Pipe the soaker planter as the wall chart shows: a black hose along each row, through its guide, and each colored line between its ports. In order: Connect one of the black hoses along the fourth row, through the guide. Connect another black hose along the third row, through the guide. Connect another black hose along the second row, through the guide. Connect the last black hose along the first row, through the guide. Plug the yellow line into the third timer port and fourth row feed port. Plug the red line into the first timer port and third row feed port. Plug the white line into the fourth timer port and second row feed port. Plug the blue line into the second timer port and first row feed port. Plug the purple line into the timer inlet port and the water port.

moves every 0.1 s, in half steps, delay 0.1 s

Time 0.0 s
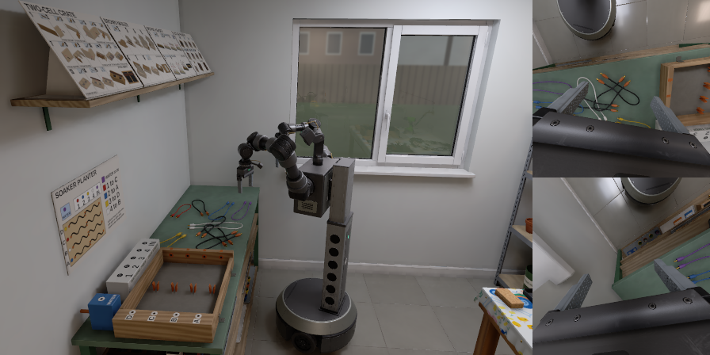C519 R527703893500600500457500410110e588631906 L471680705500600500457500410110e518608660

hold
R500494500 L500494500
R500480500e500482500 L500480500e500482500
R500462500e500464500 L500462500e500464500
R500448500e500450500 L500448500e501450502
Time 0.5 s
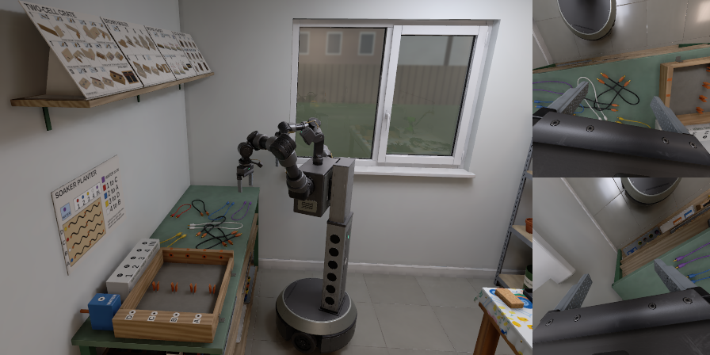C519 R527699893500600500457500410110e588627906 L471676705500600500457500410110e518605660

R502444500e500448498 L500444498e505448505
R502448500e500452498 L500448500e503452503
R500456500e500456500 L500454500e500456500
R498468500e499460504 L502468500e495460495
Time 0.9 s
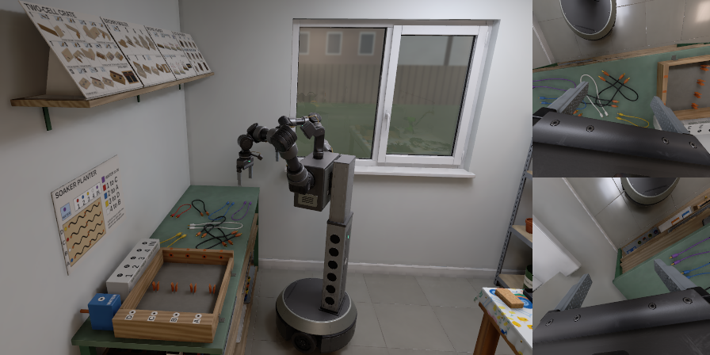C519 R528689894500600500457500410110e588618905 L471666705500600500457500410110e519595661

R500484500e499476504 L500484500e493476494
hold
hold
hold
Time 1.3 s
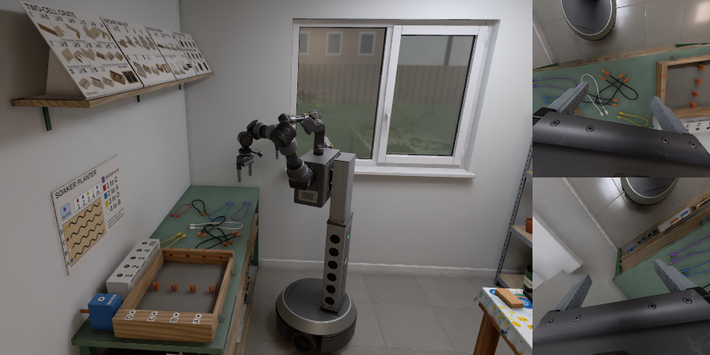C519 R528687893500600500457500410110e588615906 L471664705500600500457500410110e518592660

hold
hold
B500500502
B500500507
B500500514
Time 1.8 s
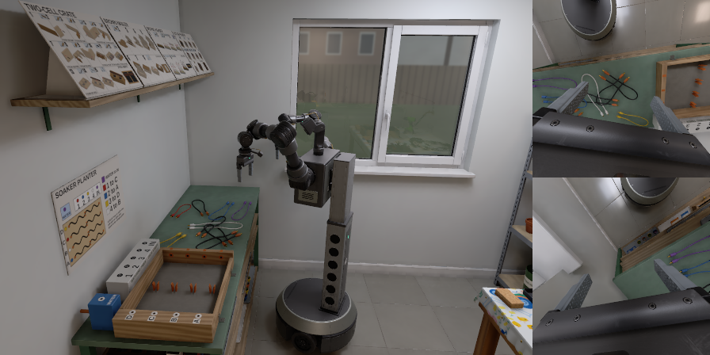C519 R527687893500600500457500410110e587615906 L471664705500600500457500410110e518592660

B500500521
R499500498 L500500498 B500500527
B500500534
R499498498 L501500496 B500500541
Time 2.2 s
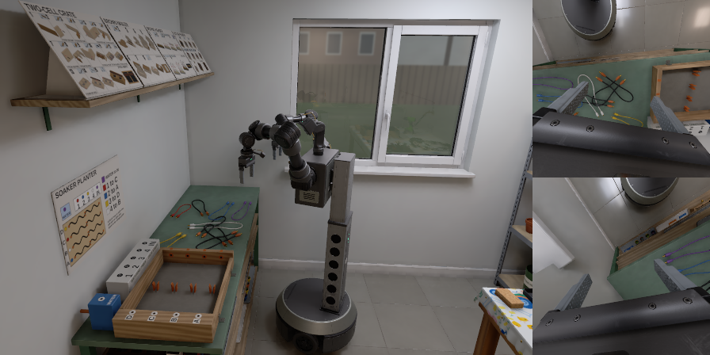C519 R519687889500600500463500407110e576615905 L475664697500600500463500407110e527592654

B500500548
R499498498 B500500552
B500500558
B500500564
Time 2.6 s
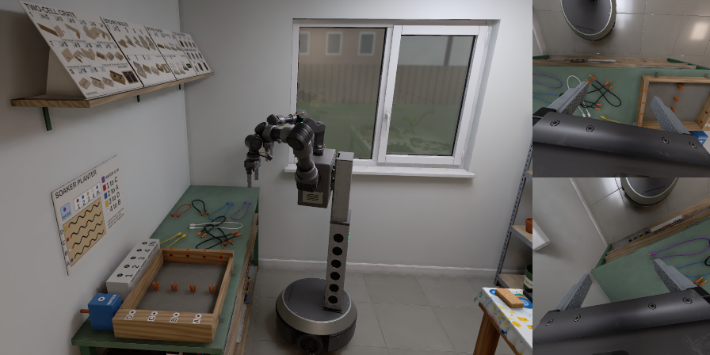C519 R501687877500600500477500403110e554615901 L486664681500600500477500403110e544592646

B500500568
L502500499 B500500571
R500500498 B500500575
B500500580
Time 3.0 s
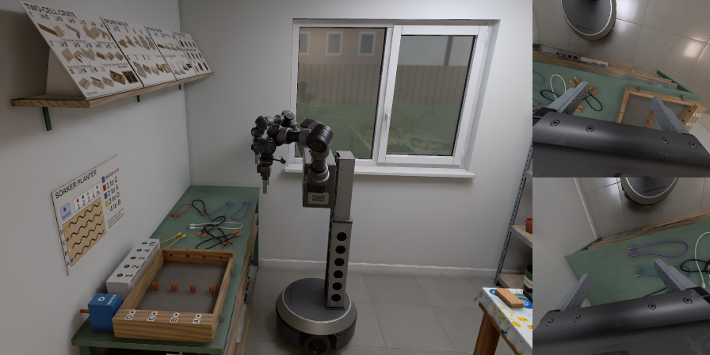C519 R479687857500600500497500400110e526615891 L504664661500600500497500400110e569593639

B500500582
B500500583
B500500586
B500500586
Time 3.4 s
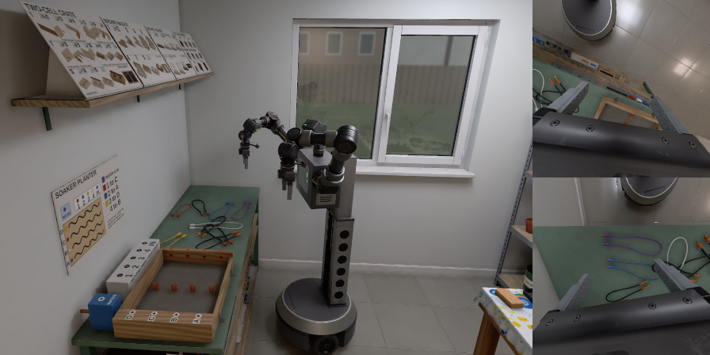C519 R460687827500600500521500402110e496615871 L531664644500600500521500402110e600593638

B500500588
B500500587
B500500587
R500500500 B500500586
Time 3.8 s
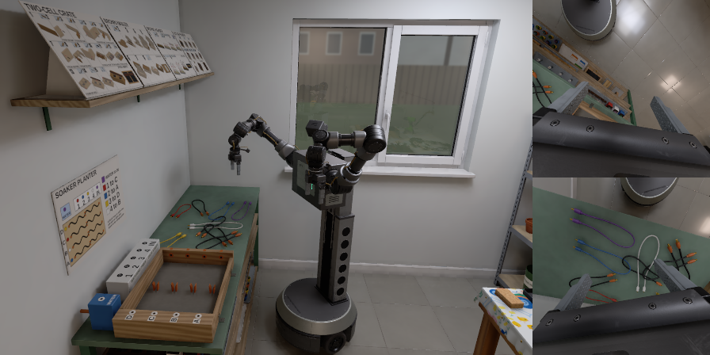C519 R449687797500600500542500409110e477615851 L559664634500600500542500409110e624593642

B500500585
B500500580
B500500578
B500500575
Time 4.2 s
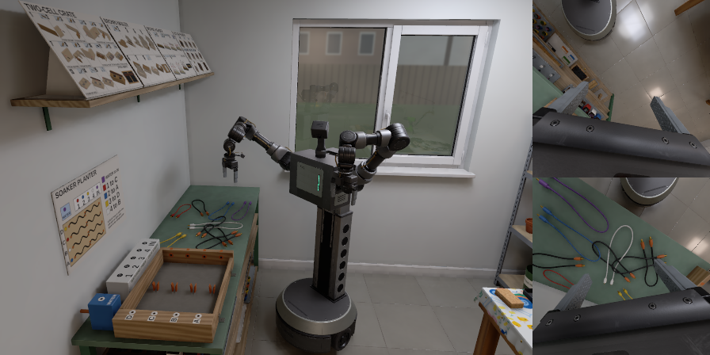C519 R444687761500600500563500423110e458615821 L591664630500600500563500423110e652593654

B500500573
B500500567
B500500562
R500500502 B500500557
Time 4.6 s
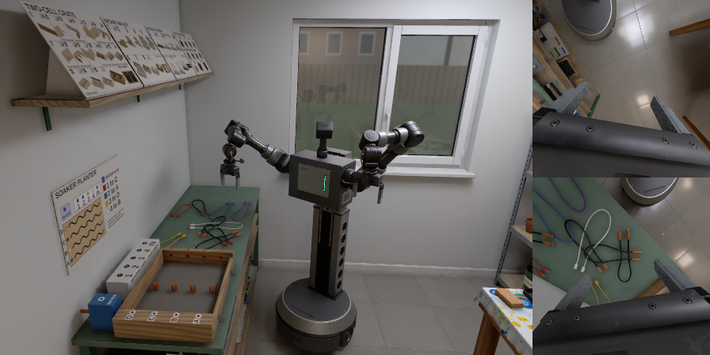C519 R448687730500600500578500438110e449615791 L619664633500600500578500438110e674593670

B500500551
B500500546
L498500500 B500500540
R500498502 L498500500 B500500533
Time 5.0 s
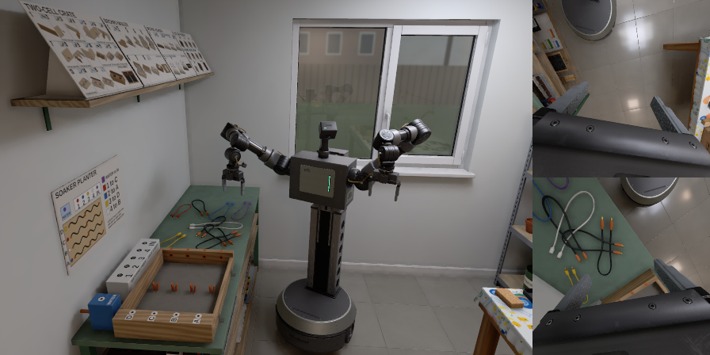C519 R454687708500600500587500451110e446615769 L639664640500600500587500451110e687593684

B500500526
B500500520
B500500513
R497502503 L498498500
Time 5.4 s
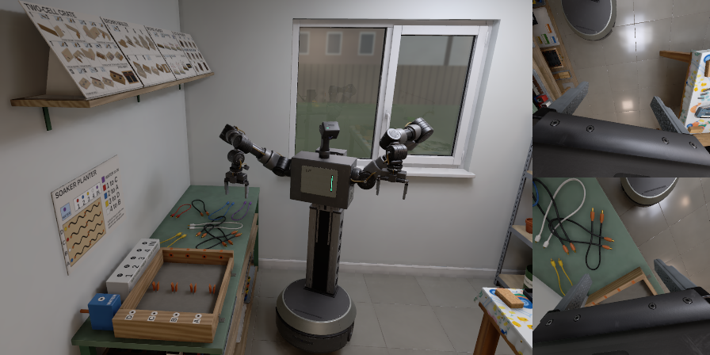C519 R459687698500600500591500458110e446615758 L649664644500600500591500458110e693593692

L498500500 B504500501
B511500500
R499500498 B520500500
B530500500
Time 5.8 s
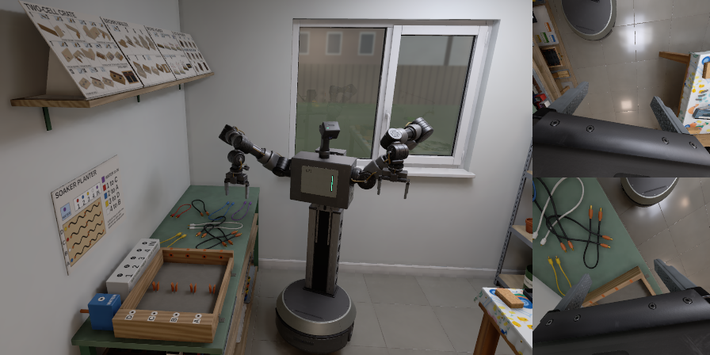C519 R459687696500600500591500459110e445615754 L650663644500600500591500459110e693592691

B539500500
B547500500
B554500500
B560500500
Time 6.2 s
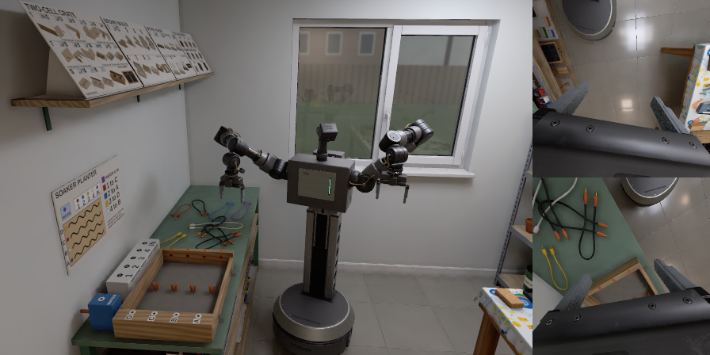C519 R453687681500600500591500459110e439615740 L643664629500600500591500459110e687592677

B564500501
L499500498 B568500501
B570500501
B572500501
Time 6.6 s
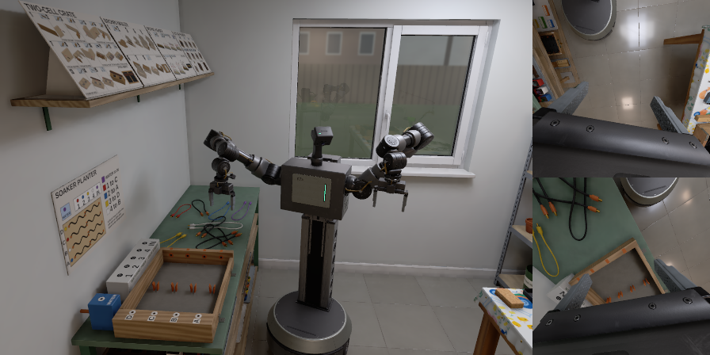C519 R442687656500600500591500459110e428615716 L632664605500600500591500459110e676592653

B572500501
B570500500
B565500500
B562500501
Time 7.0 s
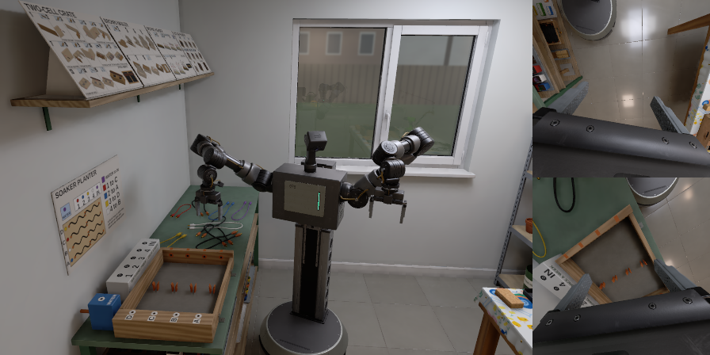C519 R428687625500600500591500460110e413615682 L619664574500600500591500459110e661592620

B557500501
B550500501
B543500500
B534500500
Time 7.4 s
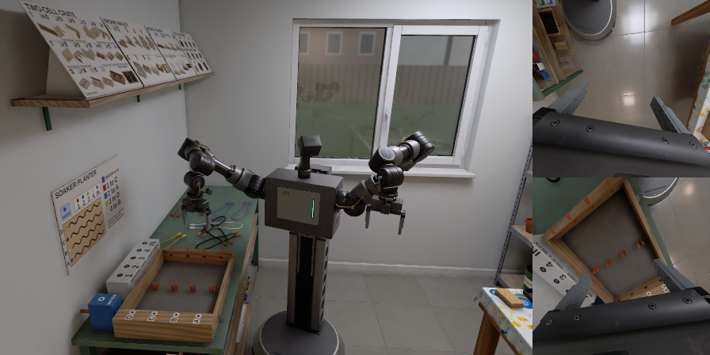C519 R419687603500600500592500460110e404615662 L610664553500600500592500460110e652592600

B526500500
B515500500
B507500500
B501500495
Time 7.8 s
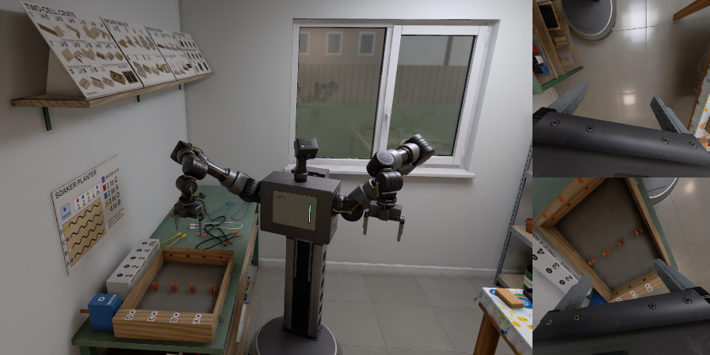C519 R415687594500600500592500460110e401615654 L606664544500600501592500460110e649592593

B499500487
B499500476
L496500499 B500500467
R496502501 B500500457
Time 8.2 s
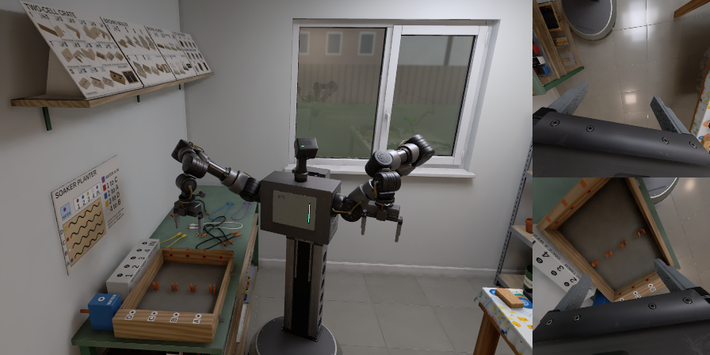C519 R413687601500600500590500456110e401615663 L601664542500600500590500455110e645592587

L496500499 B500500450
B500500441
L500498502 B500500435
R500500502 B500500430
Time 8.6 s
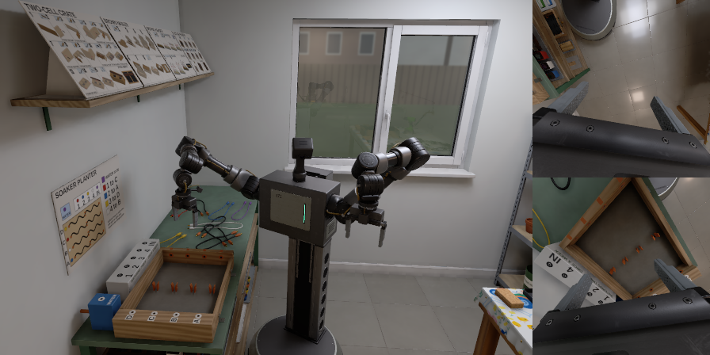C519 R405687623500600500582500442110e403615688 L581664534500600500581500442110e631592571

B500500425
R500500502 L498500500 B500500420
B500500417
B500500416
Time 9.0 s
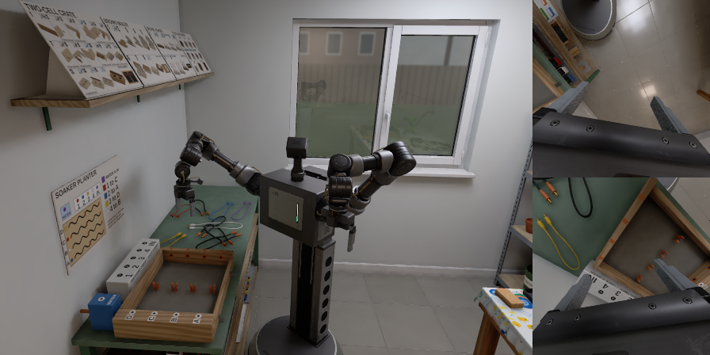C519 R400687650500600500569500428110e410615711 L556664530500600500569500428110e615592558

B500500416
B500500418
B500500421
B500500423
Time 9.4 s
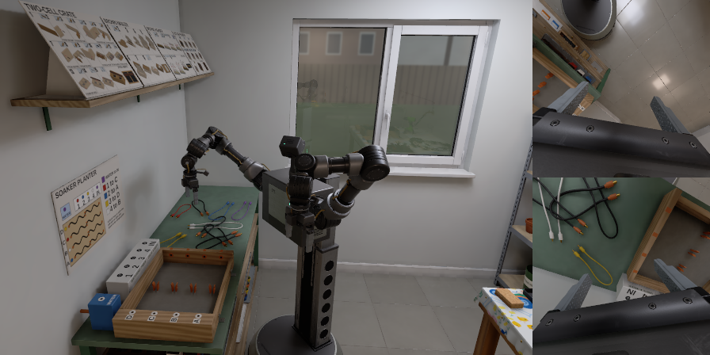C519 R402687691500600500547500412110e431615749 L519664532500600500547500411110e580592542

B500500427
B500500433
B500500439
R500500498 B500500446
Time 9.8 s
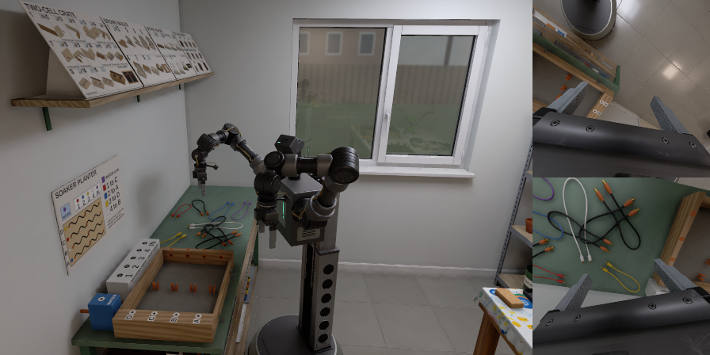C519 R410687716500600500529500404110e446615766 L496664539500600500529500404110e561592538

L502500499 B500500456
B500500464
B500500473
R499498498 L502500499 B500500483
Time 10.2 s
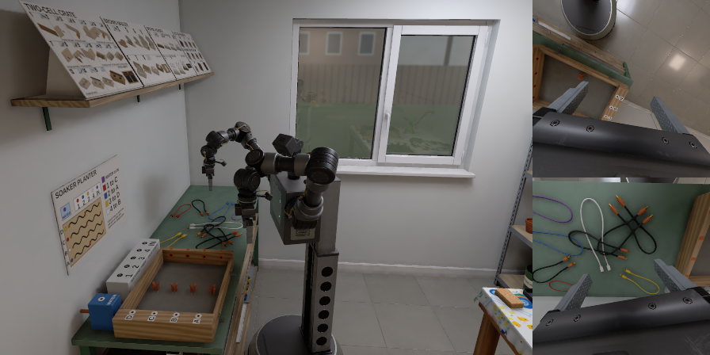C519 R420687736500600500515500401110e464615780 L478664548500600500515500401110e542592537

L502500499 B500500492
R499500498
hold
R500500498 L500500498
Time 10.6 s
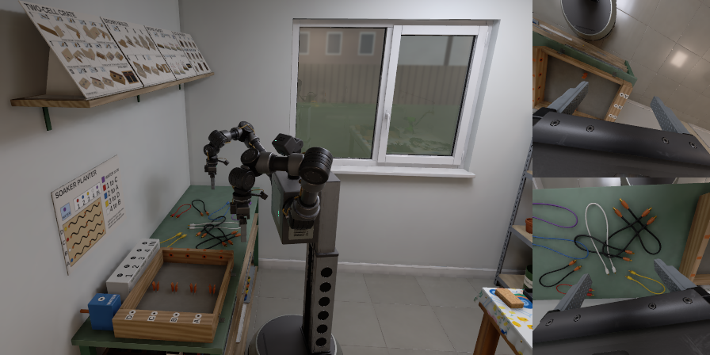C519 R422687738500600500513500401110e465615781 L476664549500600500513500401110e540592537

hold
hold
hold
L500500498
L500504492501504502500
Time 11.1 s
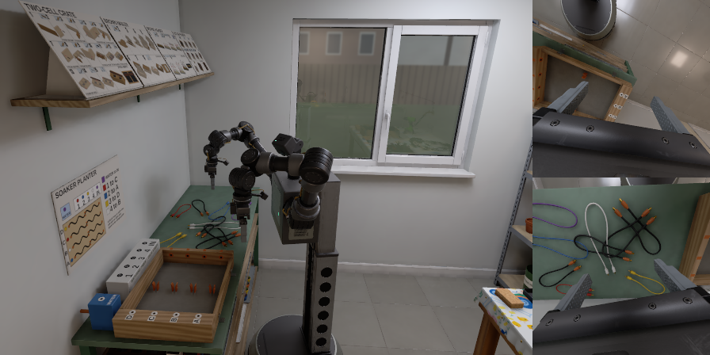C519 R421687738500600500513500401110e465615781 L476664549500600500513500401110e540592537

L498508485502508507500
L496512474503512511500
L494518466505518514500e526528470
L490524458506522518500e532538463
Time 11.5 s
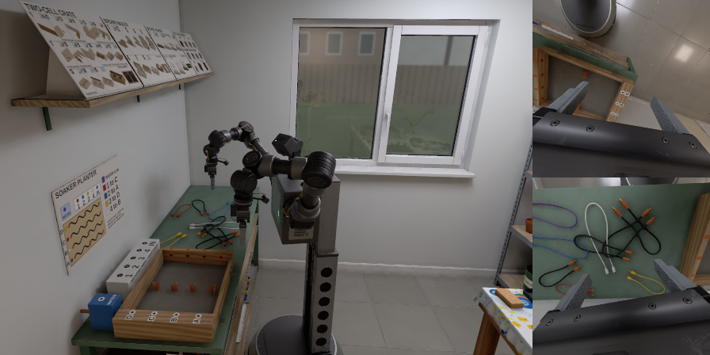C519 R421687738500600500513500401110e465615781 L476665545495600502507502400110e542595534

L487532453505528522500e537550454
L484538450504532526500e539564446
L480548448503536530500e538574441
L474558448500538533500e537588437
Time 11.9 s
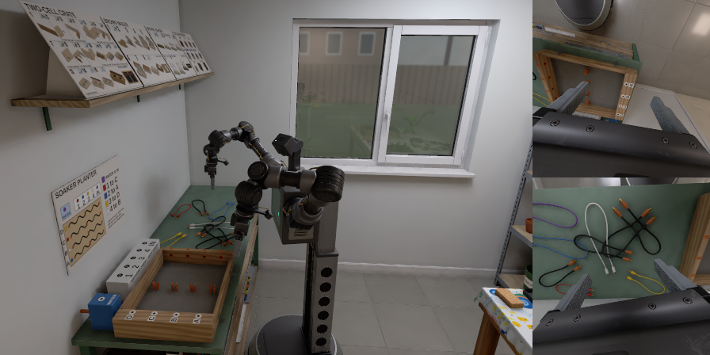C519 R421687738500600500513500401110e465615781 L472673535479597509483505402110e551608522

L466566454497544534500e531600436
L456576464495548538500e520612437
L444582476492550539500
L435586490487552542500
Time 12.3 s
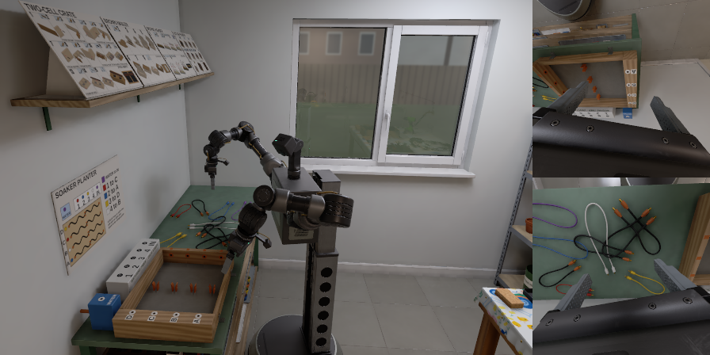C519 R422687738500600500513500401110e465615781 L466685528462591516457498410110e555623513

L422590507483556543500e478638447
L413588527478556544500e457640456
L401586547474558545500e441640464
L393578566468560545500e423632476
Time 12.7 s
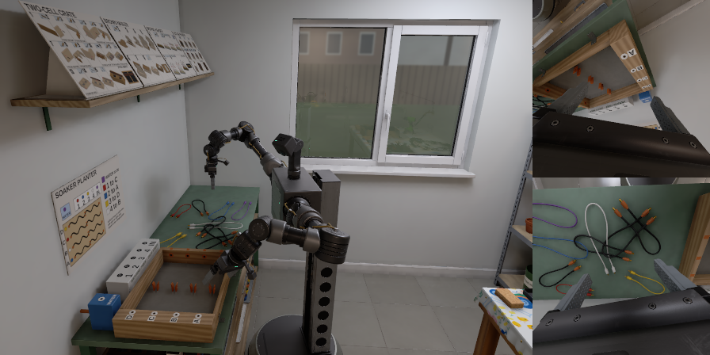C519 R422687738500600500513500401110e465615781 L451702530445580524431473433110e551649503

L387570581464560544500e403624486
L387560595459560541500e389606499
L386548609453562540500e373586511
L389536620445564540500e360568524
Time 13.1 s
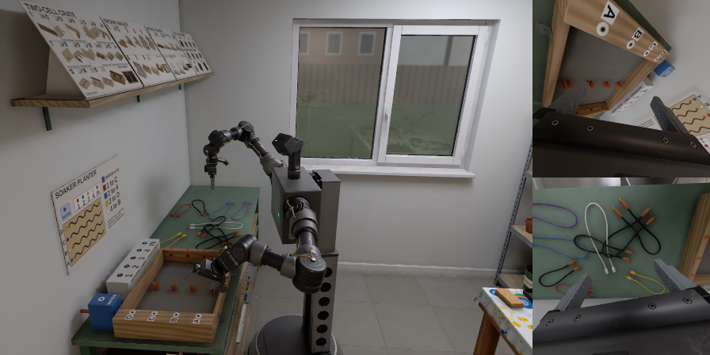C519 R422687738500600500513500401110e465615781 L429716546435569531424440474110e534673500

L395524630441564539500e355548535
L401512638436566540500e355526544
L411500638432564539500e354508556
L420490636428562539500e358488563
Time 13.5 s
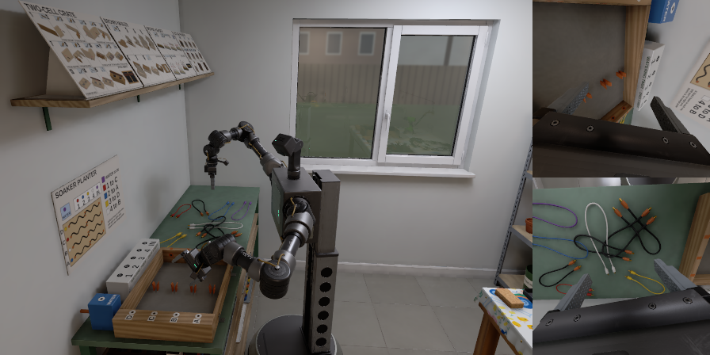C519 R421687738500600500513500401110e465615781 L407720574431564533449424540110e499683509

L432484631426560539500e367472569
L441478619426556539500e383458571
L452474609428552539500e397450571
L459472597429548538500e409444572
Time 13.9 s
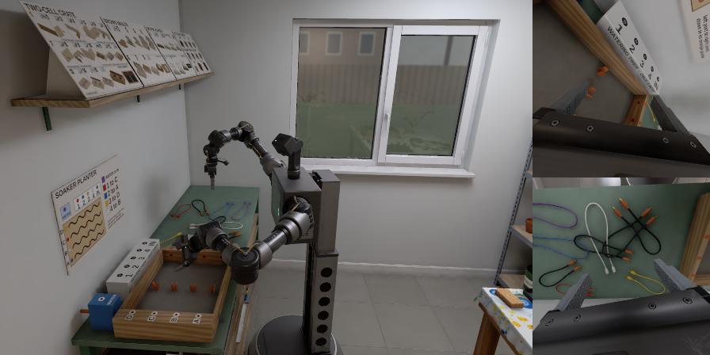C519 R421687738500600500513500401110e465615781 L396717595428562530486444582110e480679519

L466470586431544536500e424442573
L469468573436538533500e434442566
L476472562441532528500e446448565
L481474549450526526500e455450555
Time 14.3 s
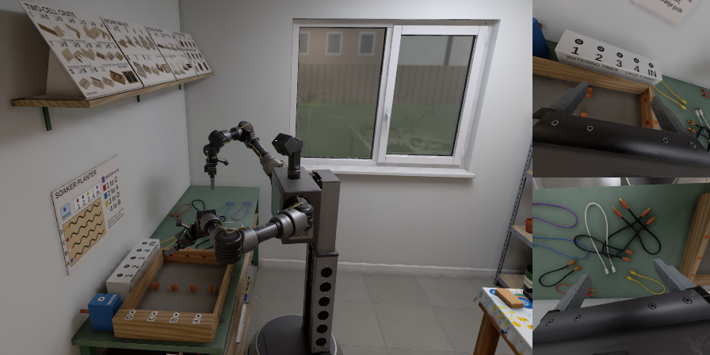C519 R421687738500600500513500401110e465615781 L388711613421556524523491597110e462665535

L485476542457522522500e467454549
L488482530465518518500e474468539
L490482522472512513500e481476532
L495490513482508508500e489484520
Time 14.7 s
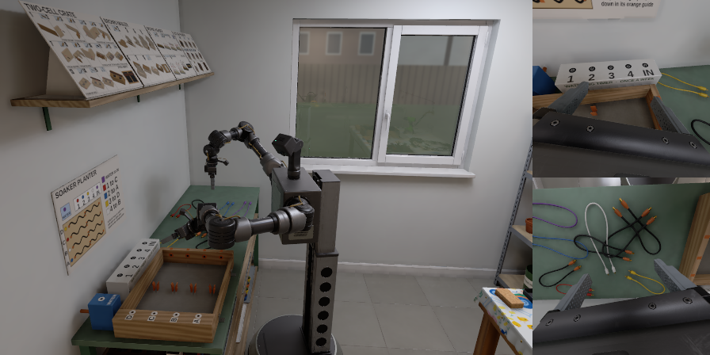C519 R421687738500600500513500401110e465615781 L386707620417551520535520592110e456658544

L499494506493504504500e494490509
hold
hold
L500500500500500500500
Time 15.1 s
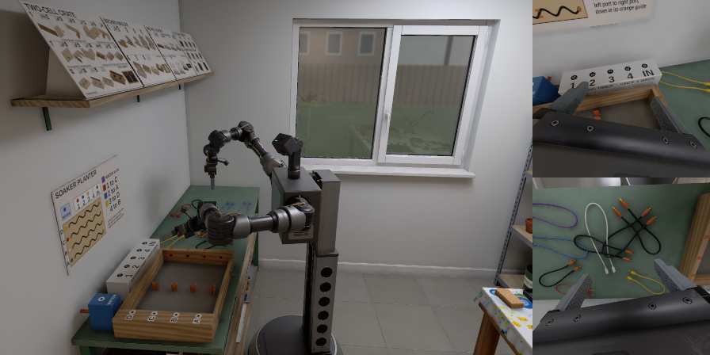C519 R421687738500600500513500401110e465615781 L385706620416551520536524590110e456657545

hold
R498502500500498500460
R494514499500492500460e499498496
R488534499500484500460e494500492
R476560496500472500460e481514493
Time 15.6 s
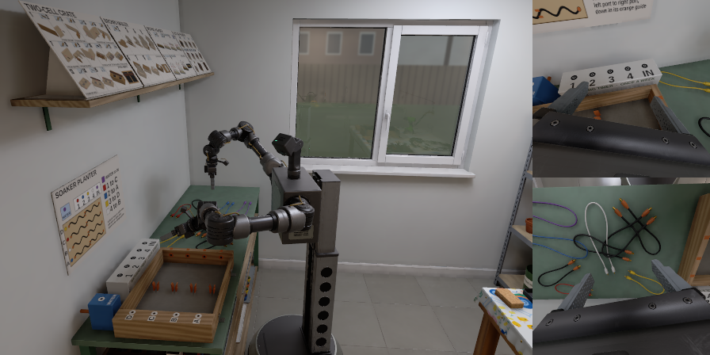C519 R421689738500600500516500401088e465615780 L385706620416551520536524590110e456657545

R466584495498462501460e465532493
R454608494498450501463e450556495 L500502500
R448624495498444501500
R446634493500440502500
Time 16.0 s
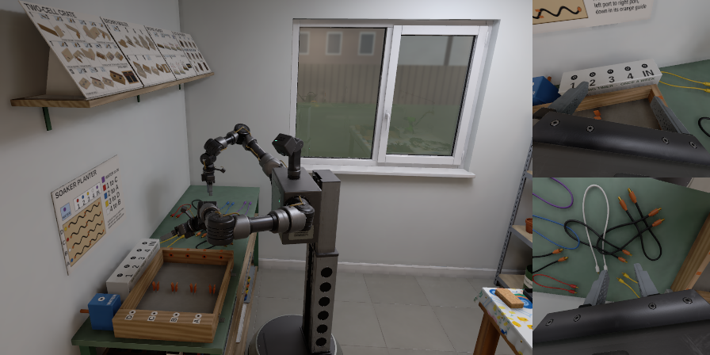C519 R414706737500600499542499409030e456624779 L385706620416551520536524590110e456657545

R446632493499438504500e440584485
R447632491499436504500e442598485
R448628493497440503500e448606487
R452618494499446504500e455592480
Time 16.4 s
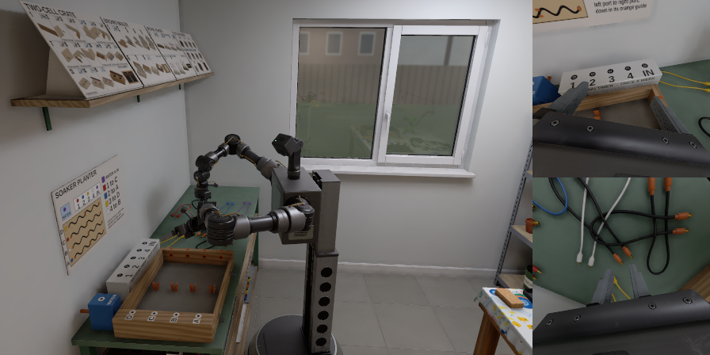C519 R405729736500600499572499430029e446636776 L385706620416551520536524590110e456657545

R458602495499454504500e465570477
R470574495499464504500e475546477
R481546495500476502500e486532488
R490520498e494524499
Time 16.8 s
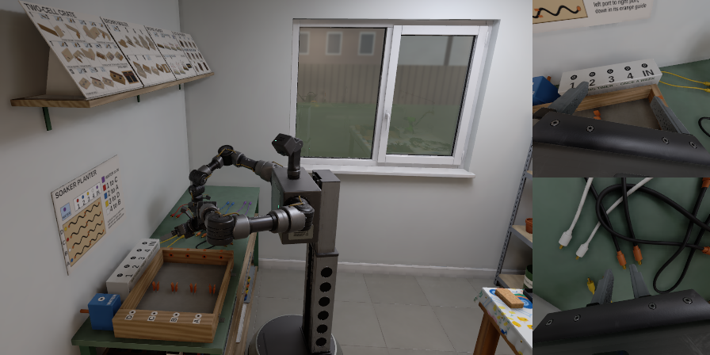C519 R396750735500600498591499458029e438652771 L385707620416551520536524590110e456657545

Re500508502
hold
hold
hold
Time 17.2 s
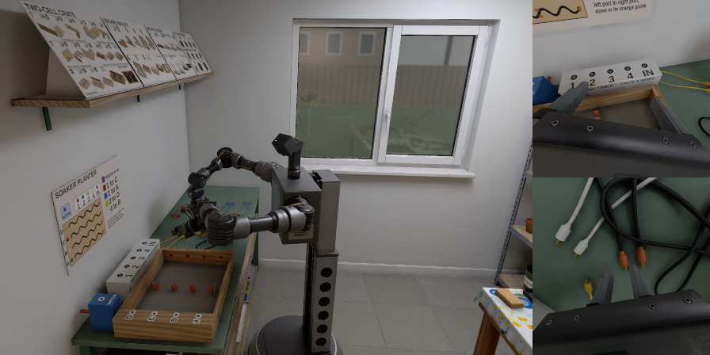C519 R395751735499600497592500460029e438653771 L385706620416551520536524590110e456657545

hold
R500502500
R502518499
R505538495502498500500
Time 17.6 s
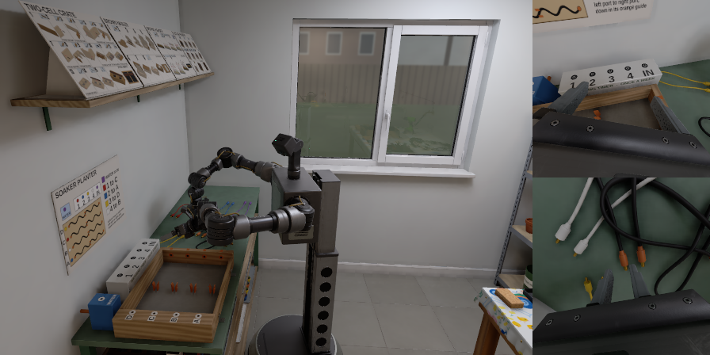C519 R395752734499600498592500460029e438654771 L385706620416551520536524590110e456657545

R508560494
R507568496
R505560497
R500540498
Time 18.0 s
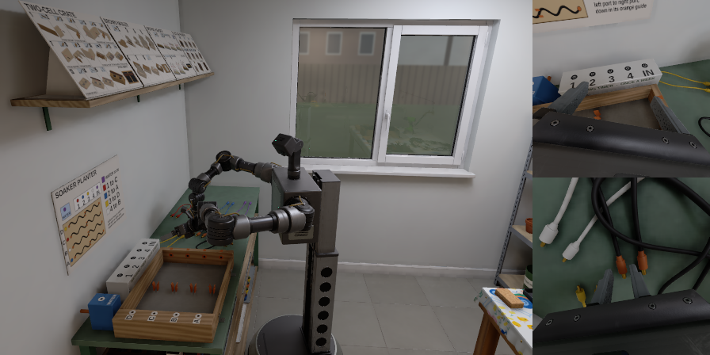C519 R397763734499600499592500461029e436661769 L385706620416551520536524590110e456657545

R500518500
hold
R500500500
R500500500500500500471
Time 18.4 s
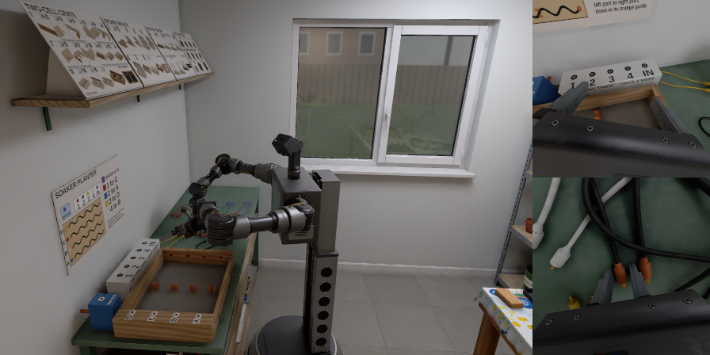C519 R397767734499600498592500461029e436663769 L385706620416551520536524590110e456657545

hold
hold
hold
hold
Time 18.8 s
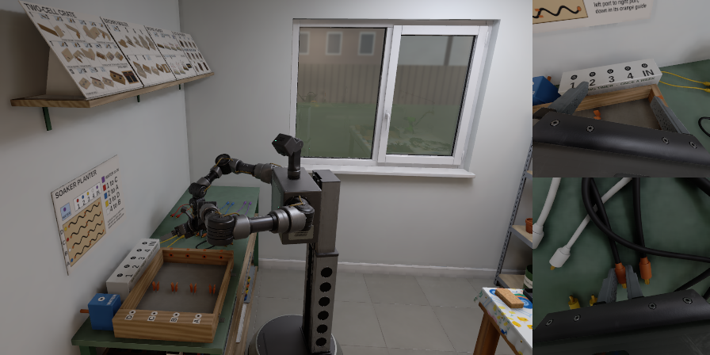C519 R397767734499600498592500461016e436663769 L385706620416551520536524590110e456657545

hold
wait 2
R500492500
R500484500 L501498502
R500470500500498500500 L504498507502500500500
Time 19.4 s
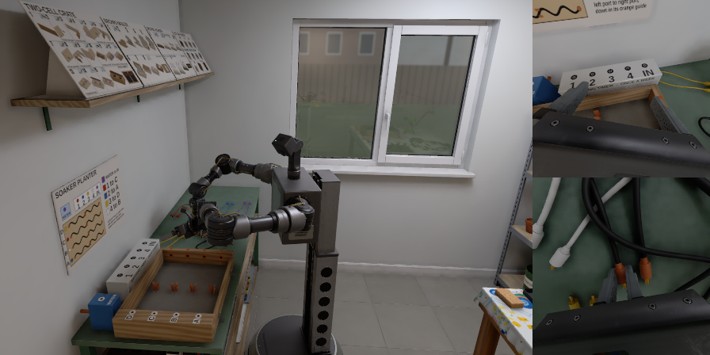C519 R397766734499600498592500461016e436662769 L385706620416551520536524590110e456657545

R502458500500494502500 L505498512
R500438500501484504500 L507500514504500501500
R500420502504472507500e515438512 L508500517
R499402504507456512500e522434518 L510500519504502501500
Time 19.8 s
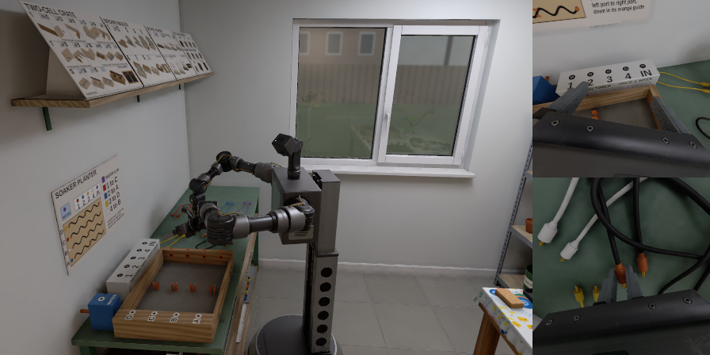C519 R397759734498600498594502465016e438658771 L386706622416550521536523591110e455657546

R499388506509442515500e529438526 L512498519504502501500
R498376508512426518500 L513498522506502501500
R498372510517414521500 L513496524
R498370510523406522500 L511500523504500501500
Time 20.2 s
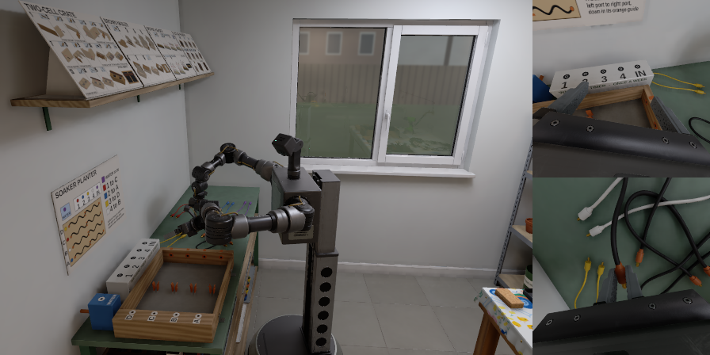C519 R396738735488599501599512502016e443645775 L388706626416549523536520591110e454658548

R498366510527400523500 L511498523504500501500
R498366510531400522500e556414514 L511500521506502501500
R498366510535404523500e559416511 L511498521
R498364510542404523500e558422507 L511498521504502501500
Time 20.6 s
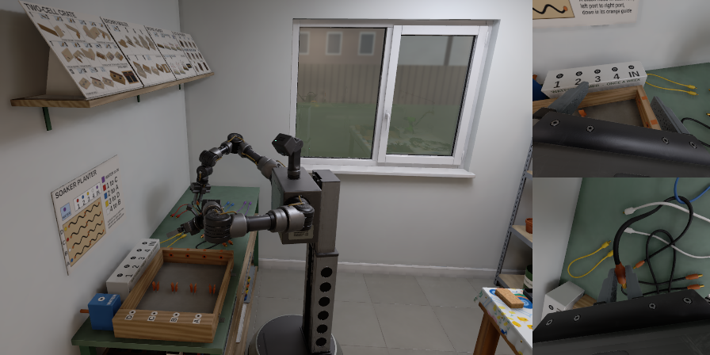C519 R396712737471595504574520564016e452631780 L390706631416548525537518591110e452658550

R498362508546406522500e558434508 L511498523504500501500
R498364510550408521500e557438504 L511500521506500501500
R498366510553412520500e557444504 L511500523
R498364510559412519500e557448502 L511498521504502501500
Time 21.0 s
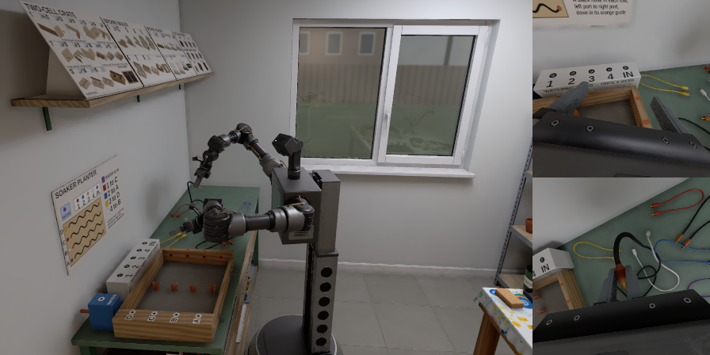C519 R395686738453588506519503598016e464617782 L392706635415546526537516592110e451658553

R498364510563416520500e556452500 L511498521504502501500
R498364510565418519500e555454495 L511498521506502501500
R498362508570422518500e555456495 L511500523
R499362510574426519500e554458491 L511500521504500501500
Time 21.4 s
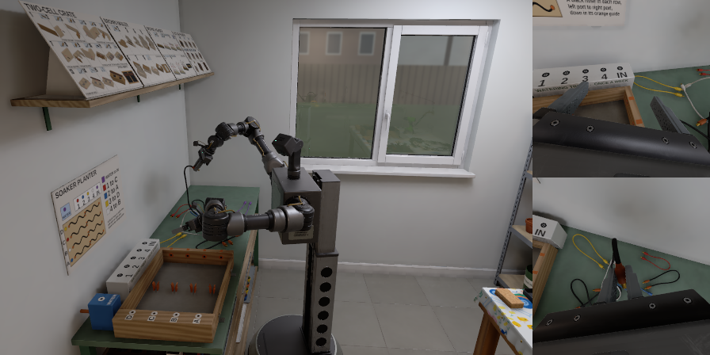C519 R395656741436576509460457581016e478605781 L394706640415544529538513592110e449659557

R498362508576428517500e552460491 L511500521504500501500
R499364506576432517500e549462488 L513498524506502501500
R496368501574440517500e538472489 L513498524
R492378490565450519500 L511500521504502499500
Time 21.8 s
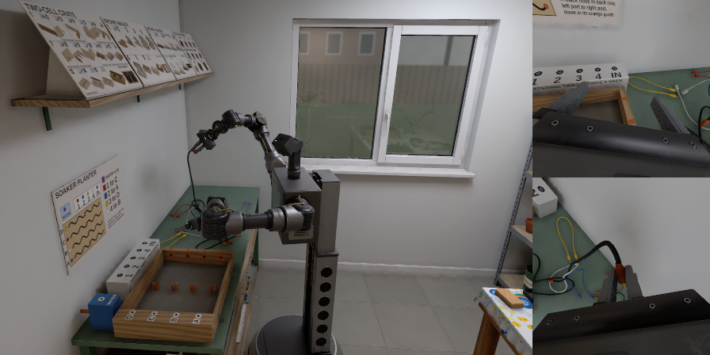C519 R395630742423563511441424526016e487598779 L397705644415543531539510592110e448659560

R489388479553458520500 L509500521504502499500
R484402465536468520500 L509500521506500501500
R481412452524476520500 L511498521506500501500
R476426438507484520500 L511498521
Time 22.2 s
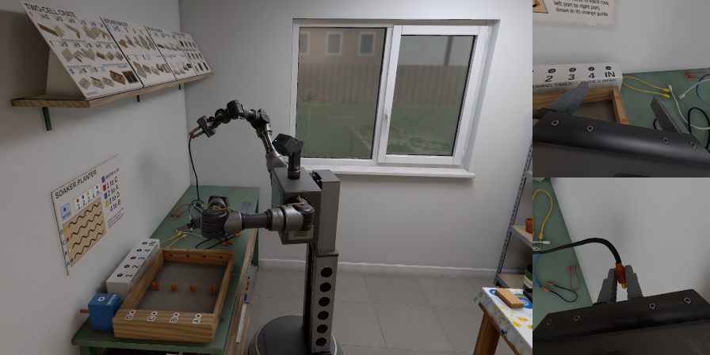C519 R393611739414551508448415487016e489594776 L398706648415542533539508592110e447660563

R473436429495490521500 L511498523504502501500
R470442424487492519500 L511500523504502501500
R468442422483494518500e468492465 L511500523504502501500
R470442422483494518500e466494464 L511498521504502501500
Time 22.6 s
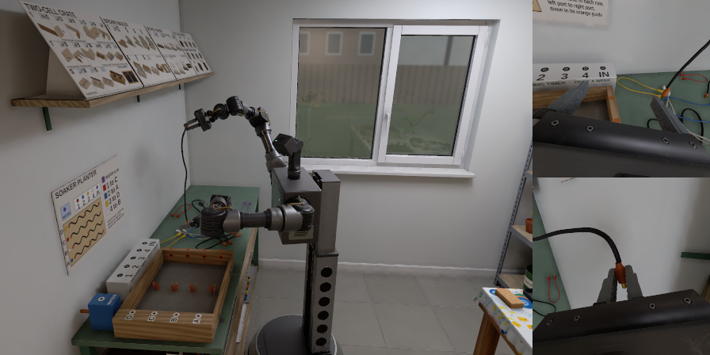C519 R388597726408539501461409483016e487591769 L400705652415541534540506592110e446660567

R470442422483492518500e470494463 L511498521506502501500
R472442423483492518500e473496462 L511500521
R472442423483492518500e462502462 L511498523504500501500
R475444428483492518500 L511498521504500499500
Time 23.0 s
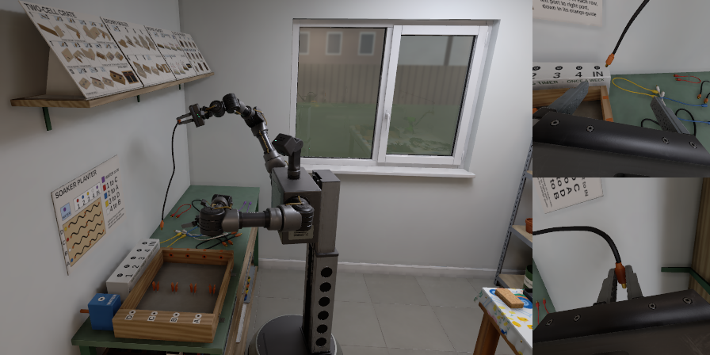C519 R381585709404527492474404493016e479590759 L403705657415539537541503591110e444661572

R475450436485492517500 L510498519504502499500
R481458446488494514500 L508500517504502501500
R487468455489494510500 L507500512e497496514
R492476467492496506500 L506500508502500500500
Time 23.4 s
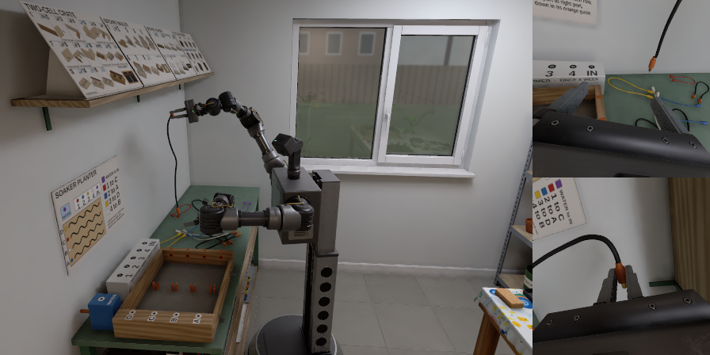C519 R377577698402517486482402500016e475589754 L404705660416538538542501591110e444661574

R494484482495498505500 L503498505
R496492491
R499496496500498502500
L500500500
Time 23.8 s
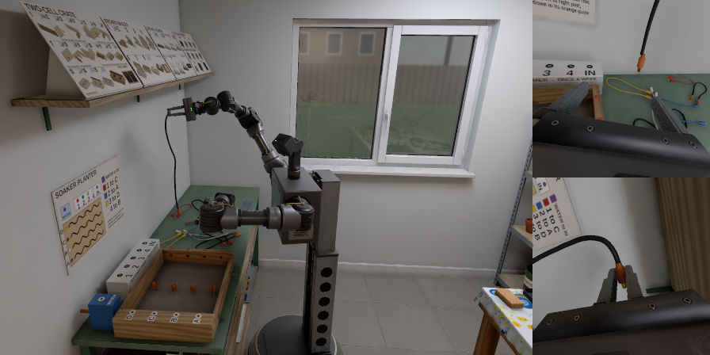C519 R375573693402513484486401504016e474589751 L405705662416538539542500591110e443660575

hold
hold
hold
R500500500
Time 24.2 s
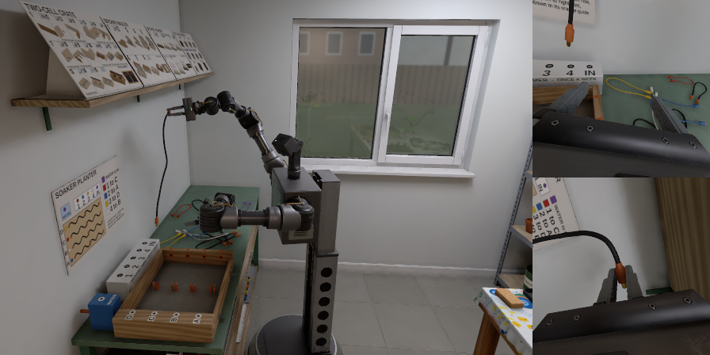C519 R375573693402513483486401504016e474589751 L405705662416538539542500591110e443660576

hold
R500500500
hold
hold
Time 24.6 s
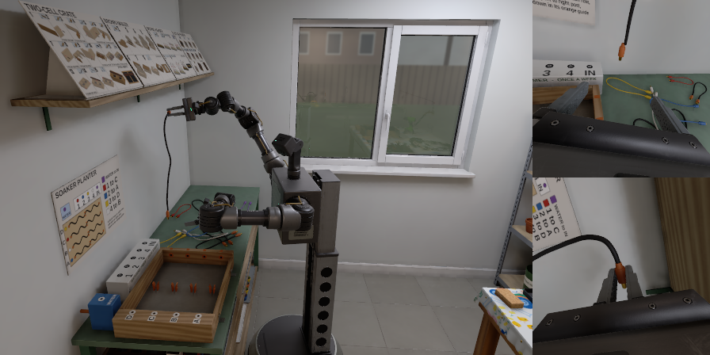C519 R375573693402513483486401504016e474589751 L405705662416538539542500591110e443660576

hold
hold
hold
hold
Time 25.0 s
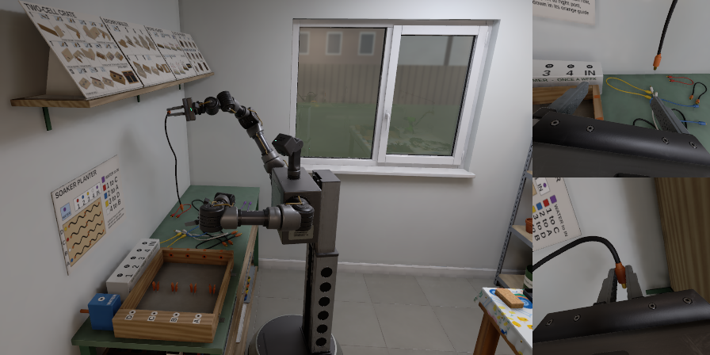C519 R375573693402513483486401504016e474589751 L405705662416538539542500591110e443660576

hold
hold
hold
hold
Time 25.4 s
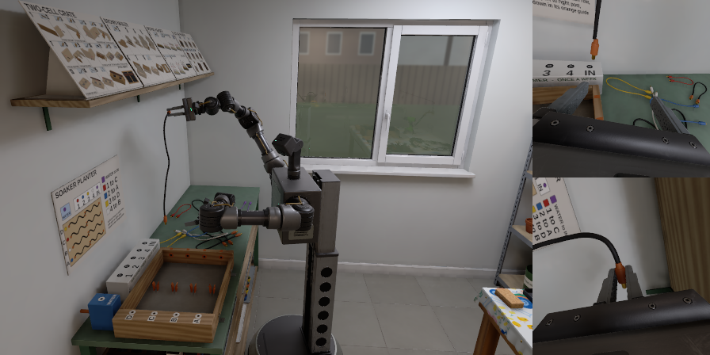C519 R375573693402513483486401504016e474589751 L405705662416538539542500591110e443660576

hold
hold
hold
hold
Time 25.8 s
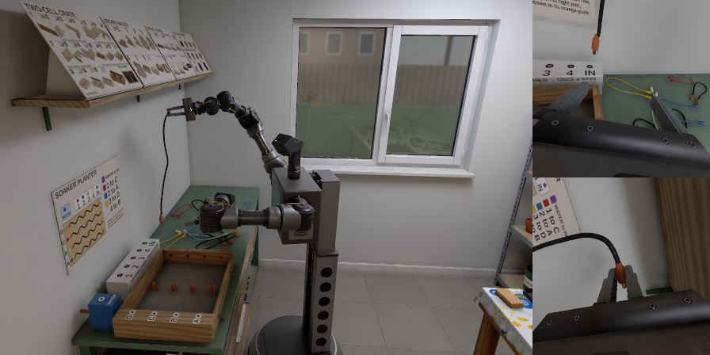C519 R375573693402513483486401504016e474589751 L405705662416538539542500591110e443660576

hold
hold
hold
hold
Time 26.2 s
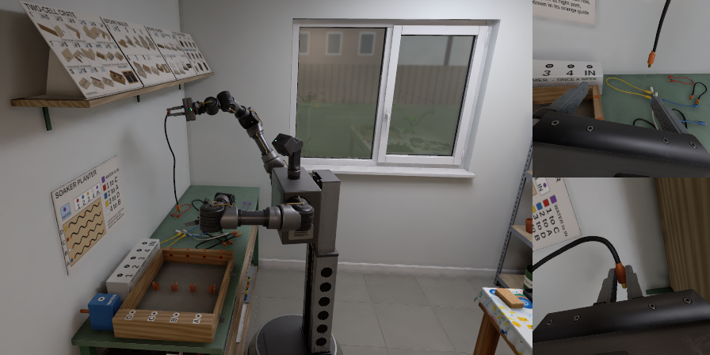C519 R375573693402513483486401504016e474589751 L405705662416538539542500591110e443660576

hold
hold
hold
hold
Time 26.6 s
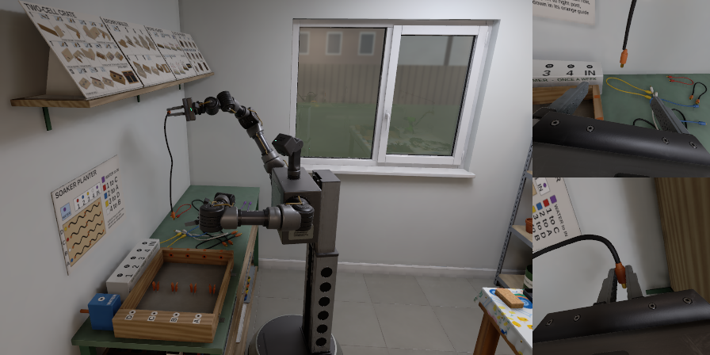C519 R375573693402513483486401504016e474589751 L405705662416538539542500591110e443660576

hold
hold
hold
hold
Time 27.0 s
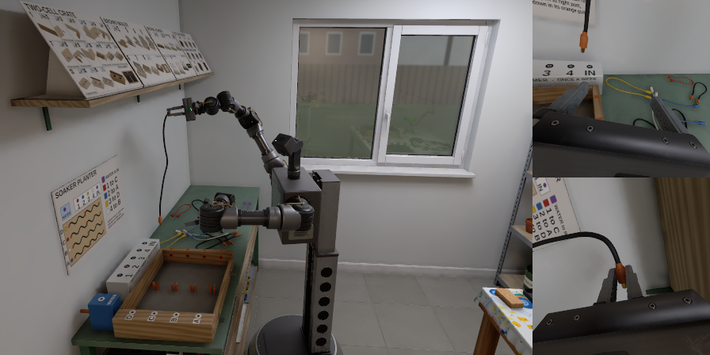C519 R375573693402513483486401504016e474589751 L405705662416538539542500591110e443660576

hold
hold
hold
hold
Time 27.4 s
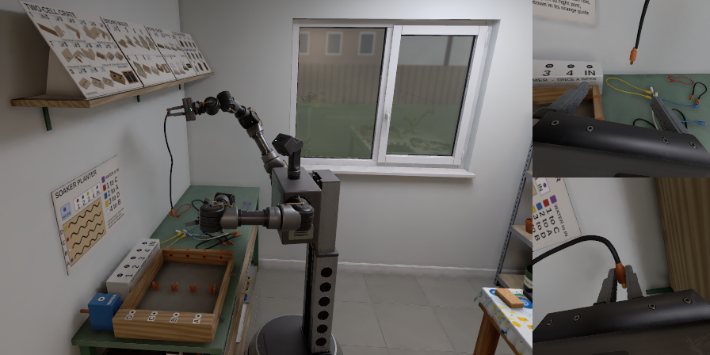C519 R375573693402513483486401504016e474589751 L405705662416538539542500591110e443660576

hold
hold
hold
hold
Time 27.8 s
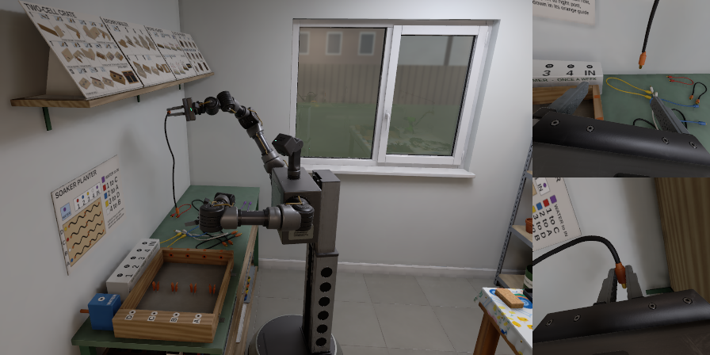C519 R375573693402513483486401504016e474589751 L405705662416538539542500591110e443660576

hold
hold
hold
hold
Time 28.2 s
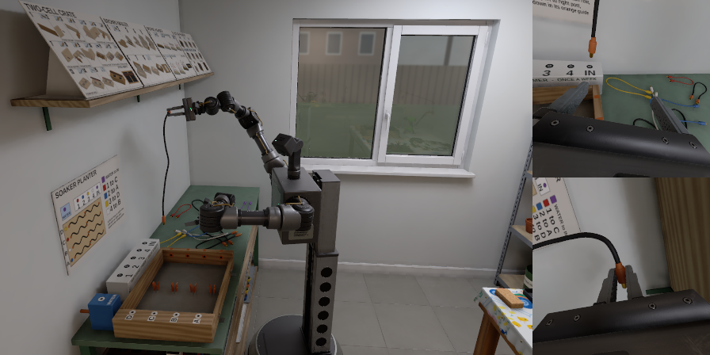C519 R375573693402513483486401504016e474589751 L405705662416538539542500591110e443660576

hold
hold
hold
hold
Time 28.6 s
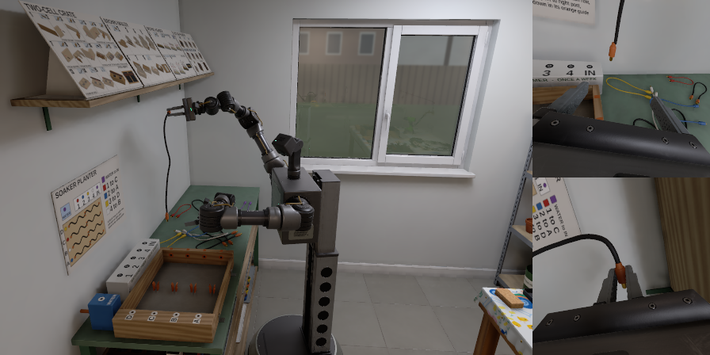C519 R375573693402513483486401504016e474589751 L405705662416538539542500591110e443660576

hold
hold
hold
hold
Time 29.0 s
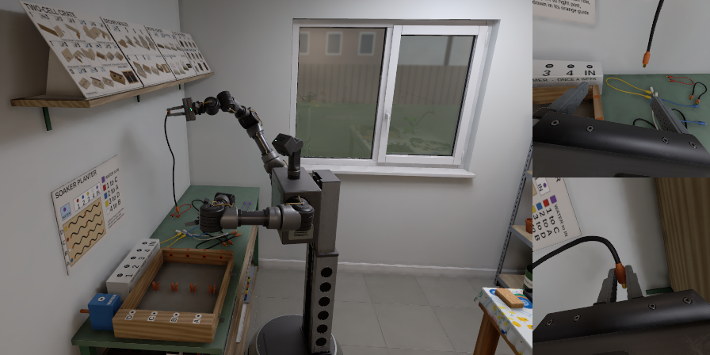C519 R375573693402513483486401504016e474589751 L405705662416538539542500591110e443660576

hold
hold
hold
hold
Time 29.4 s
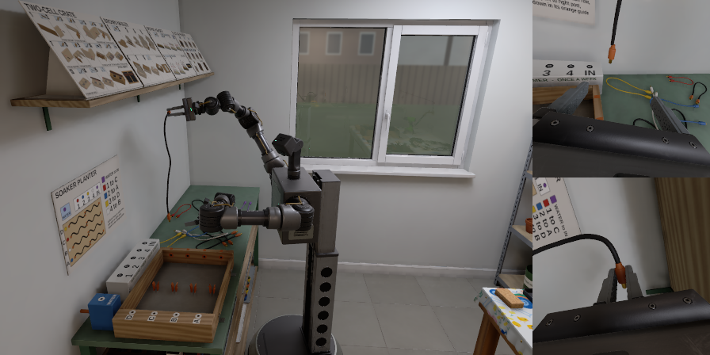C519 R375573693402513483486401504016e474589751 L405705662416538539542500591110e443660576

hold
hold
hold
hold
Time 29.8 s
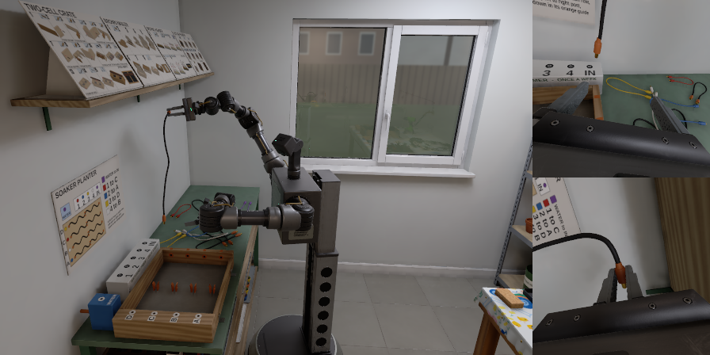C519 R375573693402513483486401504016e474589751 L405705662416538539542500591110e443660576

hold
hold
hold
hold
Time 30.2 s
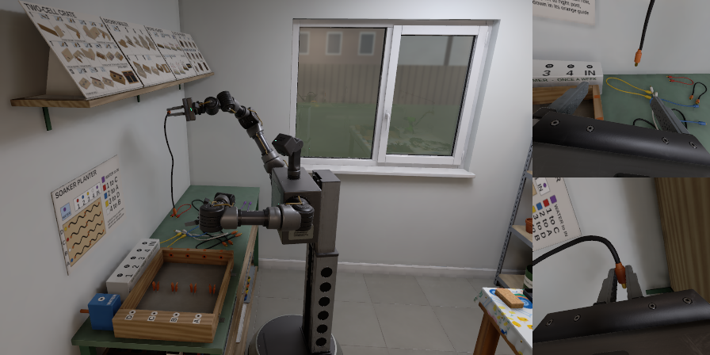C519 R375573693402513483486401504016e474589751 L405705662416538539542500591110e443660576

hold
hold
hold
hold
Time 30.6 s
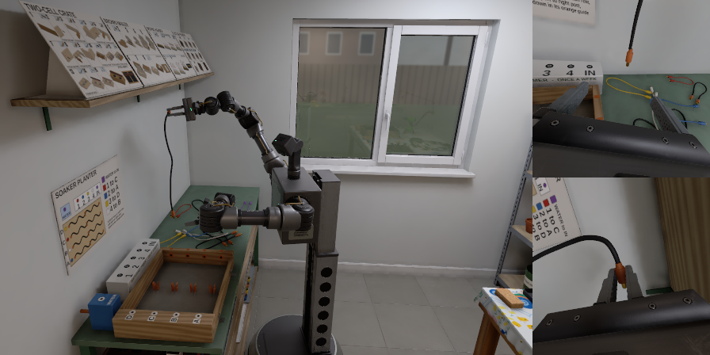C519 R375573693402513483486401504016e474589751 L405705662416538539542500591110e443660576

hold
hold
hold
hold
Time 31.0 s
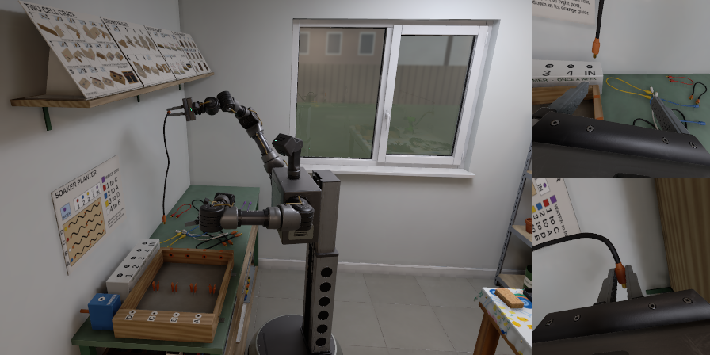C519 R375573693402513483486401504016e474589751 L405705662416538539542500591110e443660576

hold
hold
hold
hold
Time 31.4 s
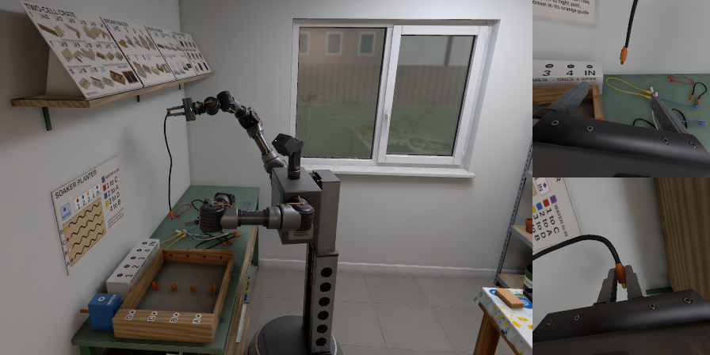C519 R375573693402513483486401504016e474589751 L405705662416538539542500591110e443660576

hold
hold
hold
hold
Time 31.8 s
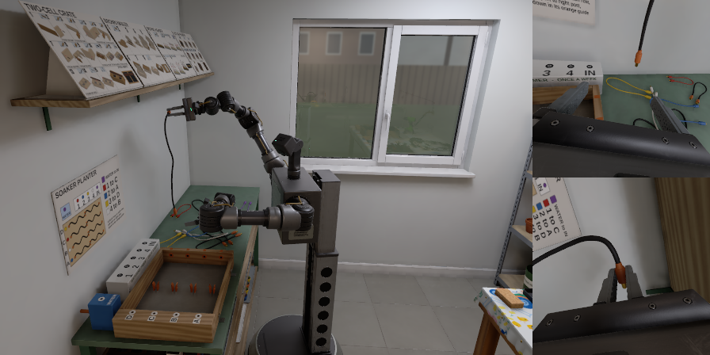C519 R375573693402513483486401504016e474589751 L405705662416538539542500591110e443660576

hold
hold
hold
hold
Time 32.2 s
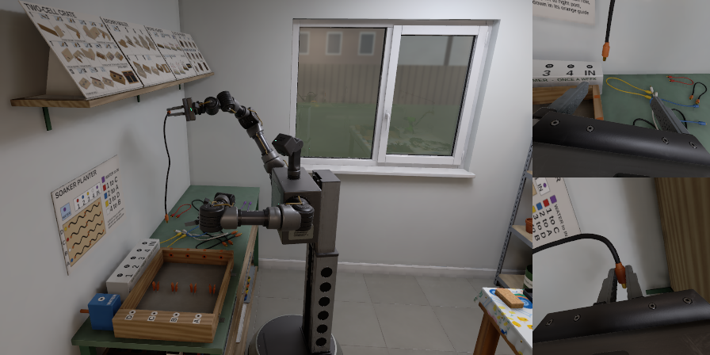C519 R375573693402513483486401504016e474589751 L405705662416538539542500591110e443660576

hold
hold
hold
hold
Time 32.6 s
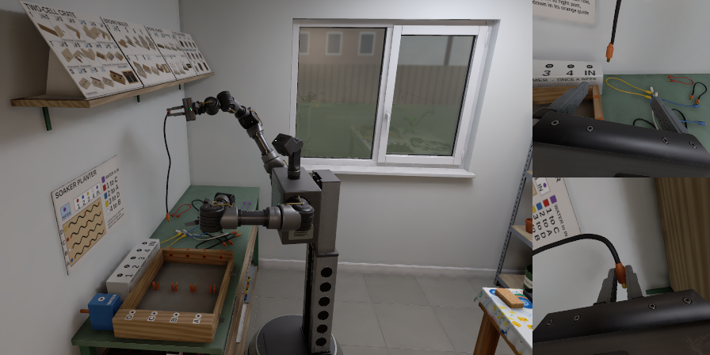C519 R375573693402513483486401504016e474589751 L405705662416538539542500591110e443660576

hold
hold
hold
hold
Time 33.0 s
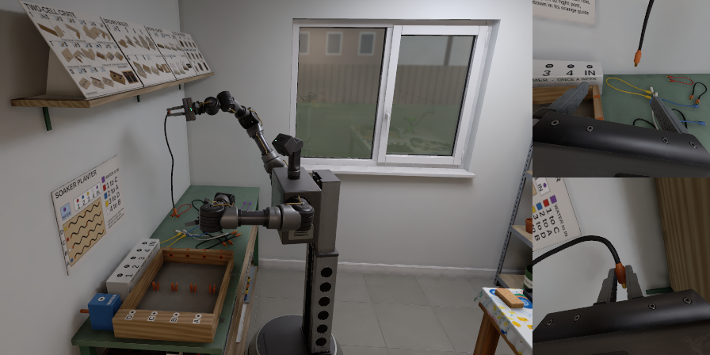C519 R375573693402513483486401504016e474589751 L405705662416538539542500591110e443660576

hold
hold
hold
hold
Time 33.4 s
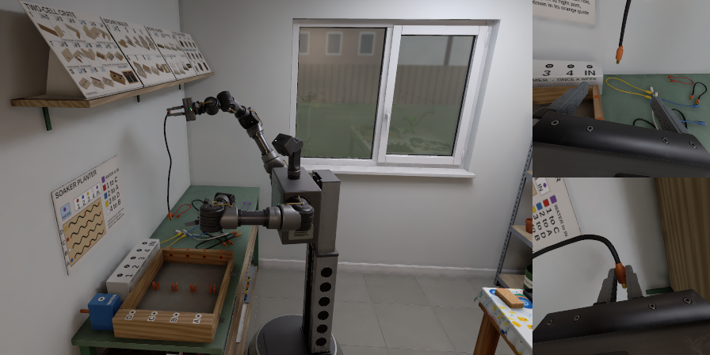C519 R375573693402513483486401504016e474589751 L405705662416538539542500591110e443660576

hold
hold
hold
hold
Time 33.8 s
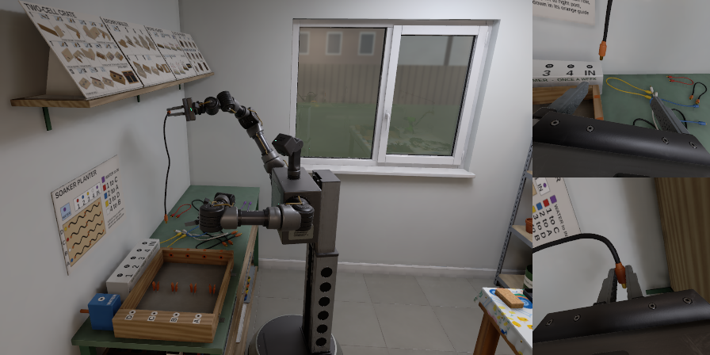C519 R375573693402513483486401504016e474589751 L405705662416538539542500591110e443660576

hold
hold
hold
hold
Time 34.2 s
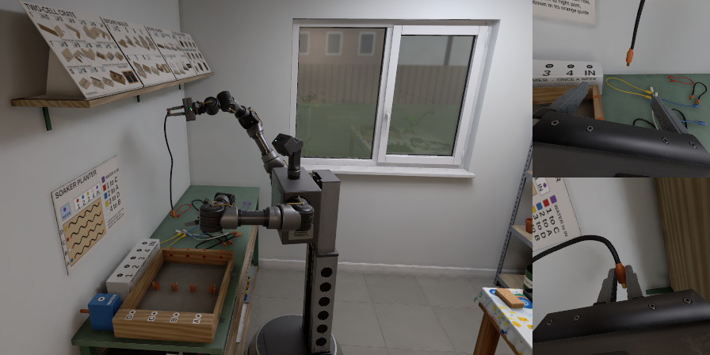C519 R375573693402513483486401504016e474589751 L405705662416538539542500591110e443660576

hold
hold
hold
hold
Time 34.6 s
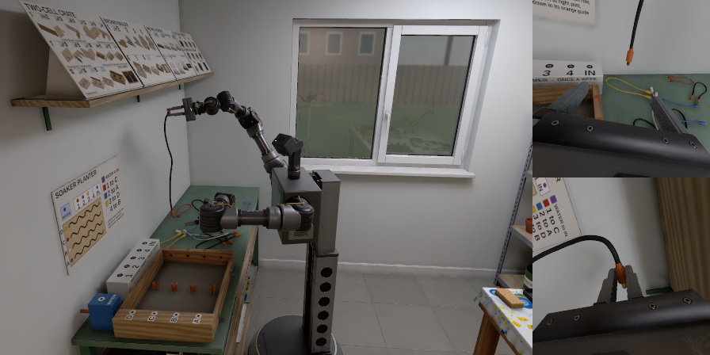C519 R375573693402513483486401504016e474589751 L405705662416538539542500591110e443660576

hold
hold
hold
hold
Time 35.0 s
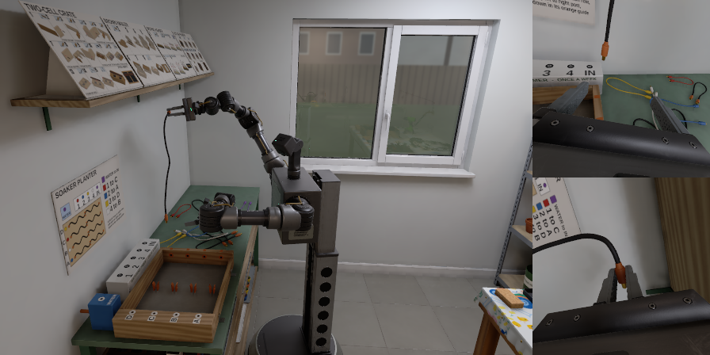C519 R375573693402513483486401504016e474589751 L405705662416538539542500591110e443660576

hold
hold
hold
hold
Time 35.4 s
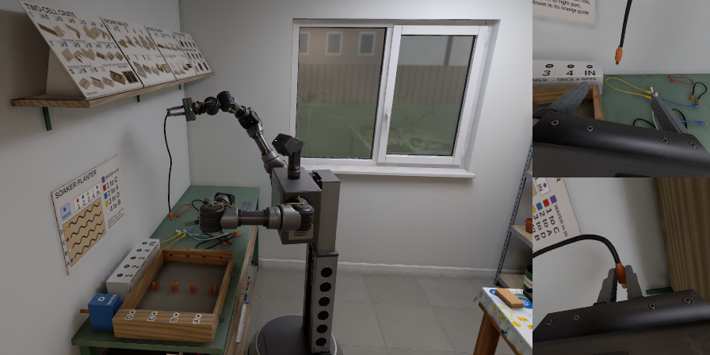C519 R375573693402513483486401504016e474589751 L405705662416538539542500591110e443660576

hold
hold
hold
hold
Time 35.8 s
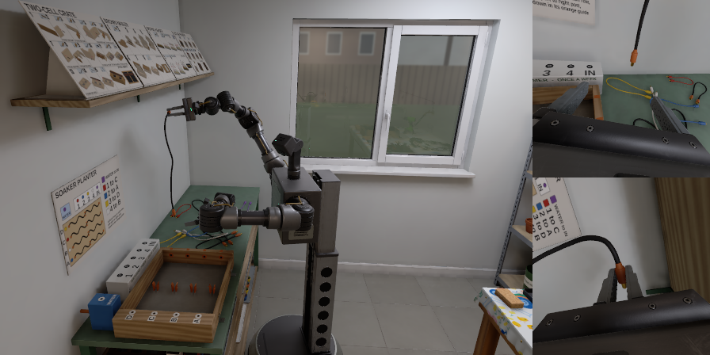C519 R375573693402513483486401504016e474589751 L405705662416538539542500591110e443660576

hold
hold
hold
hold
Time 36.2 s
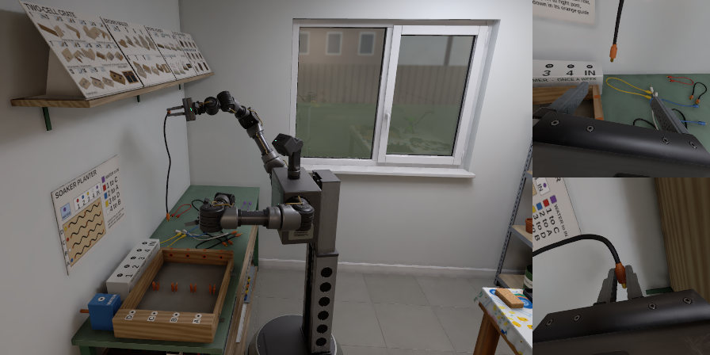C519 R375573693402513483486401504016e474589751 L405705662416538539542500591110e443660576

hold
hold
hold
hold
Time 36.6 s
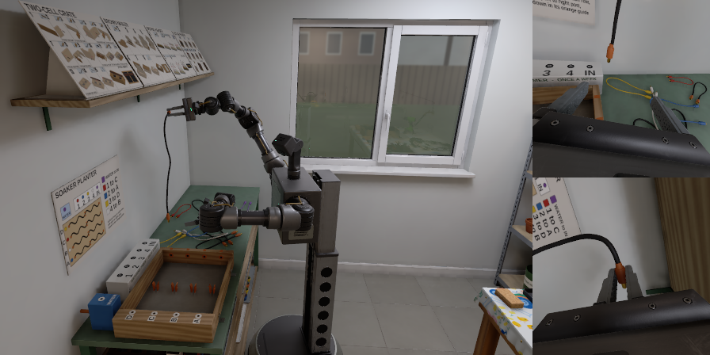C519 R375573693402513483486401504016e474589751 L405705662416538539542500591110e443660576

hold
hold
hold
hold
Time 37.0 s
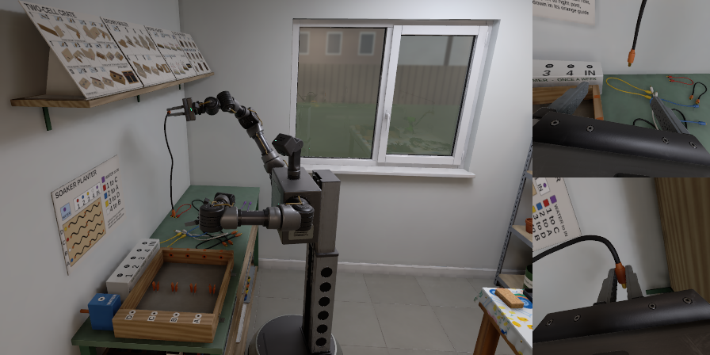C519 R375573693402513483486401504016e474589751 L405705662416538539542500591110e443660576

hold
hold
hold
hold
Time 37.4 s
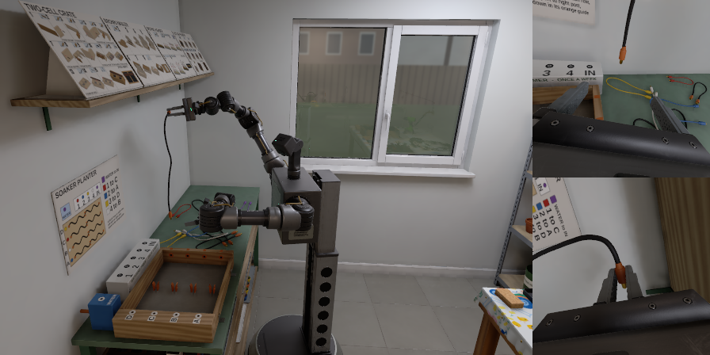C519 R375573693402513483486401504016e474589751 L405705662416538539542500591110e443660576

hold
hold
hold
hold
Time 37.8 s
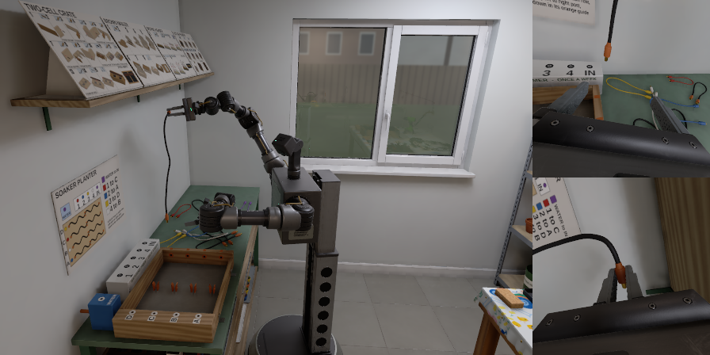C519 R375573693402513483486401504016e474589751 L405705662416538539542500591110e443660576

hold
hold
hold
hold
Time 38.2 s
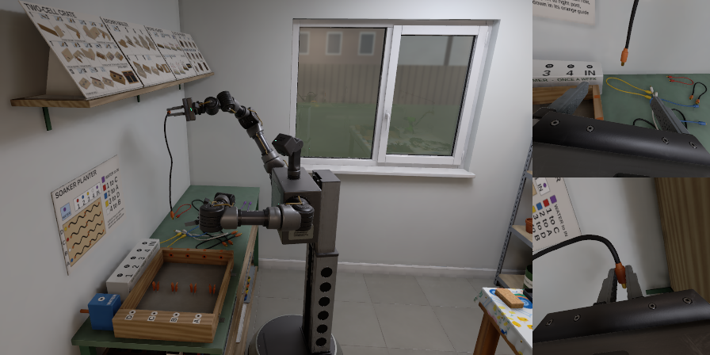C519 R375573693402513483486401504016e474589751 L405705662416538539542500591110e443660576

hold
hold
hold
hold
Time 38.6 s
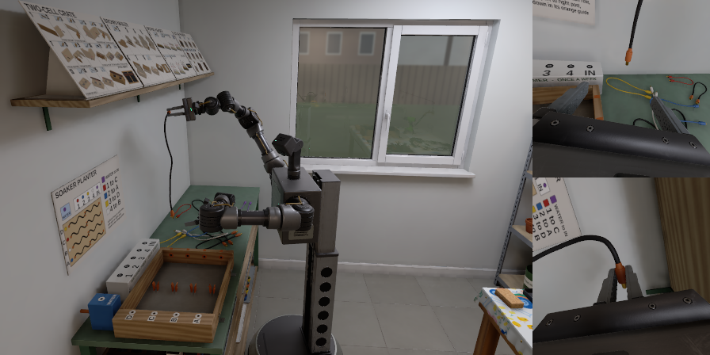C519 R375573693402513483486401504016e474589751 L405705662416538539542500591110e443660576

hold
hold
hold
hold
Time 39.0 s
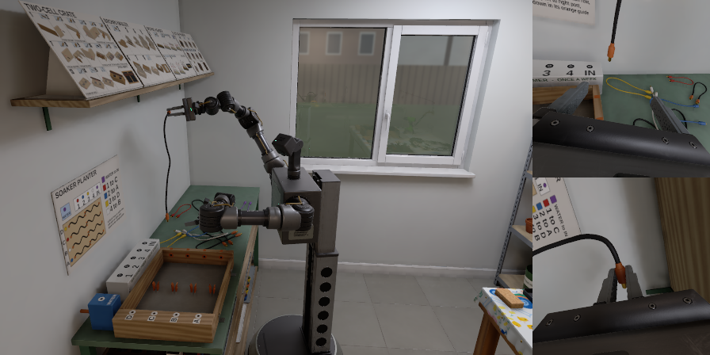C519 R375573693402513483486401504016e474589751 L405705662416538539542500591110e443660576

hold
hold
hold
hold
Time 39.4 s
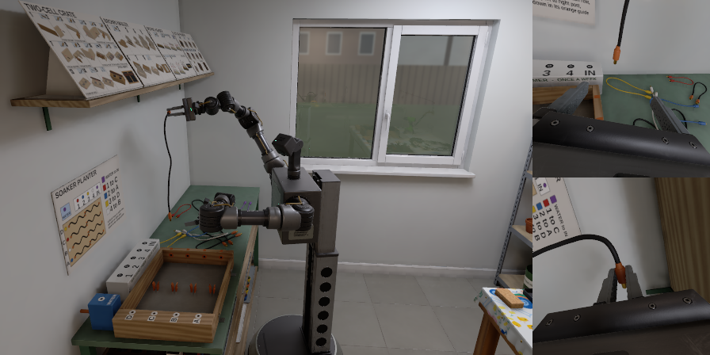C519 R375573693402513483486401504016e474589751 L405705662416538539542500591110e443660576

hold
hold
hold
hold
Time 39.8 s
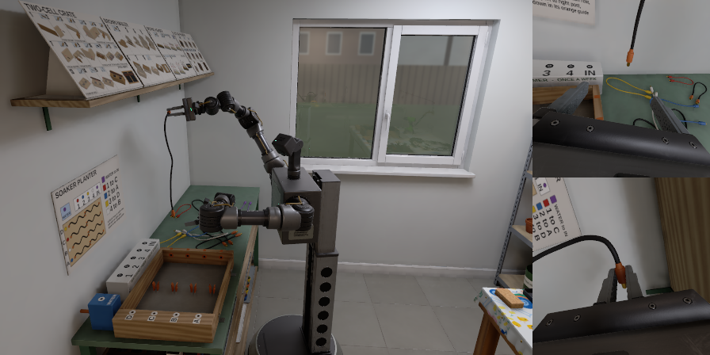C519 R375573693402513483486401504016e474589751 L405705662416538539542500591110e443660576

hold
hold
hold
hold
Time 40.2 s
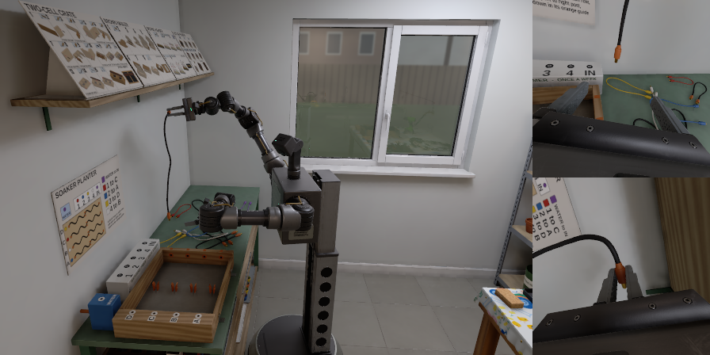C519 R375573693402513483486401504016e474589751 L405705662416538539542500591110e443660576

hold
hold
hold
hold
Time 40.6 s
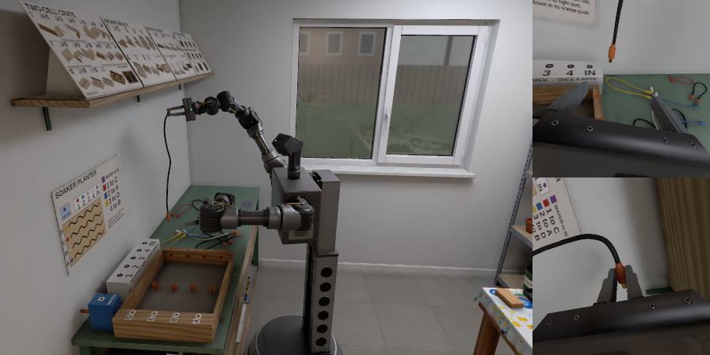C519 R375573693402513483486401504016e474589751 L405705662416538539542500591110e443660576

hold
hold
hold
hold
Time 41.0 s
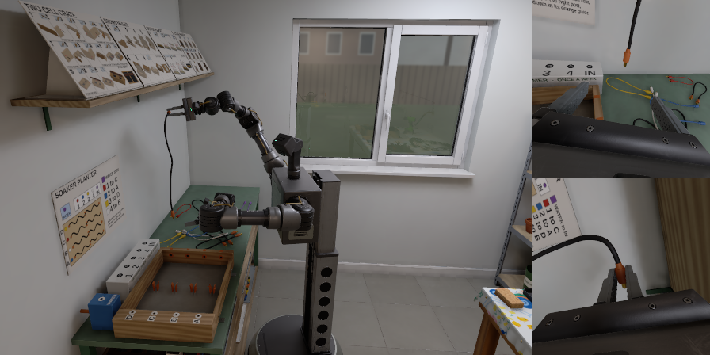C519 R375573693402513483486401504016e474589751 L405705662416538539542500591110e443660576

hold
hold
hold
hold
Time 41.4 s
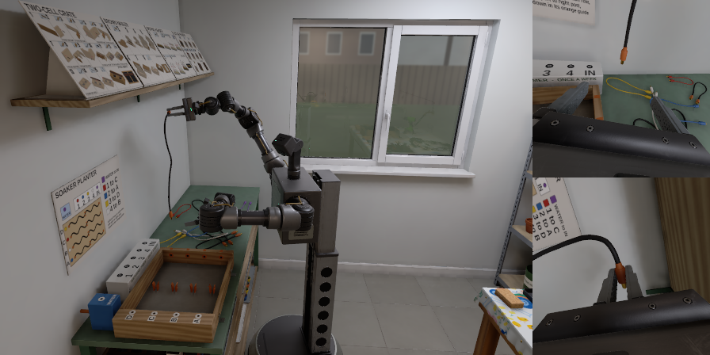C519 R375573693402513483486401504016e474589751 L405705662416538539542500591110e443660576

hold
hold
hold
hold
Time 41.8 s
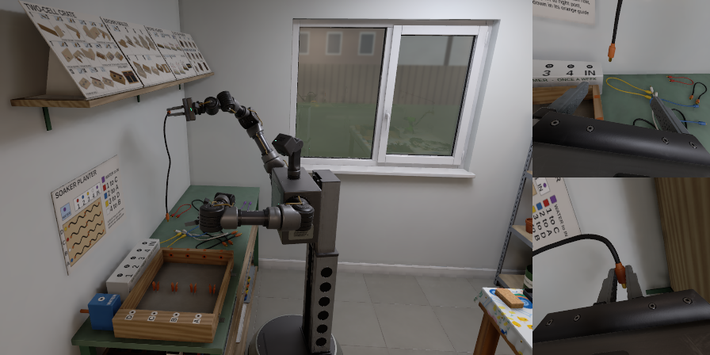C519 R375573693402513483486401504016e474589751 L405705662416538539542500591110e443660576

hold
hold
hold
hold
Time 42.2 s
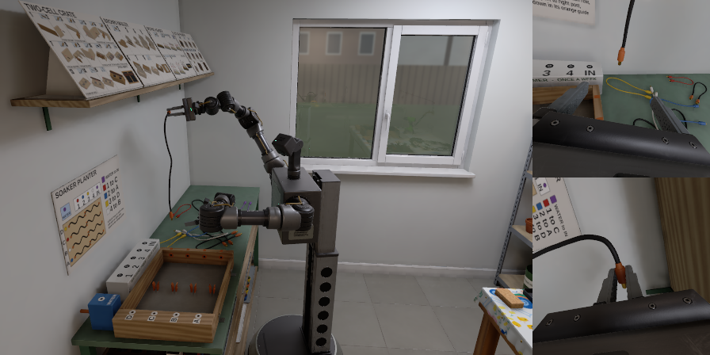C519 R375573693402513483486401504016e474589751 L405705662416538539542500591110e443660576

hold
hold
L486498505501496502460
L468498511502490507460
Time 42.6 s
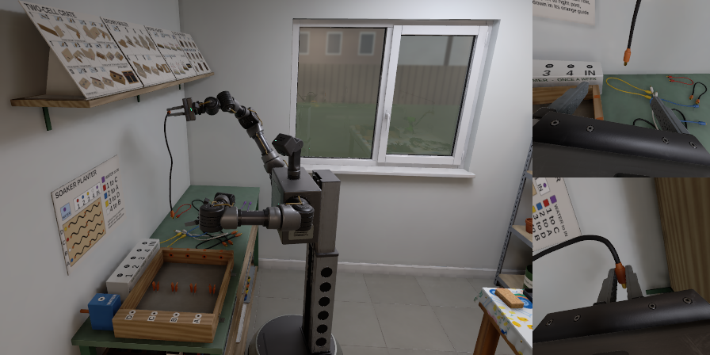C519 R375573693402513483486401504016e474589751 L405705662416538539542500591110e443660576

L439500520503482511460
L416500528505478514463
L398500534505476514500e490492564
L393496533504476516500e496480573
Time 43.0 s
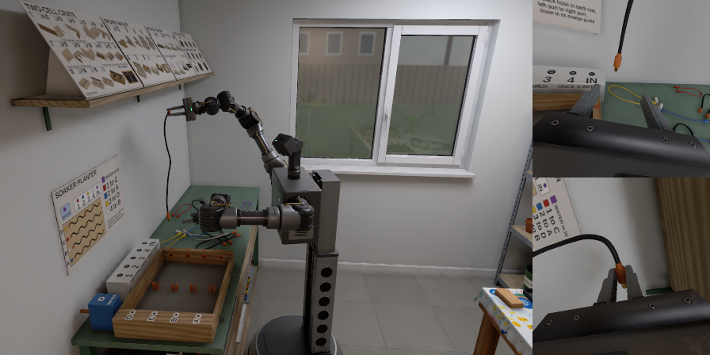C519 R375573693402513483486401504016e474589751 L392705666409530529530500595058e442662585

L404494527505480514500e496478571
L425496520504488509500e499482553
L450498512
L468498504500498502500
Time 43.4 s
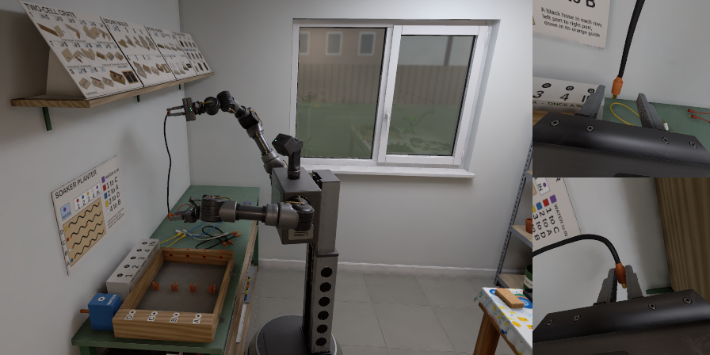C519 R375573693402513483486401504016e474589751 L376705671405523519519500598056e441659595

L485498502
L496498501
hold
hold
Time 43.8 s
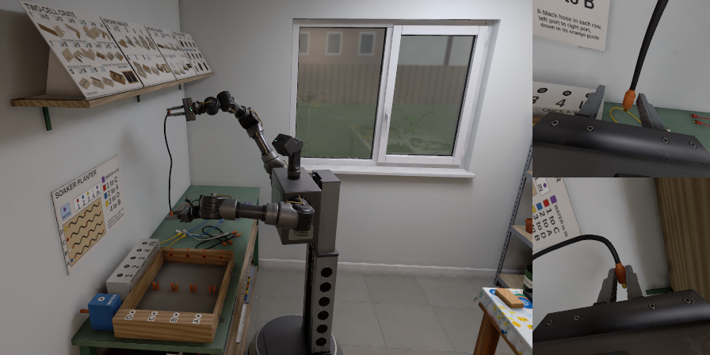C519 R375573693402513483486401504016e474589751 L371704671404523518518500598056e442658597

hold
hold
hold
hold
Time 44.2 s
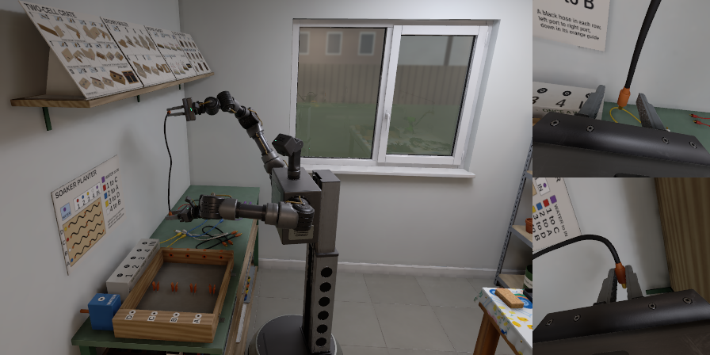C519 R375573693402513483486401504016e474589751 L371704671404523518518500598056e442658597

hold
hold
L500500508503500505500
L498500514506500510460
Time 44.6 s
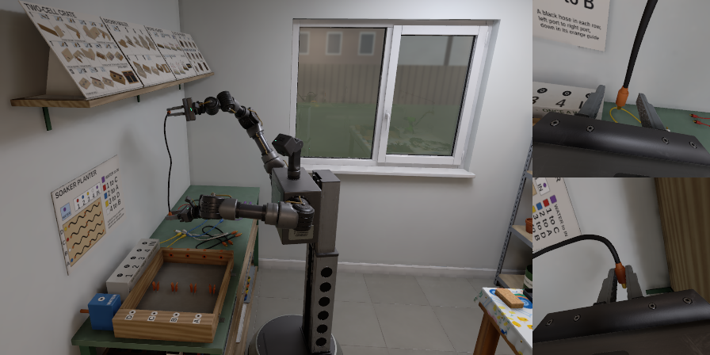C519 R375573693402513483486401504016e474589751 L371704671404523518518500598056e442658597

L499502512504500509460
L500500506503500505460
L501500502501500502460
L500498498500500500468
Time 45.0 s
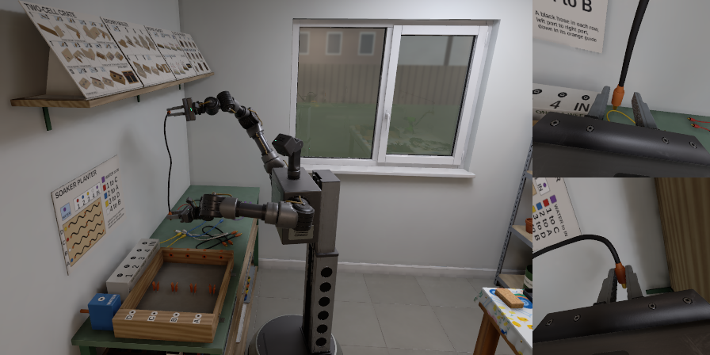C519 R375573693402513483486401504016e474589751 L371704674403517518518499598032e442658600

hold
hold
hold
hold
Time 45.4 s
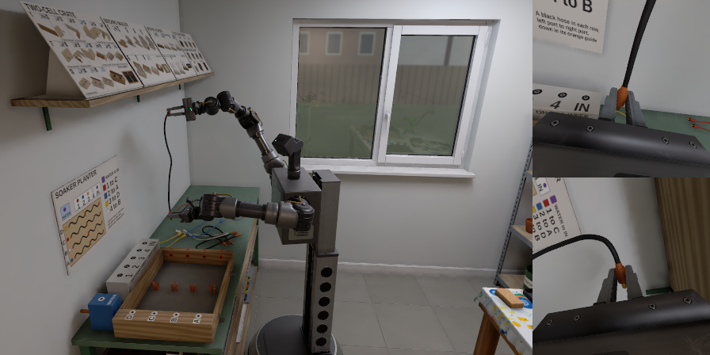C519 R375573693402513483486401504016e474589751 L371704673403517518518499598016e442657599

hold
hold
R500514494499500498500 L499500487496502499500
R497532489498500493500 L497502470492502498500
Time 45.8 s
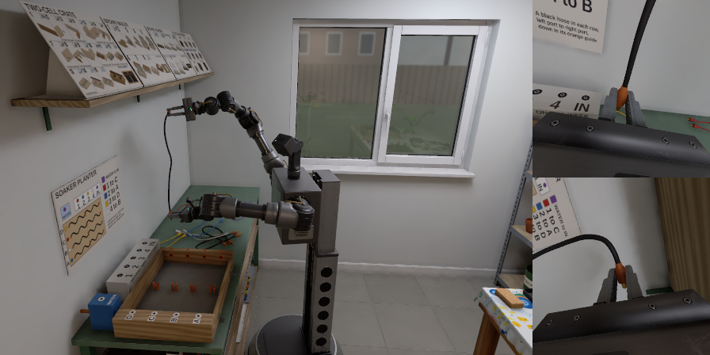C519 R375573693402513483486401504016e473589751 L371704673403517518518499598016e442657599

R493562478495498486500 L494502443484504496500
R492588467495496480500 L490504419477506492500
R490614458494494476500 L485504395469510490500
R490630452493494471500 L483506380464512487500
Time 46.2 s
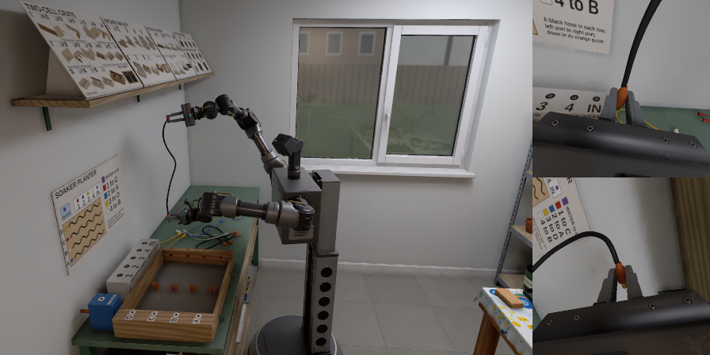C519 R374586689404522481476403507016e468592751 L370705662405523519522509597016e443650589

R488640451491496469500 L483504372462512486500
R488640450492496467500 L485506372464512487500e529464396
R490640452492498467500 L485506372464514489500e530494382
R490638452494498467500 L485506372466516489500e535508379
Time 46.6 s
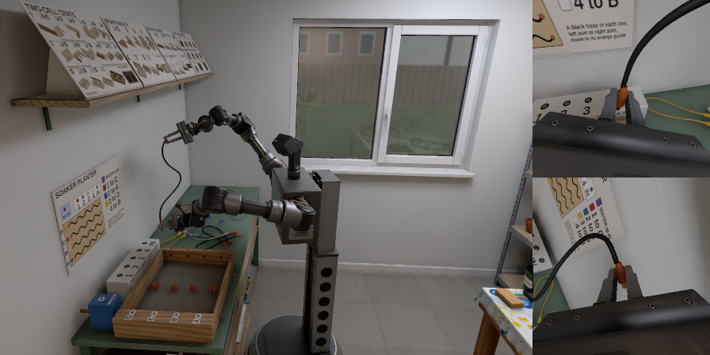C519 R372610681410538477459409510016e461597749 L367706640408534520530528591016e447642575

R490640450493498469500 L483504372466518489500e540504391
R490638452493498469500 L485504372466518487500e544504400
R491638452494498467500 L485504372466520487500e545504410
R493638455494498467500 L487504373466520487500e543510420
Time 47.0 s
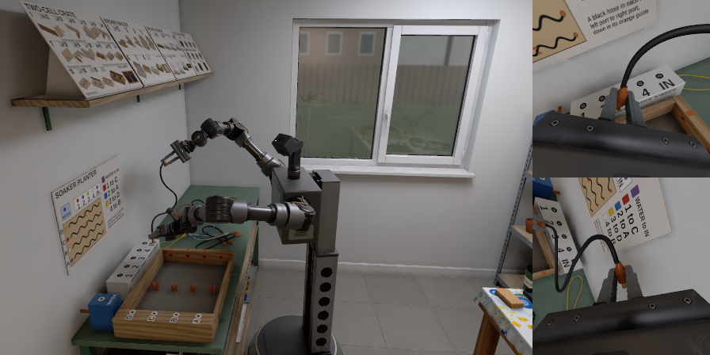C519 R370637671420554474441420514016e451605744 L364707616413546521542546578016e454643554

R491638452494500467500 L485504372466522489500e542506432
R491638452494502467500 L485504372468522490500
R491638452496502468500 L485504370468524490500e532506455
R491638454496500468500 L485504370470524488500e528506462
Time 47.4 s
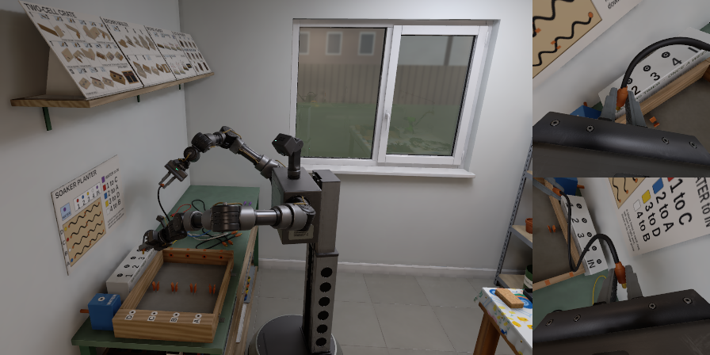C519 R368664662434569472425435516016e441616736 L361708591420557521557557559016e462644540

R491638454495500470500 L487506371470524488500
R493636453495502470500 L486504375470524488500e510504486
R494622459497502472500 L487502387474522489500e503508495
R494604466498502475500 L490502402478520490500
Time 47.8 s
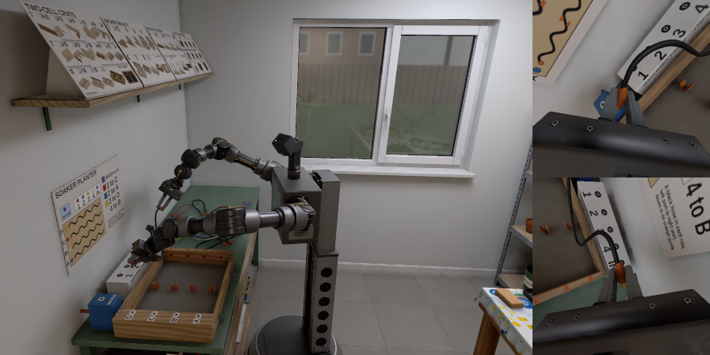C519 R366694652451582470413455519016e431633723 L358709563430568521570563534016e466645534

R496576474498502483500 L492502428483516494500
R500548484499502489500 L495500453488510497500
R501522494 L499498479494504499500
hold
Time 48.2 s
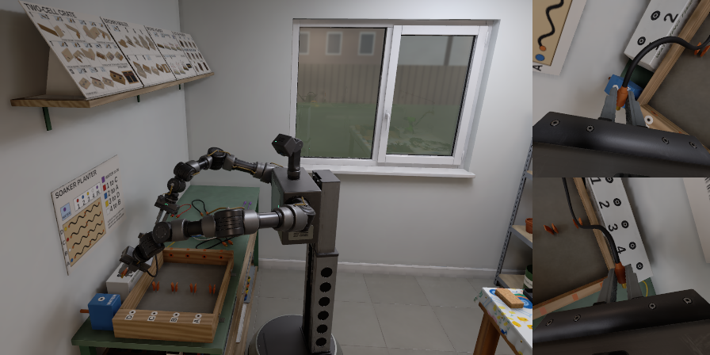C519 R365707647460587470408465520016e429640718 L357710551434573521575562521016e465646535

R500500500500500500500 L500498500
L500500500500500500500
hold
hold
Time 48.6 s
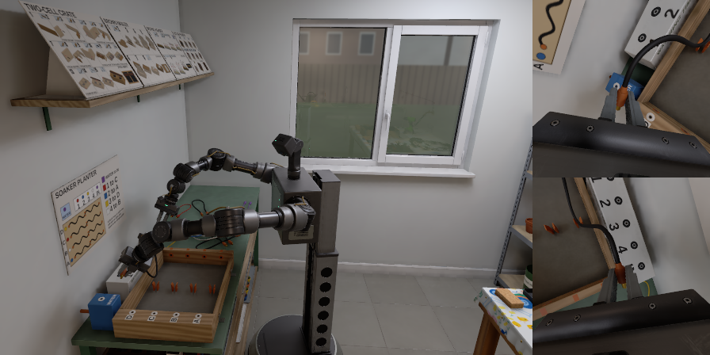C519 R365708647461587470408466520016e429641717 L357709550435573520576562520016e465646536

hold
hold
hold
R502500500 L498500500500502500500
R504502501500502500500 L496502501
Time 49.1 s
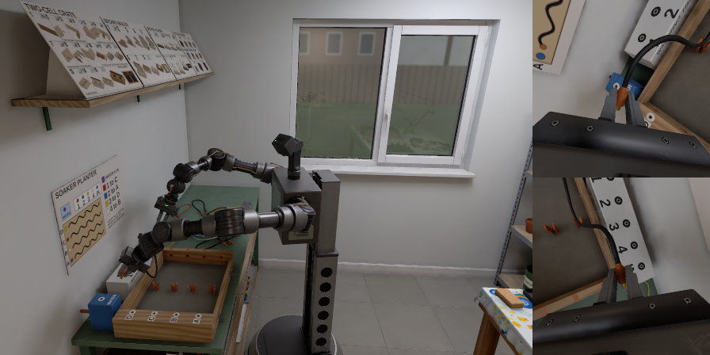C519 R365708647461587470408466520016e429641717 L357709550435573520576562520016e465646536

R508502502500506500500 L491502502500506500500
R512506503500508500500 L486504505500508500500
R514510503500508500500 L484510504500508500500
R512520503500508500500 L484520506500508500500
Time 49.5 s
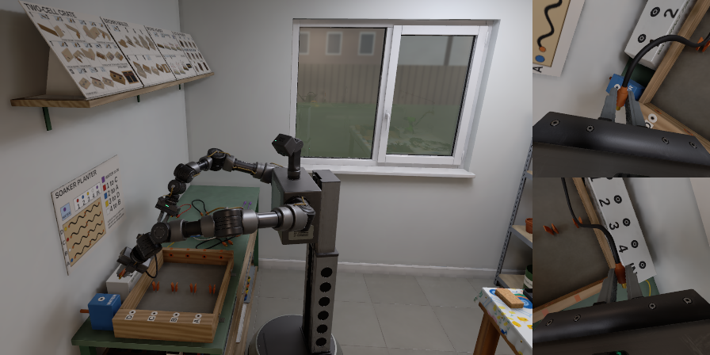C519 R367709647460587471409466523016e429641717 L355710550435573522576562517016e463647537

R510530502 L489530503500506500500
R506542501 L493542502
R498554500e492528498 L500552500500498500500
R490562498500496500500e491534494 L509560498500494500500
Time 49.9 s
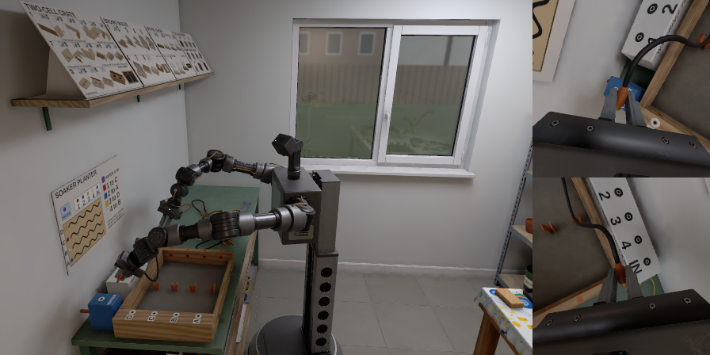C519 R368714647459587473410466526016e428643718 L353715551437573525577562514016e460651540

R484560498500492500500 L516560494500492500500
R484554498500488500500 L518554492500490500500
R486538498498490500500 L516540496500492500500
R490528499 L513526497500494500500
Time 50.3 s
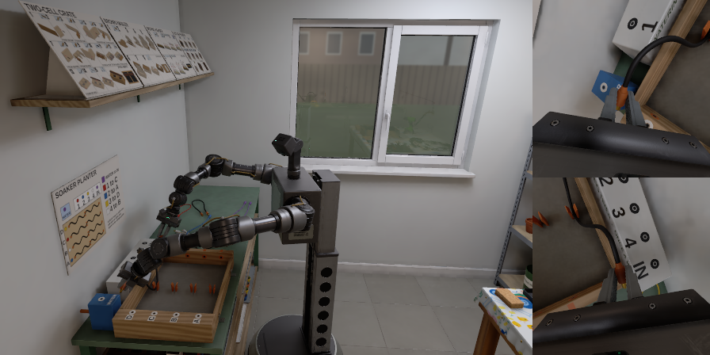C519 R366727647461587471408466521016e426652717 L355728549435573521576562518016e462658536

R494512500500496500500 L506512500
L502504500500498500500
L500500500
hold
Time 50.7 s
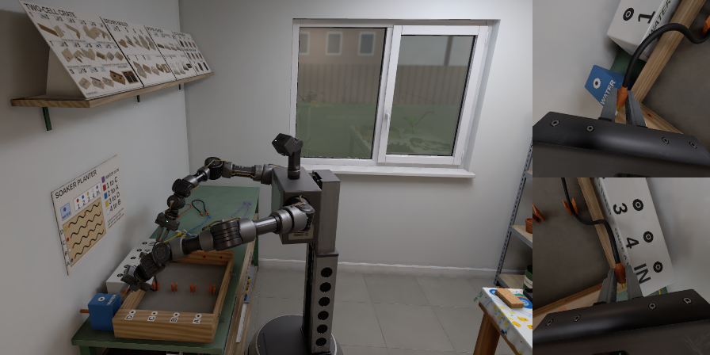C519 R364729647462587470408466519016e426653717 L356730549435573520576562520016e462658536

hold
hold
R507514498506502501500 L508514502492500498500
R514532495514502503500 L514532502485502492500
R527558492526502504500 L524556504473504485500e484508521
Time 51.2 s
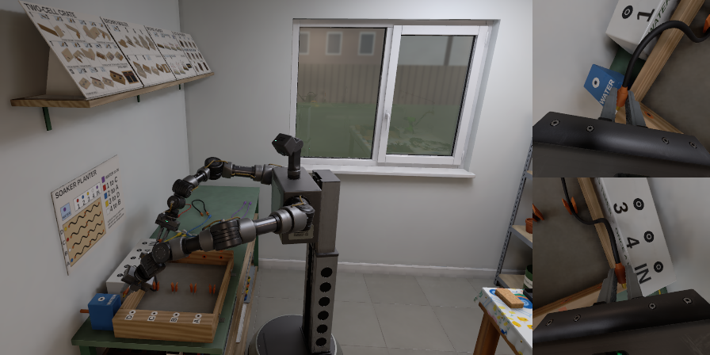C519 R365731647461588472408466519016e426653716 L357732550436574518576562518016e462658536

R531574493534502505500 L532574504464504479500e473514534
R536584489540504506500 L538586505459506475500e465514547
R536582489540504506500 L538584505459506475500e461520554
R531566491534502505500 L530568504467506477500e469522548
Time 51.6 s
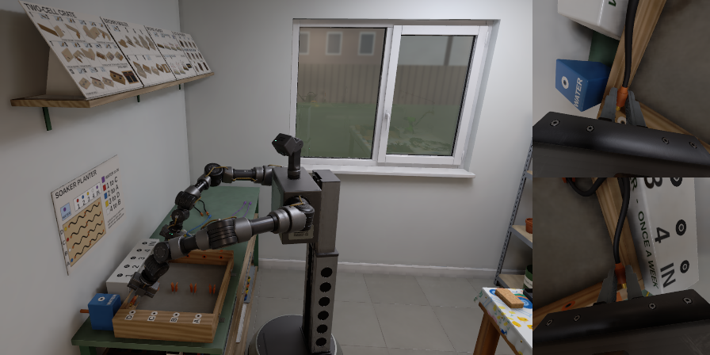C519 R372747644458590495410458511016e429660697 L364748550449586499586551500016e456661544

R522546495524502504500 L522548503477504484500e479522534
R513524499 L512522501488502491500
hold
L502500500
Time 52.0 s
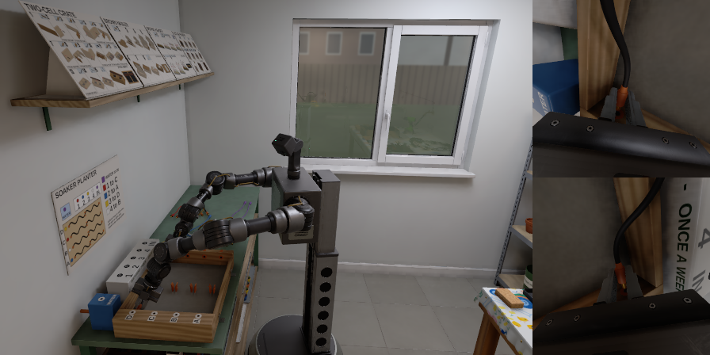C519 R375753644456590505411456507016e431664689 L367755550455589491590544493016e453664549

hold
hold
hold
hold
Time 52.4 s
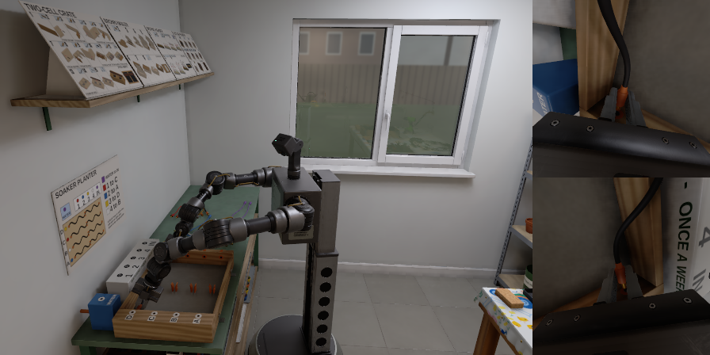C519 R375753644456590505411456507016e431664689 L367755551455589491590544493016e453664549

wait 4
R500500502 L500500498
R499500506498498500500 L500500494
R498500510496496499500 L499500489498498500500
R497500512 L499500487
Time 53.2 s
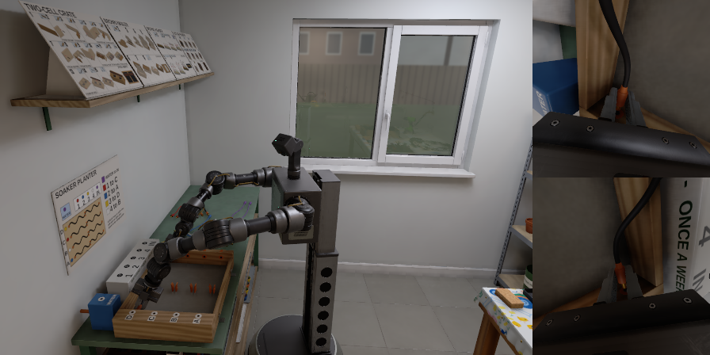C519 R374753645456590504410456507016e430664691 L367755549456589490590544494016e453664549

R499500510 L499498489
R501500513 L501498488
R503498513 L500498485
R503500513 L500500485
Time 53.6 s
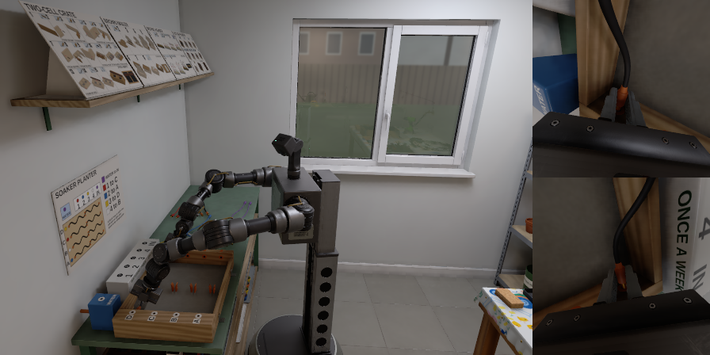C519 R374753646456590502410456506016e429664693 L367755547456589490590544494016e453664549

R502500517 L500500485
R501500521 L498500485
R501500527 L497500487
R502500533 L498500485498500501500
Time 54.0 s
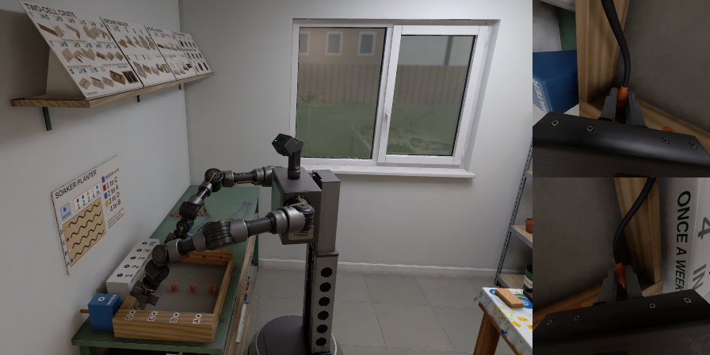C519 R375753646456590500410456506016e429663696 L367755545456589490590544494016e453665548

R501502537 L497500481
R500504541 L498500477
R500504541 L497500479
R500504541 L496500476
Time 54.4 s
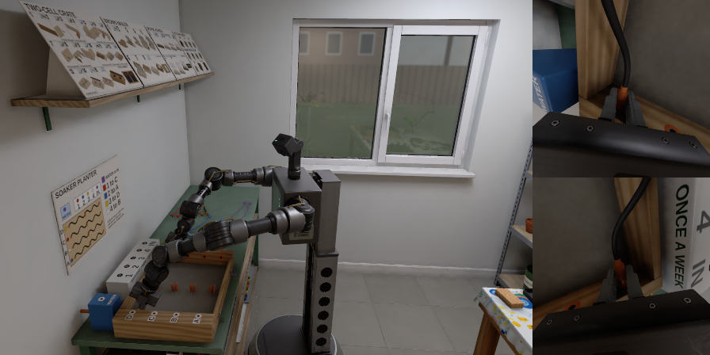C519 R375753649456590500411456506016e428662699 L367755544456589491590544493016e454665548

L496500474
R500500500500500500500 L500500500500500500500
hold
hold
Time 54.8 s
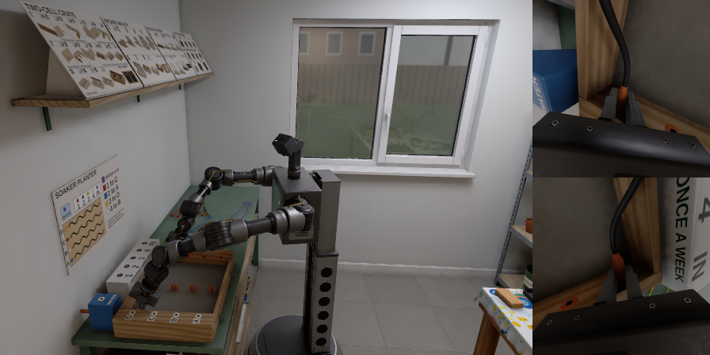C519 R375753651456590501410456507016e428662699 L367755544456589491590544493016e454665548

R500500502 L498500501
hold
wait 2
R501500504 L499500498
R500500508 L498500493
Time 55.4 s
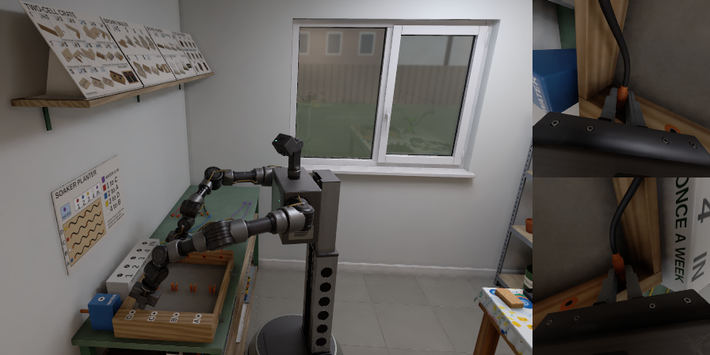C519 R375753651456590500411456507016e428662700 L367755544456589491590544493016e454665548

R500500515 L499500487
R501500519 L499500481
R502500523 L498500477
R501500527 L497500470
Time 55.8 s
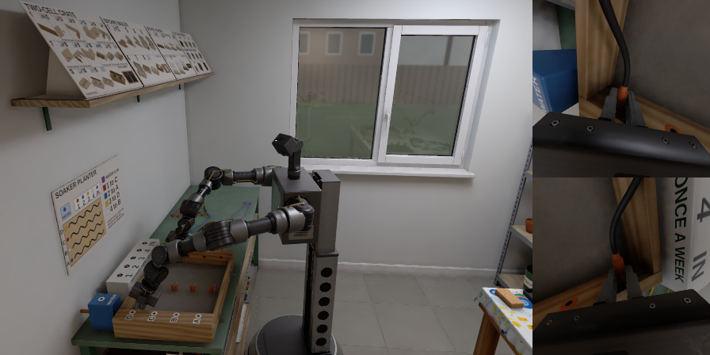C519 R375753651456590500411456508016e427662701 L367755544456590493590543493016e454665547

R500498500500500500500 L500498500500500500500
hold
L501498502
R501500502
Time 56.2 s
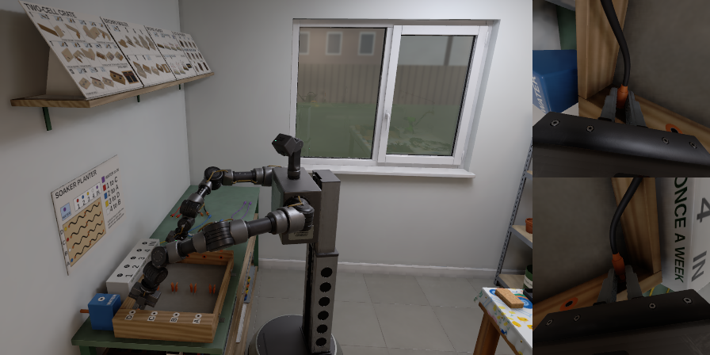C519 R375753650456590500411456508016e427662700 L366755544456590493590543493016e454665547

hold
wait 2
R502500500 L501498504
R500500498 L500498506
hold
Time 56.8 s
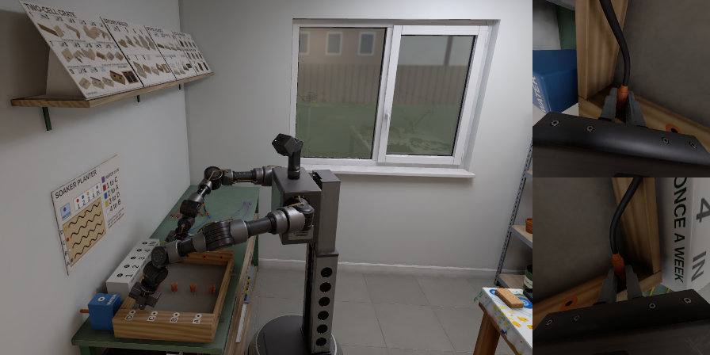C519 R375753651456590500411456508016e427662700 L366755544456590493590543493016e454665547

hold
hold
hold
R501498504 L500498500
R501498511 L501498496
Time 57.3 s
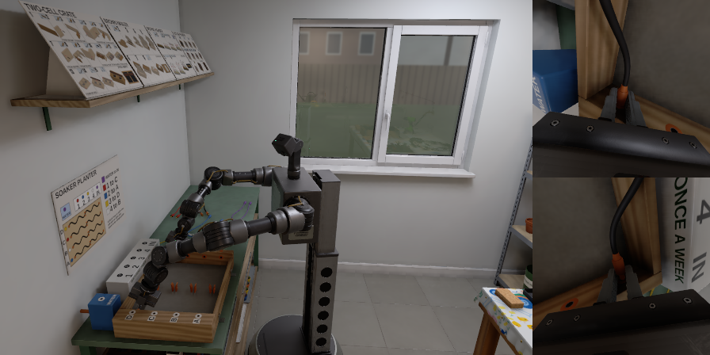C519 R375753650456590500411456508016e427662700 L366755544456590493590543493016e454665547

R502498515 L500498492
R502500517 L499498487
R503500521 L499498481
R504500526 L498498477
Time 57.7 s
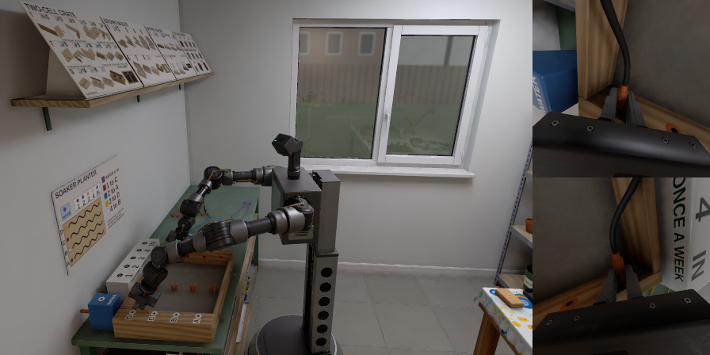C519 R375753651455589499411456508016e427662701 L367755544457590494590543493016e454665547

R503500530 L499498473
R501498502500500500500 L502498500500500500500
hold
hold
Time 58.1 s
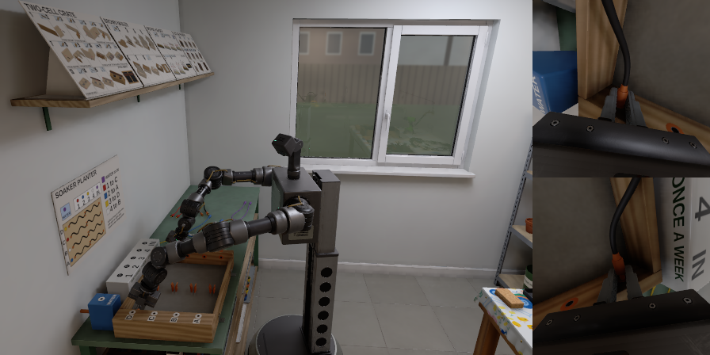C519 R375753651455590499411456509016e427662702 L367755544457590496590543492016e454665547

hold
hold
hold
R507502498501502488500
R515506491501504473500
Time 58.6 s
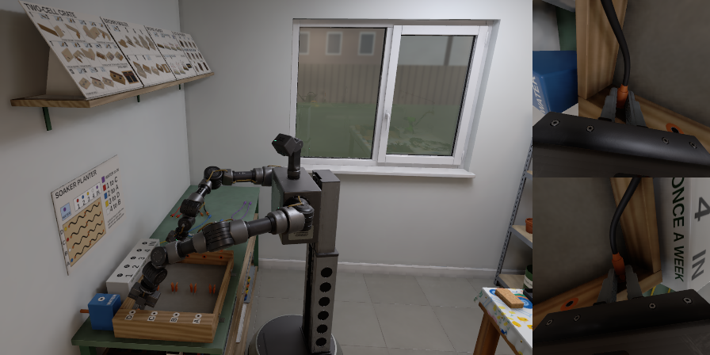C519 R375753650456590498411456509016e427662702 L367755544457590495590542492016e454665547

R528520487501508457500
R536530489501510449500
R535538490500510451500
R528538495500508461500
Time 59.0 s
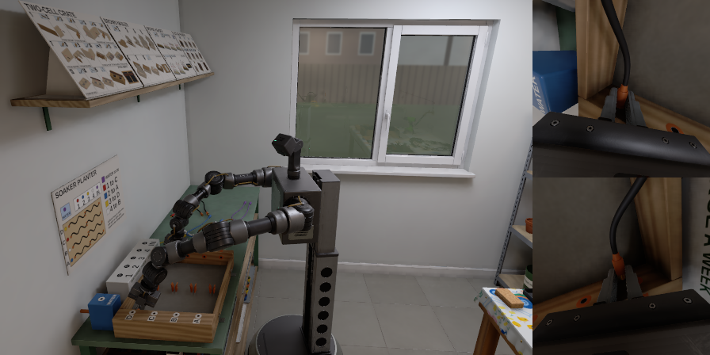C519 R380757648483599500402483514016e429666694 L367755544457590495590542492016e454666547

R517530496499506479500
R507520498500502492500
R501510502
hold
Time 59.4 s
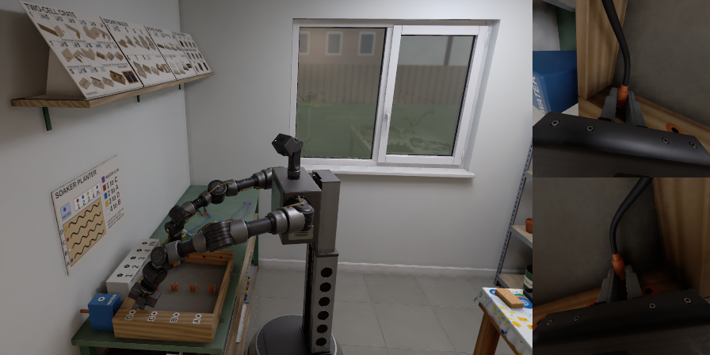C519 R383763648497600501402497517016e434674682 L367755544457590495590542492016e454665547

R500500502500500502500
hold
hold
hold
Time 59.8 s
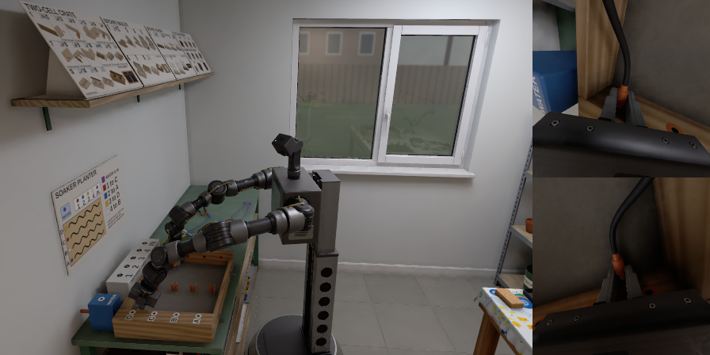C519 R383763648496600501402496517016e434675682 L367755544457590495590542492016e454666547

R502500499500500500515
R501500496500500500506
R500500492
R499498487
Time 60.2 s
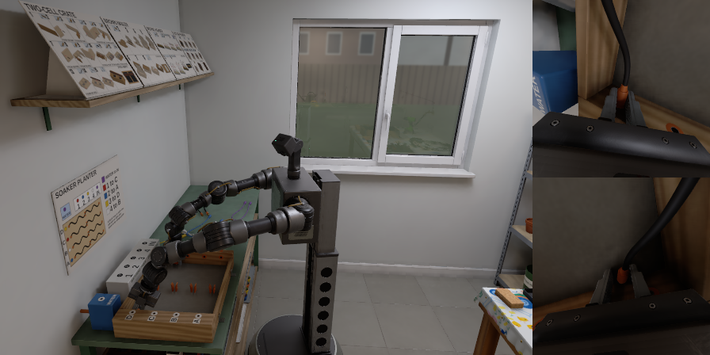C519 R383763647497600501402496517031e435675681 L367755544457590495590542492016e454666547

R498500483
R499498481
R499498487
hold
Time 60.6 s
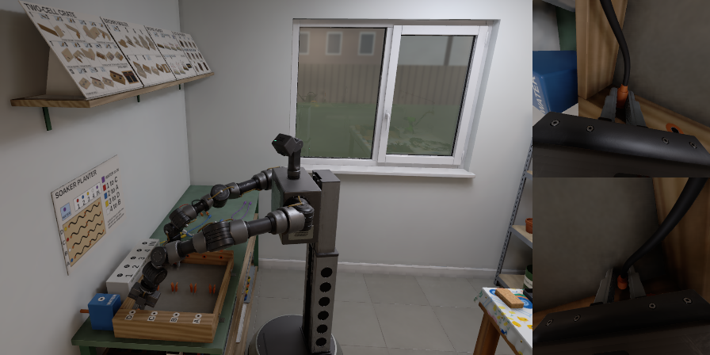C519 R383763644497600501402497517022e438678676 L367755544457590495590542492016e454666547

hold
R500500502
hold
hold
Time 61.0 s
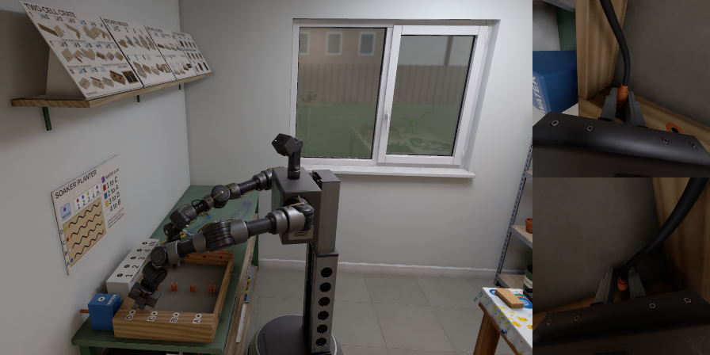C519 R382763644496600501402496517022e439678674 L367755544457590495590542492016e454666547

hold
R502500500500500500504
hold
hold
R500498502
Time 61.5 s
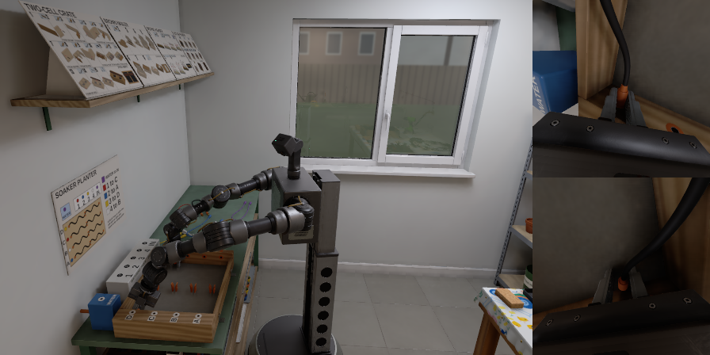C519 R383763644497600501402496517026e439678674 L367755544457590495590542492016e454666547

R501496504498506500500e491492510
R502492509499514498500e487480519
R502488515499520498500
R504486516499520498500
R503488513499516498500
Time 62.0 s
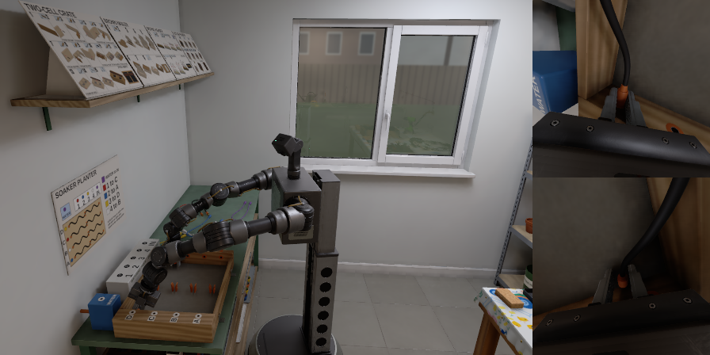C519 R383762645498600500403498526026e436674679 L367755544457590495590542492016e454666547

R502492507499510498500
hold
hold
R501500502500500500488
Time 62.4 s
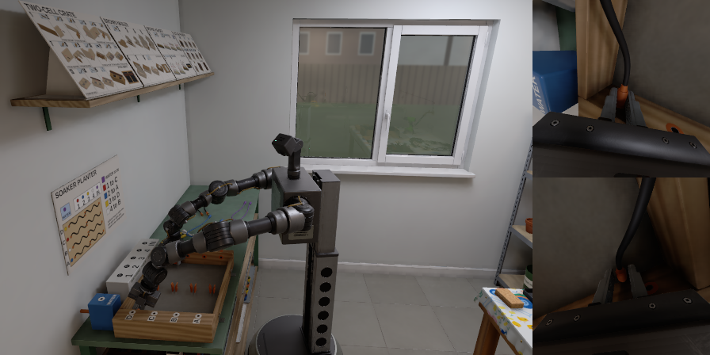C519 R383760646499600500405499532026e436674679 L367755544457590495590542492016e454666547

hold
hold
hold
R500498500
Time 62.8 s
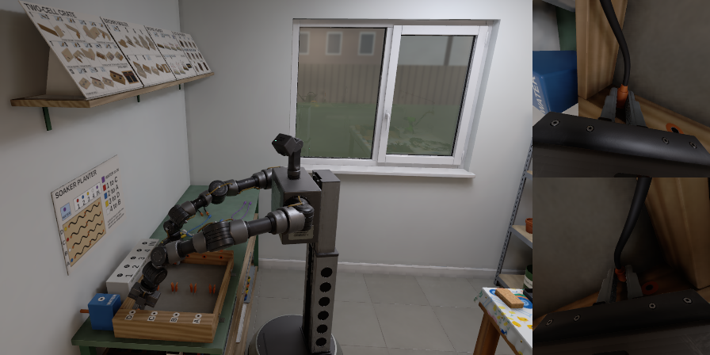C519 R383761647499600500405499532016e435674680 L367755544457590495590542492016e454666547

hold
R500502498498498501496
R501508496496496501500
R499512496491496502500
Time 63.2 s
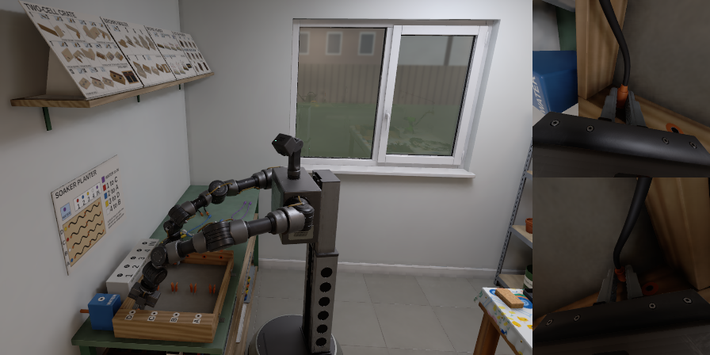C519 R383761646499600499405499531016e435674680 L367755544457590495590543492016e454666547

R498514493489494501500
R500514494489496501500
hold
hold
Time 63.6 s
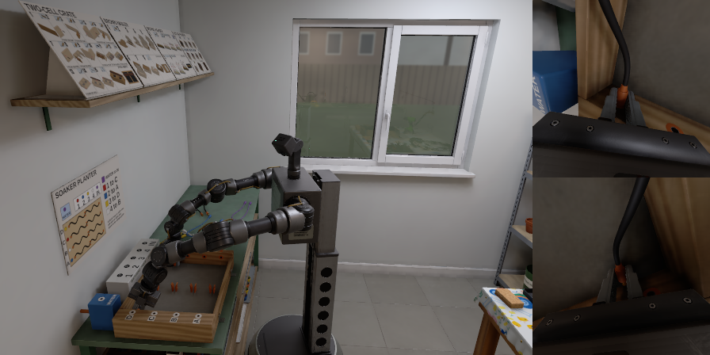C519 R383762645498600493404500529017e433674684 L367755544457590495590543492016e454666547

hold
R500504500500500500490
hold
hold
hold
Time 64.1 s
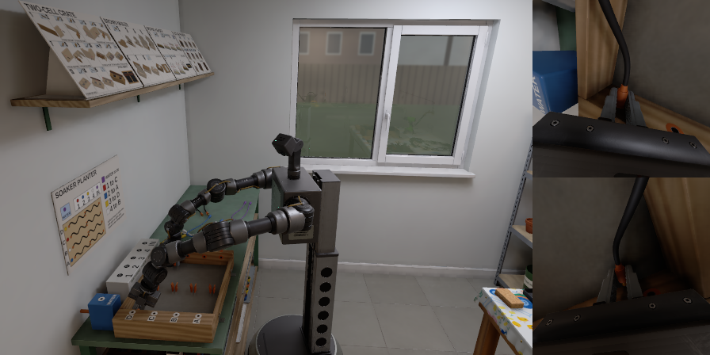C519 R383762645498600493404500529016e433674685 L367755544457590495590543492016e454666547

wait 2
R496498499505496505500
R490494498511494515500
R482484498522490526500
R476472498530486537500
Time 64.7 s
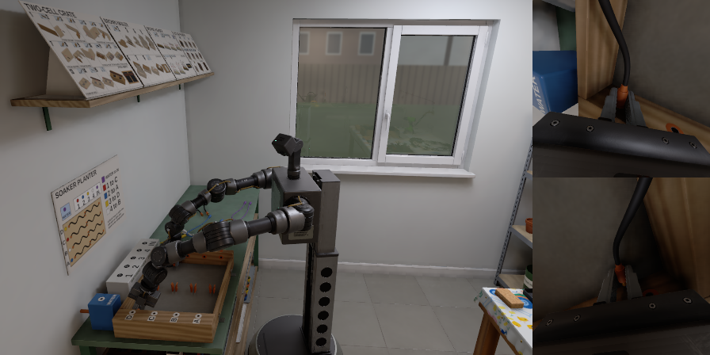C519 R381762645489599500404490525016e434672683 L367755544457590495590542492016e454665547

R472466497535484540500
R472468497535486540500e529502443
R478472497531488533500
R486480498523492522500
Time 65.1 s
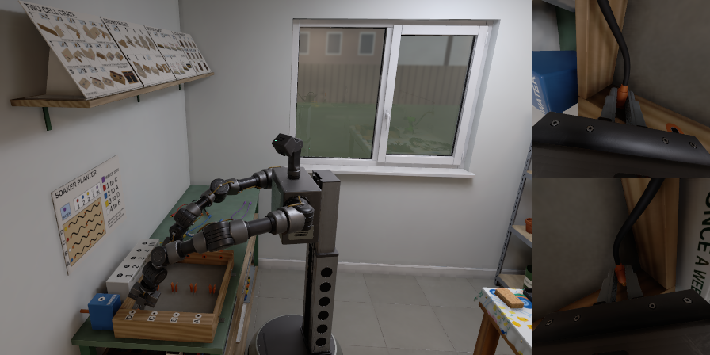C519 R376756644467593517407465512016e437670676 L367755544457590495590542492016e454666547

R492486500513496514500
hold
hold
hold
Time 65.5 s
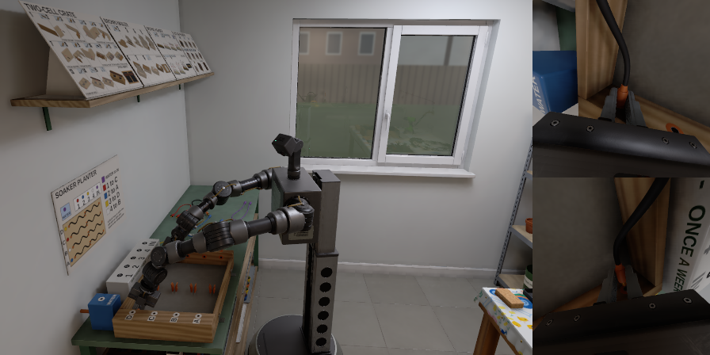C519 R374754644459588523410456507016e441672671 L367755544457590495590542492016e454666547

hold
R501500504
R500498508
R499496512
R500496515
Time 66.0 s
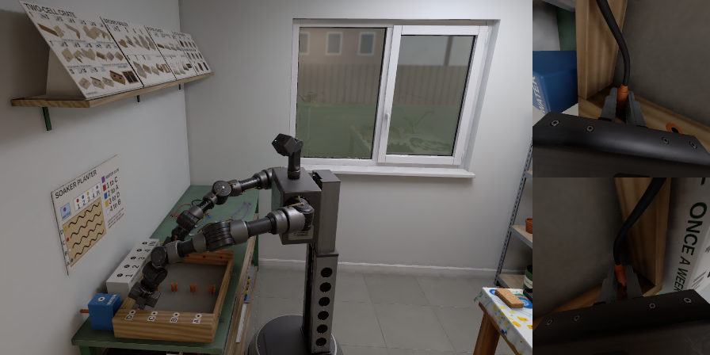C519 R374754645459588523410456507016e440671671 L367755544457590495590542492016e454666547

R502498515
R502500515
R500500515
R501500511
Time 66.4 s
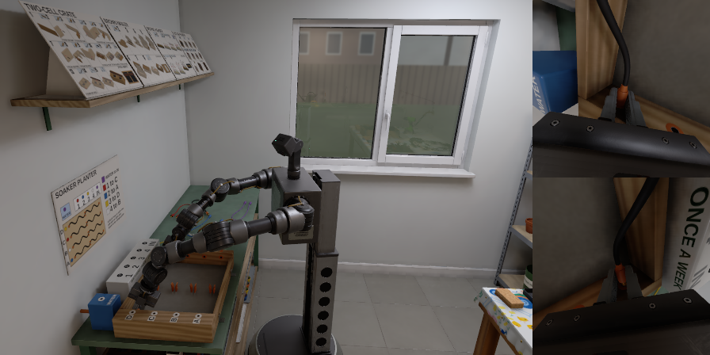C519 R375754647459588523410456507016e438669675 L367755544457590495590542492016e454666547

R500500498
hold
hold
R500500500
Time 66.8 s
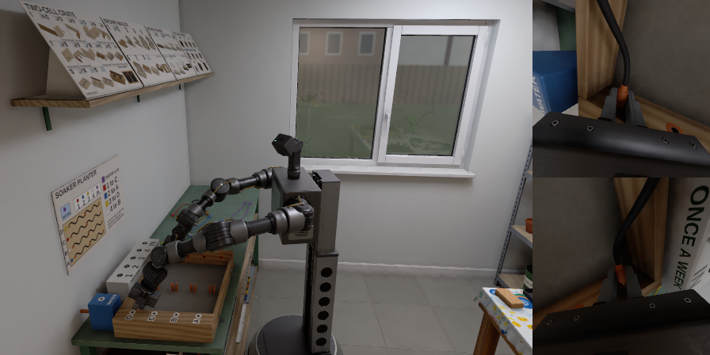C519 R375754647459588524410456507016e438669675 L367755544457590495590543492016e454666547

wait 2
R501500504
R500500508
R501500513
R500500515
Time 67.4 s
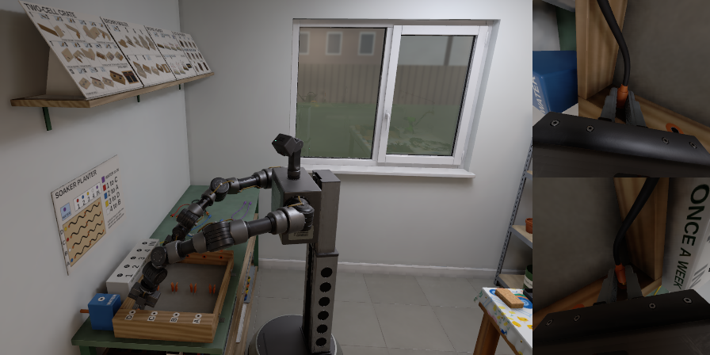C519 R375754648459588523410456507016e437669676 L367755544457590495590543492016e454666547

R501500519
R501500519
R501500521
R500500523
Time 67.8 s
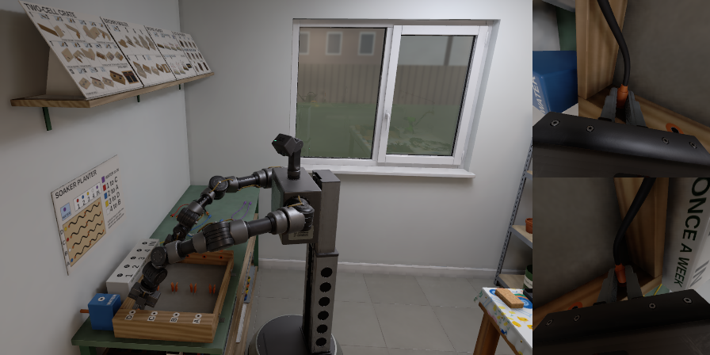C519 R375754649458588522410456506016e436667679 L367755544457590495590543492016e454666547

R502500525e491502518
R501500527e489504520
R501500527e489504520
R501500529504502499500
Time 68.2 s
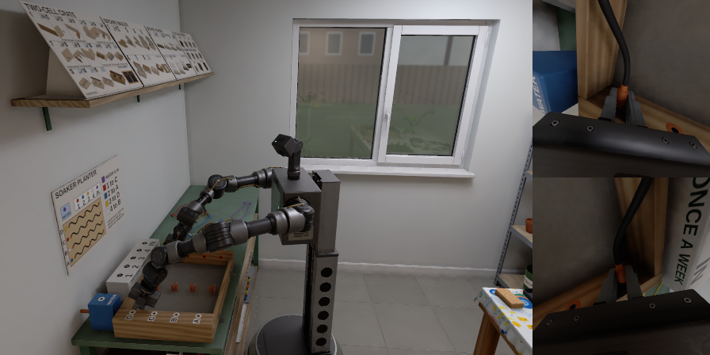C519 R375754650458588521410456506016e434667682 L367755544457590496590543492016e454665547

hold
R501500527 L500498500
R500500523
R500500516
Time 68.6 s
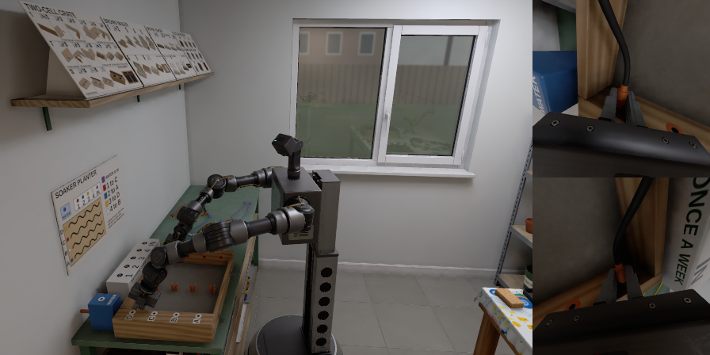C519 R375754650458588521410456506016e434667683 L367755544457590496590542493016e454665547

R501500513
R500500508
R499500504 L502498500
R500500502
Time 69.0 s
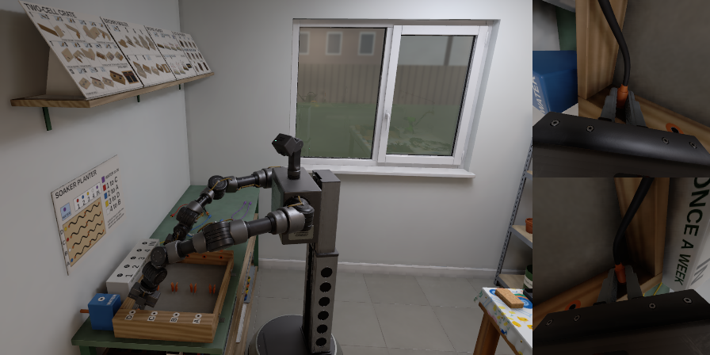C519 R375754650459588522410456506016e435668681 L367755544457590495590542493016e454665547

hold
hold
R500500500 L500498502
R500500498
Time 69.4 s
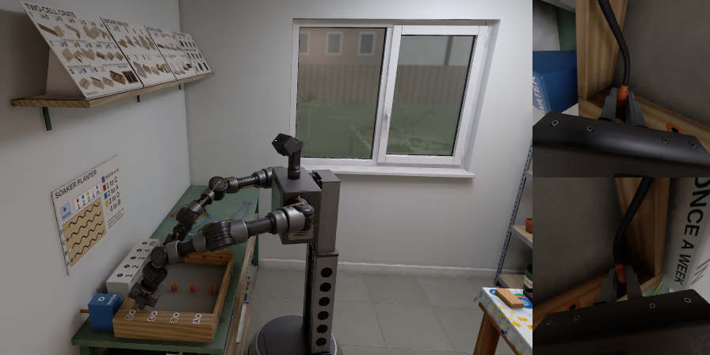C519 R375754650459588523410456506016e435669679 L367755544457590495590542492016e454666547

hold
hold
R500500498500500500515 L500498498500500500514
R500500500
R500500502
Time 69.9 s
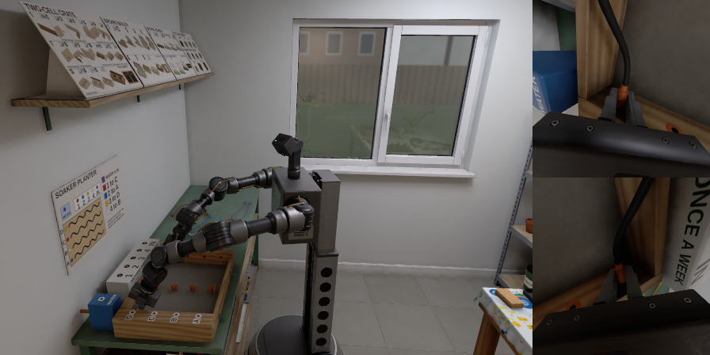C519 R375754650459588524410456506016e436669678 L367755544457590495590542493016e454666547

hold
hold
hold
L500502498
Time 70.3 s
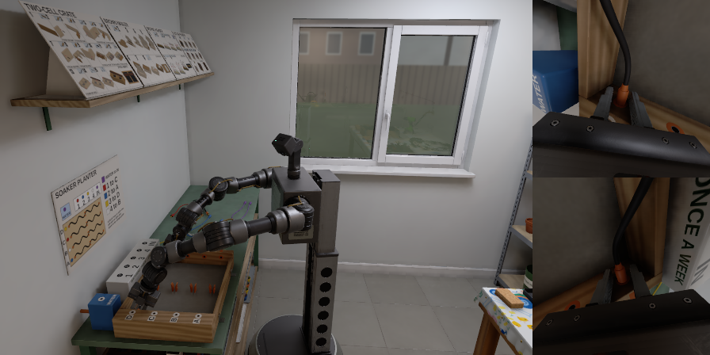C519 R375754651459588524410456506031e436669679 L366754544457590495590543493029e454666547

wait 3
R505490497 L502496499
R510478494 L506492500
R517454492 L511480499
R521432489 L515470500
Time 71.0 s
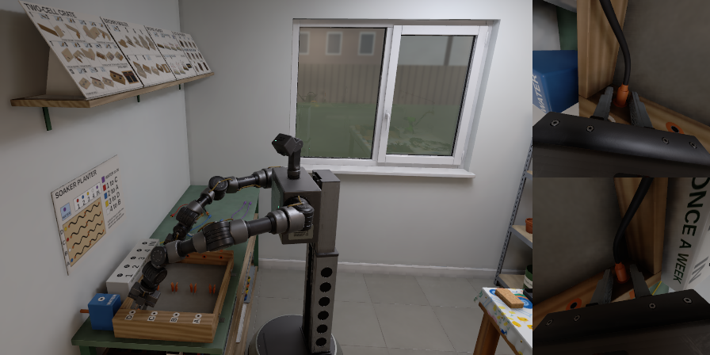C519 R375752650459588524410457506031e435667679 L367754544457590496590542493030e454665547

R523406489 L516458502
R522392493498502500500e508408510 L518450502
R522392512496508501500e509394521 L516442502
R524402535492516500500e508388541 L514438502
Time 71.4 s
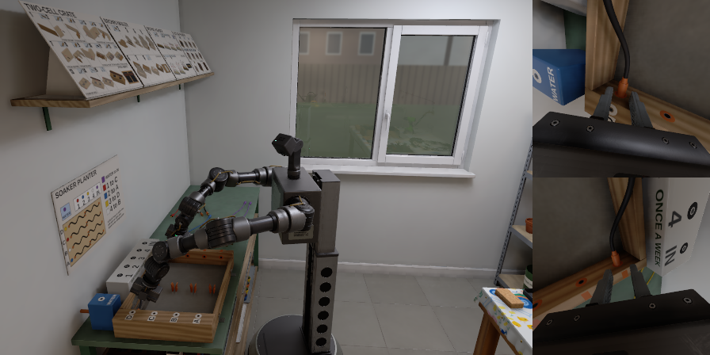C519 R379736648459588523410456507031e436654681 L370747544457590495590543493030e457659543

R530420569485530500500e502390575 L512432503
R535440598479540501500e497400602 L509428504
R539458621475550502500e492418630 L508426508502498500500
R545468631471556501500e491440650 L507430514503496503540
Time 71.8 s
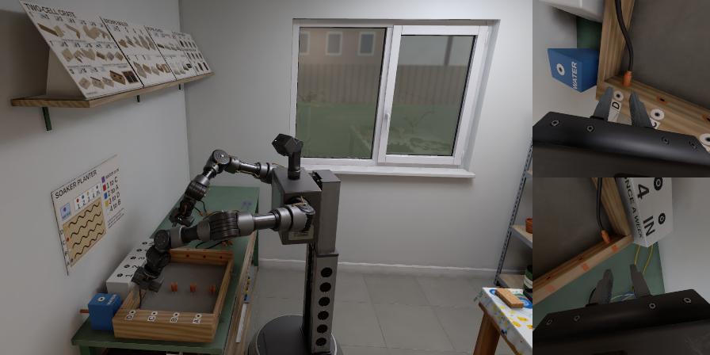C519 R386719662462590522415457530031e436630700 L372733544457590495590543493030e461648540

R546472636471558501500e497452656 L510440527507492506540
R546474637471560499500e512454656 L511452540512486509540
R540480636473560499500e520466648 L512464557517480513540
R536490635476560498500 L513476569521476516540
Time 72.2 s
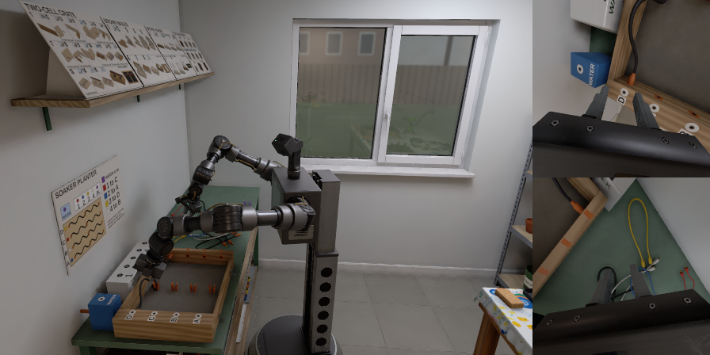C519 R394713688469593517434465567031e437621730 L374722550453588497588547502058e465642537

R524506634476560498500 L511482577525474517540
R512520633476560498500 L510484581527474517530
R499536634478562497500 L510484581527474517500
R493546632481562495500 L512482582529476516500
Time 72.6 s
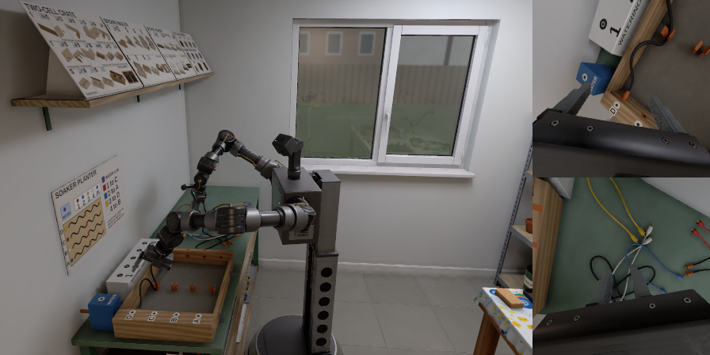C519 R398715713475596513466479592031e441625757 L376718565443582502580554525110e467643534

R489552631483562496500 L515482580529476516500
R490554629483560496500 L515484580529476516500
R487554631483560496500 L514484582531478516500
R487554633484562496500 L512482582531478514500e489506510
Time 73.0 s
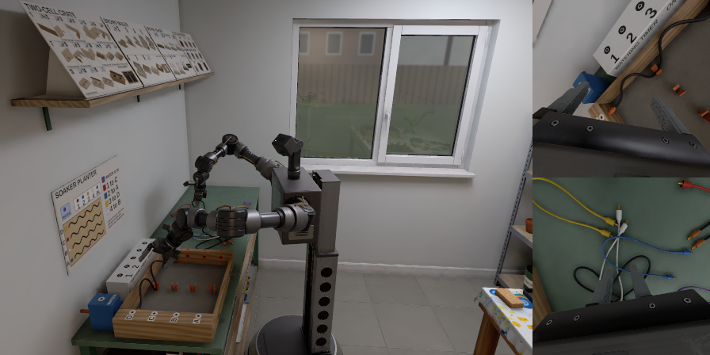C519 R396723735483598510501490600031e445634772 L379715579435576506570556545110e467645534

R487554631487562495500 L513482580534478513500e486504515
R488552627487562495500 L513482580534480513500
R488552627487562493500 L515484580534482513500
R488552629489562493500 L515482580534482513500
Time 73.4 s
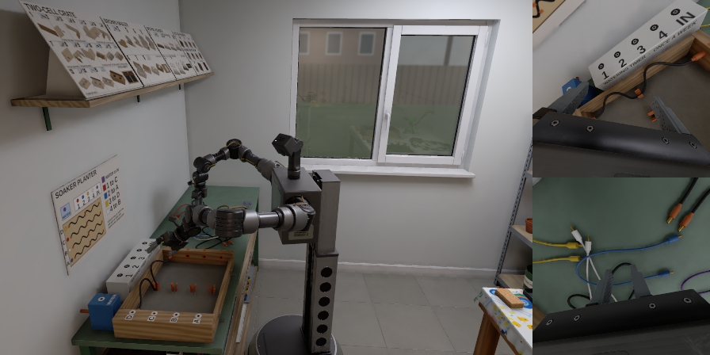C519 R394735764491599505546500589031e452647787 L381711596426566513555548569110e464647537

R488552629491562494500 L515482580534482513500
R488552627492560492500 L513482580534482511500
R489546617494556492500 L512484573532484510500
R489540600496548493500 L511486563529488509500e478506531
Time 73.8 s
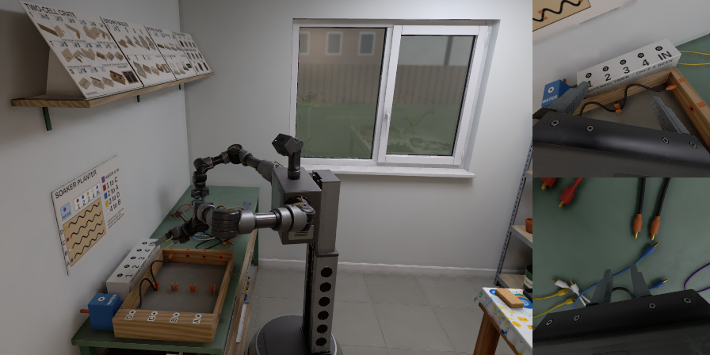C519 R392744786497600501575502566031e452654789 L384708610420558517543536582110e460648541

R492528572497536495500 L509490546521492507500
R494518546499524498500 L505492528515494506500
R497508522 L505496514
hold
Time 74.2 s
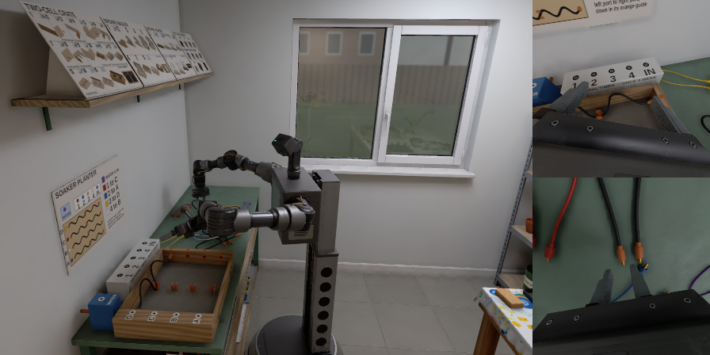C519 R390750802501600498590500544031e447662784 L385706620416551519536525590110e456650546

R500498500500500500500
hold
hold
hold
R500520500
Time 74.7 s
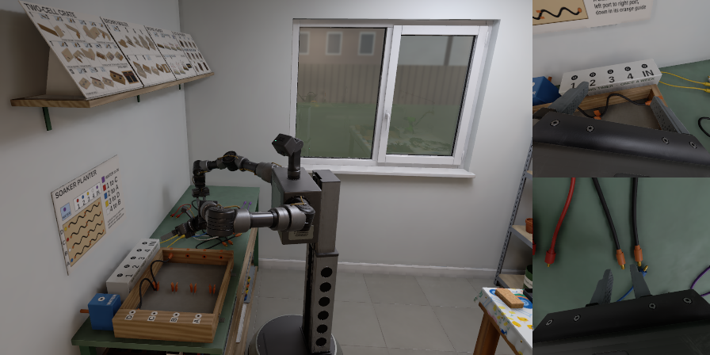C519 R390751803501600498590500543031e446663784 L386706620416550520535524590110e456650546

R498542501499502498500 L500500500
R500564502
R498570501
R500560500
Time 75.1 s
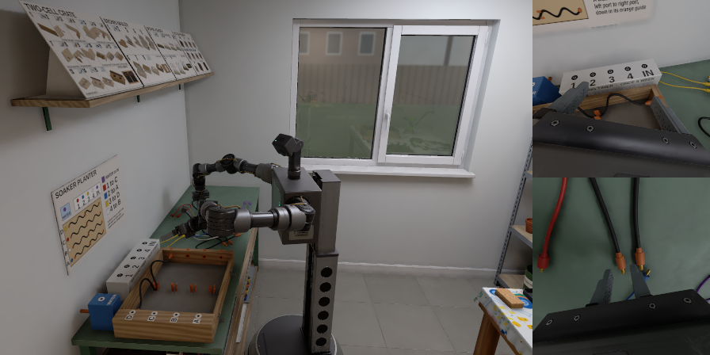C519 R390757803502600497591499542031e444668781 L386706620416550520535524590110e456650547

R500540500
R500518500
hold
hold
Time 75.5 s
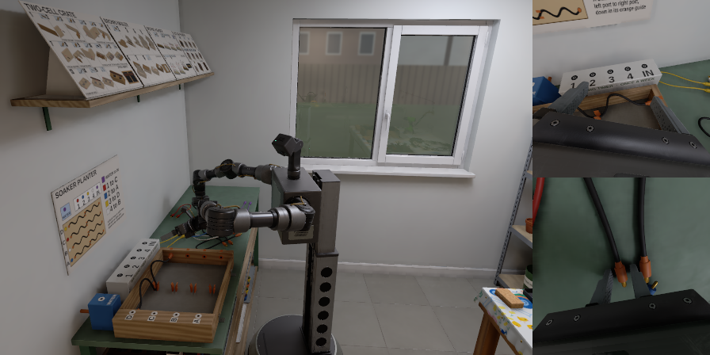C519 R390766803502600497591500542031e442675779 L386706620416550520535524590110e456650547

R500500500500500500469
hold
hold
hold
hold
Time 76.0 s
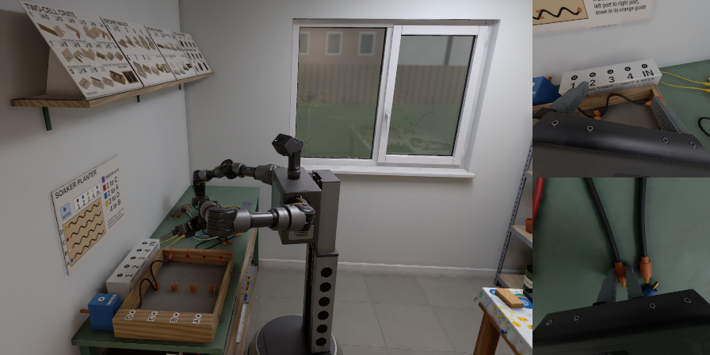C519 R390767803502600497591500542016e442675779 L386706620416550520535524590110e456650547

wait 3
R500492500
R500484500 L501500502
R500470500500498500500 L501498504
R502456500502494500500 L502498509502500500500
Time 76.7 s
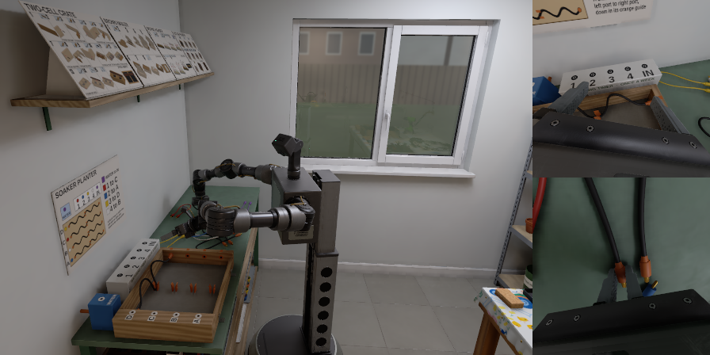C519 R390765803502600497591500542016e443674779 L386706620416550520535524590110e456650547

R501438502505486503500e518458527 L503498511
R501422504509474506500e531448541 L507500514504502501500
R503404505512458509500e545430549 L508500517
R504392507518446511500e555420551 L506500516504500501500
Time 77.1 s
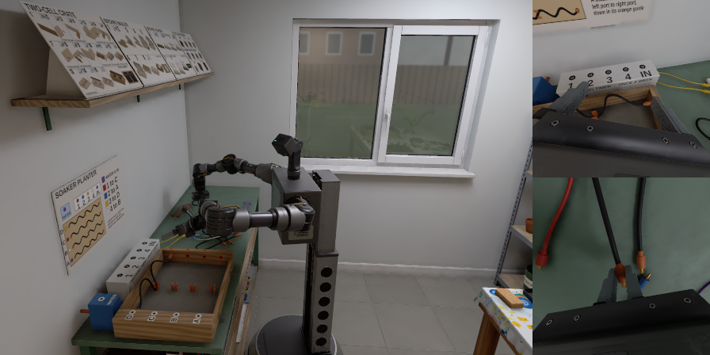C519 R390752804499600501585500553016e449662787 L386706623416550521536523591110e455651548

R502380507524432512500 L506496518504500501500
R502378509530420514500 L508500517
R501376511536412511500 L506500518504502501500
R503374511541410508500 L506498518
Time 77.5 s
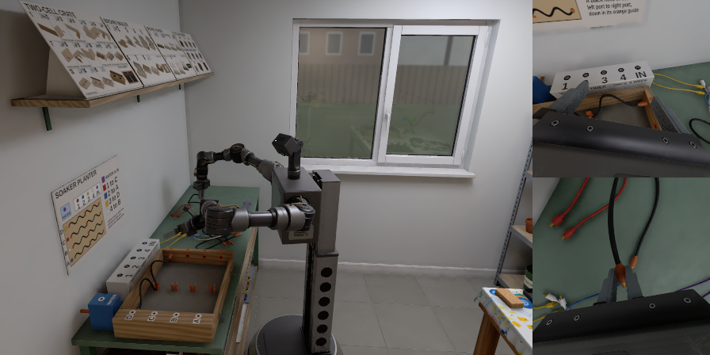C519 R390732805488598513557496582016e458651794 L387706626416549522536521591110e454650550

R503374511544412505500 L506500518504502501500
R503370511549414502500 L506498518
R503368511551422501500e548448512 L506500518504500501500
R501368511553430501500e545452509 L506498518504500501500
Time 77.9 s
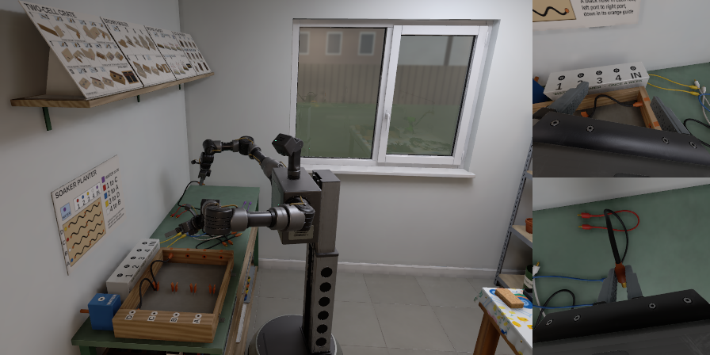C519 R391704808469590531496467594016e472638800 L388706630416548524537519591110e453651552

R501366511554442506500e544456507 L508500518
R501362511553452509500e547466510 L508498518504502501500
R503358511550464515500e548466508 L506498518
R504358509546474520500e546466506 L504498516504500501500
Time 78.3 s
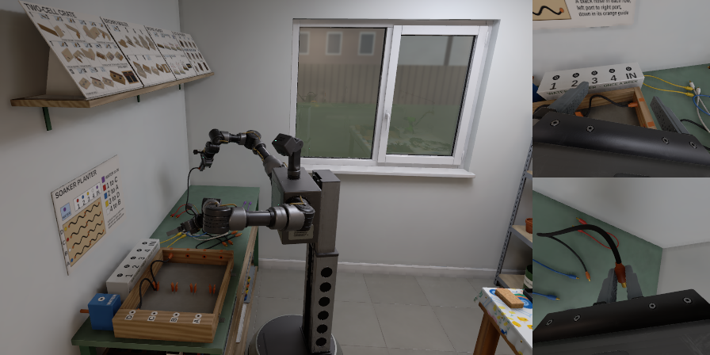C519 R391681809453577544468439572016e479632801 L389706633415547525537517591110e452651554

R504352509545480526500e547466504 L506500518504500501500
R502352509542486529500e542472505 L506500518
R504350509540488531500e538480505 L506500518504502501500
R503352505540490531500e527494507 L506500518
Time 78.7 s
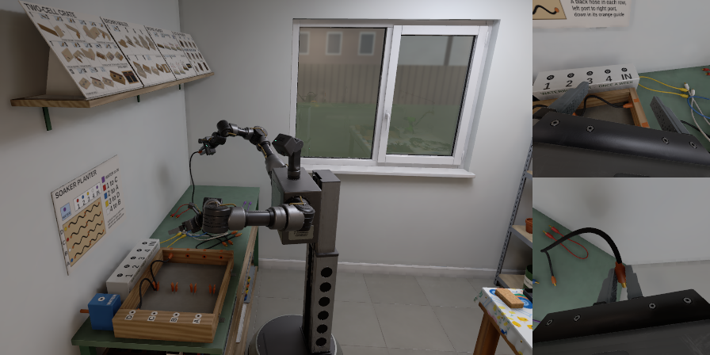C519 R392650812434550556472414543016e489624803 L391705637415546527537516591110e450651557

R503362495538490528500e517504506 L506502516504500501500
R502376484533490525500e507504504 L506498518504500501500
R499394471528490521500e498502501 L506498518
R497408456522490518500e493492494 L506498518504502501500
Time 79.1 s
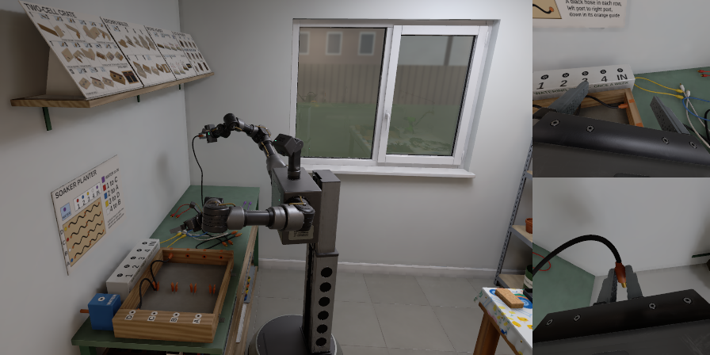C519 R392624810423523560486403519016e491625803 L392705640415545528538513592110e449652559

R493428438517488515500e491480485 L506500518
R491442423510486509500 L506500516504502499500
R487454414507486506500 L506498516
R486460410505484505500 L506498518504500501500
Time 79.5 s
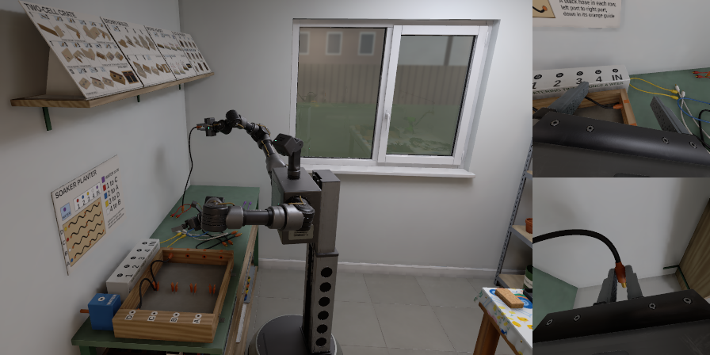C519 R391611800418511556493401509016e490621801 L392705644415544530538512592110e449652561

R486464408503484505500e493452463 L506500518504500501500
R488464408503484503500e496448460 L506500518504500501500
R489462406503484503500e492450457 L508498518504502501500
R489464406503484503500 L508498518
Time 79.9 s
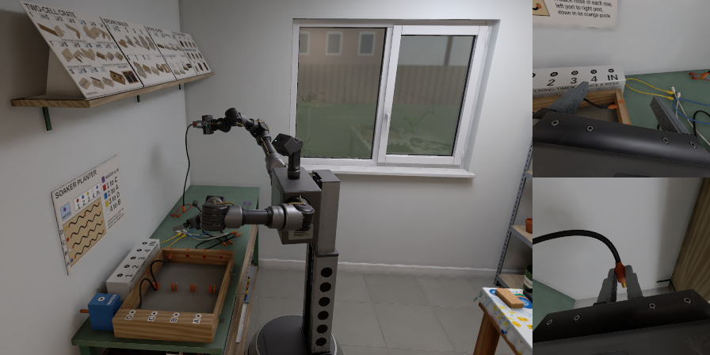C519 R389604783412507547495400505016e488612794 L393705647415543531539510592110e448653563

R487464406503484503500 L506500518504502501500
R486464408503486505500 L506500518
R488462408503486505500 L506500518504500501500
R489462406505484505500 L506498518
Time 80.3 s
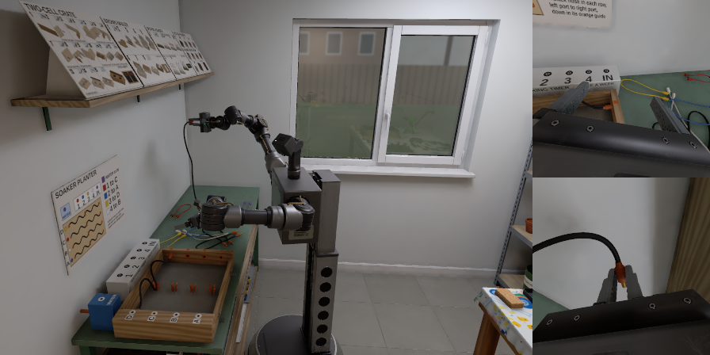C519 R386597765408504538497400502016e485604785 L395705651415542533539508592110e447654566

R489464406505484503500e491468454 L506500518504502501500
R489464406505484503500e491468452 L506498518
R490462409503486505500e491470452 L506500516504500499500
R489462406503484505500e487474453 L506498516504500499500
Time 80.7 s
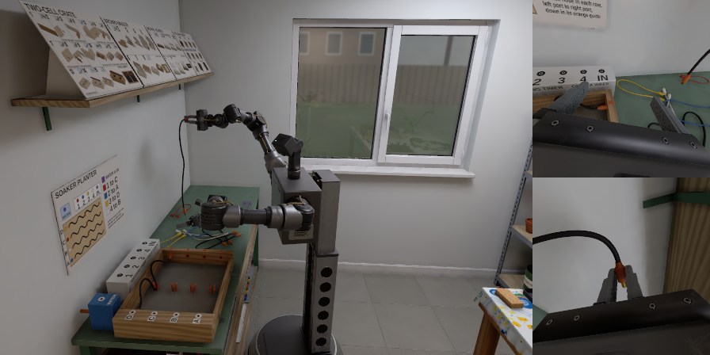C519 R384590747404500529499400499016e483598776 L396705654415541535540506591110e446655568

R488464408503484505500 L508500518
R488464408505484505500 L506498518504502501500
R490464411505486505500 L506498518
R490464409503486505500 L506500516504502501500
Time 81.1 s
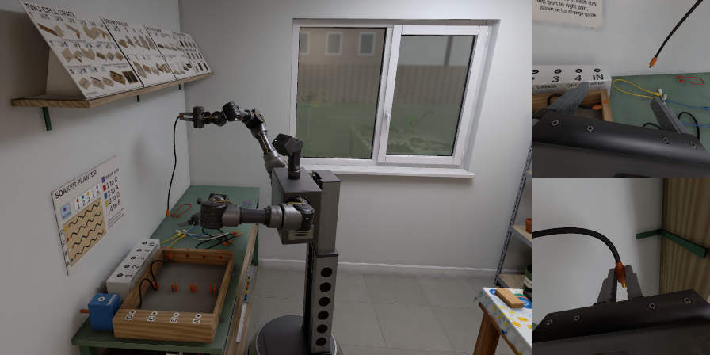C519 R381583728402497519502400497016e480593767 L397705658416540536541504591110e445655571

R491464407503486505500 L506498518e496496517
R491464407505484505500 L506500518504500501500e496500517
R491466415505486505500 L506498518e498498518
R492470426503488505500e484494459 L506500516502500500500e498504510
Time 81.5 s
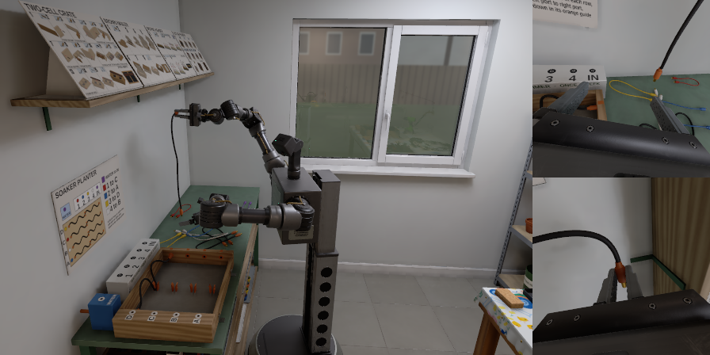C519 R379575708401493508506400494016e476589755 L398705661416538537541501591110e444655574

R492474434503488505500 L505498514502502500500e498502508
R493480447501490502500 L504500509
R495484462501494502500 L502498507
R500488477 L503498505502500500500
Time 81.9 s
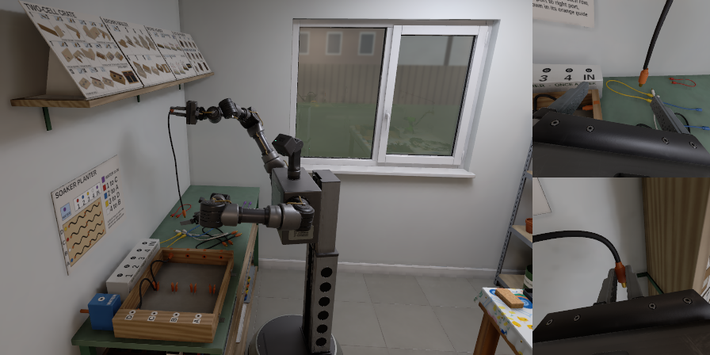C519 R377571696400491501509401493016e474588748 L399705664416538538542500591110e444656576

R501494488
R501498496500498500500
R500500500 L500500500
hold
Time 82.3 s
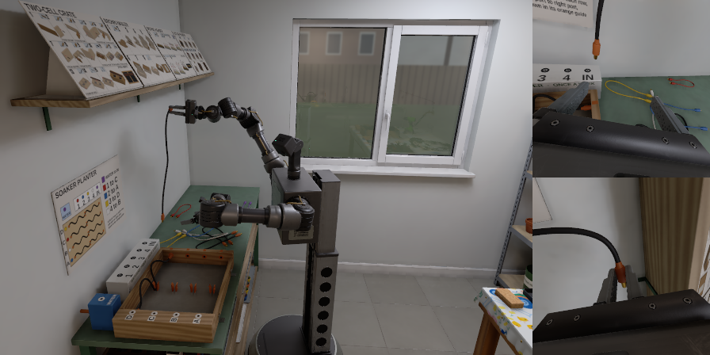C519 R377570694400491501509401493016e474588747 L399704664416537539542500591110e444656576

hold
hold
hold
hold
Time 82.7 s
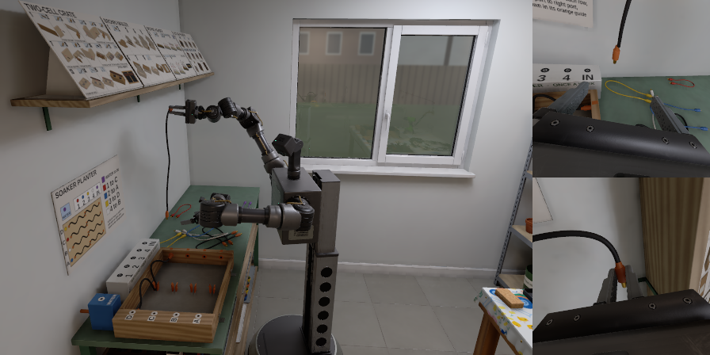C519 R377570694400491500509401493016e474588748 L399704664416538539542500591110e444656576

hold
hold
hold
hold
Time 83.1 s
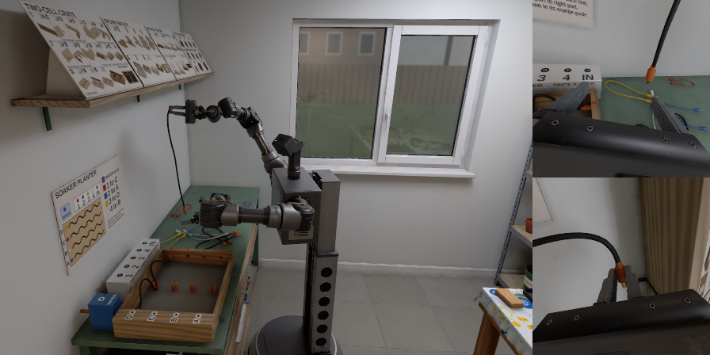C519 R377570694400491500509401493016e474588748 L399705664416538539542500591110e444656576

hold
hold
hold
hold
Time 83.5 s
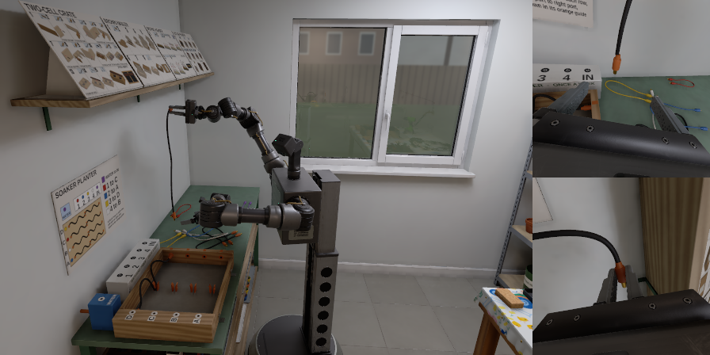C519 R377570694400491500509401493016e474588748 L399705664416538539542500591110e444656576

hold
hold
hold
hold
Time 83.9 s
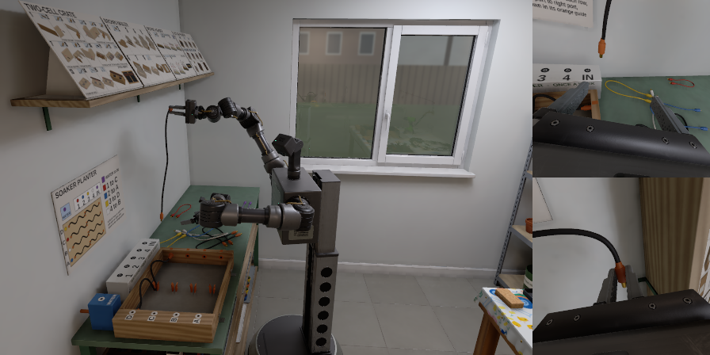C519 R377570694400491500509401493016e474588748 L399704664416538539542500591110e444656576

hold
hold
hold
hold
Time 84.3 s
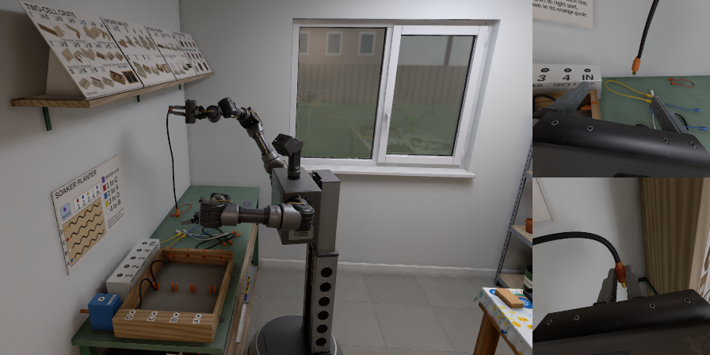C519 R377570694400491500509401493016e474588748 L399704664416538539542500591110e444656576

hold
hold
hold
hold
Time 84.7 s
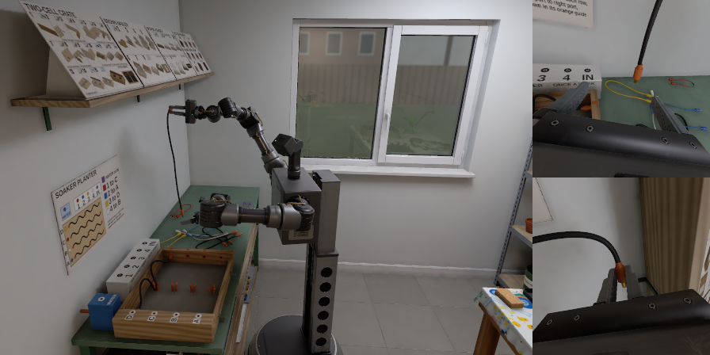C519 R377570694400491500509401493016e474588748 L399704664416538539542500591110e444656576

hold
hold
hold
hold
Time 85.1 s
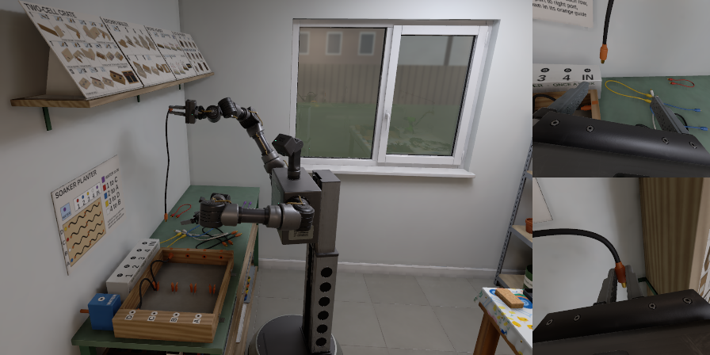C519 R377570694400491500509401493016e474588748 L399704664416538539542500591110e444656576

hold
hold
hold
hold
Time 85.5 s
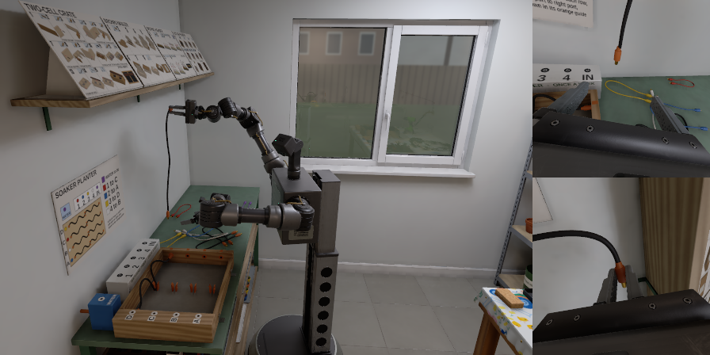C519 R377570694400491500509401493016e474588748 L399704664416538539542500591110e444656576

hold
hold
hold
hold
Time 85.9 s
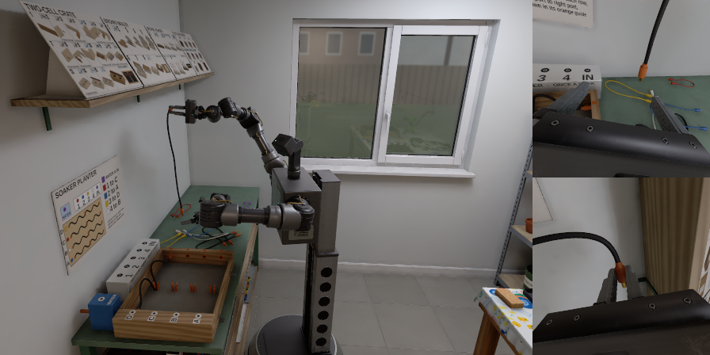C519 R377570694400491500509401493016e474588748 L399704664416538539542500591110e444656576

hold
hold
hold
hold
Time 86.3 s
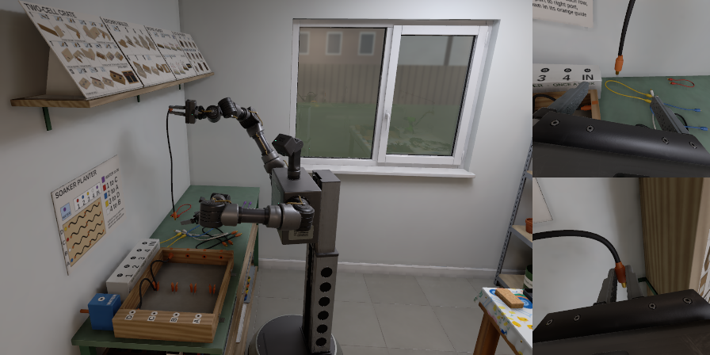C519 R377570694400491500509401493016e474588748 L399704664416538539542500591110e444656576

hold
hold
hold
hold
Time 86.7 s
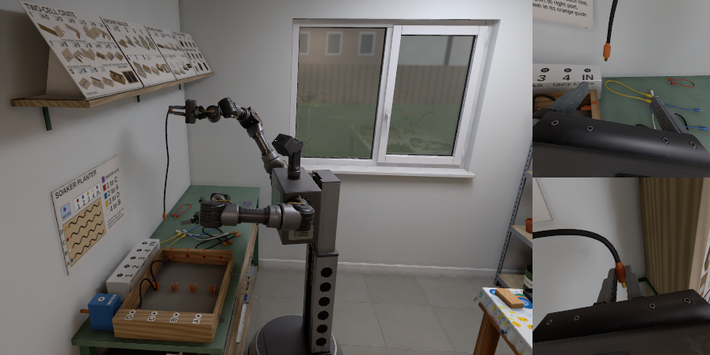C519 R377570694400491500509401493016e474588748 L399704664416538539542500591110e444656576

hold
hold
hold
hold
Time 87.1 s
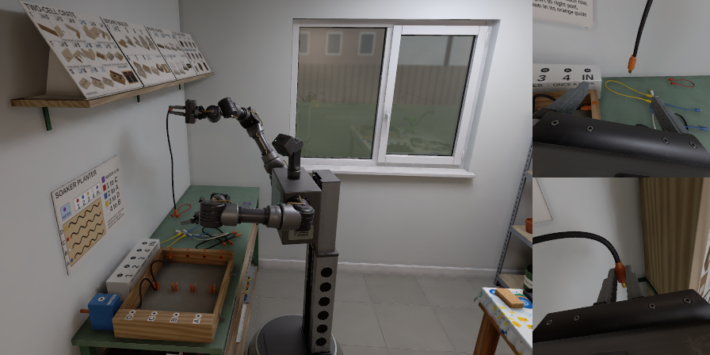C519 R377570694400491500509401493016e474588748 L399704664416538539542500591110e444656576

hold
hold
hold
hold
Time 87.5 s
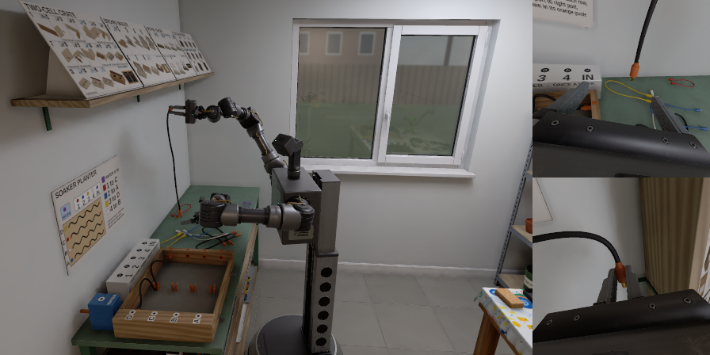C519 R377570694400491500509401493016e474588748 L399704664416538539542500591110e444656576

hold
hold
hold
hold
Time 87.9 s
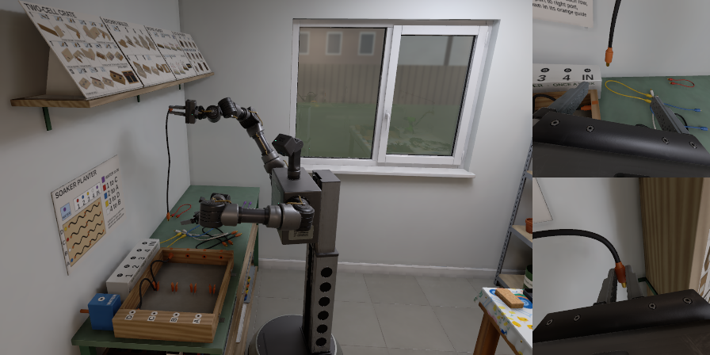C519 R377570694400491500509401493016e474588748 L399704664416538539542500591110e444656576

hold
hold
hold
hold
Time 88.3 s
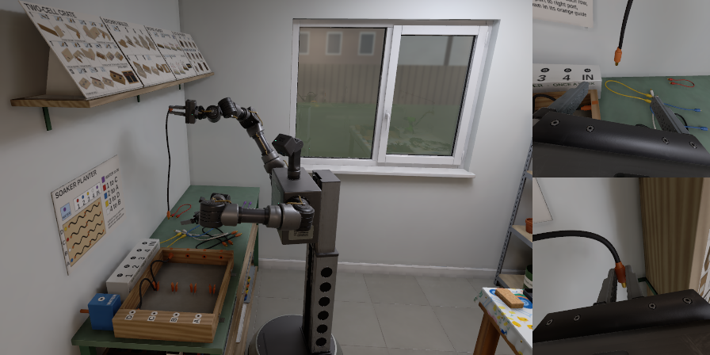C519 R377570694400491500509401493016e474588748 L399704664416538539542500591110e444656576

hold
hold
hold
hold
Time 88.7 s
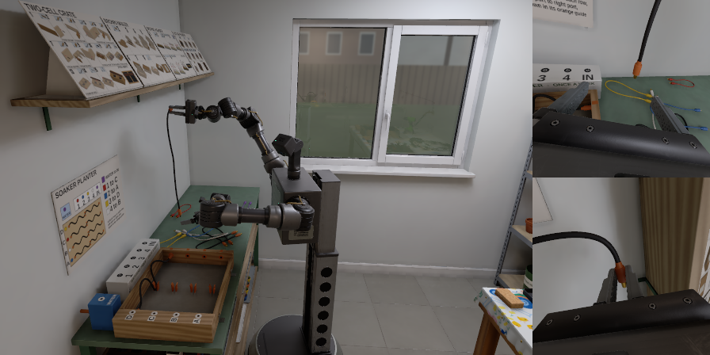C519 R377570694400491500509401493016e474588748 L399704664416538539542500591110e444656576

hold
hold
hold
hold
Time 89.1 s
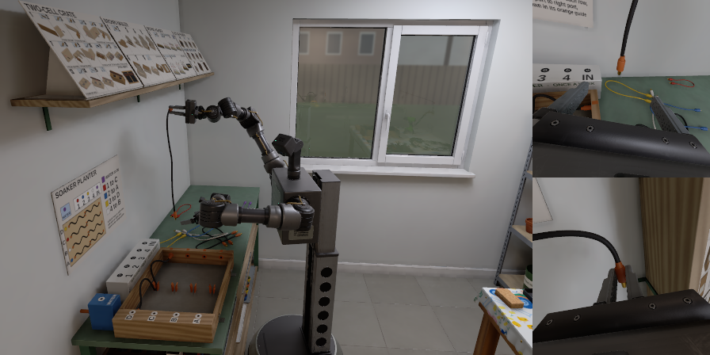C519 R377570694400491500509401493016e474588748 L399704664416538539542500591110e444656576

hold
hold
hold
hold
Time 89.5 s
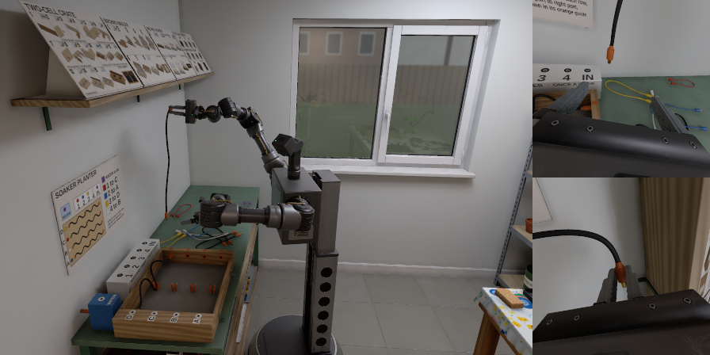C519 R377570694400491500509401493016e474588748 L399704664416538539542500591110e444656576

hold
hold
hold
hold
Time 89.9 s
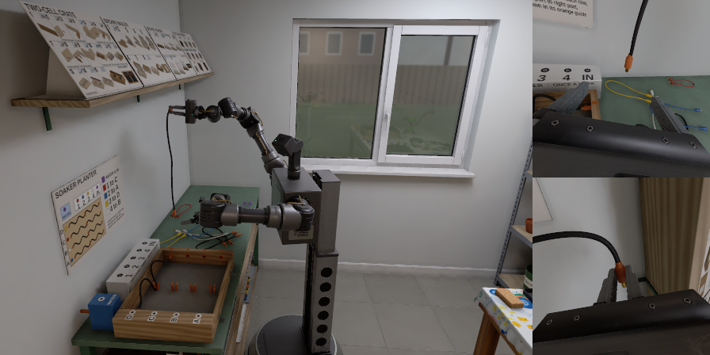C519 R377570694400491500509401493016e474588748 L399704664416538539542500591110e444656576

hold
hold
hold
hold
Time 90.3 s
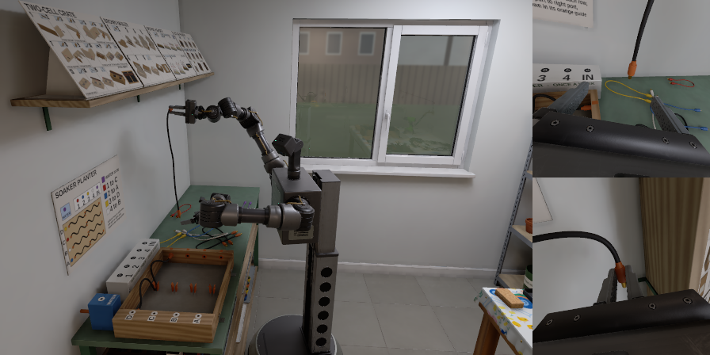C519 R377570694400491500509401493016e474588748 L399704664416538539542500591110e444656576

hold
hold
hold
hold
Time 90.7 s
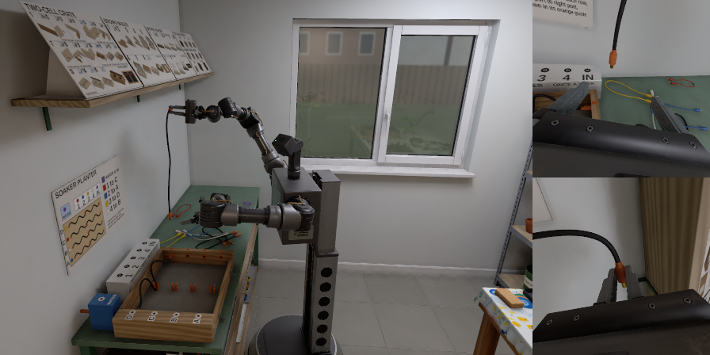C519 R377570694400491500509401493016e474588748 L399704664416538539542500591110e444656576

hold
hold
hold
hold
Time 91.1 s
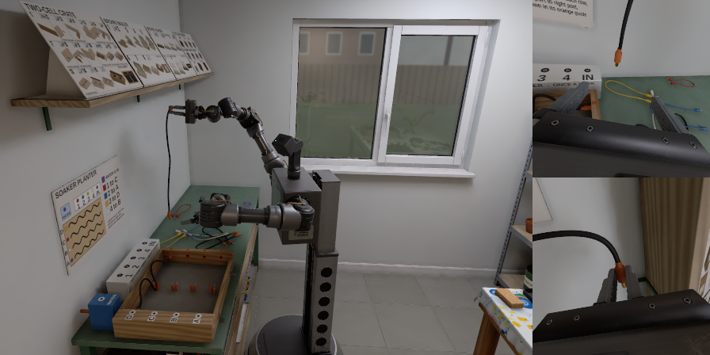C519 R377570694400491500509401493016e474588748 L399704664416538539542500591110e444656576

hold
hold
hold
hold
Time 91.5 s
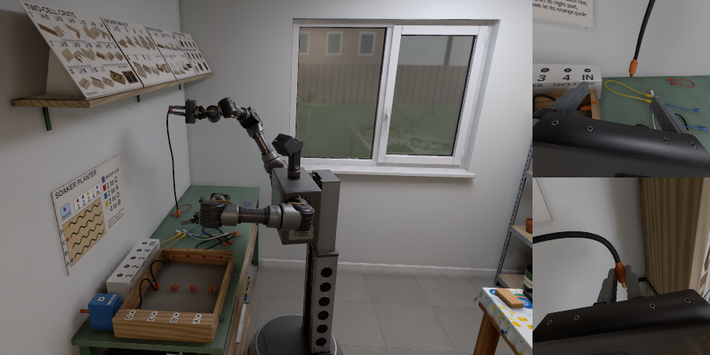C519 R377570694400491500509401493016e474588748 L399704664416538539542500591110e444656576

hold
hold
hold
hold
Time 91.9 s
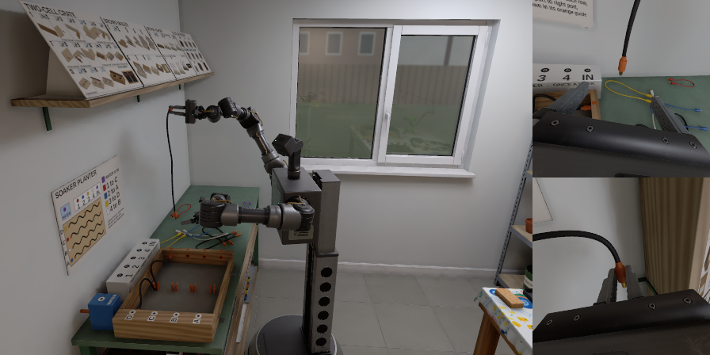C519 R377570694400491500509401493016e474588748 L399704664416538539542500591110e444656576

hold
hold
hold
hold
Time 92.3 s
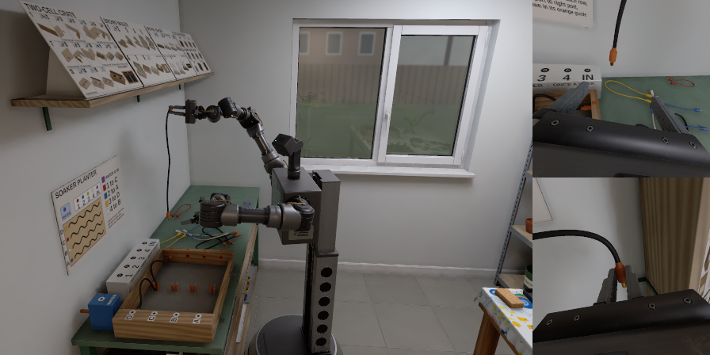C519 R377570694400491500509401493016e474588748 L399704664416538539542500591110e444656576

hold
hold
hold
hold
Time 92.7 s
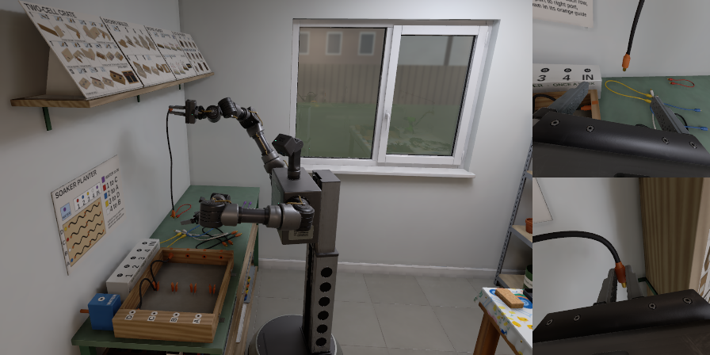C519 R377570694400491500509401493016e474588748 L399704664416538539542500591110e444656576

hold
hold
hold
hold
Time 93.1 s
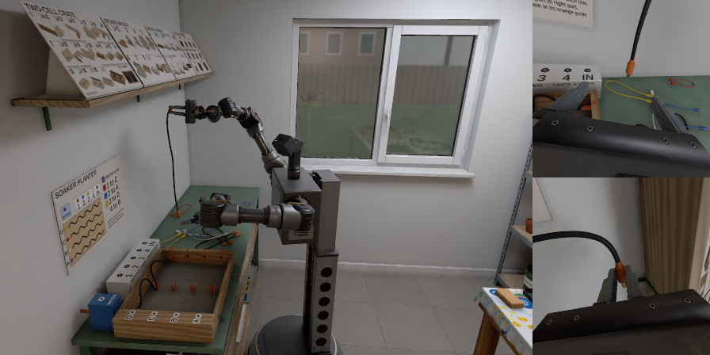C519 R377570694400491500509401493016e474588748 L399704664416538539542500591110e444656576

hold
hold
hold
hold
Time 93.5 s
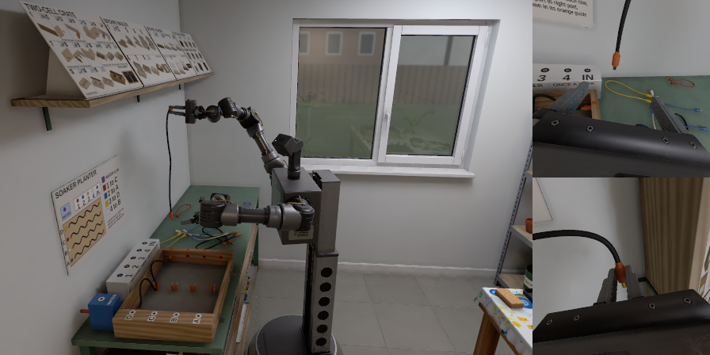C519 R377570694400491500509401493016e474588748 L399704664416538539542500591110e444656576

hold
hold
hold
hold
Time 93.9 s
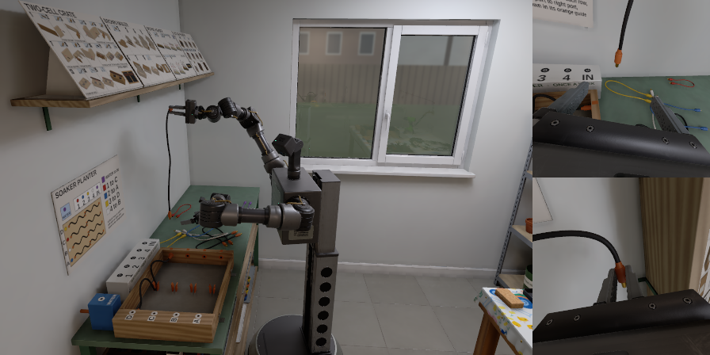C519 R377570694400491500509401493016e474588748 L399704664416538539542500591110e444656576

hold
hold
hold
hold
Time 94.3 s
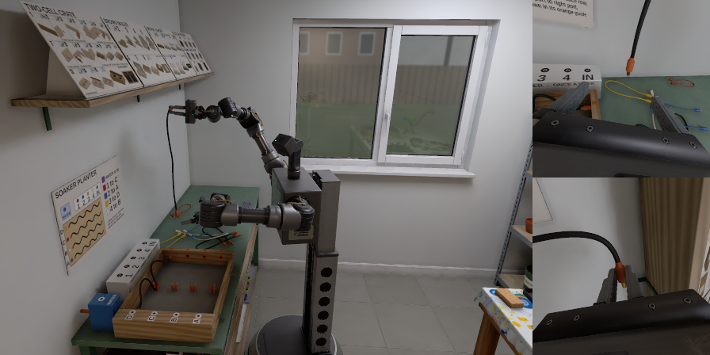C519 R377570694400491500509401493016e474588748 L399704664416538539542500591110e444656576

hold
hold
hold
hold
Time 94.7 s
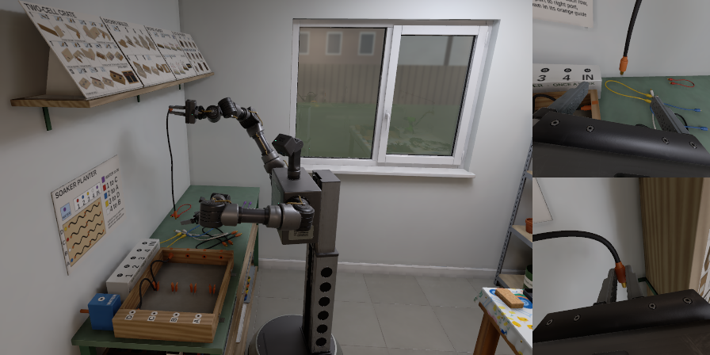C519 R377570694400491500509401493016e474588748 L399704664416538539542500591110e444656576

hold
hold
hold
hold
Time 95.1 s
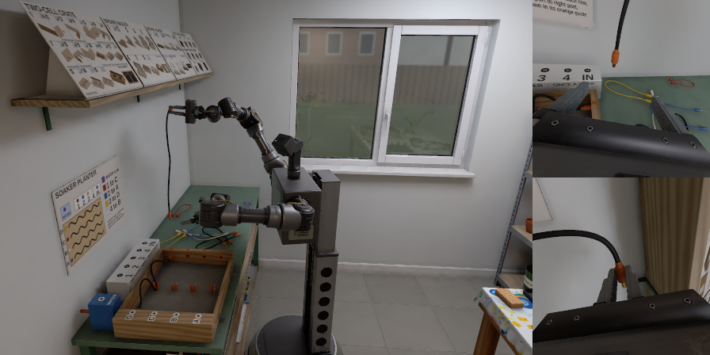C519 R377570694400491500509401493016e474588748 L399704664416538539542500591110e444656576

hold
hold
L490500506501496502460
L476498514502490507460
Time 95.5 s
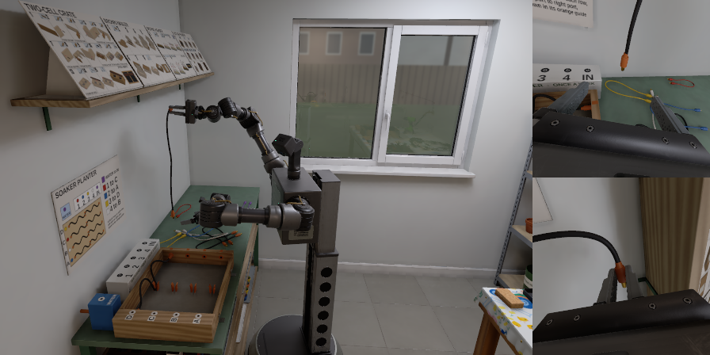C519 R377570694400491500509401493016e474588748 L399704664416538539542500591110e444656576

L454498526503480513460
L438496532504474516460
L427496535504472517467
L423494534504474516500
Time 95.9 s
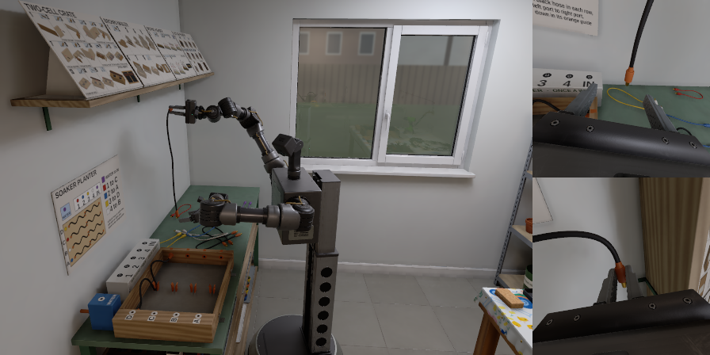C519 R377570694400491500509401493016e474588748 L391704668410531530531501595074e442659586

L433498526503482511500
L447498515502490507500
L465496508
L479496503
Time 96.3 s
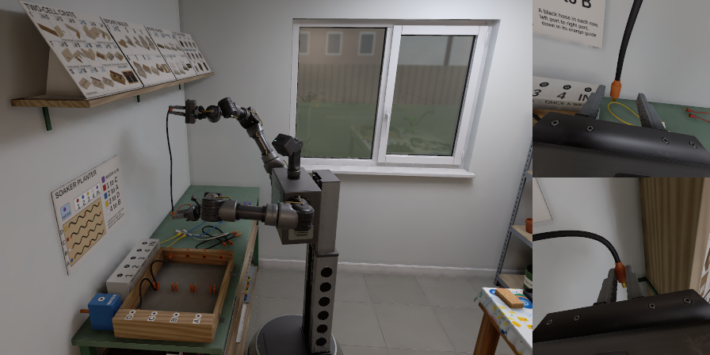C519 R377570694400491500509401493016e474588748 L378704674404523518519500598056e441660598

L489498501
hold
hold
hold
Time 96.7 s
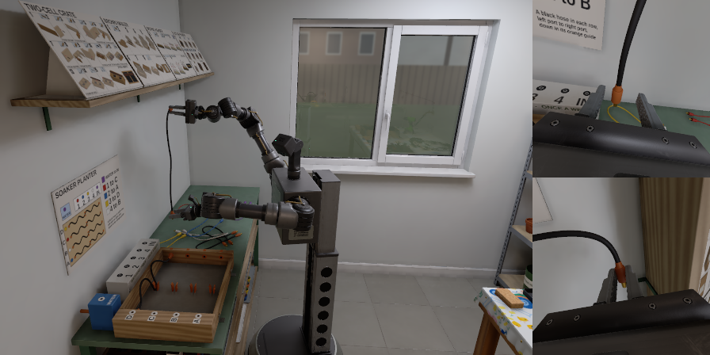C519 R377570694400491500509401493016e474588748 L375703674404523518518500598056e442658599

hold
hold
hold
L497498495509500513500
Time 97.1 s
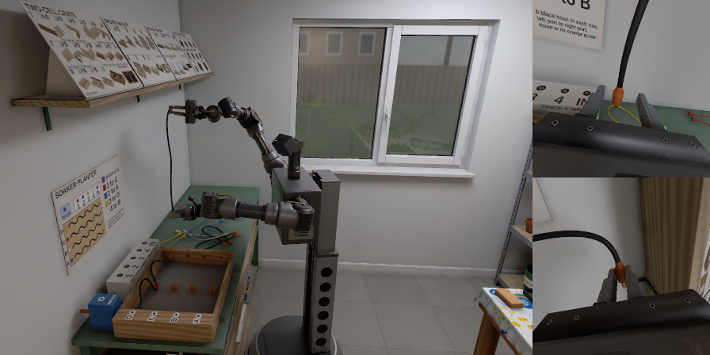C519 R377570694400491500509401493016e474588748 L375703674404523518519500598056e442658599

L492496490519500521460
L494496490518500519460
L497496495508500508460
L500498500501500502461
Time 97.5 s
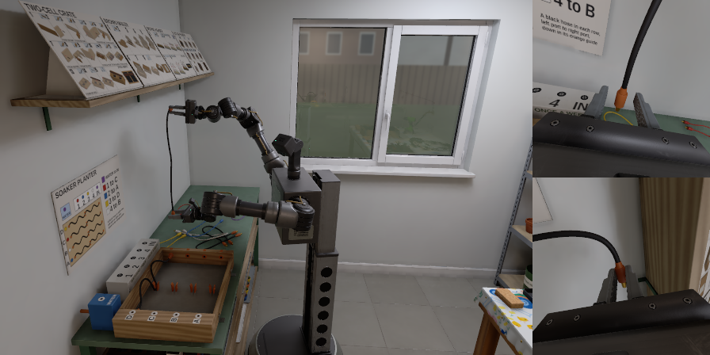C519 R377570694400491500509401493016e474588748 L374703673403512519519494598039e442655600

hold
hold
hold
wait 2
R501514494499498498500 L502500486494500499500
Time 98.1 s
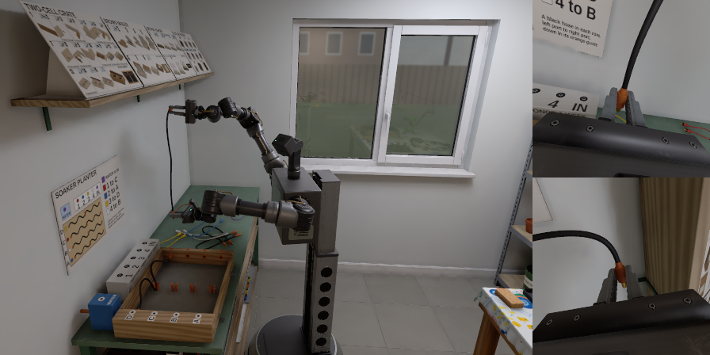C519 R377570694400491500509401493016e474588748 L374703673402511519519493598016e442654600

R503534488496498491500 L502502469491502496500
R502564478494496484500 L500504442484504492500
R503590464491492477500 L500506419474508487500e509448438
R503616455489490470500 L500506395467510485500e518428428
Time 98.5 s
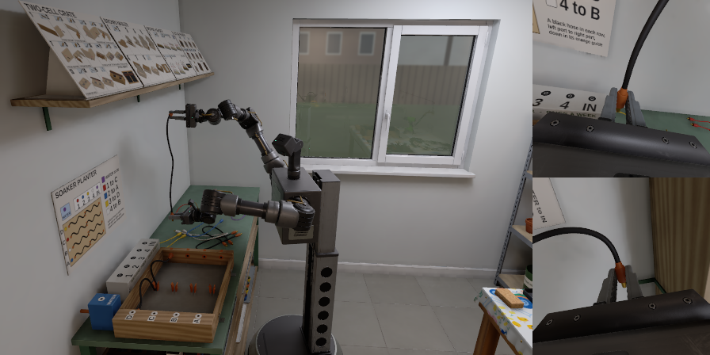C519 R378581690400500497500400497016e471589747 L374704663404517521521503598016e443649592

R504634452488490466500 L501506381463512484500e525424418
R507644450487490464500 L503508373461512482500e531442392
R507644448487492462500 L501508372459514481500e534476368
R507642448487492462500 L502508370461516482500e541498356
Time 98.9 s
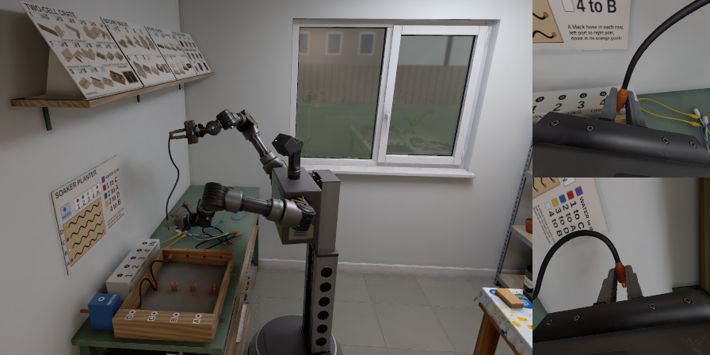C519 R379604682402519491481402504016e466592746 L375705643408531522529522593016e447639579

R506644446487492462500 L502508370461520482500e548508361
R507646446487494462500 L502508370463522482500e554502376
R510644451487494462500 L503506375463522482500e557502391
R510642451487494462500 L503506373463522482500e557502405
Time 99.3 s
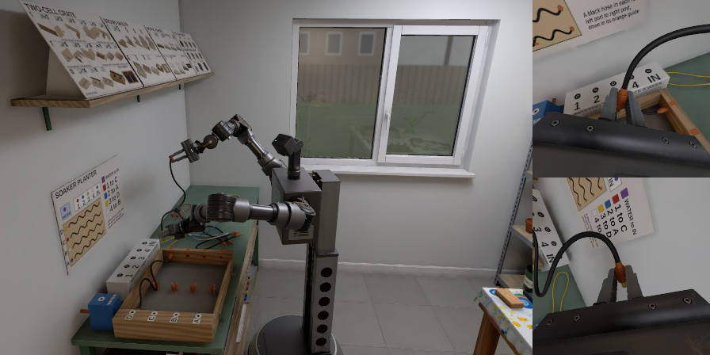C519 R380632672411542484456411511016e457598742 L375706618415548523545540580016e455639553

R510640451489496462500 L505506373465524483500e558500418
R510642451489496460500 L503506373467526483500e556506426
R511642449489496460500 L504506371467528483500e551502439
R510642451489498460500 L504508371467528483500e544506449
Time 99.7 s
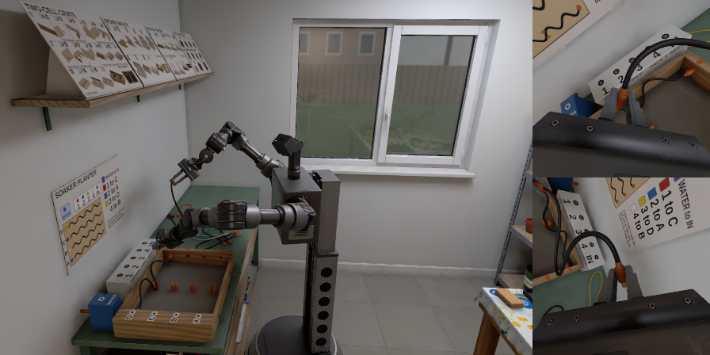C519 R382663661427565477432429516016e444611736 L376708590427564524564552557016e469640533

R512640452491498461500 L505506373467528483500e539502460
R512640453491500461500 L505506373470530482500
R512638452491500461500 L505504373471530482500
R511626455492500465500 L505504384475530483500e510498492
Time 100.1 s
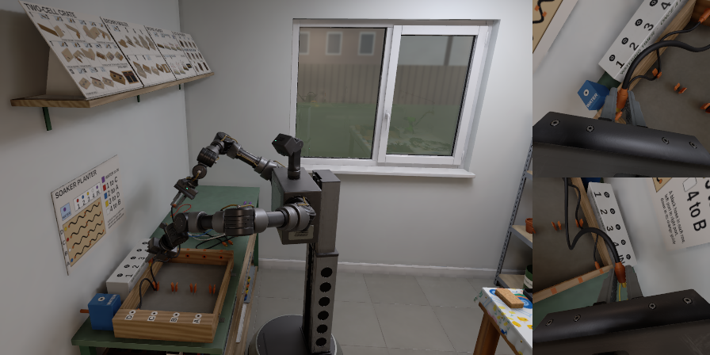C519 R384687653444578473417447519016e437621731 L377709568438575523577553535016e475640528

R511606464495500470500 L504504402479526486500e500504498
R509576473497500479500 L504502429484518490500
R506550483498500485500 L504500453489512493500
R504524493 L502500478
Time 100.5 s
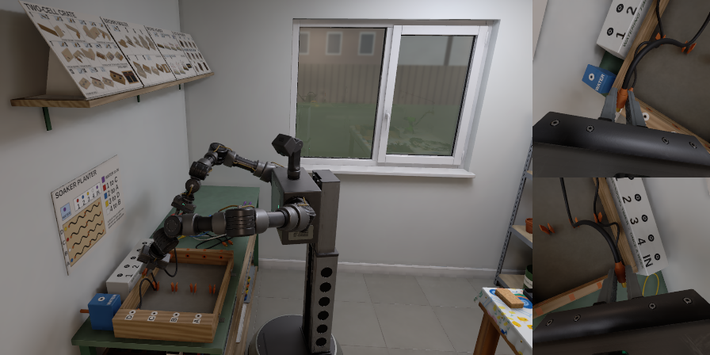C519 R386707646459587471409464520016e431634724 L377710550448582522585550516016e476640527

R502508499
hold
hold
hold
R496500501500498500500 L502500500
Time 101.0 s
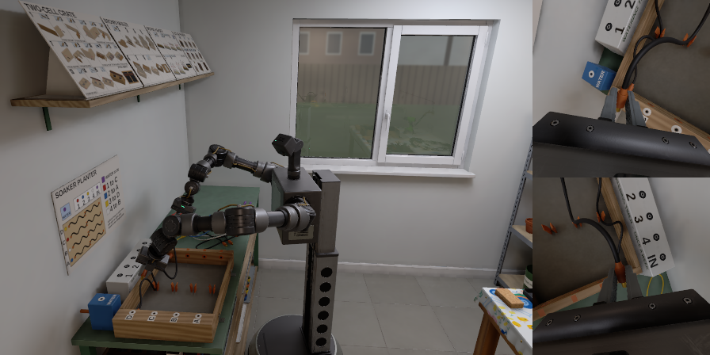C519 R386709645461587471408466521016e430637723 L378710548449583522586549514016e475640527

R492502500500496500500 L504502499500496500500
R484508498500492500500 L509506498500492500500
R478512497500490500500 L511512497500490500500
R474518497500488500500 L514518495500490500500
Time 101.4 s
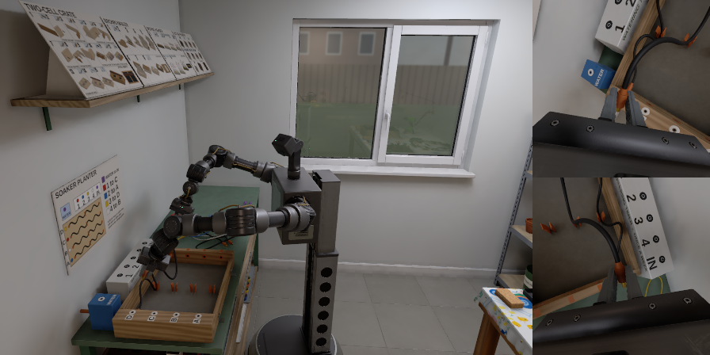C519 R384710645462587469407466517016e429637723 L379711548448583520586549517016e476640527

R472524497498488501500 L514526495500490500500
R478536497 L512536495500490500500
R486546498498496500500 L507546498
R498554500500500500500 L498554500500500500500
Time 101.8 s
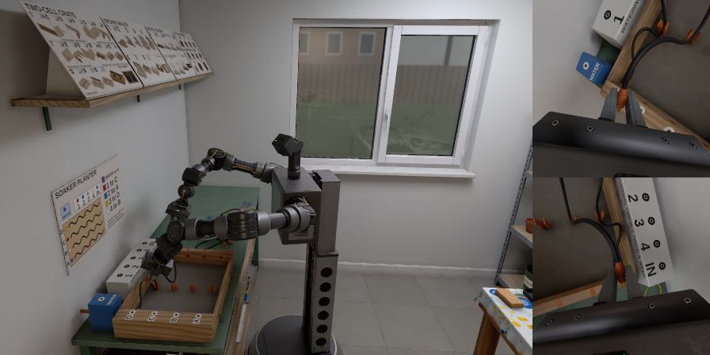C519 R379715644464587466407466512016e428642723 L381716547447583517584549522016e478642524

R508562502500504500500 L491562504500506500500
R516562504500508500500e494528500 L484560504500508500500
R519554507500510500500 L484554506500510500500
R517538504500508500500 L486540505500510500500
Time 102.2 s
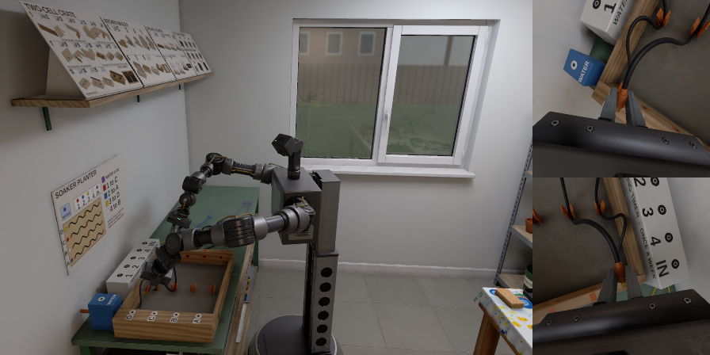C519 R381728645463587468407466515016e426649723 L378729548448584519585549518016e473650525

R514528503500506500500 L491528504
R508512502500504500500 L495512503500502502500
R504504501
L500498500
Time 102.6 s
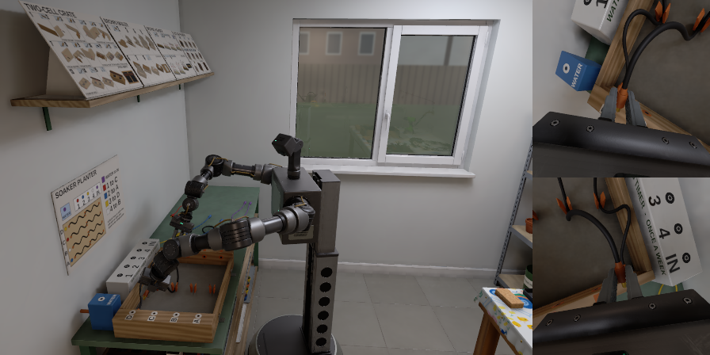C519 R383732645462587469408466518016e426651723 L377733548449583520586549516016e472653526

hold
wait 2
R506512500507500498500 L508514500493502496500
R517528496514500493500 L516530502485504494500
R533554494526500488500 L528552503474504489500e484508514
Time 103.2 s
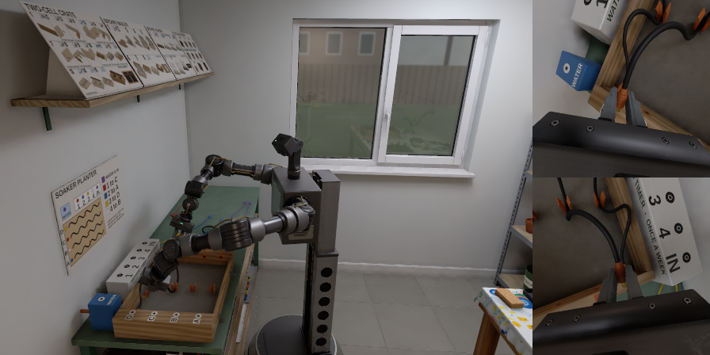C519 R384733645463588471407467517016e426652720 L378734548450584518586548514016e471653527

R541570492533500484500 L536570503467506485500e473514524
R548580491537500483500 L541580502459506481500e464518534
R548576491537500483500 L539578502459506481500e462526538
R539562493531500485500 L534562505467506483500e466524535
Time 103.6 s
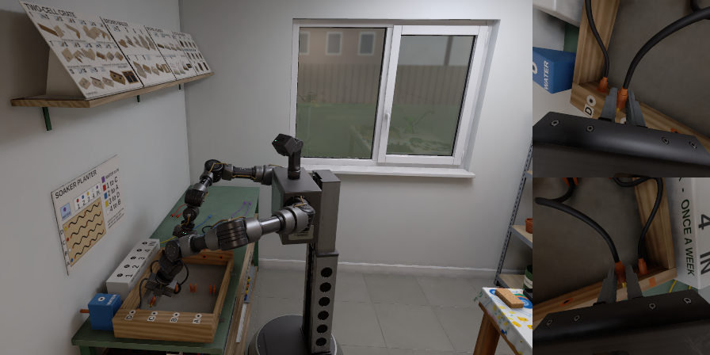C519 R392746644473596491404474511016e428657701 L385748548459591500591541500016e465656533

R528542495523500489500 L526544504478504488500e475526525
R515520498512500495500 L514520502487502493500e489518512
Le495510505
R501500502 L502500500
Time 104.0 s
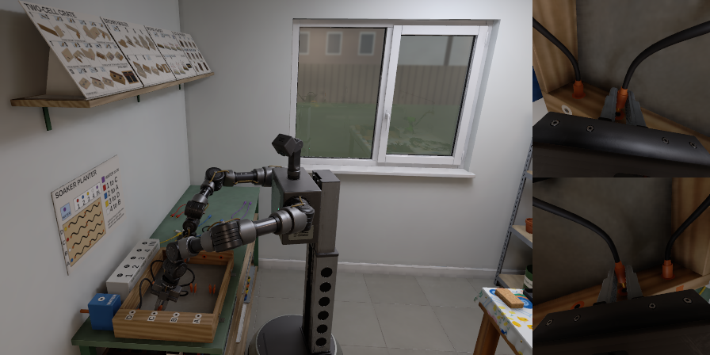C519 R396754642479598504403479507016e430661692 L389755549465593489594534493016e462660535

hold
hold
hold
hold
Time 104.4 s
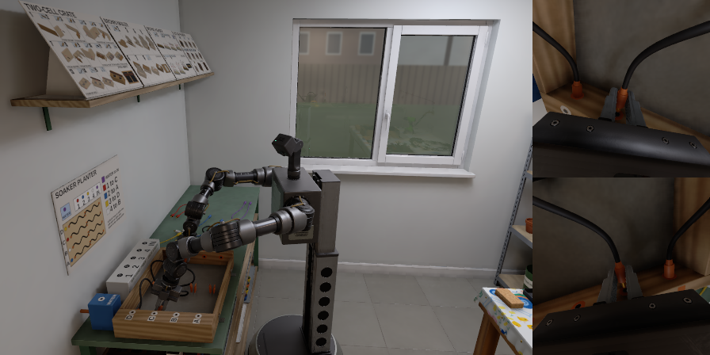C519 R397754643479598504403479507016e430661692 L389755549465593488594534493016e462660536

R501500504 L499500496
R499500510 L498500493500498500500
R501500513 L499502489
R501498513 L499500487
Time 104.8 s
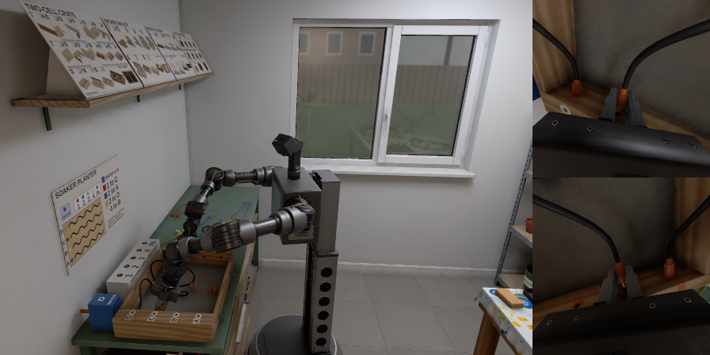C519 R397754644479598504403479507016e430660693 L389756548466593488594534493016e462660536

R503498513 L500500485
R501498513 L499498487
R500500515 L499500487
R500500516 L500500485
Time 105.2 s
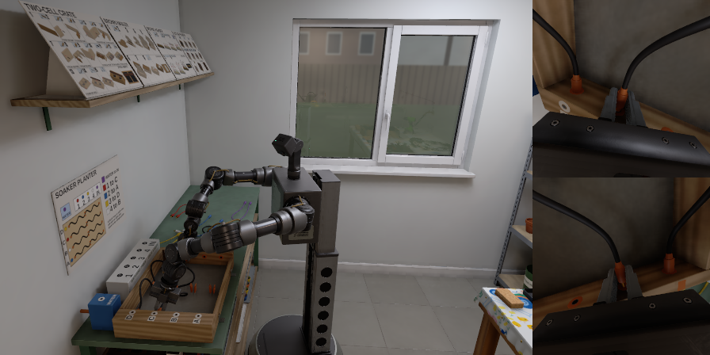C519 R397754646479598503403479507016e429660695 L389755546466593488594534494016e462660535

R502498517 L500500485
R502498517 L498500483
R502498517 L498500483
R501498521 L499500481
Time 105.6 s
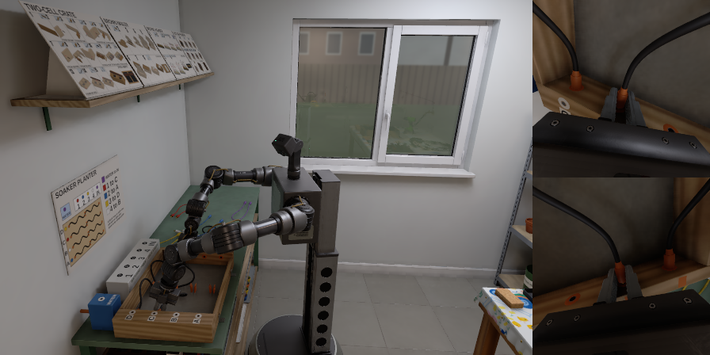C519 R397754648479598502403479507016e428660698 L389755544466593489594534493016e463660534

R502500523 L498500477
R502500523 L498500477
R500500500500500500500 L500500500500500500500
R500500500502502499500 L500500500498498501500
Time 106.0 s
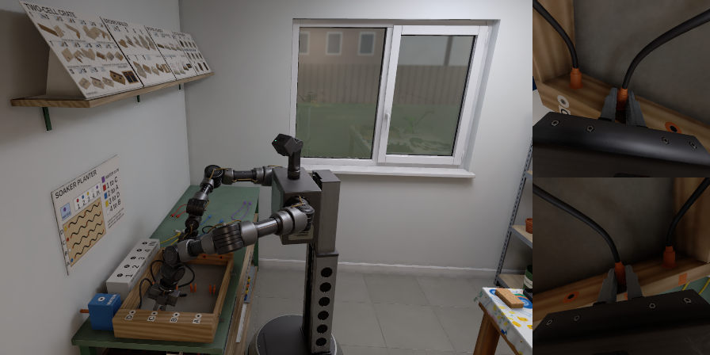C519 R397754649479598501403479507016e428660700 L389755543466593490594533493016e464660534

hold
hold
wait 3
R500498500502500500500 L499500504
R499498498
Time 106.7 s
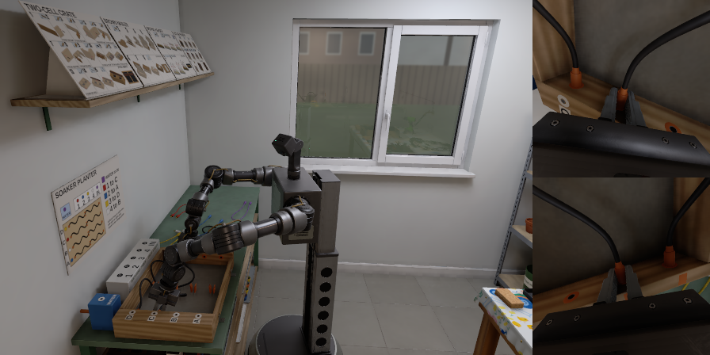C519 R397754649479598503403479508016e428660699 L388756543466593488594534494016e463661534

L499500506
R499498496
hold
hold
R500498498498498500515 L499500504500502500514
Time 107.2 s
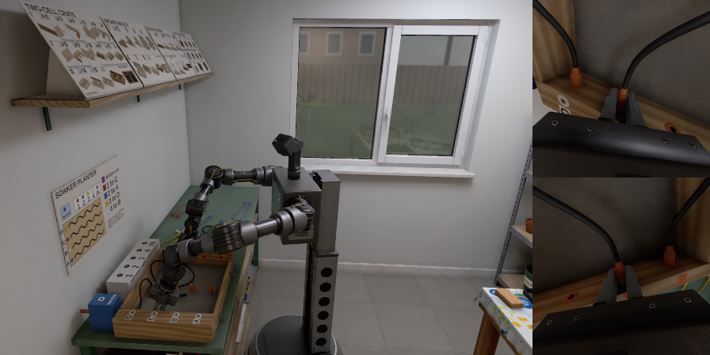C519 R397754649479598504403479508016e428660698 L388756543466593488594534494016e463661534

R500498500 L500500502
hold
hold
hold
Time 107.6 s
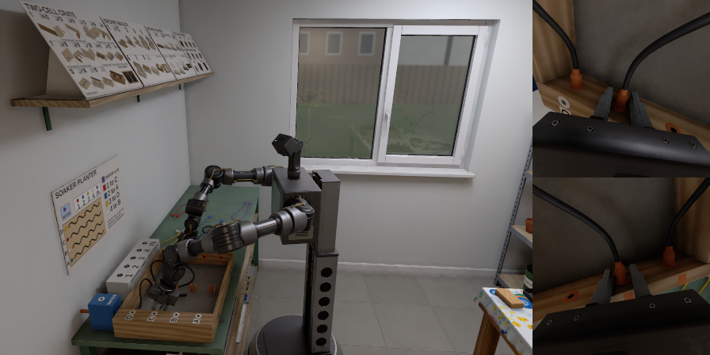C519 R397754649480598503402479507031e428660699 L388756543466593488594534493030e463661534

hold
hold
R502496500 L504490501
R502490500502500500500 L508476502
R504480499 L513450505
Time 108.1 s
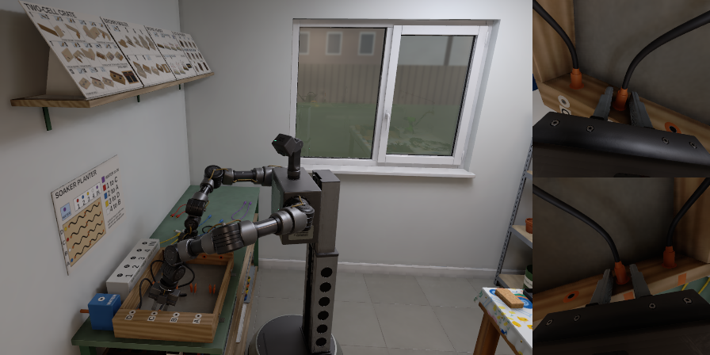C519 R397754649480598503402479507031e428660699 L389755543466593488594534493030e463660534

R508470500 L519430507
R508460500 L518404509
R508452500 L517390513501498502540
R508444500 L509388529506492508540
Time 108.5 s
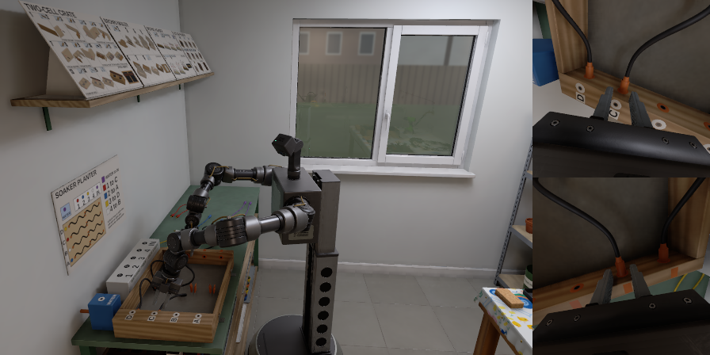C519 R398747649479598504402479507031e428656699 L392740544465593488594534493030e467652531

R506436500e509446504 L504400550513482514540
R504430499e515434500 L495420583524472520540
R504426499e516434500 L491438609534464529540
R508426502e515442508 L487454631545458534540
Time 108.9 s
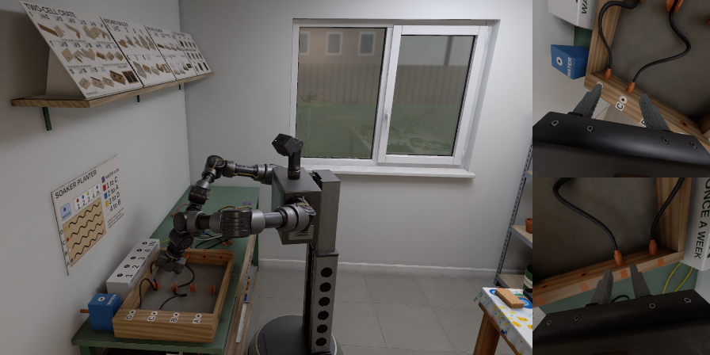C519 R399733648479598504403479507031e431643700 L392721559454589494588546514081e472642529

R511430507e518438511 L484462643550454538529
R516440517e518438517 L483466648555456537500
R526452527e513448528 L482466650559458536500
R538466538e507460545 L484466651564460533500
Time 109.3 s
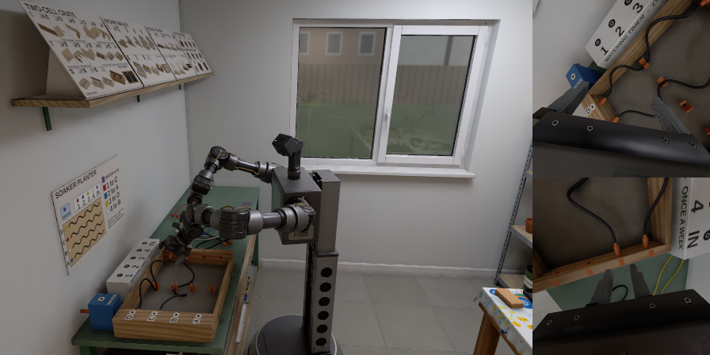C519 R402722650479598504402479507031e433634702 L389714583436577505568553550110e469644531

R544478546 L485466647565464529500
R544484546 L489468633561470526500e457522549
R539488541 L490472613552476522500
R529492530 L493480583539484516500
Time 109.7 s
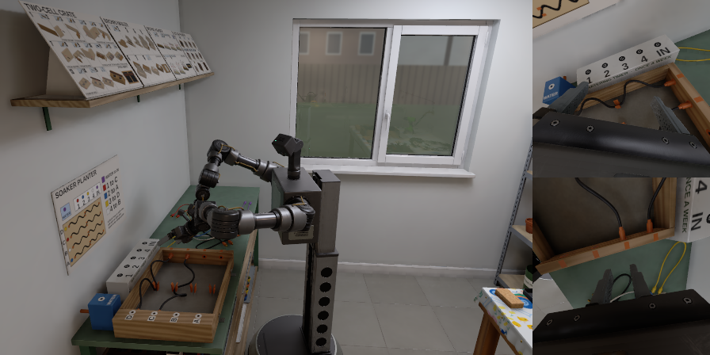C519 R411717660479598504403479507031e434627713 L386707613419556517541533585110e459649542

R520494519 L496486555526490511500
R510496509 L497492526515496506500
L499496510
hold
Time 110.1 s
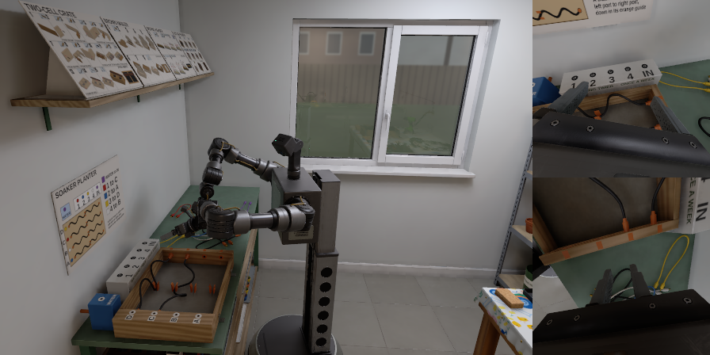C519 R414717662479598504402479507031e435626716 L385705620416550520536524590110e456652546

hold
hold
B500500495
B500500482
R500500502 L500500502 B500500467
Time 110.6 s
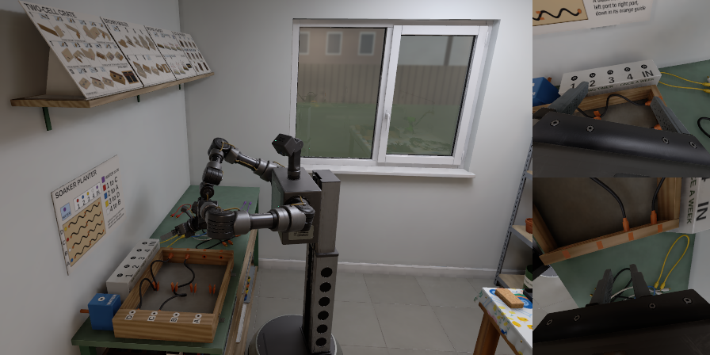C519 R414717663479598504402479507031e435626716 L385705621416550520536524590110e456652546

R500500506 B500500461
B500500468
B498500484
R501498494 L501500494 B489500497
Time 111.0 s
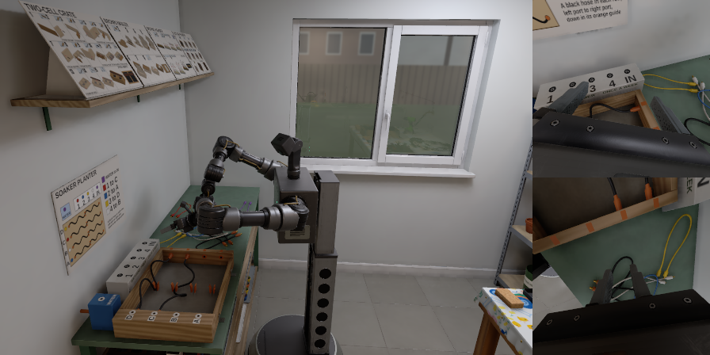C519 R414717676480598506404479517031e441626727 L382706637418550528545524586110e445652555

R502498490 B474500502
B461500502
B457500501
B462500501
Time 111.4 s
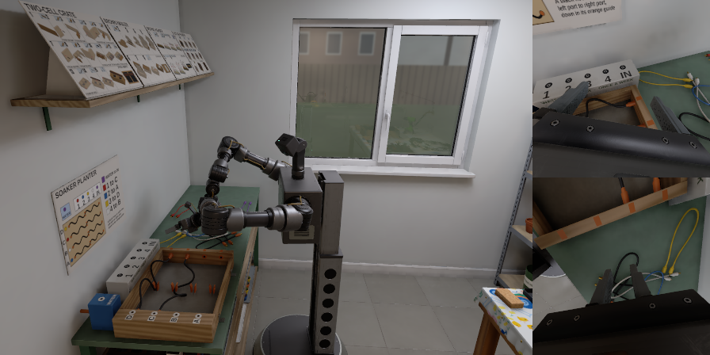C519 R426717676480598506404479517031e455626727 L393706637419550529545524586110e459652556

B477500501
L488508497
hold
hold
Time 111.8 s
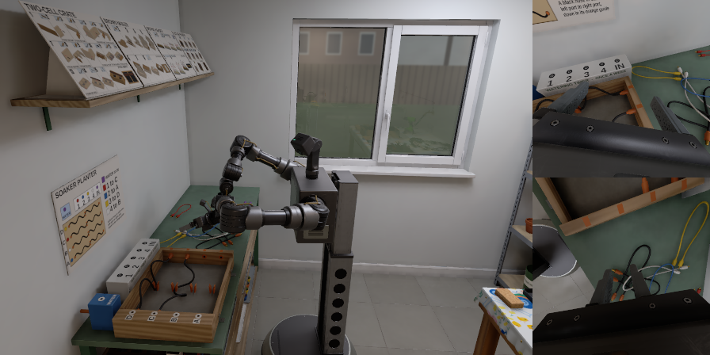C519 R436716676479598506404478517031e461626727 L404705638418550529545524586110e465652556

hold
hold
hold
hold
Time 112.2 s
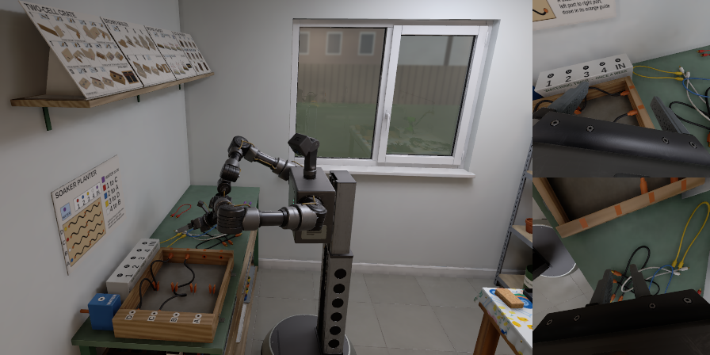C519 R435716676480598506404479517031e461626727 L403705638418550529545524586110e465652556

hold
hold
hold
R503500503
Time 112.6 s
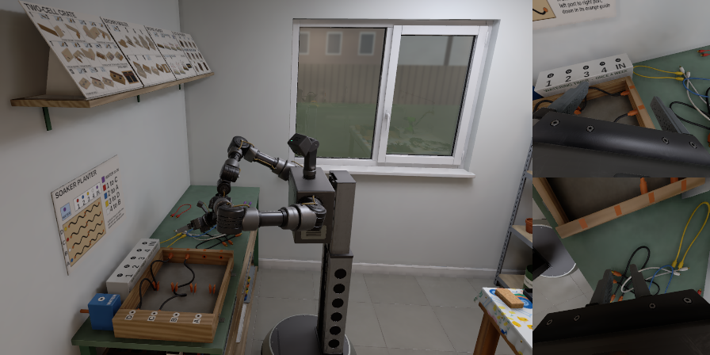C519 R434717676480598506404479517031e461626727 L402706637418550529545524586110e465652556

R505506512500504500500e505492505
R510516527499510498500e507488514
R522528551497518495500e502498540
R533538572496524493500e495516567
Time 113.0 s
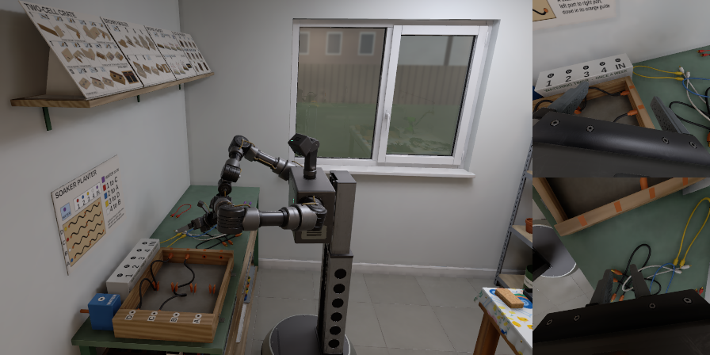C519 R435718678480598507404479520031e461625728 L402706637418550529545524586110e465652556

R542552595492532490500e495534594
R547560609492536490500
R550564614492540490500
R551564614495540488500
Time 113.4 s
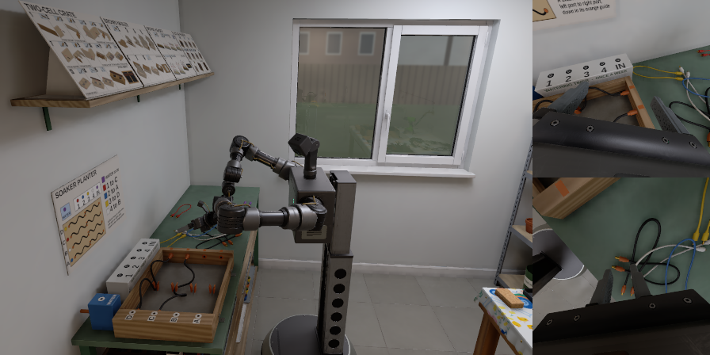C519 R442727695487599506409486539031e461630744 L402706638418550529545524586110e465652556

R550568614495540488500
R549568609495538488500
R545566600497536489500
R538558584499532489500
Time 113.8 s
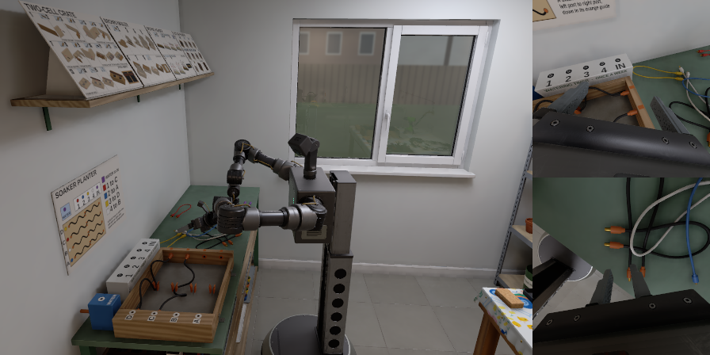C519 R453742720497600503424495565031e466644771 L402706637418550529545524586110e465652556

R528546561500524492500
R517530539499516496500
R508514518
hold
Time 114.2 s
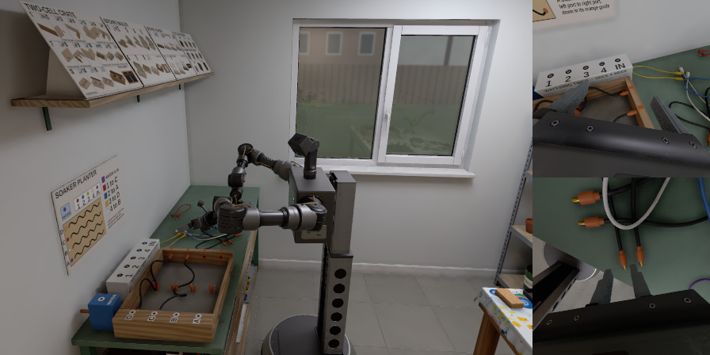C519 R458750731502600502434499575031e470650780 L402706638418550529545524586110e465652556

hold
hold
hold
R500520500
R498542500500500498500
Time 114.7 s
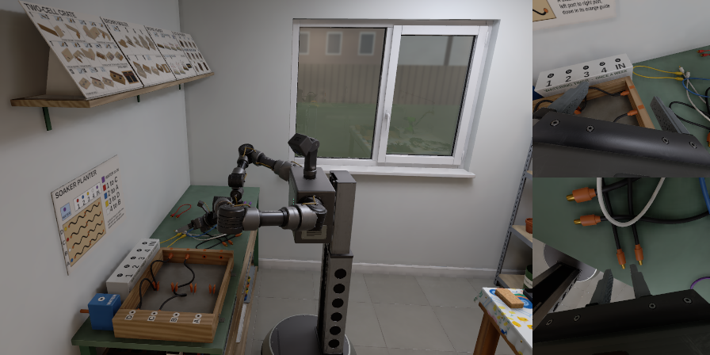C519 R458750731502600503434499575031e470650780 L402706637418550529545524586110e465652556

R498564500
R496570501
R498560501
R500540500
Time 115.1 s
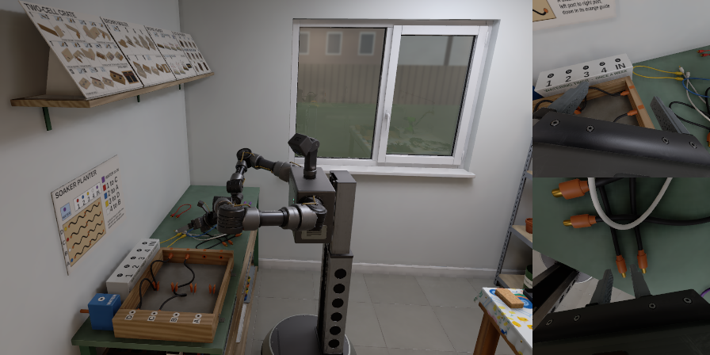C519 R458761731503600503434500575031e467658779 L402706638418550529545524586110e465652556

R500520500e500522502
Re501514502
hold
R500500500500500500469
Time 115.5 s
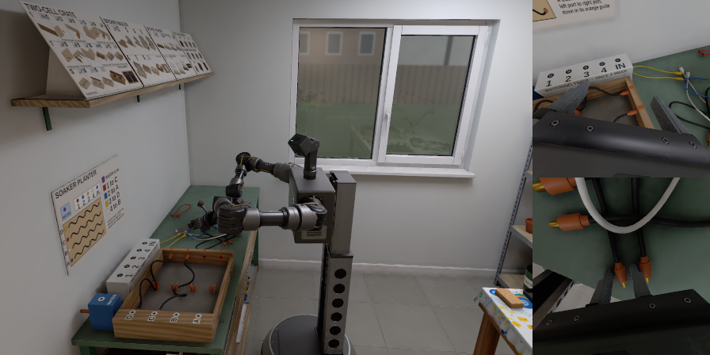C519 R457766731503600503434500575031e467663779 L402706638418550529545524586110e465652556

hold
hold
hold
hold
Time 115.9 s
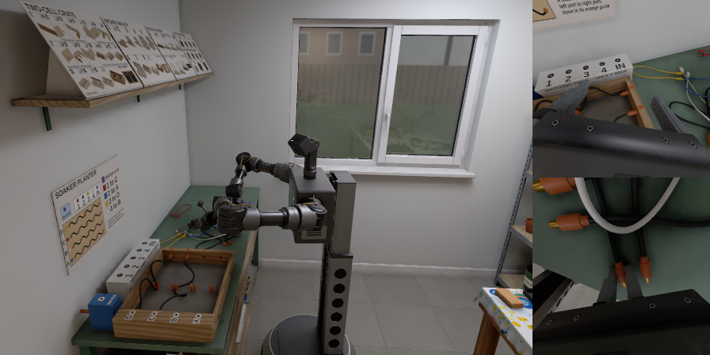C519 R457766731503600503434500575016e467663779 L402706638418550529545524586110e465652556

hold
hold
R500492500 L502500500
R500484500 L503500503
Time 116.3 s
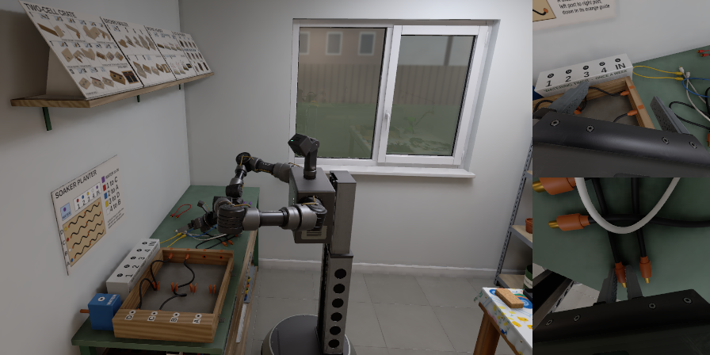C519 R457766731503600503434500575016e467663779 L402706638418550529545524586110e465652556

R500470500 L504500507502500500500
R500456500501498502500 L506498510
R494436499500496506500 L509498515504502501500
R490418498501492511500 L510498517504502501500
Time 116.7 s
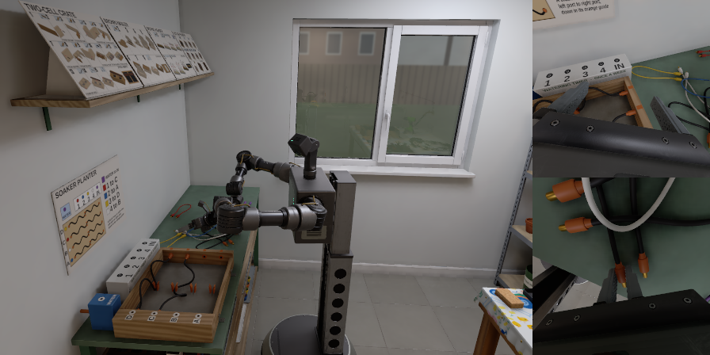C519 R457761731502600503434499575016e467659779 L403706639418550529545524586110e464652557

R484398498502488517500 L514500520504502501500
R480384499502484523500e529414509 L515500522504500501500
R473372499503478530500e537406509 L515500522504502501500
R469366498506476534500e541406508 L515498522506502501500
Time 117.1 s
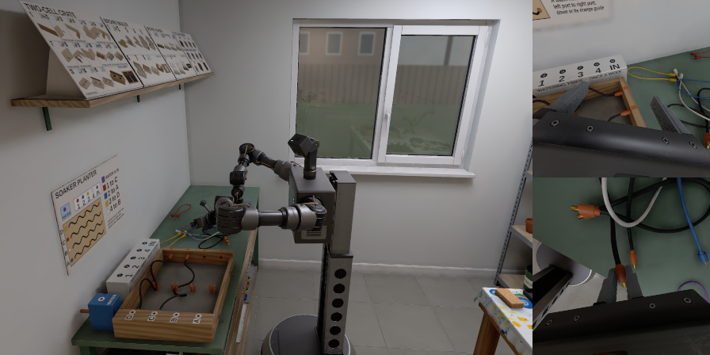C519 R454743731491600504429491570016e472646781 L405706642418548531546522586110e463653559

R464358497507474539500e551394501 L513498522
R464358495508474541500e560392499 L513498522506500501500
R464354495510472542500e566400500 L515498522506500500500
R466356497512472542500e573404498 L515500522
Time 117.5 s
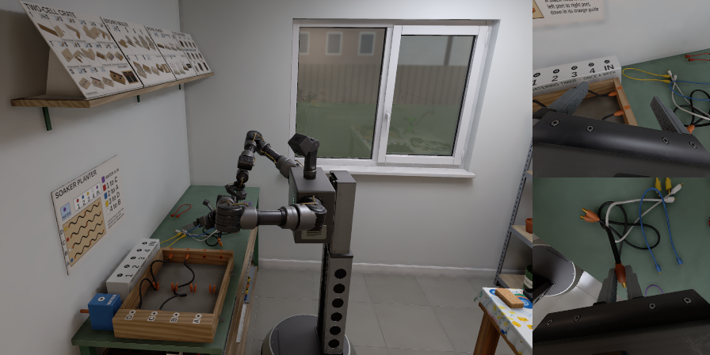C519 R448716730466594504423470557016e481626782 L407705647418547533546519587110e462653561

R463354499514474541500e575412496 L515498522504502501500
R464356497514476541500e572430500 L515500522504502501500
R464352497516478541500e567448505 L515500522506502500500
R466352497518478542500e561458505 L513498522
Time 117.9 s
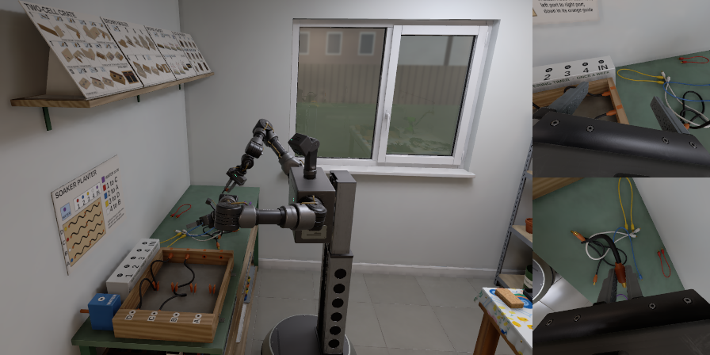C519 R440684730438579503428442537016e499608783 L411705652418546536547516587110e460653565

R466354497520480542500e555466504 L513500522504502501500
R468352498520482542500e551472503 L513500524504502501500
R468350496522482543500e545476503 L515500522506502501500
R468348496522484543500e540480504 L513498522506500500500
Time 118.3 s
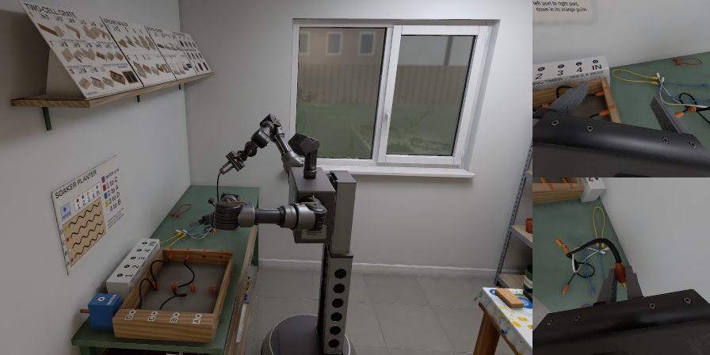C519 R434660730421561503441422521016e507603783 L413705655419544538548514587110e460654568

R468356496523486541500e531484500 L515500522504500499500
R468358494521488540500e525488498 L513500522504502499500
R469368492520490536500e516488494 L513498522504502501500
R468378488514494533500e506488491 L513500522506502501500
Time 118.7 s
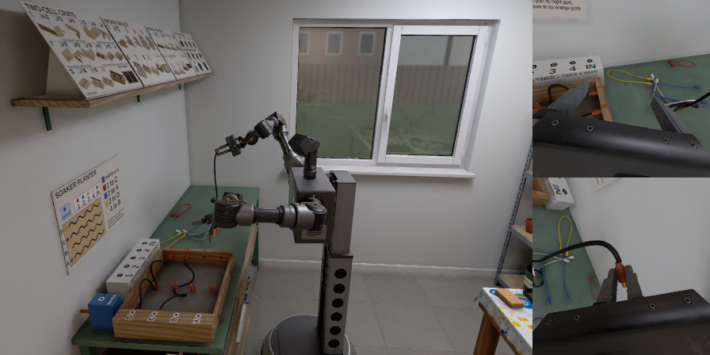C519 R427628729406535501465406501016e514599783 L416705660419543540548510587110e458654572

R465390483512496528500e498488483 L515500522
R464404480507498520500 L515500522504500499500
R463418476502498515500 L515498522504500499500
R463426476499498512500 L514498524506502501500
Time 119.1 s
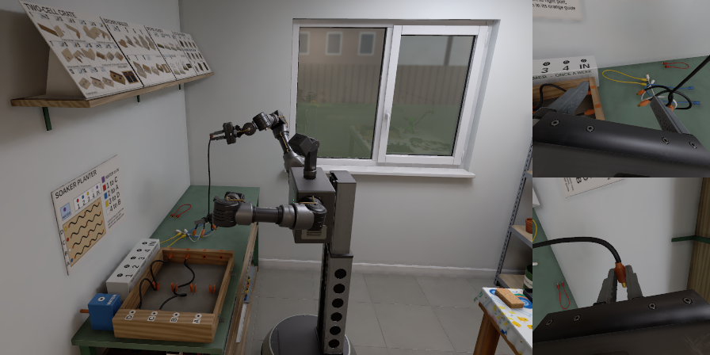C519 R421609726402520501480402493016e513597780 L418705664419542542549508587110e457654575

R463432474498500510500 L513500522506502501500
R462434472498500508500 L513500522
R462434470496500507500 L513498522504502499500
R462434472496500509500 L513498522504502501500
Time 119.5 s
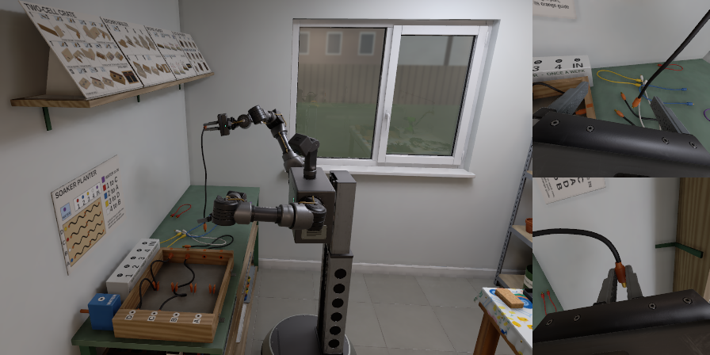C519 R413594720401514500486401494016e509593772 L421705669419540544550505587110e456655581

R463432474496500509500 L515500522506502500500
R461434474498500510500 L515500522
R465440475498500508500 L514500520504500499500
R469444476498500508500 L512498519504500501500
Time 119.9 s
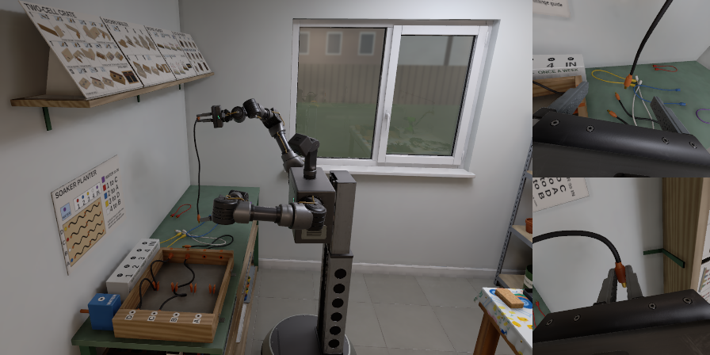C519 R405581715400509500491400497016e505591764 L423705673420539546551502586110e456655585

R474452479497500505500 L511498515
R479462484497500505500 L509500513502502500500
R486474488
R491482494 L503500505
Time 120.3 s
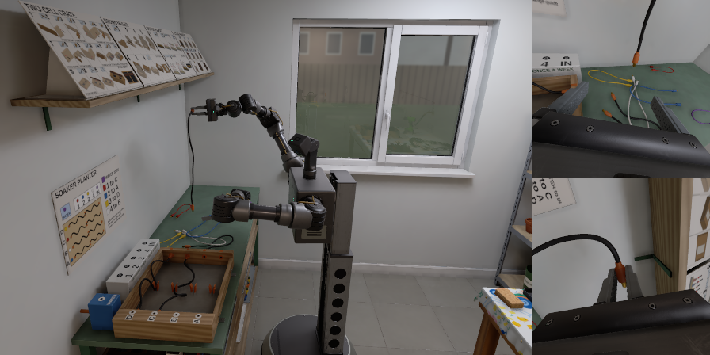C519 R400573711400505500495400499016e503589758 L425705676420537547551501586110e455656587

hold
R500496500500500502500
hold
R500500500
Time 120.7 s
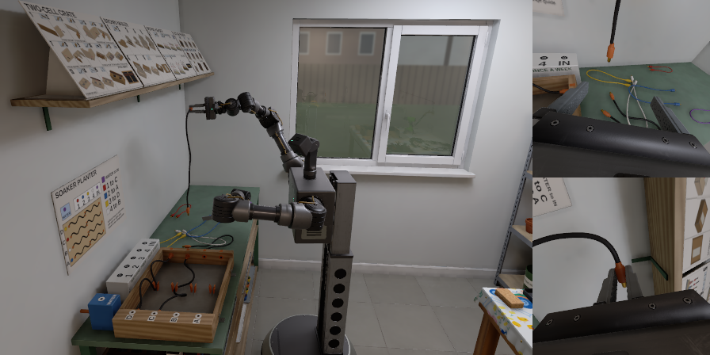C519 R399571711400505500495400499016e503589757 L425705677420537547551501586110e455656588

hold
hold
hold
hold
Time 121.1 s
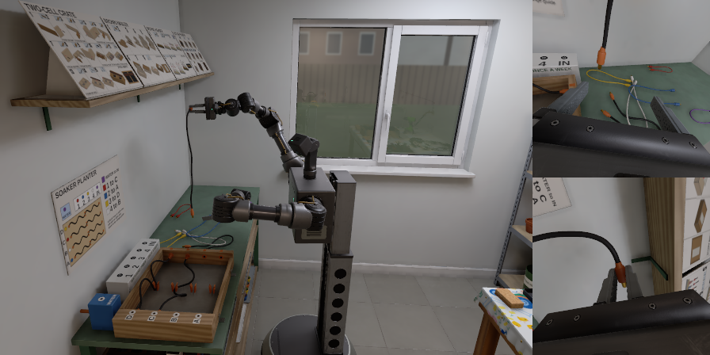C519 R399571711400504500496400499016e502589757 L425705677420537547551501586110e455656588

hold
hold
hold
hold
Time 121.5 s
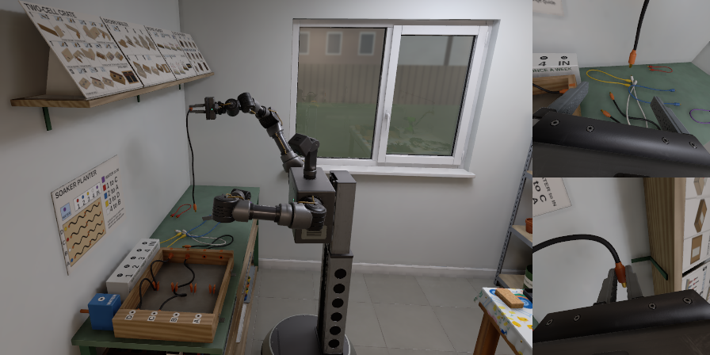C519 R399571711400504500496400499016e502589757 L426705677420537547551501586110e455656588

hold
hold
hold
hold
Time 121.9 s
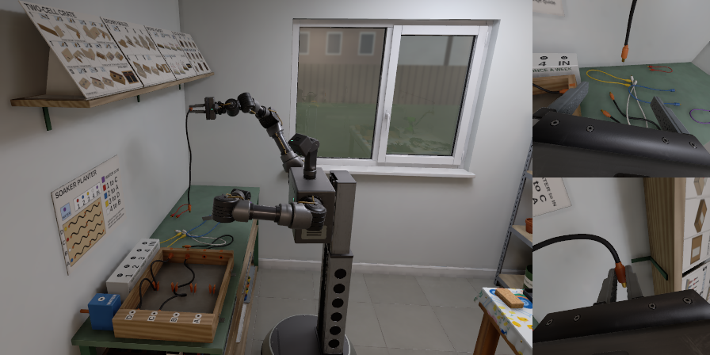C519 R399571711400504500496400499016e502589757 L425705677420537547551501586110e455656588

hold
hold
hold
hold
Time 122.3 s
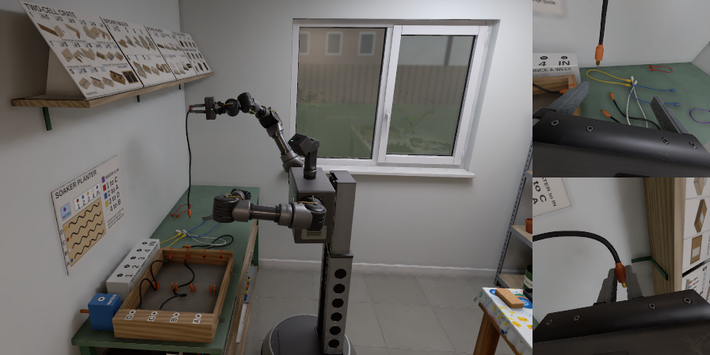C519 R399571711400504500496400499016e502589757 L425705677420537547551501586110e455656588

hold
hold
hold
hold
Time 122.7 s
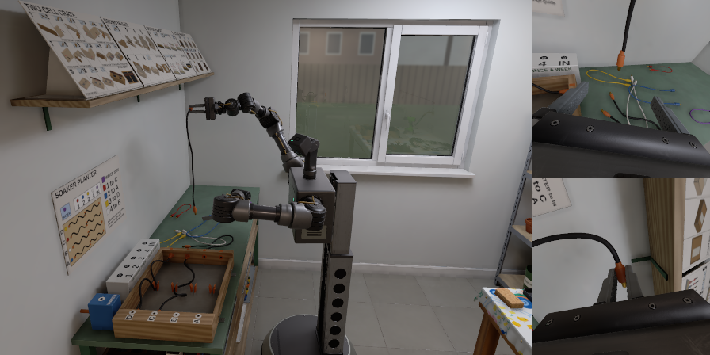C519 R399571711400504500496400499016e502589757 L425705677420537547551501586110e455656588

hold
hold
hold
hold
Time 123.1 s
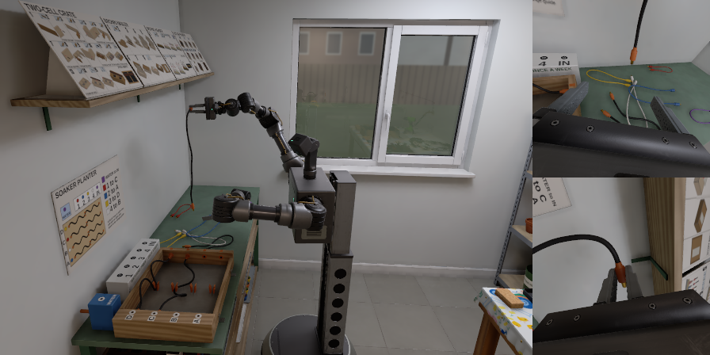C519 R399571711400504500496400499016e502589757 L425705677420537547551501586110e455656588

hold
hold
hold
hold
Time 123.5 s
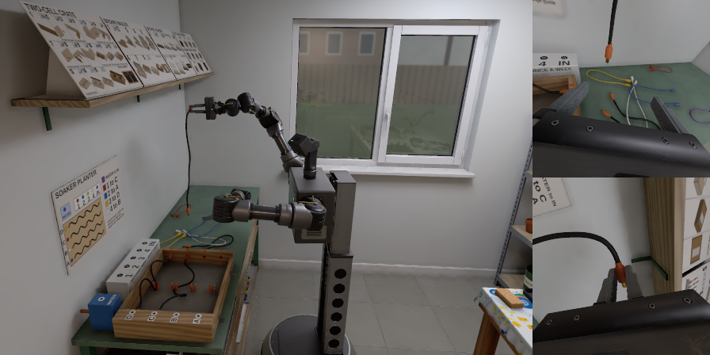C519 R399571711400504500496400499016e502589757 L425705677420537547551501586110e455656588

hold
hold
hold
hold
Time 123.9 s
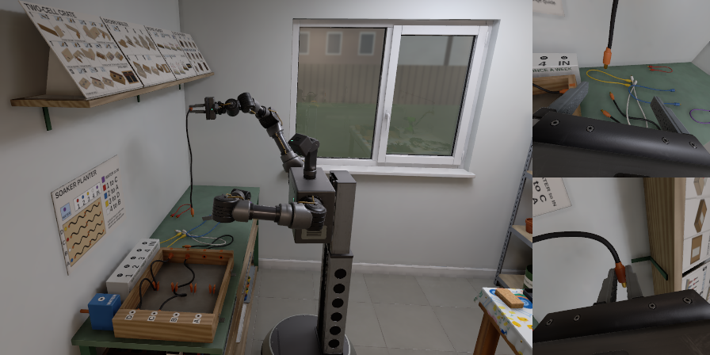C519 R399571711400504500496400499016e502589757 L425705677420537547551501586110e455656588

hold
hold
hold
hold
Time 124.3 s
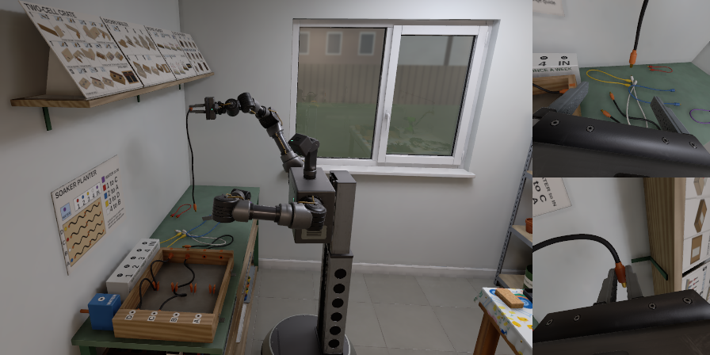C519 R399571711400504500496400499016e502589757 L425705677420537547551501586110e455656588

hold
hold
hold
hold
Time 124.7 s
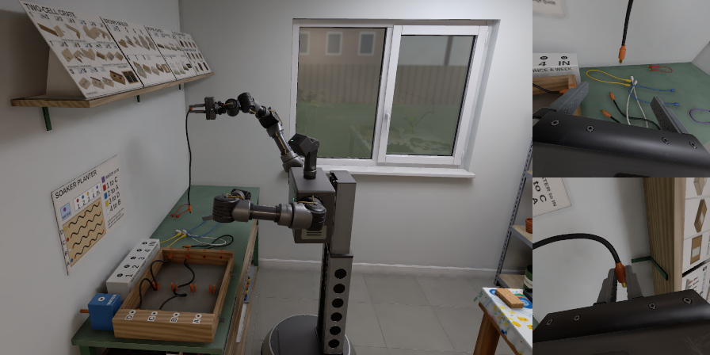C519 R399571711400504500496400499016e502589757 L425705677420537547551501586110e455656588

hold
hold
hold
hold
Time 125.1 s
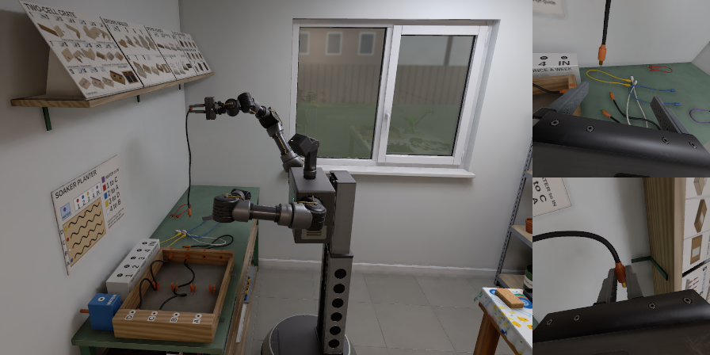C519 R399571711400504500496400499016e502589757 L425705677420537547551501586110e455656588

hold
hold
hold
hold
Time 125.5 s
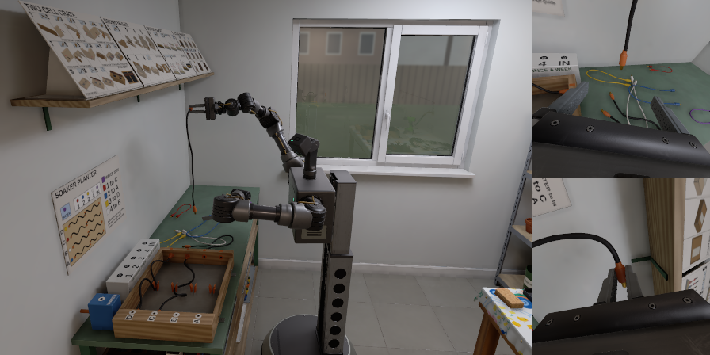C519 R399571711400504500496400499016e502589757 L425705677420537547551501586110e455656588

hold
hold
hold
hold
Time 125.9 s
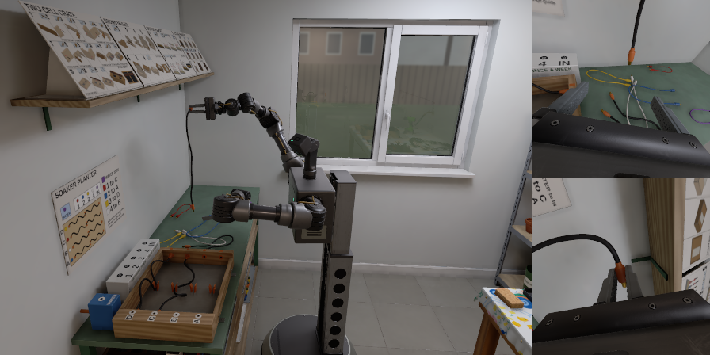C519 R399571711400504500496400499016e502589757 L425705677420537547551501586110e455656588

hold
hold
hold
hold
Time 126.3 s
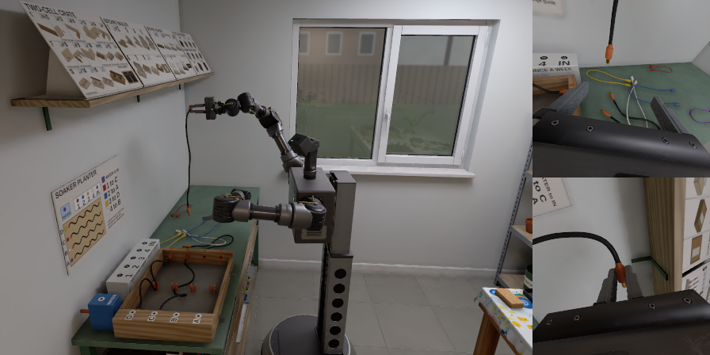C519 R399571711400504500496400499016e502589757 L425705677420537547551501586110e455656588

hold
hold
hold
hold
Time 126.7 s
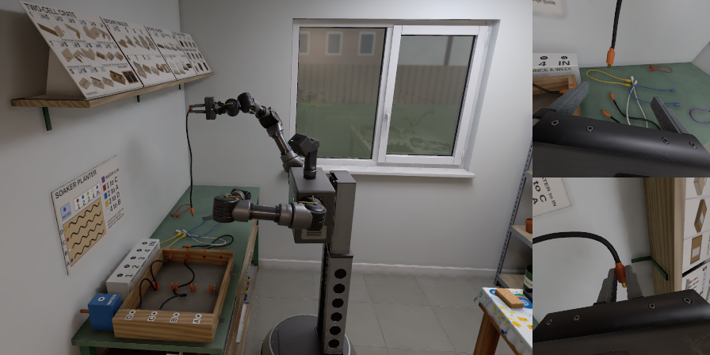C519 R399571711400504500496400499016e502589757 L425705677420537547551501586110e455656588

hold
hold
hold
hold
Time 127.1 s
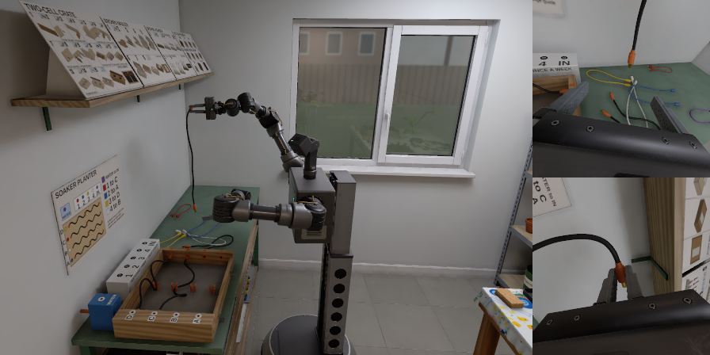C519 R399571711400504500496400499016e502589757 L425705677420537547551501586110e455656588

hold
hold
hold
hold
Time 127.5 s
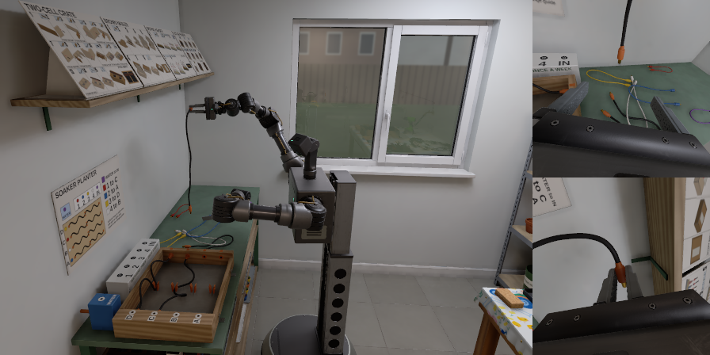C519 R399571711400504500496400499016e502589757 L425705677420537547551501586110e455656588

hold
hold
hold
hold
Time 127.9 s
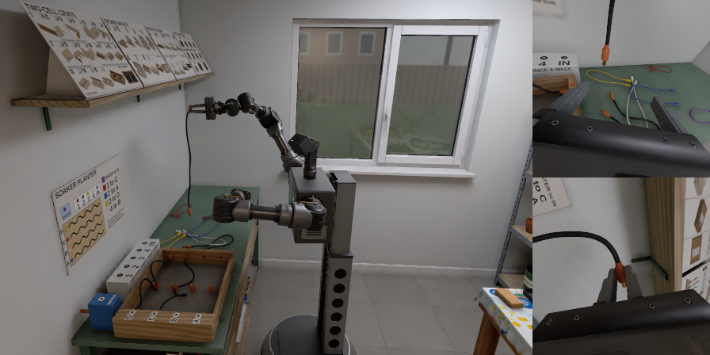C519 R399571711400504500496400499016e502589757 L425705677420537547551501586110e455656588

hold
hold
hold
hold
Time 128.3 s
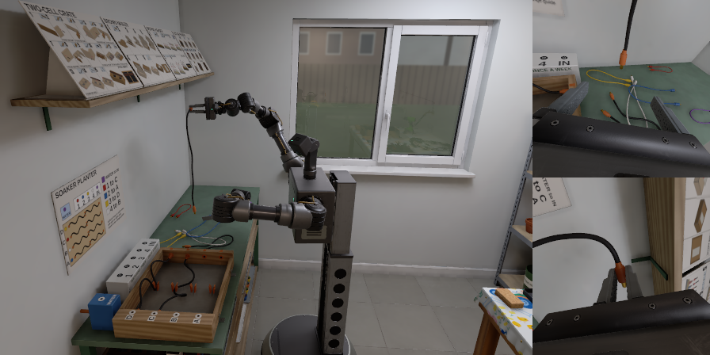C519 R399571711400504500496400499016e502589757 L425705677420537547551501586110e455656588

hold
hold
hold
hold
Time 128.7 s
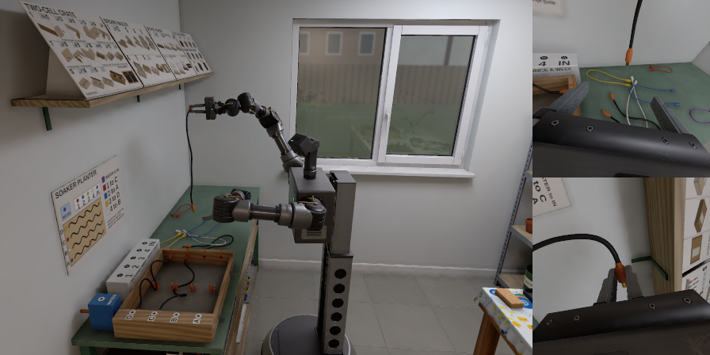C519 R399571711400504500496400499016e502589757 L425705677420537547551501586110e455656588

hold
hold
hold
hold
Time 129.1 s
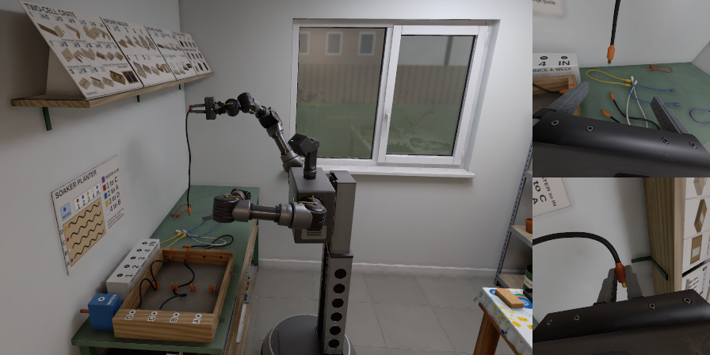C519 R399571711400504500496400499016e502589757 L425705677420537547551501586110e455656588

hold
hold
hold
hold
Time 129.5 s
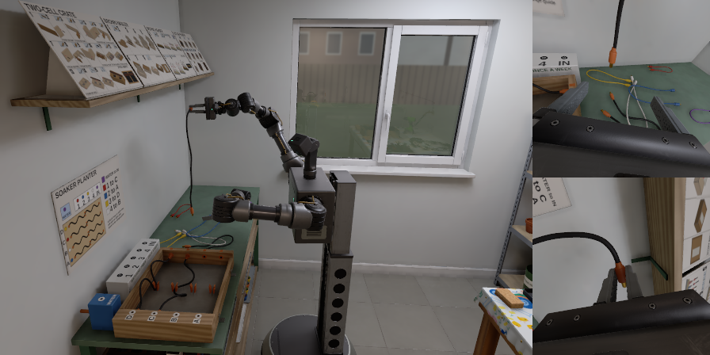C519 R399571711400504500496400499016e502589757 L425705677420537547551501586110e455656588

hold
hold
hold
hold
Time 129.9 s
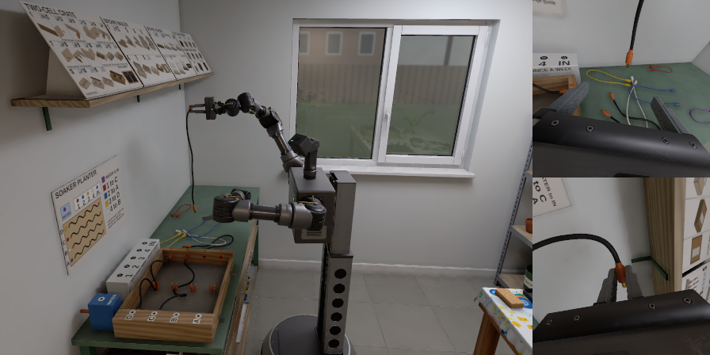C519 R399571711400504500496400499016e502589757 L425705677420537547551501586110e455656588

hold
hold
hold
hold
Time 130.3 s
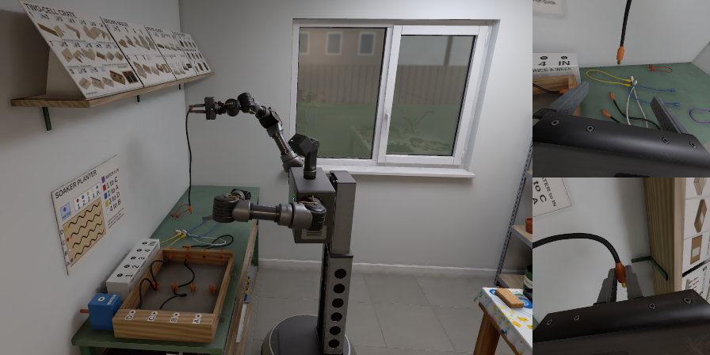C519 R399571711400504500496400499016e502589757 L425705677420537547551501586110e455656588

hold
hold
hold
hold
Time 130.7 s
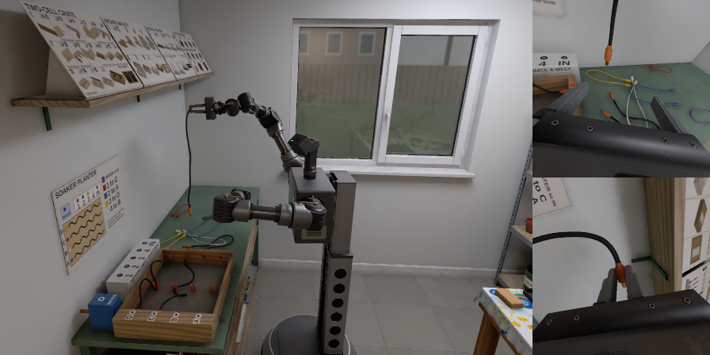C519 R399571711400504500496400499016e502589757 L425705677420537547551501586110e455656588

hold
hold
hold
hold
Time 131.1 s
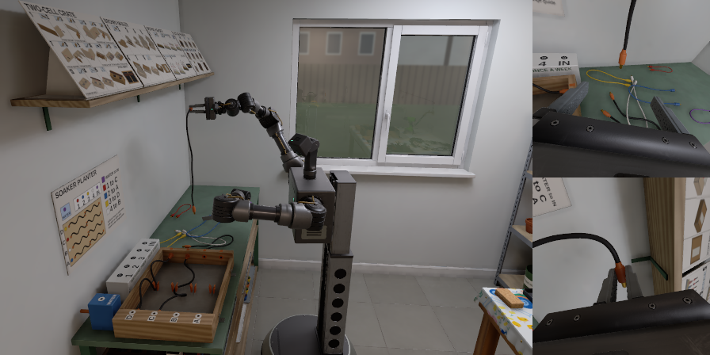C519 R399571711400504500496400499016e502589757 L425705677420537547551501586110e455656588

hold
hold
hold
hold
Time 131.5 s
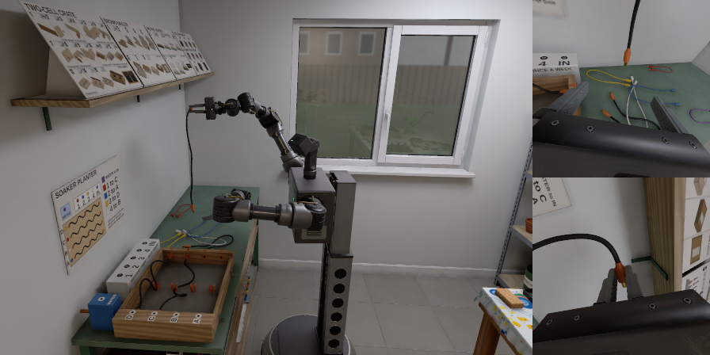C519 R399571711400504500496400499016e502589757 L425705677420537547551501586110e455656588

hold
hold
hold
hold
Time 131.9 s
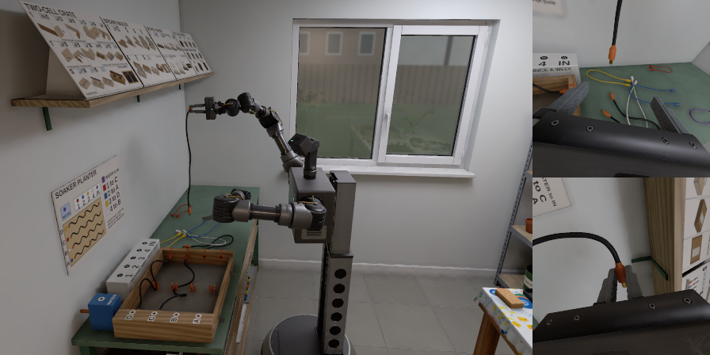C519 R399571711400504500496400499016e502589757 L425705677420537547551501586110e455656588

hold
hold
hold
hold
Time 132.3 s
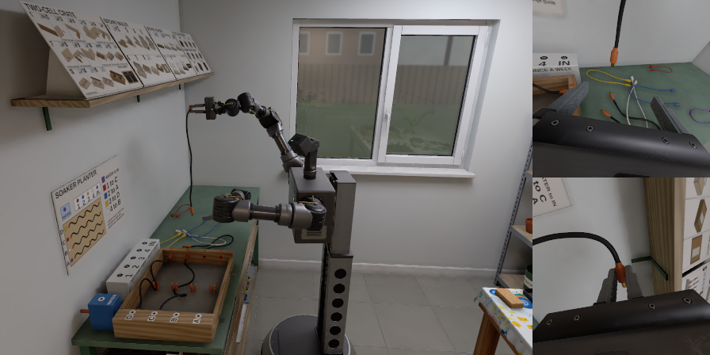C519 R399571711400504500496400499016e502589757 L425705677420537547551501586110e455656588

hold
hold
hold
hold
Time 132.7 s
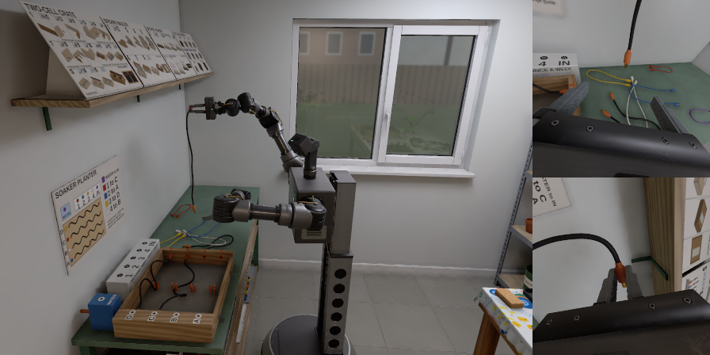C519 R399571711400504500496400499016e502589757 L425705677420537547551501586110e455656588

hold
hold
hold
hold
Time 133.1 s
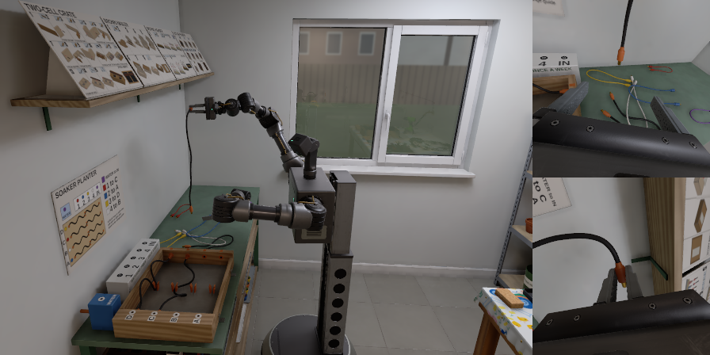C519 R399571711400504500496400499016e502589757 L425705677420537547551501586110e455656588

hold
hold
hold
hold
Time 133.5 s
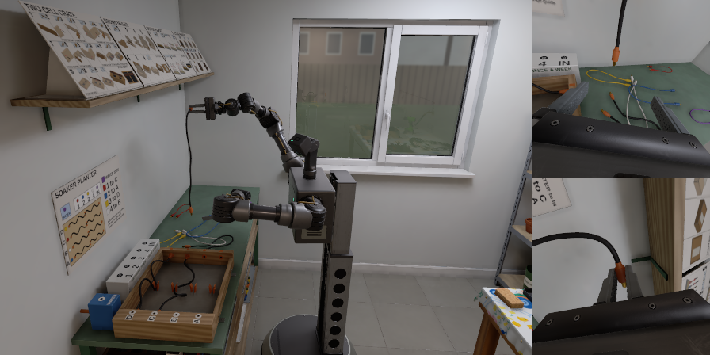C519 R399571711400504500496400499016e502589757 L425705677420537547551501586110e455656588

hold
hold
hold
hold
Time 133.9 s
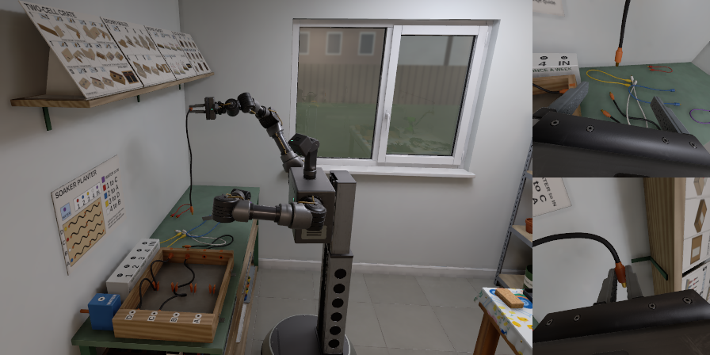C519 R399571711400504500496400499016e502589757 L425705677420537547551501586110e455656588

hold
L488498505501496502460
L472498513502490507460e499502527
L445496523505482512460e495510544
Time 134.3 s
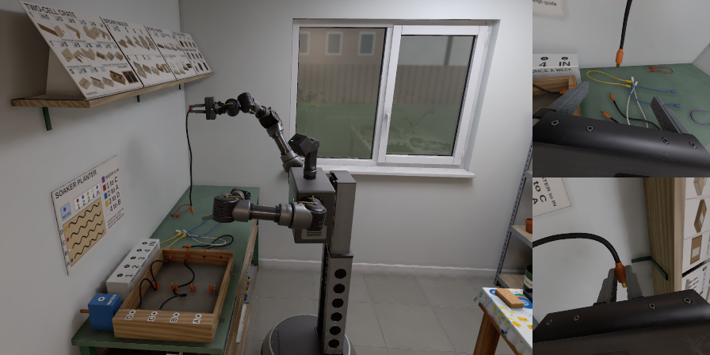C519 R399571710400504500496400499016e502589757 L424705677419536546550501587108e455656588

L424496530507476514460e498512555
L408496536509474515470e496508563
L406494536507474514500e503500569
L416494530505480512500e508490558
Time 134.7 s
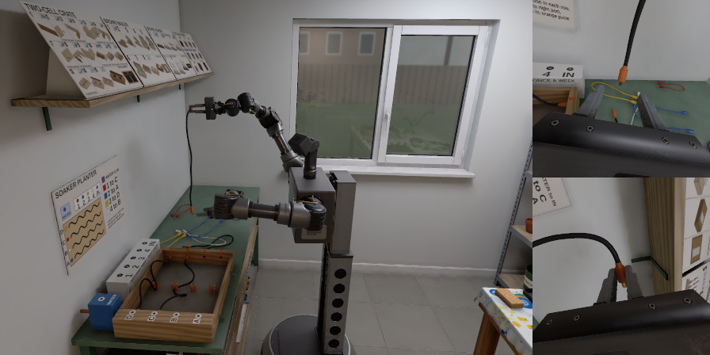C519 R399571711400504500496400499016e502589757 L407704684409526533534500594056e455657601

L434496523504488507500
L455496515
L471496507
L487498503
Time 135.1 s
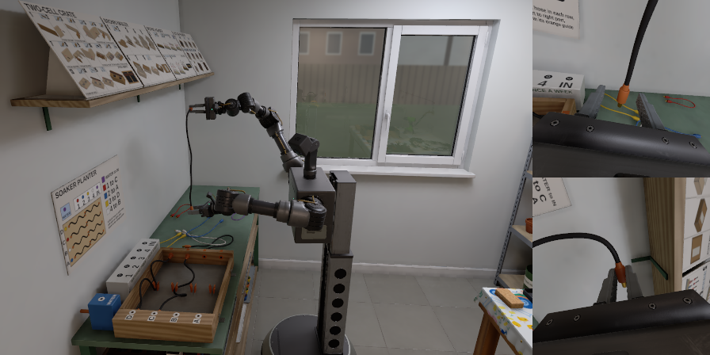C519 R399571711400504500496400499016e502589757 L397703688407522528529500596056e455656607

hold
hold
hold
hold
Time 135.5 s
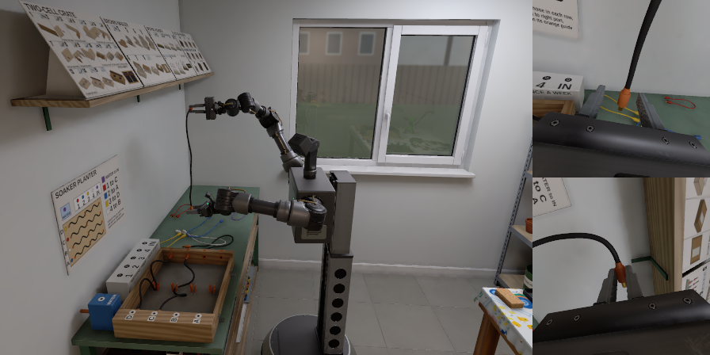C519 R399571711400504500496400499016e502589757 L396703688407522528529500596056e456654608

hold
hold
L501498504501500504500
L504498509502500507460
L504498509502500507460
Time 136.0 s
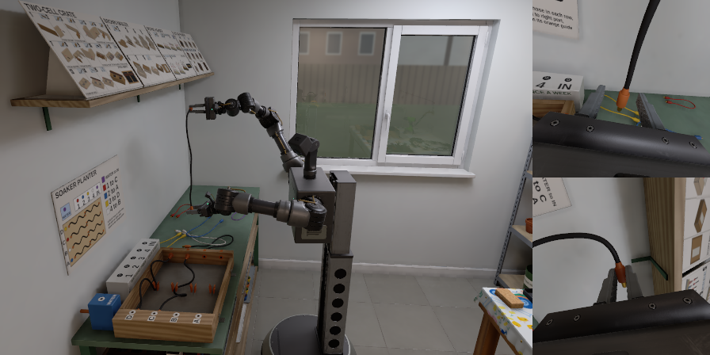C519 R399571711400504500496400499016e502589757 L396703688407522528529500596056e456654608

L501500504501498504460
L500500502500500502460
L500500500500500500464
hold
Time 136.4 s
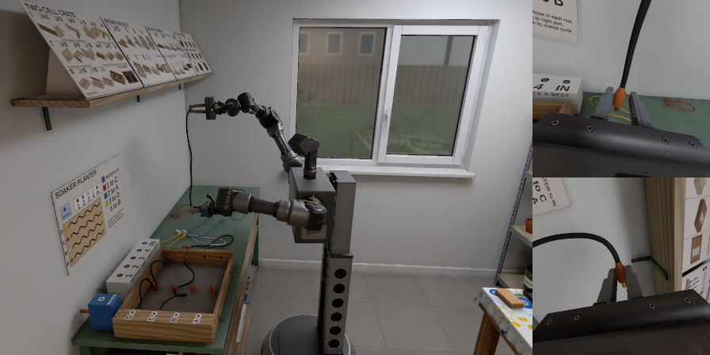C519 R399571711400504500496400499016e502589757 L396703689406518528528500596022e456655610

hold
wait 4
B500500505
B500500518
B500500532
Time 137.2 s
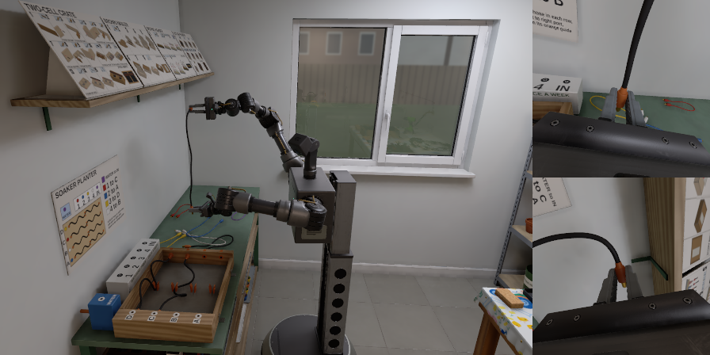C519 R399571710400504499496400499016e501589756 L396703688406519527528500596016e457655608

R500500492 L500500494 B500500537
B500500528
B503500512
R502498509 L502498507 B514500501
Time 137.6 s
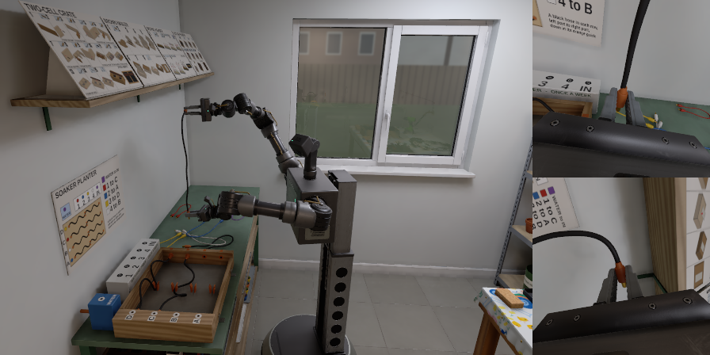C519 R395571693401504490496400498016e493589750 L394703671404519519519499598016e461654599

B529500498
B539500499
B541500499
B531500500
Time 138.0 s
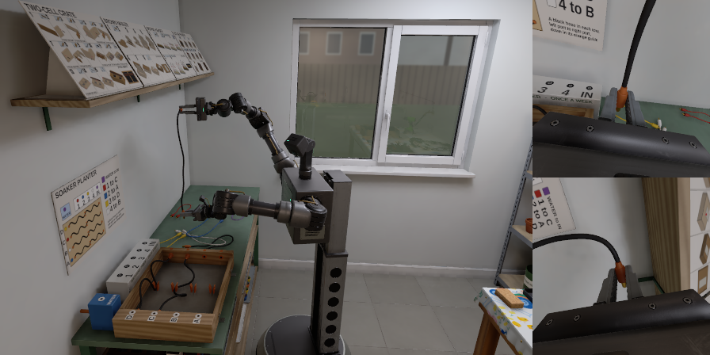C519 R387570695401504490496400499016e484589749 L385702672404518519519500598016e451655598

B515500500
hold
hold
hold
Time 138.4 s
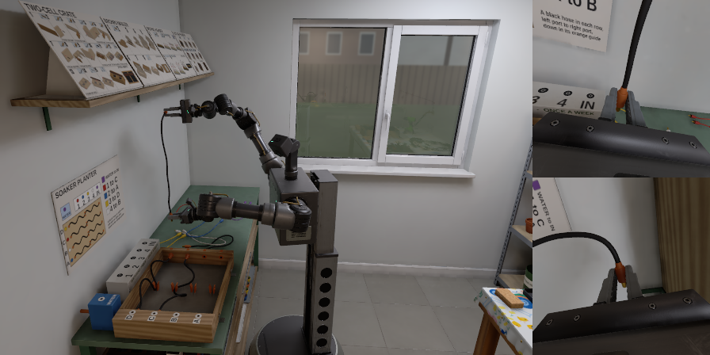C519 R372573692401505491495400498016e476589749 L373704670404520519519499598016e443655597

hold
hold
hold
hold
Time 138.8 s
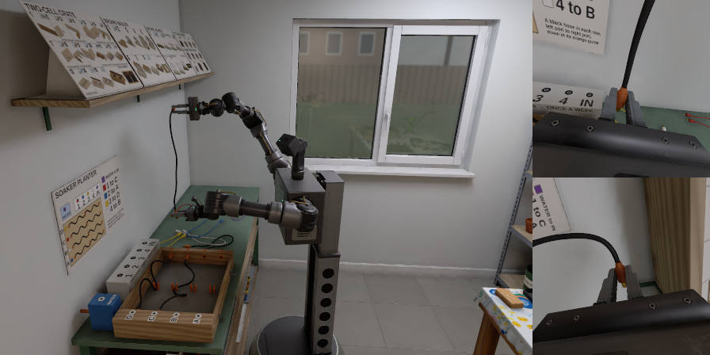C519 R378571692401504491496400498016e475589748 L377703671404519519519500598016e443655598

R514492503
hold
hold
hold
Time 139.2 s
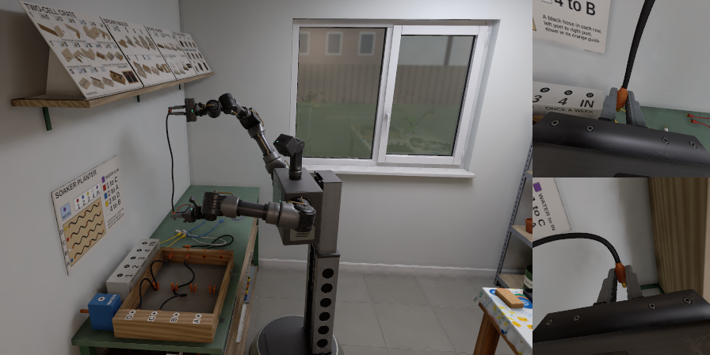C519 R379570693401504490496400498016e476589749 L377702671404518519519500598016e443655598

hold
hold
R506498500 L502496499
R510510494499500498500 L507496487496502499500
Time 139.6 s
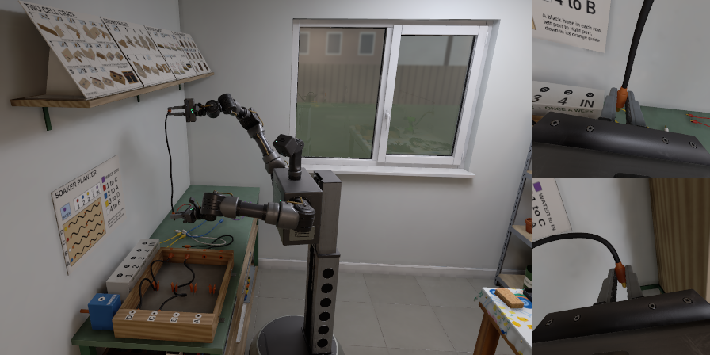C519 R377572692401504490496400498016e475589748 L376703671404519519519500598016e443655597

R509530488498498493500 L507500471490504498500
R508564475495496486500 L508504442483506494500
R515590467493496480500 L511506418478508490500
R523616456492494473500 L516506395470510486500
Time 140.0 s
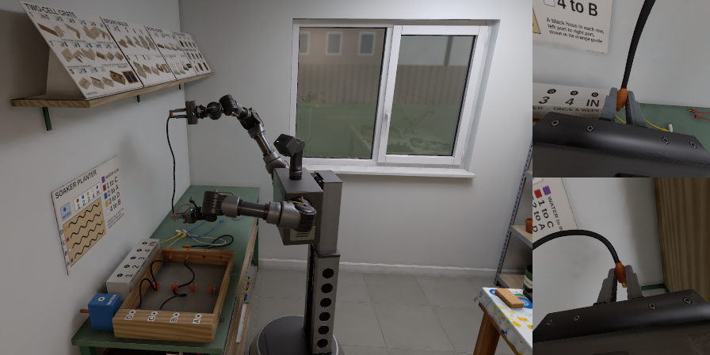C519 R379579690401510489490400501016e474590749 L378704664405523520522507597016e444650589

R529630452491494469500 L522506382465514485500
R530638448490494466500 L524506374463516484500
R529644450489494464500e471516484 L522506372463516484500e544438392
R530646448489496464500 L520508371465518483500e551458381
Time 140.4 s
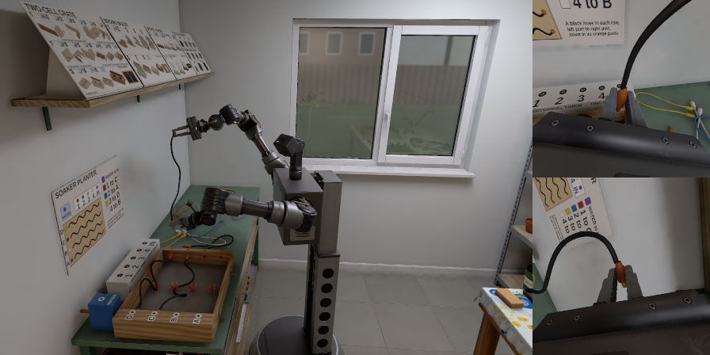C519 R384605680405528484470405506016e468594748 L382705641409536522533526591016e450638569

R529642450490496465500 L522508373465520483500e558480370
R530640448492496465500 L524506372467522485500e564494372
R532640448492496465500 L524506372467522485500e569510373
R531642450490498465500 L524506372467524485500
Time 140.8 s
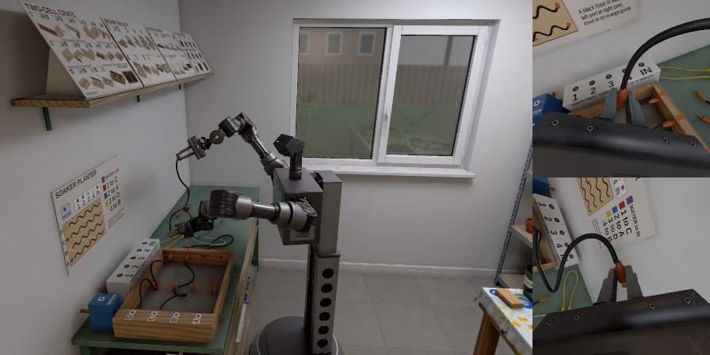C519 R389629672414546480451413511016e463597744 L386706619416549523546540579016e459635550

R531640452490500465500 L524506374469524484500
R531640452492500465500 L524506374469526486500e577514408
R533640451492500465500 L524508372469526484500e575520418
R536642449493500463500 L523506370471528484500e574518428
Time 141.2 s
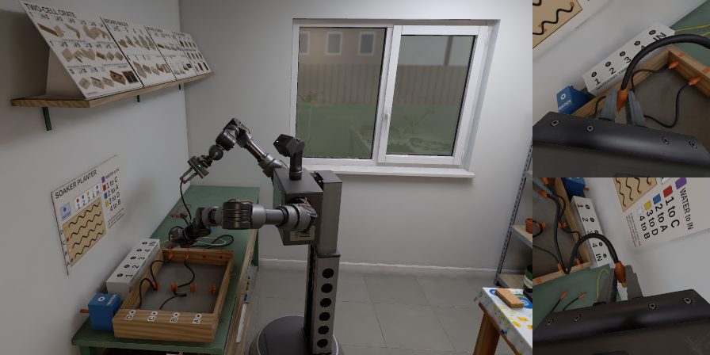C519 R395657662426563476433428515016e453604738 L390707594426562524562550561016e474637529

R534640449495500464500 L524504372473528485500e569516441
R533640451495500464500 L524506372473530485500
R533636453494502466500 L526506374473530485500
R531624458495502470500e457566464 L523504386476528488500
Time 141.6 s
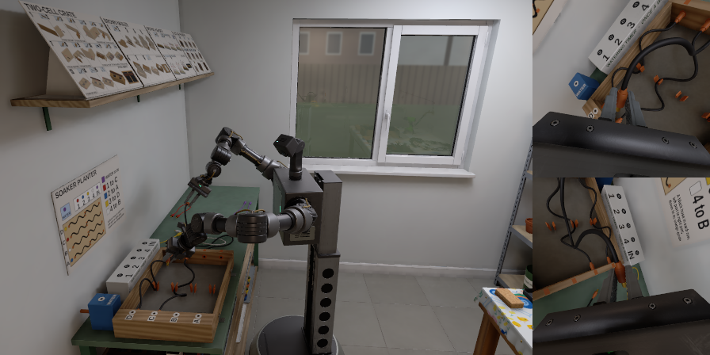C519 R402687651446580473416449518016e440620727 L396709566439575525578552535016e490641515

R528608464497502472500 L521504402480526489500e528510480
R521576474497500481500 L514502429485518492500
R515552483497500487500 L510502451491512494500
R506524491498500493500 L504500476495506497500
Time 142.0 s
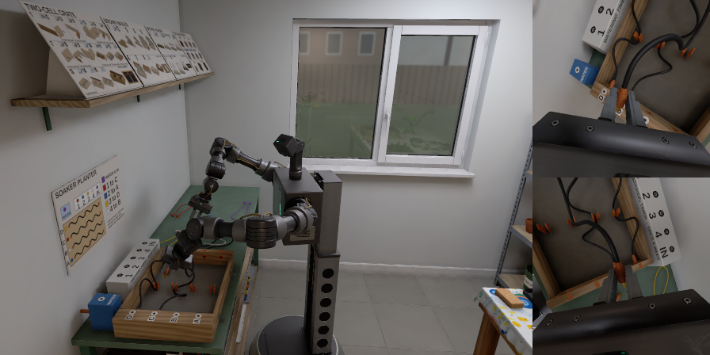C519 R407706645459587472409463520016e436628722 L399709550447581525585550517016e494642512

R502508499
hold
hold
hold
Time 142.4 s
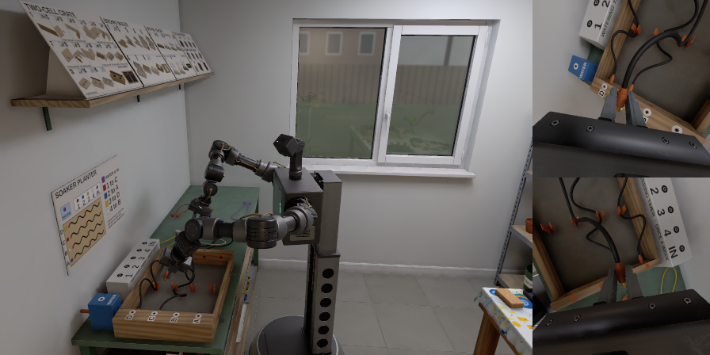C519 R408709644461588472408466520016e434630722 L400709546449583524586549513016e494642512

hold
R502500500 L498500501
R504502501500502500500 L497502503500502500500
R508504500500504500500 L495504505500504500500
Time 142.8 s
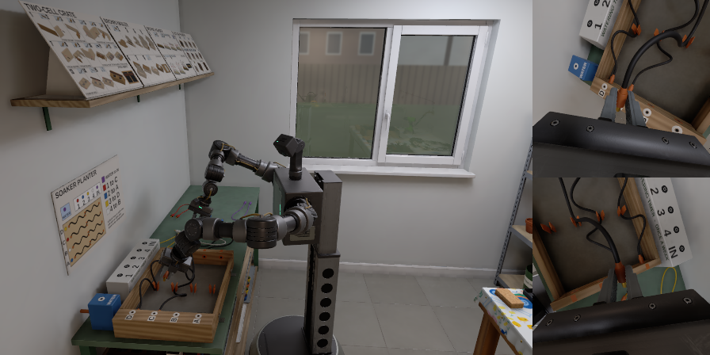C519 R408709644461588472408466520016e434630722 L399710547449583524586549513016e494642512

R510508501500506500500 L493508504500506500500
R512514501500506500500 L493514504500506500500
R512522501502506500500 L493520504500506500500
R510532501 L493532502
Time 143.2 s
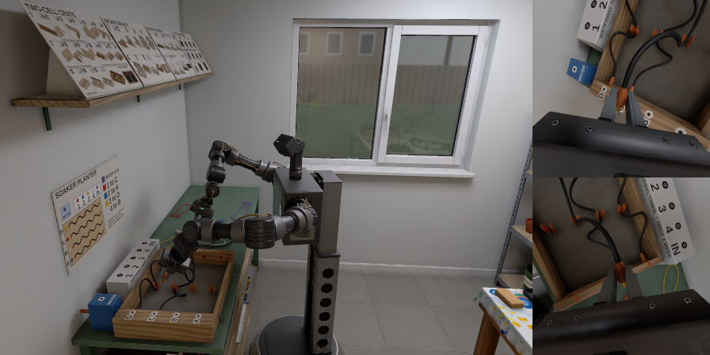C519 R410711644460588473409466524016e434631720 L398712547450583526587549510016e493643513

R506544501500504500500 L496542501
R498556500500500500500 L502556499500498500500
R490562499500494500500 L509560498500494500500
R484562498500490500500 L517562496500492500500
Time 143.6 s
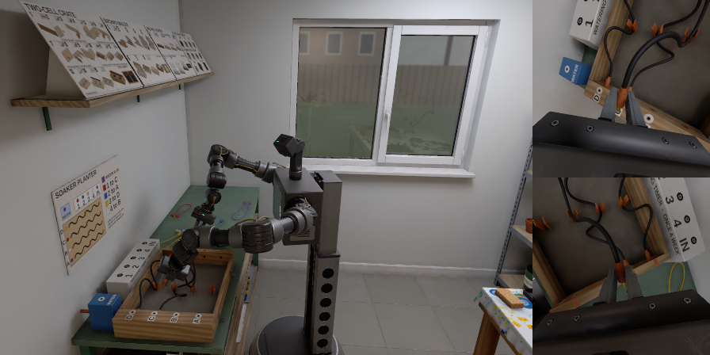C519 R410720644460588474409466525016e432636718 L398721548450583526587549510016e491646513

R482554499498490500500 L518554494500490502500
R485540500500492500500 L516540496500490502500
R490526499500494502500 L513526497
R496512501500496502500 L508512500
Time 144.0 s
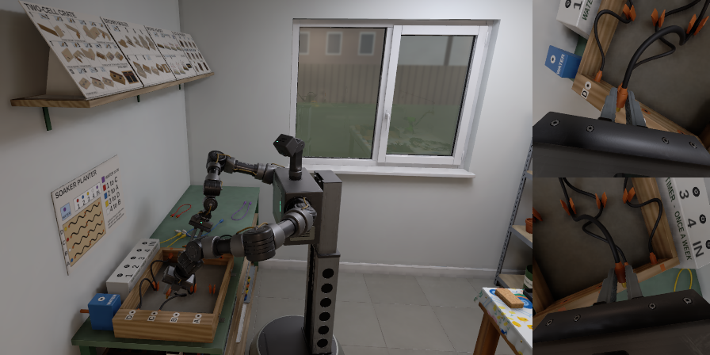C519 R407730643462588472408466519016e430645719 L401730547448582523586550515016e492652511

R498504500
L500500500
L500498500500498498500
hold
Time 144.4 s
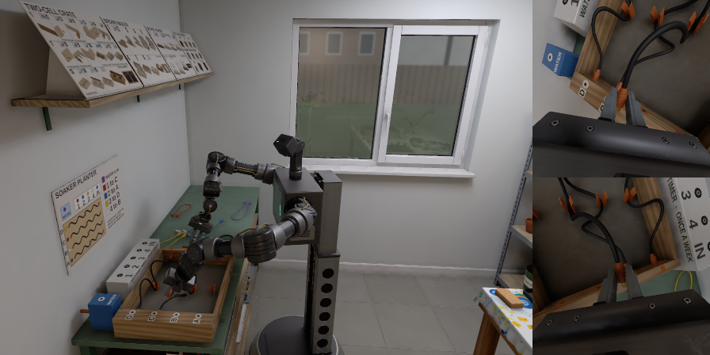C519 R407731643461588471408465518016e429646720 L401731546448583523586549516016e493653510

L500498502500500500500
hold
R502502500500500498500 L502502500
R506514500505500495500 L506514500494500499500
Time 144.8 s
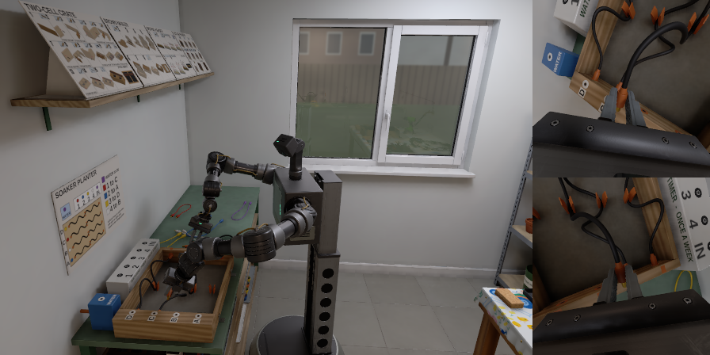C519 R407731643462588471408466518016e429646720 L401731547448583523586549516016e493653510

R515530498514500493500 L512530501485502494500
R526552494525500490500 L520554503474504489500e469506517
R537570491533500484500 L528574503465506485500e452514527
R544582490538500481500 L534586505459506481500e442518535
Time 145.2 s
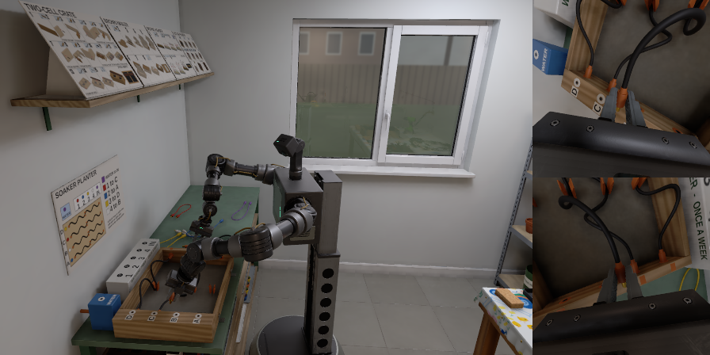C519 R411740643468593484405470513016e430649709 L405741547454588511589546507016e487654513

R543580492538500481500 L534582505459508481500e441528537
R534564494531500485500 L528564503467506483500e447522536
R524544496519500488500 L520544503478504488500
R513522499510500494500 L510522502489502495500
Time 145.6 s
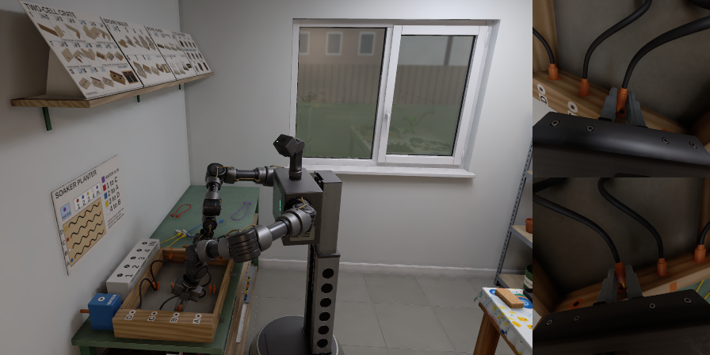C519 R418752641478598503403478508016e432655694 L410753547463593494593536494016e479658518

hold
R502500500 L502500500498500500500
hold
L500500500
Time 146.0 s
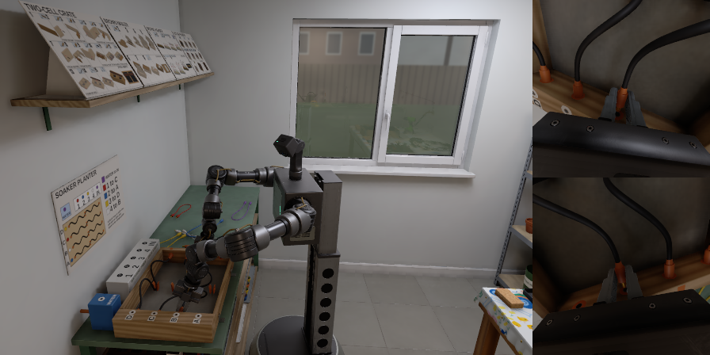C519 R419754641480598505402479508016e433657691 L411755548465593491593535493016e476659521

hold
hold
R500500502 L500498498
R500500508 L500500494500498500500
R499502512 L501500490
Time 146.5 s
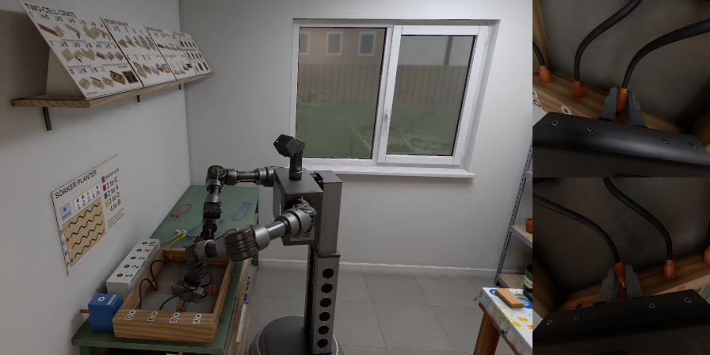C519 R419754641480598505402479507016e433657691 L411755547465593490593535493016e476659521

R501500513 L501500488
R501500513 L501500488
R501500513 L500500485
R501500513 L500500485
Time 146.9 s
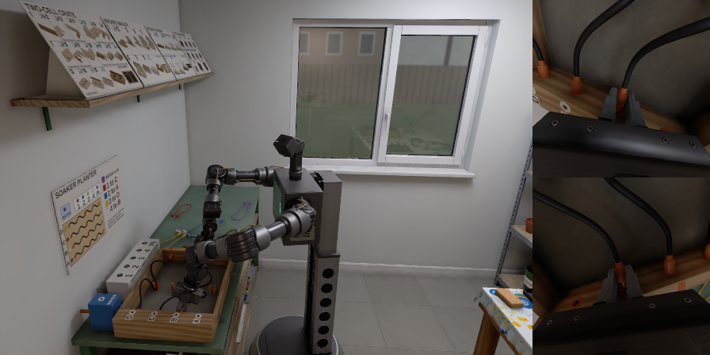C519 R419754644480598505402479508016e432657693 L411755545465593490594535493016e477659520

R503500513 L499498487
R500500515 L500500485
R502500517 L498500483
R502500517 L500500484
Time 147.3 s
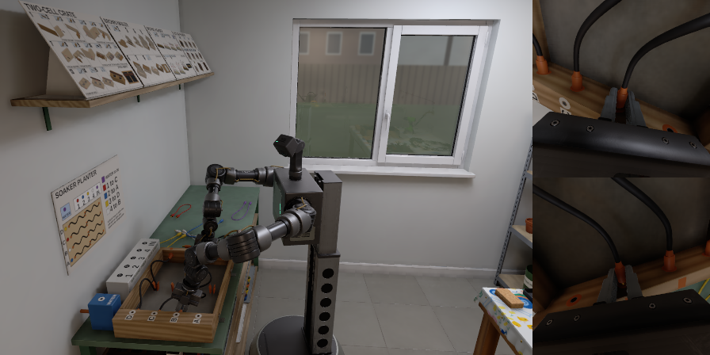C519 R419754646480598505402479507016e431657695 L411755543465593491594535493016e479659519

R501500519502500499500 L499500481
R501500521e498494508 L499500479
R502500523e498492508 L498500477
R502500523 L498500477
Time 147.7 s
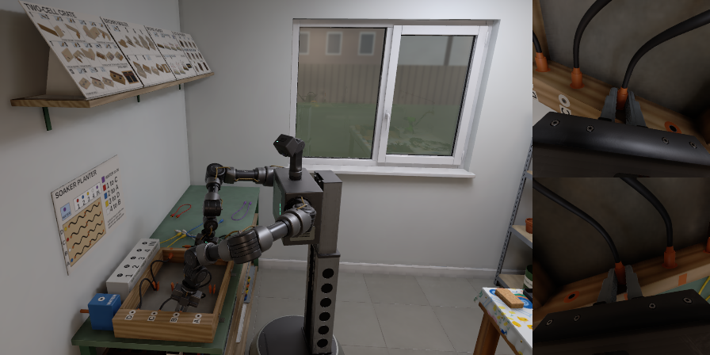C519 R419754647480598503402480507016e431656698 L411755541465593492594534493016e480659518

R500500500502500500500 L500500500500500500500
R500500500 L500500500498498501500
hold
hold
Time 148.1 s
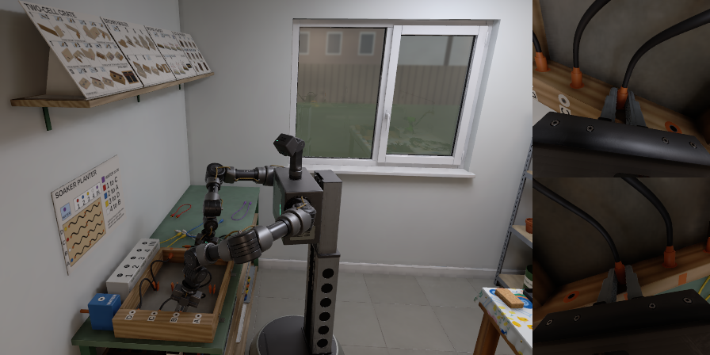C519 R419754647480598504402479507016e431656697 L411755541465593491594535493016e479659518

R500500500500500500500
hold
R500500500502500500500 L500500502498500500500
R499500498 L499500504
R499500496 L500500506
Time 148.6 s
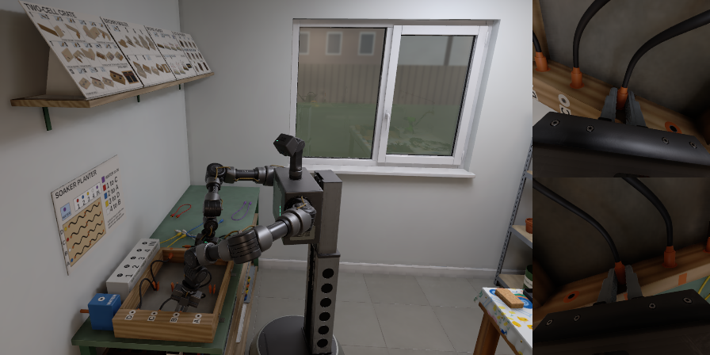C519 R419754647480598505402479507016e431656696 L411755541465593490594535493016e479659518

hold
L500498506500500500500
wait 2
R499500498498500500515 L499498504502500500515
hold
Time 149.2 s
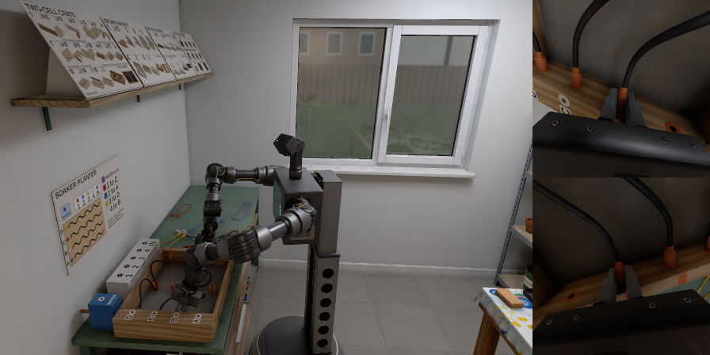C519 R419754647480598506402479507016e431656696 L411755541465593490594535493016e479659518

L500498502
R500500500
hold
hold
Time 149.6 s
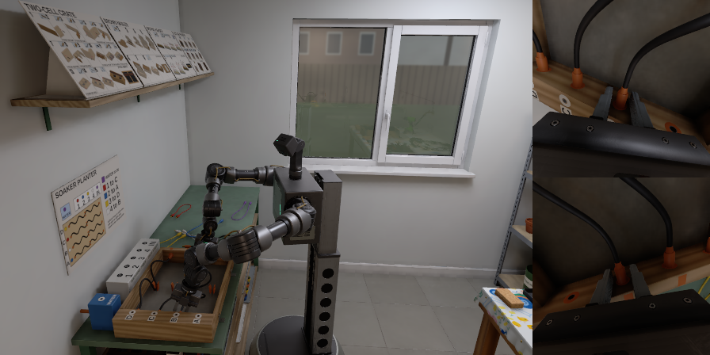C519 R419754647480598505402480507031e431656696 L410755542465593491593535494031e479659518

hold
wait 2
R502490500 L504494501
R504476499502500500500 L506484501
R507452498 L512468503
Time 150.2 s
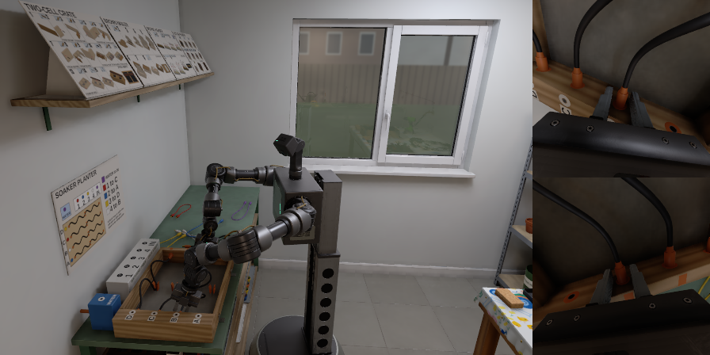C519 R419754647480598505402480507031e431656696 L411755542465593491594535494031e479659518

R511432499e516430496 L516452504
R511408497e520412503 L517430506
R515394500500502500500e525406508 L517414506
R523394506496512499500e527408517 L512400509500498502500
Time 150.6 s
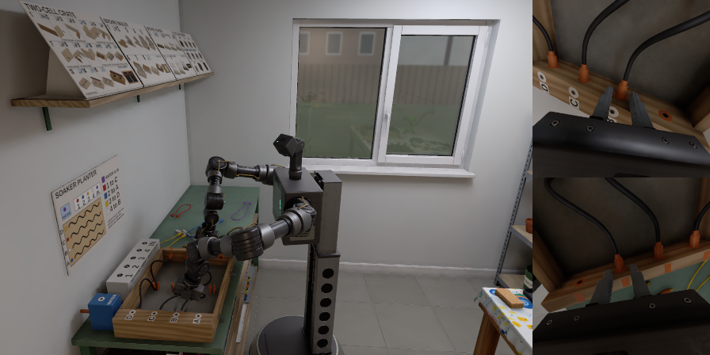C519 R421742647480598506402479507031e433644696 L413746542465593491593535494031e482654517

R537410518493528496500e524416527 L506398516501494502540
R560438532489548495500 L495408536508488508540
R579466545485566494500e501470552 L483424558515482514540
R599492558482582491500e501476554 L471446583524474520540
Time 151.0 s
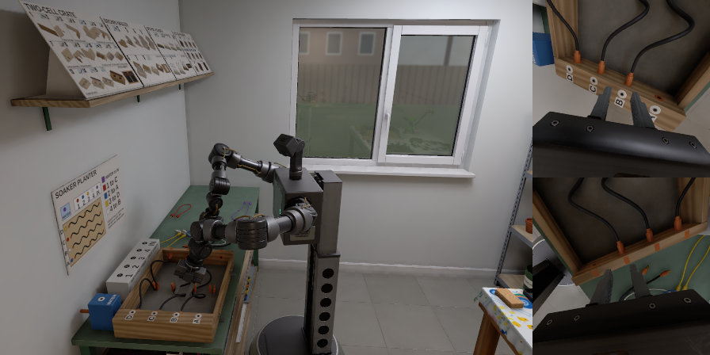C519 R428724649482598505405481524031e438629701 L414727546462592491593538498042e486644516

R609506565480594489500e498484555 L460458601530468526540
R608516569481598487500e494498554 L456470615536464528540
R597524572483600485500 L455474621540462529500
R565534576486600484500 L454474623542462529500
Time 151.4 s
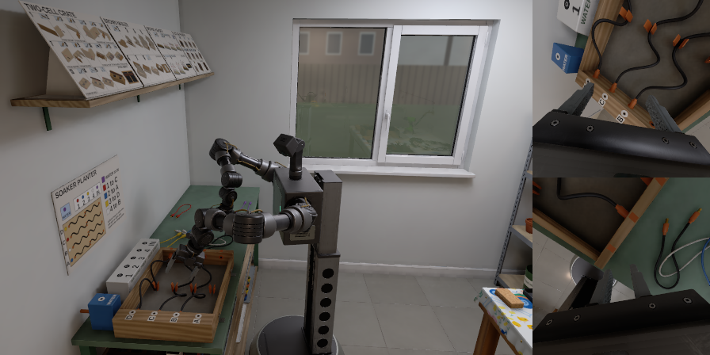C519 R447724661489599500434492575031e437626712 L408718564449586499583550524099e482642520

R533544583487600484500 L452474622545464528500e447504546
R494554589490600483500 L454474623547468526500e449506547
R468564595492602482500 L454474623549470525500e445512554
R450568599495602480500e498590652 L456474623552472523500e445520554
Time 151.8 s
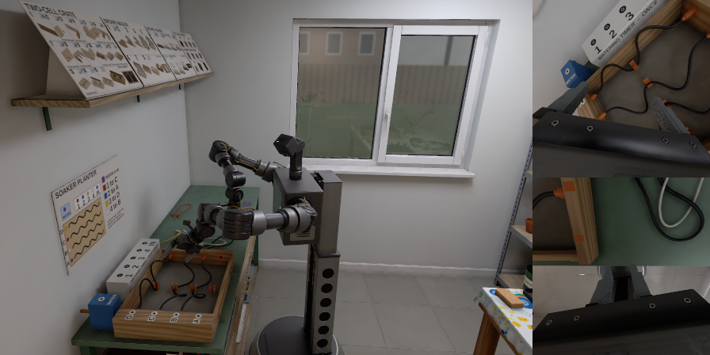C519 R455731676497600496494504600031e433633728 L399713587433574508564551557110e471643529

R444568597497600481500e512588648 L455474619552472523500
R448562590498590483500e523572630 L460474609548476521500
R454554577500576485500e527554598 L466478593541482517500
R467538556501556490500e523536566 L477484566532488512500
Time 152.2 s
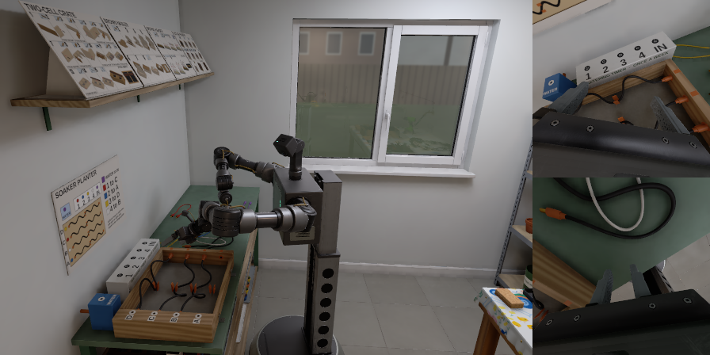C519 R444745697507599491563503578031e436652760 L389708612420557517542533584110e459648543

R479524534500536492500e516522541 L485490542520492509500
R490512516501518496500 L495494521511496505500
R497504505
hold
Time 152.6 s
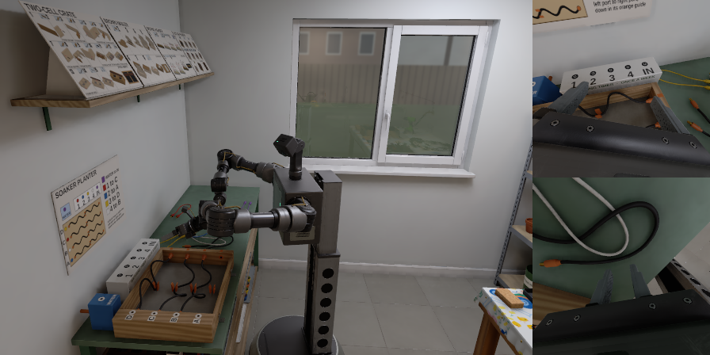C519 R440750703510599489578499562031e438655766 L386706620416551520536525590110e457650546

R500500498500500502500
R500500500
L500500500
hold
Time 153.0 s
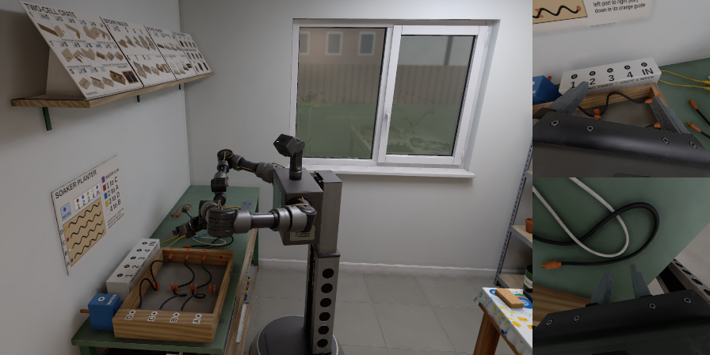C519 R440750703509599489579500561031e438655766 L387706620416551520536524590110e457650546

R494496499500506500500
R483494494502516499500
R462488488506532500500
R438480482509552498500
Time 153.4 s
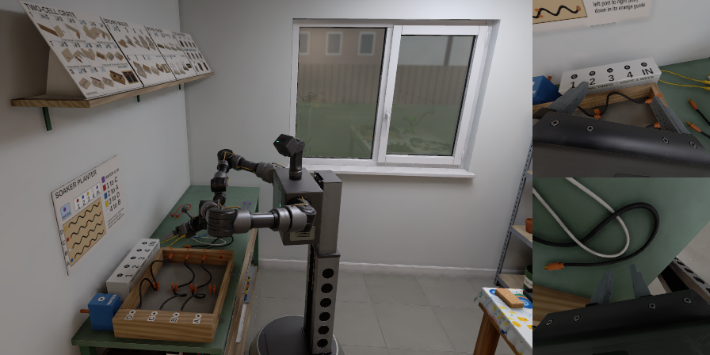C519 R439750703509599489581499558031e438655766 L387706620416551520536524590110e457650546

R416472474509570498500
R400468472511586499500
R392468469510594501500e479480437
R393472467510600501500e478484432
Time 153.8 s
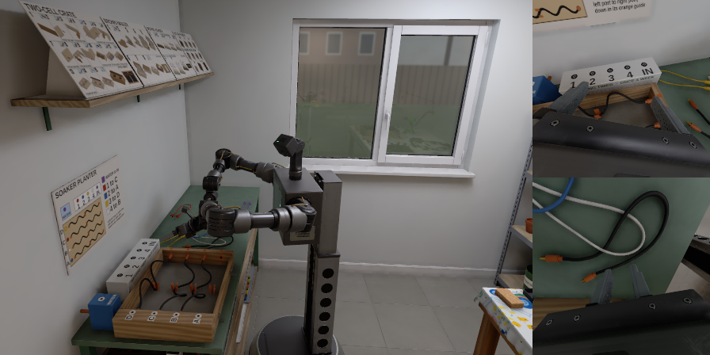C519 R421744698506600492599495510031e434651755 L387706620416551520536524590110e457650546

R411486461508600502500
R437506455508600502500
R465526452507594504500
R491540454505584503500
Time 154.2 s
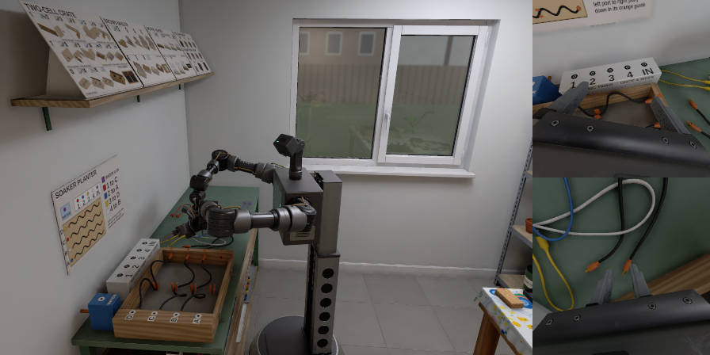C519 R405743690501600496584497446031e430653742 L387706620416551520536524590110e457650546

R504542460503566505500
R510536469503548503500
R509522482501528502500e495512478
hold
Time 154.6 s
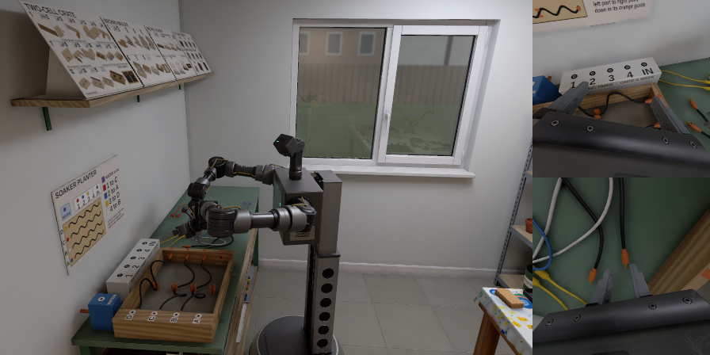C519 R406749684498600499557500418031e428659737 L387706620416551520536524590110e457650546

R500502498
R500500500
R500500500500500500500
hold
hold
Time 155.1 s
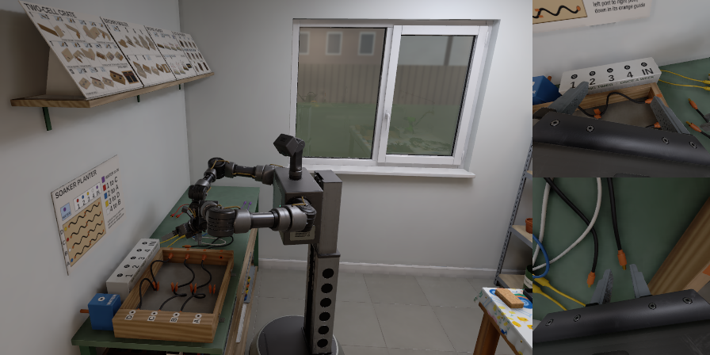C519 R406751683498600499553500415031e428659736 L387706620416551520536524590110e457650546

R502520500
R502540499
R502562499
R503568497498502501500
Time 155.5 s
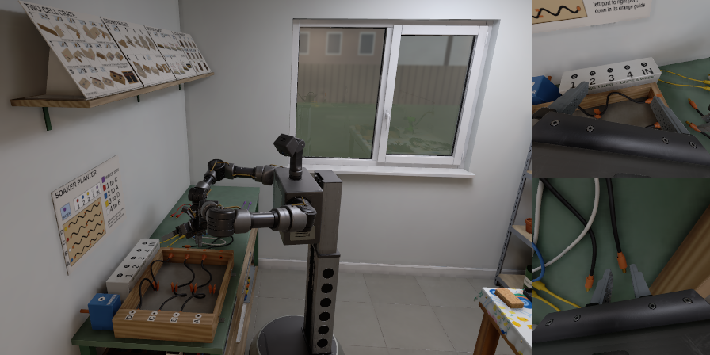C519 R406757682498600499553500415031e428664735 L387706620416551520536524590110e457650546

R502560499
R502540500
R500520500
hold
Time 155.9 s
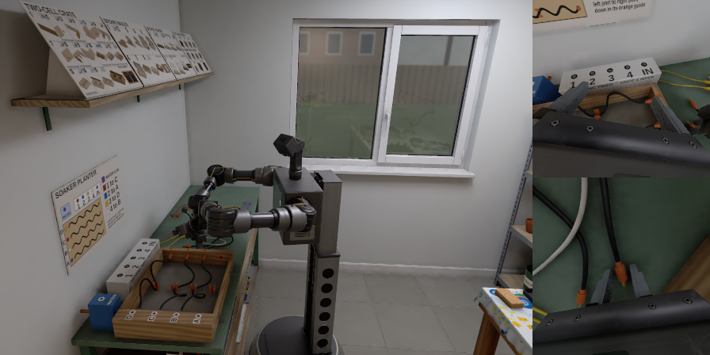C519 R407766682497600498552500415031e428670735 L387706620416551520536524590110e457650546

hold
R500500500500500500469
hold
hold
hold
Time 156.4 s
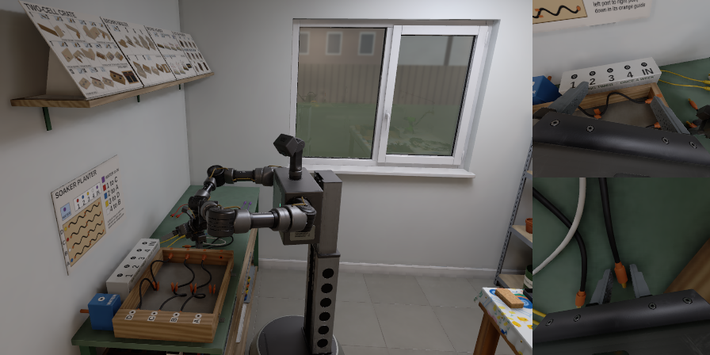C519 R407766682497600498552500415029e428671734 L387706620416551520536524590110e457650546

hold
hold
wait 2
R500492500
R500484500 L501498502
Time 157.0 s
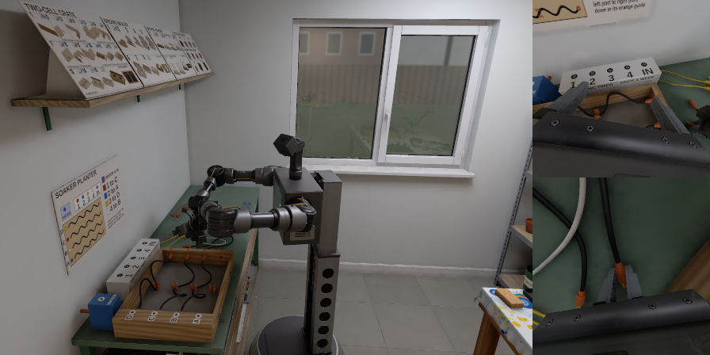C519 R407766682497600498552500415016e428671734 L387706620416551520536524590110e457650546

R500470500500498500500 L502498507
R500458502500494500500 L503498511502500500500
R497440503499482504500e503450511 L505500514
R495426503500470506500 L507500514502500500500
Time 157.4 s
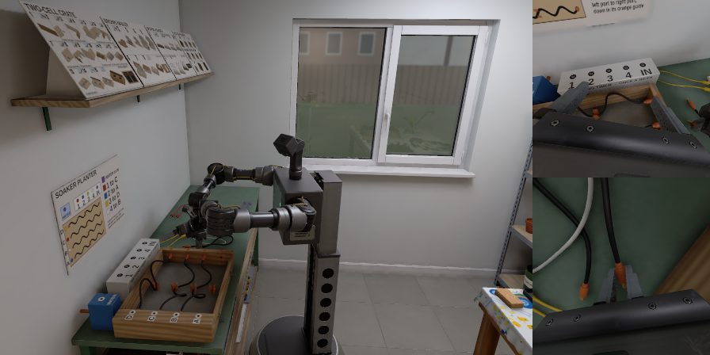C519 R406760682497600498554500416016e428667735 L387706622416551520536524590110e456650547

R492414506501452511500 L506500516504500501500
R490404508501438513500 L506496518
R485400511502420517500 L507500520504502501500
R482398512505408520500e522418535 L509498523504502501500
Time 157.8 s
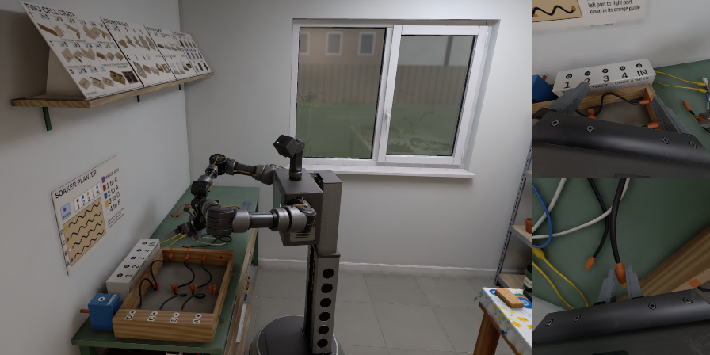C519 R404741684489599495584507446016e430651741 L388706625416550522536522591110e455650550

R482398514509400523500e527418534 L507500522504502501500
R480394514510396525500e532420537 L507498520504500501500
R480394514513394528500e537426540 L508500518504500501500
R480394514517394531500e540430539 L507498520504502501500
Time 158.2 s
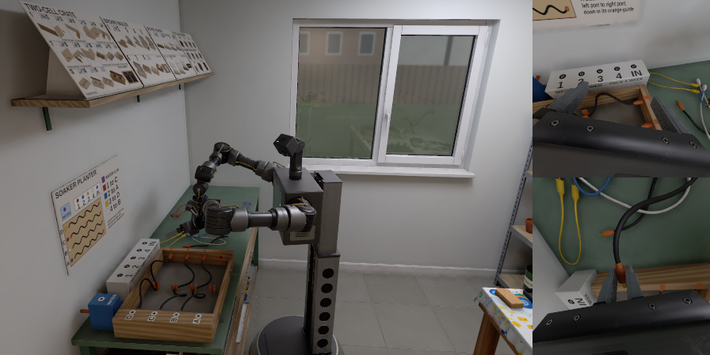C519 R401723686479597491598521502016e434639746 L389706629416549523537520591110e454651551

R480396514521396532500e542434538 L507498522504502501500
R480394514523396533500e544438536 L507498520504502501500
R480394514527398534500 L507498520504500501500
R480394514530400537500 L507500520504500501500
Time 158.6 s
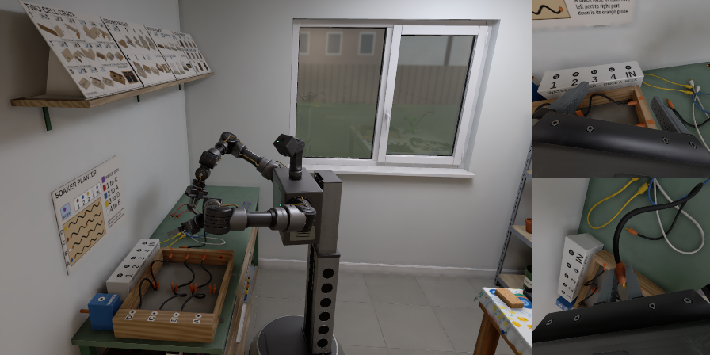C519 R397703689467593484566535566016e442626753 L391706633416548526538518591110e453651553

R482394514533402539500 L507500522504500501500
R482394516535404540500e548450529 L507500520504502501500
R480392514539404543500e551452527 L508498518504502501500
R480394514543408544500e549456525 L508498518504502501500
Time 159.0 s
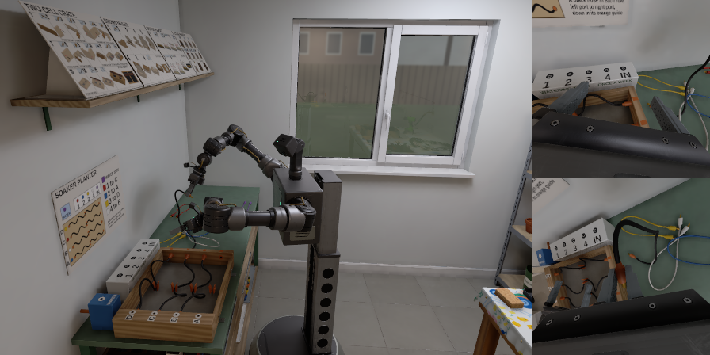C519 R393679692454586478493522597016e454614761 L392706637416546528538515591110e451652557

R482394514544410544500e548460521 L507500520504500501500
R480392514548410547500 L507500522504500501500
R480392515550414548500 L507500520504500501500
R482394516554418549500 L507498520504502501500
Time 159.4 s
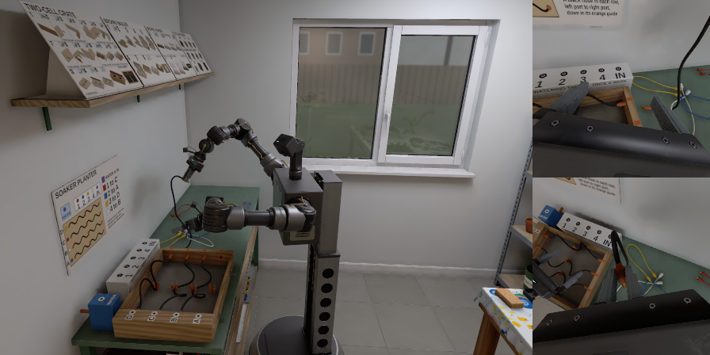C519 R389661694445579473443487581016e461608764 L393706641416545529538514591110e450652559

R482394514555420551500 L507498520504502501500
R482392512559420552500e544468507 L507498520504502501500
R482392514561424553500e545468503 L507498520504500501500
R482392514563428553500e530478504 L507498520504500501500
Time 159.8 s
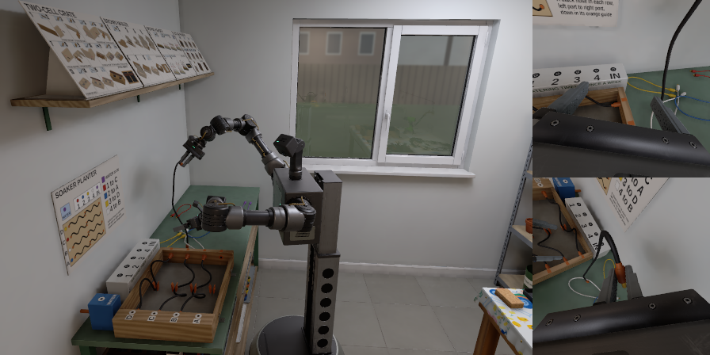C519 R386640697435570469424442529016e469602766 L395705645416544531539511591110e449653561

R482392514562432555500e524484504 L507500520506502501500
R482398512559440552500 L507500520
R483402508552452548500 L506500518504502501500
R487406503543464542500 L507498520504500501500
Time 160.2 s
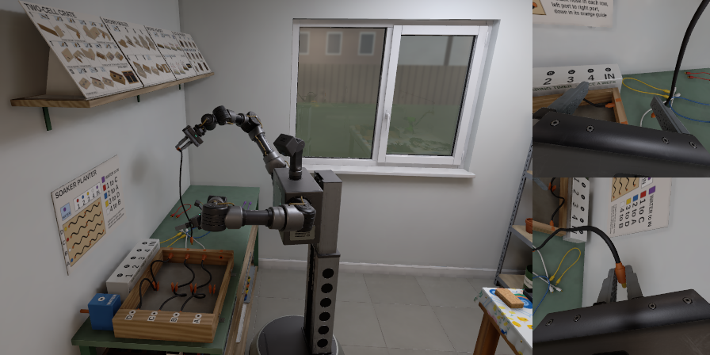C519 R382618700426557464453418466016e476597766 L396705650416542533540509591110e448654565

R490416499528480534500 L508500518504500501500
R489422495515494529500 L509500521504502501500
R490432491501506521500 L507500520504502499500
R491436485488516515500 L507498520504502499500
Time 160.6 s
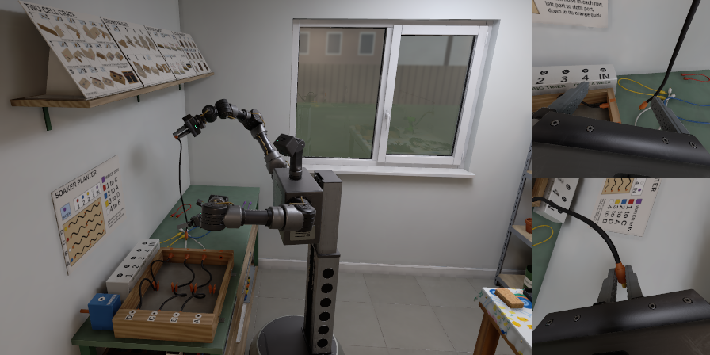C519 R379602699419547465472417452016e479593762 L397705653416541535541506591110e447655567

R494440482481522512500 L505498520504500501500
R494442484477524511500 L507498520504500501500
R494442484475522510500 L507498520504502501500
R494444484475522510500 L507498520504502501500
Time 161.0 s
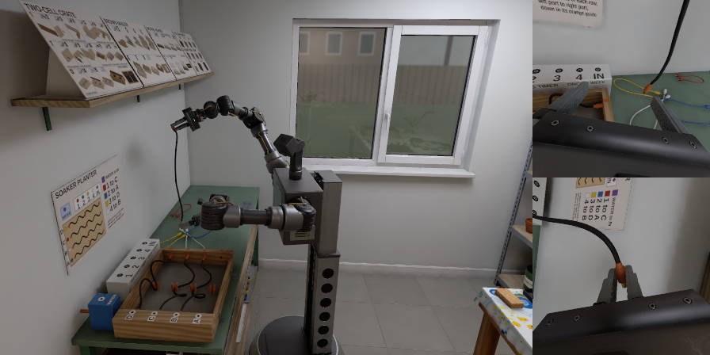C519 R378591696411536472473409469016e480590757 L399705657416540536541504591110e446655570

R494444482475522510500 L507500520504502501500
R496444484474522512500 L507500520504500501500
R496446484475518510500 L508498518504500501500e498498518
R497452487477516511500 L508498517504502501500e497496512
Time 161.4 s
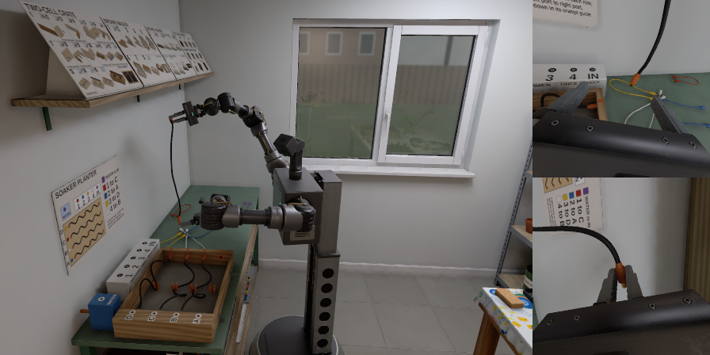C519 R377582693406527479476404486016e480587751 L400705661416539538542502591110e445656573

R496458491481514510500 L507498514e498500508
R498468491485510509500e491500479 L503500511e498504508
R498476493488508505500 L502500509502500500500e498502508
R499486496
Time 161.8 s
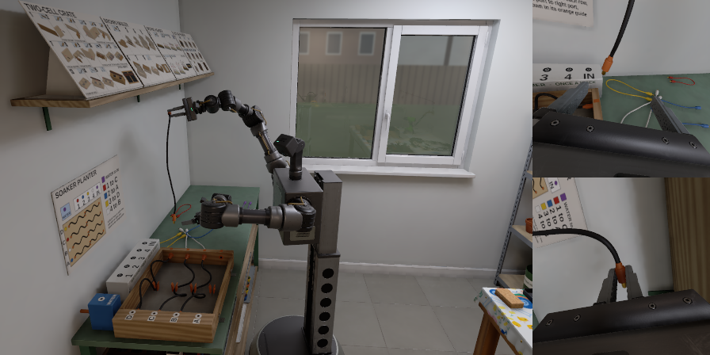C519 R376574691403519484481402501016e479586745 L401705663416538539542501591110e445656575

R498492500496502501500 L501500502
hold
R502500500500500502500
hold
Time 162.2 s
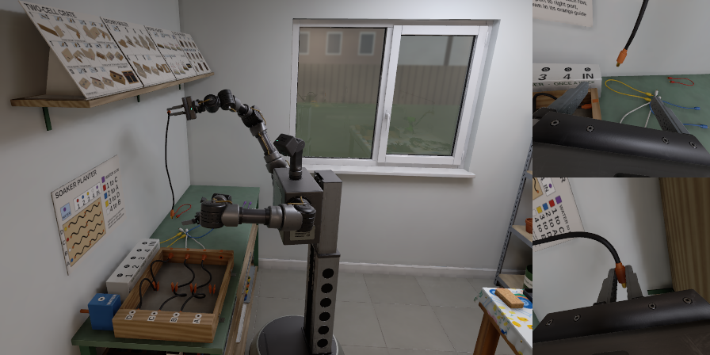C519 R376573691403518485481402503016e479586744 L401705664416537539542500591110e445656575

hold
R500498500
hold
hold
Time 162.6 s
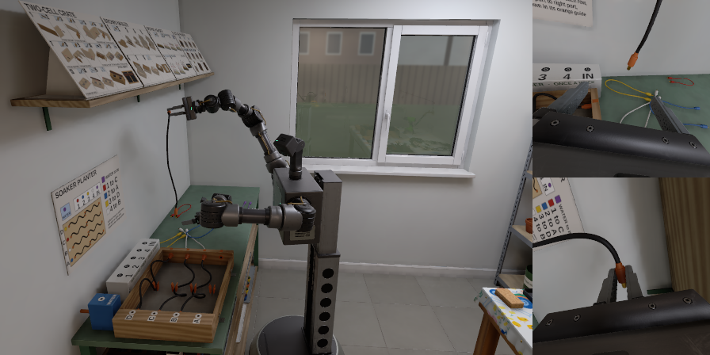C519 R376573691403518485482402503016e479586745 L401705664416537539542501591110e445656575

hold
hold
hold
hold
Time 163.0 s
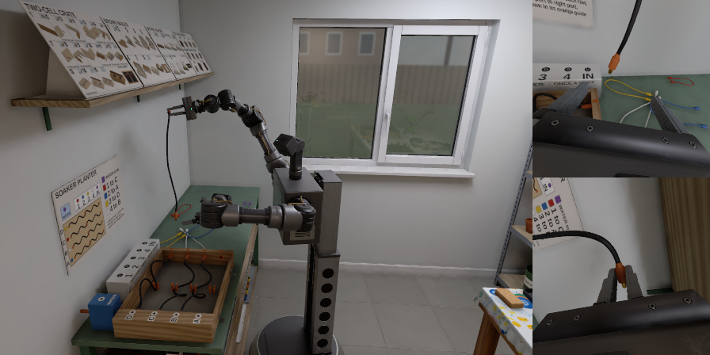C519 R376573691403518485482402503016e479586745 L401705664416537539542501591110e445656575

hold
hold
hold
hold
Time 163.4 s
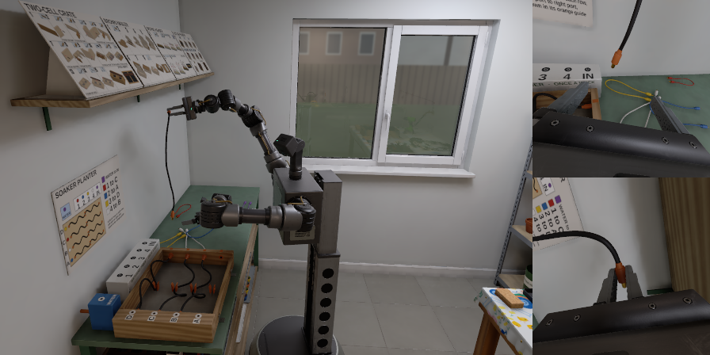C519 R376573691403518485482402503016e479586745 L401705664416537539542501591110e445656575

hold
hold
hold
hold
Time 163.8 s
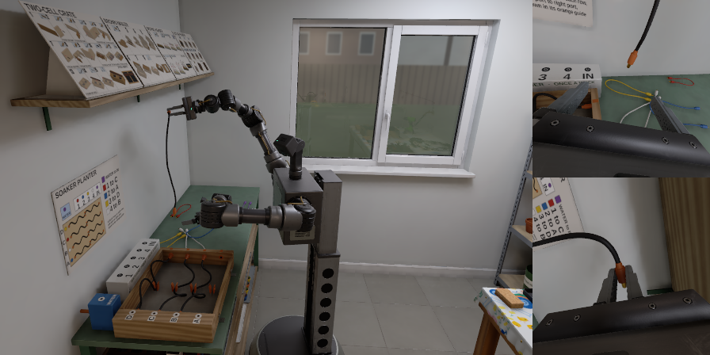C519 R376573691403518485482402503016e479586745 L401705664416537539542501591110e445656575

hold
hold
hold
hold
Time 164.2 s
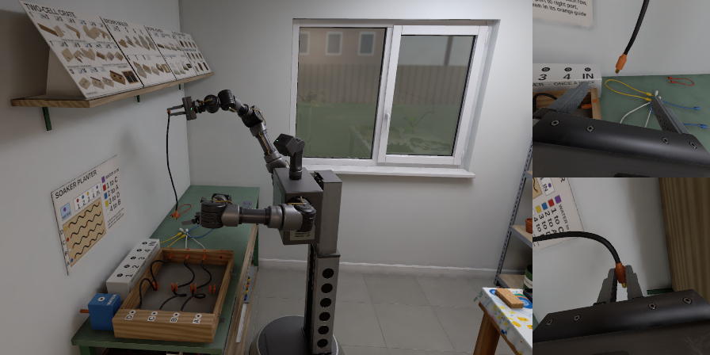C519 R376573691403518485482402503016e479586745 L401705664416537539542501591110e445656575

hold
hold
hold
hold
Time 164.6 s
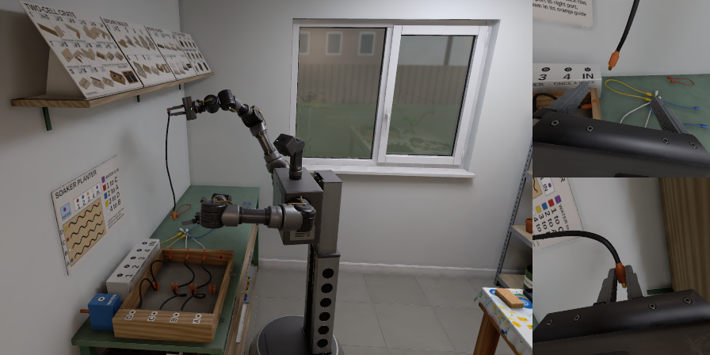C519 R376573691403518485482402503016e479586745 L401705664416537539542501591110e445656575

hold
hold
hold
hold
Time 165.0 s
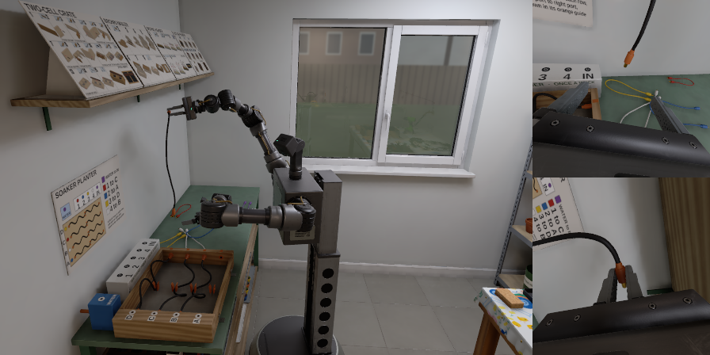C519 R376573691403518485482402503016e479586745 L401705664416537539542501591110e445656575

hold
hold
hold
hold
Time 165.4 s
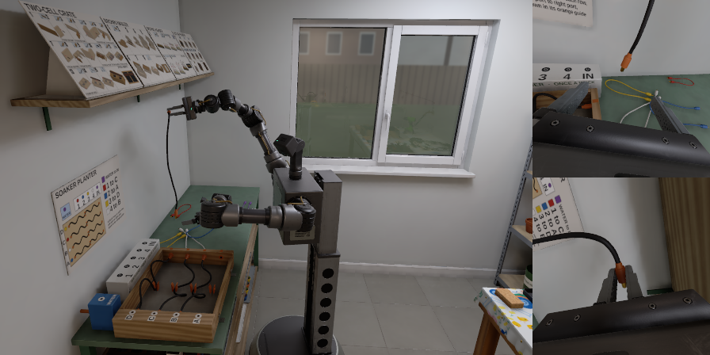C519 R376573691403518485482402503016e479586745 L401705664416537539542501591110e445656575

hold
hold
hold
hold
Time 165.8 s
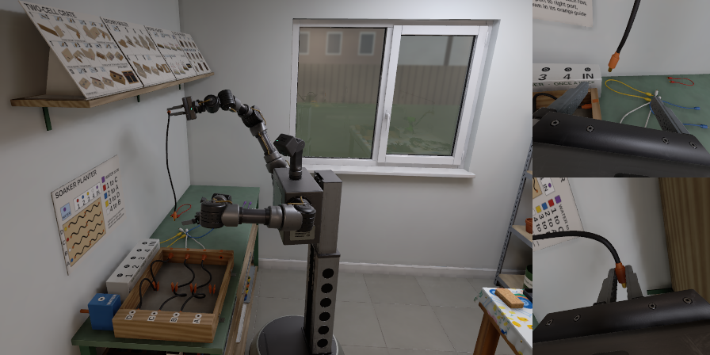C519 R376573691403518485482402503016e479586745 L401705664416537539542501591110e445656575

hold
hold
hold
hold
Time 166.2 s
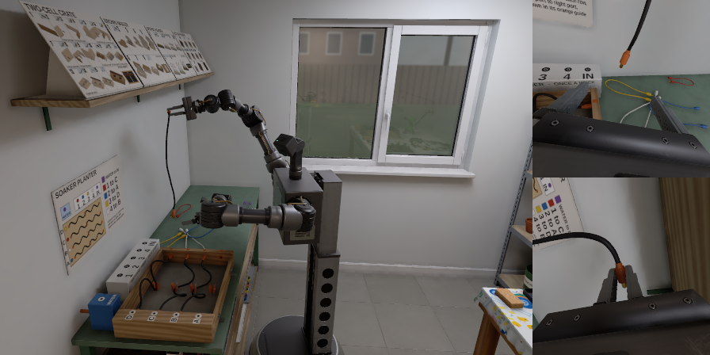C519 R376573691403518485482402503016e479586745 L401705664416537539542501591110e445656575

hold
hold
hold
hold
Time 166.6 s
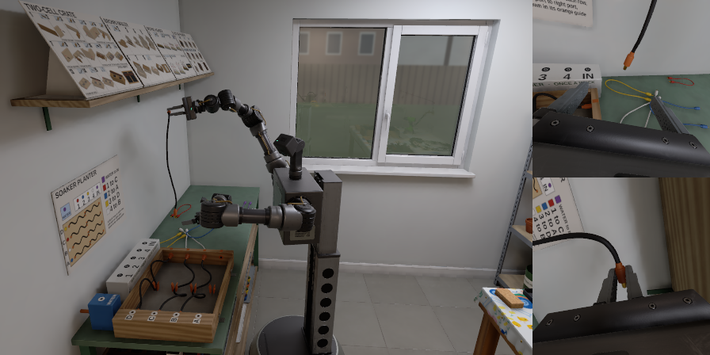C519 R376573691403518485482402503016e479586745 L401705664416537539542501591110e445656575

hold
hold
hold
hold
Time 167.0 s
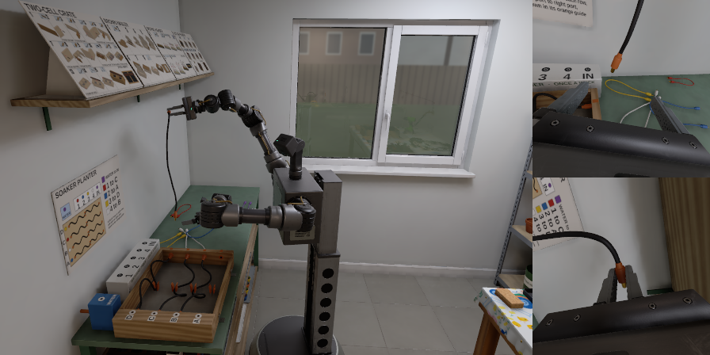C519 R376573691403518485482402503016e479586745 L401705664416537539542501591110e445656575

hold
hold
hold
hold
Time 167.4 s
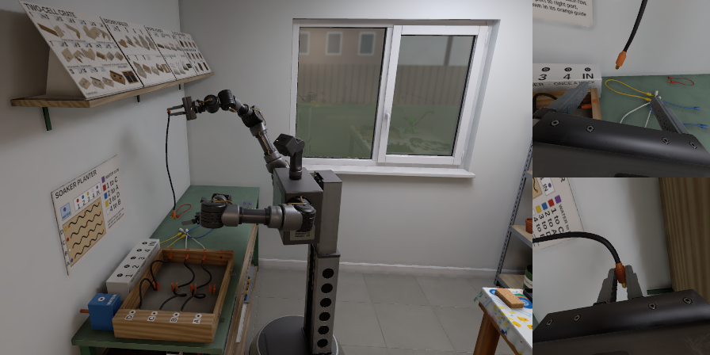C519 R376573691403518485482402503016e479586745 L401705664416537539542501591110e445656575

hold
hold
hold
hold
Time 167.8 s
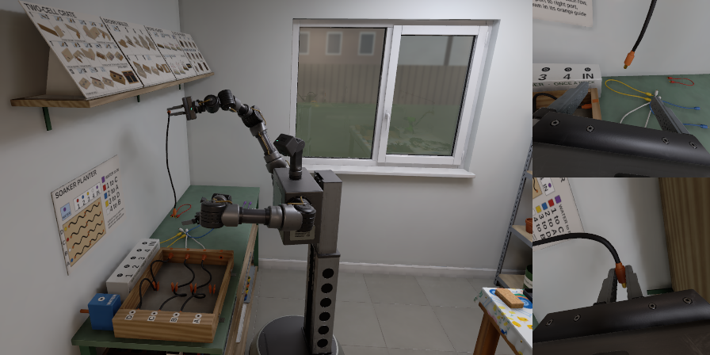C519 R376573691403518485482402503016e479586745 L401705664416537539542501591110e445656575

hold
hold
hold
hold
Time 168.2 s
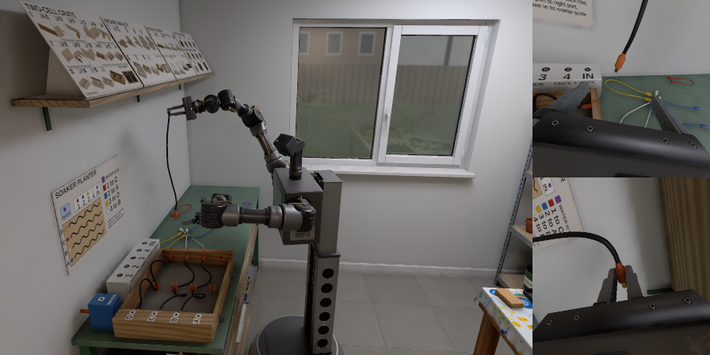C519 R376573691403518485482402503016e479586745 L401705664416537539542501591110e445656575

hold
hold
hold
hold
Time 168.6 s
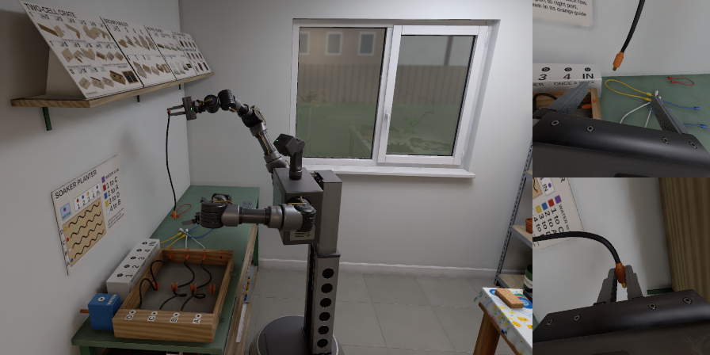C519 R376573691403518485482402503016e479586745 L401705664416537539542501591110e445656575

hold
hold
hold
L490498506501496502460
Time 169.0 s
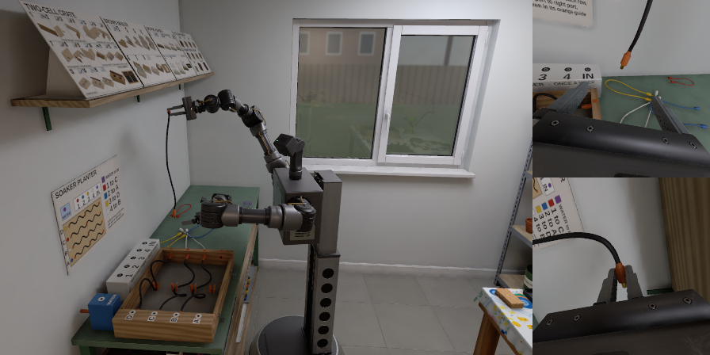C519 R376573691403518485482402503016e479586745 L401705664416537539542501591110e445656575

L476496513503490505460
L457492522505480512460
L443490531506474516460
L430490534506472518467
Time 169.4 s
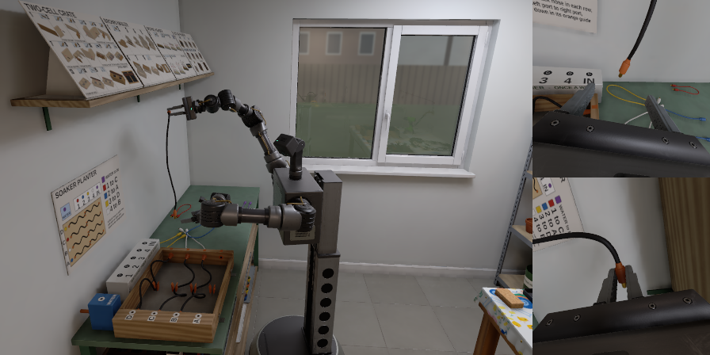C519 R376573691403518485482402503016e479586745 L394703667410531530532500595075e443659584

L426492531504474516500
L434494523503482511500
L449494514
L463496507501498502500
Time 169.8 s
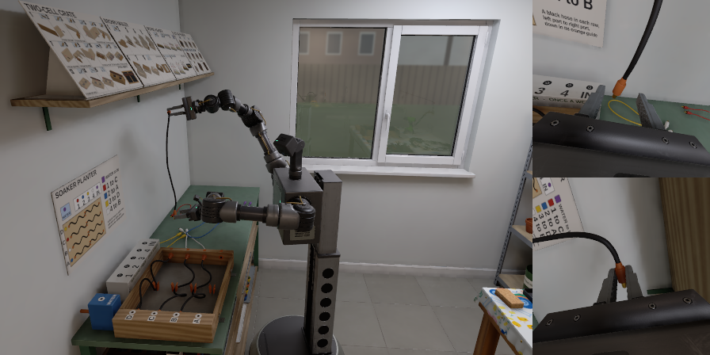C519 R376573691403518485482402503016e479586745 L382703672405524520520500598056e443660595

L477498502
L489498501
hold
hold
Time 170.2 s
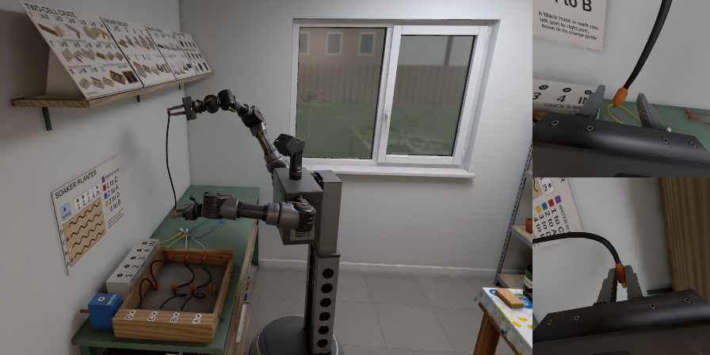C519 R376573691403518485482402503016e479586745 L378702673405523519520500598056e443657597

hold
hold
L497498497483500516500
L494498499469500531460
L496498501472500528460
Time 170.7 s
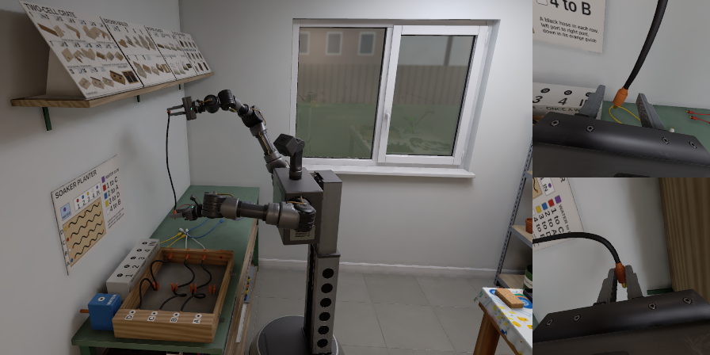C519 R376573691403518485482402503016e479586745 L377702673403516518520511597056e443655601

L500496502488500514460
L500498498
L500500498500500500460
L500500498
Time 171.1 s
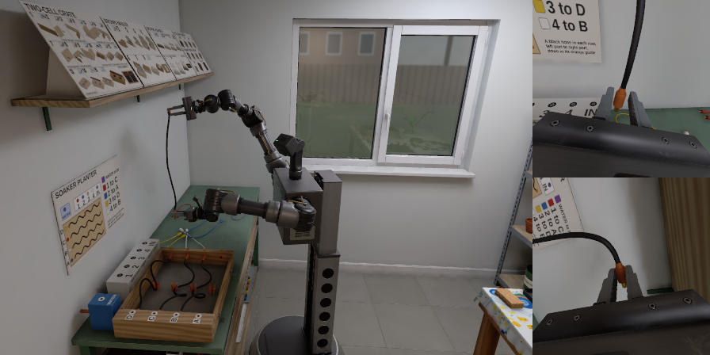C519 R376573691403518485482402503016e479586745 L377702673402511517519517597019e444654603

hold
hold
hold
hold
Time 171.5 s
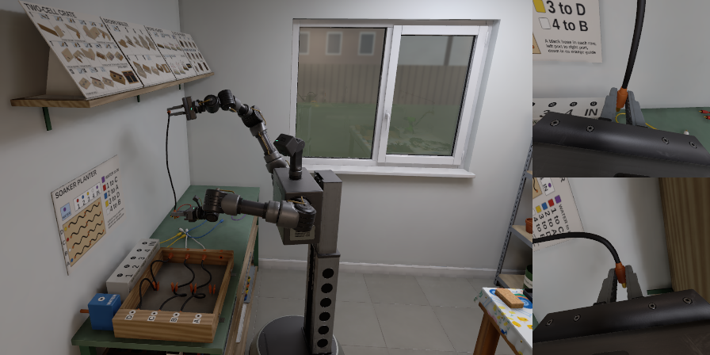C519 R376573691403518485482402503016e479586745 L377702673402511517519517597016e444654603

hold
R506512493499500496500 L505500487497500497500
R514530487498498491500 L511502472493502494500
R526558478496496484500 L522504446486506490500e499478446
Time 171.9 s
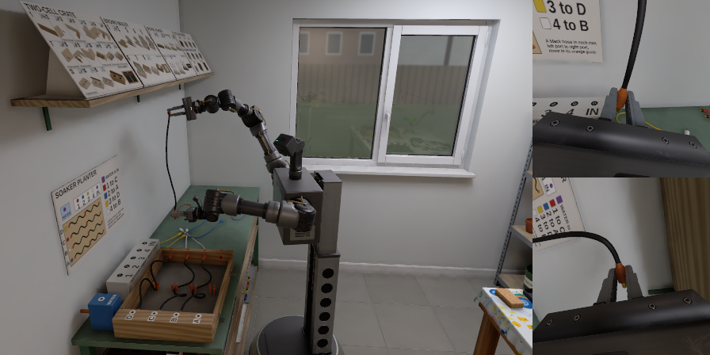C519 R377575690403520484479402503016e479586745 L378702671402513517519519596016e444654600

R535580468495494478500 L527504424481508487500e504466429
R545604460493492471500 L537504402475510483500e509456409
R551620455492492465500 L543506387470512478500
R555630454493492463500 L547508380469514478500
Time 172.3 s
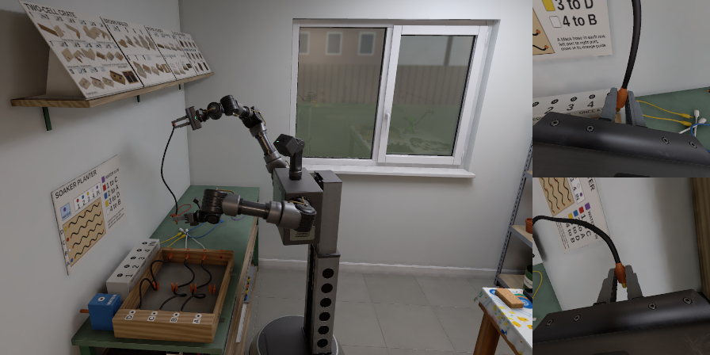C519 R385594683409535479463407506016e478588748 L385703653406526521528531591016e445645584

R556630450493492461500 L548508378469514478500
R558628451493494461500 L548510378470516478500
R557630453493494461500 L548510378471518476500
R557628453493494463500e470516495 L549510380471518476500
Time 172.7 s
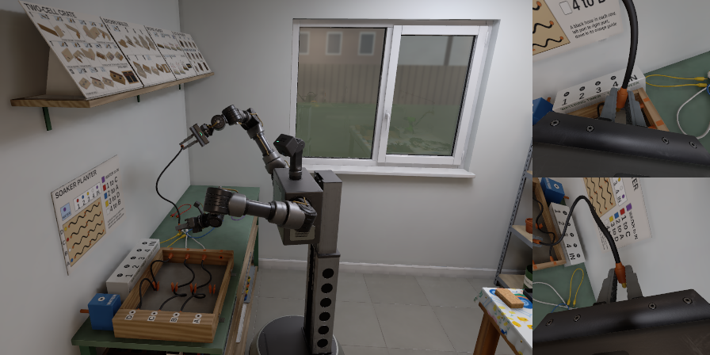C519 R396619674421555473441420508016e472591748 L394705630413544523543543580016e454636559

R557628453493494461500 L549508380470520478500
R557626455495496462500 L549506380472522479500e587484376
R559626455495496462500 L549506380474524479500e597490380
R559628453495496462500 L550506377475524477500
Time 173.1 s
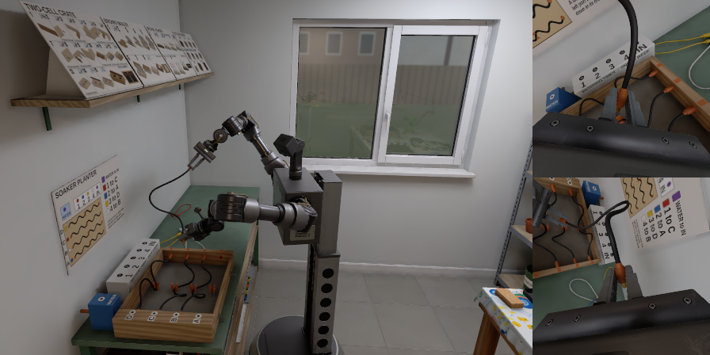C519 R407644665438572469423437509016e465595746 L403706607424560525559549564016e470633535

R559626453495496462500 L551508379475524477500
R559626453497496462500 L551508379477526478500
R559626455497498462500e445544465 L549506380476526480500e599530418
R561624456497498462500e446548461 L549506378478528480500e594532429
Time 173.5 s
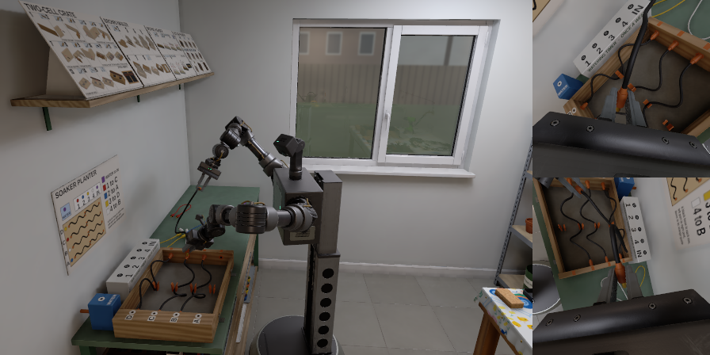C519 R419669656459584466409459509016e454603740 L413708584438574526576548544016e490636517

R561622456499498463500e444554459 L552506377479528478500e586524446
R561622456499498463500e441564456 L550506377481528479500e577524456
R558622457499498463500e441572454 L549506380481528479500e565526465
R553608462501498465500 L544504392484526482500
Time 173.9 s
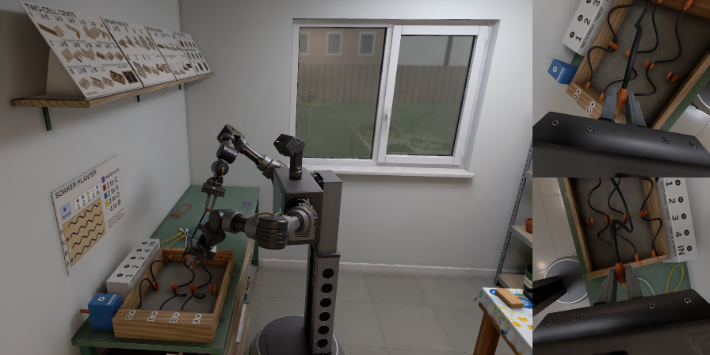C519 R429690648478591466402480508016e446611734 L422709563451583526587543525016e503640509

R546594466500498469500 L538502407486522482500
R535568476499500479500 L530502431489518487500
R522544485499500487500 L520502454492512490500
R512520495500500494500 L510500476
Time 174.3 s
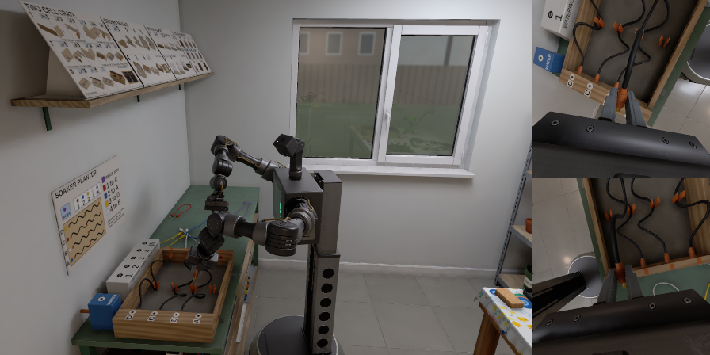C519 R437707642496594466400498508016e437624726 L429709547464590526593535509016e511643505

hold
hold
R500500500
hold
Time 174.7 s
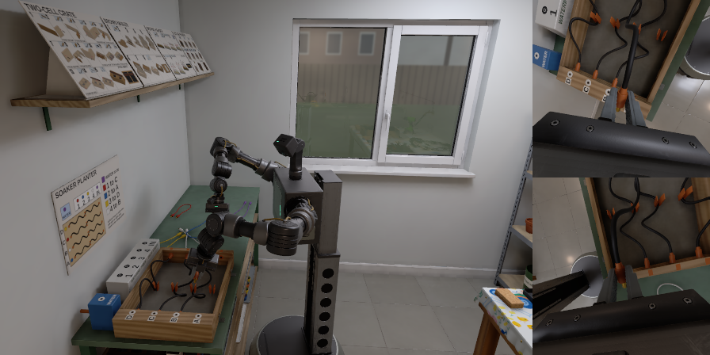C519 R438709641498594465400500507016e436627725 L430709545466591525594533507016e511643505

hold
hold
hold
R504502501500498500500 L514502502500498500500
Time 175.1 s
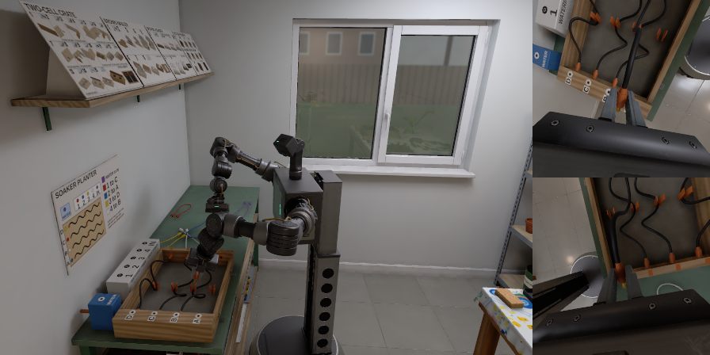C519 R438709641498594465400500507016e436627725 L430709545466591525594534507016e511643505

R510506502500494500500 L531506502500494500500
R518512502500488500500 L557512504500488500500
R526516503500484500500 L577518505500484500500
R530526504500482500500 L592526505500482500500
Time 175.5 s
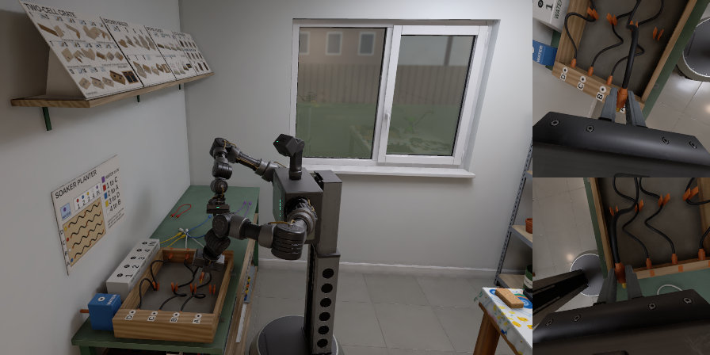C519 R440710642499594465400500502016e436627725 L437711545465591523593534512016e516645503

R530534504500482500500 L594534505500482500500
R524544504500484500500 L577542505500486500500
R518550502500490500500 L551550503500490500500
R514560502e487534484 L523560500500498498500
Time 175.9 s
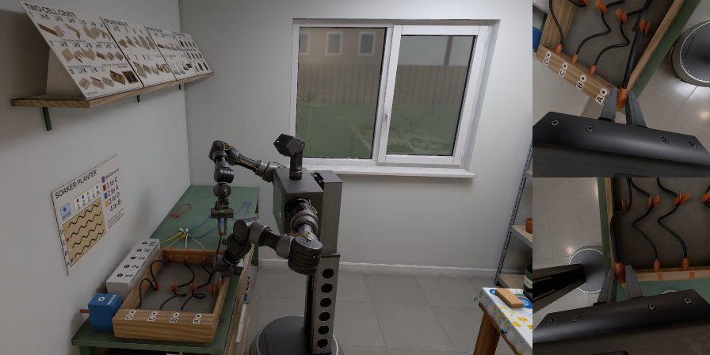C519 R446719642503594466400500490016e433633724 L454719546461590519591534523016e531657499

R513564499500504500500 L500564498500504498500
R515560498500508500500 L487562495500510500500
R517552496500510500500 L483552494500510502500
R517540498500510500500 L487538495501508502500
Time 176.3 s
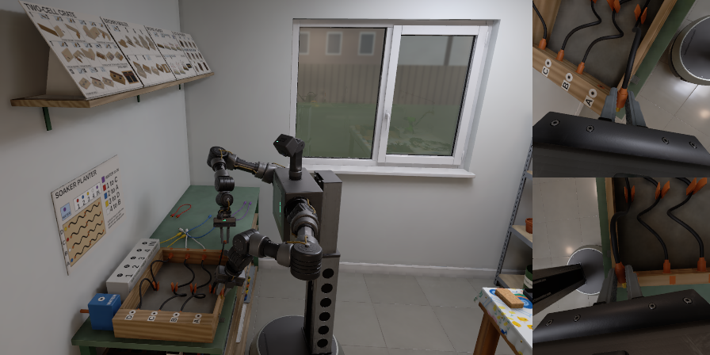C519 R448729642502594466400500493016e431639721 L453730545463591520592534519016e530660499

R513528499500508500500 L490526498502506500500
R506512500 L494512499500504500500
hold
L500500500
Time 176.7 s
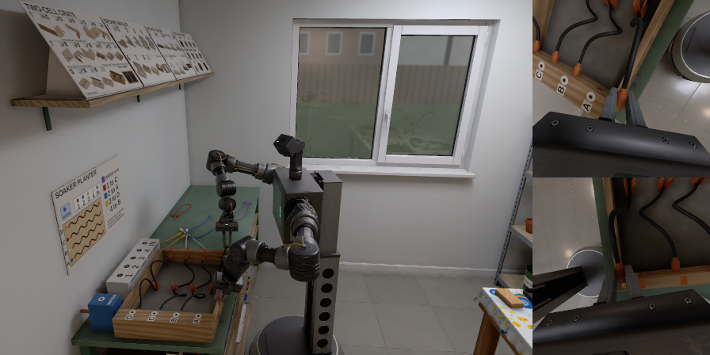C519 R450734641501594466400500498016e430643718 L452735545463590522593534516016e529661499

hold
R502500500
R498506500504500501500 L494506500496500499500
R492518498510502501500 L483518502490502498500
R483536496520506501500 L466536504481506493500e418482514
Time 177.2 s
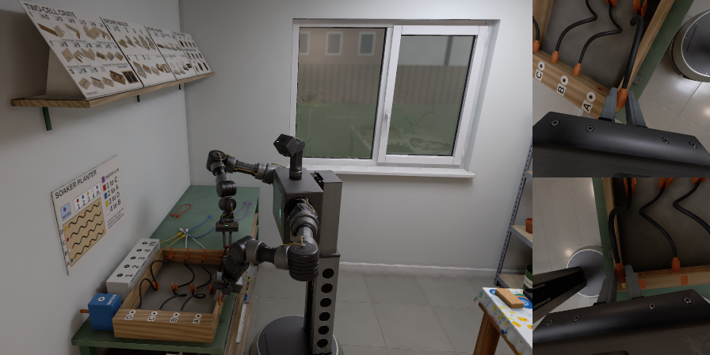C519 R450735641501594467400500498016e430643717 L451736545464591520593534515016e528661499

R472556495528508503500 L450554504470510488500e378486527
R465568491536510505500 L438568507462512486500
R463572491540512506500 L434572508460514486500
R469562492536510505500 L440562508464512487500
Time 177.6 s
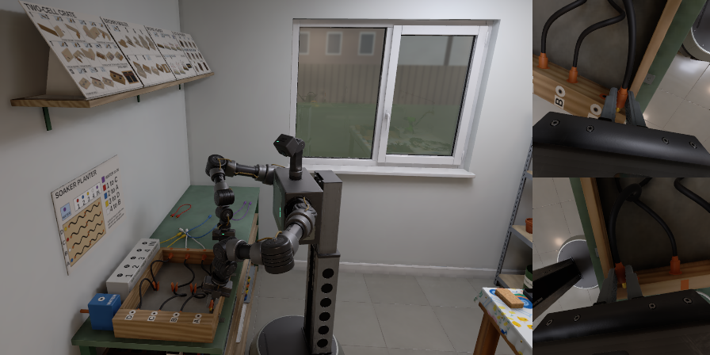C519 R445746640498599486400498503016e431646704 L441747545472596504596528503016e507658503

R478546497526508504500 L456546503474508489500
R486526498516504504500 L475526502483504494500
L489510501
R500502500 L498502501496502499500
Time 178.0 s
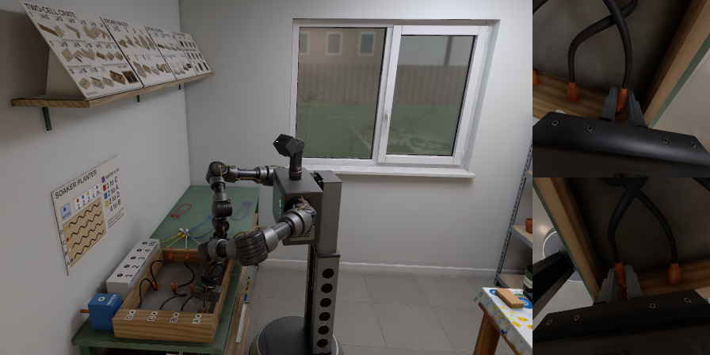C519 R441754639495600503400495507016e435651688 L433755546478597489598521493016e485658515

hold
hold
R500500500
hold
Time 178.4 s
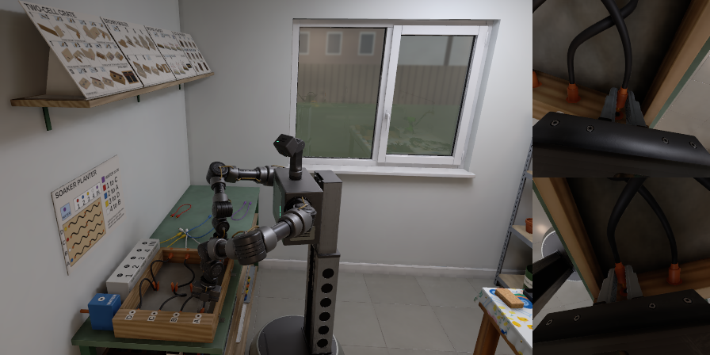C519 R441754639495600503400494507016e435651688 L433755546479597489598521493016e484658515

hold
R501500504 L501498496
R499500510 L500500492502500500500
R500500515 L499500487
R500498515 L499500487
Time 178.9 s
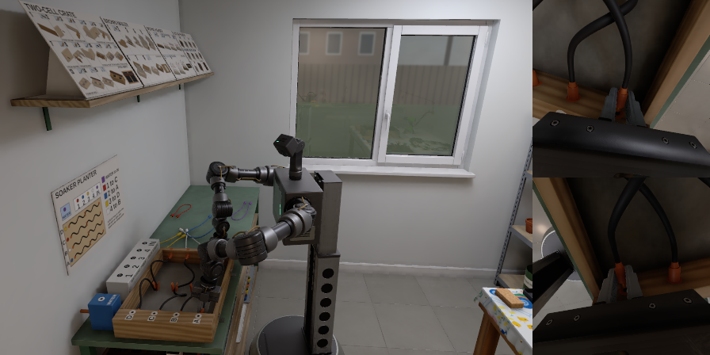C519 R441754640495600503400495507016e435651688 L433755545478597489598521493016e485658514

R501498513 L501498488
R501500513 L501498488
R501500513 L499500487
R502500515 L499500487
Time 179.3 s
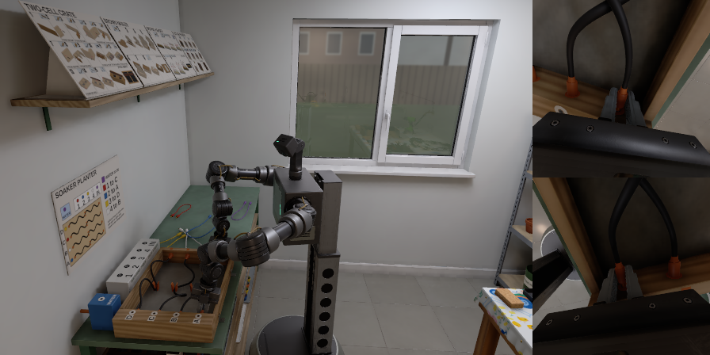C519 R441754643495600502400495507016e434651691 L433755543478597490598521493016e487658513

R502500515 L500500485
R502500517 L498500485
R502500517 L498500483
R501500519504502499500 L499500481
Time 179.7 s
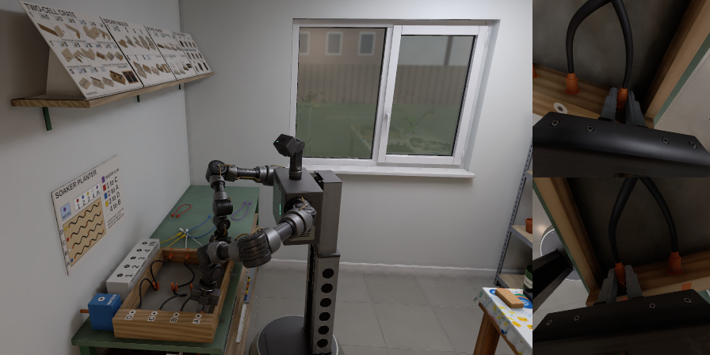C519 R441754644494600501400494507016e433651693 L433755541479597491598521493016e488659512

R502500523 L498500477
R503500521504500499500 L499500479
R500500500500500500500 L500500500500500500500
R500500500504500499500 L500500500498498501500
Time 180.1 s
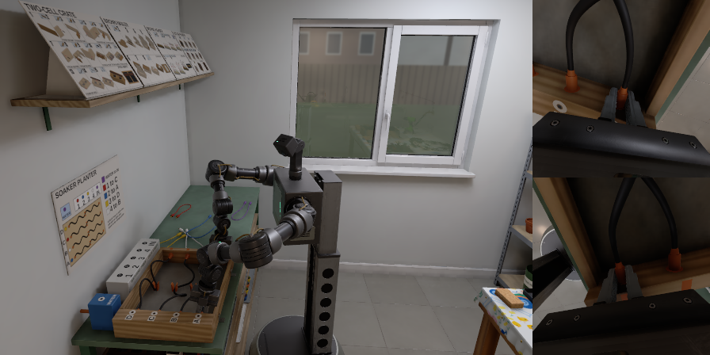C519 R441754645495600501400494507016e433651694 L433755540479597492598521493016e489659511

hold
L500500500498500500500
hold
hold
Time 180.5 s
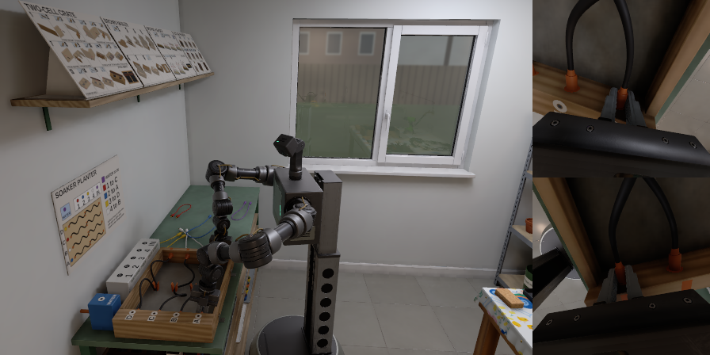C519 R441754645495600503400495508016e433651693 L433755540479597490598521493016e489659512

R500500498502500500500 L500498502
R501500496 L499498504
hold
L500498506
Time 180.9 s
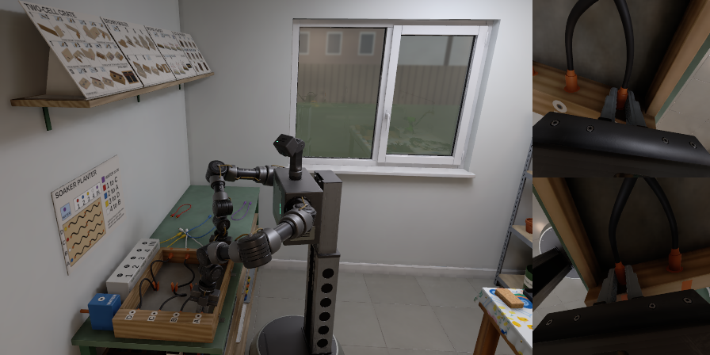C519 R441754645495600504400494508016e433651692 L433755540479597490598521493016e488659512

L500498506500500502500
hold
L500498506500500500500
hold
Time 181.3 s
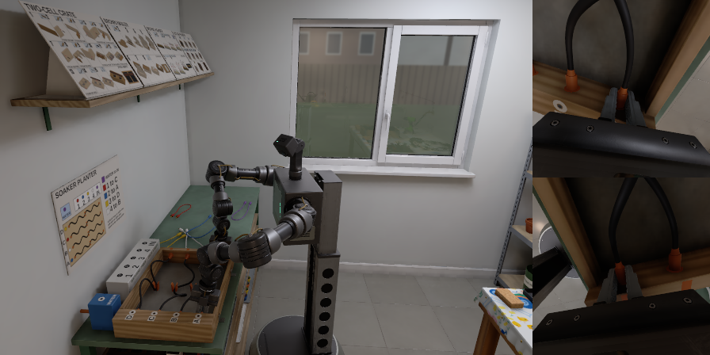C519 R441754646495600505400494507016e433651692 L433755540478597489597521493016e488659512

hold
R500498498498500500514 L499498504502500500515
L500498502
R500498500
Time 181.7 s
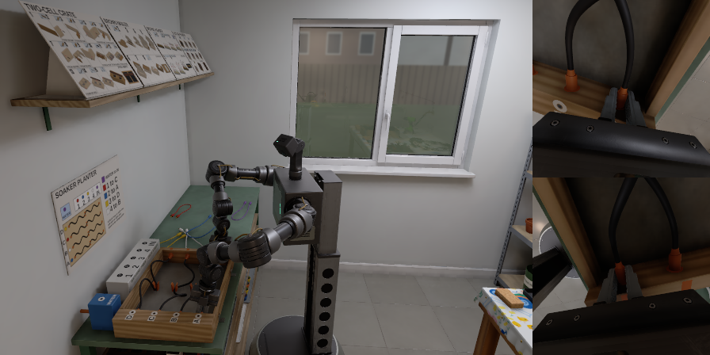C519 R441754645495600504400495508022e433651692 L433755540478597489598521494018e488659512

hold
hold
hold
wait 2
R502496500 L502492500
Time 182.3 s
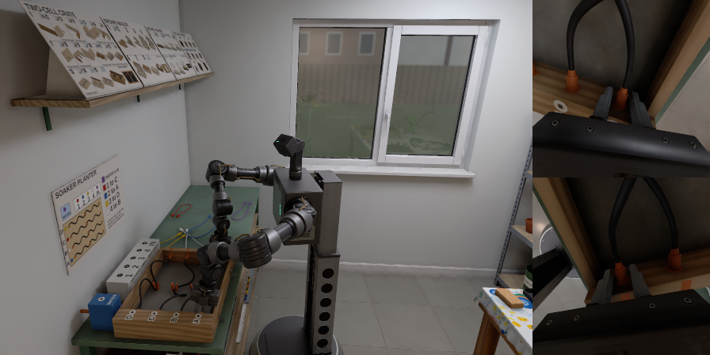C519 R441754645495600504400495508030e433651693 L433755540478597490598521493031e488659512

R502492500 L506480501
R502482500 L507458504
R502474499 L509438504
R502464499 L511412507
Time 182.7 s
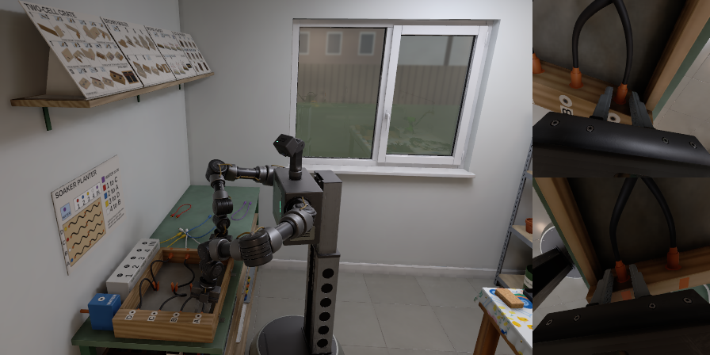C519 R441751645495600504400495507030e433649693 L434748541478597490597521493031e490656511

R502458499 L510394509500498500540
R502452500 L498388522503494505540e515438506
R500446500 L484396539506488510540
R500440500 L463416565514478520540
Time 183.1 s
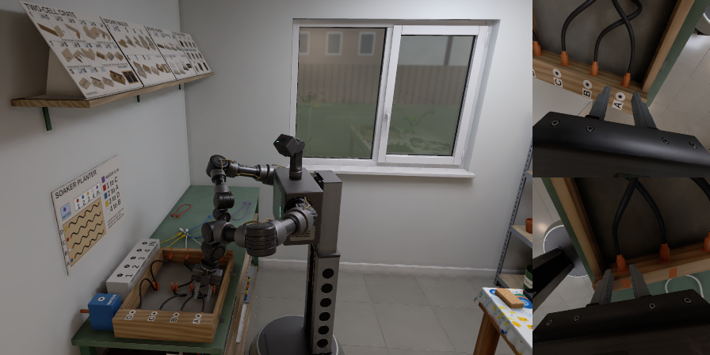C519 R442742645495600504400495508030e435642695 L434728545475596491597525497052e494645512

R500436500 L446436590522468526540
R500432498 L430456612530462535540
R502434500 L421468624534458537529e442488541
R505438505 L417474632540456539500e434494549
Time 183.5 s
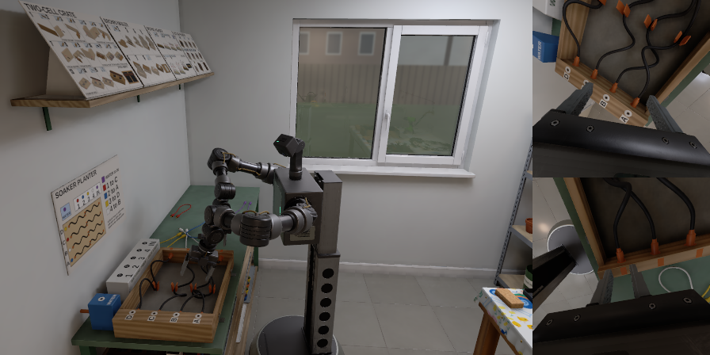C519 R442731645495600504400495508030e436635696 L424718561460591498589540521102e489642515

R512444511 L414472637544458538500
R521456522 L416472637548460537500
R529468530 L417472634551462536500
R538478538 L419472632553464534500e430524563
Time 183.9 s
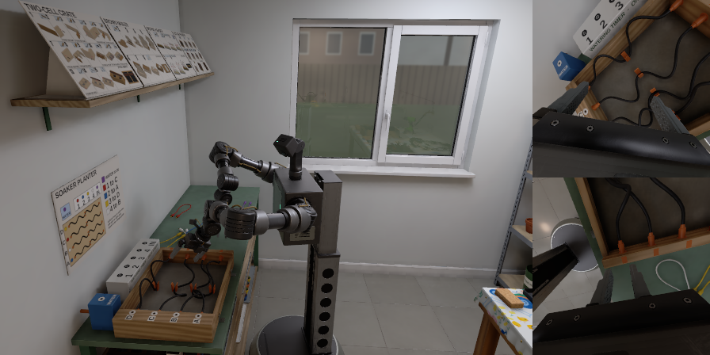C519 R445720648495600503400494508030e439626702 L405713590435576509564547561110e472642529

R543484544 L417472632556468533500e431528569
R541488543 L426474620553474528500
R536490538e507482522 L437478604546478524500
R526494527 L454482575534484519500
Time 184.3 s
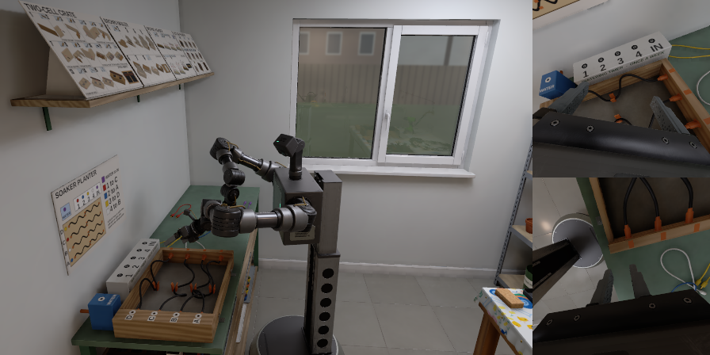C519 R453717657495600503400494508030e440622707 L391708614420558518542531585110e460648542

R518496517 L469488548523490514500
R510498509 L484494523513496507500
hold
hold
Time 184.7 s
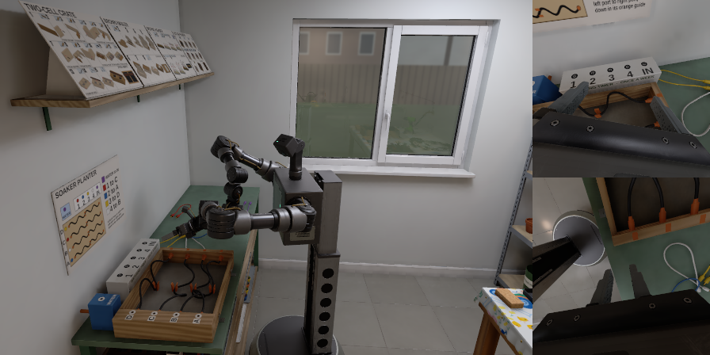C519 R455717659495600504400495507030e440621709 L387706620416551520536524590110e457652545

hold
B500500505
B500500519
R500500498 B500500538
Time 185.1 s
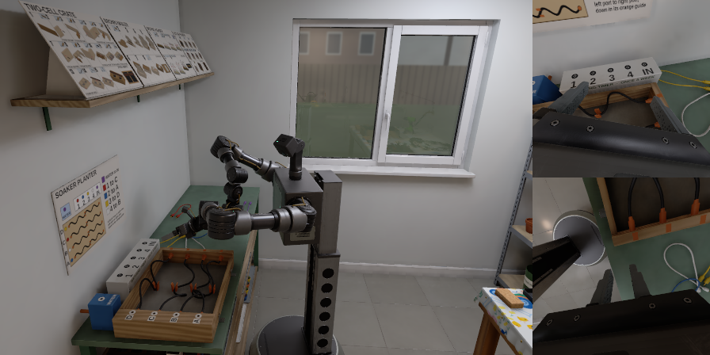C519 R455717658495600504400495507030e440621709 L387706619416551520536524590110e457652545

L501498494 B500500552
L502498492 B500500557
B500500553
B500500538
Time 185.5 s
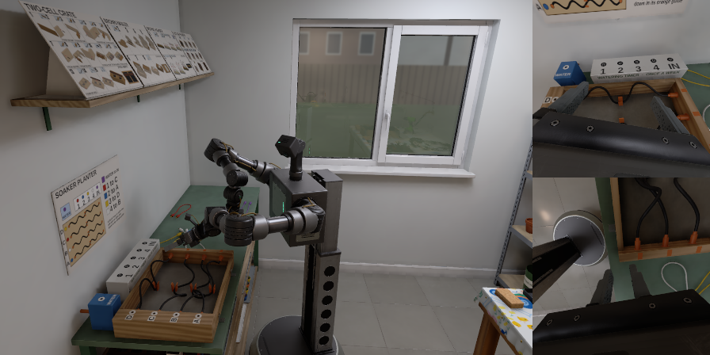C519 R457717644494600503400495492030e434621694 L395706594414551507522524595110e474652534

B500500520
L499500506
L497500505
hold
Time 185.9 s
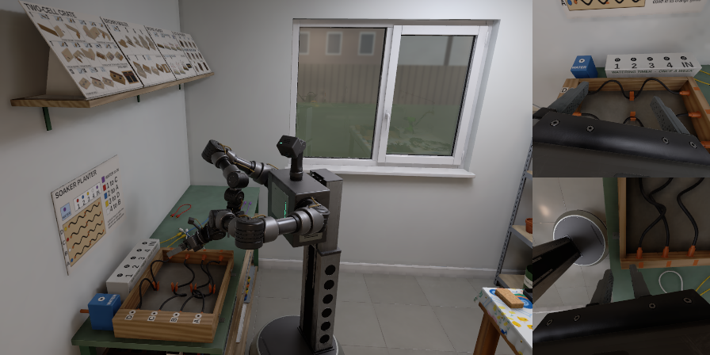C519 R458717640494600503401495487030e432621685 L399706587414551502517524596110e483652529

L500500500
hold
hold
hold
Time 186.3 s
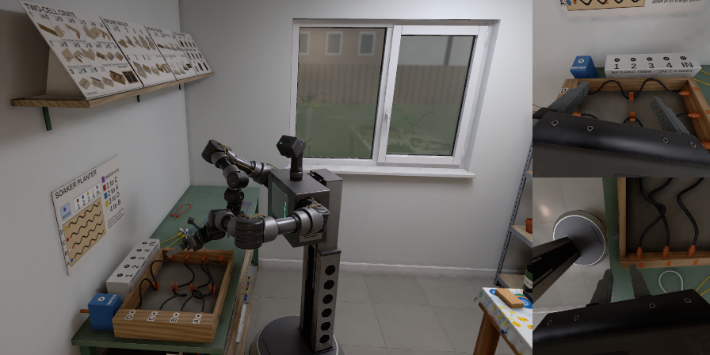C519 R458717640494600503401495487030e432621685 L398706587414551502517524596110e483652529

R493496513500502500500
R485492527500506498500
R468486552500510498500
R456482575503514497500
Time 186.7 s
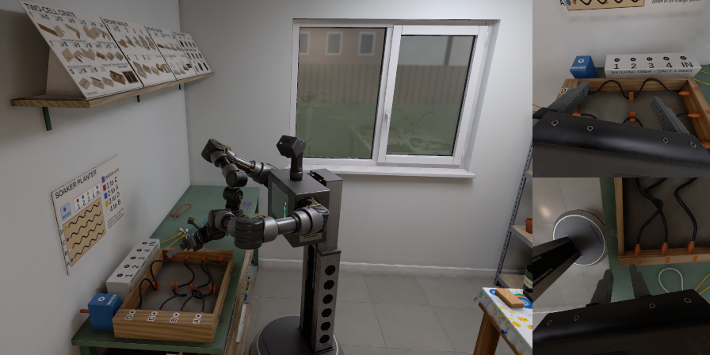C519 R455716644495600503401496490030e430621692 L399706587414551503517524596110e483652529

R442476597503518497500
R435474609503520497500e489490633
R428480614505522497500e499488634
R424492611505522497500e511486620
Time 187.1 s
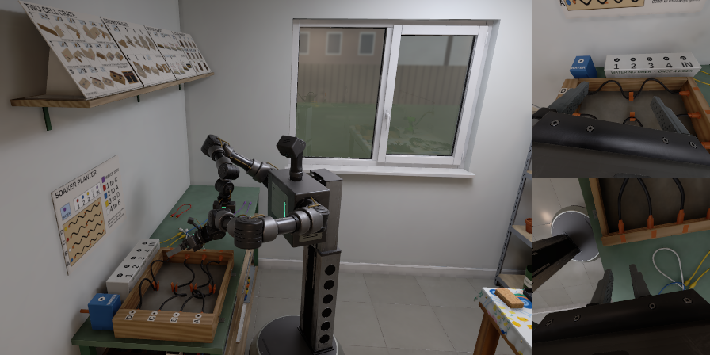C519 R442711664498600505400498503030e428619716 L398706588414551503517524596110e483652529

R416510602505522497500e506504607
R409526597505522497500e499526593
R402544593505522497500e489548578
R397556589505522497500e486554563
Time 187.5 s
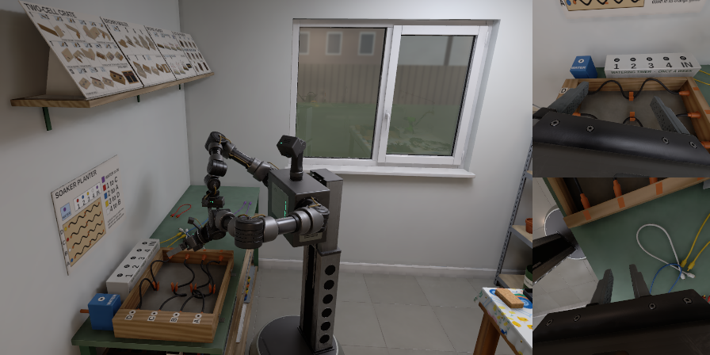C519 R425715683502600508402500518030e428623735 L399706587414551502517524596110e483652529

R397562587507522498500e486554548
R398562585507522498500e488552538
R398562585506522500500e489548528
R395562587506522500500
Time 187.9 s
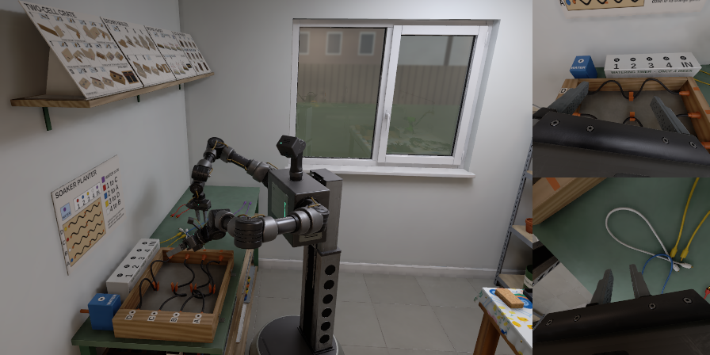C519 R408726698506599510405502530030e426631742 L398706588414551502517524596110e483652529

R395562587506520500500
R395564587506520500500
R394564584506522500500
R397562581508522502500
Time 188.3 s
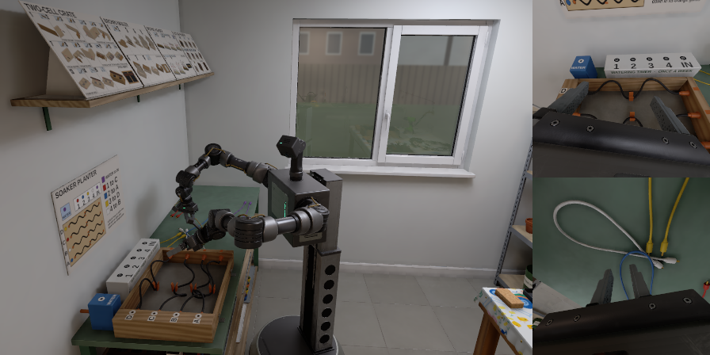C519 R386740718510599513411503546030e422644743 L398706588414551502517524596110e483652529

R405556575508520502500
R417548566506516501500
R439534546504510501500
R460522529503506503500e488544468
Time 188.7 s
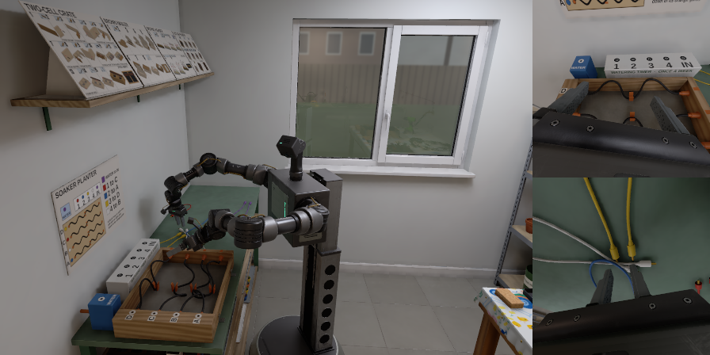C519 R370749731512598516417501556030e417655734 L398706588414551502517524596110e483652529

R479510511
hold
hold
R500500498500500500500
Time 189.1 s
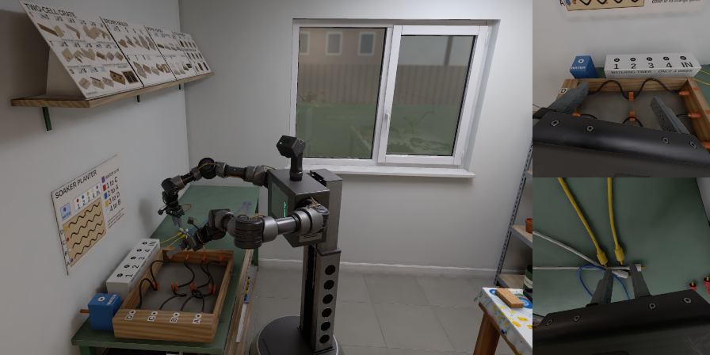C519 R367750733511598516418500557030e416658732 L398706588414551502517524596110e483652529

hold
hold
R498520500500502500500
R499542498
R499564498500502500500e495558488
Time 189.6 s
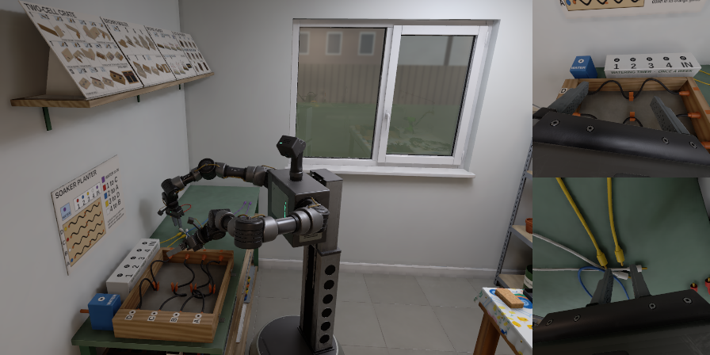C519 R367753733511598516418500557030e416659732 L399706588414551502517524596110e483652529

R499570498
R500560498
R499540498
R500518500
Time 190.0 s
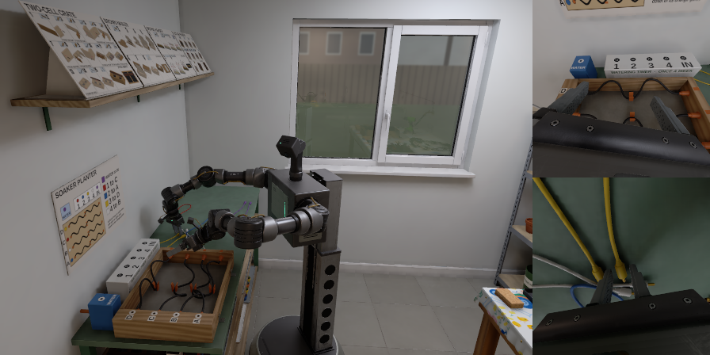C519 R367765732512598516418500558030e415671729 L398706588414551502517524596110e483652529

hold
hold
R500500500500500502470
hold
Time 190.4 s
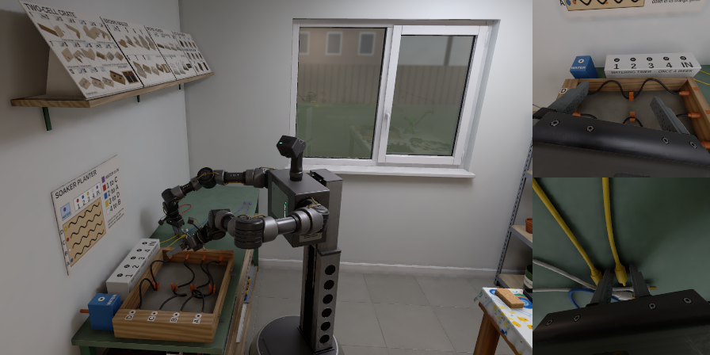C519 R367766732511598516418500558030e415672729 L398706588414551502517524596110e483652529

hold
hold
hold
hold
R500492500 L501500502
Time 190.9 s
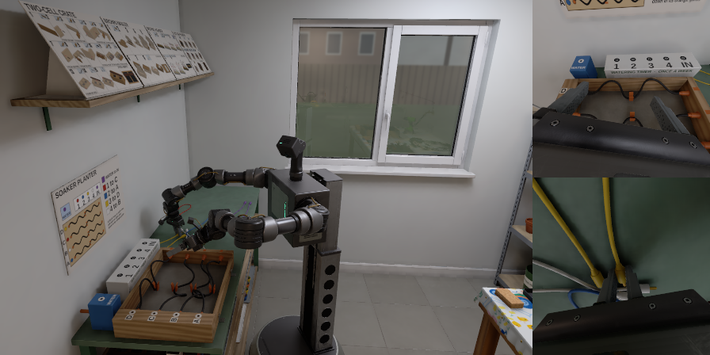C519 R367766732511598516418500558016e415671730 L398706588414551502517524596110e483652529

R500482500 L500498506
R500468498 L503498513501502502500
R500454498500498502500 L503496519
R501432496499494506500 L504496526503504503500
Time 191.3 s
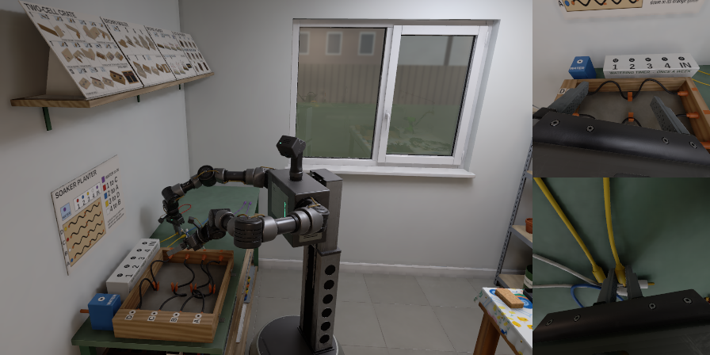C519 R367762732511598516418499557016e415669730 L399706589414550503517524596110e482652530

R504414493496492509500 L505494530505504503500
R507394489495486513500 L505496536507504506500
R510378486494482517500 L506496541507504506500
R509364482494476523500 L506494541507504506500
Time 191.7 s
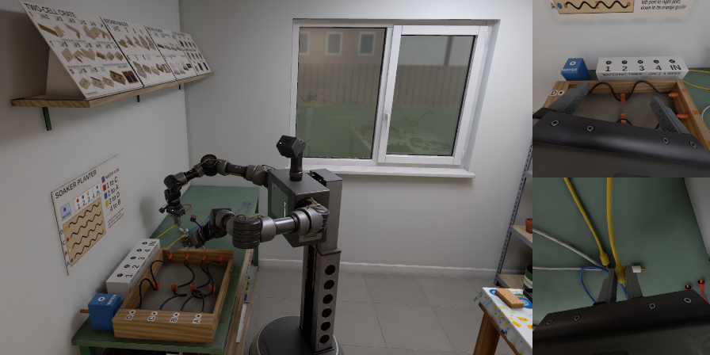C519 R368742730500599514414493550016e420651744 L399705596412547507519521596110e480653532

R512356478493474529500 L506492541507504506500
R512352476494470532500 L506494541506506508500
R512350476496470532500 L508494543505506505500
R512352476498470532500e561424551 L506494541505504505500
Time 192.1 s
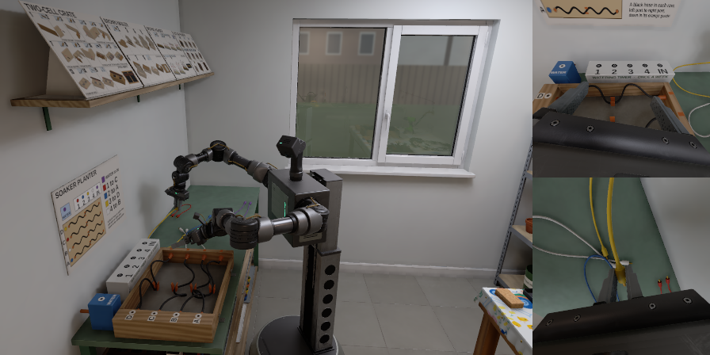C519 R370713726477597508409476533016e431636758 L400704604411543512522518596110e478655534

R511352474498470532500e563426543 L506494541507504506500
R513350474499470535500e562434539 L506496541507504506500
R512348476501470535500e560444532 L506494541507506506500
R512346476503472536500e564436523 L506492543507506506500
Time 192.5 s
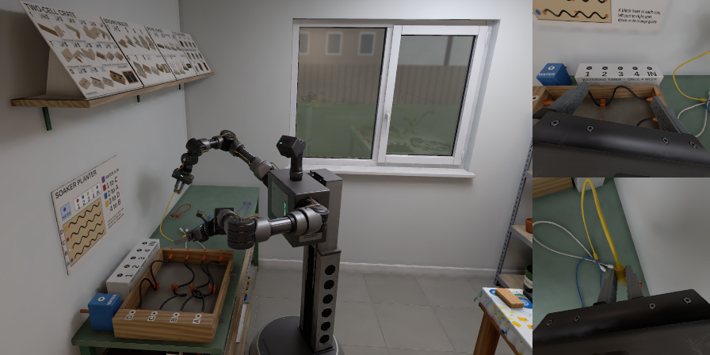C519 R372684721454589500412455515016e443623766 L401703612410539517524514596110e475657537

R513348474505472536500e562438516 L506496541507506506500
R513348472505474536500e557446512 L506494541507504506500
R513348472507474537500e551456511 L506496541507504506500
R511350472507476537500e548460506 L506494543507506506500
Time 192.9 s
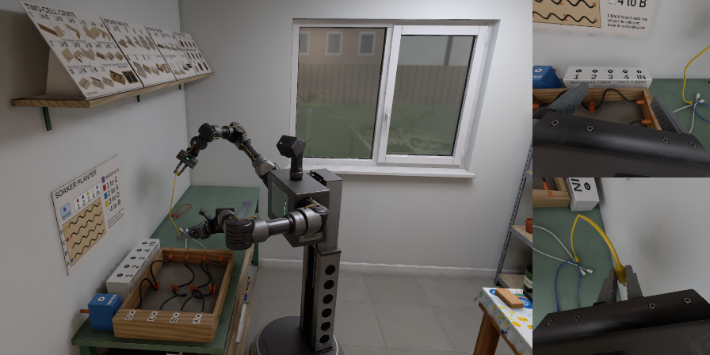C519 R375655716435575493424435498016e454612769 L403702620409535521527511596110e472659541

R510356469507478537500e541464500 L506494541507506506500
R505364464507480539500e530472497 L506494541507506506500
R501370457507482539500e521476491 L506494541507506506500
R498380452505484538500e516476486 L506494541505506505500
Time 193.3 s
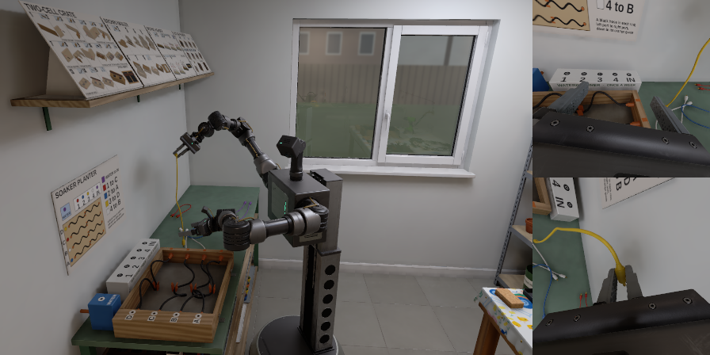C519 R376631710421560487442420486016e460607769 L403701627408531525529508595110e471661542

R494386449503486536500 L506494541505504505500
R493392445503488538500 L506494541507504506500
R492396442503488538500 L506494541507506506500e487504517
R492396440503490538500e490488475 L506494541507506506500
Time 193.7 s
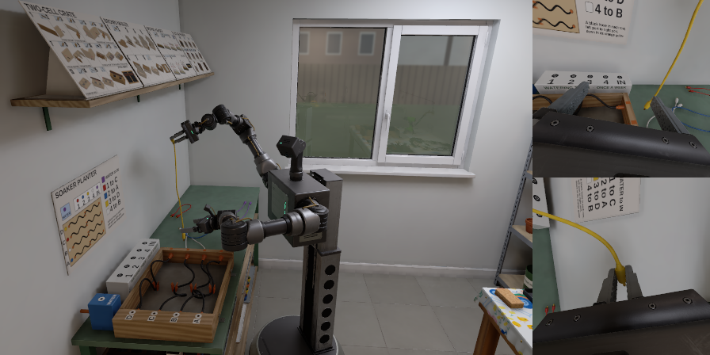C519 R375609700410539481464409480016e463602765 L404700635408527529532506595110e468664546

R492398442503490538500 L506492541507506506500
R492398442503490538500 L506494541507506504500
R492400442503492538500 L506494541507506504500
R495404447501494535500 L507494539507504506500
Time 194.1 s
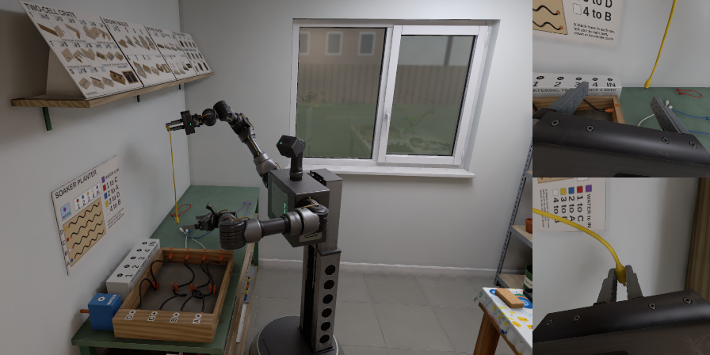C519 R373587688404514475492403475016e461598758 L406699644409522535536502593110e466665551

R498412450502494532500 L508496535505504505500
R498428460501494527500 L505496528503504503500
R498444468500496523500 L503496521503504503500
R497460479500498516500 L502496517
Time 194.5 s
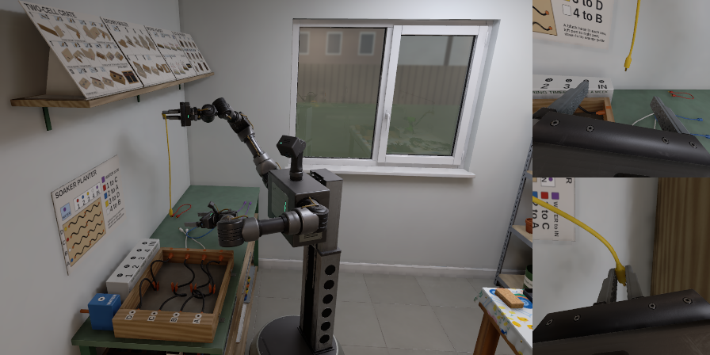C519 R372572679404497471511404474016e460596753 L407698650409519537538501592110e464665555

R500472485501498511500 L503498511501502502500
R500486492 L503498505
hold
hold
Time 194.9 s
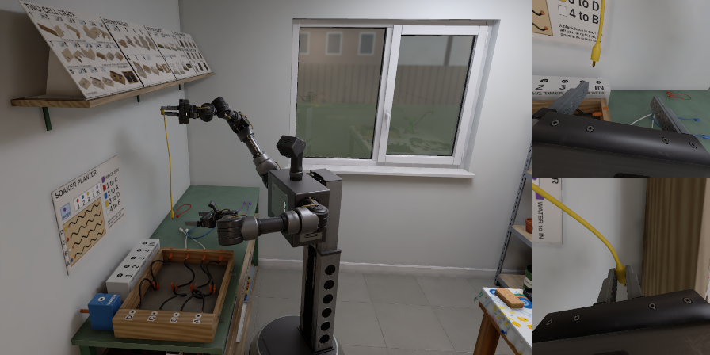C519 R372568677405492471516405474016e459596752 L407698651409518538539500592110e463665556

hold
hold
hold
R502498500
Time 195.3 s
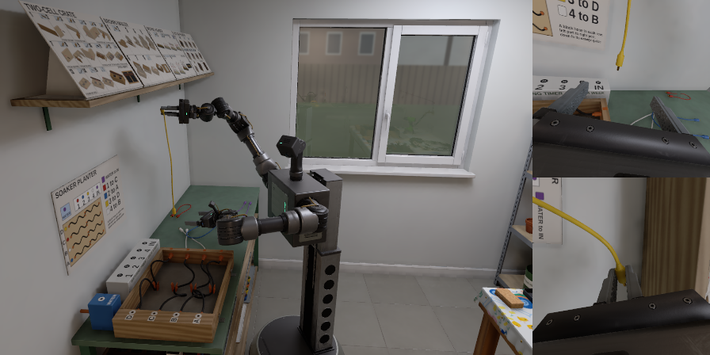C519 R372569677405492470516405474016e459596752 L407698652409518538539500592110e463665557

hold
hold
hold
hold
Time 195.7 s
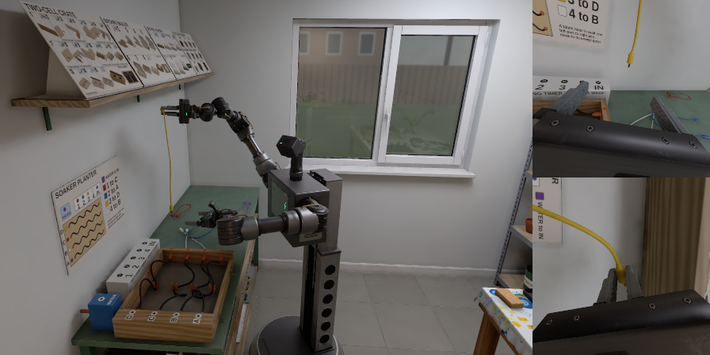C519 R372568677405492470516405474016e459596752 L407698652409518538539500592110e463665557

hold
hold
hold
hold
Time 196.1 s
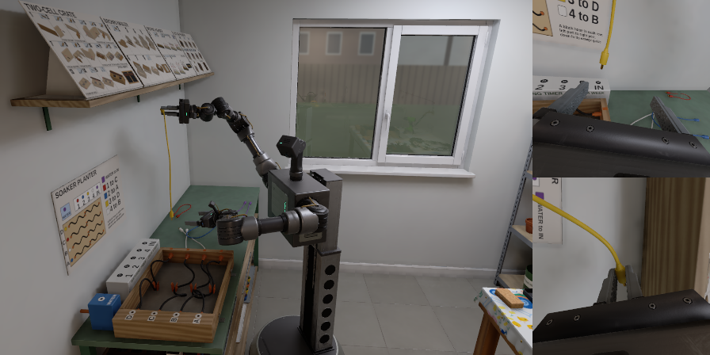C519 R372568677405492470516405474016e459596752 L407698652409518538539500592110e463665557

hold
hold
hold
hold
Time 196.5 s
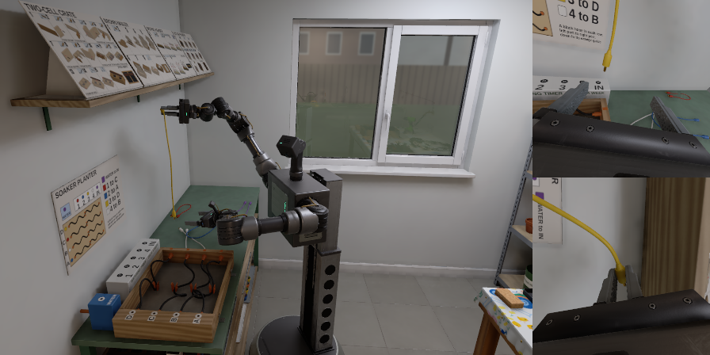C519 R372568677405492470516405474016e459596752 L407698652409518538539500592110e463665557

hold
hold
hold
hold
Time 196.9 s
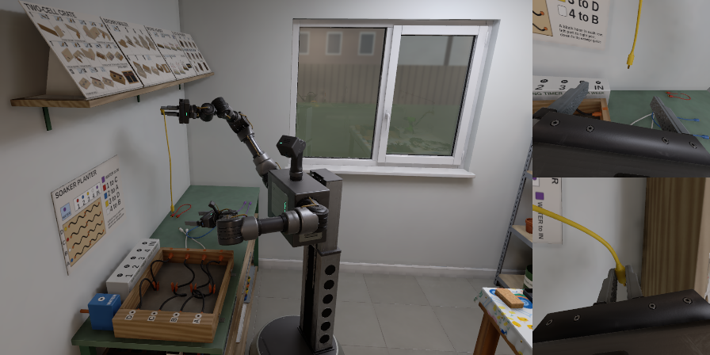C519 R372568677405492470516405474016e459596752 L407698652409518538539500592110e463665557

hold
hold
hold
hold
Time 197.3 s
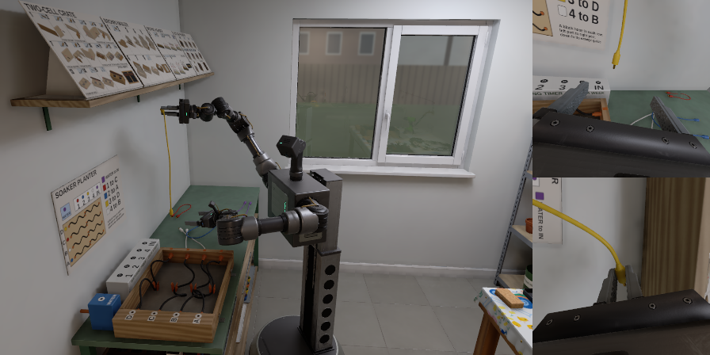C519 R372568677405492470516405474016e459596752 L407698652409518538539500592110e463665557

hold
hold
hold
hold
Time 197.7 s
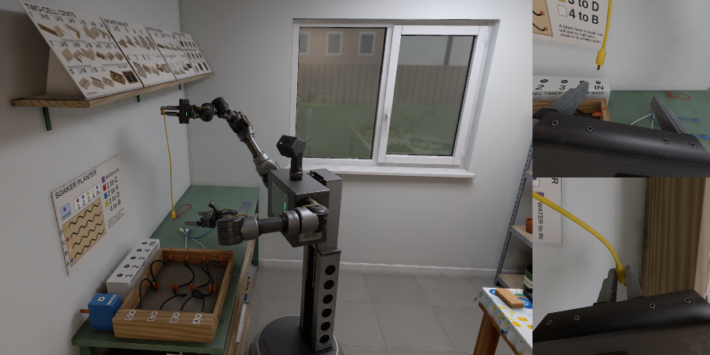C519 R372568677405492470516405474016e459596752 L407698652409518538539500592110e463665557

hold
hold
hold
hold
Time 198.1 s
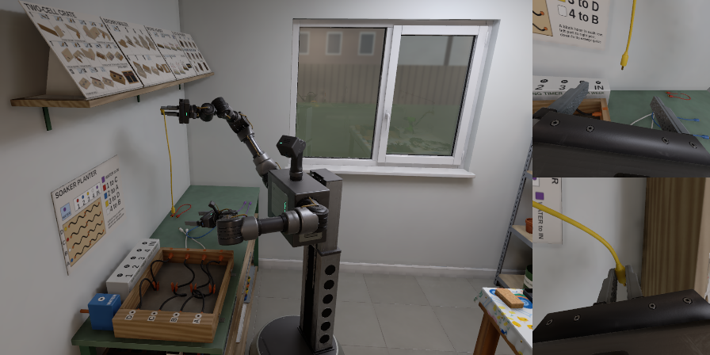C519 R372568677405492470516405474016e459596752 L407698652409518538539500592110e463665557

hold
hold
hold
hold
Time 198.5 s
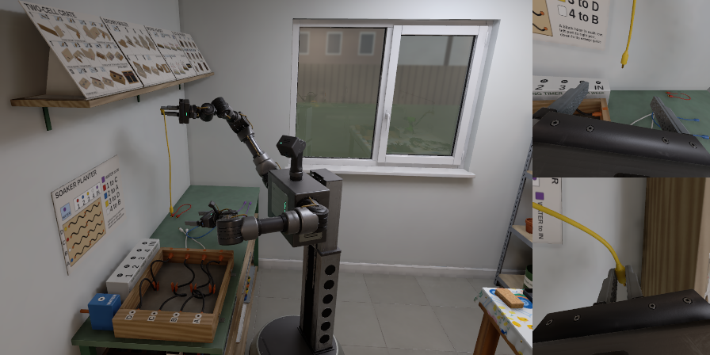C519 R372568677405492470516405474016e459596752 L407698652409518538539500592110e463665557

hold
hold
hold
hold
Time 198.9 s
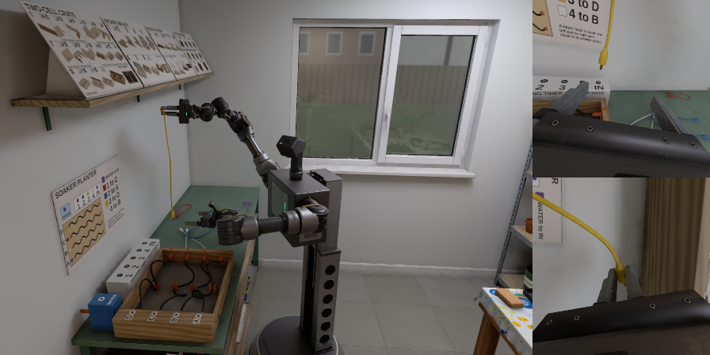C519 R372568677405492470516405474016e459596752 L407698652409518538539500592110e463665557

hold
hold
hold
hold
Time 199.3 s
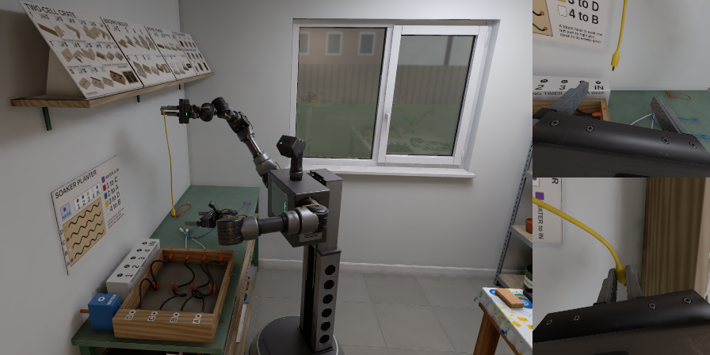C519 R372568677405492470516405474016e459596752 L407698652409518538539500592110e463665557

hold
hold
hold
hold
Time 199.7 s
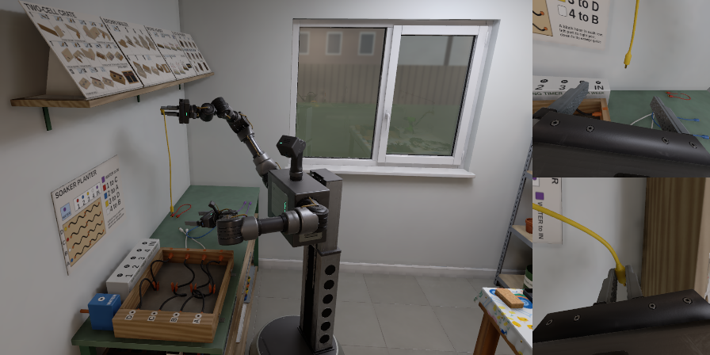C519 R372568677405492470516405474016e459596752 L407698652409518538539500592110e463665557

hold
hold
hold
hold
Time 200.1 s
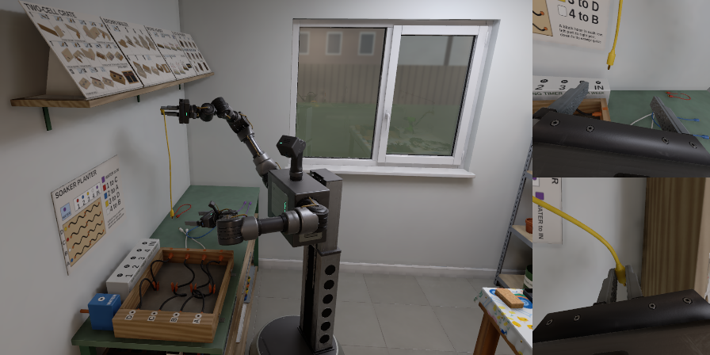C519 R372568677405492470516405474016e459596752 L407698652409518538539500592110e463665557

hold
hold
hold
hold
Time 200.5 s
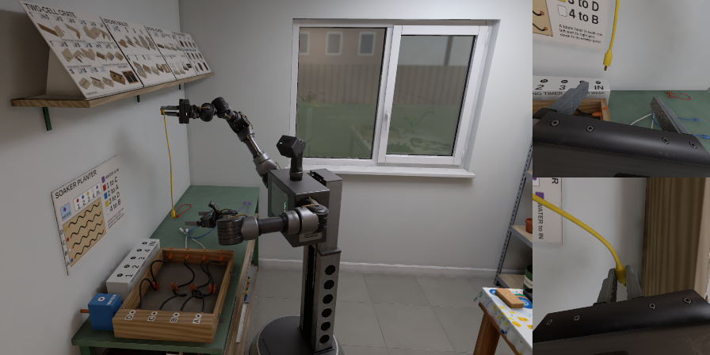C519 R372568677405492470516405474016e459596752 L407698652409518538539500592110e463665557

hold
hold
hold
hold
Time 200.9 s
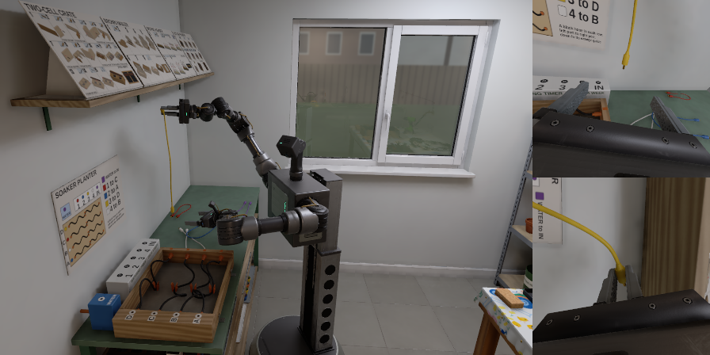C519 R372568677405492470516405474016e459596752 L407698652409518538539500592110e463665557

hold
hold
hold
hold
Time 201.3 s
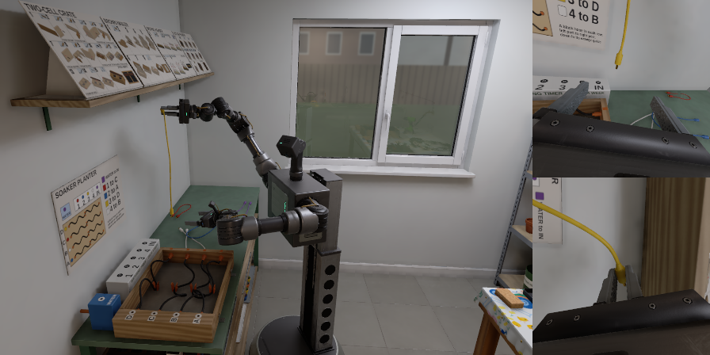C519 R372568677405492470516405474016e459596752 L407698652409518538539500592110e463665557

hold
hold
hold
hold
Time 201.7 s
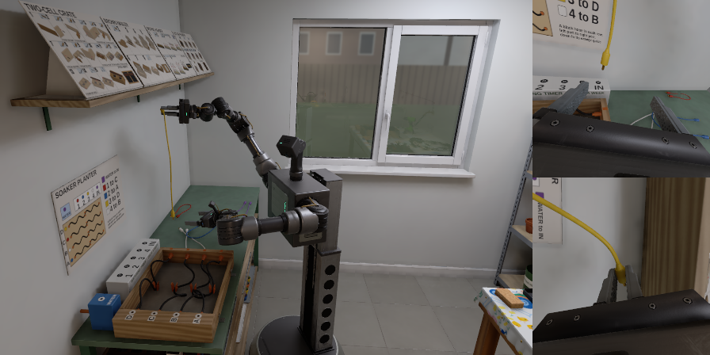C519 R372568677405492470516405474016e459596752 L407698652409518538539500592110e463665557

hold
hold
hold
hold
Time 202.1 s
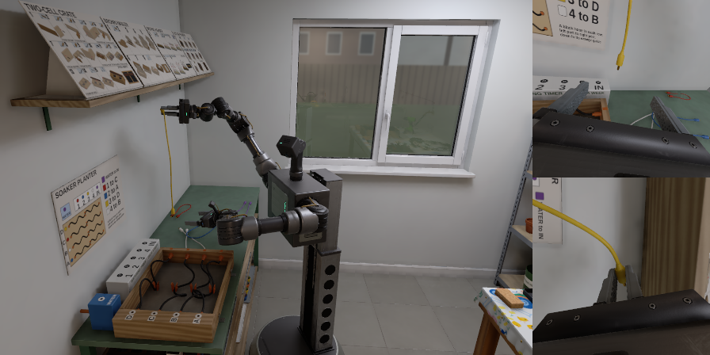C519 R372568677405492470516405474016e459596752 L407698652409518538539500592110e463665557

hold
hold
hold
hold
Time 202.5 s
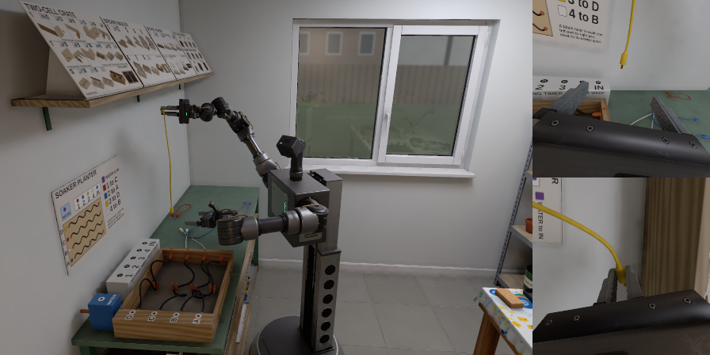C519 R372568677405492470516405474016e459596752 L407698652409518538539500592110e463665557

hold
hold
hold
hold
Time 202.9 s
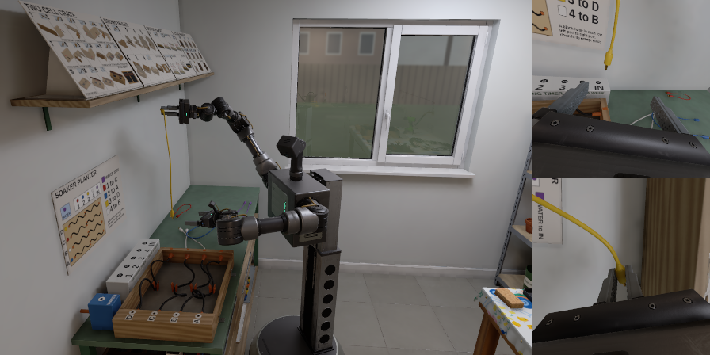C519 R372568677405492470516405474016e459596752 L407698652409518538539500592110e463665557

hold
hold
hold
hold
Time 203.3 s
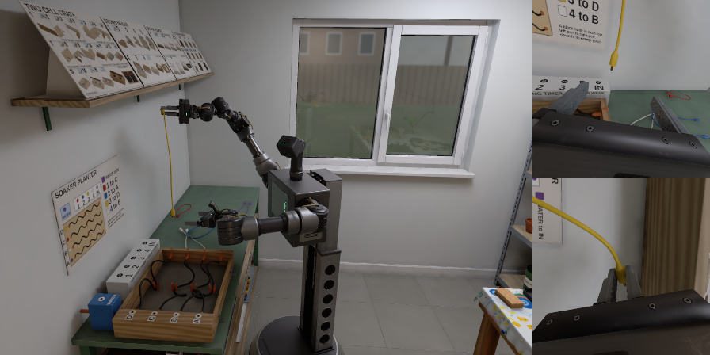C519 R372568677405492470516405474016e459596752 L407698652409518538539500592110e463665557

hold
hold
hold
hold
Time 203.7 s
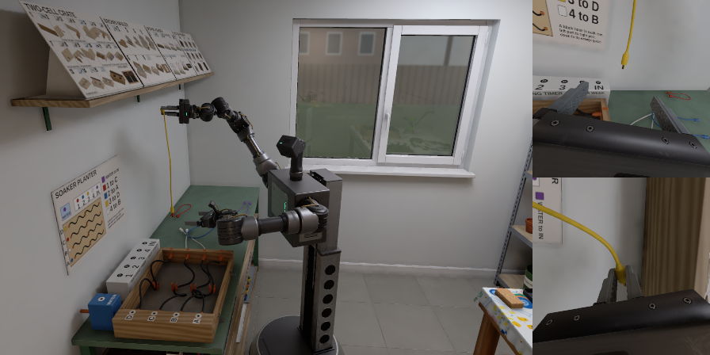C519 R372568677405492470516405474016e459596752 L407698652409518538539500592110e463665557

hold
hold
hold
hold
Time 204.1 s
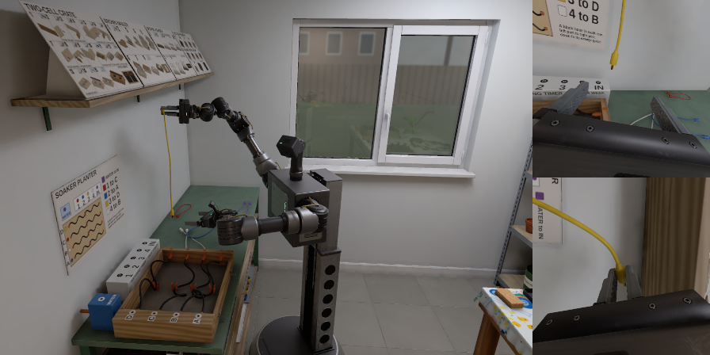C519 R372568677405492470516405474016e459596752 L407698652409518538539500592110e463665557

hold
L487496501500502498460
L470492503500502498460
L445484505499504498460
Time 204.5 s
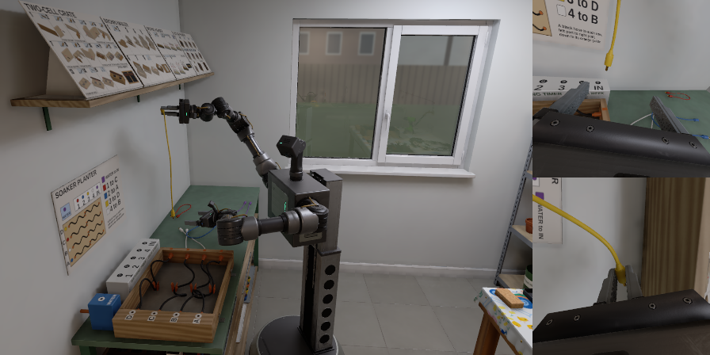C519 R372568677405492470516405474016e459596752 L406697652410518539540500592100e463665556

L428480508497506495463
L412478513498506493500
L411480517500506494500
L423486520
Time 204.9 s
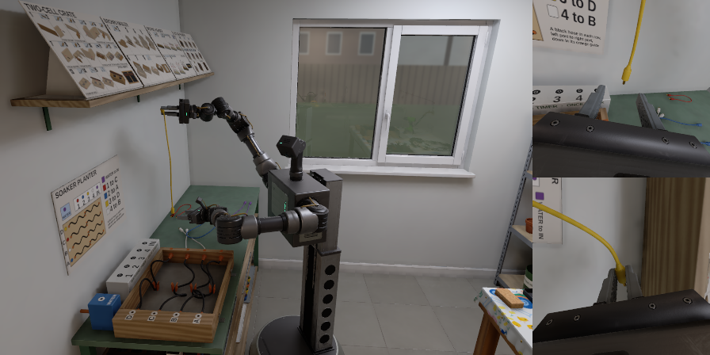C519 R372568677405492471516405474016e459596752 L389693654412522542543500590056e462663560

L440492518499504498500
L461496515
L477496511e496496517
Le495494513
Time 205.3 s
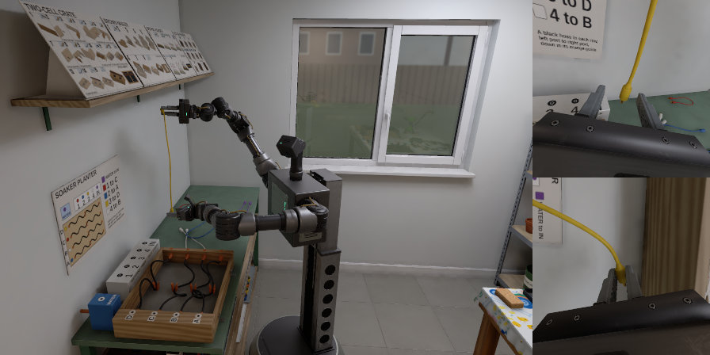C519 R372568677405492471516405474016e459596752 L380692657413523544545500589056e461663565

L498500501
hold
hold
hold
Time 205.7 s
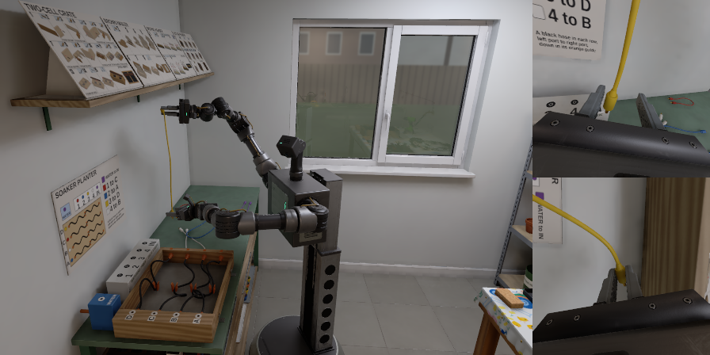C519 R372568677405492470516405474016e459596752 L379692657413523544545500589056e460662565

hold
hold
hold
hold
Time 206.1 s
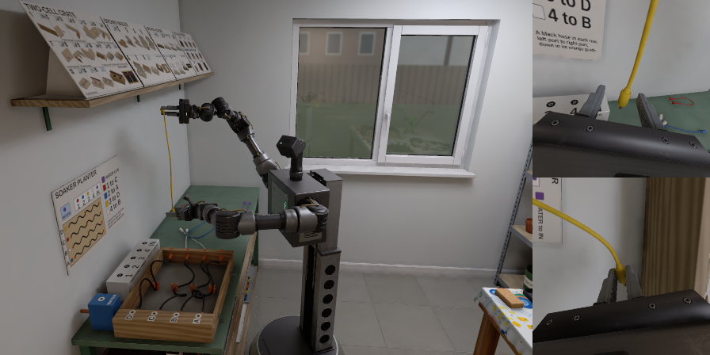C519 R372568677405492470516405474016e459596752 L379692657413523544545500589056e460662565

hold
hold
hold
hold
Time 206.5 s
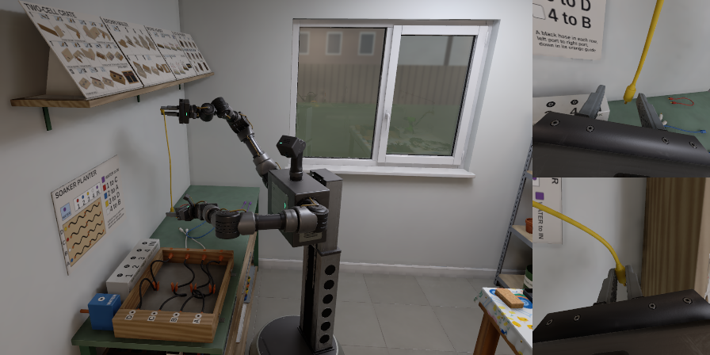C519 R372568677405492470516405474016e459596752 L379692657413523544545500589056e460662565

hold
hold
hold
hold
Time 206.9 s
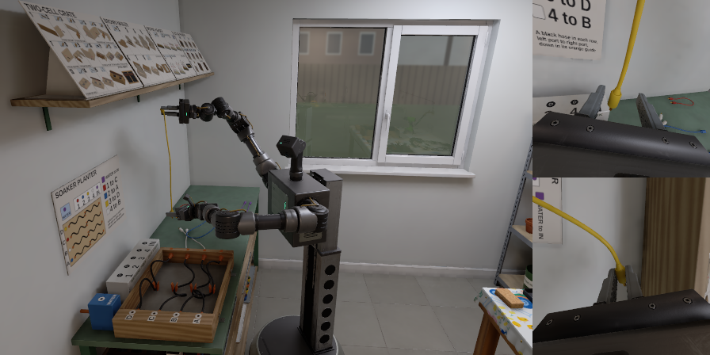C519 R372568677405492470516405474016e459596752 L379692657413523544545500589056e460662565

hold
hold
hold
hold
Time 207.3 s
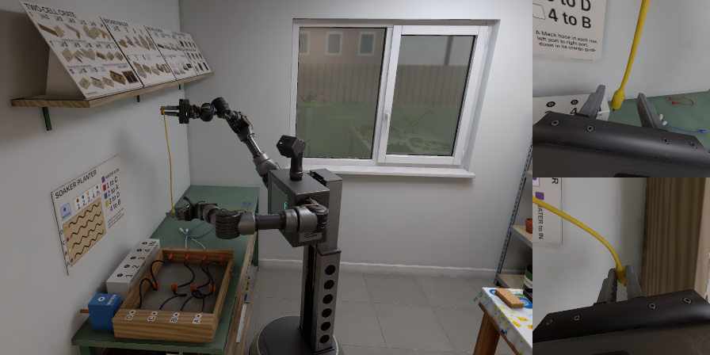C519 R372568677405492470516405474016e459596752 L379692657413523544545500589056e460662565

hold
hold
hold
hold
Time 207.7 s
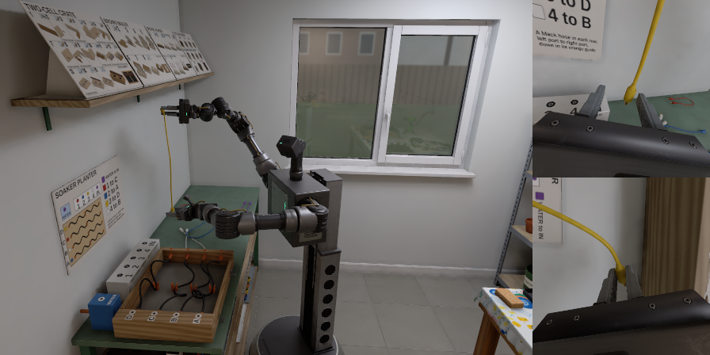C519 R372568677405492470516405474016e459596752 L379692657413523544545500589056e460662565

hold
hold
hold
hold
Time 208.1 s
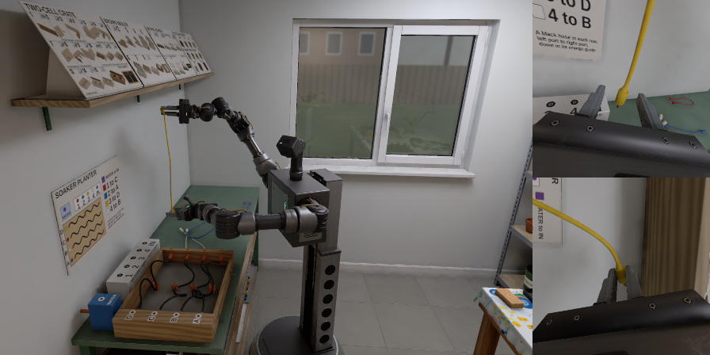C519 R372568677405492470516405474016e459596752 L379692657413523544545500589056e460662565

hold
hold
hold
hold
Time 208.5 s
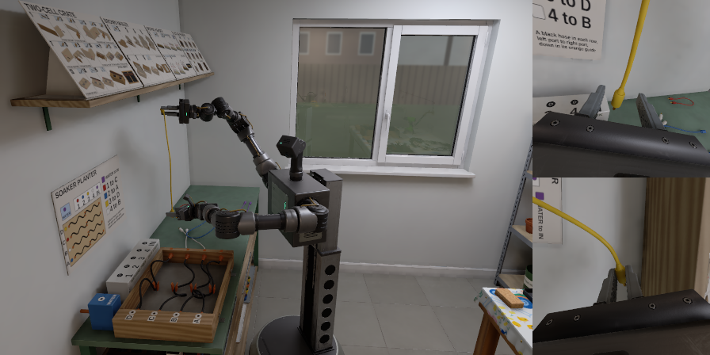C519 R372568677405492470516405474016e459596752 L379692657413523544545500589056e460662565

hold
hold
hold
hold
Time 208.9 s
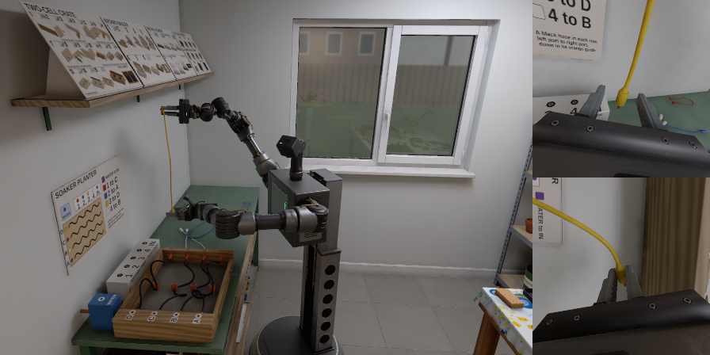C519 R372568677405492470516405474016e459596752 L379692657413523544545500589056e460662565

hold
L499500504492500490500
L499500504485500480500
L499498506478498472500
L500500502478498472500
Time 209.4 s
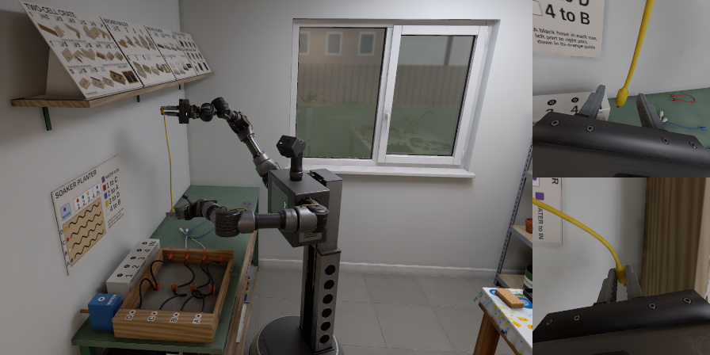C519 R372568677405492470516405474016e459596752 L379692658415530543545501589056e460660567

L500498502485498480500
hold
L500500498
L501500496500500500460
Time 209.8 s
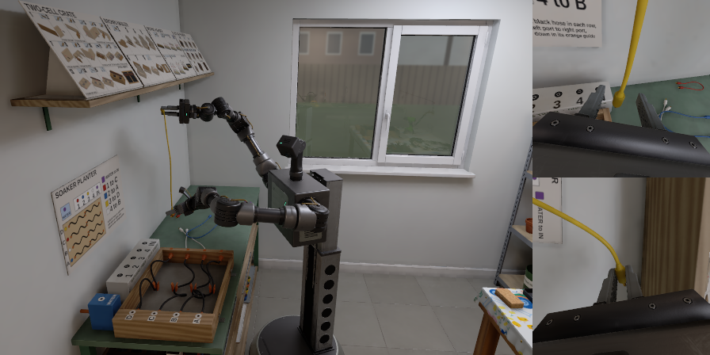C519 R372568678405492470516405474016e459596752 L379692658419546538544504590056e459653574

L500500498500500500460
L500500500500500500460
L500500502500500500460
L500500500500500500464
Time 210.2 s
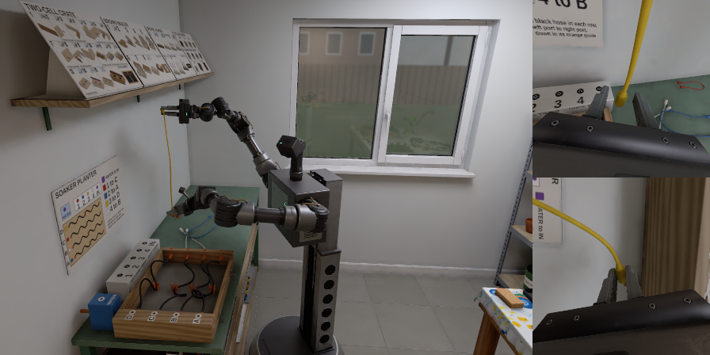C519 R372568677405492470516405474016e459596752 L379692658419546538544504590029e459653573

hold
hold
hold
hold
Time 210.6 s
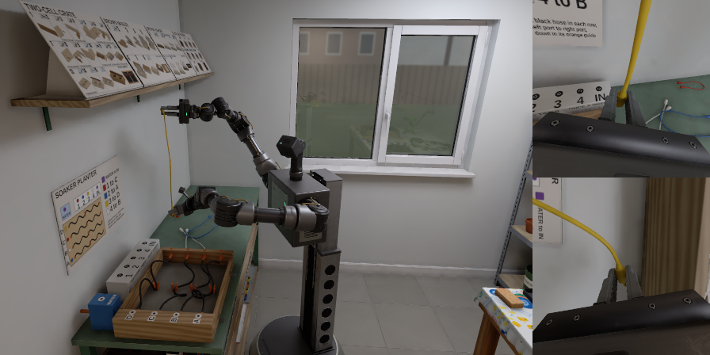C519 R372568677405492470516405474016e459596752 L379692658419546538544504589016e459653573

hold
R498514493494500499500 L499500487
R493532486489500495500 L499500471
R486558474478498490500 L496502443
R479582462469498486500 L494504420
R474608450459498481500 L489506396502500500500
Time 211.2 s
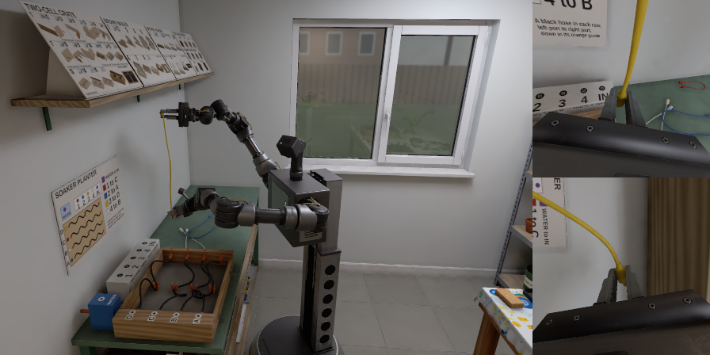C519 R371574675405493471513403481016e457597751 L379692653419546538544504590016e460653569

R469624443454498478500 L488506384
R470630439452498477500 L488506375
R470632441450498479500 L488504375502500500500
R470634441448498478500 L490504376e546510415
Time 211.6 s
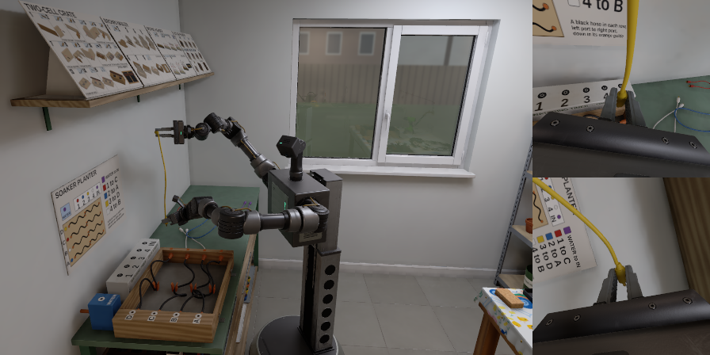C519 R365596665404497471499401510016e446604746 L376694632419545538544504590016e466656552

R469630443448498477500 L490506378e546504425
R469632443450500477500 L488504375502500500500
R472630441450500477500e445560449 L488504375
R472632441450502479500e445568449 L488504375
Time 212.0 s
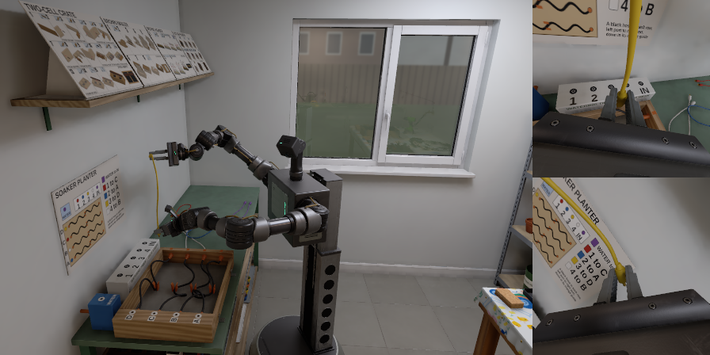C519 R359622654405502470485411544016e434614738 L374695608419544539544503590016e475657537

R470632441450502479500e447576449 L490506376502500499500
R469632443450502477500e448586452 L488504375
R469632443450502477500e454590453 L488506375
R471632443450504477500e460592453 L488504375
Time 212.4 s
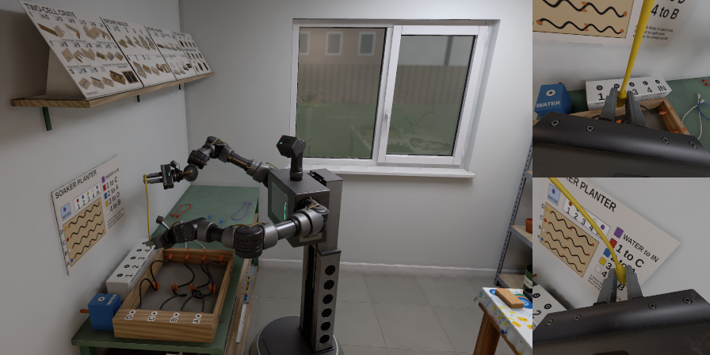C519 R353648642405506470474434570016e424629727 L372696583419544539544501590016e484659526

R471634443450504479500e467590452 L490506376502500500500
R472632441450504479500e474588450 L491504374
R471630443450504479500e480584448 L490508378
R472628447454504480500 L487516387
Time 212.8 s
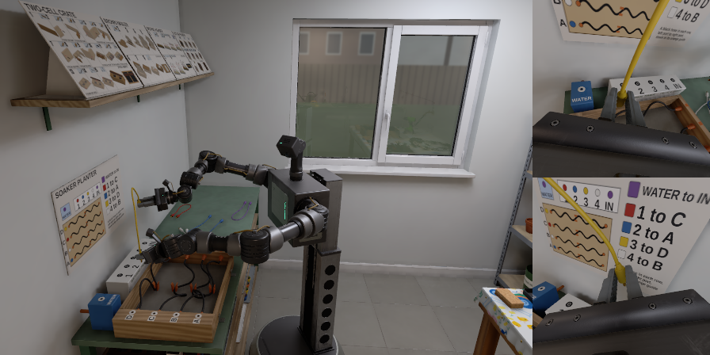C519 R347677629405511470468470590016e416651715 L370697556420544540545500589016e489661521

R474624454461504484500 L487532404502498500500
R478618465470502486500 L489556431
R482612475480502491500 L489582456
R485604486 L488606481
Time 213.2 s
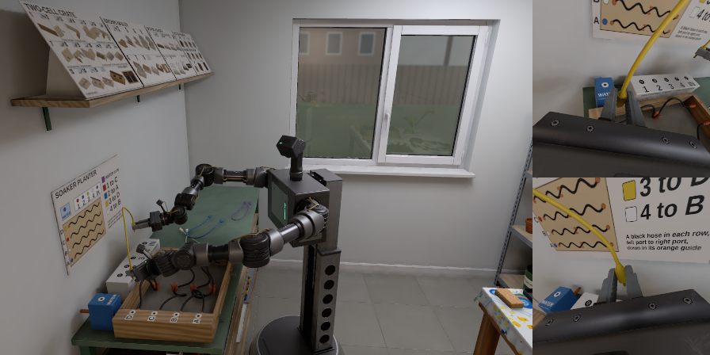C519 R342701621406514470469497595016e415665705 L368705539419543540544499590016e487668522

R487600493496500499500 L489620495
R489588495 L491618504
R490576498 L491602504
R494554499 L493574504
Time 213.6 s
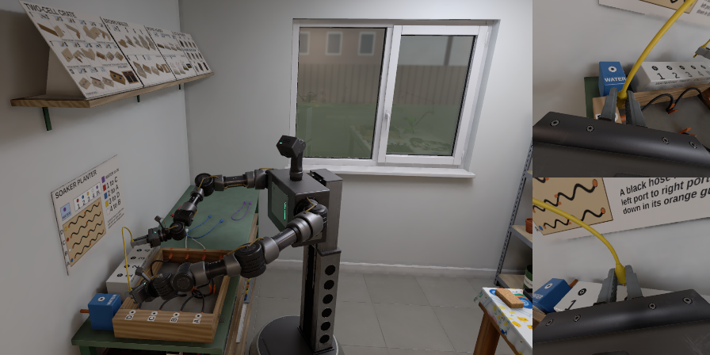C519 R339718619406515470470500595016e416673700 L366724537419544540544499590016e484679526

R498538501 L497550505
R500516500 L500522502
L501508502
hold
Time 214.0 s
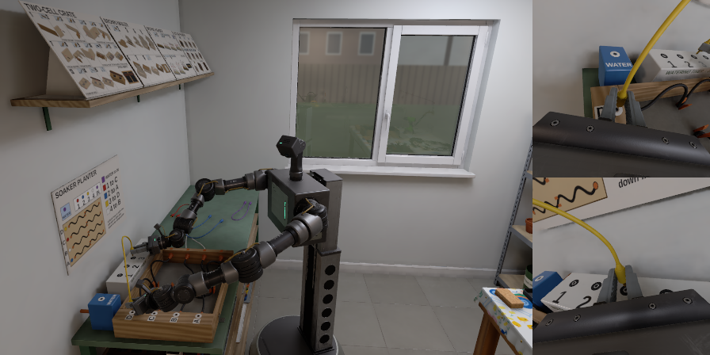C519 R339726619406515470469500595016e417678697 L365736538419543540544500590016e481686531

hold
hold
hold
hold
R500502502 L500500498
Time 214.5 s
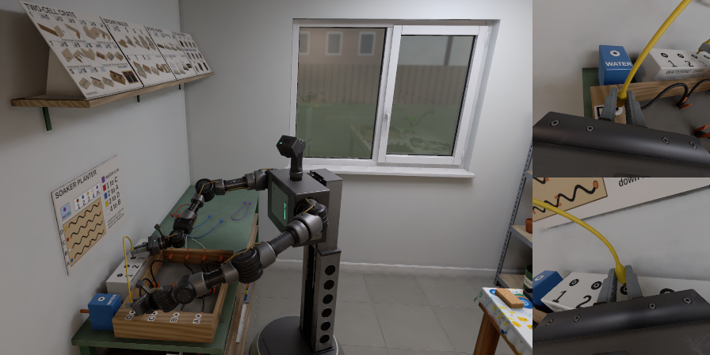C519 R339726619406515470469500595016e417678697 L365736538419543540544500590016e481686531

R500506502 L500504498
R499512504 L500510498500502502500
R500512502 L500512500
R500512502 L500512500
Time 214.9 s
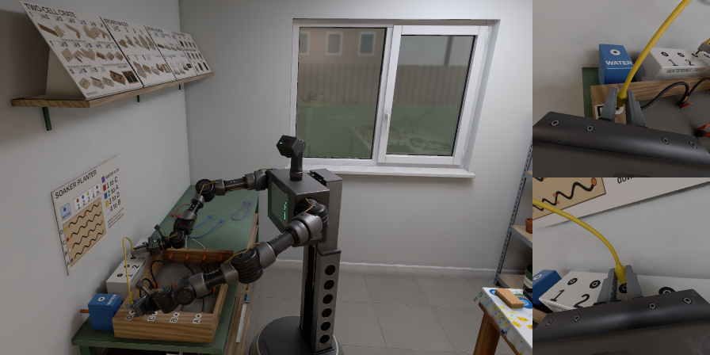C519 R338728620406515470470500595016e417679697 L365737538419543540545500590016e481687532

R500512500 L501512502
R500512500 L502512500
R500516500 L500512500
R498516501 L500516500
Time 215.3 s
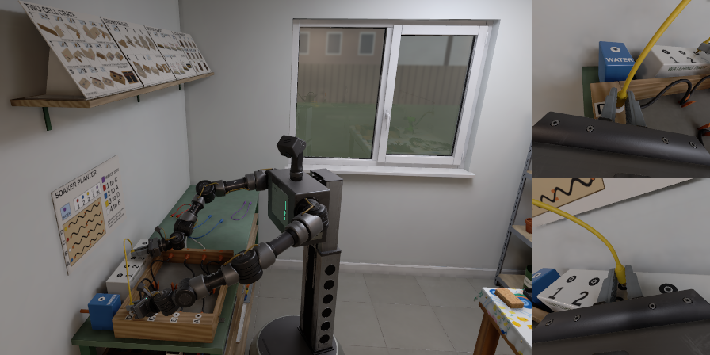C519 R339730619406514470469500595016e417680696 L365739538419542540545500589016e480689533

R498518501 L500518500
R498518501 L500520500
R498520501 L500518500
R498524501500500498500 L500522500
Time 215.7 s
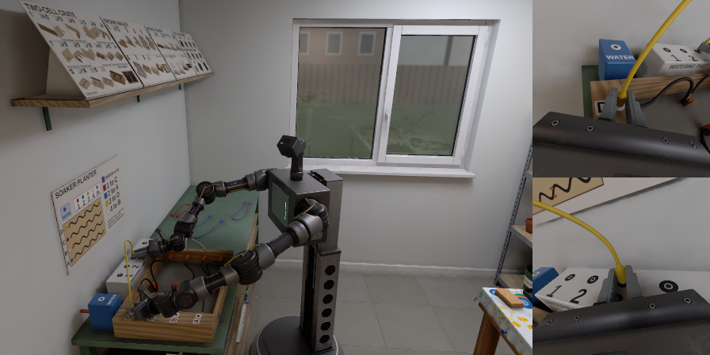C519 R339731619406513470469500595016e418682695 L365740538418542540545501590016e480691534

R498528501 L500526500
R498530501 L498530500
R498530501 L498534500
R498528501
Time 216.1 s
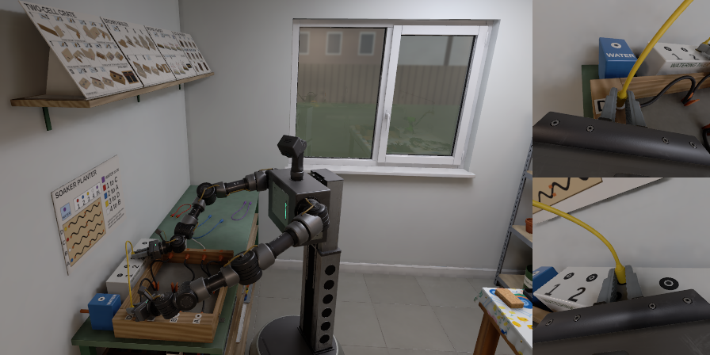C519 R339732619406513470469501595016e418683694 L365742538418541540545501589016e479692535

R494506499500500500500 L494506499500500498500
L494506499500500498500
hold
hold
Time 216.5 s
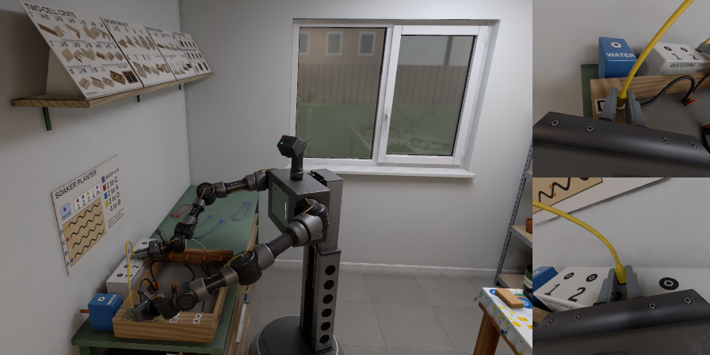C519 R339732619406512470469501595016e418683695 L365742538419541541545500589016e479692535

hold
hold
R494502499 L496502499
R494498499 L496498499
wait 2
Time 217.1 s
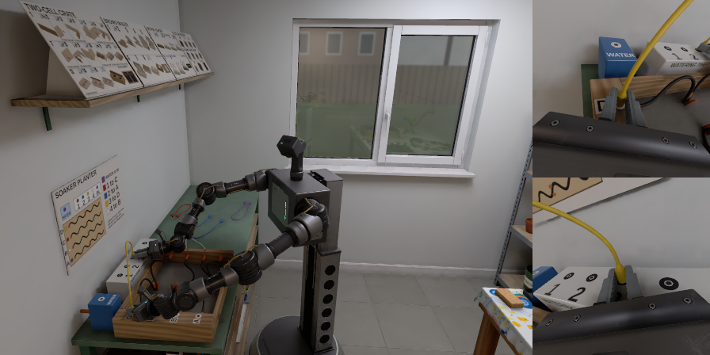C519 R339732619406513470469501595016e418683695 L365742538419542541545500589016e480692535

hold
hold
R496500499500500500515 L496500499500500502514
hold
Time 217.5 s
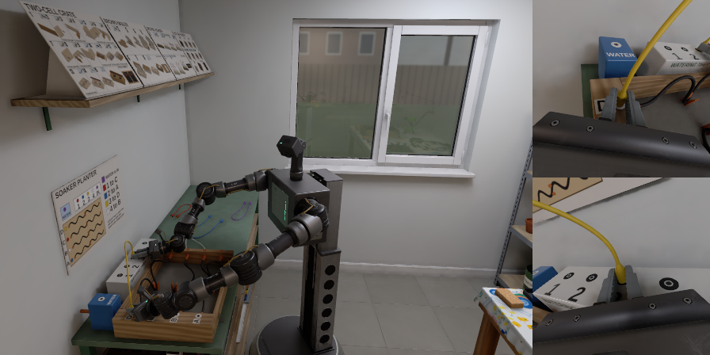C519 R339732619406513470469501595016e418682695 L365742538419542541545500589016e480692535

R496502499
hold
hold
L500500500
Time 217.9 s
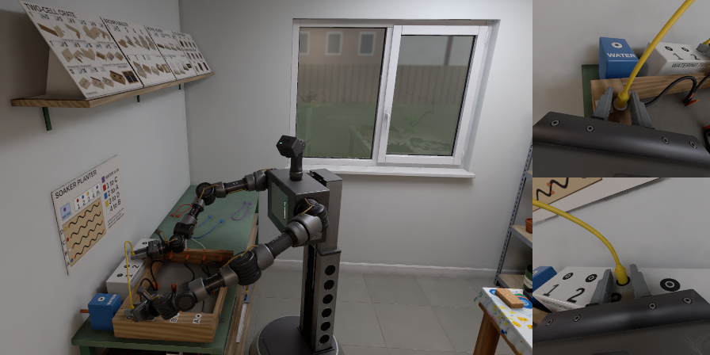C519 R338733619406513470469500595031e418683695 L364742538419541541545501589030e479692535

hold
hold
hold
R504498501 L507496498
R511498505 L514490493
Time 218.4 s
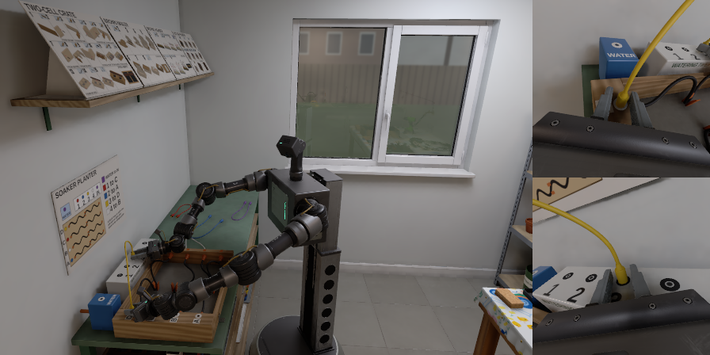C519 R338733619406513470469500595031e418682695 L364742538419541541545501589030e480692535

R521494507 L524474487
R529490509 L529456485
R531476510 L530430487
R529462509 L526406488
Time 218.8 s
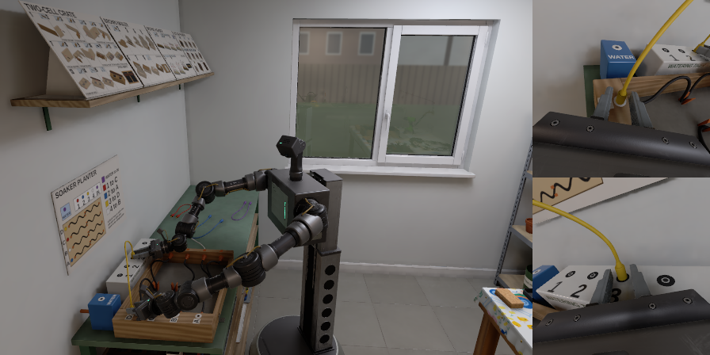C519 R341732620406513470469501595031e417681697 L368738536418541540545501589030e485688528

R521442507 L518384492500500500500
R513430505 L511370497
R507418504 L506362500
R506416501 L506364501
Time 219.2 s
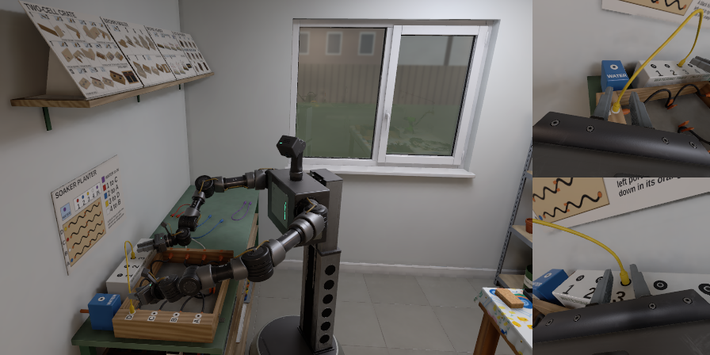C519 R346720622406513470469501595031e415672704 L372714534418541540544501590030e492671518

R504412501 L509370506498500500500
R503412503 L513384516498498500540
R503412503 L522412536494494499540
R503412503 L531438557492490498540
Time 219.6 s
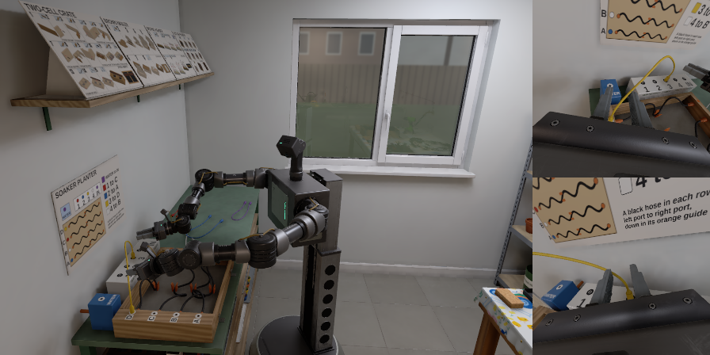C519 R347703622406513470469501595031e414666710 L374690536418542539543502590032e496658516

R506412501 L542470587488486499540
R509416506 L548492603486484498540
R515430514 L555508617484482498540
R523446524 L555512617484482498528e488466515
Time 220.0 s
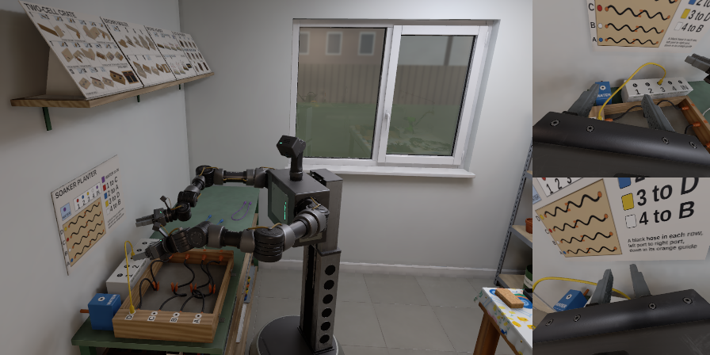C519 R348687623406513470469501595031e414663714 L382685552415545527534509593090e500652514

R536466538 L556512620484482498500
R544480546e502510548 L554512619484482496500
R545494549e500520548 L549510607484484496500
R542498546e504522542 L542508593486486497500
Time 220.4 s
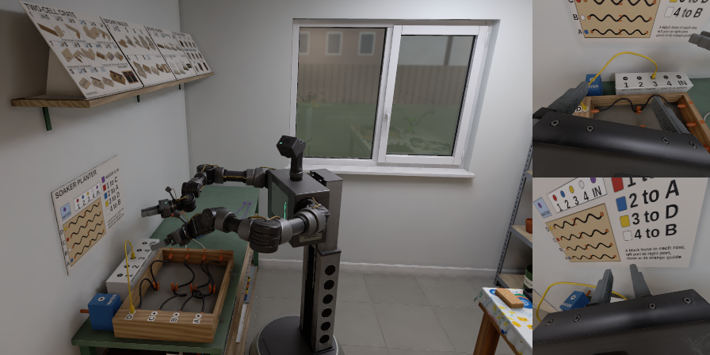C519 R354681629406513469469501595031e414664721 L392687572413548513524517596110e496646518

R532502535e502524532 L530508568490490498500
R521500522e501518519 L520506544494492499500
R510500509 L510504519
hold
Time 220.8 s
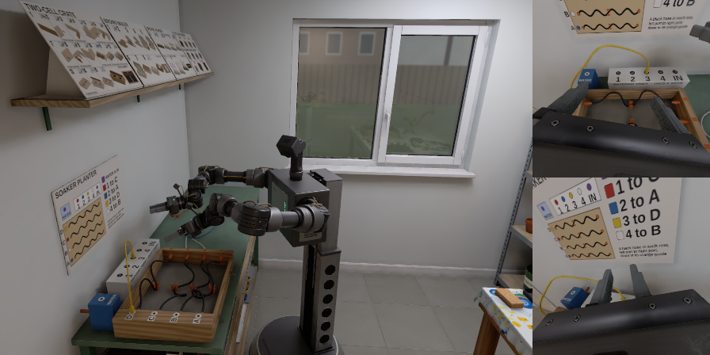C519 R361680636406513469469501595031e415667727 L398688587413550503517524596110e486639530

R502500499
L500500500
hold
hold
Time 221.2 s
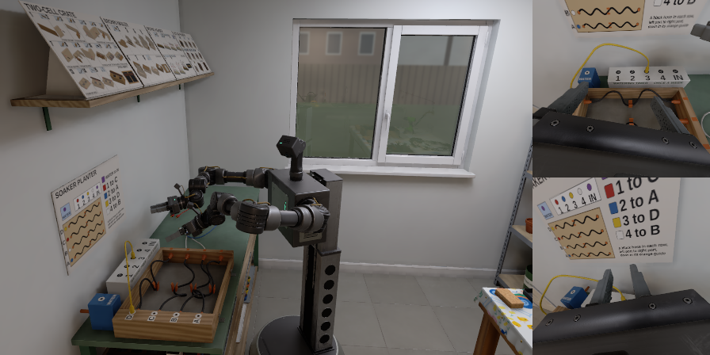C519 R361680636406513470469501595031e415668728 L399688587413550502516524596110e486638531

hold
L500500502
hold
hold
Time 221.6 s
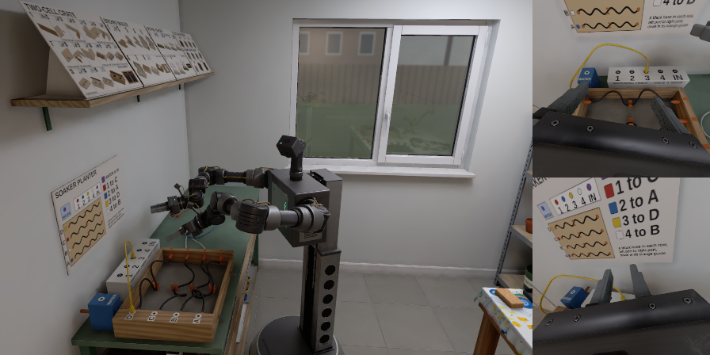C519 R361680637406513470469501595031e415668728 L399688588413550503517524596110e485638531

hold
R500500500 B500500502
B500500508
R500500500 B500500517
B500500527
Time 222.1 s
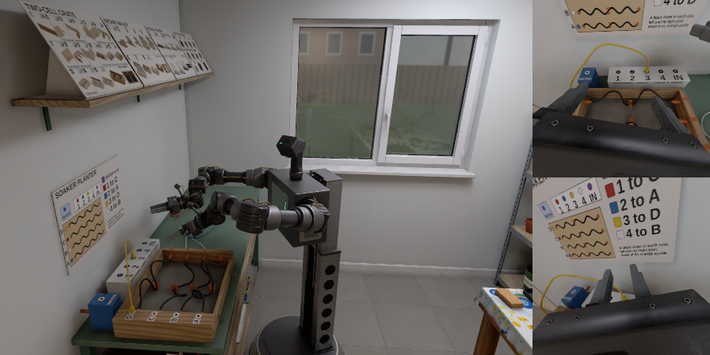C519 R362680634406513468468501595031e414668725 L399688586413550501515524596110e488638530

R501498496 L503500495 B500500535
B500500544
R501500496 B500500551
R503500497 B500500558
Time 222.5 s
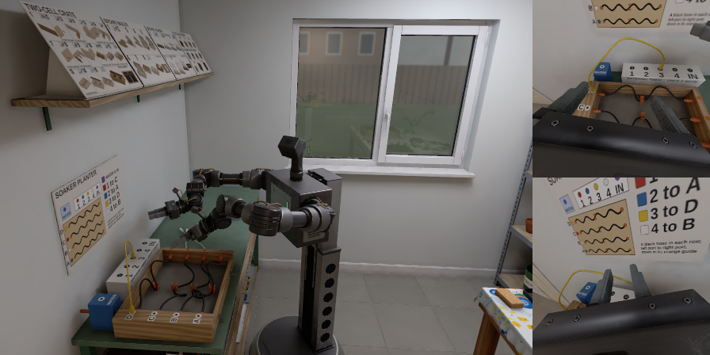C519 R365680613410513458458501591031e407668707 L409688570414550492504524597110e505638523

B500500564
R502498499 L502500499 B500500571
B500500575
L502500499500498500500 B500500578
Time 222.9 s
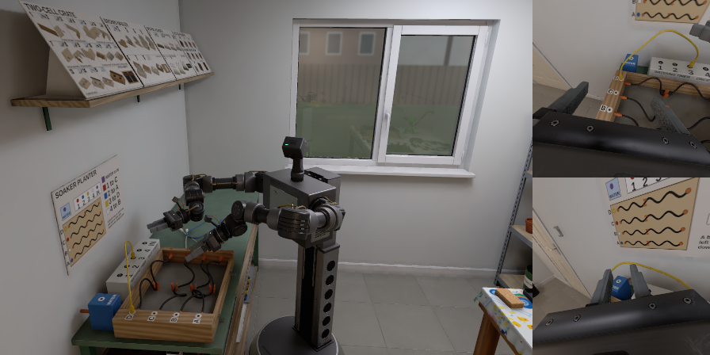C519 R376680584419513444443501582031e401668686 L426688548416550477488524596110e525638519

R502500499 L502498500 B500500581
B500500583
L502498500 B500500584
B500500585
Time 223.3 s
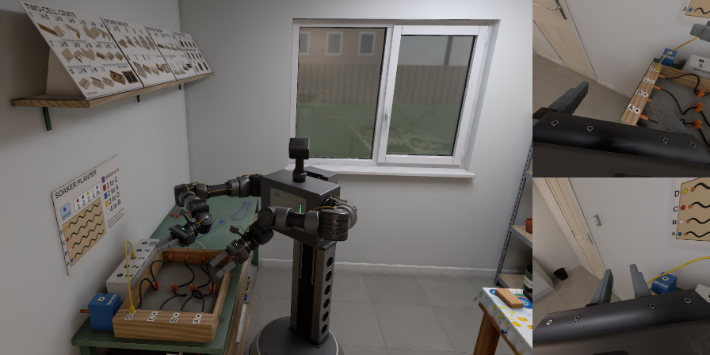C519 R399680545434513426426501567031e399668651 L456688522424550458465524591110e559637518

B500500584
B500500581
B500500578
B500500573
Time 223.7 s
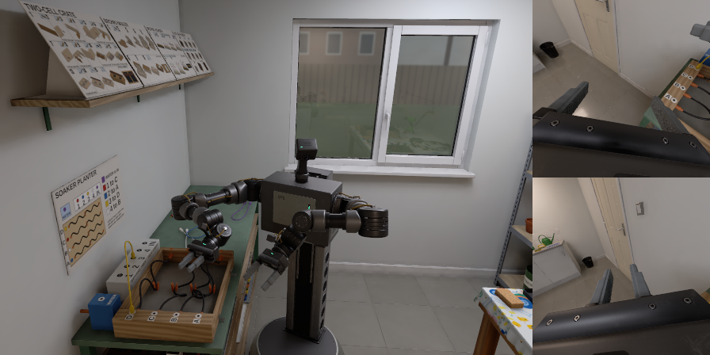C519 R431680512454513412411501546031e406668615 L492688504437550441444524579110e593638525

L498500501 B500500568
B500500562
R498500501 B500500556
B500500549
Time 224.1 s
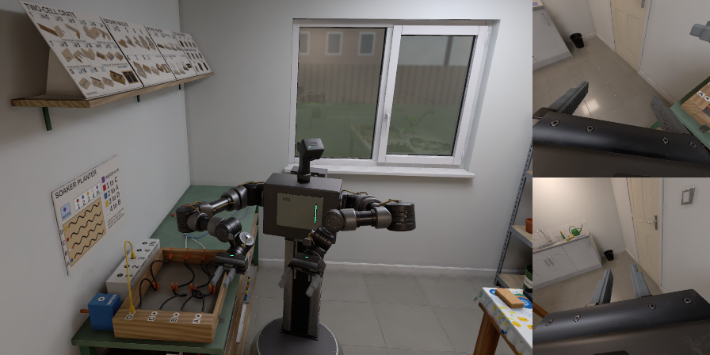C519 R463680492473513405404501528031e418668587 L524688496450550429429524567110e619638537

R497498503 L498498501 B500500541
R497498503 B500500532
B500500524
L496500501 B500500514
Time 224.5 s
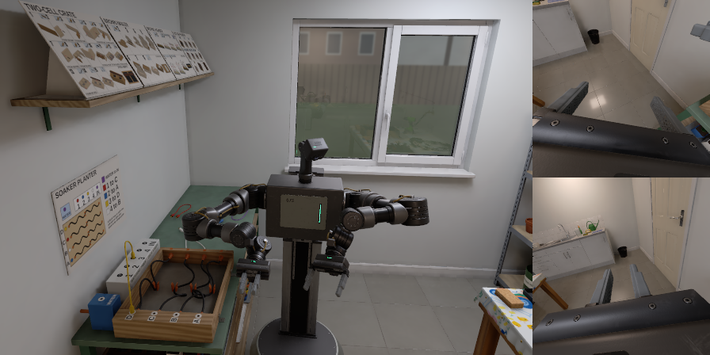C519 R486680483486513402401501515031e429668570 L546688495460550423421524556110e635638548

R496500501 L496500501500502500500 B499500506
B494500500
B484500499
B473500499
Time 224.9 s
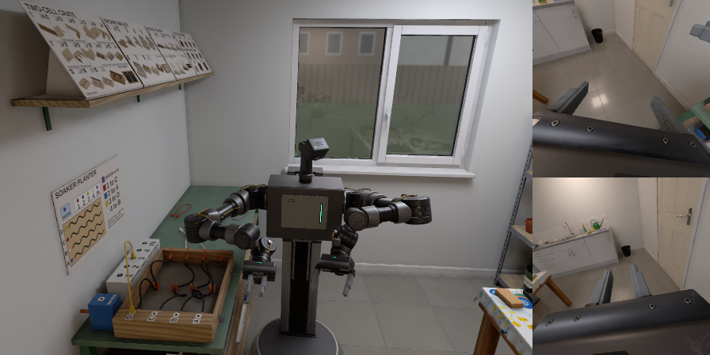C519 R489681483487514402401501513031e429668572 L549689496461550423420524556110e637638552

B462500500
B453500500
B445500500
B439500500
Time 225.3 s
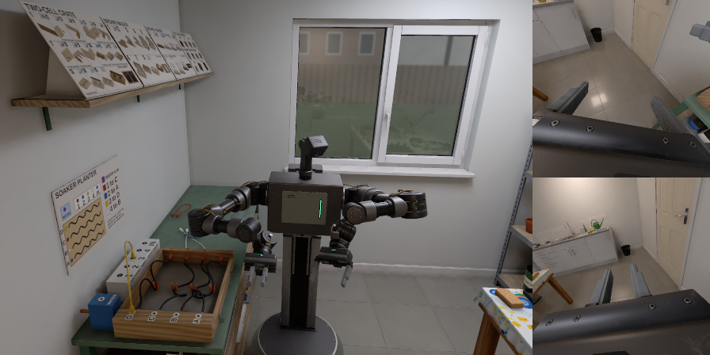C519 R490680497487513402401501513031e431668585 L550688510461550423420524556110e639638565

B434500500
B432500499
B430500499
B433500500
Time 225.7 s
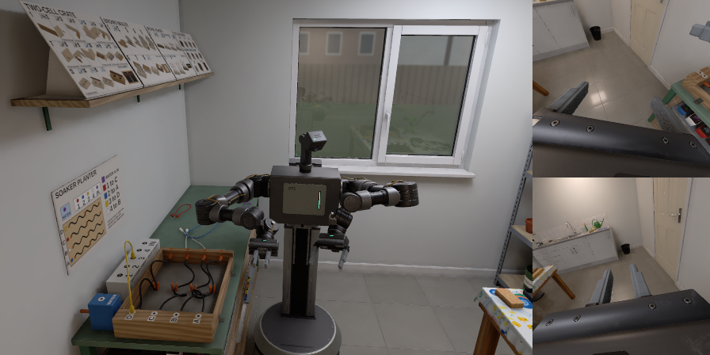C519 R493681524487513402401501513031e434668612 L553688537461550423421524556110e642638592

B436500500
B440500500
B446500500
B455500500
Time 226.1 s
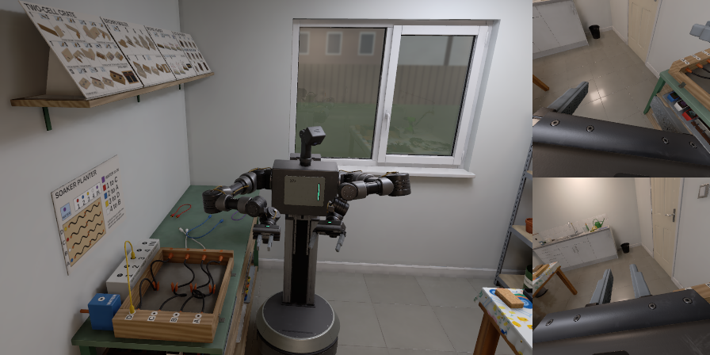C519 R496680555487513402401501513031e437668645 L557688568461550423421524556110e645638624

B464500500
B474500500
B485500500
B496500498
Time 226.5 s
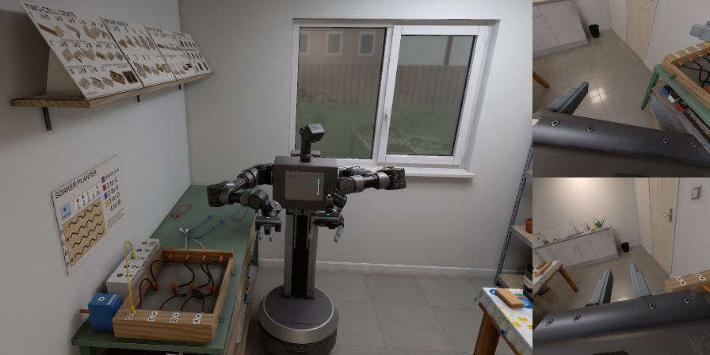C519 R498680569487513402401501513031e438668655 L558688581461550423421524556110e646638635

B500500492
B501500482
B500500472
R497496505 L495496505 B500500462
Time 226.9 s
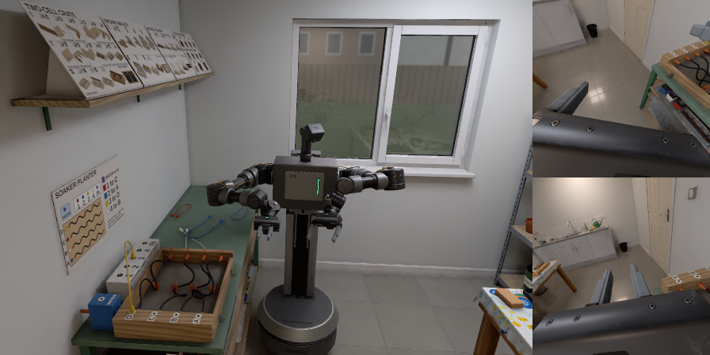C519 R492681570484513402401500516031e435668662 L553689581458550424422524559110e641638632

R495498505 B500500453
L496500501 B500500445
B500500438
R498500501 L498500500 B500500432
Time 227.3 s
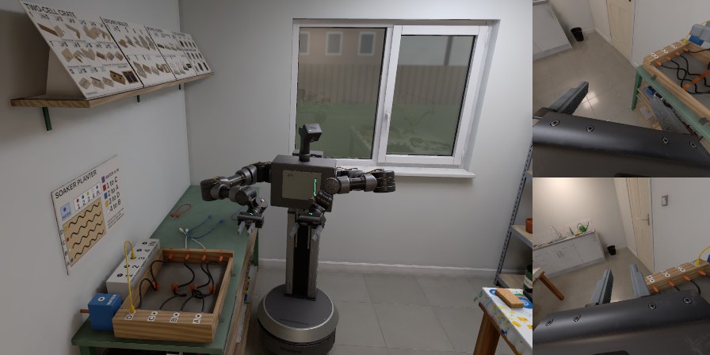C519 R471680580472513405404501528031e426668676 L532688584449550430430524567110e628638624

B500500425
L497498503 B500500422
B500500419
B500500417
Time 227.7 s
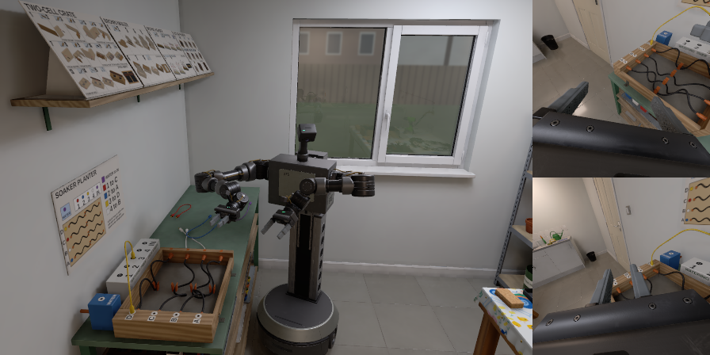C519 R438680602453513413412501548031e414668705 L498688592436550442446524581110e600638611

B500500417
B500500417
R501498502 B500500419
B500500423
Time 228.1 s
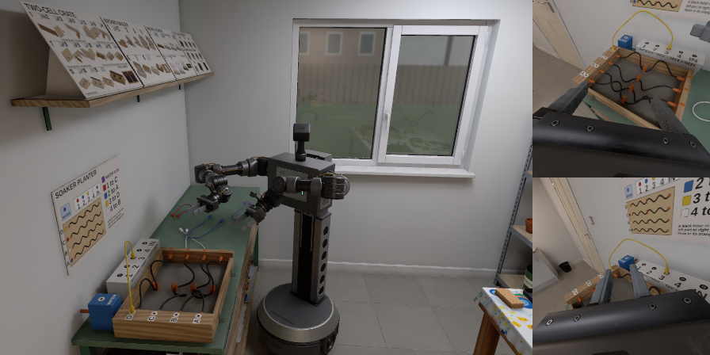C519 R403680640431513429428501570031e408668750 L458688614422550462470524592110e557638604

B500500428
B500500433
B500500439
B500500447
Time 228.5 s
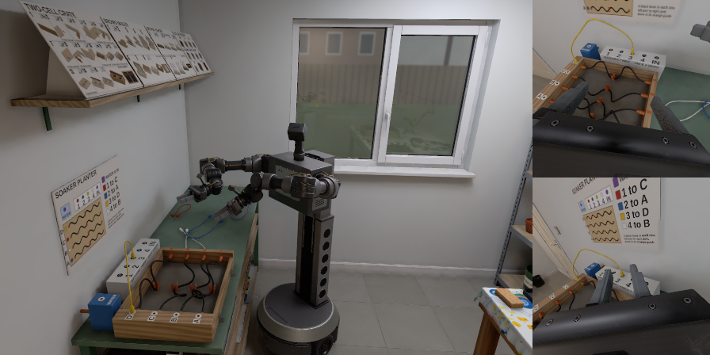C519 R384680674418513445444501583031e412668780 L433688637416550479490524597110e529638607

R500500498 L502500499 B500500455
R501500496 B500500464
L503500497 B500500474
R503498497 B500500484
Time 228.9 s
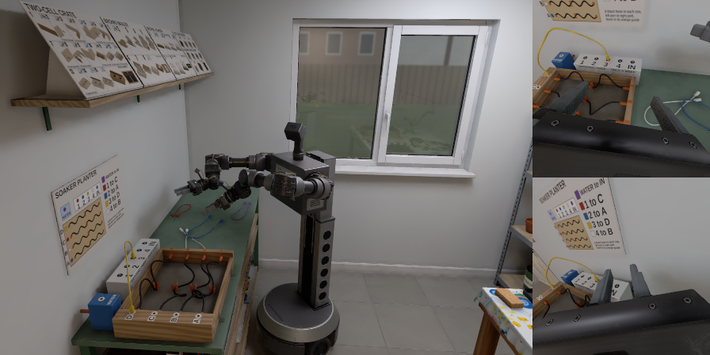C519 R376680696412513455455501589031e416668795 L421688654414550489502524597110e514638611

R503498495 L503500497
hold
hold
R500500500
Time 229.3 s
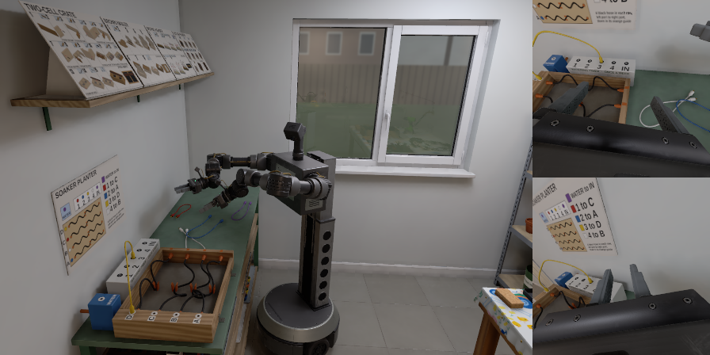C519 R376680699411513457457501590031e417668796 L419688656414550491504524597110e513638611

hold
hold
hold
hold
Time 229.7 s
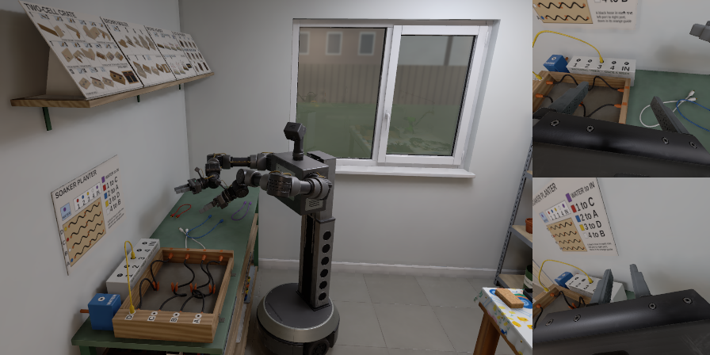C519 R376680699411513457457501590031e417668796 L419688656414550491504524597110e513638611

R498506510494500492500
R495514521484500482500
R488526538470502465500
R484534554457506450500
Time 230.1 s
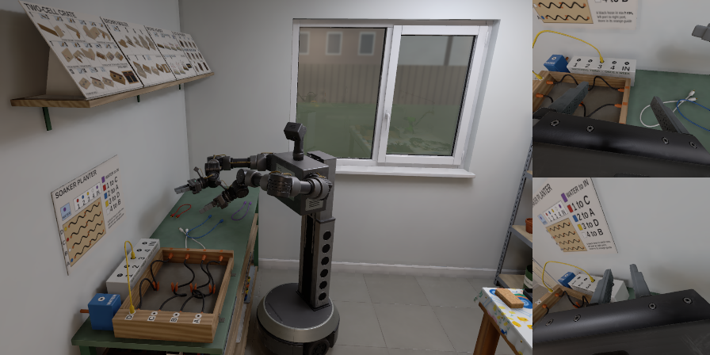C519 R375683702412519456458515589031e417675800 L419688655414550491503524597110e513638611

R480546569448510435500e511576538
R477552581443516426500e510550548
R478554585440522421500e510530556
R478556587442528419500e510504565
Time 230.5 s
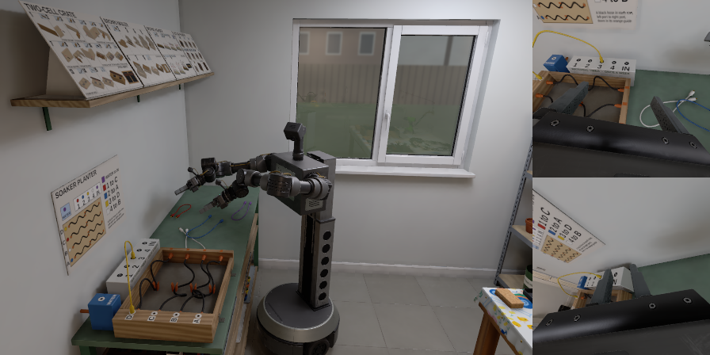C519 R371692717423541452484561577031e419687809 L419688655414550491504524597110e513638611

R480556588446534418500e508470574
R480554588451538417500e509460577
R482554586455542416500e510458565
R482554586460546415500e511454561
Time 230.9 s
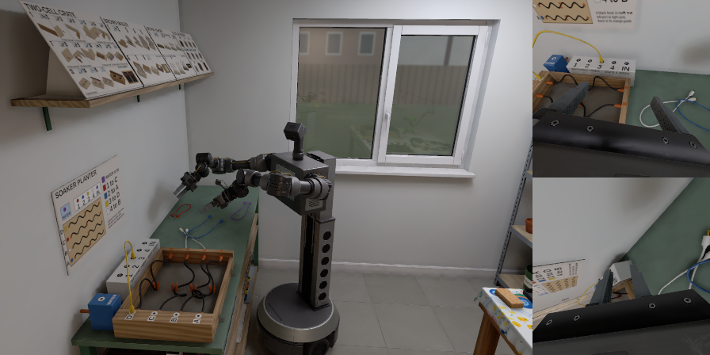C519 R367703734440563451540577549031e421681823 L419688656414550491504524597110e513638611

R482552588463552416500e509450546
R482552588469556418500e509456537
R484552589476560417500e505456520
R482552588481562421500e500454506
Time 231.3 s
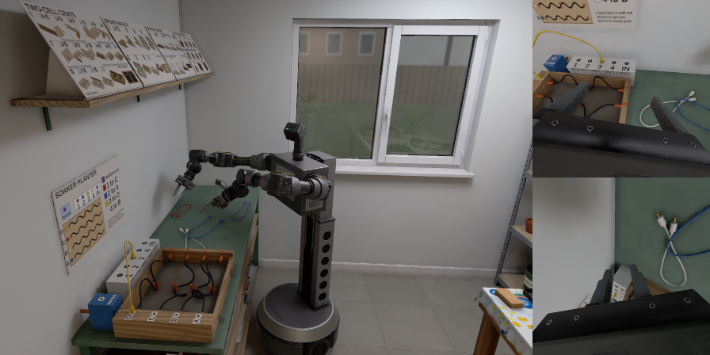C519 R364712748459578453584553515031e423675830 L419688656414550491503524597110e513638611

R481554590487560429500e498456500
R481560592491552438500e497468495
R478568594495538455500e500480498
R474576594499526471500e497502497
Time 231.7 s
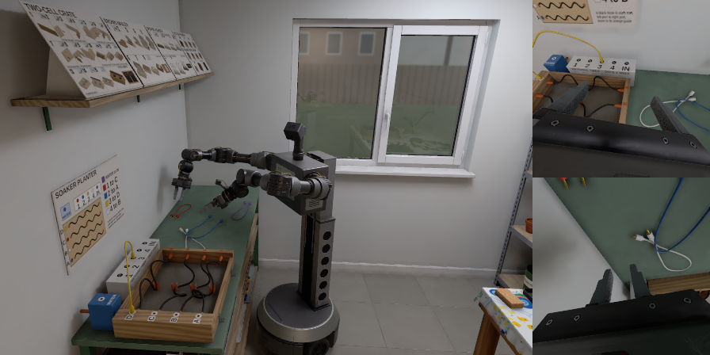C519 R359725768483588456596506474031e423666830 L419688655414550491504524597110e513638611

R471584598502514486500e500520502
R471590596e500536502
R473584590e500534500
R476572577e497530489
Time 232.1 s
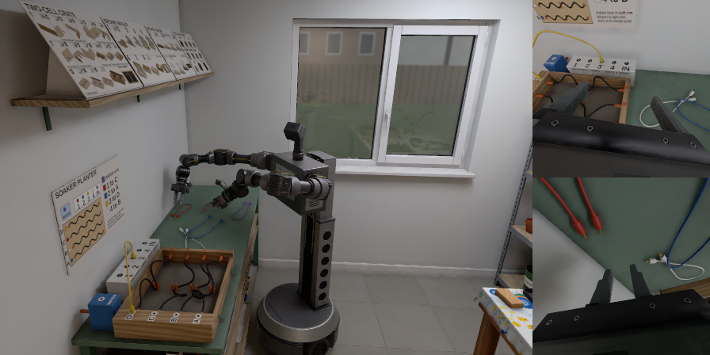C519 R354740785486590458595500469031e423670830 L419688655414550491504524597110e513638611

R483554558e494524484
R488534538e494516484
R494516517e498506491
hold
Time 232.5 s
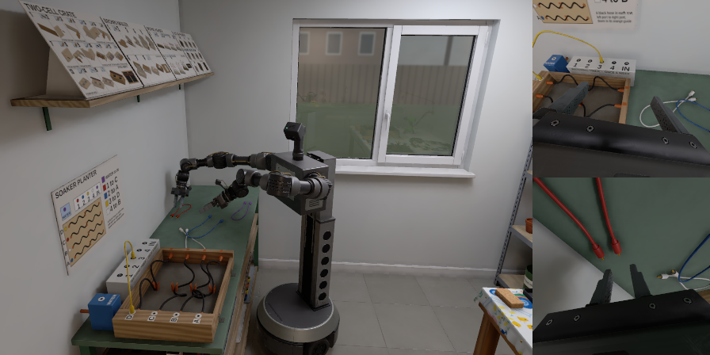C519 R351750796486590458595500469031e422675827 L419688655414550491504524597110e513638611

R500500500500500500500
hold
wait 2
R500518502
R501540502500498500500
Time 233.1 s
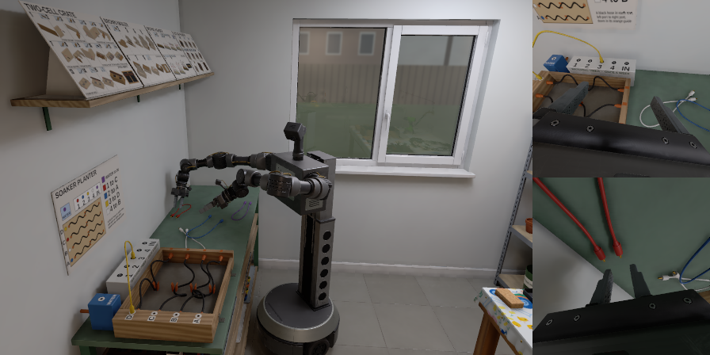C519 R351750796486590458595500469031e422675827 L419688655414550491504524597110e513638611

R501562504
R500568502498496501500
R500560502
R500542502
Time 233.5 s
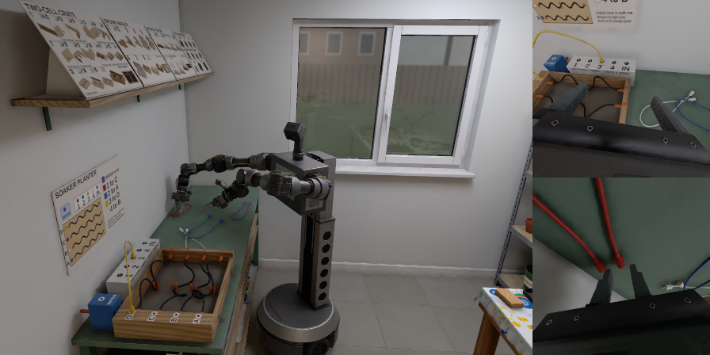C519 R351762796487589457596500471031e421682822 L419688655414550491503524597110e513638611

R500520500
hold
hold
R500500500500500500469
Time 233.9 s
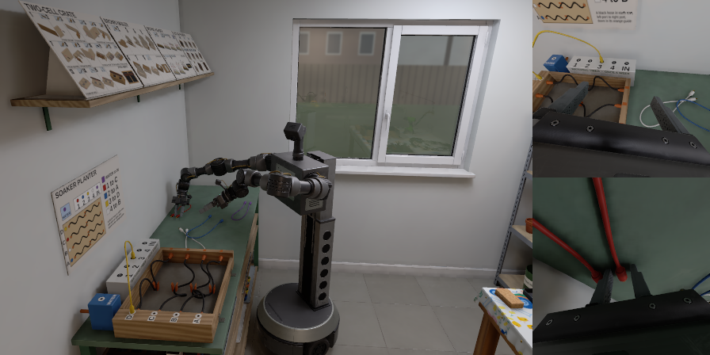C519 R351765796487589457596500471031e421684820 L419688655414550491504524597110e513638611

hold
hold
R500498500
hold
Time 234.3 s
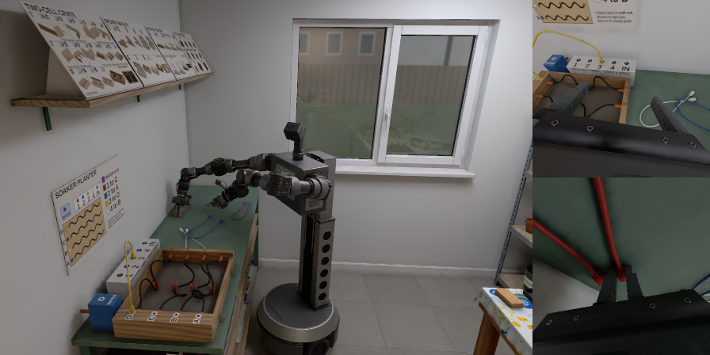C519 R351765796487589457596500471016e421684820 L419688655414550491504524597110e513638611

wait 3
R500492500 L501500502
R500484500 L501500504
R502470500500498502500 L502500507501500502500
R502458499501496504500 L501500511
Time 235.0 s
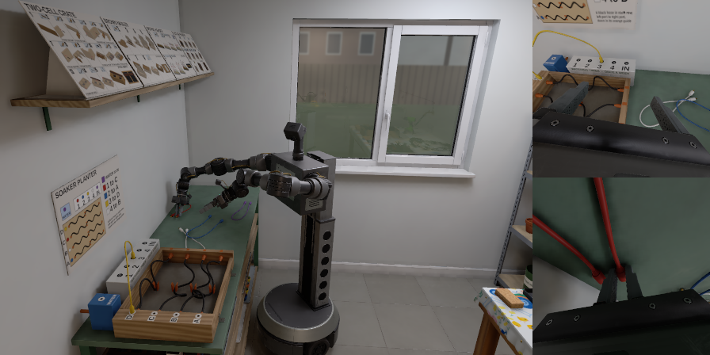C519 R351764796487589457596500471016e421683821 L419688656414550491504524597110e513638611

R506442500504486509500 L503502513503502503500
R511430497508476517500 L502502517
R516416496512460526500 L503504519504502501500
R520408493516448535500 L504502524504502501500
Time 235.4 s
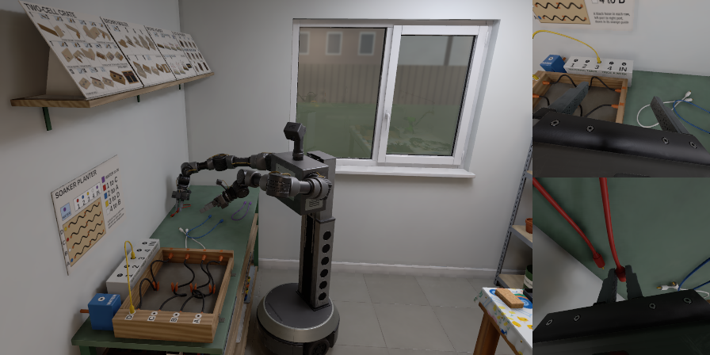C519 R352752796484590458598509482016e424675834 L419689659413549492504522597110e511639612

R525404492520434542500 L504502526503502503500
R529404491525424550500 L502502523503502503500
R532402489530416553500e535448558 L502504523503502503500
R532402488536414554500e533448550 L502504523506502501500
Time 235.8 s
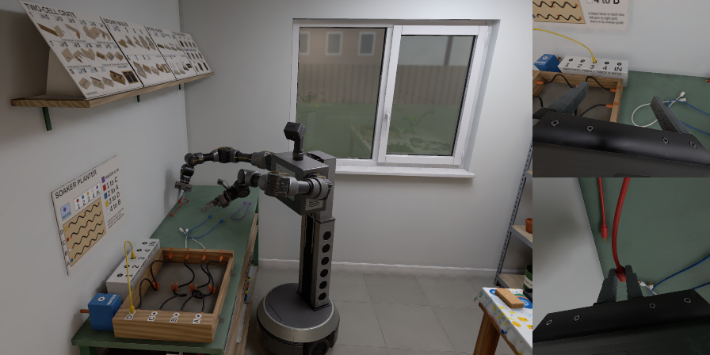C519 R356736794477589462592533522016e429668844 L420689663412548494505520598110e510639613

R532404488538414553500e528450536 L504502524
R532402488542414552500 L502502523503502503500
R532402489545414551500 L502502523503502503500
R532402488549414550500 L502504523505502503500
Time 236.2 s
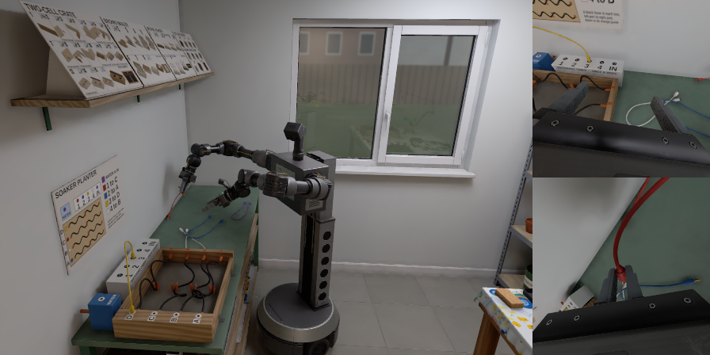C519 R362717792465588467547547575016e435658852 L420690667412547497506517598110e508640615

R532402488552416546500 L504504524
R532402488555418545500e514450503 L504504524503502503500
R532400488557418543500e520426501 L502502523503502503500
R532402488561418542500e527410499 L502504523
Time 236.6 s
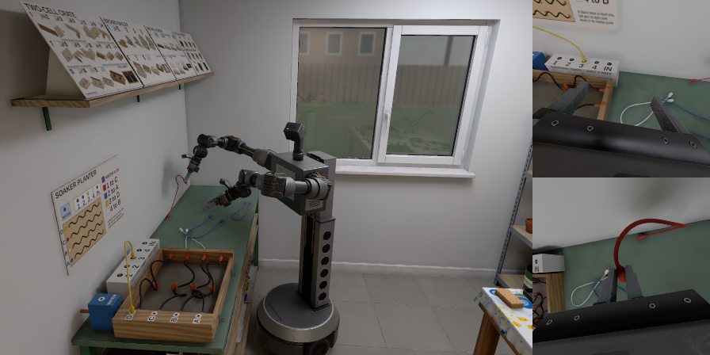C519 R368698790453584473484522596016e438650854 L421691672411545499507515599110e506640616

R534400488564420541500e531406493 L504504524504502501500
R534402490566422540500e532410488 L504504524503502503500
R534400490569424536500e529420485 L504502524505502503500
R532400488572424535500e534416480 L502502523
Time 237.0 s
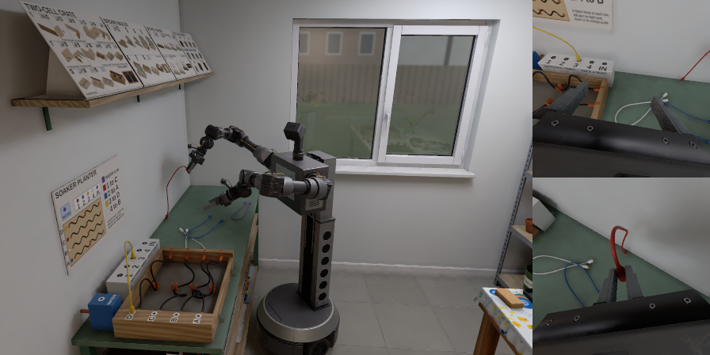C519 R375679788443579480437473573016e444633854 L421691677410544501508513599110e504641618

R532402488572428533500e535420476 L502502523504502501500
R531402485572432533500e536426474 L502504523504502501500
R527402474565438529500e528436472 L504504524505502503500
R522404460555444526500e524444469 L504502524505502503500
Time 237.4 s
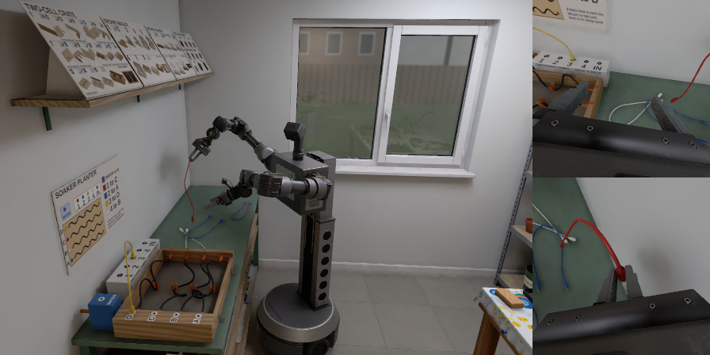C519 R381660786433573486426434514016e451618850 L422692681410543504509510599110e501642620

R513406441541450525500e521448466 L502504523
R506410427525456523500 L502504523504502501500
R501412407508464518500 L502504523504502501500
R496414394494470515500 L504504524503502503500
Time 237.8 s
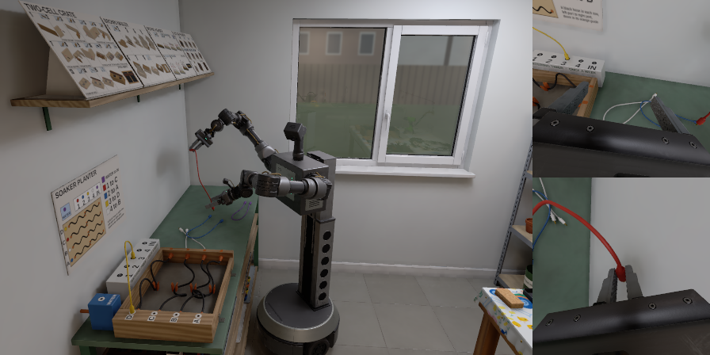C519 R384642776426565482441425469016e455608843 L422693686409541506510507599110e499642623

R491414380484474514500 L502502523503502503500
R489414373476474513500 L502504523503502503500
R489416373474474512500 L502502523506502501500
R490414376475474510500 L502502523
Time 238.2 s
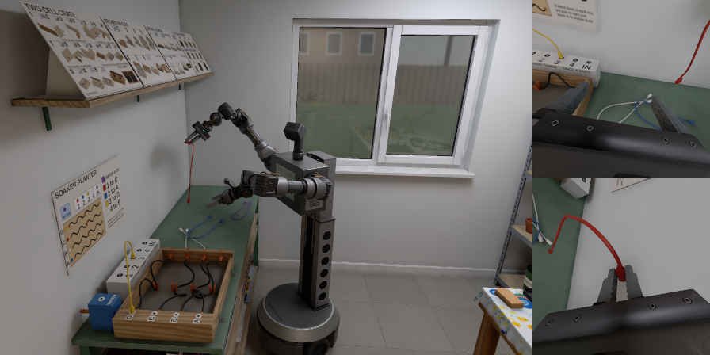C519 R383623750426555461456417466016e452602831 L423694691409540508511505599110e496644626

R491414374474474512500 L502502525504502501500
R490414376474476512500 L502502523503502503500
R490420384475478510500 L503504521503502503500e494502509
R492426395477480509500 L503502519503502503500
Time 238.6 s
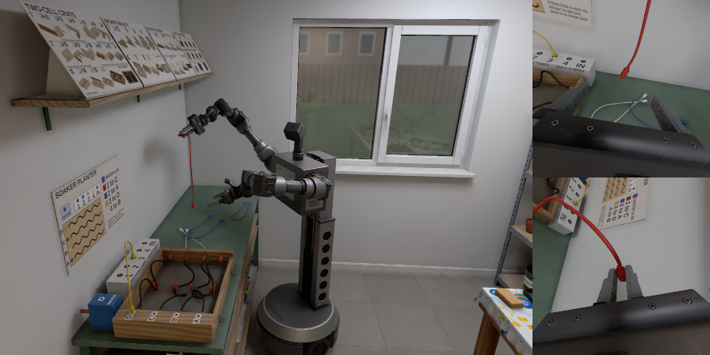C519 R381607726430542442468409473016e449600818 L423694696408538510512502599110e494644628

R493438414482482508500 L504502517504502501500
R497450431483486508500e496496460 L503502513
R498464452488490505500 L501502511
R500476469493494504500
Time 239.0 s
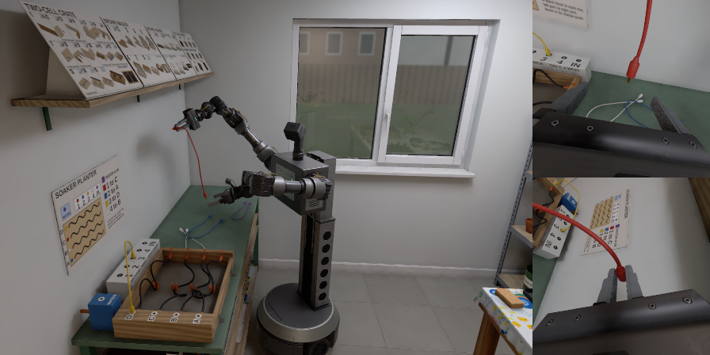C519 R379595710436531430475405481016e447599810 L424695699408538512513500599110e493644630

R500486485 L501500504
R499496496498498501500
hold
hold
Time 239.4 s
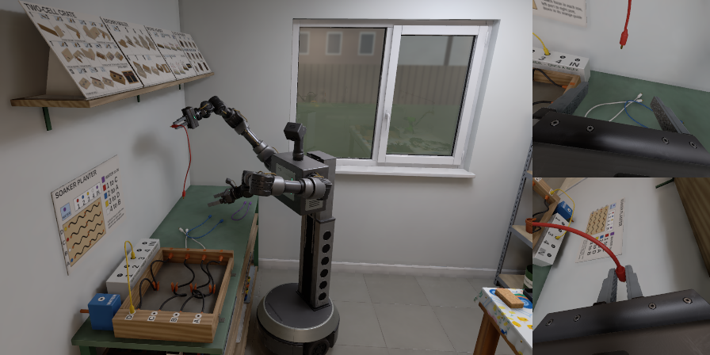C519 R379593707437529428477404482016e447600808 L424695699408538512513500599110e493644631

hold
hold
hold
L502498499
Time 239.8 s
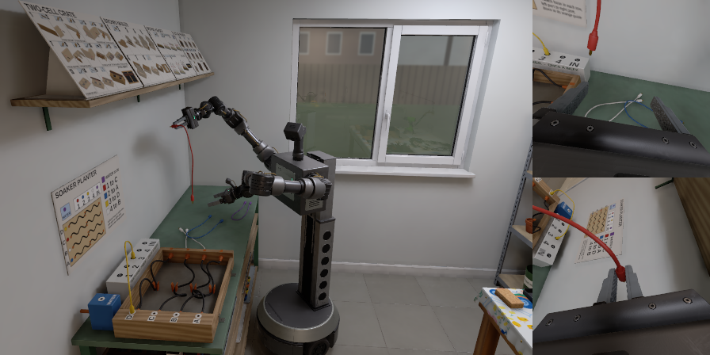C519 R379593707437529428477404482016e447600809 L424695699408538512513500599110e493644631

hold
hold
L500500498
hold
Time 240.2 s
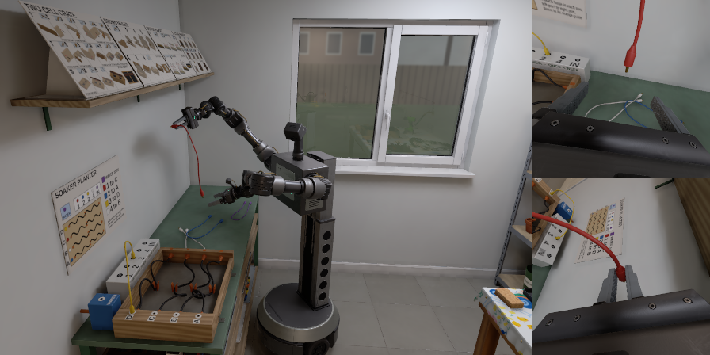C519 R379593707437529428476404482016e447600809 L424695699408538512513500599110e493644631

hold
hold
hold
hold
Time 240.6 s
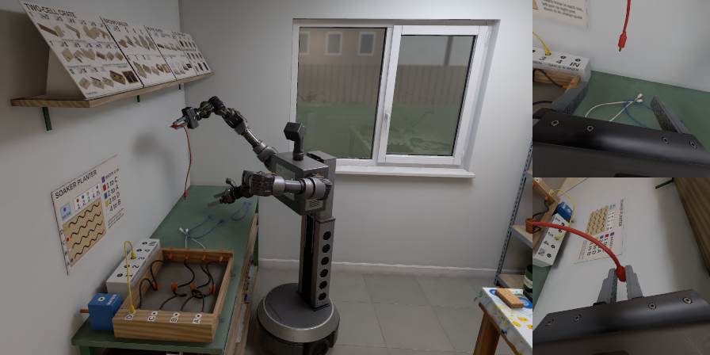C519 R379593707437529428476404482016e447600809 L424695699408538512513500599110e493644630

hold
hold
hold
hold
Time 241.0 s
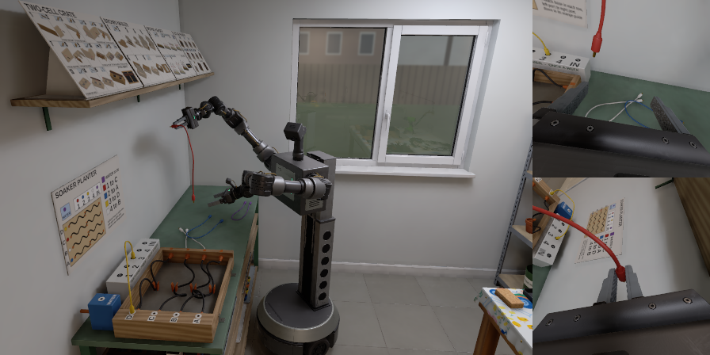C519 R379593707437529428476404482016e447600809 L424695699408538512513500599110e493644630

hold
hold
hold
hold
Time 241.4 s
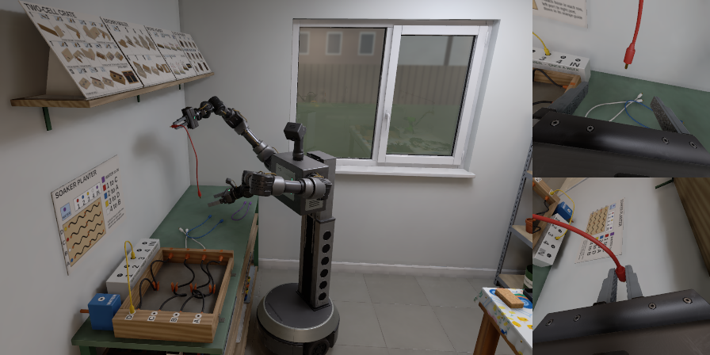C519 R379593707437529428476404482016e447600809 L424695699408538512513500599110e493644630

hold
hold
hold
hold
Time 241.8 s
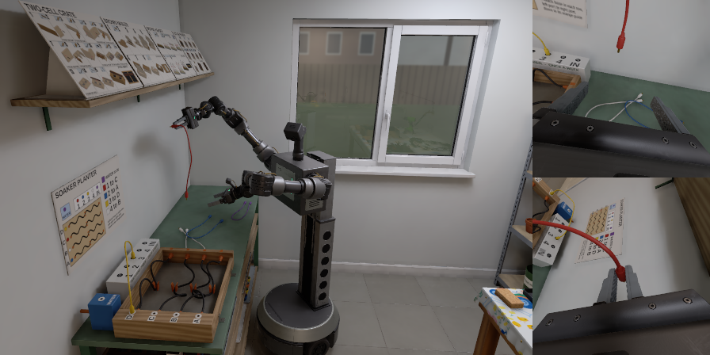C519 R379593707437529428476404482016e447600809 L424695699408538512513500599110e493644630

hold
hold
hold
hold
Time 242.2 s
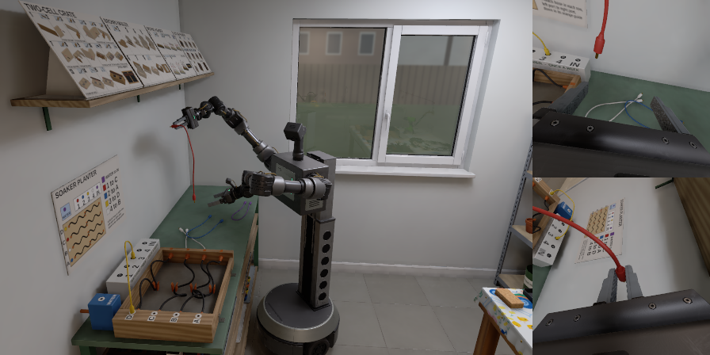C519 R379593707437529428476404482016e447600809 L424695699408538512513500599110e493644630

hold
hold
hold
hold
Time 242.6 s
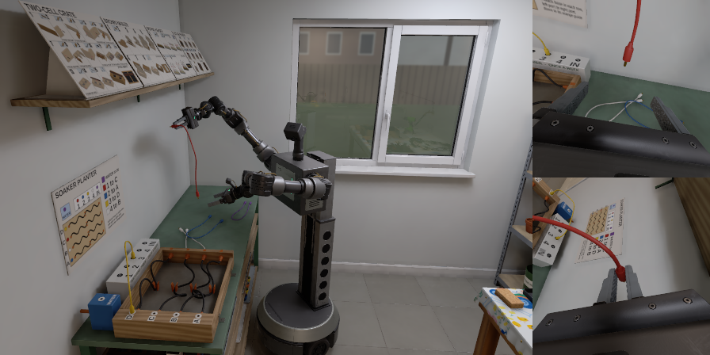C519 R379593707437529428476404482016e447600809 L424695699408538512513500599110e493644630

hold
hold
hold
hold
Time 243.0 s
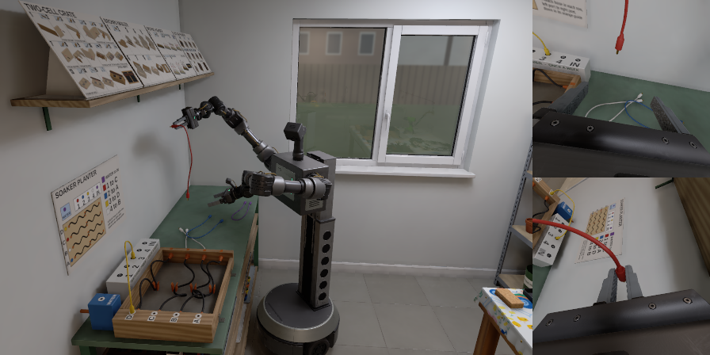C519 R379593707437529428476404482016e447600809 L424695699408538512513500599110e493644630

hold
hold
hold
hold
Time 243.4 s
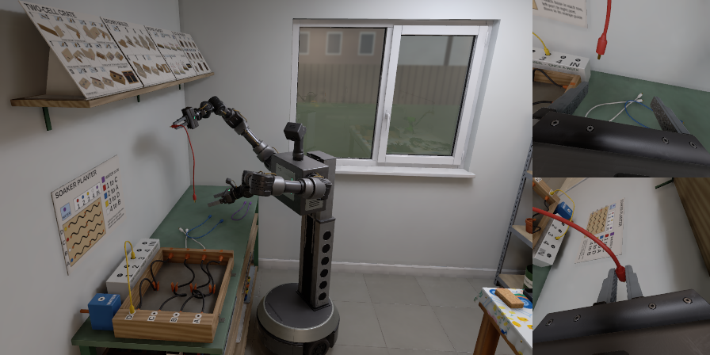C519 R379593707437529428476404482016e447600809 L424695699408538512513500599110e493644630

hold
hold
hold
hold
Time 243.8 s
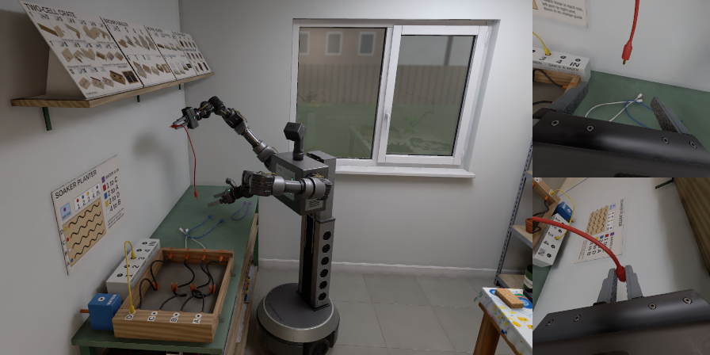C519 R379593707437529428476404482016e447600809 L424695699408538512513500599110e493644630

hold
hold
hold
hold
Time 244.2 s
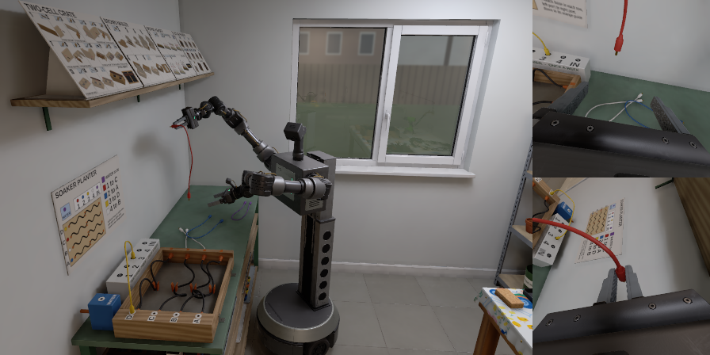C519 R379593707437529428476404482016e447600809 L424695699408538512513500599110e493644630

hold
hold
hold
hold
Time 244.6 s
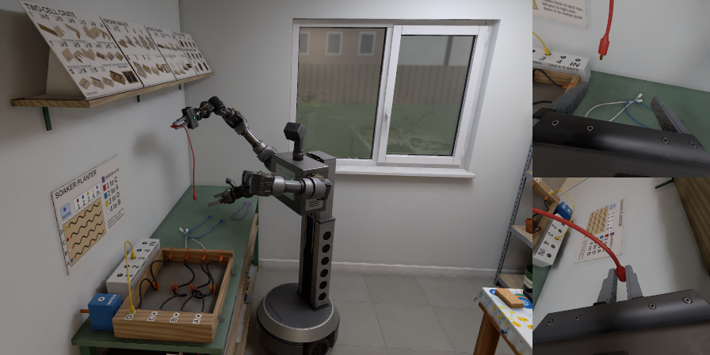C519 R379593707437529428476404482016e447600809 L424695699408538512513500599110e493644630

hold
hold
hold
hold
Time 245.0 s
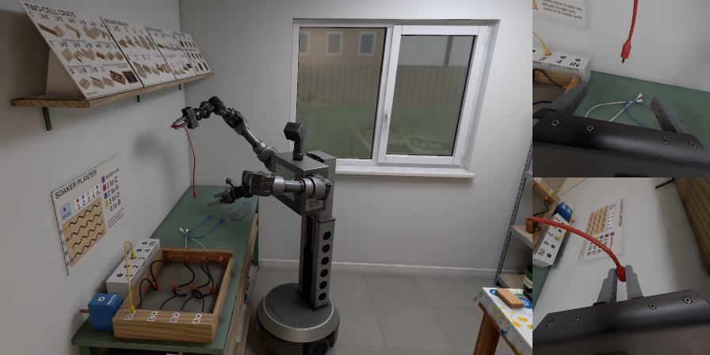C519 R379593707437529428476404482016e447600809 L424695699408538512513500599110e493644630

hold
hold
hold
hold
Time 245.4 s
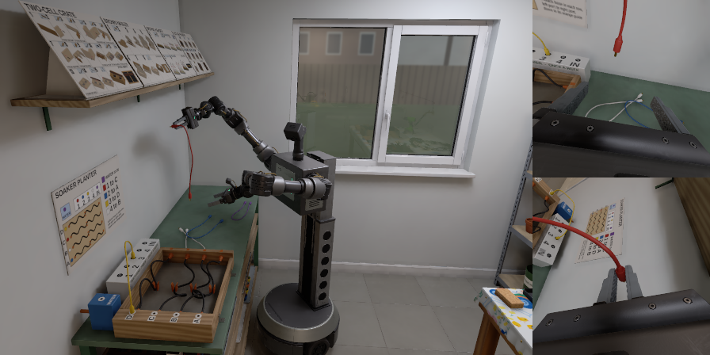C519 R379593707437529428476404482016e447600809 L424695699408538512513500599110e493644630

hold
hold
hold
hold
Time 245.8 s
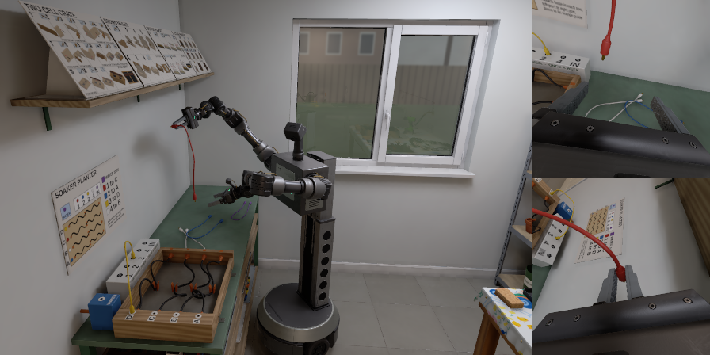C519 R379593707437529428476404482016e447600809 L424695699408538512513500599110e493644630

hold
hold
hold
hold
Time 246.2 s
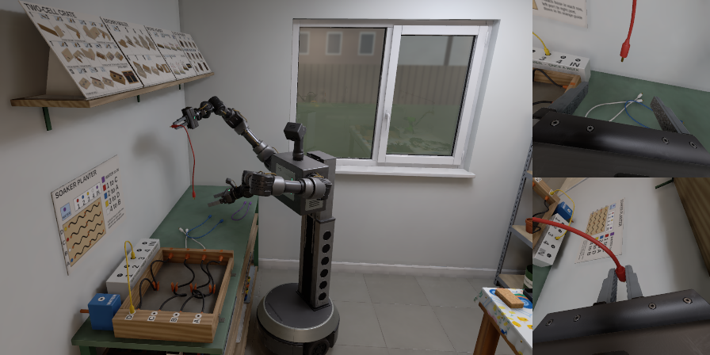C519 R379593707437529428476404482016e447600809 L424695699408538512513500599110e493644630

hold
hold
hold
hold
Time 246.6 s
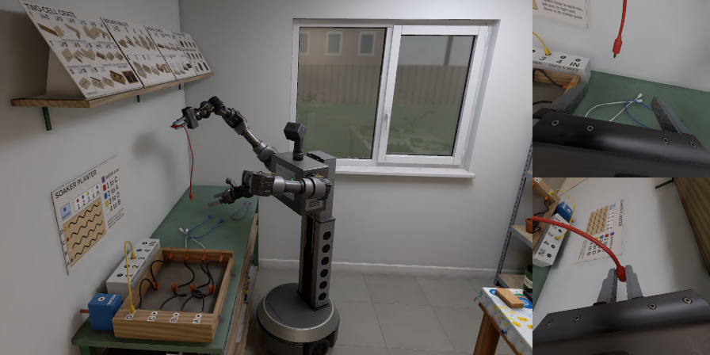C519 R379593707437529428476404482016e447600809 L424695699408538512513500599110e493644630

hold
hold
hold
hold
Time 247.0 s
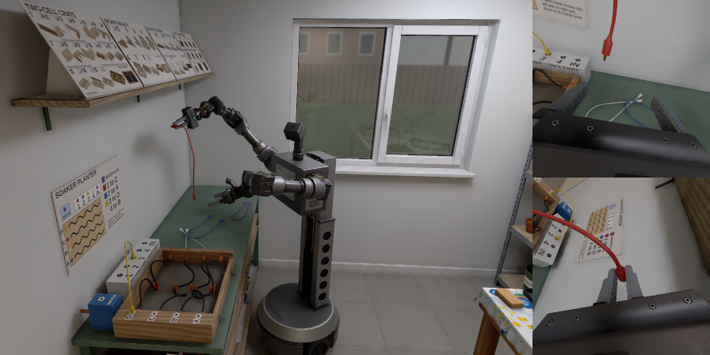C519 R379593707437529428476404482016e447600809 L424695699408538512513500599110e493644630

hold
hold
hold
hold
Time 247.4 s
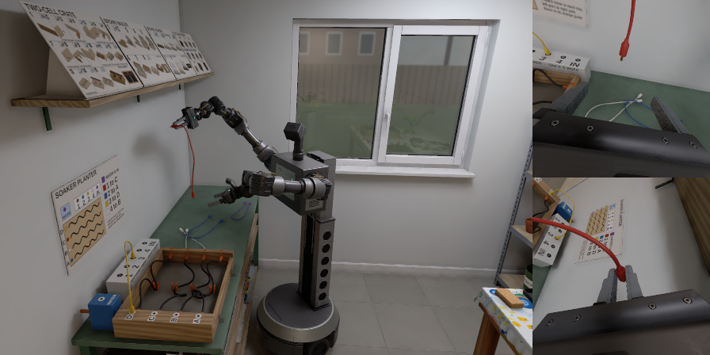C519 R379593707437529428476404482016e447600809 L424695699408538512513500599110e493644630

hold
hold
hold
hold
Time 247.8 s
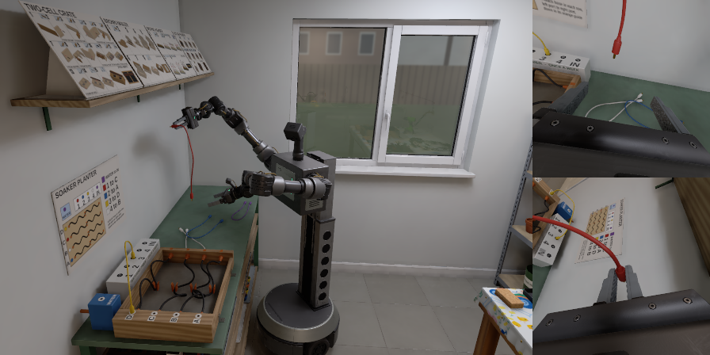C519 R379593707437529428476404482016e447600809 L424695699408538512513500599110e493644630

hold
hold
hold
hold
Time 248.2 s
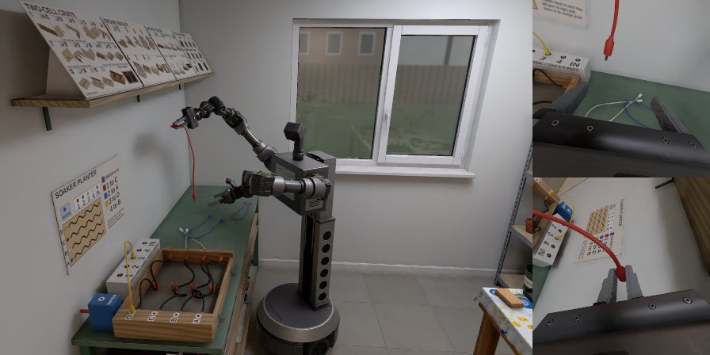C519 R379593707437529428476404482016e447600809 L424695699408538512513500599110e493644630

hold
hold
hold
hold
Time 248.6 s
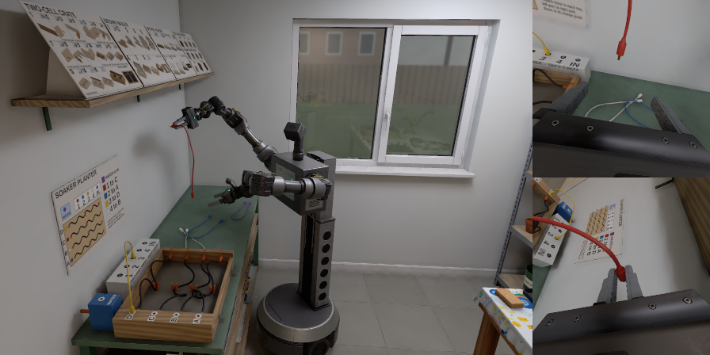C519 R379593707437529428476404482016e447600809 L424695699408538512513500599110e493644630

hold
hold
hold
hold
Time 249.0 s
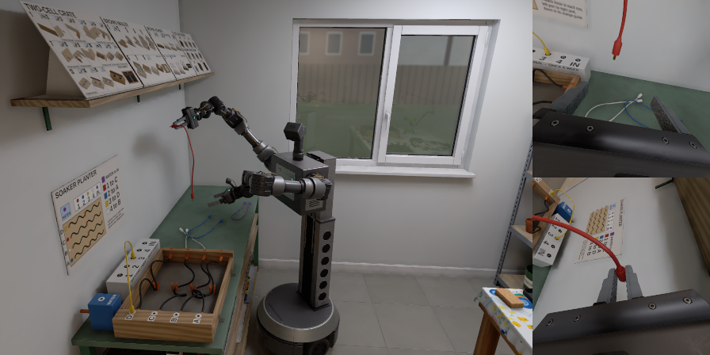C519 R379593707437529428476404482016e447600809 L424695699408538512513500599110e493644630

hold
hold
hold
hold
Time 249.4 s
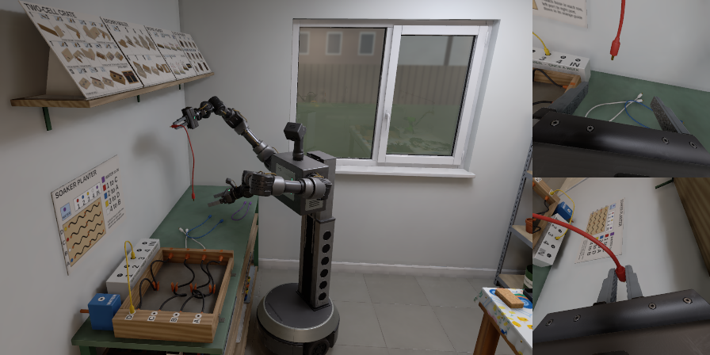C519 R379593707437529428476404482016e447600809 L424695699408538512513500599110e493644630

hold
L498498500501502502460
L488494497501502504460
L475490494502502507460
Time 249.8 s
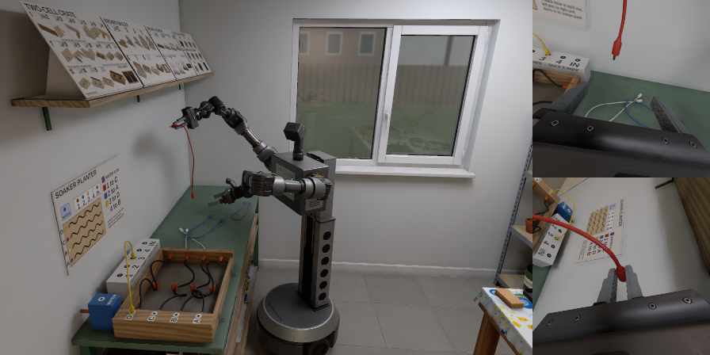C519 R379593707437529428476404482016e447600809 L424694699408537513514500599101e494646629

L453480488501504511463
L434472485502504515500e520542462
L418468483504504517500
L414470488504506517500
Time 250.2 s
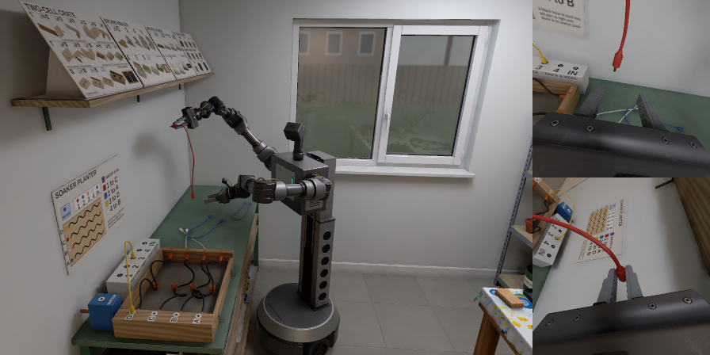C519 R379593707437529428477404482016e447600809 L416691697406531515515500599056e496651624

L423476493503504513500
L440484499502504509500
L460492504501502504500
L474496504
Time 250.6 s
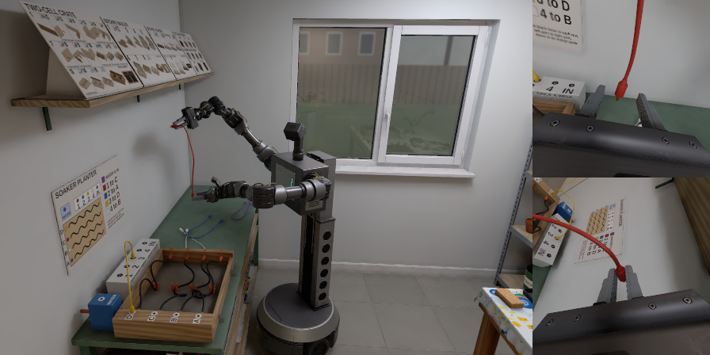C519 R379593707437529428476404482016e447600809 L401687696404523517518499598056e495656624

hold
hold
hold
L500500500
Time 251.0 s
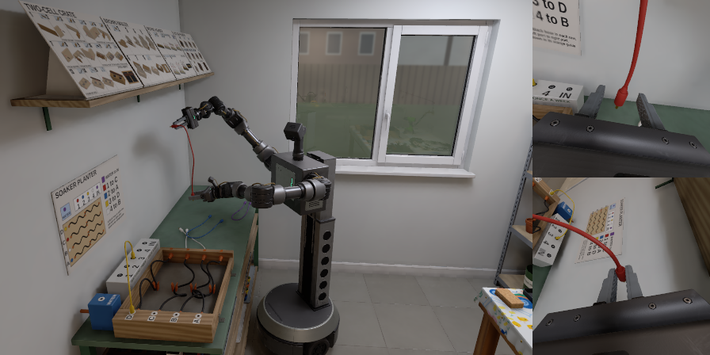C519 R379593707437529428476404482016e447600809 L397686696404522518518500598056e494657625

hold
hold
hold
hold
hold
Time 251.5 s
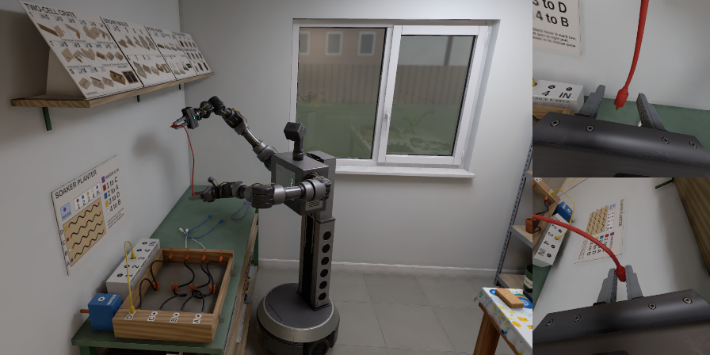C519 R379593707437529428476404482016e447600809 L397687696404522518518499598056e494657625

L500500502493500486500
L499500504487500472500
L499496504483498463500
L501500502482498465500
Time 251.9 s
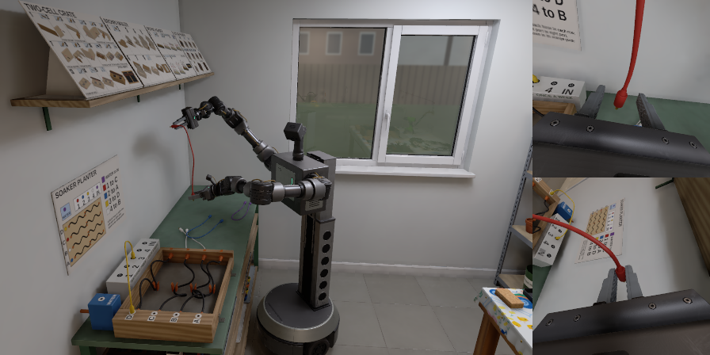C519 R379593707437529428477404482016e447600809 L397687696407534517519503598056e493653627

L502498500487498476500
L502500499495498488500
hold
L501500496500500498460
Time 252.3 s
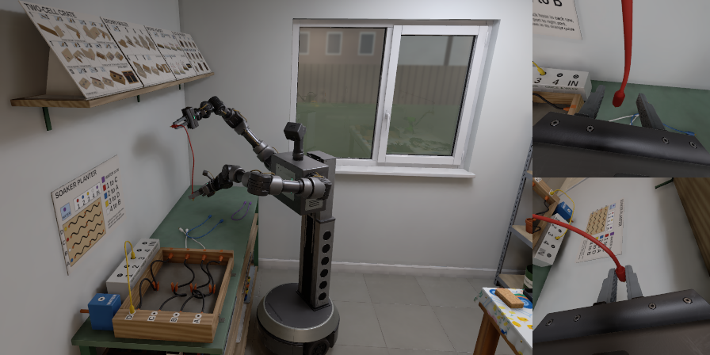C519 R379593707437529428476404482016e447600809 L397687697413547513518506598056e491645634

L500500498500500500460
L500498500500500500460
L501500502500500500462
hold
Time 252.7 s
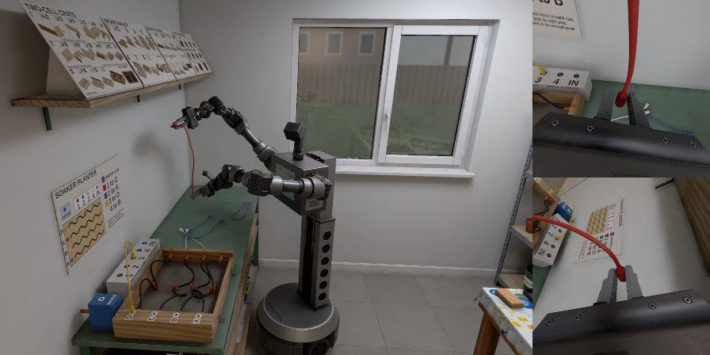C519 R379593707437529428476404482016e447600809 L397686697413547513518506598016e491645634

L500500500
hold
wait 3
R504514499496504493500 L507496487500498500500
R508534500488508482500 L518490471500494500500
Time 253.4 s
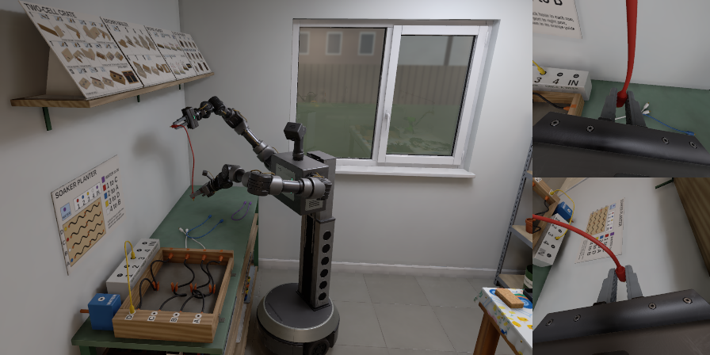C519 R379593707437529428476404483016e447600809 L397686696413548513518506598016e491645634

R516566502479516468500 L532480446502490500500
R522594503470522457500 L543474426504486501500
R528620503460528445500 L553466404504482501500e554466442
R530638504454534437500 L563462390504478501500
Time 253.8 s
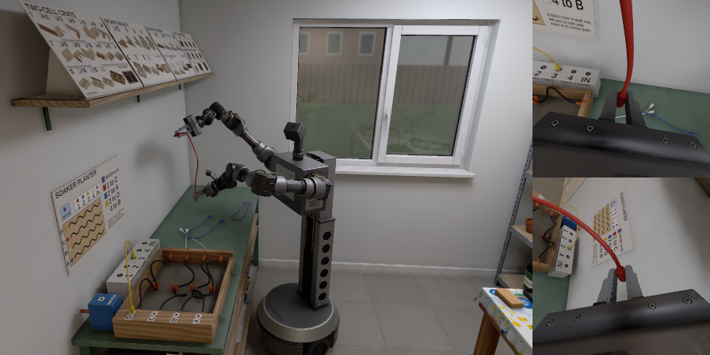C519 R382607708436532430454411502016e443604812 L404683685412547507511505599016e495643628

R532650506451538432500e464548513 L567458383502476500500
R534652505449540433500e466548506 L569460381504476501500
R534650505449542433500e466548495 L570458379504478501500
R534648505448542435500e466548487 L569460381504478501500
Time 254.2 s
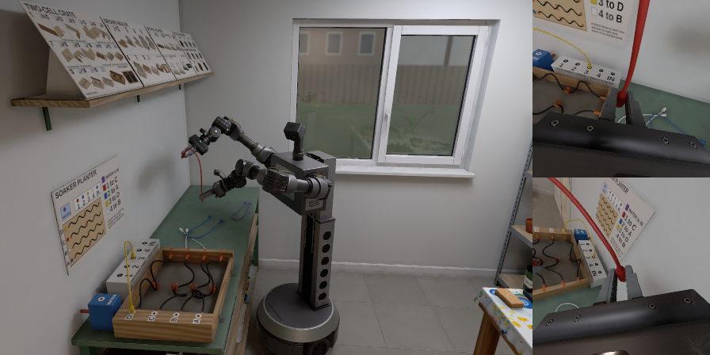C519 R389640709434539436426451547016e434616815 L419674660411546494494502600016e513635612

R530636505453540441500e470542482 L563462390502478500500
R526614504461536451500 L552468408502480500500
R517586504470526463500 L538476431502486500500
R512558503479518476500 L526484455502490500500
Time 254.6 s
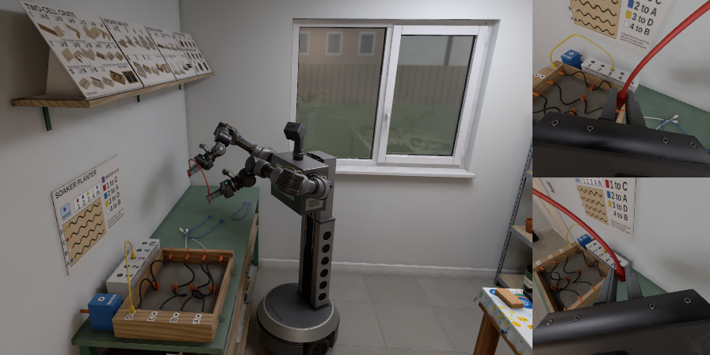C519 R394661709433544440430490570016e430622812 L428668643412545484483500598016e524632606

R506528501491510487500 L512492476
R504510501497504495500
hold
hold
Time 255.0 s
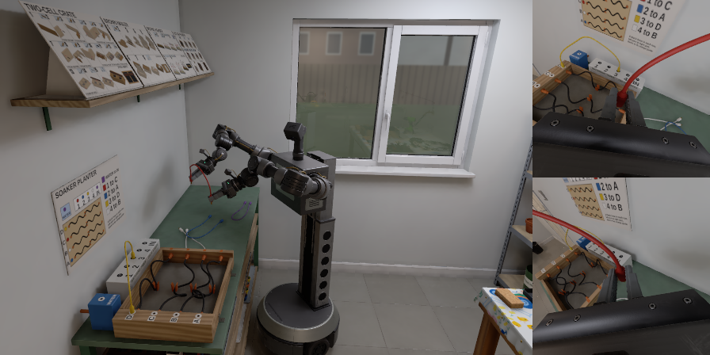C519 R395666710433546441434500575016e428624810 L431667639413545482480500598016e529632603

hold
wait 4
B500500505
B500500514
B500500525
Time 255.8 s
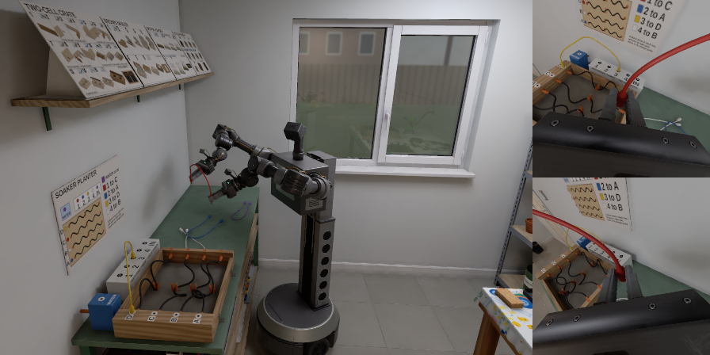C519 R396666709434546440433500574016e427624808 L432667638413545481479500598016e531632603

R501500494 L503498497 B500500534
B500500544
L505500497 B500500552
B500500561
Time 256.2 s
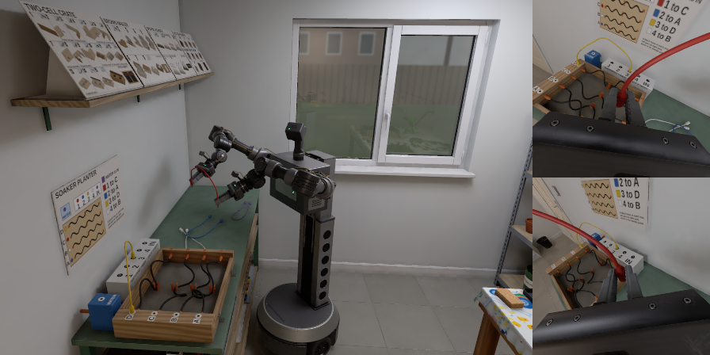C519 R400666694440546435427500568016e423624797 L442667627415545473470500595016e543632601

R502498499 L502500499 B500500566
L502498499 B500500573
B500500577
B500500582
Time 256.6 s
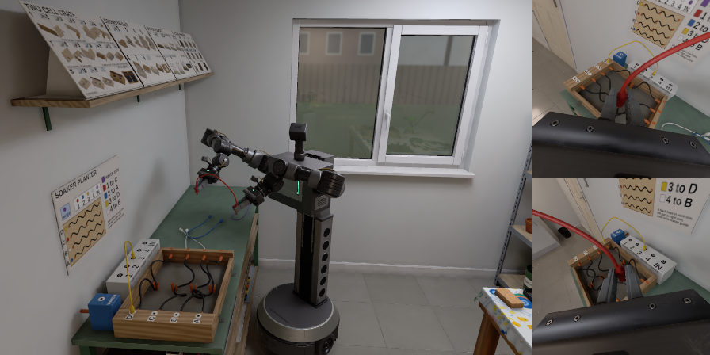C519 R412666665453546424415500553016e416624771 L467667607421545458453500588016e571632601

B500500583
B500500582
B500500583
R502500500 B500500580
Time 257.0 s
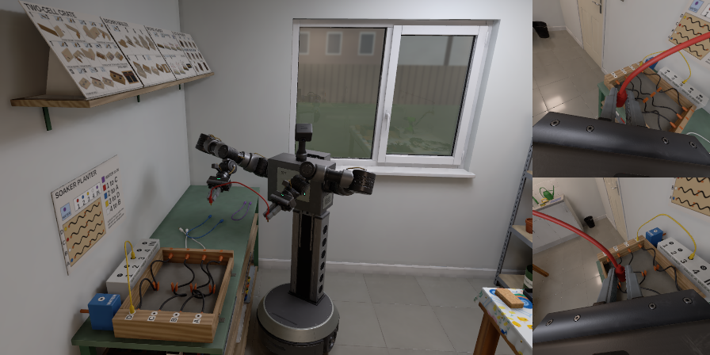C519 R437666632473546415405500531016e414624736 L503667590434545440433500574016e606632609

B500500578
B500500573
B500500568
R497498503 B500500562
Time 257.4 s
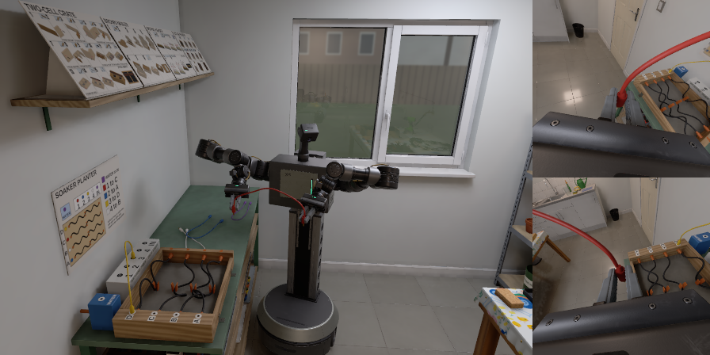C519 R466667608492546411400500508016e420624703 L540667582449545427418500557016e636632624

B500500554
L498500501 B500500545
R498500501 B500500535
R496500501 B500500526
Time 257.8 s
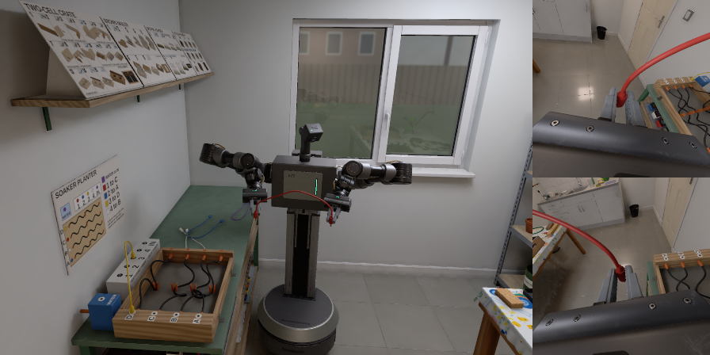C519 R490666595507546411400500492016e429624682 L567667581462545419410500543016e655632638

B500500516
R495500503 L496498501 B501500506
B508500501
L496500499 B520500499
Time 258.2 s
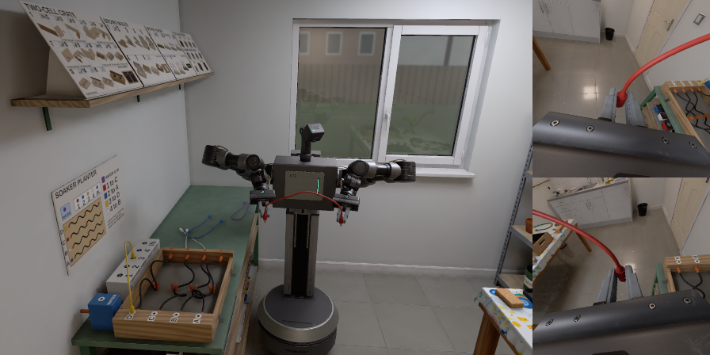C519 R497666592512546412401500487016e432624674 L576667582466545417407500538016e660632642

B534500499
B546500499
B556500500
B561500500
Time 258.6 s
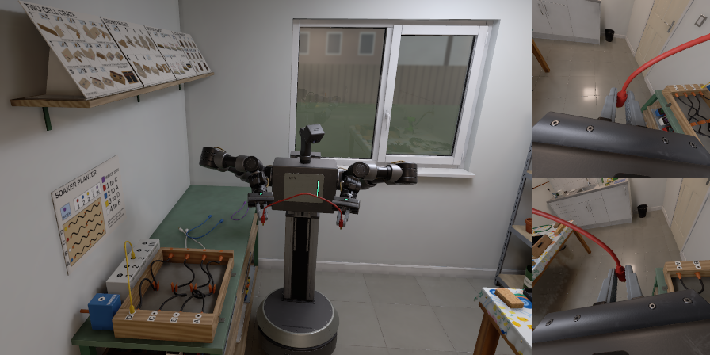C519 R495666577512545412401500487016e430624657 L573666567466545417407500538016e657632624

B563500500
B562500500
B557500500
B550500500
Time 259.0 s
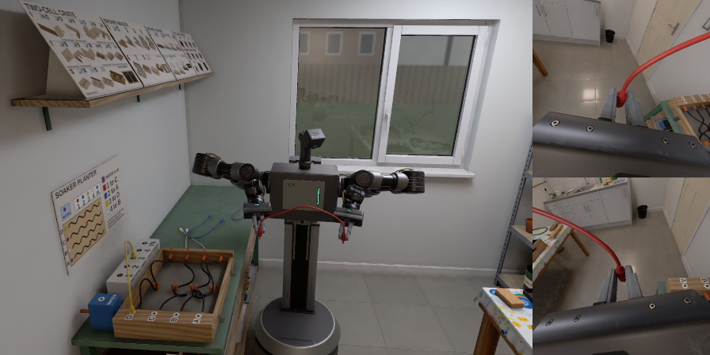C519 R492667553512546412401500487016e427624637 L570667543466545417407500538016e655632604

B539500500
B527500500
B513500500
hold
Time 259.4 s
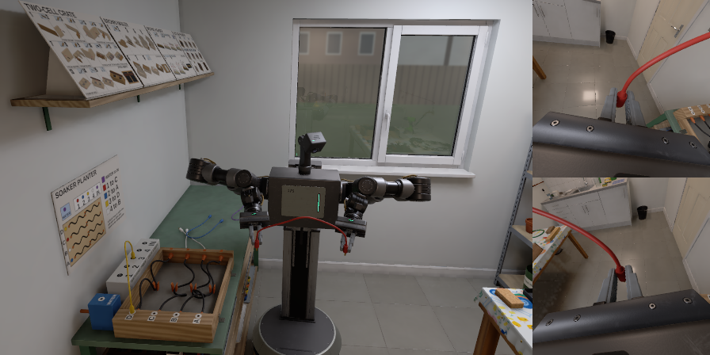C519 R490667534512546412401500487016e425624619 L568667524466546418407500538016e653632586

hold
B501500500
B503500500
B504500500
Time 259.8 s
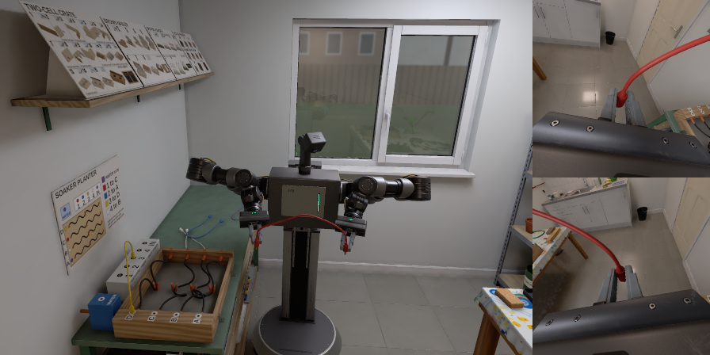C519 R490666536512545412401500487016e425624619 L568666526466545417407500538016e653632586

B505500500
B506500500
B507500500
B507500500
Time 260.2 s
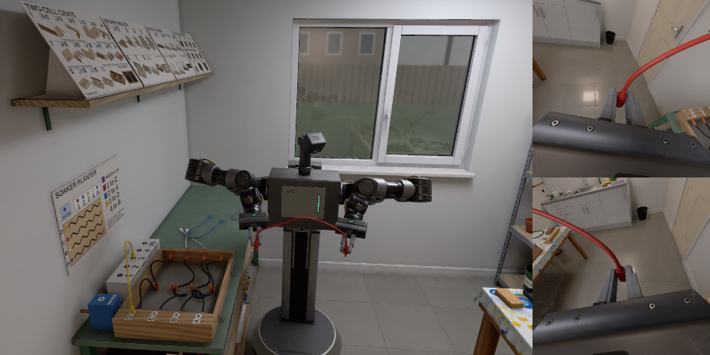C519 R489666533512546412401500487016e424625616 L568667523466545417407500538016e652632584

B508500500
B509500500
B509500500
B509500500
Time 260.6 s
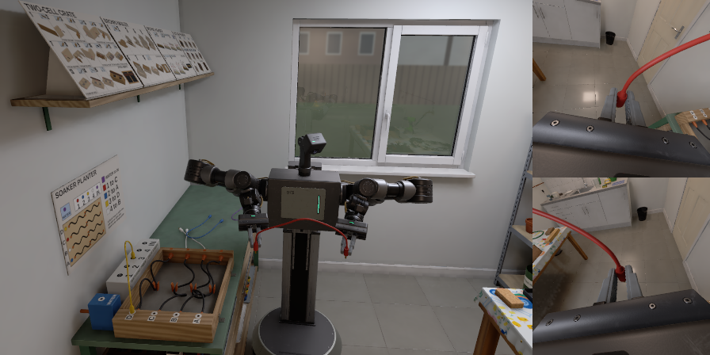C519 R489666529512546412401500487016e424624612 L567667519466545417407500538016e652632580

B510500500
B511500500
B511500500
B511500500
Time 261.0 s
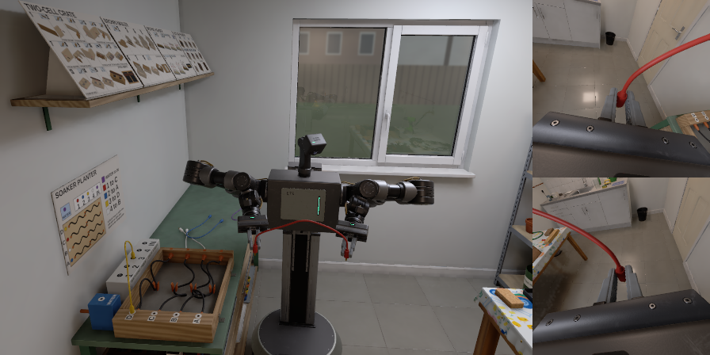C519 R488666525512546412401500487016e423624608 L567667515466545417407500538016e651632575

B511500500
B511500500
B511500500
B511500500
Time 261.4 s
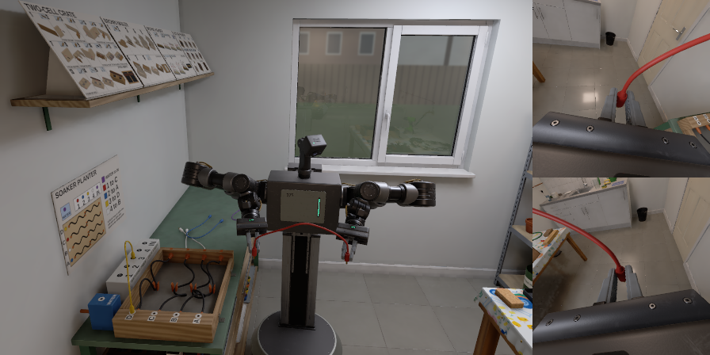C519 R488666521512546412401500487016e423624604 L566667511466545417407500538016e651632572

B511500500
B510500500
B510500500
B509500500
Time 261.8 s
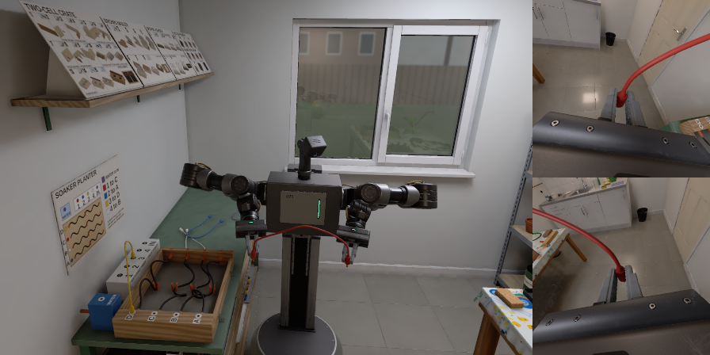C519 R487667516512546412401500487016e422624600 L566667506466545417407500538016e650632568

B509500500
B508500500
B508500500
B507500500
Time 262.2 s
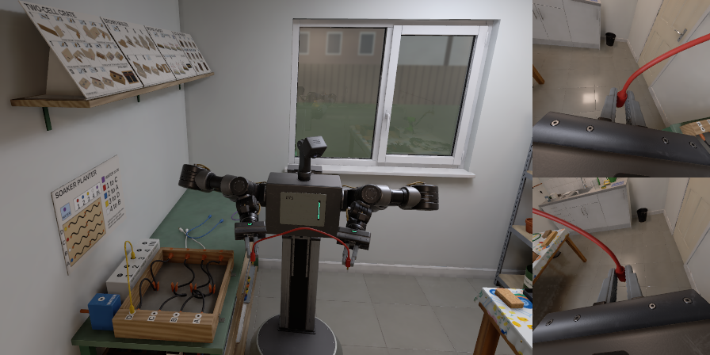C519 R487666512512546412401500487016e422624595 L565667502466545417407500538016e650632563

B506500500
B505500500
B504500500
B503500500
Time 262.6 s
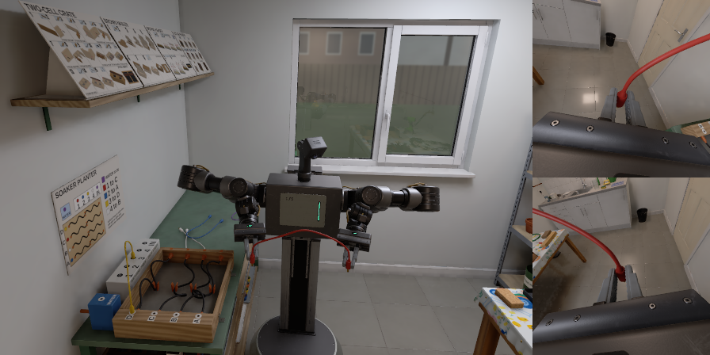C519 R486666510512546412401500487016e422624593 L565667500466545417407500538016e649632561

B502500500
hold
hold
hold
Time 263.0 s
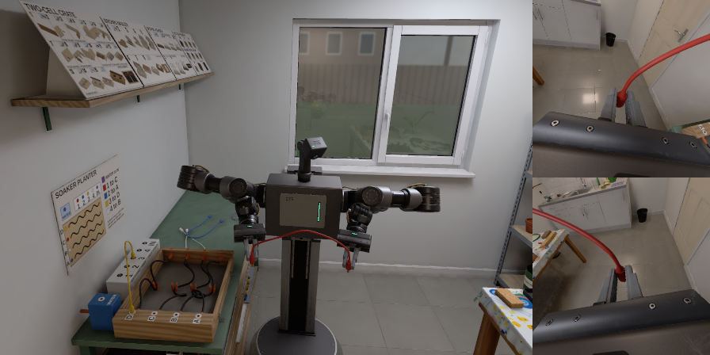C519 R486666509512546412401500487016e421624593 L565667499466545417407500538016e649632560

hold
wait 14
B500500499
B500500492
B500500481
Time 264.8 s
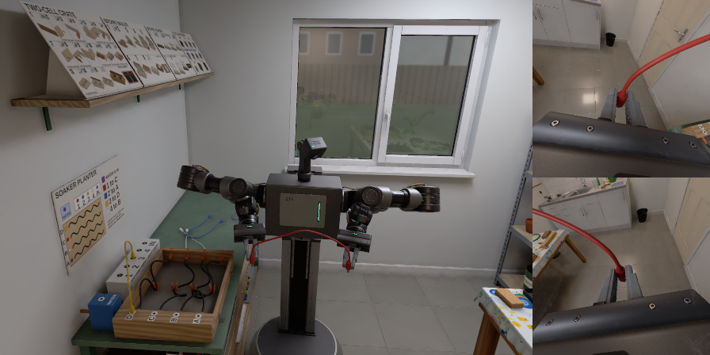C519 R486666509512546412401500487016e421624593 L565667499466545418407500538016e649632560

B500500469
R493500502 L494500500 B500500458
B500500447
L496498501 B500500439
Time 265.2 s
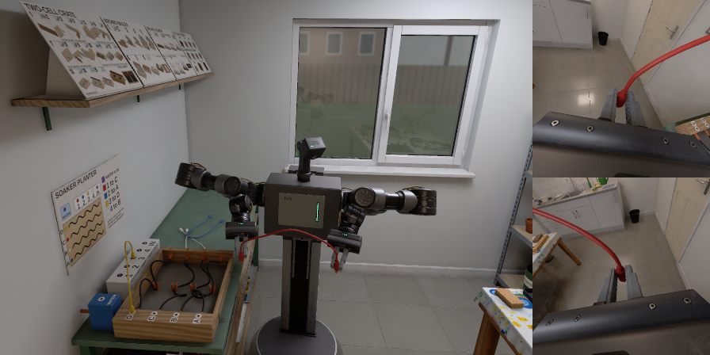C519 R471666516503546411400500497016e413625609 L548667498458545421412500547016e636632548

L498498501 B500500431
R500500502 L498498501 B500500426
B500500422
R497500503 B500500421
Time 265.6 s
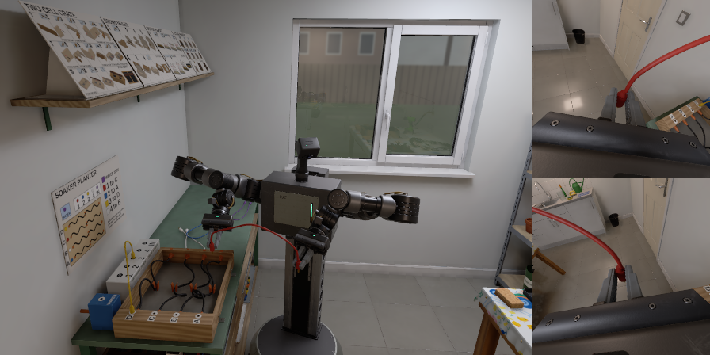C519 R442666535485546412401500517016e405625638 L514667501443545432423500564016e609632532

B500500419
B500500420
B500500425
R502498500 B500500430
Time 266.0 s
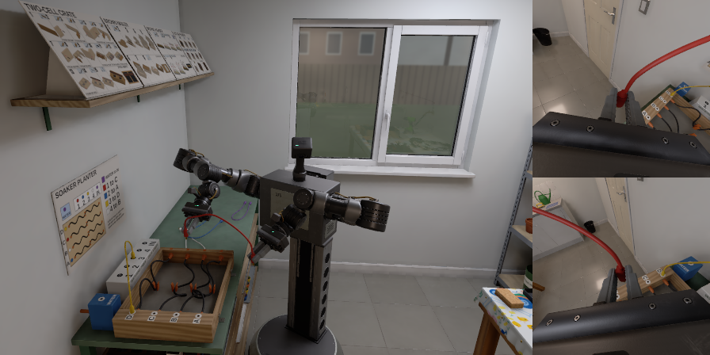C519 R418667559467546417407500537016e402625663 L481667511430545445438500578016e585632523

B500500438
R502498499 B500500445
B500500455
R502500499 L504500499 B500500466
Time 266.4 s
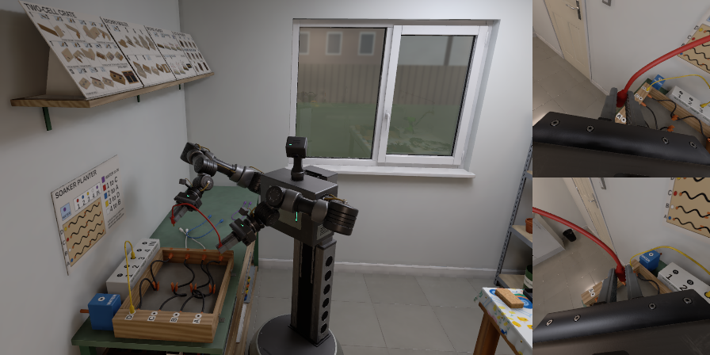C519 R399666587451546426417500555016e406625695 L451667528420545460455500589016e553632518

R503500497 B500500477
B500500490
R503498495 L505500497
hold
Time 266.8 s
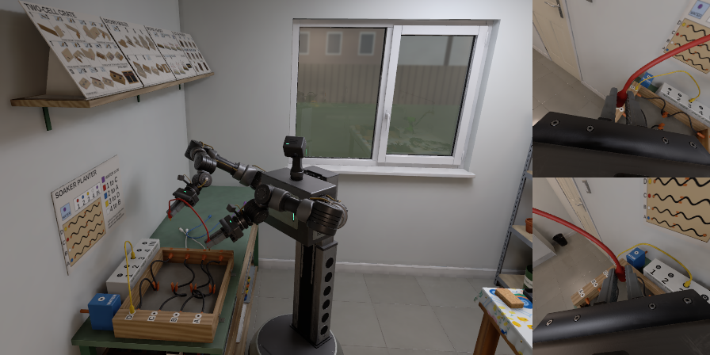C519 R395666596447546429420500560016e407625700 L444667533418545465460500592016e547632517

hold
L500498500
hold
hold
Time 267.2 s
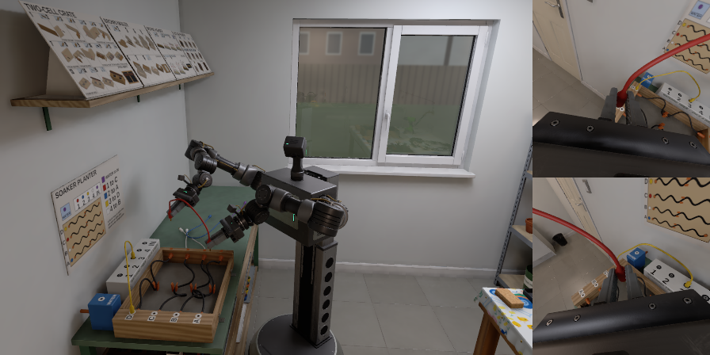C519 R396666595447546429420500560016e407624700 L445667533418545465460500592016e547632517

hold
hold
hold
hold
R486502498500504500500 L487506501500504500500
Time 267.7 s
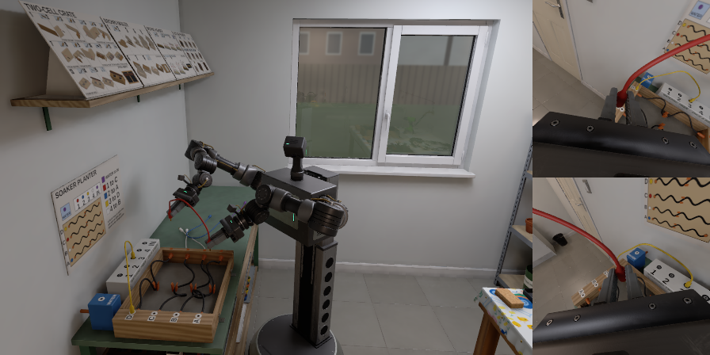C519 R396666595447546429420500560016e407624700 L445667533418545465460500592016e548632517

R470504495500508500500 L473516501500510500500
R443510488502516499500 L448530501500518500500
R421514484502524499500 L428542500500524500500
R396518480500532500500 L404554503502532499500
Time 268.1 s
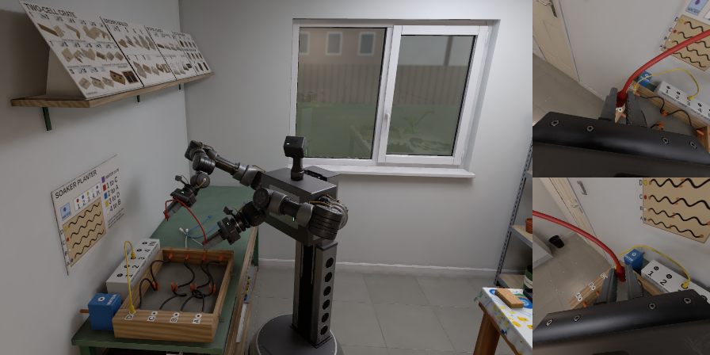C519 R390667594443546432423500564016e407625698 L440669533416546469466500594016e546636516

R382518478500536500500 L392562503502538500500
R373520478500538500500e503518433 L385564506501540502500
R373518480500538502500e508516428 L386564504499540504500
R375518481499538504500 L387564506499540504500
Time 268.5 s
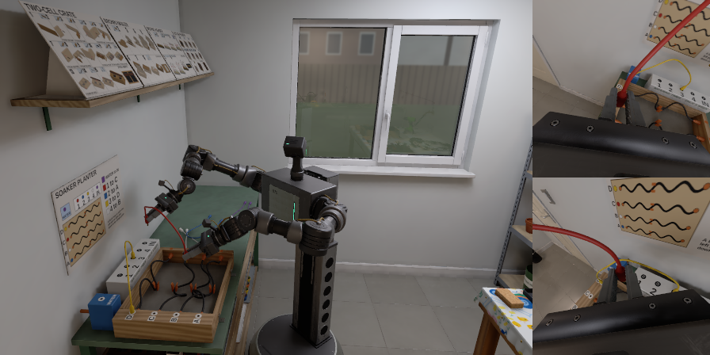C519 R369671590430548446439500579016e407629687 L420681533412547490488499599016e538650515

R379520482497538503500 L391564505499540504500
R393532483497534503500 L402566506500536506500
R409548485497528503500 L414572505500530506500
R436570490499520504500 L437580505501520504500
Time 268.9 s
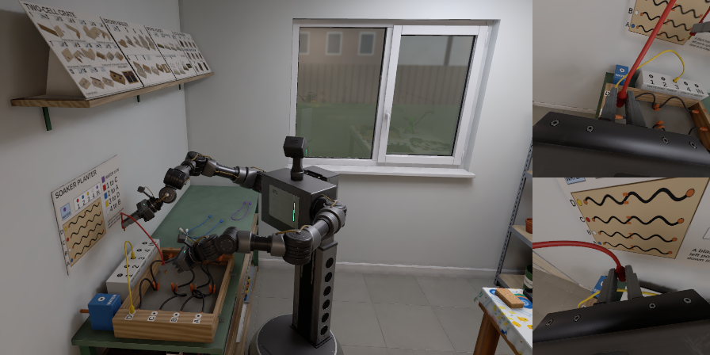C519 R343677585418546467462500593016e409637668 L397695534412544515516499599016e519664523

R462588495499512504500 L457586506500514502500
R484608498500506502500 L474590506
R498618501 L484592504
R504624501e490564491 L491594504
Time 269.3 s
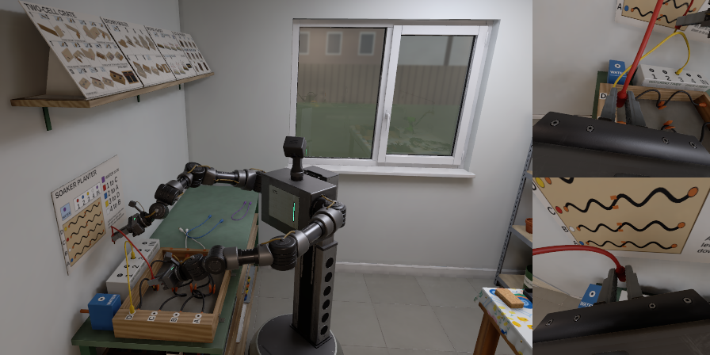C519 R336691584415545473469500595016e409646663 L389709535413543522525500597016e513672528

R504624501e494564490 L493594502
R504610501 L493584502
R503598503 L493574502
R501570502 L495552503
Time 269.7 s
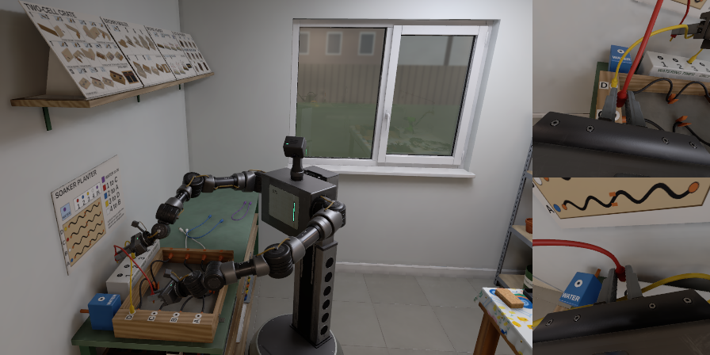C519 R337715584415545473470500595016e407659661 L387727535413543522525500597016e509683532

R501546502 L498534501
R502522500 L500518502
hold
hold
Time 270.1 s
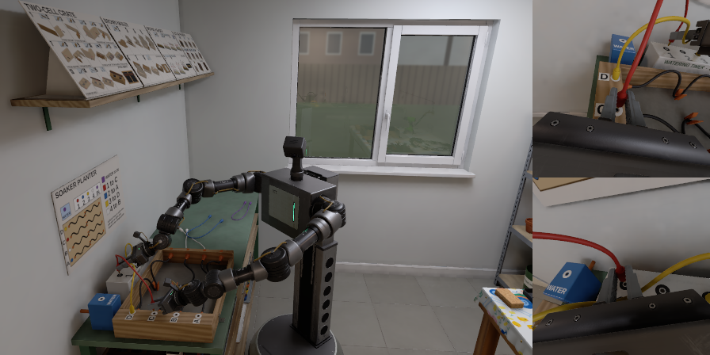C519 R337726585415545473469500595016e407665660 L386735536413543522525500597016e507688535

hold
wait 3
R501502502 L502504500
R501508502500500502500 L502508500500500502500
R500512502 L502512500
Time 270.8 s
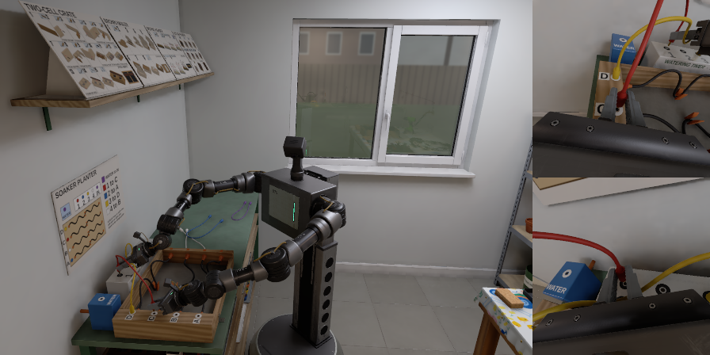C519 R337726585415545473469500595016e407665660 L386736536413543522524500597016e507688536

R500514500 L500512500
R500510500 L500512500
R502512500 L500512500
R500510500 L502512500
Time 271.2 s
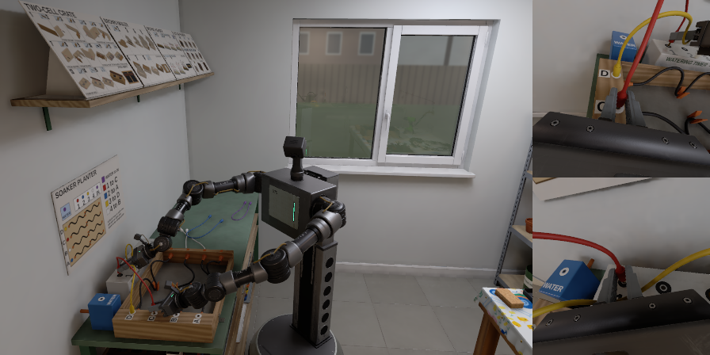C519 R337729585414544473469500595016e407667660 L387739536412543522524500597016e507690536

R500514502 L500512500
R500516502 L500516500
R500520502 L500518500
R500522502 L500522500
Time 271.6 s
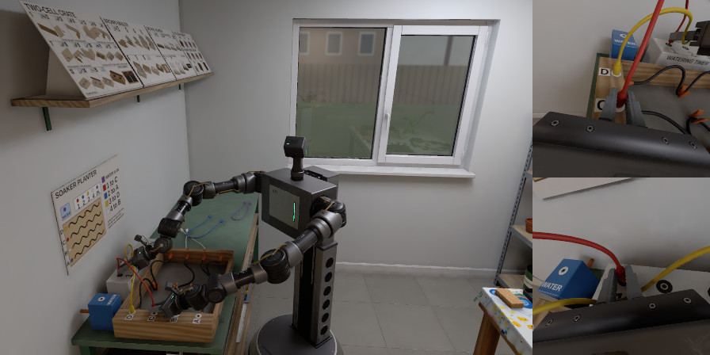C519 R337730585414543472469500595016e407668660 L387740536412542522524501597016e507691537

R500520502 L500520500
R500524500 L500524500
R500528500 L500528500501500496500
R500532500 L500532500
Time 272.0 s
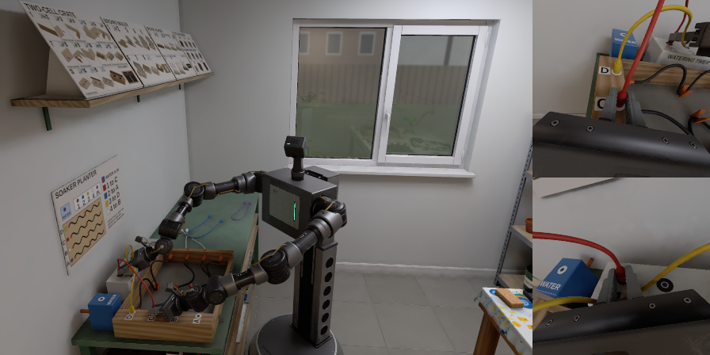C519 R337731585414542472469500595016e408670660 L387741536411541522524501597016e507693538

R500530500 L500532500
R497504497500500500500 L496504499500500500500
hold
hold
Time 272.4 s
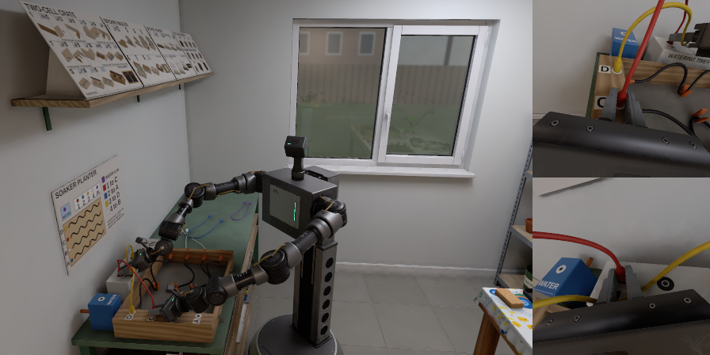C519 R337732585413541472470500595016e408671659 L387742536411541522524501597016e506694539

hold
R496506499 L496504499
hold
R496504499
R496502499 L496500499
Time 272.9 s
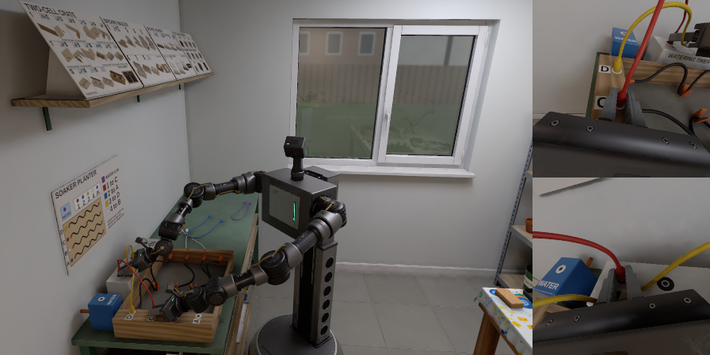C519 R337732585413541472470500595016e408670660 L387742536411541522524501597016e507693538

R496498499 L496498499
L496496499
hold
hold
hold
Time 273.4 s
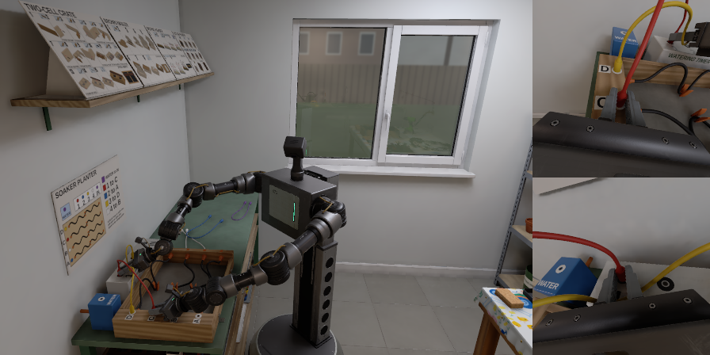C519 R337732585414542472470500595016e408670660 L387742536412541522524500597016e507693538

R496500499500500500514 L496498499500500500515
L496500499
hold
hold
hold
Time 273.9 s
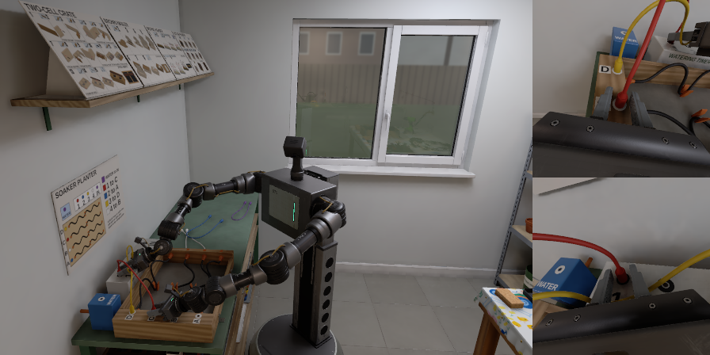C519 R336732585414542473470500595029e408670660 L386742536412542522525500597031e506693538

hold
hold
hold
hold
R506498501 L509496498
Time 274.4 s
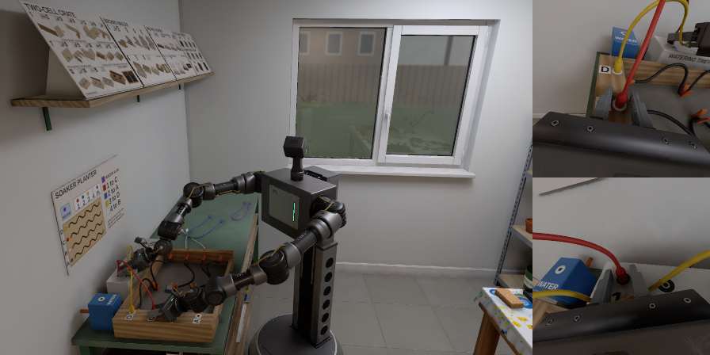C519 R336732585414542472470500595029e408670660 L386742536412541522524500597031e506693538

R514494503 L517490496
R521484507 L527474492
R527474509 L531454493
R529458509 L529428493
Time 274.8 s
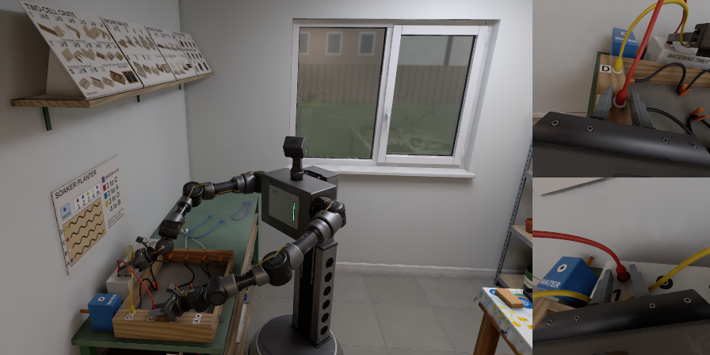C519 R339731585414542472469500595030e407669661 L389740535412542522524500597031e510692534

R527442509 L526404494
R519420507 L517382496
R511408505 L513366499
R508398502e502440509 L506360501
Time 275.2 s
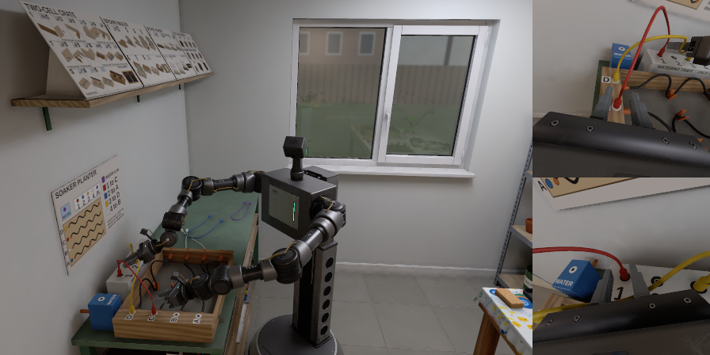C519 R344718587414542472469500595030e405659665 L394720533412541522524500597031e518677524

R505396503e506436510 L508362500
R505396503 L514374503498496500500
R505398503 L527390507494492499540
R512406509 L550420515491484496540
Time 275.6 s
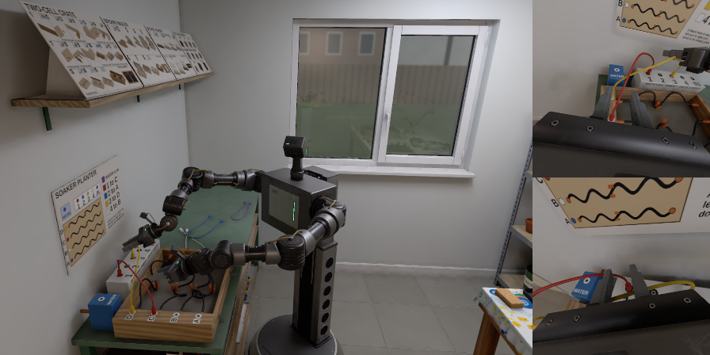C519 R345701587414542472469500595030e406650667 L395697534411541521523501597031e520665522

R522420518 L572448525487476493540
R535444534 L596482535482468491540
R544464546 L611502543478462490540
R548482554e497470534 L609516542478462488540e520446501
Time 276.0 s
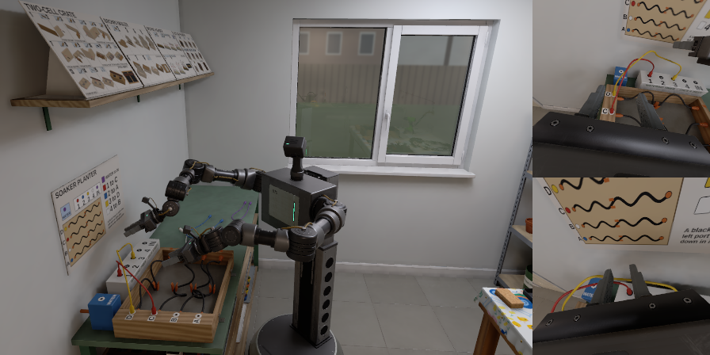C519 R349685590414542472469500595030e407641671 L408685538411546504509508599063e530655518

R545494551e506460526 L596516537480466491532
R535500540e510460517 L572514526484474492500
R524502527e508472510 L547510518489482493500
R514502512e505484503 L523506508
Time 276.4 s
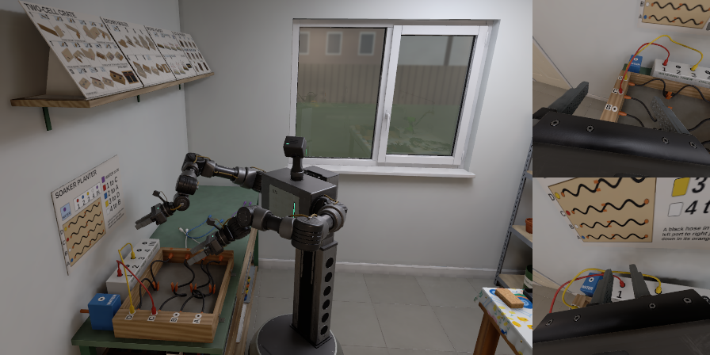C519 R358682601414542472469500595030e407634677 L428688546416550477486522596110e531644519

L508504502499496498500
hold
hold
R500500500
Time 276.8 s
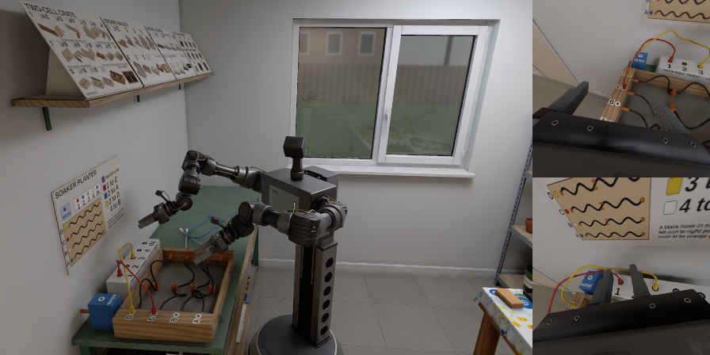C519 R359683601414542472470500595030e408633677 L430688546418550473484524596110e530643520

L500500502 B500500496
B500500483
B500500465
R497502505 L497500505 B500500449
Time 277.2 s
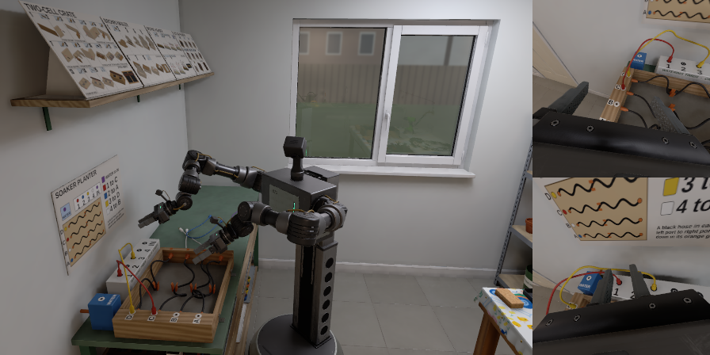C519 R357682607413542475473500596030e409633683 L427688549417550476487524596110e524643521

R496502509 B500500438
L496500507 B500500433
R501498504 B500500437
B500500445
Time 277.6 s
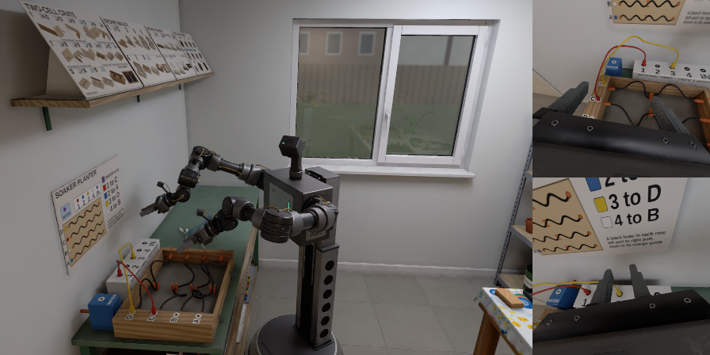C519 R350683638410542489488500599030e412633703 L410688570414551489502524597110e504643526

B500500459
R501498494 L503498495 B500500475
R501500494
R502500492 L503500495
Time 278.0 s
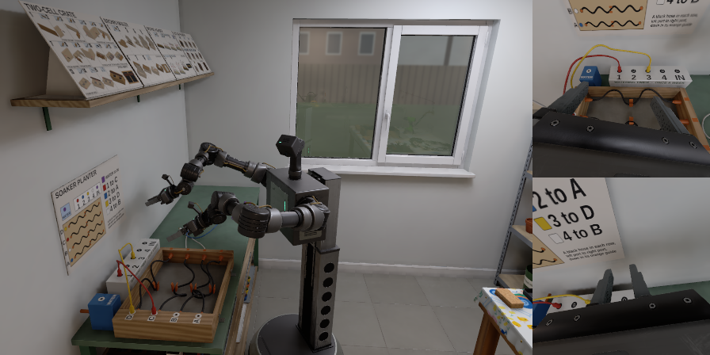C519 R349683663409542500500500600030e419633720 L399688588414551500514524596110e486643533

L503500495
hold
R500500502
hold
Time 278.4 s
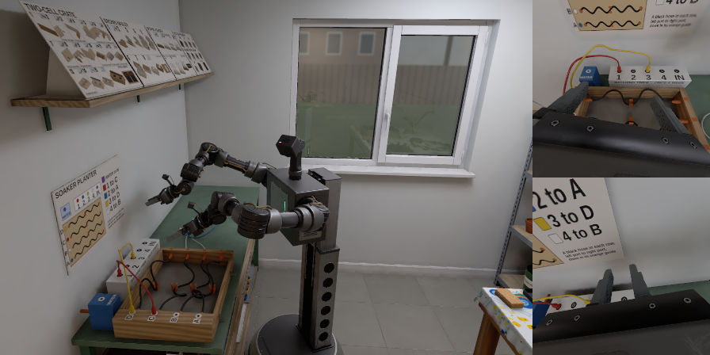C519 R349683662409542501501500600030e419633719 L399688588414550500514524596110e487643532

hold
hold
R503502513509496496500e505488505
R507506531520492493500e513470514
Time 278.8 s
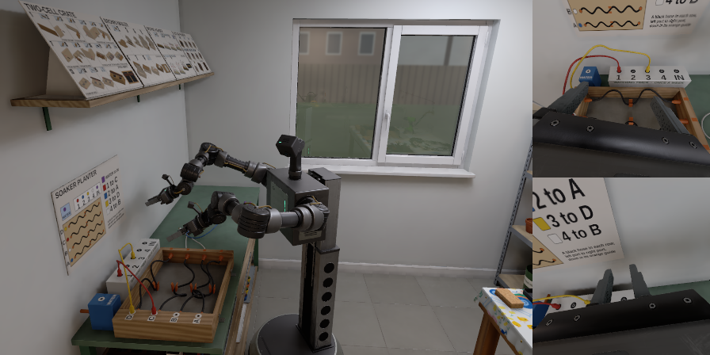C519 R349683663409542501501500600030e419632719 L399688588414550500514524596110e487643532

R512512559538486487500e522452528
R518520585554480481500e523456547
R522526609570470475500e522468569
R525534622580464469500
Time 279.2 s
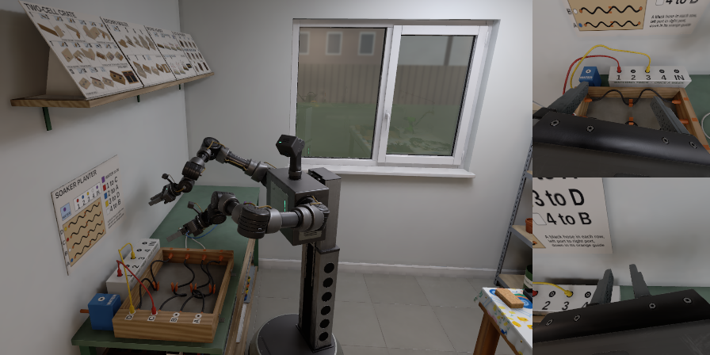C519 R351685672413549504491477597030e422626724 L399688588414550500514524596110e487643532

R524548624583458465500
R524564617582456463500
R524582609578452460500
R523594603577448458500
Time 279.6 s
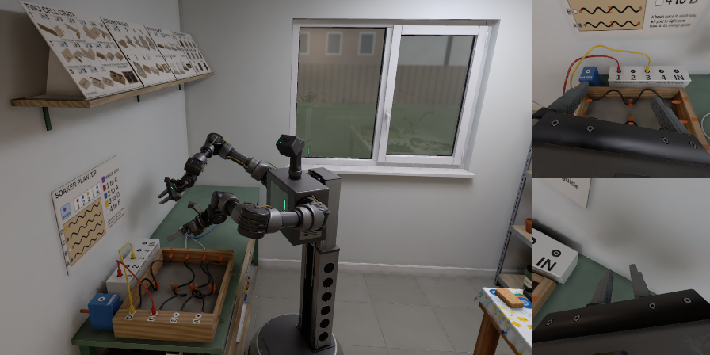C519 R356694696423563512459437566030e425625740 L399688588414550500514524596110e487643532

R522604599571446456500
R521610596567444455500e492558548
R523614597564440452500e493570554
R523612595560438451500e493574550
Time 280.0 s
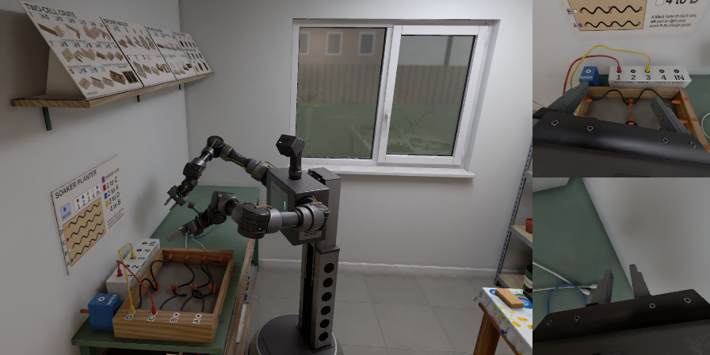C519 R360716717439576522423437504030e424636752 L400688588414550500514524596110e487643532

R523612595558434449500e496574547
R524610593554432450500e498568539
R521600586545438452500e500566533
R519584573536446457500e499552520
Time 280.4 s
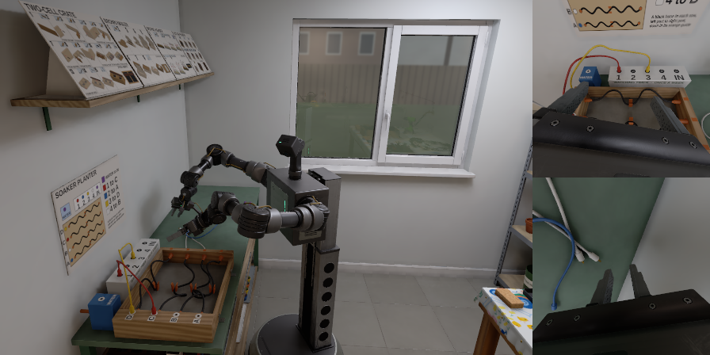C519 R365738736455585529417473450030e424650760 L399688588414550500514524596110e487643532

R513562555527460468500e498538510
R510540535518472478500
R506518516509486490500
R503506505
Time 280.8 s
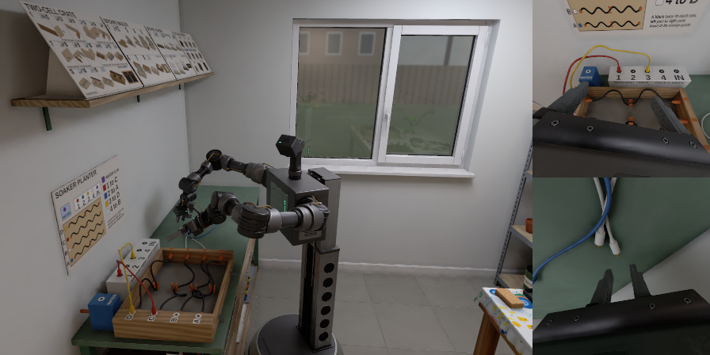C519 R367749745465588533429498430030e423655761 L399688588414550500514524596110e487643532

hold
hold
R502518500505500505500
R502540500510500509500e492532490
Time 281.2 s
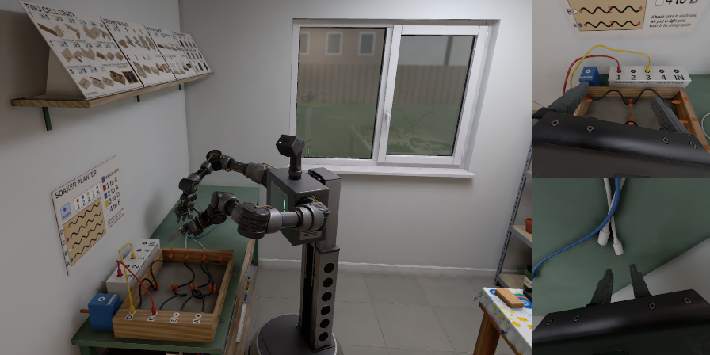C519 R367750746464587534430500428030e423655761 L399688588414550500514524596110e487643532

R504562501512498511500e486552484
R502568500512498511500e485556480
R501558502
R500538500503500505500
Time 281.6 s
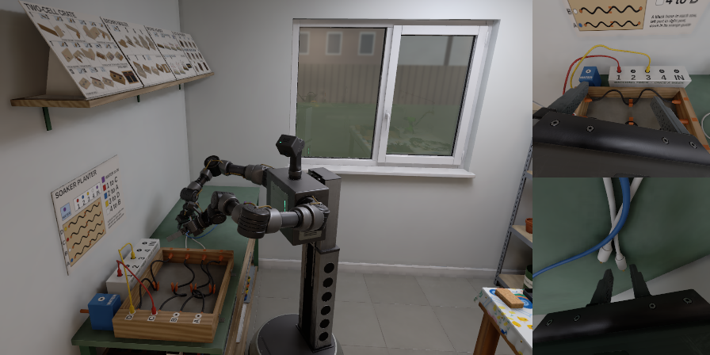C519 R368763746459582540431501428030e420665757 L399688588414551500514524596110e487643532

R500518500
hold
hold
R500500500500500500470
hold
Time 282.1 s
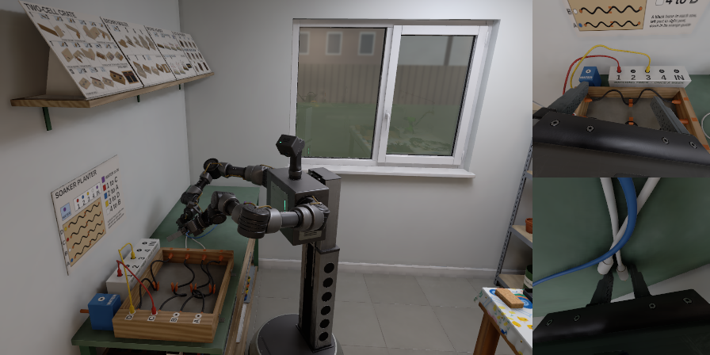C519 R368765746458581540431500428030e420667757 L399688588414550500514524596110e487643532

hold
hold
R502498500
hold
hold
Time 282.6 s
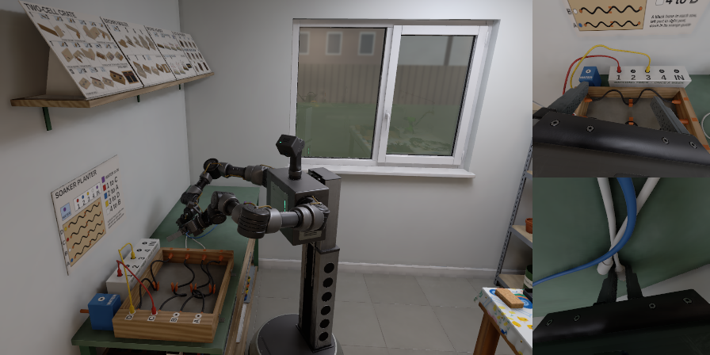C519 R368765746458581540431500428016e420667757 L399688588414550500514524596110e487643532

R500500500
hold
hold
R500492500 L501500502
R500484500 L501502504
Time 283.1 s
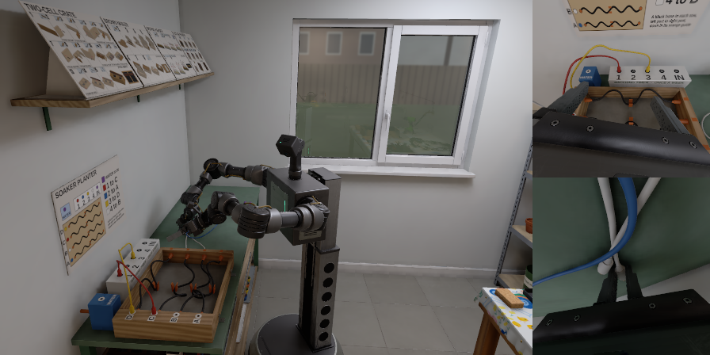C519 R368765746458581540431500428016e420667757 L399688588414551500514524596110e487643532

R500470500 L501504511502502500500
R500456498500500502500 L502508515501502502500
R499434498497502505500 L503510521503502503500
R499416496493504511500 L504512524503502503500
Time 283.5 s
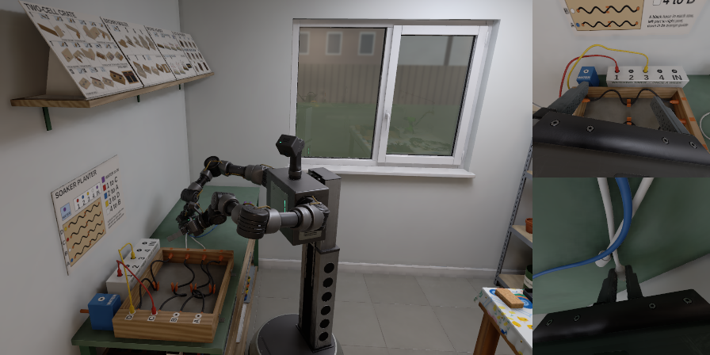C519 R368759746457581540431499428016e421664758 L400689590413550501515523596110e486643533

R499396496492504516500 L505512528505504505500
R498382491488506524500 L504514532505504505500
R496368491484506529500 L504516534505504505500
R497362489481508532500e542446548 L504516534505504505500
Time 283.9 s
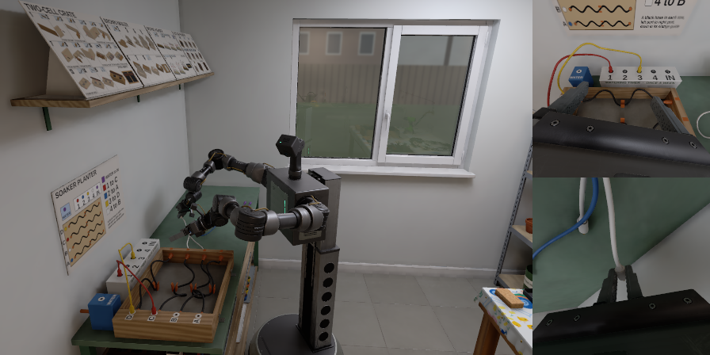C519 R367735744446577535430482431016e427652768 L400692596412547505517520597110e483647534

R497358489479508534500e544444544 L504514534505504505500
R495354486476508537500e546436537 L506514534505504505500
R495352486474506537500e550440538 L506516533505504503500
R498354485473506534500e550450538 L504516532505504503500
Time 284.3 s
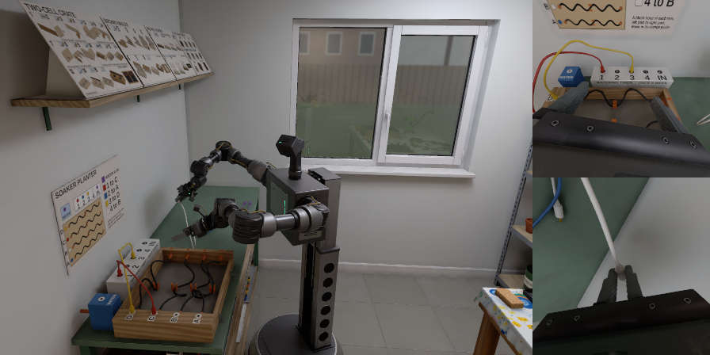C519 R366707742431567526434456439016e437641776 L401695603410544509518518597110e480651536

R498352485473504534500e553450534 L504516532505504505500
R497352487471504534500e552458532 L504516534505504505500
R497354487471502534500e548470531 L504514532505504505500
R498352485469502533500e542482529 L504516532505504503500
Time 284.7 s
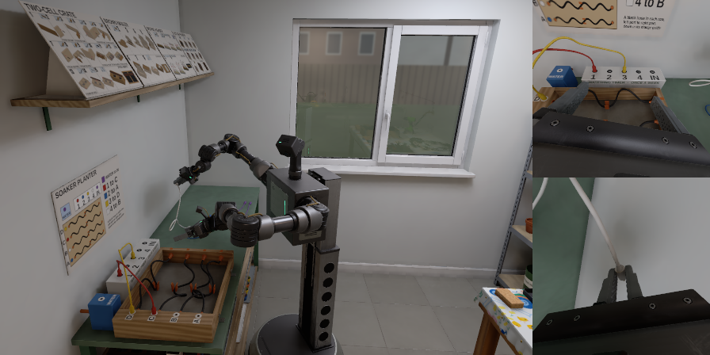C519 R366682740419556517444434450016e444634781 L402698609410541512520515597110e479654537

R498352485467500533500e539486526 L504516532505504505500
R500352485467498531500e535490523 L504516534505504505500
R500350485465496530500e532490519 L504516534505504505500
R500352485466496528500e527490515 L506516534505504503500
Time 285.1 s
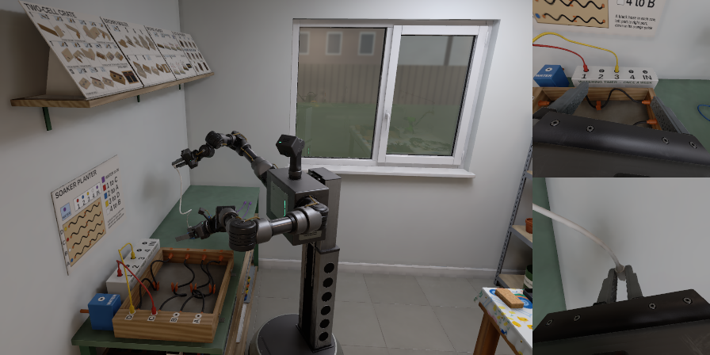C519 R366653737409540506460414467016e452631787 L402701615409538516522513597110e477660539

R500352485466494528500e522492512 L506514533505504503500
R502352484466494528500e516492508 L504514532505504505500
R502350484464492528500 L504516532505506505500
R502356482467490525500 L504514532505506505500
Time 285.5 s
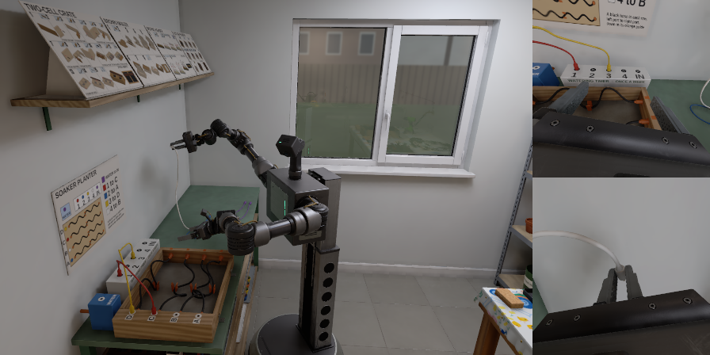C519 R366624734403523495478403487016e457629789 L403704621408534519524511596110e475665541

R502364476471490524500 L506514533505504505500
R504378468476490521500 L506514533505504505500
R503392457482492516500 L504516532505504503500
R503408449488494514500 L504516532505504503500
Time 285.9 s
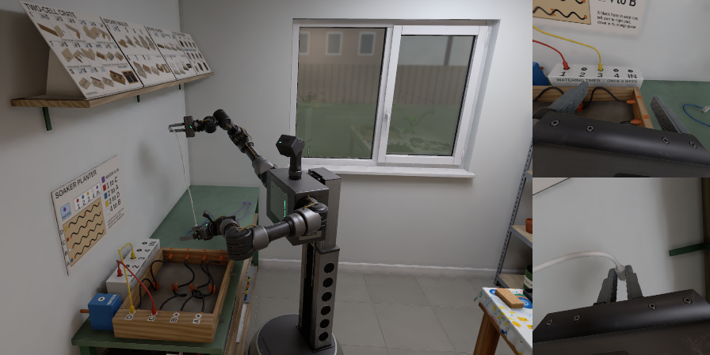C519 R366598729401507486492400505016e457625787 L404707628408531523527509596110e474671543

R504422437495496511500 L504514534505504505500
R505434431502496509500 L504514532505504505500
R506442429504498507500 L504514532505506505500
R506446427507498506500 L506516533505506503500
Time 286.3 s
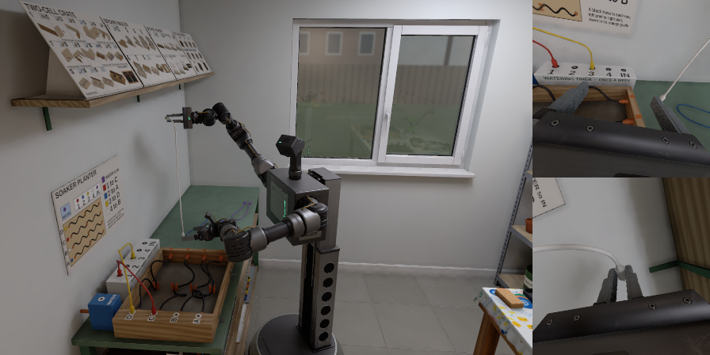C519 R367584717401500483499400507016e456616779 L405710634408528526529506596110e472675546

R505448425507500506500 L506516534505504503500
R505450425507500506500 L504514532505504503500
R505450425507498506500 L504514532505504505500
R505450425507498506500 L504514532505504505500
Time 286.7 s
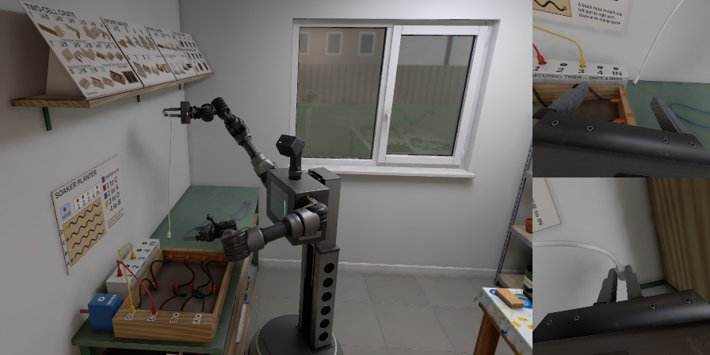C519 R368574703402497483502400503016e454606767 L405713641408525530532504595110e469678551

R505450425507498506500 L506516534505504505500
R505450425507500506500 L504514534505506505500
R506452429507500506500 L505514530505504503500
R506456436507500506500 L503512528505504503500
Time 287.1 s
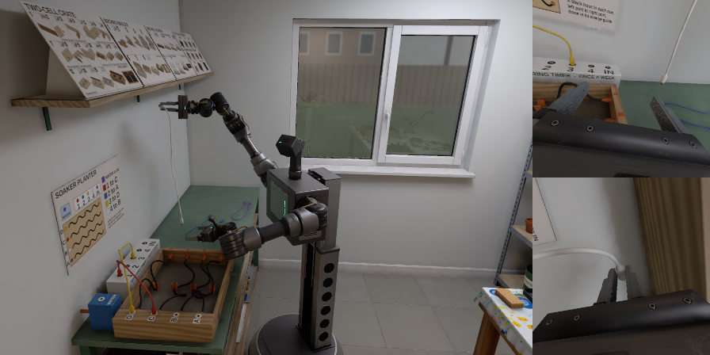C519 R368563687402494481506400498016e454596750 L406717648408520534535501594110e466681558

R505462448505500505500 L504512524503504503500
R502470459503500503500 L501508519503502503500
R501480471503500503500 L501506513
R501486482 L501504511501502502500
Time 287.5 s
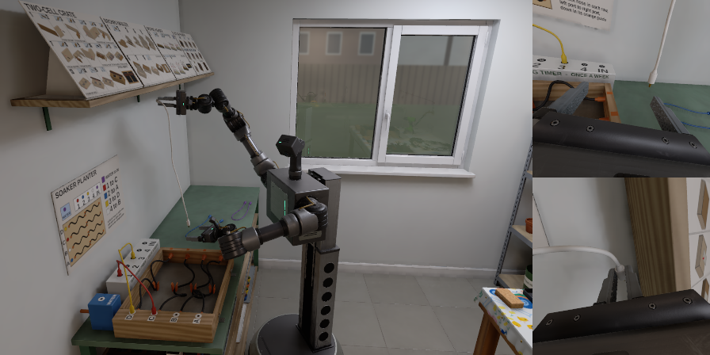C519 R369557678402493481508401494016e455592741 L407719652408518536536500593110e465684562

R502492492
hold
hold
hold
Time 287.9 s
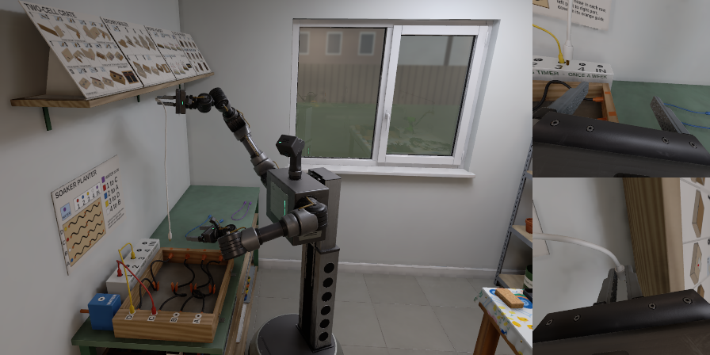C519 R369556677402492481509401494016e455591740 L407719652409517537537500593110e465685563

R500500500
hold
hold
hold
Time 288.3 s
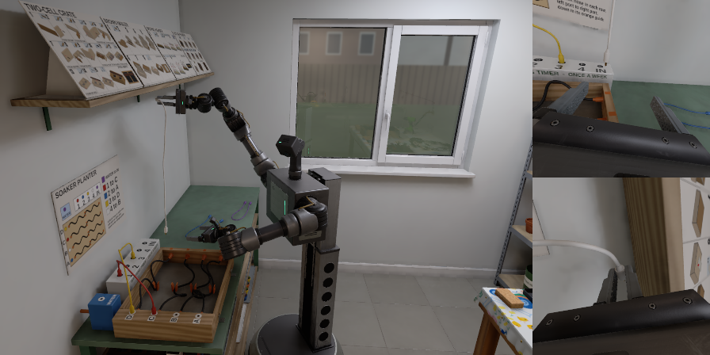C519 R369556677402492481509401494016e455591740 L407719652409517537537500593110e465685563

hold
hold
hold
hold
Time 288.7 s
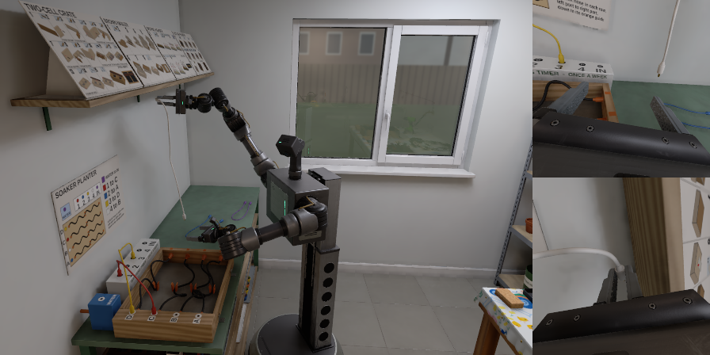C519 R369556677402492481509401494016e455591740 L407719652409517537537500593110e465685563

hold
hold
hold
hold
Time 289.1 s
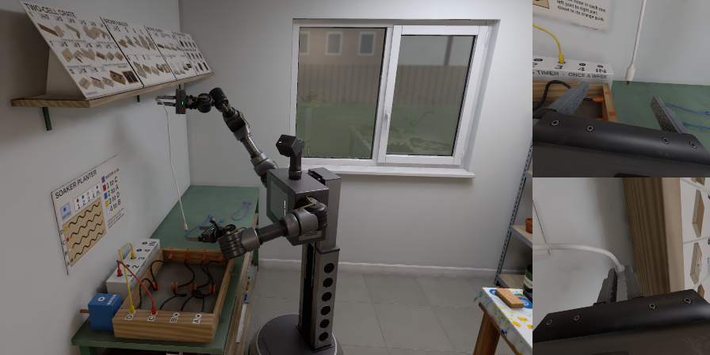C519 R369556677402492481509401494016e455591740 L407719652409517537537500593110e465685563

hold
hold
hold
hold
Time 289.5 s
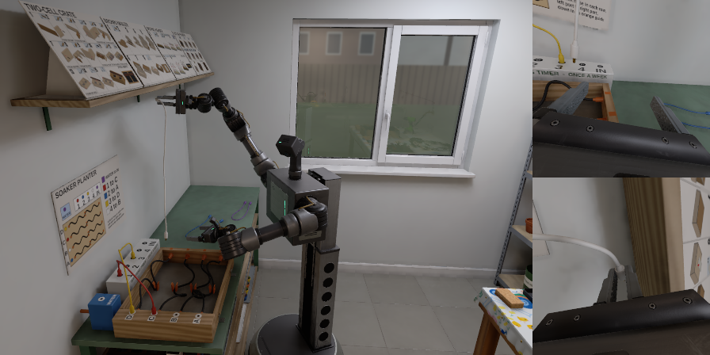C519 R369556677402492481509401494016e455591740 L407719652409517537537500593110e465685563

hold
hold
hold
hold
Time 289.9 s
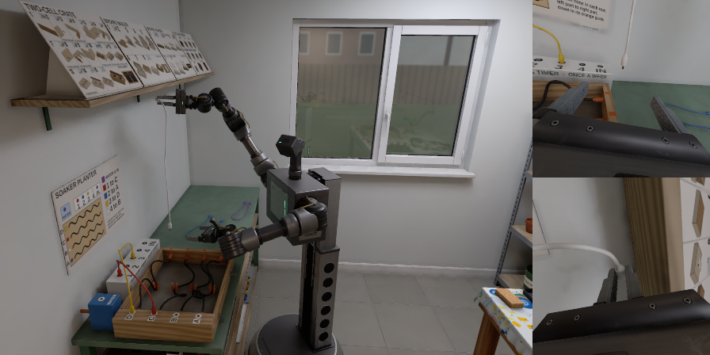C519 R369556677402492481509401494016e455591740 L407719652409517537537500593110e465685563

hold
hold
hold
hold
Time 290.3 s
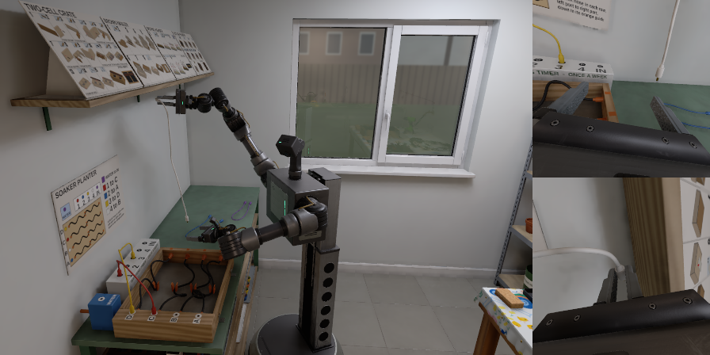C519 R369556677402492481509401494016e455591740 L407719652409517537537500593110e465685563

hold
hold
hold
hold
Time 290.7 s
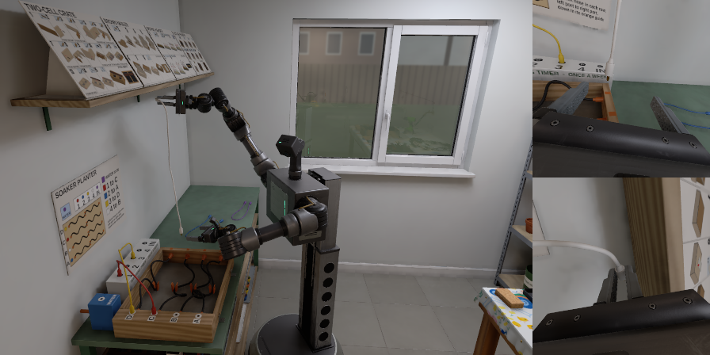C519 R369556677402492481509401494016e455591740 L407719652409517537537500593110e465685563

hold
hold
hold
hold
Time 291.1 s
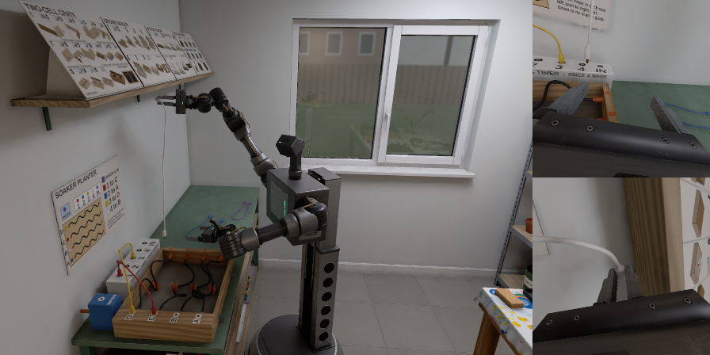C519 R369556677402492481509401494016e455591740 L407719652409517537537500593110e465685563

hold
hold
hold
hold
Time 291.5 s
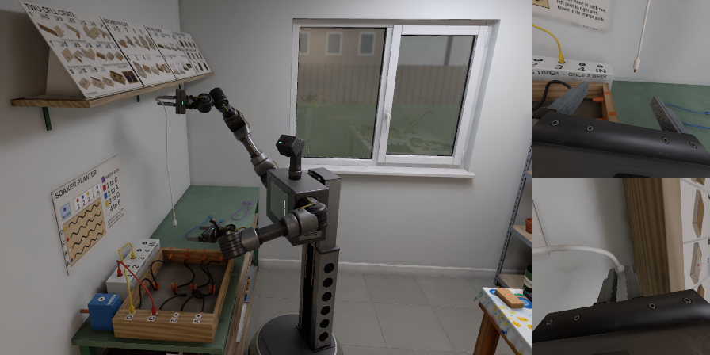C519 R369556677402492481509401494016e455591740 L407719652409517537537500593110e465685563

hold
hold
hold
hold
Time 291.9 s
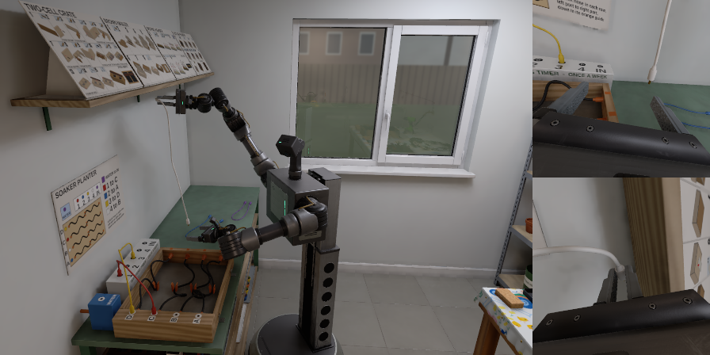C519 R369556677402492481509401494016e455591740 L407719652409517537537500593110e465685563

hold
hold
hold
hold
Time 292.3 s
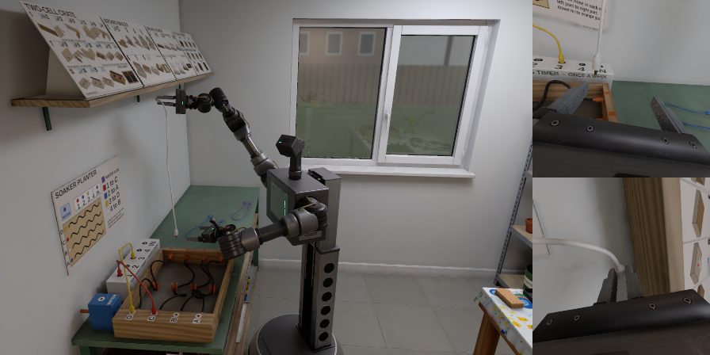C519 R369556677402492481509401494016e455591740 L407719652409517537537500593110e465685563

hold
hold
hold
hold
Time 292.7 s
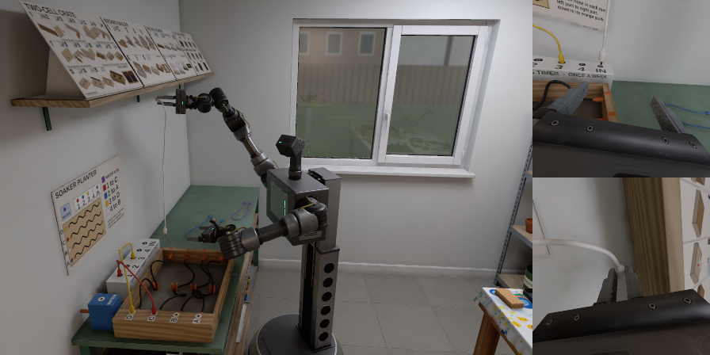C519 R369556677402492481509401494016e455591740 L407719652409517537537500593110e465685563

hold
hold
hold
hold
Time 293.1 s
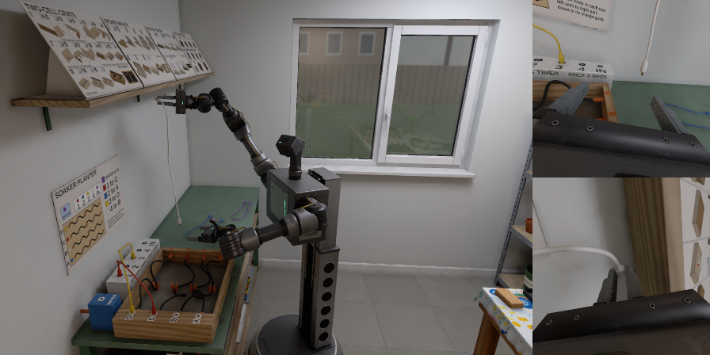C519 R369556677402492481509401494016e455591740 L407719652409517537537500593110e465685563

hold
hold
hold
hold
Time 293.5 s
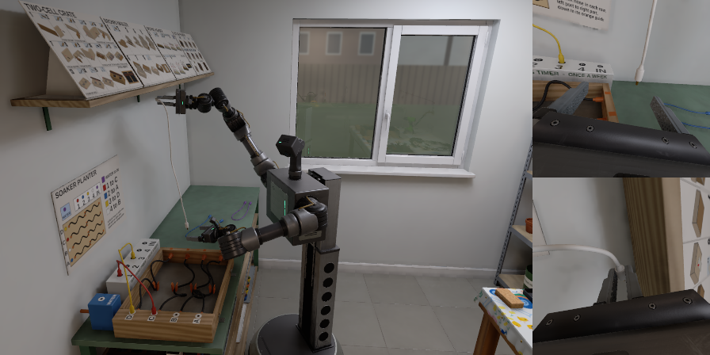C519 R369556677402492481509401494016e455591740 L407719652409517537537500593110e465685563

hold
hold
hold
hold
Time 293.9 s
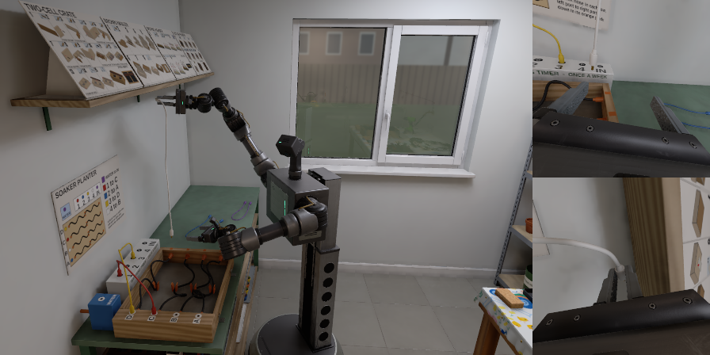C519 R369556677402492481509401494016e455591740 L407719652409517537537500593110e465685563

hold
hold
hold
hold
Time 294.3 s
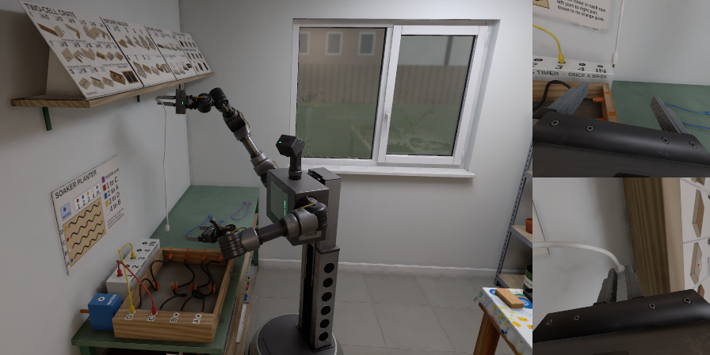C519 R369556677402492481509401494016e455591740 L407719652409517537537500593110e465685563

hold
hold
hold
hold
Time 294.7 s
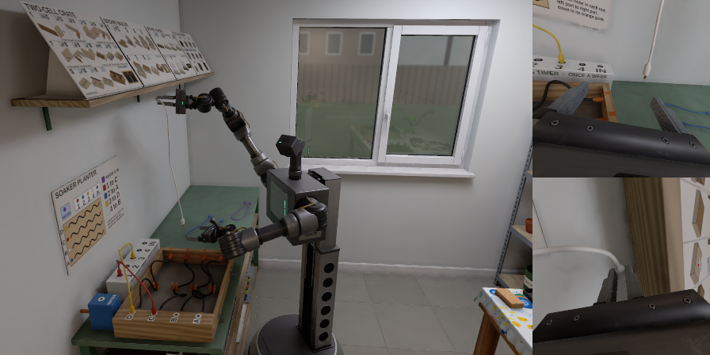C519 R369556677402492481509401494016e455591740 L407719652409517537537500593110e465685563

hold
hold
hold
hold
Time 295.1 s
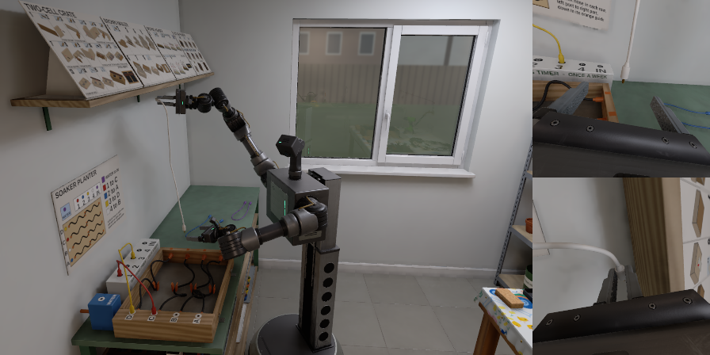C519 R369556677402492481509401494016e455591740 L407719652409517537537500593110e465685563

hold
hold
hold
hold
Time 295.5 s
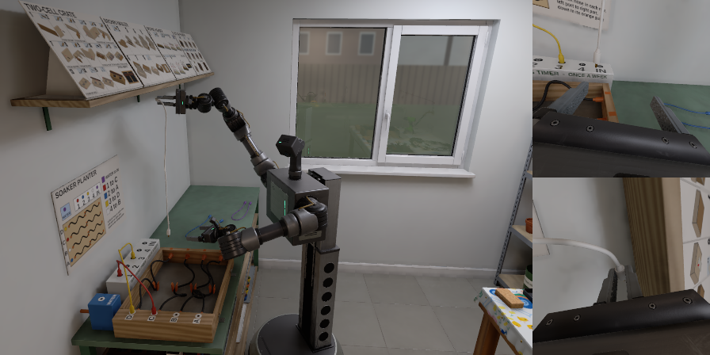C519 R369556677402492481509401494016e455591740 L407719652409517537537500593110e465685563

hold
hold
hold
hold
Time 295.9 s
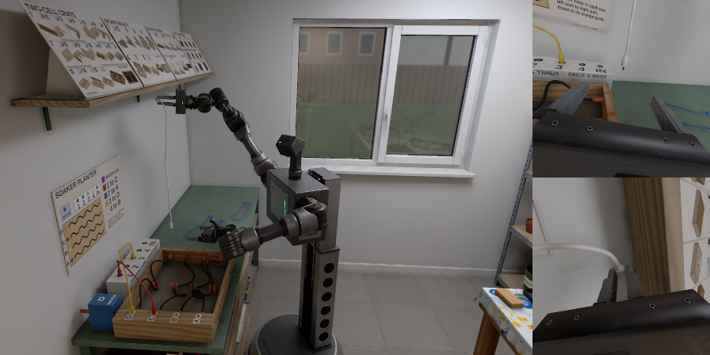C519 R369556677402492481509401494016e455591740 L407719652409517537537500593110e465685563

hold
hold
hold
hold
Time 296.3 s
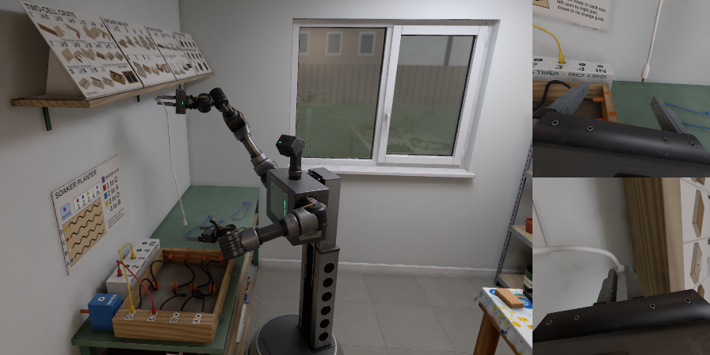C519 R369556677402492481509401494016e455591740 L407719652409517537537500593110e465685563

hold
hold
hold
hold
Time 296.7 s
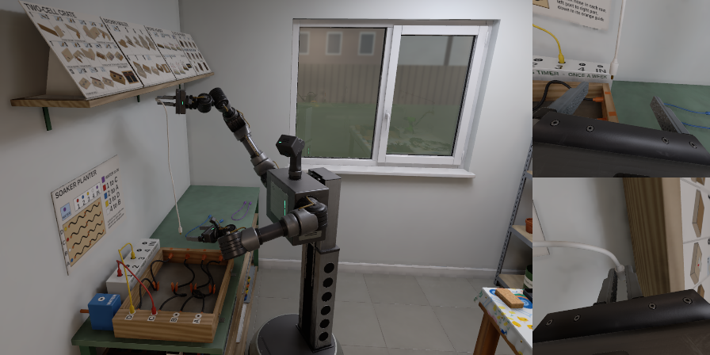C519 R369556677402492481509401494016e455591740 L407719652409517537537500593110e465685563

hold
hold
hold
hold
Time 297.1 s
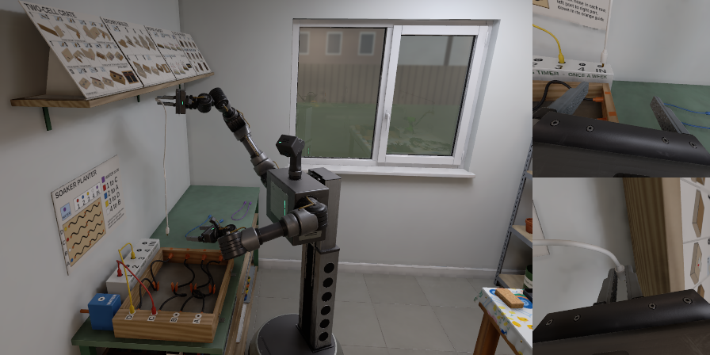C519 R369556677402492481509401494016e455591740 L407719652409517537537500593110e465685563

hold
hold
hold
hold
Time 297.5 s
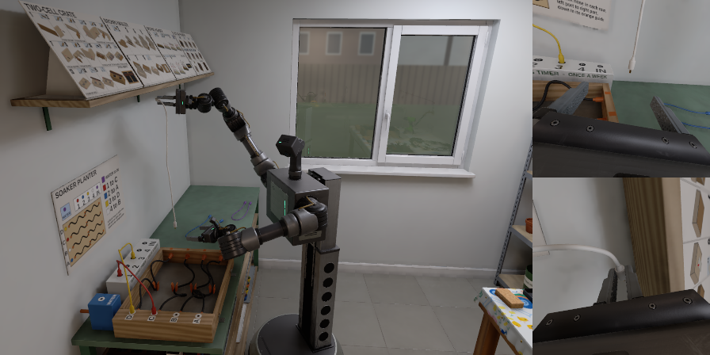C519 R369556677402492481509401494016e455591740 L407719652409517537537500593110e465685563

hold
hold
hold
hold
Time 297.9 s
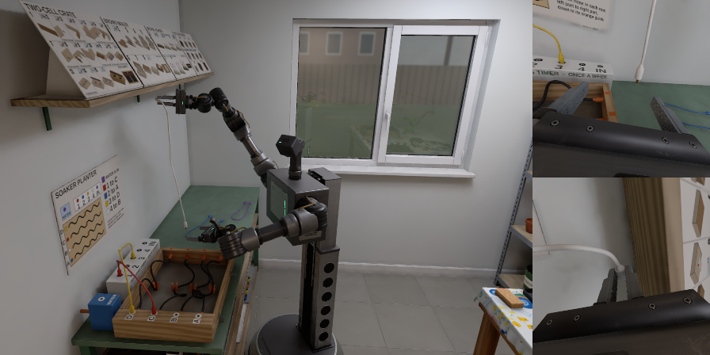C519 R369556677402492481509401494016e455591740 L407719652409517537537500593110e465685563

hold
hold
hold
hold
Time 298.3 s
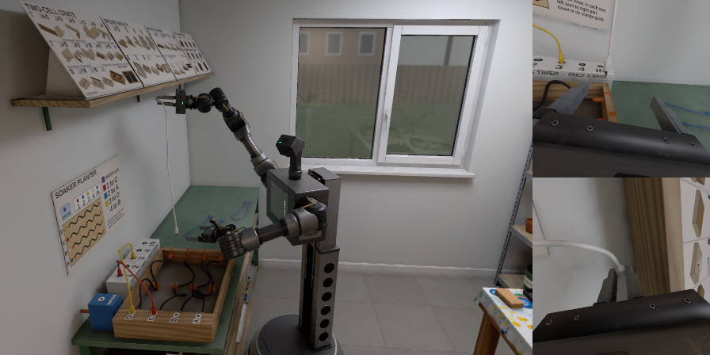C519 R369556677402492481509401494016e455591740 L407719652409517537537500593110e465685563

hold
hold
hold
hold
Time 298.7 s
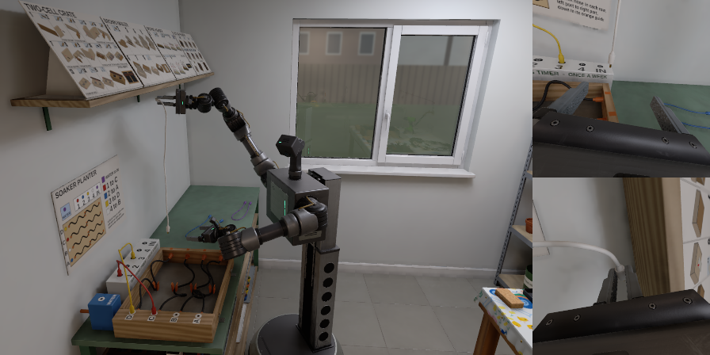C519 R369556677402492481509401494016e455591740 L407719652409517537537500593110e465685563

hold
hold
hold
hold
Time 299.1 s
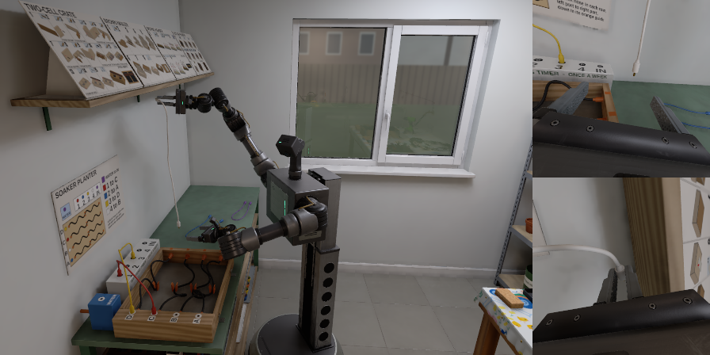C519 R369556677402492481509401494016e455591740 L407719652409517537537500593110e465685563

hold
hold
hold
hold
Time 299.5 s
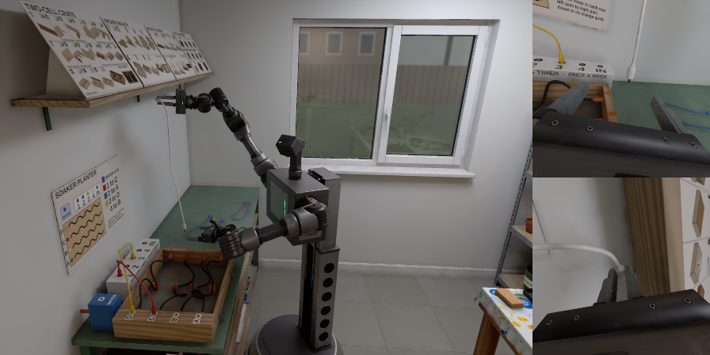C519 R369556677402492481509401494016e455591740 L407719652409517537537500593110e465685563

hold
hold
hold
hold
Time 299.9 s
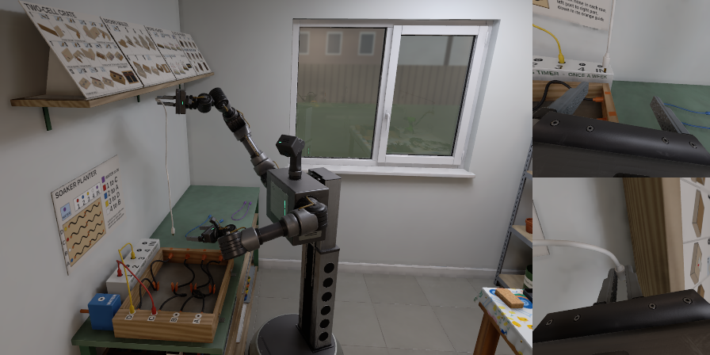C519 R369556677402492481509401494016e455591740 L407719652409517537537500593110e465685563

hold
hold
hold
hold
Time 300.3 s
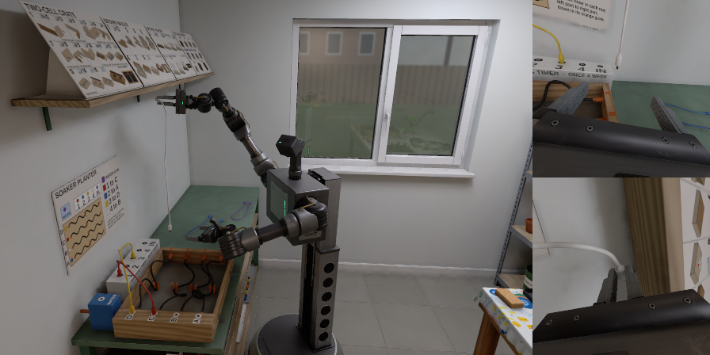C519 R369556677402492481509401494016e455591740 L407719652409517537537500593110e465685563

hold
hold
hold
hold
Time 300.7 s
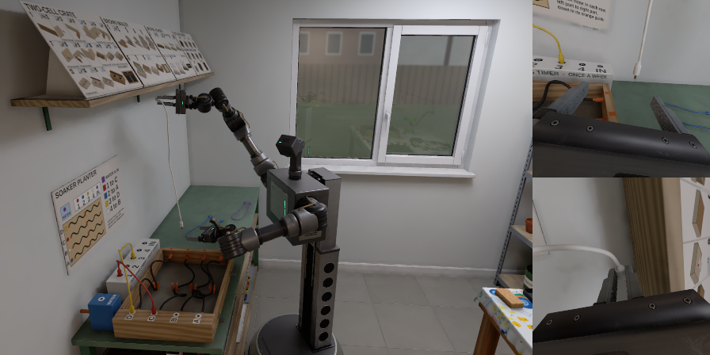C519 R369556677402492481509401494016e455591740 L407719652409517537537500593110e465685563

hold
hold
hold
hold
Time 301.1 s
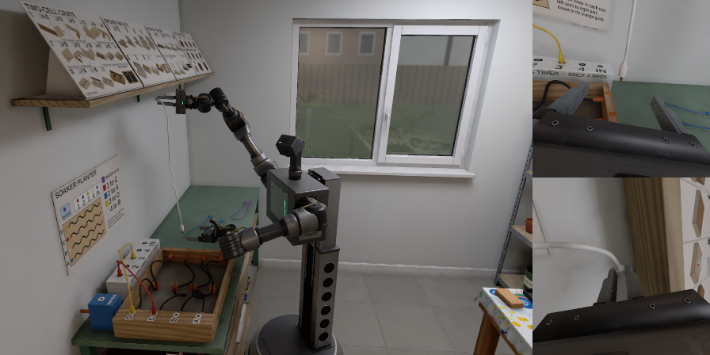C519 R369556677402492481509401494016e455591740 L407719652409517537537500593110e465685563

hold
hold
hold
hold
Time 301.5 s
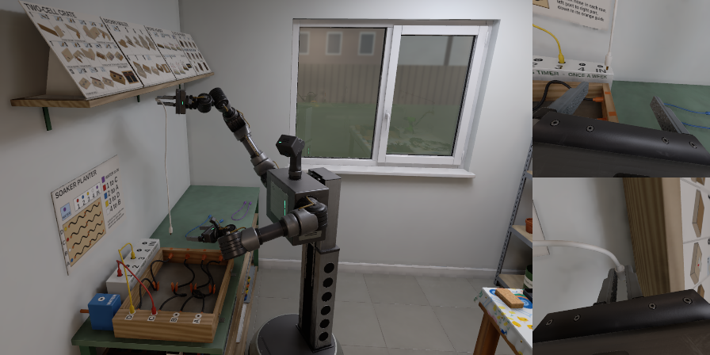C519 R369556677402492481509401494016e455591740 L407719652409517537537500593110e465685563

hold
hold
hold
hold
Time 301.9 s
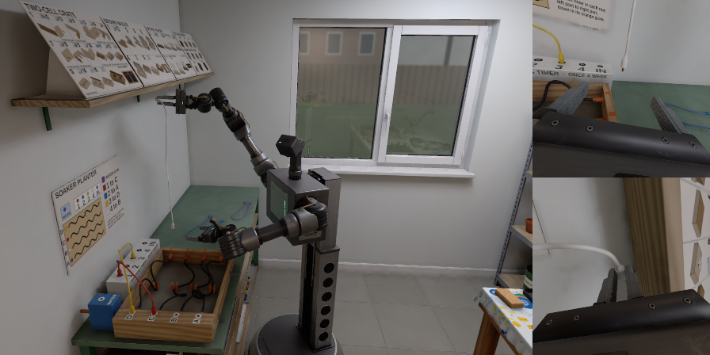C519 R369556677402492481509401494016e455591740 L407719652409517537537500593110e465685563

hold
hold
hold
hold
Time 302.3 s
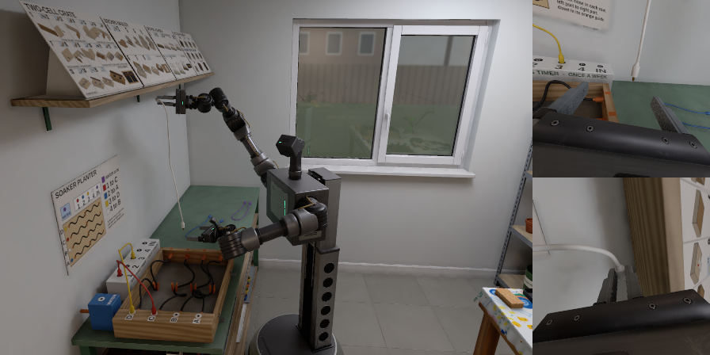C519 R369556677402492481509401494016e455591740 L407719652409517537537500593110e465685563

hold
hold
hold
hold
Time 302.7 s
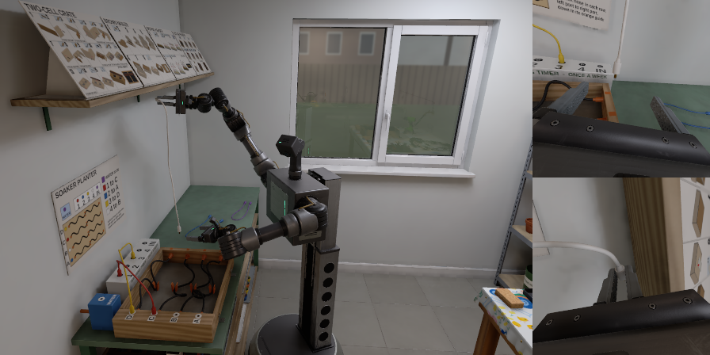C519 R369556677402492481509401494016e455591740 L407719652409517537537500593110e465685563

hold
hold
hold
hold
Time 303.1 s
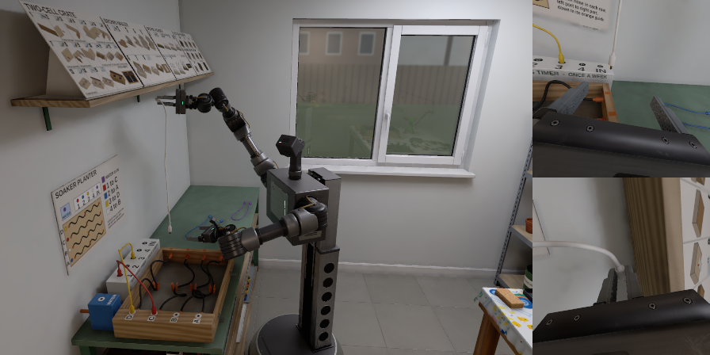C519 R369556677402492481509401494016e455591740 L407719652409517537537500593110e465685563

hold
hold
hold
hold
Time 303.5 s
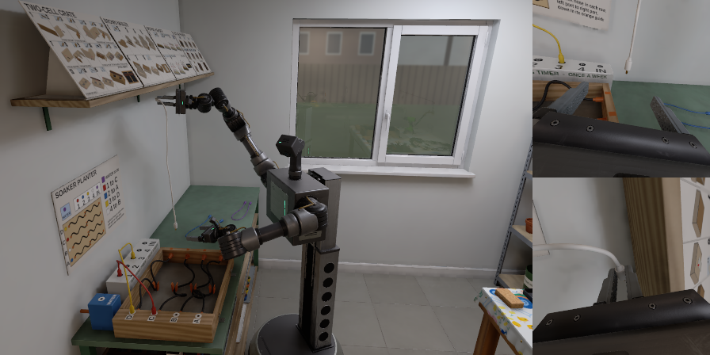C519 R369556677402492481509401494016e455591740 L407719652409517537537500593110e465685563

hold
hold
hold
hold
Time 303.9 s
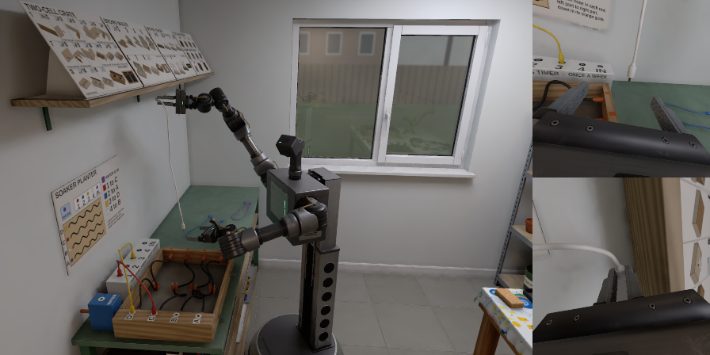C519 R369556677402492481509401494016e455591740 L407719652409517537537500593110e465685563

hold
hold
hold
hold
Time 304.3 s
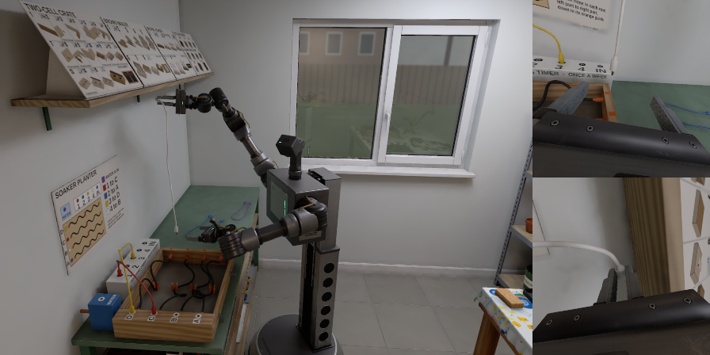C519 R369556677402492481509401494016e455591740 L407719652409517537537500593110e465685563

hold
hold
hold
hold
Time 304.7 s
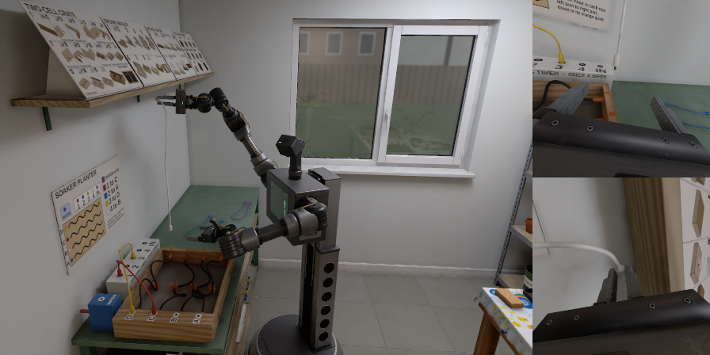C519 R369556677402492481509401494016e455591740 L407719652409517537537500593110e465685563

hold
hold
hold
hold
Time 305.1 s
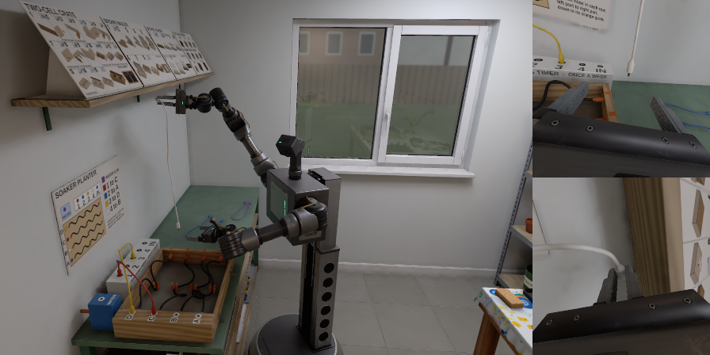C519 R369556677402492481509401494016e455591740 L407719652409517537537500593110e465685563

hold
hold
hold
hold
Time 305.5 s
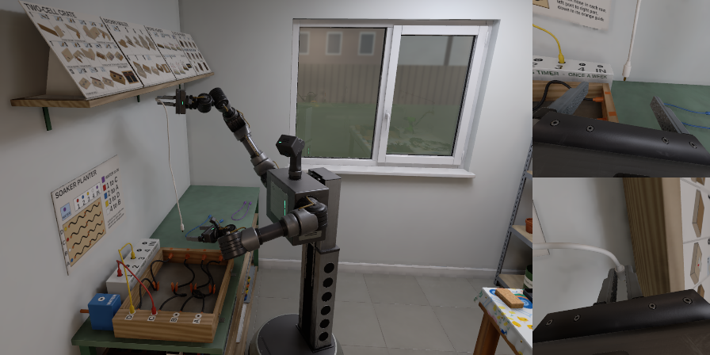C519 R369556677402492481509401494016e455591740 L407719652409517537537500593110e465685563

hold
hold
hold
hold
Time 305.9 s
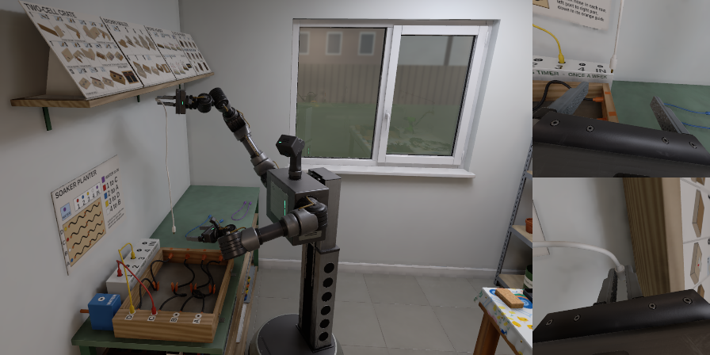C519 R369556677402492481509401494016e455591740 L407719652409517537537500593110e465685563

hold
hold
hold
hold
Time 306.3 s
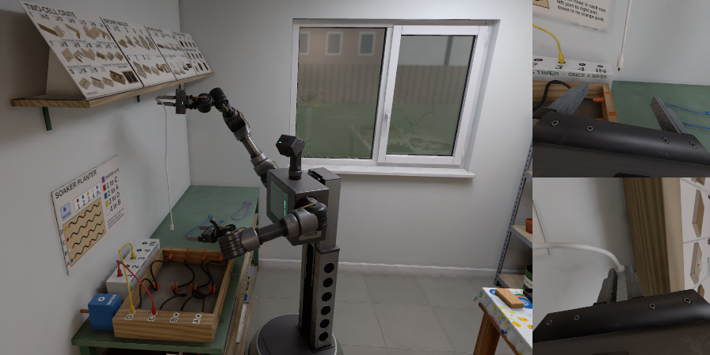C519 R369556677402492481509401494016e455591740 L407719652409517537537500593110e465685563

hold
hold
hold
hold
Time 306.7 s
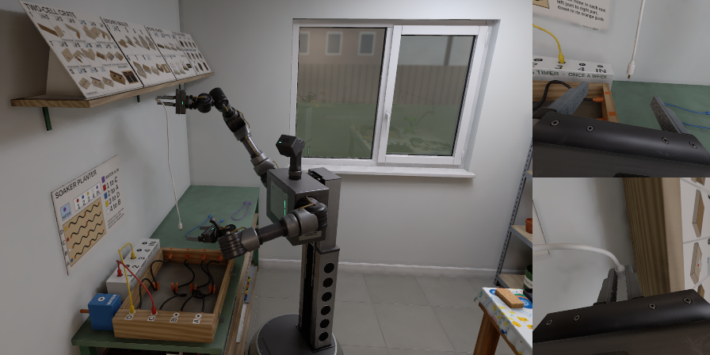C519 R369556677402492481509401494016e455591740 L407719652409517537537500593110e465685563

hold
hold
hold
hold
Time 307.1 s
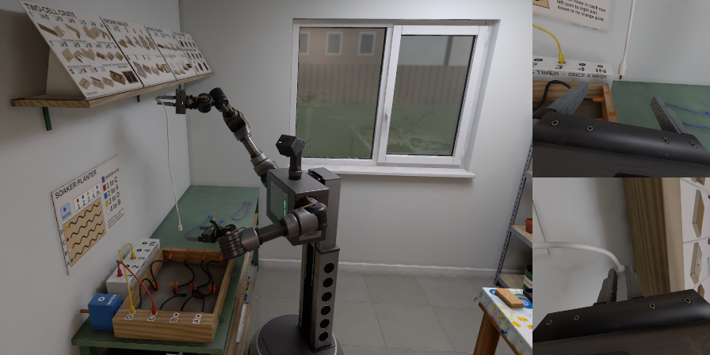C519 R369556677402492481509401494016e455591740 L407719652409517537537500593110e465685563

hold
hold
hold
hold
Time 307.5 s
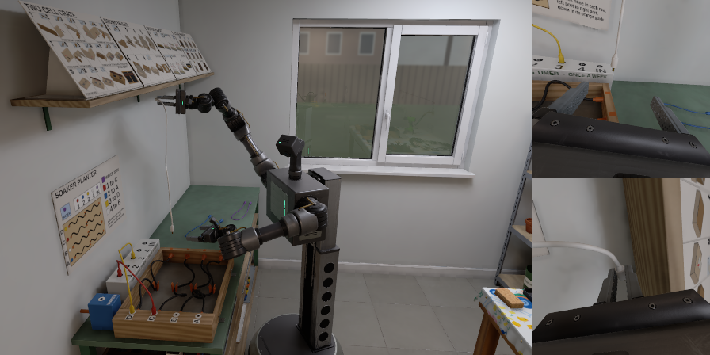C519 R369556677402492481509401494016e455591740 L407719652409517537537500593110e465685563

hold
hold
hold
hold
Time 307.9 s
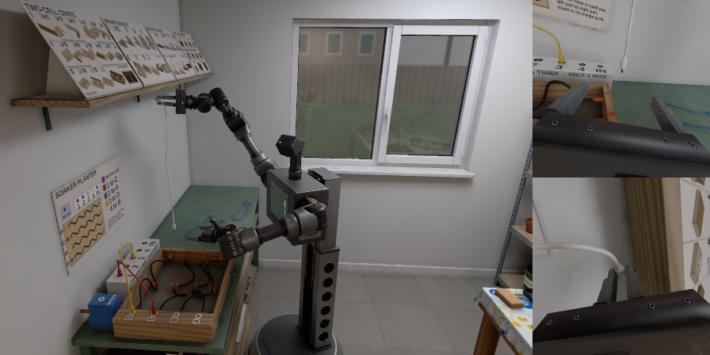C519 R369556677402492481509401494016e455591740 L407719652409517537537500593110e465685563

hold
hold
hold
hold
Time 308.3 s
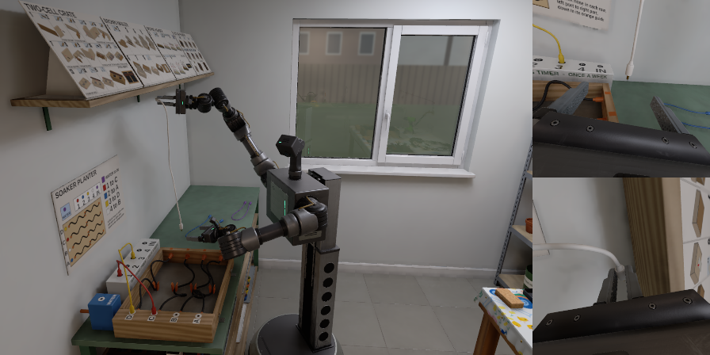C519 R369556677402492481509401494016e455591740 L407719652409517537537500593110e465685563

hold
hold
hold
hold
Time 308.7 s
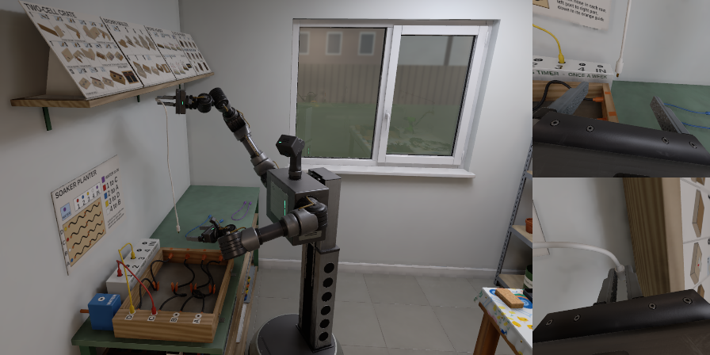C519 R369556677402492481509401494016e455591740 L407719652409517537537500593110e465685563

hold
hold
hold
hold
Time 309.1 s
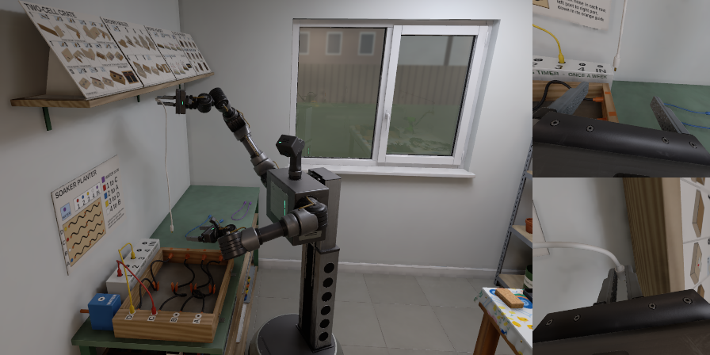C519 R369556677402492481509401494016e455591740 L407719652409517537537500593110e465685563

hold
hold
hold
hold
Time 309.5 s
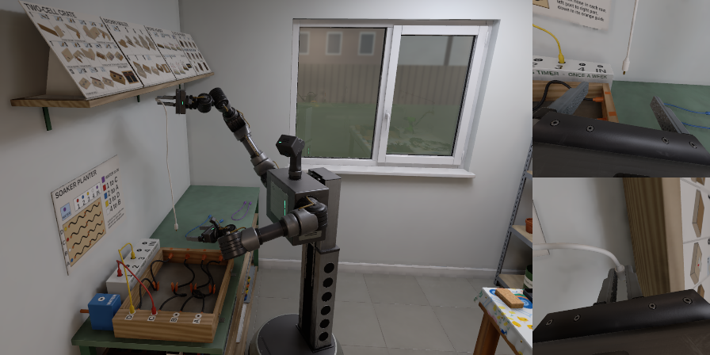C519 R369556677402492481509401494016e455591740 L407719652409517537537500593110e465685563

hold
hold
hold
hold
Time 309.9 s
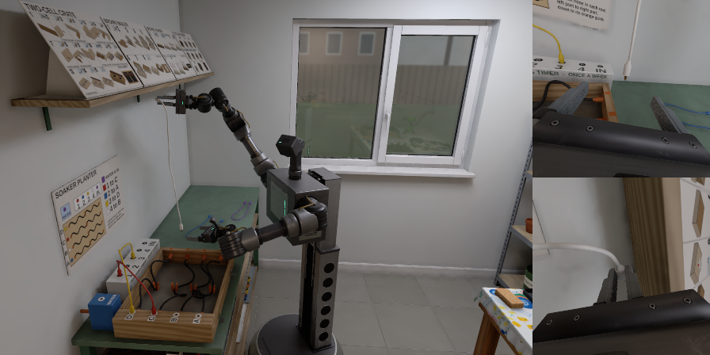C519 R369556677402492481509401494016e455591740 L407719652409517537537500593110e465685563

hold
hold
hold
hold
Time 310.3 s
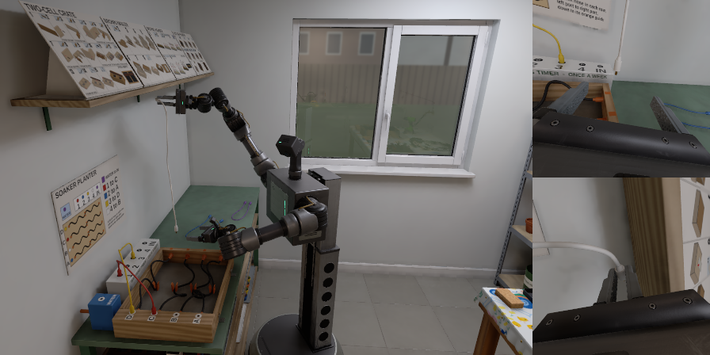C519 R369556677402492481509401494016e455591740 L407719652409517537537500593110e465685563

hold
hold
hold
L489496503500500498460
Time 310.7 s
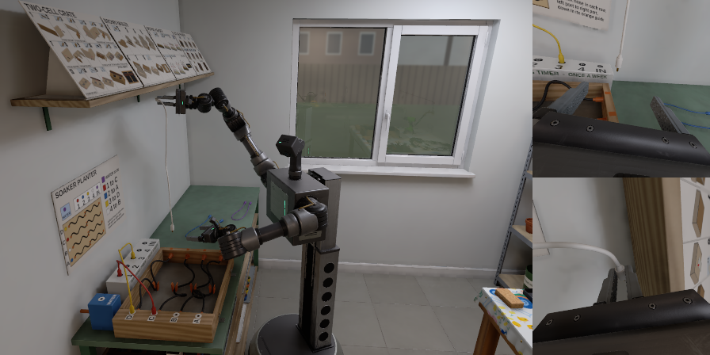C519 R369556677402492481509401494016e455591740 L407719652409517537537500593110e465685563

L475494508499502498460
L451490514499506496460
L435488521497508495460
L424488524498508493467
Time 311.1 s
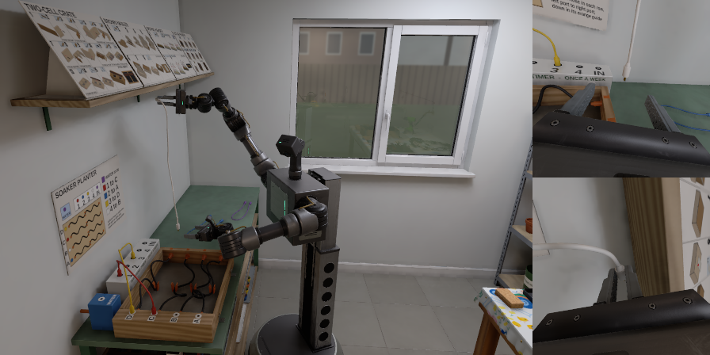C519 R369556677402492481509401494016e455591740 L400718654410519539539500592081e465683562

L423490528498508493500
L434494524e489484528
L449496522499504498500
L467498516
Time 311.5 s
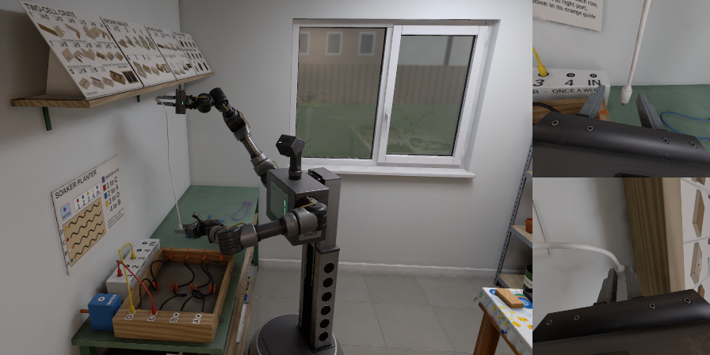C519 R369556677402492481509401494016e455591740 L385716659412522542543500590056e462680568

L481498512
L491498504
hold
hold
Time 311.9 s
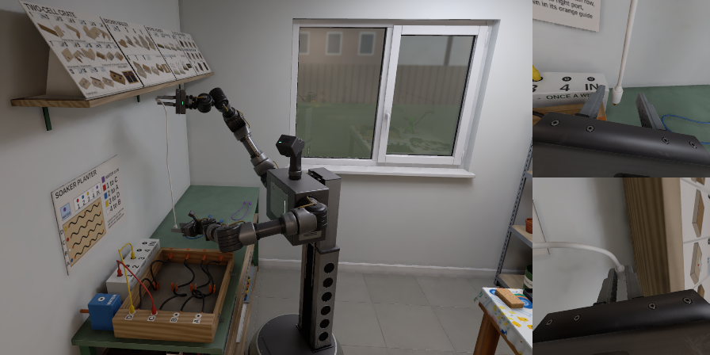C519 R369556677402492481509401494016e455591740 L382716661412523543544500590056e462680570

hold
hold
hold
hold
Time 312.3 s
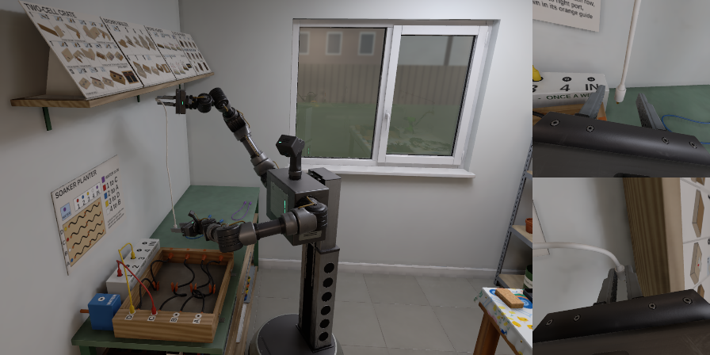C519 R369556677402492481509401494016e455591740 L383716661412523543544500590056e462680570

hold
hold
hold
hold
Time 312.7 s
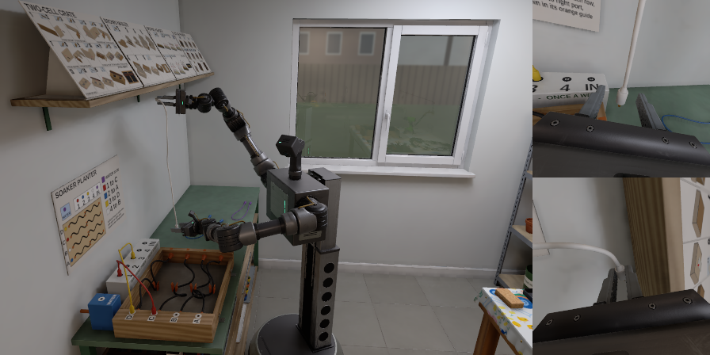C519 R369556677402492481509401494016e455591740 L383716661412523543544500590056e462680570

hold
L493500504495500480500
L486498505490502465460
L487494501493500469460
L496502499496500484460
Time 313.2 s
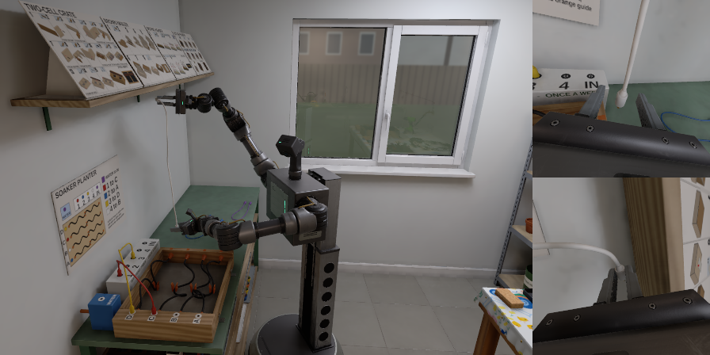C519 R369556676402492481509401494016e455591740 L381715661416533542544498590056e461677571

hold
L500500498500500500460
L500498498500500500473
hold
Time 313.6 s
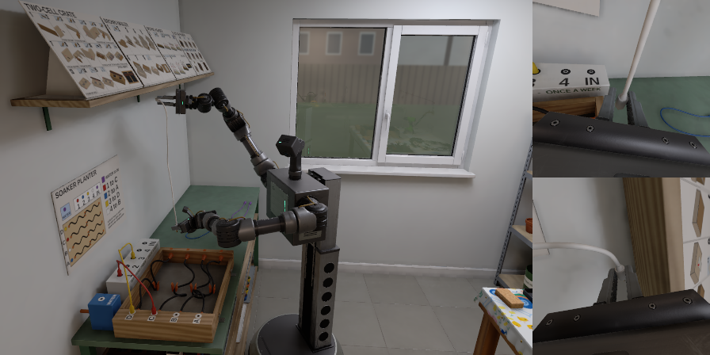C519 R369556677402492481509401494016e455591740 L381716661418539542544496590016e460676572

hold
hold
hold
hold
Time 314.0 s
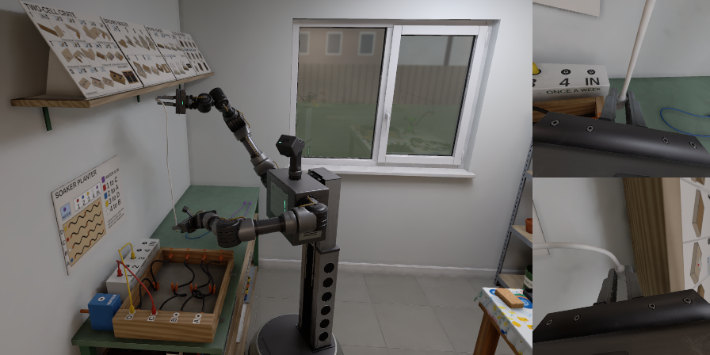C519 R369556677402492481509401494016e455591740 L380715661418539542544497590016e460675572

hold
R497514495495498497500 L504498484
R492532490489498493500 L508496467
R485560480478498488500 L512492437
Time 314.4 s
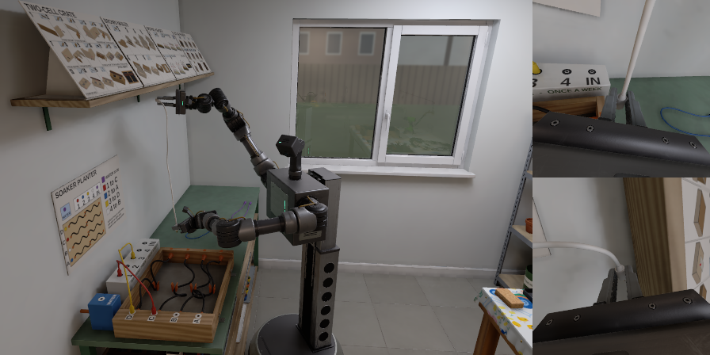C519 R369558676402493481508400496016e455592740 L381715660418539541544497590016e461675571

R479584468470498482500 L516488411499500498500
R472610458463496476500 L521484384
R468628455457496473500 L526480366e554474386
R466636454452498471500 L526480358498500500500e563470384
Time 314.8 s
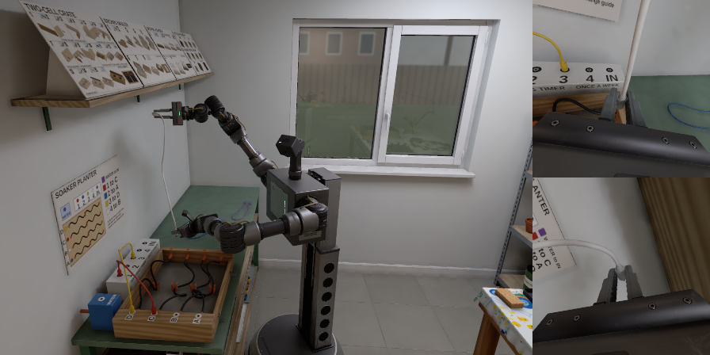C519 R364575670402501479495402517016e448596739 L384713642418541541544497590016e466673557

R466638454452500471500 L526478358
R466636454452502469500e450546477 L527480360
R466638454454502470500e451548475 L528478358499502498500
R469636453454504470500 L528480358
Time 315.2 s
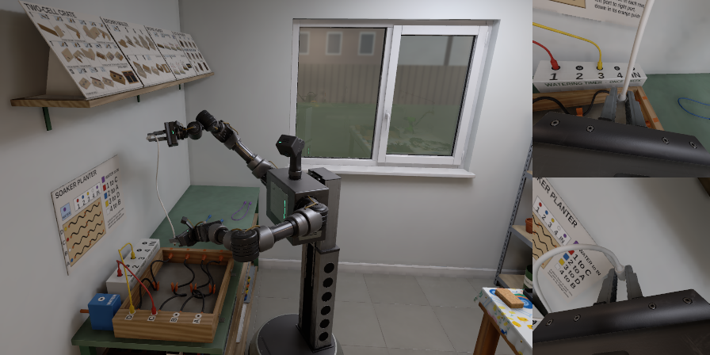C519 R357605660404515477475417551016e435607735 L390709611419541541544498590016e483667531

R468636455452506469500 L526478358499500498500
R468638455452508469500 L526480358498500500500
R468634455454510470500 L525480360496500499500
R468638455456510468500 L528480358e588480446
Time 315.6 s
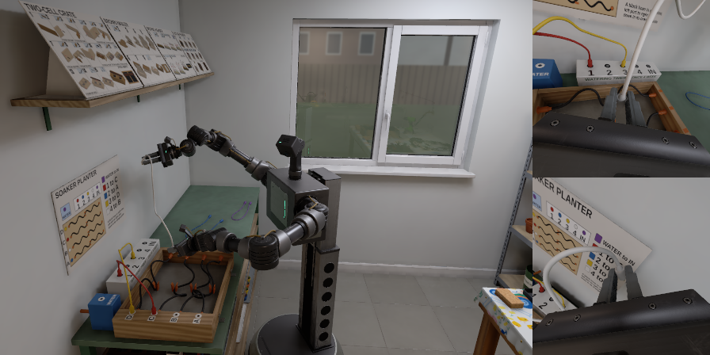C519 R351628652406525475465440572016e428616730 L395705587419542540544498590016e496665519

R468636455455512468500 L528478358499500498500
R468634457456514470500 L527480360499500498500
R468634457456514470500 L527482362
R471636460462514472500e471576468 L524492372498500500500
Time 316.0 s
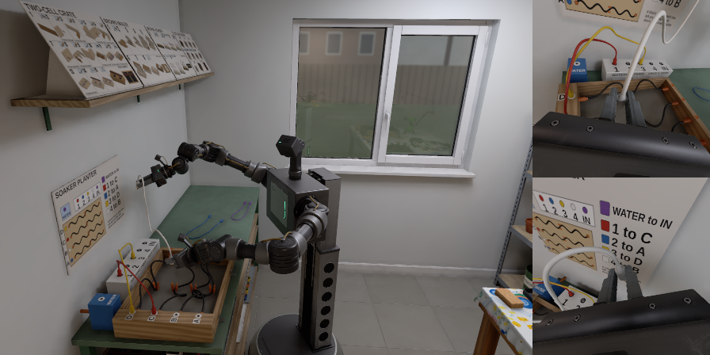C519 R345655644411537474463472588016e420631723 L400701559420544540544499590016e513662510

R476634465467514475500e476574471 L522504388498500500500
R484634473476512481500e480576481 L520528414
R490634483483508487500e482578491 L517550440
R496632493489504493500e485578502 L512574468
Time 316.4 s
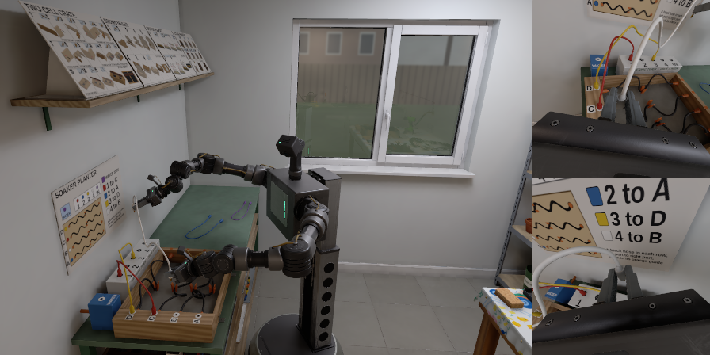C519 R340684637415546473469498595016e414650717 L405705538420545540544500590016e524664506

R500632498e490574508 L510588486
R503630503e492570508 L508598494
R504628501 L509598496
R503618503 L509590496
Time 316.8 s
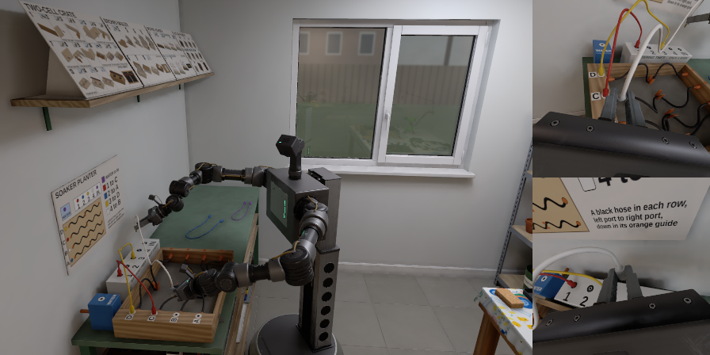C519 R340710636416546473470500595016e412664718 L407723536420545540544500590016e524673506

R504600501 L507576498
R504572501 L506554500
R504550501 L504538499
R501524502
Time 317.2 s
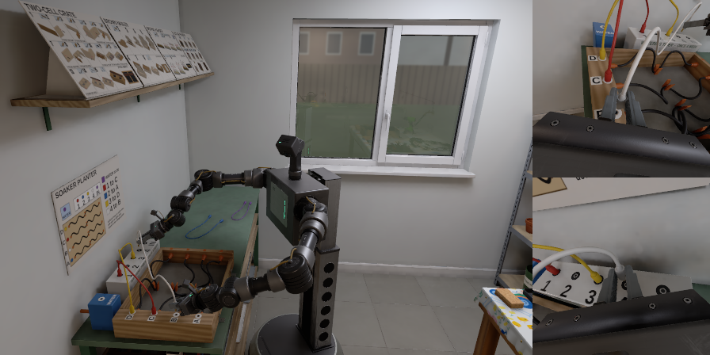C519 R341725636415546473470500595016e412671717 L408734535420545539544500590016e523678507

L502506500
hold
hold
hold
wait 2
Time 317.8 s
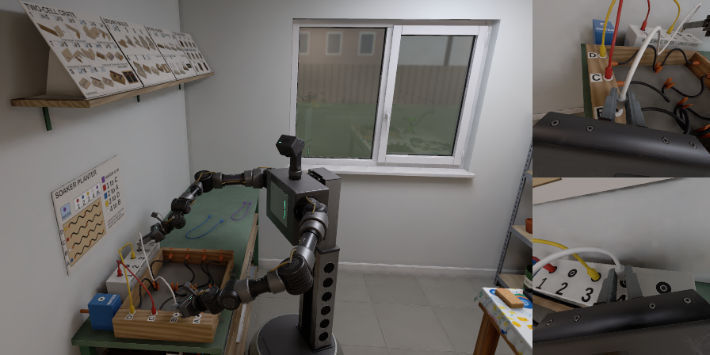C519 R341727637416546473470500595016e412673717 L408736535420545539544500590016e523680507

L500500502
hold
hold
L500498500
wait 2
R500502500 L500502500
R498506500 L500504500
R498510501500500498500 L498508500
R500512502 L498510500
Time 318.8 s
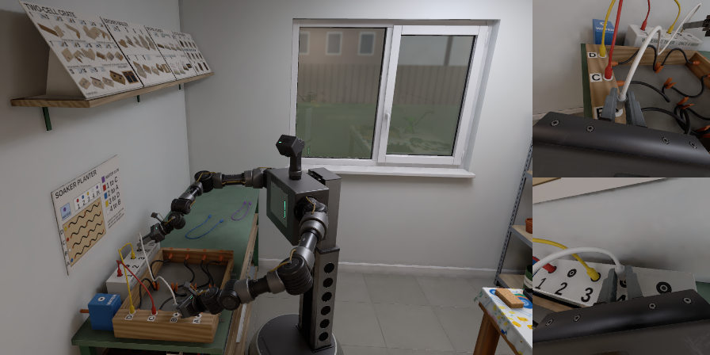C519 R341727637416546473470500595016e412673717 L408736535420545539544500590016e523680507

R500512502 L500512500
R500512502 L502512500
R500512500 L502512500
R502514500 L500512502
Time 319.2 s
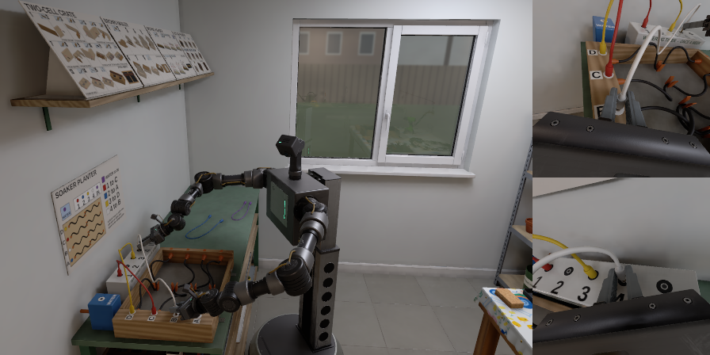C519 R341730637416547473470500595016e412674717 L408739535420545539544500590016e522681507

R500516500 L500514502
R500518500 L500516502
R500520500 L500520502
R500520500 L500518502
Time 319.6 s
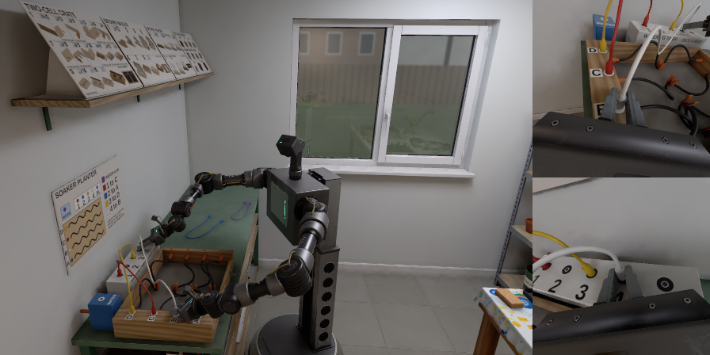C519 R341731637415546473470500595016e412675717 L408740535419544539544500590016e522682507

R500524500 L500522502
R498526500 L500526502
R498530500 L500530502
R498532500 L500530502
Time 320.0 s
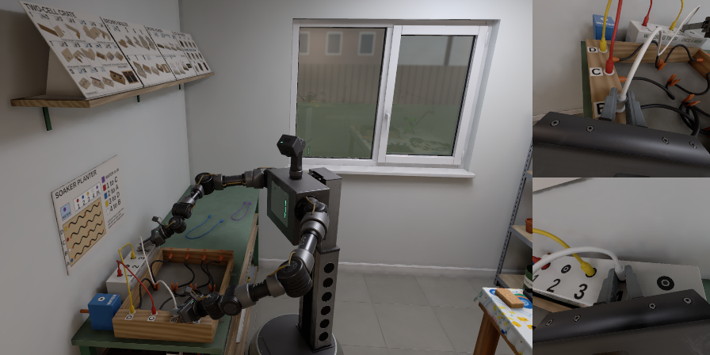C519 R341733637415545473470501595016e412677716 L408742535419543539544501590016e521684508

R496504499500500500500 L496504499500500500500
hold
hold
hold
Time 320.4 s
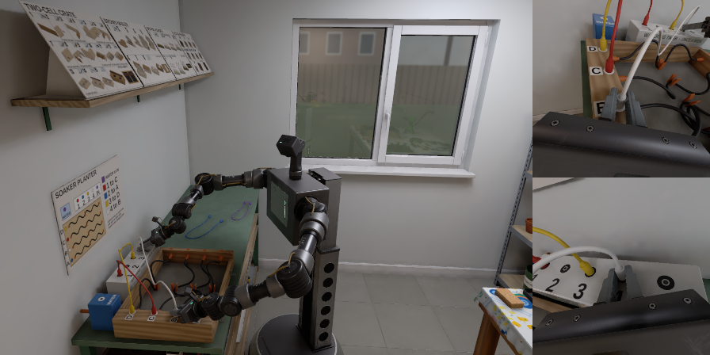C519 R341733637415545473470500595016e412677717 L408742535419543539544501590016e522684508

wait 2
R496500499 L496500499
R496498499 L496496499
R496496499
hold
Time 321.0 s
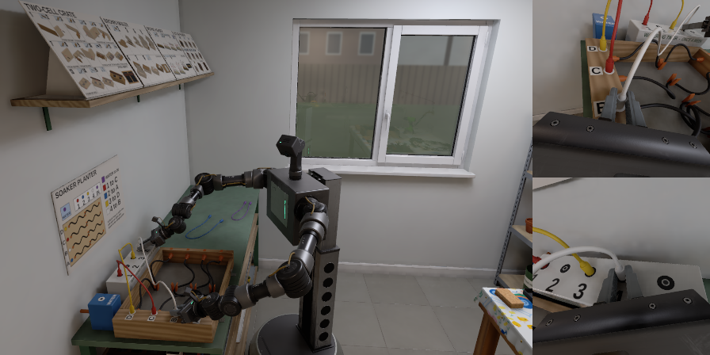C519 R341733637415545473470500595016e412676717 L408742535419543539544500590016e522684508

hold
R496498499500500502515 L496498499500500502515
R496500499 L496500499
hold
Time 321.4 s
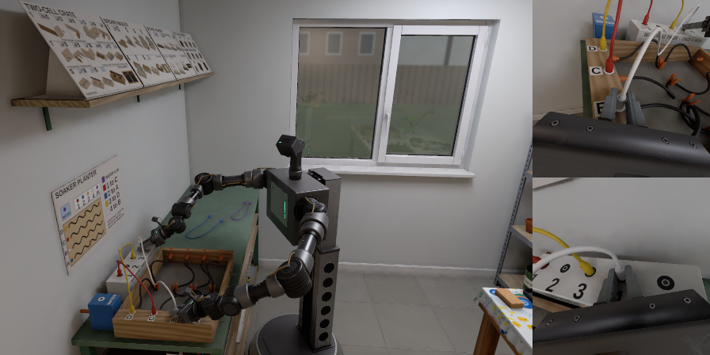C519 R341733637415546473470500595018e412676717 L407741535419543539544501590030e522684508

hold
hold
hold
hold
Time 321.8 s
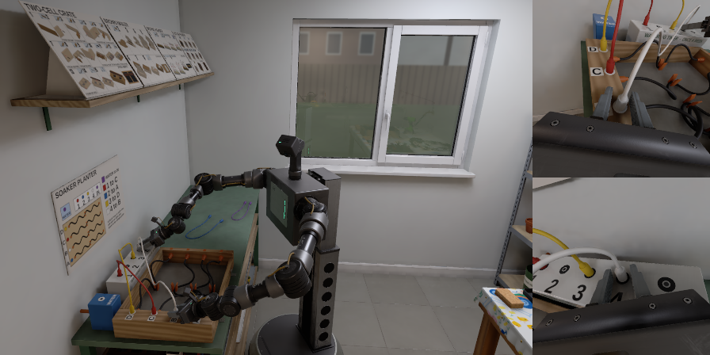C519 R340733637415545473470500595031e412676717 L407742535419543539544501590031e522684508

hold
hold
R504498501 L507496498
R510494502 L514490493
R519488507 L523474489
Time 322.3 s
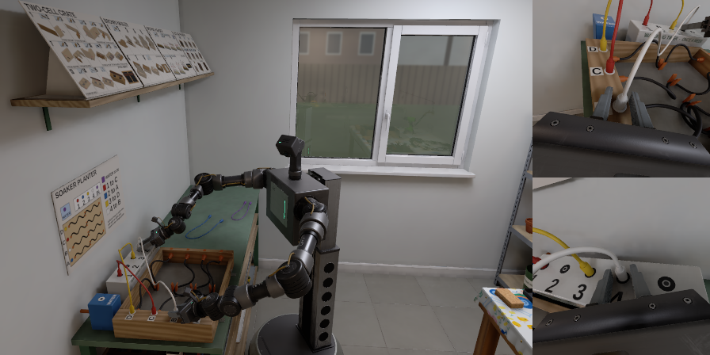C519 R341733637415545473470500595031e412676717 L408742535419543539544501590031e522684508

R525482508 L528456487
R526472511 L528428487
R525460508 L524408487
R519444507 L517384492
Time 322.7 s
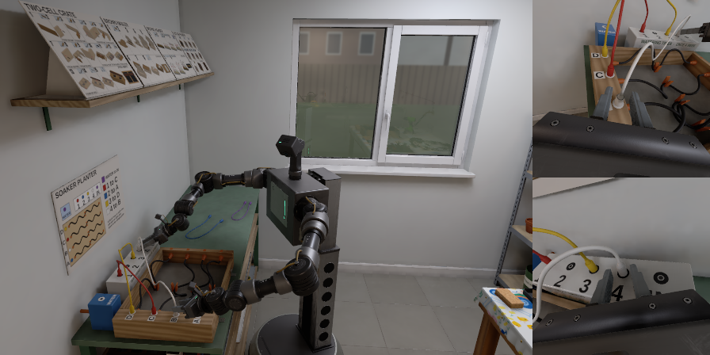C519 R345729638415545473470500595031e412675720 L413731532419543539544501590031e528679505

R514432503 L509372496
R508422502 L504364499e520436493
R505420503 L504366501e515434498
R504414501 L502372507e506442501
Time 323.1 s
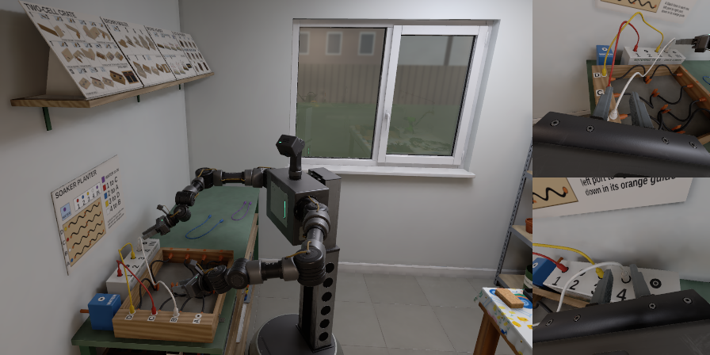C519 R348713639415545473470500595031e412668723 L415703531419543539544501590031e535665503

R503416503 L500386516498498500540
R502414500 L491412537494494499540
R504418501500500498500 L482438562492488500540
R505420503 L472470592488486499540
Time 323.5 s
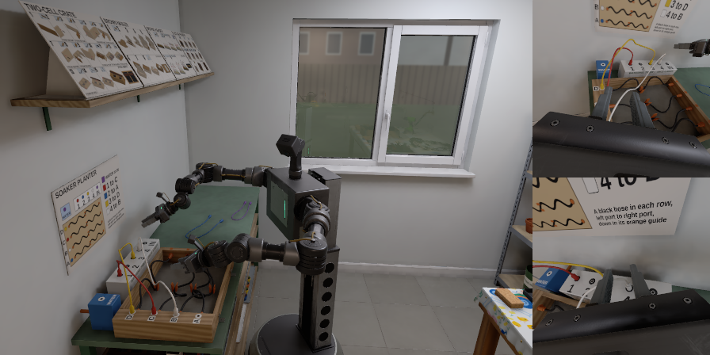C519 R348699639415545473470500595031e412662723 L414687536418544536541503591040e535659503

R508426508e507450498 L468494609486482498540e432468522
R516440517 L465508621484482498540e411462533
R526454527 L465510623484480498534
R537472540 L464510625484480498500
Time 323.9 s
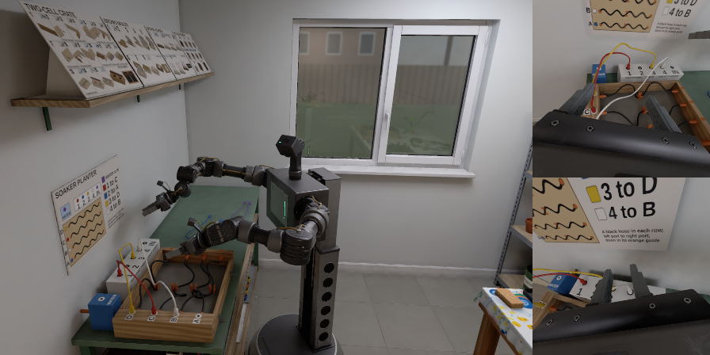C519 R351686641415545473470500595031e413653723 L408685557415548522531511595098e523652507

R543486548 L466510625484480498500
R543496548e508480535 L469508612486482498500
R539500543e511468532 L473508596488486499500
R529500530e511468523 L481508567490488499500
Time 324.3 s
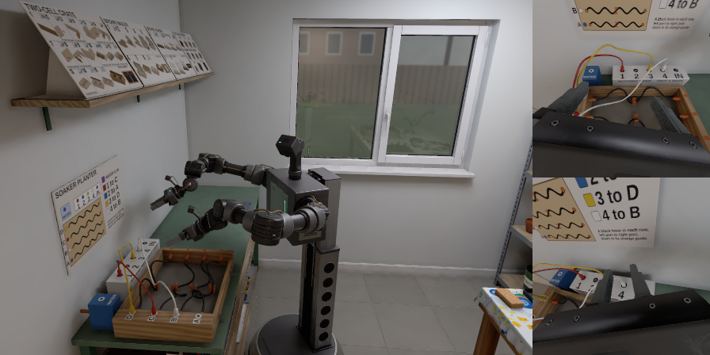C519 R359683650415545473470501595031e415649730 L401687580414550506519520596110e499643521

R522500518e508476517 L489504545
Re504486507 L495502521496496499500
R503500503
R500502500
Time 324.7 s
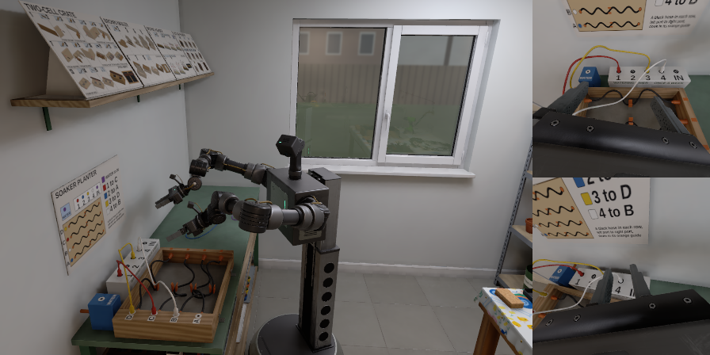C519 R363682654415545473469501595031e416644733 L399688588414550500514524596110e488638533

hold
hold
B500500496
B500500483
R500500502 L500500502 B500500465
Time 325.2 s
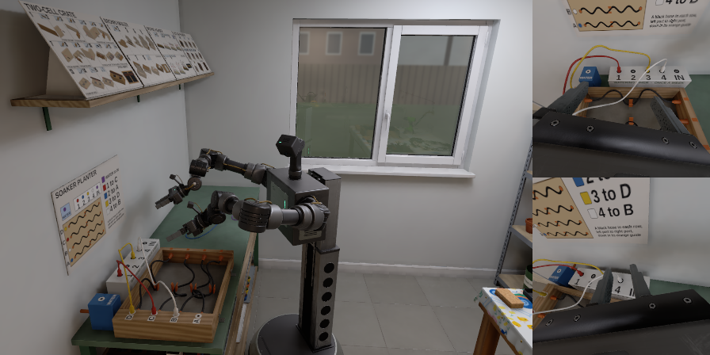C519 R362683655415546473470500596031e417644735 L399688589414551501515524596110e485638534

R498500508 L499500506 B500500448
L498498510 B500500437
R500500508 B500500433
B500500436
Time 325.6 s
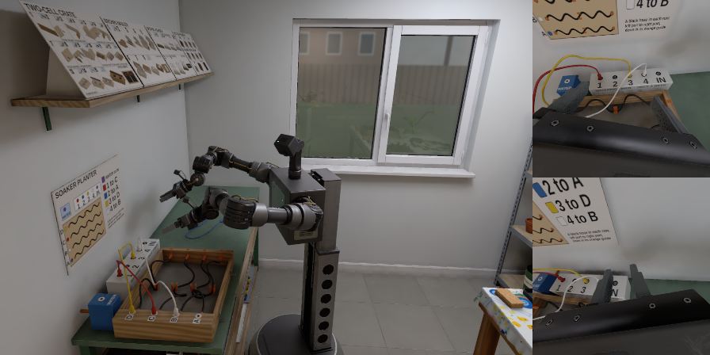C519 R363683684412546487486500599031e432644757 L389688613415551514530524592110e464638547

B500500445
B500500459
R501500494 L501500496 B500500477
R500500494
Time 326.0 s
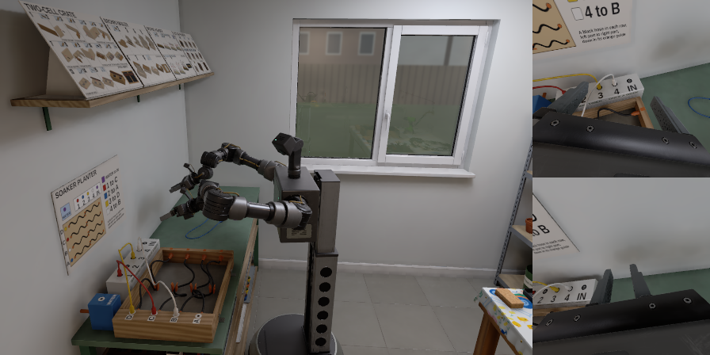C519 R368683709411546499499501600031e443644769 L383688635418551526542524587110e451638557

R500500492 L502500492
hold
L500500498
hold
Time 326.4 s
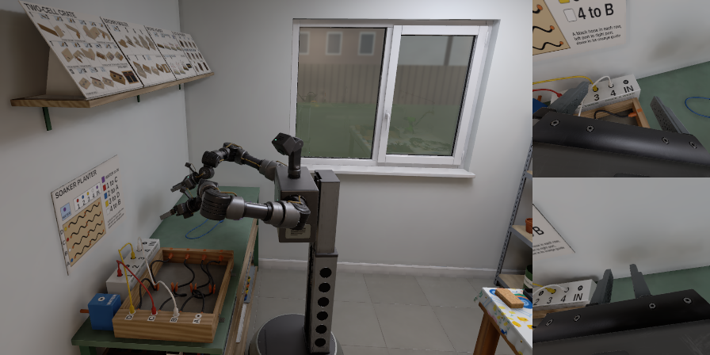C519 R369683711411546500501500600031e444644770 L383688636418551527543524587110e450638558

hold
hold
hold
R508508508505498495500e507488506
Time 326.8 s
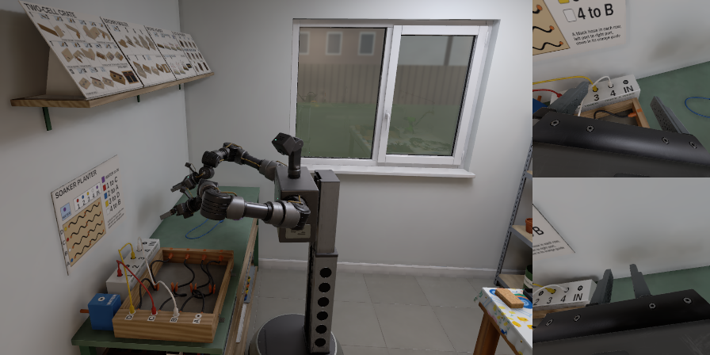C519 R368683711411546500501500600031e444644770 L383688637418551527543524587110e450638558

R519520523513496489500e514470510
R536536546526492480500e526452519
R551550567534488472500e537442526
R567566585542482463500e545444534
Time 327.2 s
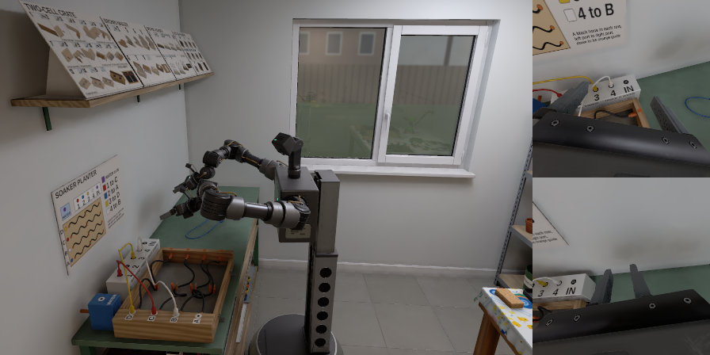C519 R373688716415553503496489599031e448636773 L383688637418551527543524587110e450638558

R576576598548478458500e543466542
R579582603549474455500e539490549
R581582605547472452500e538494547
R583582606544470449500e536498544
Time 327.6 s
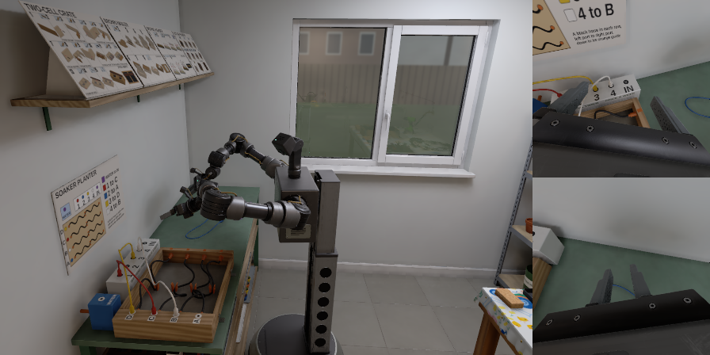C519 R385700732429570509479466591031e455632780 L383688637418551527543524587110e450638558

R581578603540468448500e532508543
R573580603536464447500
R560582604532462446500
R543586608528460445500
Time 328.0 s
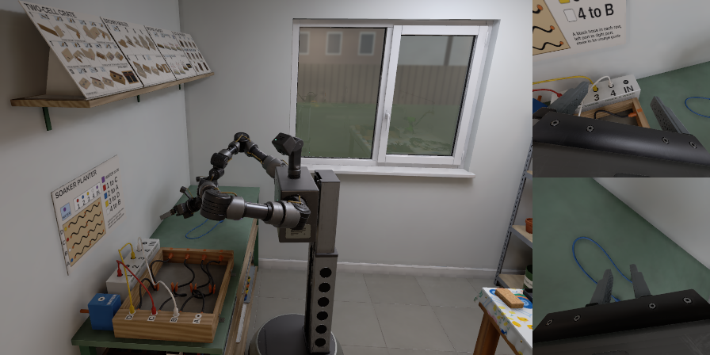C519 R401716753452586518446455572031e461634789 L383688637418551527543524587110e450638558

R526590610526460445500
R509592612522458446500
R499592609518458447500
R494584604513462450500
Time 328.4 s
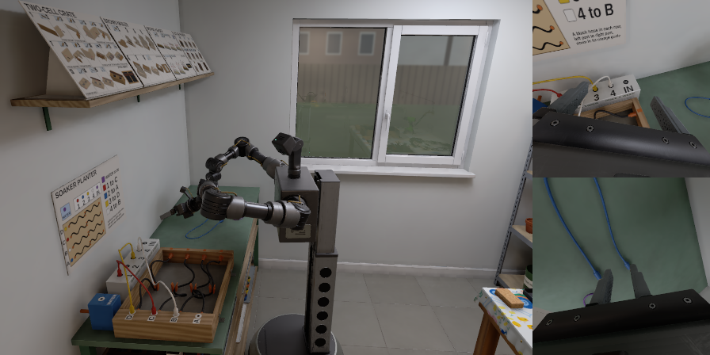C519 R407736777484595526413474542031e460645792 L383688637418551527543524587110e450638558

R492572589509466455500
R492550564506474468500
R496532540503482478500
R499514520
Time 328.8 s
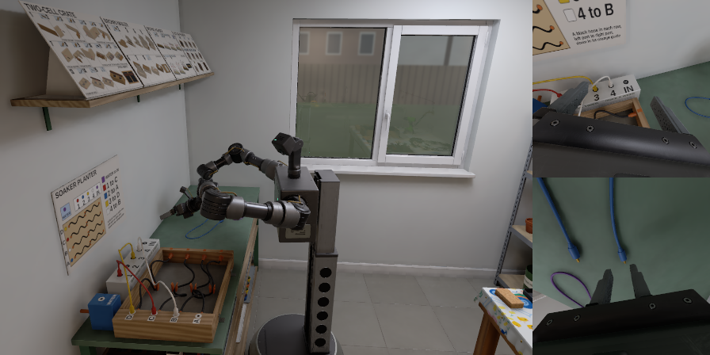C519 R406748792503596529403496524031e453651787 L383688637418551527543524587110e450638558

hold
hold
hold
hold
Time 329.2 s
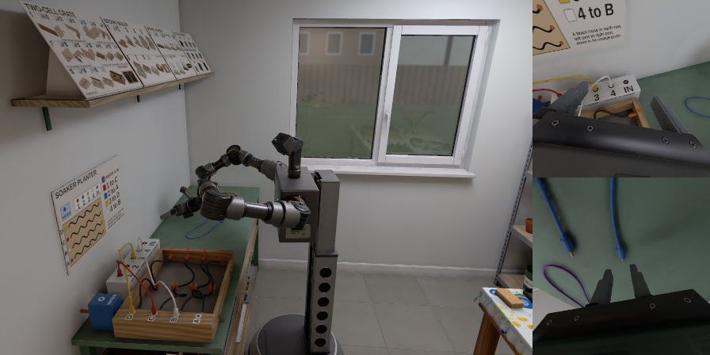C519 R405750795507595530402500520031e452653785 L383688637418551527543524587110e450638558

R498520500500498500500
R496542499
R496562501502498500500e490554498
R496568501e492556498
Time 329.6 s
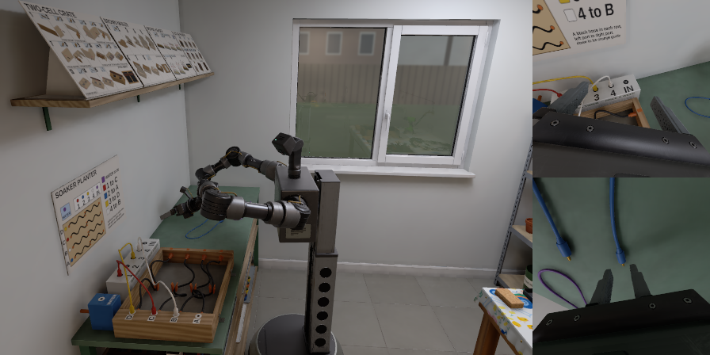C519 R405755794506595530402501519031e451655785 L383688637418551527543524587110e450638558

R500560502e496548501
R500542500
R500520500
hold
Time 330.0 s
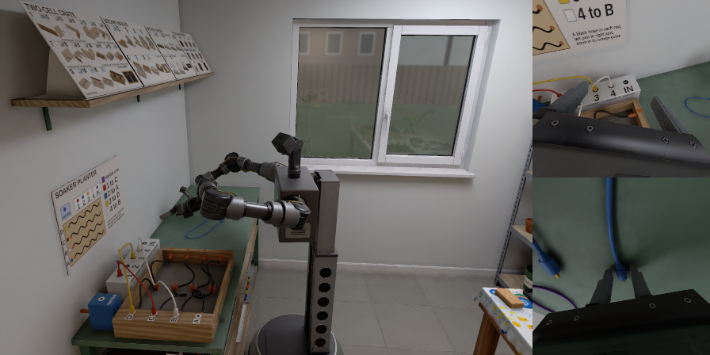C519 R405765795506595531402500519031e449665784 L383688637418551527543524587110e450638558

hold
R500498500500500500469
hold
hold
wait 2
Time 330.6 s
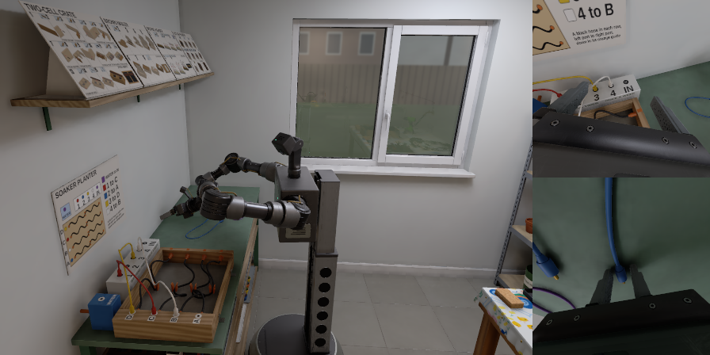C519 R405766795506595531402500519031e449665784 L383688637418551527543524587110e450638558

hold
hold
hold
R500494500 L501500502
R500486500 L503502503
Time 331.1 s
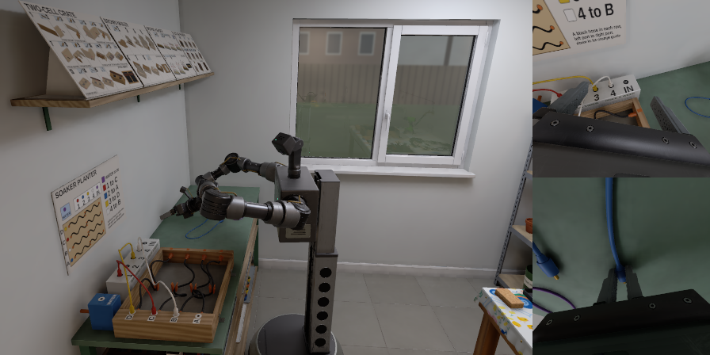C519 R404765795506595531402500519016e449665784 L383688637418551527543524587110e450638558

R500470500 L505504505
R500456498500500502500 L506506508502500500500
R499434496500500506500 L507508512504502501500
R498416493501500511500 L511510515
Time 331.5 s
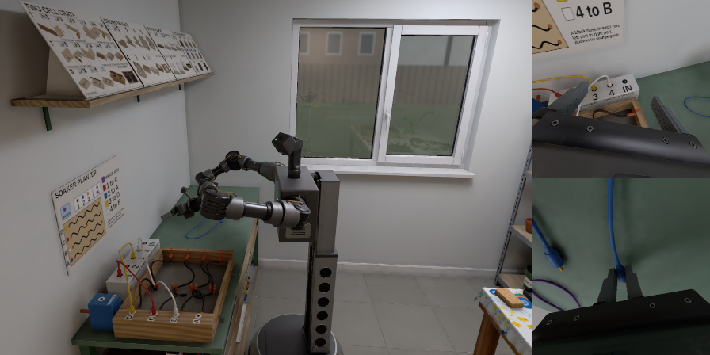C519 R405759795505595531402499519016e450662785 L384689638418550527544524587110e450638559

R497394489502500517500 L512512518504502501500
R496380484502500523500 L514514520504502501500
R494370482503500530500 L514514520506502500500
R493364478504500534500 L514514520
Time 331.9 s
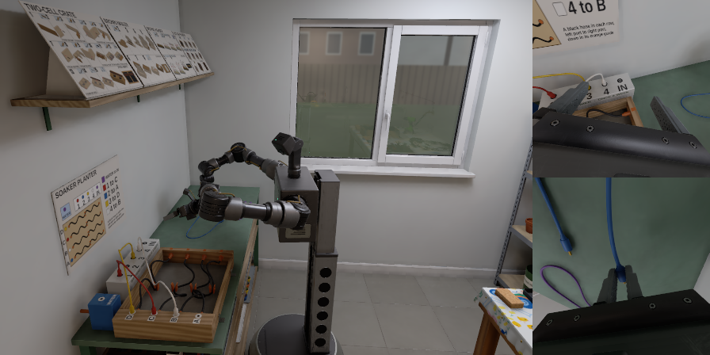C519 R404738792492594532403486519016e457651791 L386692642418549530545522587110e448640560

R491358477503500538500e561422526 L514514520504502501500
R492354475502498540500e563420520 L511514521504502501500
R492354475502498540500e563424514 L511514521506502501500
R492352473500498539500e562428509 L513514522
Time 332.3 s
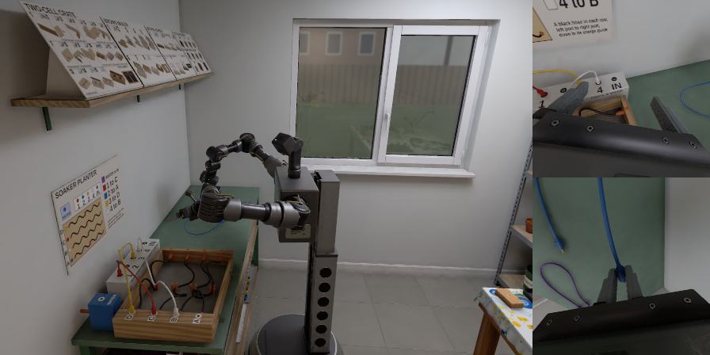C519 R402711788468589534409461517016e469636797 L388694646419548532546519587110e447643562

R490352473500498541500e560436507 L514514520504502501500
R492352473500498541500e557444504 L514514520504502499500
R492354475498498541500e558444500 L514514520506502500500
R492352473498498539500e556448498 L512514519
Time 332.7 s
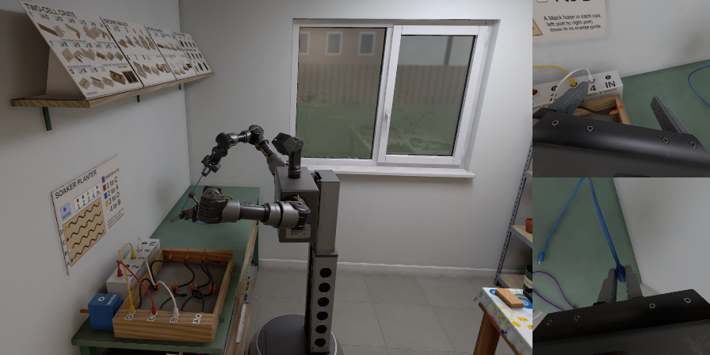C519 R400682783445577533423438516016e481624799 L391697650419547535547516587110e445645564

R492350473498496541500e552456497 L512514519504502501500
R493350471498496541500e548468500 L514516520504502501500
R492348473496494540500e543472501 L513514522506502501500
R494350474496494540500 L513514522506502501500
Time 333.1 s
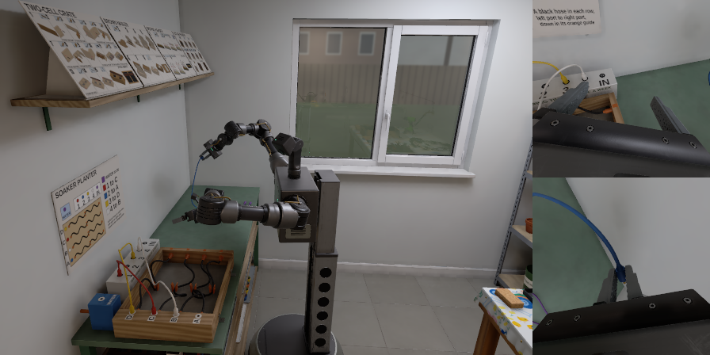C519 R399650777424557529445418516016e494614799 L393700654419545537548513587110e443648567

R495348472494494540500 L511514521
R495350472494494540500 L514516520504502499500
R492356467496492538500 L514514520504502499500
R489362460499488537500 L514514520506502501500
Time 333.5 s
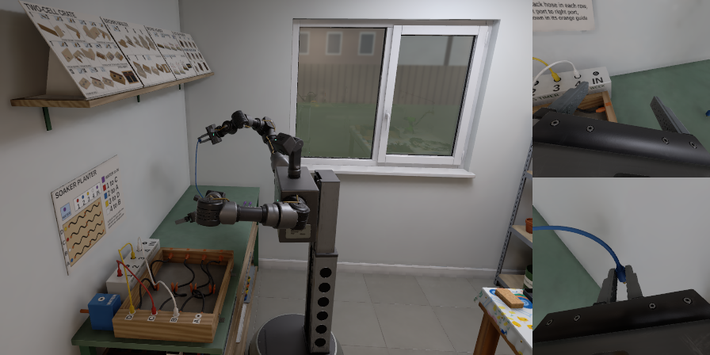C519 R398621771410537524467407517016e499610798 L396703658420544540549511587110e442651569

R484374449502484533500 L511514521506502501500
R480386439503482530500 L512516519
R475404430508480527500e478490482 L512514519504502499500
R468416422511478523500e463498482 L514516520504502499500
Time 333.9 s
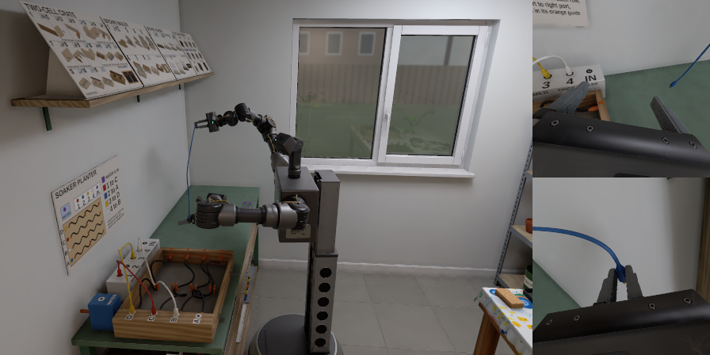C519 R394598760403518514484402512016e498606794 L398706662420543542550508586110e440655572

R464428414514476520500e454502478 L513514522506502501500
R461432410516474518500e457496473 L513514522506502501500
R462436408518474519500e464490470 L512514519
R462436406518476519500 L514514520504502499500
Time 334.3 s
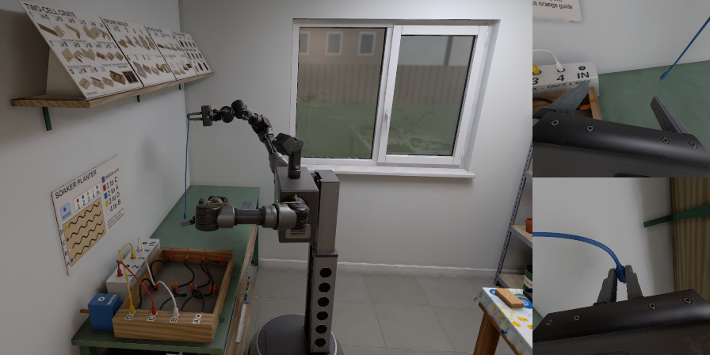C519 R386585743400505499495400500016e490605789 L400709666420541544550506586110e439659574

R464436406518476519500 L514514520504502499500
R462436406517476521500 L514514520504502501500
R462436406517476521500 L512514519504502501500
R464438408517478523500e470484455 L511514521506502501500
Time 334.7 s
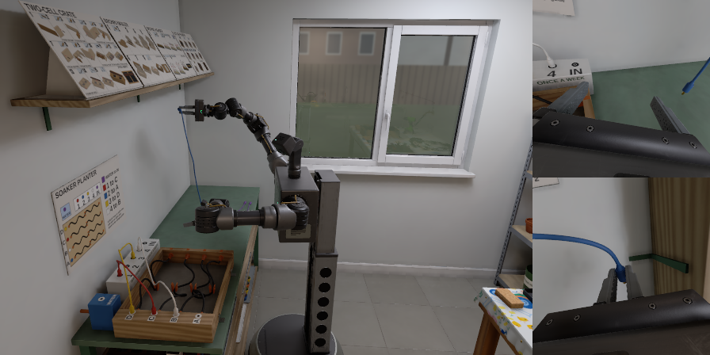C519 R380574727401494485507401490016e484603783 L403711670421540546551504586110e439662576

R468442414515480520500e473482454 L512514519506502500500
R473446421514482520500e472486456 L512510518
R477454434510484517500 L511508513502502500500
R480466449509488515500 L509508513502502500500
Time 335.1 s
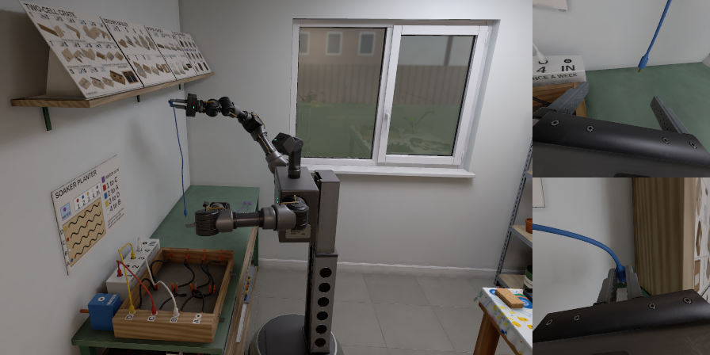C519 R373562709406483470523405481016e477600772 L405714674421538548552501585110e438666578

R486476466506492510500 L506506510502502500500
R491484477504496507500 L504502507
hold
R501496494 L502500500
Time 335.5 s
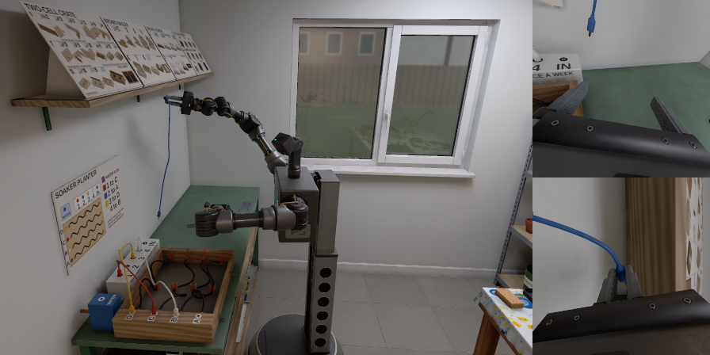C519 R371558704408479466529407479016e474599769 L406715675421538549553500585110e438668578

R502498500500498500500
hold
hold
hold
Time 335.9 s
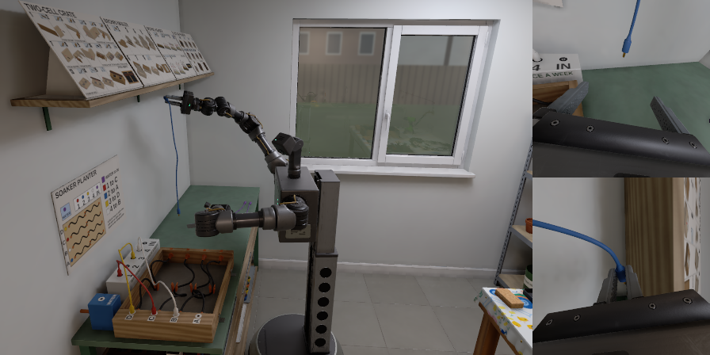C519 R371558704409479465529407479016e474600769 L406715675421538549553500585110e438668578

hold
hold
hold
R500500500
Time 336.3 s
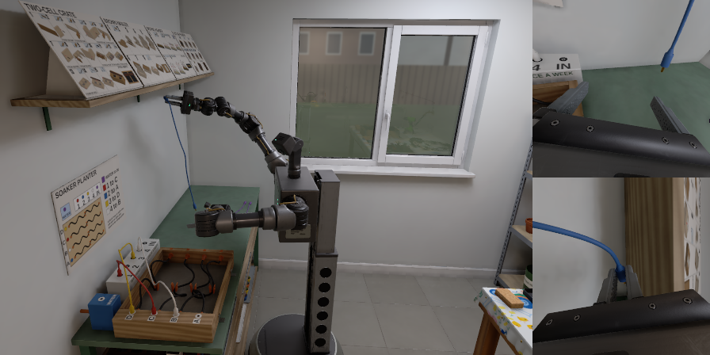C519 R371558704409479465529407479016e474600769 L406715675421538549553500585110e438668578

hold
hold
hold
hold
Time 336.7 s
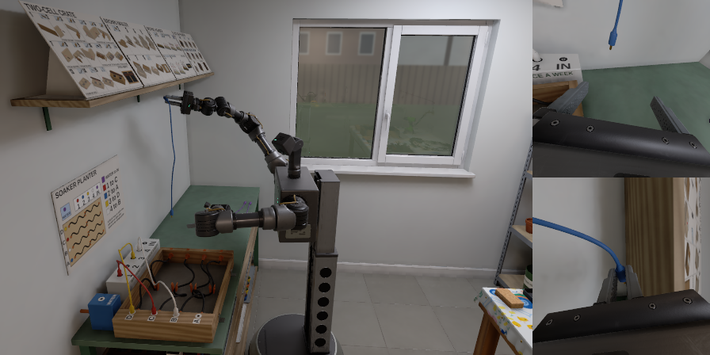C519 R371558704409479465529407479016e474600769 L406715675421538549553500585110e438668578

hold
hold
hold
hold
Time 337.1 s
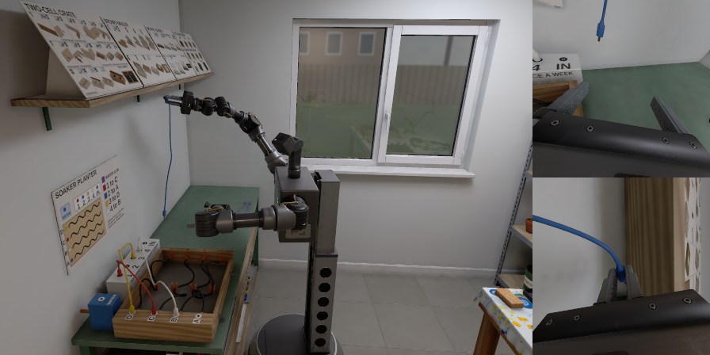C519 R371558704409479465529407479016e474600769 L406715675421538549553500585110e438668578

hold
hold
hold
hold
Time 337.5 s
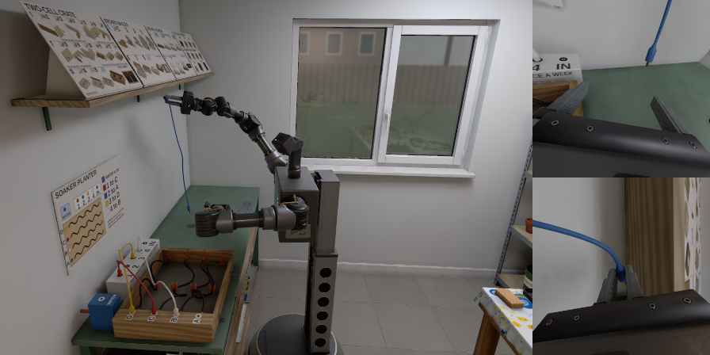C519 R371558704409479465529407479016e474600769 L406715675421538549553500585110e438668578

hold
hold
hold
hold
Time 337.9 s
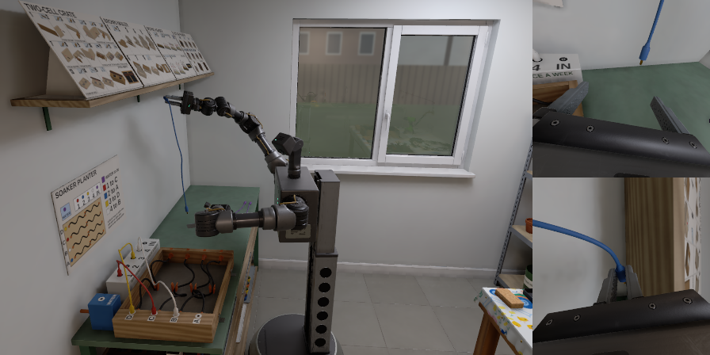C519 R371558704409479465529407479016e474600769 L406715675421538549553500585110e438668578

hold
hold
hold
hold
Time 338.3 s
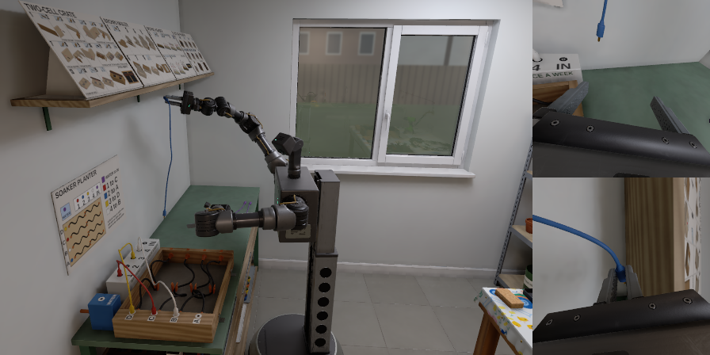C519 R371558704409479465529407479016e474600769 L406715675421538549553500585110e438668578

hold
hold
hold
hold
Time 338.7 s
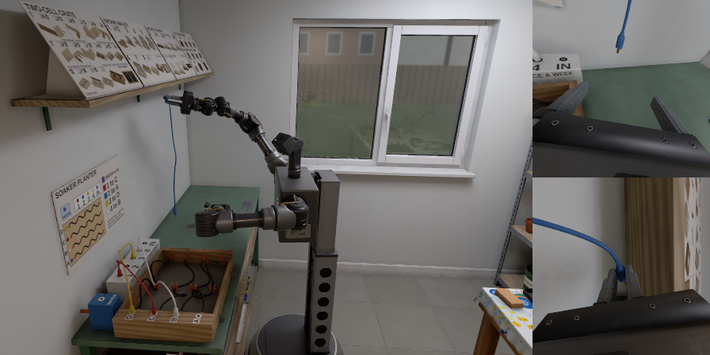C519 R371558704409479465529407479016e474600769 L406715675421538549553500585110e438668578

hold
hold
hold
hold
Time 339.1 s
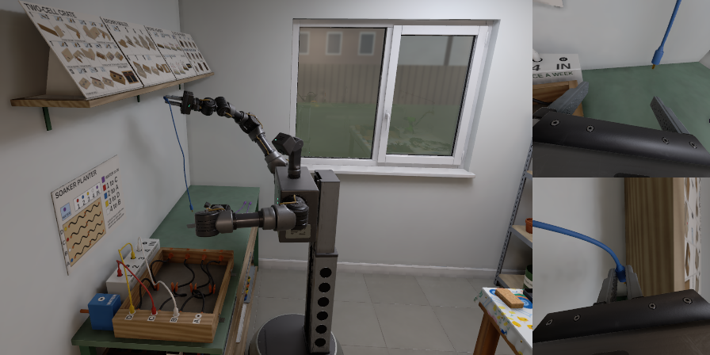C519 R371558704409479465529407479016e474600769 L406715675421538549553500585110e438668578

hold
hold
hold
hold
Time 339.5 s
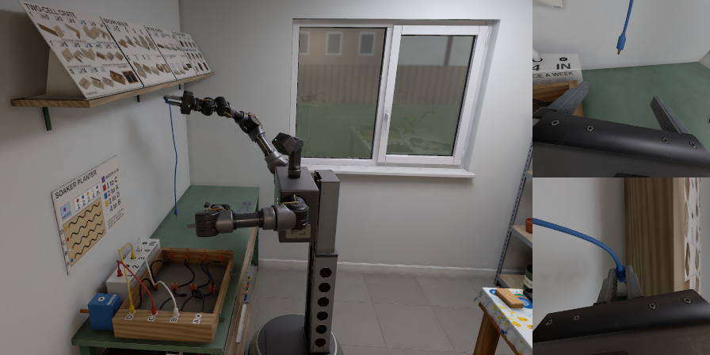C519 R371558704409479465529407479016e474600769 L406715675421538549553500585110e438668578

hold
hold
hold
hold
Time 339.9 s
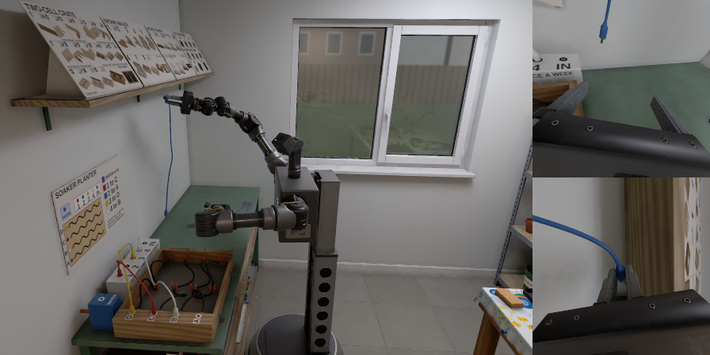C519 R371558704409479465529407479016e474600769 L406715675421538549553500585110e438668578

hold
hold
hold
hold
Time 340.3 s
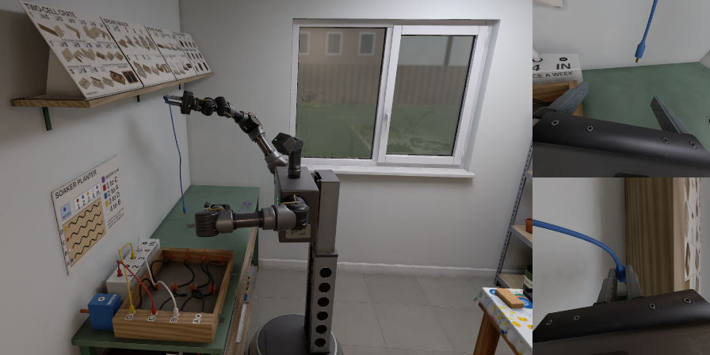C519 R371558704409479465529407479016e474600769 L406715675421538549553500585110e438668578

hold
hold
hold
hold
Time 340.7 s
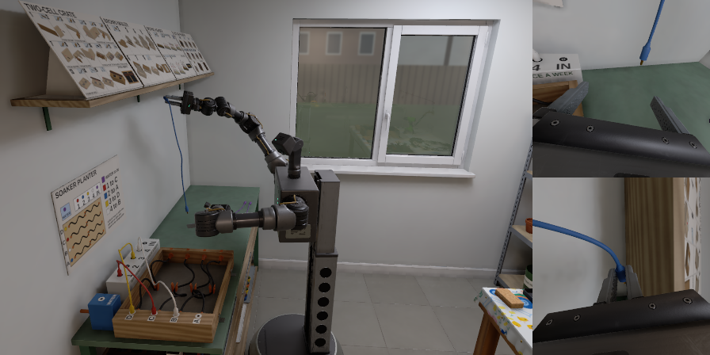C519 R371558704409479465529407479016e474600769 L406715675421538549553500585110e438668578

hold
hold
hold
hold
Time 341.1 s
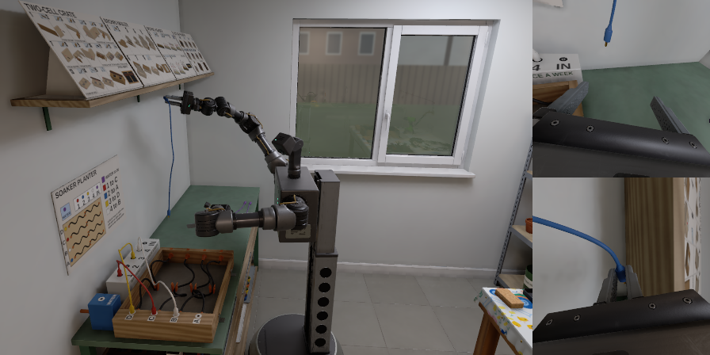C519 R371558704409479465529407479016e474600769 L406715675421538549553500585110e438668578

hold
hold
hold
hold
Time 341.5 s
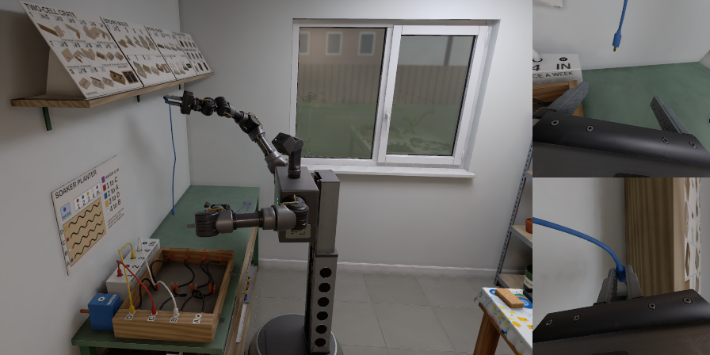C519 R371558704409479465529407479016e474600769 L406715675421538549553500585110e438668578

hold
hold
hold
hold
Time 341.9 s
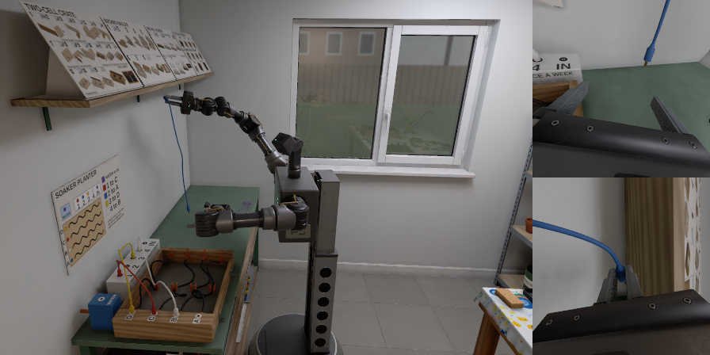C519 R371558704409479465529407479016e474600769 L406715675421538549553500585110e438668578

hold
hold
hold
hold
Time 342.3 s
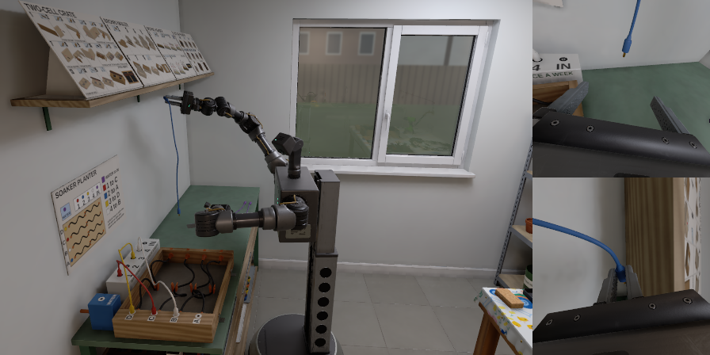C519 R371558704409479465529407479016e474600769 L406715675421538549553500585110e438668578

hold
hold
hold
hold
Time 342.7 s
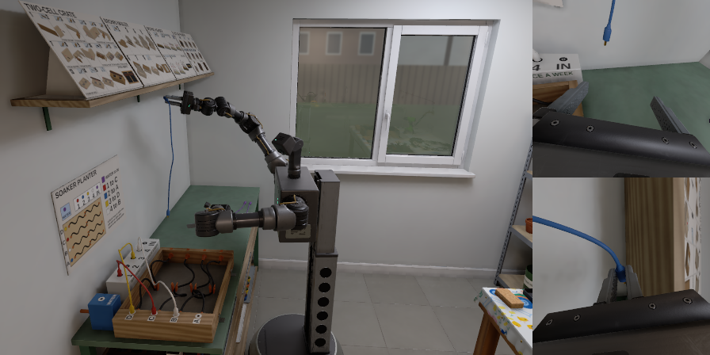C519 R371558704409479465529407479016e474600769 L406715675421538549553500585110e438668578

hold
hold
hold
hold
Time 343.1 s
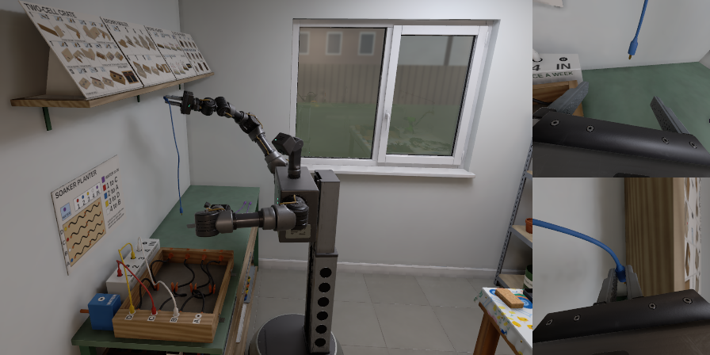C519 R371558704409479465529407479016e474600769 L406715675421538549553500585110e438668578

hold
hold
hold
hold
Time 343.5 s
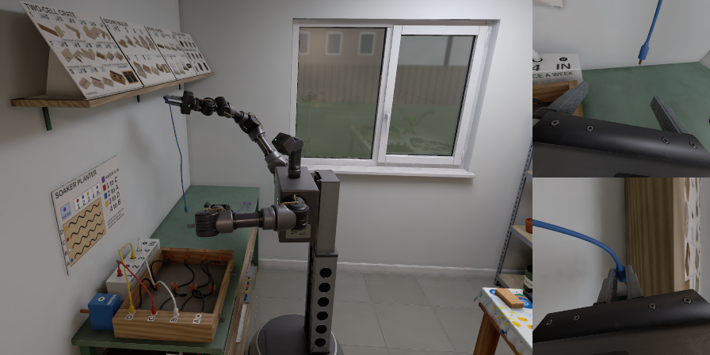C519 R371558704409479465529407479016e474600769 L406715675421538549553500585110e438668578

hold
hold
hold
hold
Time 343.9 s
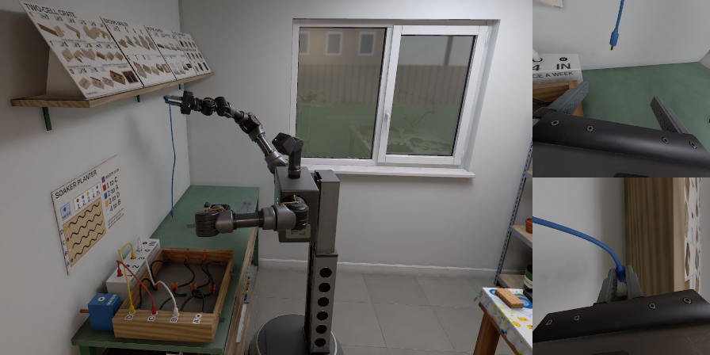C519 R371558704409479465529407479016e474600769 L406715675421538549553500585110e438668578

hold
hold
hold
hold
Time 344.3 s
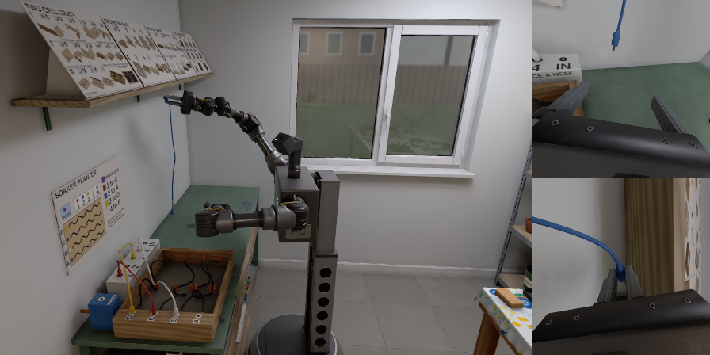C519 R371558704409479465529407479016e474600769 L406715675421538549553500585110e438668578

hold
hold
hold
hold
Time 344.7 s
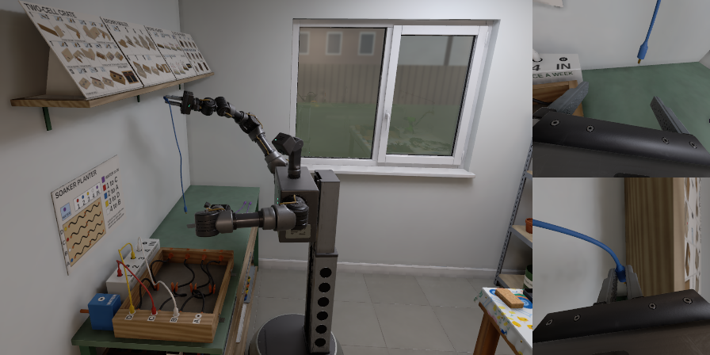C519 R371558704409479465529407479016e474600769 L406715675421538549553500585110e438668578

hold
hold
hold
hold
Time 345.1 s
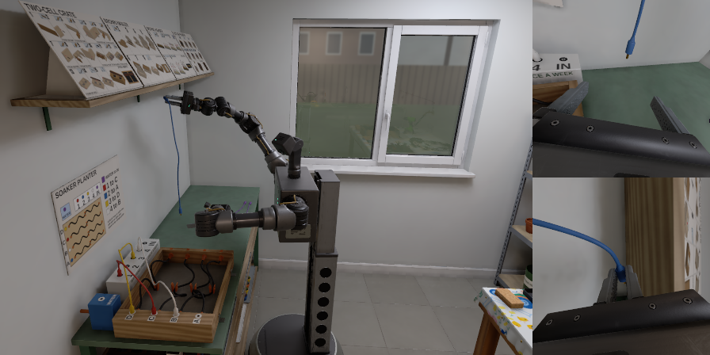C519 R371558704409479465529407479016e474600769 L406715675421538549553500585110e438668578

hold
hold
hold
hold
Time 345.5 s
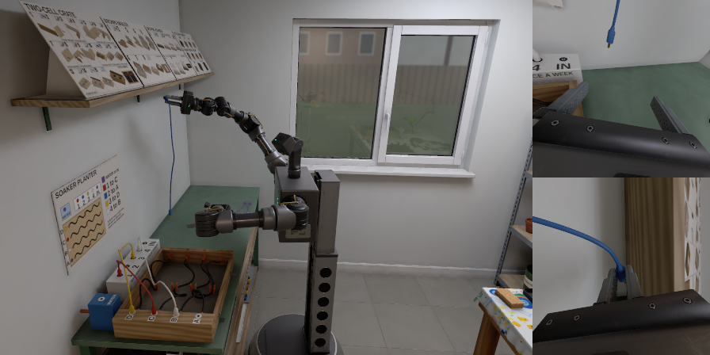C519 R371558704409479465529407479016e474600769 L406715675421538549553500585110e438668578

hold
hold
hold
hold
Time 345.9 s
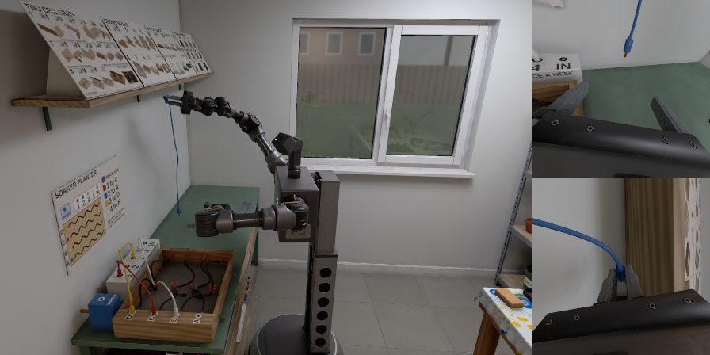C519 R371558704409479465529407479016e474600769 L406715675421538549553500585110e438668578

hold
hold
hold
hold
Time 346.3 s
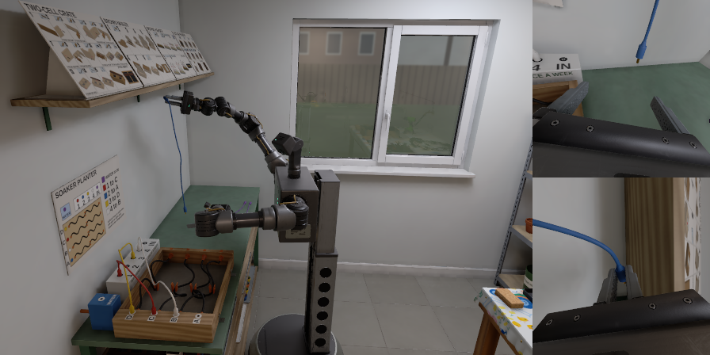C519 R371558704409479465529407479016e474600769 L406715675421538549553500585110e438668578

hold
hold
hold
hold
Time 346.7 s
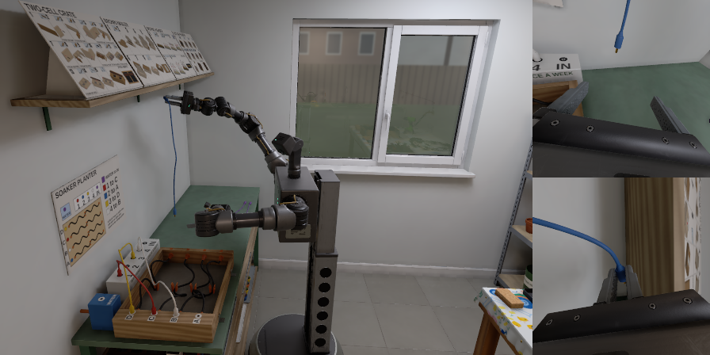C519 R371558704409479465529407479016e474600769 L406715675421538549553500585110e438668578

hold
hold
hold
hold
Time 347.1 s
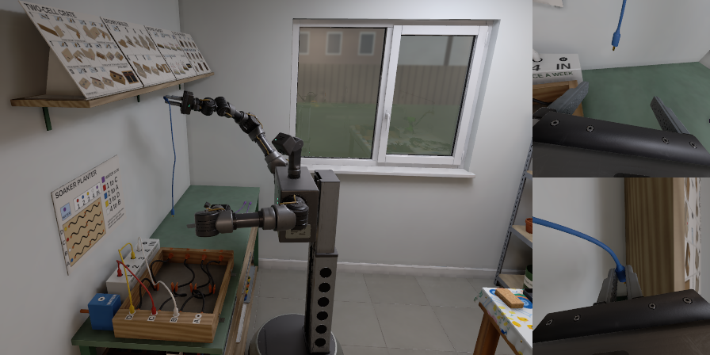C519 R371558704409479465529407479016e474600769 L406715675421538549553500585110e438668578

hold
hold
hold
hold
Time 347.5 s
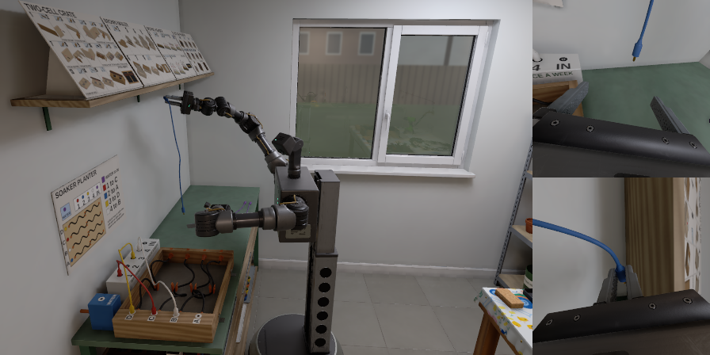C519 R371558704409479465529407479016e474600769 L406715675421538549553500585110e438668578

hold
hold
hold
hold
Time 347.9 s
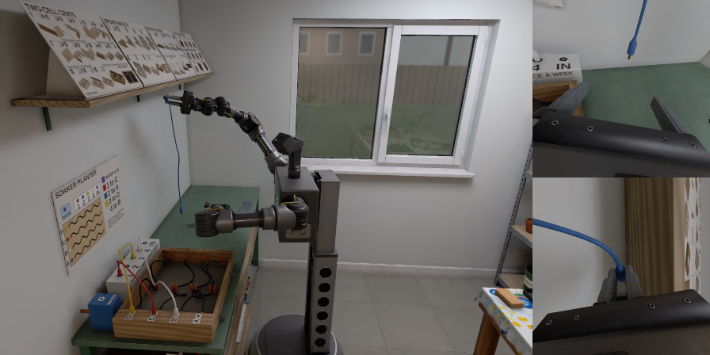C519 R371558704409479465529407479016e474600769 L406715675421538549553500585110e438668578

hold
hold
hold
hold
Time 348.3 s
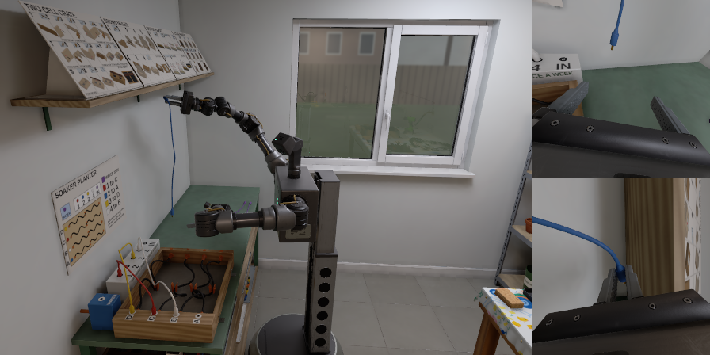C519 R371558704409479465529407479016e474600769 L406715675421538549553500585110e438668578

hold
hold
hold
hold
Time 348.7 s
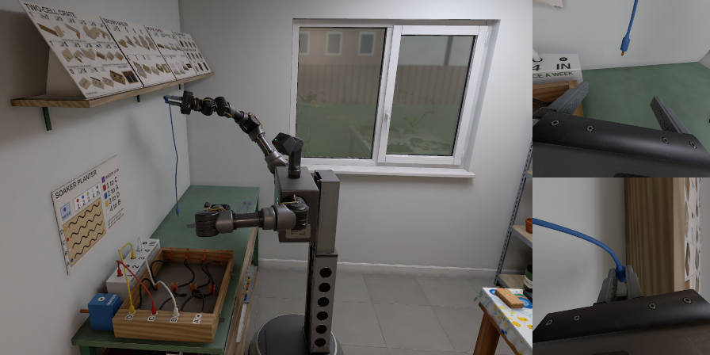C519 R371558704409479465529407479016e474600769 L406715675421538549553500585110e438668578

hold
hold
hold
hold
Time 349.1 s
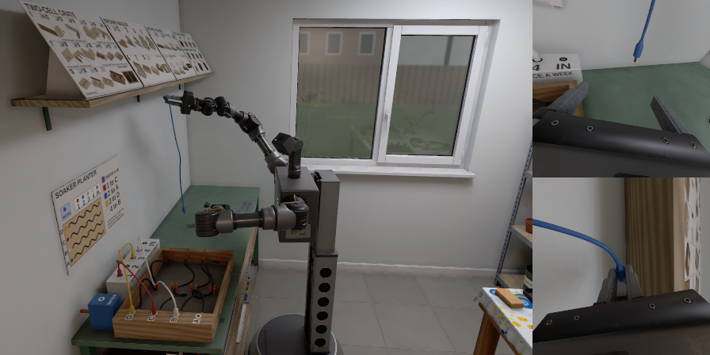C519 R371558704409479465529407479016e474600769 L406715675421538549553500585110e438668578

hold
hold
hold
hold
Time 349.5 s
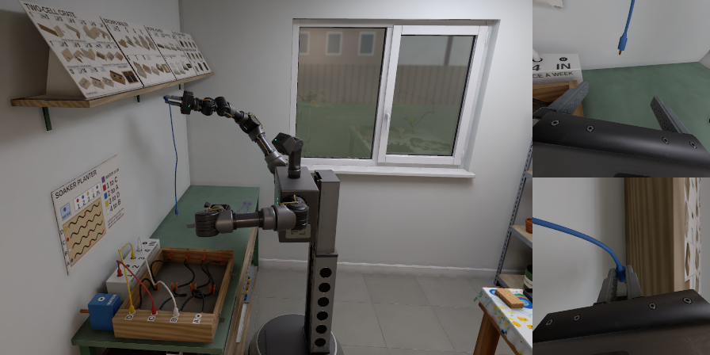C519 R371558704409479465529407479016e474600769 L406715675421538549553500585110e438668578

hold
hold
hold
hold
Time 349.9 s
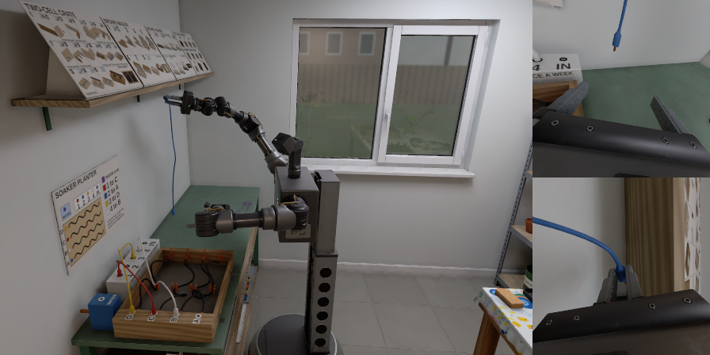C519 R371558704409479465529407479016e474600769 L406715675421538549553500585110e438668578

hold
hold
hold
hold
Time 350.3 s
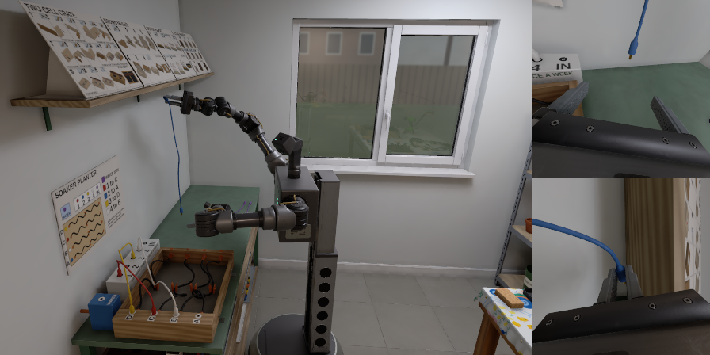C519 R371558704409479465529407479016e474600769 L406715675421538549553500585110e438668578

hold
hold
hold
hold
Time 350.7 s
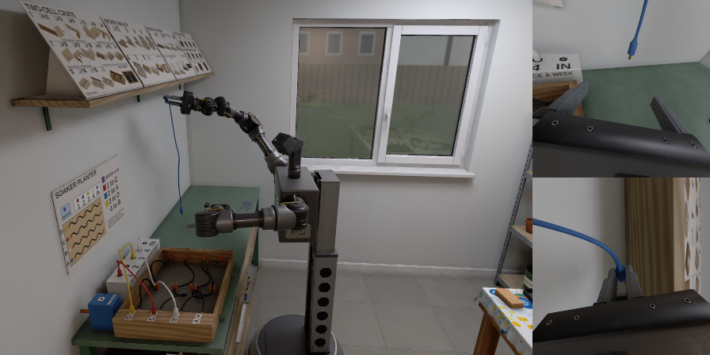C519 R371558704409479465529407479016e474600769 L406715675421538549553500585110e438668578

hold
hold
hold
hold
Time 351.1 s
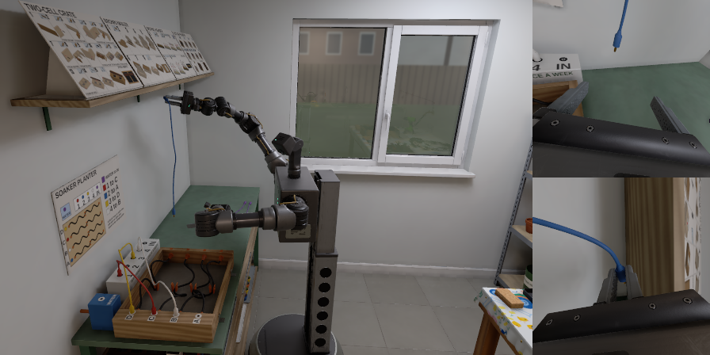C519 R371558704409479465529407479016e474600769 L406715675421538549553500585110e438668578

hold
hold
hold
hold
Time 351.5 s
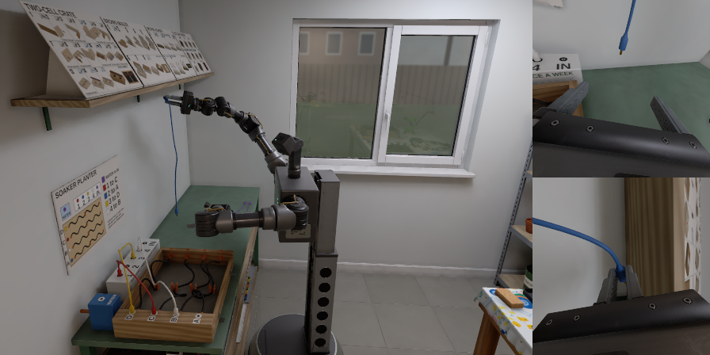C519 R371558704409479465529407479016e474600769 L406715675421538549553500585110e438668578

hold
hold
hold
hold
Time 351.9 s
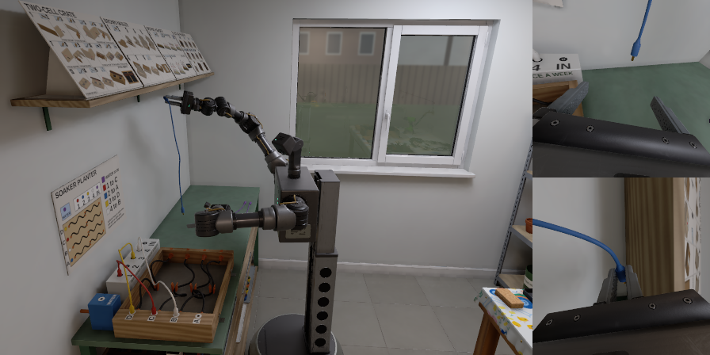C519 R371558704409479465529407479016e474600769 L406715675421538549553500585110e438668578

hold
hold
hold
hold
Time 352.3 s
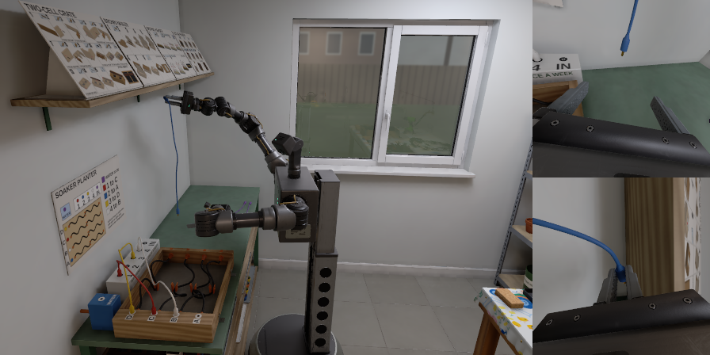C519 R371558704409479465529407479016e474600769 L406715675421538549553500585110e438668578

hold
hold
hold
hold
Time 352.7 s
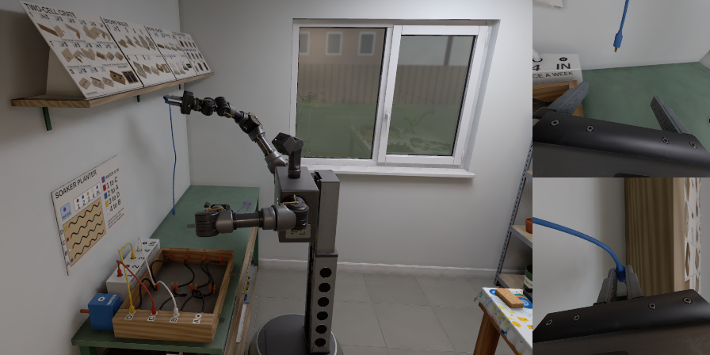C519 R371558704409479465529407479016e474600769 L406715675421538549553500585110e438668578

hold
hold
hold
hold
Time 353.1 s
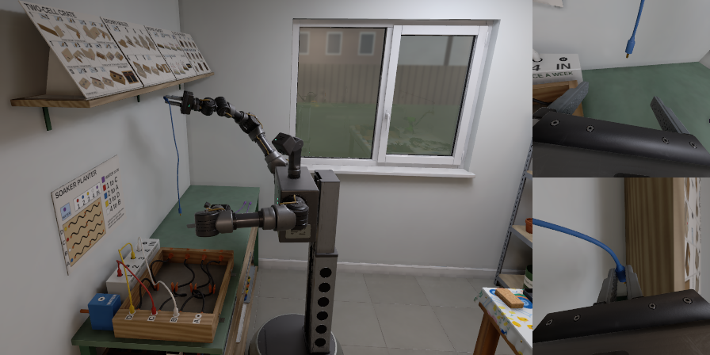C519 R371558704409479465529407479016e474600769 L406715675421538549553500585110e438668578

hold
hold
hold
hold
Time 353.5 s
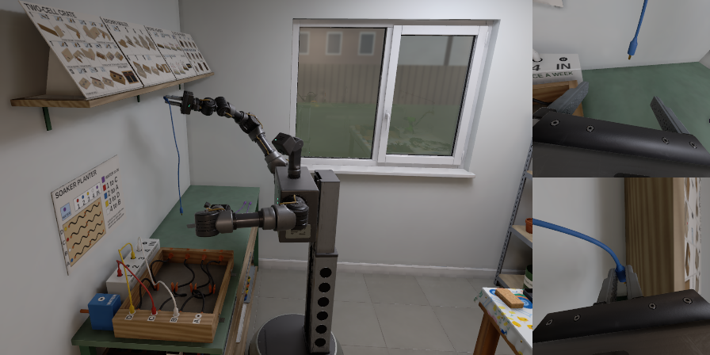C519 R371558704409479465529407479016e474600769 L406715675421538549553500585110e438668578

hold
hold
hold
hold
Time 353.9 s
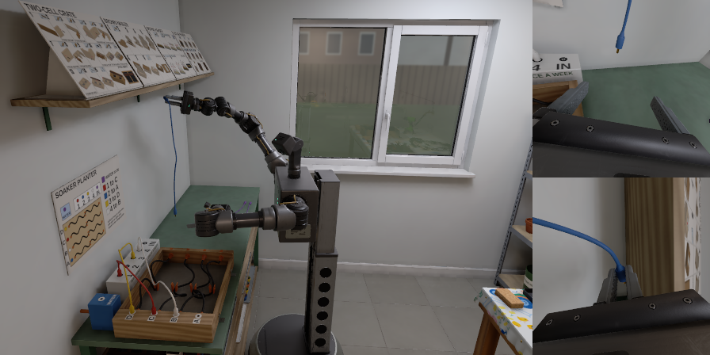C519 R371558704409479465529407479016e474600769 L406715675421538549553500585110e438668578

hold
hold
hold
hold
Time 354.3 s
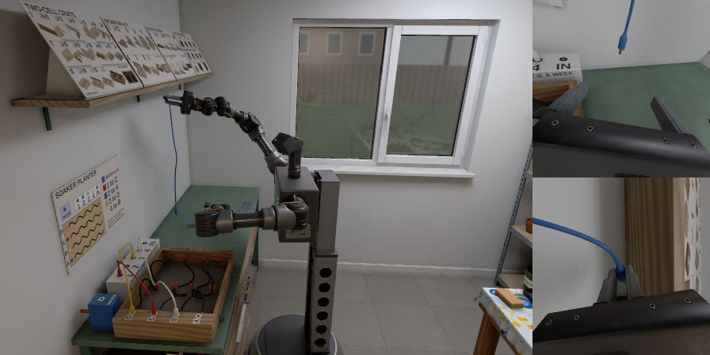C519 R371558704409479465529407479016e474600769 L406715675421538549553500585110e438668578

hold
hold
hold
hold
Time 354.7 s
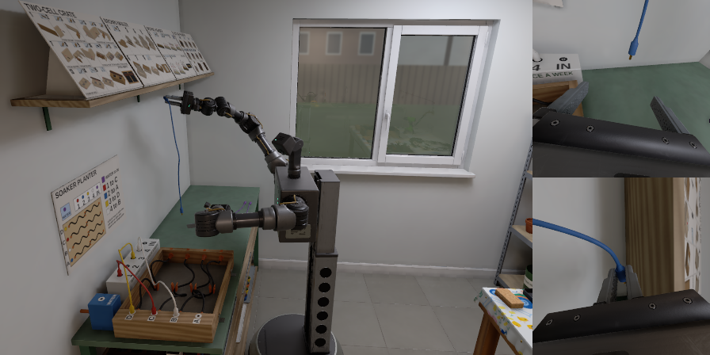C519 R371558704409479465529407479016e474600769 L406715675421538549553500585110e438668578

hold
hold
hold
hold
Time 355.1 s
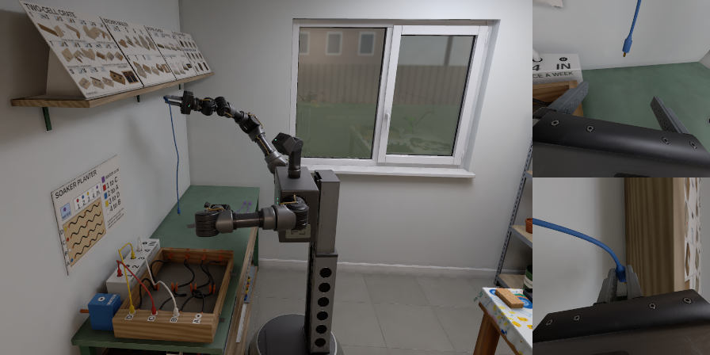C519 R371558704409479465529407479016e474600769 L406715675421538549553500585110e438668578

hold
hold
L488494507501502502460
L471488515503502505460
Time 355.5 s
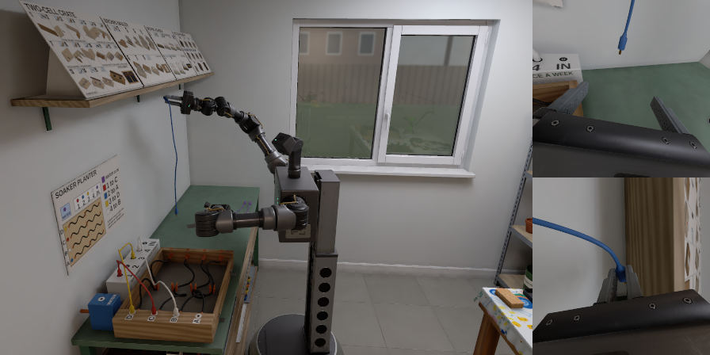C519 R371558704409479465529407479016e474600769 L405715676421537550553500585110e438668578

L448478526506502510460
L430470538509504513460
L416466547511506513467e496486526
L411468552511506513500e493490537
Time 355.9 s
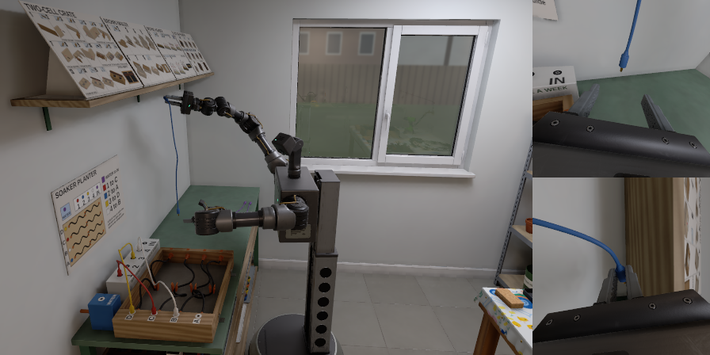C519 R371558704409479465529407479016e474600769 L392710682420529553555500583060e438666581

L422476548508504510500
L439484538504502507500
L461494525
L477496517
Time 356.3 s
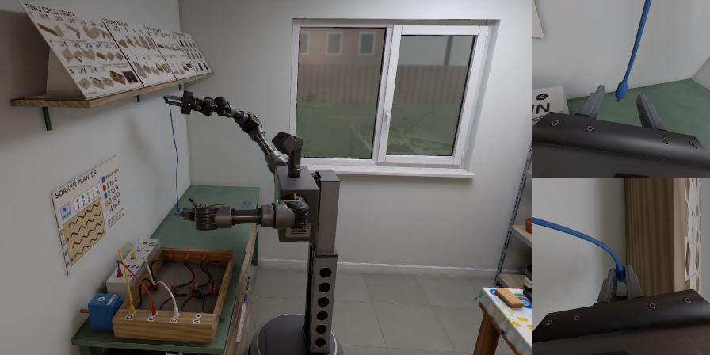C519 R371558704409479465529407480016e474599770 L380706690420523555557500582056e436666588

L490500508
hold
L500500500
hold
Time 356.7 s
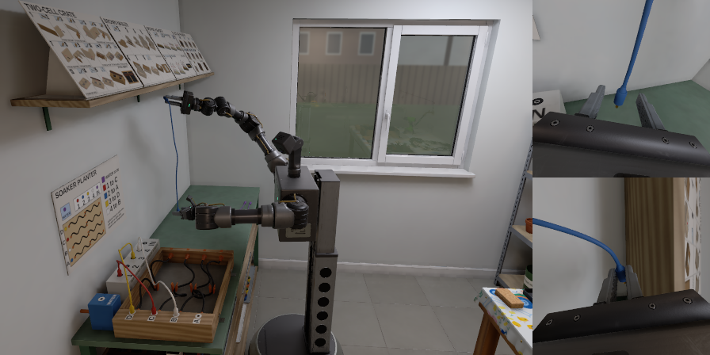C519 R371558704409479465529407479016e474599770 L378707691420523555557500582056e436666589

hold
L500500502492500492500
L498498501482500481500
L498496501476500473500
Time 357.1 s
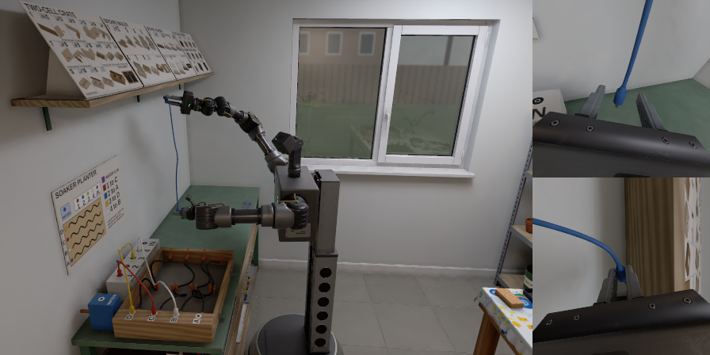C519 R371558704409479465529407479016e474599770 L378707691421527555557501582056e436666589

L498500500476500473500
L500500498484500482500
L500500498492500492500
hold
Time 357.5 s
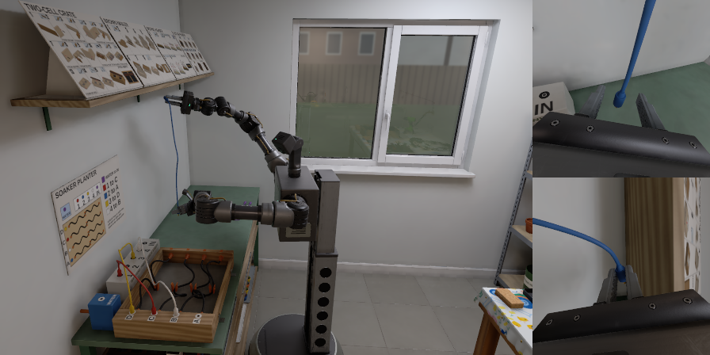C519 R371558704409479465529407480016e474599770 L378706691426546550557503582056e436660593

L500500498500500500460
L500498500500500500460
L500500500500500500460
L500498500500500500460
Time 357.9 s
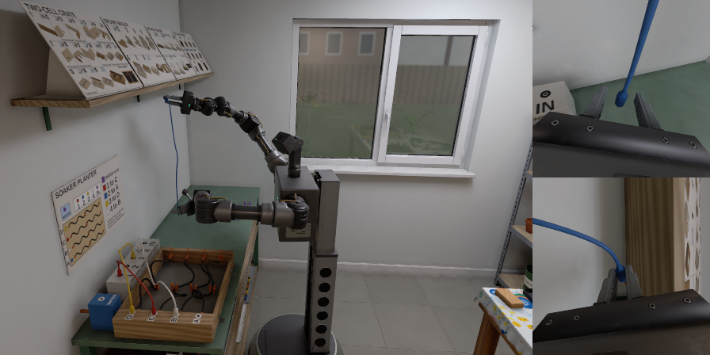C519 R371558704409479465529407479016e474599770 L378706691426546550557503582041e436660593

L500500500500500500467
hold
hold
hold
hold
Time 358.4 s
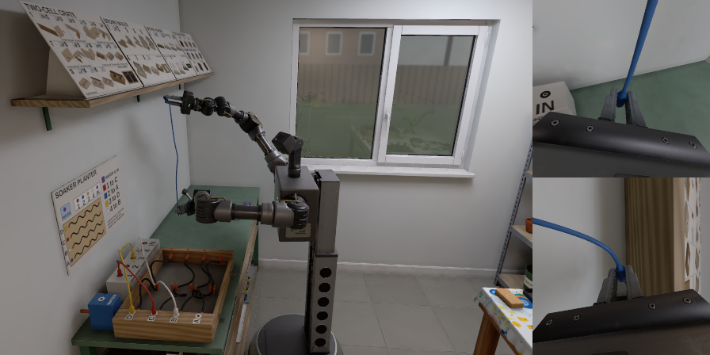C519 R371558704409479465529407479016e474599770 L378706691426546550557503582016e436660594

hold
B500500505
B500500518
R501500496 L501500496 B500500537
B500500553
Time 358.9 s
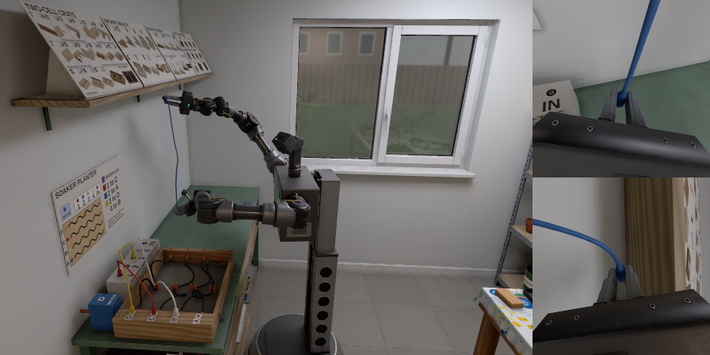C519 R370558699410479462530407481016e472599768 L377706686425546547554503584016e438660592

R498500485 B500500561
L500500494 B500500561
B500500554
L501498502 B500500538
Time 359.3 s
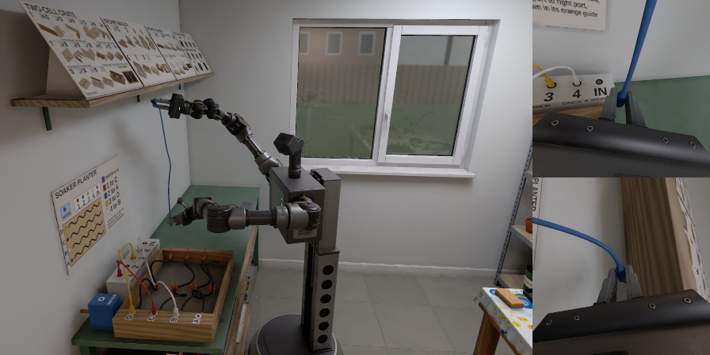C519 R366558662419479446533407486016e452599750 L376707652417546532538503593016e455660570

R503498511 L502498507 B500500518
R501498513
L500500508
hold
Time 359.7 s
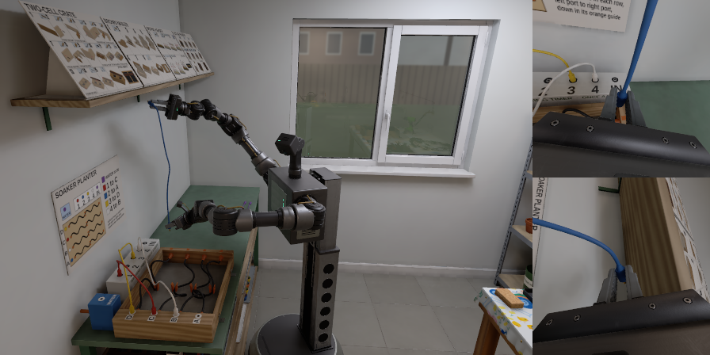C519 R366558658420479443534407488016e449599748 L376706648416546529535503594016e458660568

R500500498
hold
hold
hold
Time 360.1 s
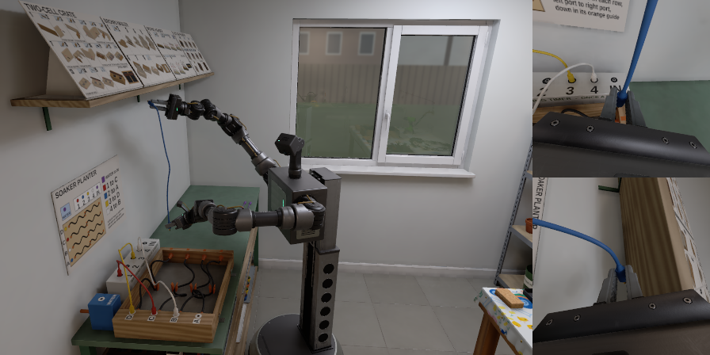C519 R366558658420479443534407487016e449599748 L376707648416546530535503594016e458660568

hold
hold
hold
R498512491497500495500 L507498487500502500500
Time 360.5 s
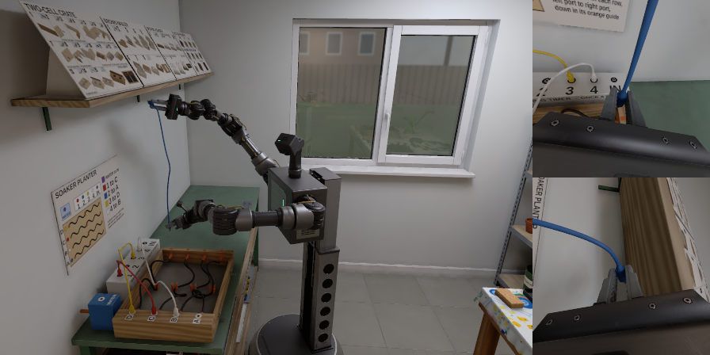C519 R366558659420479443534407488016e449599748 L376707648416546530535503594016e458660568

R493528486490500489500 L513498472500504500500
R487554472482498481500 L523496448500506500500
R479578460476498473500 L533494426502508500500
R474600448470500465500 L543492404502512500500
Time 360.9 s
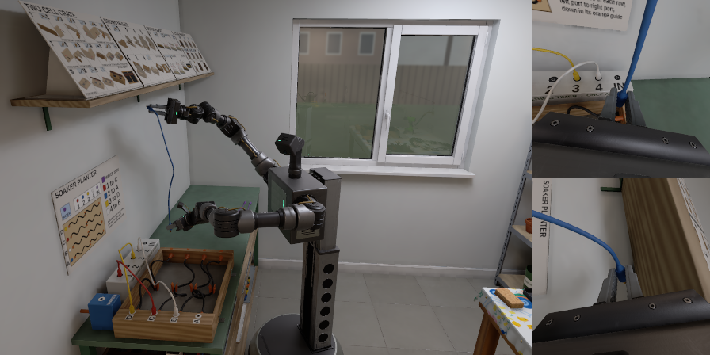C519 R364567654419483445522403498016e446602746 L380706639417546532538503592016e462659558

R471612443465502460500 L548492391502514499500
R470620439461502457500 L552492383500514498500
R470624439459504457500 L555490382500514498500e587496386
R470622441459506457500 L554492384500514500500e596498392
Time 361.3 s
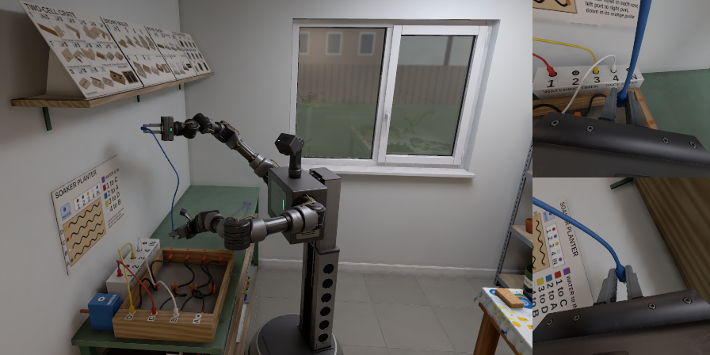C519 R359587644415491448499402519016e439607740 L389704620420546539545502589016e472659540

R470624441457508456500 L554492384502514500500e602502400
R470620441457508460500 L554492384502514500500e605504411
R470624441457510460500 L557492382502514499500e609504420
R470622441456512462500 L555490382502514499500e611502429
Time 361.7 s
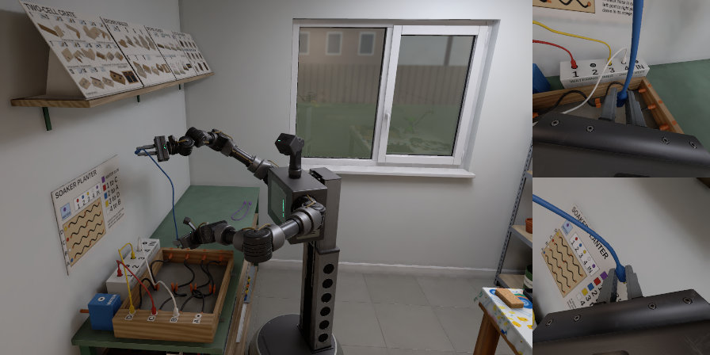C519 R353611633411502454474415546016e430616729 L399703598424545546553502585016e491659521

R472620441458512462500 L554490384502516500500
R472624441458514462500 L554490384502514500500
R471624443456516464500 L554492384500514500500
R470624441456518464500 L554490384500514500500
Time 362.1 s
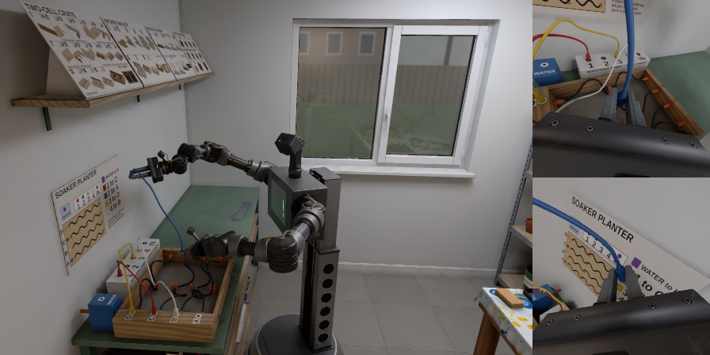C519 R347635621410513459460441570016e423629715 L410701575429545554560501580016e512660508

R469622443455518466500 L554490384502514500500
R471622443457520466500 L554490384502514500500
R473622444456522468500 L552494385502514500500e563496489
R478622449462520472500 L546504398502512500500
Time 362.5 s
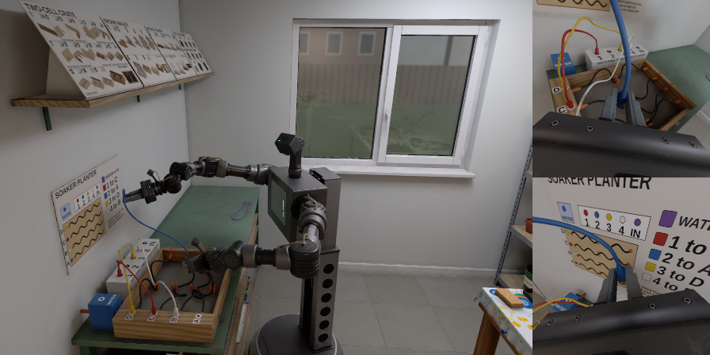C519 R341662608409524467462479590016e420650695 L422699550434544562569500573016e532661503

R481622460469516478500 L540520415502510500500
R486622474479512486500 L530542439
R491622485485508492500 L520562462500504500500
R497622495 L511578480
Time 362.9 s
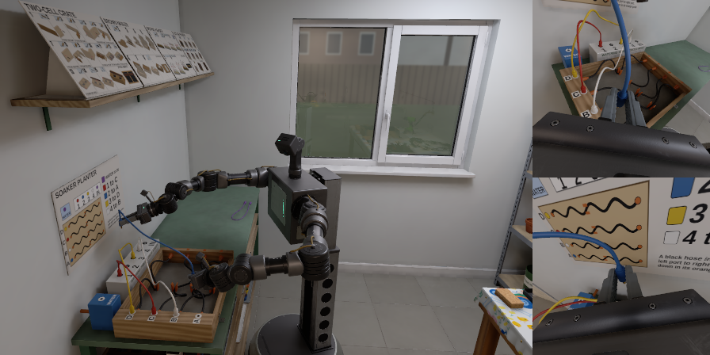C519 R338686602409530471469498595016e422664686 L429706536437543565572500569016e538664502

R502624499 L507588487
R504624501 L506594493
R504620501 L508592494
R504610501 L507584496
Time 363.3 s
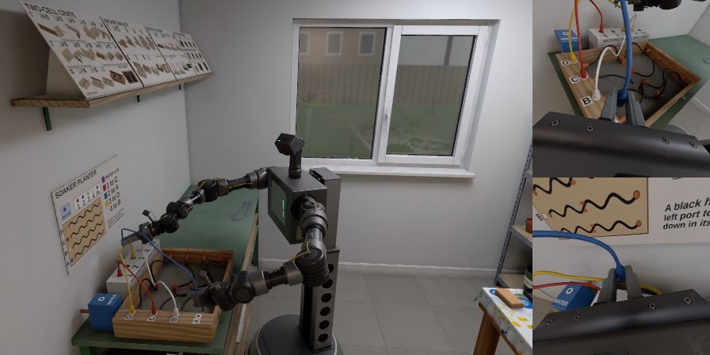C519 R338707602409530471469500595016e422674685 L430722535438543565572500569016e536668502

R504596501 L505572497
R503570503 L503552497
R501546502 L502534499
R501522502 L502518500
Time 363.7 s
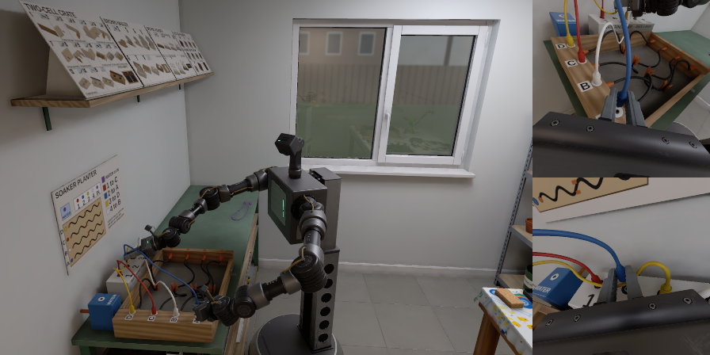C519 R338725602409530471469500595016e425685682 L431735534438543565572500569016e534675503

L502506500
hold
hold
hold
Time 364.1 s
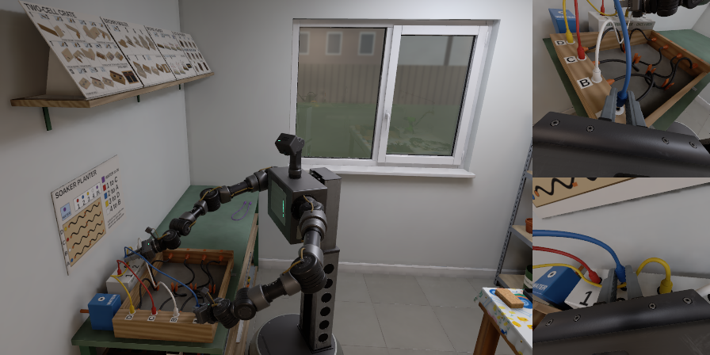C519 R338726602409530471469500595016e425686682 L431736534437543565572500569016e533675503

hold
hold
hold
hold
hold
R500500500
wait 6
R500502502499500498500 L501502502
R500508502 L501504502499500498500
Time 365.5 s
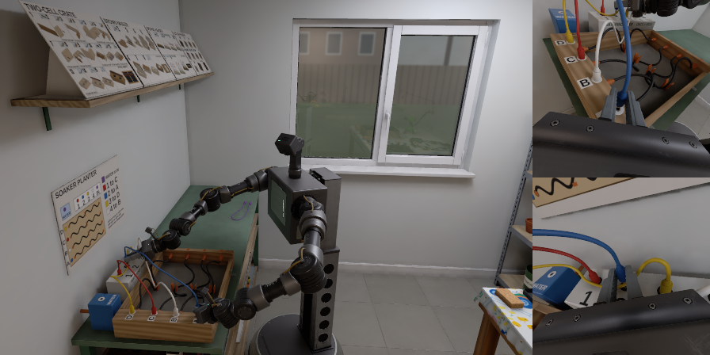C519 R338726602409530471469500595016e425686682 L431736534437543565572500569016e533675503

R498512501499500496500 L501508502
R500514502500500498500 L501510502
R500512502 L501512502
R500512500 L500512500
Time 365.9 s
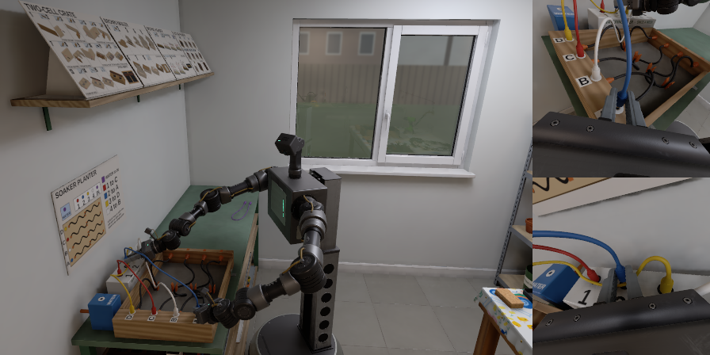C519 R338728602410532471469501595016e426687682 L431737534438544565572500569016e533675503

R500512500 L500512500
R500514500 L500512500
R502516500 L500514500
R502518500 L500516500
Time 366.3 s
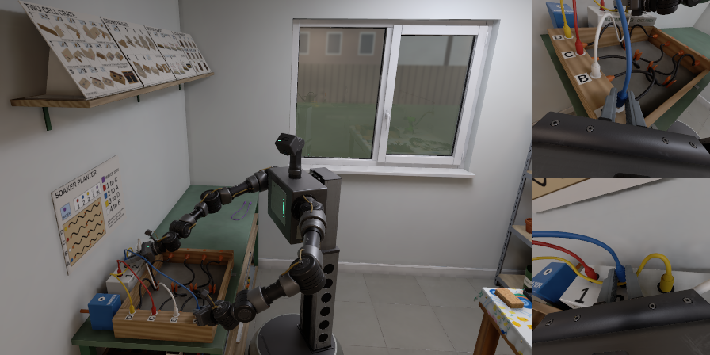C519 R338729602409531471469500595016e427688681 L431739534438544565572500569016e532677503

R500522500 L500520500
R502520500 L500518500
R500524500 L500522500
R500528500 L500526500
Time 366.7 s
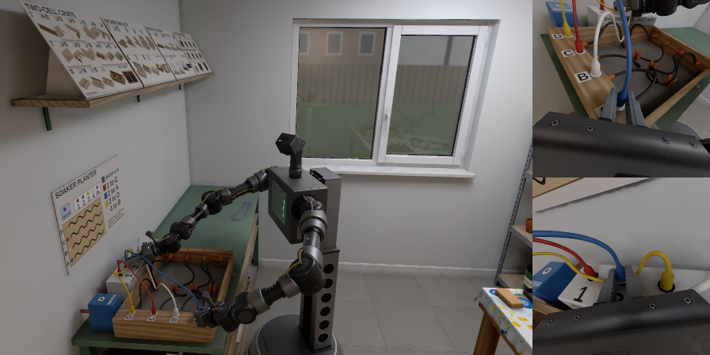C519 R338731602409529470469501595016e427689680 L431741534437543565572501569016e532678503

R500534500 L500530500
R495506497500500498500 L495502497500500500500
R495504497500500498500
hold
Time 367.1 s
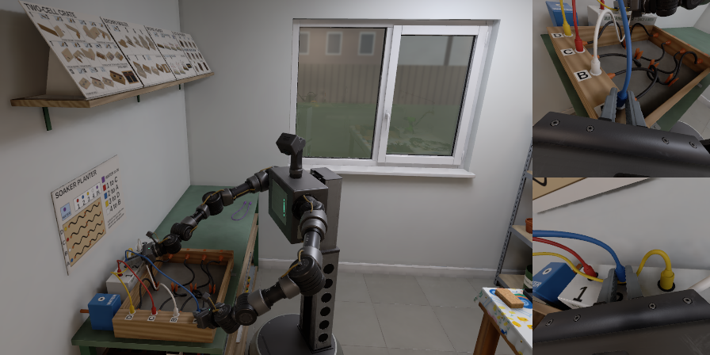C519 R338731602409528471469501595016e428690680 L431742534437543565572501569016e532678503

hold
L496500499
hold
hold
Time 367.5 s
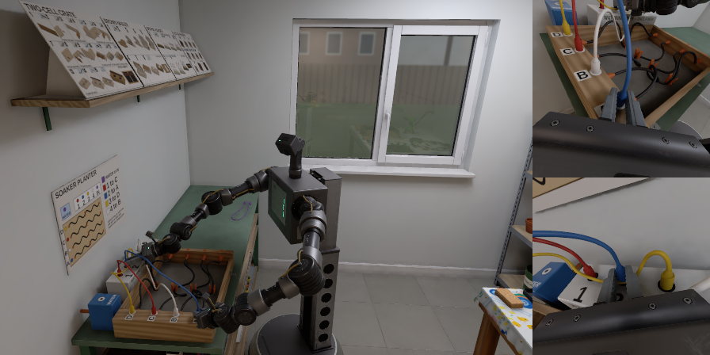C519 R338731602409529471470501595016e427689680 L431742534437543565572501569016e532678503

hold
R496506499
R496510499 L496504499
R496516499 L496508499
R496520499 L497512497
R497524497 L497516497
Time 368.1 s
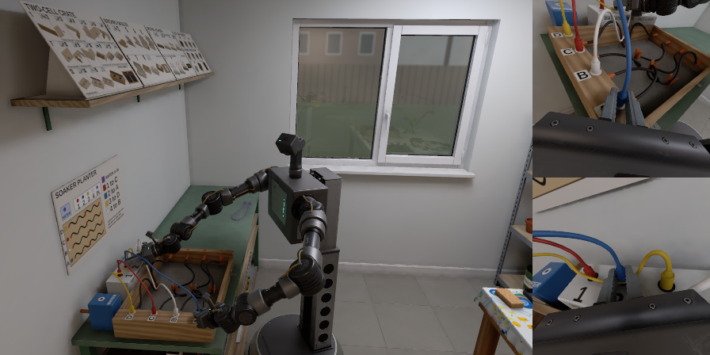C519 R338731602409528471470501595016e428690680 L431742534437543565572501569016e532679503

R497530497 L497520497
R497534497 L497522497
R497540497 L497526497
R495544497 L495530497
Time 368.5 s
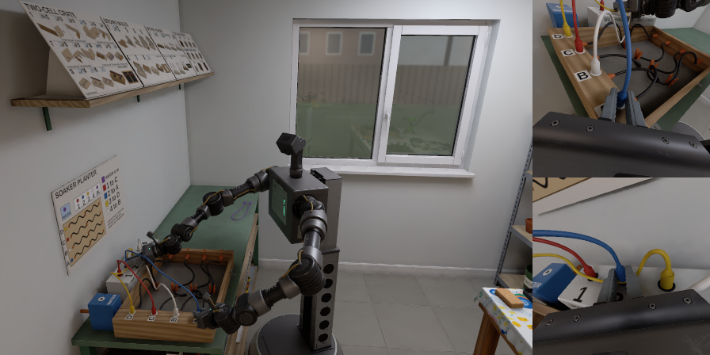C519 R338731602408526470470501595016e428691679 L431742534436541565572502569016e531679504

R495546497 L495534497
R497546497
R497542497 L497532497
R489510495500500498500 L493510496499500496500
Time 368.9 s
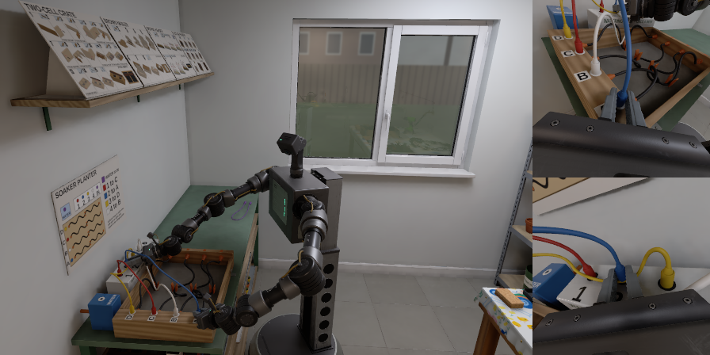C519 R338732602408525470470502595016e429692678 L431742534436540566572503569016e531680504

hold
hold
hold
R493510496
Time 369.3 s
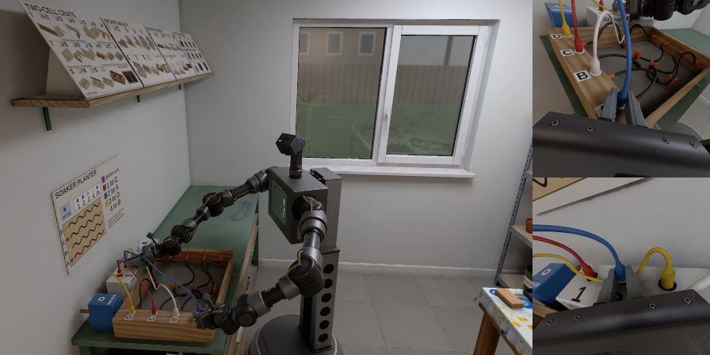C519 R338732602408525470470501595016e429692679 L431742534437541566573501569016e531680504

hold
hold
hold
R493506496 L497506497499498496500
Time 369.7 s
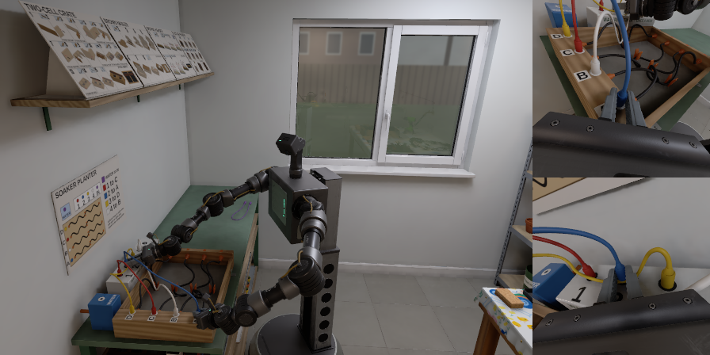C519 R338732602408525471470501595016e429692678 L431742534437541566573501569016e531679504

R493502496 L497502497
hold
hold
R498502500500500500500
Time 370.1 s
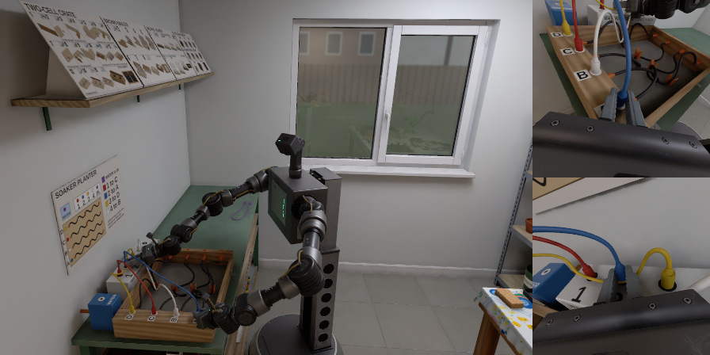C519 R338732602408526471470501595016e428691679 L431742534437542565572500569016e532679503

hold
hold
hold
R498502500
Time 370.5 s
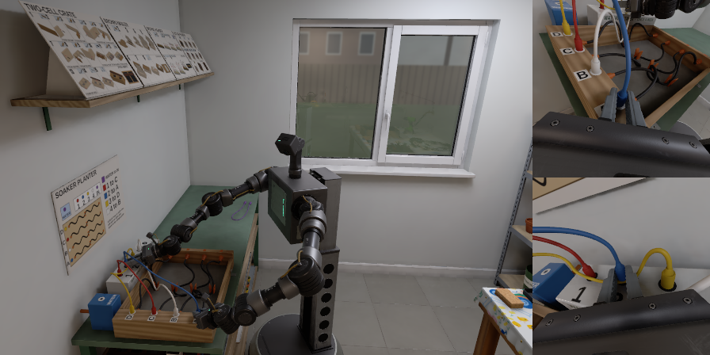C519 R338731602408526471470501595016e428691679 L431742534438542566572500569016e532679503

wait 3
R498502500500500500514
R498502500500500500508
hold
R498502501
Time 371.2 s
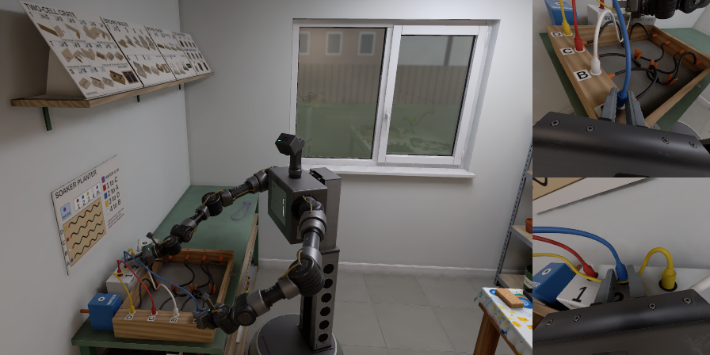C519 R338731602408526471470501595023e428691679 L431742534438542566572500569016e532679503

hold
R494498500
R488494497500500500477
R488494497
R493496496498500501500
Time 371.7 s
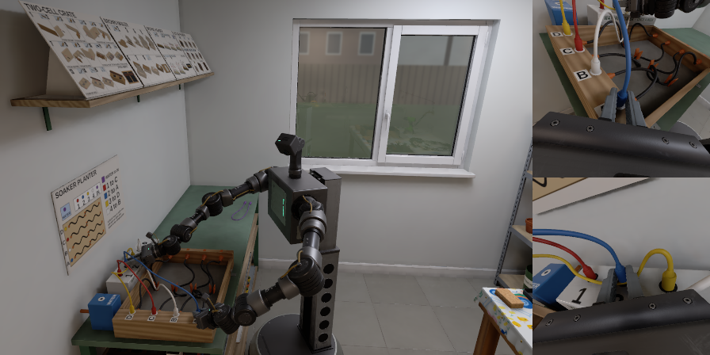C519 R337731602408526471470501595016e428691679 L431742534438542566572500569016e532679503

hold
hold
R492490498
R492484498
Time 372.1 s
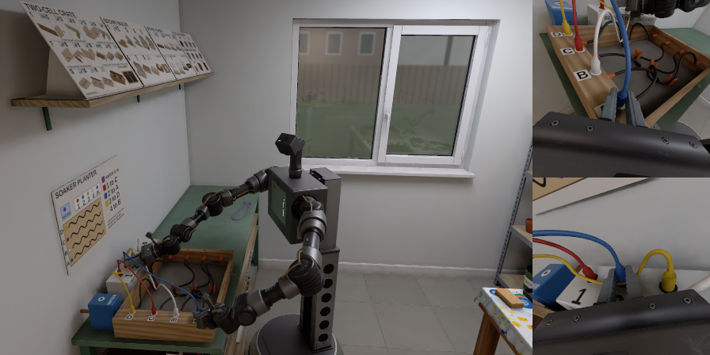C519 R337731602408526471470501595016e429691678 L431742534437542566572500569016e532679503

R492476498
R493470496
R493474496
R499492498
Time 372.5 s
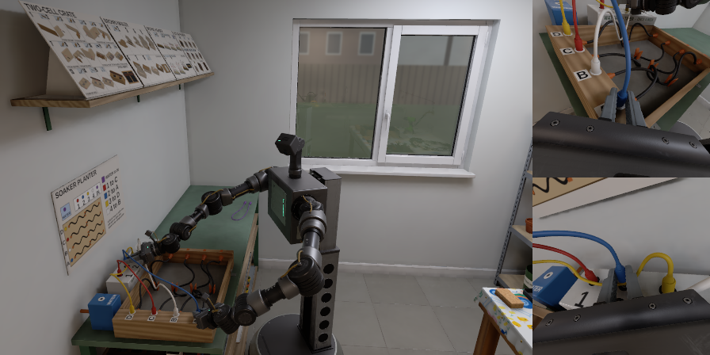C519 R336727601408525470470502595016e428688679 L431742534438542566572500569016e532679503

hold
hold
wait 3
R498502500
hold
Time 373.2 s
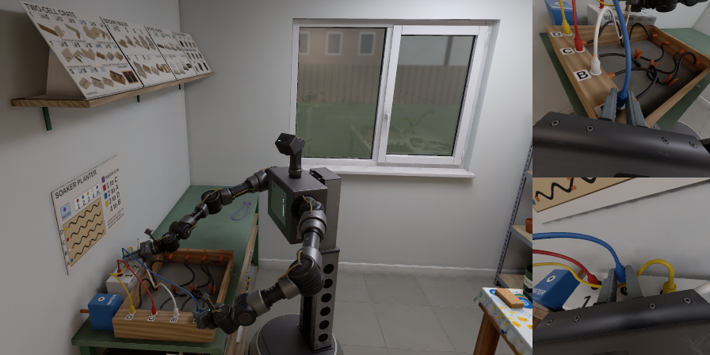C519 R336726601408525470470502595016e427688679 L431742534438542566572500569016e532679503

hold
R498502500
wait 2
R500490500
R500474500
R498456500
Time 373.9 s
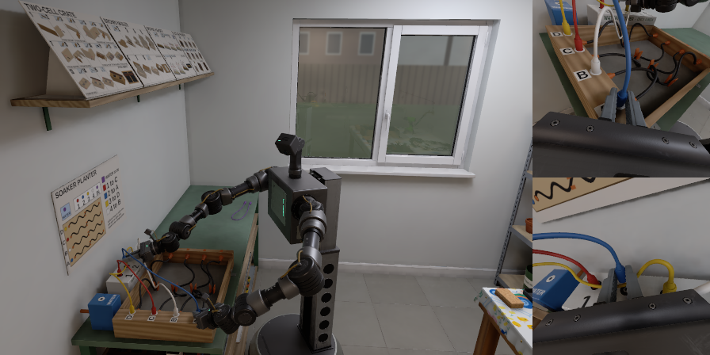C519 R336725601408525470470502595016e427687680 L431742534438542566572500569016e532679503

R498446500
R498450500
R498460500
R498480500
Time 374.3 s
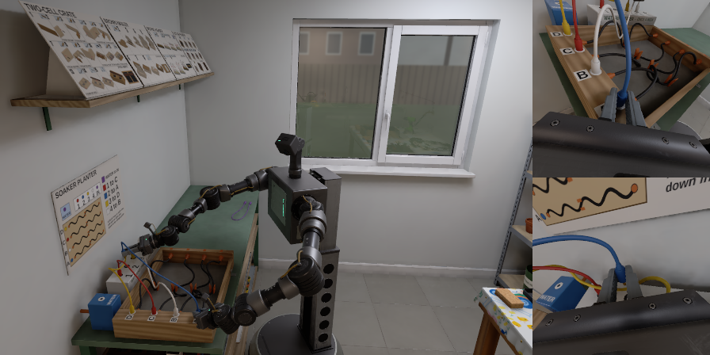C519 R336717601408525470470502595016e425682682 L431742534438542566572500569016e532679503

hold
hold
hold
R512504503500500502500
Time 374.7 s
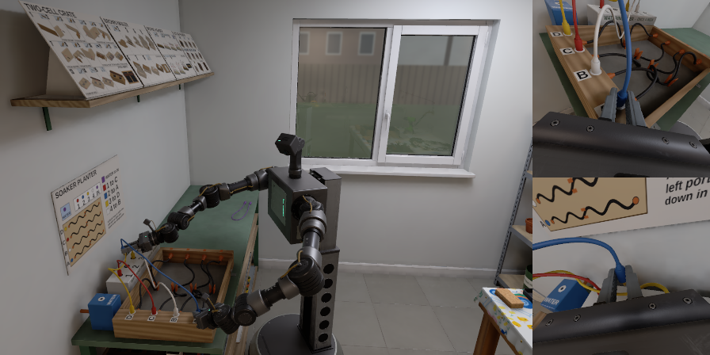C519 R336714601408525470470502595016e424681683 L431742534438542566572500569016e532679503

R525508508500500506500
R534518513499500510500
R532526512499500510500
R523540506
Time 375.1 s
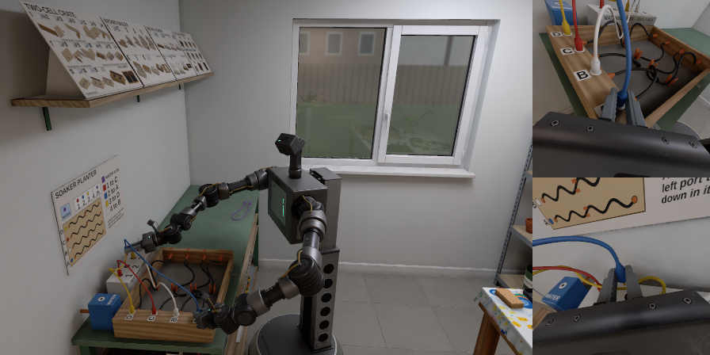C519 R341716603407521470470500595016e422682688 L431742534438542566572500569016e532679503

R510550502
R498552500
R490546498
R483528494
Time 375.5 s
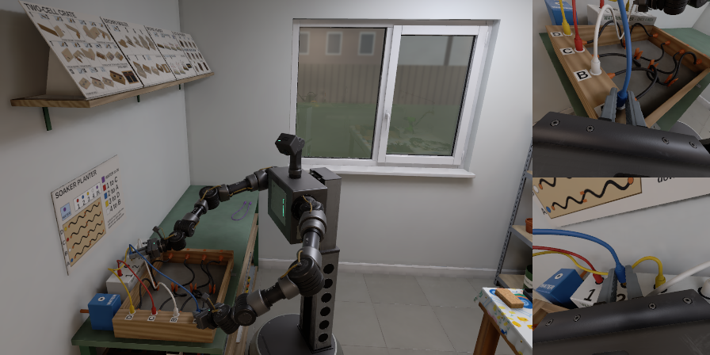C519 R343724604407519470470500595016e424686687 L431742534438542566572500569016e532679503

R478514490
R475502492
R481500493
R488500497
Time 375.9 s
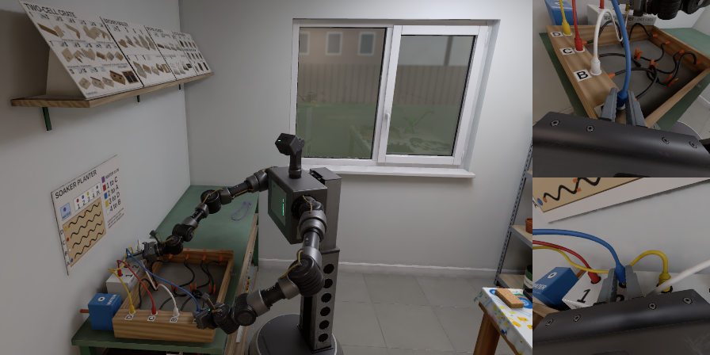C519 R339727602407519470470500595016e426689682 L431742534438542566572500569016e532679503

hold
hold
hold
hold
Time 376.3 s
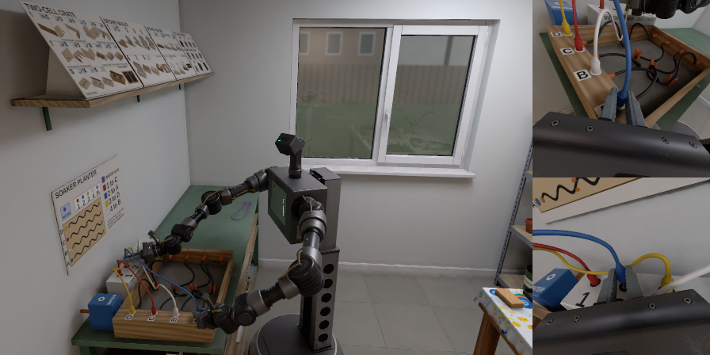C519 R338727602407519470470500595016e427689680 L431742534438542566572500569016e532679503

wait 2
R498502500
R496504499500500502500
R496508499
R498512500
R498514500
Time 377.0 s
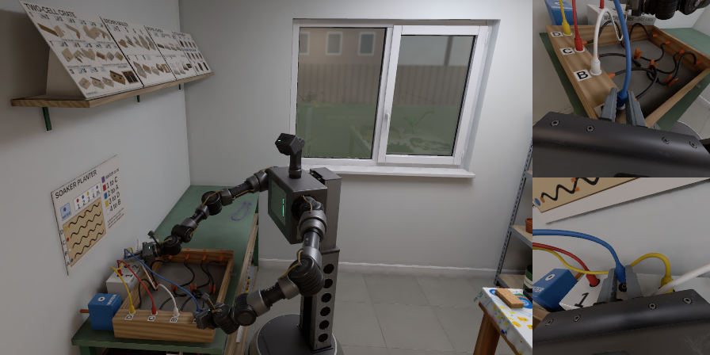C519 R337728602406519470470500595016e428690680 L431742534438542566572500569016e532679503

R500514500
R500514500
R498516500
R498518500
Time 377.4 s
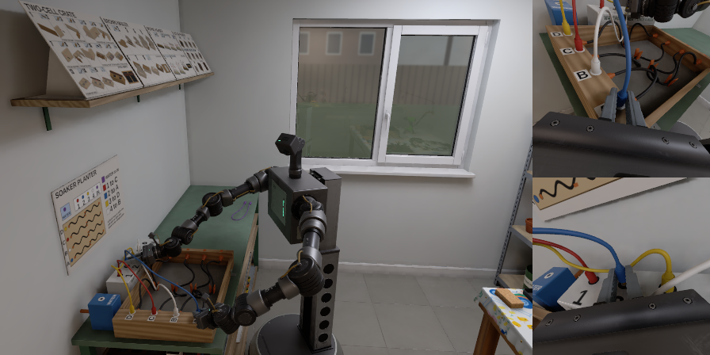C519 R338730602406518470470500595016e429692679 L431742534438542566572500569016e532679503

R498520500
R498520501
R498524501
R498526501
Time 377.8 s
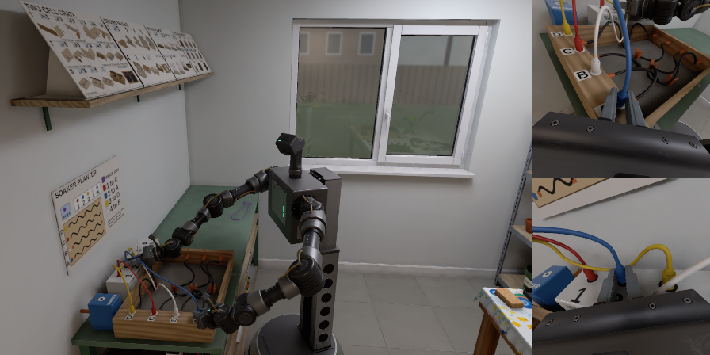C519 R338731602406517470470500595016e430693678 L431742534437542565572500569016e531679503

R498530501
R498528501
R498528501
R496504499500500498500 L496502499
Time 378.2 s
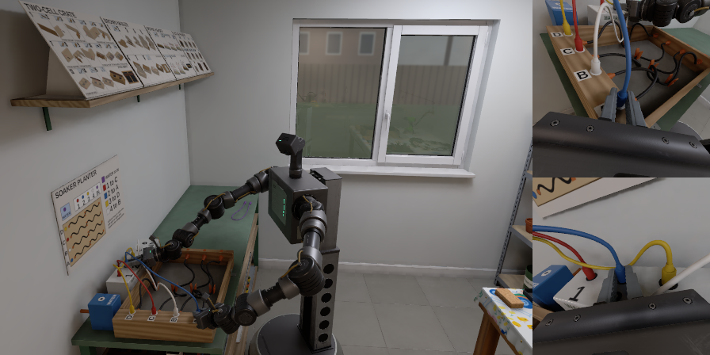C519 R338732602406517470470500595016e431694677 L431742534437542565572501569016e531679503

R496504499500500498500
hold
hold
hold
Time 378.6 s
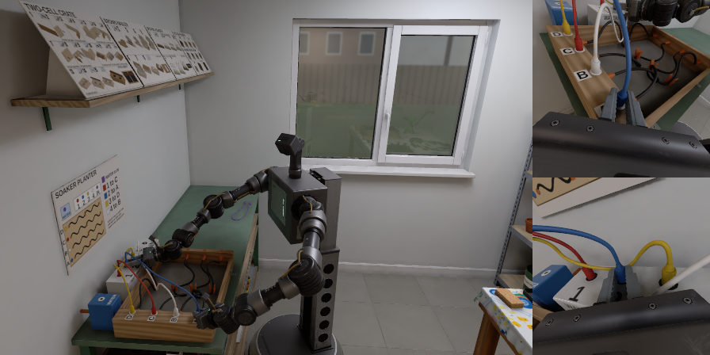C519 R338732602406517470470500595016e430694677 L431742534437542565572500569016e532679503

hold
R496500499
R496496499
hold
hold
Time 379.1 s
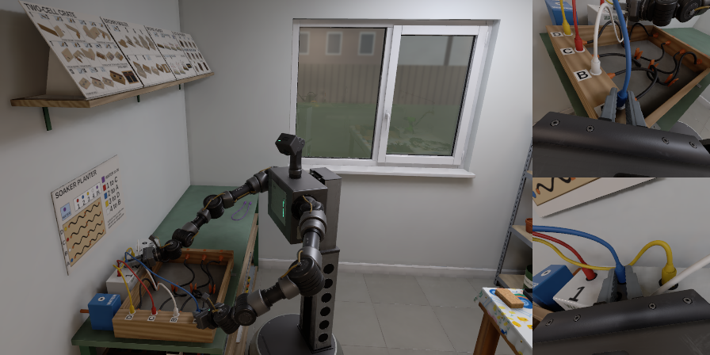C519 R338732602406517470470500595016e430694678 L431742534437542565572500569016e532679503

hold
R498498500500500502515 L496504499500500500515
R496500499 L496506499
hold
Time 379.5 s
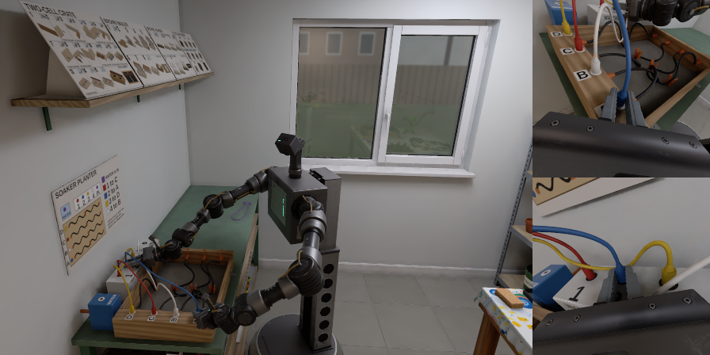C519 R337732602406517470470500595028e430693677 L431743534438542566572500569030e531679503

hold
hold
R500502500
hold
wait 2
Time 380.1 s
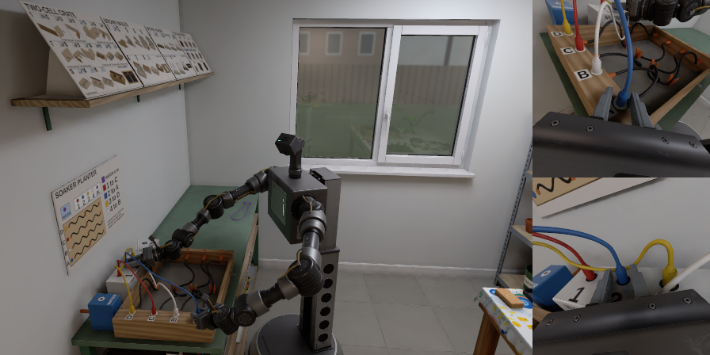C519 R337732602406517470470500595031e430694677 L431743534437542566572500569030e531679503

R504500501 L505500495
R509498504 L511492488500498498500
R517496506 L519474482
R525492508 L522450479500500498500
R531482510 L522422479
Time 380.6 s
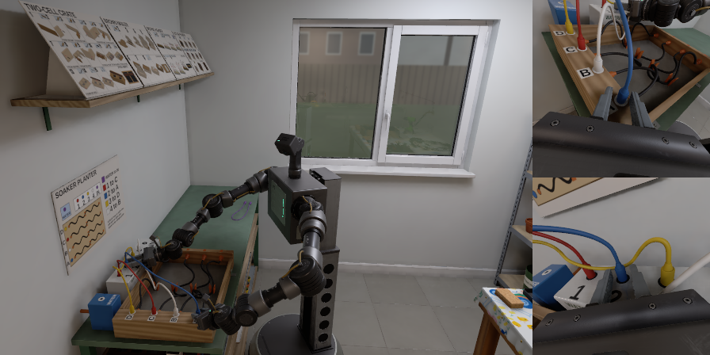C519 R339732602406517470470500595031e428692681 L433740531437543565572499570031e535676503

R528470511 L517396482
R520454509 L511376488
R515442506 L506362493
R510430502 L503356497
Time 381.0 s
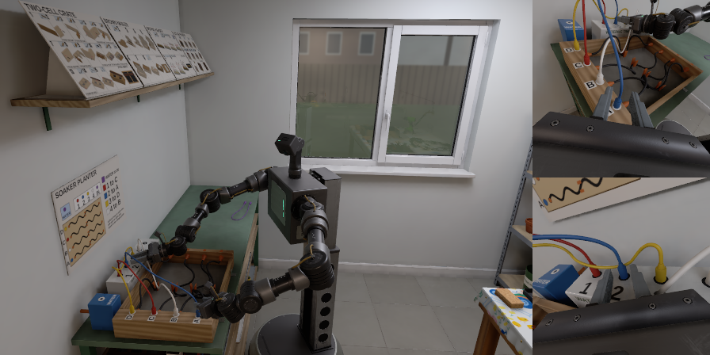C519 R344725604406517470470500595031e423686688 L436719528437543565572499570031e543668501

R506424501 L500356500498500500500
R504418501 L493368511498498500500
R503420503 L485390525496494499540
R503418503 L468422552494488500540e489468503
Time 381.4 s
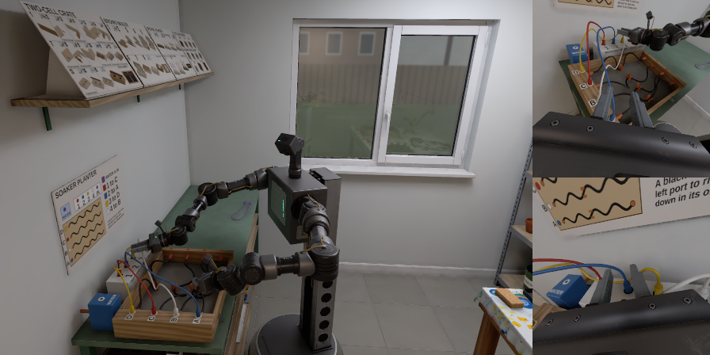C519 R346711604406517470470500595031e420679692 L436693529437544564571499571031e545661501

R501420502 L455452573492482500540
R501418502 L440480598489476501540
R504422501 L433500611487472501540
R505424503 L429510618485470500537
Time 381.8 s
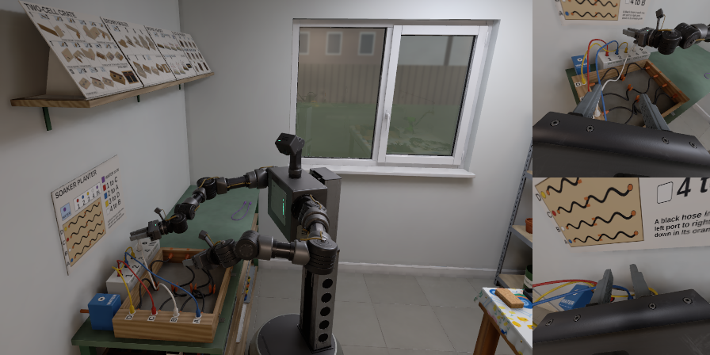C519 R346695605406517470470500595031e419672695 L426685544429547552561504579081e537656502

R510432509 L426510620487470501500e393472524
R517446521 L428510620487470503500e377462537
R528462530 L428510620487470503500e363454554
R539478541 L428512622485470502500
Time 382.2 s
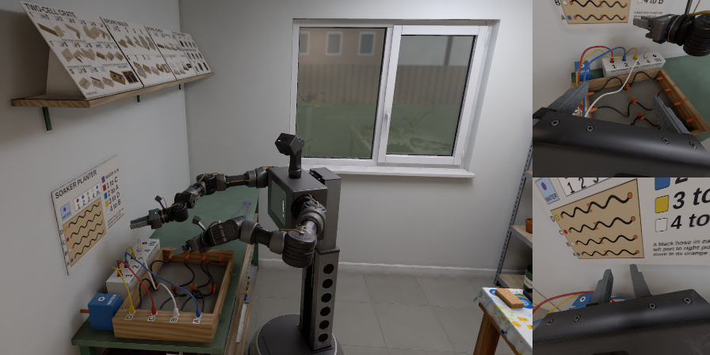C519 R348684606406517470470500595031e418669698 L414686563421551536547511588110e522652506

R544490546 L428510620485470502500
R542498548 L435510609487472503500
R537500540 L445508595489476501500
R529502530 L462506569492482500500e411460597
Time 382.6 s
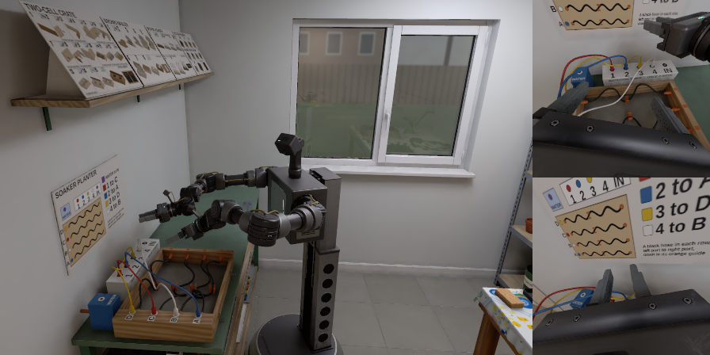C519 R356681615406517470470500595031e416671707 L400688586416552515529520594110e492642523

R520502518 L475502543494488500500e445470571
R511502507 L489502520
hold
hold
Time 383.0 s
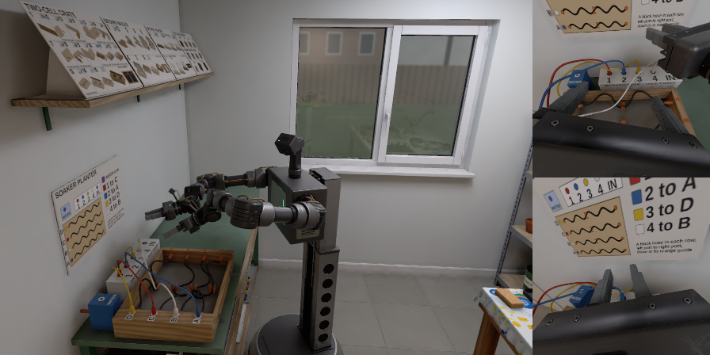C519 R360681619406517470470500595031e416675711 L394689596415552505520524595110e480637538

hold
hold
hold
hold
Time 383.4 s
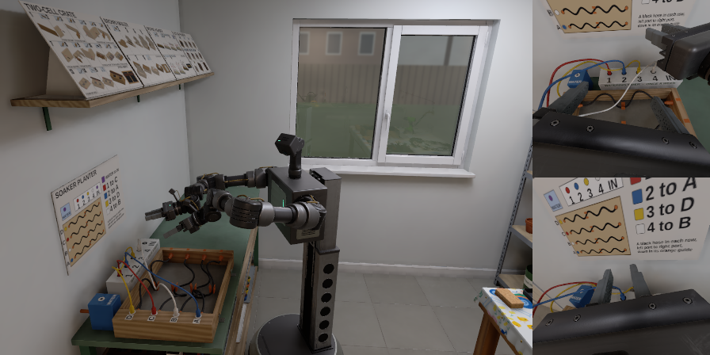C519 R360681619406517470470500595031e416675711 L394689596415552505520524595110e479637538

R502498500
hold
hold
L500498500
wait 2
L500500500 B500500497
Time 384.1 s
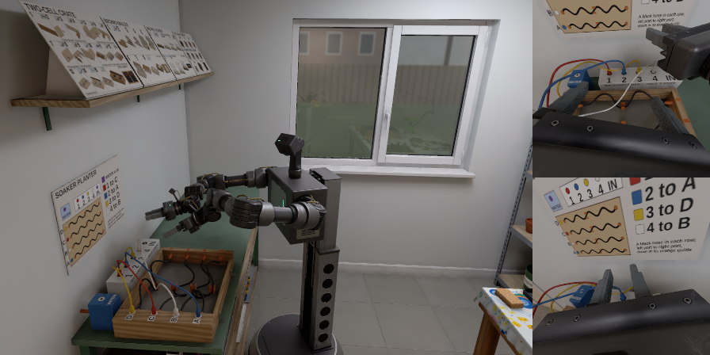C519 R361681619406517470470500595031e416675711 L394689596415552505520524595110e479637538

B500500488
B500500475
R499500506 L499500506 B500500461
B500500449
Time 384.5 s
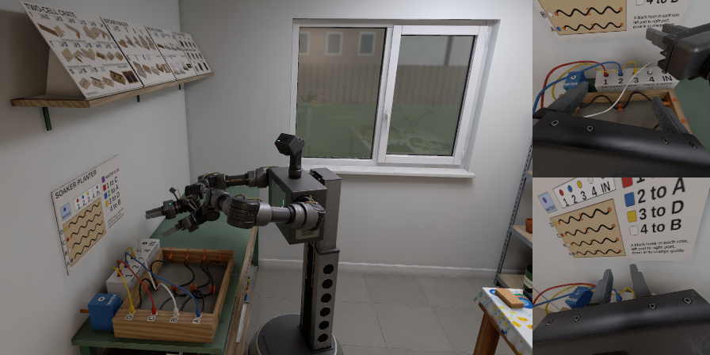C519 R359681625405517474473500596031e418675716 L392689601415552508523524594110e475637540

R500500508 B500500439
L499500504 B500500432
B500500426
L501498502 B500500423
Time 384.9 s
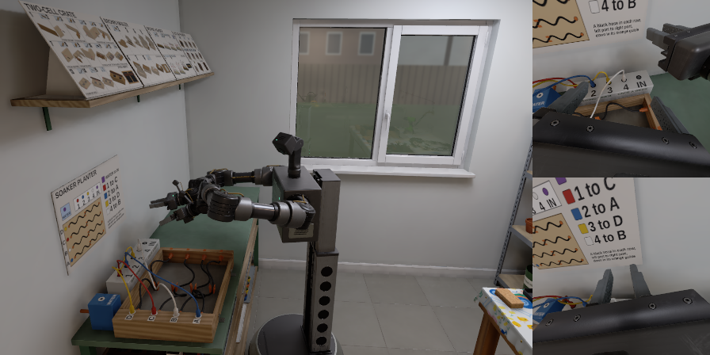C519 R355681664402517493493500600031e433675744 L383689633418552525541524588110e449637560

R501500502 L501498502 B500500422
B500500424
B500500430
R500498498 B500500437
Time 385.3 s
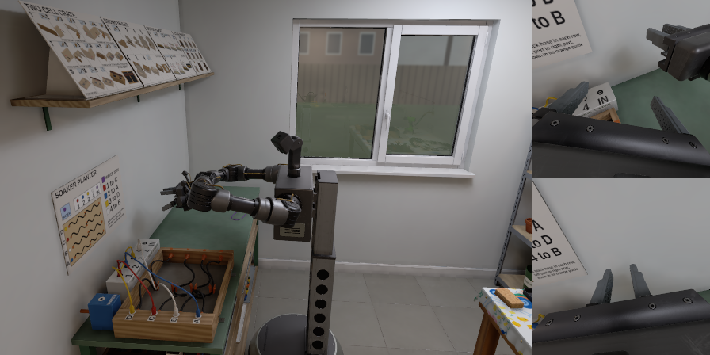C519 R360681707403517515515500599031e453675767 L380689671426552542560524576110e429637584

B500500444
L501500496 B500500456
R499500496 L499500496 B500500467
L499500496 B500500481
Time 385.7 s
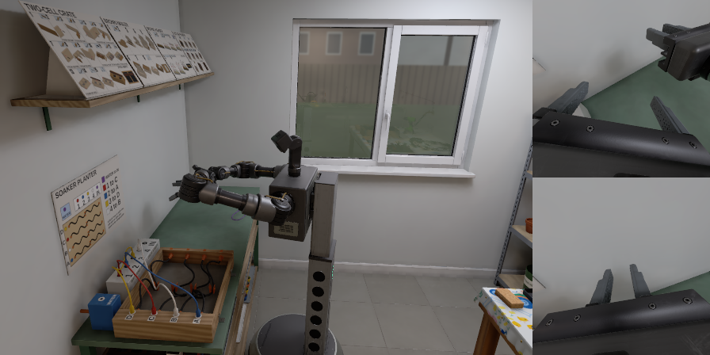C519 R369681734406517529530500595031e468675778 L383689696433552553571524566110e419637600

R500498494
R498498493 L500500494
hold
hold
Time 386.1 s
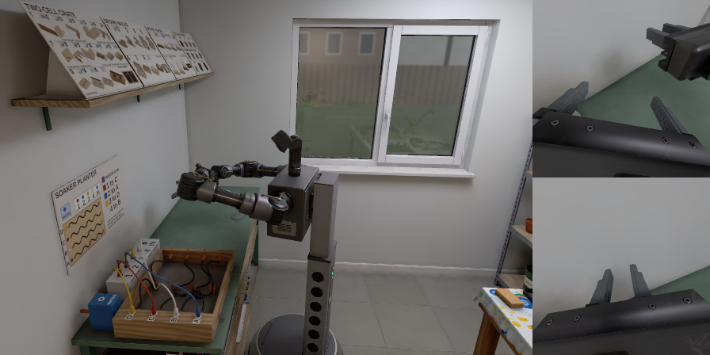C519 R370681737407517532532500595031e469675779 L384689699434552554572524565110e418637601

hold
R506508516503500495500
R515516531509500488500
R527532556518502480500
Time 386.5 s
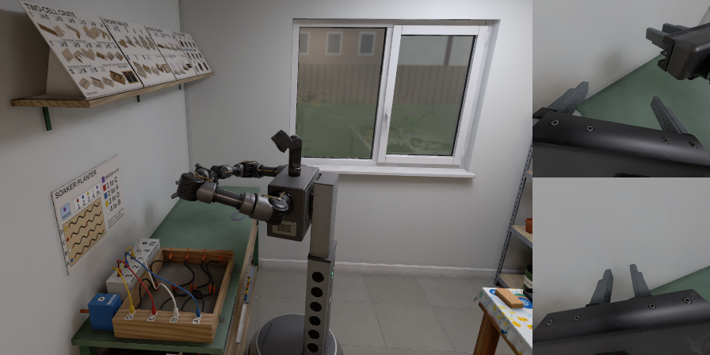C519 R371682739407518532532498595031e470677780 L384689699434552554572524565110e418637601

R537544582524502471500
R547558607532502463500
R553566623536500456500
R558570630537498452500
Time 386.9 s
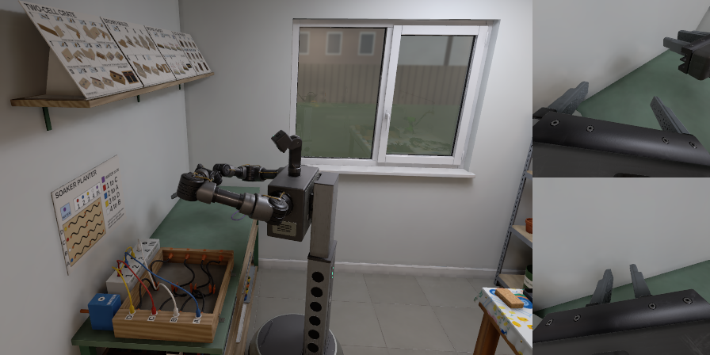C519 R378691755412531537530475592031e477689786 L384689699434552554572524565110e418637601

R558570630536496449500
R560572631534494449500
R560572631532492448500e541470556
R562572631532490446500e550434572
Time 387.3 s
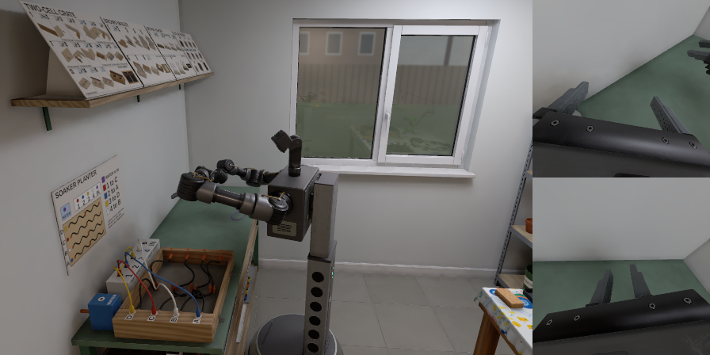C519 R390704780424549543513447584031e485692794 L384689699434552554572524565110e418637601

R562568631530488446500e554416573
R562568629526486445500e554418565
R562568629522484446500e551442550
R562566629520482445500
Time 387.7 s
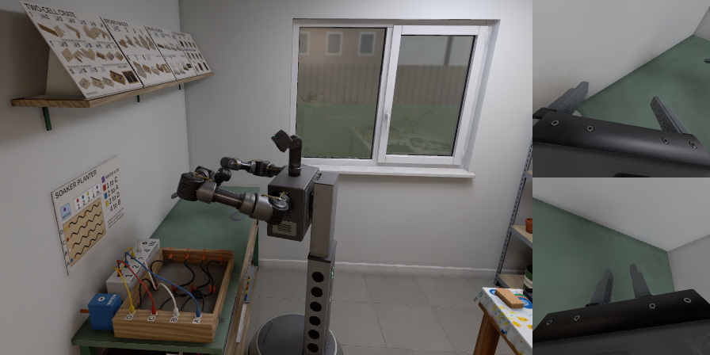C519 R400716802438562548488432572031e493680804 L384689699434552554572524565110e418637601

R564568628518480445500
R568566623516478444500
R576564614514476446500
R589556597512474445500
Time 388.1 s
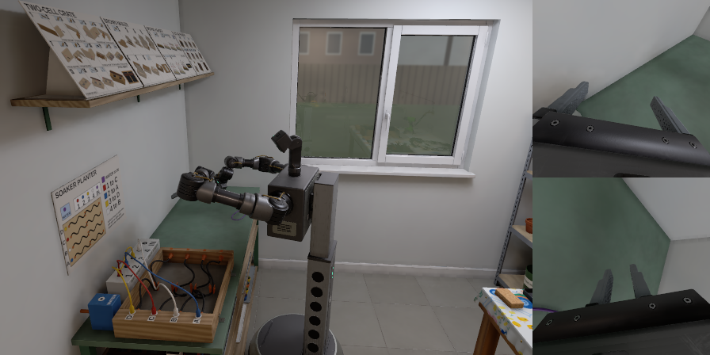C519 R412730827457575550454434560031e500676810 L384689699434552554572524565110e418637601

R605552580510474445500e532486521
R622544558507472446500e538470522
R637540545504472445500e543452525
R646536533500472444500e544446523 Le500500498
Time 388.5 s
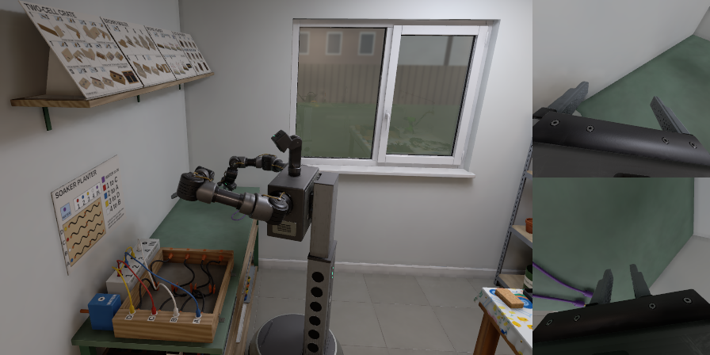C519 R435741844480585550421456542031e509670816 L384689699434552554572524565110e418637601

R647534531497472446500e543448517
R634532526496474451500e531454514
R614528523496478458500e529468509
R585520515495484470500e521482507
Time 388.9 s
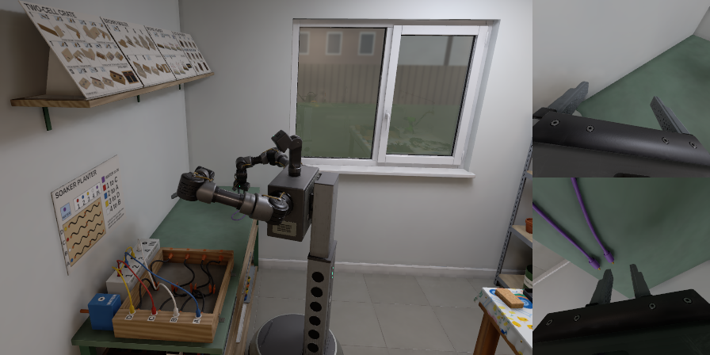C519 R459747850499588547405484528031e515663819 L384689699434552554572524565110e418637601

R557512510497490479500e513500505
R528504505e510498502
R510502501499498496500
hold
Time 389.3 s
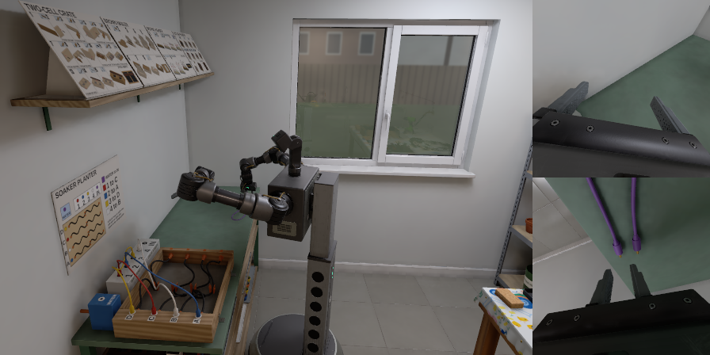C519 R472750852509588546402499520031e519661820 L384689699434552554572524565110e418637601

hold
hold
R500518500
R498540500
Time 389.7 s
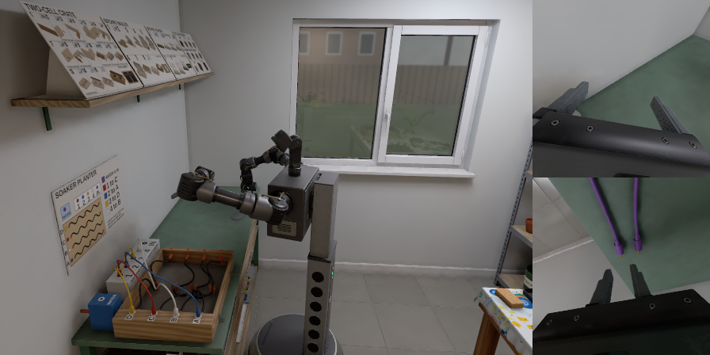C519 R472751852509589545402500520031e519661820 L384689699434552554572524565110e418637601

R498560500
R498568500
R500558500502500500500
R500540500
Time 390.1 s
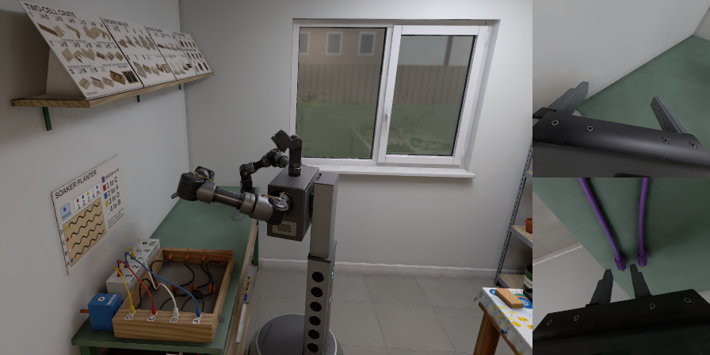C519 R472763852510588546402500520031e515668819 L384689699434552554572524565110e418637601

R500518500
R500506498500500500500
hold
R500500500500500500469
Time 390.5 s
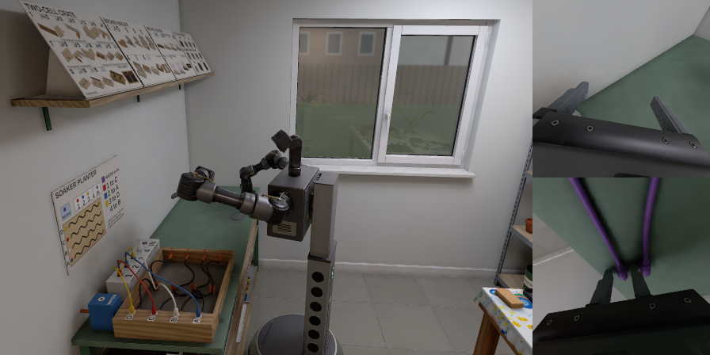C519 R472765852509588546402500520031e515669818 L384689699434552554572524565110e418637601

hold
hold
hold
hold
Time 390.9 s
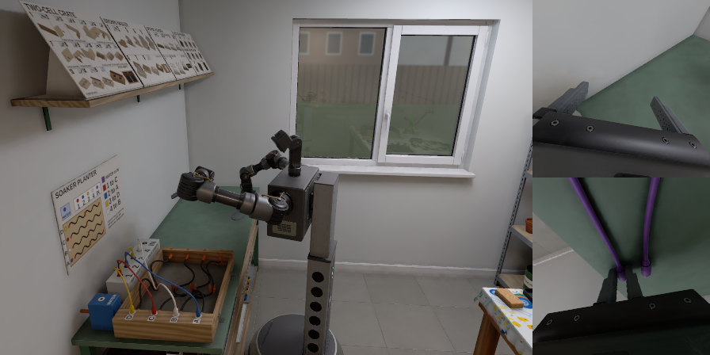C519 R472765852509588546402500520016e515670818 L384689699434552554572524565110e418637601

hold
R500492500 L502500500
R500482500 L504502501499500498500
R498468500 L507504504
R498454500500500502500 L509504506500500498500
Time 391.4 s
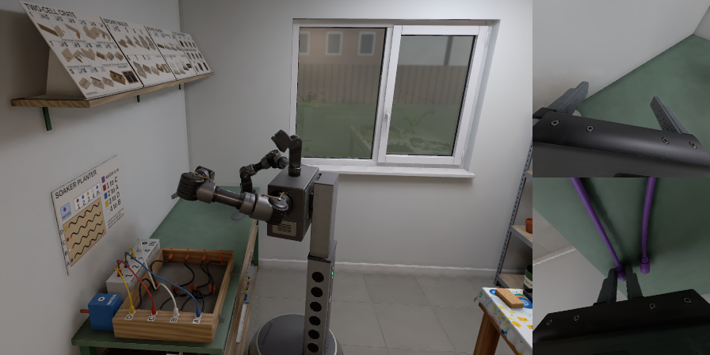C519 R472763852509588546402500520016e515669819 L384689699434553554572524565110e418637602

R494432499502500507500 L512506509502500499500
R490412498504500509500 L516506510504502499500
R483392496506500516500e533444508 L520508511504502499500
R479378495507500520500e538430505 L521510514504502499500
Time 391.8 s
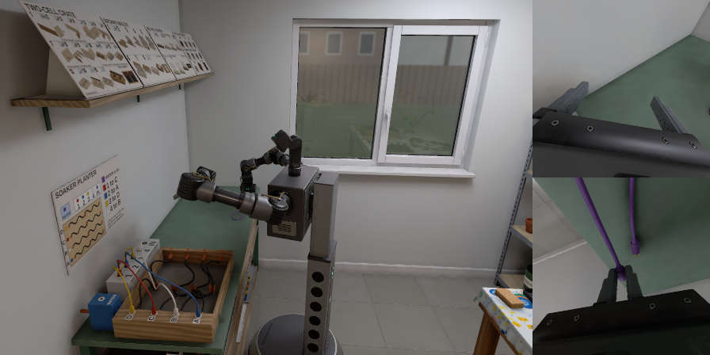C519 R470747852503588548402493520016e521660820 L387691701435552556573522565110e418637603

R472364495510500527500e547424504 L521510516504502499500
R470356495511500530500e548424500 L521510516506502500500
R467350494512498534500e550432498 L521510516506502500500
R465348493511498536500e549440496 L521510514
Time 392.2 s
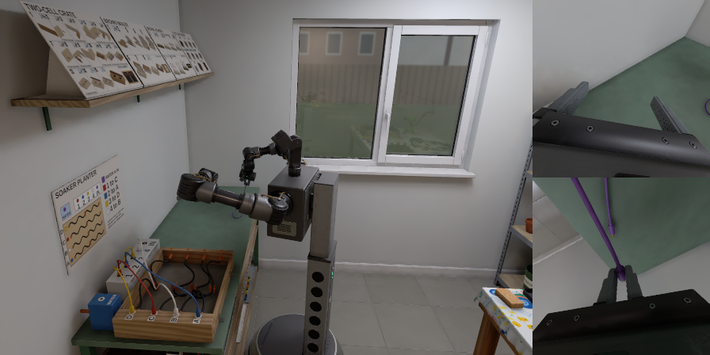C519 R464719851486583554406472518016e531645821 L391693704436550558574519565110e417639606

R465350493511498536500e546438491 L521510514504502499500
R465350493510498535500 L521510516504502499500
R463348493509496537500 L521510516506502500500
R465350491507496537500 L521510514504502499500
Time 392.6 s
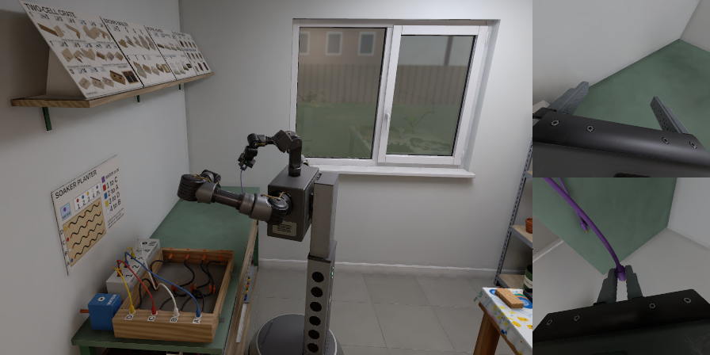C519 R457690849466573559415449514016e539635819 L395695707437549561575517564110e416641609

R463346491507496537500e531452485 L521510516504502499500
R465346491507496537500e528446480 L521510516504502499500
R463344491507496537500e525452482 L521510516506502500500
R466346489505494538500e520468486 L519510513505502497500
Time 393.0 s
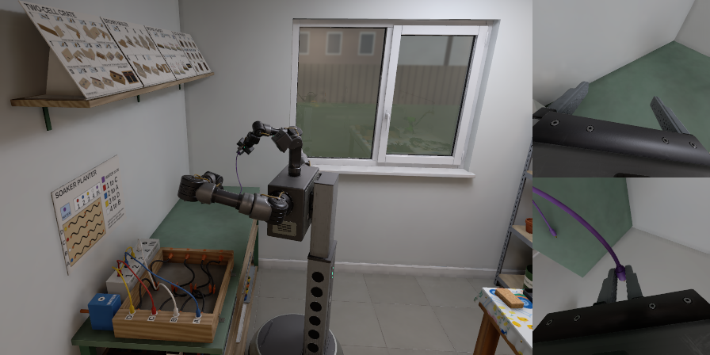C519 R451664848449562560428432510016e544628817 L399697710438548563576515564110e416642611

R466344489505494538500e514470485 L521510516505502497500
R466346489505492538500e510470484 L521510516504502499500
R464348487505492536500e502474486 L523510516506502500500
R464350480503490536500 L521510514
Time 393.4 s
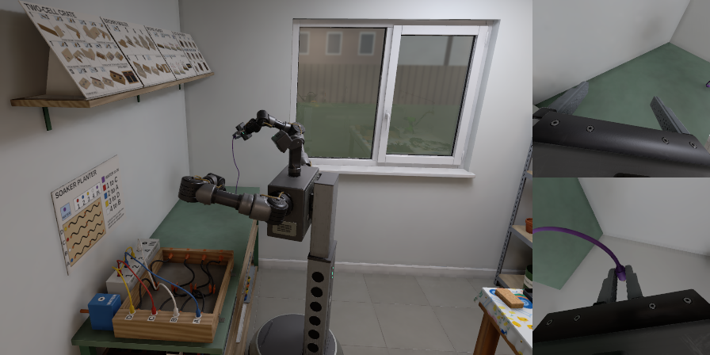C519 R444634846433546559447416505016e547622814 L403699713439546565577512563110e416644614

R459362467502488533500 L519510513504502499500
R457374452502488532500 L519510515504502499500
R451386434503486528500 L521510516507502498500
R446398420506484524500 L521510516
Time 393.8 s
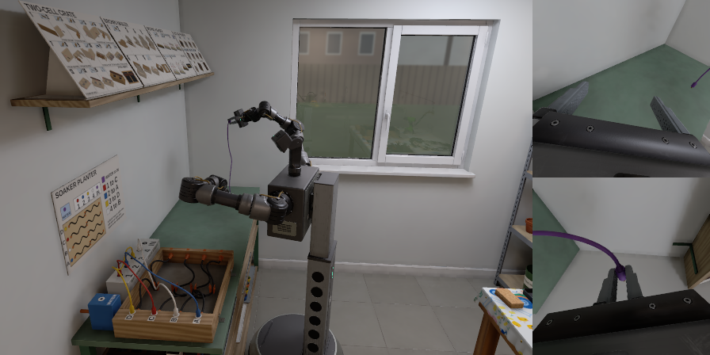C519 R436608839421529554466406500016e545616811 L407701716441544567577509563110e415647617

R440412404505482520500 L521510514504502499500
R438422394506480518500 L521510514504502499500
R436428385506480516500 L521510514504502499500
R435428380506480516500e460462461 L521510516504502499500
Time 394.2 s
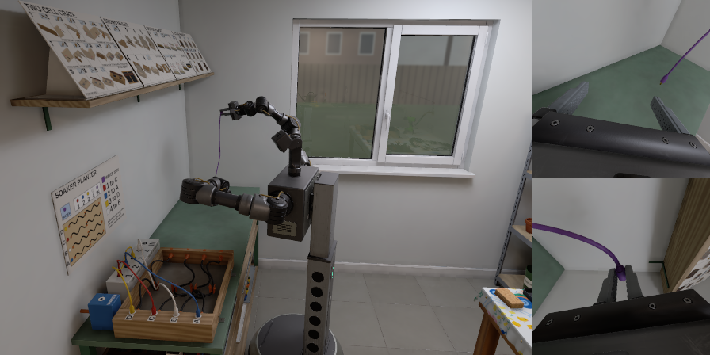C519 R425591820412516545479402494016e538610805 L411703719442543569578506562110e415649620

R437430383506480516500e457462456 L521510516504502499500
R437430381506480516500e456466456 L521510514507502498500
R439432383506480516500e455468451 L521510514507504498500
R439432383506480516500e456466447 L519510515
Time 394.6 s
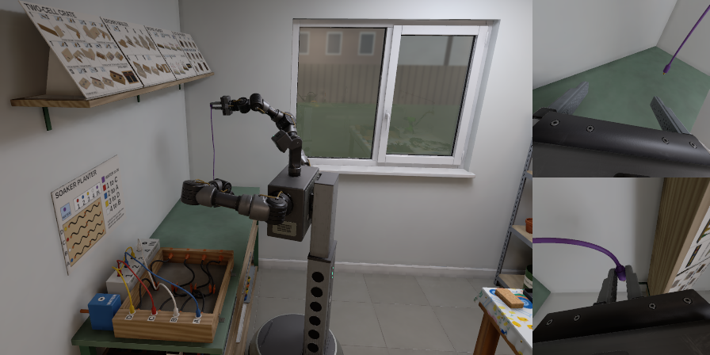C519 R411576794405504532492401487016e527601795 L415705722443541572579503561110e415653624

R441436390506482516500 L519510513504502499500
R447440400507482514500 L517506513504502499500
R457450417505486512500 L516506510
R465460433504488509500 L512506509502502499500
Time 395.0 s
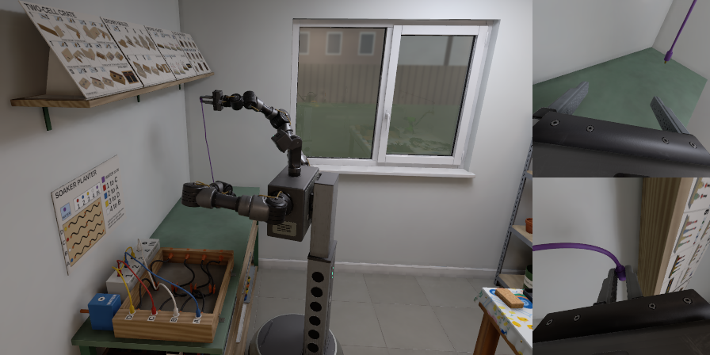C519 R401565777402495521501401483016e520597787 L418706724445539573580501560110e415655625

R477472453502492507500 L511504507
R487482470503494505500 L505502503
R493490486 L503500503
hold
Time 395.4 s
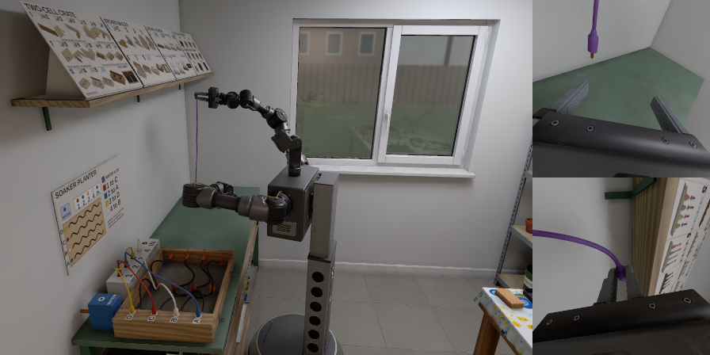C519 R396560768402490516506402481016e515595781 L420707726445539574580500559110e415657627

R500500500
hold
hold
hold
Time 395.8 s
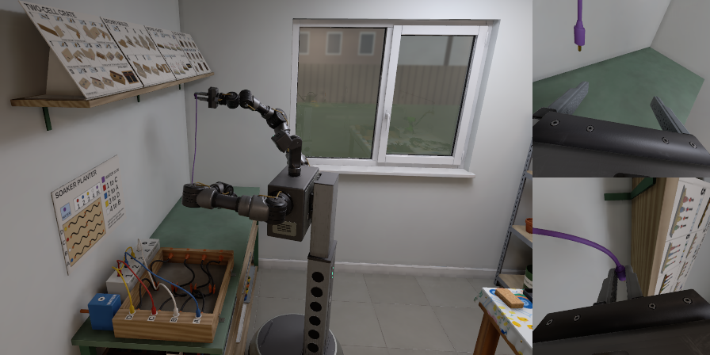C519 R396560768402490516506402481016e515595781 L420707726445539574580500559110e415657627

hold
hold
hold
hold
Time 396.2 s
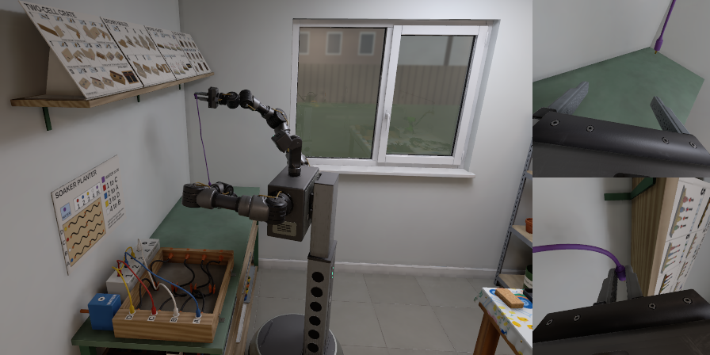C519 R396560768402490516506402481016e515595781 L420707726445539574580500559110e415657627

hold
hold
hold
hold
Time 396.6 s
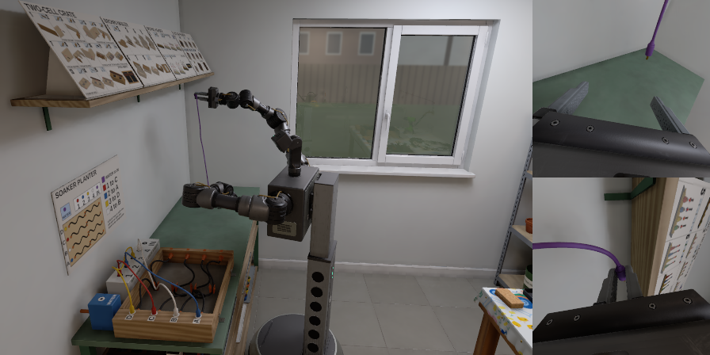C519 R396560768402490516506402481016e515595781 L420707726445539574580500559110e415657627

hold
hold
hold
hold
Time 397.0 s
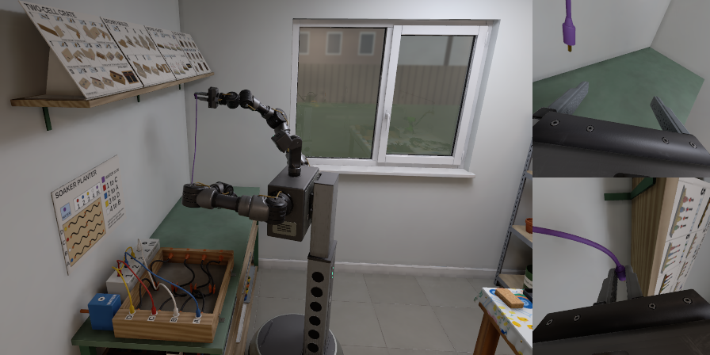C519 R396560768402490516506402481016e515595781 L420707726445539574580500560110e415657627

hold
hold
hold
hold
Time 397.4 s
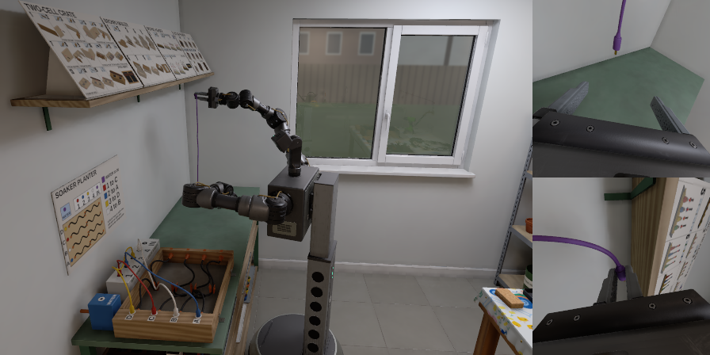C519 R396560768402490516506402481016e515595781 L420707726445539574580500559110e415657627

hold
hold
hold
hold
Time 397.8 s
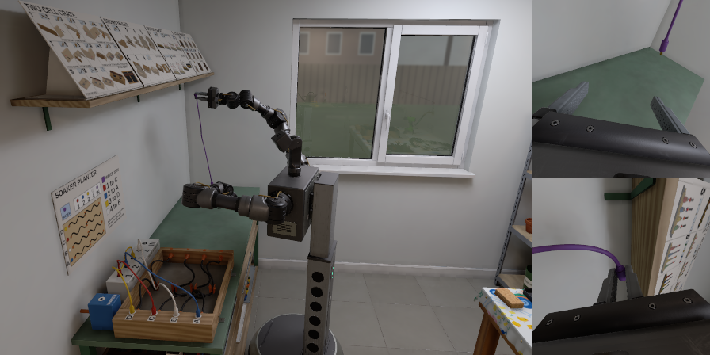C519 R396560768402490516506402481016e515595781 L420707726445539574580500559110e415657627

hold
hold
hold
hold
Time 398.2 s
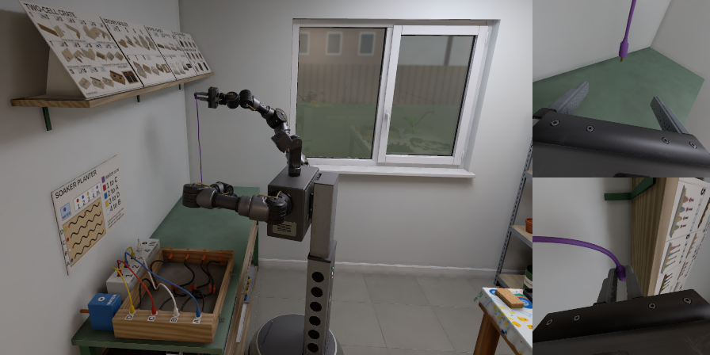C519 R396560768402490516506402481016e515595781 L420707726445539574580500559110e415657627

hold
hold
hold
hold
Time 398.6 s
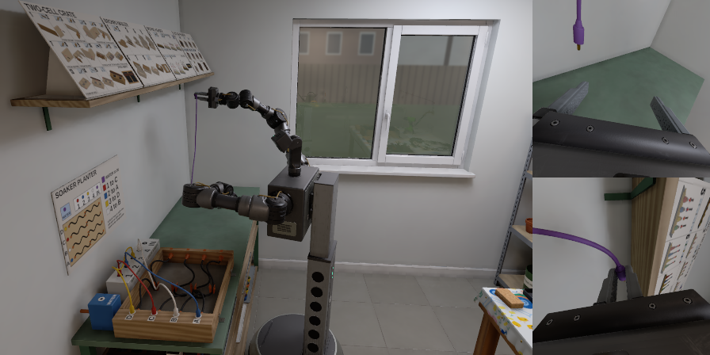C519 R396560768402490516506402481016e515595781 L420707726445539574580500559110e415657627

hold
hold
hold
hold
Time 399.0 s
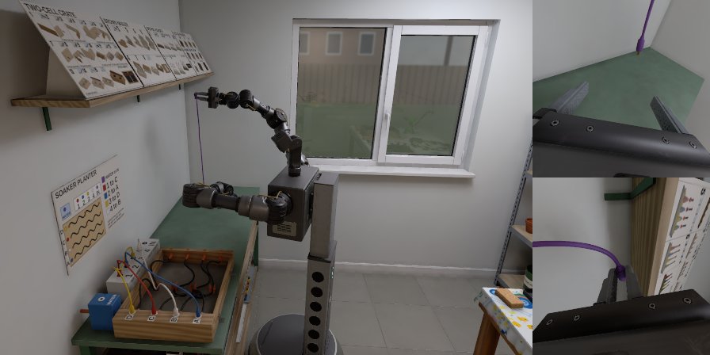C519 R396560768402490516506402481016e515595781 L420707726445539574580500559110e415657627

hold
hold
hold
hold
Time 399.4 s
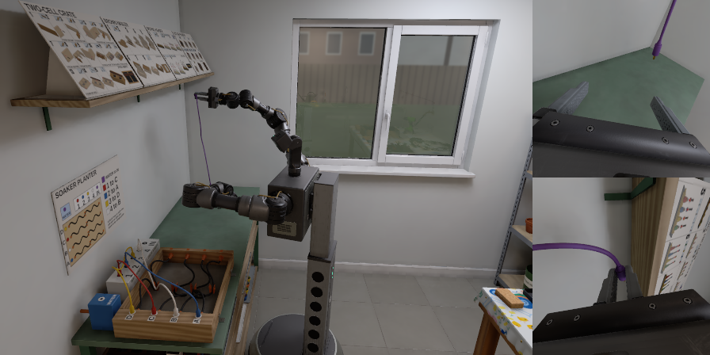C519 R396560768402490516506402481016e515595781 L420707726445539574580500559110e415657627

hold
hold
hold
hold
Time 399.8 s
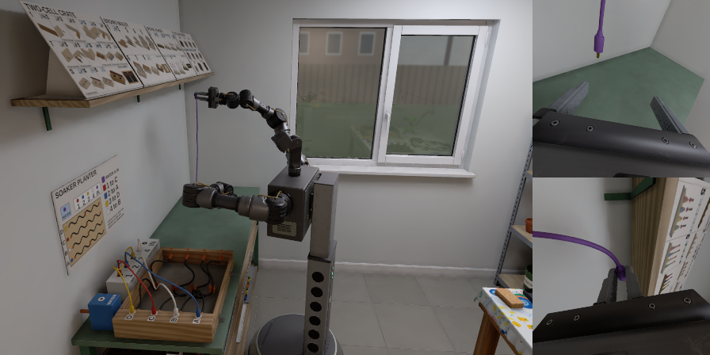C519 R396560768402490516506402481016e515595781 L420707726445539574580500559110e415657627

hold
hold
hold
hold
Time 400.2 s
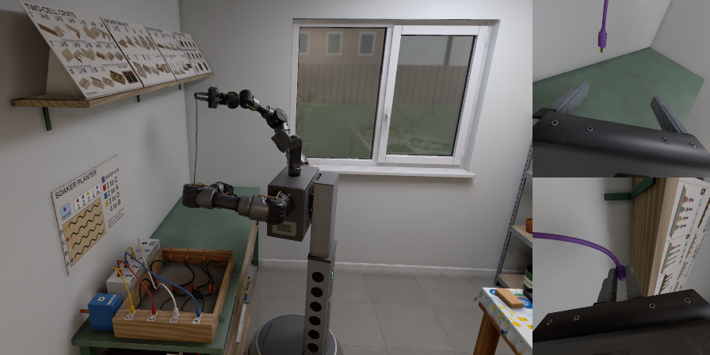C519 R396560768402490516506402481016e515595781 L420707726445539574580500559110e415657627

hold
hold
hold
hold
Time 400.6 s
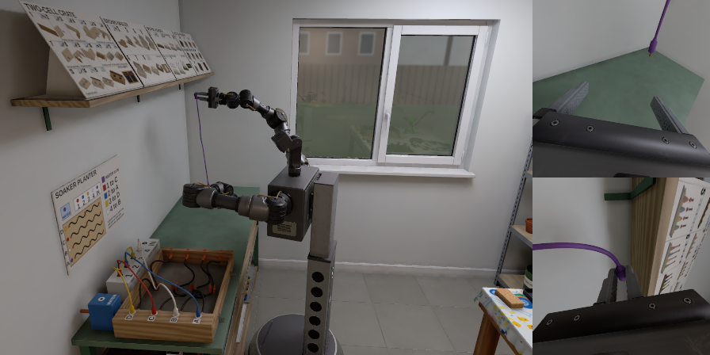C519 R396560768402490516506402481016e515595781 L420707726445539574580500559110e415657627

hold
hold
hold
hold
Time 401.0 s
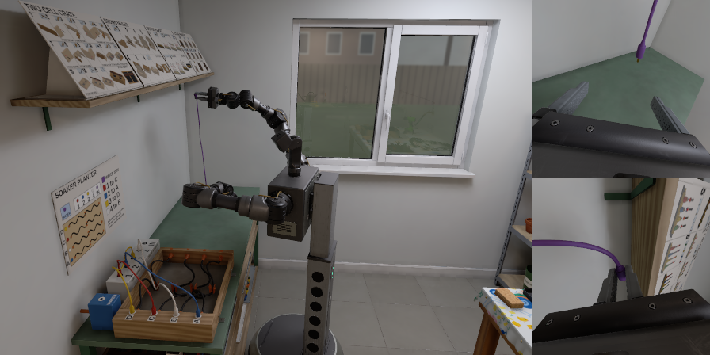C519 R396560768402490516506402481016e515595781 L420707726445539574580500559110e415657627

hold
hold
hold
hold
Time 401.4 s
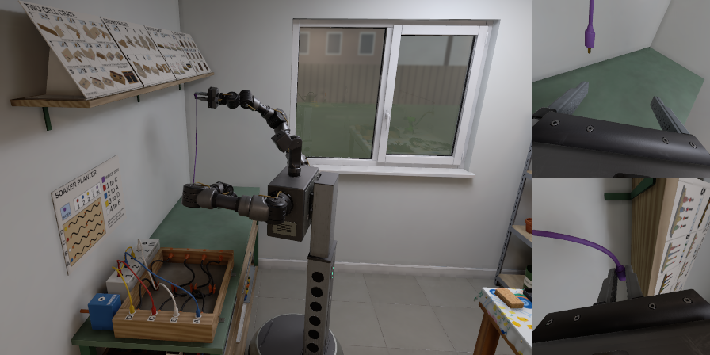C519 R396560768402490516506402481016e515595781 L420707726445539574580500559110e415657627

hold
hold
hold
hold
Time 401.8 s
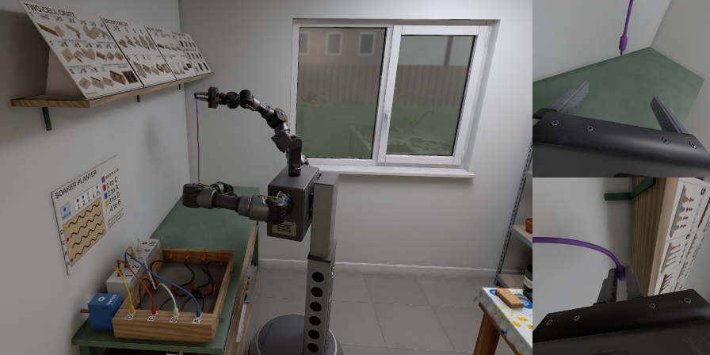C519 R396560768402490516506402481016e515595781 L420707726445539574580500559110e415657627

hold
hold
hold
hold
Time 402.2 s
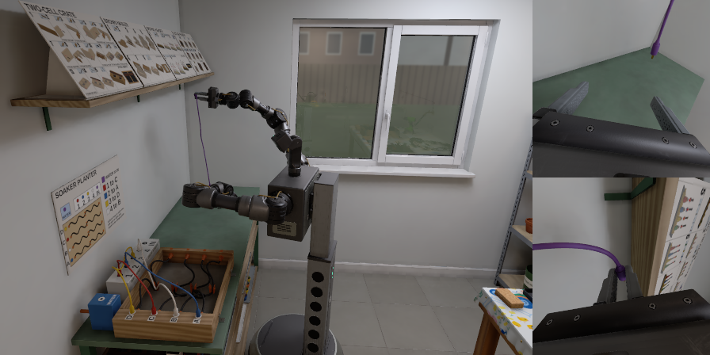C519 R396560768402490516506402481016e515595781 L420707726445539574580500559110e415657627

hold
hold
hold
hold
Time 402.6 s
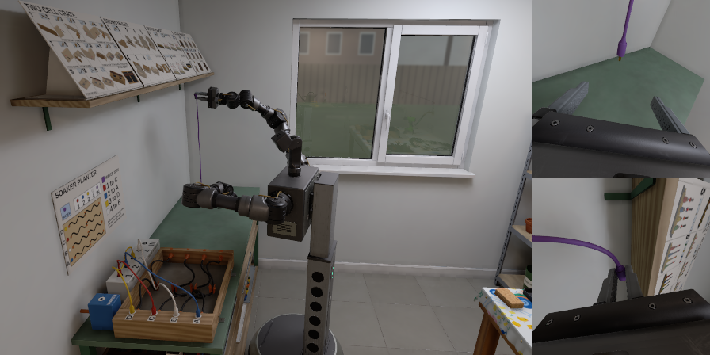C519 R396560768402490516506402481016e515595781 L420707726445539574580500559110e415657627

hold
hold
hold
hold
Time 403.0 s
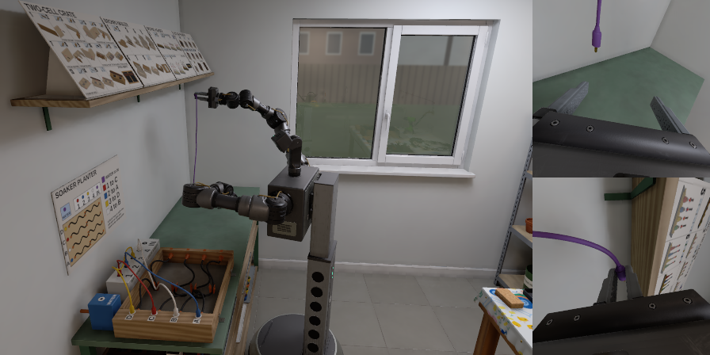C519 R396560768402490516506402481016e515595781 L420707726445539574580500559110e415657627

hold
hold
hold
hold
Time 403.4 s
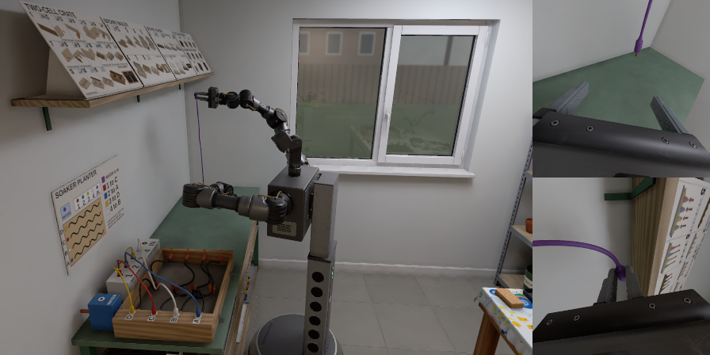C519 R396560768402490516506402481016e515595781 L420707726445539574580500559110e415657627

hold
hold
hold
hold
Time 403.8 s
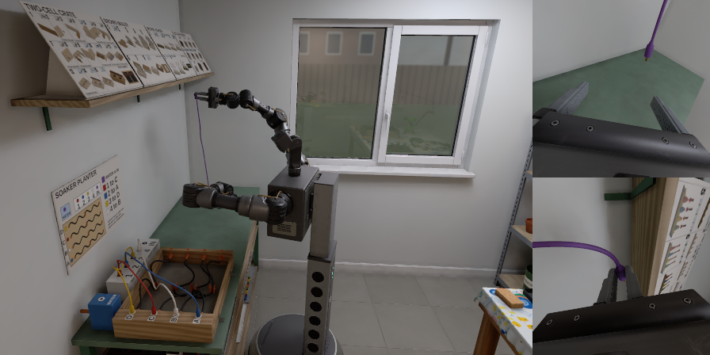C519 R396560768402490516506402481016e515595781 L420707726445539574580500559110e415657627

hold
hold
hold
hold
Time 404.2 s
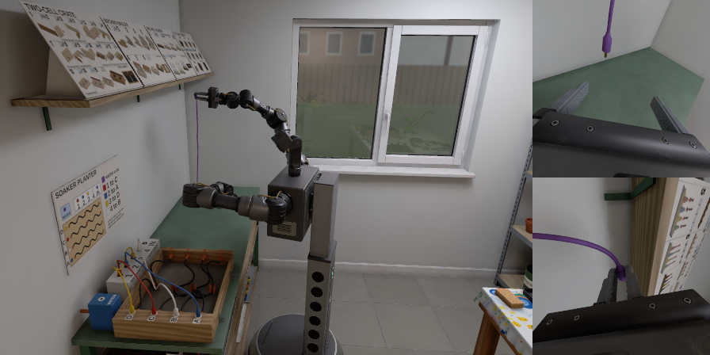C519 R396560768402490516506402481016e515595781 L420707726445539574580500559110e415657627

hold
hold
hold
hold
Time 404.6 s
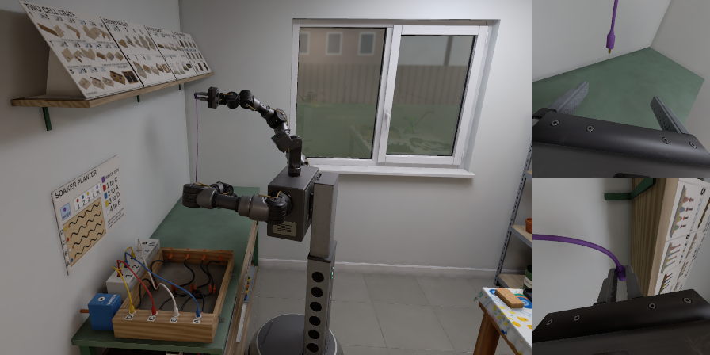C519 R396560768402490516506402481016e515595781 L420707726445539574580500559110e415657627

hold
hold
hold
hold
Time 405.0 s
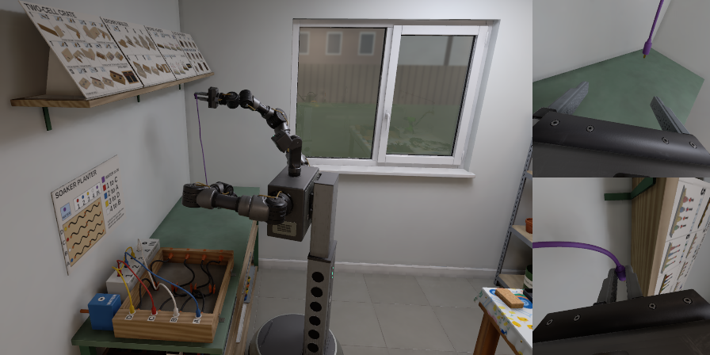C519 R396560768402490516506402481016e515595781 L420707726445539574580500559110e415657627

hold
hold
hold
hold
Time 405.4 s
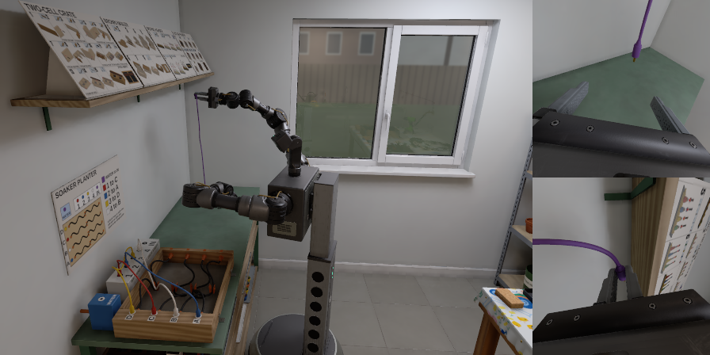C519 R396560768402490516506402481016e515595781 L420707726445539574580500559110e415657627

hold
hold
hold
hold
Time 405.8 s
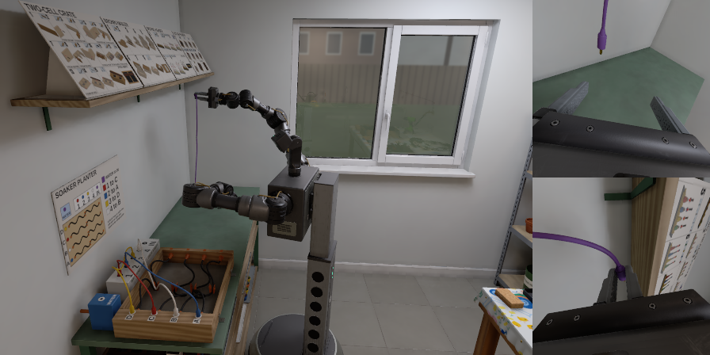C519 R396560768402490516506402481016e515595781 L420707726445539574580500559110e415657627

hold
hold
hold
hold
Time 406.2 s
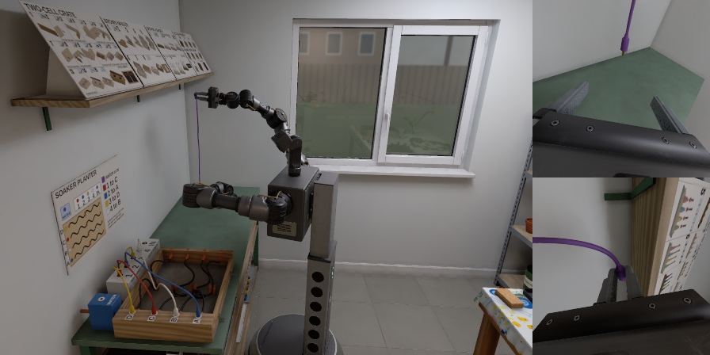C519 R396560768402490516506402481016e515595781 L420707726445539574580500559110e415657627

hold
hold
hold
hold
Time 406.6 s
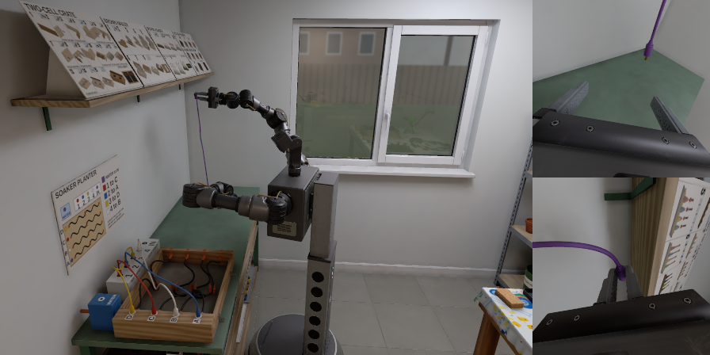C519 R396560768402490516506402481016e515595781 L420707726445539574580500559110e415657627

hold
hold
hold
hold
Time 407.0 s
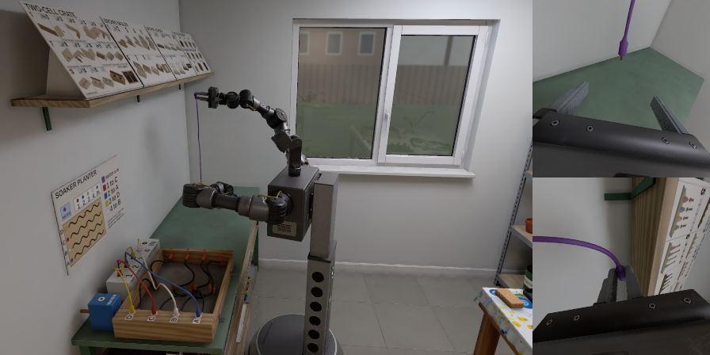C519 R396560768402490516506402481016e515595781 L420707726445539574580500559110e415657627

hold
hold
hold
hold
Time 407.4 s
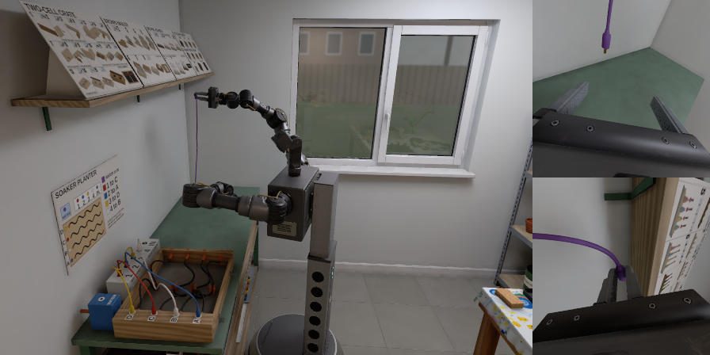C519 R396560768402490516506402481016e515595781 L420707726445539574580500559110e415657627

hold
hold
hold
hold
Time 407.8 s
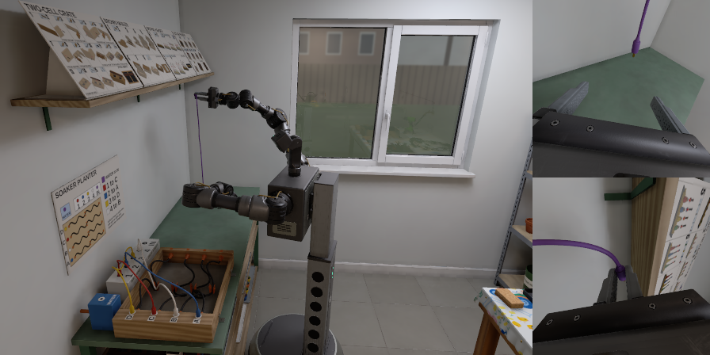C519 R396560768402490516506402481016e515595781 L420707726445539574580500559110e415657627

hold
hold
hold
hold
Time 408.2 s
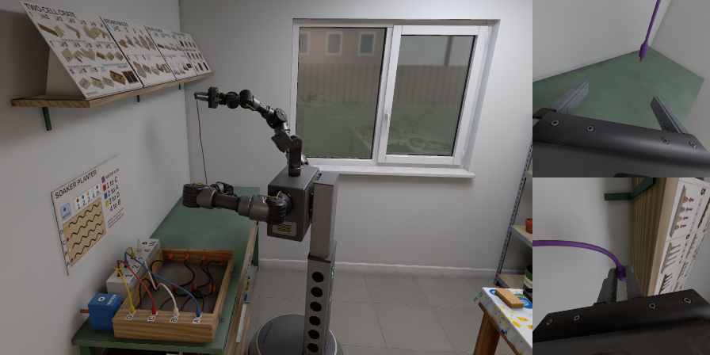C519 R396560768402490516506402481016e515595781 L420707726445539574580500559110e415657627

hold
hold
hold
hold
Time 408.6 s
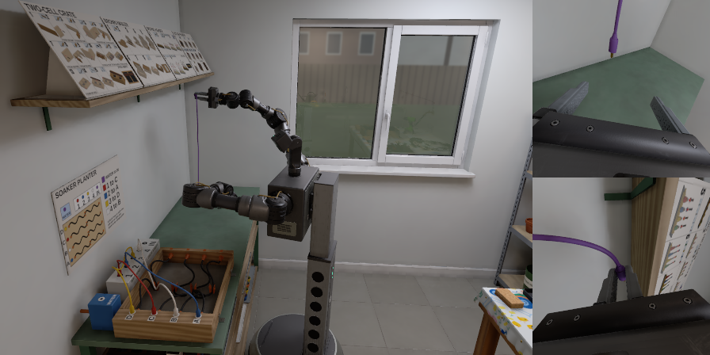C519 R396560768402490516506402481016e515595781 L420707726445539574580500559110e415657627

hold
hold
hold
hold
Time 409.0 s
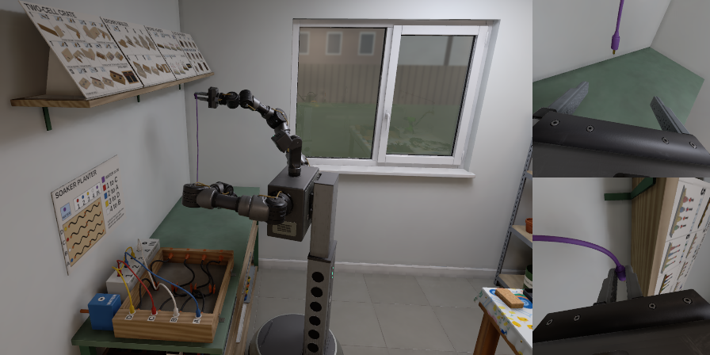C519 R396560768402490516506402481016e515595781 L420707726445539574580500559110e415657627

hold
hold
hold
hold
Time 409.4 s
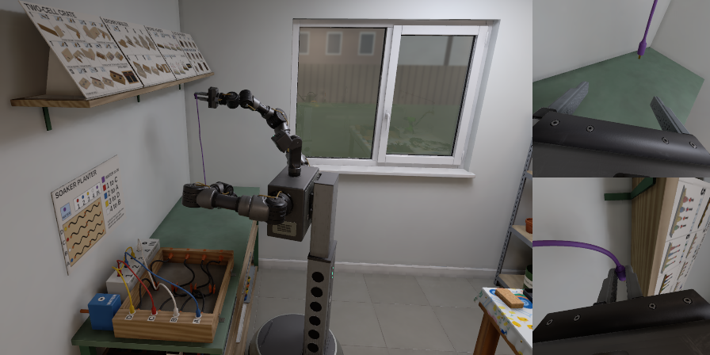C519 R396560768402490516506402481016e515595781 L420707726445539574580500559110e415657627

hold
hold
hold
hold
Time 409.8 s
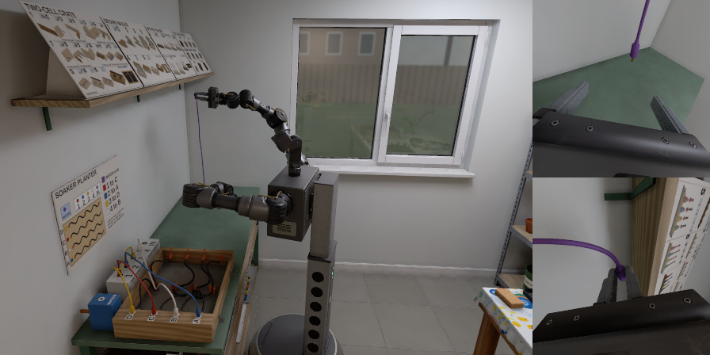C519 R396560768402490516506402481016e515595781 L420707726445539574580500559110e415657627

hold
hold
hold
hold
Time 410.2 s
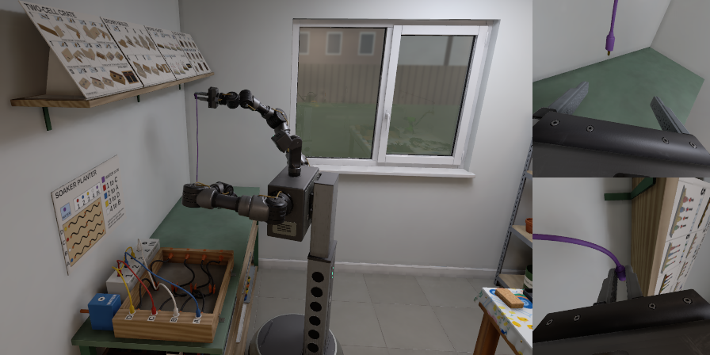C519 R396560768402490516506402481016e515595781 L420707726445539574580500559110e415657627

hold
hold
hold
hold
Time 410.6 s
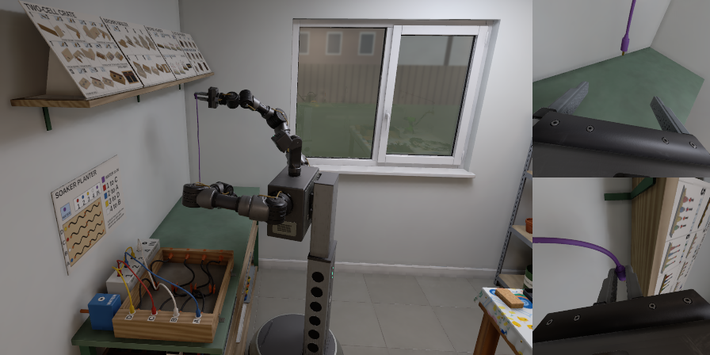C519 R396560768402490516506402481016e515595781 L420707726445539574580500559110e415657627

hold
hold
hold
hold
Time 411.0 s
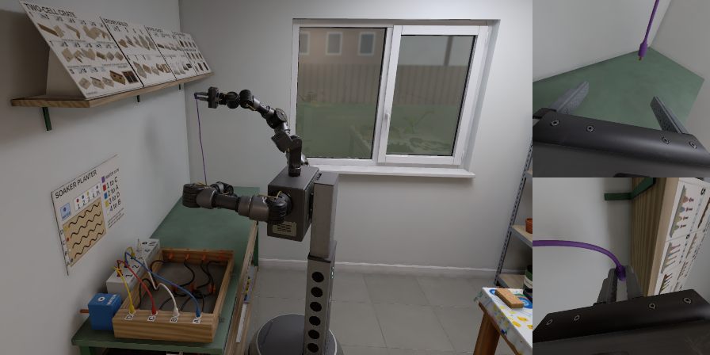C519 R396560768402490516506402481016e515595781 L420707726445539574580500559110e415657627

hold
hold
hold
hold
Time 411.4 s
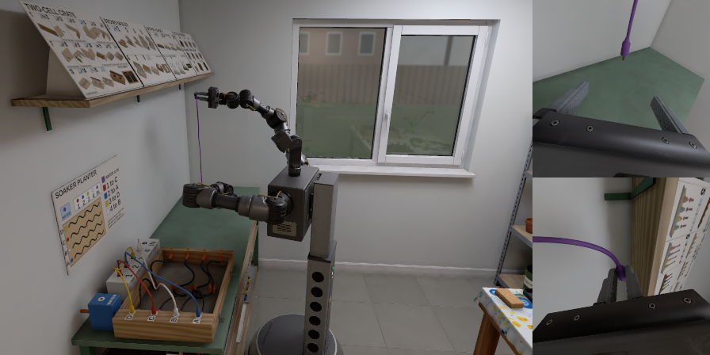C519 R396560768402490516506402481016e515595781 L420707726445539574580500559110e415657627

hold
hold
hold
hold
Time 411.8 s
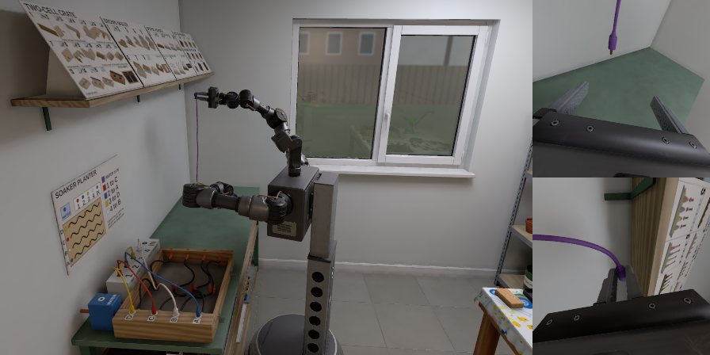C519 R396560768402490516506402481016e515595781 L420707726445539574580500559110e415657627

hold
hold
hold
hold
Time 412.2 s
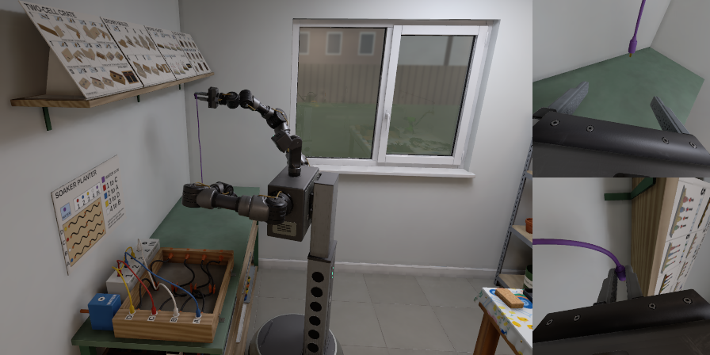C519 R396560768402490516506402481016e515595781 L420707726445539574580500559110e415657627

hold
hold
hold
hold
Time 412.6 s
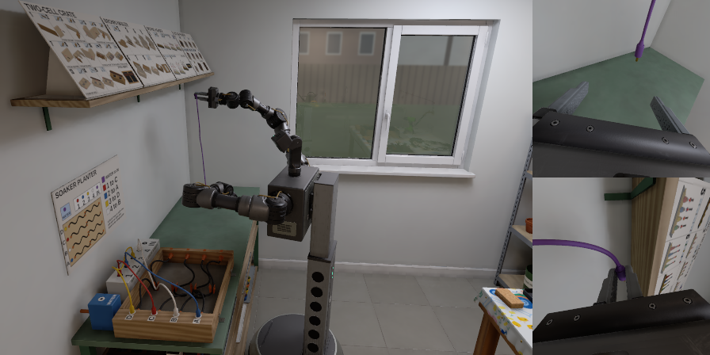C519 R396560768402490516506402481016e515595781 L420707726445539574580500559110e415657627

hold
hold
hold
hold
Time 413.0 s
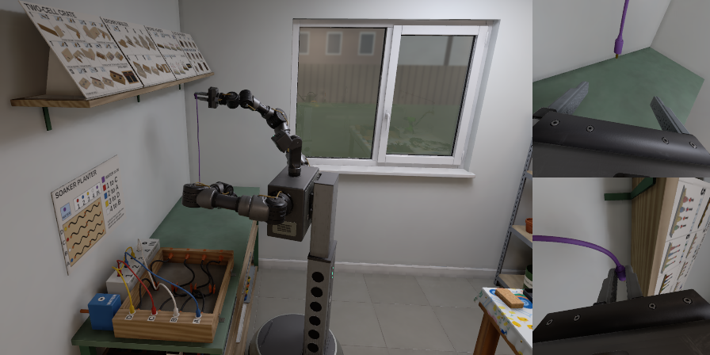C519 R396560768402490516506402481016e515595781 L420707726445539574580500559110e415657627

hold
hold
hold
hold
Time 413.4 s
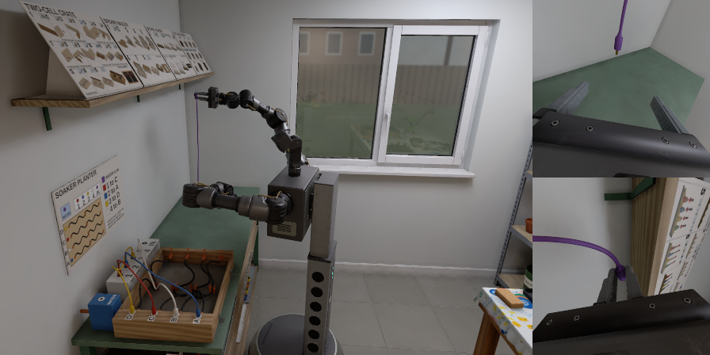C519 R396560768402490516506402481016e515595781 L420707726445539574580500559110e415657627

hold
hold
hold
hold
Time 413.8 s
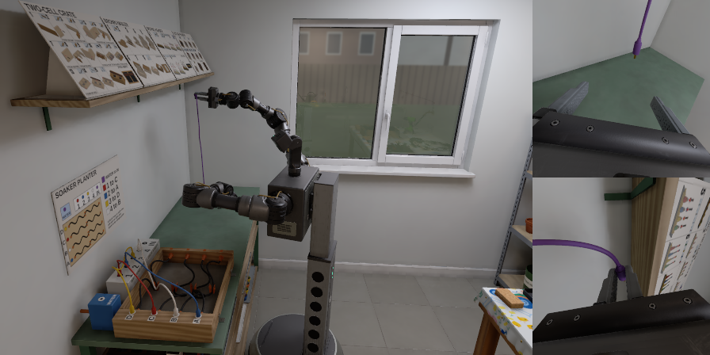C519 R396560768402490516506402481016e515595781 L420707726445539574580500559110e415657627

hold
hold
hold
hold
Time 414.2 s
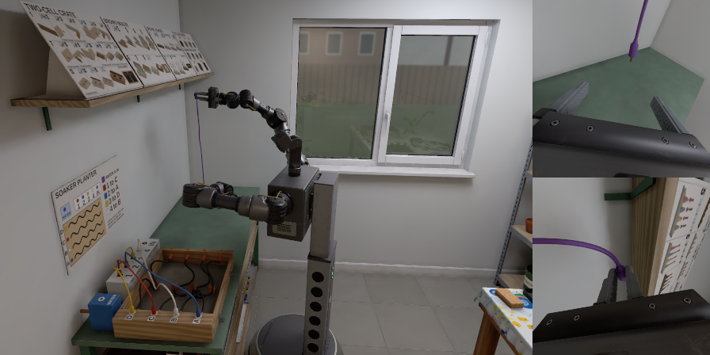C519 R396560768402490516506402481016e515595781 L420707726445539574580500559110e415657627

hold
hold
hold
hold
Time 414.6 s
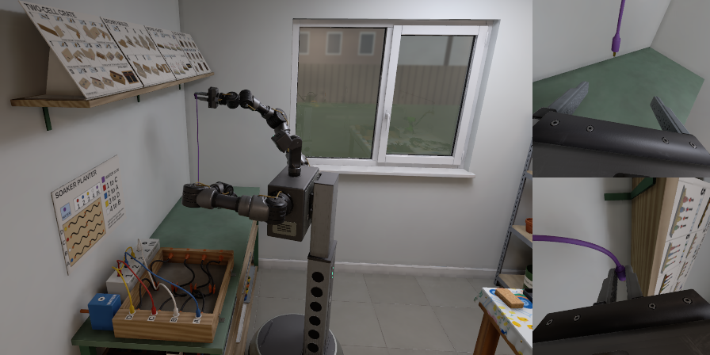C519 R396560768402490516506402481016e515595781 L420707726445539574580500559110e415657627

hold
hold
hold
hold
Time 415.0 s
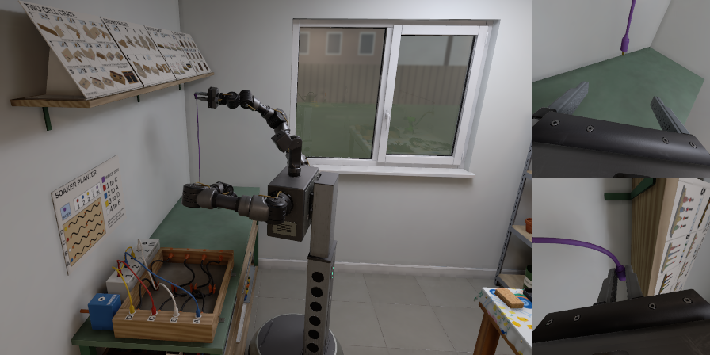C519 R396560768402490516506402481016e515595781 L420707726445539574580500559110e415657627

hold
hold
hold
hold
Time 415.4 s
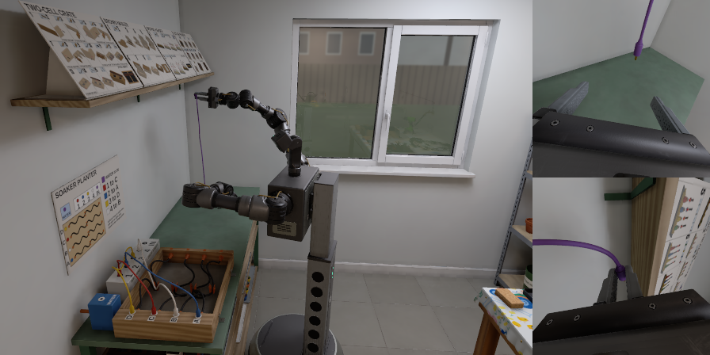C519 R396560768402490516506402481016e515595781 L420707726445539574580500559110e415657627

hold
hold
hold
hold
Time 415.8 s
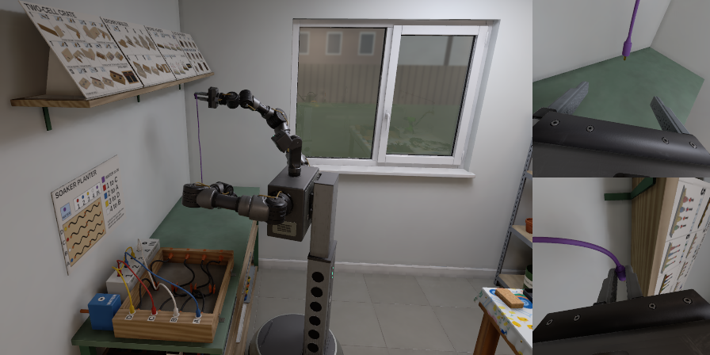C519 R396560768402490516506402481016e515595781 L420707726445539574580500559110e415657627

hold
hold
hold
hold
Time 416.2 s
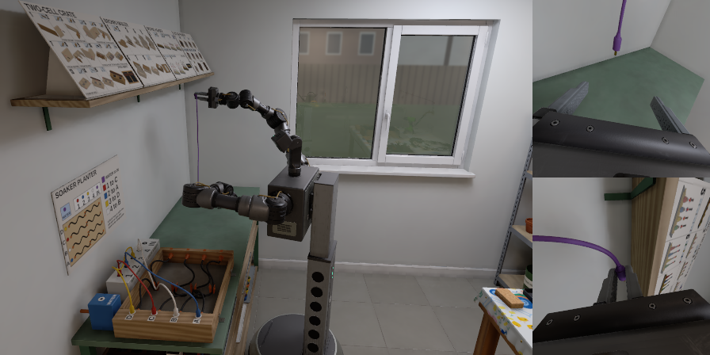C519 R396560768402490516506402481016e515595781 L420707726445539574580500559110e415657627

hold
L493494511503500503460
L483488525507502504460
L466478543511504507460e495514486
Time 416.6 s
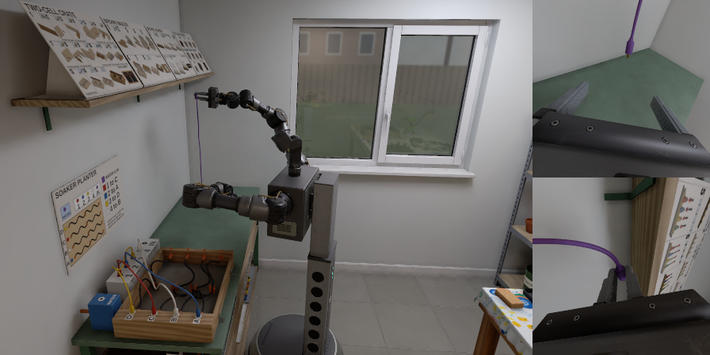C519 R397560768402490516506402481016e515595781 L418706728445537575581500559102e415658626

L454470559514506510460e498510493
L445466571515506512468e502506509
L444468574516506510500e505500528
L452476566513504507500e507502531
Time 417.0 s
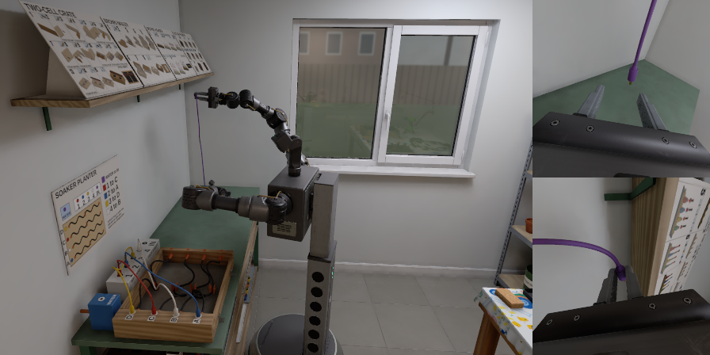C519 R396560768402490516506402481016e515595781 L408701740445526580582500557056e415660628

L463484555
L479494536503502503500
L486498521
L494500509
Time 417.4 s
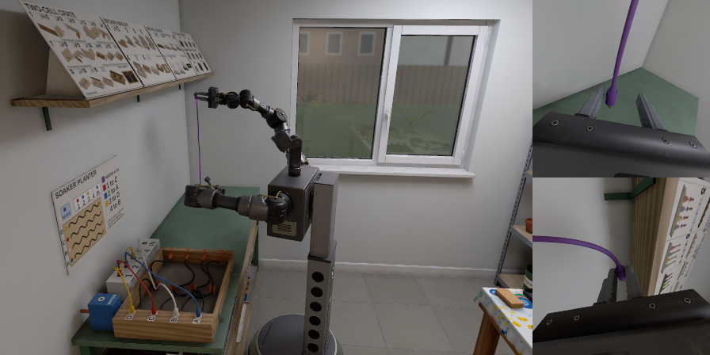C519 R396560768402490516506402481016e515595781 L403699748446523581583500556056e416660632

hold
hold
hold
hold
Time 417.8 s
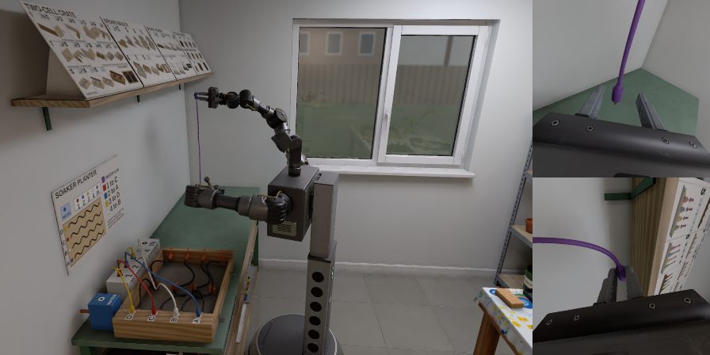C519 R396560768402490516506402481016e515595781 L403699749446522581583500555056e416660633

L500500500
hold
hold
hold
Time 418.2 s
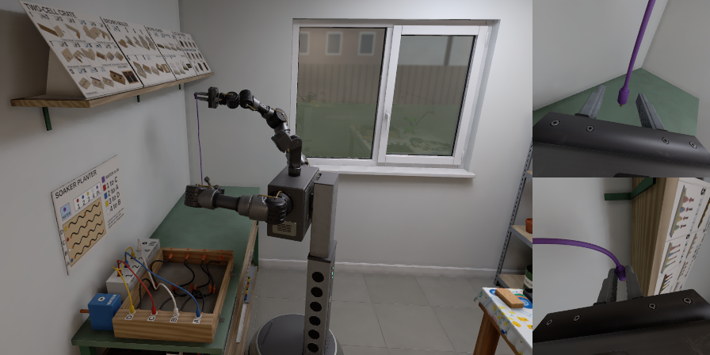C519 R396560768402490516506402481016e515595781 L403699749446522581583500555056e416660633

hold
hold
hold
hold
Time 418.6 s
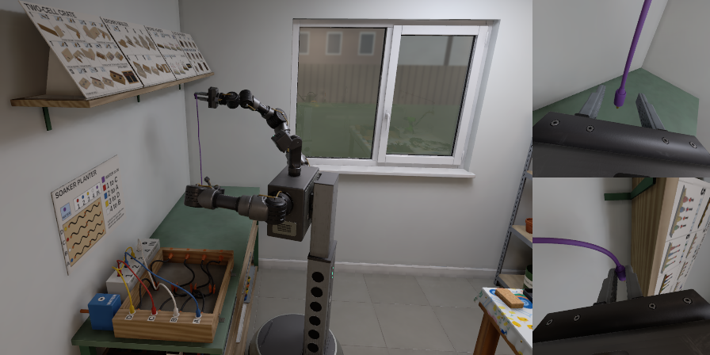C519 R396560768402490516506402481016e515595781 L403699749446522581583500555056e416660633

hold
hold
L495500505486502484500e506468510
L488500505472502470460
L489496501476500473460
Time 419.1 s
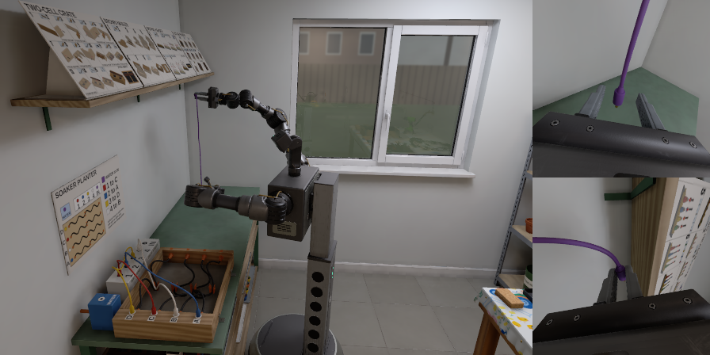C519 R396560768402490516506402481016e515595781 L402699749447526581584499555056e417659633

L497500497487498486460
L500500500497498497461
hold
L500500500500500500500
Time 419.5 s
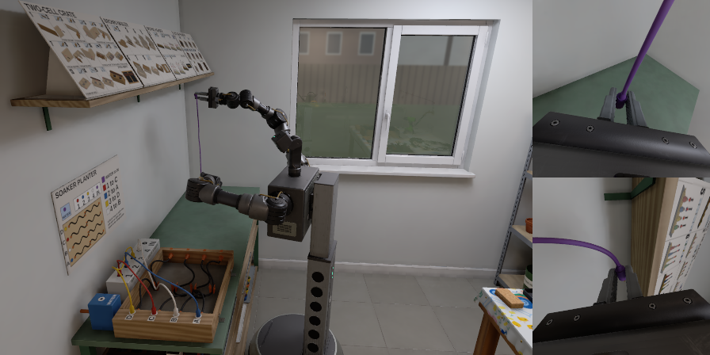C519 R397560768402490516506402481016e515595781 L401699750451540577583495555016e418654635

hold
hold
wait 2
B500500501
B500500510
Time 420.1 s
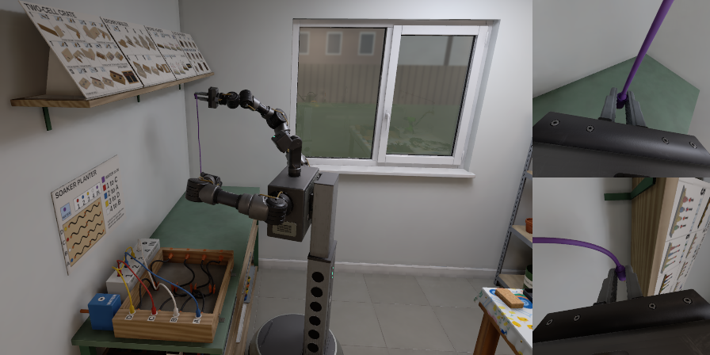C519 R396560768402490516506402481016e515595781 L401699750451541577583495555016e418654635

B500500528
R497500495 L499500496 B500500546
R495500488500500500500 L496500491 B500500556
B500500557
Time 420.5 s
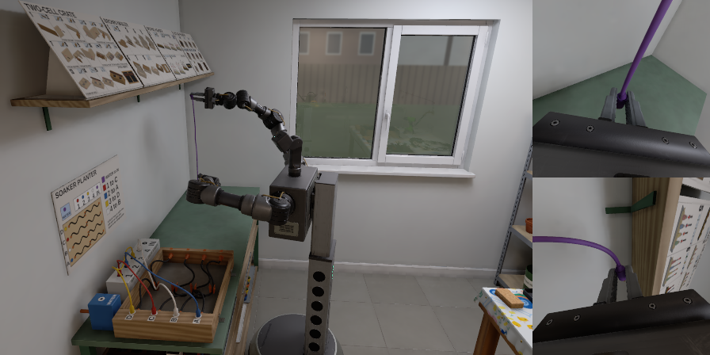C519 R388560754401490507508402482016e501595776 L394699736444541572577495563016e422654621

R500498494 B500500548
B500500533
L504498507 B500500514
R505498512 L504500509
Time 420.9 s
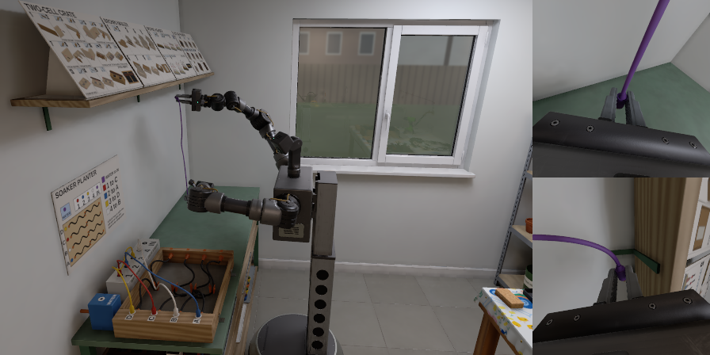C519 R377560732401490495510402483016e490595771 L386699716436540565569495572016e427654608

R504500509
L500500502
hold
hold
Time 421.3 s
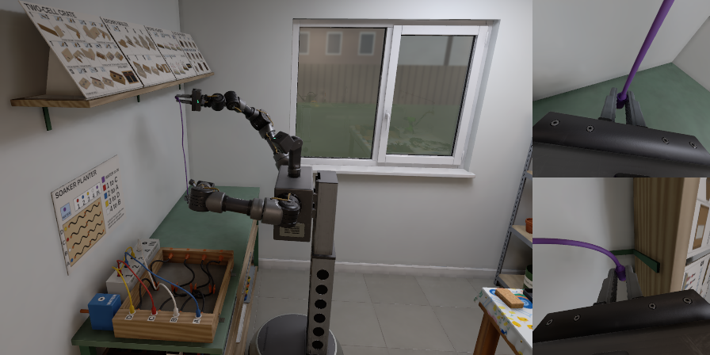C519 R378560734401490495510402483016e490595772 L386699717436541565569495572016e427654609

hold
hold
R500502500 L500498500
R498512493496500499500 L495494486
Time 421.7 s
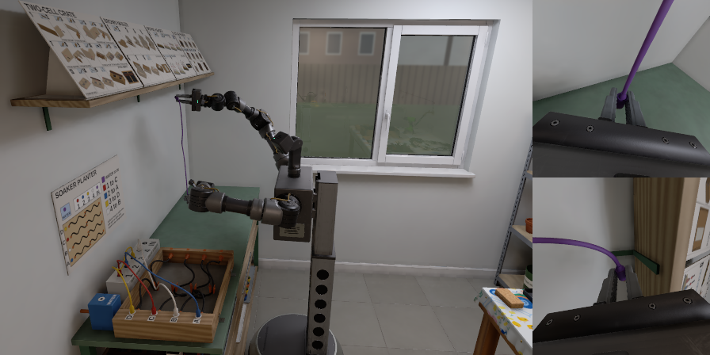C519 R378560733401490495510402483016e490595772 L386699717436541565569495572016e427654609

R494524484491498496500 L491488469499498498500
R489546470484496492500 L483478444499496498500
R484566459478494490500 L474468423498494500500
R480588449470494488500 L466458398498494500500
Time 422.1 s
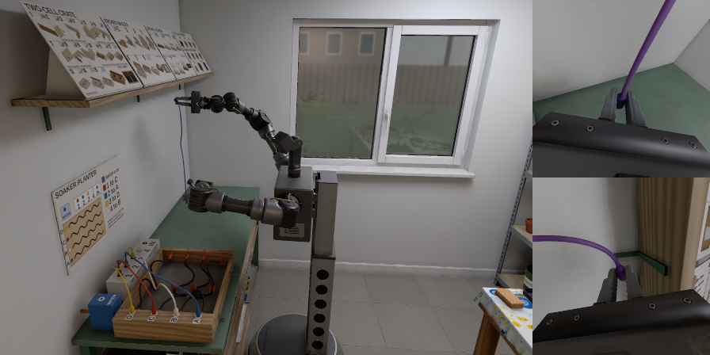C519 R377565731400493494508401489016e489596772 L384697712435541564568495573016e427652604

R475602442467494485500 L462450383498494500500e515460399
R473608437463494484500 L459446376498494500500
R473608435463494484500 L459446376498494500500
R475608438463496482500 L459448376498492500500
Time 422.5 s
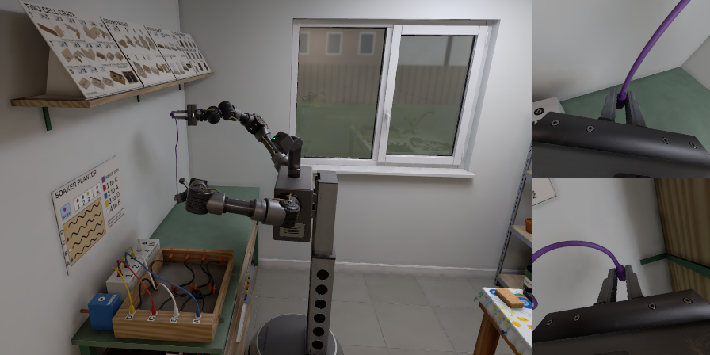C519 R371586719400501490498401514016e479604771 L376686687432542560565496576016e431644580

R476608440463496482500 L459450378498492500500
R476608438463496482500 L459454376498492500500
R474610440463498482500 L458460372498494500500e542488409
R475608438463498482500 L457472369498494500500e543496414
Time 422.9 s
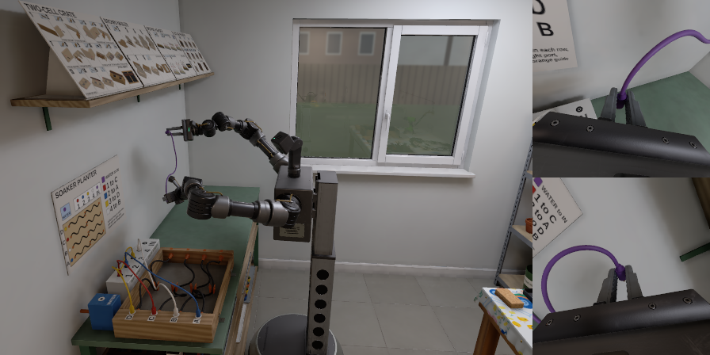C519 R367607707401510487486408538016e469612767 L368677663429543556561496579016e438642562

R475608438463500482500 L456484365498494500500e544504418
R475608438464500480500 L454494364498492500500e545514421
R475608438464500480500 L454500363500492500500e543518428
R476608440466502481500 L454502363500492500500
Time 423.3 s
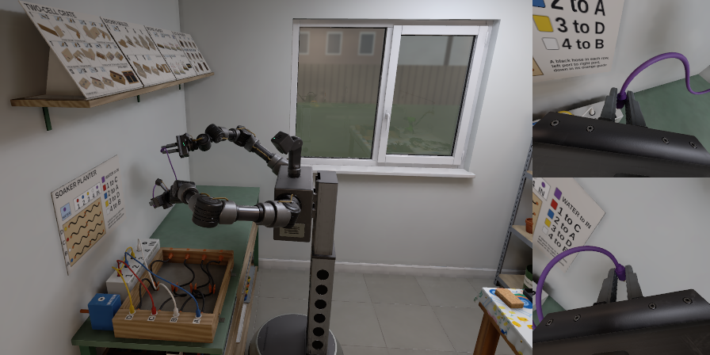C519 R361628695403518483475423559016e459622761 L360674637427544553557497582016e446643547

R476610440466502481500 L455502361498492501500
R476610438464504480500 L455502361498492501500
R476608438464504480500 L457502361498492500500
R476608438464506479500 L455502361498492500500
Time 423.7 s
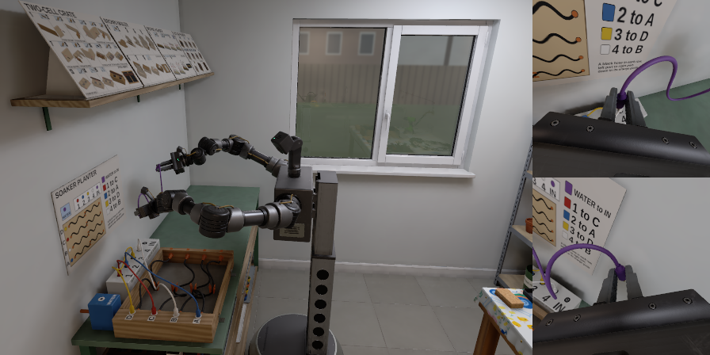C519 R357649683406527480468443576016e450635753 L351675610424544549553498585016e453648537

R476606440466506479500e467564450 L455502361498492500500e522506477
R476606440466506479500 L456504363498492500500e514504485
R476608440466508479500 L457502361498492501500e506506491
R478610441466508479500 L457502361498492501500e496506501
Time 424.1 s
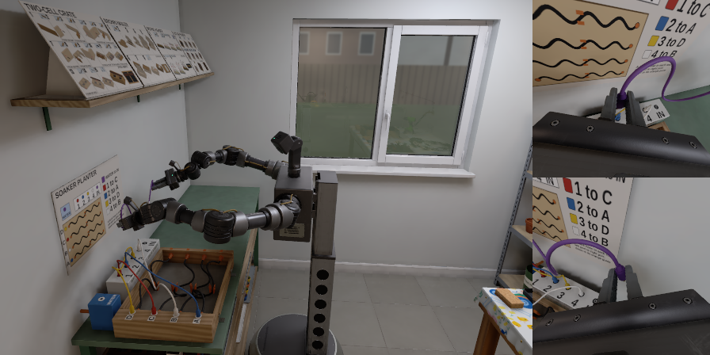C519 R352671671409535476465467588016e444648743 L342675583423545544549499587016e456649533

R478608439468508479500 L455504361e489500512
R479604445471508482500 L460514374500494500500e479506519
R481600454475508483500 L466528390500494500500
R484592467481506487500 L476556417498494500500
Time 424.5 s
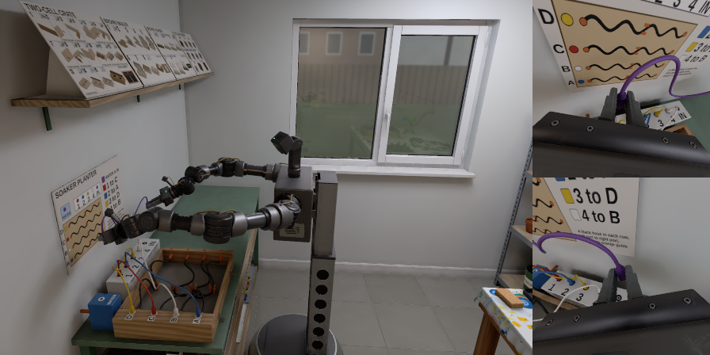C519 R347691660413542474467491594016e441662732 L334677557421545541546499589016e453651536

R487586478488504491500 L483578444498496501500
R489578487 L493602471
R491576494 L501618488
R493574496 L505628497
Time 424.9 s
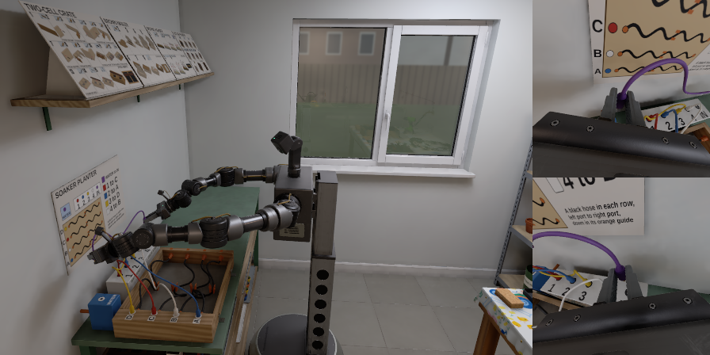C519 R345706656415545473469500595016e441670727 L331690547420545539544500590016e451657538

R492572498 L505630497
R492566500 L504618499
R494556499 L504600501
R496540499 L504570499500498500500
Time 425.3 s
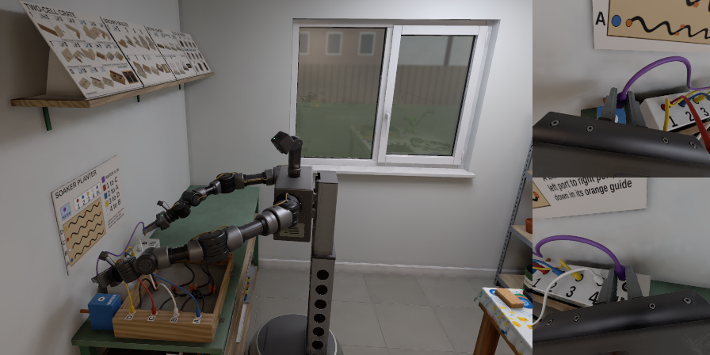C519 R343720655415545473469499595016e442678723 L332715546420545539544500590016e450671537

R498526500 L504548499
R500512502 L502522500
R502504500498500500500
hold
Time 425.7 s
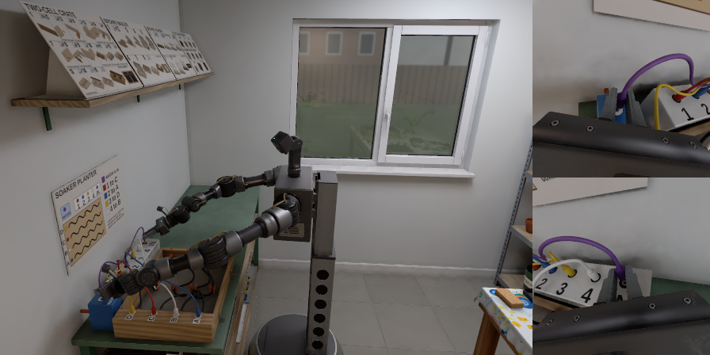C519 R342726654415545473469499595016e443682721 L332726546420545539543500590016e450678539

hold
hold
hold
R500500500 L500502500
R498504500 L498506501502500500500
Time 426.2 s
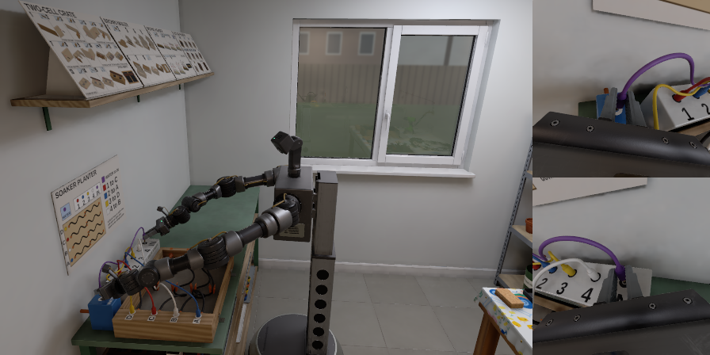C519 R342727655415545472469500595016e443682721 L332726546420545539543500590016e450678539

R498506500 L498510501
R498508500 L496512501
R500508500 L498512500
R500510500 L500512502
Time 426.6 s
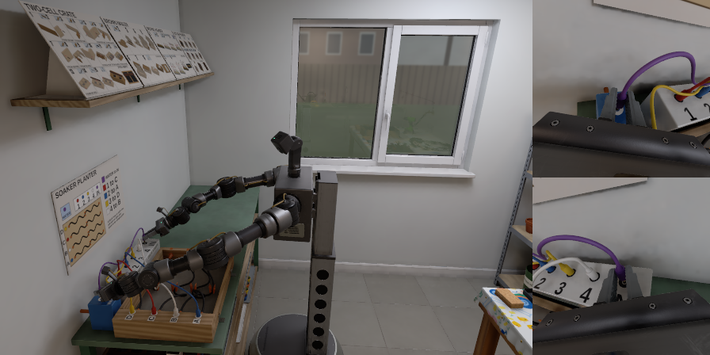C519 R342728654415545472469500595016e443683720 L332728546420545539543500590016e448680541

R500512502 L502512500500500502500
R500512500 L500512500
R500512500 L500512500
R500516500 L500514502
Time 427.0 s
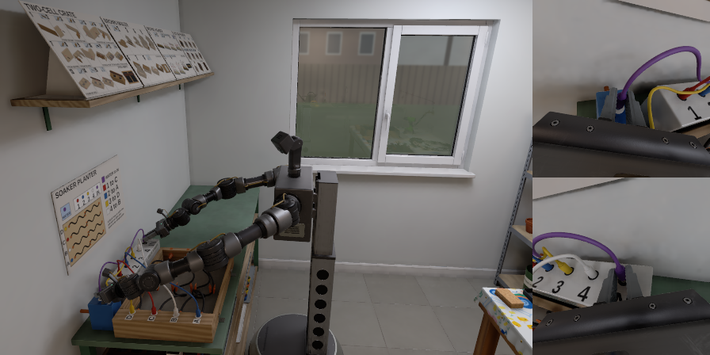C519 R342730654415544472469500595016e443684720 L332730546419544539543500590016e448682542

R500518500 L500518502
R500520500 L500520500
R500520500 L500520500
R500524500 L500522500
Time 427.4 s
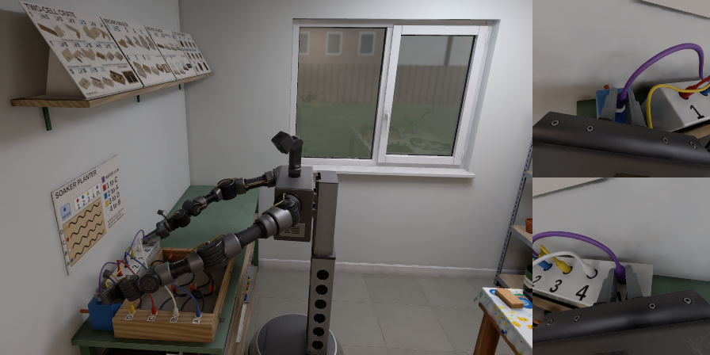C519 R342731654414543472469500595016e444685719 L332731546419543539543501590016e448683542

R500526500 L500526500
R498530500 L500530500
R498530500 L500534500
R496504499500500500500 L496504499500500500500
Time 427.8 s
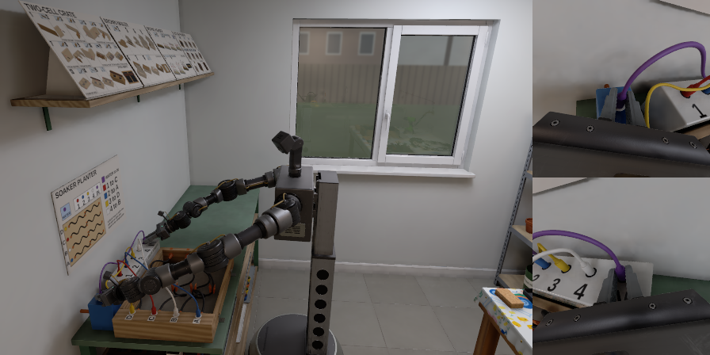C519 R342732654414543472469500595016e444687719 L332733546418543539543501590016e447685543

hold
hold
hold
hold
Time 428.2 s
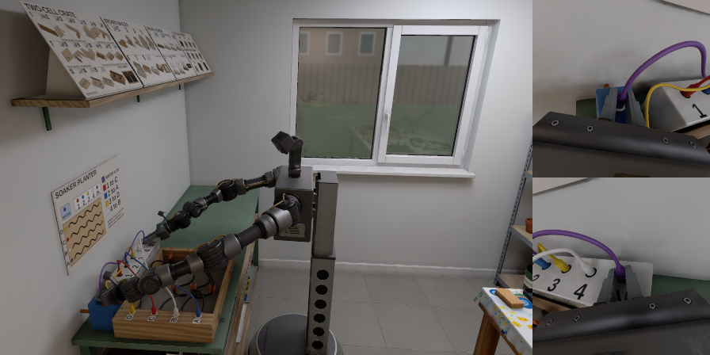C519 R342732654414542472469500595016e444687719 L332733546419543539543501590016e448684543

hold
R496500499 L496498499
R496498499 L496496499
R496496499 L496494499
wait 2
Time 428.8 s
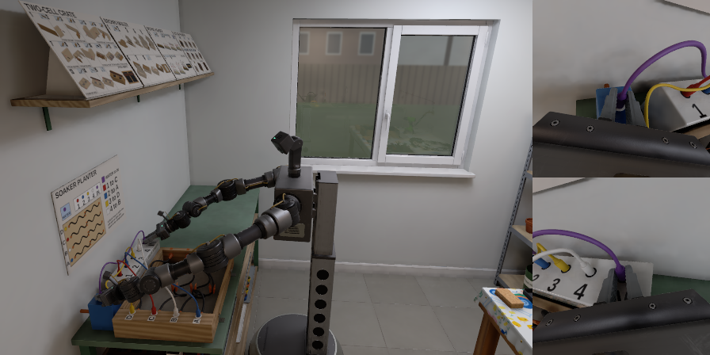C519 R342732654414543472469500595016e444686720 L332733546419544539544500590016e448684542

R496498499500500502515 L496496499500500502514
R496500499 L496498499
hold
hold
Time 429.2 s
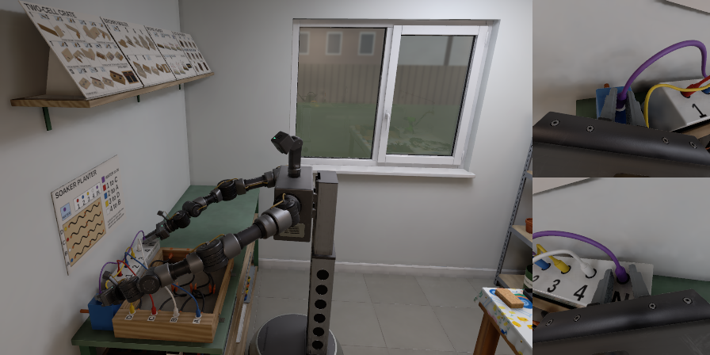C519 R341732654414543472469500595031e444686719 L331732546419544539544501590029e447684543

hold
hold
hold
hold
R508498502 L507494498
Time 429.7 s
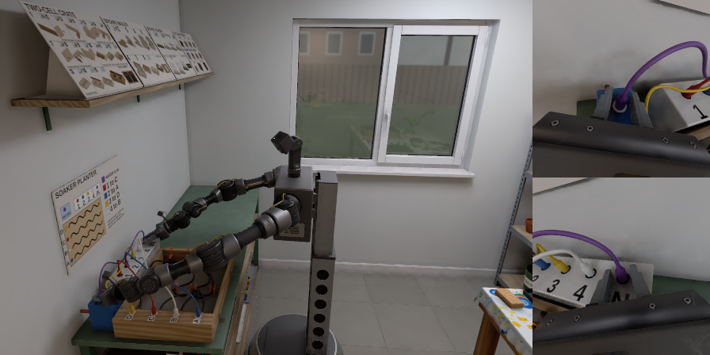C519 R341732654414543472469500595031e444687719 L331732546419543539544501590030e447684543

R515492506 L514486493
R525474508 L521468489
R529456509 L526450488
R531430510 L526424488
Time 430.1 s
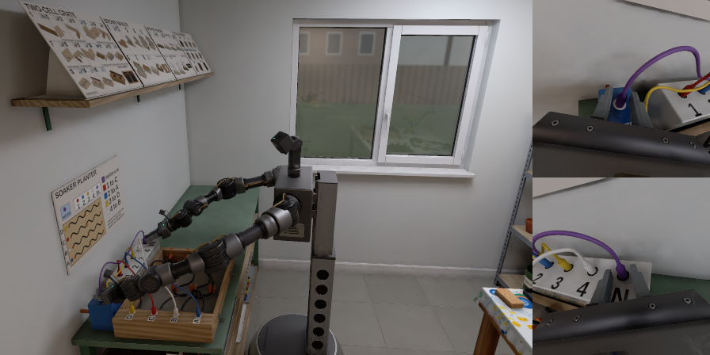C519 R345730655414542472469500595031e443685723 L334729545419543539543501590030e450682539

R527408509 L523402489
R519382507 L516384494
R511372505 L511376497
R510366502 L509374498
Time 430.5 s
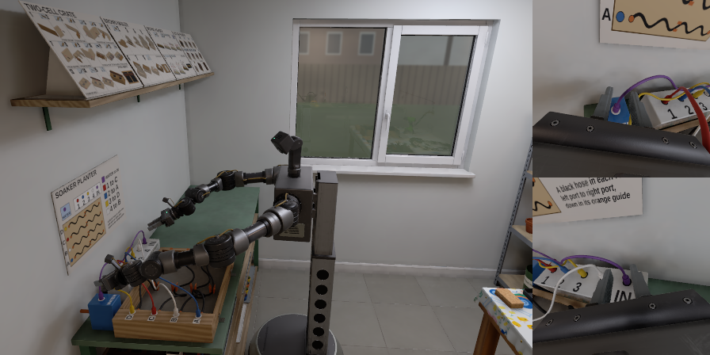C519 R349711657414542472469500595031e442676732 L338710543418543539543501590030e457671531

R514370502 L513374497
R529382499 L530388497
R548396498 L549398496
R573416496 L574420494
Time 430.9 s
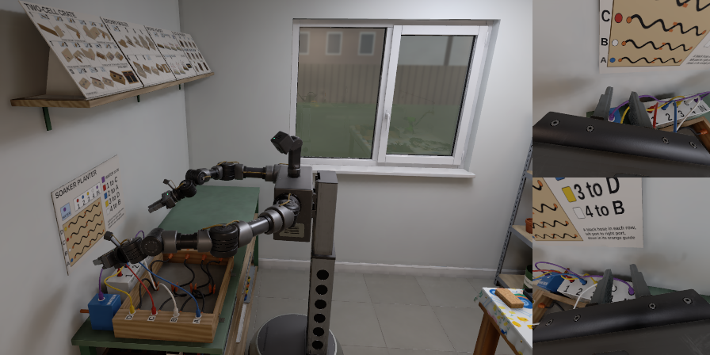C519 R354685657414542472469500595031e442660734 L343685542419543539543501590030e464657526

R592432495 L593434493
R595448493 L597450494
R586460493 L588460496
R566476494 L565474496
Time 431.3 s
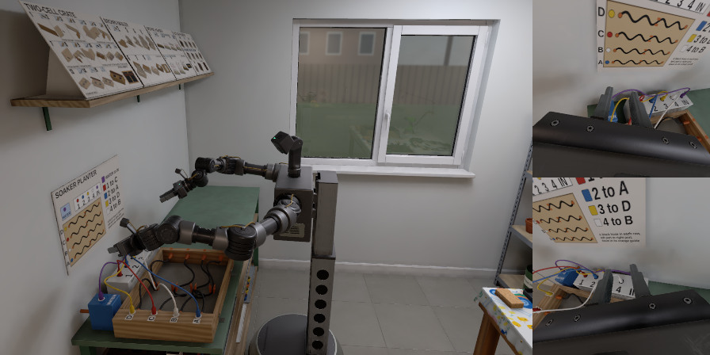C519 R372673656414542472469500595031e442654737 L360674541418543538543501590030e479655516

R544486497 L544484499
R521494497 L520492501
hold
hold
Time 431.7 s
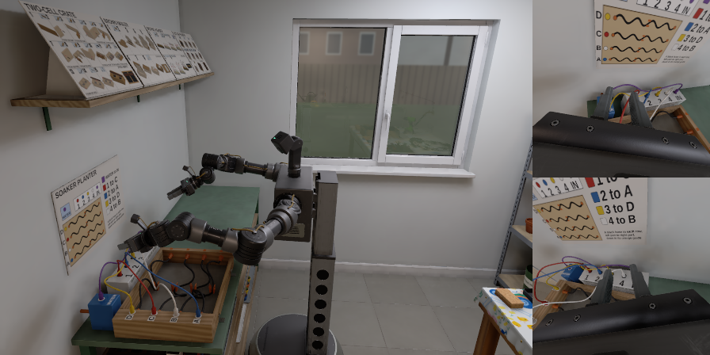C519 R378671655414542472469500595031e443652736 L366671541419543539543501590030e484656514

hold
hold
hold
hold
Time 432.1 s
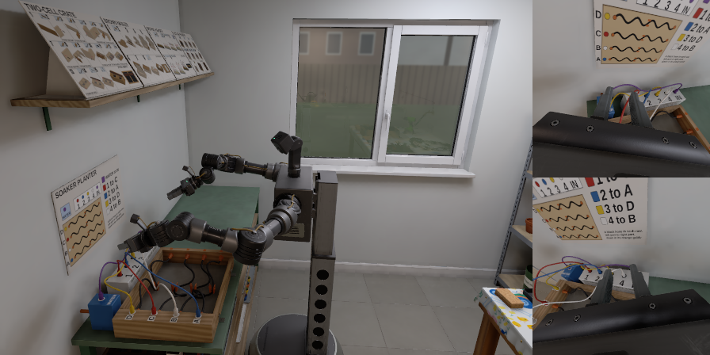C519 R378671655414543472469500595031e443652736 L366671541419543539543501590030e484656514

L500500500
hold
hold
hold
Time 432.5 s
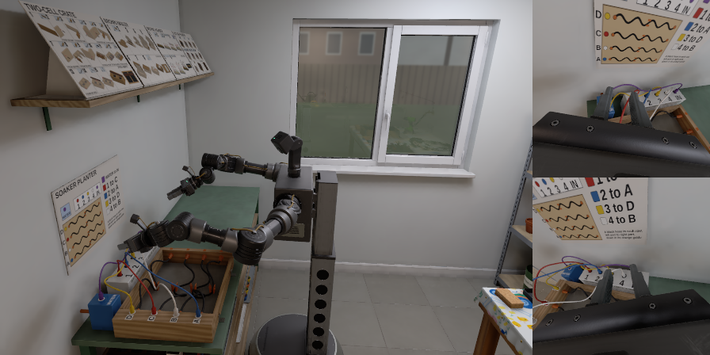C519 R378671655414543472469500595031e443652736 L366672541419543539543501590030e484656514

done
